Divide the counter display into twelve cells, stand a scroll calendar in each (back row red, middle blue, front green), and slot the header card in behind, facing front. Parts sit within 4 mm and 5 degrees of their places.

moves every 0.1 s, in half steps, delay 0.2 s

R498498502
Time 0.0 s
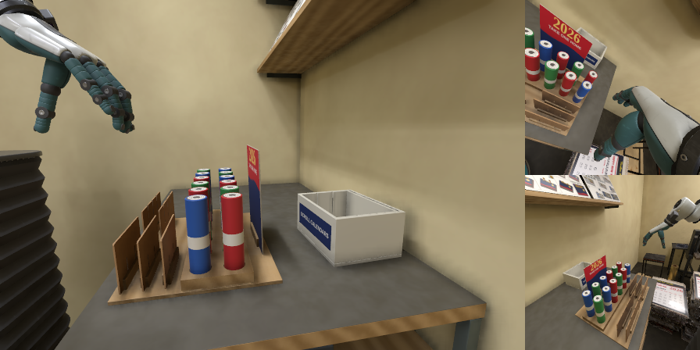C510 R435499347500600500600500508096t515488623i521606624m504606625r487607622l472604602e362398306

hold
Ri501500500r500489501l500498501
R500496504i502500500m501500500r500458494l502476507
Rm502500500r502436467l506446496
Rm502500500r503448447l507438468
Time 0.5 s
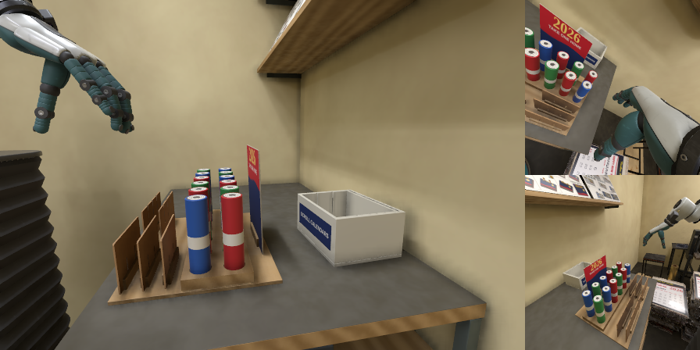C510 R435499346500600500600500508096t515488623i522605624m504606625r487600622l472603603e362398306

Ri501500500r502475456l504461454
Rl502488462
hold
Rr500501495l501501494
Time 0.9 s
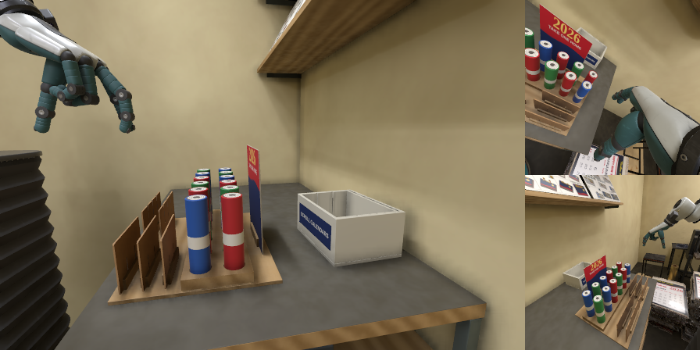C510 R435499347500600500600500508096t515488623i523605624m506606625r490539572l478538570e362398306

R498504504l500500498
R498518504e501524492
R498536502e501542492
R500550502e503554492
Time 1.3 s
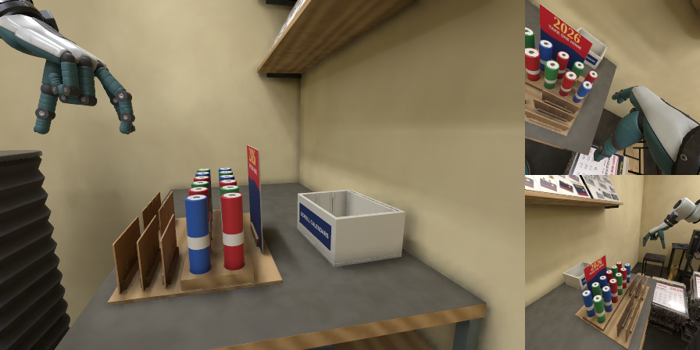C510 R435500347500600500600500508096t515488623i524605624m506606625r490540567l479539560e362398306

R500546502e502552494
R500538504e498546494
R498526504e490540495
hold
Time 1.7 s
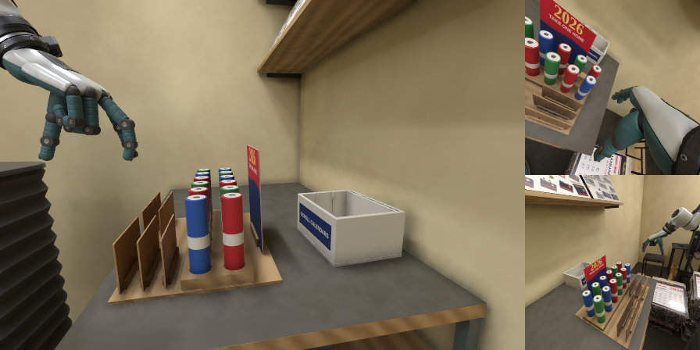C510 R435511346500600500600500508096t515488623i524605624m506606625r490540566l478539560e363407305

hold
hold
hold
hold
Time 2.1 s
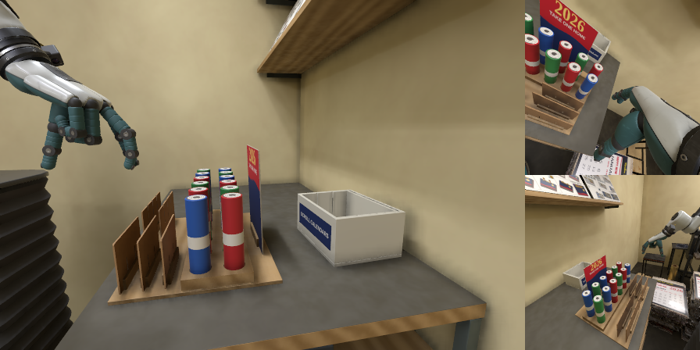C510 R435512347500600500600500508096t515488623i524605624m506606625r490540566l478539560e362412305

hold
R500498500
R502494494498498498500
R507488487498496496500
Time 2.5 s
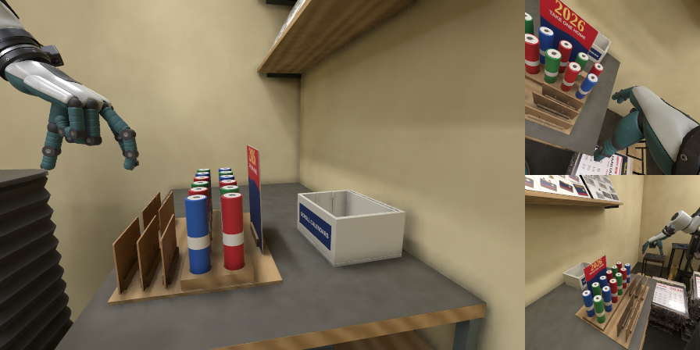C510 R435513347500600500600500508096t515488623i524605624m506606625r490540566l478539560e362412305

R512482477496494494500
R514478469494494494500
R515478463494492494500
R515476457495490492500
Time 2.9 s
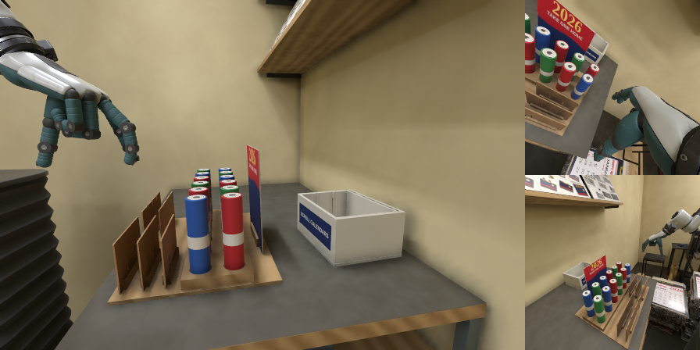C510 R437510342503600498599497512096t515488623i524605624m506606625r490540566l478539560e360414301

R516478451493488491500
R514480449493488491500
R512484449493486491500
R508488448492486493500
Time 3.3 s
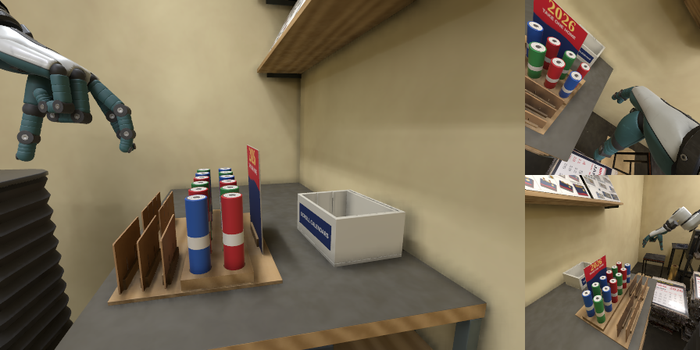C510 R441506332509599495598492520096t515488623i524605624m506606625r490540566l478539560e354420290

R506492452492486493500
R505496458492486493500
R505500466494486496500
R502502472496488496500
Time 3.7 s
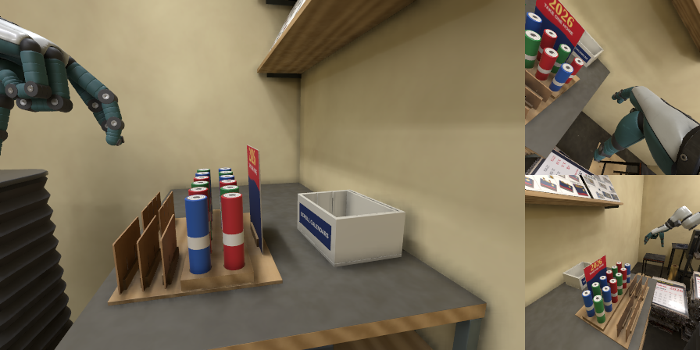C510 R443504321515598491595488530096t515488623i524605624m506606625r490540566l478539560e348432279

R502502478496490496500
R501504484496490498500
R501502492
R500500498498496498500
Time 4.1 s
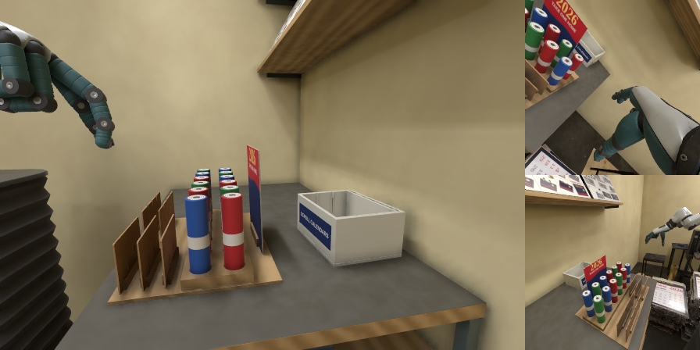C510 R444505315519598490591486538096t515488623i524605624m506606625r490540566l478539560e343442273

hold
hold
hold
hold
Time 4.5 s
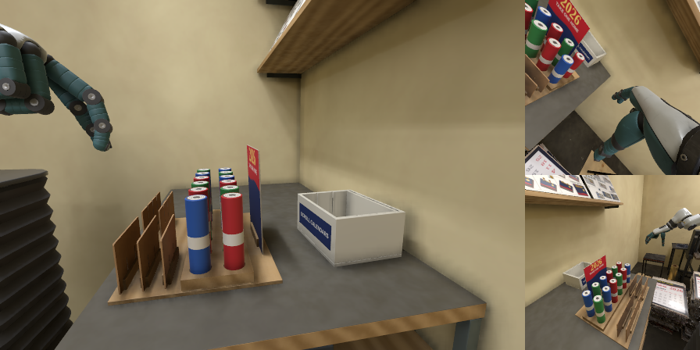C510 R444506313520597490590486541096t515488623i524605624m506606625r490540566l478539560e343446271

R500496504
R500496506
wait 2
R500496504
hold
R500498504
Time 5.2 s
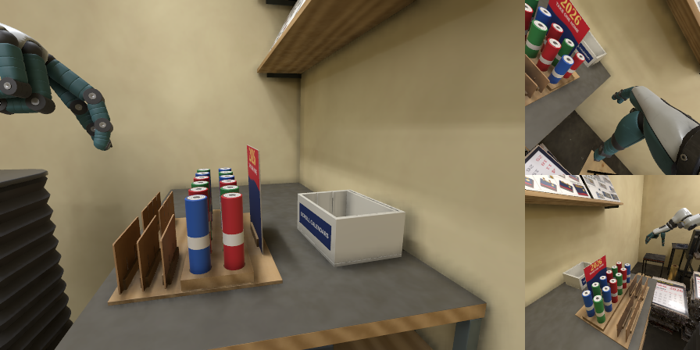C510 R444506314520597490590486541096t515488623i524605624m506606625r490540566l478539560e343445271

hold
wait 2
R500498502 E493499
E474496
E445491
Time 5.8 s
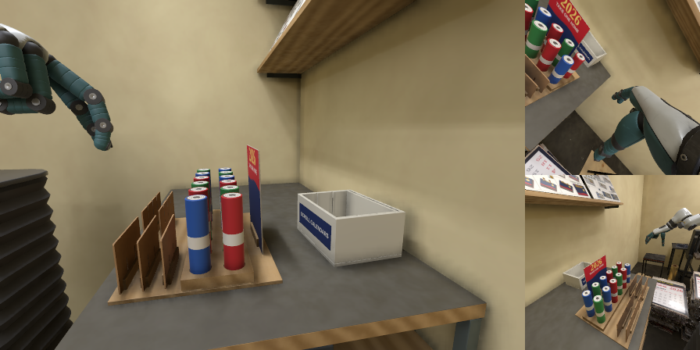C510 R444506314520597490590486541096t515488623i524605624m506606625r490540566l478539560e343445272

E413486
E383481
E362478
E349476
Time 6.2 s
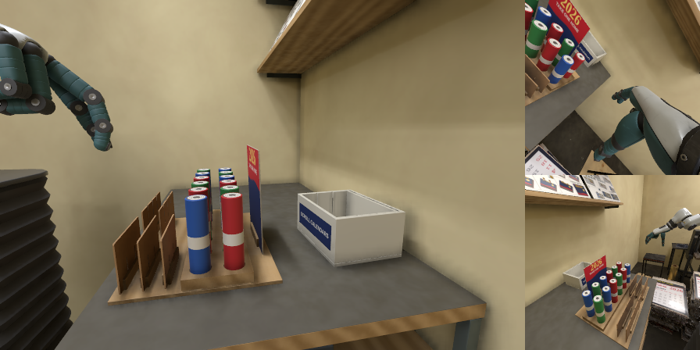C510 R444506314520597490590486541096t515488623i524605624m506606625r490540566l478539560e343445271

E345475
E353477
E371480
E398484
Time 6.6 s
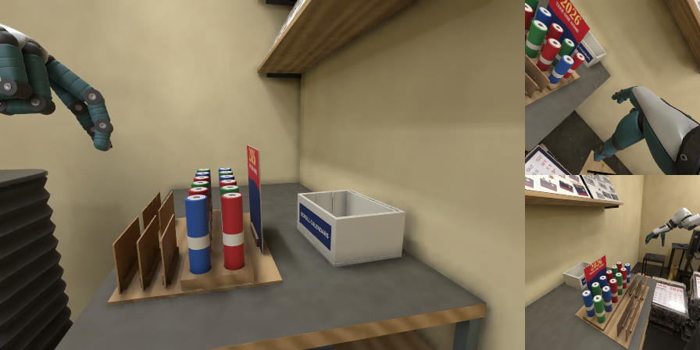C510 R444506314520597490590486541096t515488623i524605624m506606625r490540566l478539560e343445271

E432489
hold
hold
hold
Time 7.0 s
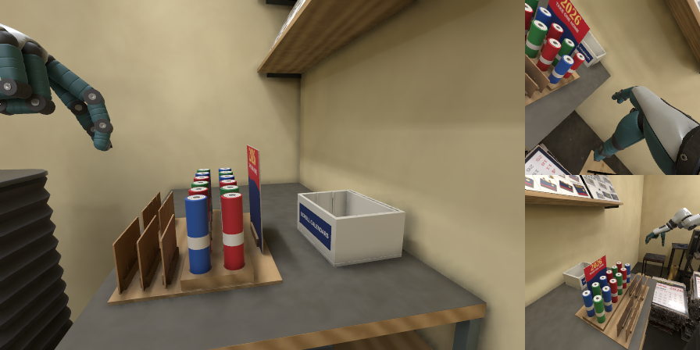C510 R444506314520597490590486541096t515488623i524605624m506606625r490540566l478539560e343445271

hold
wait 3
E508501
E532503
E565507
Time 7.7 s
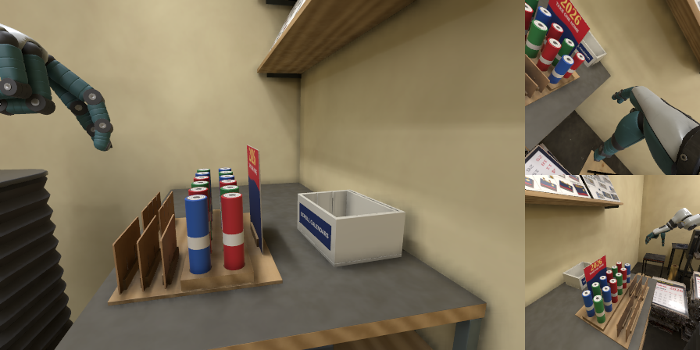C510 R444506314520597490590486541096t515488623i524605624m506606625r490540566l478539560e343445271

E595510
E613512
E612512
E593509
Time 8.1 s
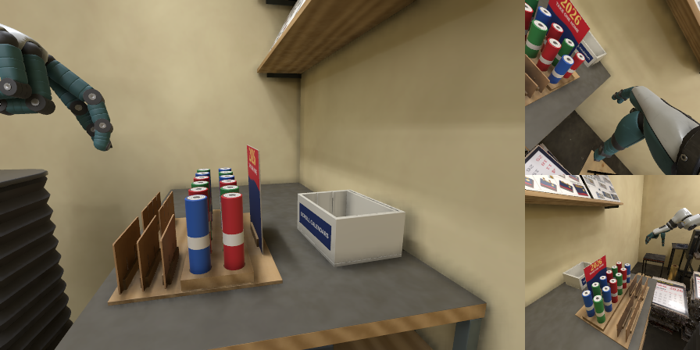C510 R444506314520597490590486541096t515488623i524605624m506606625r490540566l478539560e343445271

E559506
hold
hold
hold
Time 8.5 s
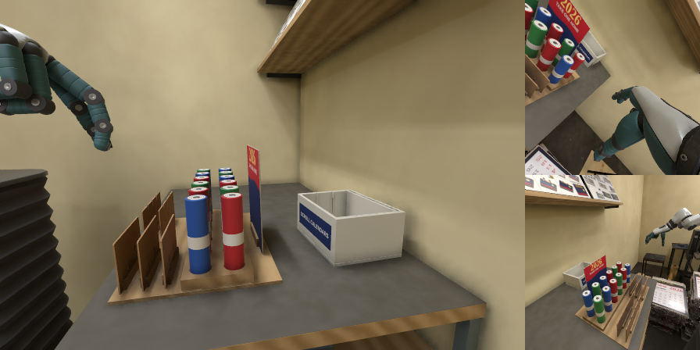C510 R444506314520597490590486541096t515488623i524605624m506606625r490540566l478539560e343445271

hold
hold
hold
R508490487498502497500t500505501i500493501m500494500
R516480467496504491500t500512501i500485501m500488500
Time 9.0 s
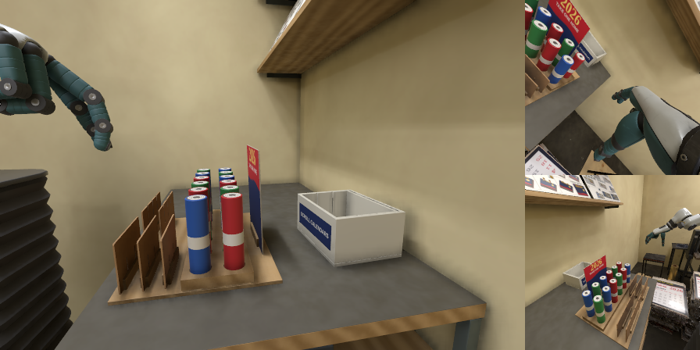C510 R444506314520597490590486541096t515488623i524605624m506606625r490540566l478539560e343445271

R524470443495508486500t500512501i500486501m500488500
R530466422495512482500t500513500i500489500m500488500
R531470407494516480500t500512500i500489500m500488500
R529478401492516481500t500513500i500490500m500488500
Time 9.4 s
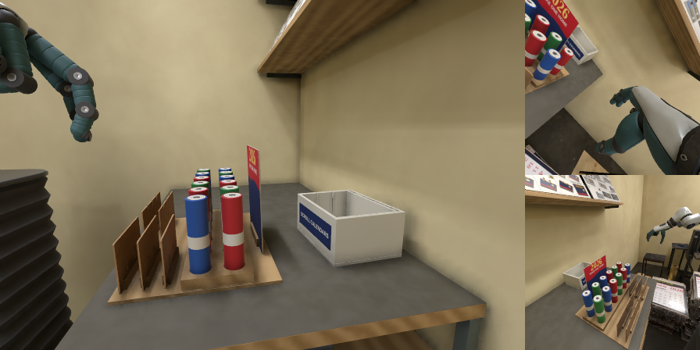C510 R448502305526595487591480537078t515499624i524591626m506595625r490540566l478539560e341451269

R527490407493516486500t500505500i500499500m500498500
R523502417495516489500t500502500i500497500m500497500
R522516429498514494500t500507499i500495499m500496499r500500499e527638518
R521526445499512498500t499500500i500499500m500499500
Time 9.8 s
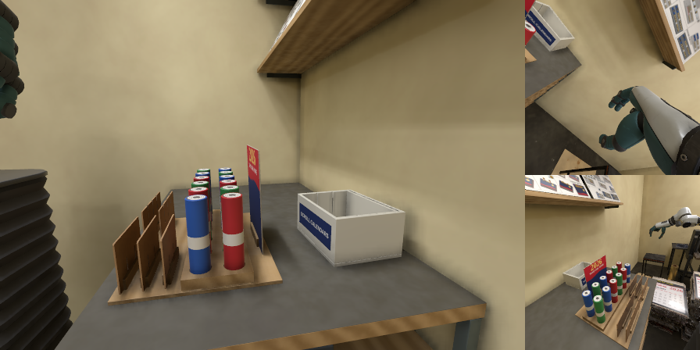C510 R455498283536591479591471528058t515511624i524583626m506584625r490540566l478539560e338472266

R525540462501508502500t500507500i500497500m500496500
R526548475501506504500t500499500i500501500m500498500
R531556499503502508500
R535560520505496511500t500498500
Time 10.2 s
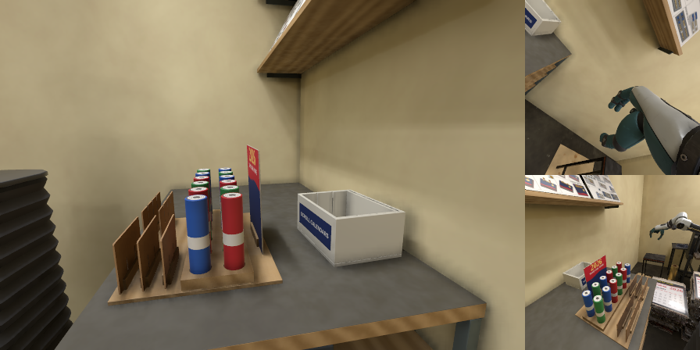C510 R459506272535591477593470521050t515515624i524579626m506581625r490540566l478539560e345497271

R541560542505490514500
R544556562505486514500
R542548580505482514500
R540540591505480514500
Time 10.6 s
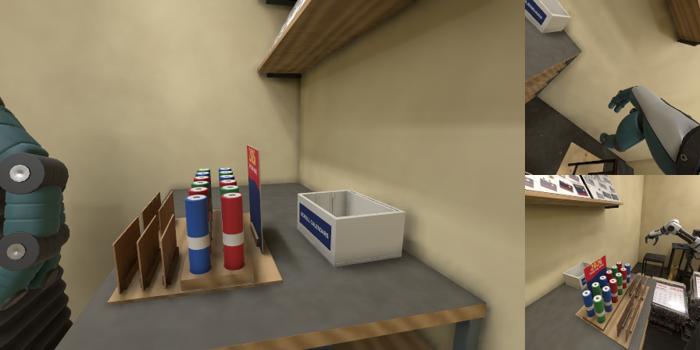C510 R467519277527595482594477524051t515514624i524580625m506579625r490540566l478539560e360514285

R534526590503480512500
R526516579501480509500
R516506552501486504500
R504500524
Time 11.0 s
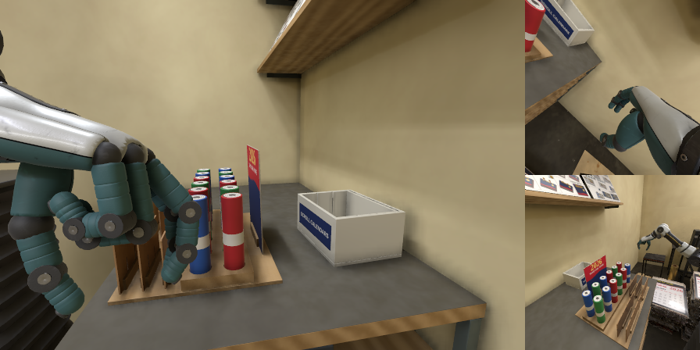C510 R475527295520597489592485537051t515514624i524580625m506579625r490540566l478539560e375521303

R498496504
hold
hold
hold
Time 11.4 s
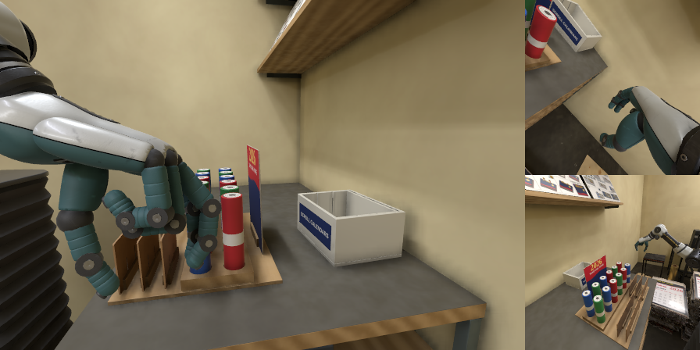C510 R477528300519598490590486541051t515514624i524580625m506579625r490540566l478539560e378521308

hold
R497494502
hold
hold
hold
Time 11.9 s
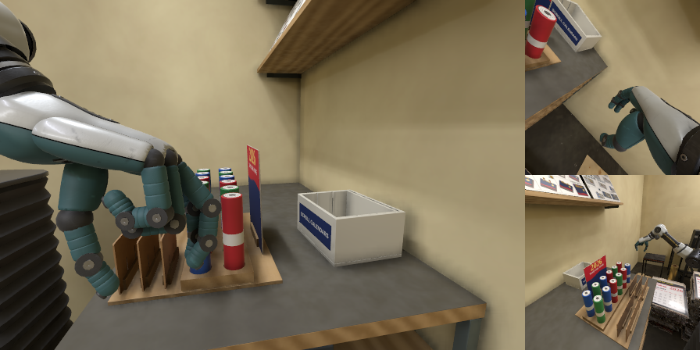C510 R477528300519598490590486541051t515514624i524580625m506579625r490540566l478539560e378521308

R498496501
B501498504
B502494515
B504489529
B507484542
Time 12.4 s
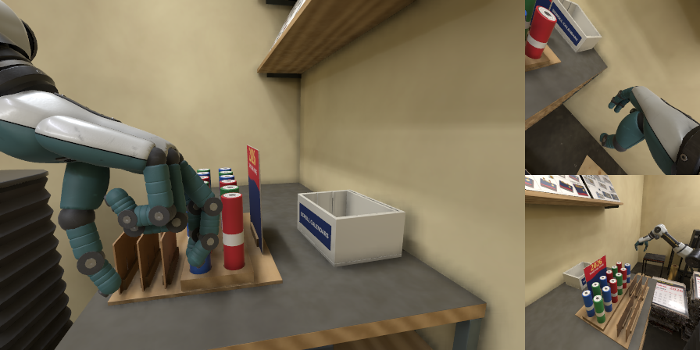C510 R478528301520598490590486542051t515514624i524580625m506579625r490540566l478539560e379521308

B509480553
B510476562
B511474569
B513472573
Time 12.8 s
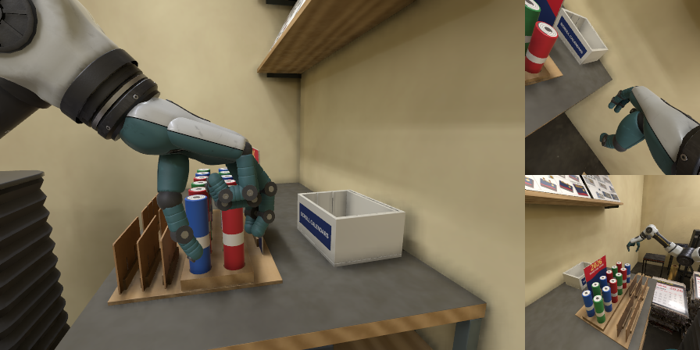C510 R492528316521598493583486553051t515514624i524580625m506579625r490540566l478539560e391521310

B513471576
B513472575
B512473573
B511476565
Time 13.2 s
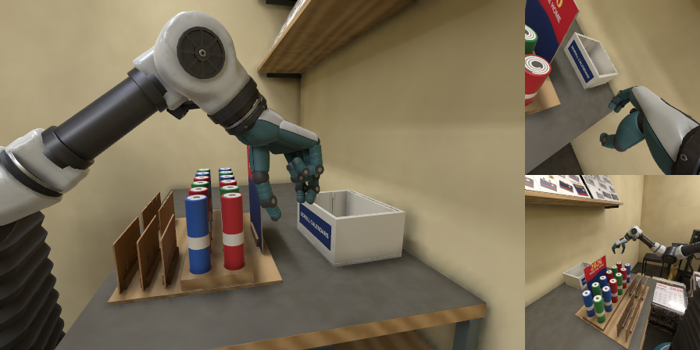C510 R512528345522598497570486570051t515514624i524580625m506579625r490540566l478539560e414521317

B509479557
B508483546
B505487534
B503492521
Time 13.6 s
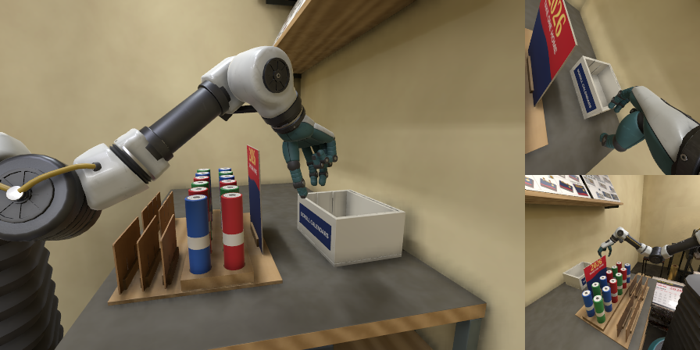C510 R523529373522598501556486582051t515514624i524580625m506579625r490540566l478539560e433521328

hold
hold
hold
hold
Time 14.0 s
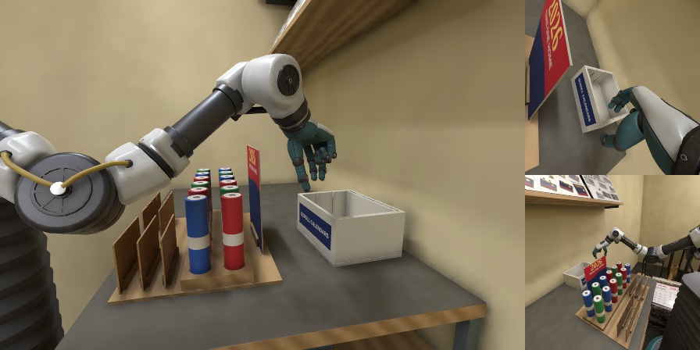C510 R525528381522598502551486585051t515514624i524580625m506579625r490540566l478539560e439521332

hold
R514514502
R528530506
R540544510
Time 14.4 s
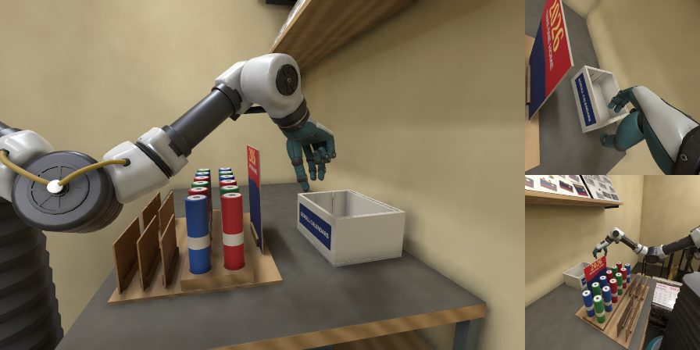C510 R525528381522598503551486585051t515514624i524580625m506579625r490540566l478539560e439521332

R548550512
R544552510
R538550508
R524546504
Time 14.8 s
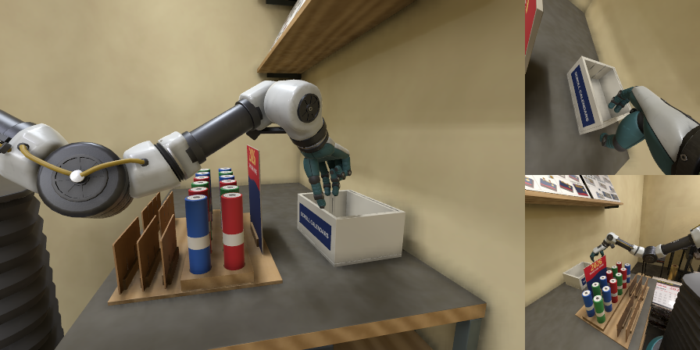C510 R534539383521598503551487585051t515514624i524580625m506579625r490540566l478539560e440519338

R510542502
R500540500
R496538500
R494528496
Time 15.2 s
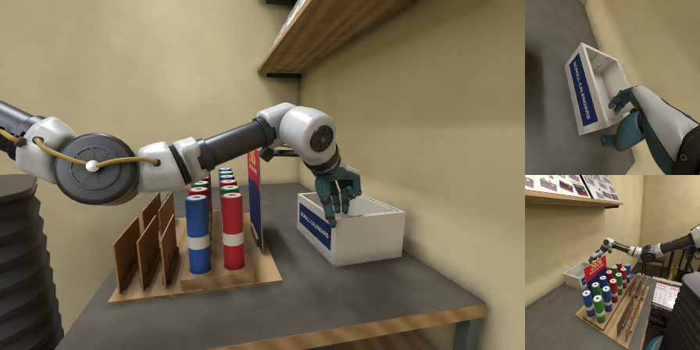C510 R539550384521598503551486585051t515514624i524580625m506579625r490540566l478539560e442516343

R490516490
R488504486
R486498484
R484496482
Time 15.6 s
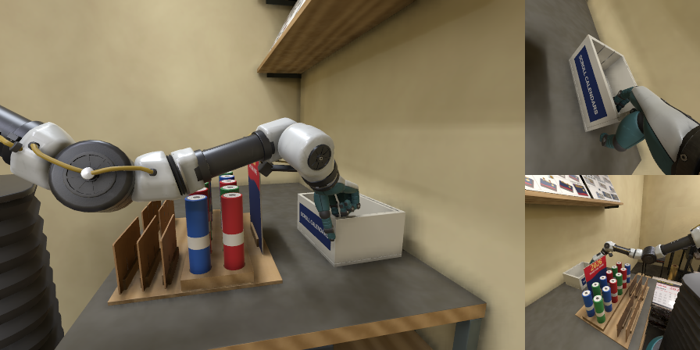C510 R539555382522598503551486585051t515514624i524580625m506579625r490540566l478539560e441518342

R484494478500502500500
R478496468
R472496462500504500500m500498500
R466496454500504500500i500498500
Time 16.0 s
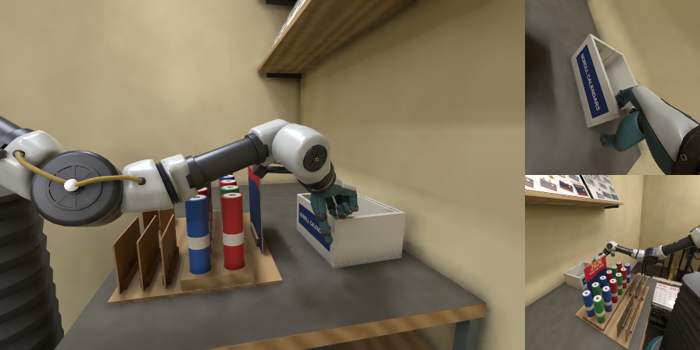C510 R536555379522598502552486584052t515514624i523581625m506581625r490540566l478539560e439521337

R464496450500504500500m500497500
R464496450500504500500
R464498450500504500500m500496500
R464498450i501498501
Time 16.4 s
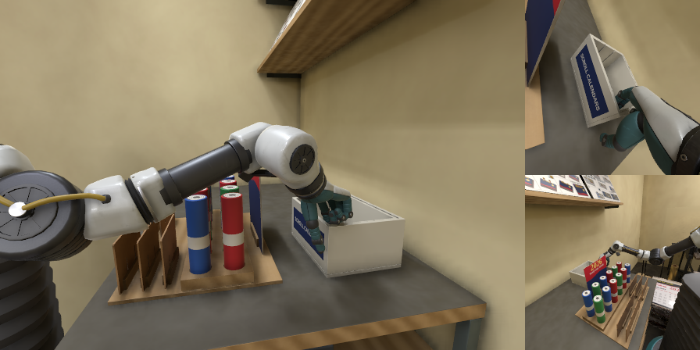C510 R530555369522597502554486583052t515514624i523580625m507581625r490540566l478539560e434526324

R464498448500504502500
R464498450
R466498452500504500500i500498500m499497499
R470498460
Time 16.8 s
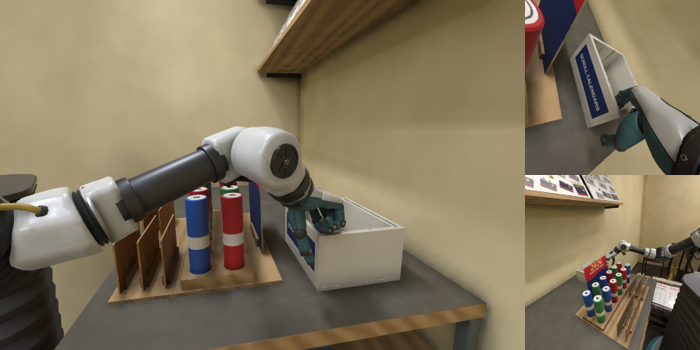C510 R523555358522598501557486581051t515514624i524580626m507580626r490540566l478539560e429526308

R476498466500502500500i500498499
R482498474
R486496484500502500500
R496494498
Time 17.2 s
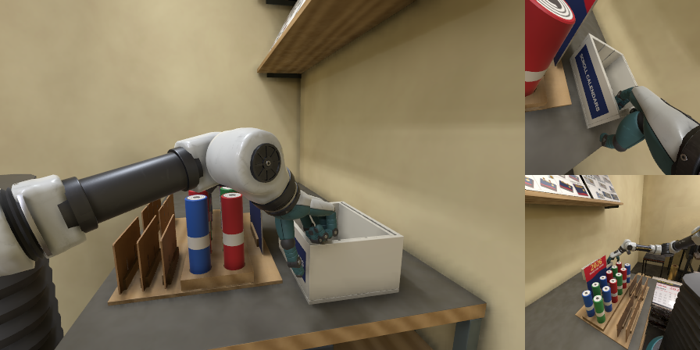C510 R518555350522597501558486580050t515514624i524578626m506579625r490540566l478539560e425521293

R504492508i501500500
R506482512i500501500
R504472510m499500500
R500456506m500502500
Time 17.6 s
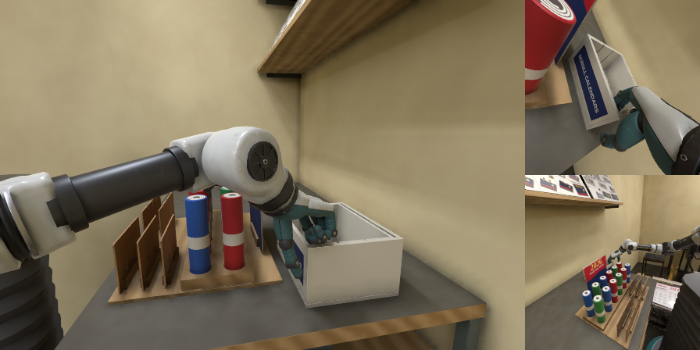C510 R517555350522598501559486580049t515514624i524578625m506577625r490540566l478539560e424519290

R498446502
R498450502
R498464502
R498480502
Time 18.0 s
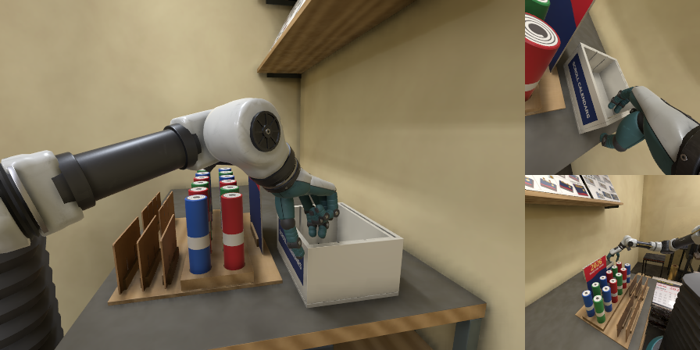C510 R518546351522597501559486580050t515514624i524579625m506579625r490540566l478539560e426516290

hold
hold
hold
R486486512502506502500t500512500i500488500m500489500
R472474526504512502500
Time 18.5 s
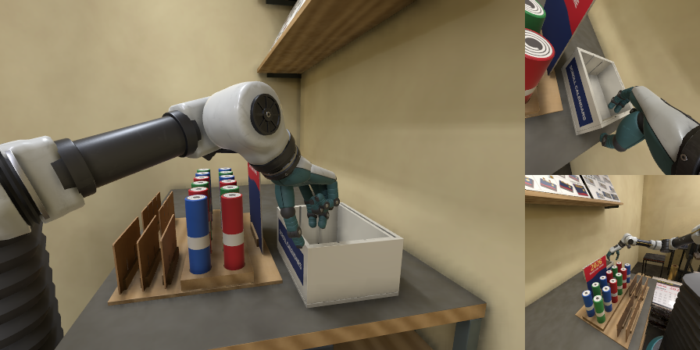C510 R518543351522597501559486580050t515514624i524579625m506579625r490540566l478539560e428514289

R458462540506518502500t500512500i500488500m500489500
R448454552508524502500t500503500i500495500m500496500
R440446560510528504500t500503500i500497500m500496500
R438444562510530504500t500501500i499500500m501500500
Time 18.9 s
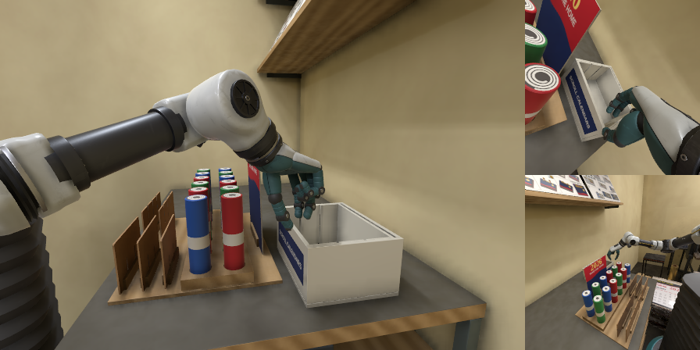C510 R512538357521598502567484573026t515526624i524566625m506568625r490540566l478539560e427515289

R434448562510530504500t501509498i499495499m500496499l501500499
R430454559510530504500t500502500i500499500m500499500l501500500
R430466553508528504500t501510498i500495499m500495499r500500499l500500499
R436478544506524504500t500497501i501502501m500501501r500500501l500500501
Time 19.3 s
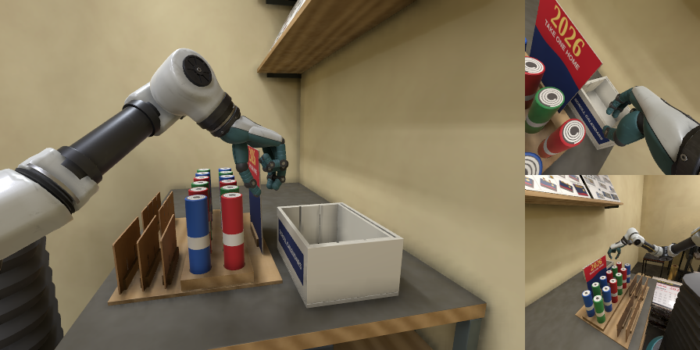C510 R498527369519598506581481555019t515530624i523563625m506565625r490540566l479539559e425526301

R448488530504518504500t500498501m500501501
R464494518502512504500r500500501
R480498508i500501500
hold
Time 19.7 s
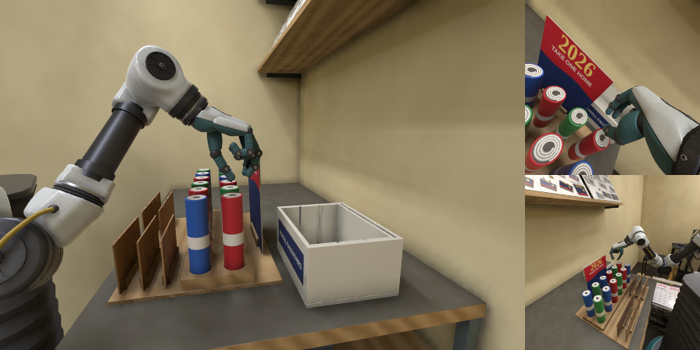C510 R486523377518598508589481540019t515530624i524564626m506564625r490540566l479539560e419540326

R498498502
hold
B500500501
B497503509
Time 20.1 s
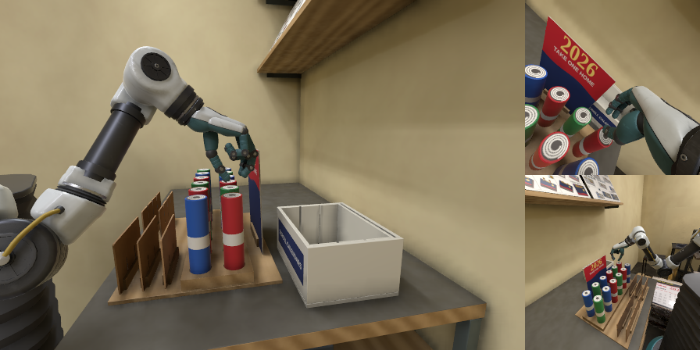C510 R485523378517598508590481539020t515529625i524564626m506565625r490540566l479539560e418541330

B492507523
B486512538
R490494502500500498500 B481516551
R492494501 B477519562
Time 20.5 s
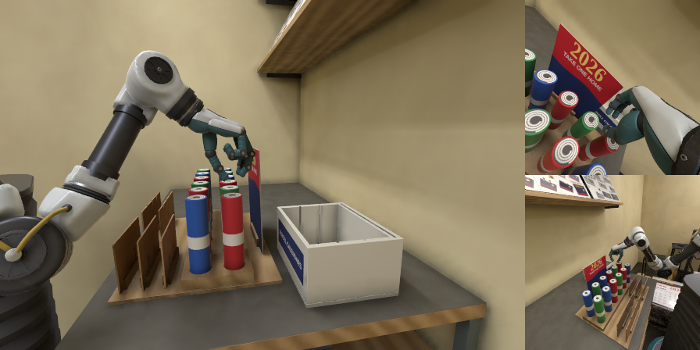C510 R482524385516598508588482543020t515529625i524564626m506565625r490540566l479539560e417541333

B475521569
B475521570
B475520568
B477519563
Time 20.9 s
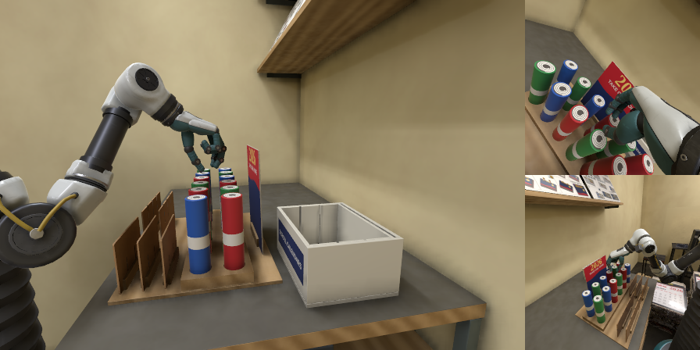C510 R462523410515598511579481559020t515529625i524564625m506565625r490540566l479539560e409542347

B481516552
B486512538
B492507524
hold
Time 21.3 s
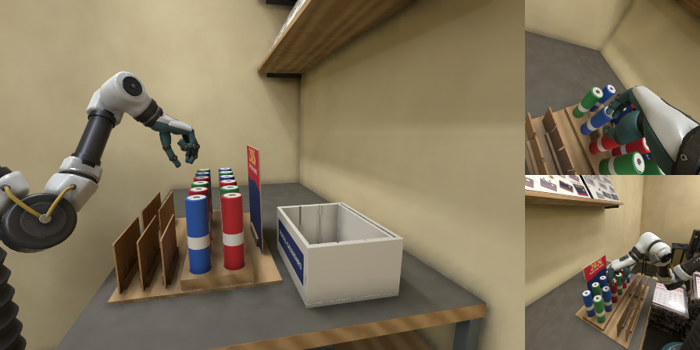C510 R442523430513598514567481571020t515529625i524564626m506565625r490540566l479539560e400541359

hold
hold
hold
hold
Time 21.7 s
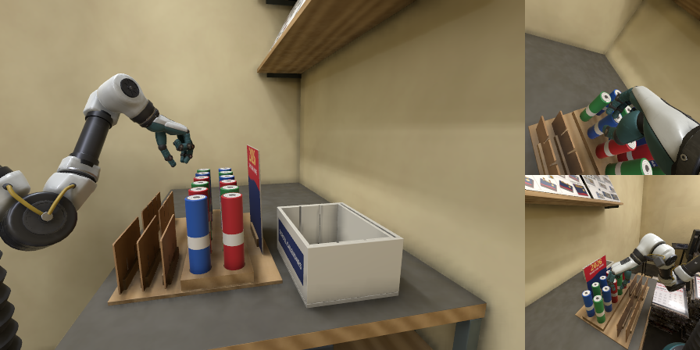C510 R439524433513598514565481573020t515529625i524564626m506565625r490540566l479539560e397541361

hold
hold
hold
hold
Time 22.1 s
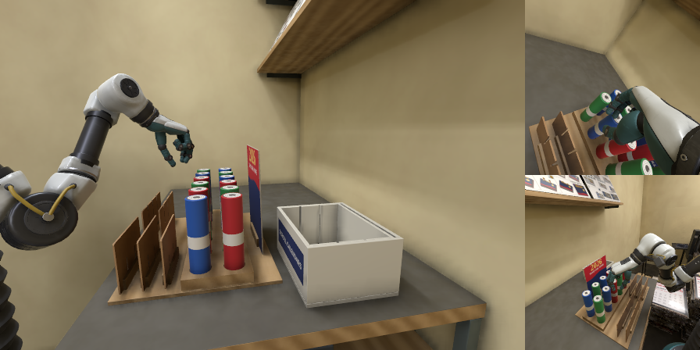C510 R438523433513598514565481573020t515529625i524564626m506565625r490540566l479539560e397542362

hold
R489498490502508501500
R483500481505516504500
R478508472506524505500
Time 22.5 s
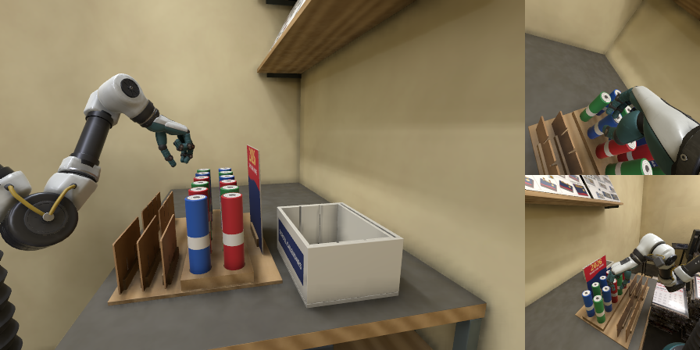C510 R439524433513598514566481573020t515529625i524564626m506565625r490540566l479539560e397541362

R476518467507530508500
R476532471509534509500
R482544476509536509500
R484554482507538508500
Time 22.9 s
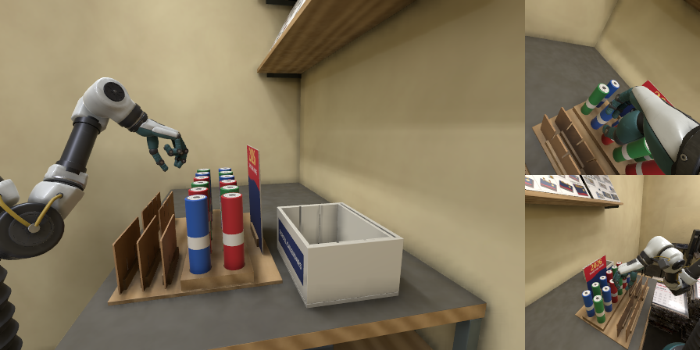C510 R434527427511598517579481558020t515529625i524564626m506565625r490540566l479539560e391545360

R486556482507538508500
R487552485507534508500
R489546486508530506500
R492534489506522505500
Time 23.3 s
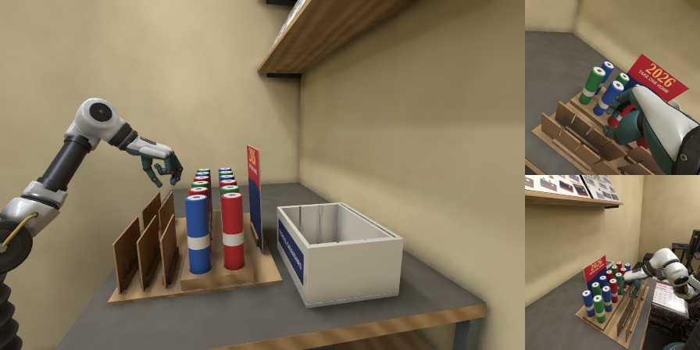C510 R432538423510597521593484533020t515529625i524564626m506565625r490540566l479539560e376552358

R494522495503514504500
R496510498
R496502500500502500500
hold
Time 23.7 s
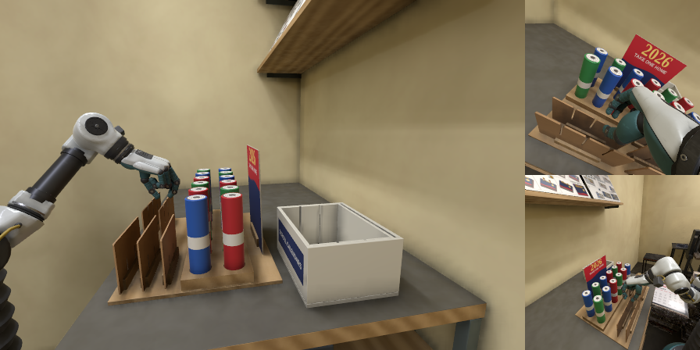C510 R430545421510597523597486519020t515529625i524564626m506565625r490540566l479539560e367554356

hold
R500506500t500506500i500495500m500495500
R501518498
R500528500t500506500i500494500m500494500
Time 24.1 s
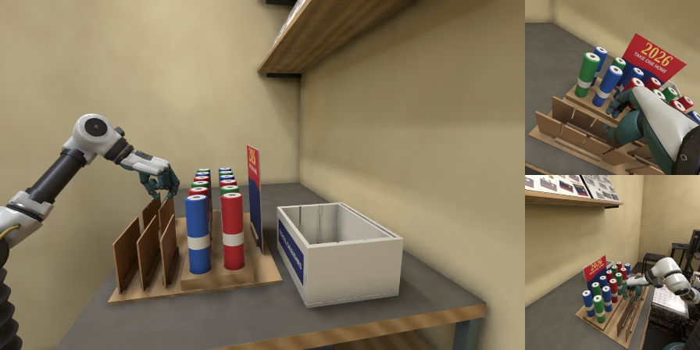C510 R430545421510597523597486519020t515529625i524564626m506565625r490540566l479539560e367554356

R497532501t500506500i500494500m500494500
R497526501t500505500i500494500m500494500
R497516501t500505500i500494500m500494500
R497506501t500505500i500494500m500494500
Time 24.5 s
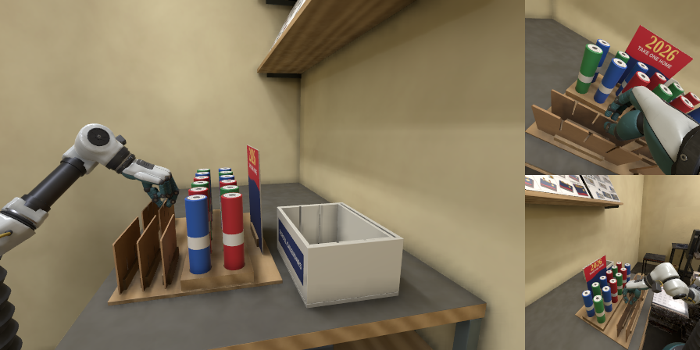C510 R431552421510597523597486519005t515537625i524557626m506557626r490540566l479539560e365554352

R497502501t500505498i499497499m500498499r500500499l500500499
Rt500509496i498496497m500497497r500500497l500500497
R500494500499500502500t501512495i498495497m499497497l501500497
R500464500r500500497
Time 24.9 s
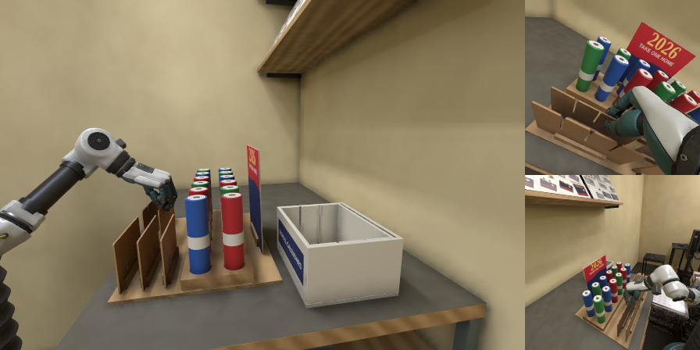C510 R431553421510597523597486519000t515539625i524553627m506553626r490540566l478539560e364555350

R500430504t501512496i499493497m499494498r500500497l501501497
R504416520
R512418536r500500497
R520418551i498493498m500494497r500500497l500500498
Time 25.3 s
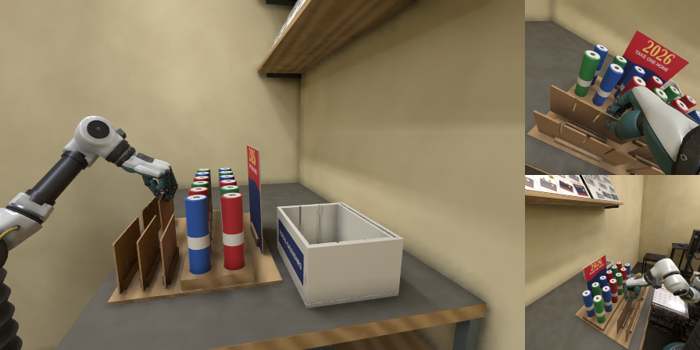C510 R431545422509597523597487519000t515540624i524554626m506554625r490540562l479540556e367554354

R526412558
R528408562r500501497l500501498
R526408563501498498500
R525408560
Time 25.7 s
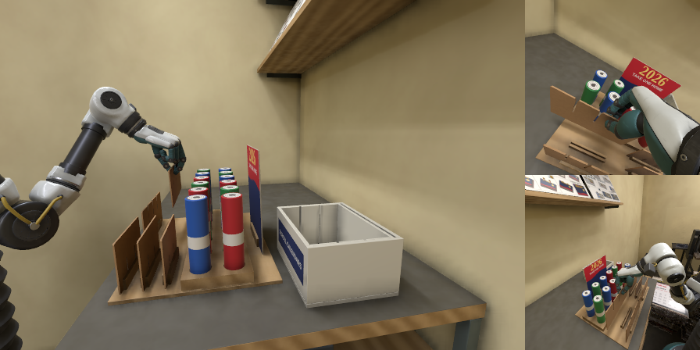C510 R436527432509597523597487519000t515540624i524553626m506553625r490540559l479540553e376547375

R527410559r500501499l500501498
R543426558
R561446558
R579466553r499501499
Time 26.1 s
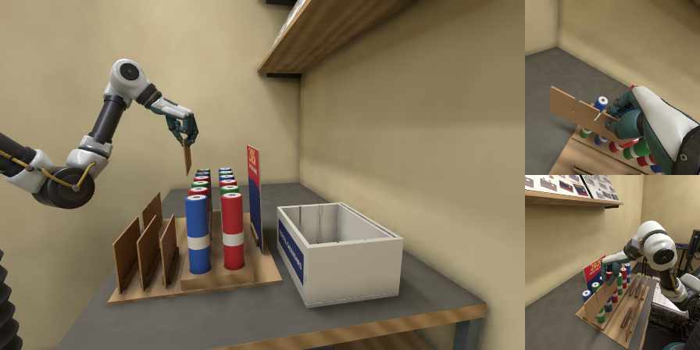C510 R443509446509597523597486520000t515540624i524553626m506553625r490541557l478541552e384533394

R589482551
R595496551501498498500
R594504553501496498500
R594512553501496498500
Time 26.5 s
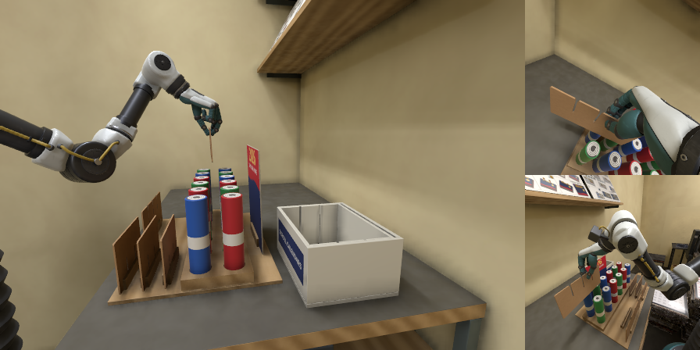C510 R460503457509597522597487520000t515540624i524553626m506553625r490542556l478542551e395519401

R592520543503494499500
R589526509
R585526469502498496500
R575522434502498496500
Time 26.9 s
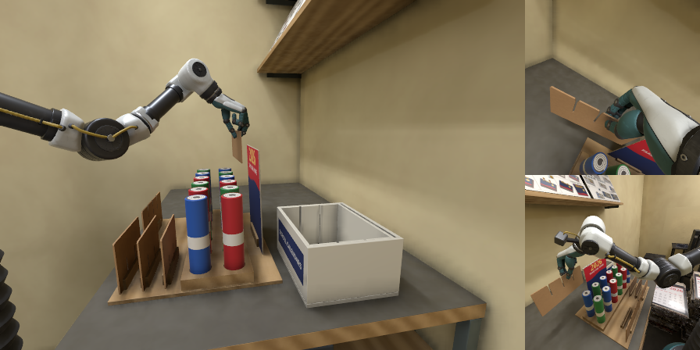C510 R480507468507597522596488524000t515540624i524553626m506553625r490542556l478542551e403507403

R564516411
R553512401
R549510399
R547508400
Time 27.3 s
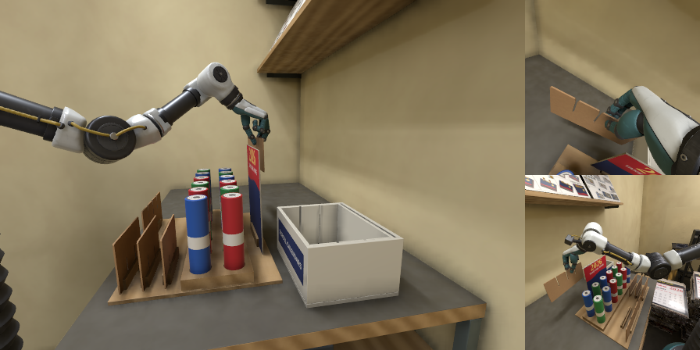C510 R496512453508597523596486525000t515540624i524553626m506553625r490542556l478542551e413506393

R546506402
R546506402
R549508399
R549508401
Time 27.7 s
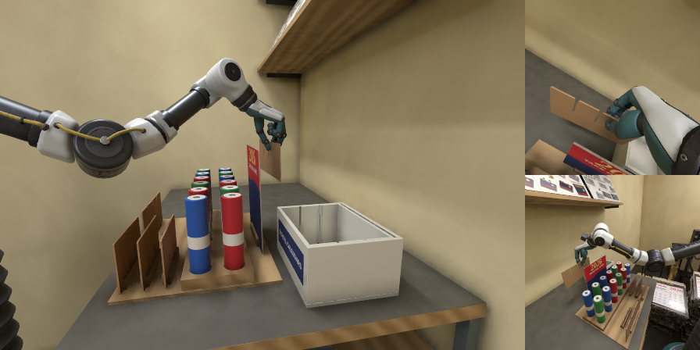C510 R507514432508597523596486525000t515540624i524553626m506553625r490542556l478542551e422510375

R547506400
R548506399
R546506402
R542506409
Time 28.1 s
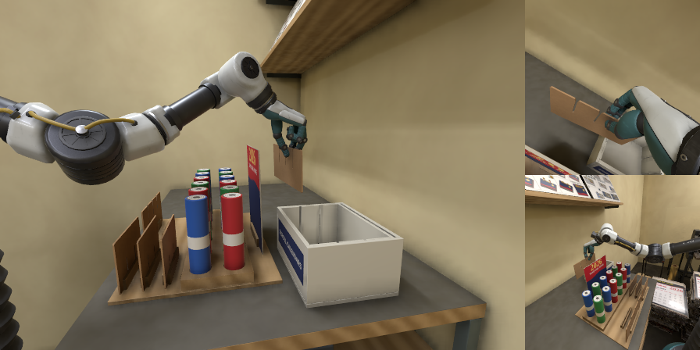C510 R518517411508597523596486525000t515540624i524553626m506553625r490542556l478542551e428508356

R537504420
R526502439
R516500461
R505500480
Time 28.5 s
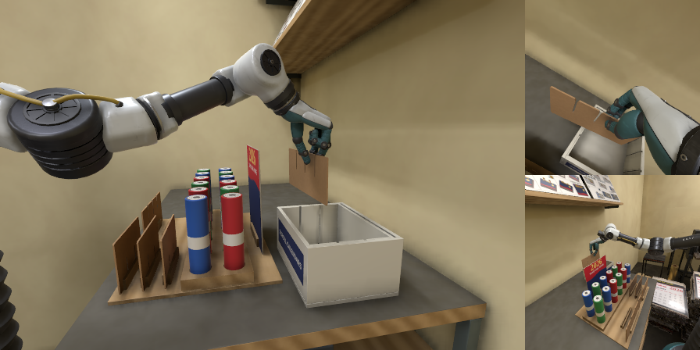C510 R527519393508597523596486525000t515540624i524553626m506553625r490542556l478542551e431502341

Rt502512497i498492497m500495498r500501500
R496496500
hold
B501499499
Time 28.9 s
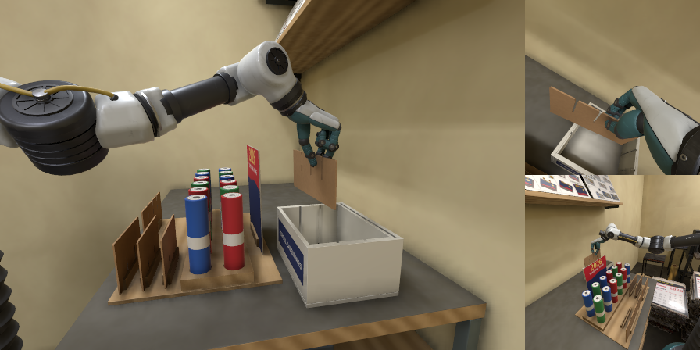C510 R529519390508597523596486525000t515540625i524553626m506553626r490542556l478542551e432500338

B505493491
B511482478
B514476470
B512480475
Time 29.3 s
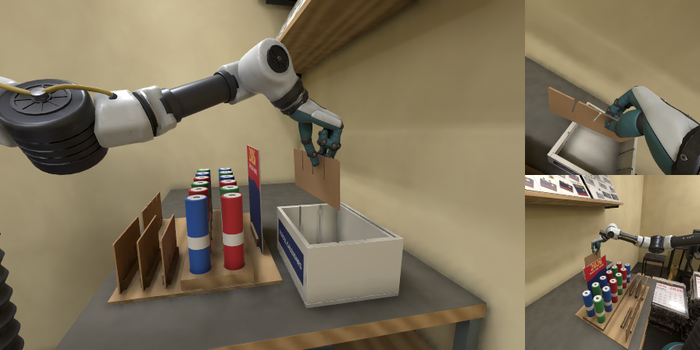C510 R531518386509597523596486523000t515540625i524553626m507554626r490543556l478542551e433500337

hold
hold
hold
hold
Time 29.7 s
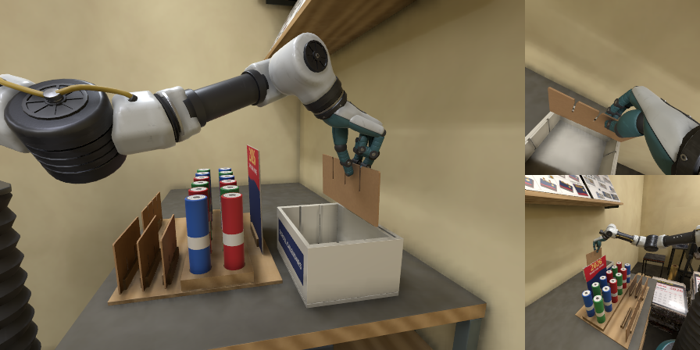C510 R543521374509597523598487518000t515540625i524553626m507554626r490543556l478542551e440500330

hold
hold
hold
hold
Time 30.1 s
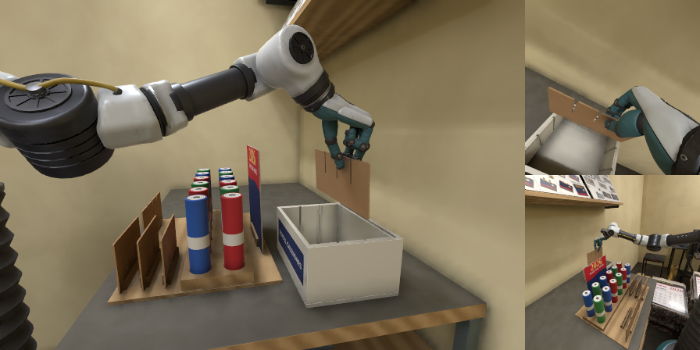C510 R540519374510597523597486518000t515540625i524553626m507554626r490543556l478542551e439500330

hold
hold
R494512500496506505500
R496530499491510512500
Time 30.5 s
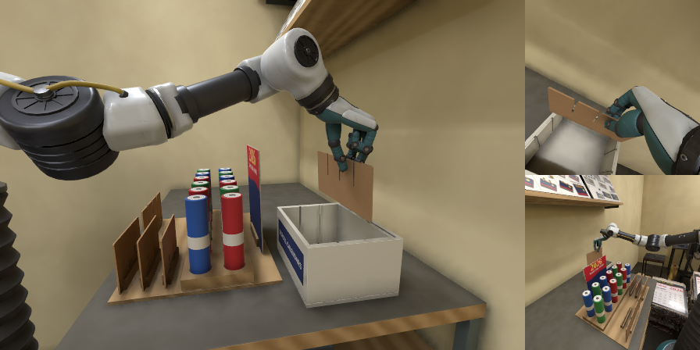C510 R541519375510597523597486518000t515540625i524553626m507554626r490543556l478542551e440500330

R495534502492508510500
R495524502494506504500
R494512498
R494500498497500501500
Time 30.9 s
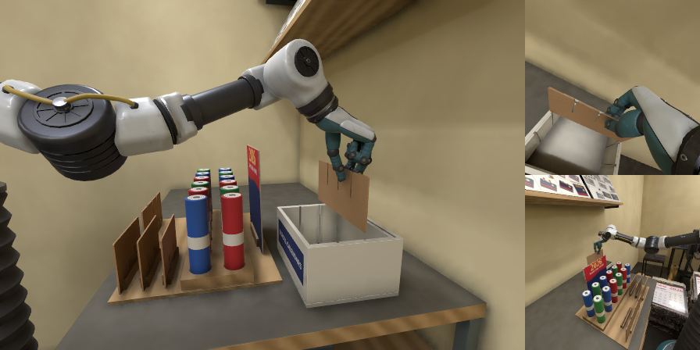C510 R540525375505598518599492513000t515540625i524553626m507554626r490543556l478542551e440502336

Rt503512496i498493497m499494497
R496496500500500500500
hold
R498498499
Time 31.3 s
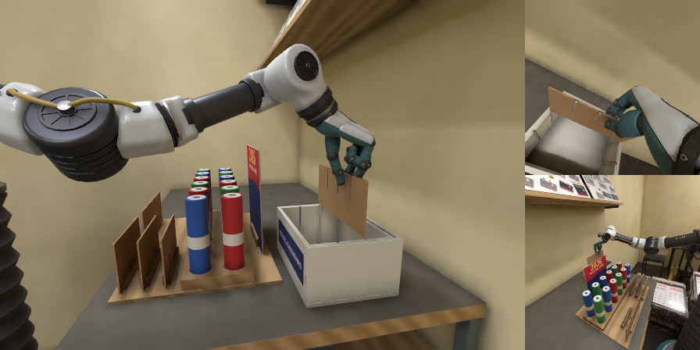C510 R540526374504599516599493513000t515540625i524553626m506554626r490543556l478542551e440502338

R498500499
R498502499
R496504499
R496504499
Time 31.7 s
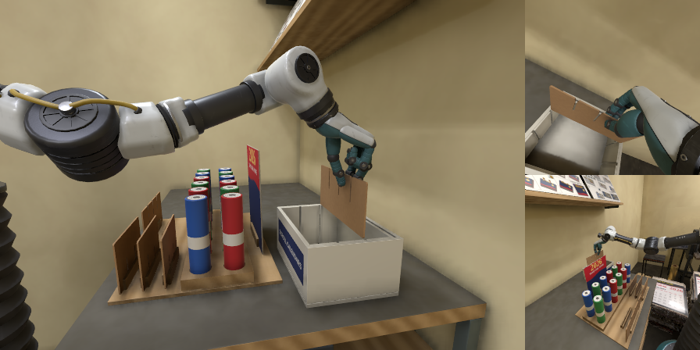C510 R540527374505599516599493512000t516540625i524553626m506554626r490543556l478542551e439502338

R496504499
R496506499
hold
hold
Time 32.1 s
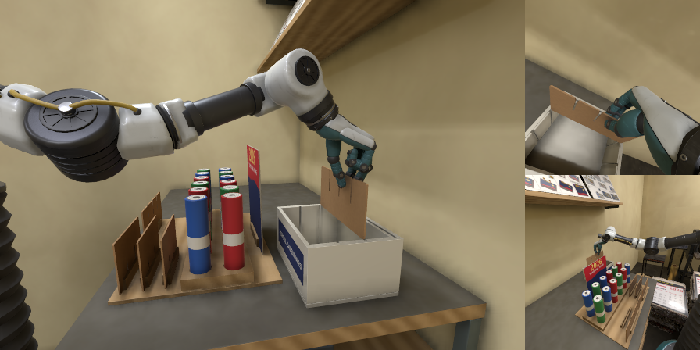C510 R541528374505598517599493512000t516540625i524553626m506553626r490543556l478542551e439503338

hold
hold
hold
R492492499
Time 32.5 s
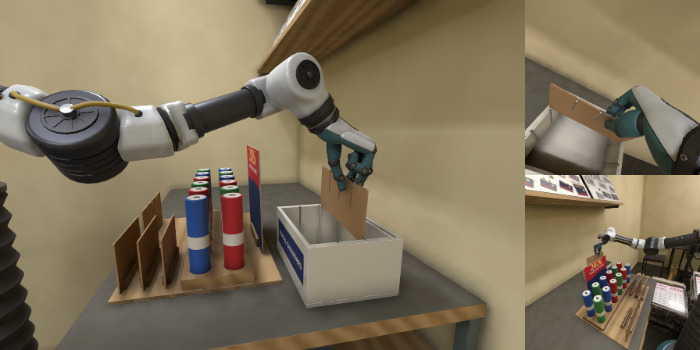C510 R541529374504599517599493512000t516540625i524553626m506554626r490543556l478542551e439503338

R492492499
Rt501512495
hold
hold
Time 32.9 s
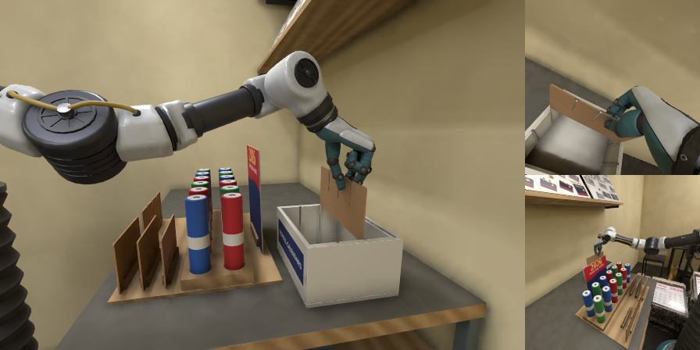C510 R540529374505599517599493512000t516540625i524553626m506554626r490543556l478542551e439503337

R496484499
R496476499
R494480498
R494490500
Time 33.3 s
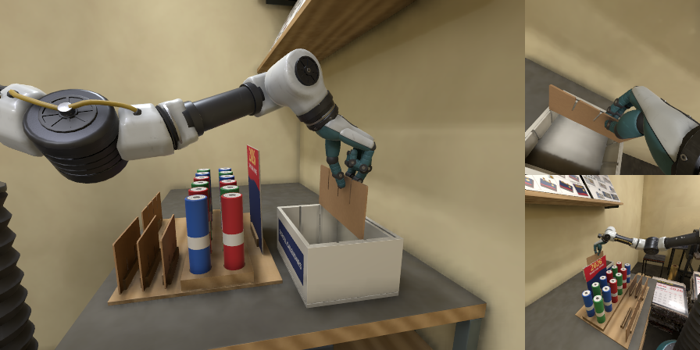C510 R540527374505599517599493512000t516540624i524553626m506553626r490543556l478542551e439503338

hold
hold
hold
hold
R496496500
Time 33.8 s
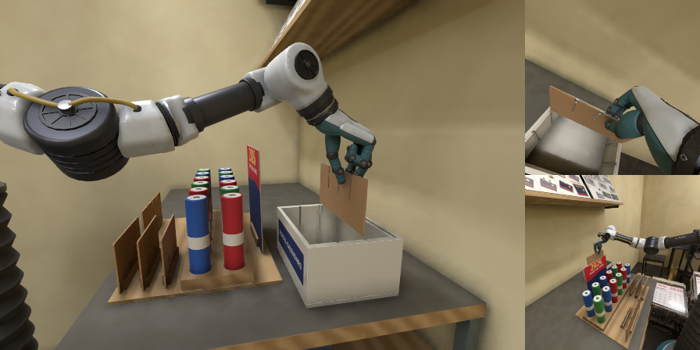C510 R540526374505599516599493512000t516540624i524553626m506553626r490543556l478542551e440502338

R497498501
hold
R496496499
hold
hold
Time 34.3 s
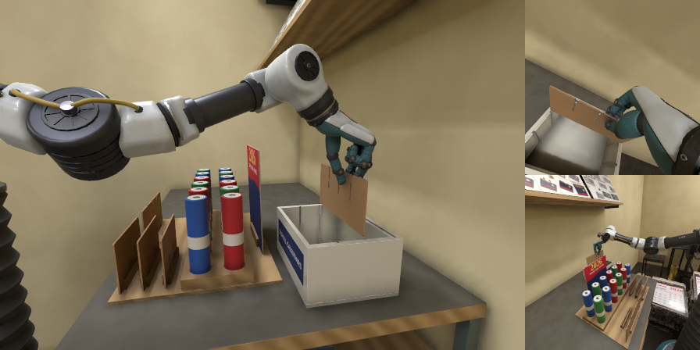C510 R540526375505599516599493512000t516540624i524553626m506553626r490543556l478542551e440502338

R494498498501498498500
R494498498501496498500
R496498499501496498500
R496498499
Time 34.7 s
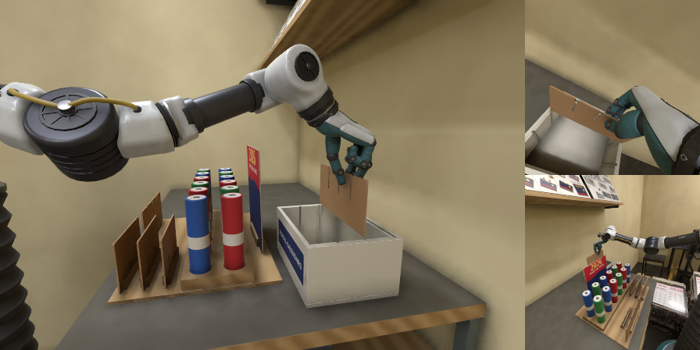C510 R540526374505598517599493513000t516540624i524553626m506553626r490543556l478542551e440502338

Rt501512496
hold
hold
R496498500
R496498500500498500500
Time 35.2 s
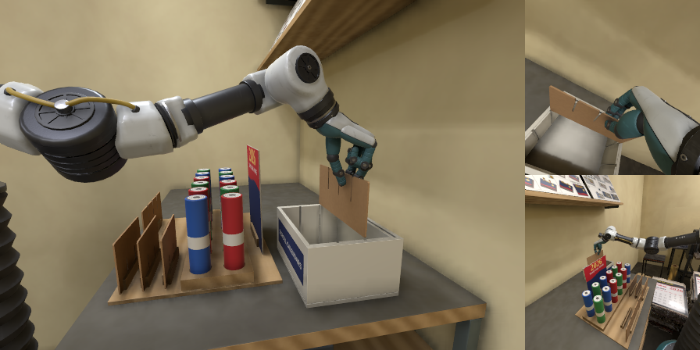C510 R540527374505598517599492515000t515540624i524553626m506553626r490543556l478542551e439502337

R496502500
R496502499
R496506499
R496504500
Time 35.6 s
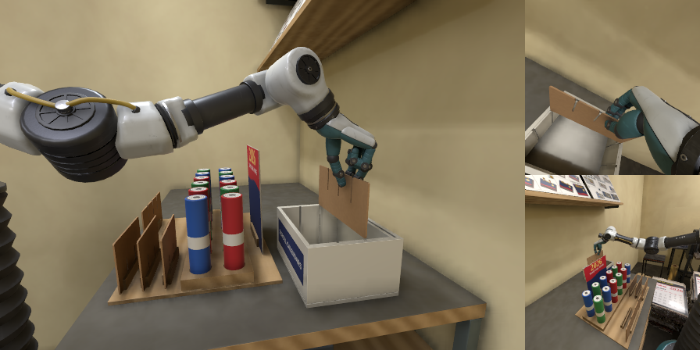C510 R541528374505598517599492515000t515540624i524553626m506553626r490543556l478542551e439502337

R496502500
hold
hold
hold
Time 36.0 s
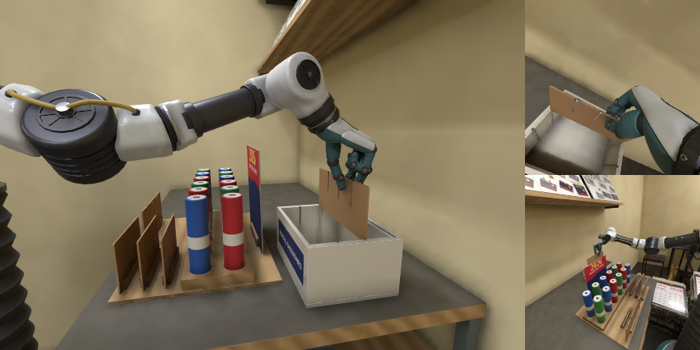C510 R541529374505598517599492515000t515540624i524553626m506553626r490543556l478542551e439503337

R494502498500502500500
R494512498
R494528498
R494540500
R496554500
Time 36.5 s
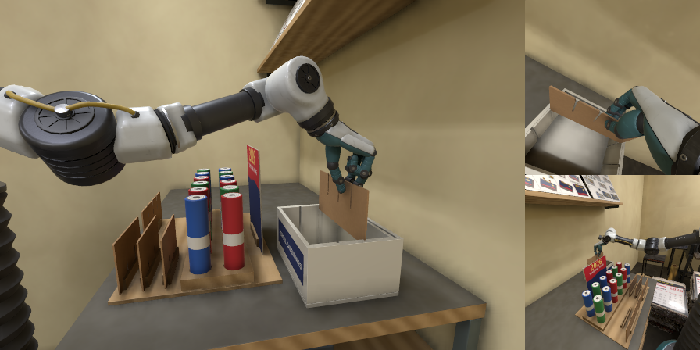C510 R541531374505598517599493515000t515540624i524553626m506553626r490543556l478542551e439504337

R496562499
R496564499
R496562500
R496548500
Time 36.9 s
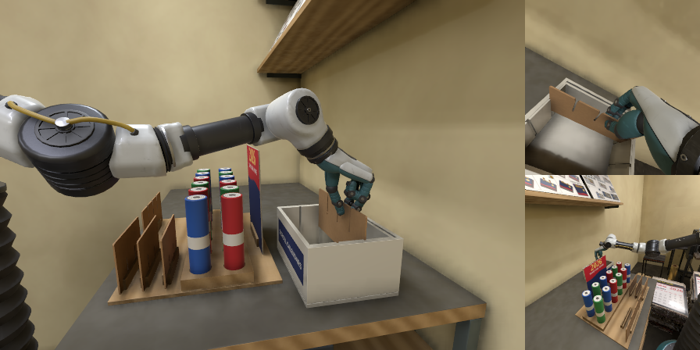C510 R540544374505598517599493515000t515540624i524553626m506553626r490543556l478542551e437507337

R494532500
R494512498
hold
hold
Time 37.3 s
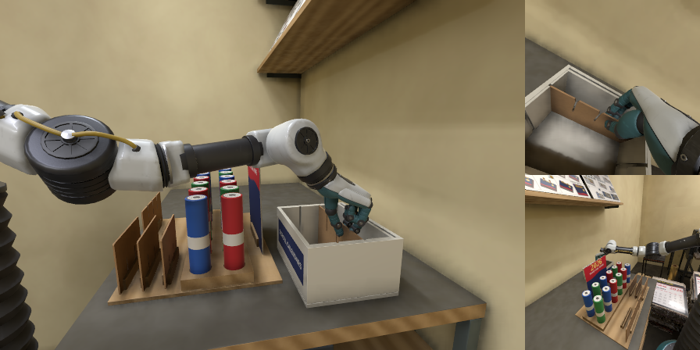C510 R540554374505598517599493515000t515540624i524553626m506553626r490543556l478542551e436511339

R496498499t500509498i499495499m500495498
Rt500503499i500498499m500498499
Rt500499500i500501500m500501500
R494492500t500497500i500504500m500503500
R494464500t500495500i500505500m500505500
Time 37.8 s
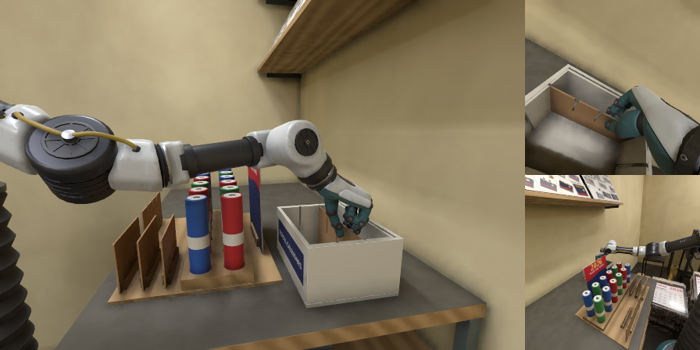C510 R541554374505598517599492515000t515539625i524553626m506553626r490543556l478542551e436511340

R496432500t500490499i500512499m500511499r500499502l500498504
R488414508t500492500i500509500r500498506l500499503
R474412522501500498500t500495500i500506500m500506500r500499504l501498506
R459420540l501499504
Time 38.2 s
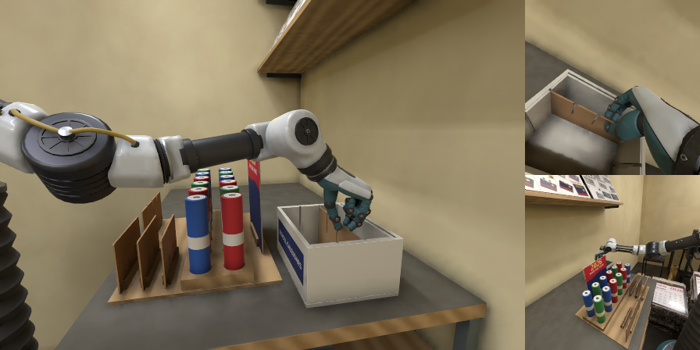C510 R540548374505598517599493515010t515534625i524559626m506559625r490543557l478541551e436509338

R446428557501500498500r500500502l500500503
R439430564501500498500m500499500l500500502
R438432566501500498500r500500502
R438430568r500500502l501499502
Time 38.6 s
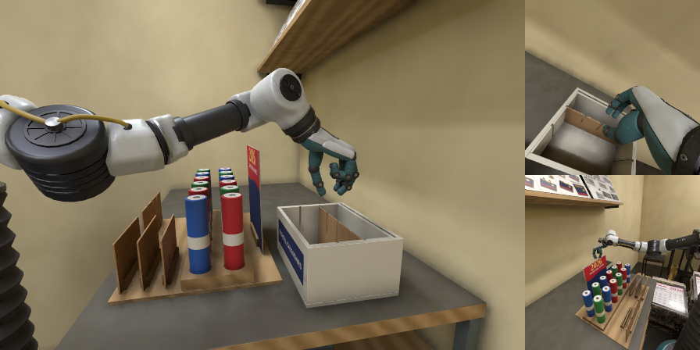C510 R533531382507598517599491514021t515529625i524565626m506565625r490541561l478539557e437508334

R439432569503500499500r500500502l501500501
R440432567r500500502l501500501
R440432567501500498500
R444436562r500499501
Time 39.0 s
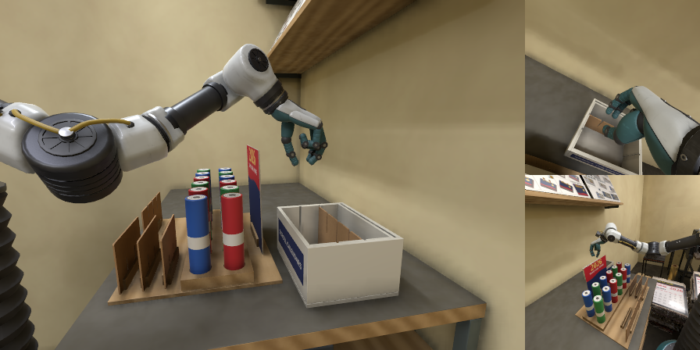C510 R521517397508598518598489514021t515529625i524565626m506564625r490541564l479539559e436511340

R450444554r500499501
R462458539500500500500
R475470527501500498500
R487484512
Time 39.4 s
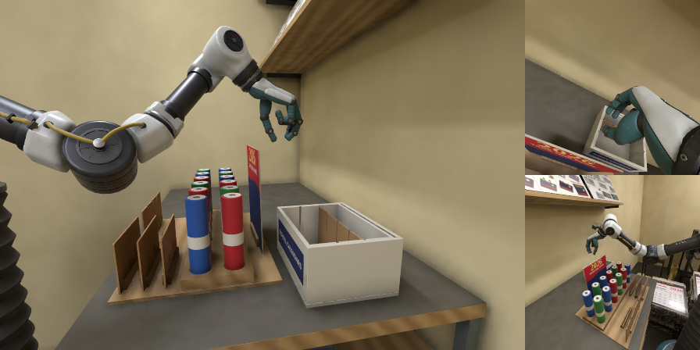C510 R510505410509598518598488513021t515529625i524565626m506564625r490540566l479539559e434512357

hold
hold
hold
hold
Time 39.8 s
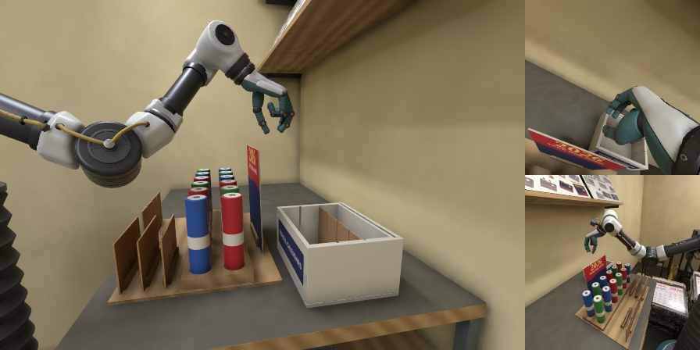C510 R507501413510598519598487513021t515529625i524565626m506564625r490540566l479539559e433512362

hold
B497508504
B491520509
B486532515
B483539518
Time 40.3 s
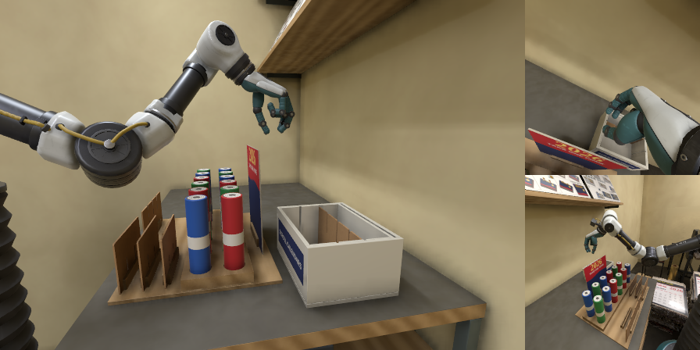C510 R506502414509598519598488514021t515529625i524565626m506564625r490540566l479539559e432512363

B482539518
B485532515
B491521510
hold
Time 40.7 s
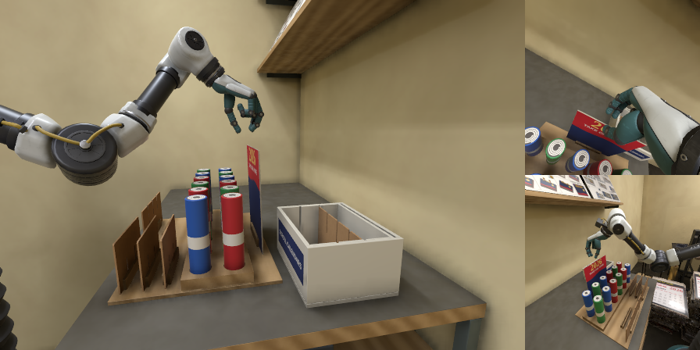C510 R484500425509598519597487519021t515529625i524565626m506564625r490540566l479539559e415512370

hold
hold
hold
hold
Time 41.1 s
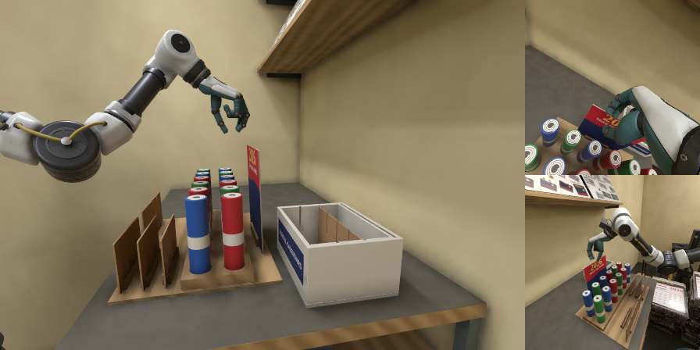C510 R479501428509598519597487520021t515529625i524565626m506564625r490540566l479539559e410512372

hold
hold
hold
hold
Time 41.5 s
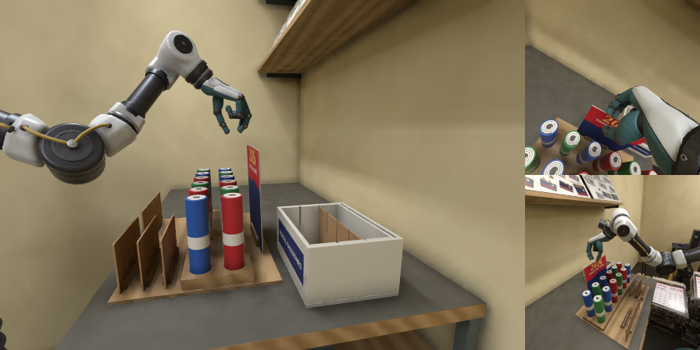C510 R479501428509598519597487520021t515529625i524565626m506564625r490540566l479539559e410512372

hold
R479508497
R459522494501500498500
R439538489502500496500
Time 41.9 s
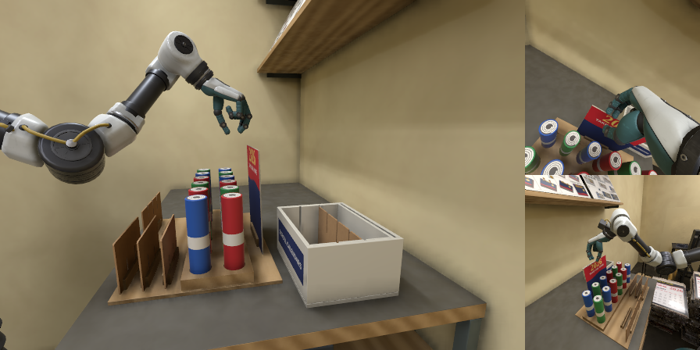C510 R480502428508598519597488520021t515529625i524565626m506564625r490540566l479539559e410512372

R424548487
R416556487503500499500
R413558488503500499500
R411562487502500496500
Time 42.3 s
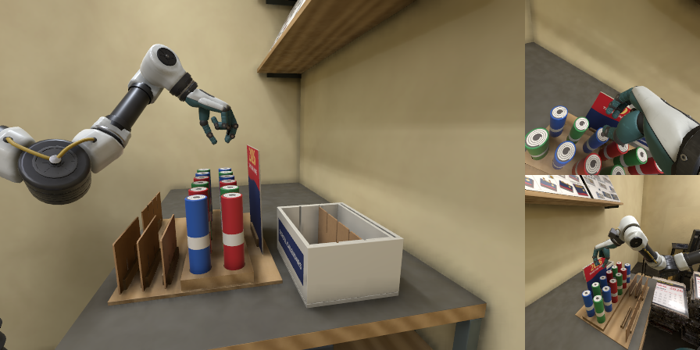C510 R469510427510597520597485520021t515529625i524565626m506564625r490540566l479539559e407521362

R411562487
R411562487501500498500
R410562489503500499500
R410562489503500497500
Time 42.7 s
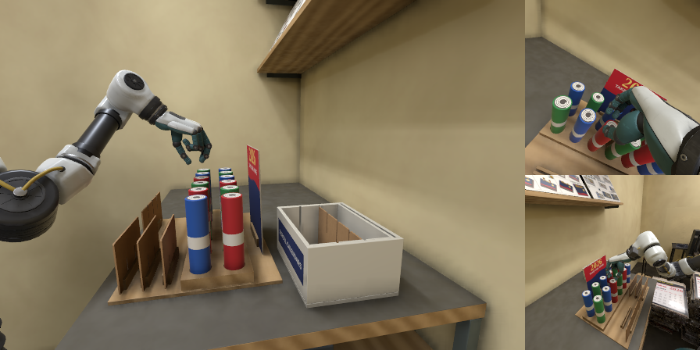C510 R451523424513597522597483519021t515529625i524565626m506564625r490540566l479539559e398532351

R413560488
R417556488501500498500
R429548491501500498500
R448536493
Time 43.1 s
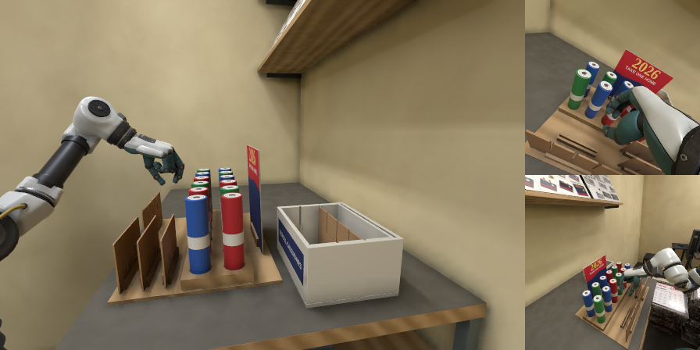C510 R433536421515596524596481519021t515529625i524565626m506564625r490540566l479539559e377547349

R467524496
R483510499500500500500
hold
R497498501
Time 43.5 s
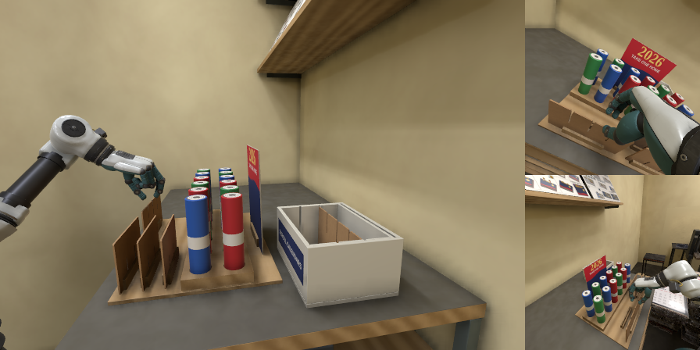C510 R421545419516596524596479519021t515529625i524565626m506564625r490540566l479539559e358553349

hold
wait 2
R498498504
hold
hold
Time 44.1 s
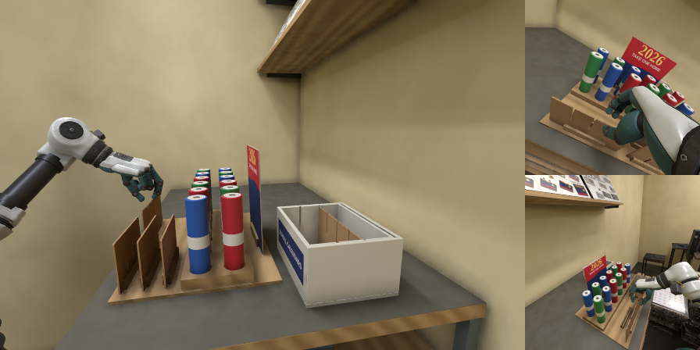C510 R421545419516596524596480519021t515529625i524565626m506564625r490540566l479539559e357554349

hold
R500506500t500506500i500494500m500495500
R498518499501500498500
R498528499t500506500i500494500m500495500
R497534501t500506500i499494500m500495500
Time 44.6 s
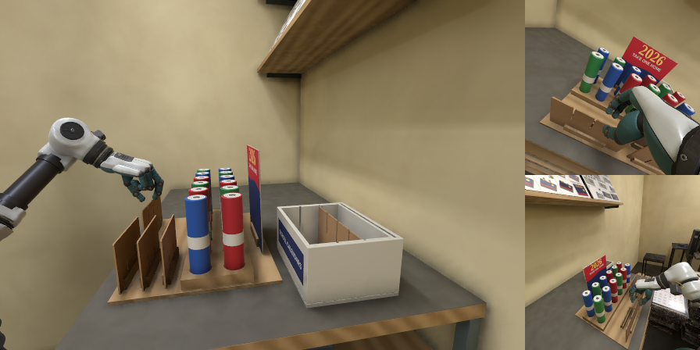C510 R421546419516596524596480519019t515530625i524564626m506564625r490540566l479539559e357554349

R497526501t500505500i500494500m500495500
R497516501t500505500i500493500m500495500
R497508501t500506500i500494500m500495500
Rt500503499i499497499m500499500
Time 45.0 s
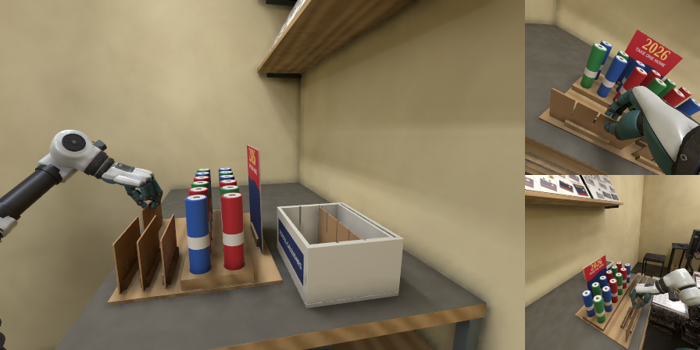C510 R421553419516596524596479519004t515538625i524556626m506557625r490540566l479539559e354554345

Rt500507497i498496497m500498498r500500499l500500499
R499494502t501512495i498494497m500497497r500500497l500500497
R499464502t501514495
R499430502t501512496m500496498r500500497
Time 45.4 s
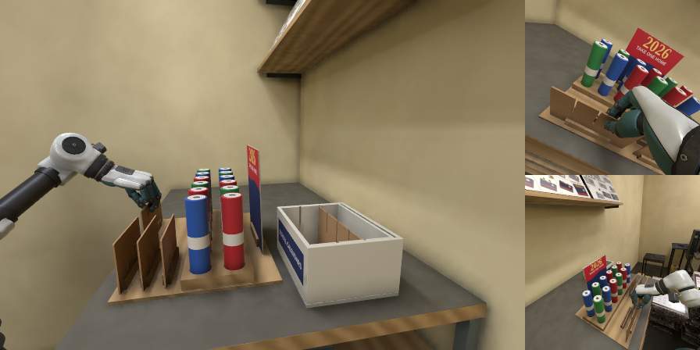C510 R421554419516596524596479519000t515538625i524553627m506554625r490540566l479539559e353554344

R506412501i498493497r500500497l501501498
R517406501l501501498
R535402501499498502500r500500497l501501498
R549402499499496502500i499494498m499495498r500501497l500500498
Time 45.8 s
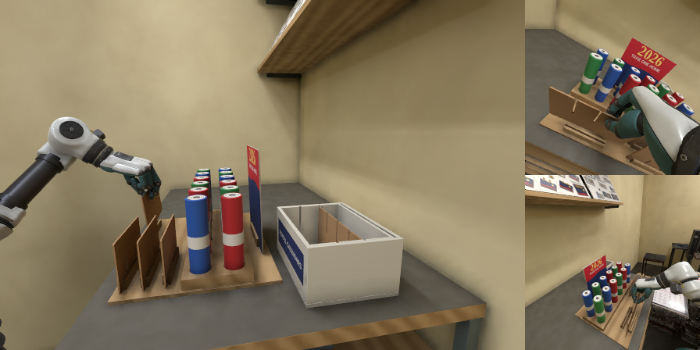C510 R421542419516595525596479518000t515540624i524554626m507554625r490540562l479539556e359553350

R559400496498494499500
R558400498500494500500r500501497l500500498
R558398498500496500500
R558402498500496500500
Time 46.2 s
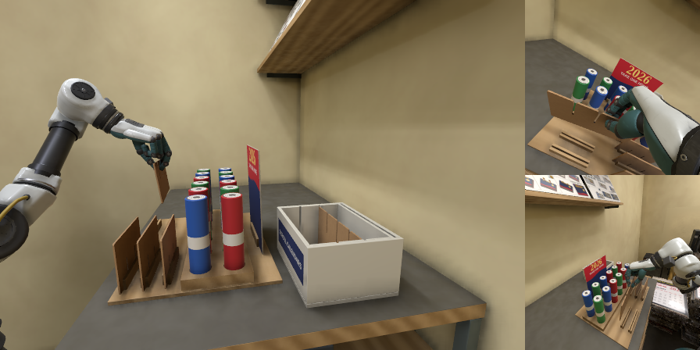C510 R431523419515596524596479521000t515540624i524553626m506555625r490541559l479540553e386542351

R568414501500494500500r500501499l500501499
R579428501502494501500
R588454501502494501500
R586478500t502511497r499501499l500501499
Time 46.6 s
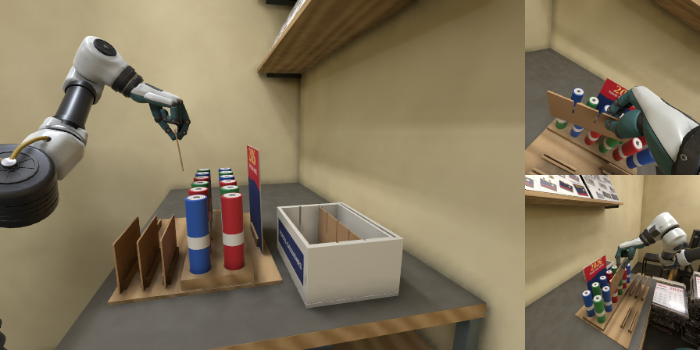C510 R446503418514596524595480525000t515540624i524553626m506554625r490541557l479540552e410517341

R567494502500496500500
R542502504
R520502505
hold
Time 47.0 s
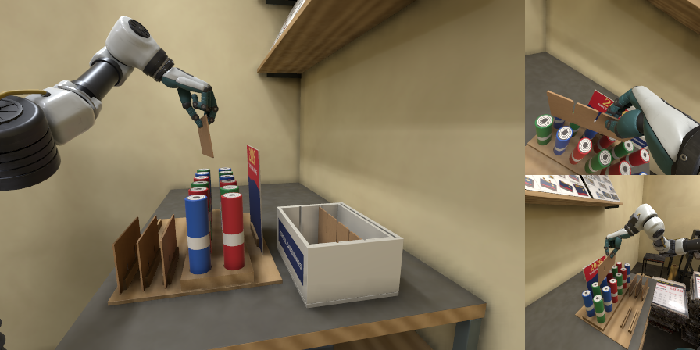C510 R463497417512596525594481528000t515540625i524553626m506555625r490542556l478542551e416504335

hold
hold
B501499495
B504495481
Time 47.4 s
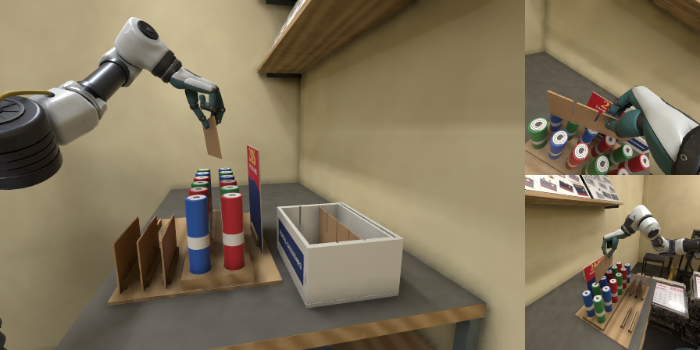C510 R466498417512596525594481528000t515540625i524553626m506555625r489542556l478542551e416504336

B509489463
B512484449
B513483445
B512484448
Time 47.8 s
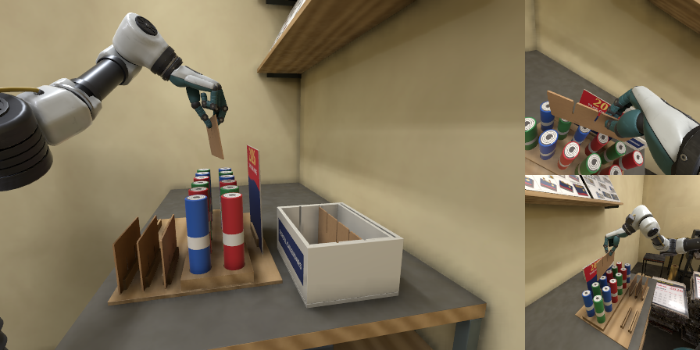C510 R470497409514596524595480523000t515540625i524553626m506555625r489542556l478542551e417504329

B509488460
B504494478
hold
R491492504
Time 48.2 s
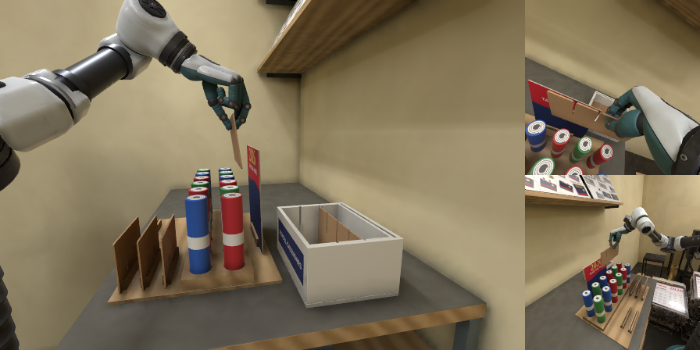C510 R485499384517596522598481509000t515540625i524553626m506555625r489542556l478542551e419504314

hold
hold
hold
hold
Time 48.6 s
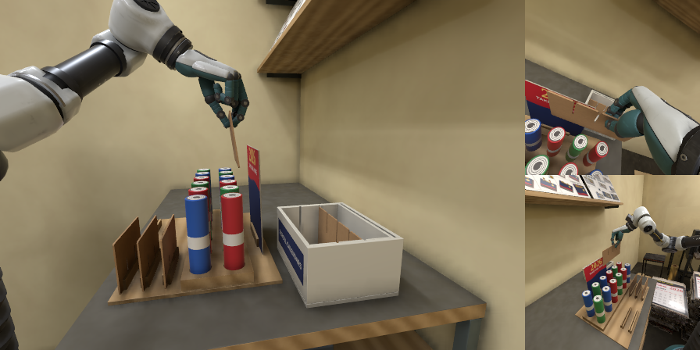C510 R483498382518596522598480508000t515540625i524553626m506555625r489542556l478542551e418504313

hold
hold
Rt503511496r500501500
hold
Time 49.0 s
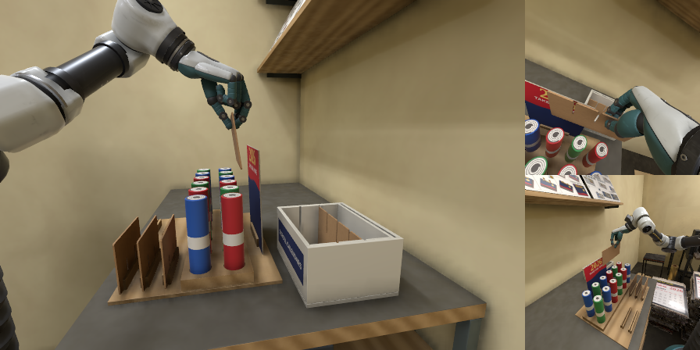C510 R484498382517596522598481507000t515540625i524553626m506555625r489542556l478542551e418504313

R500490500
R504474491
R509454479
R514432466
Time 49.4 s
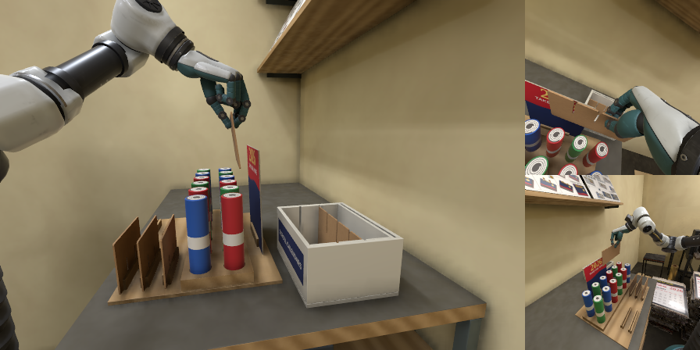C510 R484498382518596522598480508000t515540625i524553626m506555625r490543556l478542551e418504313

R515414458
R518404455
R523404452
R529414445500498500500
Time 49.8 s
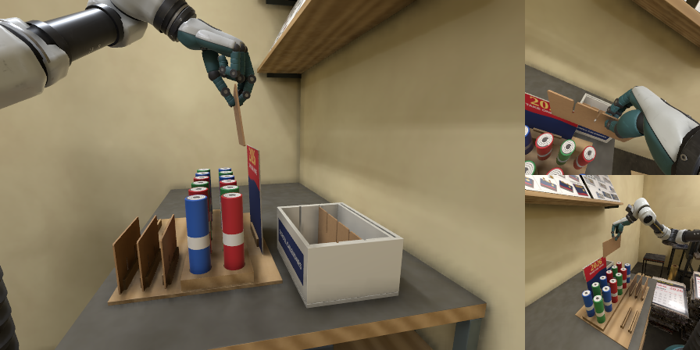C510 R487485375518596522598480508000t515540625i524553626m506555625r490543556l478542551e420492307

R535428434500494500500
R543444419500492500500
R550470423500490500500
R558518451500490502500
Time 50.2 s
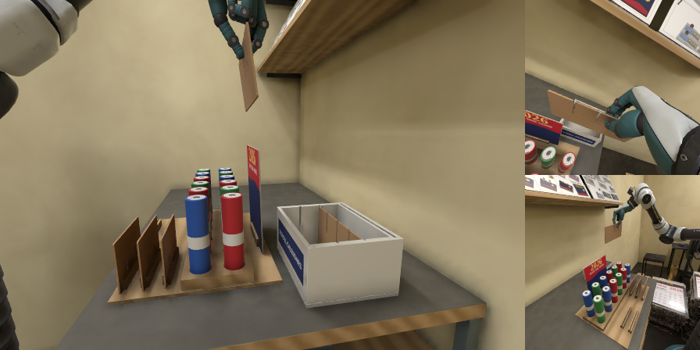C510 R494468363517596522598481510000t515540625i524553626m506555625r490543556l478542551e423487312

R559560491
R553584520500498500500
R544588534
R536592539
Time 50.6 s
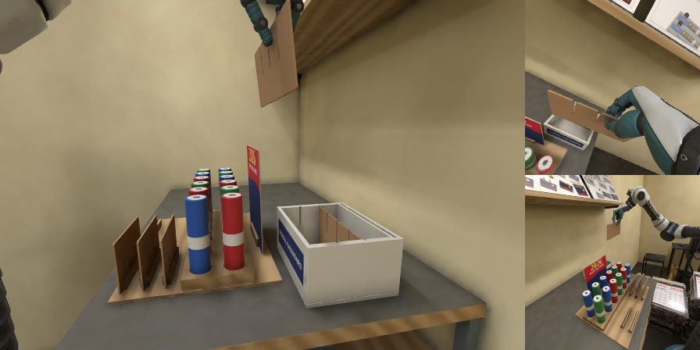C510 R506471352513596524597483516000t515540625i524553626m506554625r490543556l478542551e423484310

R534592538
R534592538
R536590539
R534590538500498498500
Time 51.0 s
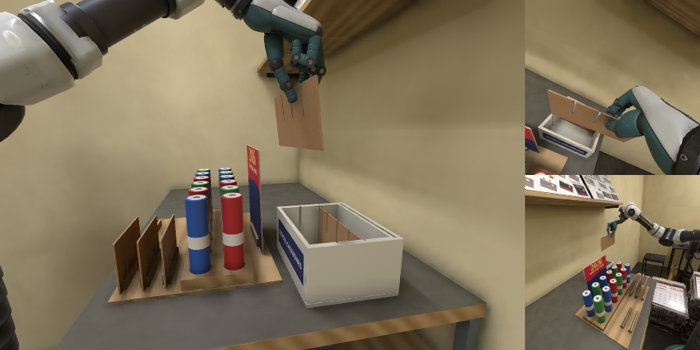C510 R515491359513596524597483516000t515540625i524553626m506554625r490543556l478542551e423493315

R533588538
R529582533
R524566528
R518546520
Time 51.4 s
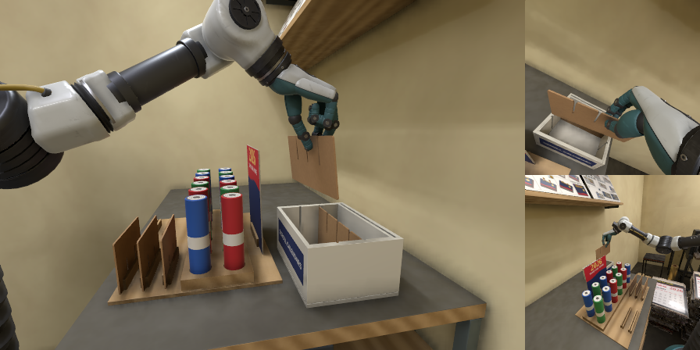C510 R523511367513596524597482517000t515540625i524553626m506554625r490543556l478542551e423503327

R510528512
R501512506
hold
R496494499
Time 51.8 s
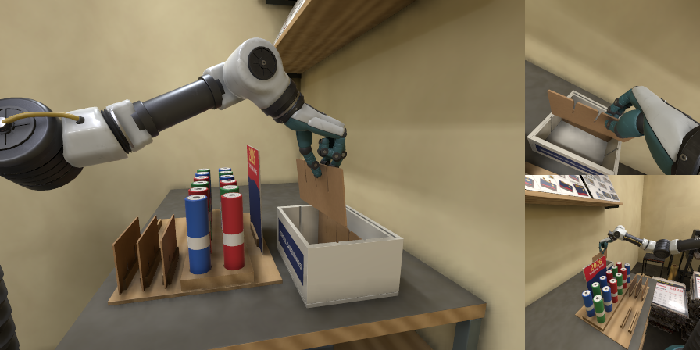C510 R528523372513596524597482517000t515540625i524553626m506554625r490543556l478542551e423506336

hold
hold
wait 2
R495494497
hold
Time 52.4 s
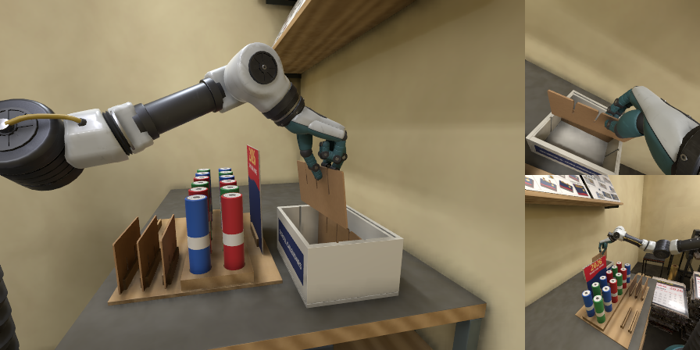C510 R528523372514596524597482517000t515540625i524553626m506554625r490543556l478542551e423506337

R495494497
hold
hold
R498506500500506510500
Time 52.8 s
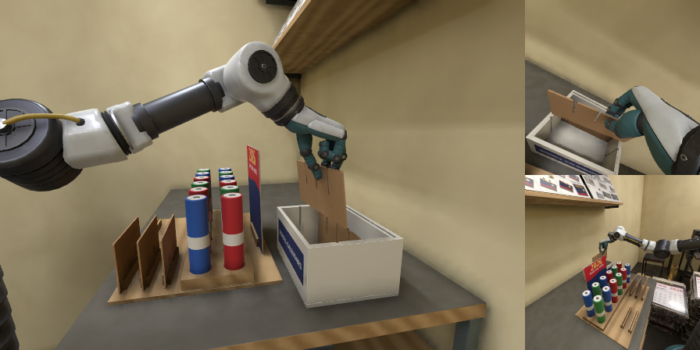C510 R528523372514596524597482517000t515540625i524553626m506554625r490543556l478542551e423506336

R498516500500510518500
R497518503500508516500t502511496i499495498m499494497
R496514501500504510500
hold
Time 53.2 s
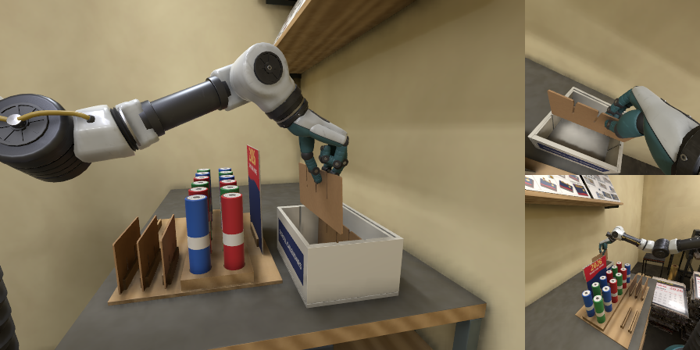C510 R528526372507597524599490513000t515540625i524553626m506554625r490543556l478542551e424504340

R495498497500502500500
hold
hold
R496496501500498500500
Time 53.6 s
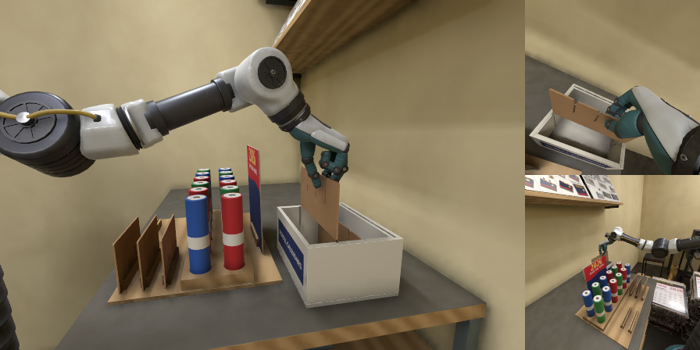C510 R528527372504597524599493511000t515540624i524554626m506554625r490543556l478542551e424503342

R498496502502496500500
R498496502502496500500
R496494499502496498500
hold
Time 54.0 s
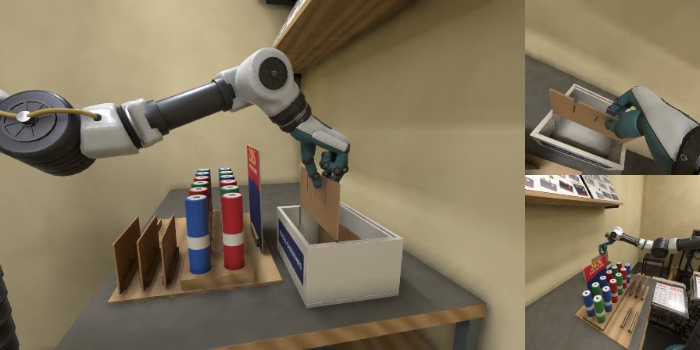C510 R528527372504597524599493513000t516540624i524554626m506554625r490543556l478542551e425502343

R495496497500500500500
hold
R496496501
hold
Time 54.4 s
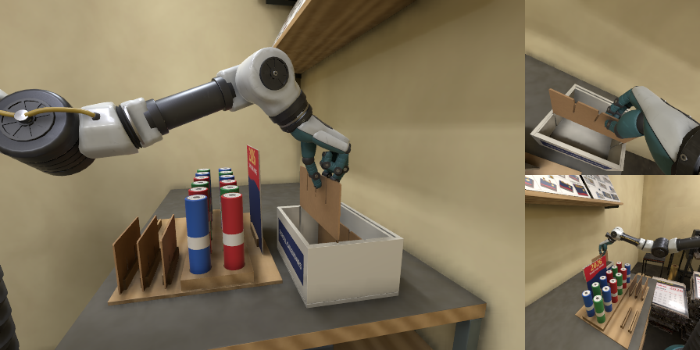C510 R528527372503597525599493514000t516540624i524554626m506554625r490543556l478542551e425502342

hold
R494496499
hold
R494500499
R494504501
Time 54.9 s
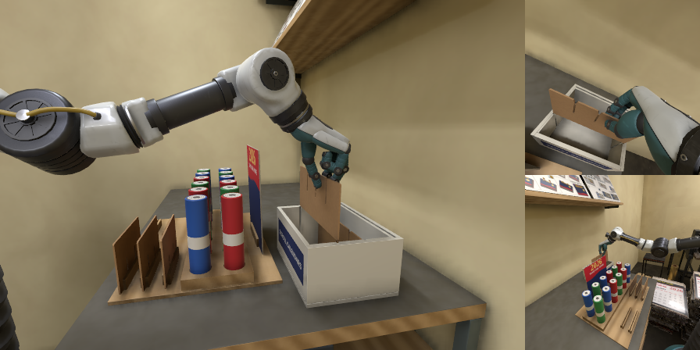C510 R528527372503597525599493514000t516540624i524554626m506554625r490543556l478542551e425502342

R494506501
R496504501
R496500499500500498500
hold
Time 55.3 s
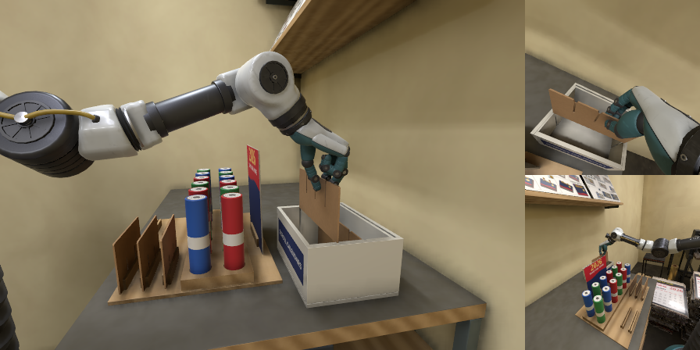C510 R528529372503597525599493514000t516540624i524554626m506554625r490543556l478542551e424503342

hold
hold
R496502501
R496512501
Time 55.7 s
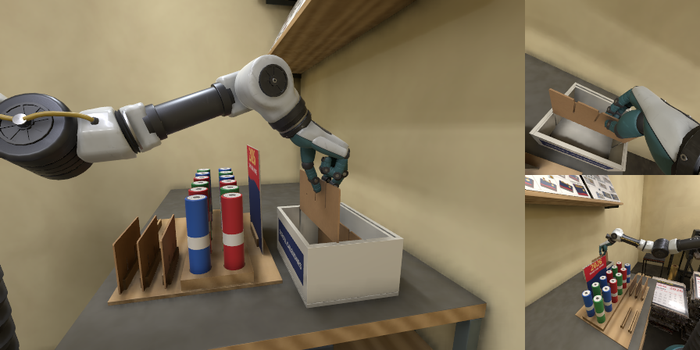C510 R528530372504597525599492514000t516540624i524554626m506554625r490543556l478542551e424503342

R494526499500498502500
R494540499
R496554499500500500500
R496562499t501511496i498494498m500495498
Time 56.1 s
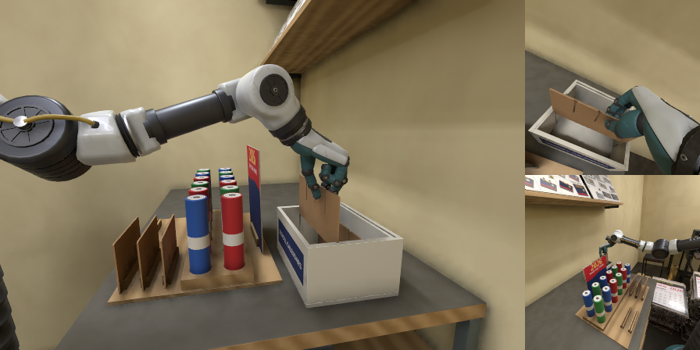C510 R528534372503597525599493514000t516540624i524554626m506554625r490543556l478542551e424504342

R494564499
R494560499
R496546499
R496530499
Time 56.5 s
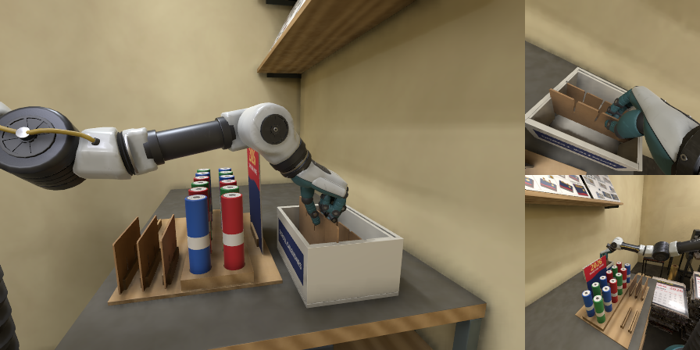C510 R528548372503597525599493514000t515540624i524554626m506554625r490543556l478542551e422507343

R494512501
hold
R494498499
hold
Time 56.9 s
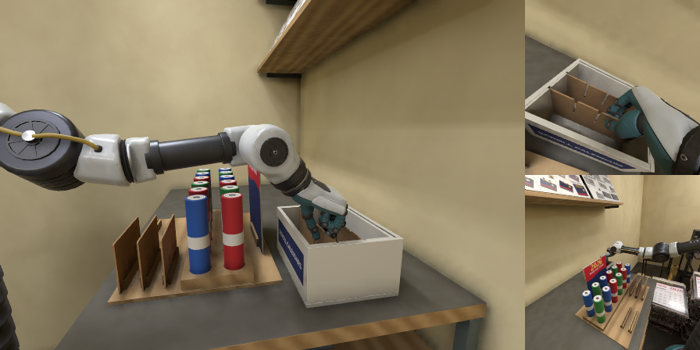C510 R528554372503597525599493514000t515540624i524554626m506554625r490543556l478542551e422508345

hold
Rt501508497i499495498m500496498
R494500499t500503499i500498499m500499499
R494498499t500499500i500501500m500501500
R494492499t500497500i500504500m500504500
R494464499t500495500i500505500m500505500
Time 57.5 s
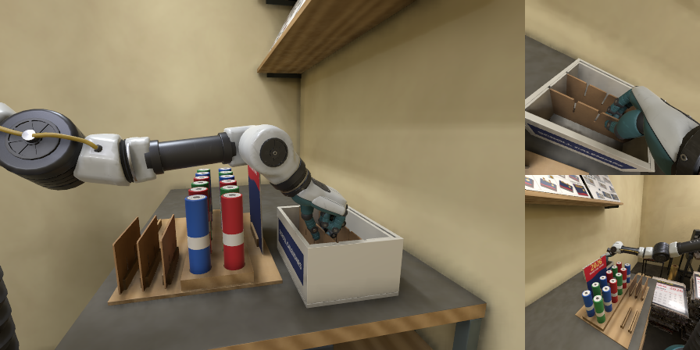C510 R528554372503597525599493514000t515540624i524554626m506554625r490543556l478542551e422508345

R494432501t500489500i500511500m500511500r500498504l501498504
R484418500498500500500t500491500i500508500m500507501r500499503l500499503
R469424501494500499500t500495500r500498507l501498506
R448438503490500498500r500500504
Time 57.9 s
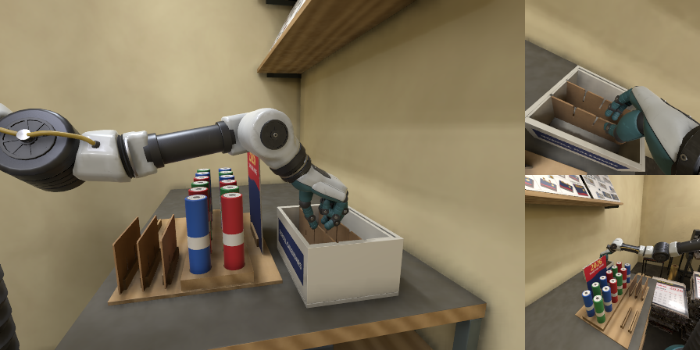C510 R528546372503597525599493514015t515532624i524562626m506563625r490542558l478541552e422508343

R432448503486500497500r500500504l500500503
R417454506482500496500r500500502l500500502
R406454508480500496500r500500502l500500502
R400456508479500495500
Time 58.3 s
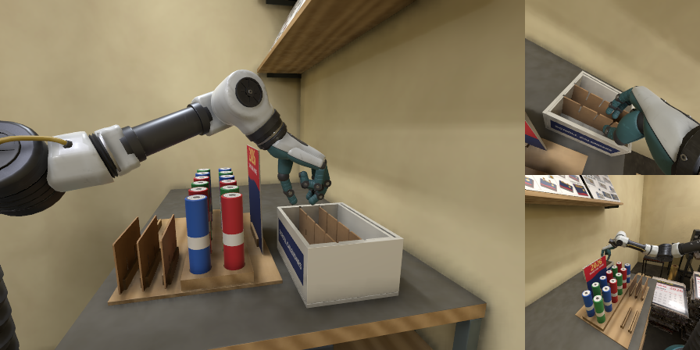C510 R517534372506598517599492514020t515529624i524565626m506564626r490542563l478540557e419513332

R396460507479500495500r500500501
R393468509479500495500r500499501
R393478509478502497500l501499501
R393488509478502497500r500499501
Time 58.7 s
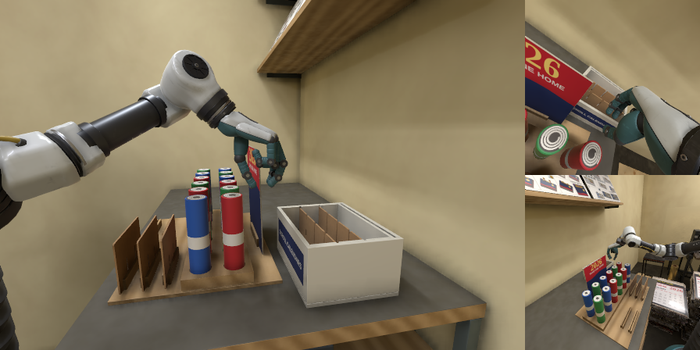C510 R496526373511599501598489515020t515529624i524565626m506564626r490541565l478540559e415515319

R391494510478500497500
R392500509478500497500
R393508509478500497500
R402520509478500497500
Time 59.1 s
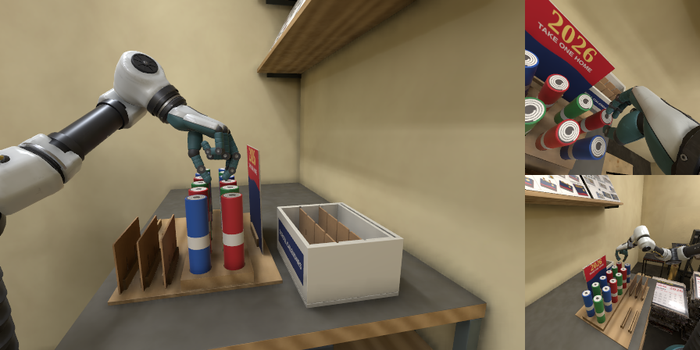C510 R474524374515598486598488516020t515529624i524565626m506564626r490540566l479539560e410522318

R412530509478502497500
R416548508476502497500
R423562507477500495500
R431566507479500495500
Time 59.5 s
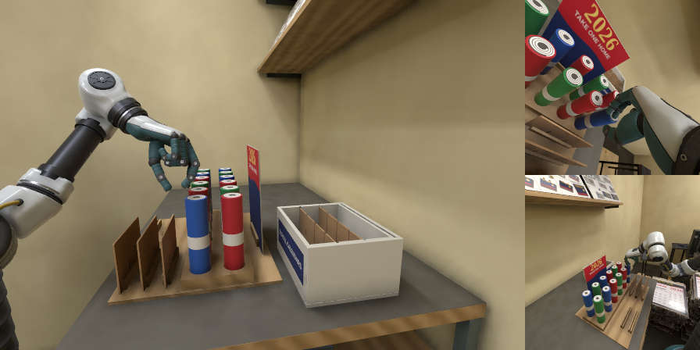C510 R454529375518594472598487517020t515529624i524565626m506564626r490540566l479539560e395540336

R441562505480502496500
R458548505486502499500
R473530502490500500500
R487514501
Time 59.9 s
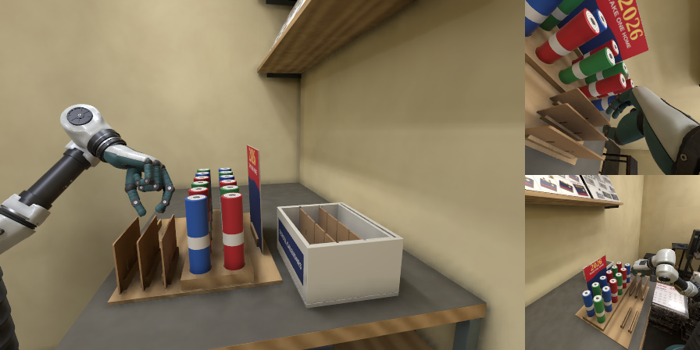C510 R441542376521589458597486519020t515529624i524565626m506564626r490540566l479539560e369552348

hold
hold
R498496502
hold
hold
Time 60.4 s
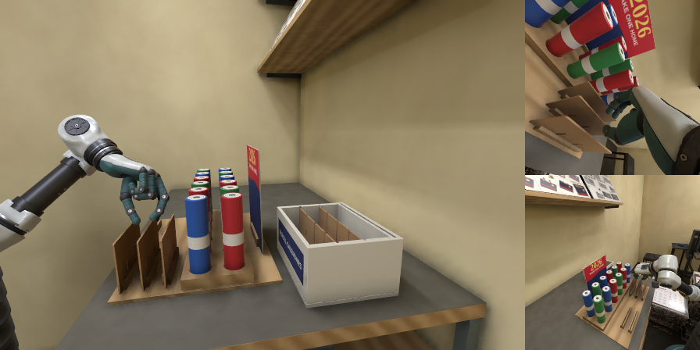C510 R439545376521587456597487519020t515529624i524565626m506564626r490540566l479539560e362554349

R499498504
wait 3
R498506502500500498500t500505500i500494500m500494500
R500518502
R498528502t500505500i500494500m500494500
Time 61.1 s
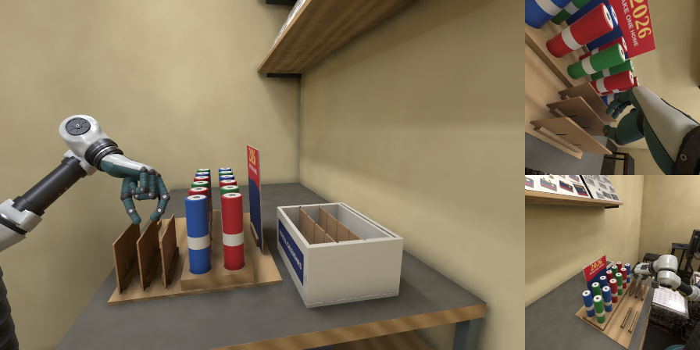C510 R439545376521587456597487519020t515529624i524565626m506564626r490540566l479539560e362554349

R498532502500502500500t500505500i500494500m500494500
R498526502t500504500i500494500m500494500
R498518500t500505500i500493500m500494500
R498508500t500505500m500495499
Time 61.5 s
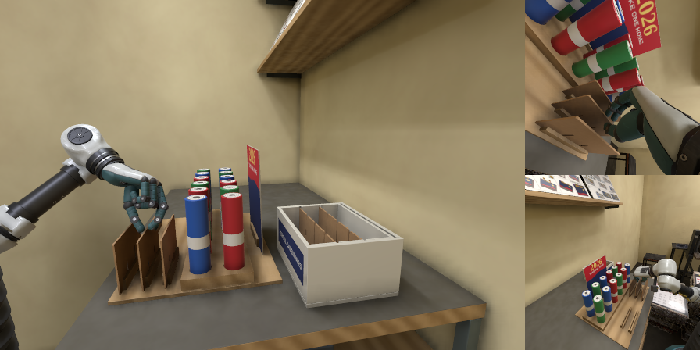C510 R439551376521587456597486519008t515535625i524558626m506557626r490540566l479539560e359554347

Rt500502499i499498499m500498499
Rt501506497i499497498m500496497r500500499l500501499
R500494502t501510496i499496498m500495497r500500497l501500497
R500464502t501511496
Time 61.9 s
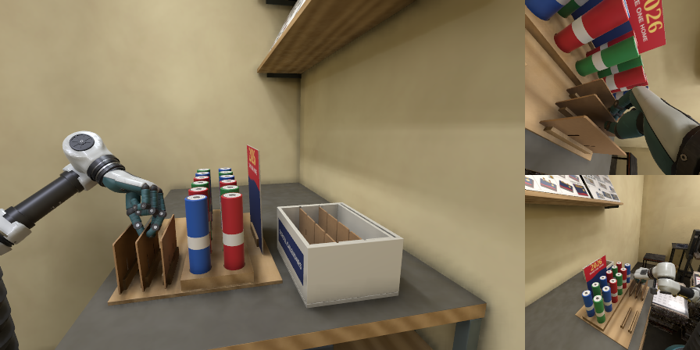C510 R439553376521587456597486518000t515538625i524552626m506553626r490540566l479539560e358555346

R499430504i499496498r500500497l501500497
R503412515500496500500m499495497r500500497l501500497
R510410527500494500500
R516404536500492500500r500500497l500500498
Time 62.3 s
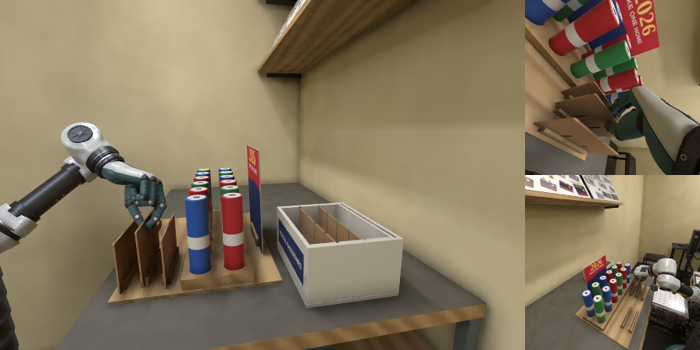C510 R439547376521587456597486518000t515539624i524552625m507553625r490540563l479539557e361554349

R521398544500490500500r500501497l500500498
R525398545500490500500
R532398542500490500500m500495498r500501498l500501498
R547404529500488500500
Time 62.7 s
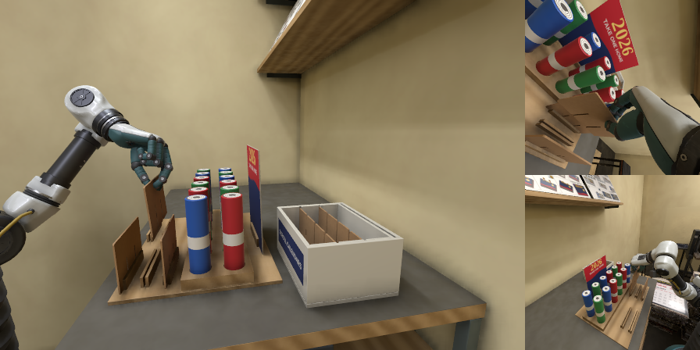C510 R443527383523587458596486524000t515539624i524552625m506553625r490540560l479539554e372548365

R561412514500482500500
R574432488500478498500r500501498l500501499
R585448470500476498500
R587460460502474498500
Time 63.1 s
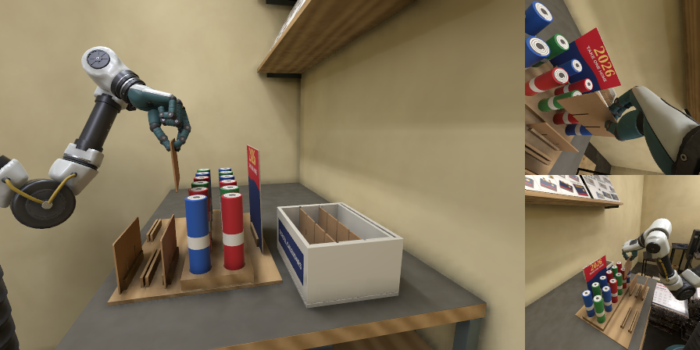C510 R453508390527587460593487533000t515539624i524552625m507553625r490541558l479540552e390535376

R585466458502474500500r499502499l500501499
R585468458502474500500
R587468458502474498500
R591466459502474498500
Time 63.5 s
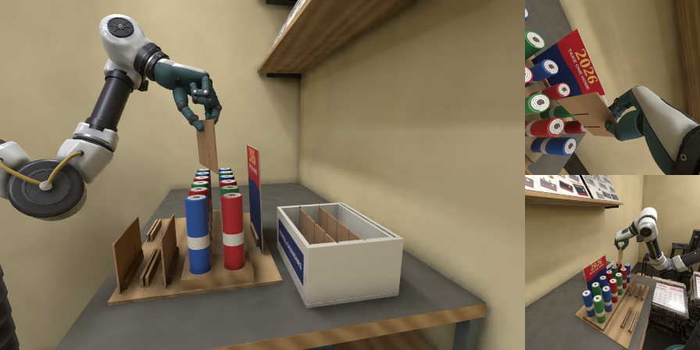C510 R473499383534587465586487549000t515539624i524552625m507553625r490542556l478541551e410525355

R594466457502474498500
R587466460502474498500
R578470464502476498500
R559478474502482498500
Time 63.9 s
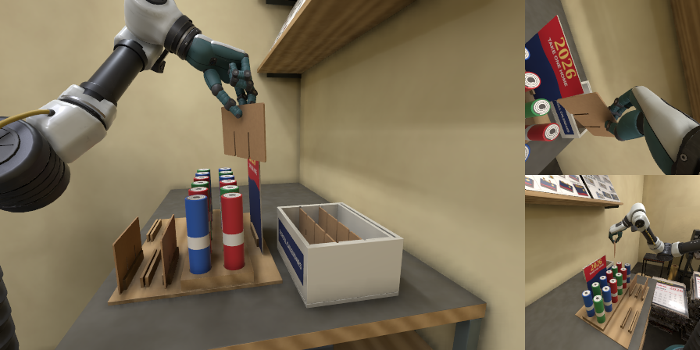C510 R493493374539588472576487564000t515539624i524552625m507553625r490543556l478542551e421509330

R538484484500488498500
R517492496500494498500
hold
R498496502
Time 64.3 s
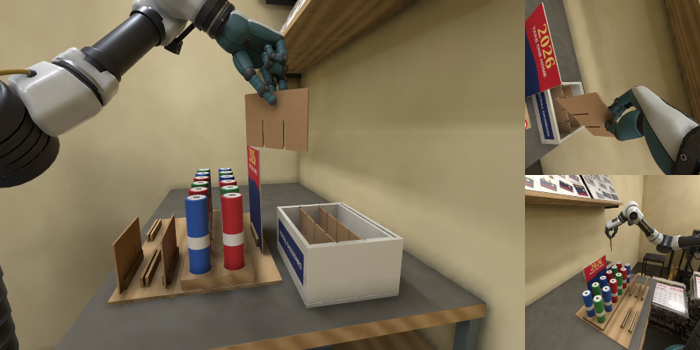C510 R506488367542588478566487574000t515539624i524552625m507553625r490543556l478542551e423501324

hold
hold
B506497498
B516493494
R503500503 B527489489
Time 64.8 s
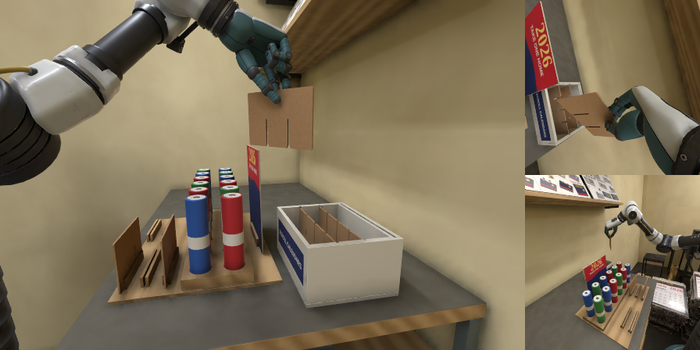C510 R507488367543588478566486574000t515539624i524552625m507553625r490543556l478542551e423500324

B535486486
B538484485
B537484486
B531487488
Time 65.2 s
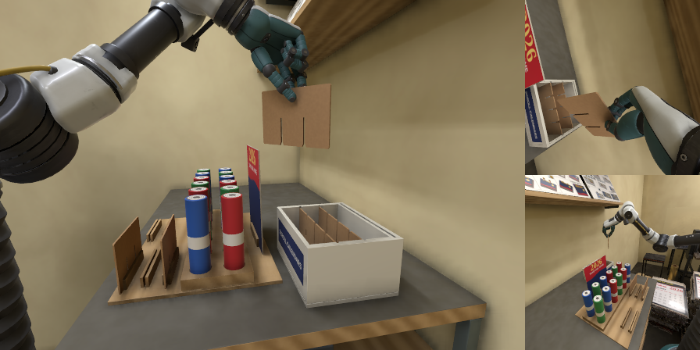C510 R516488366542588477568486572000t515539624i524552625m507553625r490543556l478542551e432501327

B522491491
B510496496
hold
hold
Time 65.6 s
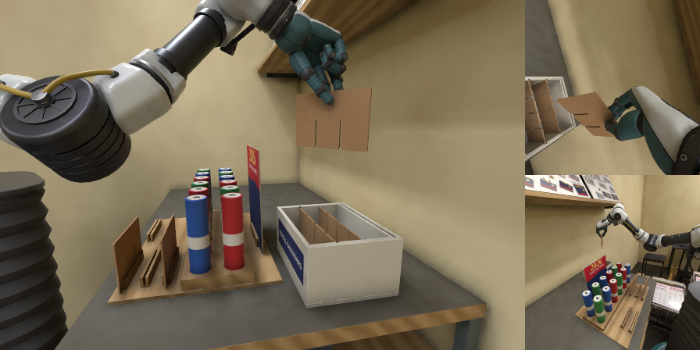C510 R530489367541588476570486570000t515539624i524552625m507553625r490543556l478542551e443500328

hold
hold
Rt502510497i499497499m499494497
hold
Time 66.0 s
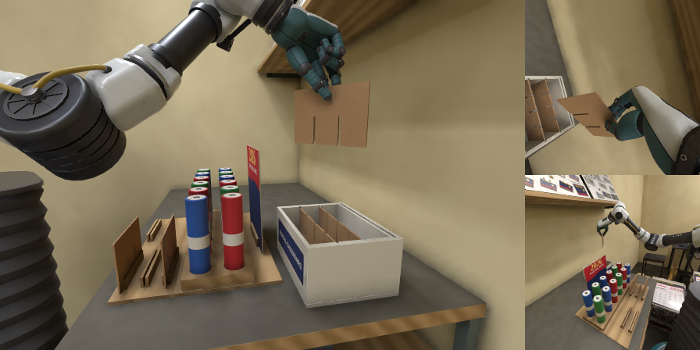C510 R528487366542588476570486569000t515539624i524552625m507553625r490543556l478542551e443500328

hold
hold
hold
hold
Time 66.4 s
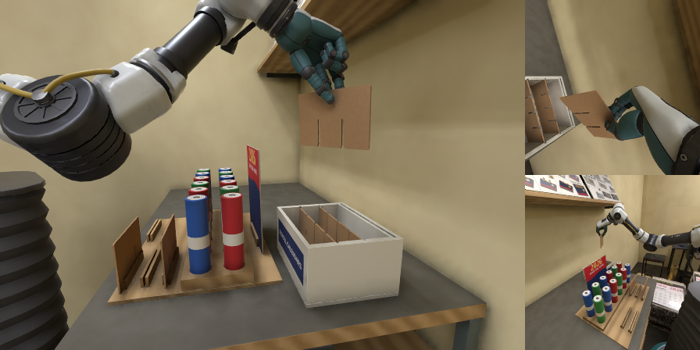C510 R530488367541588476571486570000t516539624i524553625m506552625r490543556l478542551e443500329

R498498512500494500500
R498498526500486500500
R498502538500478500500
R499508544500470498500
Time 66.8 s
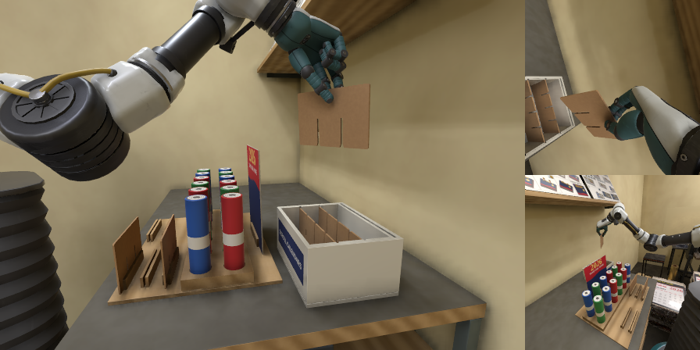C510 R530488367542588476569486571000t516539624i524553625m506552625r490543556l478542551e443501329

R499516544500466498500
R497524542500466500500
R498532536500466500500
R499540530500464500500t500510497i499495499m500495498
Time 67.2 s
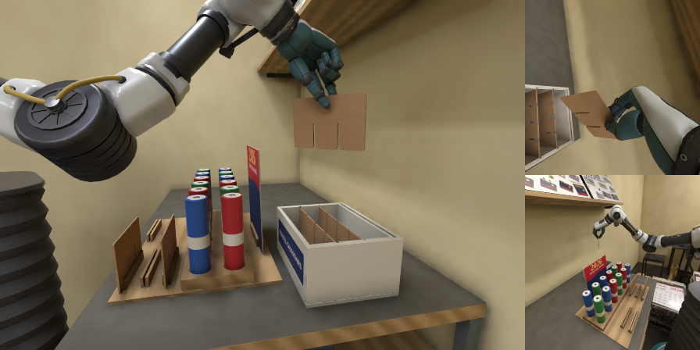C510 R530491376546587485554486583000t516539624i524553625m506552625r490543556l478542551e444502332

R498548524502464500500
R499554522502464500500
R497556520500464500500
R497556520500464498500
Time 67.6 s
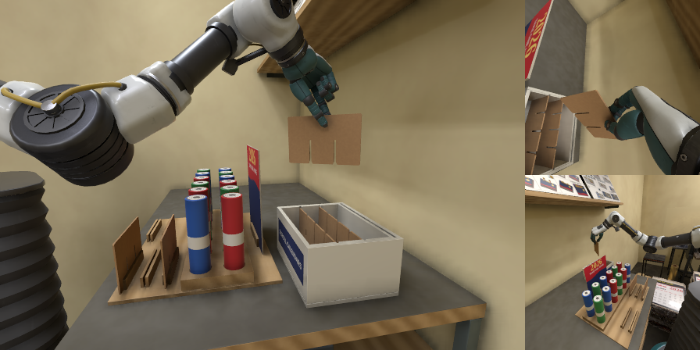C510 R531500383548588497531486594000t516539624i524553626m507552625r490543556l478542551e443503330

R499556520500466498500
R499556520500466500500
R499550518500468500500
R498542514500472500500
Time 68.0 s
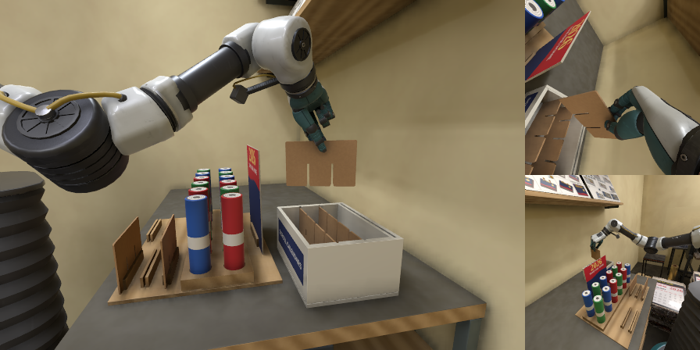C510 R531513388548587510506486599000t516539624i524553626m507552625r490543556l478542551e442505330

R496530512500480500500
R497518508500488500500
R497506504500494500500
R496500499
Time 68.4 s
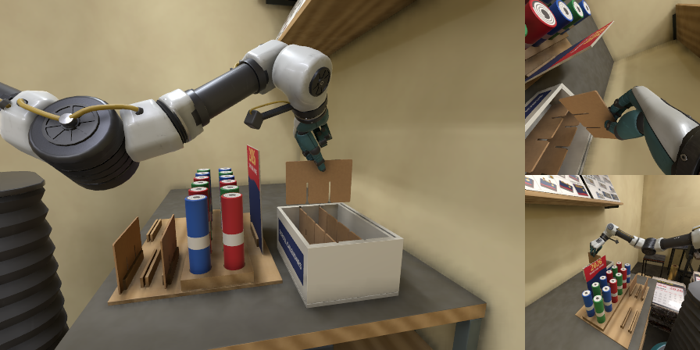C510 R531523392544588519486486598000t516539624i524553626m507552625r490543556l478542551e443505336

hold
hold
hold
hold
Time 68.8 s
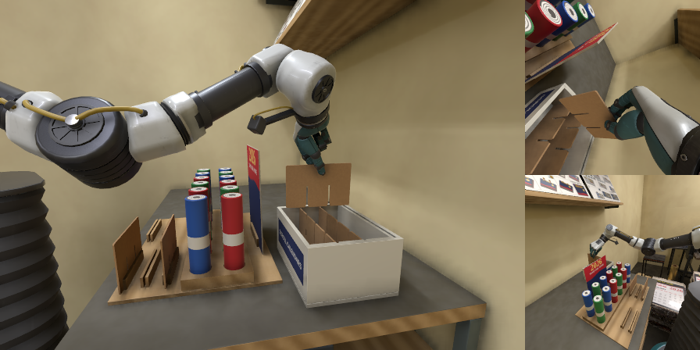C510 R531524392544588520483486598000t516539624i524553626m507552625r490543556l478542551e443505337

hold
R494494499
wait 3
R498500500498496500500
R498504502496494499500
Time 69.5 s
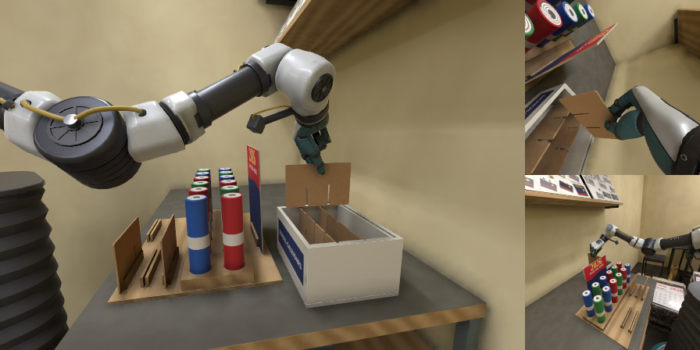C510 R531524392544588520483486598000t516539624i524553626m507552625r490543556l478542551e443505337

R498506502496490501500
R498508502494488501500
R497506504494490501500
R497506504494492501500
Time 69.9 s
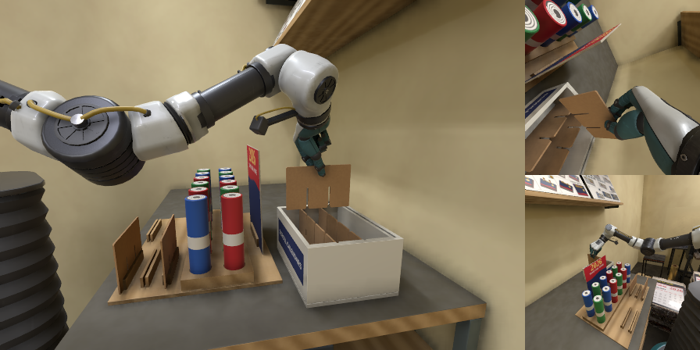C510 R531526392543588520479488597000t516539624i524553626m507552625r490543556l478542551e444504340

R496512501
R496518499
R496528497
R496538499
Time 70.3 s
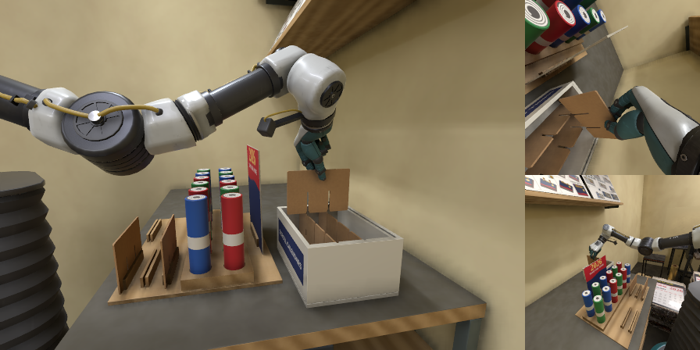C510 R532528393541589519473491596000t516539624i524553626m507552625r490543556l478542551e445503345

R496552499
R496564499
R496570501
R496568501
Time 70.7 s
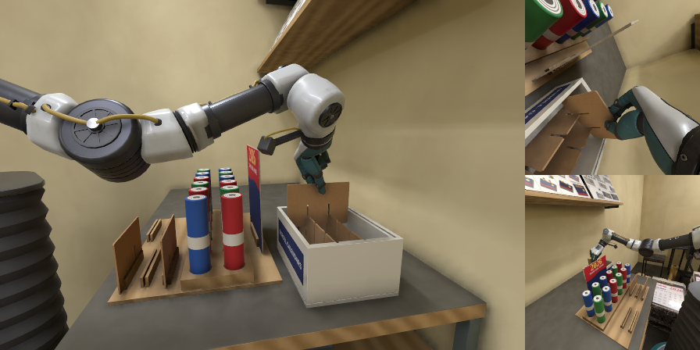C510 R532537392541589519473492596000t516539624i524553626m507552625r490543556l478542551e444506345

R494552499
R494536499
R496514499
R496500499
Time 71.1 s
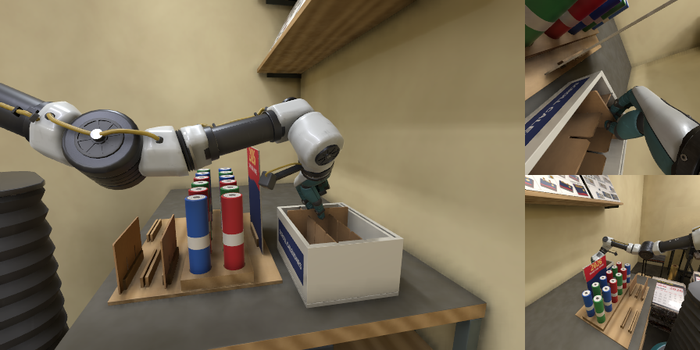C510 R531552393540589519473491596000t516539624i524553626m507552625r490543556l478542551e443509347

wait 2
R496500499t500505498i500498499m499497499
Rt500499500i500499500m500499500
Rt500498500i500502500m500502500
R496492499t500496500i500504500m500504500
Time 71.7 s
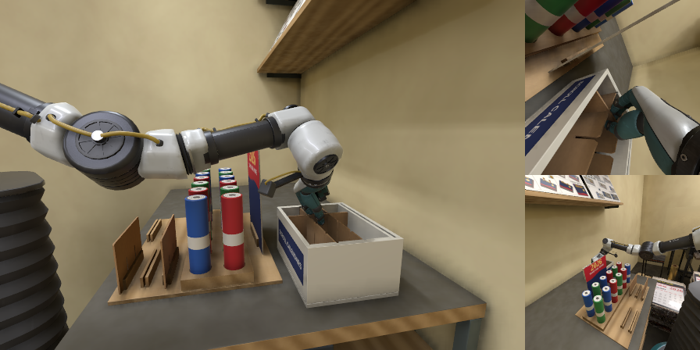C510 R532554392541589519473491596000t515539624i524553626m507552626r490543556l478542551e443509347

R496462499t500490500i500512500m500513500r500499502l500499501
R494434499500502500500t500490500i499513500m500511500r501496504l501498505
R487434492502512500500t500495500i499508499r500499505l500499504
R479454489504522501500i500502499r500499503l501498504
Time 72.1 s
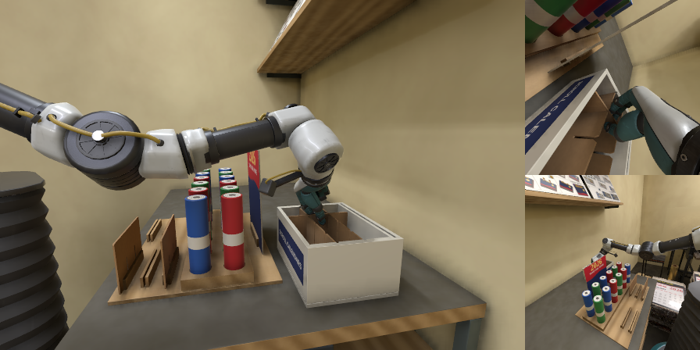C510 R532552392541589519473492596008t515534624i524558626m507557626r490543556l478541551e443509347

R474470484504532501500r500501505l501499504
R472476486504536501500i500499500l501499504
R472478486504538501500l500501503
R472476486506538499500r500500502l500500502
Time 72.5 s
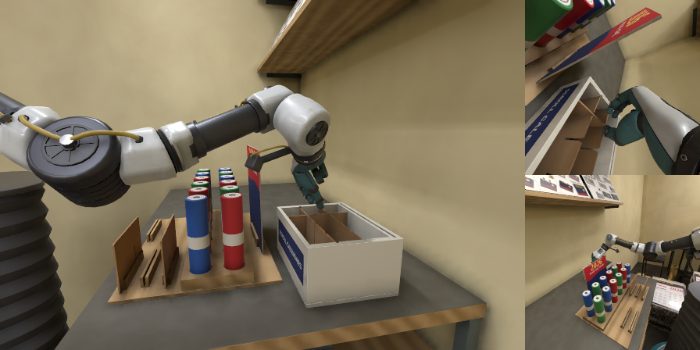C510 R529542390543589514488490599021t515529624i524565625m507565626r490541561l479539556e439512334

R472476486506538499500
R472478486504536501500r500499501
R472478486504536503500r500499501
R472478486506538501500
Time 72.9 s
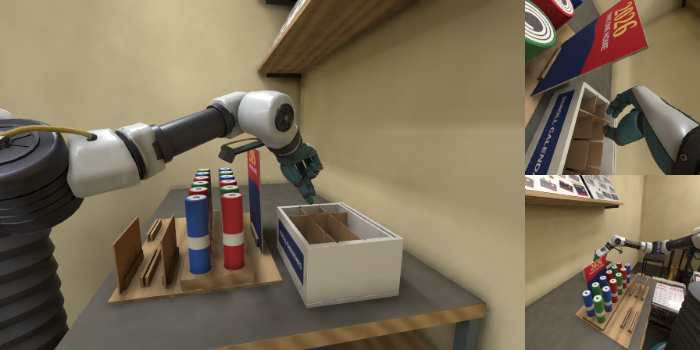C510 R524538386546589505515487598021t515529624i523565625m507565626r490541565l479539560e434512318

R474478486506538501500
R474478486504538501500
R474476486504538501500
R474478486504538501500
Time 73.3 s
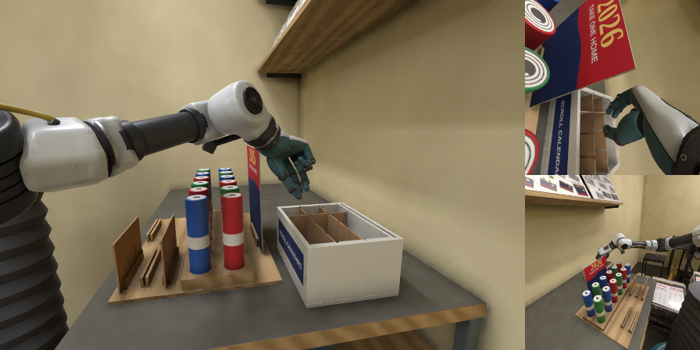C510 R518534383545589495541484590021t515529624i523565625m507565626r490540566l479539560e431507308

R474478484506540501500
R474478484506540501500
R472478486504538503500
R470478487504538503500
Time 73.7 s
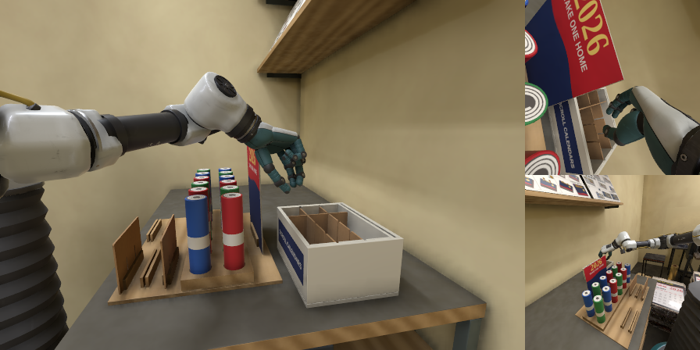C510 R513529379542589486564481574021t515529624i523565625m507565626r490540566l479539560e430503304

R461474490504540503500
R449472492504538501500
R430472495502534500500
R415474499502532502500
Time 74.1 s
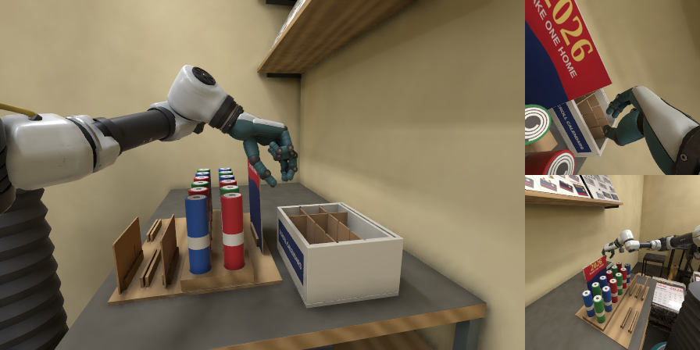C510 R506525375536591478583479552021t515529624i523565625m507565626r490540566l479539560e429509307

R410480506502524502500
R409488510500516502500
R428492509498510502500
R452494507
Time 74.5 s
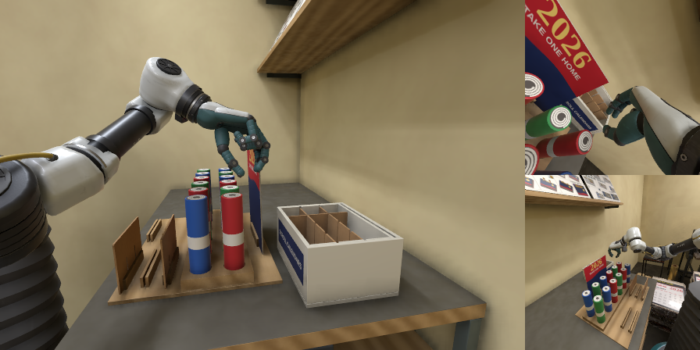C510 R490520375531591474592478532021t515529624i523565625m507565626r490540566l479539560e425524318

R475496504498502502500
hold
R497498504
hold
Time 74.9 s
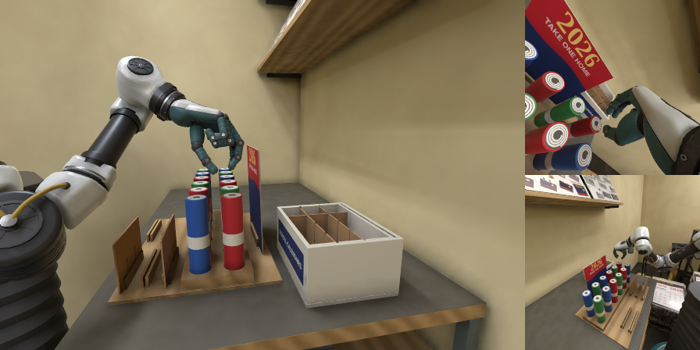C510 R479519375529591472594479527021t515529624i523565625m507565626r490540566l479539560e419535330

hold
hold
hold
R499498504
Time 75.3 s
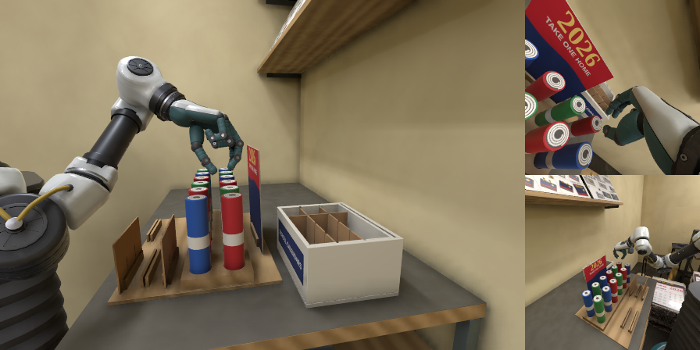C510 R479519375529591471594479527021t515529624i523565625m507565626r490540566l479539560e419535332

R499498506
hold
hold
hold
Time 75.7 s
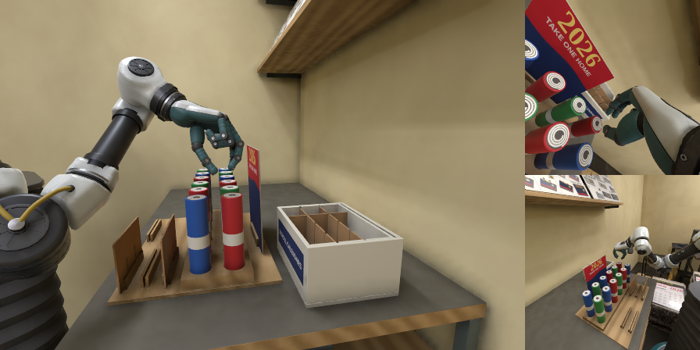C510 R479519376529591471594479527021t515529624i523565625m507565626r490540566l479539560e419536333

B498502500
B490509500
R495496503 B479517500
B474522501
B476520501
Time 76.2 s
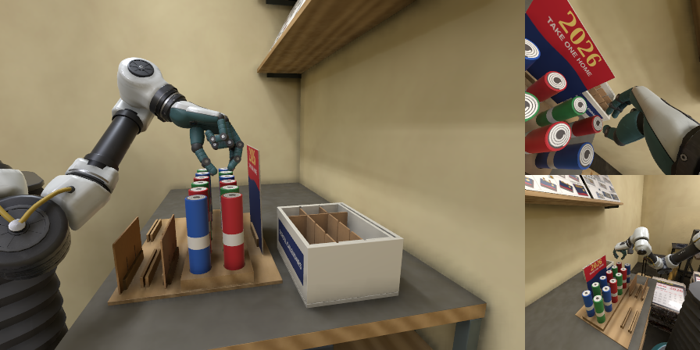C510 R479520376528592471594480527021t515529624i523565625m507565626r490540566l479539560e417536333

B485513500
hold
hold
hold
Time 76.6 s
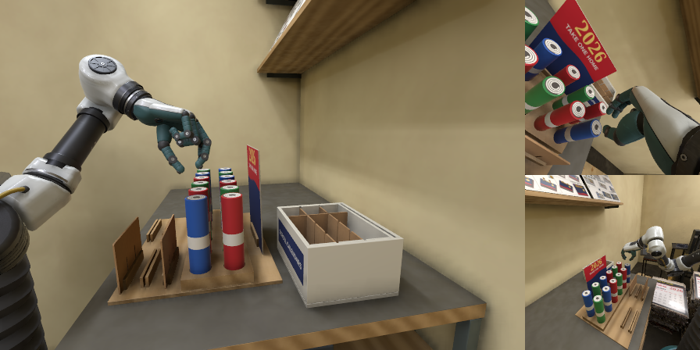C510 R463518374530591472594478528021t515529624i523565625m507565626r490540566l479539560e404536332

hold
hold
hold
hold
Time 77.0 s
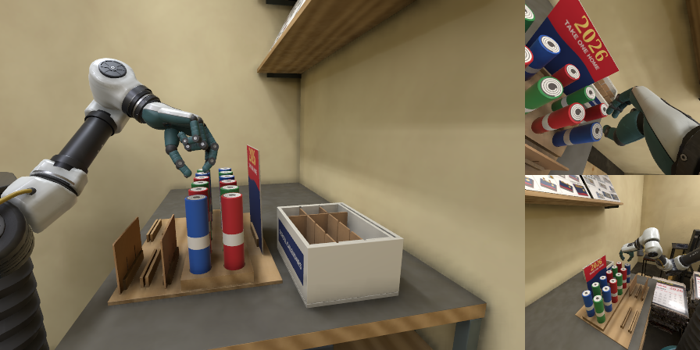C510 R467520374528591471594480528021t515529624i523565625m507565626r490540566l479539560e405536331

hold
hold
hold
R479498507500504500500
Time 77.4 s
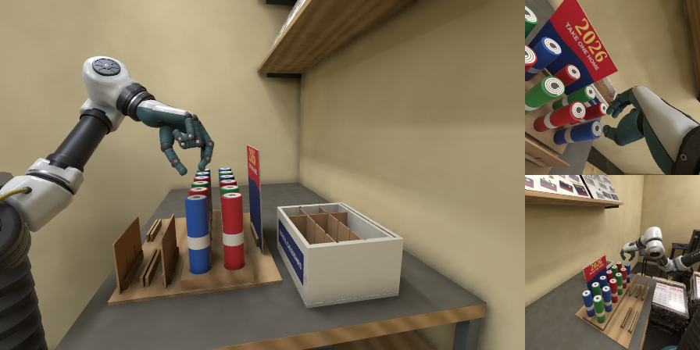C510 R465519374529591471594479528021t515529624i523565625m507565626r490540566l479539560e405536331

R455500513500508500500
R438512519502512500500
R432528520502514500500
R441556515
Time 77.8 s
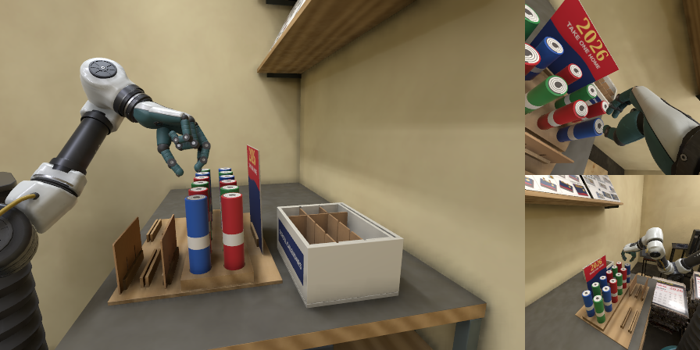C510 R462520375528592471595479525021t515529624i523565625m507565626r490540566l479539560e401541340

R458580510
R479584503
R492576501
R498558500
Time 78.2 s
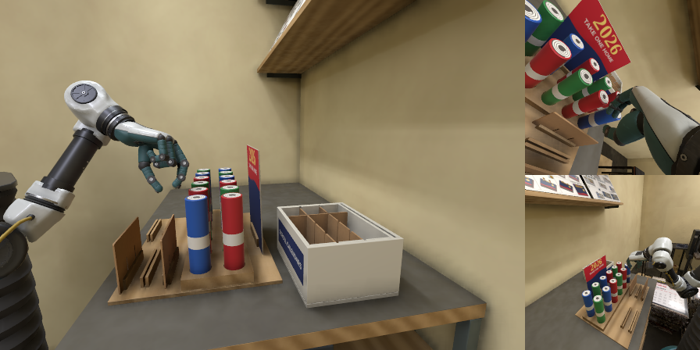C510 R450531378526592470596479519021t515529624i523565625m507565626r490540566l479539560e379552352

R498536502
R497516504
hold
hold
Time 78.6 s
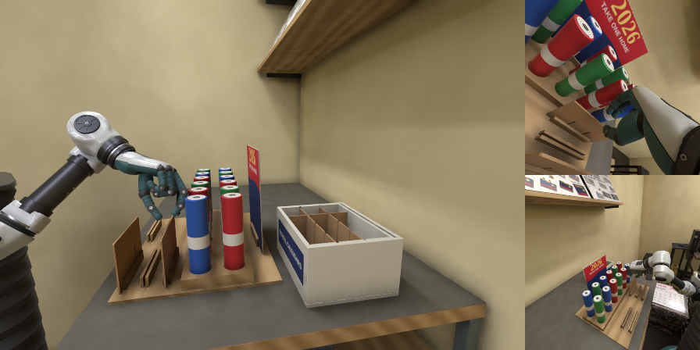C510 R449544378526592470596479519021t515529624i523565625m507565626r490540566l479539560e369554345

hold
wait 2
R498498500
hold
hold
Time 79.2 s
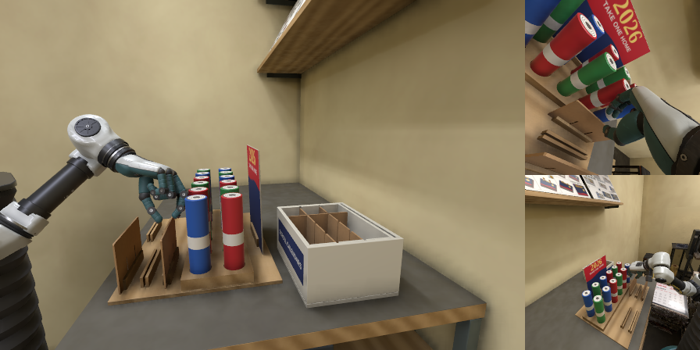C510 R449545378526592470596479519021t515529624i523565625m507565626r490540566l479539560e369554345

hold
R498506500500502500500t500504500i500496500m500494500
R498516500
R498526502t500504500i500495500m500494499
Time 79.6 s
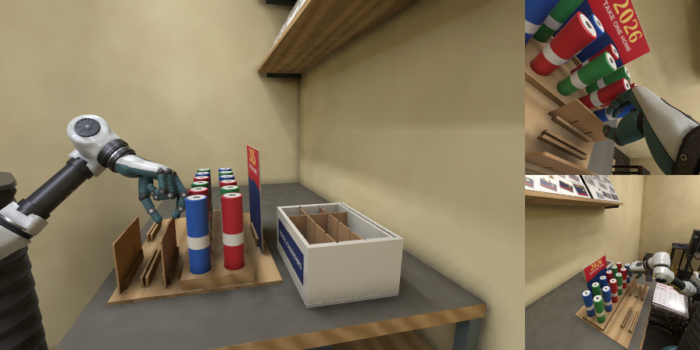C510 R449545378526592470596479519021t515529624i523565625m507565626r490540566l479539560e369554344

R498532502t500504500i500495500m500494499
R498526502t500504500i500495500m500494500
R498516502t500504500i500495500
R498508502t500504500i500495500m500495500
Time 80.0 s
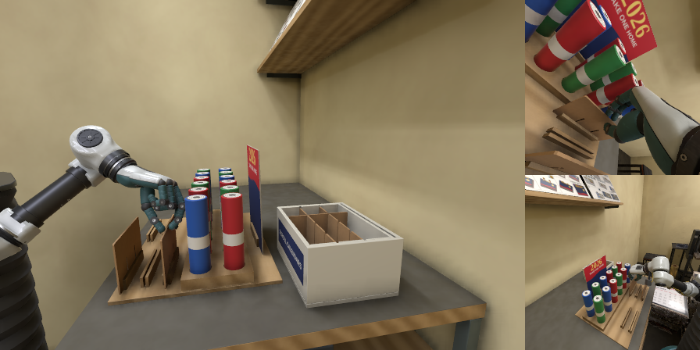C510 R449552378525592470596479518008t515534624i523558625m507557625r490540566l479539560e366554342

R498502502t500504500i500495500
Rt500501499i500499499m499498499
R500492502t500505498i500499499m499497498r500500499l500500499
R500464502t501509496i499497498m499495497r500500497l501500497
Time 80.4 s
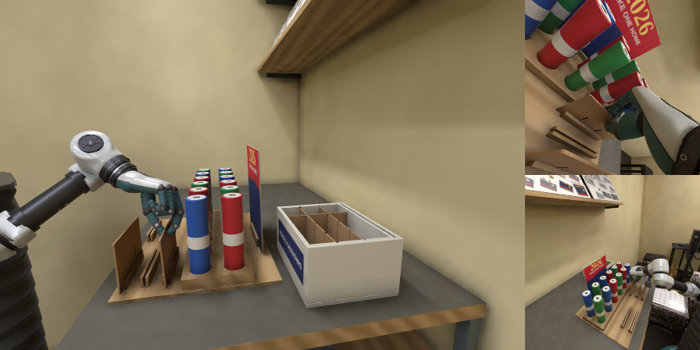C510 R449553378526592470596479518001t515537625i524553626m507553626r490540566l479539560e364554341

R499430504t501510497
R500414514m500494497r500500497l501501497
R502412527i499496499r500500497l501501497
R504408539
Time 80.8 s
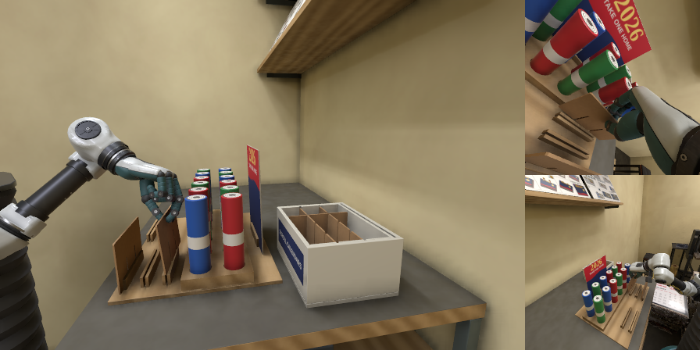C510 R449544378526592470596479518000t515539624i523553625m506553625r490540563l479539557e368554344

R507402546m499496498r500500497l500500498
R509400548i499496498r500500497l500500498
R511398546
R513398545r500501498l500501498
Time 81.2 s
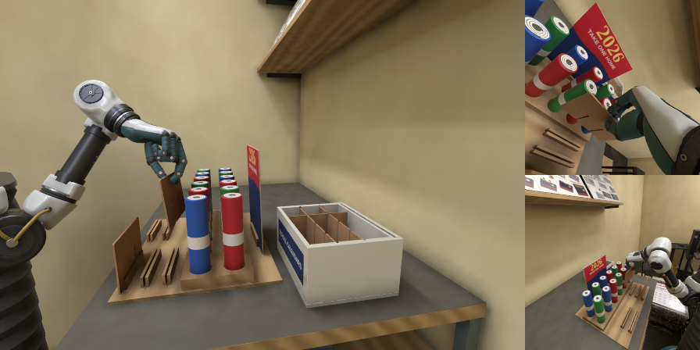C510 R450525386526592470596479518000t515539624i523553625m506552625r490540560l479540554e378550366

R520404542
R541432521500488500500
R563460500500476500500r499501499l500501499
R574480481500472500500
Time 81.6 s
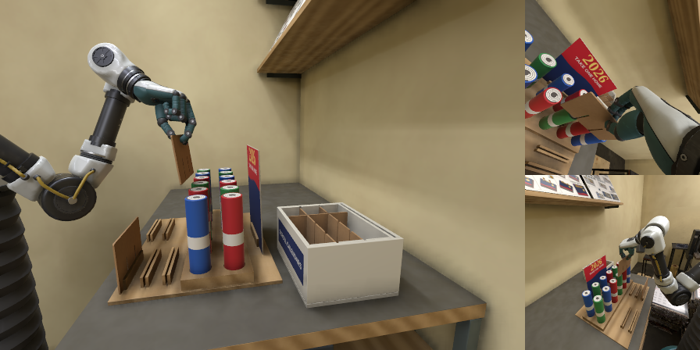C510 R455505396526592470596479519000t515539624i523553625m506552625r491541558l479541552e390536388

R574486477500470500500
R570488481500470500500t500508497r500501499
R568488482500470500500
R561488483500470498500
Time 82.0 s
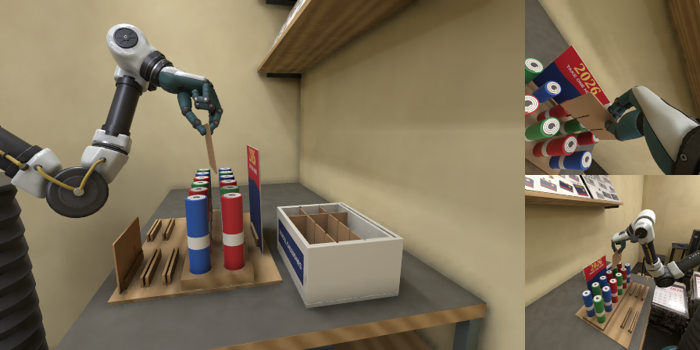C510 R471501392530592475590481538000t515539624i523553625m506552625r490542557l478541551e408531373

R553488482502468498500
R543490484502464500500
R535490485502462500500
R530490487502460500500
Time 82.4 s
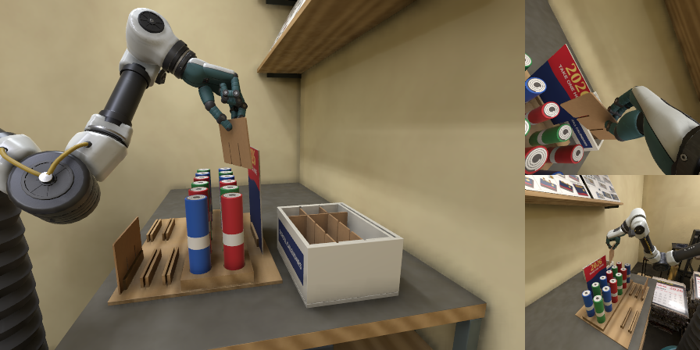C510 R485499389535592482580481557000t515539624i523553625m506552625r490542556l478541551e420523348

R528488486502460500500
R528488488502462502500
R528488488502462502500
R530490491502460502500
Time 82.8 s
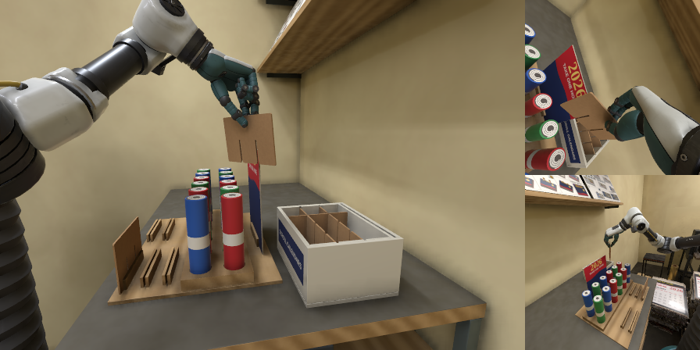C510 R492497385539592491561481577000t515539624i523553625m506552625r490542556l478541551e424505318

R532490489500462500500
R537496486502466500500
R542506480502470500500
R546524475500482500500
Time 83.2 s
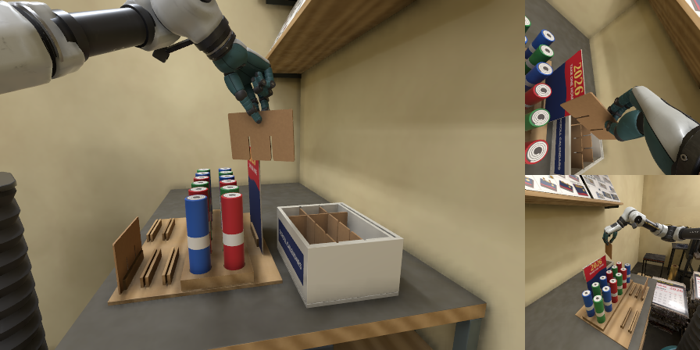C510 R499496382539592502538482591000t515539624i523553625m506552625r490542556l478541551e423488305

R549538471500492500500
R539536474
R525524482
R509510491
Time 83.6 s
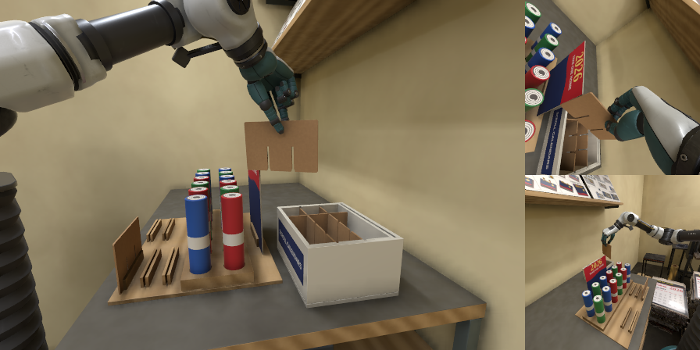C510 R510502376537592507528481594000t515539624i523553625m506552625r490542556l478541551e425492310

hold
hold
hold
hold
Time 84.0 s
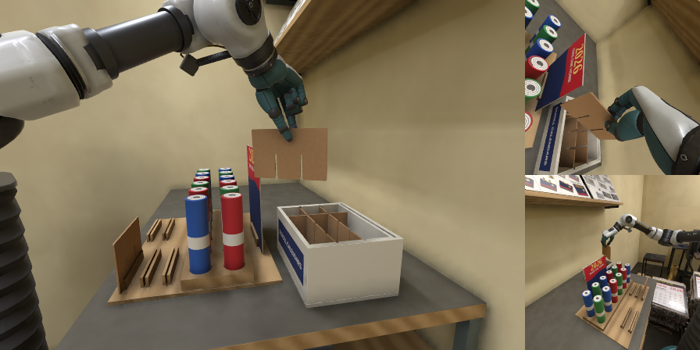C510 R512504375538592507528481594000t515539624i523553625m506552625r490542556l478541551e425494311

hold
R496496497
hold
hold
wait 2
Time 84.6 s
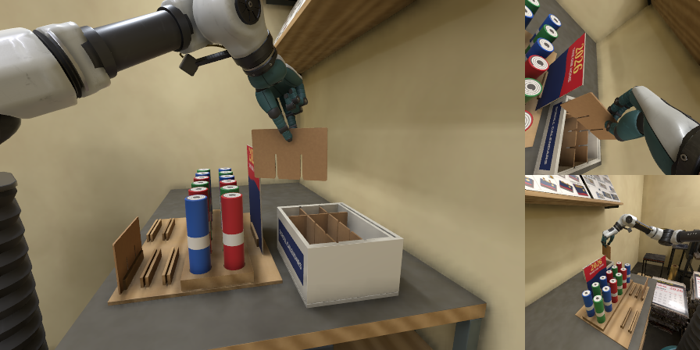C510 R512504374538592507528482594000t515539624i523553625m506552625r490542556l478541551e425493311

B502492503
B507480508
B511467513
B513459516
B514457517
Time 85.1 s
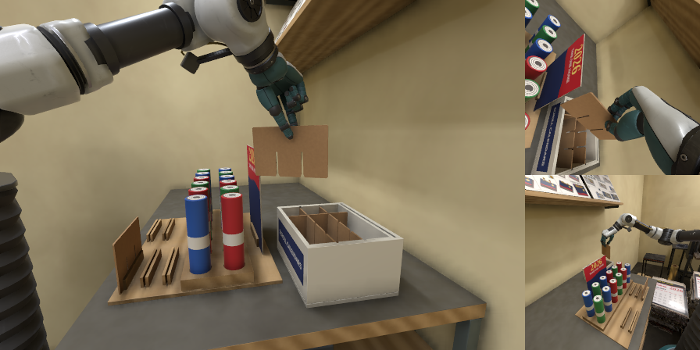C510 R514503375538592507526482595000t515539624i523553625m506552625r490542556l478541551e429493310

B513462515
B509472511
B504487506
R480486506t499508498i499495498m500497499r500501499
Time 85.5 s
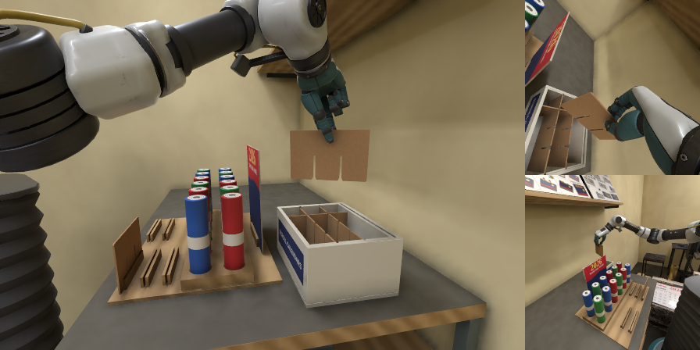C510 R534506376537593510523481596000t515539624i523553625m506552625r490542556l478541551e449493308

hold
hold
hold
hold
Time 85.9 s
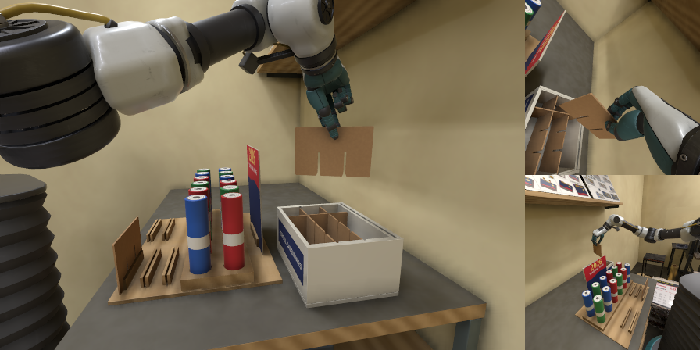C510 R534503379538592509521482596000t515539624i523552624m506553625r490543556l478541551e452493308

hold
hold
hold
hold
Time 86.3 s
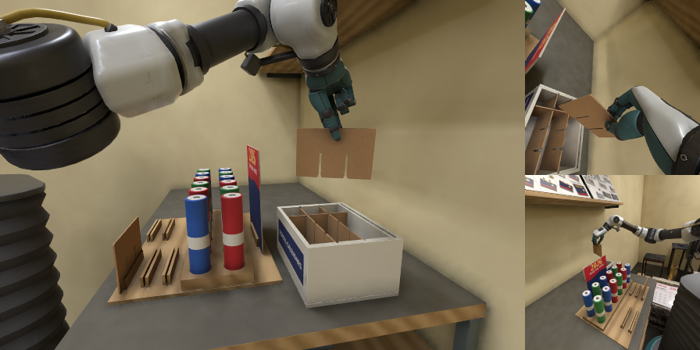C510 R535505377537592510521481596000t514539624i523552624m506553626r490543556l478541551e452493308

hold
R495504503500494500500
R491512504500488500500
R491526504500480500500
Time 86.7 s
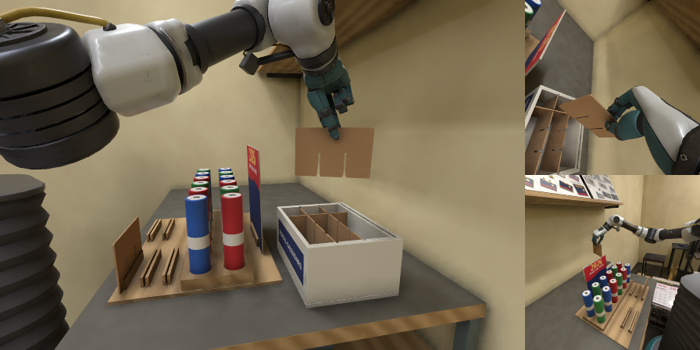C510 R535504378537592510521482596000t514539624i523552624m506553626r490543556l478541551e452493308

R493540503500474500500
R495550503500470500500
R496552501500470500500
R496548501500472500500
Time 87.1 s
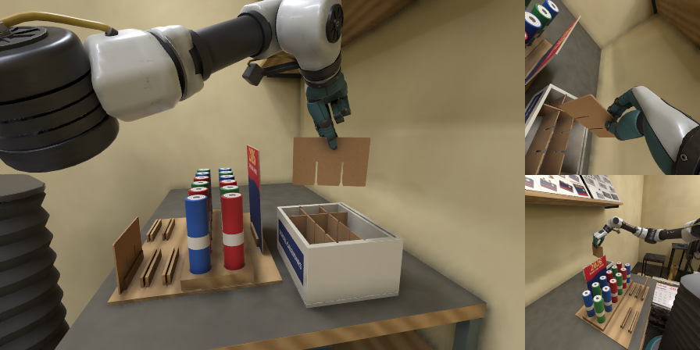C510 R534510379535592514508482598000t514539624i523552624m506553626r490543556l478541551e452494309

R494540501500476500500
R494526501500482500500
R494516501498488500500
R496506501
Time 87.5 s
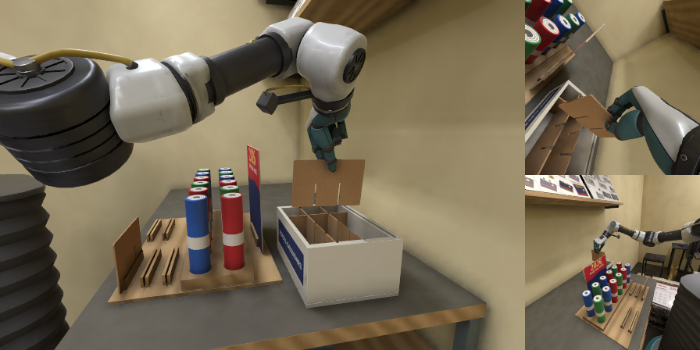C510 R533521379532592521488481598000t514539624i523552624m506553626r490543556l478541551e453499314

hold
R496496499
hold
hold
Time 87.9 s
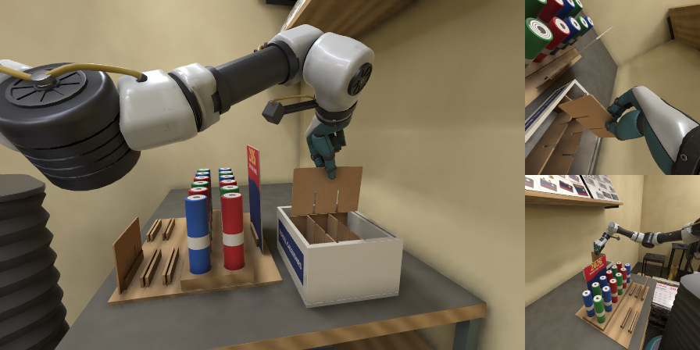C510 R533524379531592522483482597000t514539624i523552624m506553626r490543556l478541551e453500316

R498502502496500499500t501508497m500495498
R497508503491500496500
R497512505489500495500
R497512505491500496500
R497514503495500497500
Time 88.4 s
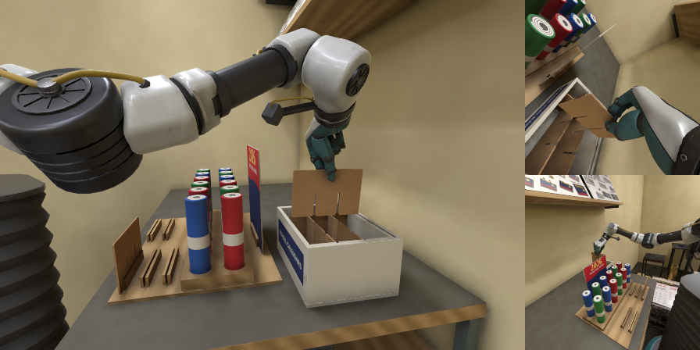C510 R533526380532593519483487598000t515538624i523552624m507552626r490543556l478541551e453501317

R496520501
R496530499
R496540499
R496552499
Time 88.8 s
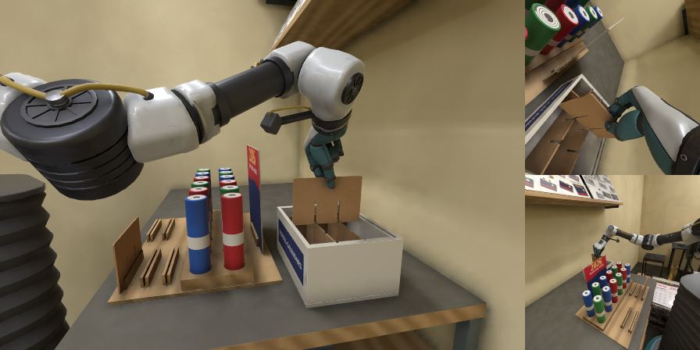C510 R533530380534593515482490598000t515538624i523552624m507552626r490543556l478541551e453503319

R496564501
R496572501
R498568500
R498552500
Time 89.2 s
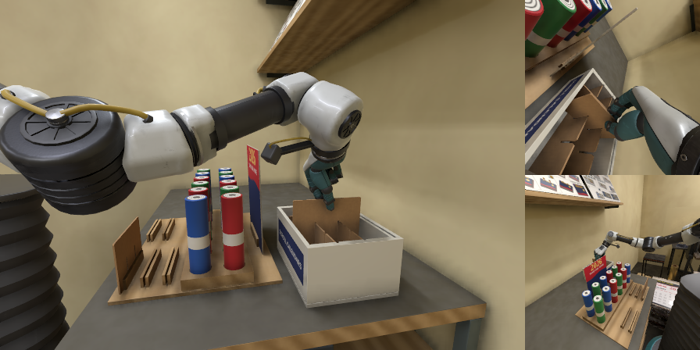C510 R533543380533593516482490598000t515538624i523552624m507552626r490543556l478541551e451507319

R496534499
R496516499
R496502499
R496498499
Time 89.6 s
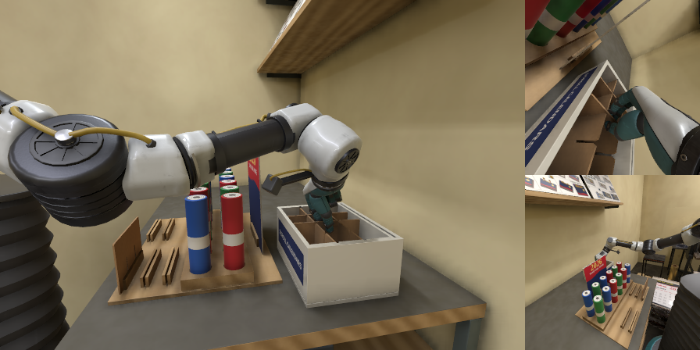C510 R533554380533593516482490598000t515538624i523552624m507552626r490543556l478541551e450512321

hold
Rt501506498i500497499m499497498
Rt500502500i500499500m500499500
R496500499t500499500i500501500m500501500
Rt500497500i500503500m500503500
R498492500t500495500i500505500m500505500
R498462500t500490500i500511500m500513499r500498504l500500503
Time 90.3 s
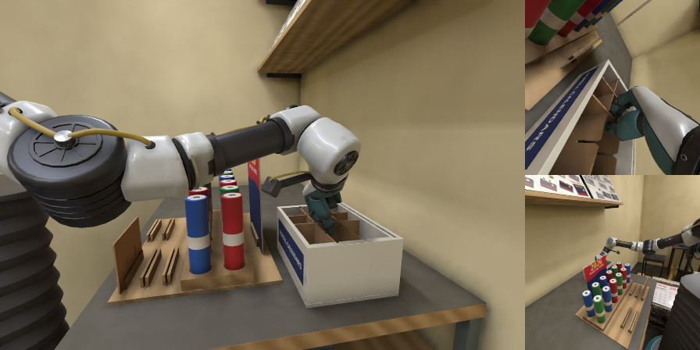C510 R533554380534593515482490598001t515537624i523553625m507553626r490543556l478541551e449512321

R498430500t500494500i500509501m500510500l500499503
R498414498r500498507l501498506
R499416496500502500500m500501500
R501430494500510500500r500500504l500500503
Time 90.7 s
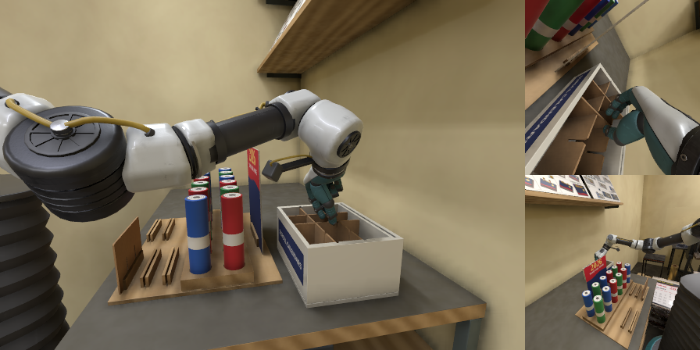C510 R534545380534593515482490598020t515529624i523563625m507565625r490541559l478541554e450510320

R504446491498520498500r500500502l500500502
R504462491498528498500r500500502l500500502
R503472495498532498500r500500502
R503478497499534496500
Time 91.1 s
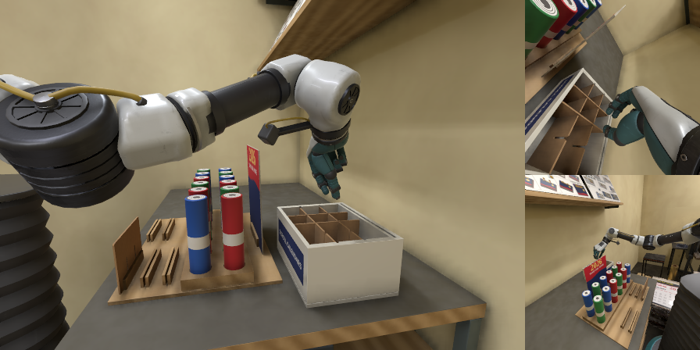C510 R535532378536593511492491599020t515529624i523564625m507565625r490541564l479540558e452504316

R503480497499536496500
R503480495499534496500
R503478495501534496500
R503480495501532496500
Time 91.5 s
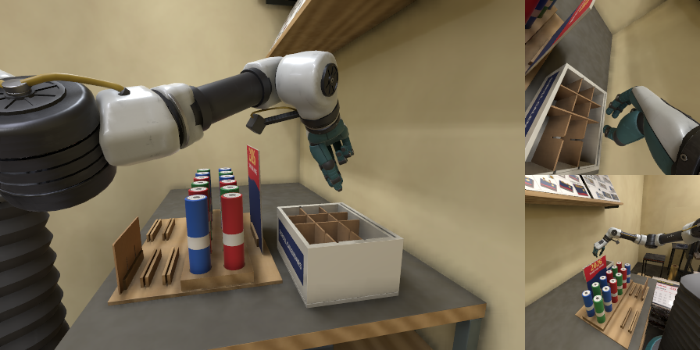C510 R536528377539592501517492598020t515529624i523564625m507565625r490541566l479539559e450503311

R503484495498526498500
R501488496498520498500
R500490498500514498500
hold
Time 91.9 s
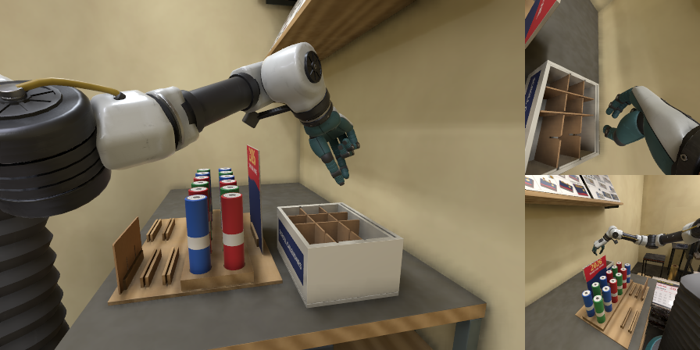C510 R538525375540591492537491592020t515529624i523564625m507565625r490541566l479539559e449504310

hold
hold
B498502500
B490508500
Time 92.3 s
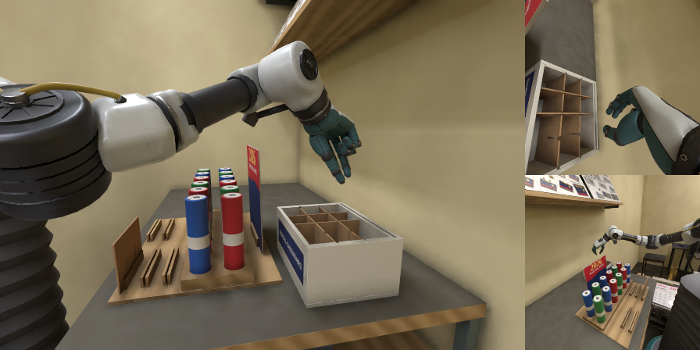C510 R538525375540591491541491591020t515529624i523564625m507565625r490541566l479539559e449505310

B479517500
B469526501
B462533501
B459536501
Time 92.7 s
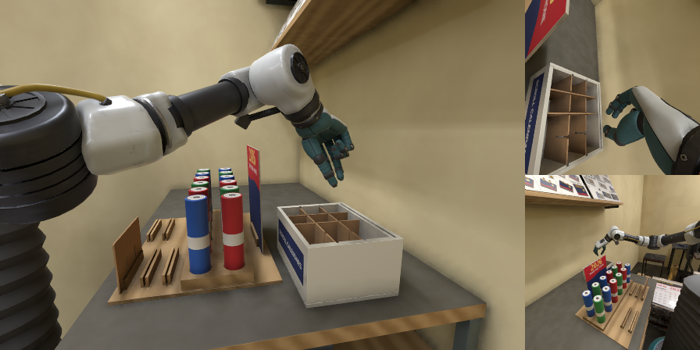C510 R532526374540591491541491591020t515529624i523564625m507565625r490541566l479539559e444505309

B458536501
B460534501
B466529500
B474522500
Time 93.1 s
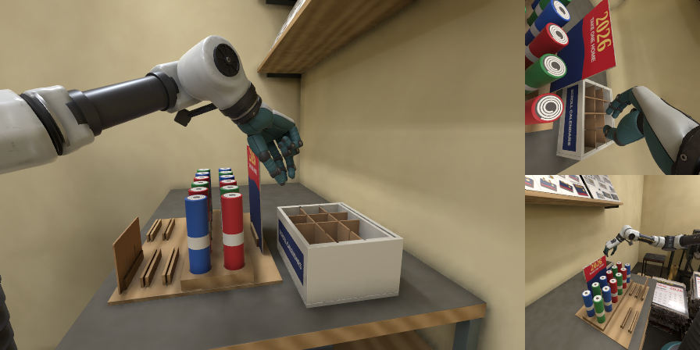C510 R507524369541591491541491591020t515529624i523564625m507565625r490541566l479539559e422505305

B485513500
hold
hold
hold
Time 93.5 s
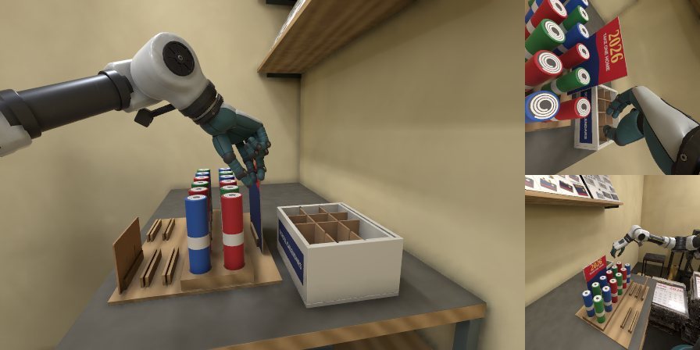C510 R494524366541591491541491591020t515529624i523564625m507565625r490541566l479539559e407505303

hold
hold
hold
hold
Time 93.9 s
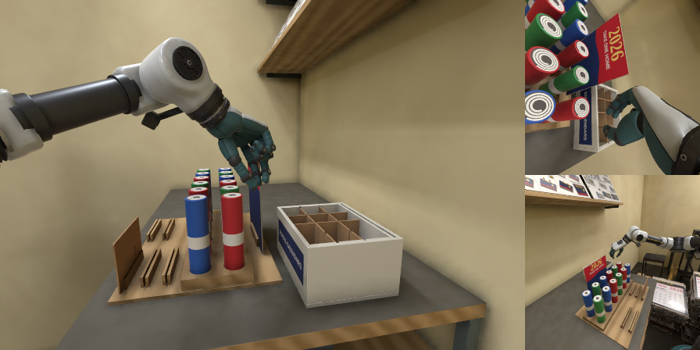C510 R496525367540591491541491591020t515529624i523564625m507565625r490541566l479539559e407505303

hold
hold
R477498503500508500500
R454496506499516498500
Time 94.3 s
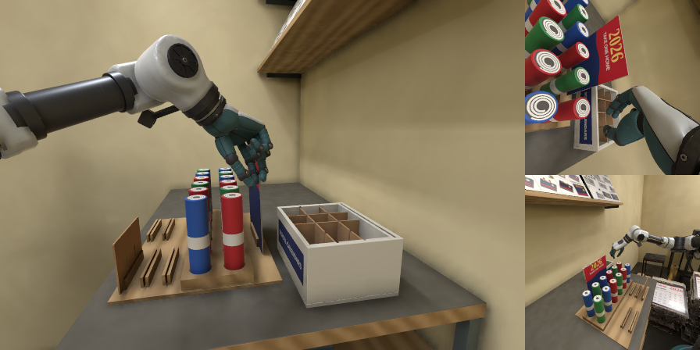C510 R495525367541591491541491591020t515529624i523564625m507565625r490541566l479539559e407505302

R433494507499522498500
R424494509500526498500
R413496513500530498500
R409500514499534498500e487504487
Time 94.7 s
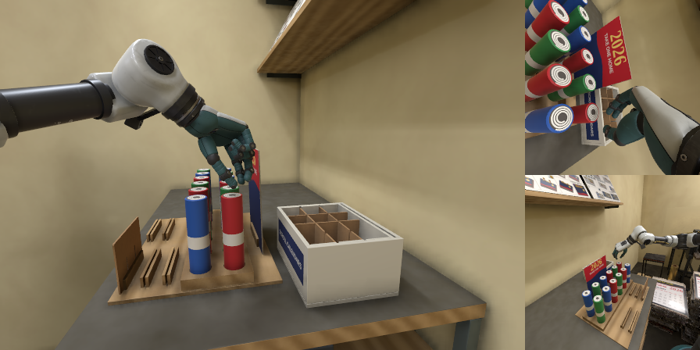C510 R486524368540590485552491585020t515529624i523564625m507565625r490541566l479539559e405501295

R411500514499532498500
R419498514500530498500
R423500513500530500500
R425504512498530500500
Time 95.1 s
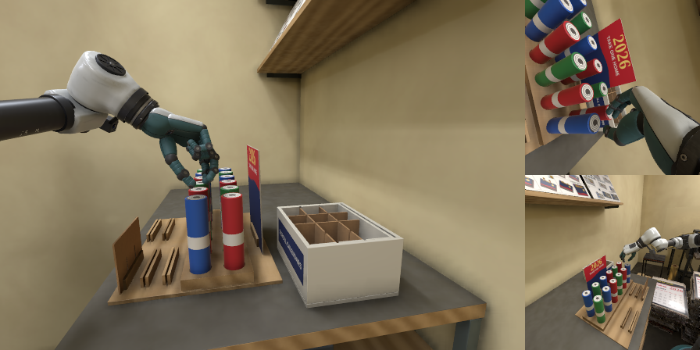C510 R467525370538589476569489571020t515529624i523564626m507565625r490541566l479540559e402502292

R427510514498530500500
R427518514498530500500
R425530513496532499500
R427544512496534499500
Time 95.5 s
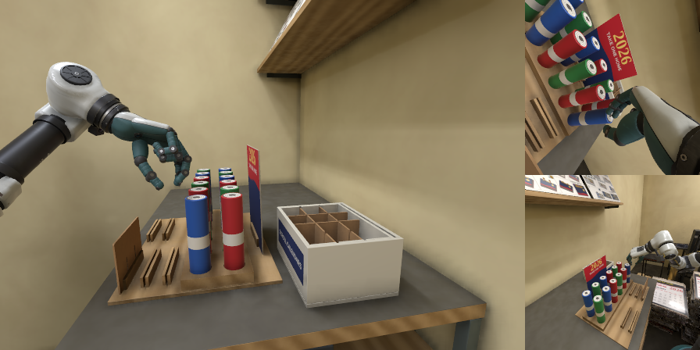C510 R452526371534589469583488555020t515529624i523564626m507565625r490541566l479539559e391533315

R427556512496536499500
R434562511496534499500
R444560512497530497500
R459546509499522498500
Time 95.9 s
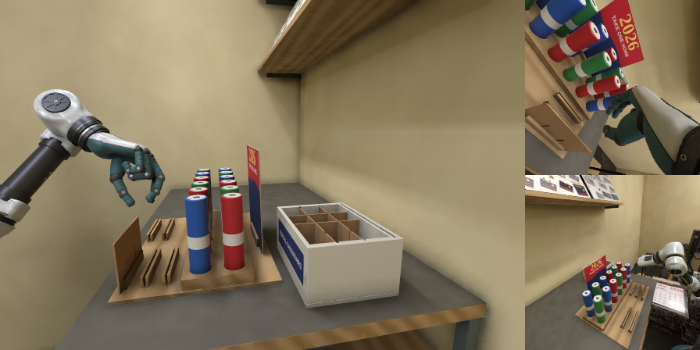C510 R437536373526588461594487532020t515529624i523564626m507565625r490541566l479540559e368549340

R474528506500514500500
R487514503
hold
hold
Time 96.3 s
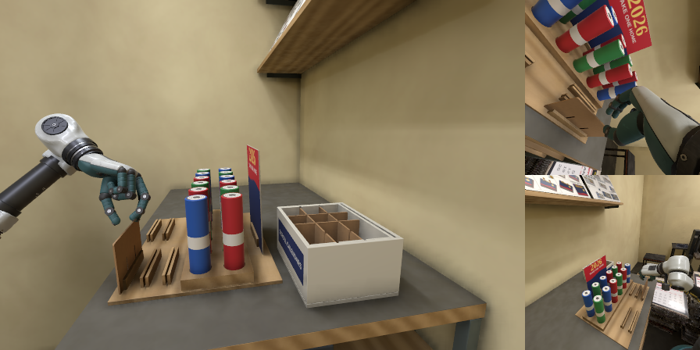C510 R429545374521588457597486518020t515529624i523564626m507565625r490541566l479540559e351553348

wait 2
R498506501498500500500t500501500i500497500m500498500
R497516503t500504500i500495500m500495500
R497528503i500495500
R498532501t500504500i500494500m500495500
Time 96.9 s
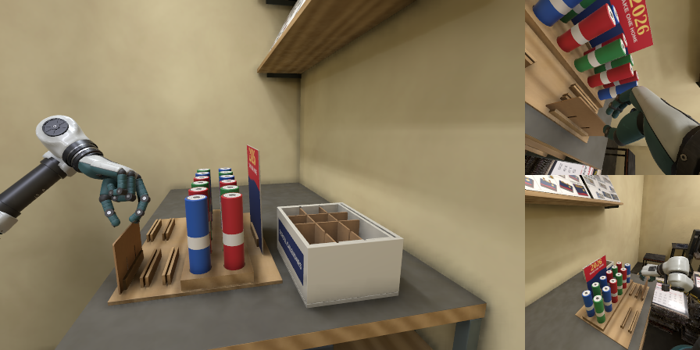C510 R429546374521587456597486519020t515529624i523564626m507564625r490541566l479540559e350553348

R498526500t500503500i500494500m500495500
R498516500t500503500i500494500m500495500
R498506501t500503500i500494499m500495500
Rt500504500m500495500
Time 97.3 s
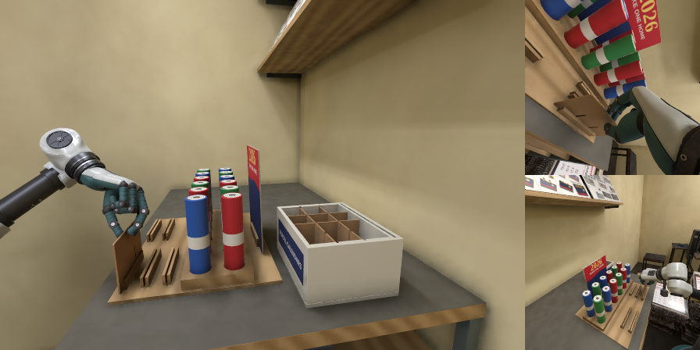C510 R429552374521587456597486519009t515534624i524557626m507558625r490541566l479540559e347554345

R498498501t500504500i500497500m500495500
R498492501t500502500i500499500m500499500
R498464500t501503499i499498499m499498499
R500430500t501507497i499496498m499496497r500500498l500500498
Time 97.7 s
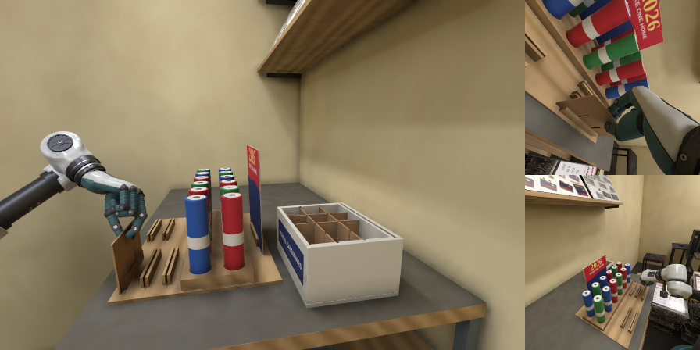C510 R429553374521587456597486519001t515537624i524552626m507553626r490541566l479540559e347554345

R508410500500496500500t501510496i498494497m499494496r500500497
R520406501500490500500i499495498m500495497l501500497
R539406499500480500500t501510497i499495498r500500497
R556404499500472500500r500500497l501501498
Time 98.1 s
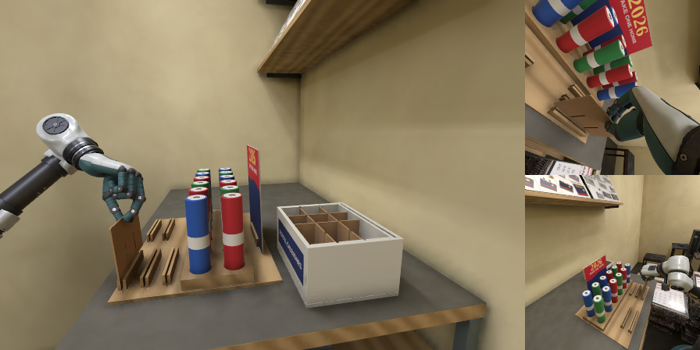C510 R430542374521587456597486520000t515538624i524551625m506552625r490541564l478540558e353552350

R563406496500468500500l500500498
R564404496500466500500r500500497l500500498
R564404496500464500500
R562406498500466498500r500501497l500501498
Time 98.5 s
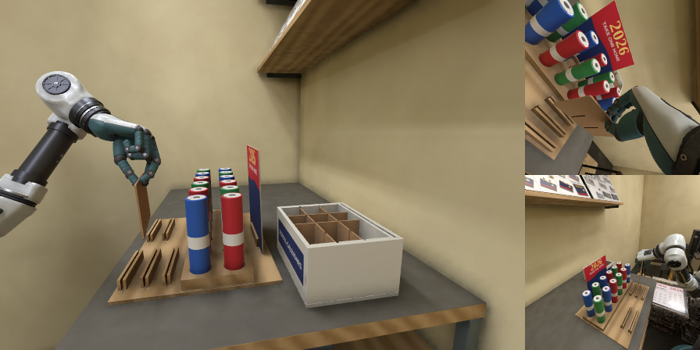C510 R441523374529587461592486537000t515538624i524551625m507552625r490541561l479540555e375545348

R562406498500468498500
R562408500502466499500
R566414499502464500500r499501498l500501498
R570428498502464500500
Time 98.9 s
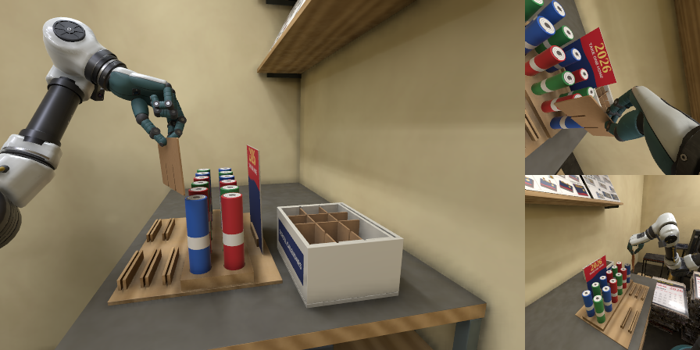C510 R456503373538587468580487559000t515538624i524551625m507552625r490541558l479541553e399528334

R578460500502462499500
R582496500504462499500
R578530500504464501500
R570548500502468499500
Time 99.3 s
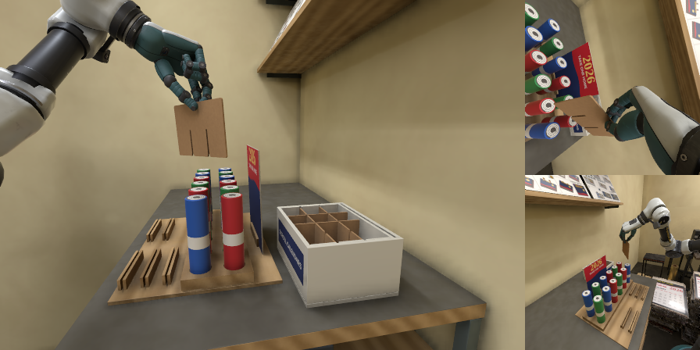C510 R472490373545587479562487578000t515538624i524551625m507552625r490542556l478542551e410507315

R551546502502478499500
R532534503502486499500
R516516504
R503504503
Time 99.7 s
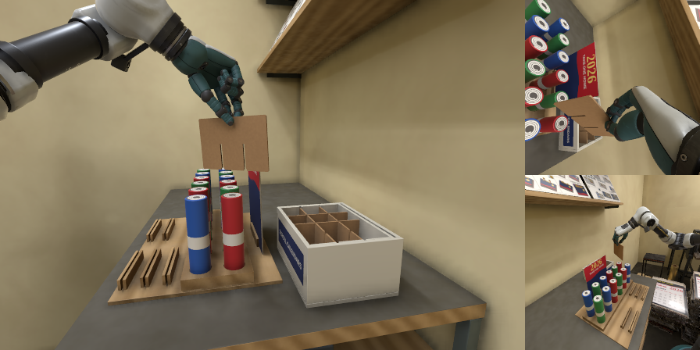C510 R486498372547587490544487589000t515538624i524551625m507552625r490542556l478542551e410499304

hold
hold
hold
hold
R500498502
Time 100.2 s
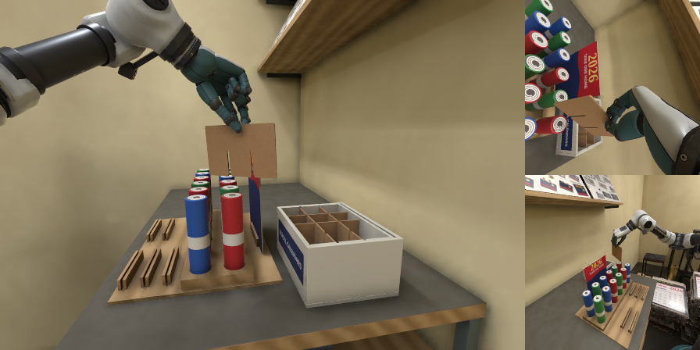C510 R489500373548587492541486590000t515538624i524551625m507552625r490542556l478542551e410500304

hold
hold
hold
B502498499
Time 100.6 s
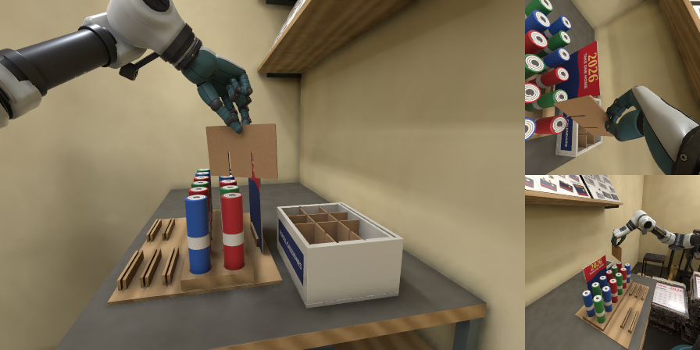C510 R489501373548587492541486590000t515538624i524551625m507552625r490542556l478542551e410500304

B510492497
B520484494
B530476491
B537470488
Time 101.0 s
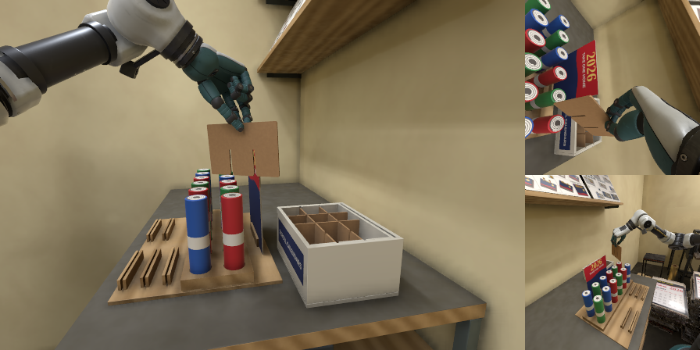C510 R491499372549587492541485590000t515538624i524551625m507552625r490542556l478542551e412500304

B541466487
B542466487
B539468487
Rm499496499r500501500 B533473489
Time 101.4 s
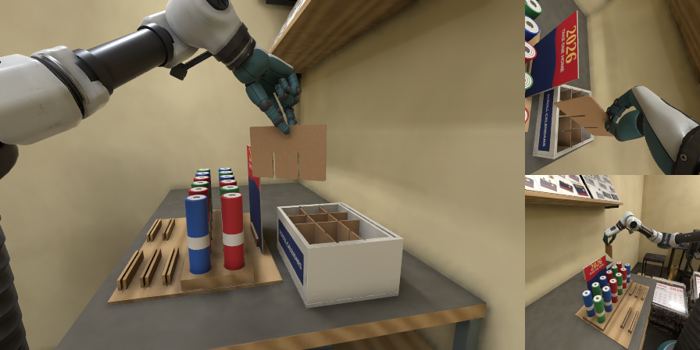C510 R514501370547587490545486588000t515538624i524551625m507552625r490542556l478542551e428501305

B525480492
B516488495
hold
hold
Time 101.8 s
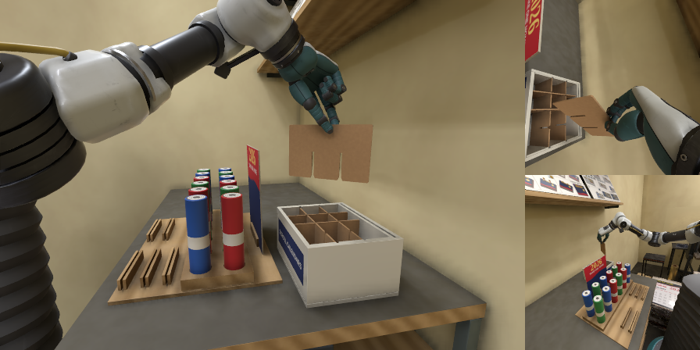C510 R530501368547587488547486587000t515538624i524551625m506552626r490543556l478542551e445500304

hold
hold
hold
hold
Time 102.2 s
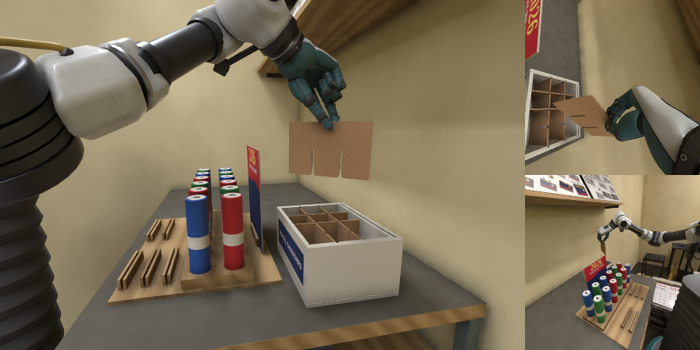C510 R529500367548587488547486587000t515538624i524551625m506552626r490543556l478542551e446500304

hold
hold
hold
R502498500500494500500
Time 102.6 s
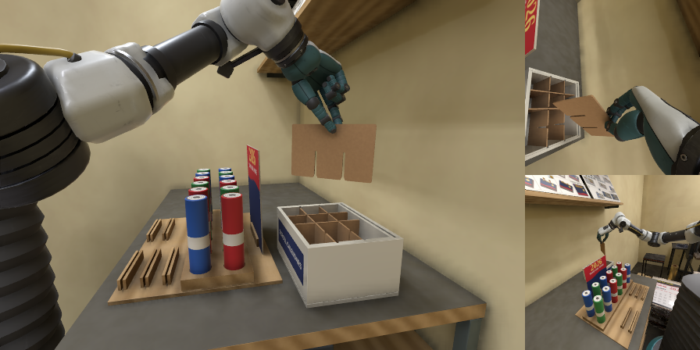C510 R531501367547587488547486587000t515538624i524551625m506552626r490543556l478542551e446500305

R510502500500486500500
R512512498500478500500
R510524498500472500500
R505534497500470500500
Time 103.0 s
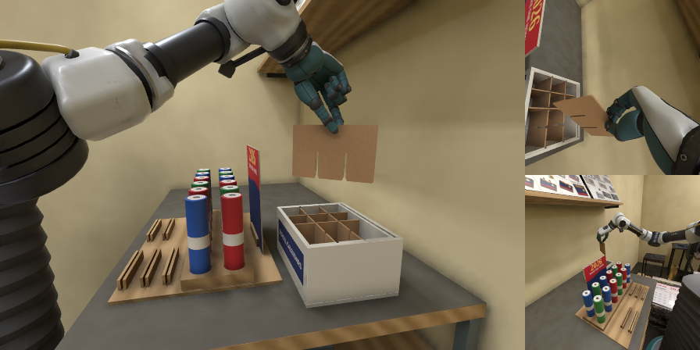C510 R532502367548587492541486590000t515538624i524551625m506552626r490543556l478542551e446500305

R503538496500468498500
R503540496500466500500
R502540498502466500500
R502540500502466500500
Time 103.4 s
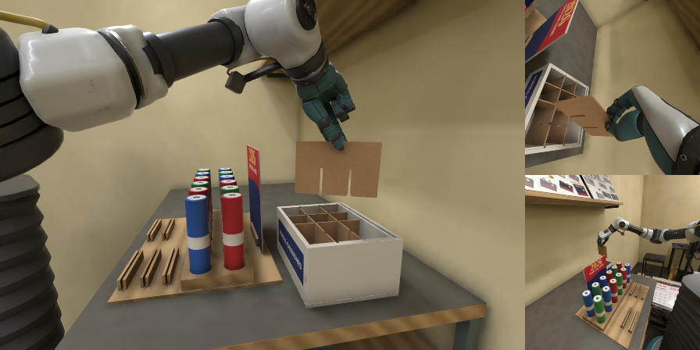C510 R534510367549587502520486597000t515538624i524551625m506552626r490543556l478542551e445496299

R502542498500466500500
R502536498500470500500
R500530500500474500500
R498520500500480500500
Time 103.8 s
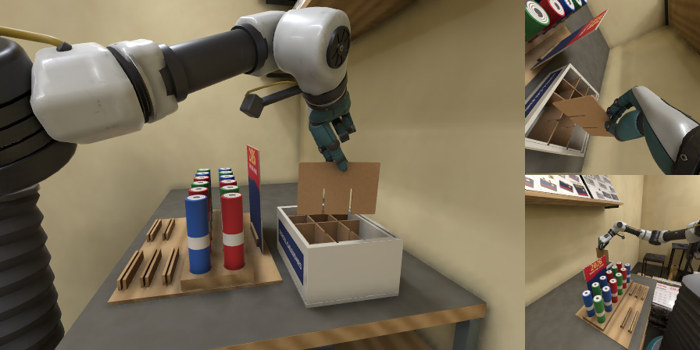C510 R535519367546587515496486599000t515538624i524551625m506552626r490543556l478542551e446498302

R498512500500486500500
hold
hold
R496496499
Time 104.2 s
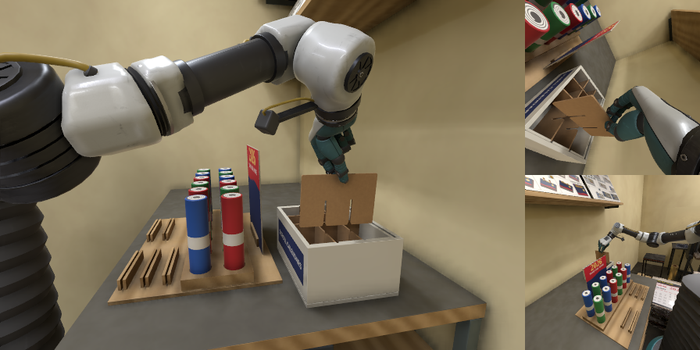C510 R535524367544587521483485597000t515538624i524551625m506552626r490543556l478542551e447500307

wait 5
R496494499
hold
hold
hold
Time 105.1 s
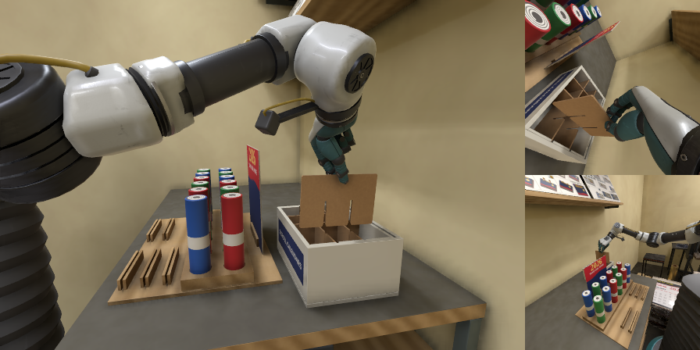C510 R535524367544587521483485597000t515538624i524551625m506552626r490543556l478542551e448500308

R496500501498500498500
R495504503497500495500
R497506506497500495500
R497506506496500497500
R497512504498500498500t500510497m500495497
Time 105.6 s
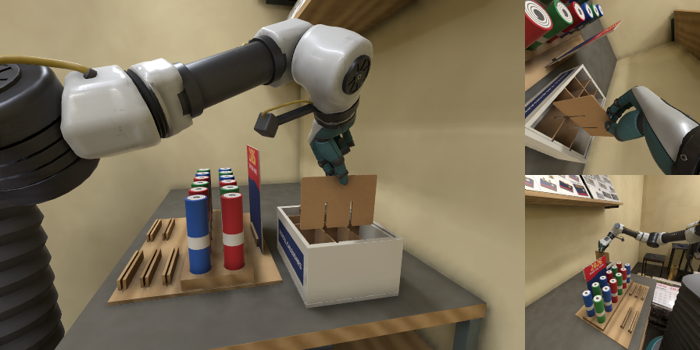C510 R535525367546587520483487598000t515538624i524551625m506552626r490543556l478542551e447501307

R496520501
R496530499
R496538499
R496552501
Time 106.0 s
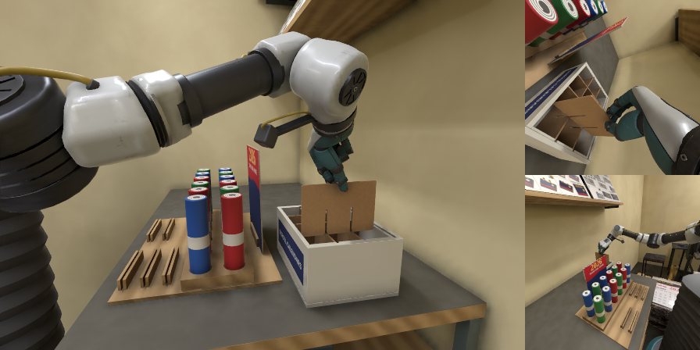C510 R535528368547586519482488598000t515538624i524551625m507552625r490543556l478542551e447502308

R498564502
R498572500
R496568499
R496554501
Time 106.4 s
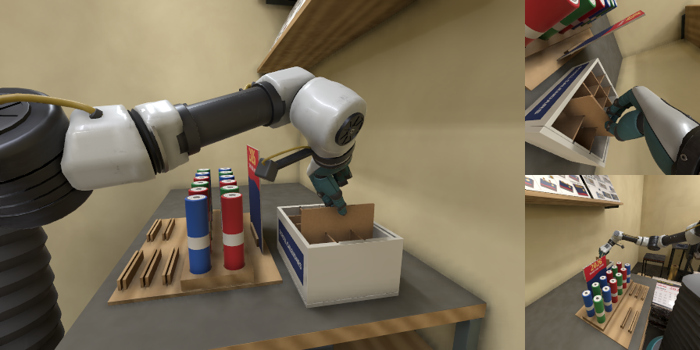C510 R535541368546587519482488598000t515538624i524551625m507552625r490543556l478542551e445506309

R496534501
R496514501
hold
hold
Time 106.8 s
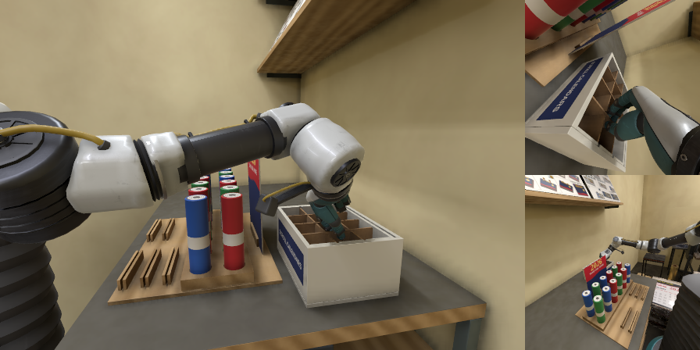C510 R535552368546586519482488598000t515538624i524551625m507552625r490543556l478542551e444511311

R498500500t501507498i499496499m499497499
R498502500t500502499i500499499m500499499
R498500500t500499500i500501500m500501500
R498494500t500497500i500503500m500503500
R498464502t500495500i500505500m500505500
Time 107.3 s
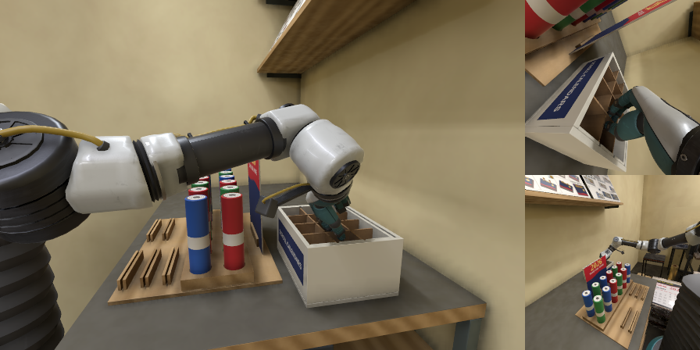C510 R535552368547586519482488598000t514538624i524551625m507552625r490543556l478542551e444511311

R496430501t501483500i500517500m500519500r500499502l500499504
R494410499t501475500i501526500m500521500r500498506l500499503
R494404499t501481500i500522500m500521500r500499504l501498506
R496396499i499514500m500513500r500499503l500499503
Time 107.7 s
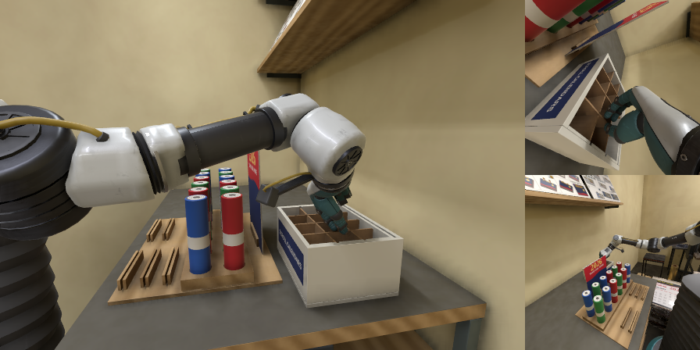C510 R536546368547586519482488598013t514531624i524558625m507559625r490543556l478541552e444509310

R498388502r500500502l500500503
R493386505l500500502
R486390512r500500502
R467404529499504506500m499500500r500500502
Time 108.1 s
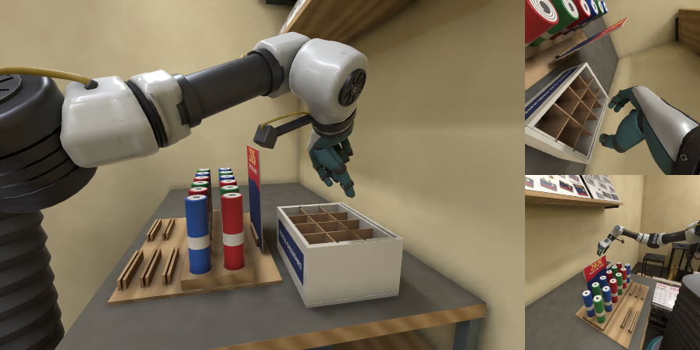C510 R535525368547586519482488598054t515512624i524581625m507581625r490541562l478540557e447501308

R448424551500510512500r500500502l501500501
R433456568500512516500r500500502
R425480577501514516500
R422492583501514516500l500500501
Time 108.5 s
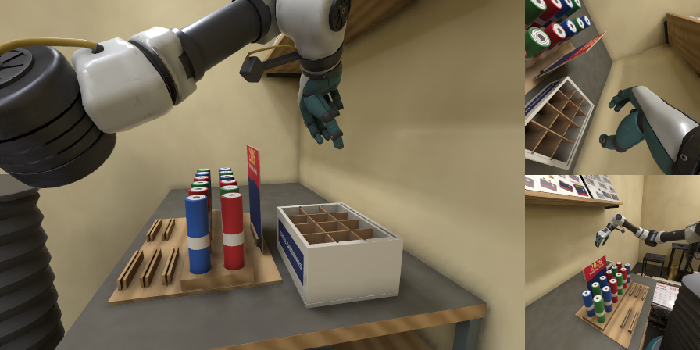C510 R529505374543588517486488598054t515512624i524581625m506582625r490541564l478540558e450498311

R423496581501514518500r500499501
R420496583501512518500
R421496581499512518500
R423496581500514516500
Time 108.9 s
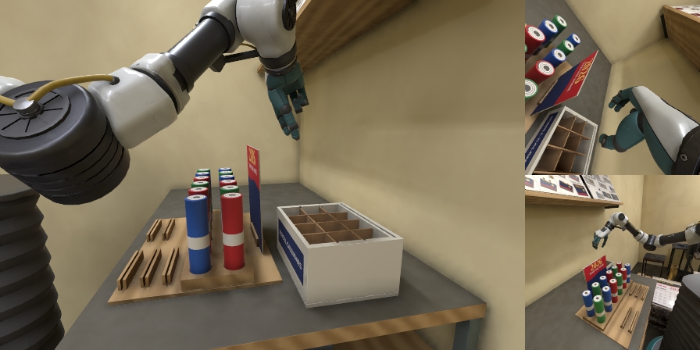C510 R513503390534593514498486599054t515512624i524581625m506582625r490541565l479539560e449505319

R421496581501514516500
R421496579501512516500
R421496581499512518500
R423494581499514518500
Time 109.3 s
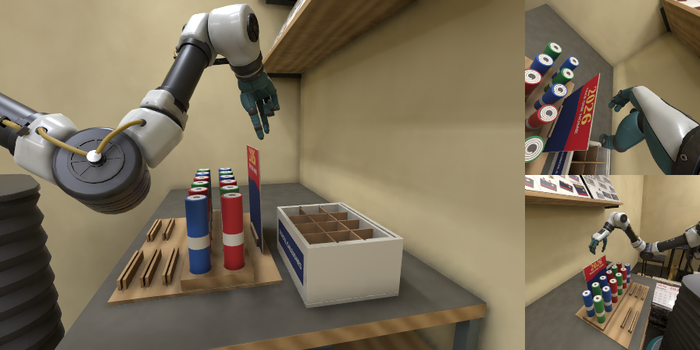C510 R497503407523597511509486599054t515512624i524581625m506582625r490540566l478539560e447516339

R421496581500514516500
R421498579500514516500
R423502577500512516500
R425518575501514518500
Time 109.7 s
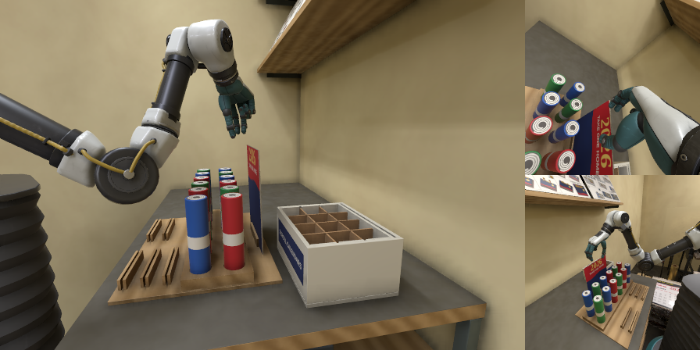C510 R480503424511599510521488597054t515512624i524581625m506582625r490540566l478539560e437522366

R428536572501514518500
R438558563499514518500
R445572554499514518500
R454574546500512516500
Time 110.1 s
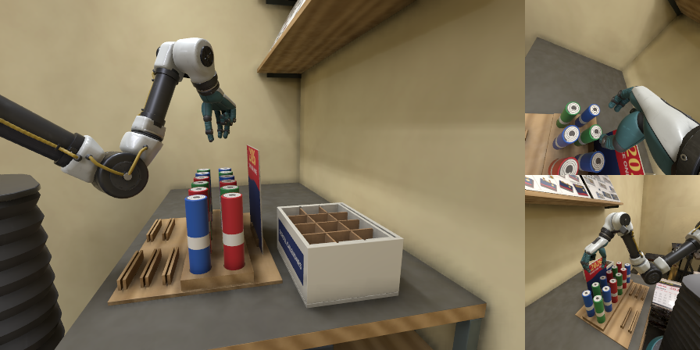C510 R465508440499599510532491594054t515512624i524581625m506582625r490540566l478539560e419524387

R462568537500510512500
R474552526501508508500
R481534517501506506500
R488514510
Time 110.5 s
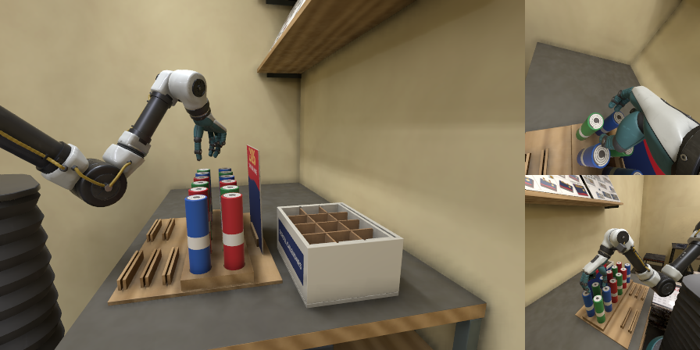C510 R455523450488599510541496591054t515512624i524581625m506582625r490540566l478539560e404530392

R495502503
hold
hold
R494504497t500505500i500495500m500495500
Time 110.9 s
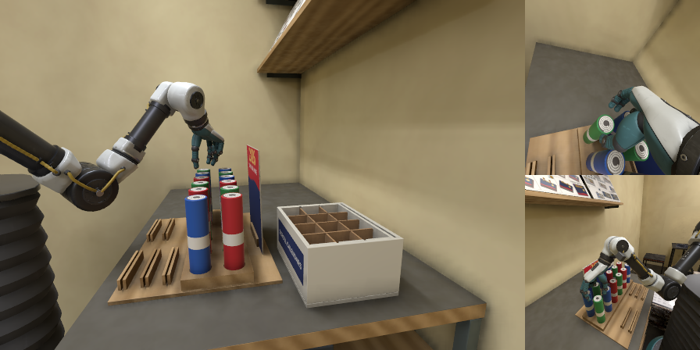C510 R452528453485598511544497590054t515512624i524581625m506582625r490540566l478539560e400532392

R493514495
R494526497t500505500i500495500m500495500
R496532499t500504500i500495500m500495500
R498526500t500504500i500495500m500495500
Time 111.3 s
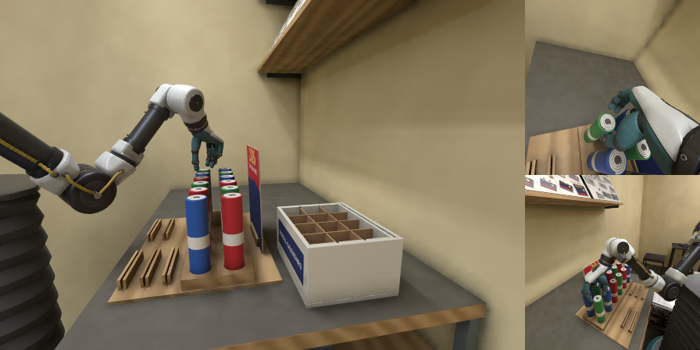C510 R452531452486598511544497590046t515516624i524577625m506577625r490540566l478539560e399533391

R498518500i500495500m500495500
Rt500504500i500495500m500495500
R496500499t500499500i500499500m501500500
R496498499t500504499i500499499m500499499r500500499l500500499
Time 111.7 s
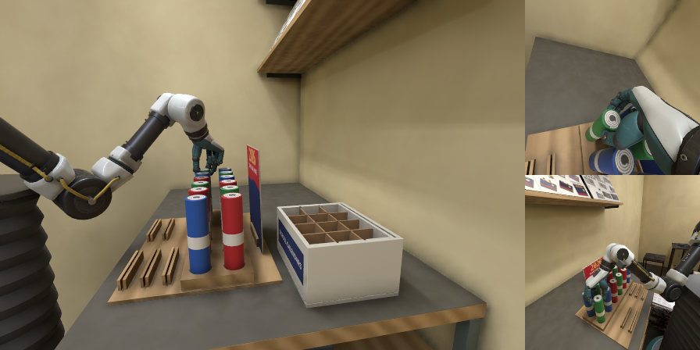C510 R452536452485598511544497590039t515519624i524572625m506572625r490540566l478539560e398535389

R496494499t500509499i499497499m500497499r500500497l500500498
R498464500t501512498i499495499m500496499l501500497
R499432504r500500497
R510432530i500494499m500494498r500500497l501501498
R522452556r500500497l501500498
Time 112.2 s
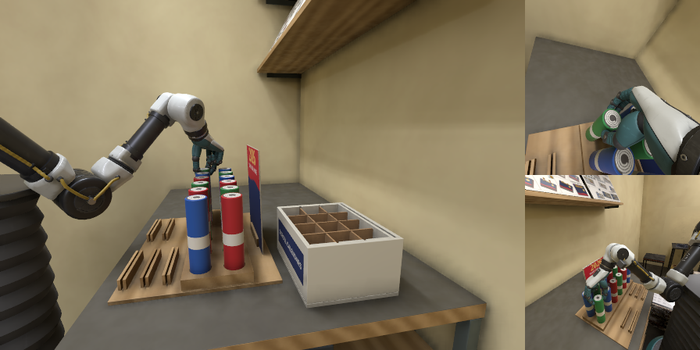C510 R452534452485598511544497590037t515520624i523572625m506572625r490540564l478540558e398535389

R541468575r500500497l500500498
R557476578
R579482551i499494499m500495499r500501497l500500498
R594482519
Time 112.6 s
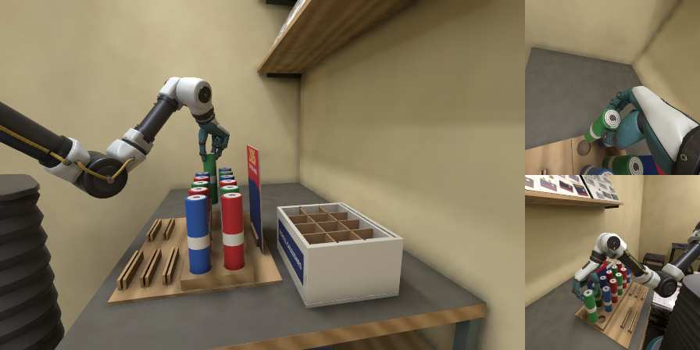C510 R457523462485598510543497590036t515520624i524572625m506571625r490540561l479540555e405524397

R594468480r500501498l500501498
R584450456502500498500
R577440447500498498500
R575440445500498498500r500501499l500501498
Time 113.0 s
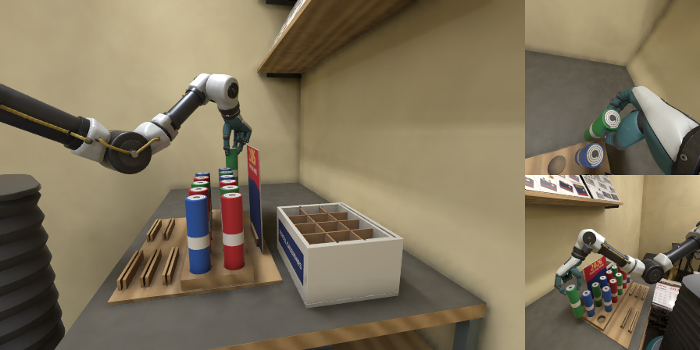C510 R476520468485598510543498590036t515520624i524571625m506571625r490541558l479540553e420512397

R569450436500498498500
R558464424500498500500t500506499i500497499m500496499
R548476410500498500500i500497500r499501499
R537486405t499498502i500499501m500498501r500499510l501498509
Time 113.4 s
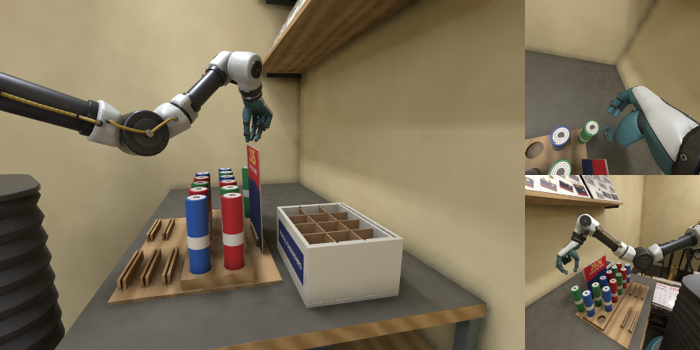C510 R492509456486598510542497591023t516529623i523566624m506567624r490541557l478541551e434502390

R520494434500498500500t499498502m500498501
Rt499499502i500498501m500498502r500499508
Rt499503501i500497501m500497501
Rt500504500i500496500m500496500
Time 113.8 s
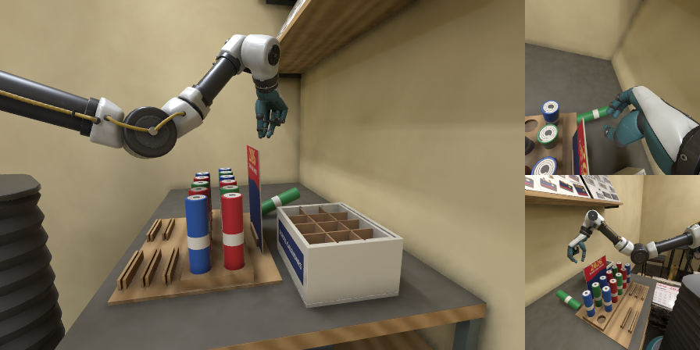C510 R501506438486598510541497591020t516529624i523564625m506564625r490540564l479539557e442503379

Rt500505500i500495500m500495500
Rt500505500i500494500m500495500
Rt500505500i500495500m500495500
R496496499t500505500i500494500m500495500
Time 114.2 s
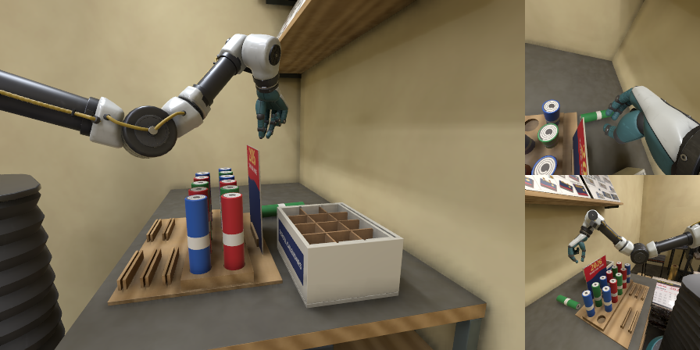C510 R501506439485598510540497591012t515533624i523560625m506560625r490540566l479540560e442503379

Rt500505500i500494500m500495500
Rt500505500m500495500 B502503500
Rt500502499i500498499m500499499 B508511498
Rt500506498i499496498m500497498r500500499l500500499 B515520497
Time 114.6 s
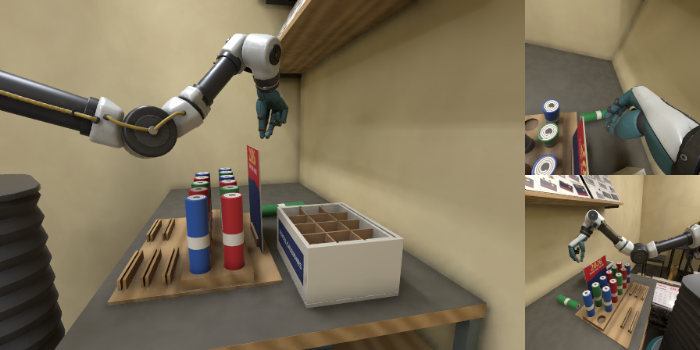C510 R501506438485598510541497591000t515539625i524554626m506553626r490540566l479540560e442503379

Rt501510497i499494498m500495498r500500497l500500497 B521529495
B526537494
Rt500504499i500497499m500498499r500500497 B531543493
Rt500503499i499498499m499498499r500500497l500500498 B535548493
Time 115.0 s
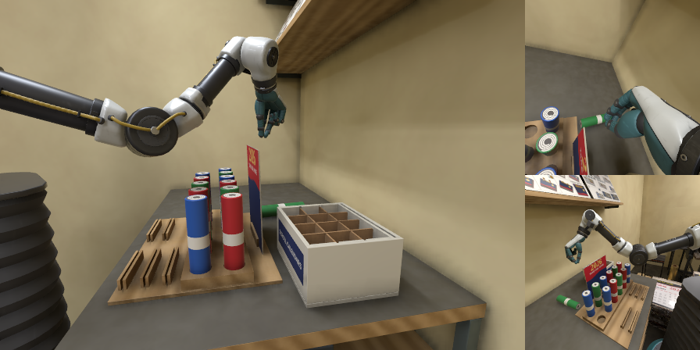C510 R499505446485598510541497591000t515542624i523551625m506551625r490540565l479540559e440503388

Rr500501498l500501498 B538552492
B539554492
B540555491
B539554491
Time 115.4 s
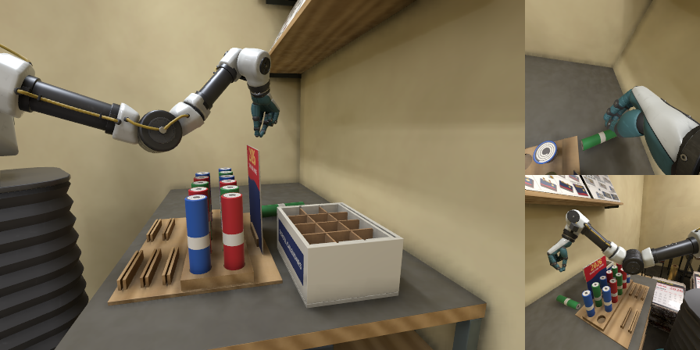C510 R496506467486598510543497590000t515542624i524551625m506550625r490541561l478540556e436503410

B537552492
B535548493
B531542494
B526535494
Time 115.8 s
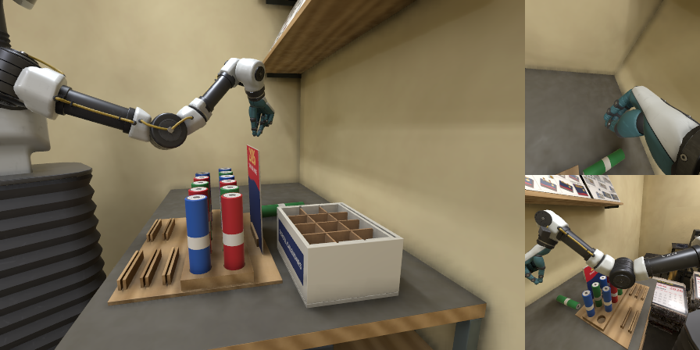C510 R493506492486598510546497589000t515542624i523551625m506550625r490541561l478541555e431503435

B519527496
B514519497
B507510498
hold
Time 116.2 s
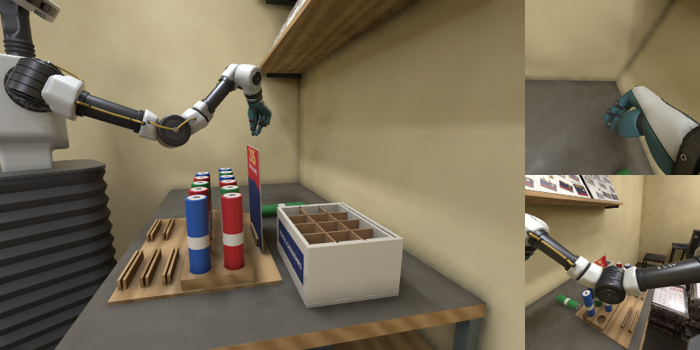C510 R491506508486598511547497588000t515542624i523551625m506550625r490541561l478541555e429503452

hold
hold
hold
hold
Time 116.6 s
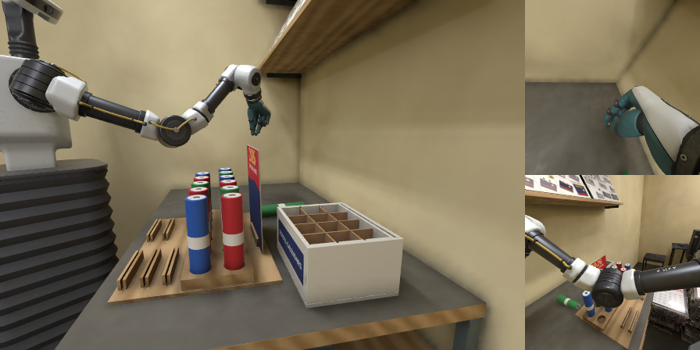C510 R491505509486598511547497588000t515542624i523551625m506550625r490541561l478541555e428503454

hold
hold
hold
hold
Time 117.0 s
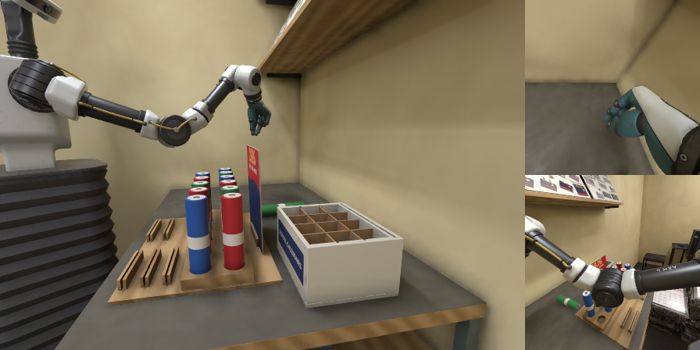C510 R491506510486598511547497588000t515542624i523551625m506550625r490541561l478541555e428503455

hold
R496502496500508500500m500499500
R497506492502516498500t500495500i501507501m501508501r500500501l501499501
R497514486502524498500t500479501i503523502m501521501r500500502l500500502
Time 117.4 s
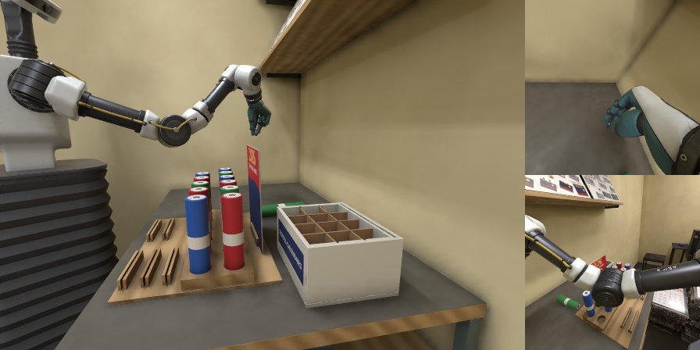C510 R491506510486598511547497588000t515542624i523551625m506550625r490541561l478541555e428503455

R498518480502532498500t500473501i502532501m500526501r500501503l500500502
R498522478502536498500t500475500i500521500m500524500r500500502l500500502
R498522478502538498500i498512498r500500502l500500502
R498522478502538498500m500507499
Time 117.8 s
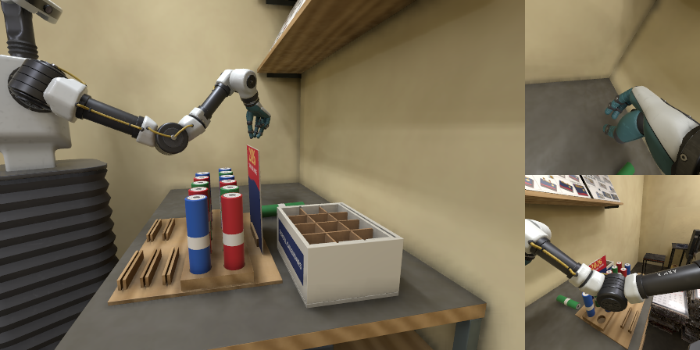C510 R491509507489598514561495579029t515526625i526570627m507568626r490541563l478540557e426510452

R498522478502536498500i499503499r500500502l500500501
R498522478502536498500r500499501l500499501
R498522478502538498500r500499501
R498522480502538498500
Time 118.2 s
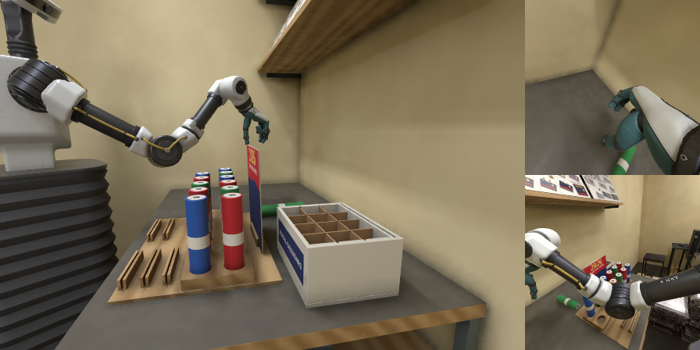C510 R492514502495598519580493559055t515512625i524582625m506582625r490541565l478540559e421519449

R498524480502538498500l501500500
R498524478502538498500
R498522478502538498500
R498522478502538498500
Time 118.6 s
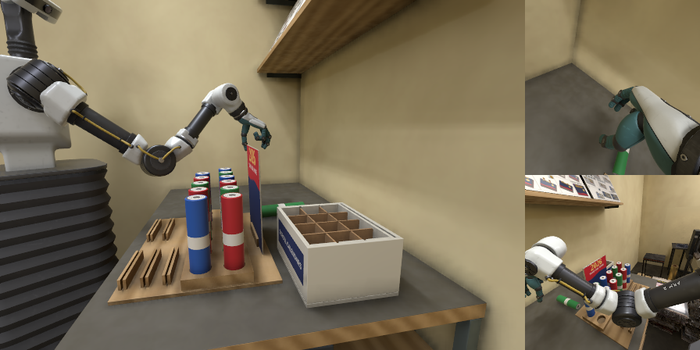C510 R492520498502598521594491534056t515511625i524582625m506582625r490540566l478539559e416526448

R498522478502538498500
R498524480502536498500
R500524480502538498500
R500524478502538498500
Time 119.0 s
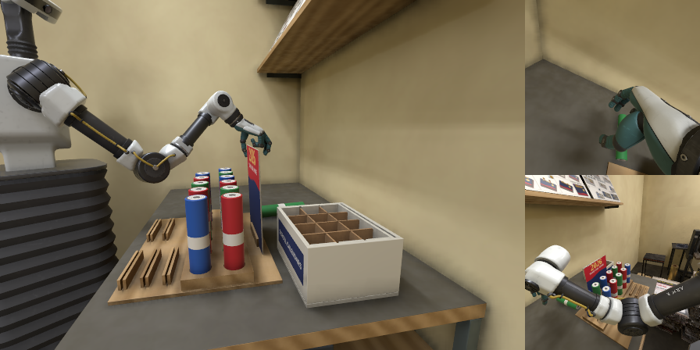C510 R493525493509597522599490507056t515511625i524582625m506582625r490540566l479539559e410531449

R498522478502538498500
R498522478500538498500
R500522478502538498500
R500524476502538498500
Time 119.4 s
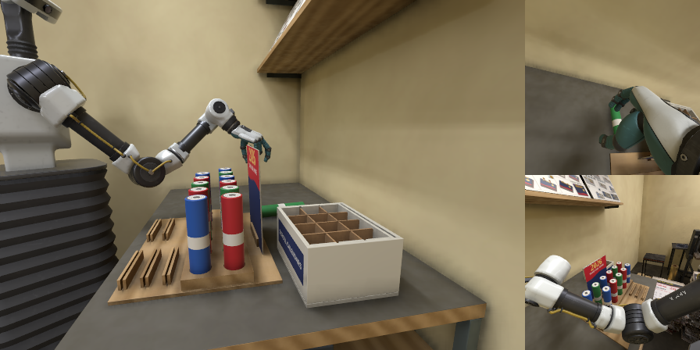C510 R493531488516597520597489479056t515511625i524582625m506582625r490540566l479539559e406534450

R500528472502538498500
R502528470502536498500
R502528470502538498500
R502526472502538498500
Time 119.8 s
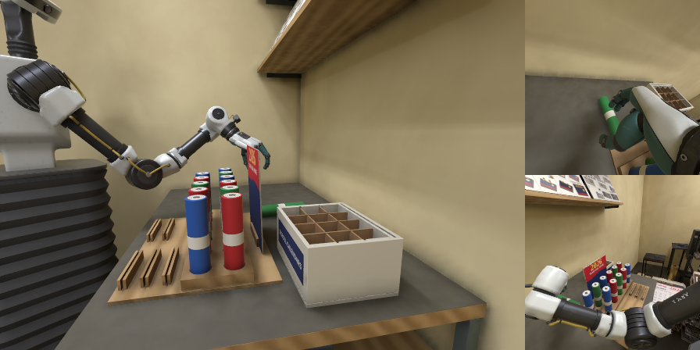C510 R494537483522596517587488453056t515511625i524582625m506582625r490540566l479539559e403536451

R502528472502538498500
R502528470502538498500
R502526470502538498500
R502526470502538498500
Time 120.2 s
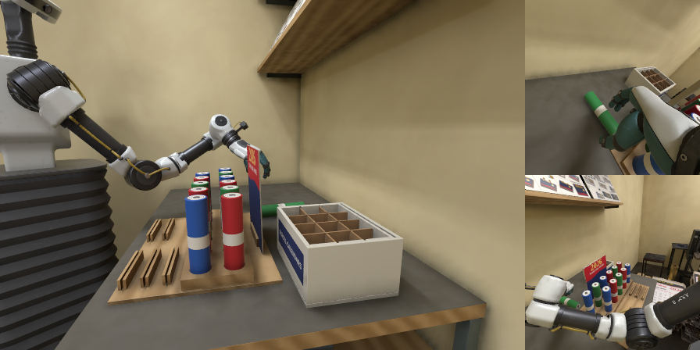C510 R495543476527595512571488430056t515511625i524582625m506582625r490540566l479539559e403536450

R502526470502536498500
R502526472502536498500
R500528476502534498500
R500536476502528498500
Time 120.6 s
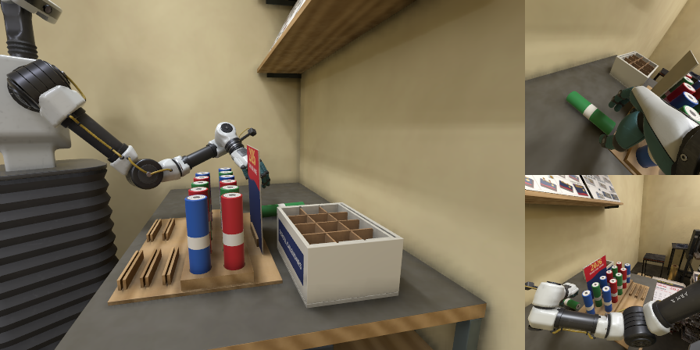C510 R497550470531595505549489413056t515511625i524582625m506582625r490540566l479539559e405535450

R500542474502522498500
R498540478500518500500
R497530484500512500500
R497514492
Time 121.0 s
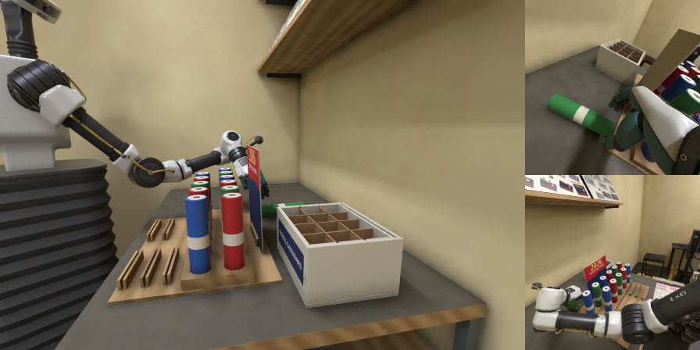C510 R497558464533594500529490405056t515511625i524582625m506582625r490540566l479539559e406534449

R496502498500502500500
hold
hold
R502514502
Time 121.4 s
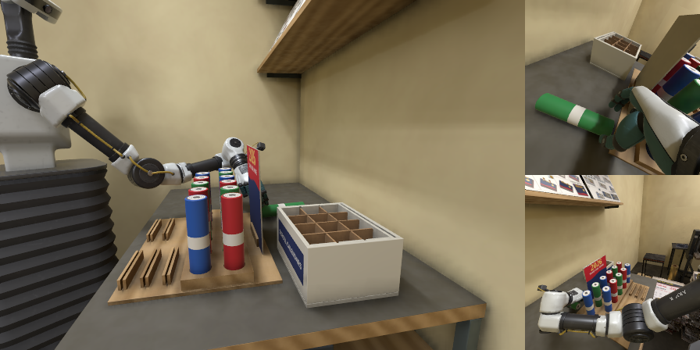C510 R497563462533594498523490403056t515511625i524582625m506582625r490540566l479539559e406534449

R504528502
R504532502
R504526502500498500500
R504522500
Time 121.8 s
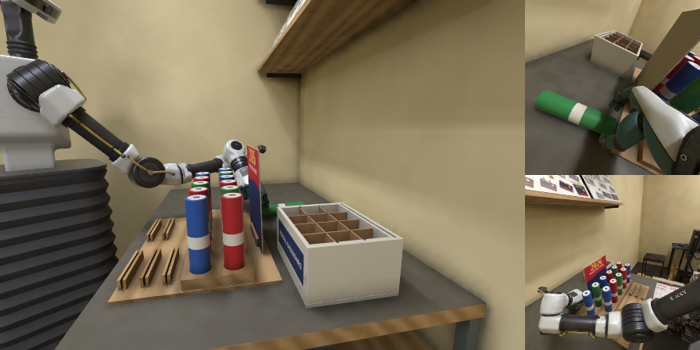C510 R498566462532595498523490403056t515511625i524582625m506582625r490540566l479539559e407534449

R502516500
R500508498
R498500500
hold
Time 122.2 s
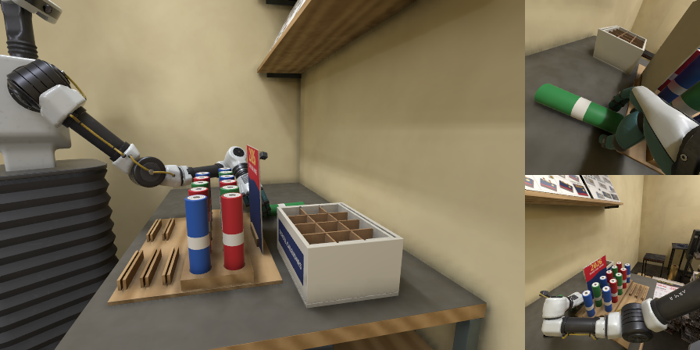C510 R499572462532595498524490403056t515511625i524582625m506582625r490540566l479539559e407534449

hold
Rt500505500i500495500m500495500
R496496500500502498500
Ri500495500m500495500
Rt500504500i500495500m500495500
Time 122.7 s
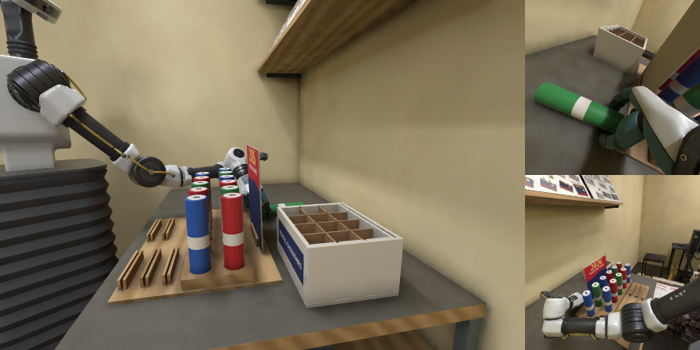C510 R499572462532595498524490403052t515513625i524580625m506580625r490540566l479539559e407534449

Rt500504500i500495500m500495500
Rt500504500i500495500m500495500
Rt500504500i500495500m500495500
Rt500500499i500495500m500495500
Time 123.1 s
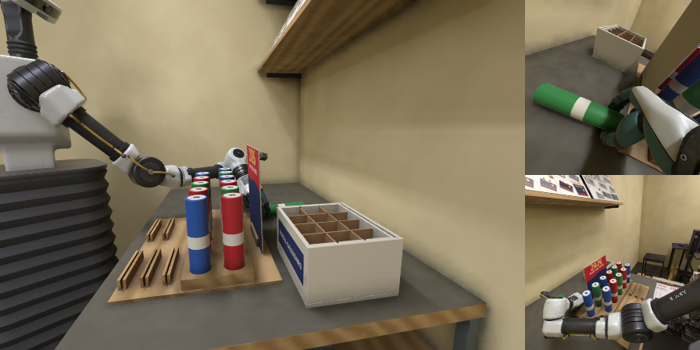C510 R499572462533594498523490403041t515518625i524574625m506574625r490540566l479539559e407534449

Rt500503499i500499499m500499499
R498494502t500509499i500498500m500498499r500500498l500500499
R496480502t501514498i500497499m500497498r500500497l500500497
R496464500
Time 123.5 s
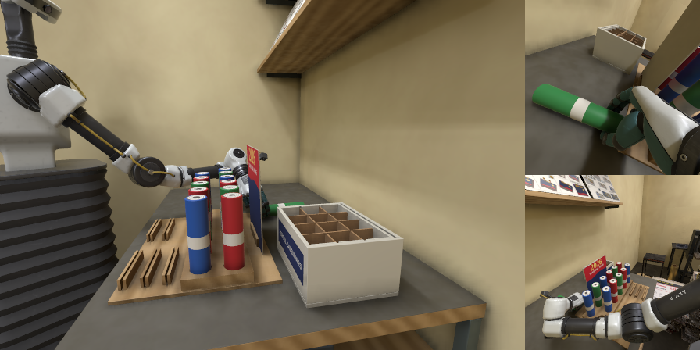C510 R499572462533594498523490403039t515518624i524571625m506571625r490540566l479539559e407534449

R498450500t501512498i499493498m500493498r500500497
R498442502i499493499r500500497l501501498
R500436506l501501498
R501434508t500508499i499495500m500497500r500500497l501501498
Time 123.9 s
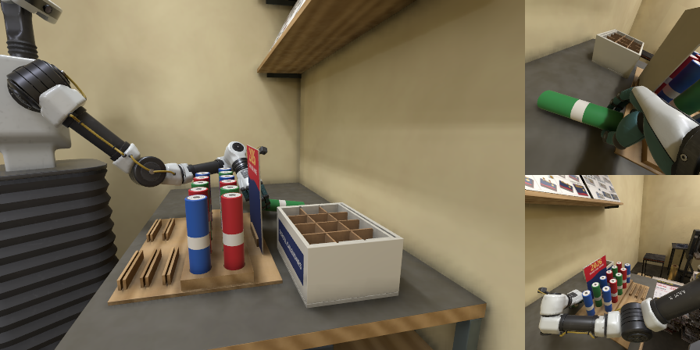C510 R499565462533594498523490403036t515521624i524572625m507571625r490540562l479539556e407533449

R503430512i499495499l500500498
R505430516498500500500r500501497l500500498
R504430520t501507499l500500498
R504432520
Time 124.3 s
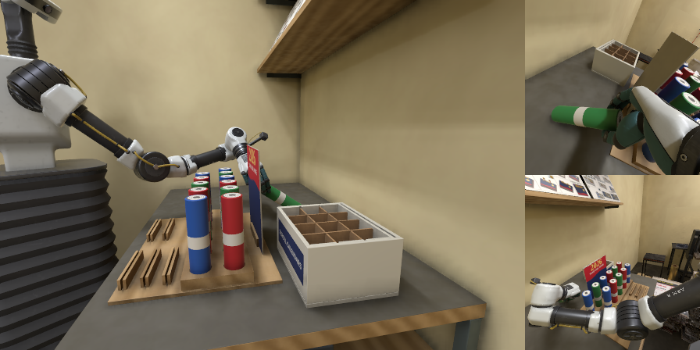C510 R500552464533594498523490403035t514521624i524572626m507570625r491540559l479540554e410530452

R505430518
R505434516t502506499i500494499r499501499l500501499
R503444514t502504500r499501500l500501500
R501458512r499501501l500500501
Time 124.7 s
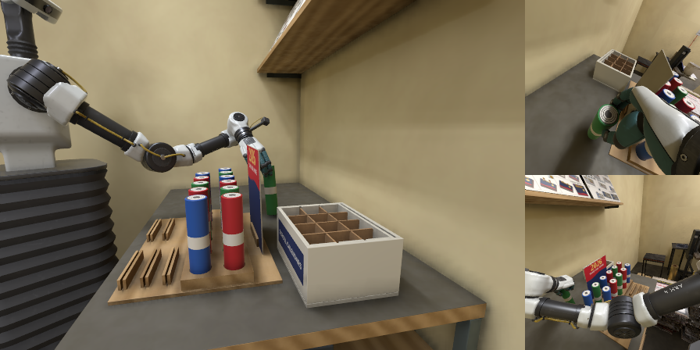C510 R502538468533594497523489403034t514522624i523572625m507568625r491541557l479541552e413523457

R500476506t500503500m500498500r500500502
R498490502t499504499i500498500m500497499r500500501
Rt499503501i500498501m500496501r500498508l500498507
Rt499502501i500498501m500496501
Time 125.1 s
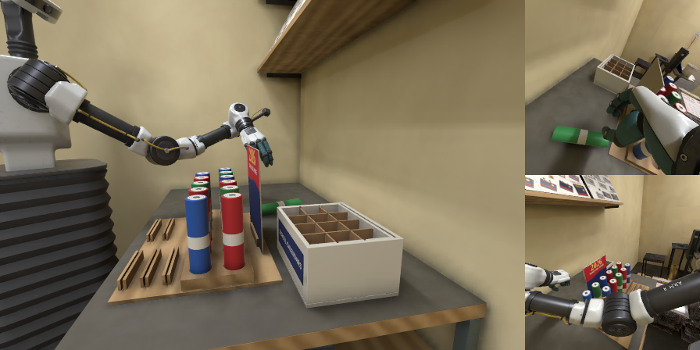C510 R503531470533594497523489403025t516527624i524567625m507567625r490542558l478541553e416518460

Rt500502501i500497501
Rt500505500i500495500m500495500
Rt500506500i500494500m500494500
Rt500505500i500494500m500494500l501500500
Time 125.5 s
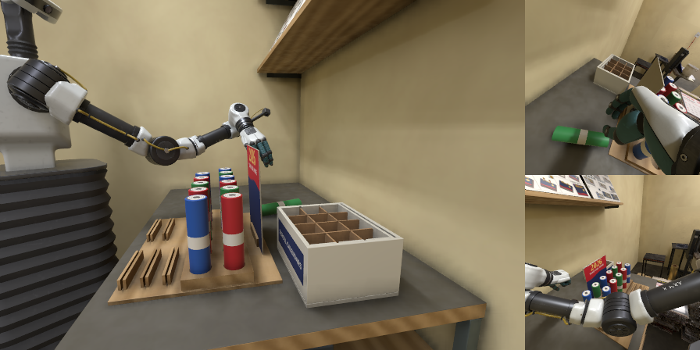C510 R503531470533594497523489403019t515530625i524564626m507563626r490540566l478539559e416518460

Rt500505500i500494500m500494500
Rt500505500i500494500m500494500
Rt500505500i500494500m500494500
R496506498500498500500t500488500i500513500m500514500
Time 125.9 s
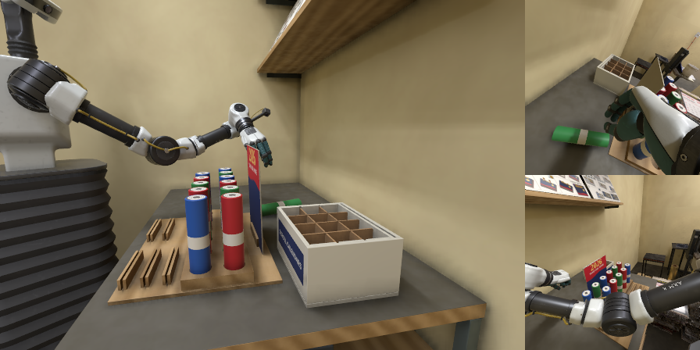C510 R503531470533594497523489403005t515536625i524556626m507555626r490540566l479539560e416518460

R496524496502492502500t500475499i501523500m500525499
R499540492504488504500t500474499i501526499
R499550490506486506500i500518499m500518499
R499554490506486506500m500509500
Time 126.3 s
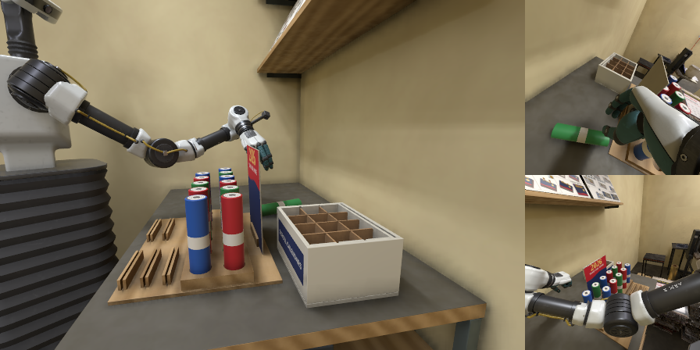C510 R503535470532595499527490404032t515523625i524570626m507570625r490540566l479539560e415520459

R499556492506484504500
R497556492506484504500
R497554492506486506500
R498548494504490504500
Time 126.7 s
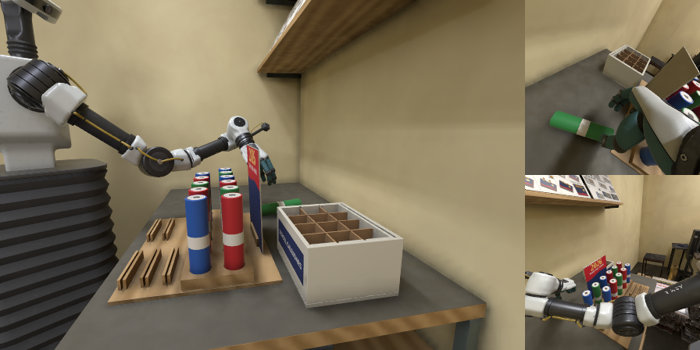C510 R503548468527596506538495407056t515511624i524582625m507582625r490540566l479539560e413526453

R498542496502494502500
R496536500
R496530500
R496520500
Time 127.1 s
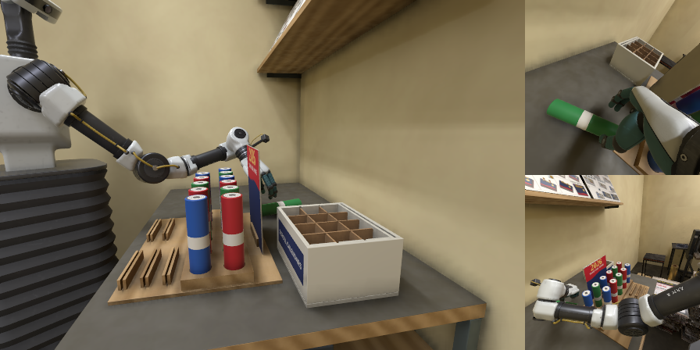C510 R503558467524597510544499410056t515511624i524582625m507582625r490540566l479539560e411531449

hold
R498498502
hold
hold
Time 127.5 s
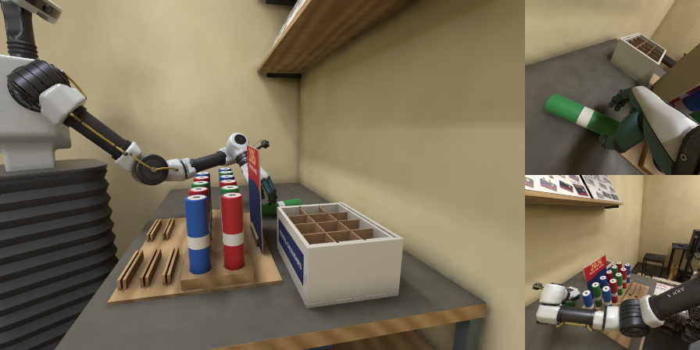C510 R503562467524597510544499410056t515511624i524582625m507582625r490540566l479539560e410532448

R500512500
R504528502
R504534502
R504526502
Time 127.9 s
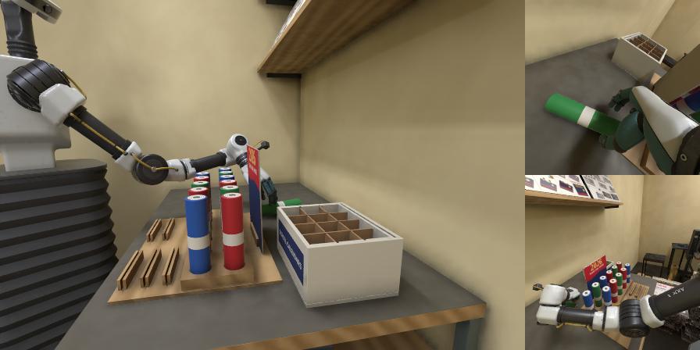C510 R503565467524597510544499410056t515511624i524582625m507582625r490540566l479539560e410532448

R502522502
R500516502
R498508500
R498500500
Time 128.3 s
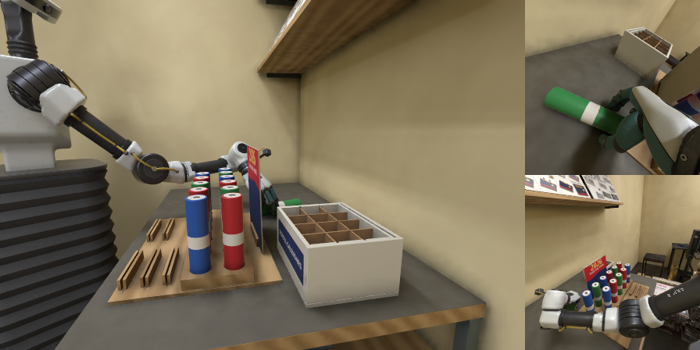C510 R504571468524597510544499410056t515511624i524582625m507582625r490540566l479539560e410531449

hold
hold
Rt500507500i500495500m500495500
R496496500
Ri500495500m500495500
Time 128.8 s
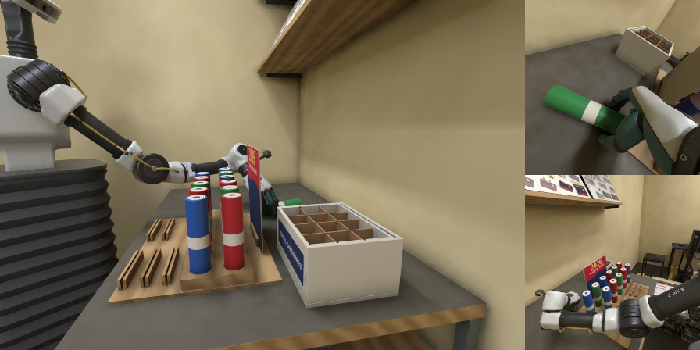C510 R504572468524597510544499410056t515511624i524582625m507582625r490540566l479539560e410531449

Rt500504500i500495500m500495500
Ri500495500m500495500
Rt500503500i500495500m500495500
Rt500503500i500495500m500495500
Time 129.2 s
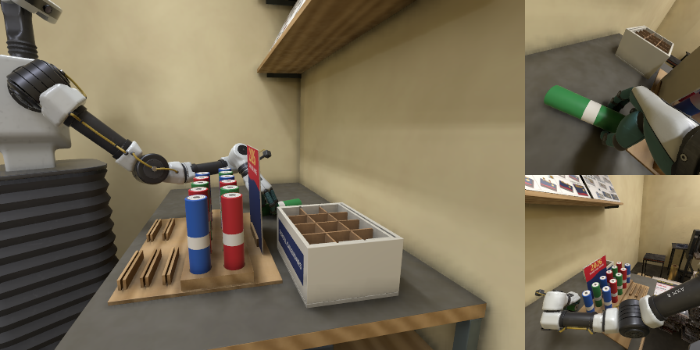C510 R504572468524597510544499410044t515518624i524576625m507577625r490540566l479539560e410531449

Rt499500500i499500500m499500500
R498496500502500500500t500505499i499499499m500499499r500500499l500500499
Rt500510499i499497499m500497499r500500497l500500497
R496488500t501511498i500495499m500495498l501500497
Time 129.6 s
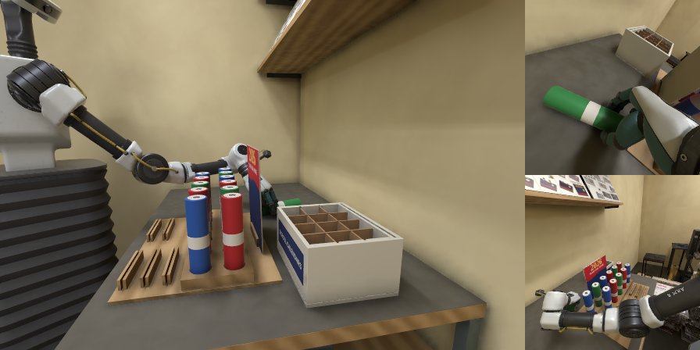C510 R504572468524597510544499410039t515518624i524572626m507573625r490540566l479539560e410531449

R496476500t501511499i500494500m500494499r500500497
R498470500i500494499r500500497l501501497
R498470500
R498470500t501511498r500500497
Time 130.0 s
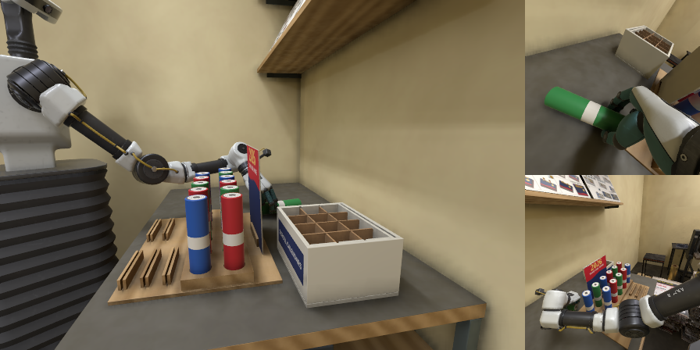C510 R504570468523597511544500410038t515520624i524573625m506573625r490540563l479539557e410531449

R498474500r500501497l500500498
R498482500
Rr500501497l500500498
hold
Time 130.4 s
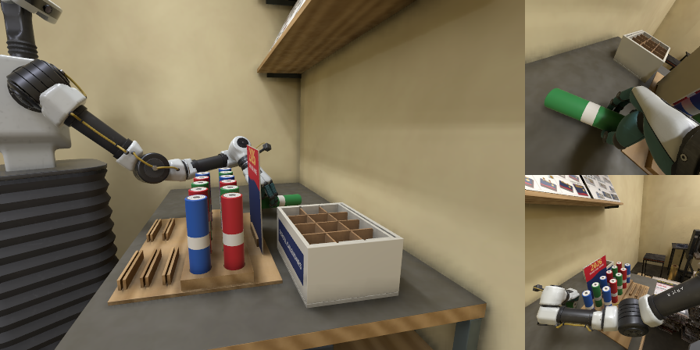C510 R504565468524597511544499410037t515520624i524572625m507572625r490540560l479540554e411531449

hold
R498482504498498498500r500501499l500501499
R497466508494494498500
R497450516492492497500
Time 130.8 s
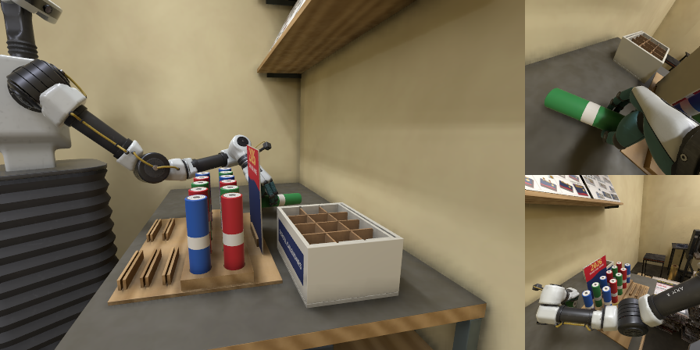C510 R504565468524597511544499410037t515520624i524572625m507572625r490541557l479540552e411531449

R497438518490490497500r500501499l500501499
R496432520490490495500
R496430522490488495500
R494434520488486495500
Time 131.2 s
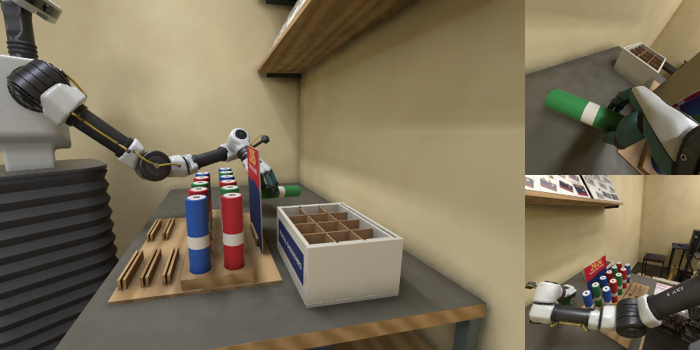C510 R504556470525597507548494413037t515520624i524572625m507572625r490542556l478541551e411529452

R493442515486484495500
R493448515482480495500
R495448518479476492500
R493448517475474492500
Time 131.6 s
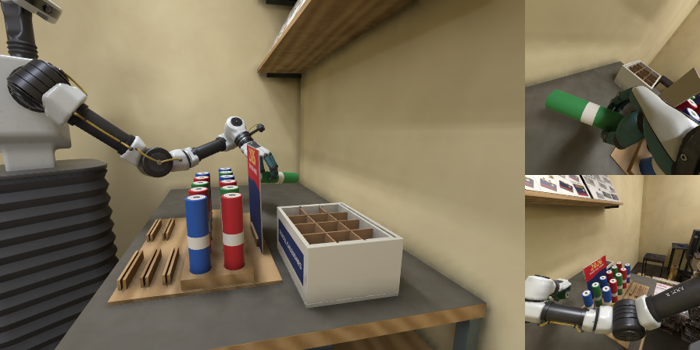C510 R504543474527596501556485419037t515520624i524572625m507572625r490542556l478542551e411527455

R491448517475472492500
R491446517475472490500
R491444515475472490500
R491446517475472492500
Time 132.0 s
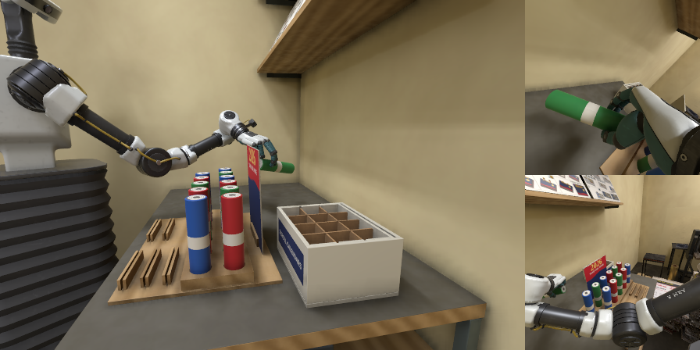C510 R503532477533594491569469435037t515520624i524572625m507572625r490542556l478542551e408527458

R491446517475472492500
R491446515475472490500
R491450511475472490500
R491452507475472492500
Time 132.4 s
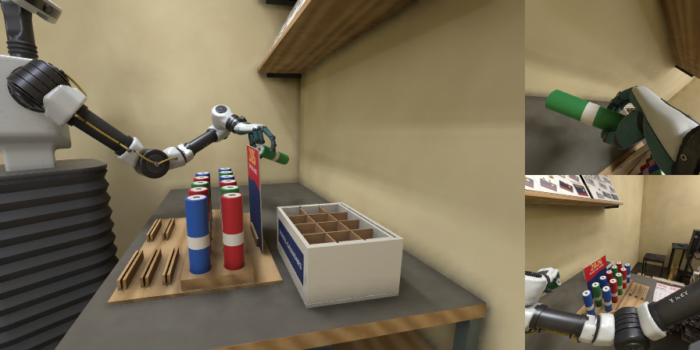C510 R502521481541589481578454458037t515520624i524572625m507572625r490542556l478542551e406528460

R496456502475472492500
R498464496475470490500
R499474492475470490500
R498482494475472492500
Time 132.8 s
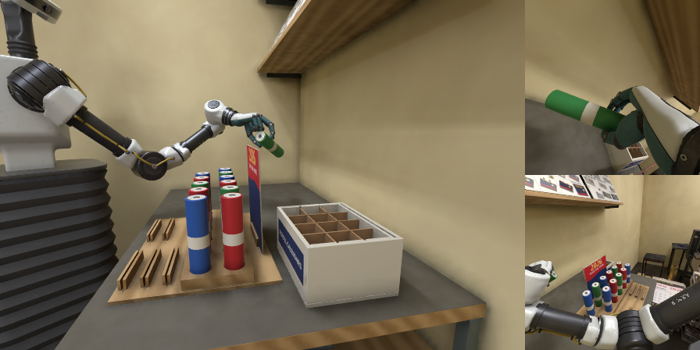C510 R502511482551582474581444484037t515520624i524572625m507572625r490542556l478542551e404530460

R496486494477472492500
R496488494475472490500
R496490494475472490500
R498492494475472492500
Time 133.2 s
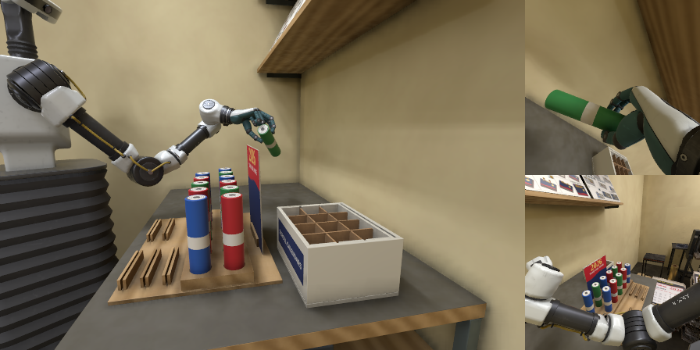C510 R503507481562573472578439512037t515520624i524572625m507572625r490542556l478542551e402534454

R499492492475470492500
R499492492477470492500
R499490490475472490500
R499492490475472490500
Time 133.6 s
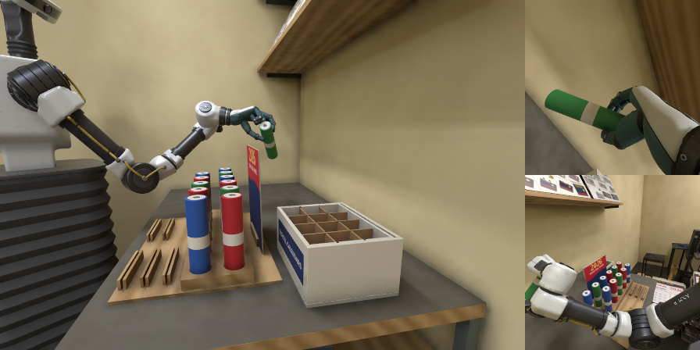C510 R503506479572564473569439540037t515520624i524572625m507572625r490542556l478542551e402538447

R499494490475472492500
R499492490475472492500
R499492488475472492500
R499494486475472492500t502511498r499501500
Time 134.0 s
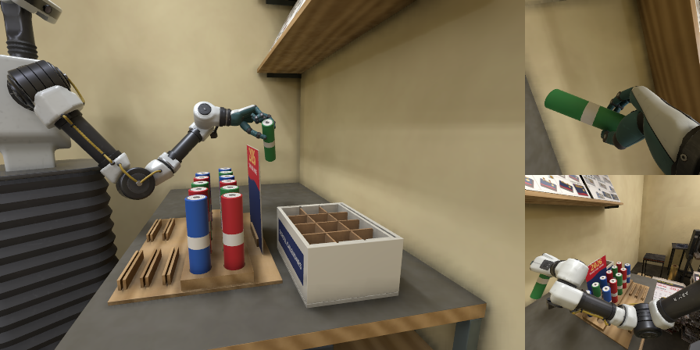C510 R504505477581554478554445564037t515520624i524572625m507572625r490542556l478542551e403541437

R499494486475470492500
R501492486475470492500
R501492486477472492500
R501494486475472492500
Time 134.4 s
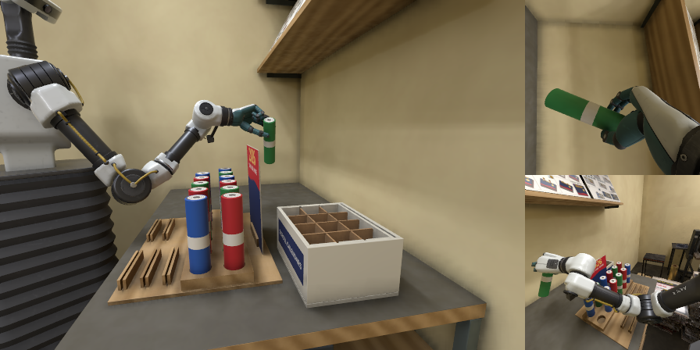C510 R505504475588546486536457583037t516520624i524572625m507572625r490543556l478542551e406540424

R501494486475472492500
R501494486475470492500
R501492484477470492500
R501494486478474494500
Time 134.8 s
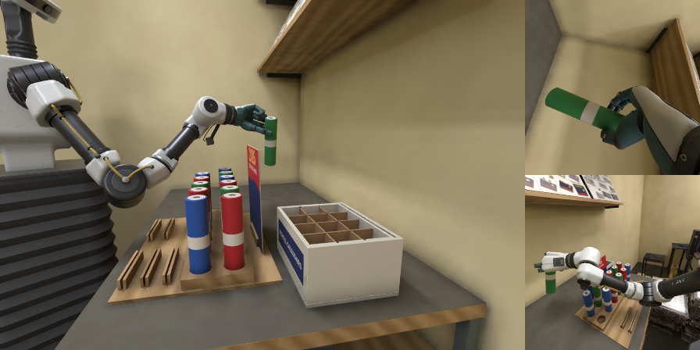C510 R506503472592539496516472595037t516520624i524572625m507572625r490543556l478542550e412536408

R501494488478478494500
R501494490482480495500
R501494492486484495500
R500496496490488497500
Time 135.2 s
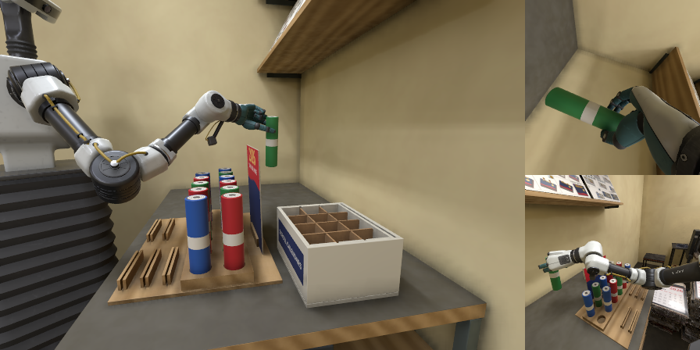C510 R507503470594534508496488599037t516520624i524572625m507572625r490543556l478542550e416526393

R500494498492492497500
R498494500496496500500
R498496500
hold
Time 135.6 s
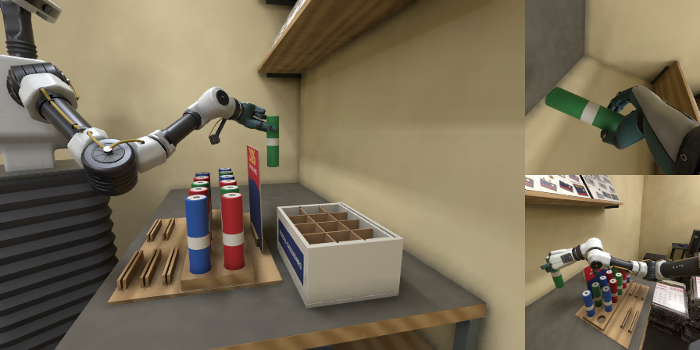C510 R507502468593533514486497599037t516520624i524572625m507572625r490543556l478542550e418520386

hold
Rt500511498i499495500
hold
B499498499
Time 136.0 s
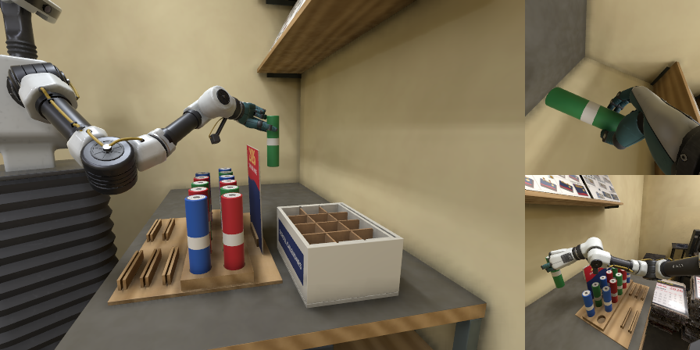C510 R507502468593533515486497599037t516520624i524572625m507572625r490543556l478542550e418519386

B497494498
B494489498
B491485497
B489481495
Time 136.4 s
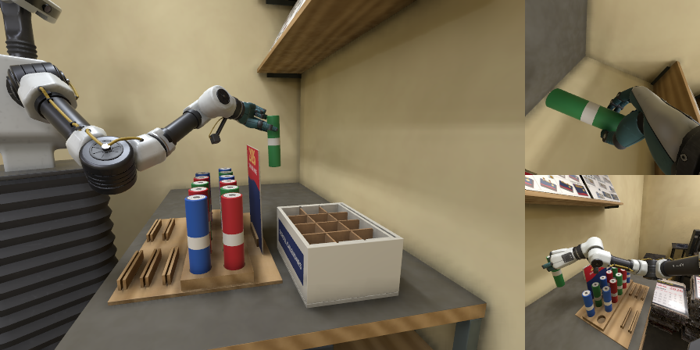C510 R508502467593533514486497599037t516520624i524572626m507572625r490543556l478542550e419519384

B488478494
B486474493
B483471492
Rt499511498 B481468492
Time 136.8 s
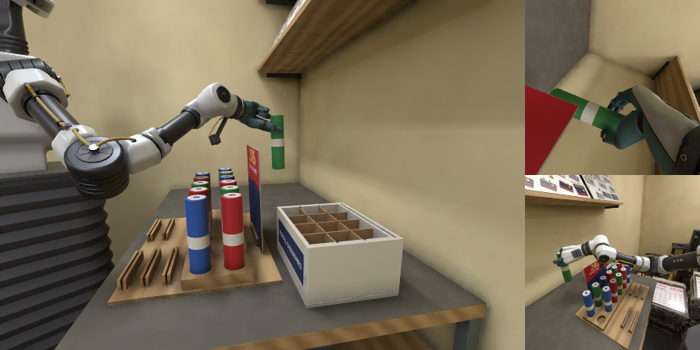C510 R511502454593533513487497599037t516520624i524572626m507572625r490543556l478542550e420519374

B481466491
B480464491
B479462490
B478462490
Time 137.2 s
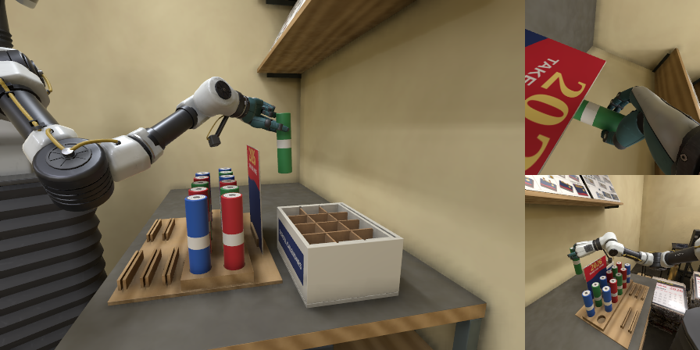C510 R514502433594533510490497599037t515520624i524572626m507573625r490543556l478542550e421519357

B478461490
B478461490
B478462490
B479464490
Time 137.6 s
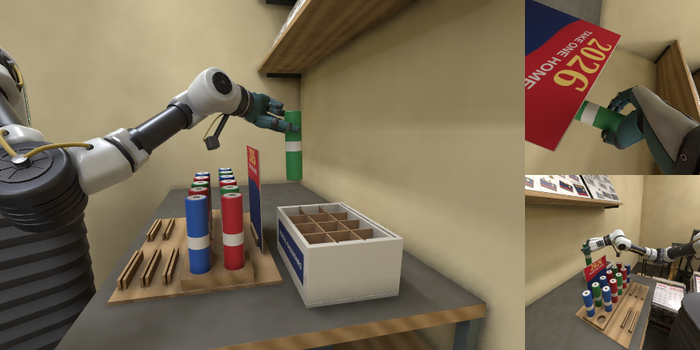C510 R518502409594533508493497600037t515520624i524572626m507573625r490543556l478542550e423519337

B480464491
B481466491
B482469492
B484472493
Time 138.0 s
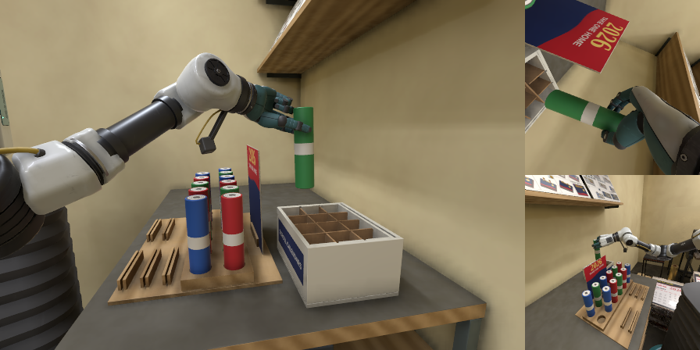C510 R521502386594533505496497600037t515520624i524572626m507573625r490543556l478542550e424519316

B486476494
B488479494
B491483495
B493487496
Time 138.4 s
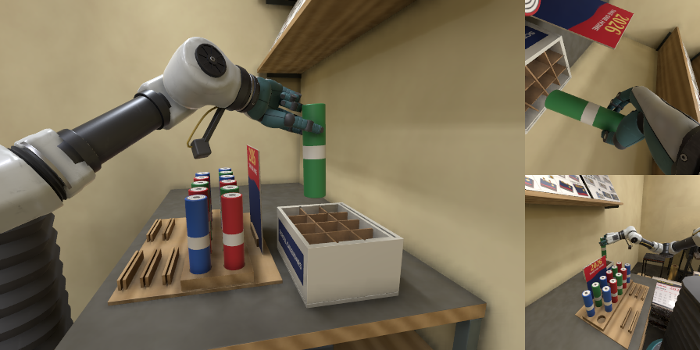C510 R523502369594533503498497600037t515520624i524572626m507573625r490543556l478542550e424519300

B495491498
B497495499
hold
hold
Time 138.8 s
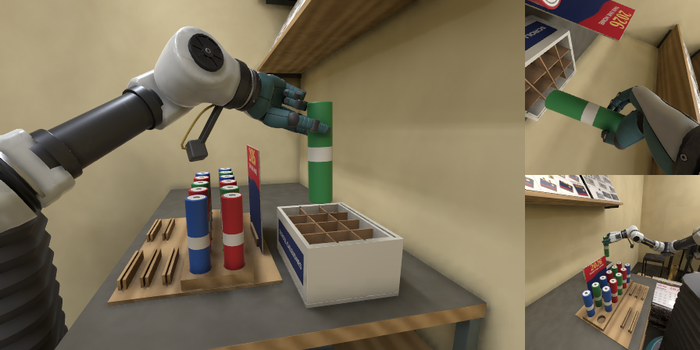C510 R523502362594533502499497600037t515520624i524572626m507573625r490543556l478542550e424519293

hold
hold
Rt501511498i500495499
hold
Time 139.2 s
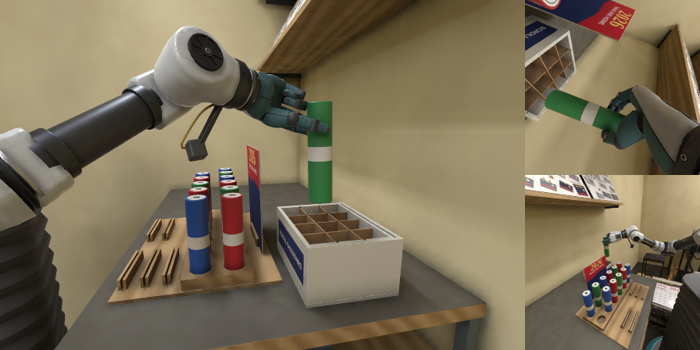C510 R523502362594533502499497600037t515520624i524572626m507573625r490543556l478542550e424519292

hold
hold
R498498502
R496512498
R496530494
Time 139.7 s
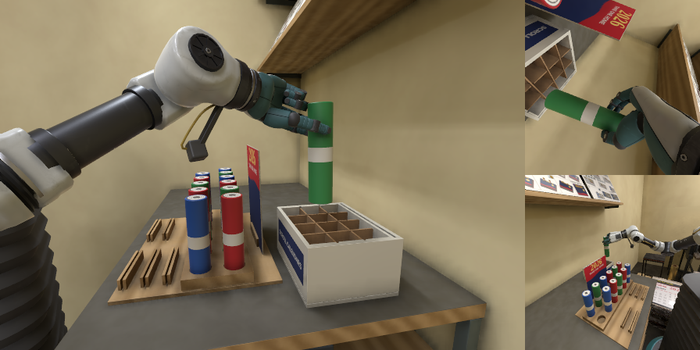C510 R523502362594533502499497600037t515520624i524572626m507573625r490543556l478542550e424519292

R495544490500500502500
R495546490502500502500
R496538492
R496526494
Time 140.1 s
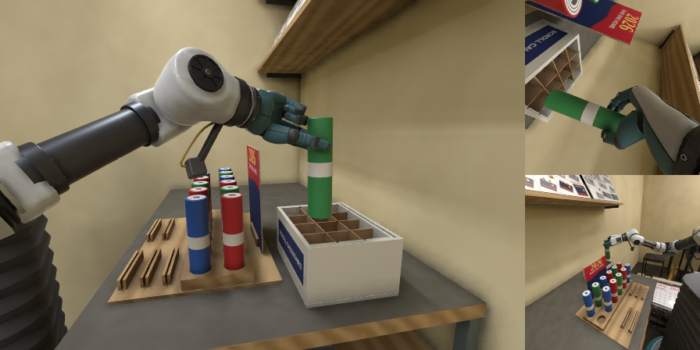C510 R523510360594534502499497600037t515520624i524572626m507573625r490543556l478542550e422520289

R496514498500500502500
hold
hold
hold
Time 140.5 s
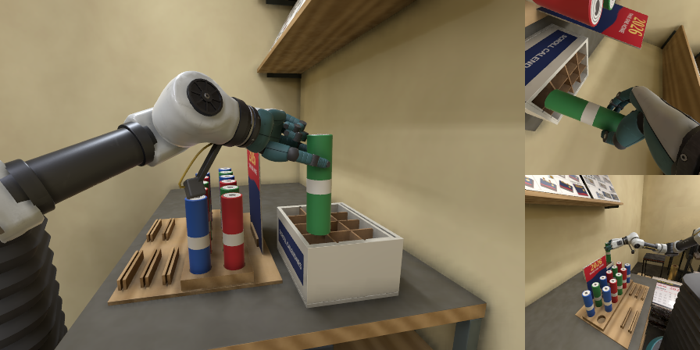C510 R523515359594535502499496600037t515520624i524572626m507573625r490543556l478542550e419521287

R498502502t502511498m499495499
R498510502500500498500
R498516502
R498520502
R498528502
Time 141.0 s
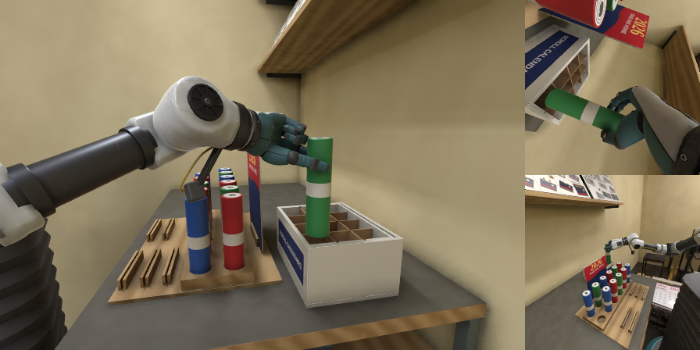C510 R523517359594534502499496600037t516520624i524572626m506572626r490543556l478542550e418522288

R498542502
R498564500
R498580500
R498586502
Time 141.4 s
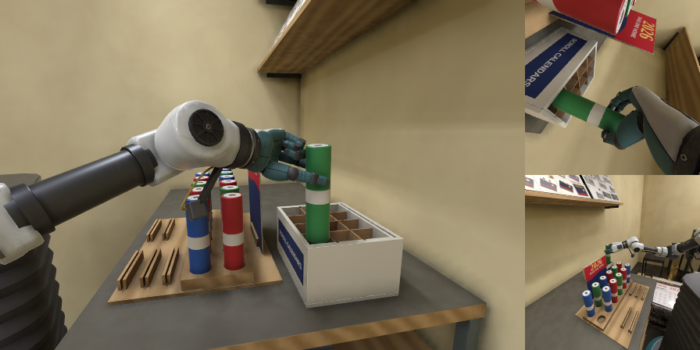C510 R523524359594533503499496600037t514521624i524573626m506572626r490543556l478542550e416525289

R498576502
R498560502
R498542500
R498522500
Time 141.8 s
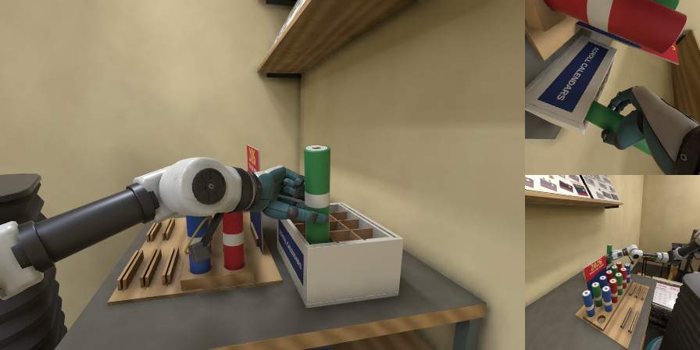C510 R523540359594533503499496600037t515520624i524573626m506571625r490543556l478542550e411533294

hold
Ri499492499m500498499
hold
hold
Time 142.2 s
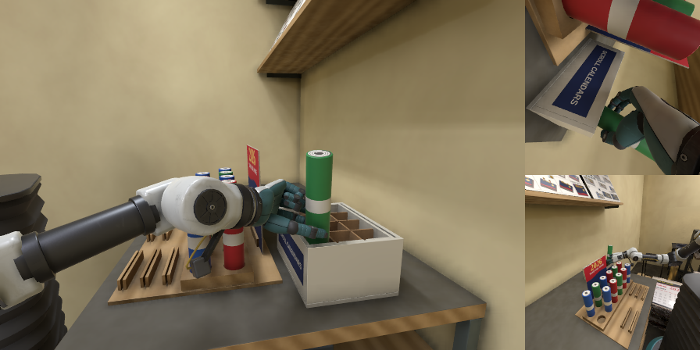C510 R523545359594534502499496600037t516520624i524574626m506571625r490543556l478542550e409535296

R496492502498500500500
R496490502494500500500
R498488502490500501500
R498486502488500501500
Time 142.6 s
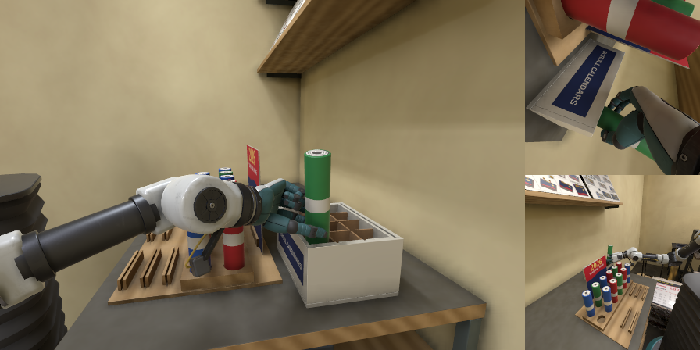C510 R523544359594534502499497600037t516521624i524574626m506571625r490543556l478542550e409535296

R498482502486500501500
R498480502484500501500t500510498
R498480502486500501500
R500484504488500501500
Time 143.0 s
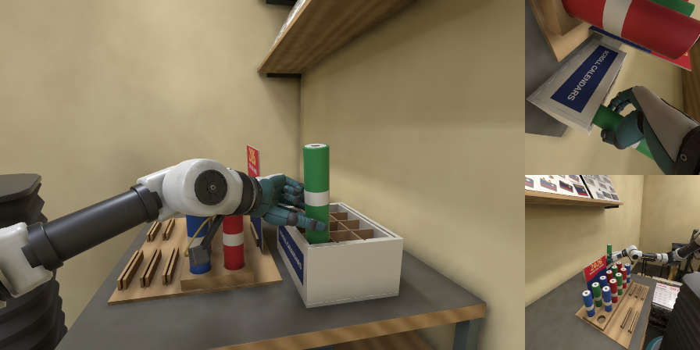C510 R523542359594535499499506600036t516521624i524574626m506571625r490543556l478542550e411534296

R505488510492500500500
R509490518496500500500
R513494525
R516496529
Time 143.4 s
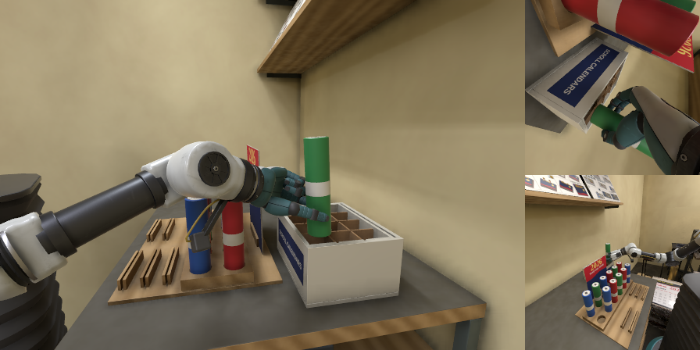C510 R524539360594535496499514599036t515522624i524573626m506571625r490543556l478542550e413534299

R515496527t500511498i499491498m501495499
R513496523
R507496514
R500496506
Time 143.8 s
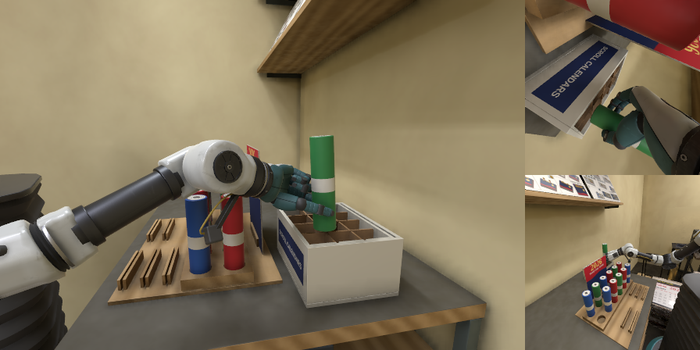C510 R527539365594535496499514599035t515522624i524573626m506571625r490543556l478542550e415537308

hold
hold
R496498500504500502500
R496500500508500502500t503511498m499497499
R496502500508500502500
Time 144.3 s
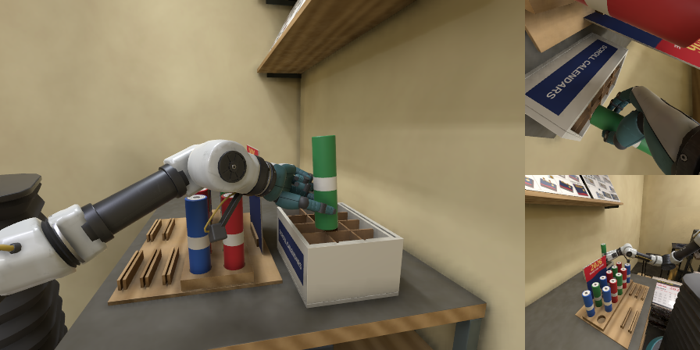C510 R528539366594535496499514599034t514522624i524572625m507570625r490543556l478542550e416538311

R496504500506500502500
R496504500
R496504500
R496504500
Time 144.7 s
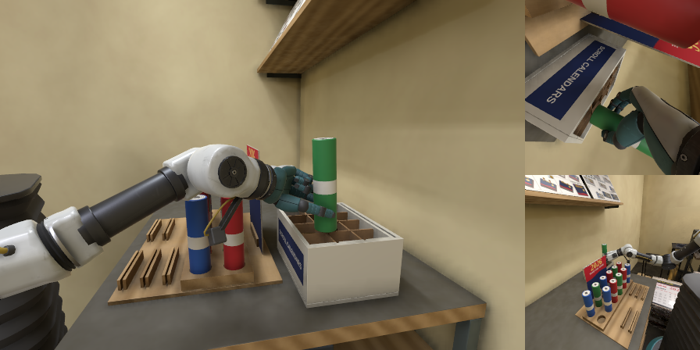C510 R528540367593537498499509600034t515522624i524572625m506570625r490543556l478542550e416537310

R496502500
R496500500
hold
R498496502
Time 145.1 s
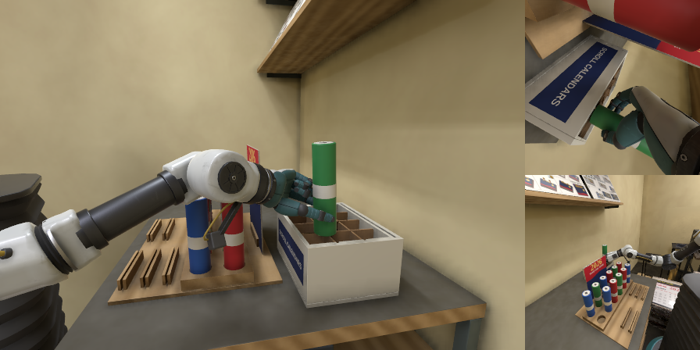C510 R528542366593537498499508600034t515522624i524572625m506570625r490543556l478542550e415538310

R498496502
hold
hold
Rt500506499i499496499m500499500
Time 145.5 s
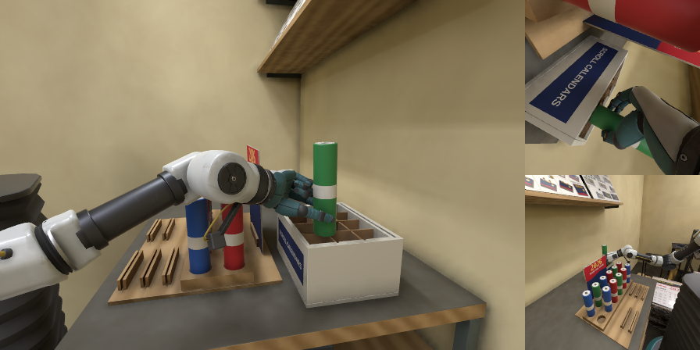C510 R528542366593537498499508600034t515522624i524572625m506570625r490543556l478542550e415538310

Rt501500500i500499500m500499500
Rt500498500i500502500m500502500
Rt500496500i500504500m500504500
Rt500490500i500511500m500513500r500499502l500499501
Rt500488500i500512500m500513500r501497503l501498505
Rt500492500i500508500r500499505l500499504
Rr500499503l501498504
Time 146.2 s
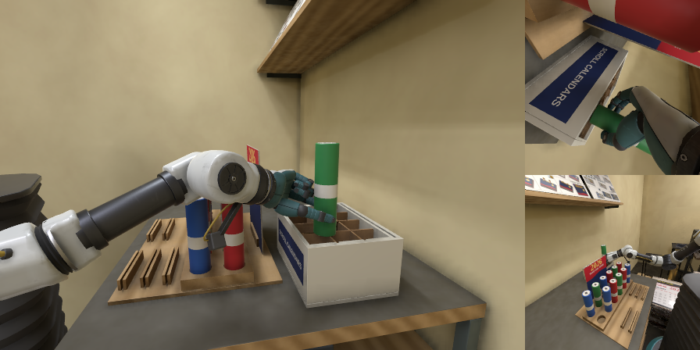C510 R528542366593537498499508600044t515517624i524577625m506575625r490543556l478542551e415538310

Rr500500502l501499504
Rr500501504l501499504
Rr500501504l500501503
Rl500500502
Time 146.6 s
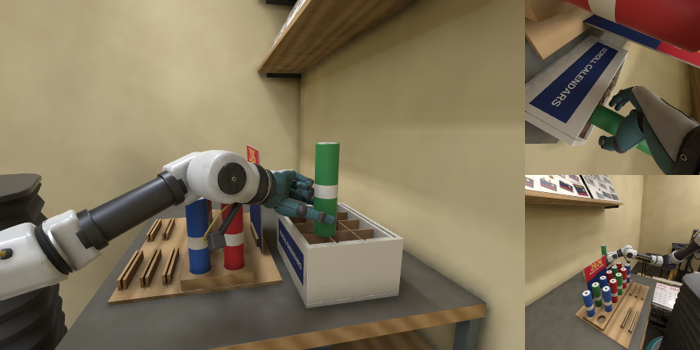C510 R528542366593537498499508600061t515509624i524585626m506585625r490541561l479539556e415538310

Rr500500502
Rr500499501
hold
Rr500499501
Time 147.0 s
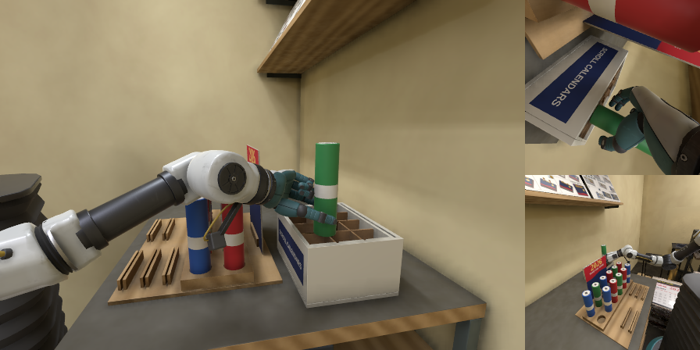C510 R528542366593537498499508600061t515509624i524585626m506585625r490542565l478539559e415538310

R488492501
R476486501
R468478502502502502500
R466474502502502506500
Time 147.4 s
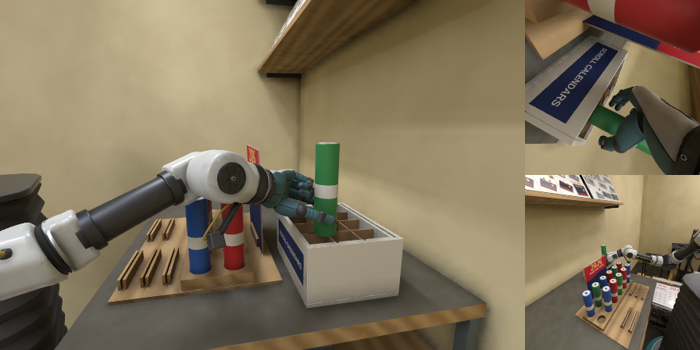C510 R527542366593537498499508600061t515509624i524585626m506585625r490541566l478539560e415538309

R464462502507506512500
R462450502509510520500
R464440502511514527500
R472432504514516531500
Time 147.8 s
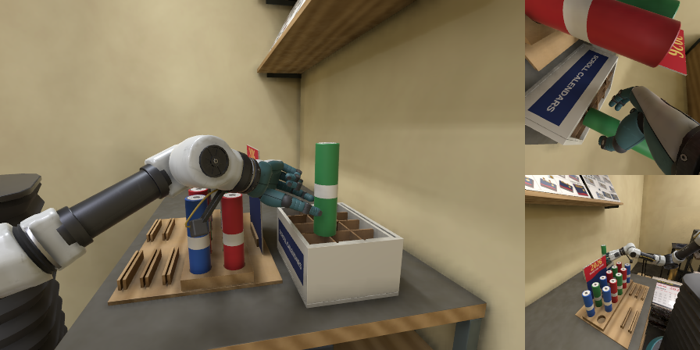C510 R520537366591541497500506600061t515509624i524585626m506585625r490540566l479539560e413537305

R486430503514516531500
R498432502516514531500
R504432502516516531500
R504434502514516533500
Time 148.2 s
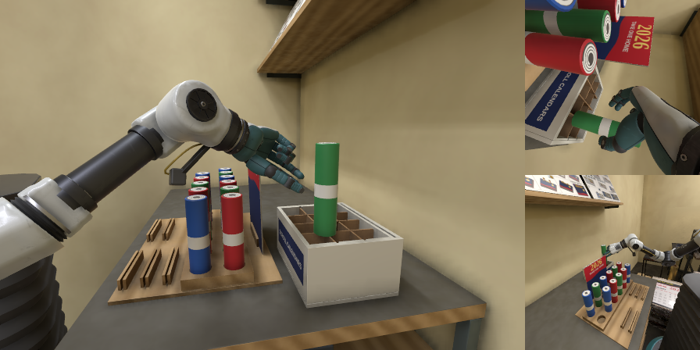C510 R515525367580560493511498599061t515509624i524585626m506585625r490540566l479539560e420532305

R504432502514516533500
R506434500514516531500
R510438499516516531500
R514446501516516531500
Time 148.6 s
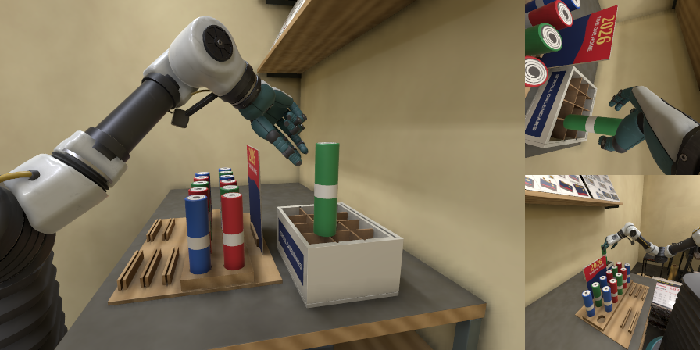C510 R515512366563578492524491597061t515509624i524585626m506585625r490540566l479539560e431524312

R524460501514516531500
R536476498514516531500
R544492498513514527500
R546500498513512525500
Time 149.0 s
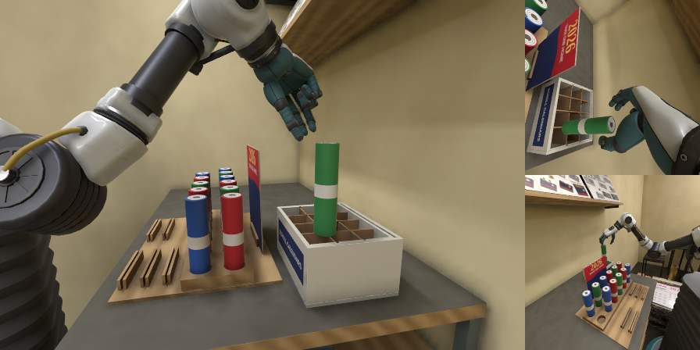C510 R518502366542591495538488592061t515509624i524585626m506585625r490540566l479539560e440515322

R536502500509510520500
R522500501507508512500
R510498501502504506500
hold
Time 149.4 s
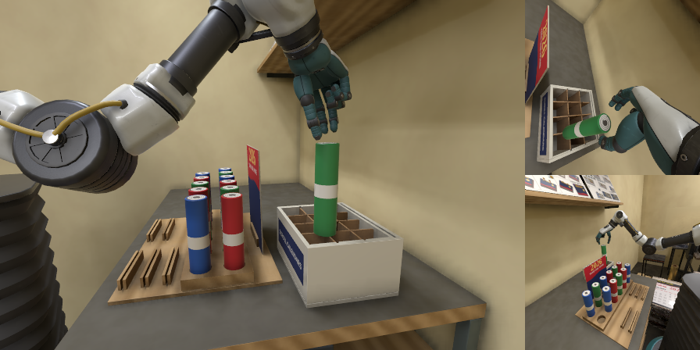C510 R527502366523597500548488587061t515509624i524585626m506585625r490540566l479539560e446506330

R498496500
hold
Rt500504500i500497500m500497500
R494502500t500506500i500495500m500495500
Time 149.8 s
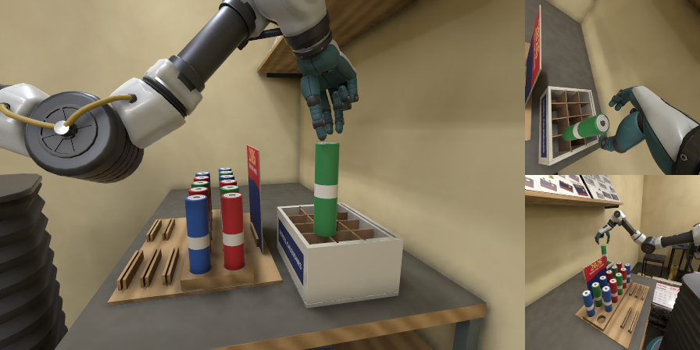C510 R529503366520598501550489586061t515509624i524585626m506585625r490540566l479539560e446504332

R492510498502500498500
R494520498t500505500i500495500m500495500
R496526498t500504500i500495500m500495500
R496524500t500504500i500495500m500495500
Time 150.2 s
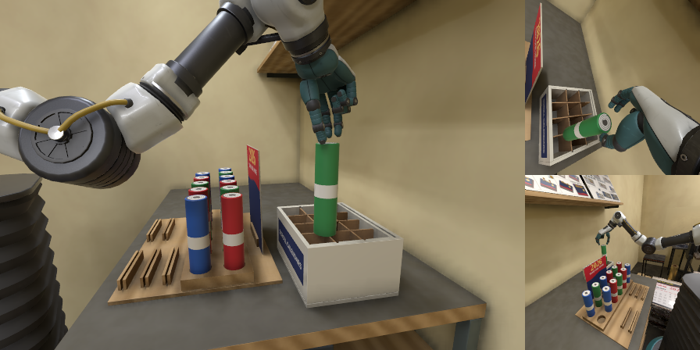C510 R529505366521598502550488586051t515514624i524580626m506580625r490540566l479539560e446506330

R496520500t500503500i500495500m500495500
R496512500t500503500i500494500m500495500
R496506500t500503500i500494500m500495500
Rt500504500i500494500m500495500
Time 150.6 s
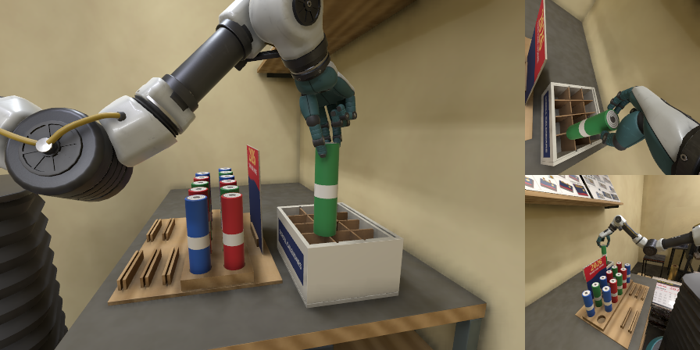C510 R528510366521598502550488586041t515518624i524574626m506574625r490540566l479539560e444509328

R498498500t500500501i500499500m501500500
Rt500505499i499498499m500499499r500500499
Rt501510499i499496499m500497499r500500497l501500498
R496498502t501512498i499495499m500496499
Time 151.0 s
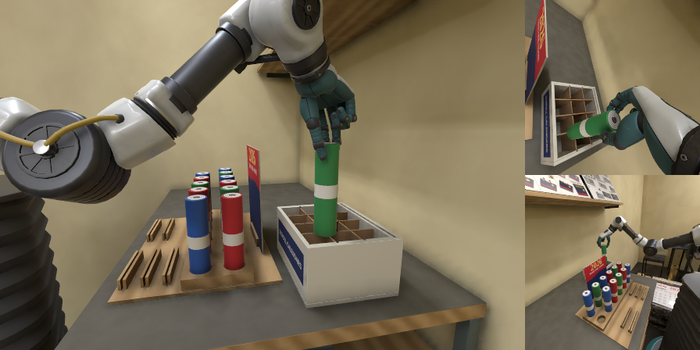C510 R529511366521598502550487586038t515518625i524571626m506571625r490540566l479539560e444510327

R496496502i499493499m500494499r500500497l501501497
R496484500t501511498r500500497
R496472498l501500497
R487470487r500500497l500500498
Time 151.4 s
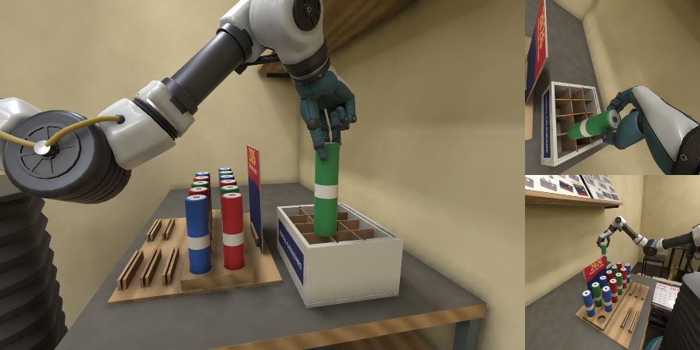C510 R528511366521598502550488586036t515520624i524571626m506571625r490540563l479539557e444510328

R479478475
R476488469r500501497l500500498
R481494475
R487496485r500501497l500501498
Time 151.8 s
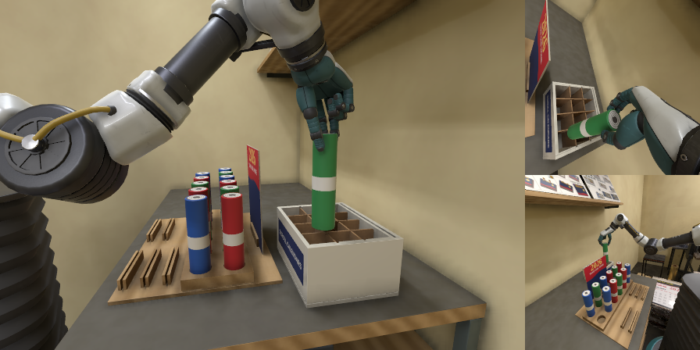C510 R526507362521598502550487586036t515520624i524571626m506571625r490540560l479539554e444508325

hold
hold
Rr499501499l500501499
hold
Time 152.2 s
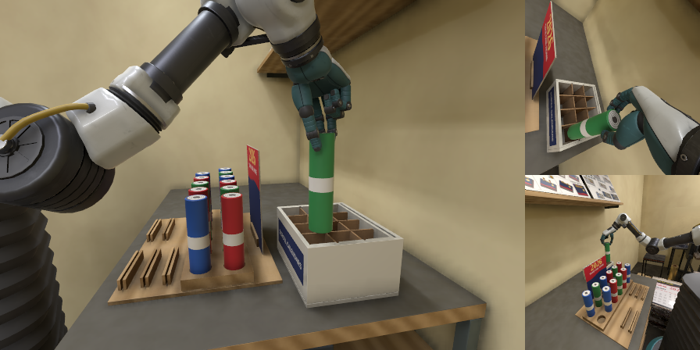C510 R525507359521598502550487586036t515520624i524570626m506571625r490541557l478540552e443509319

R494504498
R490512497498500500500
R490516497
R494516498
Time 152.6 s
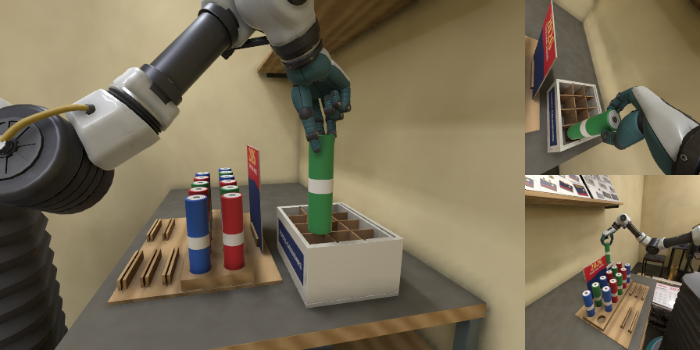C510 R524508359521598502550488586036t515520624i524570626m506571625r490542556l478541551e443509319

R496526500
R498538500
R498558500
R496572500
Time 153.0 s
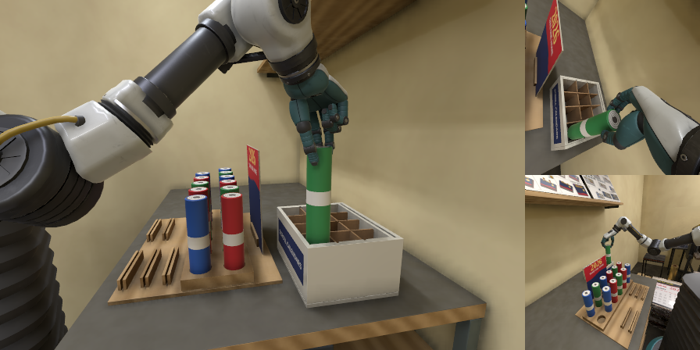C510 R523514359521598501550488586036t515520624i524570626m506571625r490542556l478541551e441512316

R496576500
R496572500
R496554502
R496536502
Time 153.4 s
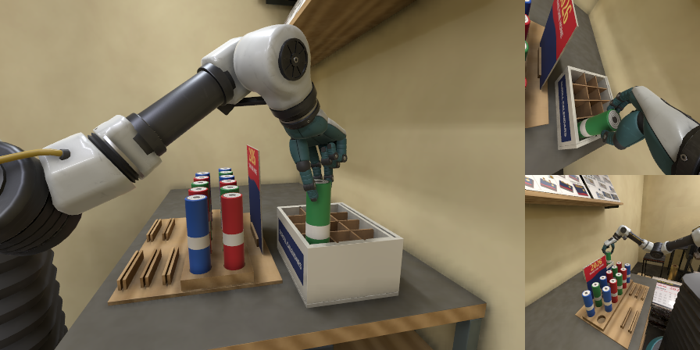C510 R524529359521598501550488586036t515520624i524570626m506571625r490542556l478541551e436518313

R496516502
R496504500
hold
hold
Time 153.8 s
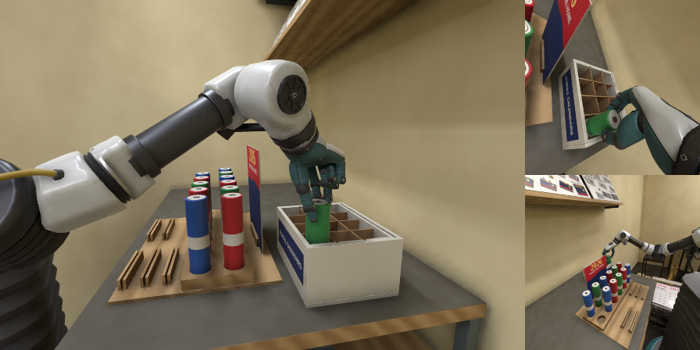C510 R523536359521598501550488586036t515520624i523570626m506571625r490542556l478541551e434521312

Rt501510499i500495499r500501500
R498500502t500504500i500498500m500498500
Rt500499500i500501500m500501500r500499500
R498494500t500497500i500503500m500503500r500499500
R498466500t500495500i500505500m500505500
R492440500t500491500i500511500m500511500r500500503l500499501
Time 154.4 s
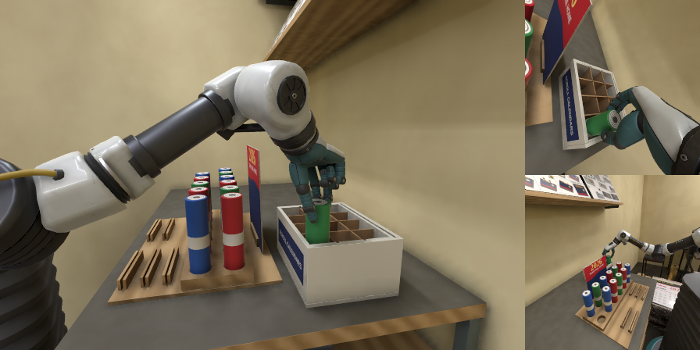C510 R523537359521598501550488586038t515519625i524571626m506571626r490543556l478541551e434521313

R462448508500500502500t500495500i500508500m500508500r500499504l501498505
R429476512500502508500r500497505
R405492515501504510500r500499506
R397494518503502510500l500500502
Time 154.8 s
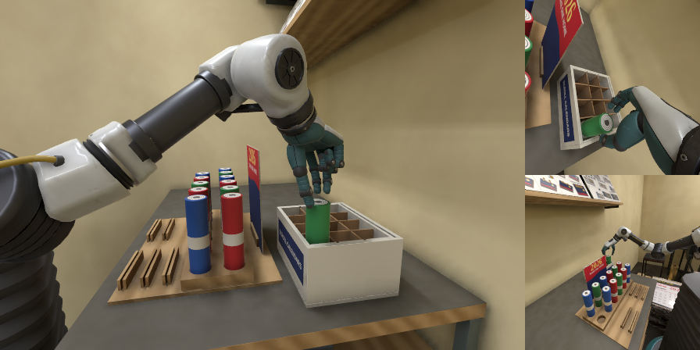C510 R521529360520598501550488586054t515511625i524581626m506581626r490541559l478540553e435519311

R393496520503502512500r500501503l500500502
R391496520503502512500r500500502
R391496522501504512500l500500502
R393498522501502514500r500500501
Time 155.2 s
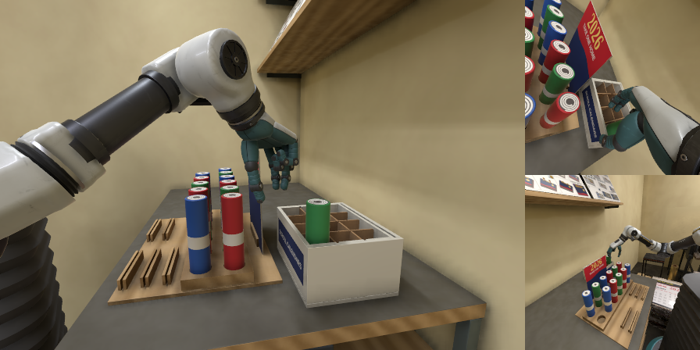C510 R500528363514599502553491585055t515512625i524581626m506582626r490540564l478539557e427520298

R401498519503502512500
R413496517503502510500l501500501
R435496514500502508500
R457498512500500506500
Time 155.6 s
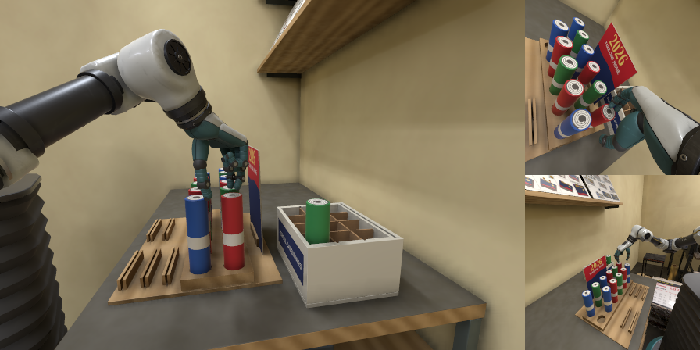C510 R478528367506600502555495583055t515512625i524581626m506582626r490540566l478539559e422514284

R480498509500500504500
R494498506
hold
hold
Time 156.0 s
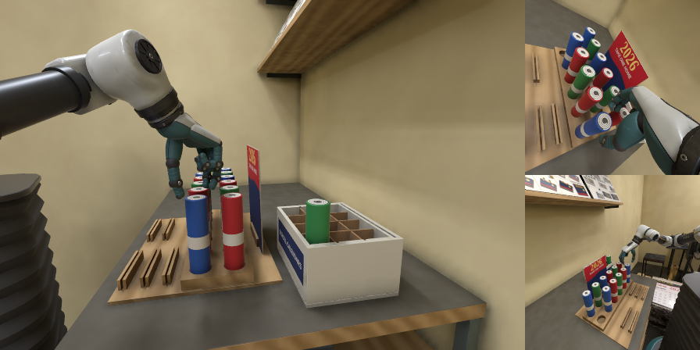C510 R468528368502600503556497583055t515512625i524581626m506582626r490540566l479539560e421508279

hold
hold
R500498506
R500498508
hold
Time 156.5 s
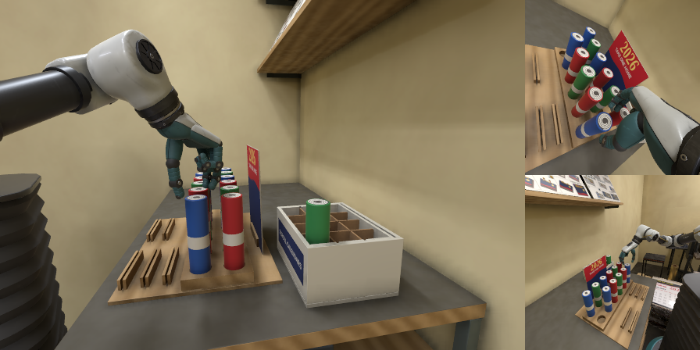C510 R468528368502600503556497583055t515512625i524581626m506582626r490540566l479539560e421508279

hold
hold
R498506504t500505500i500495500m500495500
R496518502
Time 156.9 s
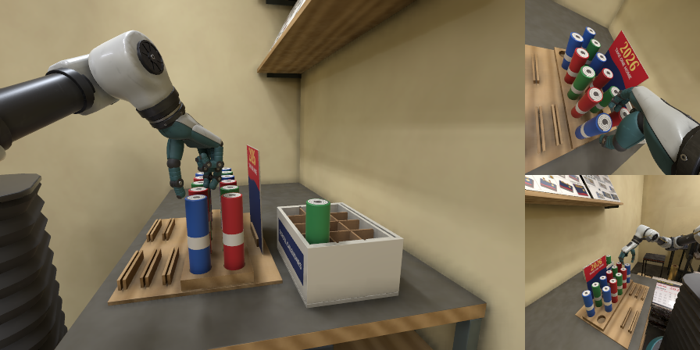C510 R468528369502600503556497583055t515512625i524581626m506582626r490540566l479539560e421511281

R496528504t500505500i500495500m500494500
R498530504t500504500i500494500m500494500
R498526504t500504500i500494500m500494500
R500516504t500504500i500493500m500494500
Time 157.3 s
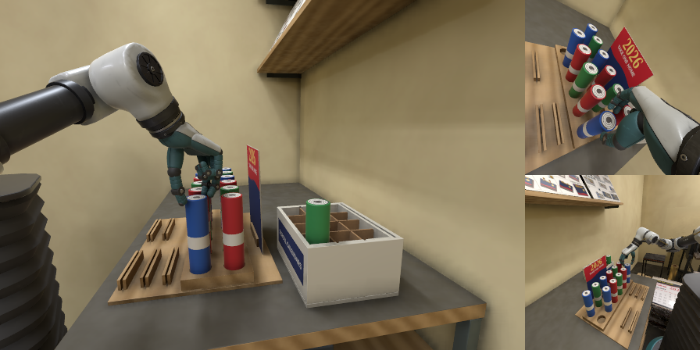C510 R468533369501600503556497583045t515516625i524576626m506576626r490540566l479539560e419514281

R500508504t500505500i500493500m500494500
Rt500502499i500498499m500499499
Rt501507499i499497499m500498499r500500499l500500499
R498494502t501512498i499496498m500497498r500500497l500500497
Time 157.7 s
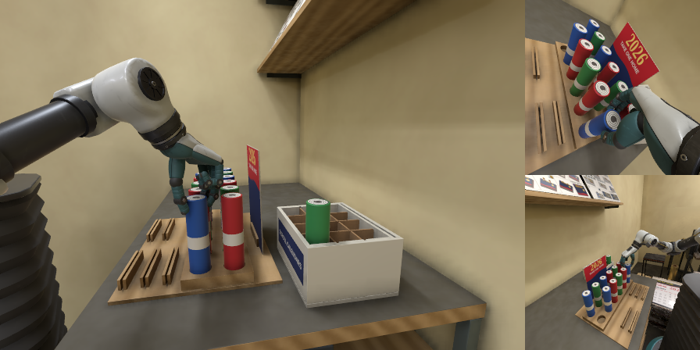C510 R468536369502600503556497583037t515518625i524570626m506570626r490540566l479539560e416519283

R498464502t501512498i499494499m500495499
R498430504t501512498i499493499r500500497
R498410502m500494499r500500497l501501498
R498406500m500494498l501501498
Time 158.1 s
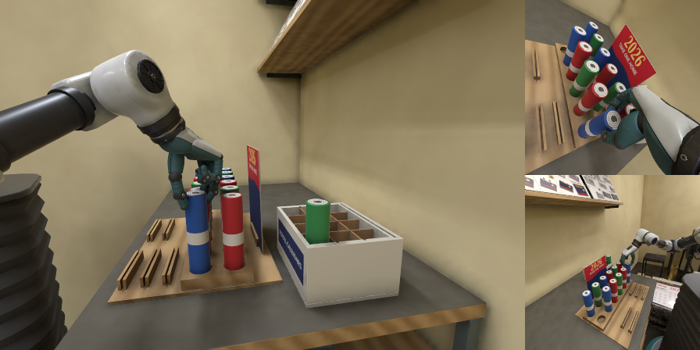C510 R468532368502600503556497583036t515520624i524571625m506570625r490540563l479539557e418516282

R496398500r500500497l501501498
R496390500500502500500r500500497l500500498
R498386498
R506390498r500501497l500500498
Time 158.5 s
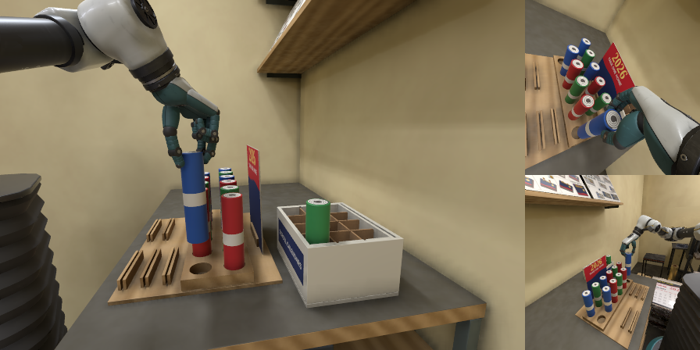C510 R467512368502600502556497583036t515520624i524570626m506570625r490540560l479540555e425494276

R536410496
R568436494
R594466493r500501499l500501499
R608486492
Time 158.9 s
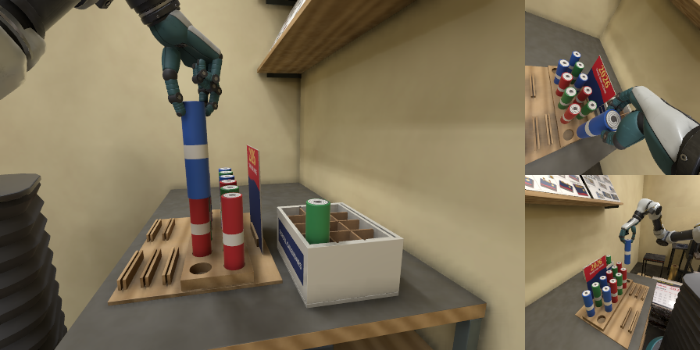C510 R472491366502600503557496582036t515520624i524570626m506570625r490541557l479540552e435500290

R610502498
R608514506t500511498r499501499l500501499
R603526518
R598536531
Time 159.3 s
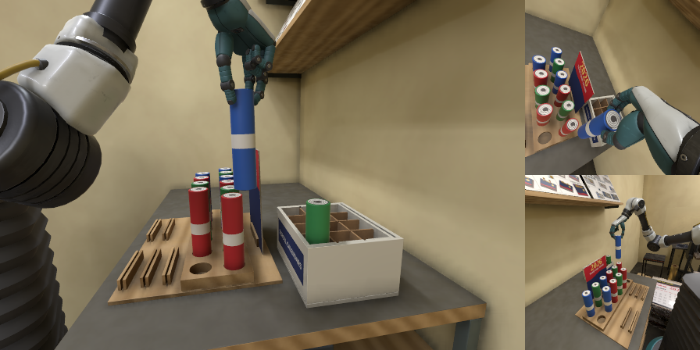C510 R494489365501600503557497582036t515520624i524570626m506570625r490542557l478541552e443505312

R592546539
R586552539
R585550523
R586542503
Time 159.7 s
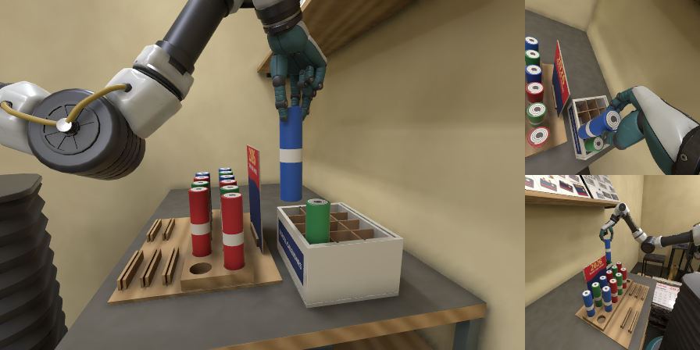C510 R515497371501600503556497582036t515519624i524570626m506570625r490542556l478542551e447503332

R577532476
R564524456
R541516452
R520510463
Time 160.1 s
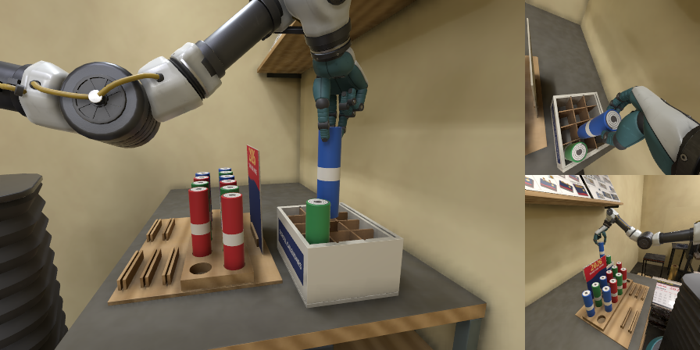C510 R533505369501600503557497582036t515519624i524570626m506570625r490542556l478542551e450494341

R505504482498502498500
hold
R496498502
R496498502500500498500
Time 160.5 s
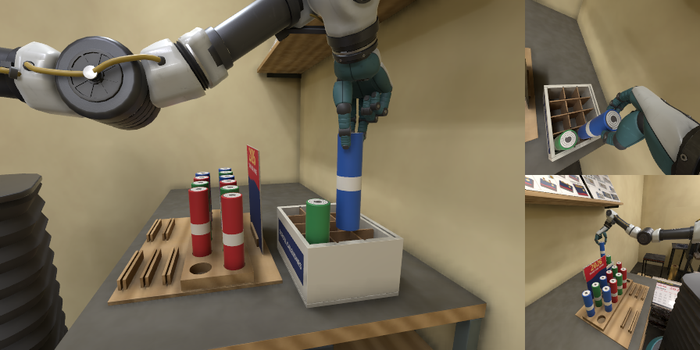C510 R538507362501600503557497582036t515519624i524570626m506570625r490542556l478542551e451487339

R496498500
hold
hold
hold
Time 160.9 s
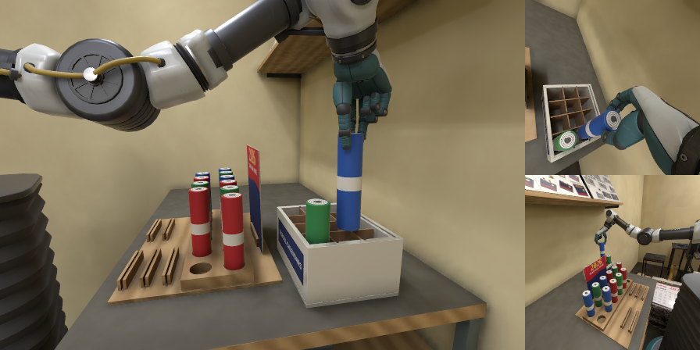C510 R538507363502600503557497582036t515519624i524570626m506570625r490542556l478542551e451488339

R494496500
R492494498
R492494496
hold
R494496500
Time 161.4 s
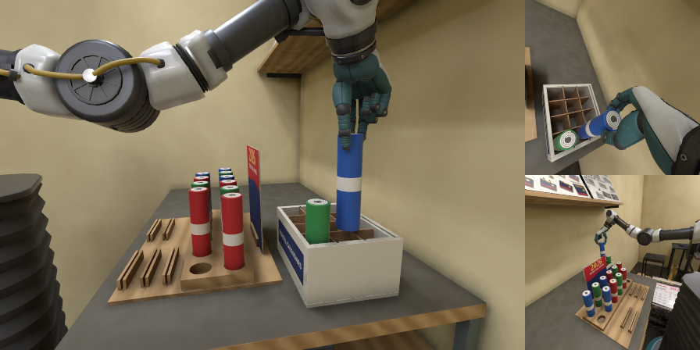C510 R538507362502600503557497582036t515519624i524570626m506570625r490542556l478542551e451489338

hold
hold
R490502499500500502500
R488508495502500502500
R490512495
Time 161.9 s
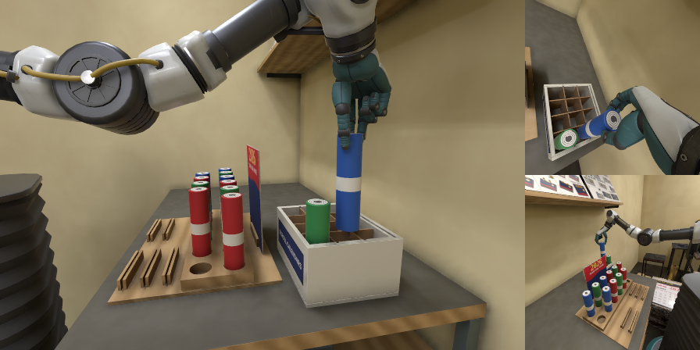C510 R537507362502600503557497582036t515519624i524570626m506570625r490542556l478542551e451489338

R494516496t502512498m500496499r500501500
R494528500
R496542502
R496560500
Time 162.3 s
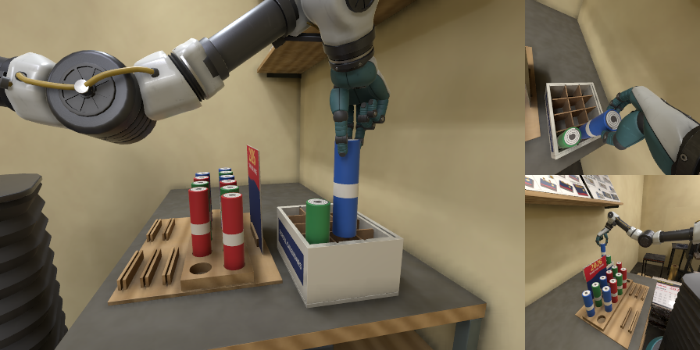C510 R536510361501600504557496582036t515519624i524570626m506570625r490542556l478542551e450492336

R496574500
R496576500
R496568500
R496552500
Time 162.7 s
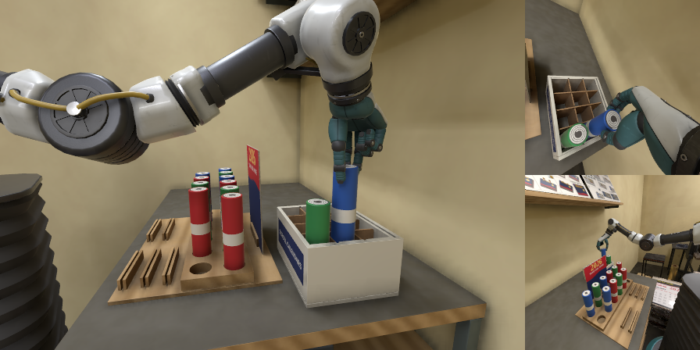C510 R536523361501600503557497582036t515519624i524570626m506570625r490543556l478542551e448500334

R496532500
R496512500
hold
hold
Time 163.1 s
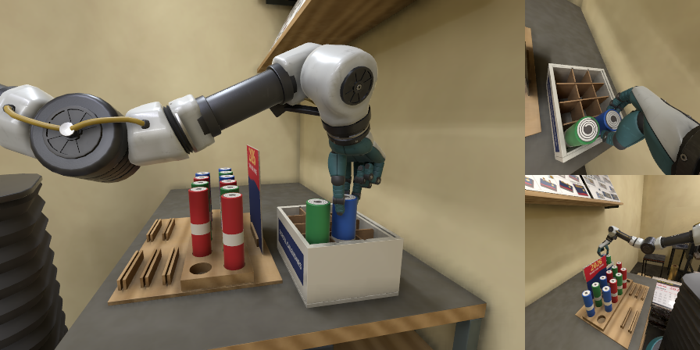C510 R536535361501600504557497582036t515519624i524570626m506570625r490543556l478542551e446505333

R494496500
hold
R496496500t500506499i500497499m500498499
Rt500499500i500499500m500499500
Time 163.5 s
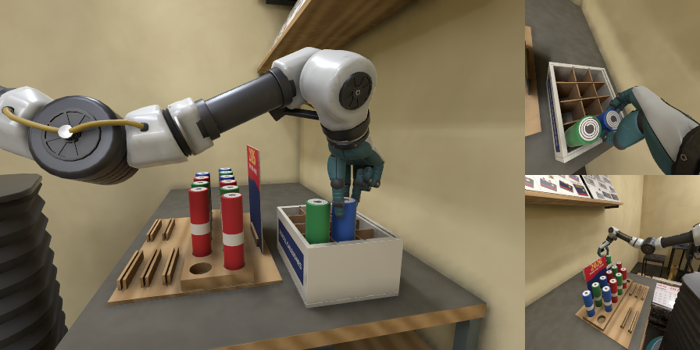C510 R536536361501600504557496582036t515519624i524570626m506570625r490543556l478542551e446505333

Rt500498500i500502500m500502500
Rt500496500i500504500m500504500
R496480500t500491500i500513500m500512500r500499502l500499501
R496452500t500493500i500511500r500497503l501497503
R484438503t500497500i500507500m500507500r500498506l500499504
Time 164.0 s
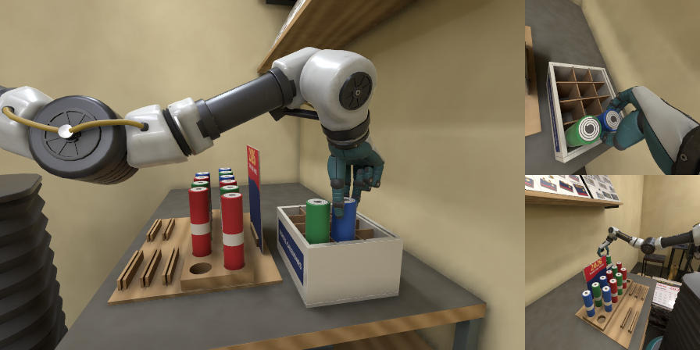C510 R536536361501600504557496582040t515517624i524572626m506572625r490543556l478542551e446505333

R464448508498500498500i500501500r500499504l500499503
R443470511496500496500r500500503l501499505
R425488514496500494500t500501500r500500502
R413500517496498494500r500500502l501500504
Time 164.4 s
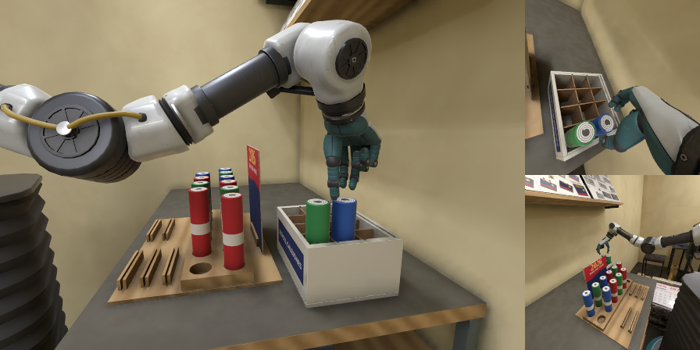C510 R533527362502600503557496582056t515511624i524582626m506582626r490540561l478540555e446505331

R399504521496498492500r500500502l500500502
R389504524494500492500r500500502
R381504526494500492500r500500502
R385504526494498492500r500500502
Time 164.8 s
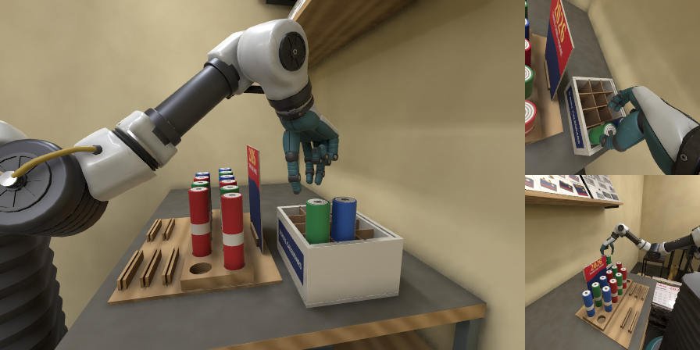C510 R516526365508600499557496582055t515512624i524582626m506582626r490540564l479539559e437519320

R395504524494498494500
R409504521496500496500
R435502516498500496500
R458500510
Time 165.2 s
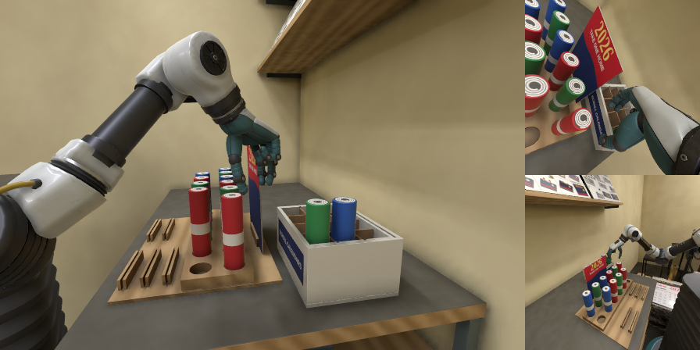C510 R493527370514599494556496583055t515512624i524582626m506582626r490540566l478539559e426529313

R480498505498500500500
hold
hold
hold
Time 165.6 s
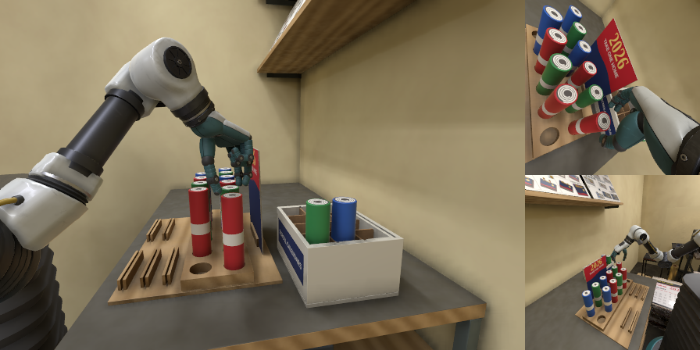C510 R484528372516598493556496583055t515512624i524582626m506582626r490540566l478539559e422534314

R498498502
hold
R500500504
hold
hold
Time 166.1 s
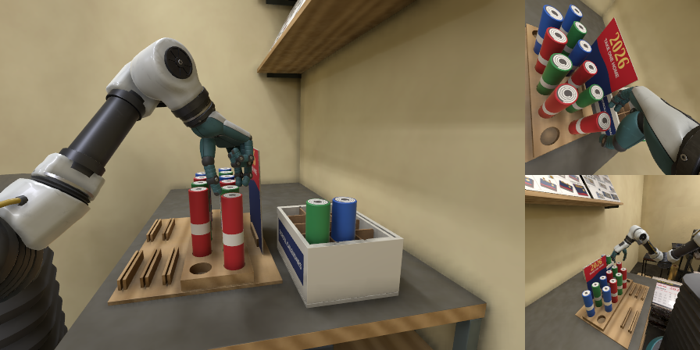C510 R484528372516598493556497583055t515512624i524582626m506582626r490540566l478539559e422534314

hold
R498504500t500504500i500496500m500496500
R498514500500498500500t500505500i500495500m500495500
R498526502m500495500
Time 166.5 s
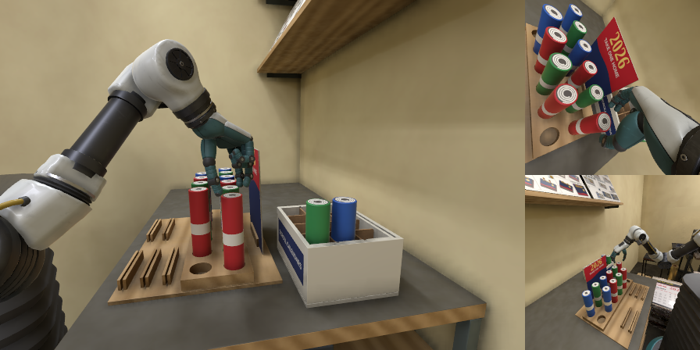C510 R484528372516598493556497583055t515512624i524582626m506582626r490540566l478539559e422534315

R498530502t500504500i500494500m500495500
R496526502t500504500i500493500m500495500
R496516502t500504500i500493500m500495500
Rt500504500i500493500m500494500
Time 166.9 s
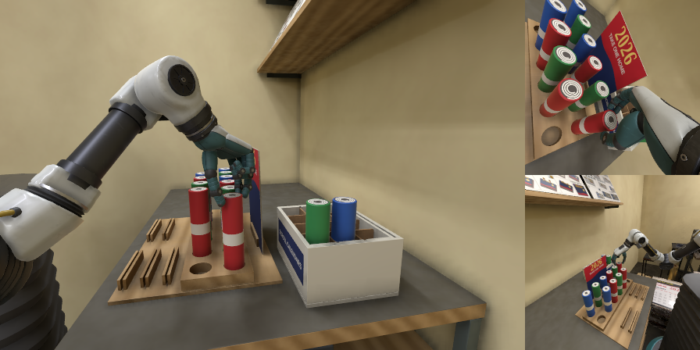C510 R484534372516599493556497583043t515517624i524575626m506575626r490540566l478539559e419536314

R498502502t500499500i500498500m500494500
Rt500502499i499497499m500499499
Rt500508499i499496499m500499499r500500499l501500499
Rt501513498i499494499m500498499r500500497l501500497
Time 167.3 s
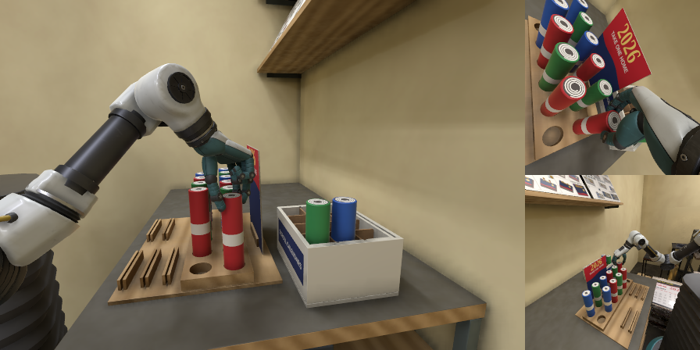C510 R484536372516598493556497583038t515517625i524570626m506570626r490540566l478539559e418537313

R498490502t501514498i499494499m500496499
R498462502i499492498m500494498r500500497
R500430500i499491498r500500497l501501497
R508414494500502498500
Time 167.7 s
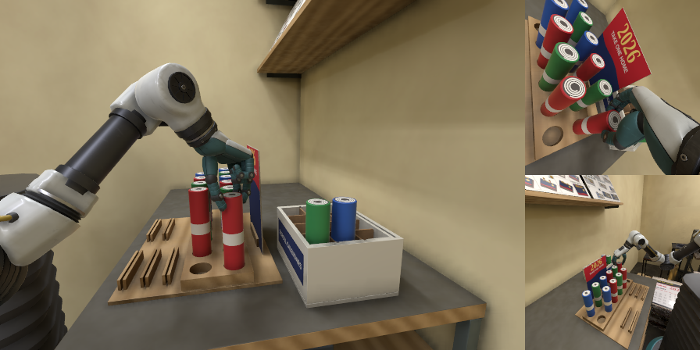C510 R484535372516599493556497583036t515520624i524570626m506571625r490540563l479539557e418537314

R519412483i499492498r500500497
R536414468500504500500r500501497l500500498
R554422453500508500500
R567430440500510500500
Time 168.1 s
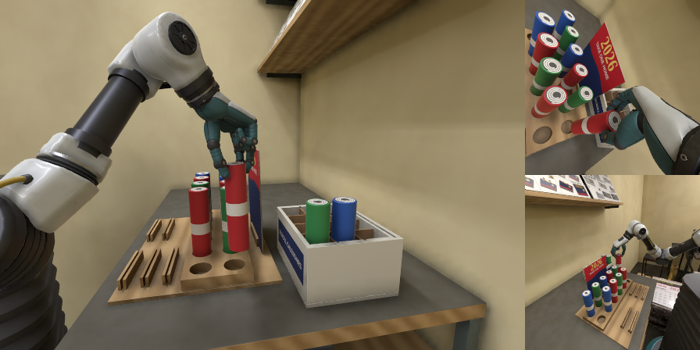C510 R487518369517598493556496583036t515520624i524570626m507570625r490540560l479540554e427529313

R571440436500508500500r500501498l500501498
R572456432500508500500
R574472428500508498500
R576486424500508498500r499501499l500501499
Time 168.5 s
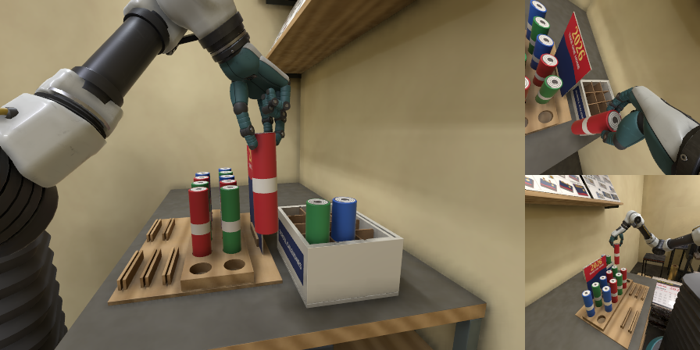C510 R502505356515598492561497579036t515520624i524570626m507570625r490541558l479540552e436514305

R578494422500508498500
R578496422500508498500
R578496422498510498500
R578496422498510498500
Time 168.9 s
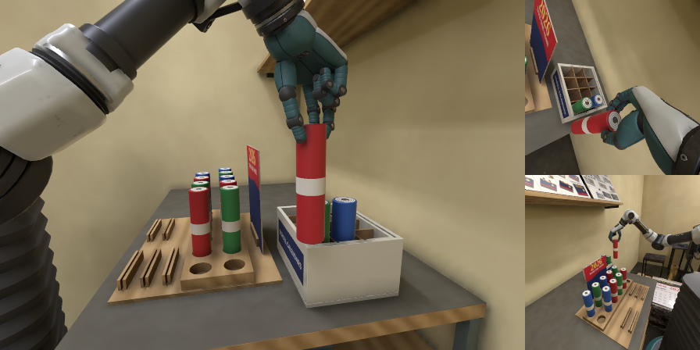C510 R519503340515599491566497575036t515520624i524570626m507570625r490542556l478541551e439505301

R576496422500508498500
R568496430500506498500
R559496439498506498500
R542498456
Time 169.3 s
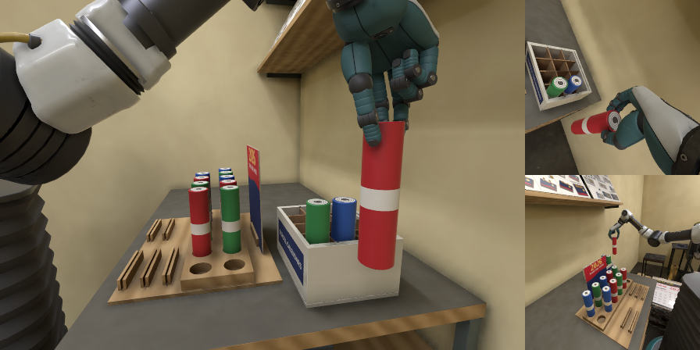C510 R536503323514599491570496571036t515520624i524570626m507570625r490542556l478542551e444498308

R528496470498504498500
R511496487
R500494498
hold
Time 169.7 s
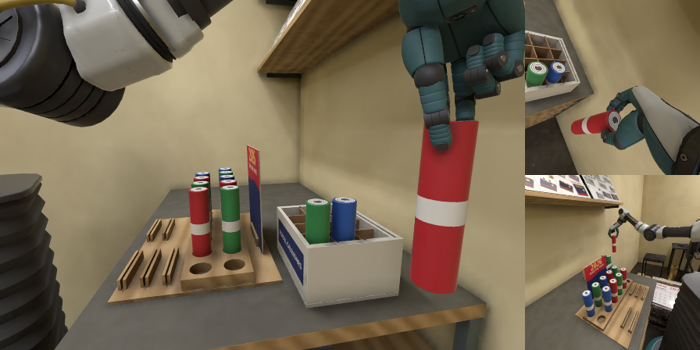C510 R545503314514599490573497569036t515520624i524570626m507570625r490542556l478542551e450486316

hold
hold
hold
Rt502513498m499495499r500501499
R492494500
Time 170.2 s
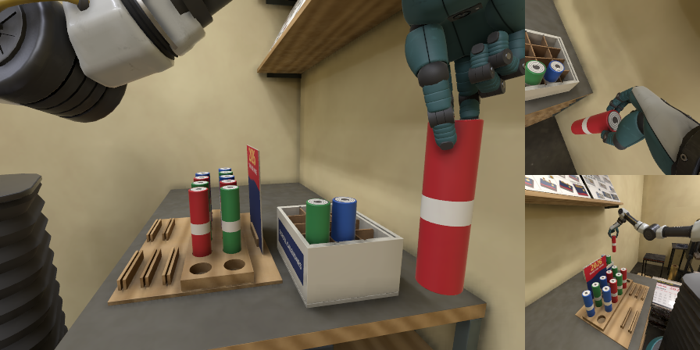C510 R545503314514598490573497569036t515520624i524570626m507570625r490542556l478542551e450485316

hold
hold
hold
B500500504
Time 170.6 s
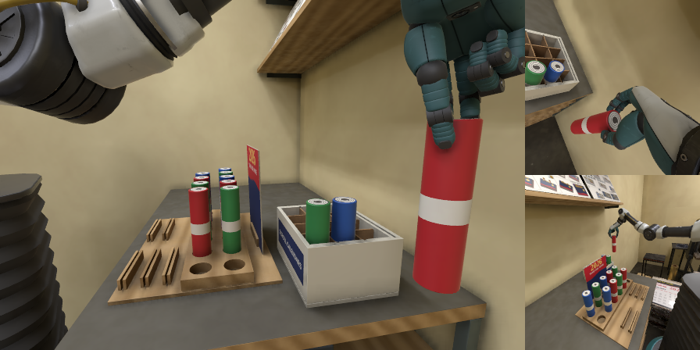C510 R545503314514598490573497569036t515519624i524570626m506570625r490543556l478542551e450485316

R494496500 B499500517
B499499535
B499498550
B499498555
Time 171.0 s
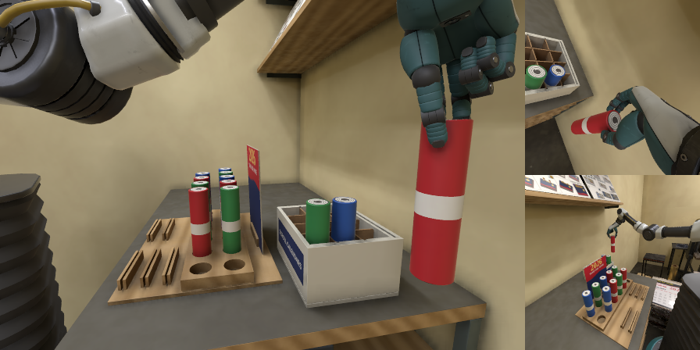C510 R546503320515598490570497571036t515519624i524570626m506570625r490543556l478542551e451485318

B498499553
B499500541
B499500521
hold
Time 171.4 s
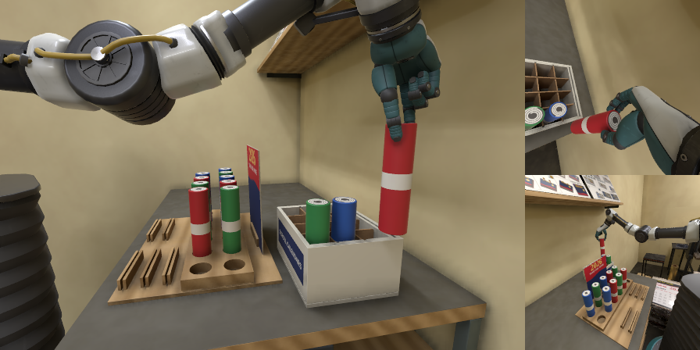C510 R552503352516598492559497581036t515519624i524570626m506570625r490543556l478542551e457485335

hold
hold
hold
hold
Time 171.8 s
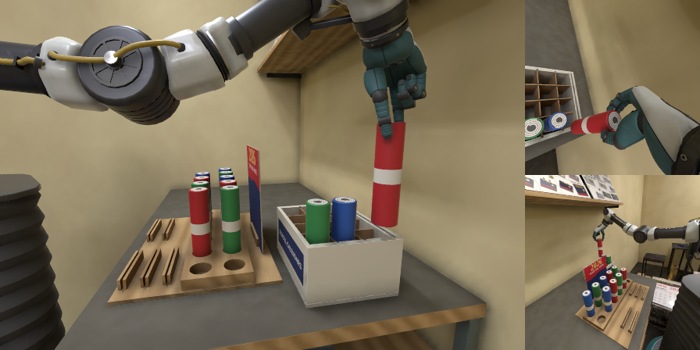C510 R551503356516598493557497582036t515519624i524570626m506570625r490543556l478542551e458485339

hold
hold
hold
R489502519
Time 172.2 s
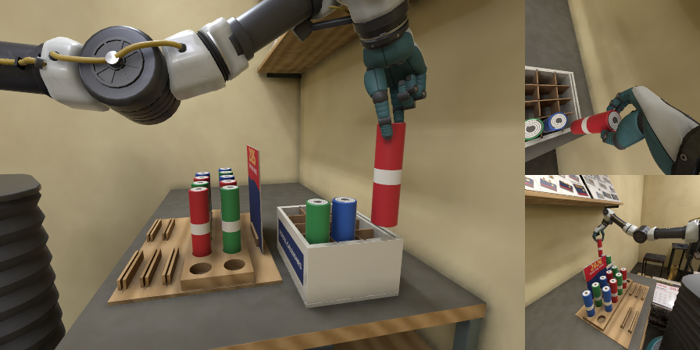C510 R551503357516598493557497582036t515519624i524570626m506570625r490543556l478542551e458485339

R486508538
R485514542
R489514531t500513498
R491508517
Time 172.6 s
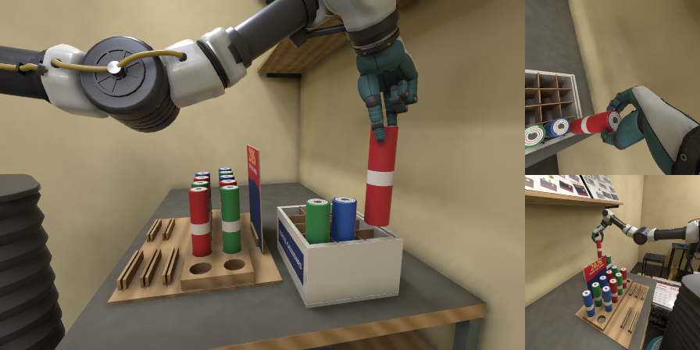C510 R550505361516598493557497582036t515519624i524570626m506570625r490543556l478542551e458488340

hold
hold
hold
hold
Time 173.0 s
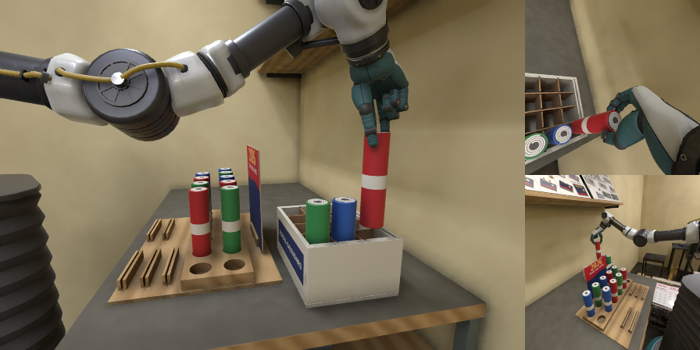C510 R549507364516598493557497582036t514519624i524569626m506570625r490543556l478542551e457491341

R490502498
R486510496498500500500
R489516494
R492518497
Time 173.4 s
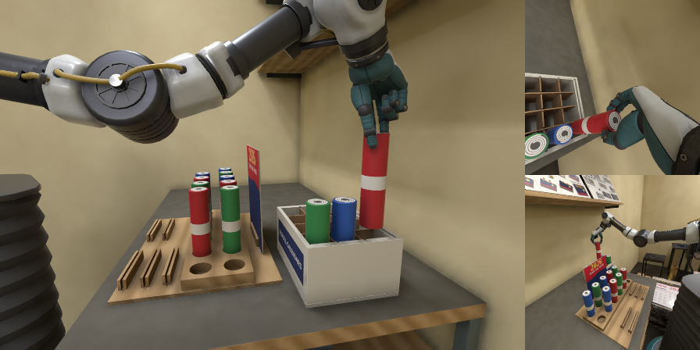C510 R549508364516598493557497582036t514519624i524569626m506570625r490543556l478542551e457491340

R496528499
R496542501
R496560501
R494572499
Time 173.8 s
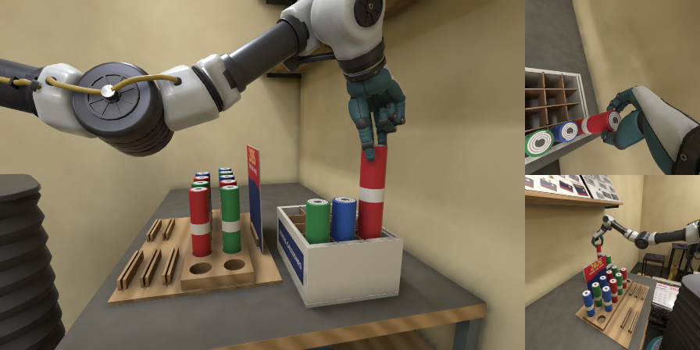C510 R548514364516598492557497582036t514519624i524569626m506570625r490543556l478542551e456495337

R494576499
R496568499
R496550499
R494532501
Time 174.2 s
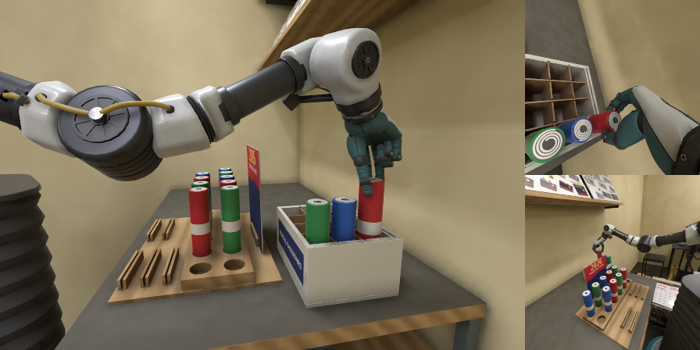C510 R548529364516598492557498582036t514519624i524569626m506570625r490543556l478542551e453503334

R494514501
hold
hold
R496496499t501510498i499495499m500497499
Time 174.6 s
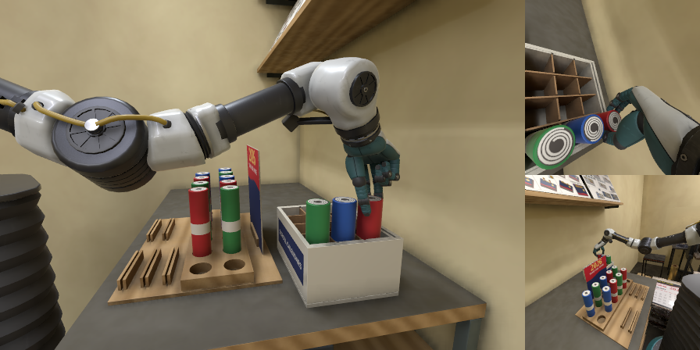C510 R548536364516598492557497582036t514519624i524569626m506570625r490543556l478542551e452506333

Rt500503500i500498500m500499500
Rt500499500i500501500m500501500
R496490499t500497500i500503500m500503500
R496466499t500495500i500505500m500505500
R494438501t501491500i500512500m500510500r500498504l500499504
R479422505500502500500t501495500i500509500r500499504l500499503
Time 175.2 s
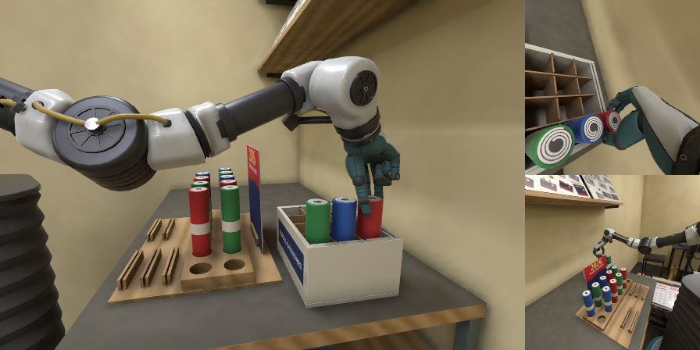C510 R548535364516598492557498582040t514517625i524572626m506572625r490543556l478542551e452506333

R462424508r500498507l501498506
R439438515503504505500t500501500r500500504l500499503
R416450521505504507500r500500503
R403458525505504507500m501500500r500500502l500500502
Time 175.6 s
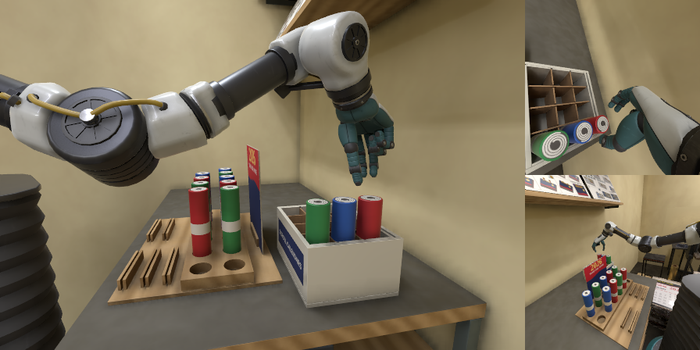C510 R543521365516598492558497581055t515511625i524582626m506582625r490541561l478540555e452504331

R398460529505506507500r500500502
R400460529505506507500r500500502
R400460529505504507500l501500502
R400460529505504507500r500499501
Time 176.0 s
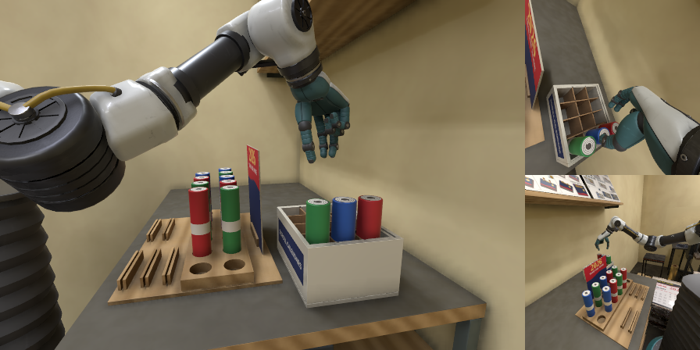C510 R524512371512599495561497579055t515512625i524582626m507582625r490541564l478539558e448506316

R400462531507504509500
R399466537507504509500r500499501
R400474541507506509500
R405490548507506507500
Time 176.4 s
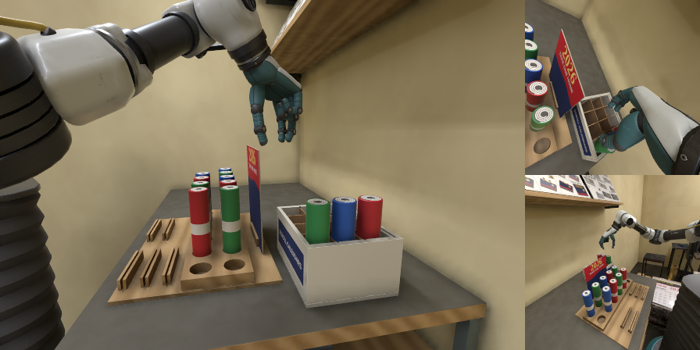C510 R503505377507600498564497577055t515512625i524582626m507582625r490540566l479539559e446497301

R413512551505504507500
R437548543503502505500
R463578529501502504500
R486588512
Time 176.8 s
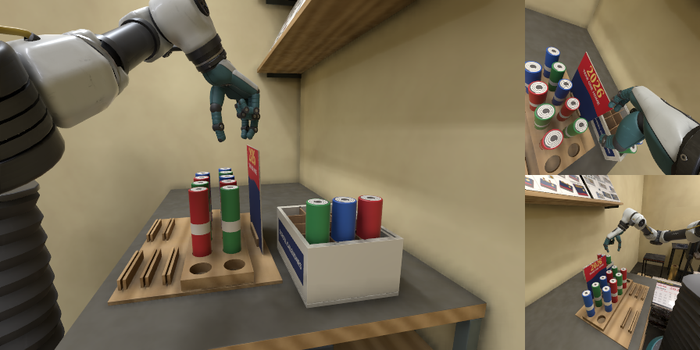C510 R484505386503600502567496574055t515512625i524582626m507582625r490540566l479539560e445498301

R495582505
R498562502
R497538504
R497516504
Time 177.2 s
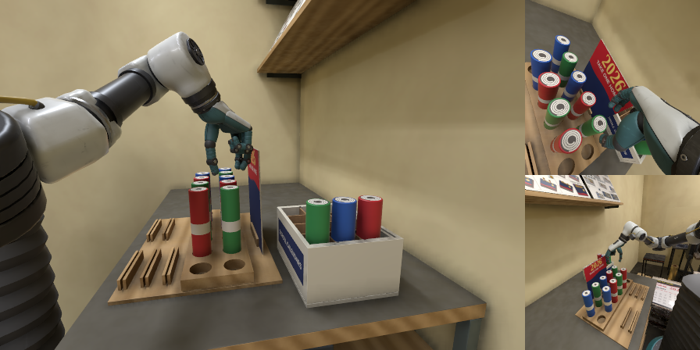C510 R481524388501600502567498574055t515512625i524582626m507582625r490540566l479539560e440509301

R497504504
hold
hold
hold
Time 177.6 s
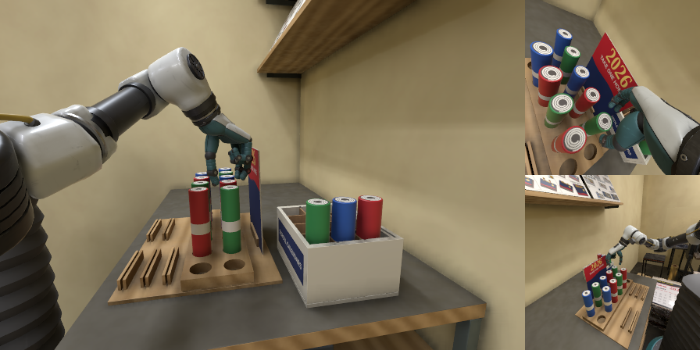C510 R481527388502600502567497574055t515512625i524582626m507582625r490540566l479539560e437512300

hold
R501498506
hold
R501498506
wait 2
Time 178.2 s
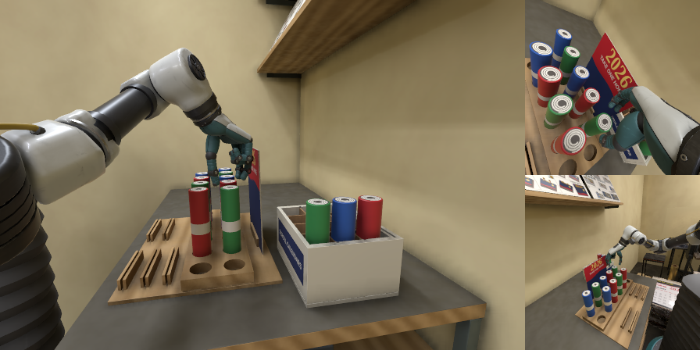C510 R481527388502600502567497574055t515512625i524582626m507582625r490540566l479539560e437514302

R498508502500500498500t500502500i500498500m500497500
R495520503500498498500t500505500i500495500m500495500
R495530503m500495500
R497534504t500504500i500494500m500495500
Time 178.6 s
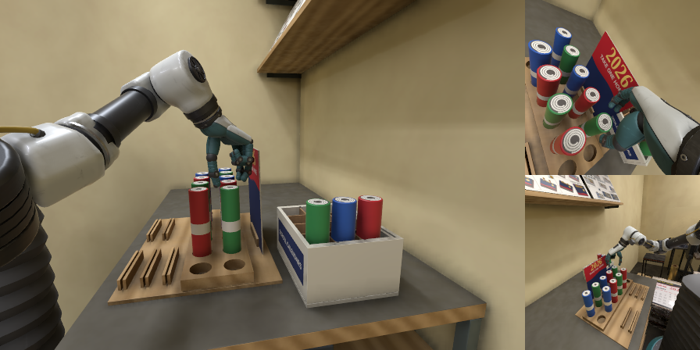C510 R481529388502600502567497574053t515513625i524581626m507580626r490540566l479539560e437515302

R499528504t500504500i500494500m500495500
R499518504t500504500i500493500m500495500
Rt500504500i500493500m500495500
R498500502t500500499i500498500m500495500
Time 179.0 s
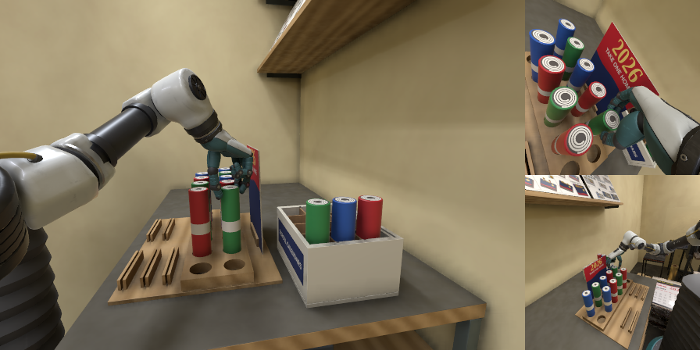C510 R481535389502600502567497574041t515518625i524573626m507574625r490540566l479539560e433520302

Rt500502499i499497499m500499499
Rt501508499i499496499m500498499r500500499l500500499
Rt501513498i499494498m500497498r500500497l500500497
R497492504t501514498m499496499l501500497
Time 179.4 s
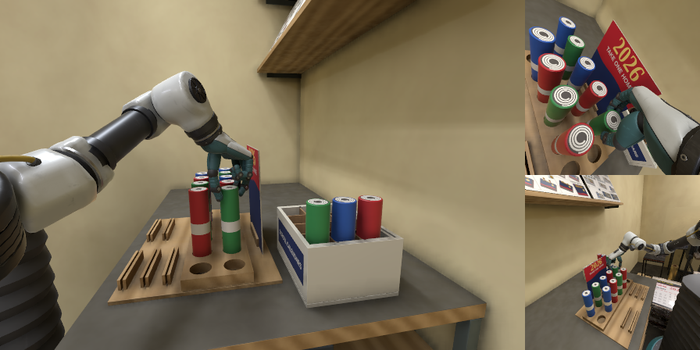C510 R481536389502600502567497574038t515517624i524570626m507571625r490540566l479539560e433520302

R497462504i499493499m499495499r500500497
R498430502i499493499r500500497l501501498
R498410502l500500498
R498406502r500500497l500500498
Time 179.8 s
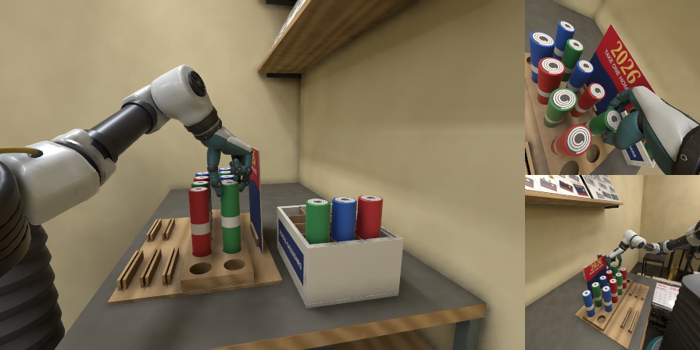C510 R481531389503600502567497574036t515520624i524570626m506571625r490540563l479539557e434519302

R500396502r500500497l500500498
R502390500
R509386491t500512498r500501497l500501498
R520392479500498500500
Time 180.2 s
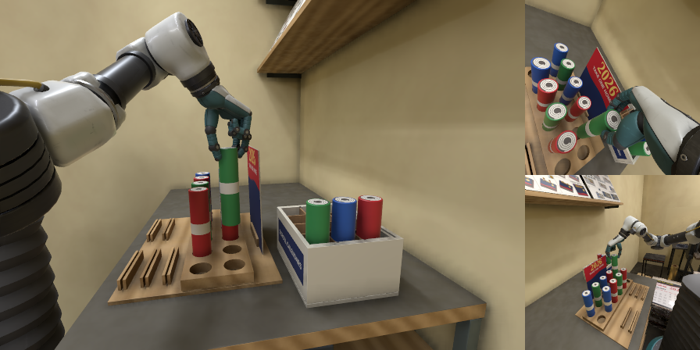C510 R481511388503600502567497574036t515520624i524570626m506571625r490540559l479540554e442507302

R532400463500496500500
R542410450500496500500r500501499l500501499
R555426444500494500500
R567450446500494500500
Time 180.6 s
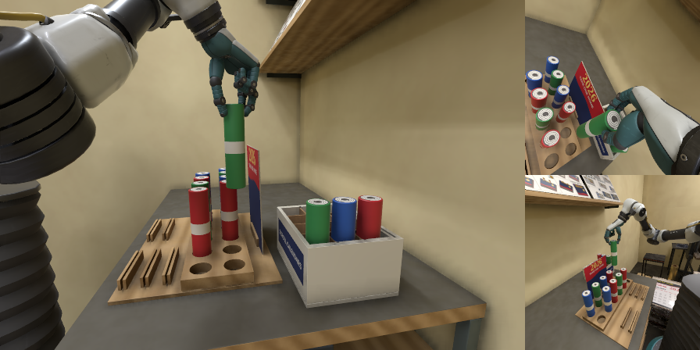C510 R487490382502600502565497576036t514520624i524570626m506571625r490541557l478541552e448496305

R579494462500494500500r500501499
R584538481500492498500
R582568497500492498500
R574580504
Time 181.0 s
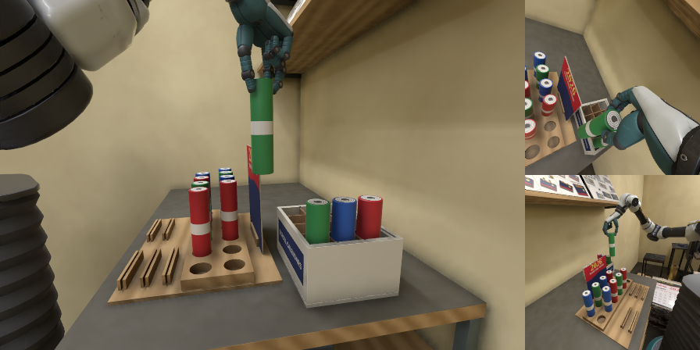C510 R502484372502600503562497579036t514520624i524570626m506571625r490542556l478542552e449489304

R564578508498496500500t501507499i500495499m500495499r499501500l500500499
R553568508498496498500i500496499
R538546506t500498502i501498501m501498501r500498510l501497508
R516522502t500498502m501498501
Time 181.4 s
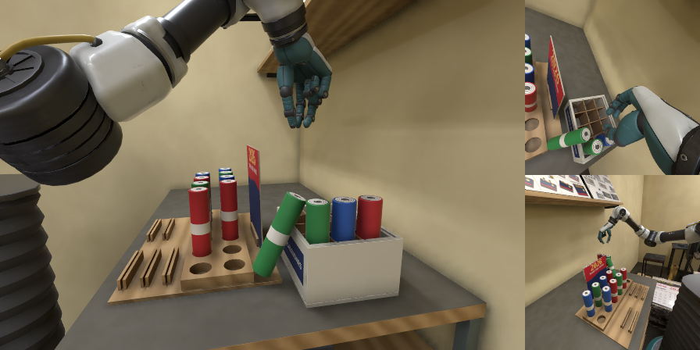C510 R517500372501600503558497581016t515532622i523562624m506564624r490542556l478542551e450498312

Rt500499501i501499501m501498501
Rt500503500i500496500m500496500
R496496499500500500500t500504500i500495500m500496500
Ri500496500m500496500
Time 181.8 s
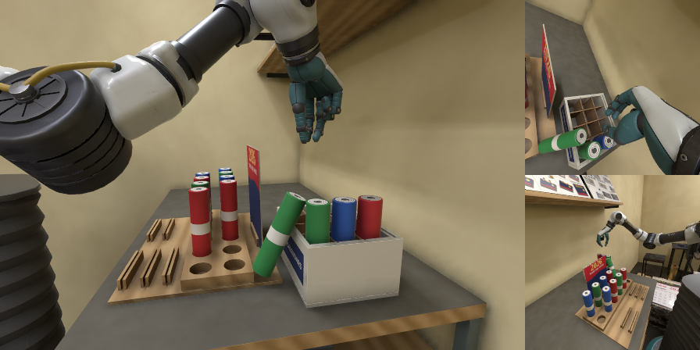C510 R521505372502600503558496582015t515531624i524560625m507562625r490540566l479538559e450501316

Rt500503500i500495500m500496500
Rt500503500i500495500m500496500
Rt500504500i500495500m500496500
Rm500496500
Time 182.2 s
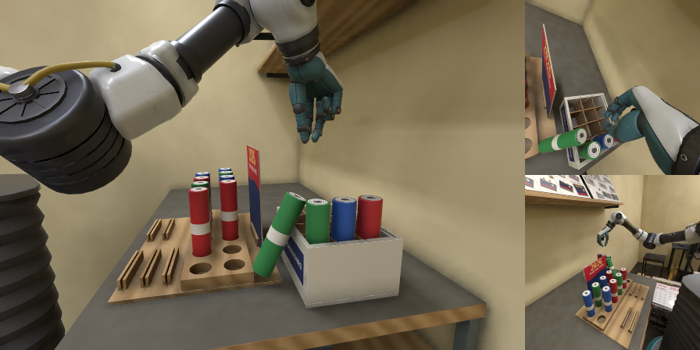C510 R521505372502600503558497582006t515535624i524555625m507557625r490540566l479539559e450501316

R496502499500500502500t500489500i500515500m500513500
R494516499497500506500t500476500i502527500m500526500
R494530497496498512500t500474500i501526500
R495540495495498517500i499519500m500517500
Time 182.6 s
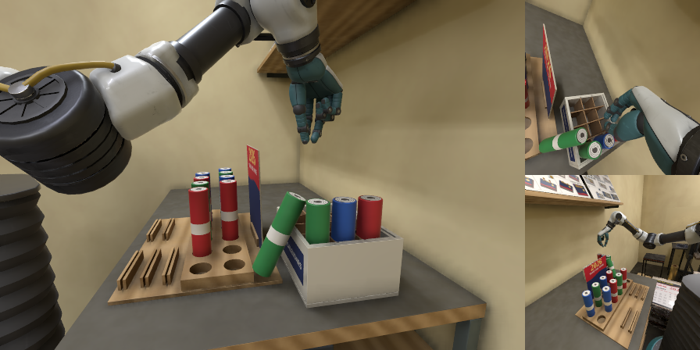C510 R521506372501600502558497582011t515533624i524558626m507560625r490540566l479539559e450501316

R493546495493498519500
R491548494493498517500
R491548494493498517500
R493546495493500517500
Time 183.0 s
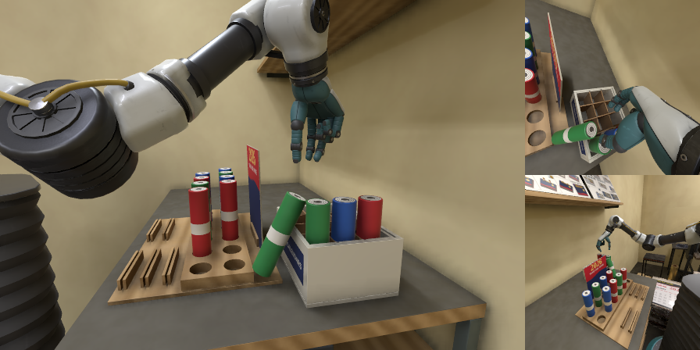C510 R520516371489599498556508582056t515511624i524582626m507582625r490540566l479539559e450504320

R493542495493500517500
R495534495496498514500
R494522497496498510500
hold
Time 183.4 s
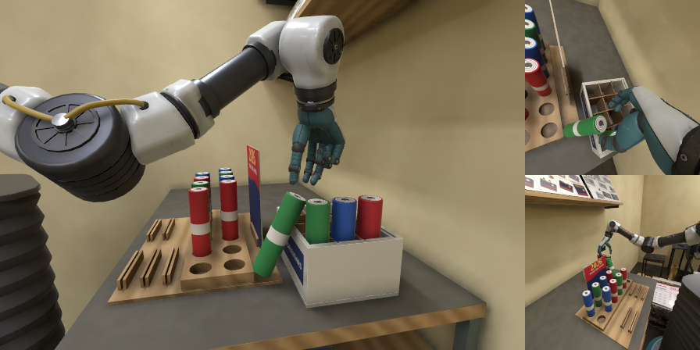C510 R518526370476597494554519582057t515510624i524583626m507582625r490540566l479539559e450506324

hold
R496496499
hold
hold
hold
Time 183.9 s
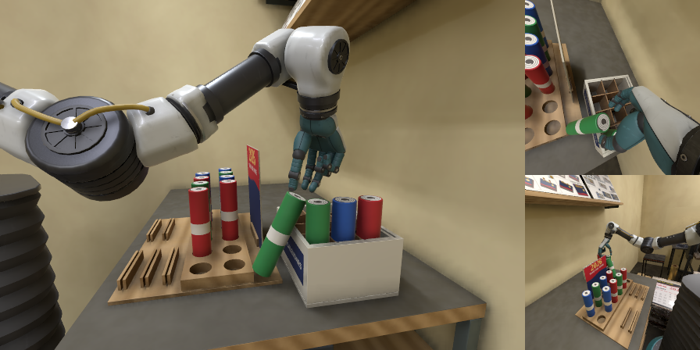C510 R518528369474596493553521582057t515510624i524583626m507582625r490540566l479539559e451507327

R494496497
R494494497
hold
hold
hold
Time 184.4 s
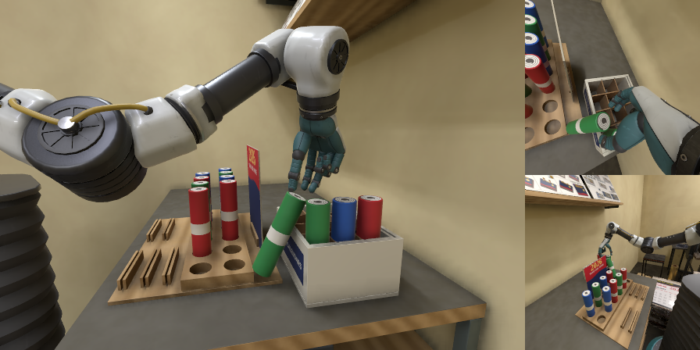C510 R518528369474596493553521582057t515510624i524583626m507582625r490540566l479539559e450507326

R493506503t500506500i500496499m500495500
R489514504500502498500
R484522501t500506500i500495500m500495500
R484524499t500504500i500495500m500495500
R484524499t500504500i500495500m500495500
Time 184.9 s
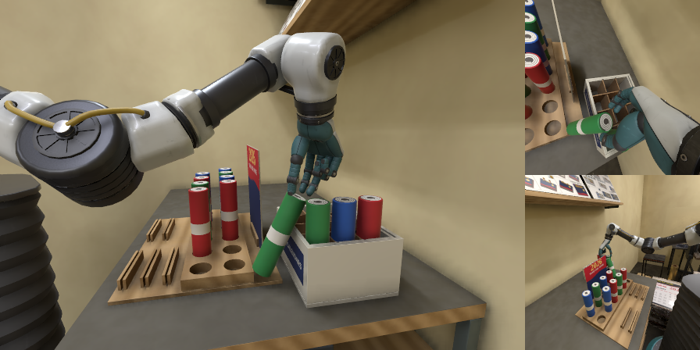C510 R517530370474596493554521582049t515515624i524579625m507578625r490540566l479539559e450508325

R488518500i500495500m500495500
R490510500t499504500i500496500m500495500
R494504501i500496500m500495500
Rt500499500i500495500m500501500
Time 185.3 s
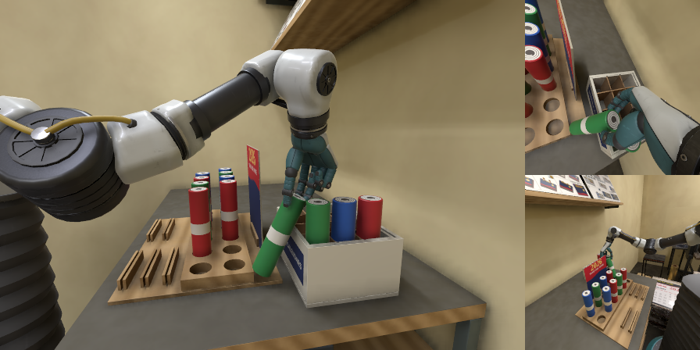C510 R515536369474596493554520582040t515519624i524573625m507573625r490540566l479539559e447510320

R496498499t500502500i500499500m500499500
R496498499t501507499i500499500m499497499r500500499l500501499
R496498499t501512498i499498499m499495498r500500497l501500498
Rt501509499m500496499l501500497
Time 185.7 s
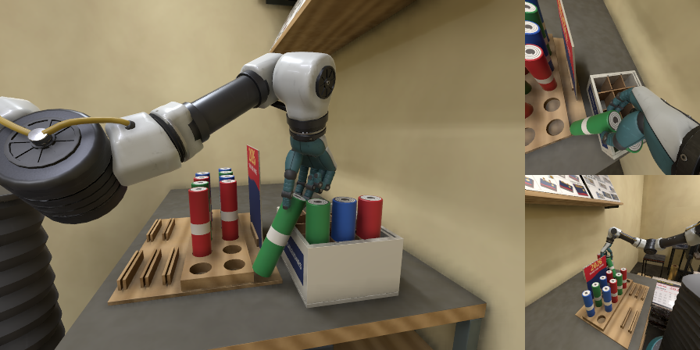C510 R514536369474596493554520582039t515518624i524571625m507572625r490540566l479539559e447511320

Ri499496499m500495499r500500497l501500497
Rr500500497
Rr500500497l500500498
R496494501t501509499r500500497l500500498
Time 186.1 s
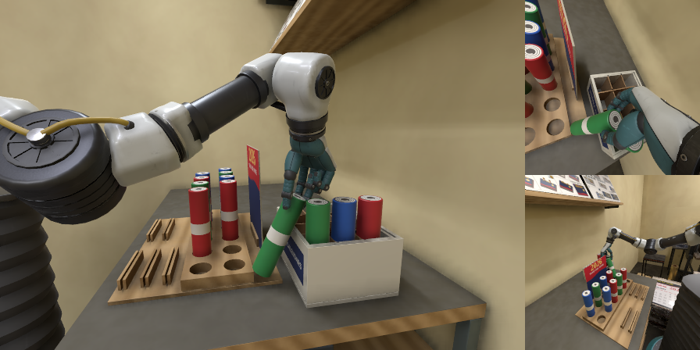C510 R514536369474596493554520582037t515520624i523571625m506571625r490540563l479539556e447511320

R496482501r500500497l500501498
R496468499l500501498
R496450499500500498500r500501498l500501498
R496438499501500496500t500510498
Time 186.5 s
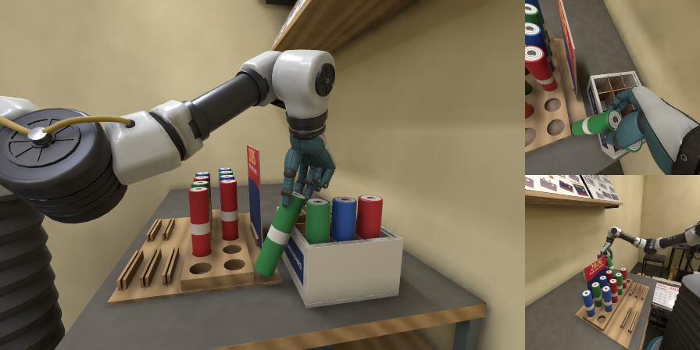C510 R514535370474596493554520582036t515520625i523571625m506571625r490540559l479540553e447510320

R496428499501500494500r500501498l500501499
R494428499500500490500t500511498i500495499m500494498r499501499l500501499
R494426499500500488500r499501499
R494426499500500486500r499501499l500501499
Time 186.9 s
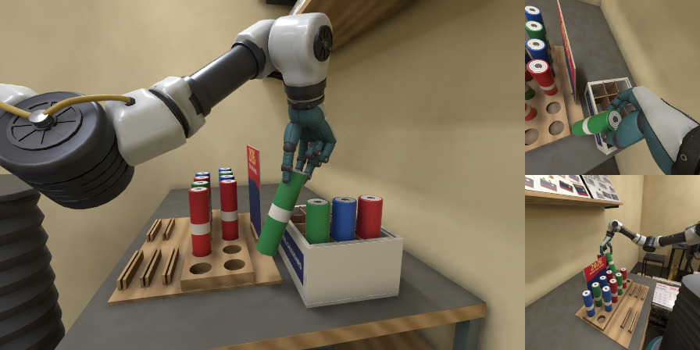C510 R514522369477597493555518582036t515520624i523571625m506571625r490541557l479541552e449506320

R496428501500500486500r500501499
R499436504501500484500
R509456507501500482500
R515480508499500480500
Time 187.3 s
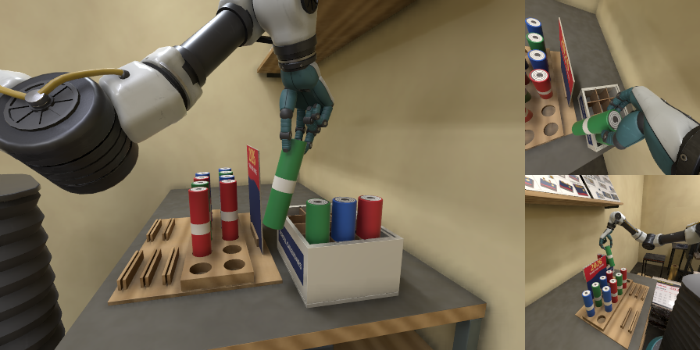C510 R514508369488599493556512582036t515520624i524571625m506571625r490542556l478542551e451502319

R519496511499500478500
R520502513499500478500
R517502511501500480500
R513502510501500484500
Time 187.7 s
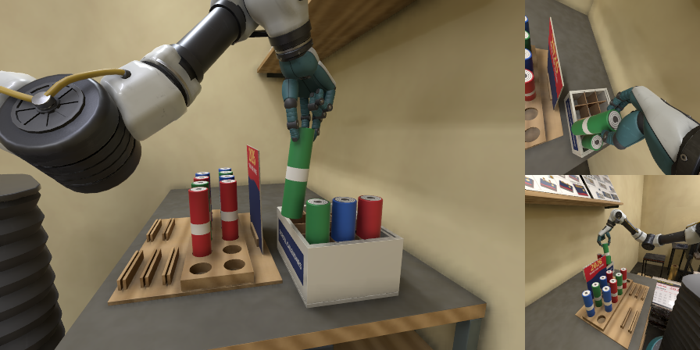C510 R519505371503600493558504582036t515520624i524571625m506571625r490542556l478542551e451502320

R505502505500500488500
R499506504501500492500
R498504500501500494500
hold
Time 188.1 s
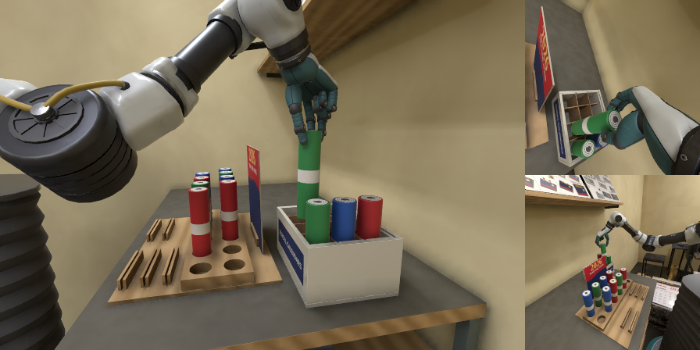C510 R522506373513599493558498582036t515520624i524571625m506571625r490542556l478542551e450505320

hold
hold
R494506497
R491514493498500502500
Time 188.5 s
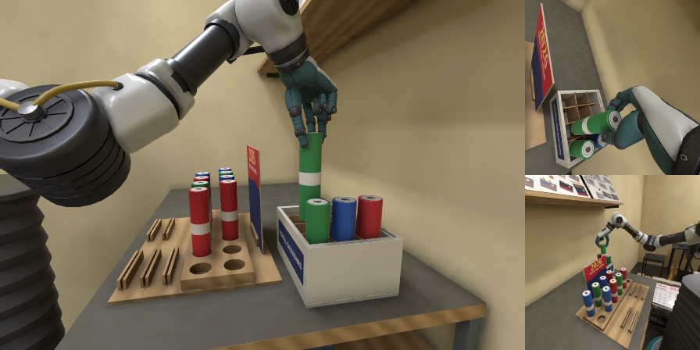C510 R522507373515599494557496582036t515520624i524571625m506571625r490542556l478542551e449505318

R493518493
R496518497
R496530501t499511498r500501500
R498542502
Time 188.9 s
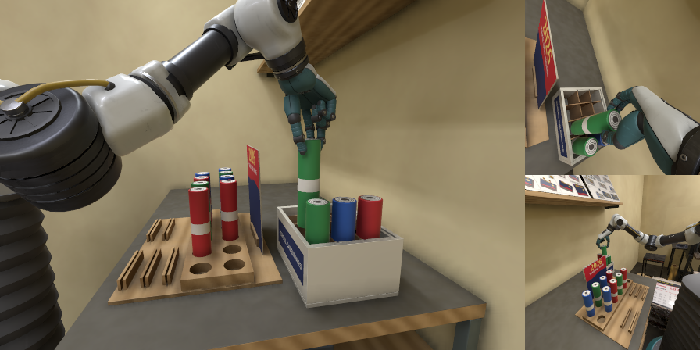C510 R522511372514599493558498582036t515520624i524571625m506571625r490542556l478542551e448505315

R498560500
R498574500
R496576501
R496568501
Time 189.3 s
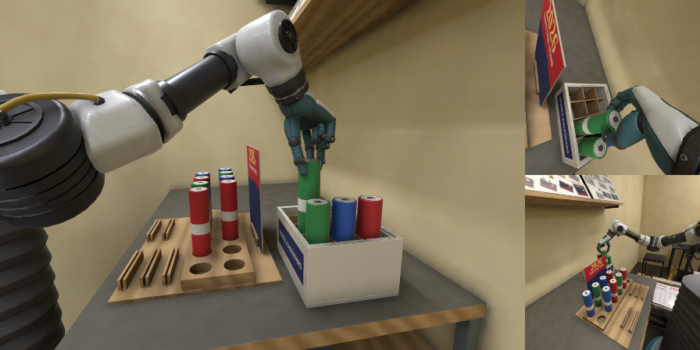C510 R522522372514599493557498582036t514520624i524571625m506571625r490543556l478542551e446507311

R498550502
R498532502
R498514502
R496502499
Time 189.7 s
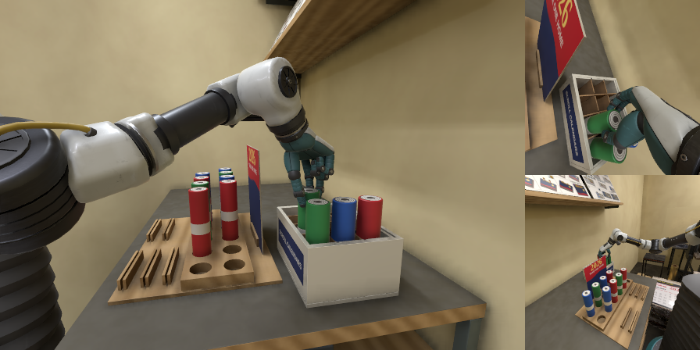C510 R522535372514599493558498582036t514520624i524571625m506571625r490543556l478542551e442513309

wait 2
R498500500t501508499i499497500m500496499
Rt500503500i500499500m500499500
R498500502t500499500i500501500m500501500
R498494502t500497500i500503500m500503500
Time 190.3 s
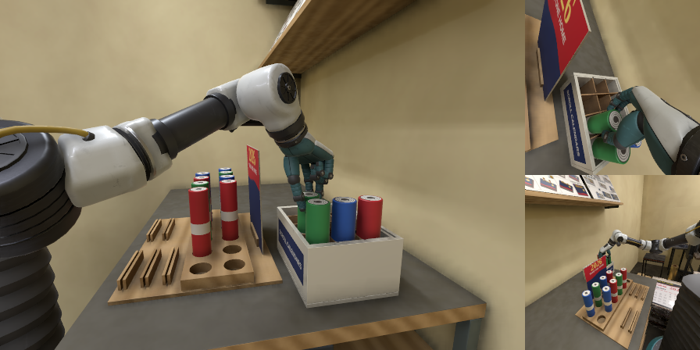C510 R521537372514599493557497582036t514520624i524571625m506571625r490543556l478542551e441513309

R498464502t500495500i500505500m500505500
R496434501502500500500t501491500i500509500m500510500r500498503l500498504
R489424508507496505500t501494500m500507500r500497504l500499503
R477428521512490512500t501497500r500498506l501498506
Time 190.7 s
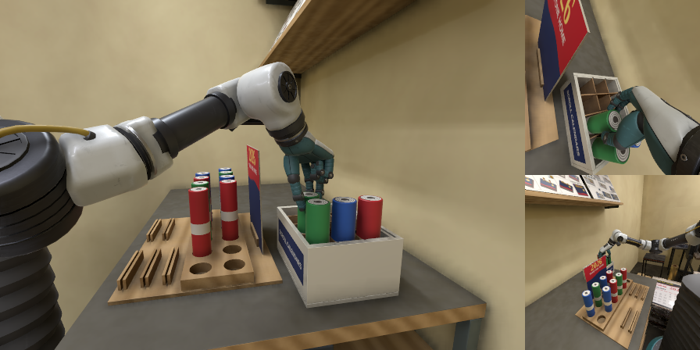C510 R522535372514599493557498582042t514517624i524574625m506574625r490543556l478542551e442512309

R460430538514490512500
R445434554512492512500l500500503
R433440566509492509500r500500502l500500502
R426450573509492509500r500500502l500500502
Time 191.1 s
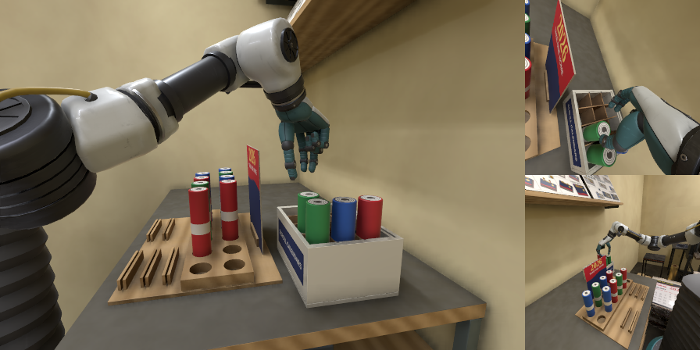C510 R517520377508600501554495584055t515512624i524581625m506581625r490540562l479539556e445506309

R420458572507494507500r500500502
R418462570507496507500r500500502
R416474570507496507500l501500501
R416490570507496507500
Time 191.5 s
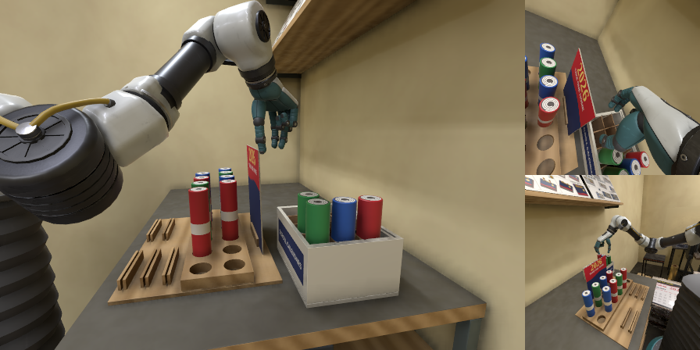C510 R502509391502600507550493587055t515512624i524581625m506581625r490541564l478539559e447510319

R418510572505496505500r500500501
R420526572505494505500
R424540573505494505500
R426546571505496505500
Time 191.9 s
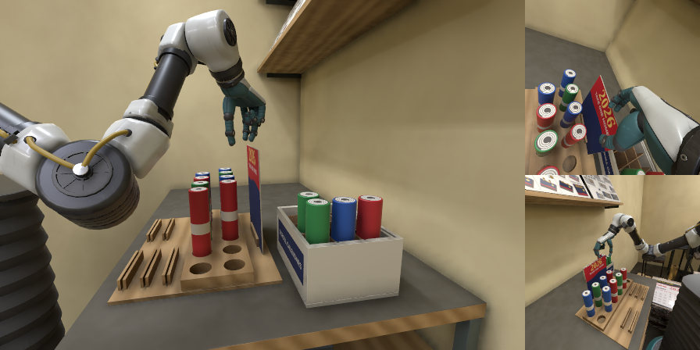C510 R485508406497599512548491587055t515512624i524581625m506581625r490540566l479539559e444521336

R426548571505496505500
R428550570503496505500
R435546565503498505500
R442540558504498503500
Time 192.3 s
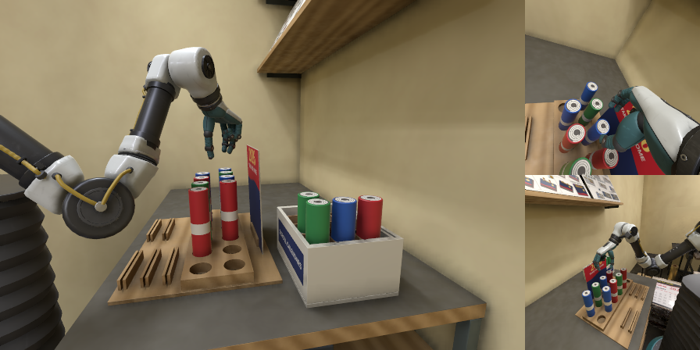C510 R469517422493598516545489589055t515512624i524581625m506581625r490540566l479539560e428535356

R457528544
R469518530502498500500
R484508514
hold
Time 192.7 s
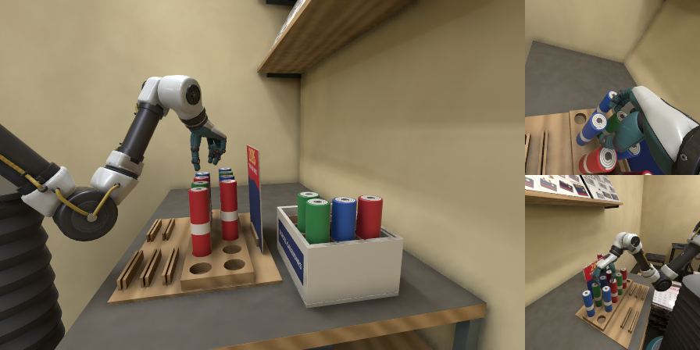C510 R457526434490598518544488589055t515512624i524581625m506581625r490540566l479539560e410541372

hold
R496504499498500502500t500505500i500495500m500495500
R494514499
R494526501t500505500i500495500m500495500
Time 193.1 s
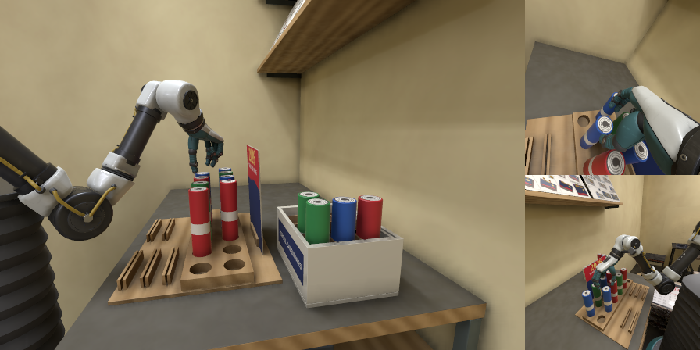C510 R456528436490598519543487589055t515512624i524581625m506581625r490540566l479539560e407541374

R496532499t500504500i500495500m500495500
R496528499t500504500i500495500m500495500
R498516500t500504500i500495500m500495500
R498506500t500504500i500496500m500495500
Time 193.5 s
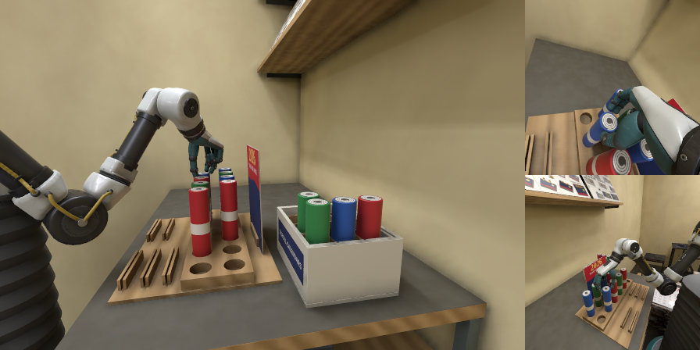C510 R455533436489598518543489589044t515517625i524575625m506575625r490540566l479539560e404543372

Rt500501500i499500500m500499500
Rt500506499i499498500m500498499r500500499l500500499
R496498501t501511498i499496499m500497498r500500497l500500497
Rt501511498i500495499m500495498
Rt501511498i500493499m500494499r500500497
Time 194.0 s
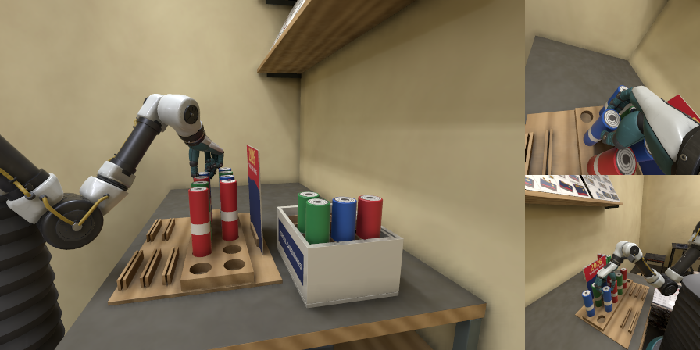C510 R455536435489598518544489589039t515519625i523572625m506572626r490540566l479539559e404544371

Rt500511498m500494499r500500497l501500498
R498496500l501501498
R498490500r500500497l501501498
R498478500r500500497l500500498
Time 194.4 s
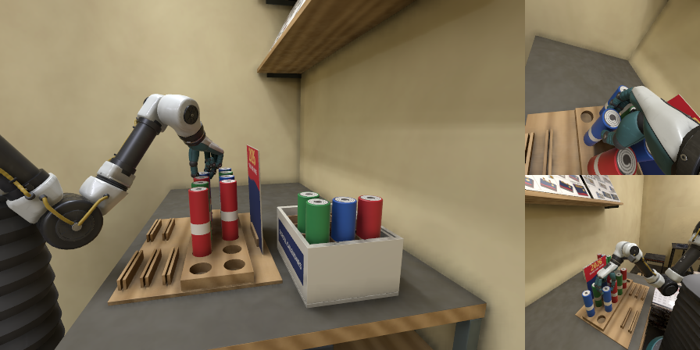C510 R455536436489598518544489589036t515520624i524572626m506571625r490540562l479540556e403544371

R496456499
R496444501t501511498r500501497l500500498
R493450517
R490464537
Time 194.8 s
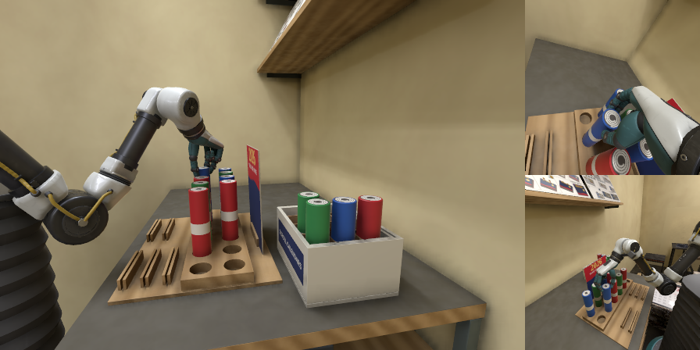C510 R455530435489598518544488589036t515520624i524571626m506571625r490540559l479540554e405543373

R486468565r499501499l500501499
R487466583
R495462594
R509460595r500501499l500501499
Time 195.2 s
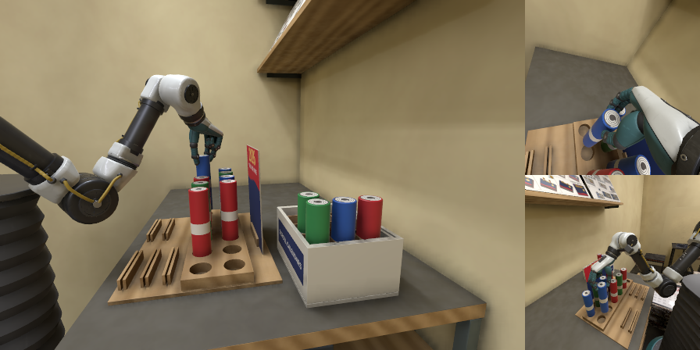C510 R454523445489598518544489589036t515520624i524571626m506571625r490541557l479541552e404536384

R529462586
R547464572
R571468550
R587470528502502498500
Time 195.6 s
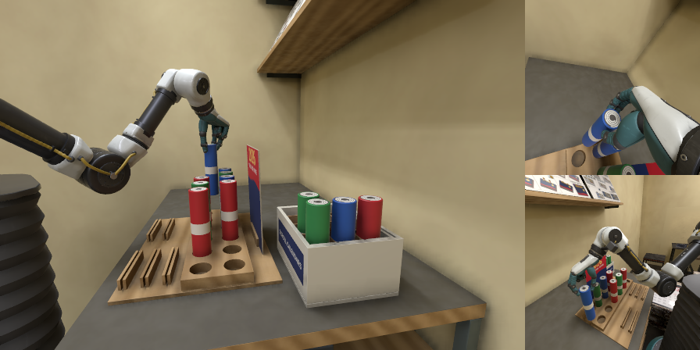C510 R458516464489598517543489590036t515520624i524571626m506571625r490542556l478542551e405524398

R597474499502504498500
R599476475
R595478448
R584478430502504498500
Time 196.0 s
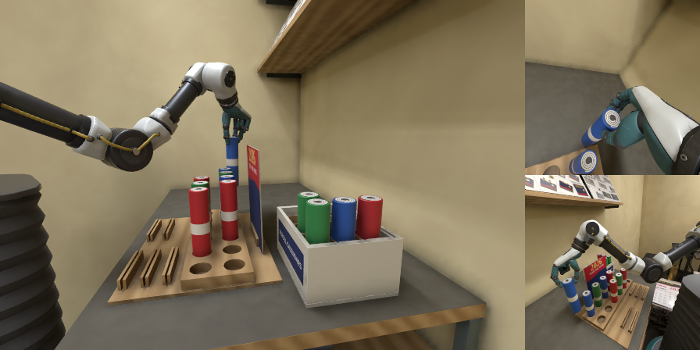C510 R476511469489598517544489589036t515520624i524571626m506571625r490542556l478542551e419512399

R572480416
R561482410500504500500
R554486403500504500500
R550488403500506500500t502511498r500501500
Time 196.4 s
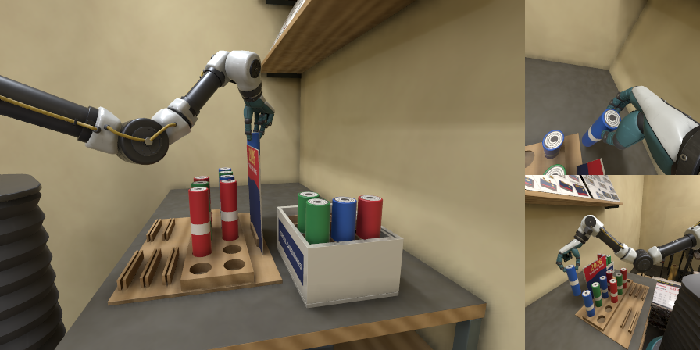C510 R494507454490598518546488588036t515520624i524571626m506571625r490542556l478542551e433507389

R548490400
R546494400500504500500
R548496402500506500500
R550496401500508500500
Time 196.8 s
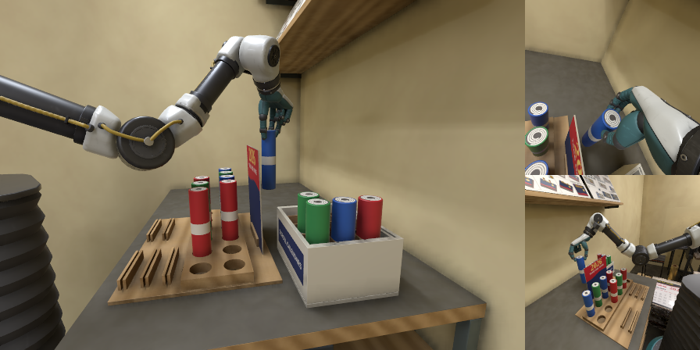C510 R506506433490598519549488586036t515520624i524571626m506571625r490543556l478542551e443508373

R550494401500508500500
R550492401500506500500
R550494403500508500500
R550494403500510500500
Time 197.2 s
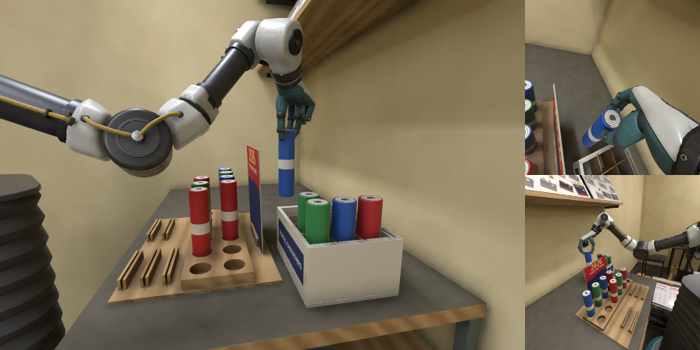C510 R517505412491598519553488584036t516520624i524571626m506571625r490543556l478542551e450507356

R548498400500510500500
R546498402500510500500
R541500407498510500500
R533502418498508500500
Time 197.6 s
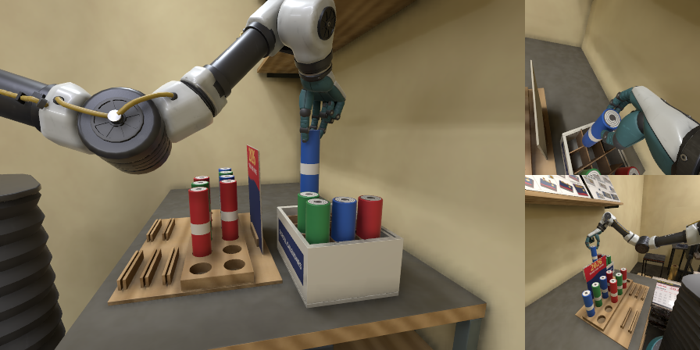C510 R528505391492598520559488580036t516520624i524571626m506571625r490543556l478542551e454502341

R520502438500506498500
R510502459500506498500
R503498480
hold
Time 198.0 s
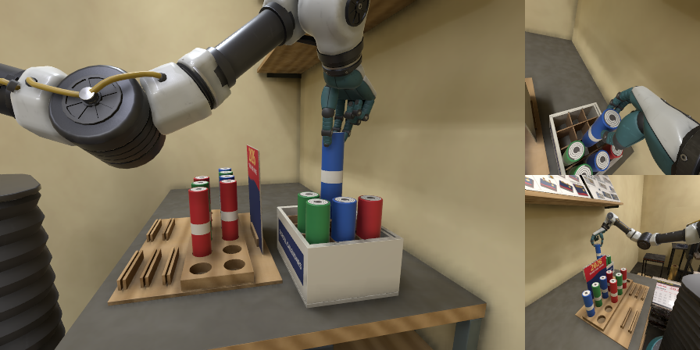C510 R535507376494598520563488577036t516520624i524571626m506571625r490543556l478542551e455498331

hold
hold
R492504497
R489514494
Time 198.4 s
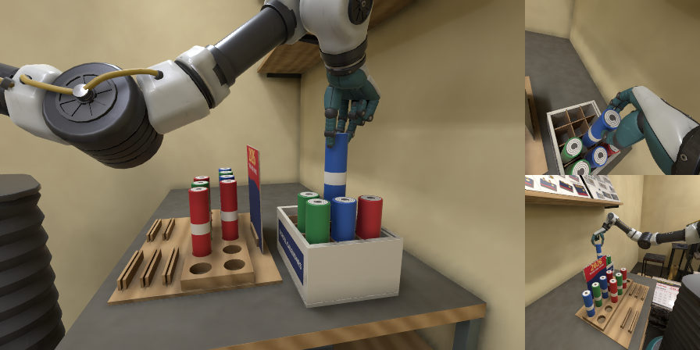C510 R536507374494598520564489576036t516520624i524571626m506571625r490543556l478542551e454498329

R491518494
R494518499
R496528501
R496542501
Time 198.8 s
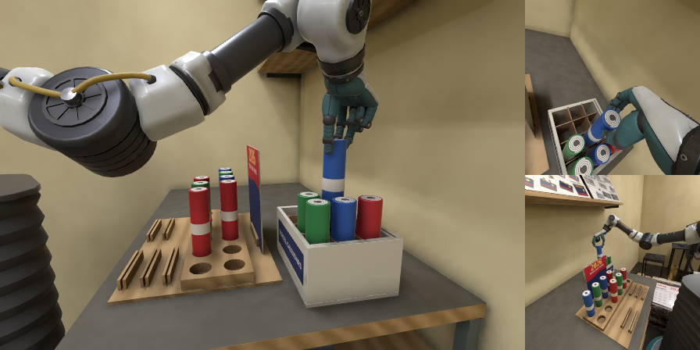C510 R535510373494598520564488576036t516520624i524571626m506571625r490543556l478542551e453499326

R496560499
R496574499
R496576499
R496568501
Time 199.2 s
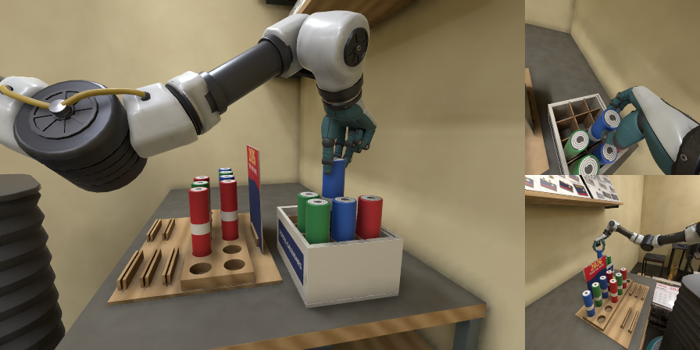C510 R535522374494598520564489576036t516520624i524571626m506571625r490543556l478542551e452503323

R496550501
R496532499
R496514499
Rt500511498
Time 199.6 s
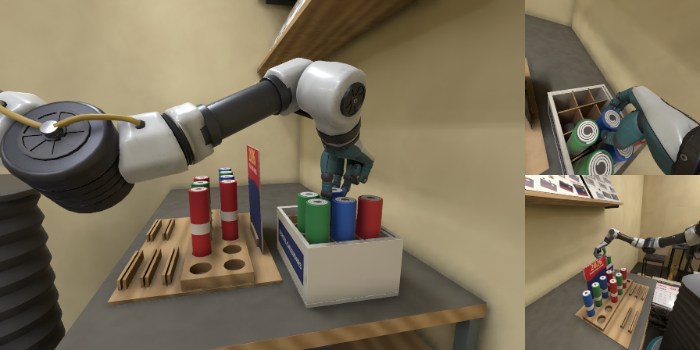C510 R535535374494598520564489576036t516520624i524571626m506571625r490543556l478542551e449508322

hold
hold
Rt500508499i499495499m500496499
R496502501t500503500i500498500m500499500
Rt500499500i500501500m500501500
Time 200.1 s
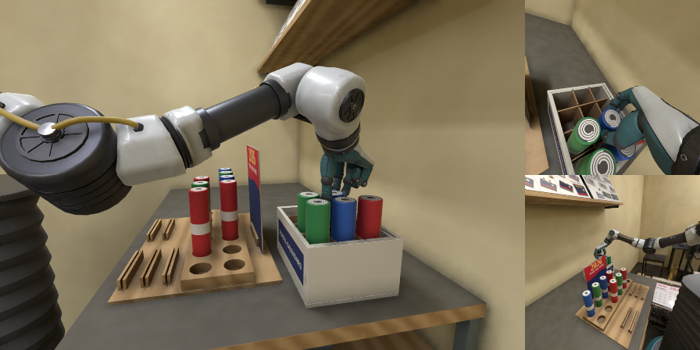C510 R535536374494598520564488576036t515520624i524571626m506571625r490543556l478542551e448509322

R496494499t500497500i500503500m500503500
R496466499t500495500i500505500m500505500
R492438501t500491500i499510500m500510500r500498503l501498502
R471430506495500495500t500495500i499508500l500499503
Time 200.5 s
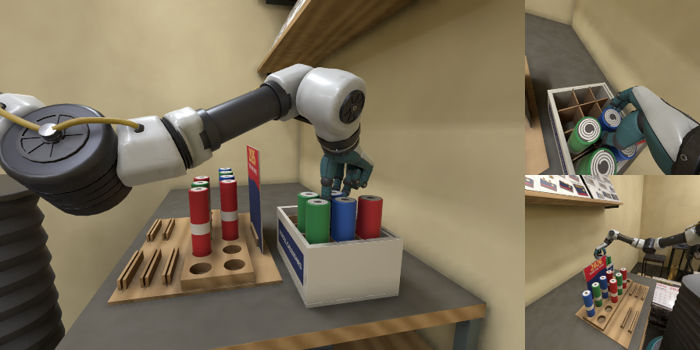C510 R535536373494598520564489576041t515518624i524574626m506573625r490543556l478542551e448509322

R448436510491502493500i499504500m500505500r500498507l501498506
R425440517487502490500r500500505l500499504
R412438521485504490500r500499503
R405440524483504489500r500500502l500500502
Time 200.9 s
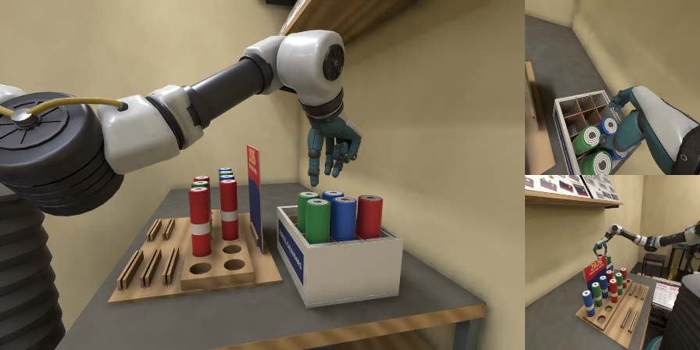C510 R528523375498599515564489576055t515512624i523582626m506582626r490541561l479540555e448507316

R405440524483502489500r500500502
R405440524483502491500r500500502
R407442522483504491500r500500502l500500501
R406458522485504492500l500500501
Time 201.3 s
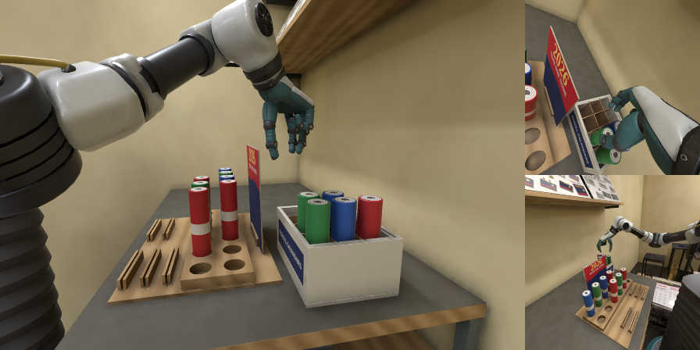C510 R509511379507600503565493576055t515512624i523581626m506582626r490541564l478540558e445502304

R402480519487502492500
R404520515491502494500
R413552513
R419570512498500500500
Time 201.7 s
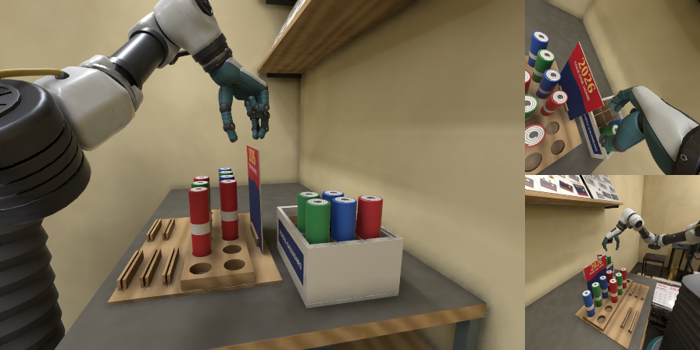C510 R489505383514599493567495574055t515512624i523581626m506582626r490541566l478540559e445505307

R425570511498500500500
R431566513l501499501
R441558515498500500500
R454542511
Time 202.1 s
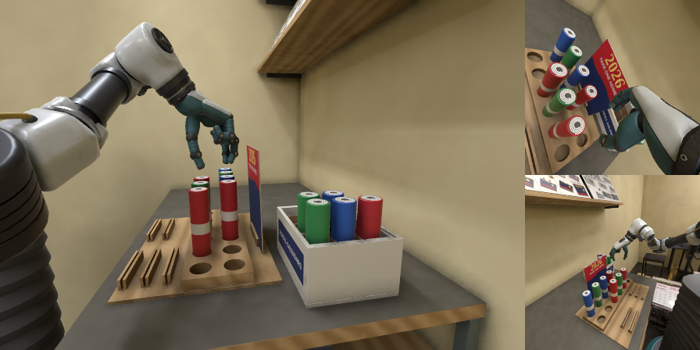C510 R473519384515599492567496574055t515512624i523581626m506582626r490541566l478540559e438513303

R467528507496500501500
R483514503
hold
hold
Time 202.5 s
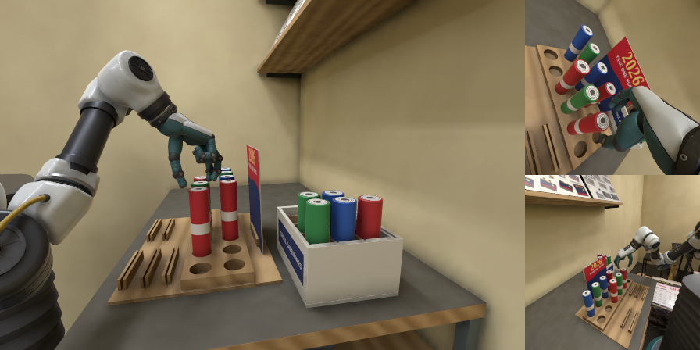C510 R464528385515599491567497574055t515512624i523581626m506582626r490541566l479539560e424537318

hold
hold
hold
R497498506
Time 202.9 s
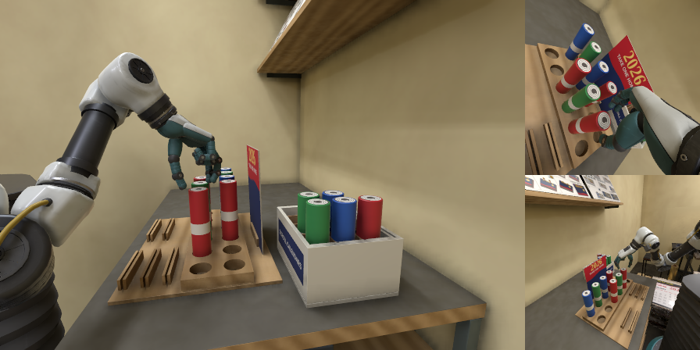C510 R464528385515598490567497574055t515512624i523581626m506582626r490541566l479539560e423538320

R496498510
hold
hold
hold
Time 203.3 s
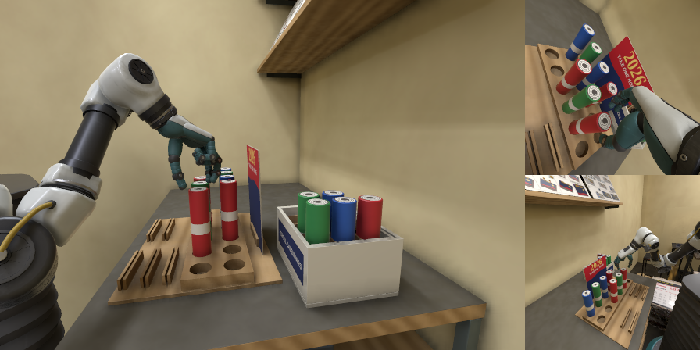C510 R464528386514599491567497574055t515512624i523581626m506582626r490541566l479539560e422540323

R500506502500500498500t500505500i500495500m500495500
R500516502
R498528502t500505500i500495500m500495500
R497532504t500504500i500494500m500495500
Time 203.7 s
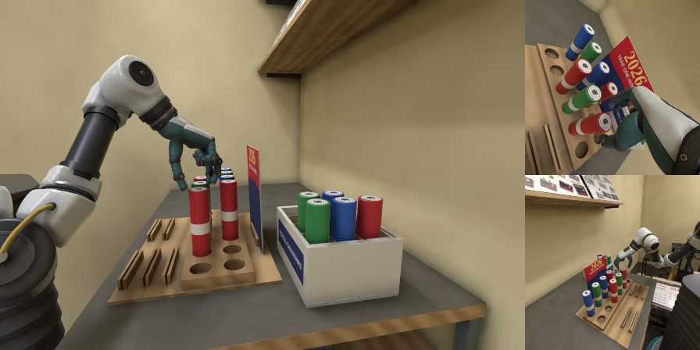C510 R464530386515598491567497574050t515514624i523579626m506579626r490541566l479539560e421541324

R497526504t500504500i500494500m500495500
R497516504t500504500i500494500m500495500
R497508504t499500500i500493500m500494500
Rt500499500i500499500m500494500
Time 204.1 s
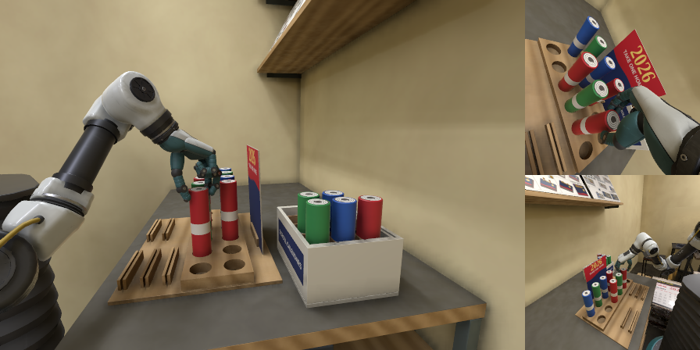C510 R464536386515598491567497574039t515518625i523572626m506573626r490541566l479539560e416543322

Rt500503499i500497499m500499499
R498498502t501509499i500497499m500500499r500500499l500501499
Rt501511499i500496499m500499499r500500497l500500497
Rl501500497
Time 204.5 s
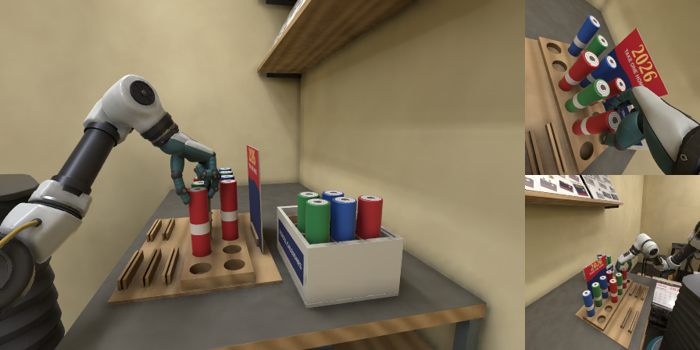C510 R464537386515598491567497574038t515517624i524570626m506570625r490541566l479539560e414544322

Ri499494499m500497499r500500497l501500497
R497496504m500496499r500500497l501500497
R497488504
R497478504r500500497l500500498
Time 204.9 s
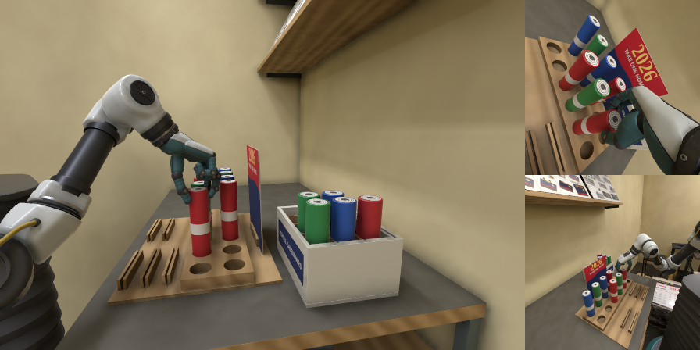C510 R464537386515598491567497574037t515519625i524571626m506570625r490541563l479539556e414544321

R498458502t501509499r500500497l500500498
R500444502
R510444502r499501498l500501498
R522450499
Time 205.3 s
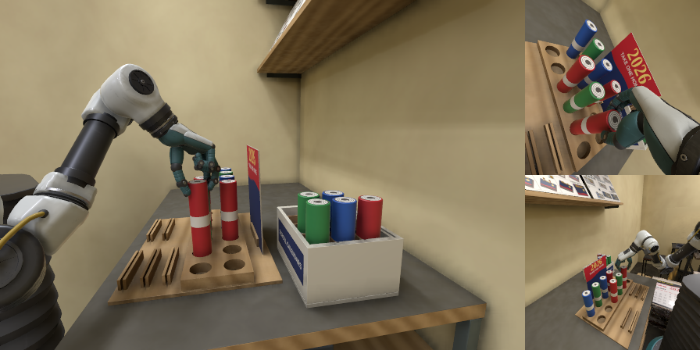C510 R464531386515598491567497574036t515519625i524570626m506570625r491540559l479539554e418542322

R537450496500498500500
R548444493t501510498r500501499l500501499
R556444491t502511498i499493499
R564444492t502512498m500496499r500501499l500501499
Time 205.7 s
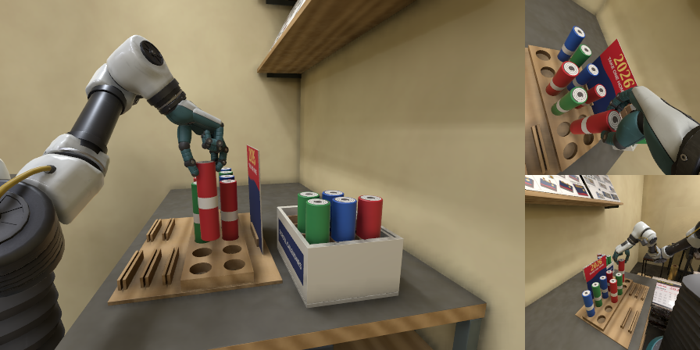C510 R471520384516598490566497575036t515519625i524570626m506570625r490541558l479540552e432528313

R574448491i499492498r500501499l500501499
R586460493
R598468495r500501499
R598476505
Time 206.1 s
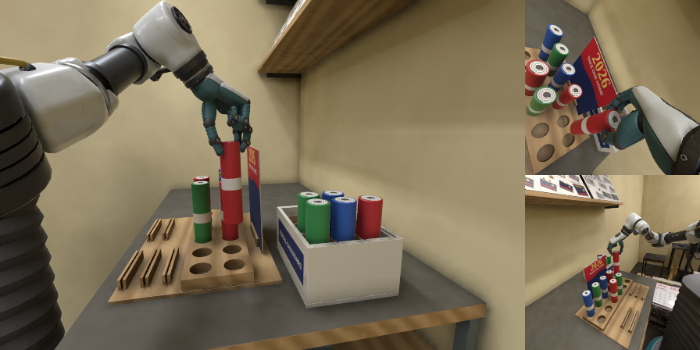C510 R486510381515598490566497575036t516519624i524570626m506570625r490542556l478542551e442503300

R595478515500498498500
R591482526
R592484535
R593492541
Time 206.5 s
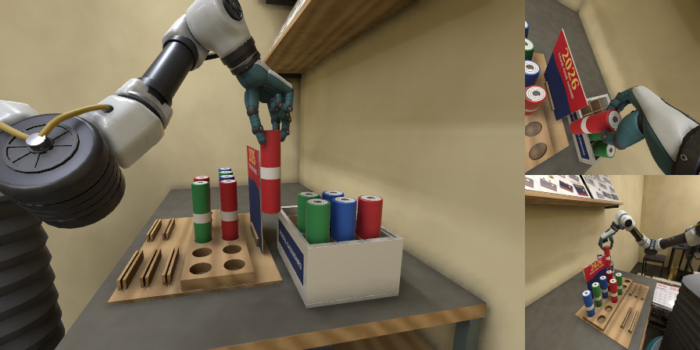C510 R507505382515599492566496575036t516519625i524570626m506570625r490543556l478542551e446512319

R595498537498498498500
R593502525
R592502510
R580502490
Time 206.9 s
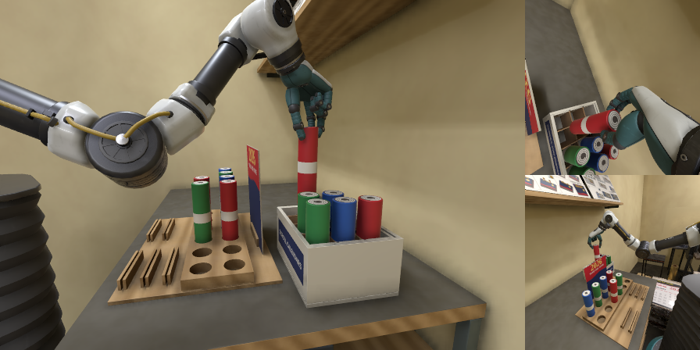C510 R527505390514599492565497576036t516519625i524570626m506570625r490543556l478542551e450509346

R567502472
R550504453499498496500
R535504443
R518504448
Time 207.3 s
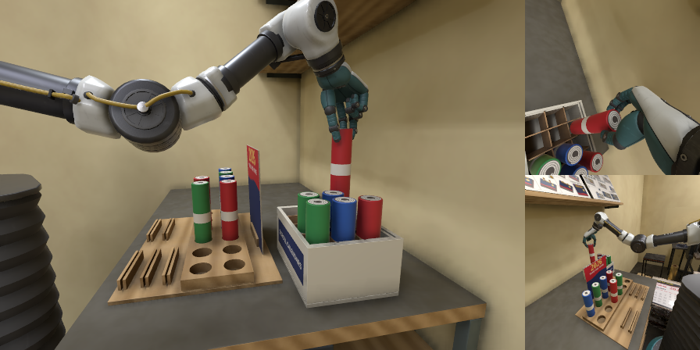C510 R544506387515599492565497576036t516519625i524570626m506570625r490543556l478542551e454496355

R506500462t500511498
R497498481
hold
hold
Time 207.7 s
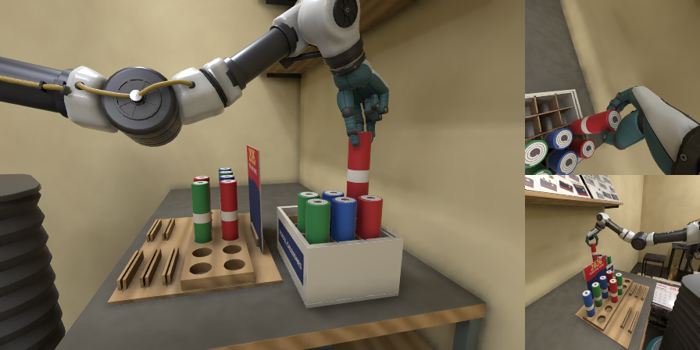C510 R548507377516598491564496577036t515519624i524570626m506570625r490543556l478542551e456493350

hold
hold
hold
R496496497
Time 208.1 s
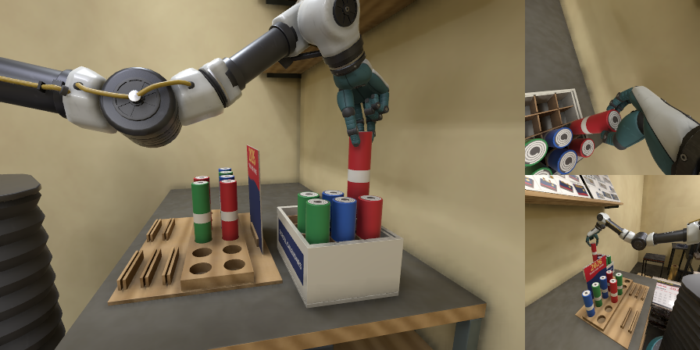C510 R548507377516598491564496577036t515519624i524570626m506570625r490543556l478542551e456494349

R495496495
hold
R494496497
hold
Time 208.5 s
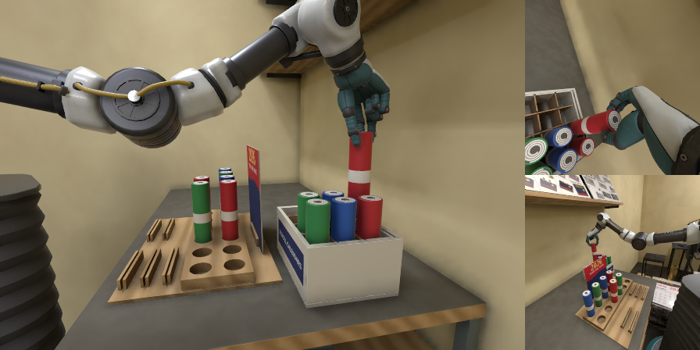C510 R548507377516598491564497577036t515519624i524570626m506570625r490543556l478542551e456494349

hold
R492502497
R489510494500500502500
R491514494
R494518497
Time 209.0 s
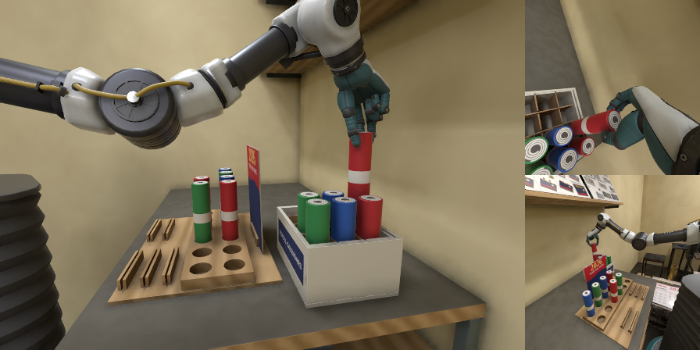C510 R547508376516598491564496577036t515519624i524570626m506570625r490543556l478542551e455495348

R496528499
R496542499
R496558499
R496574499
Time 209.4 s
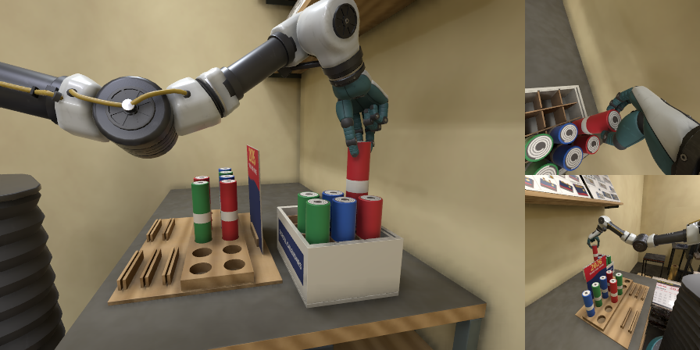C510 R547513376515598491564497577036t515519624i524570626m506570625r490543556l478542551e455498346

R496576499
R496568501t502512498
R496550501
R496534501
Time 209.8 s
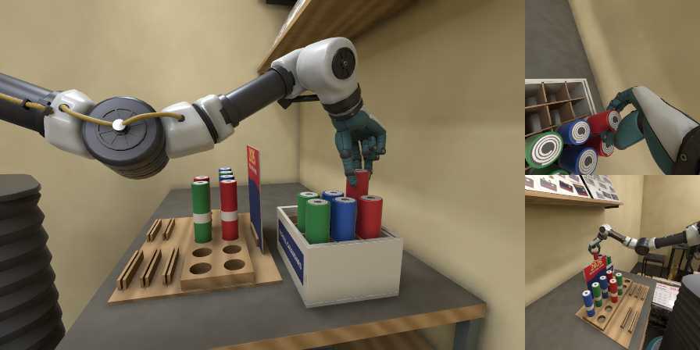C510 R547528376515598491564497577036t515519624i524570626m506570625r490543556l478542551e452505343

R496514499
hold
hold
Rt501509499i499495499m500497499
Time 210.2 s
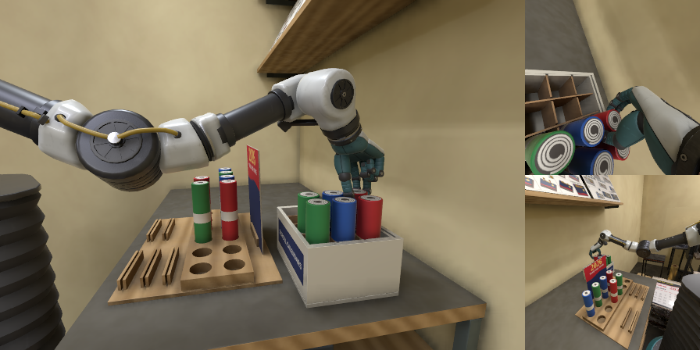C510 R547537376515598491564497577036t516519624i524570626m506570625r490543556l478542551e451509342

R496498499t500503500i500498500m500499500
Rt500499500i500501500m500501500
R496490499t500497500i500503500m500503500
R496464499t500495500i500505500m500505500
R494434499t500491500i500512500m500511500r500498504l500498504
R484424499500498500500t500495500i500509500r500499504l500499503
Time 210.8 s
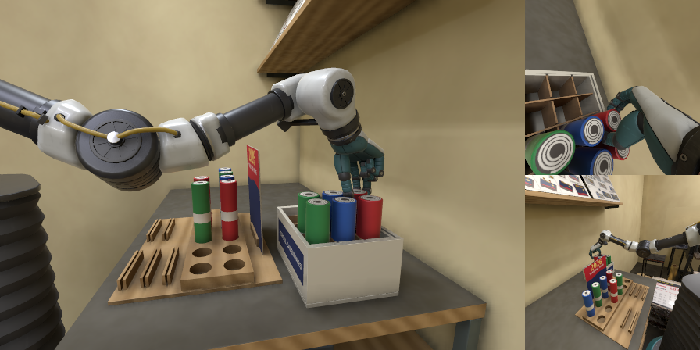C510 R547536376515598491564497577041t515517625i524573626m506572625r490543556l478542551e451509342

R470428499502496502500t500498500i500505500m500506500r500498507l501498506
R445430503504494503500t500501500
R422432508503494505500r500500504l500500503
R406442518503494505500r500500502l500500502
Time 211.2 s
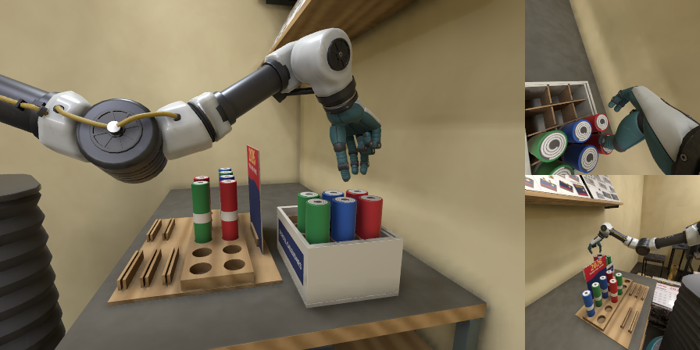C510 R543521376514599492563497578056t515511625i524582626m506582625r490541562l478540555e452505341

R395454524503492505500r500500502l500500502
R390466527503492507500
R388468529503492507500r500500502
R388470529503492507500
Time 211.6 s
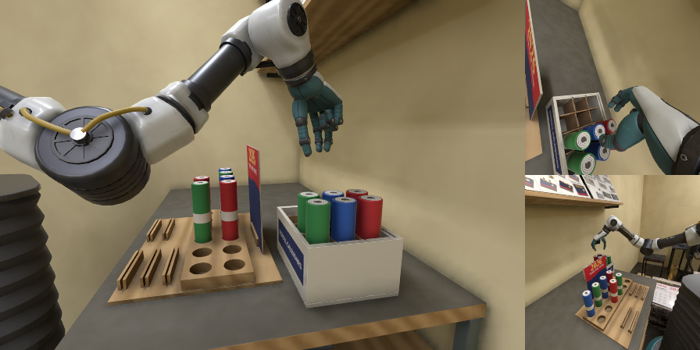C510 R523511380513599495559497581055t515512625i524582626m506582625r490541565l478539559e450509329

R386472531503492507500
R388484531503492509500
R389498535505492507500
R393518538505490507500
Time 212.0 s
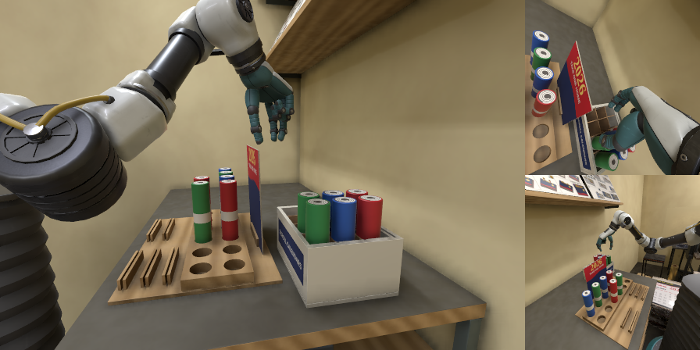C510 R500505386510599497554497584055t515512625i524582626m506582625r490541566l478539559e447509319

R398536541503490507500
R406556542503492507500
R417568540503492507500
R426570535503492507500
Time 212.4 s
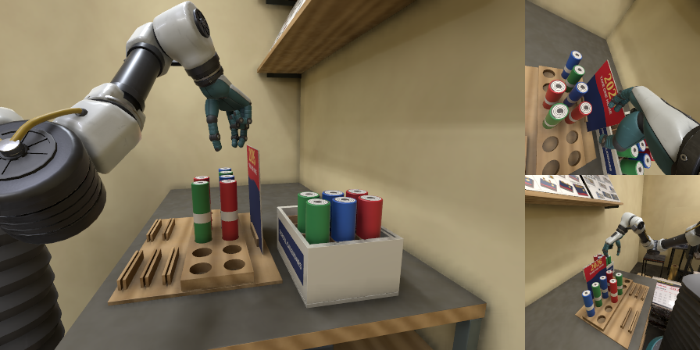C510 R478511393506600500549497587055t515512625i524582626m506582625r490541566l478539559e444513315

R436562531503492505500
R452546523
R467528517500498502500
R482512509500498502500
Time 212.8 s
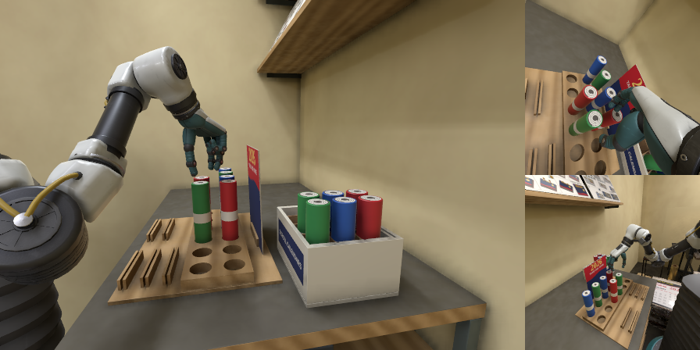C510 R464525400503600503544496589055t515512625i524582626m506582625r490541566l478539559e432531323

R493502505
hold
hold
hold
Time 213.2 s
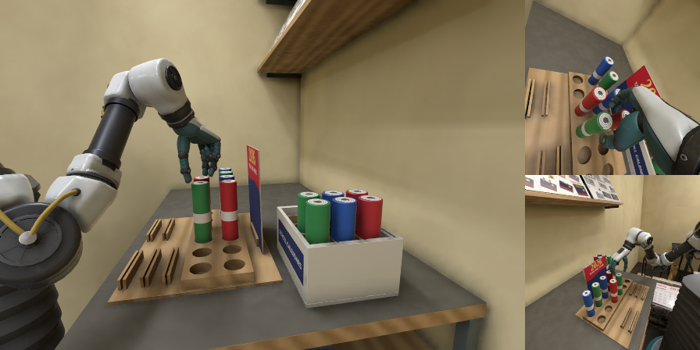C510 R461528401502600503544497590055t515512625i524582626m506582625r490541566l478539559e427537328

hold
R497496504
R497498506
hold
hold
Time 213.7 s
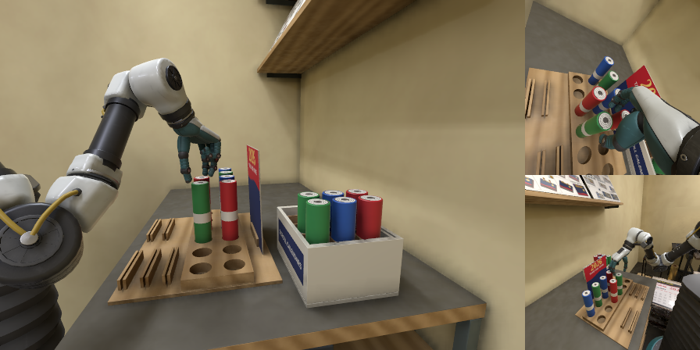C510 R461528401502600503544497590055t515512625i524582626m506582625r490541566l478539559e427537328

hold
R499506504t500505500i500495500m500495500
R501518506
R501528506i500495500m500495500
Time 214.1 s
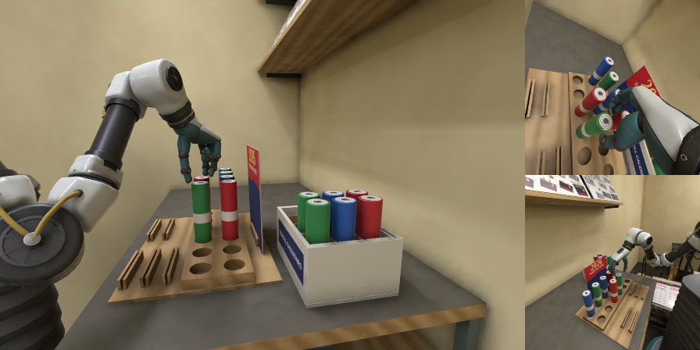C510 R461528402502600503544497590055t515512625i524582626m506581625r490541566l478539559e426538329

R497532506t500504500i500494500m500495500
R497526504t500504500i500493500m500495500
R498516502t500504500i500493500m500495500
R498506502t500505500i500493500m500495500
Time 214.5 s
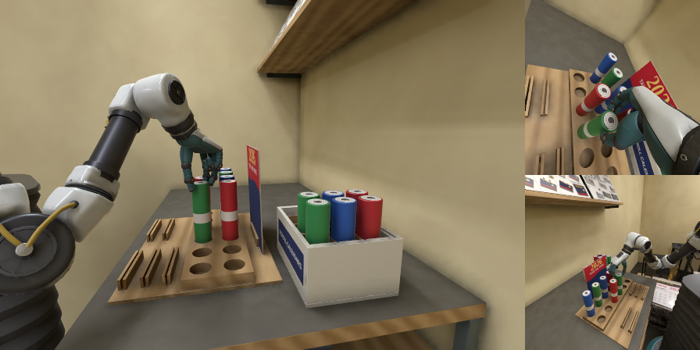C510 R461535403501600503544497590042t515517625i524574626m506575625r490541566l478539559e422541330

R498502502t500500499i500498500m500495500
Rt500504499i499497499m500499499r500500499
Rt500510498i499495498m500498498r500500498l501500499
Rt501514498i499494498m500497498r500500497l501500497
Rm500496499r500500497
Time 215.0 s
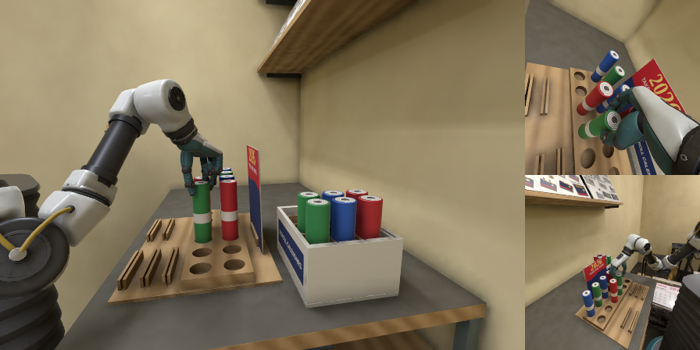C510 R462536403502600503544497590038t515518624i524569626m506571625r490541566l478539559e420542330

Rr500500497
Rt501511498m500495499r500500497l500500498
R498490502i499493499r500500497l500500498
R498478502
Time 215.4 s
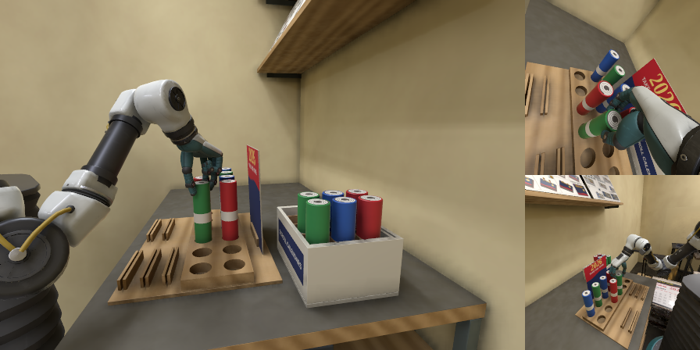C510 R462536403502600503544497590036t515519624i524570625m506571625r490541562l479539556e420542330

R496458501r500500497l500501498
R498440502500502500500
R501422494500506500500
R506412485500508500500r500501498l500501498
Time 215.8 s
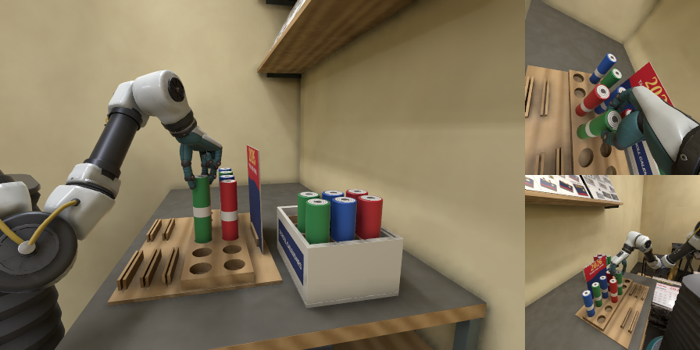C510 R461531402502600503544497590036t515519624i524569626m506571625r490540559l479540554e423540330

R516410474500508500500
R524414465500508500500
R535416459500508500500r499501499l500501499
R545416460
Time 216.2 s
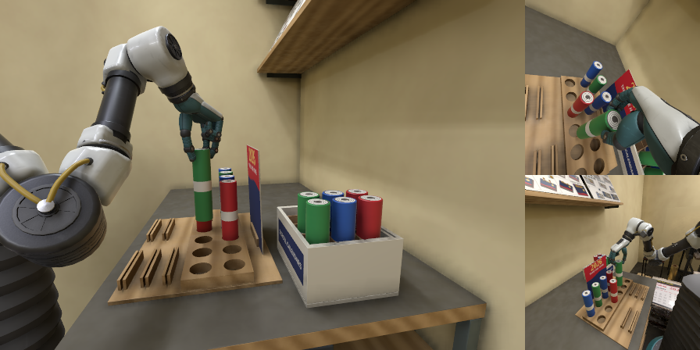C510 R465514398502600503549497587036t515519624i524569626m506571625r490541557l478541551e436528327

R558418463502504502500
R572424465502506500500
R584440465500506500500
R593460464500504500500
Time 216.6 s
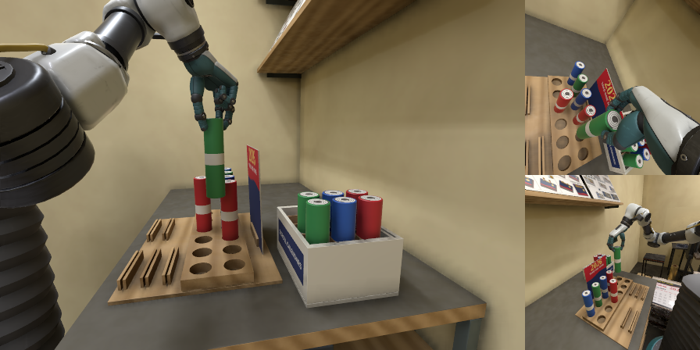C510 R476497389502600502552497585036t515519624i524569626m506571625r490542556l478542551e447501306

R594484466500504500500
R587510473
R578532490500504498500
R571550509
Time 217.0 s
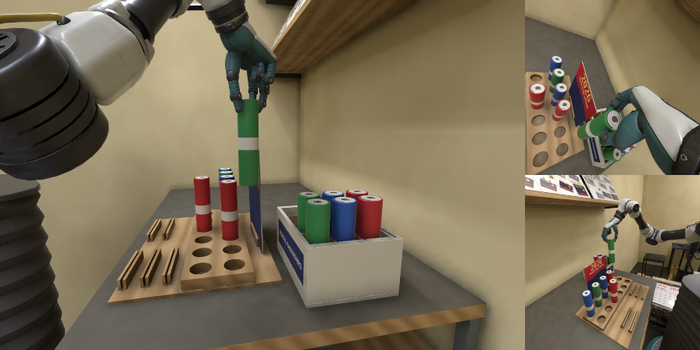C510 R495491381501600503555497583036t515519624i524569626m506571625r490542556l478542551e449496308

R569556523
R571552527498502498500
R563538522
R546526513498502498500
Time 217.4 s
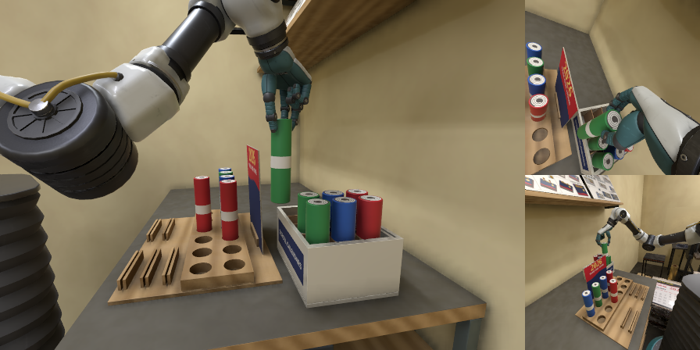C510 R511502383501600503556497583036t515519624i524569626m506571625r490542556l478542551e450504320

R525512506
R508502501
hold
hold
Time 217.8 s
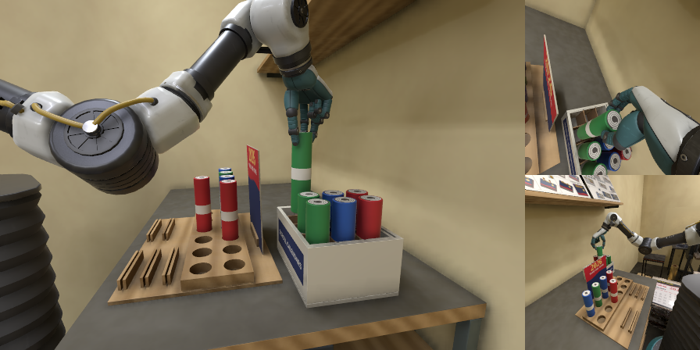C510 R520507385501600503557497582036t515519624i524569626m506571625r490542556l478542551e451507332

hold
hold
hold
R496494497
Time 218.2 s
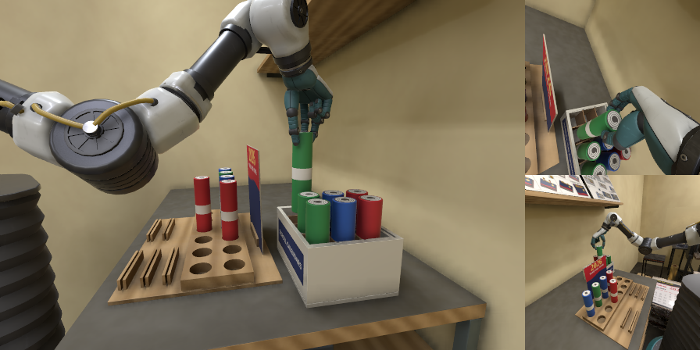C510 R520507385502600503557497582036t515519624i524569626m506571625r490542556l478542551e451507333

hold
hold
hold
R494506499
R490516498
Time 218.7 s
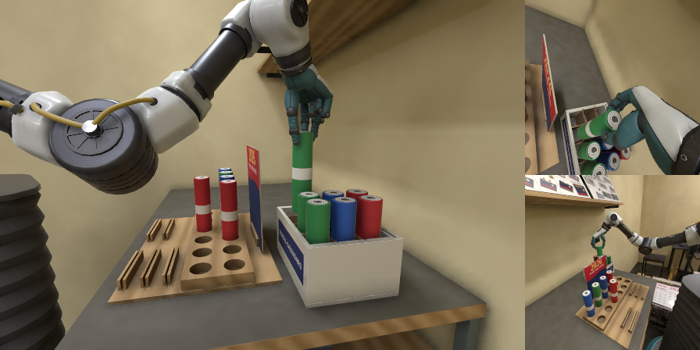C510 R520507385502600503557497582036t515519624i524569626m506571625r490542556l478542551e451507332

R490520496
R492518497
R496528499502500498500
R496542501
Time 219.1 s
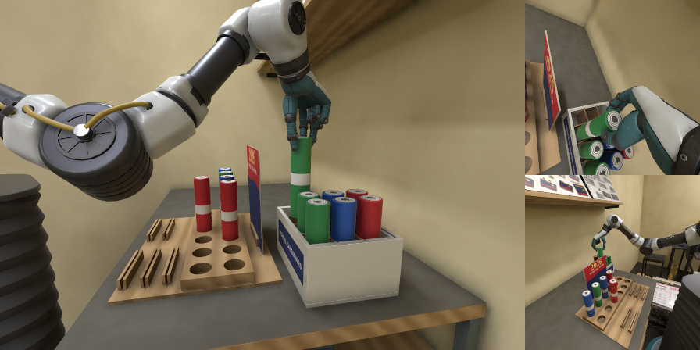C510 R520510385502600503557497582036t515519624i524569626m506571625r490542556l478542551e450508329

R496562501
R498572502t502511498r500501499
R498576500
R498568500
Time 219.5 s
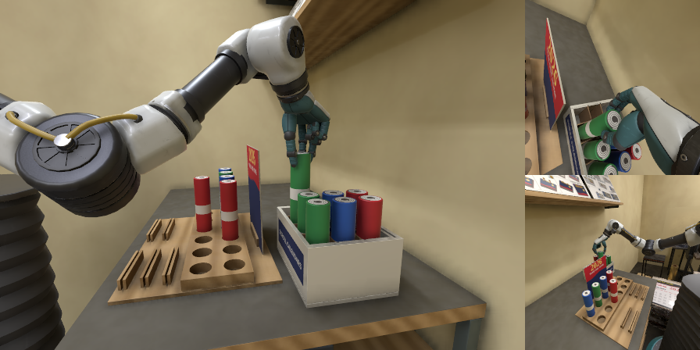C510 R519520385503600503557496582036t515519624i524569626m506571625r490542556l478542551e448512325

R496550499
R496532501
R496514501
hold
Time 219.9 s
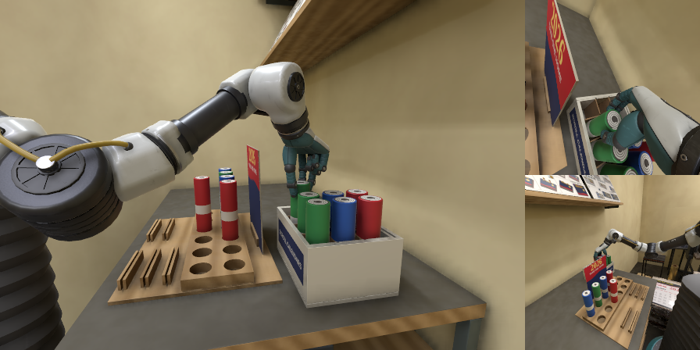C510 R520534384502600503557496582036t516519624i524569626m506571625r490543556l478542551e444517322

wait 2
R498500500t501508499i499495499m500497499
R498500500t500503500i500498500m500499500
Rt500499500i500501500m500501500
R498492500t500497500i500503500m500503500
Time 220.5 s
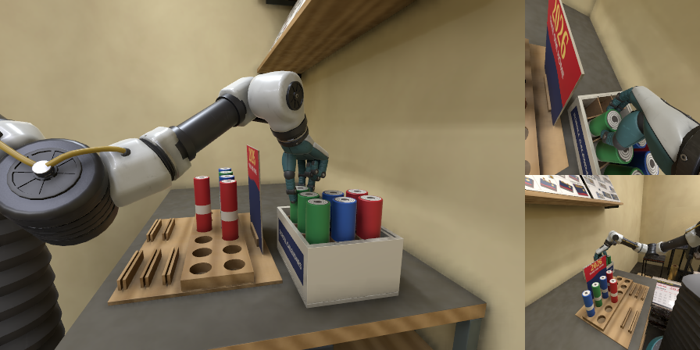C510 R519537385503600504557495582036t516519624i524570626m506571625r490543556l478542551e443518322

R498466500t500495500i500505500m500505500
R496436501t500491500i499513499m500510500r500498504l500498503
R488430510498500498500t499495500i499510499m500508500r500499503l500499504
R482434524496498497500t499498500i500506499r500498507l500499504
R472434546496496497500r500499504
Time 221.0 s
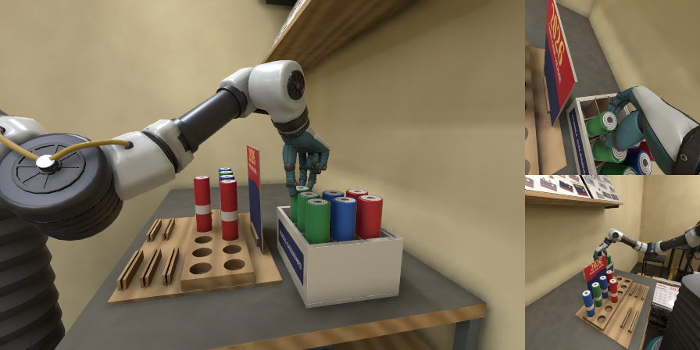C510 R520531385503600504557496582048t516514624i524576626m506577625r490542556l478542551e445516322

R463430565497494495500i500499500l501498504
R455434582497494495500r500500502
R451444592497496495500r500500502
R450454597497496495500r500500502l500500502
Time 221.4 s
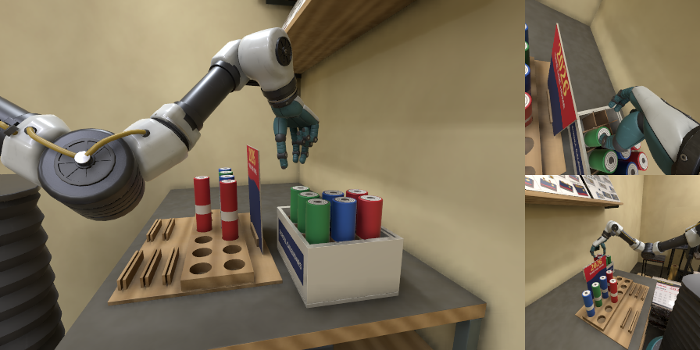C510 R515517393505600502555496583055t515512624i524582625m506582625r490540562l478540556e447515335

R450462597497496495500r500500502
R446468597497494495500r500500502
R442476596497494495500l501500501
R436488597497496493500
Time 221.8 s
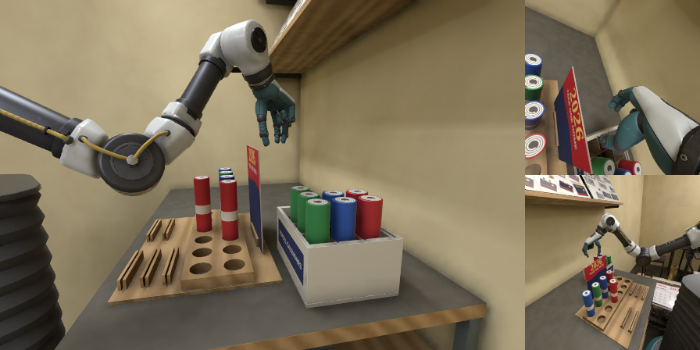C510 R505508413508600500552496585055t515512624i524581625m506582625r490540565l478539559e443516362

R433504593497496493500
R429524588497496495500
R429540580497496495500
R429556568497496495500
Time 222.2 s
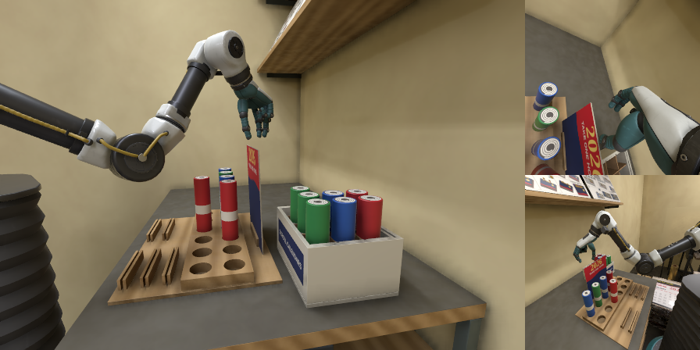C510 R493506433512599498549496587055t515512624i524581625m506582625r490540566l479539560e431515384

R429564556497496495500
R432564546497496495500
R439558539498496498500
R453544531498498498500
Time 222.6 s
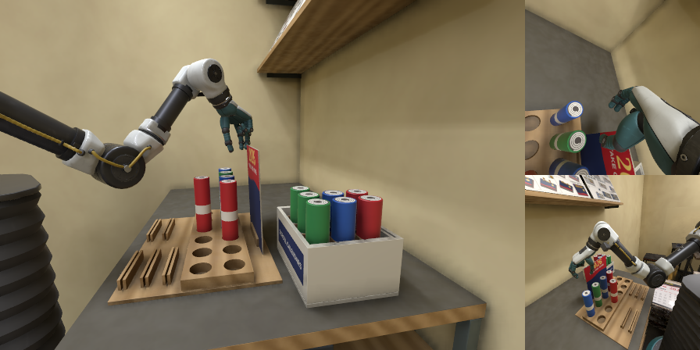C510 R478517448515599496546497589055t515512624i524581625m506582625r490540566l479539560e414521395

R469528519498498498500
R484512510
R493502503
hold
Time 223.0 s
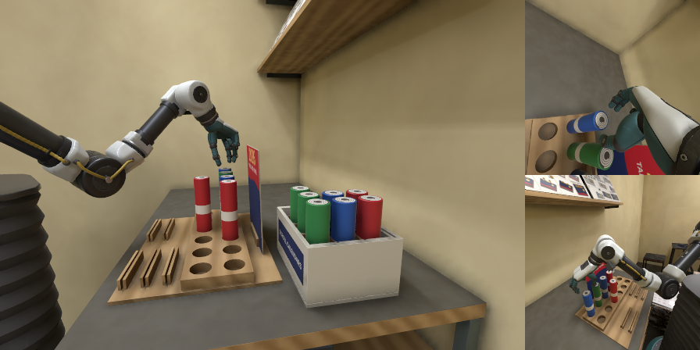C510 R469527455517598494545497589055t515512624i524581625m506582625r490540566l479539560e401526398

hold
R496506501502500500500t500505500i500495500m500495500
R495516503
R496528501t500505500i500495500m500495500
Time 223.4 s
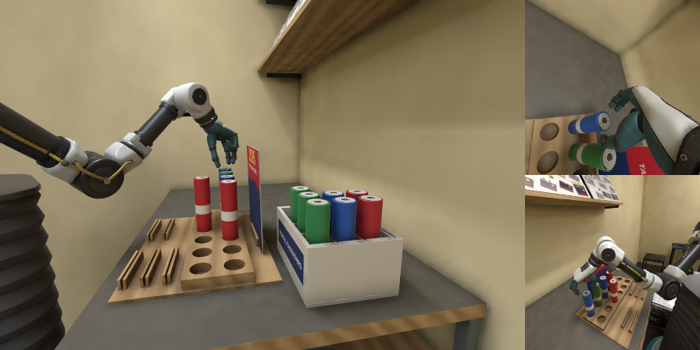C510 R468528455517598495544497590055t515512624i524581625m506582625r490540566l479539560e400526398

R498532502t500504500i500496500m500495500
R498526502t500504500i500496500m500495500
R498514500t500504500i500496500m500495500
R498504500t500504500i500496500m500495500
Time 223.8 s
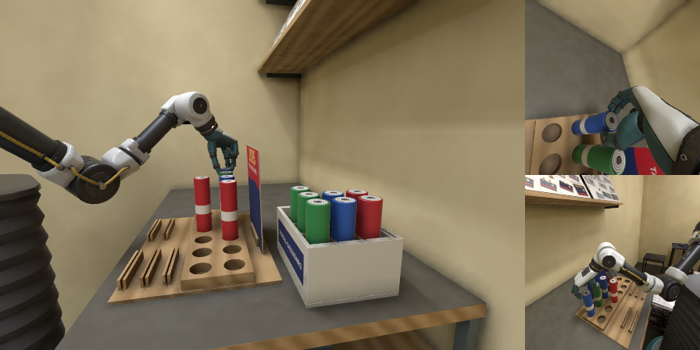C510 R468535456517599495544497590042t515518624i524575625m506575625r490540566l479539560e399529396

Rt500499500i500496500m500501500
R496500499t500502500i500501500m500499500
Rt500507499i500499500m500497499r500500499l500500499
Rt501511498i499498499m500495498r500500497l500500497
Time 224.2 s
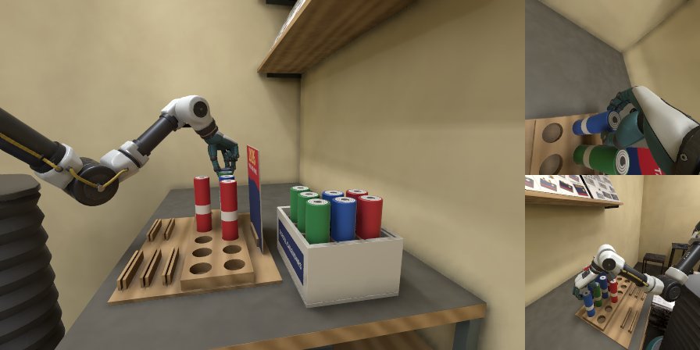C510 R468536456517598495544497590039t515518625i524571625m506572625r490540566l479539560e398530395

Rt501508499m500496499
Rt500508499i500496500m500495499r500500497l501500497
R496494499i500496500r500500497l501501497
R496488499
R498476500r500500497l500500498
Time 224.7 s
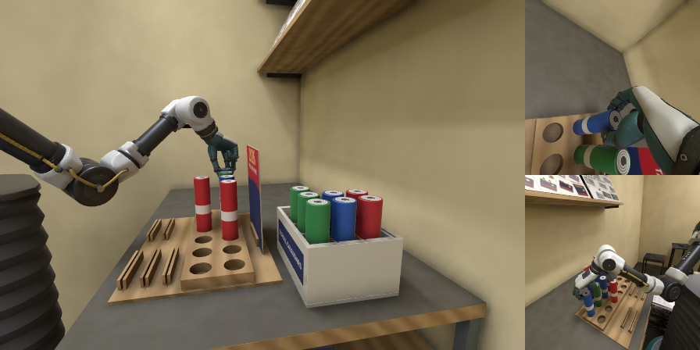C510 R468537456517598495544497590037t515520624i523572625m506572625r490540563l479539557e398530395

R498456500t501509498r500501497l500500498
R500442500i499496499l500500498
R510440504m500495498r500501498l500501498
R525442506t500510498m500494498r500501498
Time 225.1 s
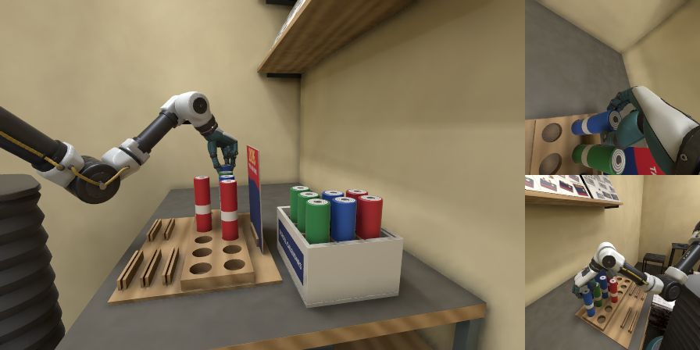C510 R468532456517598495544497590037t515520624i524572625m506572626r490540560l479540554e399528396

R546436505l500501499
R562428502l500501499
R574426495t501511498i500495499r499501499
R581432484502502500500l500501499
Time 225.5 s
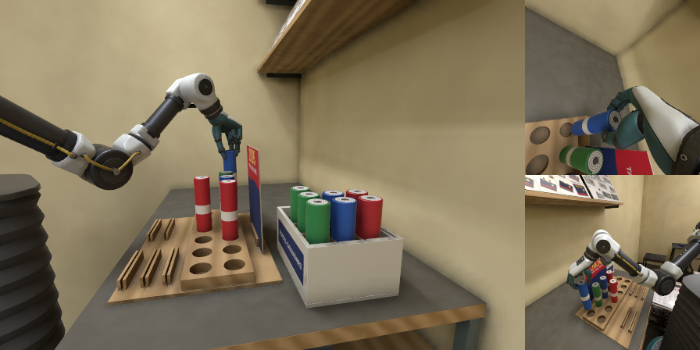C510 R474520457517598495544497590036t515520624i523571625m506571625r490541557l479541552e408520399

R584444467
R585460451500502498500r500501499
R579474433500502498500
R569484422
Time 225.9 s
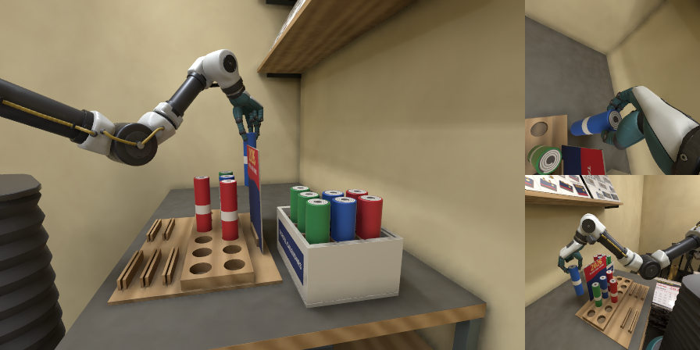C510 R491507454516599495545497589036t515520624i524571625m506571625r490542556l478542551e424507397

R561492410500502498500
R551496405
R552498403500502500500
R553498405500504500500
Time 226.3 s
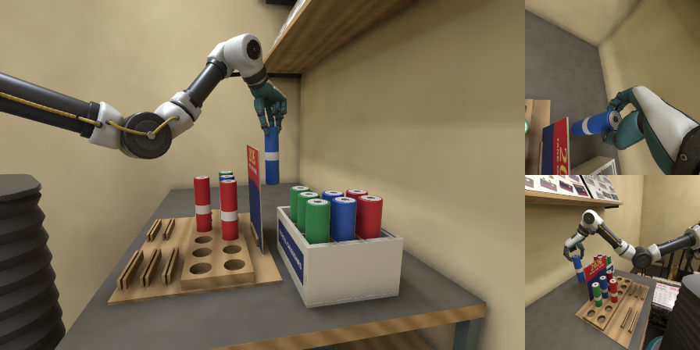C510 R507504438517598495546497589036t515520624i524571625m506571625r490543556l478542551e436505386

R553500405
R549500405500502500500
R548500400
R543502404500502500500
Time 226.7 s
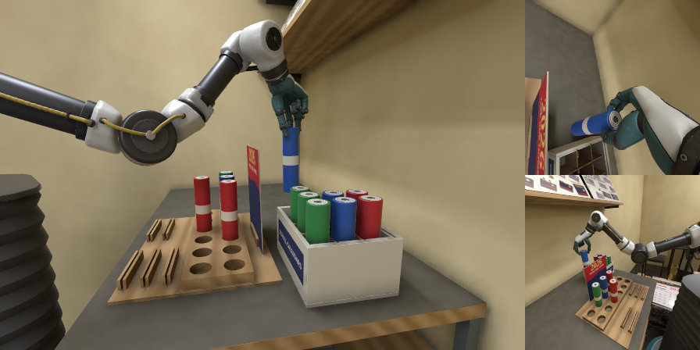C510 R519505417516598495548497588036t515520624i524571625m506571625r490543556l478542551e445505371

R537504409
R529504419500502498500
R520504438
R510500459500502500500
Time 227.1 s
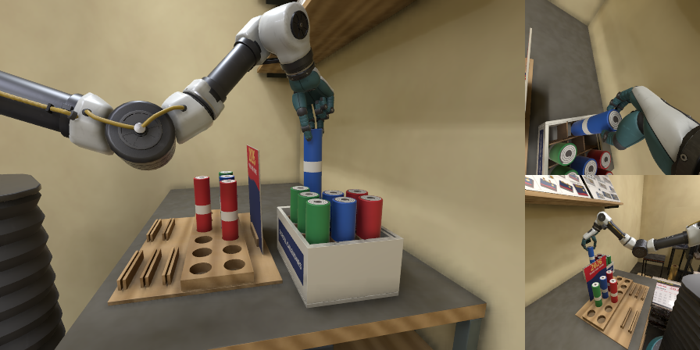C510 R529506397516599494549497587036t515520624i524571625m506571625r490543556l478542551e451504354

R503498482
R497496495
hold
R496496499
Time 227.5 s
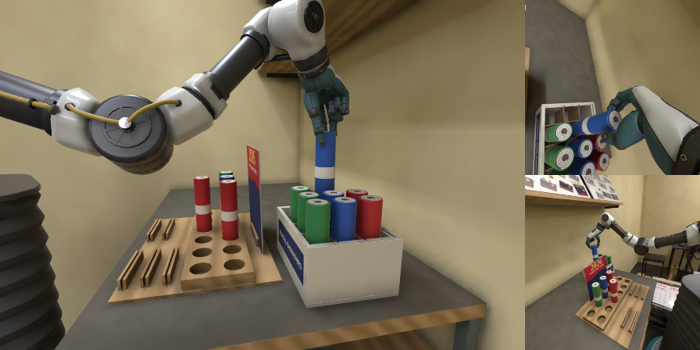C510 R533507387516599494550497587036t515520624i524571625m506571625r490543556l478542551e453503346

R496498497
R495506495502500500500
R491514493
R493518493
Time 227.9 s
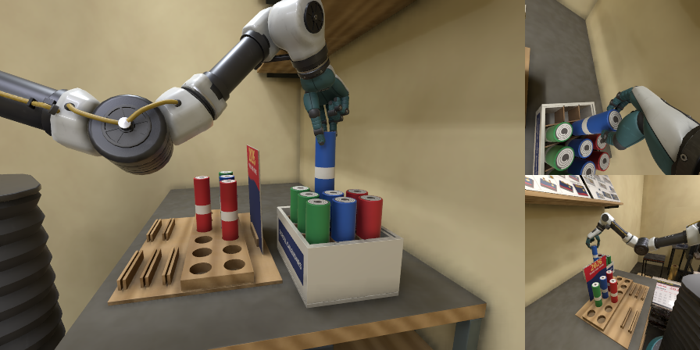C510 R533507387516598494550497587036t515520624i524571625m506571625r490543556l478542551e453504346

R494520497
R496528499
R496540499
R496560499
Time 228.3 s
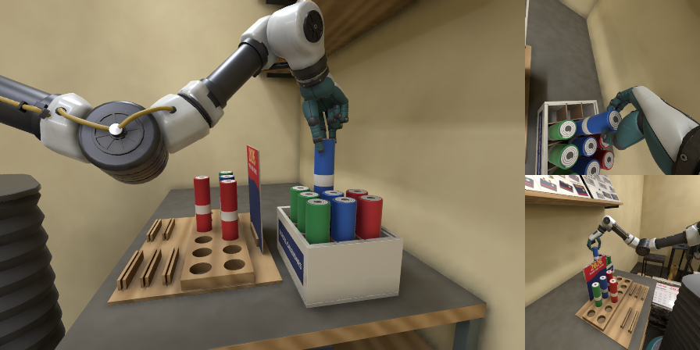C510 R532512386516599495550496587036t515520624i524571625m506571625r490543556l478542551e452506342

R496574501
R498576502
R498568502502500498500
R496552499
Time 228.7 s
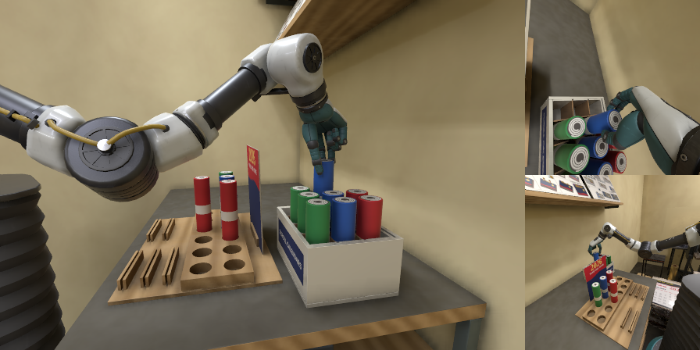C510 R532524386516599495550496587036t515520624i524571625m506571625r490543556l478542551e449512338

R496532499
R496514499
hold
hold
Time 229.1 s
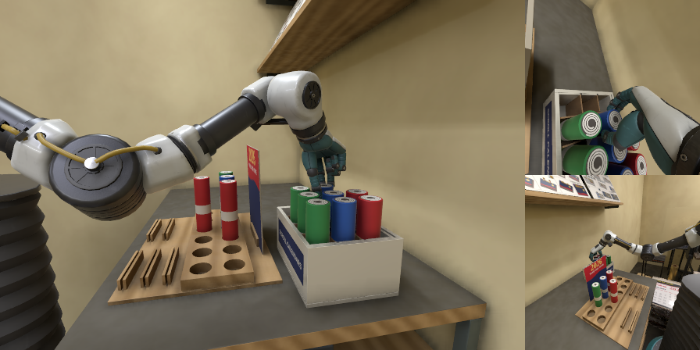C510 R532536386516599496550495587036t515520624i524571625m506571625r490543556l478542551e446517336

hold
R498500500t501508499i499496499m500496499
Rt500503500i500499500m500499500
Rt500499500i500501500m500501500
R496494499t500497500i500503500m500503500
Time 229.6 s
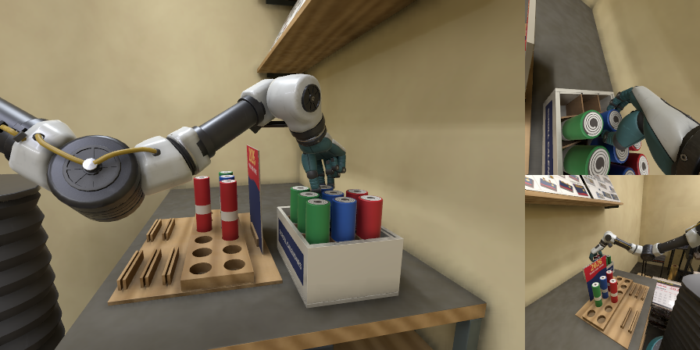C510 R532537386517598496550495587036t515520624i524571625m506571625r490543556l478542551e446517336

R496464499t500495500i500505500m500505500
R494434499t500491500i500509500m500510500r500498504l500498504
R486426500t500495500m500507500r500499504l500499503
R473434502r500498507l501498506
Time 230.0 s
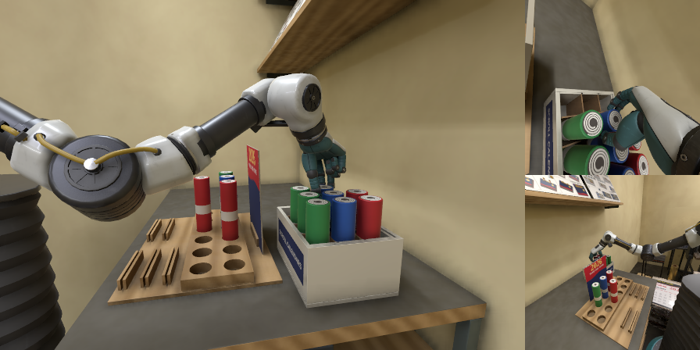C510 R532535386516599496550495587042t515517624i524574625m506575625r490543556l478542551e446517336

R455434505l500500503
R436430506r500500504l500500503
R418434507500500502500r500500502l500500502
R410440508r500500502
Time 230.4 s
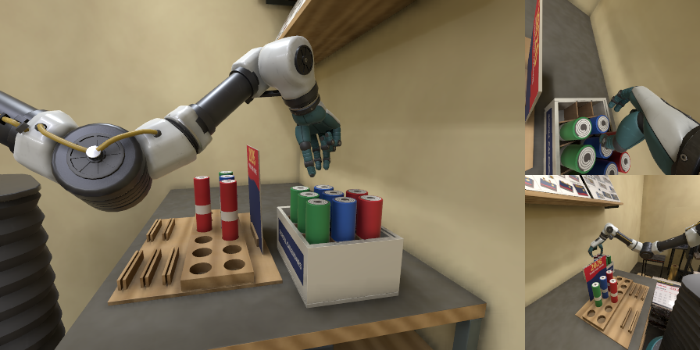C510 R527521387517598496550495586054t515512624i524581625m507582625r490540562l478540556e448514335

R403446511501500504500r500500502
R401452513501502504500r500500502l501500501
R400468519501502506500
R399484525503502507500l501499501
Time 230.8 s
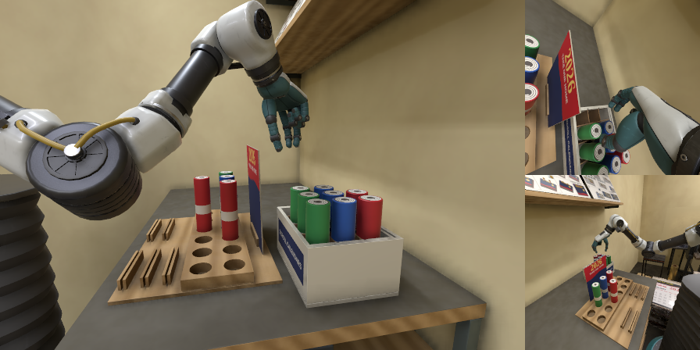C510 R509508388516599496550495586054t515512624i524581625m507582625r490541565l478540558e447513328

R404508533503502509500
R413530539503502509500
R430554544504502511500
R446570544504504511500
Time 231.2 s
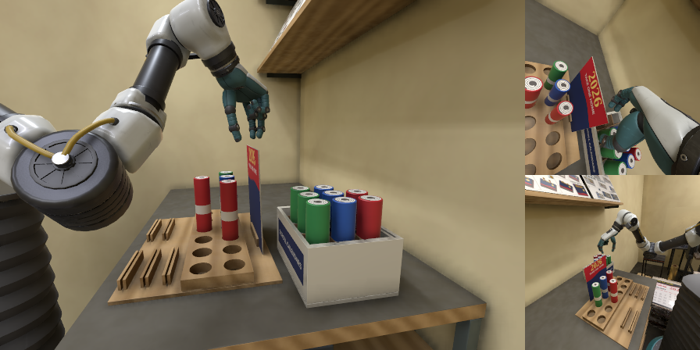C510 R489505393513599498552495585054t515512624i524581625m507582625r490541566l479539559e445517327

R471574540504504511500
R487570532504504511500
R499554520
R502534512501502504500
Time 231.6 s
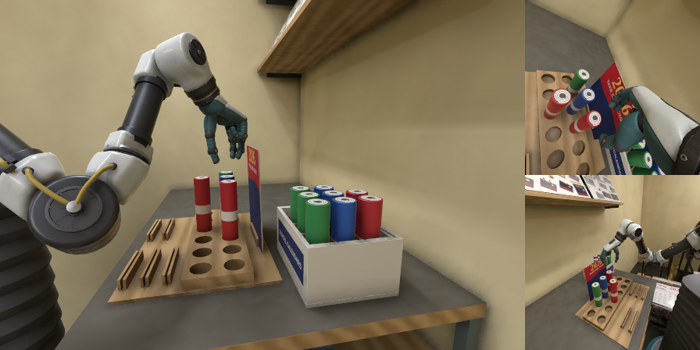C510 R478519402506600501554496584054t515512624i524581625m507582625r490540566l479539559e434532337

R501516506
hold
hold
hold
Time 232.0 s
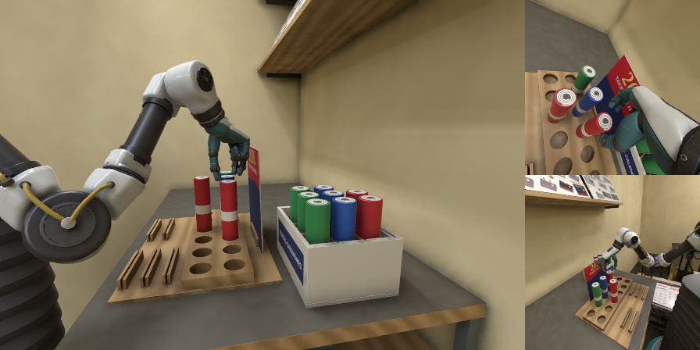C510 R478528405501600502556498583054t515512624i524581625m507582625r490540566l479539559e430536339

R497504504t500505500i500495500m500495500
R497514504502500498500
R497526504t500505500i500495500m500495500
R498532502t500504500i500495500m500495500
R496526501t500504500i500495500m500495500
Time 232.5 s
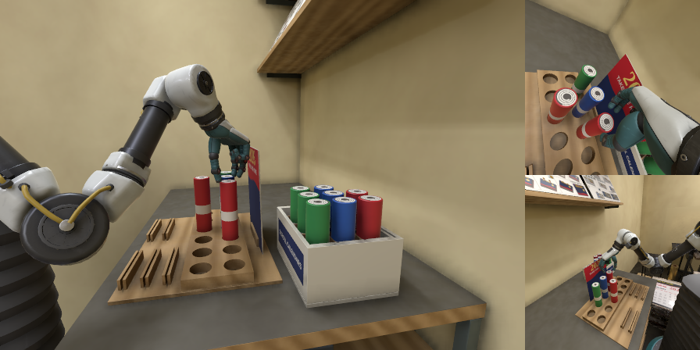C510 R478530406502600503556497583048t515515624i524578625m506578625r490540566l479539559e428537339

R496516499i500495500m500495500
R498506502t500504500i500495500m500495500
Rt500499500i500495500m500499500
R498498502t500504500i499499500m500499500r500500499
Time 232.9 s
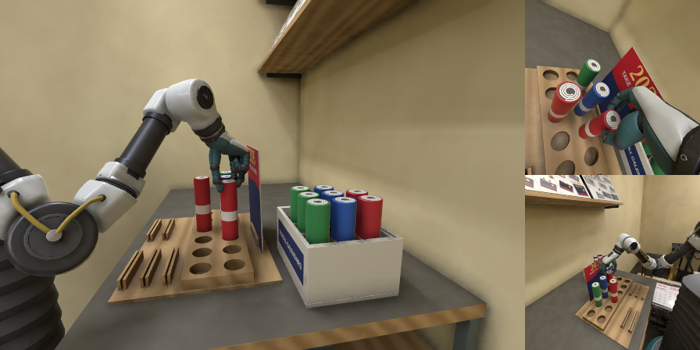C510 R478536406502600503556496583039t515519624i524572625m506573625r490540566l479539559e425539337

Rt501509499i499498500m500497499r500500497l500500498
Rt501513498i499498499m500496498
Rt501511498i499496499m500495498r500500497l501500497
Rt501512498i499493499m500493498r500500497
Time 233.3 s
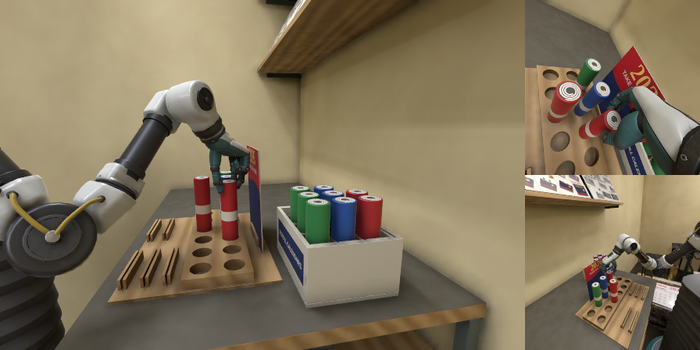C510 R478536406502600503556496583037t515519625i524571626m506571626r490540565l479539559e425539337

Rr500500497l501501497
R498488502r500500497
R498478500r500500497l500500498
R498458500t500512498l500500498
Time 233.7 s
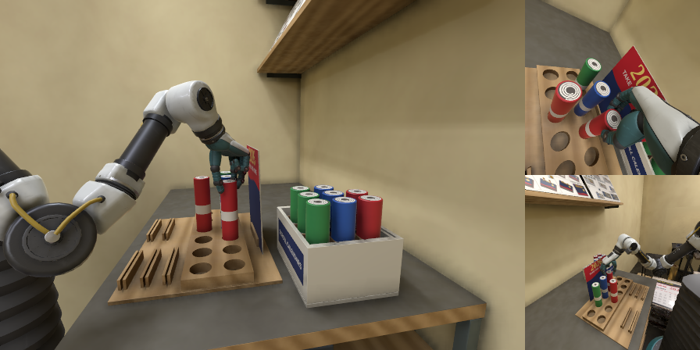C510 R478536406502600503556497583036t515520624i524571626m507571625r490540561l479540555e425539337

R498440500r500501497l500500498
R499424494
R500414486
R505408470r499501499l500501499
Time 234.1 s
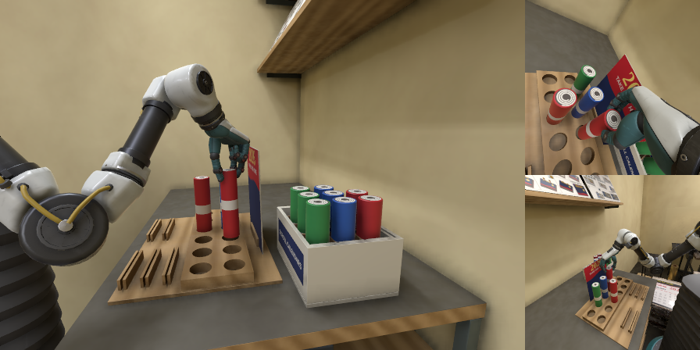C510 R478527405502600503556496583036t515520624i524571626m507571625r490541558l479540553e429536339

R511404455500502500500
R519406442
R524412439r500501499l500501499
R533416434
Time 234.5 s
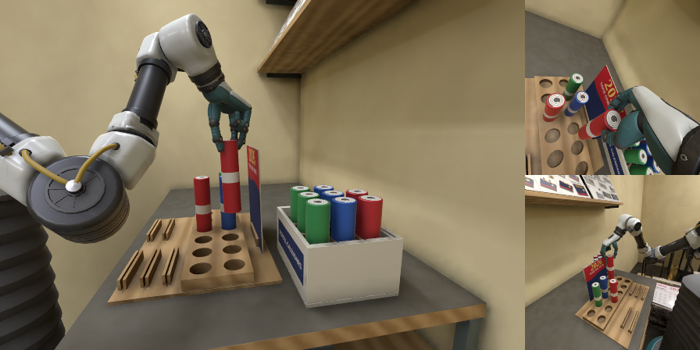C510 R480508398502600503557496582036t515520624i524571626m507571625r490542557l478541552e441524332

R540424437
R549430445
R559440459500502500500
R568454478500502500500
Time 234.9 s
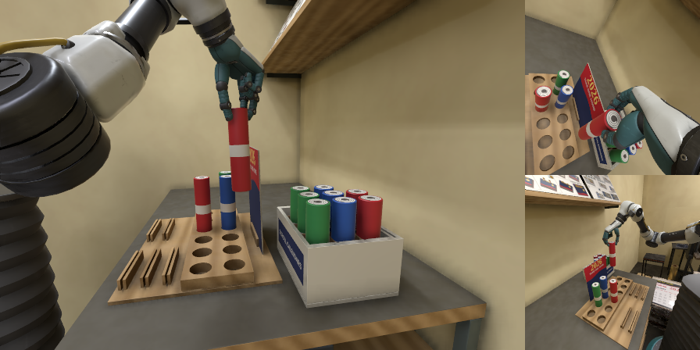C510 R488492384502600503557497582036t515520624i524571626m507571625r490542556l478542551e449500309

R575470502
R581486527
R583498550
R574510570
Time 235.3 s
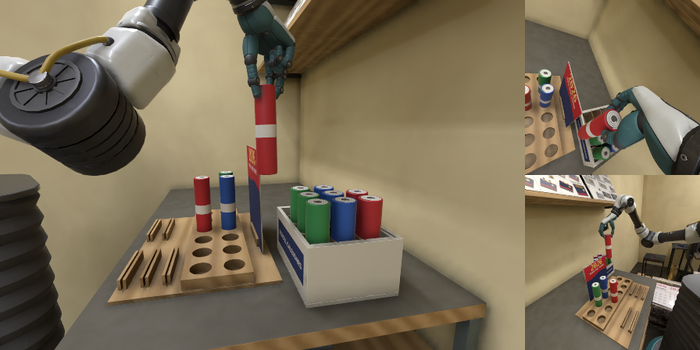C510 R503484380502600504557496582036t515520624i524571626m507571625r490542556l478542551e453497320

R564520581
R561532578
R564542567
R572550546
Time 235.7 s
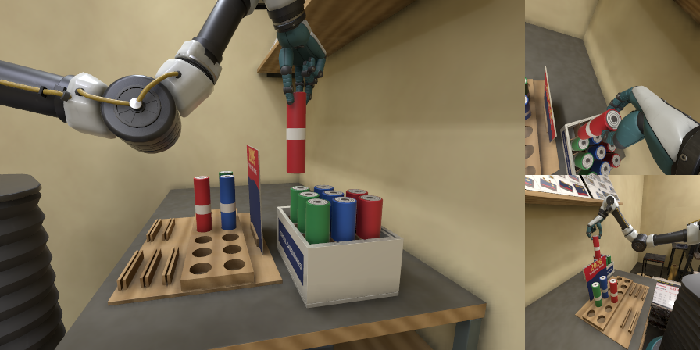C510 R520487394501600503557497582036t515520624i524571626m507571625r490542556l478542551e455496350

R575554524
R569552501
R560546481
R543536458
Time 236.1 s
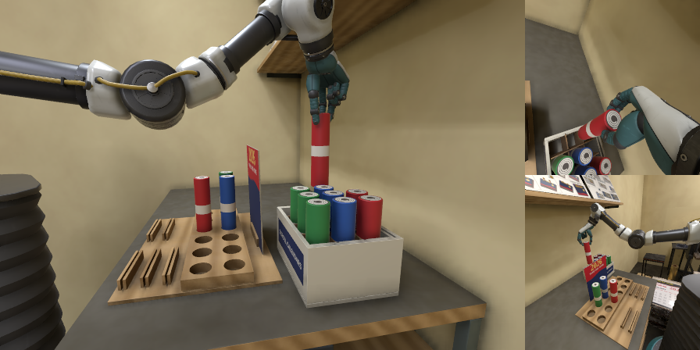C510 R536498402501600503557497582036t515520624i524571626m507571625r490542556l478542551e454488363

R529528444
R516518448
R506508462
R497502479
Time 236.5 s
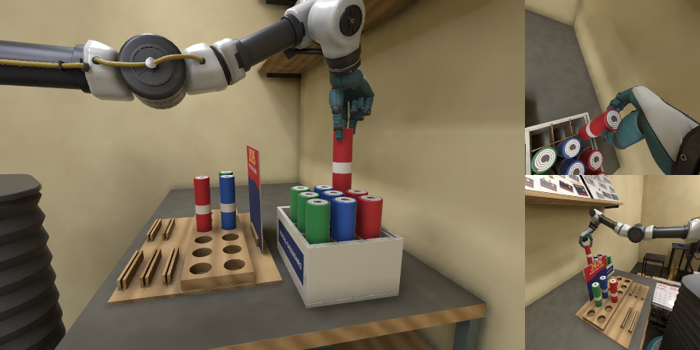C510 R545506393501600503557497582036t515520624i524570626m507571625r490542556l478542551e456479361

hold
hold
Rt502512498i500494498m499494499r500501500
hold
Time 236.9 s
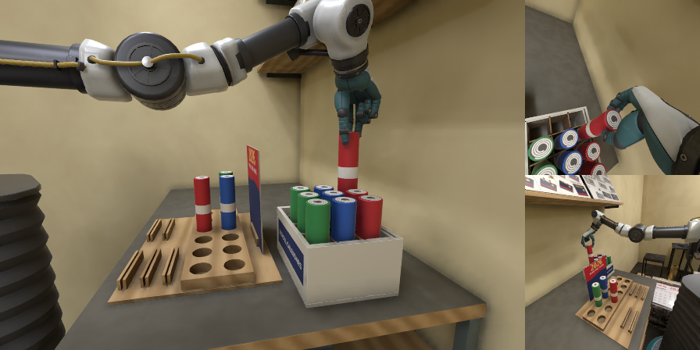C510 R546507389502600503557497582036t515520624i524571626m507571625r490542556l478542551e457480358

hold
R492494497
R490494496
hold
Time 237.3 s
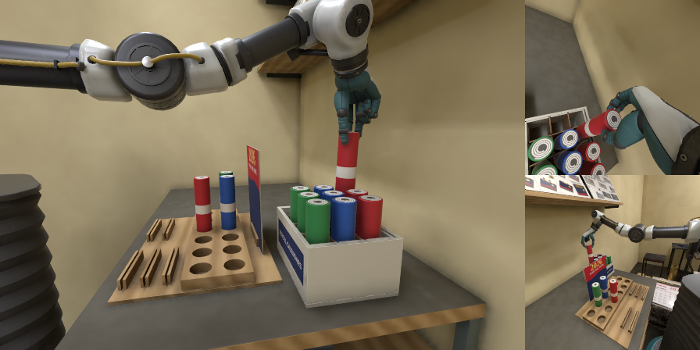C510 R546507389502600503557497582036t515520625i524570625m506570626r490543556l478542551e457480358

hold
hold
R493506495498500498500
R489516492497500495500t500512498m500495499
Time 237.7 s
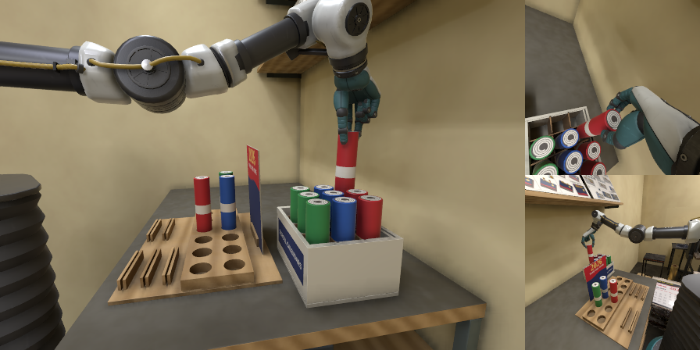C510 R545507389502600503557497582036t516520625i524570625m506570626r490543556l478542551e457481357

R489520494
R492518499
R494528499500500498500
R494542499
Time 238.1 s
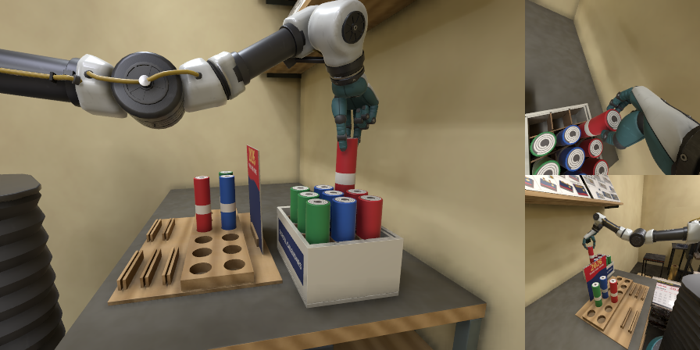C510 R545511388504600501557497582036t515520624i524570625m506571626r490543556l478542551e456487355

R494560499
R496574501
R496578499
R494570501
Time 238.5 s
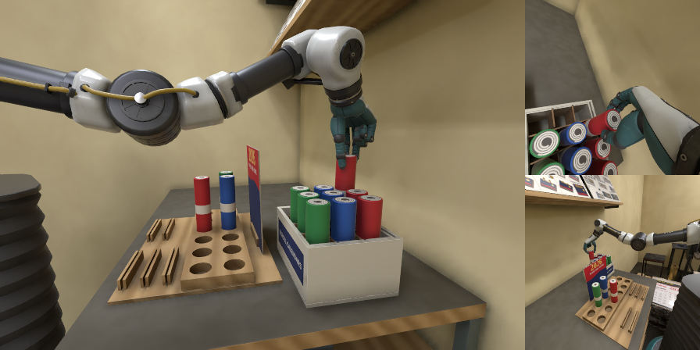C510 R545522388505600501557497582036t515520624i524570625m506571626r490543556l478542551e455494353

R494550499
R494532501
R496510499
hold
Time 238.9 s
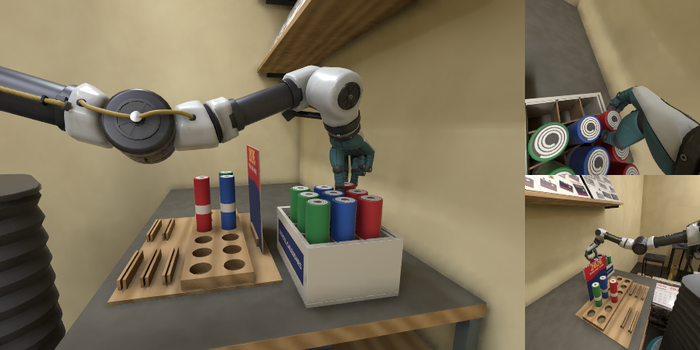C510 R545536388504600501557496582036t515520624i524570625m506571626r490543556l478542551e453500352

R496500499
hold
Rt500509499i499496500m500496499
R494502499t500503500i500499500m500499500
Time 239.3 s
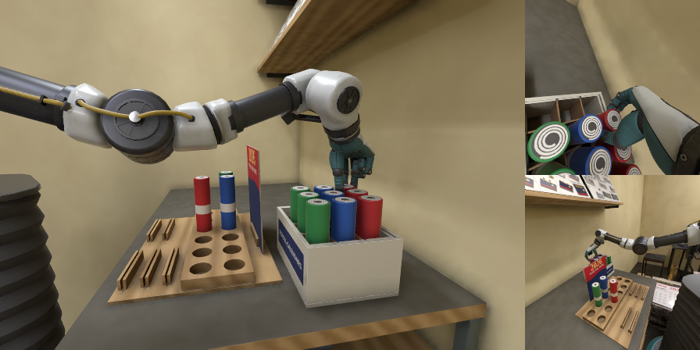C510 R545536388505600501557496582035t515520624i524570625m506571626r490543556l478542551e453501352

Rt500499500i500501500m500501500
Rt500497500i500503500m500503500
R496490499t500495500i500505500m500505500
R496462499t500491500i500510500m500511500r500498503l500499504
R494434501t500494500i500508500m500509499r500499503l500499503
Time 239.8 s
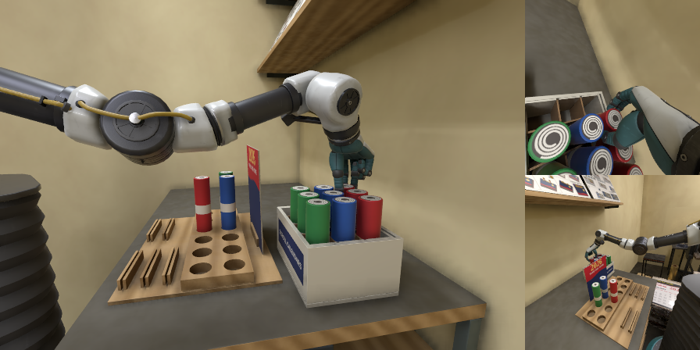C510 R545537388505600501557496582039t515518625i525572625m506572626r490543556l478542551e453501352

R485424508t500497500i499505500m500505499r500498507l501498506
R471428518r500500504l500500503
R450434533r500500504l500500503
R432436546r500500502l500500502
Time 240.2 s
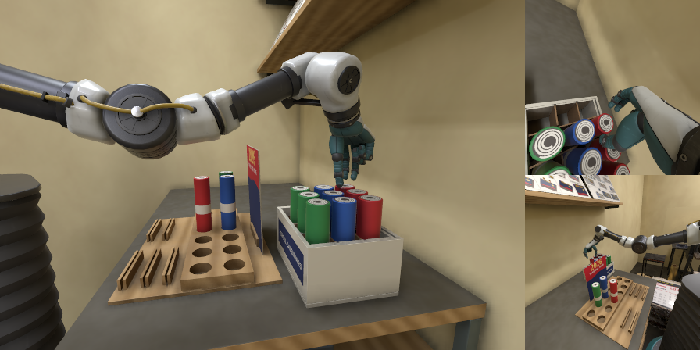C510 R544527389505600501557496582055t514511625i524581625m506582625r490542560l478540554e454499352

R419446554r500500502
R412456559
R408466560r500499501l501500501
R405470562r500499501
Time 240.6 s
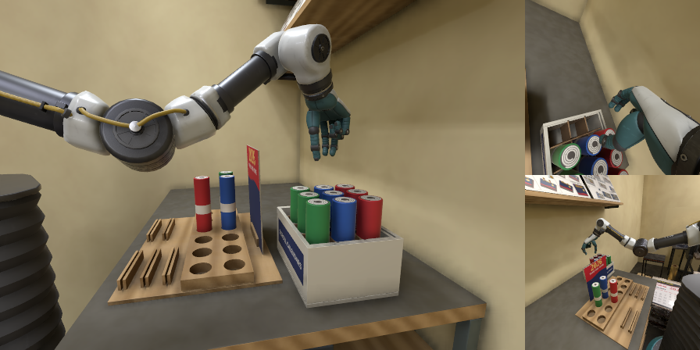C510 R532515398505600501557496582055t514512625i524581625m506582625r490541564l478540558e451505353

R405470564500498502500
R407468564r500500501l500499501
R407468562r500500501
R407470562502500502500
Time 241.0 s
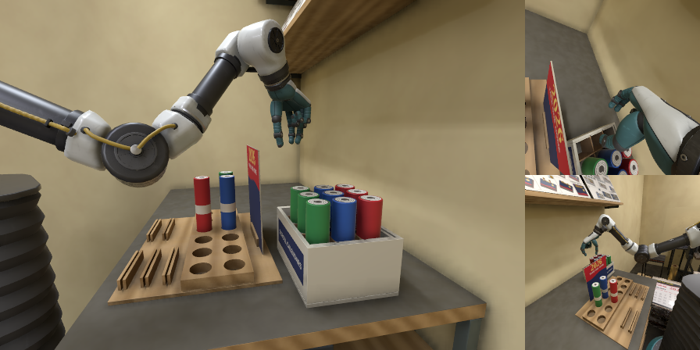C510 R513508410505600501557496582055t515512625i524581625m506582625r490540565l479540559e446513360

R405478562
R406488560500498502500
R404508558
R409528551500498502500
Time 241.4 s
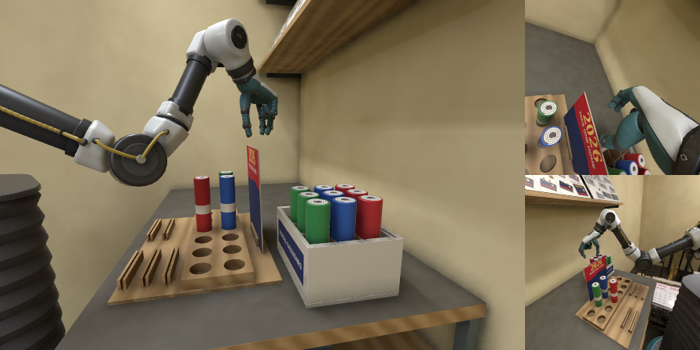C510 R494503423505600502557496582055t515512625i524581625m506582625r490540566l479539560e437516375

R422554543
R440570533499500504500
R464580523
R483580516500498502500
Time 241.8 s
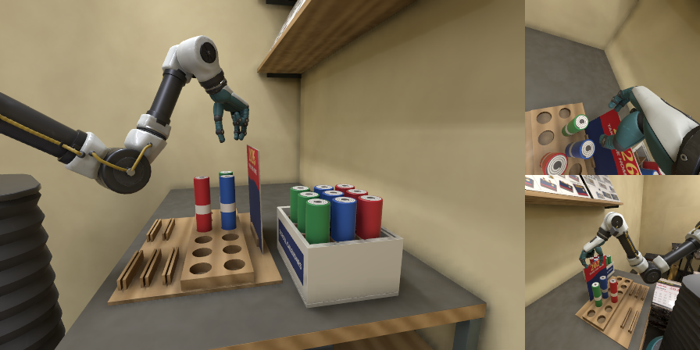C510 R475509435504600502556496583055t515512625i524581625m506582625r490540566l479539560e420523388

R496560510
R501540506
R501518504502500500500
hold
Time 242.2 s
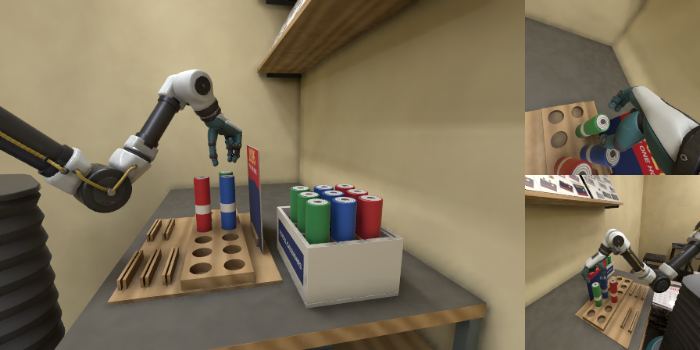C510 R471525438502600502556498583055t515512625i524581625m506582625r490540566l479539560e411532386

R496496499
hold
R496498499t500504500i500495500m500495500
R498506502
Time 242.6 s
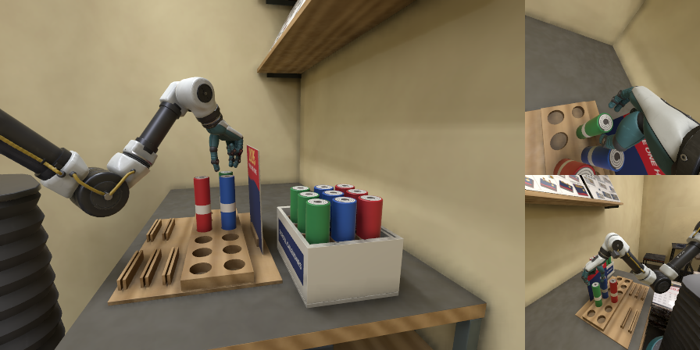C510 R471528439501600503556497583055t515512625i524581625m506582625r490540566l479539560e410533384

R498514502t500505500i500495500m500495500
R498524502t500505500i500495500m500495500
R498532500i500495500m501495500
R498526500500500498500t500504500i500495500m501495500
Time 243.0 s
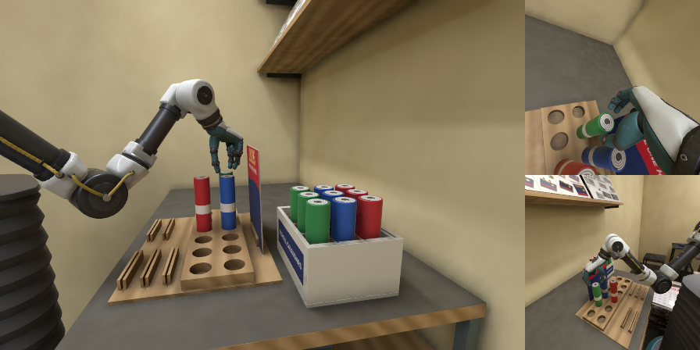C510 R471530439501600503556497583047t515515625i524577625m506577625r490540566l479539560e410534384

R496516499t500505500i500495500m500495500
Rt500500499i500495500m500495500
R496500499t501503499i500499499m500499499
R498498500t501508498i500498499m500498499r500500498l500501499
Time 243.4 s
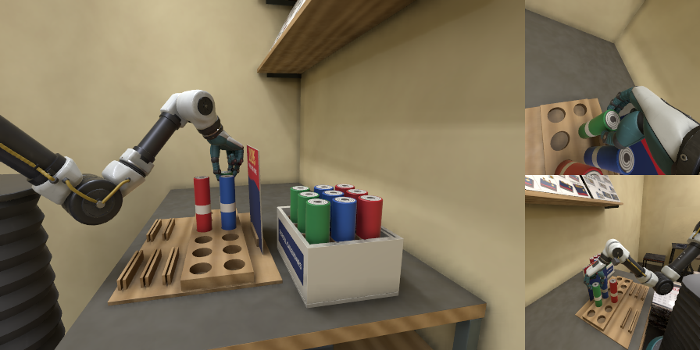C510 R472536439502600503556497583038t515519625i524572626m507572625r490540566l479539560e408536382

Rt501514498i499497499m500497499r500500497l501500497
Ri499495499m500496499
Ri499494499m500495498r500500497l501501497
Rt501510498r500500497l501500497
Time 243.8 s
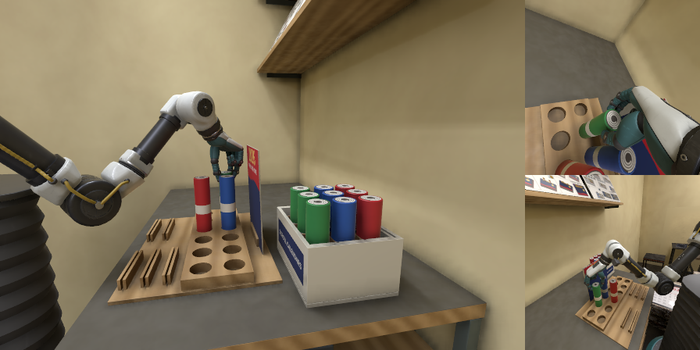C510 R472536439502600503556497583036t515520624i524571625m506571625r490540565l479539559e407537381

hold
R496488501r500500497l500500498
R496476499
R498456500m500495499r500501497l500500498
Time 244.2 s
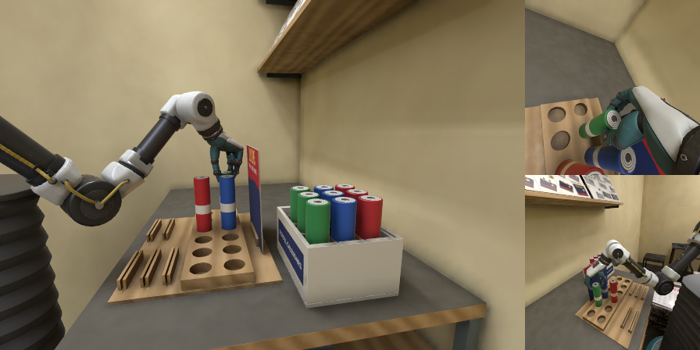C510 R471536439502600503556497583036t515520624i524571625m507571625r490540561l479539555e407537381

R498440502
R497428506t500510499r500501498l500501498
R498424514
R504428529500502500500
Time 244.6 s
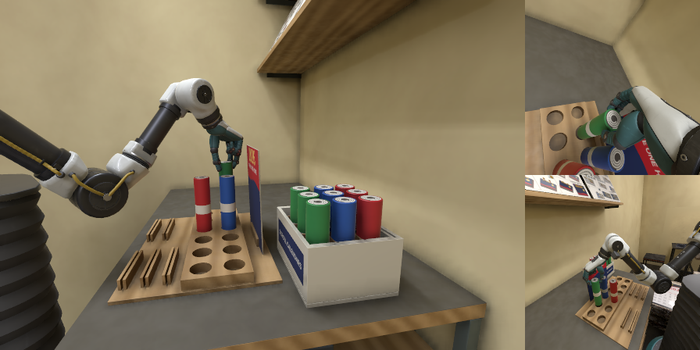C510 R472527439502600503556496583036t515520624i524571625m507571625r491541558l479539553e410533384

R514436543t501511498r499501499l500501499
R534448552
R556456555
R572464542r500501499l500501500
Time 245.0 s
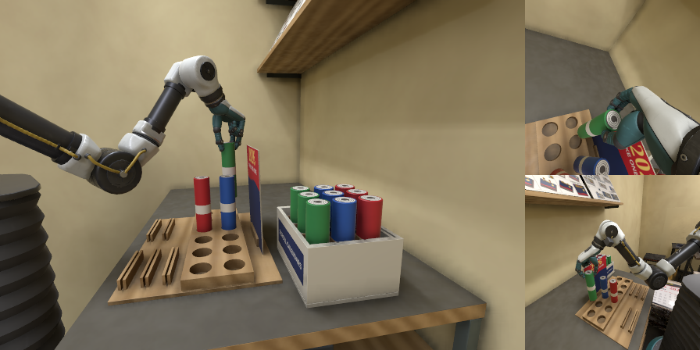C510 R474513446502600503556497583036t515520624i524571625m507571625r490542557l478541551e414523393

R581472523
R583480497
R581484472
R575488445500502498500
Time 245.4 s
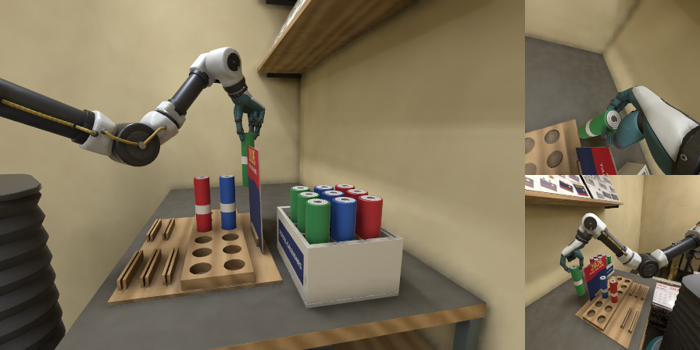C510 R490507454501600502556497583036t515520624i524571625m507571625r490543556l478542551e425509396

R565490423
R551492409
R536494400
R526496397
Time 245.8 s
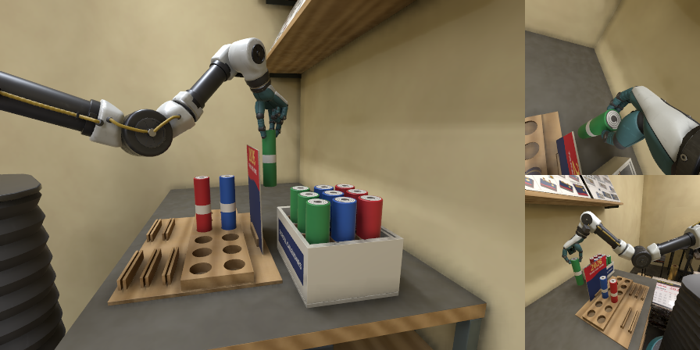C510 R506505441502600502557497582036t515520624i524571625m507571625r490543556l478542551e436503388

R522494396
R522498398
R524502398
R523504406
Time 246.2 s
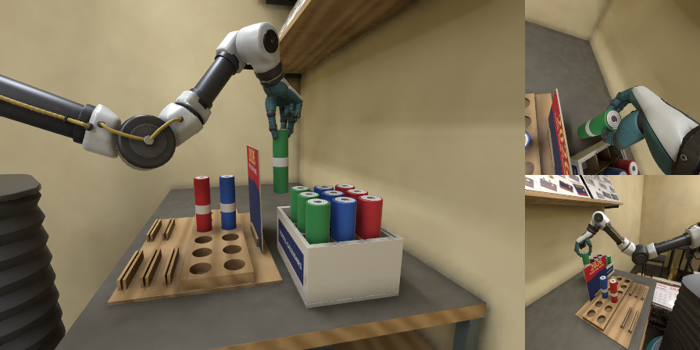C510 R512505419502600502557497582036t515520624i524571625m507571625r490543556l478542551e444508372

R521502418
R513502441
R506500462
R501498484
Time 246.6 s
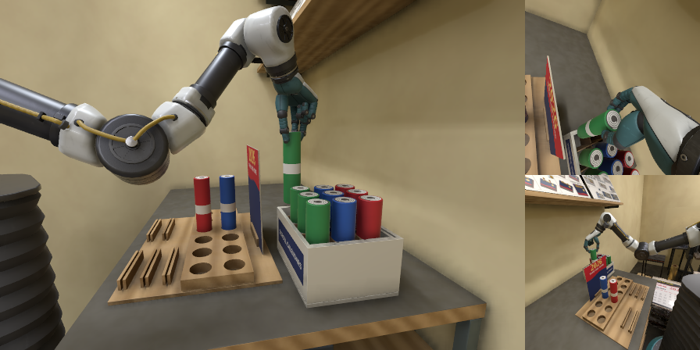C510 R518507401502600502557497582036t515520624i524571625m507571625r490543556l478542551e449509352

hold
hold
hold
hold
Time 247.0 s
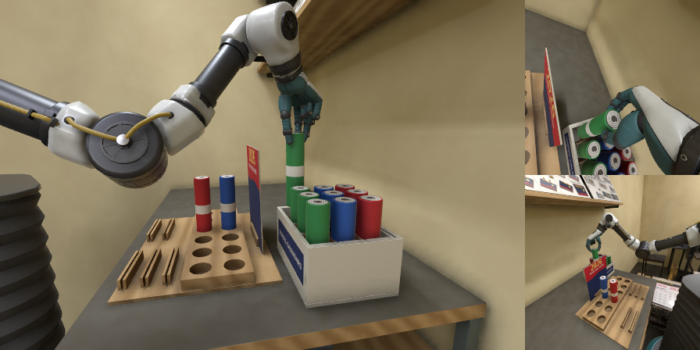C510 R518507397502600502557497582036t515520624i524571625m507571625r490543556l478542551e450509347

hold
R498496500
R500496500
hold
hold
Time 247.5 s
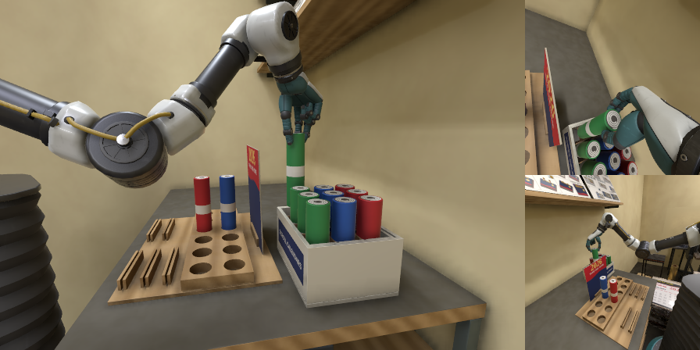C510 R519507397502600502557497582036t515520624i524571625m507571625r490543556l478542551e450509347

hold
R490502496
R487510494502500502500
R489516494
R494520497
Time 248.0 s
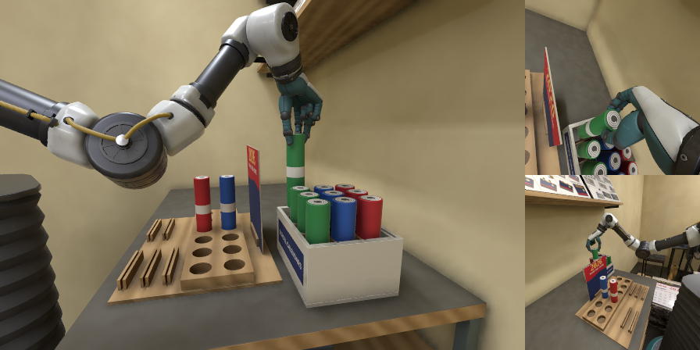C510 R518508397502600502557497582036t515520624i524571625m507571625r490543556l478542551e450509346

R498528500
R498540502
R496560501
R496574499
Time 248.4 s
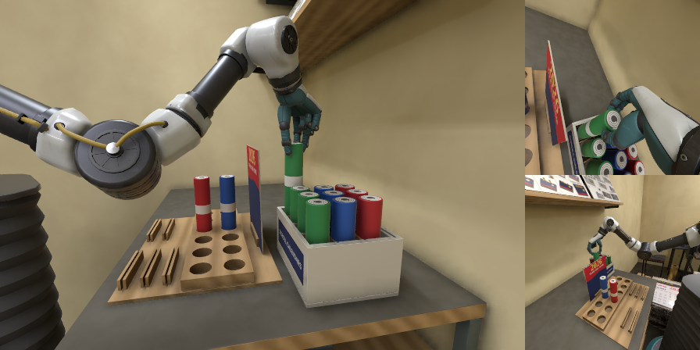C510 R518514397501600503557497582036t515520624i524571625m507571625r490543556l478542551e449512343

R496576499
R498568500
R498552500
R496532499
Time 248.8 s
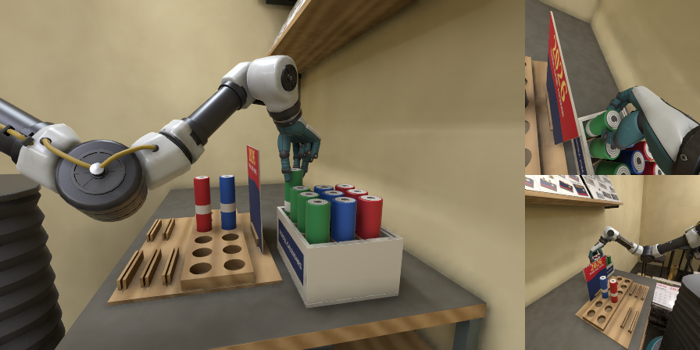C510 R517530397501600503557497582036t515520624i524571625m507571625r490543556l478542551e445519338

R496514501
hold
hold
hold
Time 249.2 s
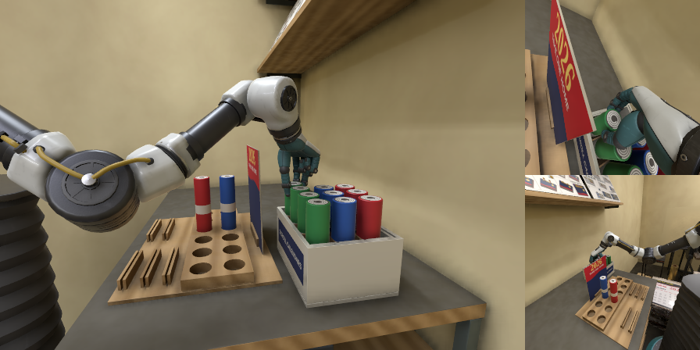C510 R517536397501600503557497582036t515520624i524571625m507571625r490543556l478542551e443522337

R498500500t500505499i500497499m500497499
R496502499t500499500i500499500m500499500
R496500499t500498500i500502500m500502500
R496492499t500496500i500505500m500505500
R498464500t500492500i500511500m500511500r500499502l500499501
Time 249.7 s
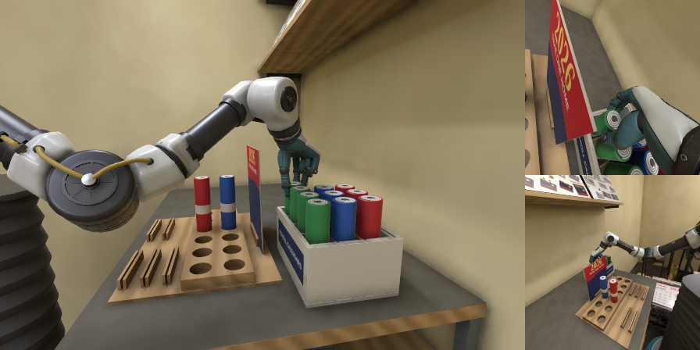C510 R517537397501600503557497582038t514519624i524571625m507571625r490543556l478542551e443522337

R496434499t500493500i500509500r500497503l501498505
R489416494t500496500m500506500r500498506l500499503
R480410489i500501500m500501500r500499504l501498505
R460406482t501501500l501499504
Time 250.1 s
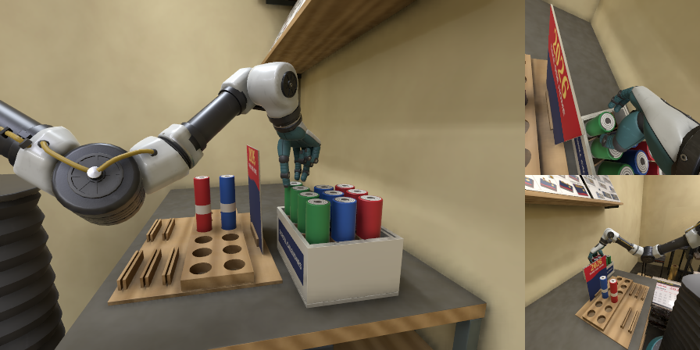C510 R517528397501600503557497582055t514512624i524581625m507581625r490541558l478540554e444520338

R440412481r500500502
R419426487r500500502l500500502
R403442501r500500502l500500502
R393466522498498502500r500500502
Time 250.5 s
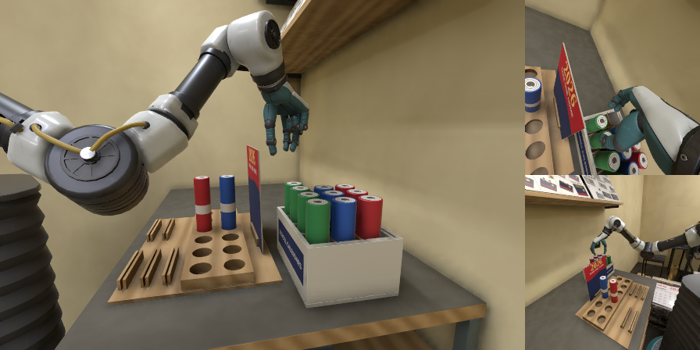C510 R508510393502600503557496582054t515512624i524581625m507582625r490540562l479539558e448514333

R395490540r500500502
R404518556r500500502
R419540566
R438560571
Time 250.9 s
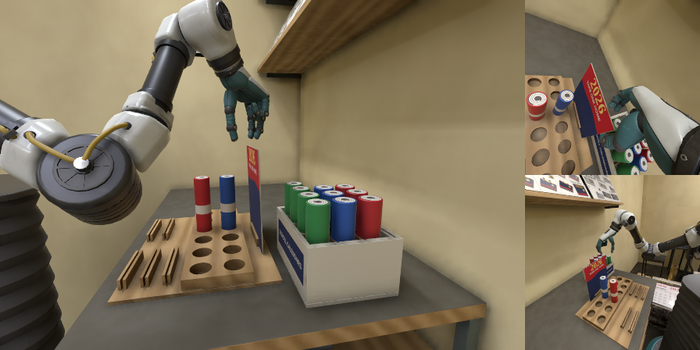C510 R487505398502600502557497582054t515512624i524581625m507581625r490540565l479539560e446517333

R456572572500500500500
R473574569
R484562562
R492546549
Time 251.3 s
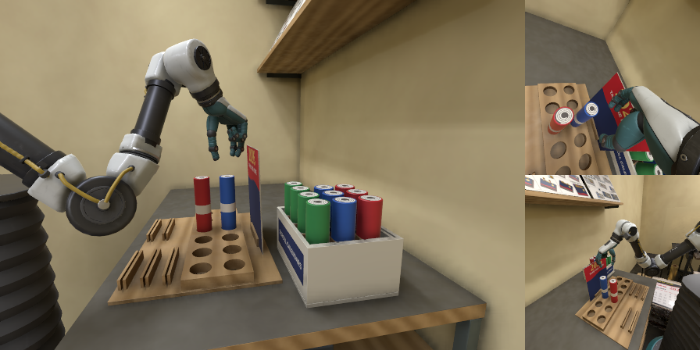C510 R476519413501600503557497582054t515512624i524581625m507581625r490540566l479539560e431533355

R495528534
R498512516
hold
hold
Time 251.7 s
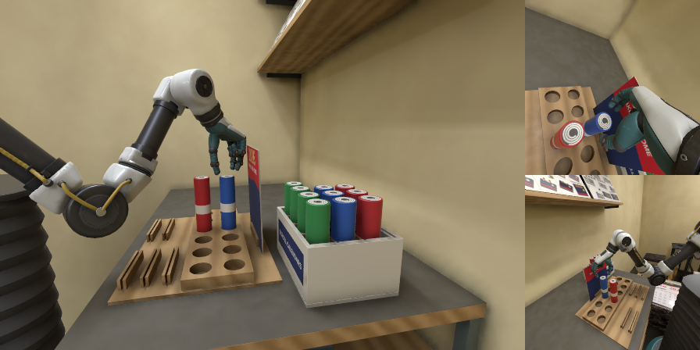C510 R475528422501600502557497582054t515512624i524581625m507581625r490540566l479539560e420537367

R496496501
R496498501t500505500i500495500m500495500
R495504503500498498500
R495514503t500505500i500495500m500495500
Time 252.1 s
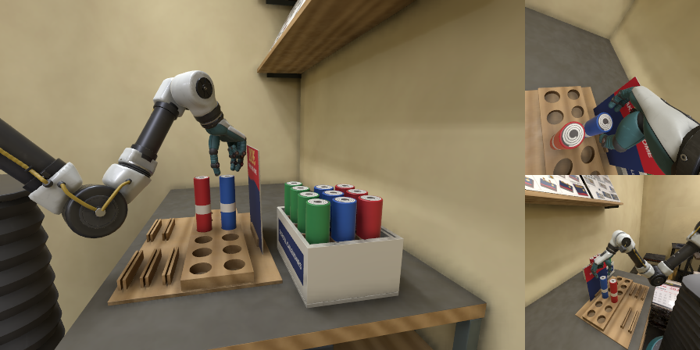C510 R475528422501600503557497582054t515512624i524581625m507581625r490540566l479539560e419538368

R496526501t500504500i500495500m500495500
R498530500t500504500i500495500m500495500
R498524500t500504500i500495500m500495500
R498516500t500504500i500495500m500495500
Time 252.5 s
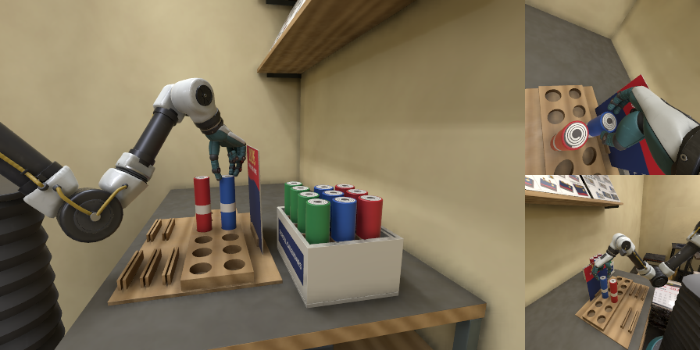C510 R475533422502600503556497583041t515518624i524574625m507574625r490540566l479539560e417539367

R496508501t500499500i500498500m499500500
Rt500504499m500499499l500500499
Rt500509498i499498499m500497498r500500497l500500497
R498498500t501512498i499496499m500495499l501500497
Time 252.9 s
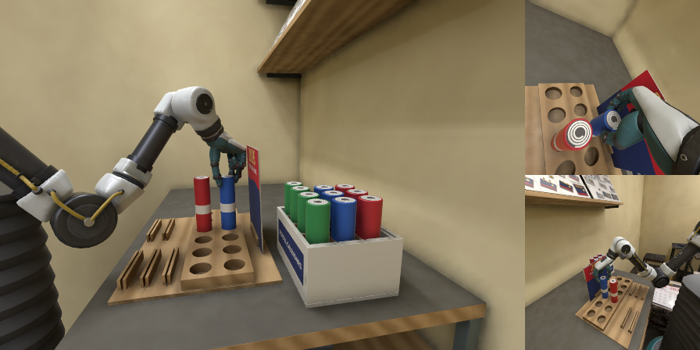C510 R475536423502600503556497583038t515518625i524571625m506572625r490540566l479539560e415541365

Rr500500497
Ri499495499r500500497l501501498
Rl501500498
R498496500r500500497l500500498
R498488500r500500497l500500498
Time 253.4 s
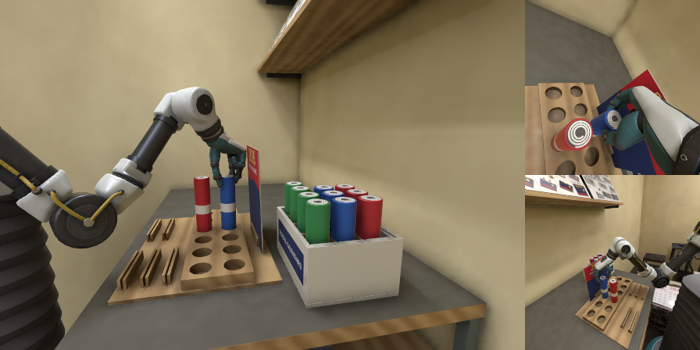C510 R475536422502600503556497583036t515521624i524571625m506572625r490540562l479540556e415541365

R496476499
R496456499m500495498r500501497l500501498
R496442501
R492446513
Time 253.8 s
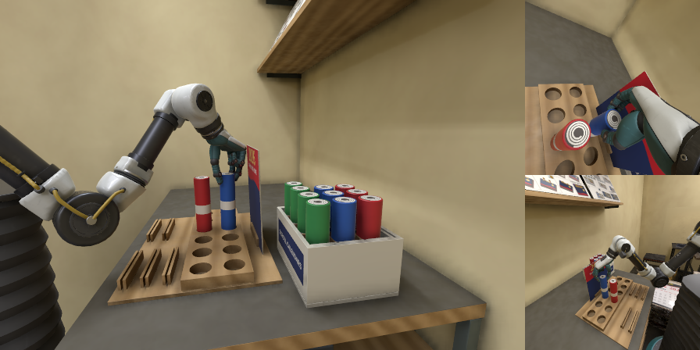C510 R475534422502600502556497583036t515521624i523571625m506572625r490540559l479540554e416540365

R487454528t500510498m500495499r499501499l500501498
R486452550
R487444569
R495442584i500495499r500502499
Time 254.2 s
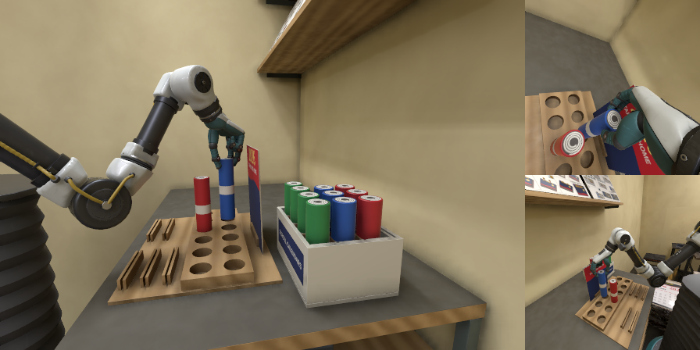C510 R474523426502600503556497583036t515520624i523571625m506571625r490541557l478541552e418536373

R510444591
R533454584
R555462575
R573472554
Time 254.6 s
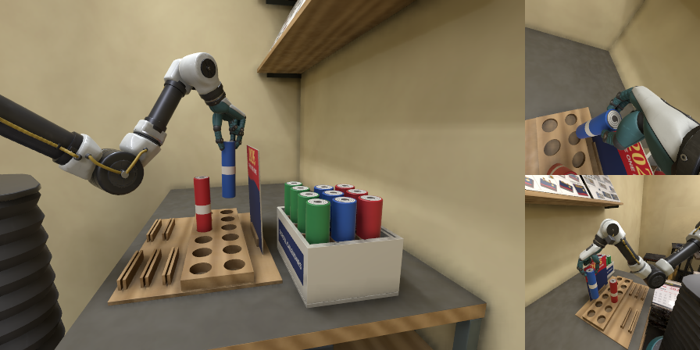C510 R475512444502600502556497583036t515521624i524571625m506572625r490543556l478542551e416523391

R579476527
R585478497
R588478469
R582482442
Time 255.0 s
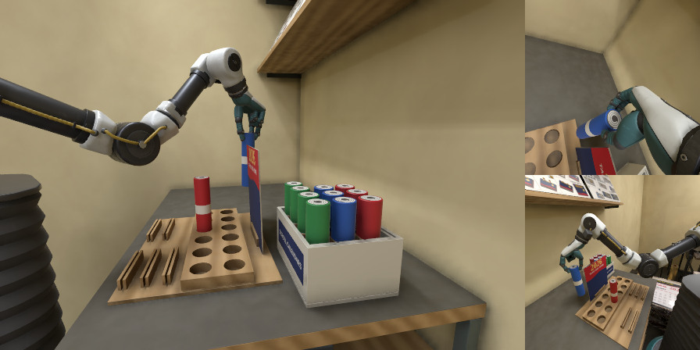C510 R490507454501600502556498583036t515521624i524571625m506572625r490543556l478542551e425508396

R577484425
R567490411
R557494406500502498500
R554498403
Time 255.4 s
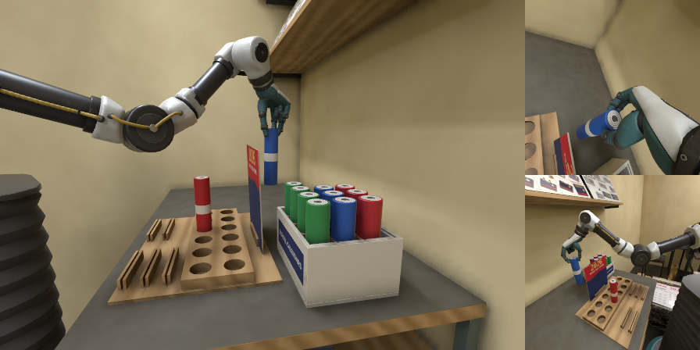C510 R508504442502600502556497583036t515521624i524571625m506572625r490543556l478542551e437501388

R553500405
R553500405
R553502405
R544502412
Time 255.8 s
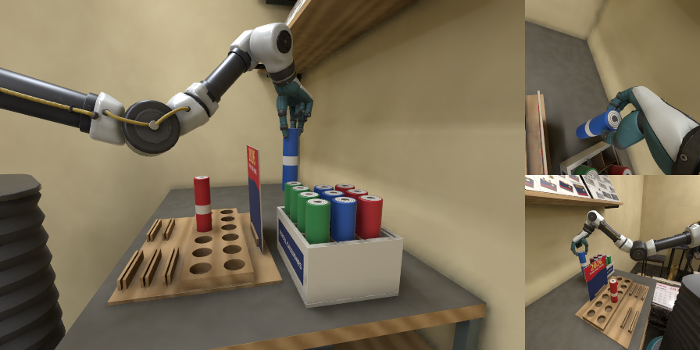C510 R520505421502600502556497583036t515521624i524571625m506572625r490543556l478542551e446501374

R533502420500502500500
R520502438
R508502459
R501500480
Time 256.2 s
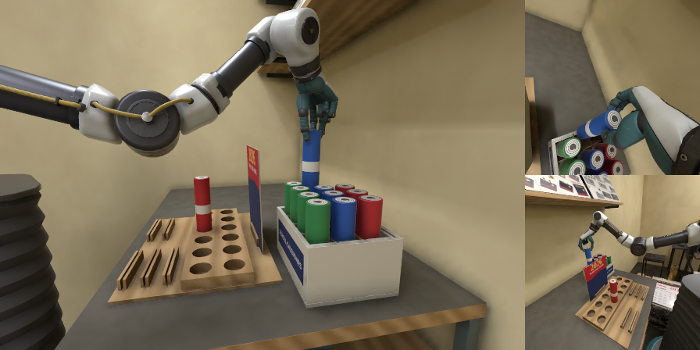C510 R530506403502600502557497582036t515521624i524571625m506572625r490543556l478542551e452499361

hold
hold
hold
R495504495500500498500
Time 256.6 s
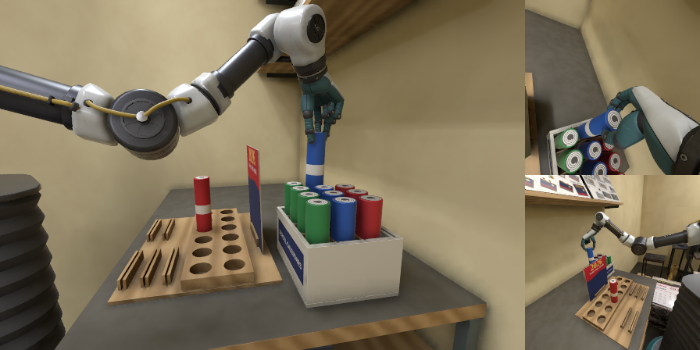C510 R531507400502600502557497582036t515521624i524571625m506572625r490543556l478542551e453500356

R491512493501500496500
R491518493
R494518499500500498500
R496528501
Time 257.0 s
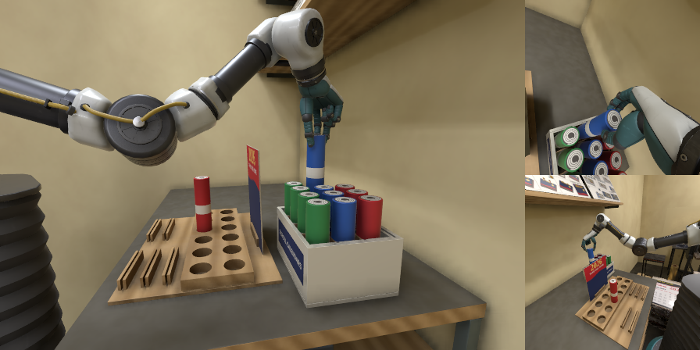C510 R530509399504600502557496582036t515521624i524571625m506572625r490543556l478542551e452502354

R496542501
R496560499
R496574499
R496578499
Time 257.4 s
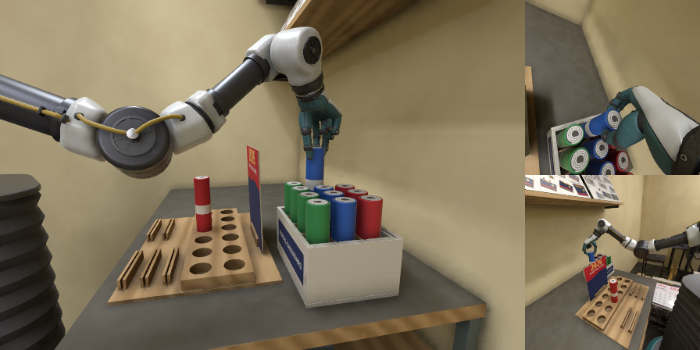C510 R530517399504600503557495582036t515521624i524571625m506572625r490543556l478542551e451507352

R498570500
R498550502
R496532501
R496514499
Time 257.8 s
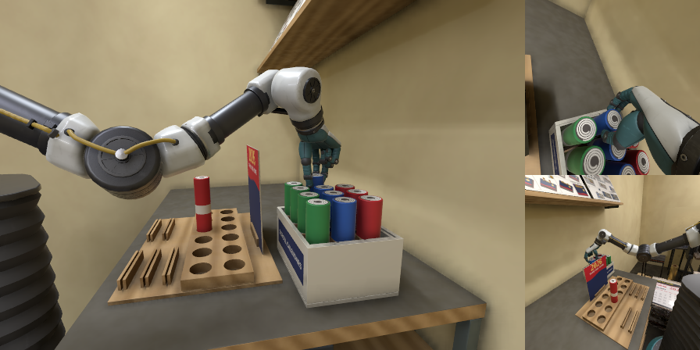C510 R530534399504600503557496582036t515521624i524571625m506572625r490543556l478542551e447514348

R496502499
hold
hold
Rt500505499i499497499m500497499
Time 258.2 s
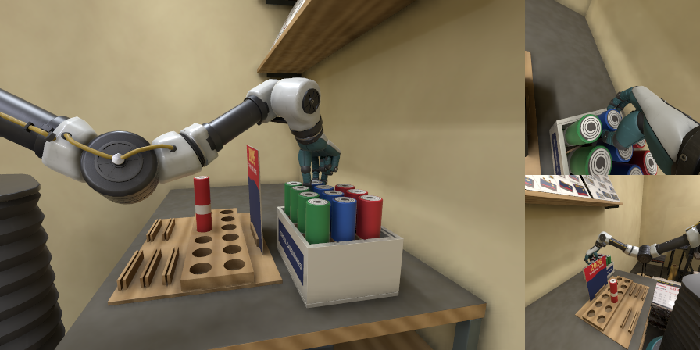C510 R530536399505600503557495582036t515521624i524571625m506572625r490543556l478542551e446516348

R496500499t500499500i500499500m500499500
Rt500498500i500502500m500502500
R496492499t500496500i500505500m500505500
R496464499t500493500i500510500m500510500r500499502l500499501
R496434499r500500504l501498505
R488414502502502498500r500499504l500499504
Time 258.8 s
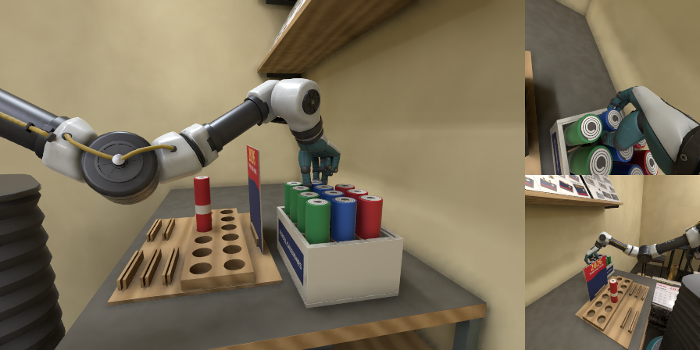C510 R530536399504600503557496582042t515517624i524574625m506575625r490543556l478541551e446516348

R473410504502506498500r500498506l501498504
R450412506502508498500r500498505l500499504
R429418511504506499500r500500503l501499504
R411432514502504500500r500500502l500501503
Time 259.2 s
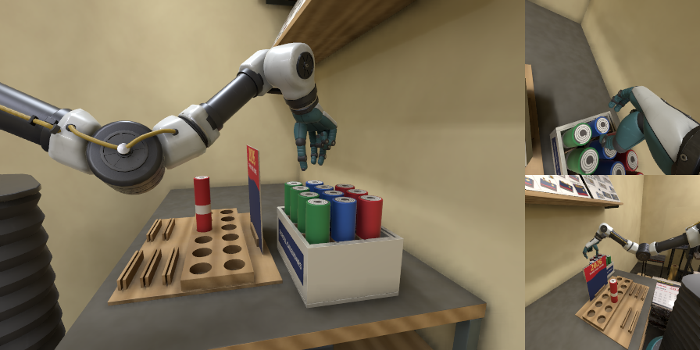C510 R527519399505600504559494580055t515512624i524581625m506582625r490541562l479539556e448512348

R398446518502504500500r500500502l500500502
R392460519502504500500l500500501
R390472519502504500500r500499501
R389492521
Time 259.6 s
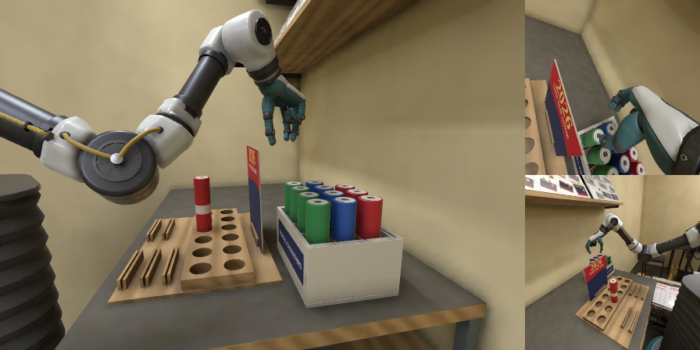C510 R508506403507600506562491578055t515512624i524581625m506582625r490541565l478539559e447515347

R389510525502502502500
R392532530502502502500
R402550531502502500500
R411564537500502500500
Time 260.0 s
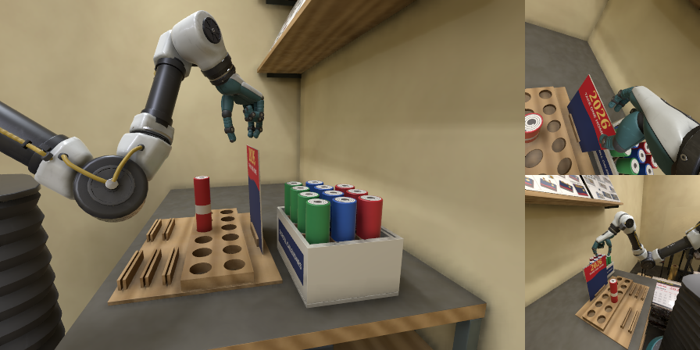C510 R485506407508599507564490576055t515512624i524581625m506582625r490540566l478539560e440524350

R419570538500502500500
R424564535500502500500
R431554530500502500500
R446538524500502500500
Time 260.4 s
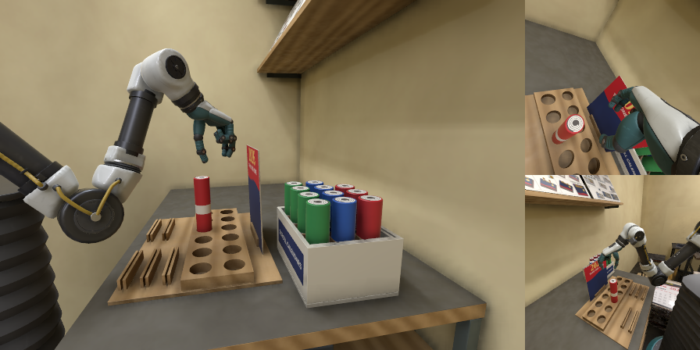C510 R468520414508599508565489575055t515512624i524581625m506582625r490540566l478539560e418539365

R465524515
R481512507
hold
hold
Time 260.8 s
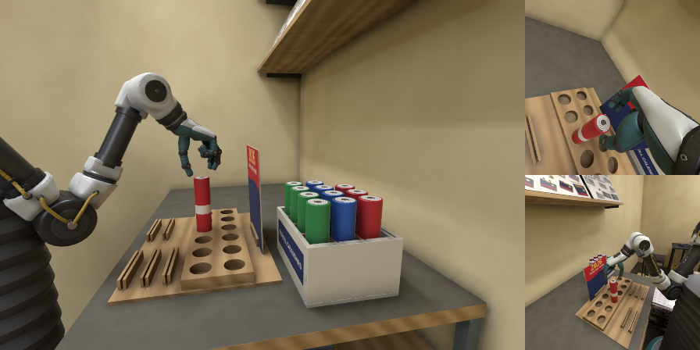C510 R458528419508599509566488574055t515512624i524581625m506582625r490540566l478539560e398544375

hold
hold
hold
hold
R498498502
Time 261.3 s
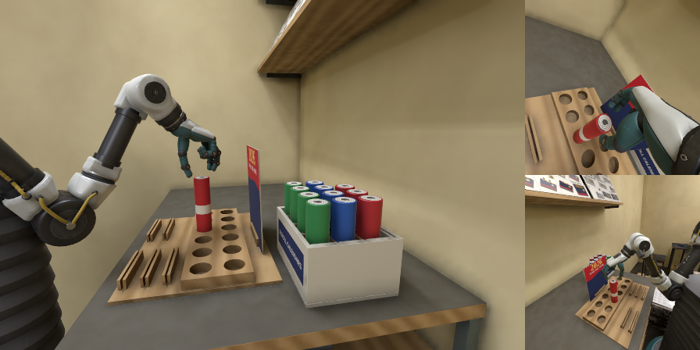C510 R458528419508599508566488574055t515512624i524581625m506582625r490540566l478539560e396544376

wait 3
R496504501t500506500i500495500m500495500
R496514501
R496526501500502500500i500495500m500495500
R498532502t500504500i500495500m500495500
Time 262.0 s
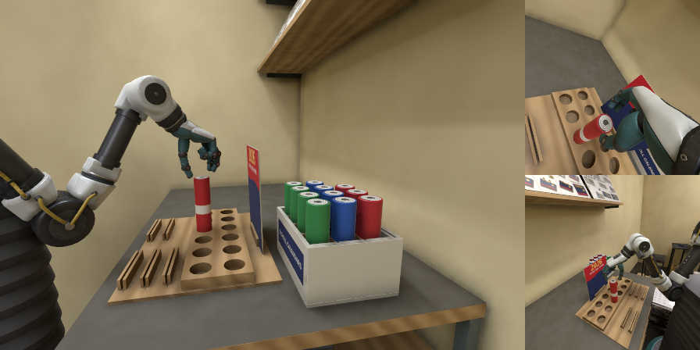C510 R458529419508599508566488574051t515514624i524579625m506580625r490540566l478539560e396544376

R498528502t500504500m500495500
R498516500i500496500m500495500
R496506499t500503500i500496500m500495500
Rt500499500i500496500m501500500
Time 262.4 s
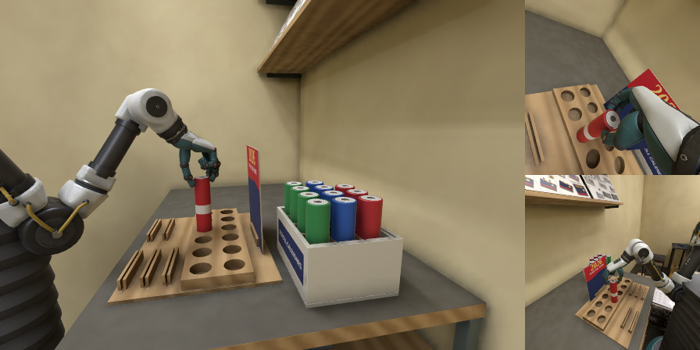C510 R458535419508599508567489573040t515519624i524573625m506573625r490540566l478539560e392547372

Rt500501500i499500500m500499499
R498498502t500506499i499499500m500497499r500500499l501500499
Rt501511499i499498500m500495499r500500497l501500497
Rt501508499m500496499
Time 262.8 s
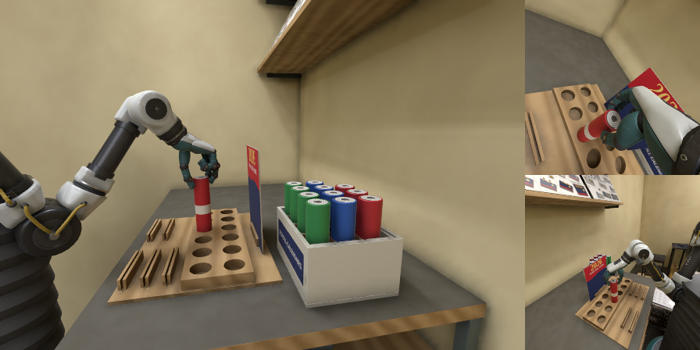C510 R458536419508599508567488573039t515518624i524572625m506572625r490540566l478539560e391547372

Rt500508499i500496499m500495499r500500497l501500497
R498496500r500500497l501500497
R498488500
R498478500r500500497l500500498
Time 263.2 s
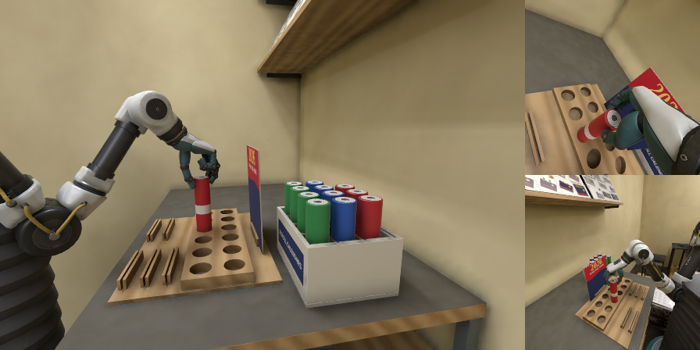C510 R458536419508599508567488573037t515520624i524572625m506572625r490540562l479539556e391547372

R498458502t500508499r500500497l500501498
R497444504t500509499
R502444512500498500500m500495499r500501498l500501498
R510454528500496500500t500510498
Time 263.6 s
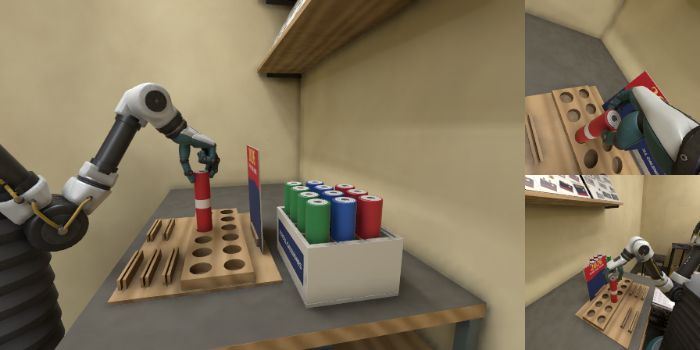C510 R458530419508599508567488573037t515520624i524571625m506572625r490540559l479539553e394546374

R521454548500494500500t500511498i499496499m500494498l500501499
R530448565r499501499l500501499
R537448577500496500500
R544450584r499501499l500501499
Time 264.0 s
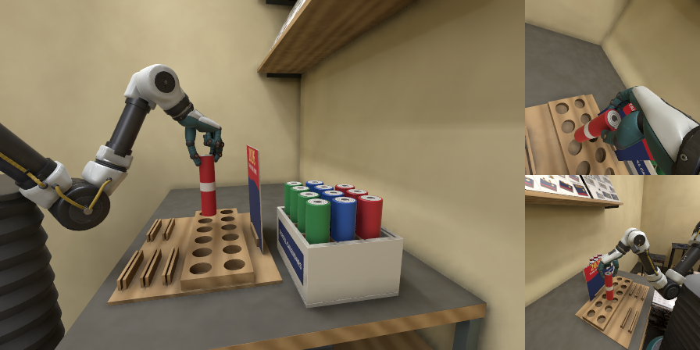C510 R462520426507599509565489575036t515520624i524571625m507572625r491541557l479540552e400539382

R551458585502496498500
R560468582502496498500
R574476570r500502499
R587478554502498498500
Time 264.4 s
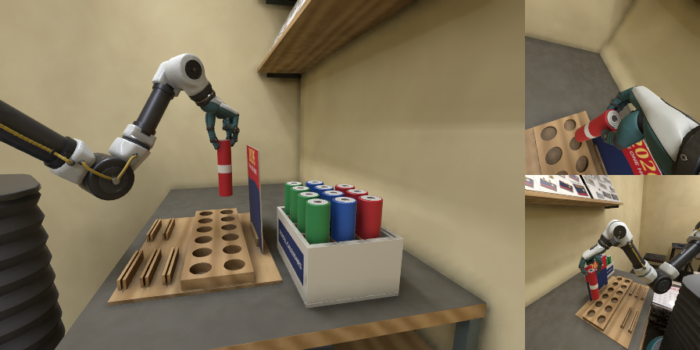C510 R472512444507599509563489577036t515520624i523571625m507572625r490541556l478542551e409526393

R597476529502498498500
R601474502502498498500
R597476473502498498500
R591482451
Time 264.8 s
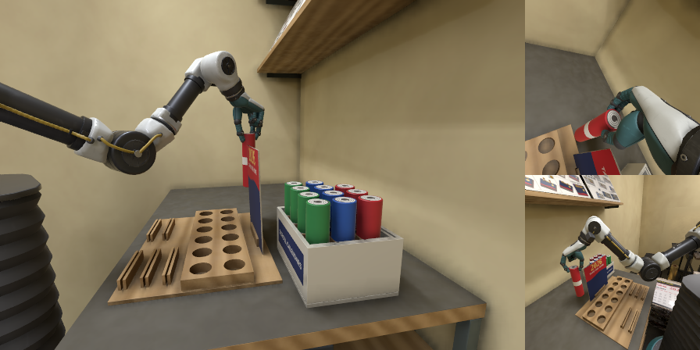C510 R491508454506599509561489578036t515520624i523571625m507572625r490543556l478542551e422513395

R586488432502498498500
R577494423500498498500
R572496418500498498500
R570496418
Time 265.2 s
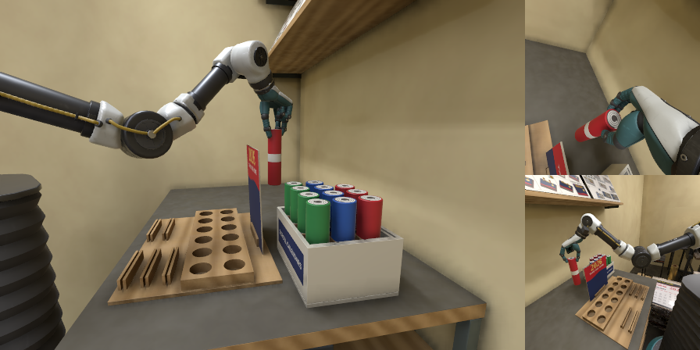C510 R511505443506599509560489579036t515520624i523571625m507572625r490543556l478542551e436504387

R571496420500498498500
R573494420
R573496420
R570496418500498498500
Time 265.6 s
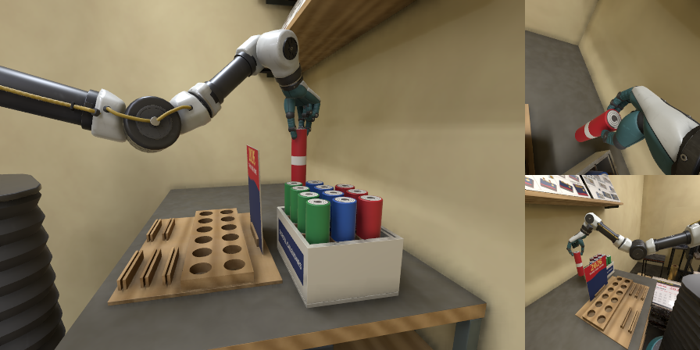C510 R527505426507599509558489580036t515520624i523571625m507572625r490543556l478542551e446499375

R553500419
R536502425
R521504441500500500500
R510502461
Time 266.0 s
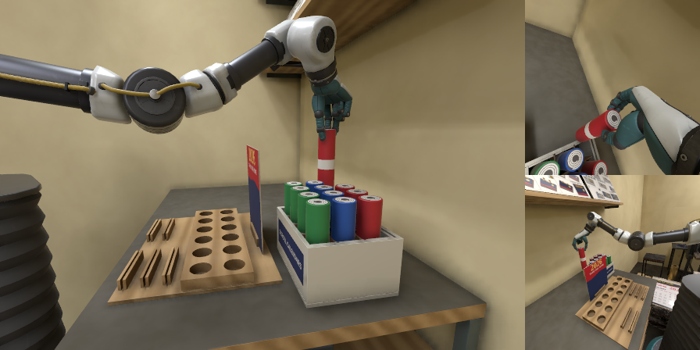C510 R540506409507599510557488581036t515520624i523571625m507572625r490543556l478542551e453490366

R501500482
R497496493500500498500
hold
hold
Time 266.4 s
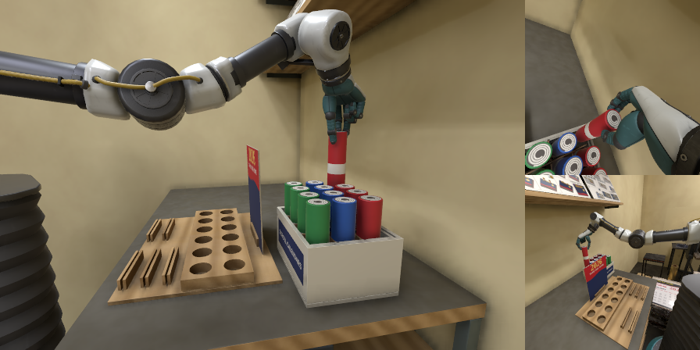C510 R543507402506599510557488581036t515520624i523571625m507571625r490543556l478542551e455488361

R494496499
hold
R492500497498500500500
R489508494496500501500
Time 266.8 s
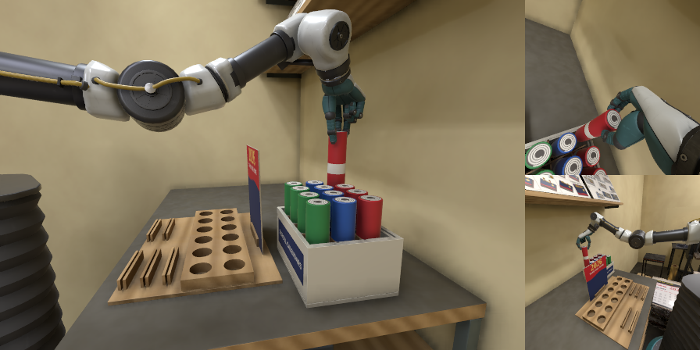C510 R543507402507599510557488581036t515520624i523571625m507572625r490543556l478542551e455488360

R489516492494500501500
R493516495
R494524499
R494534501
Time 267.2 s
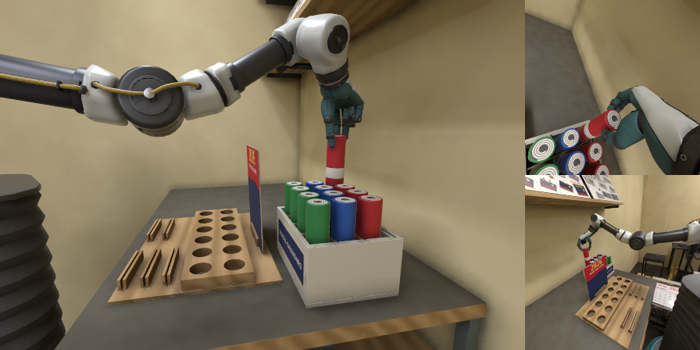C510 R542510401506600507557491581036t515520624i523571625m507572625r490543556l478542551e454490360

R494552499
R496566499
R496576499
R496574499
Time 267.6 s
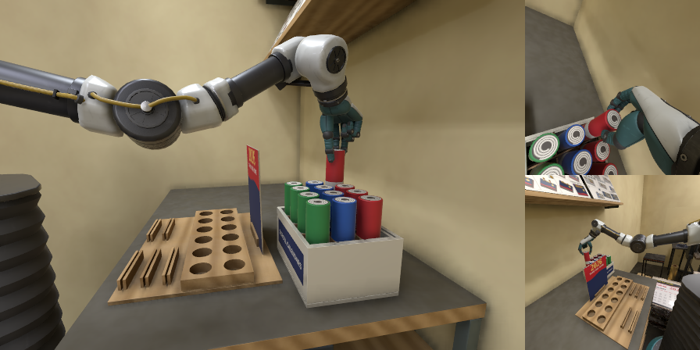C510 R542519401506600507557491582036t515520624i523571625m507572625r490543556l478542551e453496358

R496560501
R494542501
R494522499
hold
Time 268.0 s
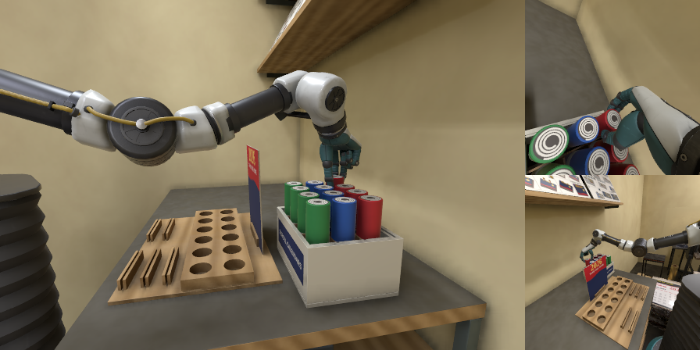C510 R542534401506600507557491582036t515520624i523571625m507572625r490543556l478542551e451502357

hold
hold
R498500500t499508499i500497500m499496499
Rt500503500i500499500m500498500
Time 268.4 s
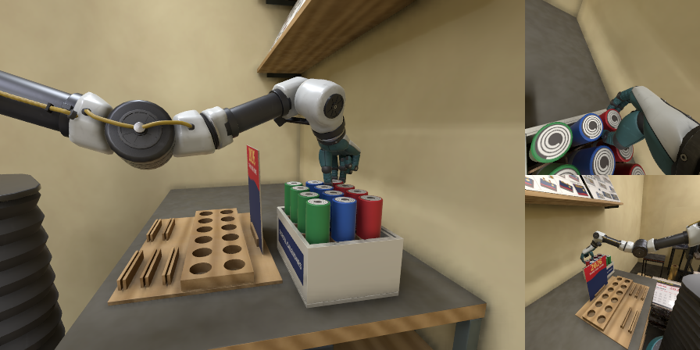C510 R542536401507600507557491582036t515520624i523571625m507572625r490543556l478542551e451504356

Rt500499500i500501500m500501500
R496496501t500497500i500503500m501503500
R496476501t500495500i500505500m500505500
R496454499t500492500i500509500m500509500r500498504l500499504
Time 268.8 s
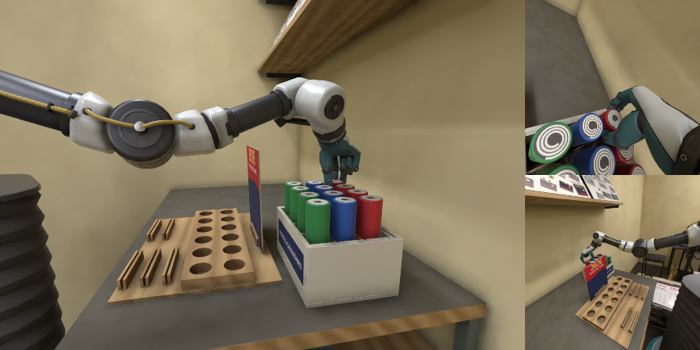C510 R542537401506600507557491582039t515519624i524572625m506573625r490543556l478542551e451504356

R494448497t500494500i500507500r500499504l500499503
R494460499t500497500r500498507l501498506
R496476499m500501500r500500504l500500503
Rr500500504l500500503
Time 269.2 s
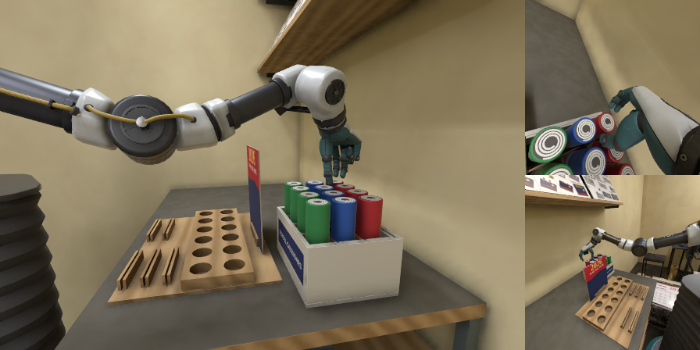C510 R542530401507600507557491582054t515512624i524581625m506581625r490542559l478541554e452502357

Rr500500502l500500502
Rr500500502
hold
Rr500499501l501500501
R494494499r500499501
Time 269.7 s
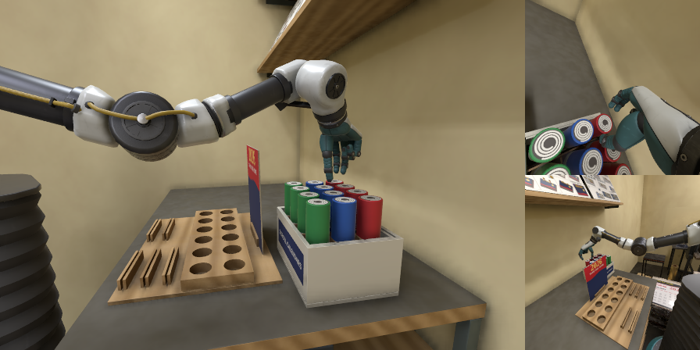C510 R542528401506600507557491582055t515512624i524581625m506582625r490541565l478540558e452500357

hold
Rr500500501l500499501
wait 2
R481488503504506501500t500512500i500488500m500488500
R464480509506514501500
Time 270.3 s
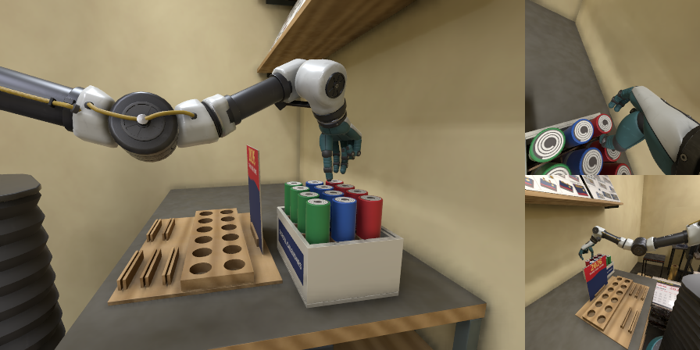C510 R542528401506600507557491582055t515512624i524581625m506582625r490540566l479539559e452501357

R445472514508520499500t500512500i500488500m500488500
R432464518510526500500t500509500i500495500
R424460520512528502500t500503500i500496500m500495500
R421458524514530502500t500504500i500496500m500496500
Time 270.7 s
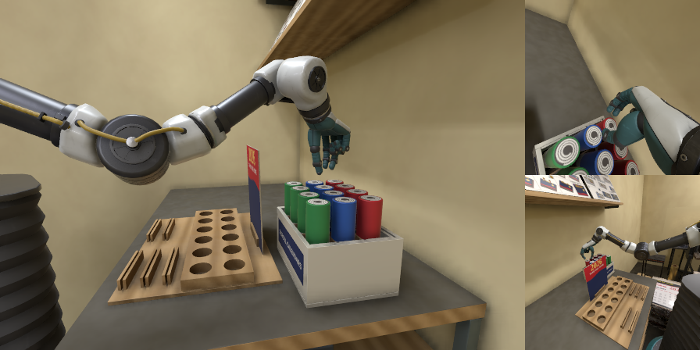C510 R534524403508599511566487574030t515524625i524569625m506569626r490540566l478539560e449509353

R419458526514532502500t501503499i500498500m500497499
R419458526514532502500t500501500i500501500m500499500
R421458524514532502500t500501500i500499500
R419458524514532502500i500499500
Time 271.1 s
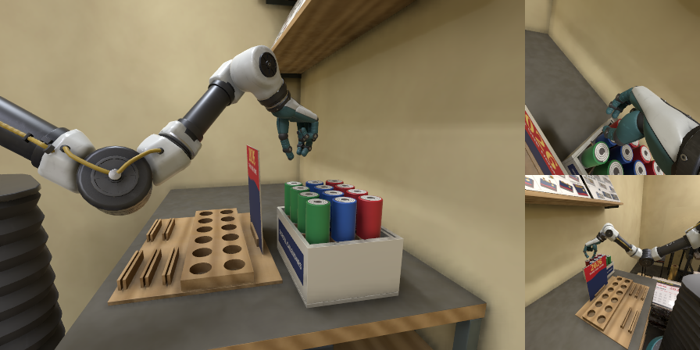C510 R518516408511598518581481555021t515529624i524565625m506564625r490540566l478539560e443521349

R417458525514534502500
R419460526512532502500
R432474522510528502500
R449492516508522501500
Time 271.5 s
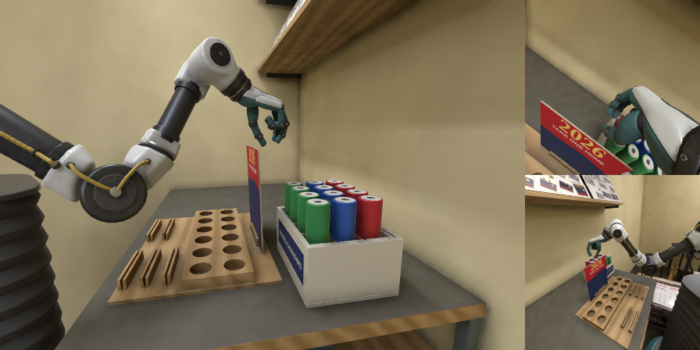C510 R502507413515595526592477532021t515529625i524564625m506565626r490540566l478539560e434528359

R468510509504512501500
R485520506
R494514501
hold
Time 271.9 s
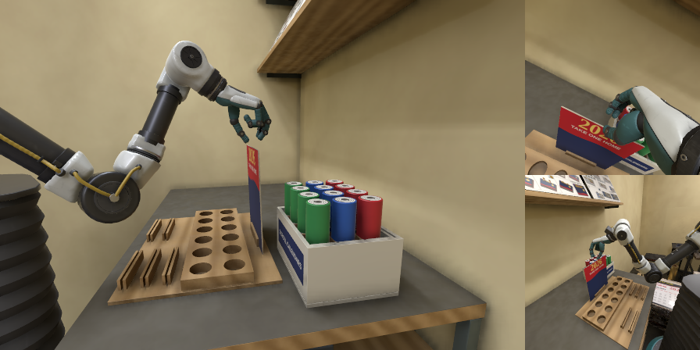C510 R493507416518594529595476519021t515529625i524564625m506565626r490540566l478539560e424532371

R496496501
hold
hold
hold
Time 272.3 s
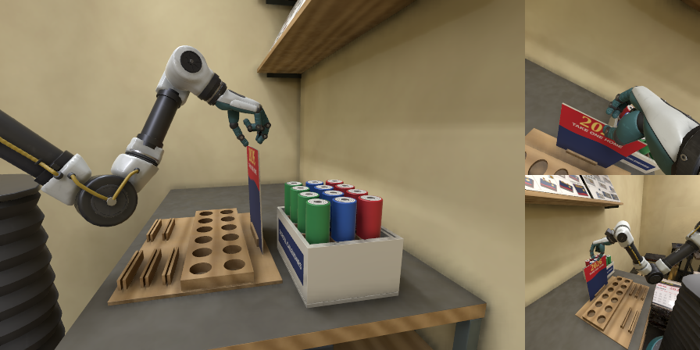C510 R493509416518594528595476519021t515529625i524564625m506565626r490540566l478539560e423534371

R498496500
R500498500500502500500
hold
R496496501500500500500
hold
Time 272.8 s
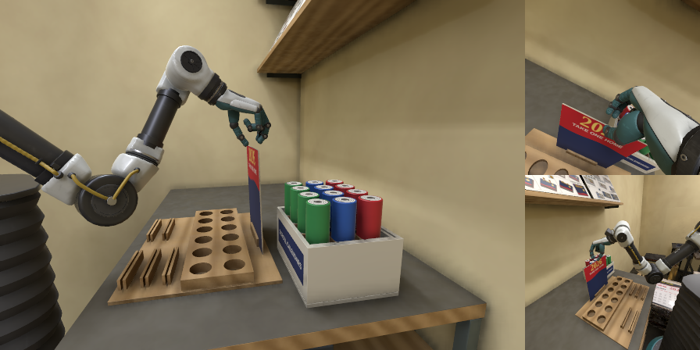C510 R493509416518594528595476519021t515529625i524564625m506565626r490540566l478539560e423533371

hold
R494506499t500505500i500496500m500494500
R492518499
R492528501t500505500i500495500m500494500
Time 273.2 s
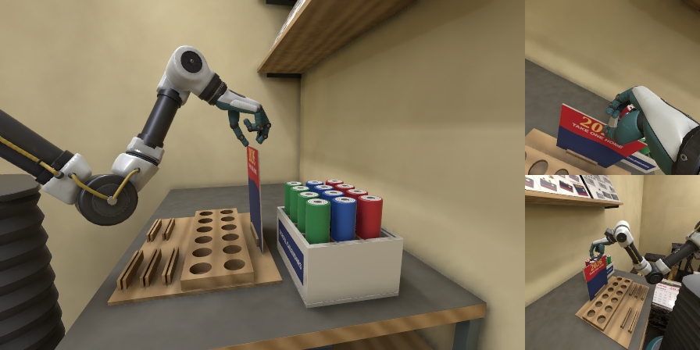C510 R493509416518594528595476519021t515529625i524564625m506565626r490540566l478539560e423533371

R494530501t500505500i500495500m500494500
R496526499t500505500i500495500m500494500
R498516500t500505500i500495500m500494500
R498506500t500505500i500495500m500495500
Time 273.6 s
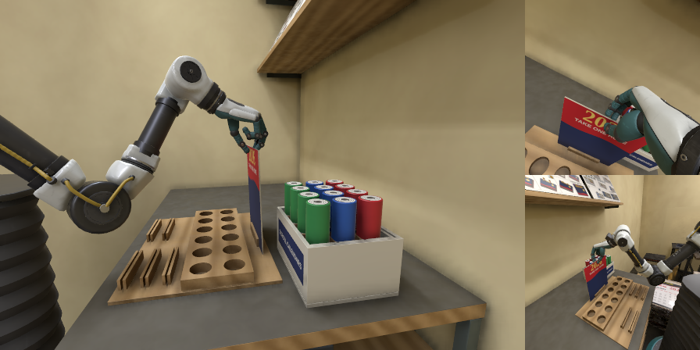C510 R492514416518594528595476519009t515535625i524559625m506558626r490540566l478539560e420537369

Ri500495500m500499499
Rt500503498i500499499m500497498
R496492501t500507497i499498498m499495497r500500498l500500499
R496464501t501511496i498496498m499493497r500500497l501500497
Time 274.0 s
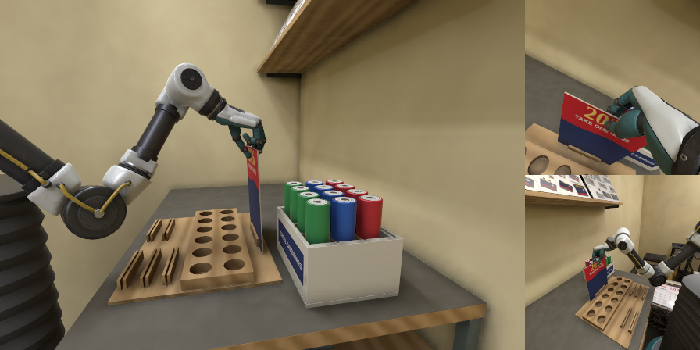C510 R492517416518594528595476519000t515538625i524554626m507553626r490540566l478539560e419538367

R496428499
R496408499r500500497l501501497
R496410499r500500497l501501497
R496402499i499495498
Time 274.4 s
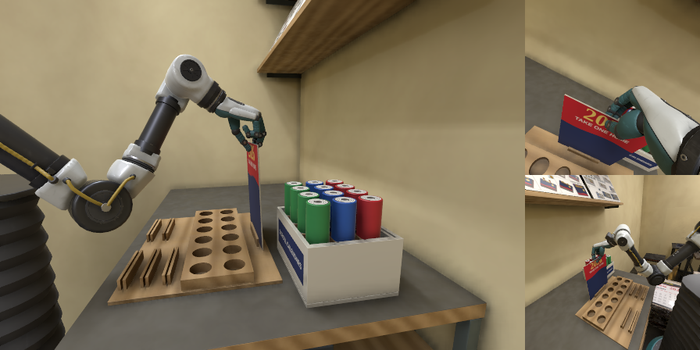C510 R492510416518594528595476518000t515540624i523554625m506553626r490540564l479539557e421535371

R498396500r500500497l500500498
R500390498l500500498
R505394493
R523406479500500498500r500501497l500501498
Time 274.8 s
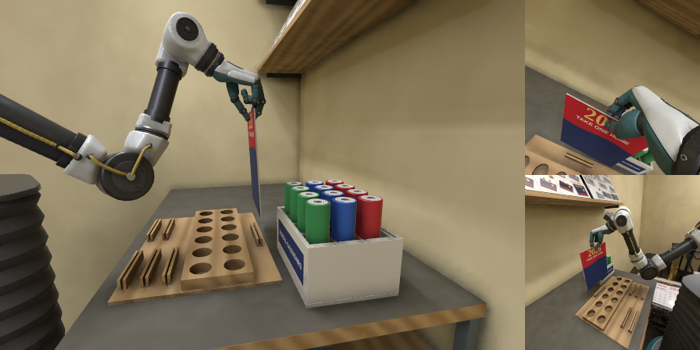C510 R492491416518594528595476518000t515539624i523554625m506552626r490540560l479540554e429521380

R546422467501500494500
R568450452501500492500
R579474446501500492500
R584490442501502492500r499501499l500501499
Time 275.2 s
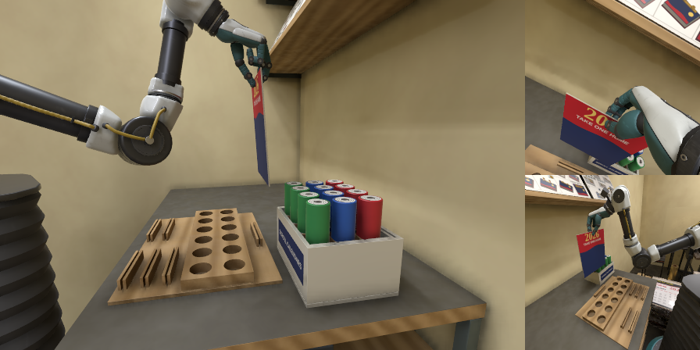C510 R498472413519594528595475519000t515539624i523554625m506552626r490541557l479541552e439506382

R582494442503502492500
R582498444503502492500
R582498444502500490500
R581502446502500490500
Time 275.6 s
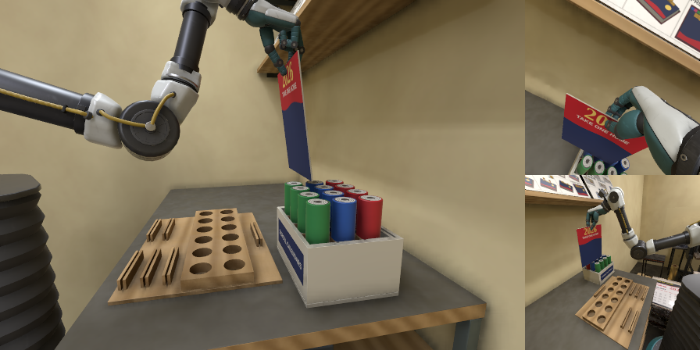C510 R516469401524593529594470518000t515539624i523554625m506552626r490542556l478542551e449502365

R582504444501502492500
R573508449501502492500
R563506457501502492500
R545506471
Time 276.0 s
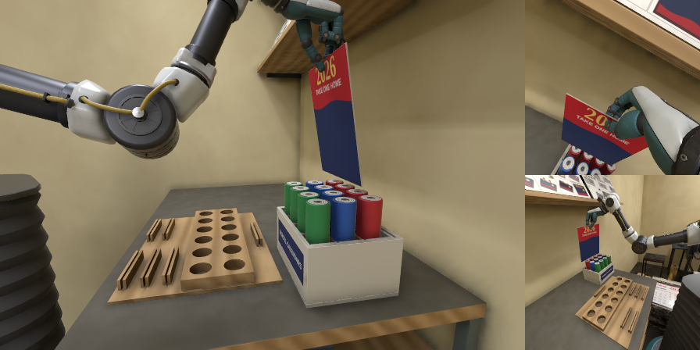C510 R534470389528591530592466517000t515539624i523554625m506552626r490542556l478542551e454498352

R529504482501500496500
R519514493500500500500
R520524499499500506500
R524534504498500512500
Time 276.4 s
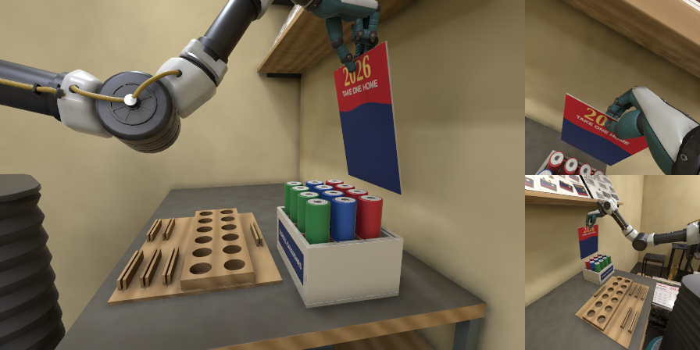C510 R546472382531590530591463517000t515539624i523554625m506552626r490542556l478542551e455495347

R527540506498500514500
R527544506498500514500t500510496m500495497r500501500
R525540506498502512500
R518530503496502510500
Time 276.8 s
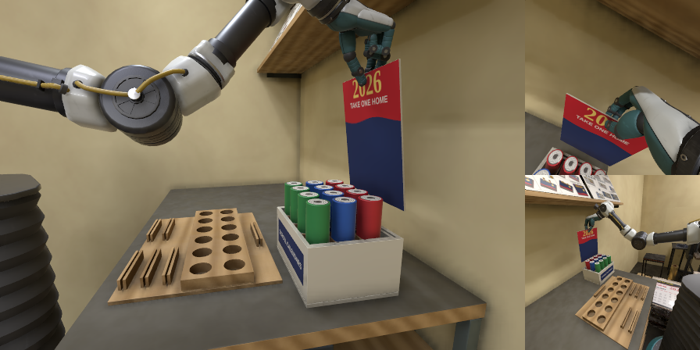C510 R551480382524593529594470517000t515539624i523554625m506552626r490542556l478542551e456493350

R510520504497500506500
R504506503500500502500
R498500500
hold
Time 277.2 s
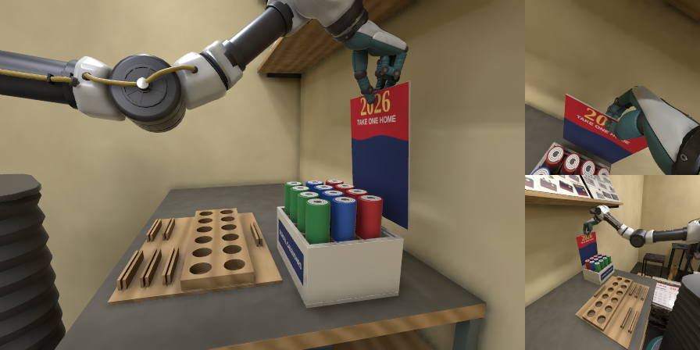C510 R556488383517595527596478517000t515539624i523554625m507552625r490543556l478542551e456488354

hold
hold
hold
hold
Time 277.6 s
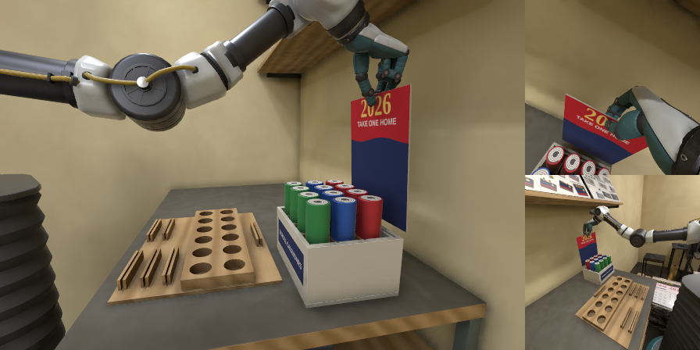C510 R556488383517595528596478517000t515539624i523554625m507552625r490543556l478542551e456488354

R494494499
hold
hold
hold
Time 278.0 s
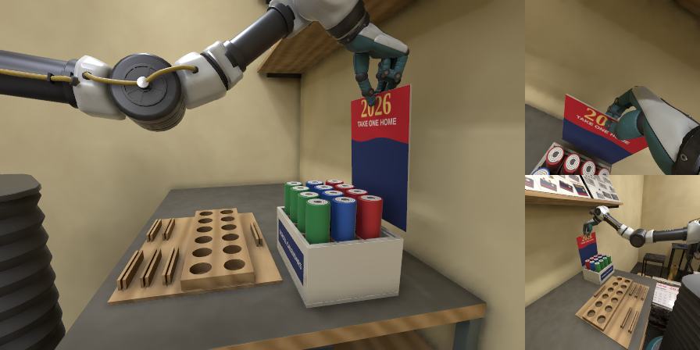C510 R556488383517595528596478517000t515539624i523554625m507552625r490543556l478542551e456488354

hold
R494496499500498502500
R492498499
R490498498501498504500
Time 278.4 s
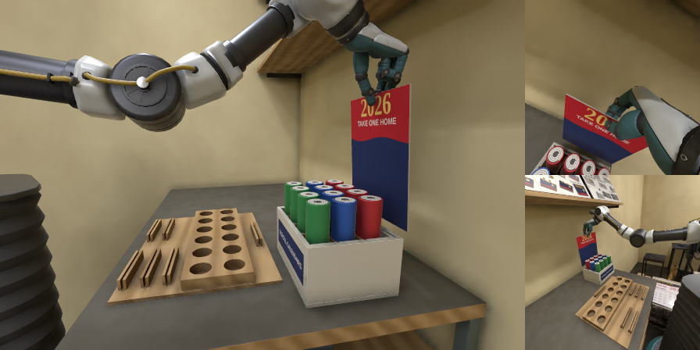C510 R556488383517595528596478517000t515539624i523554625m507552625r490543556l478542551e456488354

R488498500501496504500
R488498500501494504500
R488500498501496504500
R490498498501496504500
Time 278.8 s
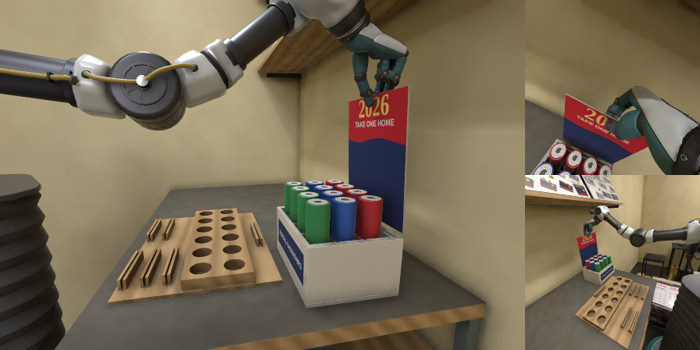C510 R555488383513595529596481519000t515539624i523554625m507552625r490543556l478542551e456487354

R492496501
R492496501500498502500
hold
hold
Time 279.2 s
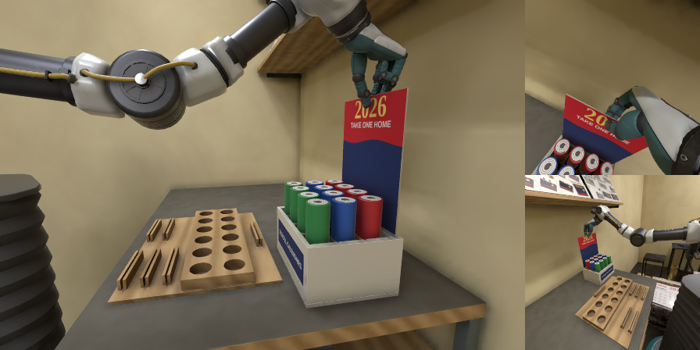C510 R554489383510595530596483522000t515539624i523554625m507552625r490543556l478542551e457487353

R496496499
hold
hold
R496496499502500500500
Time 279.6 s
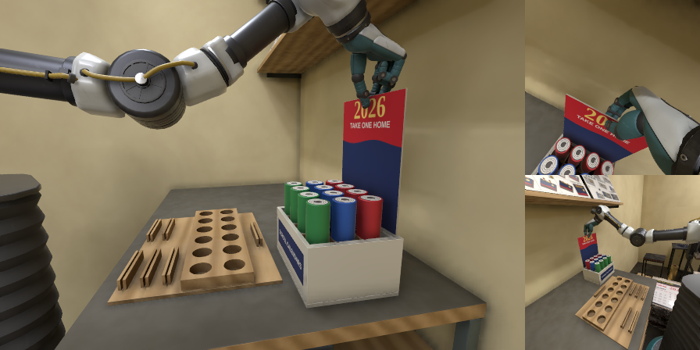C510 R553489383509595529596484522000t515539624i523554625m507552625r490543556l478542551e457487353

hold
R496500499
R494502499
R494504499
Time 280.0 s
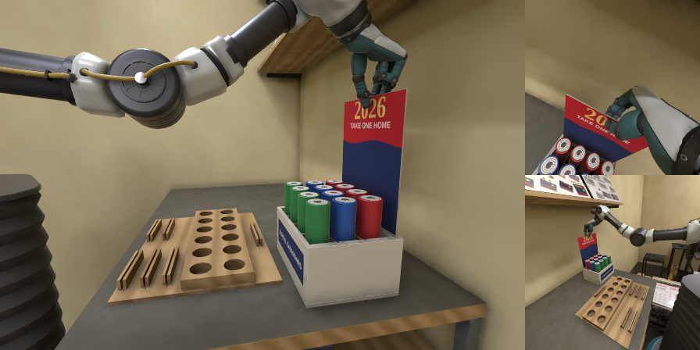C510 R554489383509595530596484522000t515539624i523554625m507552625r490543556l478542551e457487353

R496504499
R496502499
hold
hold
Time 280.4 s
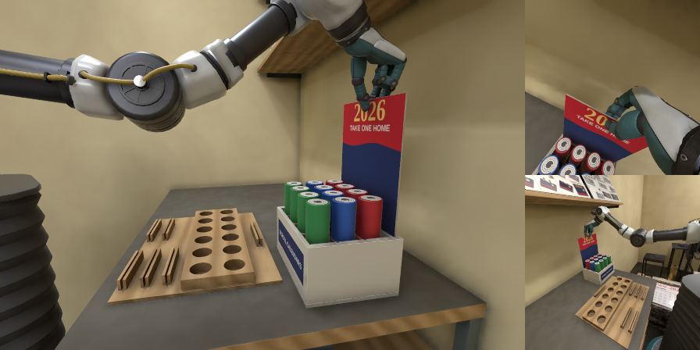C510 R554491383509595530596484522000t515539624i523554625m507552625r490543556l478542551e457488352

hold
R496502499
R496512499
R496526499
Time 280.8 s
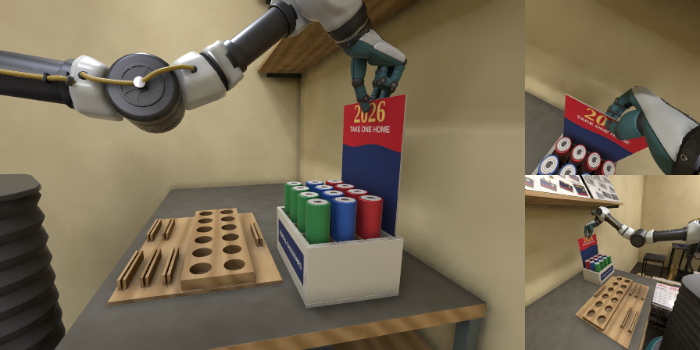C510 R554491383509595530596484522000t515539624i523554625m507552625r490543556l478542551e456488352

R496538499
R496554499
R496562499
R494566501
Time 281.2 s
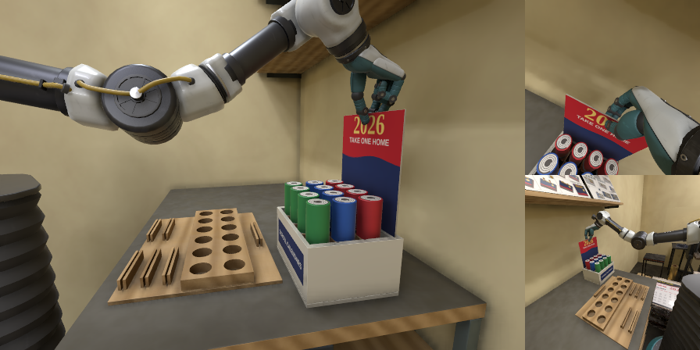C510 R554499383509595530596484522000t515539624i523554625m507552625r490543556l478542551e456493350

R494560501
R496546499
R496530499
R496514499
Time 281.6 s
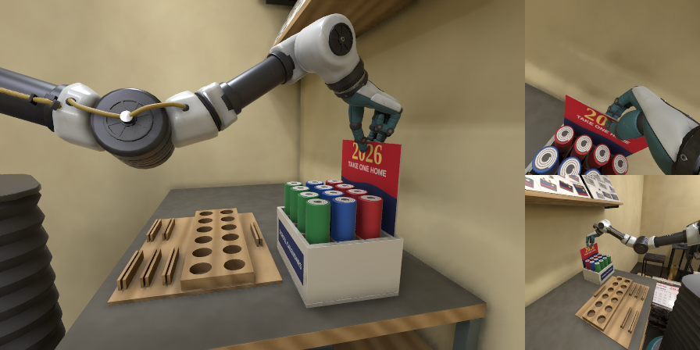C510 R554513383509595530596484522000t515539624i523554625m507552625r490543556l478542551e454501346

hold
hold
Rt500507498i500497499m499497499
R496498501t500502500i500499500m500499500
Rt500499500i500501500m500501500
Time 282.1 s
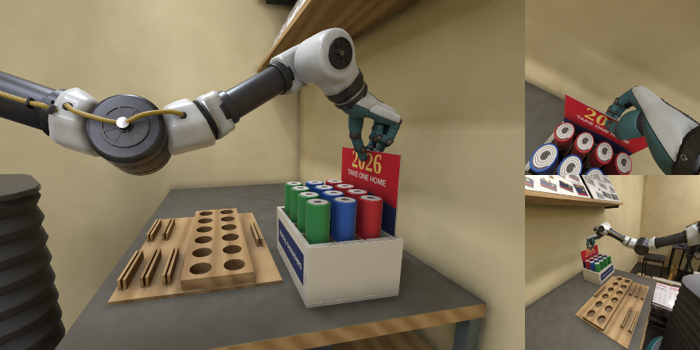C510 R554516383509595530596484522000t515539624i523554625m506552625r490543556l478542551e453504345

R496492499t500497500i500503500m500503500
R496464499t500495500i500505500m500505500
R496438497502502498500t500482500i500517500m500519500r500499502l500498504
R496450487505512497500t500483500i500518500m500520500r500498506l500499503
R499486469505520497500m500515500r500499504l501498506
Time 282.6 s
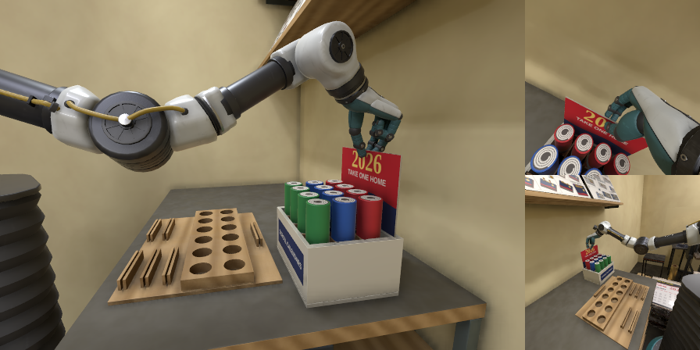C510 R554512383509595530596484522007t515535624i523558625m507557626r490543556l478542551e453502346

R505518442507528497500r500499503l501499504
R509534418509532495500r500500502l500500503
R509546406507530495500l500500502
R505552404507526495500r500500502
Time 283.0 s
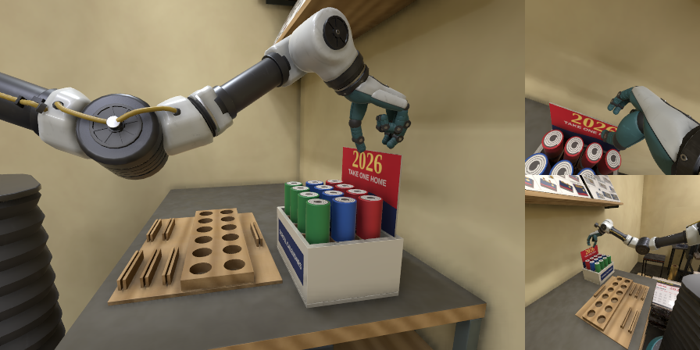C510 R555511374516593532598481505040t515520624i523575625m507574626r490541561l479539557e453504341

R498558411507524497500r500500502
R487568417505522497500r500500502l501500501
R474578433505520497500r500500502l501500501
R461584449505518497500
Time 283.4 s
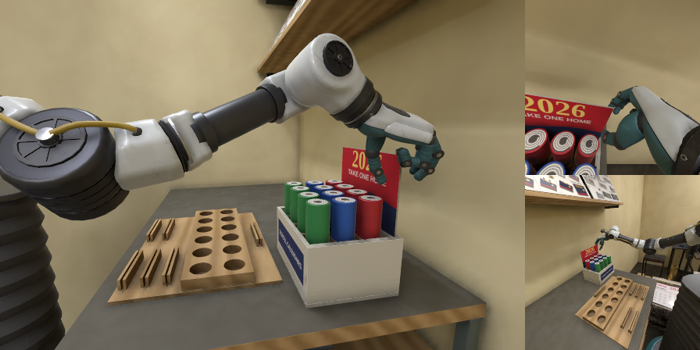C510 R557523355525591533597479485041t515519624i523575625m507575626r490541564l478539558e448510321

R447588461505518497500
R438588470505518497500
R430584471504516499500
R426580470506516499500
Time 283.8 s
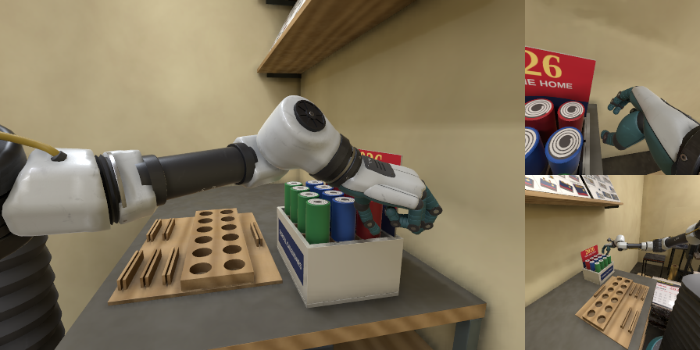C510 R548541344532589531593476472041t515519624i523575625m507575626r490541565l479539559e438512301

R424572470506516499500
R423566474504514499500
R428548485502512500500
R433530500504510501500
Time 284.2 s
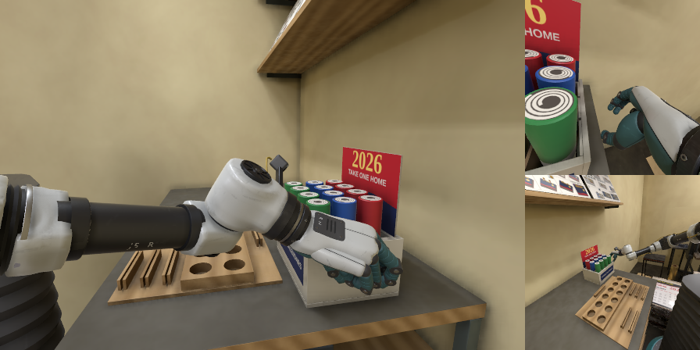C510 R533558338538588530588476460041t515519624i523575625m507575626r490541565l479539559e429509287

R442508519504508501500
R452494533502508500500
R466484537500506500500
R479482531500504500500
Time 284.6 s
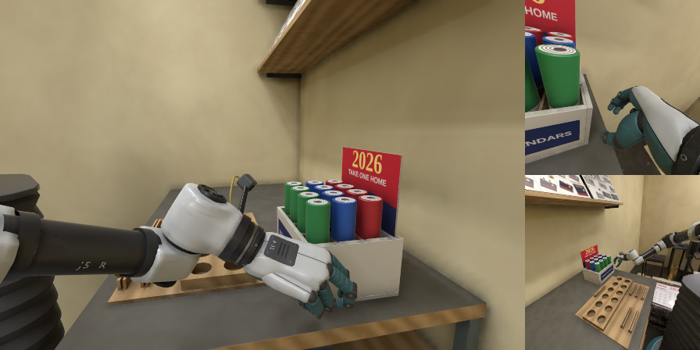C510 R520564339540587529585476454041t515519624i523575625m507575626r490541565l479539559e425505281

R491488519
R497494508
hold
hold
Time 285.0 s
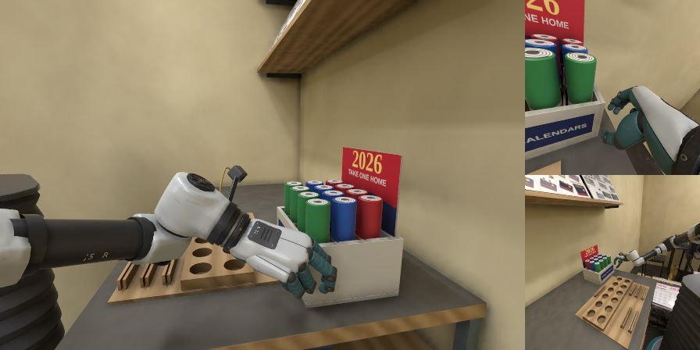C510 R516562344541587528584476451041t515519624i523575625m507575626r490541565l479539559e423511283

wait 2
R500498502
R501498504
R501498504
hold
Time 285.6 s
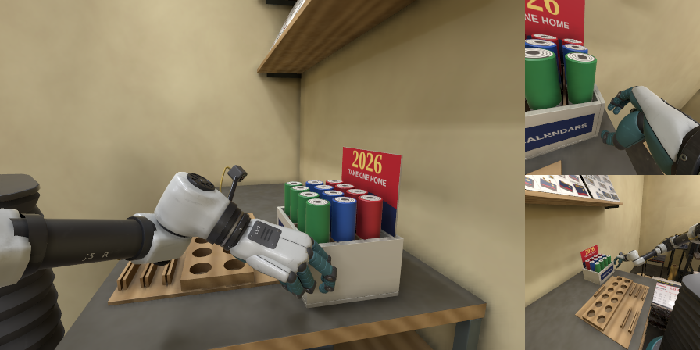C510 R516562344541587528584476451041t515519624i523575625m507575626r490541565l479539559e423511283

hold
hold
R504496511
R511494522
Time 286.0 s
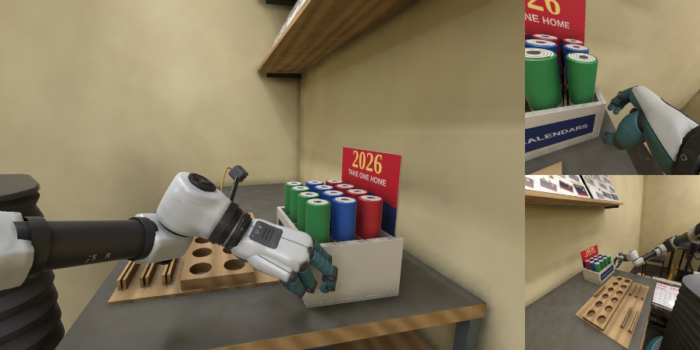C510 R517562344541587528584476451041t515519624i523575625m507575626r490541565l479539559e423512284

R512494524
R509496522500500498500
R505496517
R506498515
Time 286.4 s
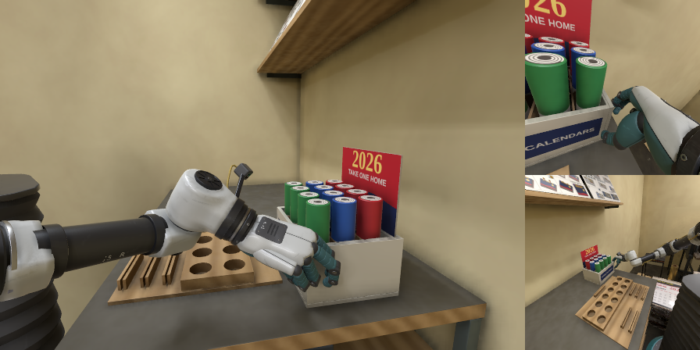C510 R519561348541587528584476451041t515519624i523575625m507575626r490541565l479539559e421519288

R506496513
R508496515
R511496520
R514498528t502501500i501498500
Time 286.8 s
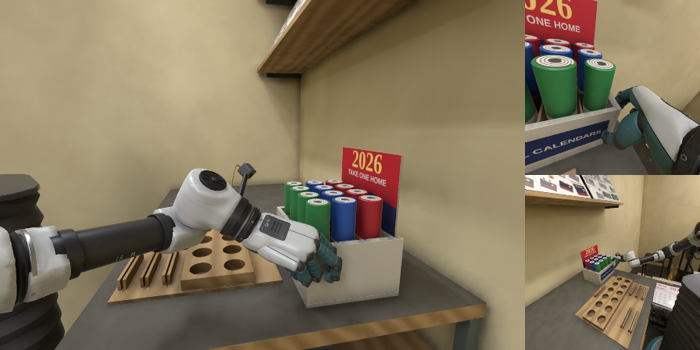C510 R520561350541586528584476451042t514519624i523576625m507575626r490541565l479539559e421525293

R517498535t502502500i501499500m500499499
R520498542500498500500t502507500i501497500m499496499
R522496542t503512498i500494499m499494498r500500497l500500497
R521496544t503517497i500490499m499493498
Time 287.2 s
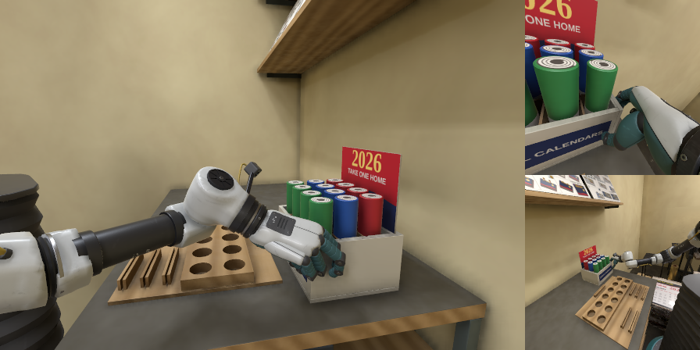C510 R523561355541587528584476451043t513517624i523577625m507574625r490541565l479539559e420531300

R523498544500498498500t503513498i500491499m500496499r500500497l501500497
R523498546500496498500t503508499i500492499m500499500r500500497l501501498
R521496544t503502500i501495499m500502501l501501498
R521496544t503499500m500503501r500500497l500500498
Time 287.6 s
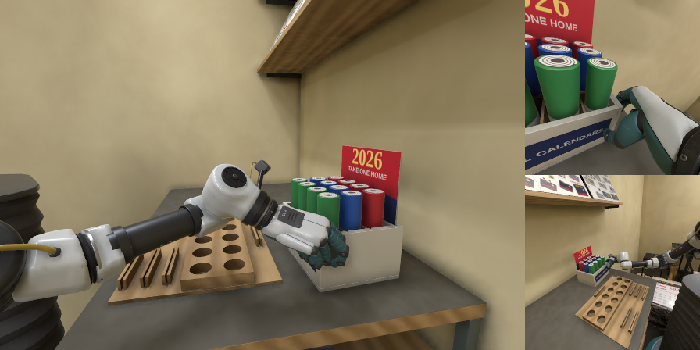C510 R528562363541587529584476452033t513525623i523577626m506567623r490541562l479539556e422536313

R521496544t502499501i501497500r500501498l500500498
R522496542t503499501m500502501
R518496537500498498500t503499501m500502501r500501501l500500501
R517498533i500498500r500500502l500500502
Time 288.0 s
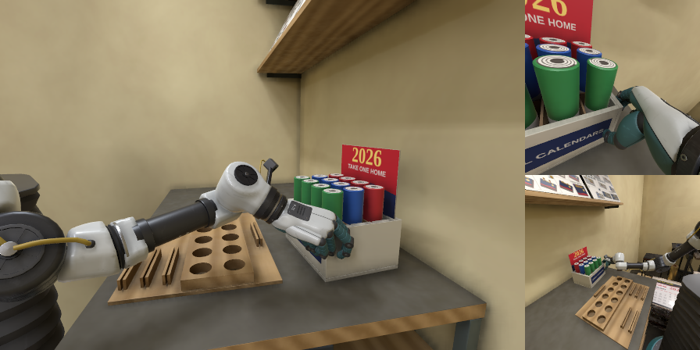C510 R532562371541587529585476453037t513521624i523577625m506570624r490541559l479540554e424539325

R514498528t502500500r500499503l500500503
R510498526502498500500r500499503
R509498522i501498500
R506496515t503501500m500501500r500500502l501499501
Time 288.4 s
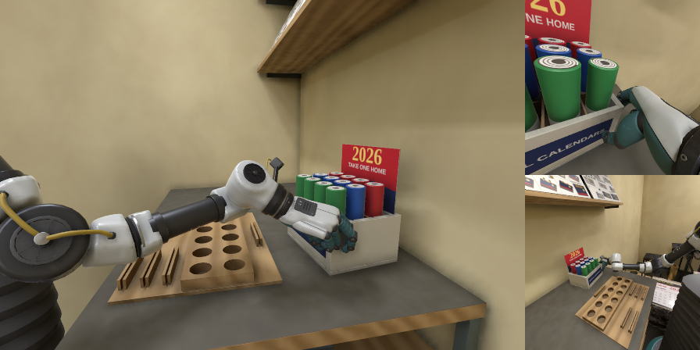C510 R536562376541587529585476453040t513519625i523577626m506572625r490541561l478540556e426539333

R495492495l501499501
R484486473
R475480456t501501500r500500501l500500501
R470470445i500498500m500502500r500500502l500500502
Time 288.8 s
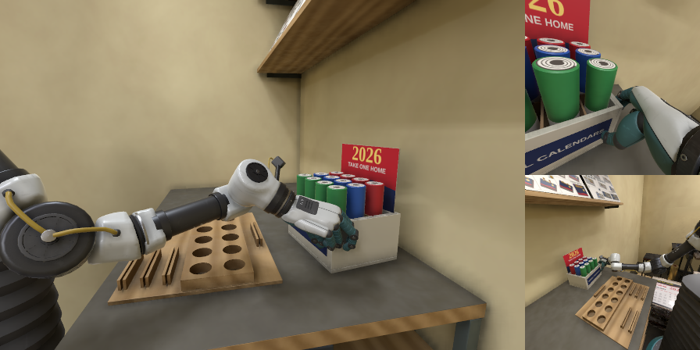C510 R536561377540587530585476453041t515519625i524577626m506572625r490540564l479539557e426538335

R465452438i500499500
R466436436
R467432440
R470436447
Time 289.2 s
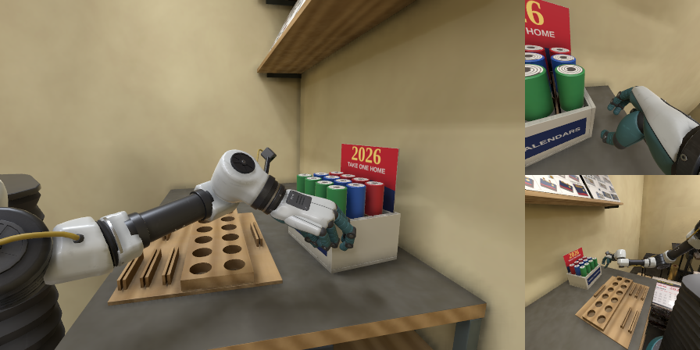C510 R530554365541586530585476453040t515519625i524575626m506574625r490540566l479539559e425536318

R478452462
R485466477
R491480491
hold
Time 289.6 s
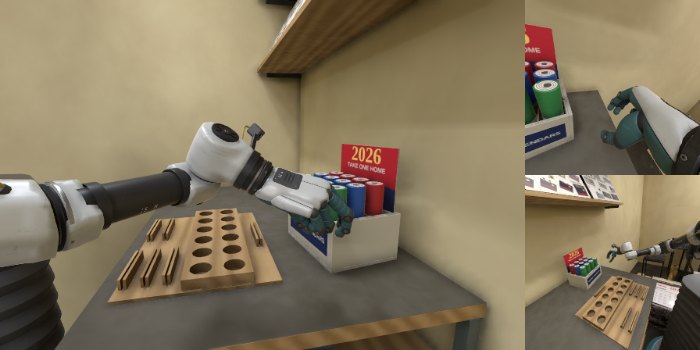C510 R525543355541586530585476453040t515519625i524575626m506574625r490540566l479539559e429517294

hold
R500498502
hold
hold
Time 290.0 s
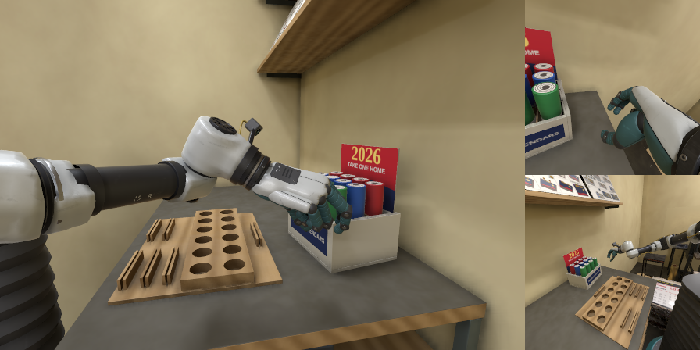C510 R524542354540586530585476454040t515519625i524575626m506574625r490540566l479539559e431509289

hold
hold
hold
hold
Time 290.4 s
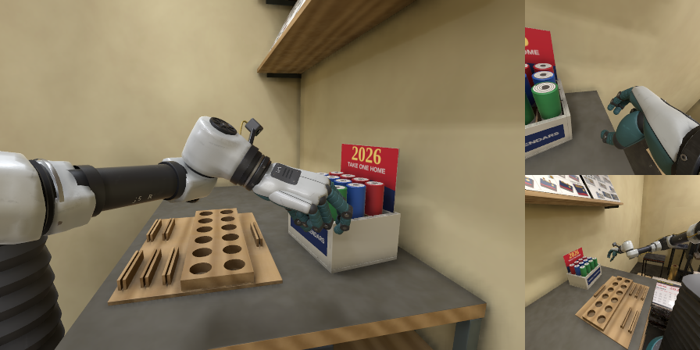C510 R524542354540586530585476454040t515519625i524575626m506574625r490540566l479539559e431509289

hold
hold
hold
hold
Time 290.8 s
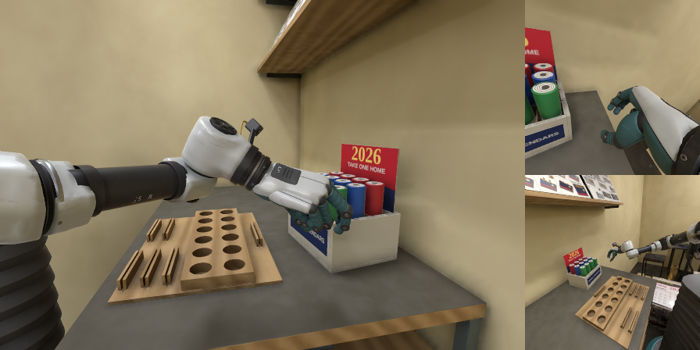C510 R524542354540586530585476454040t515519625i524575626m506574625r490540566l479539559e431509289

done
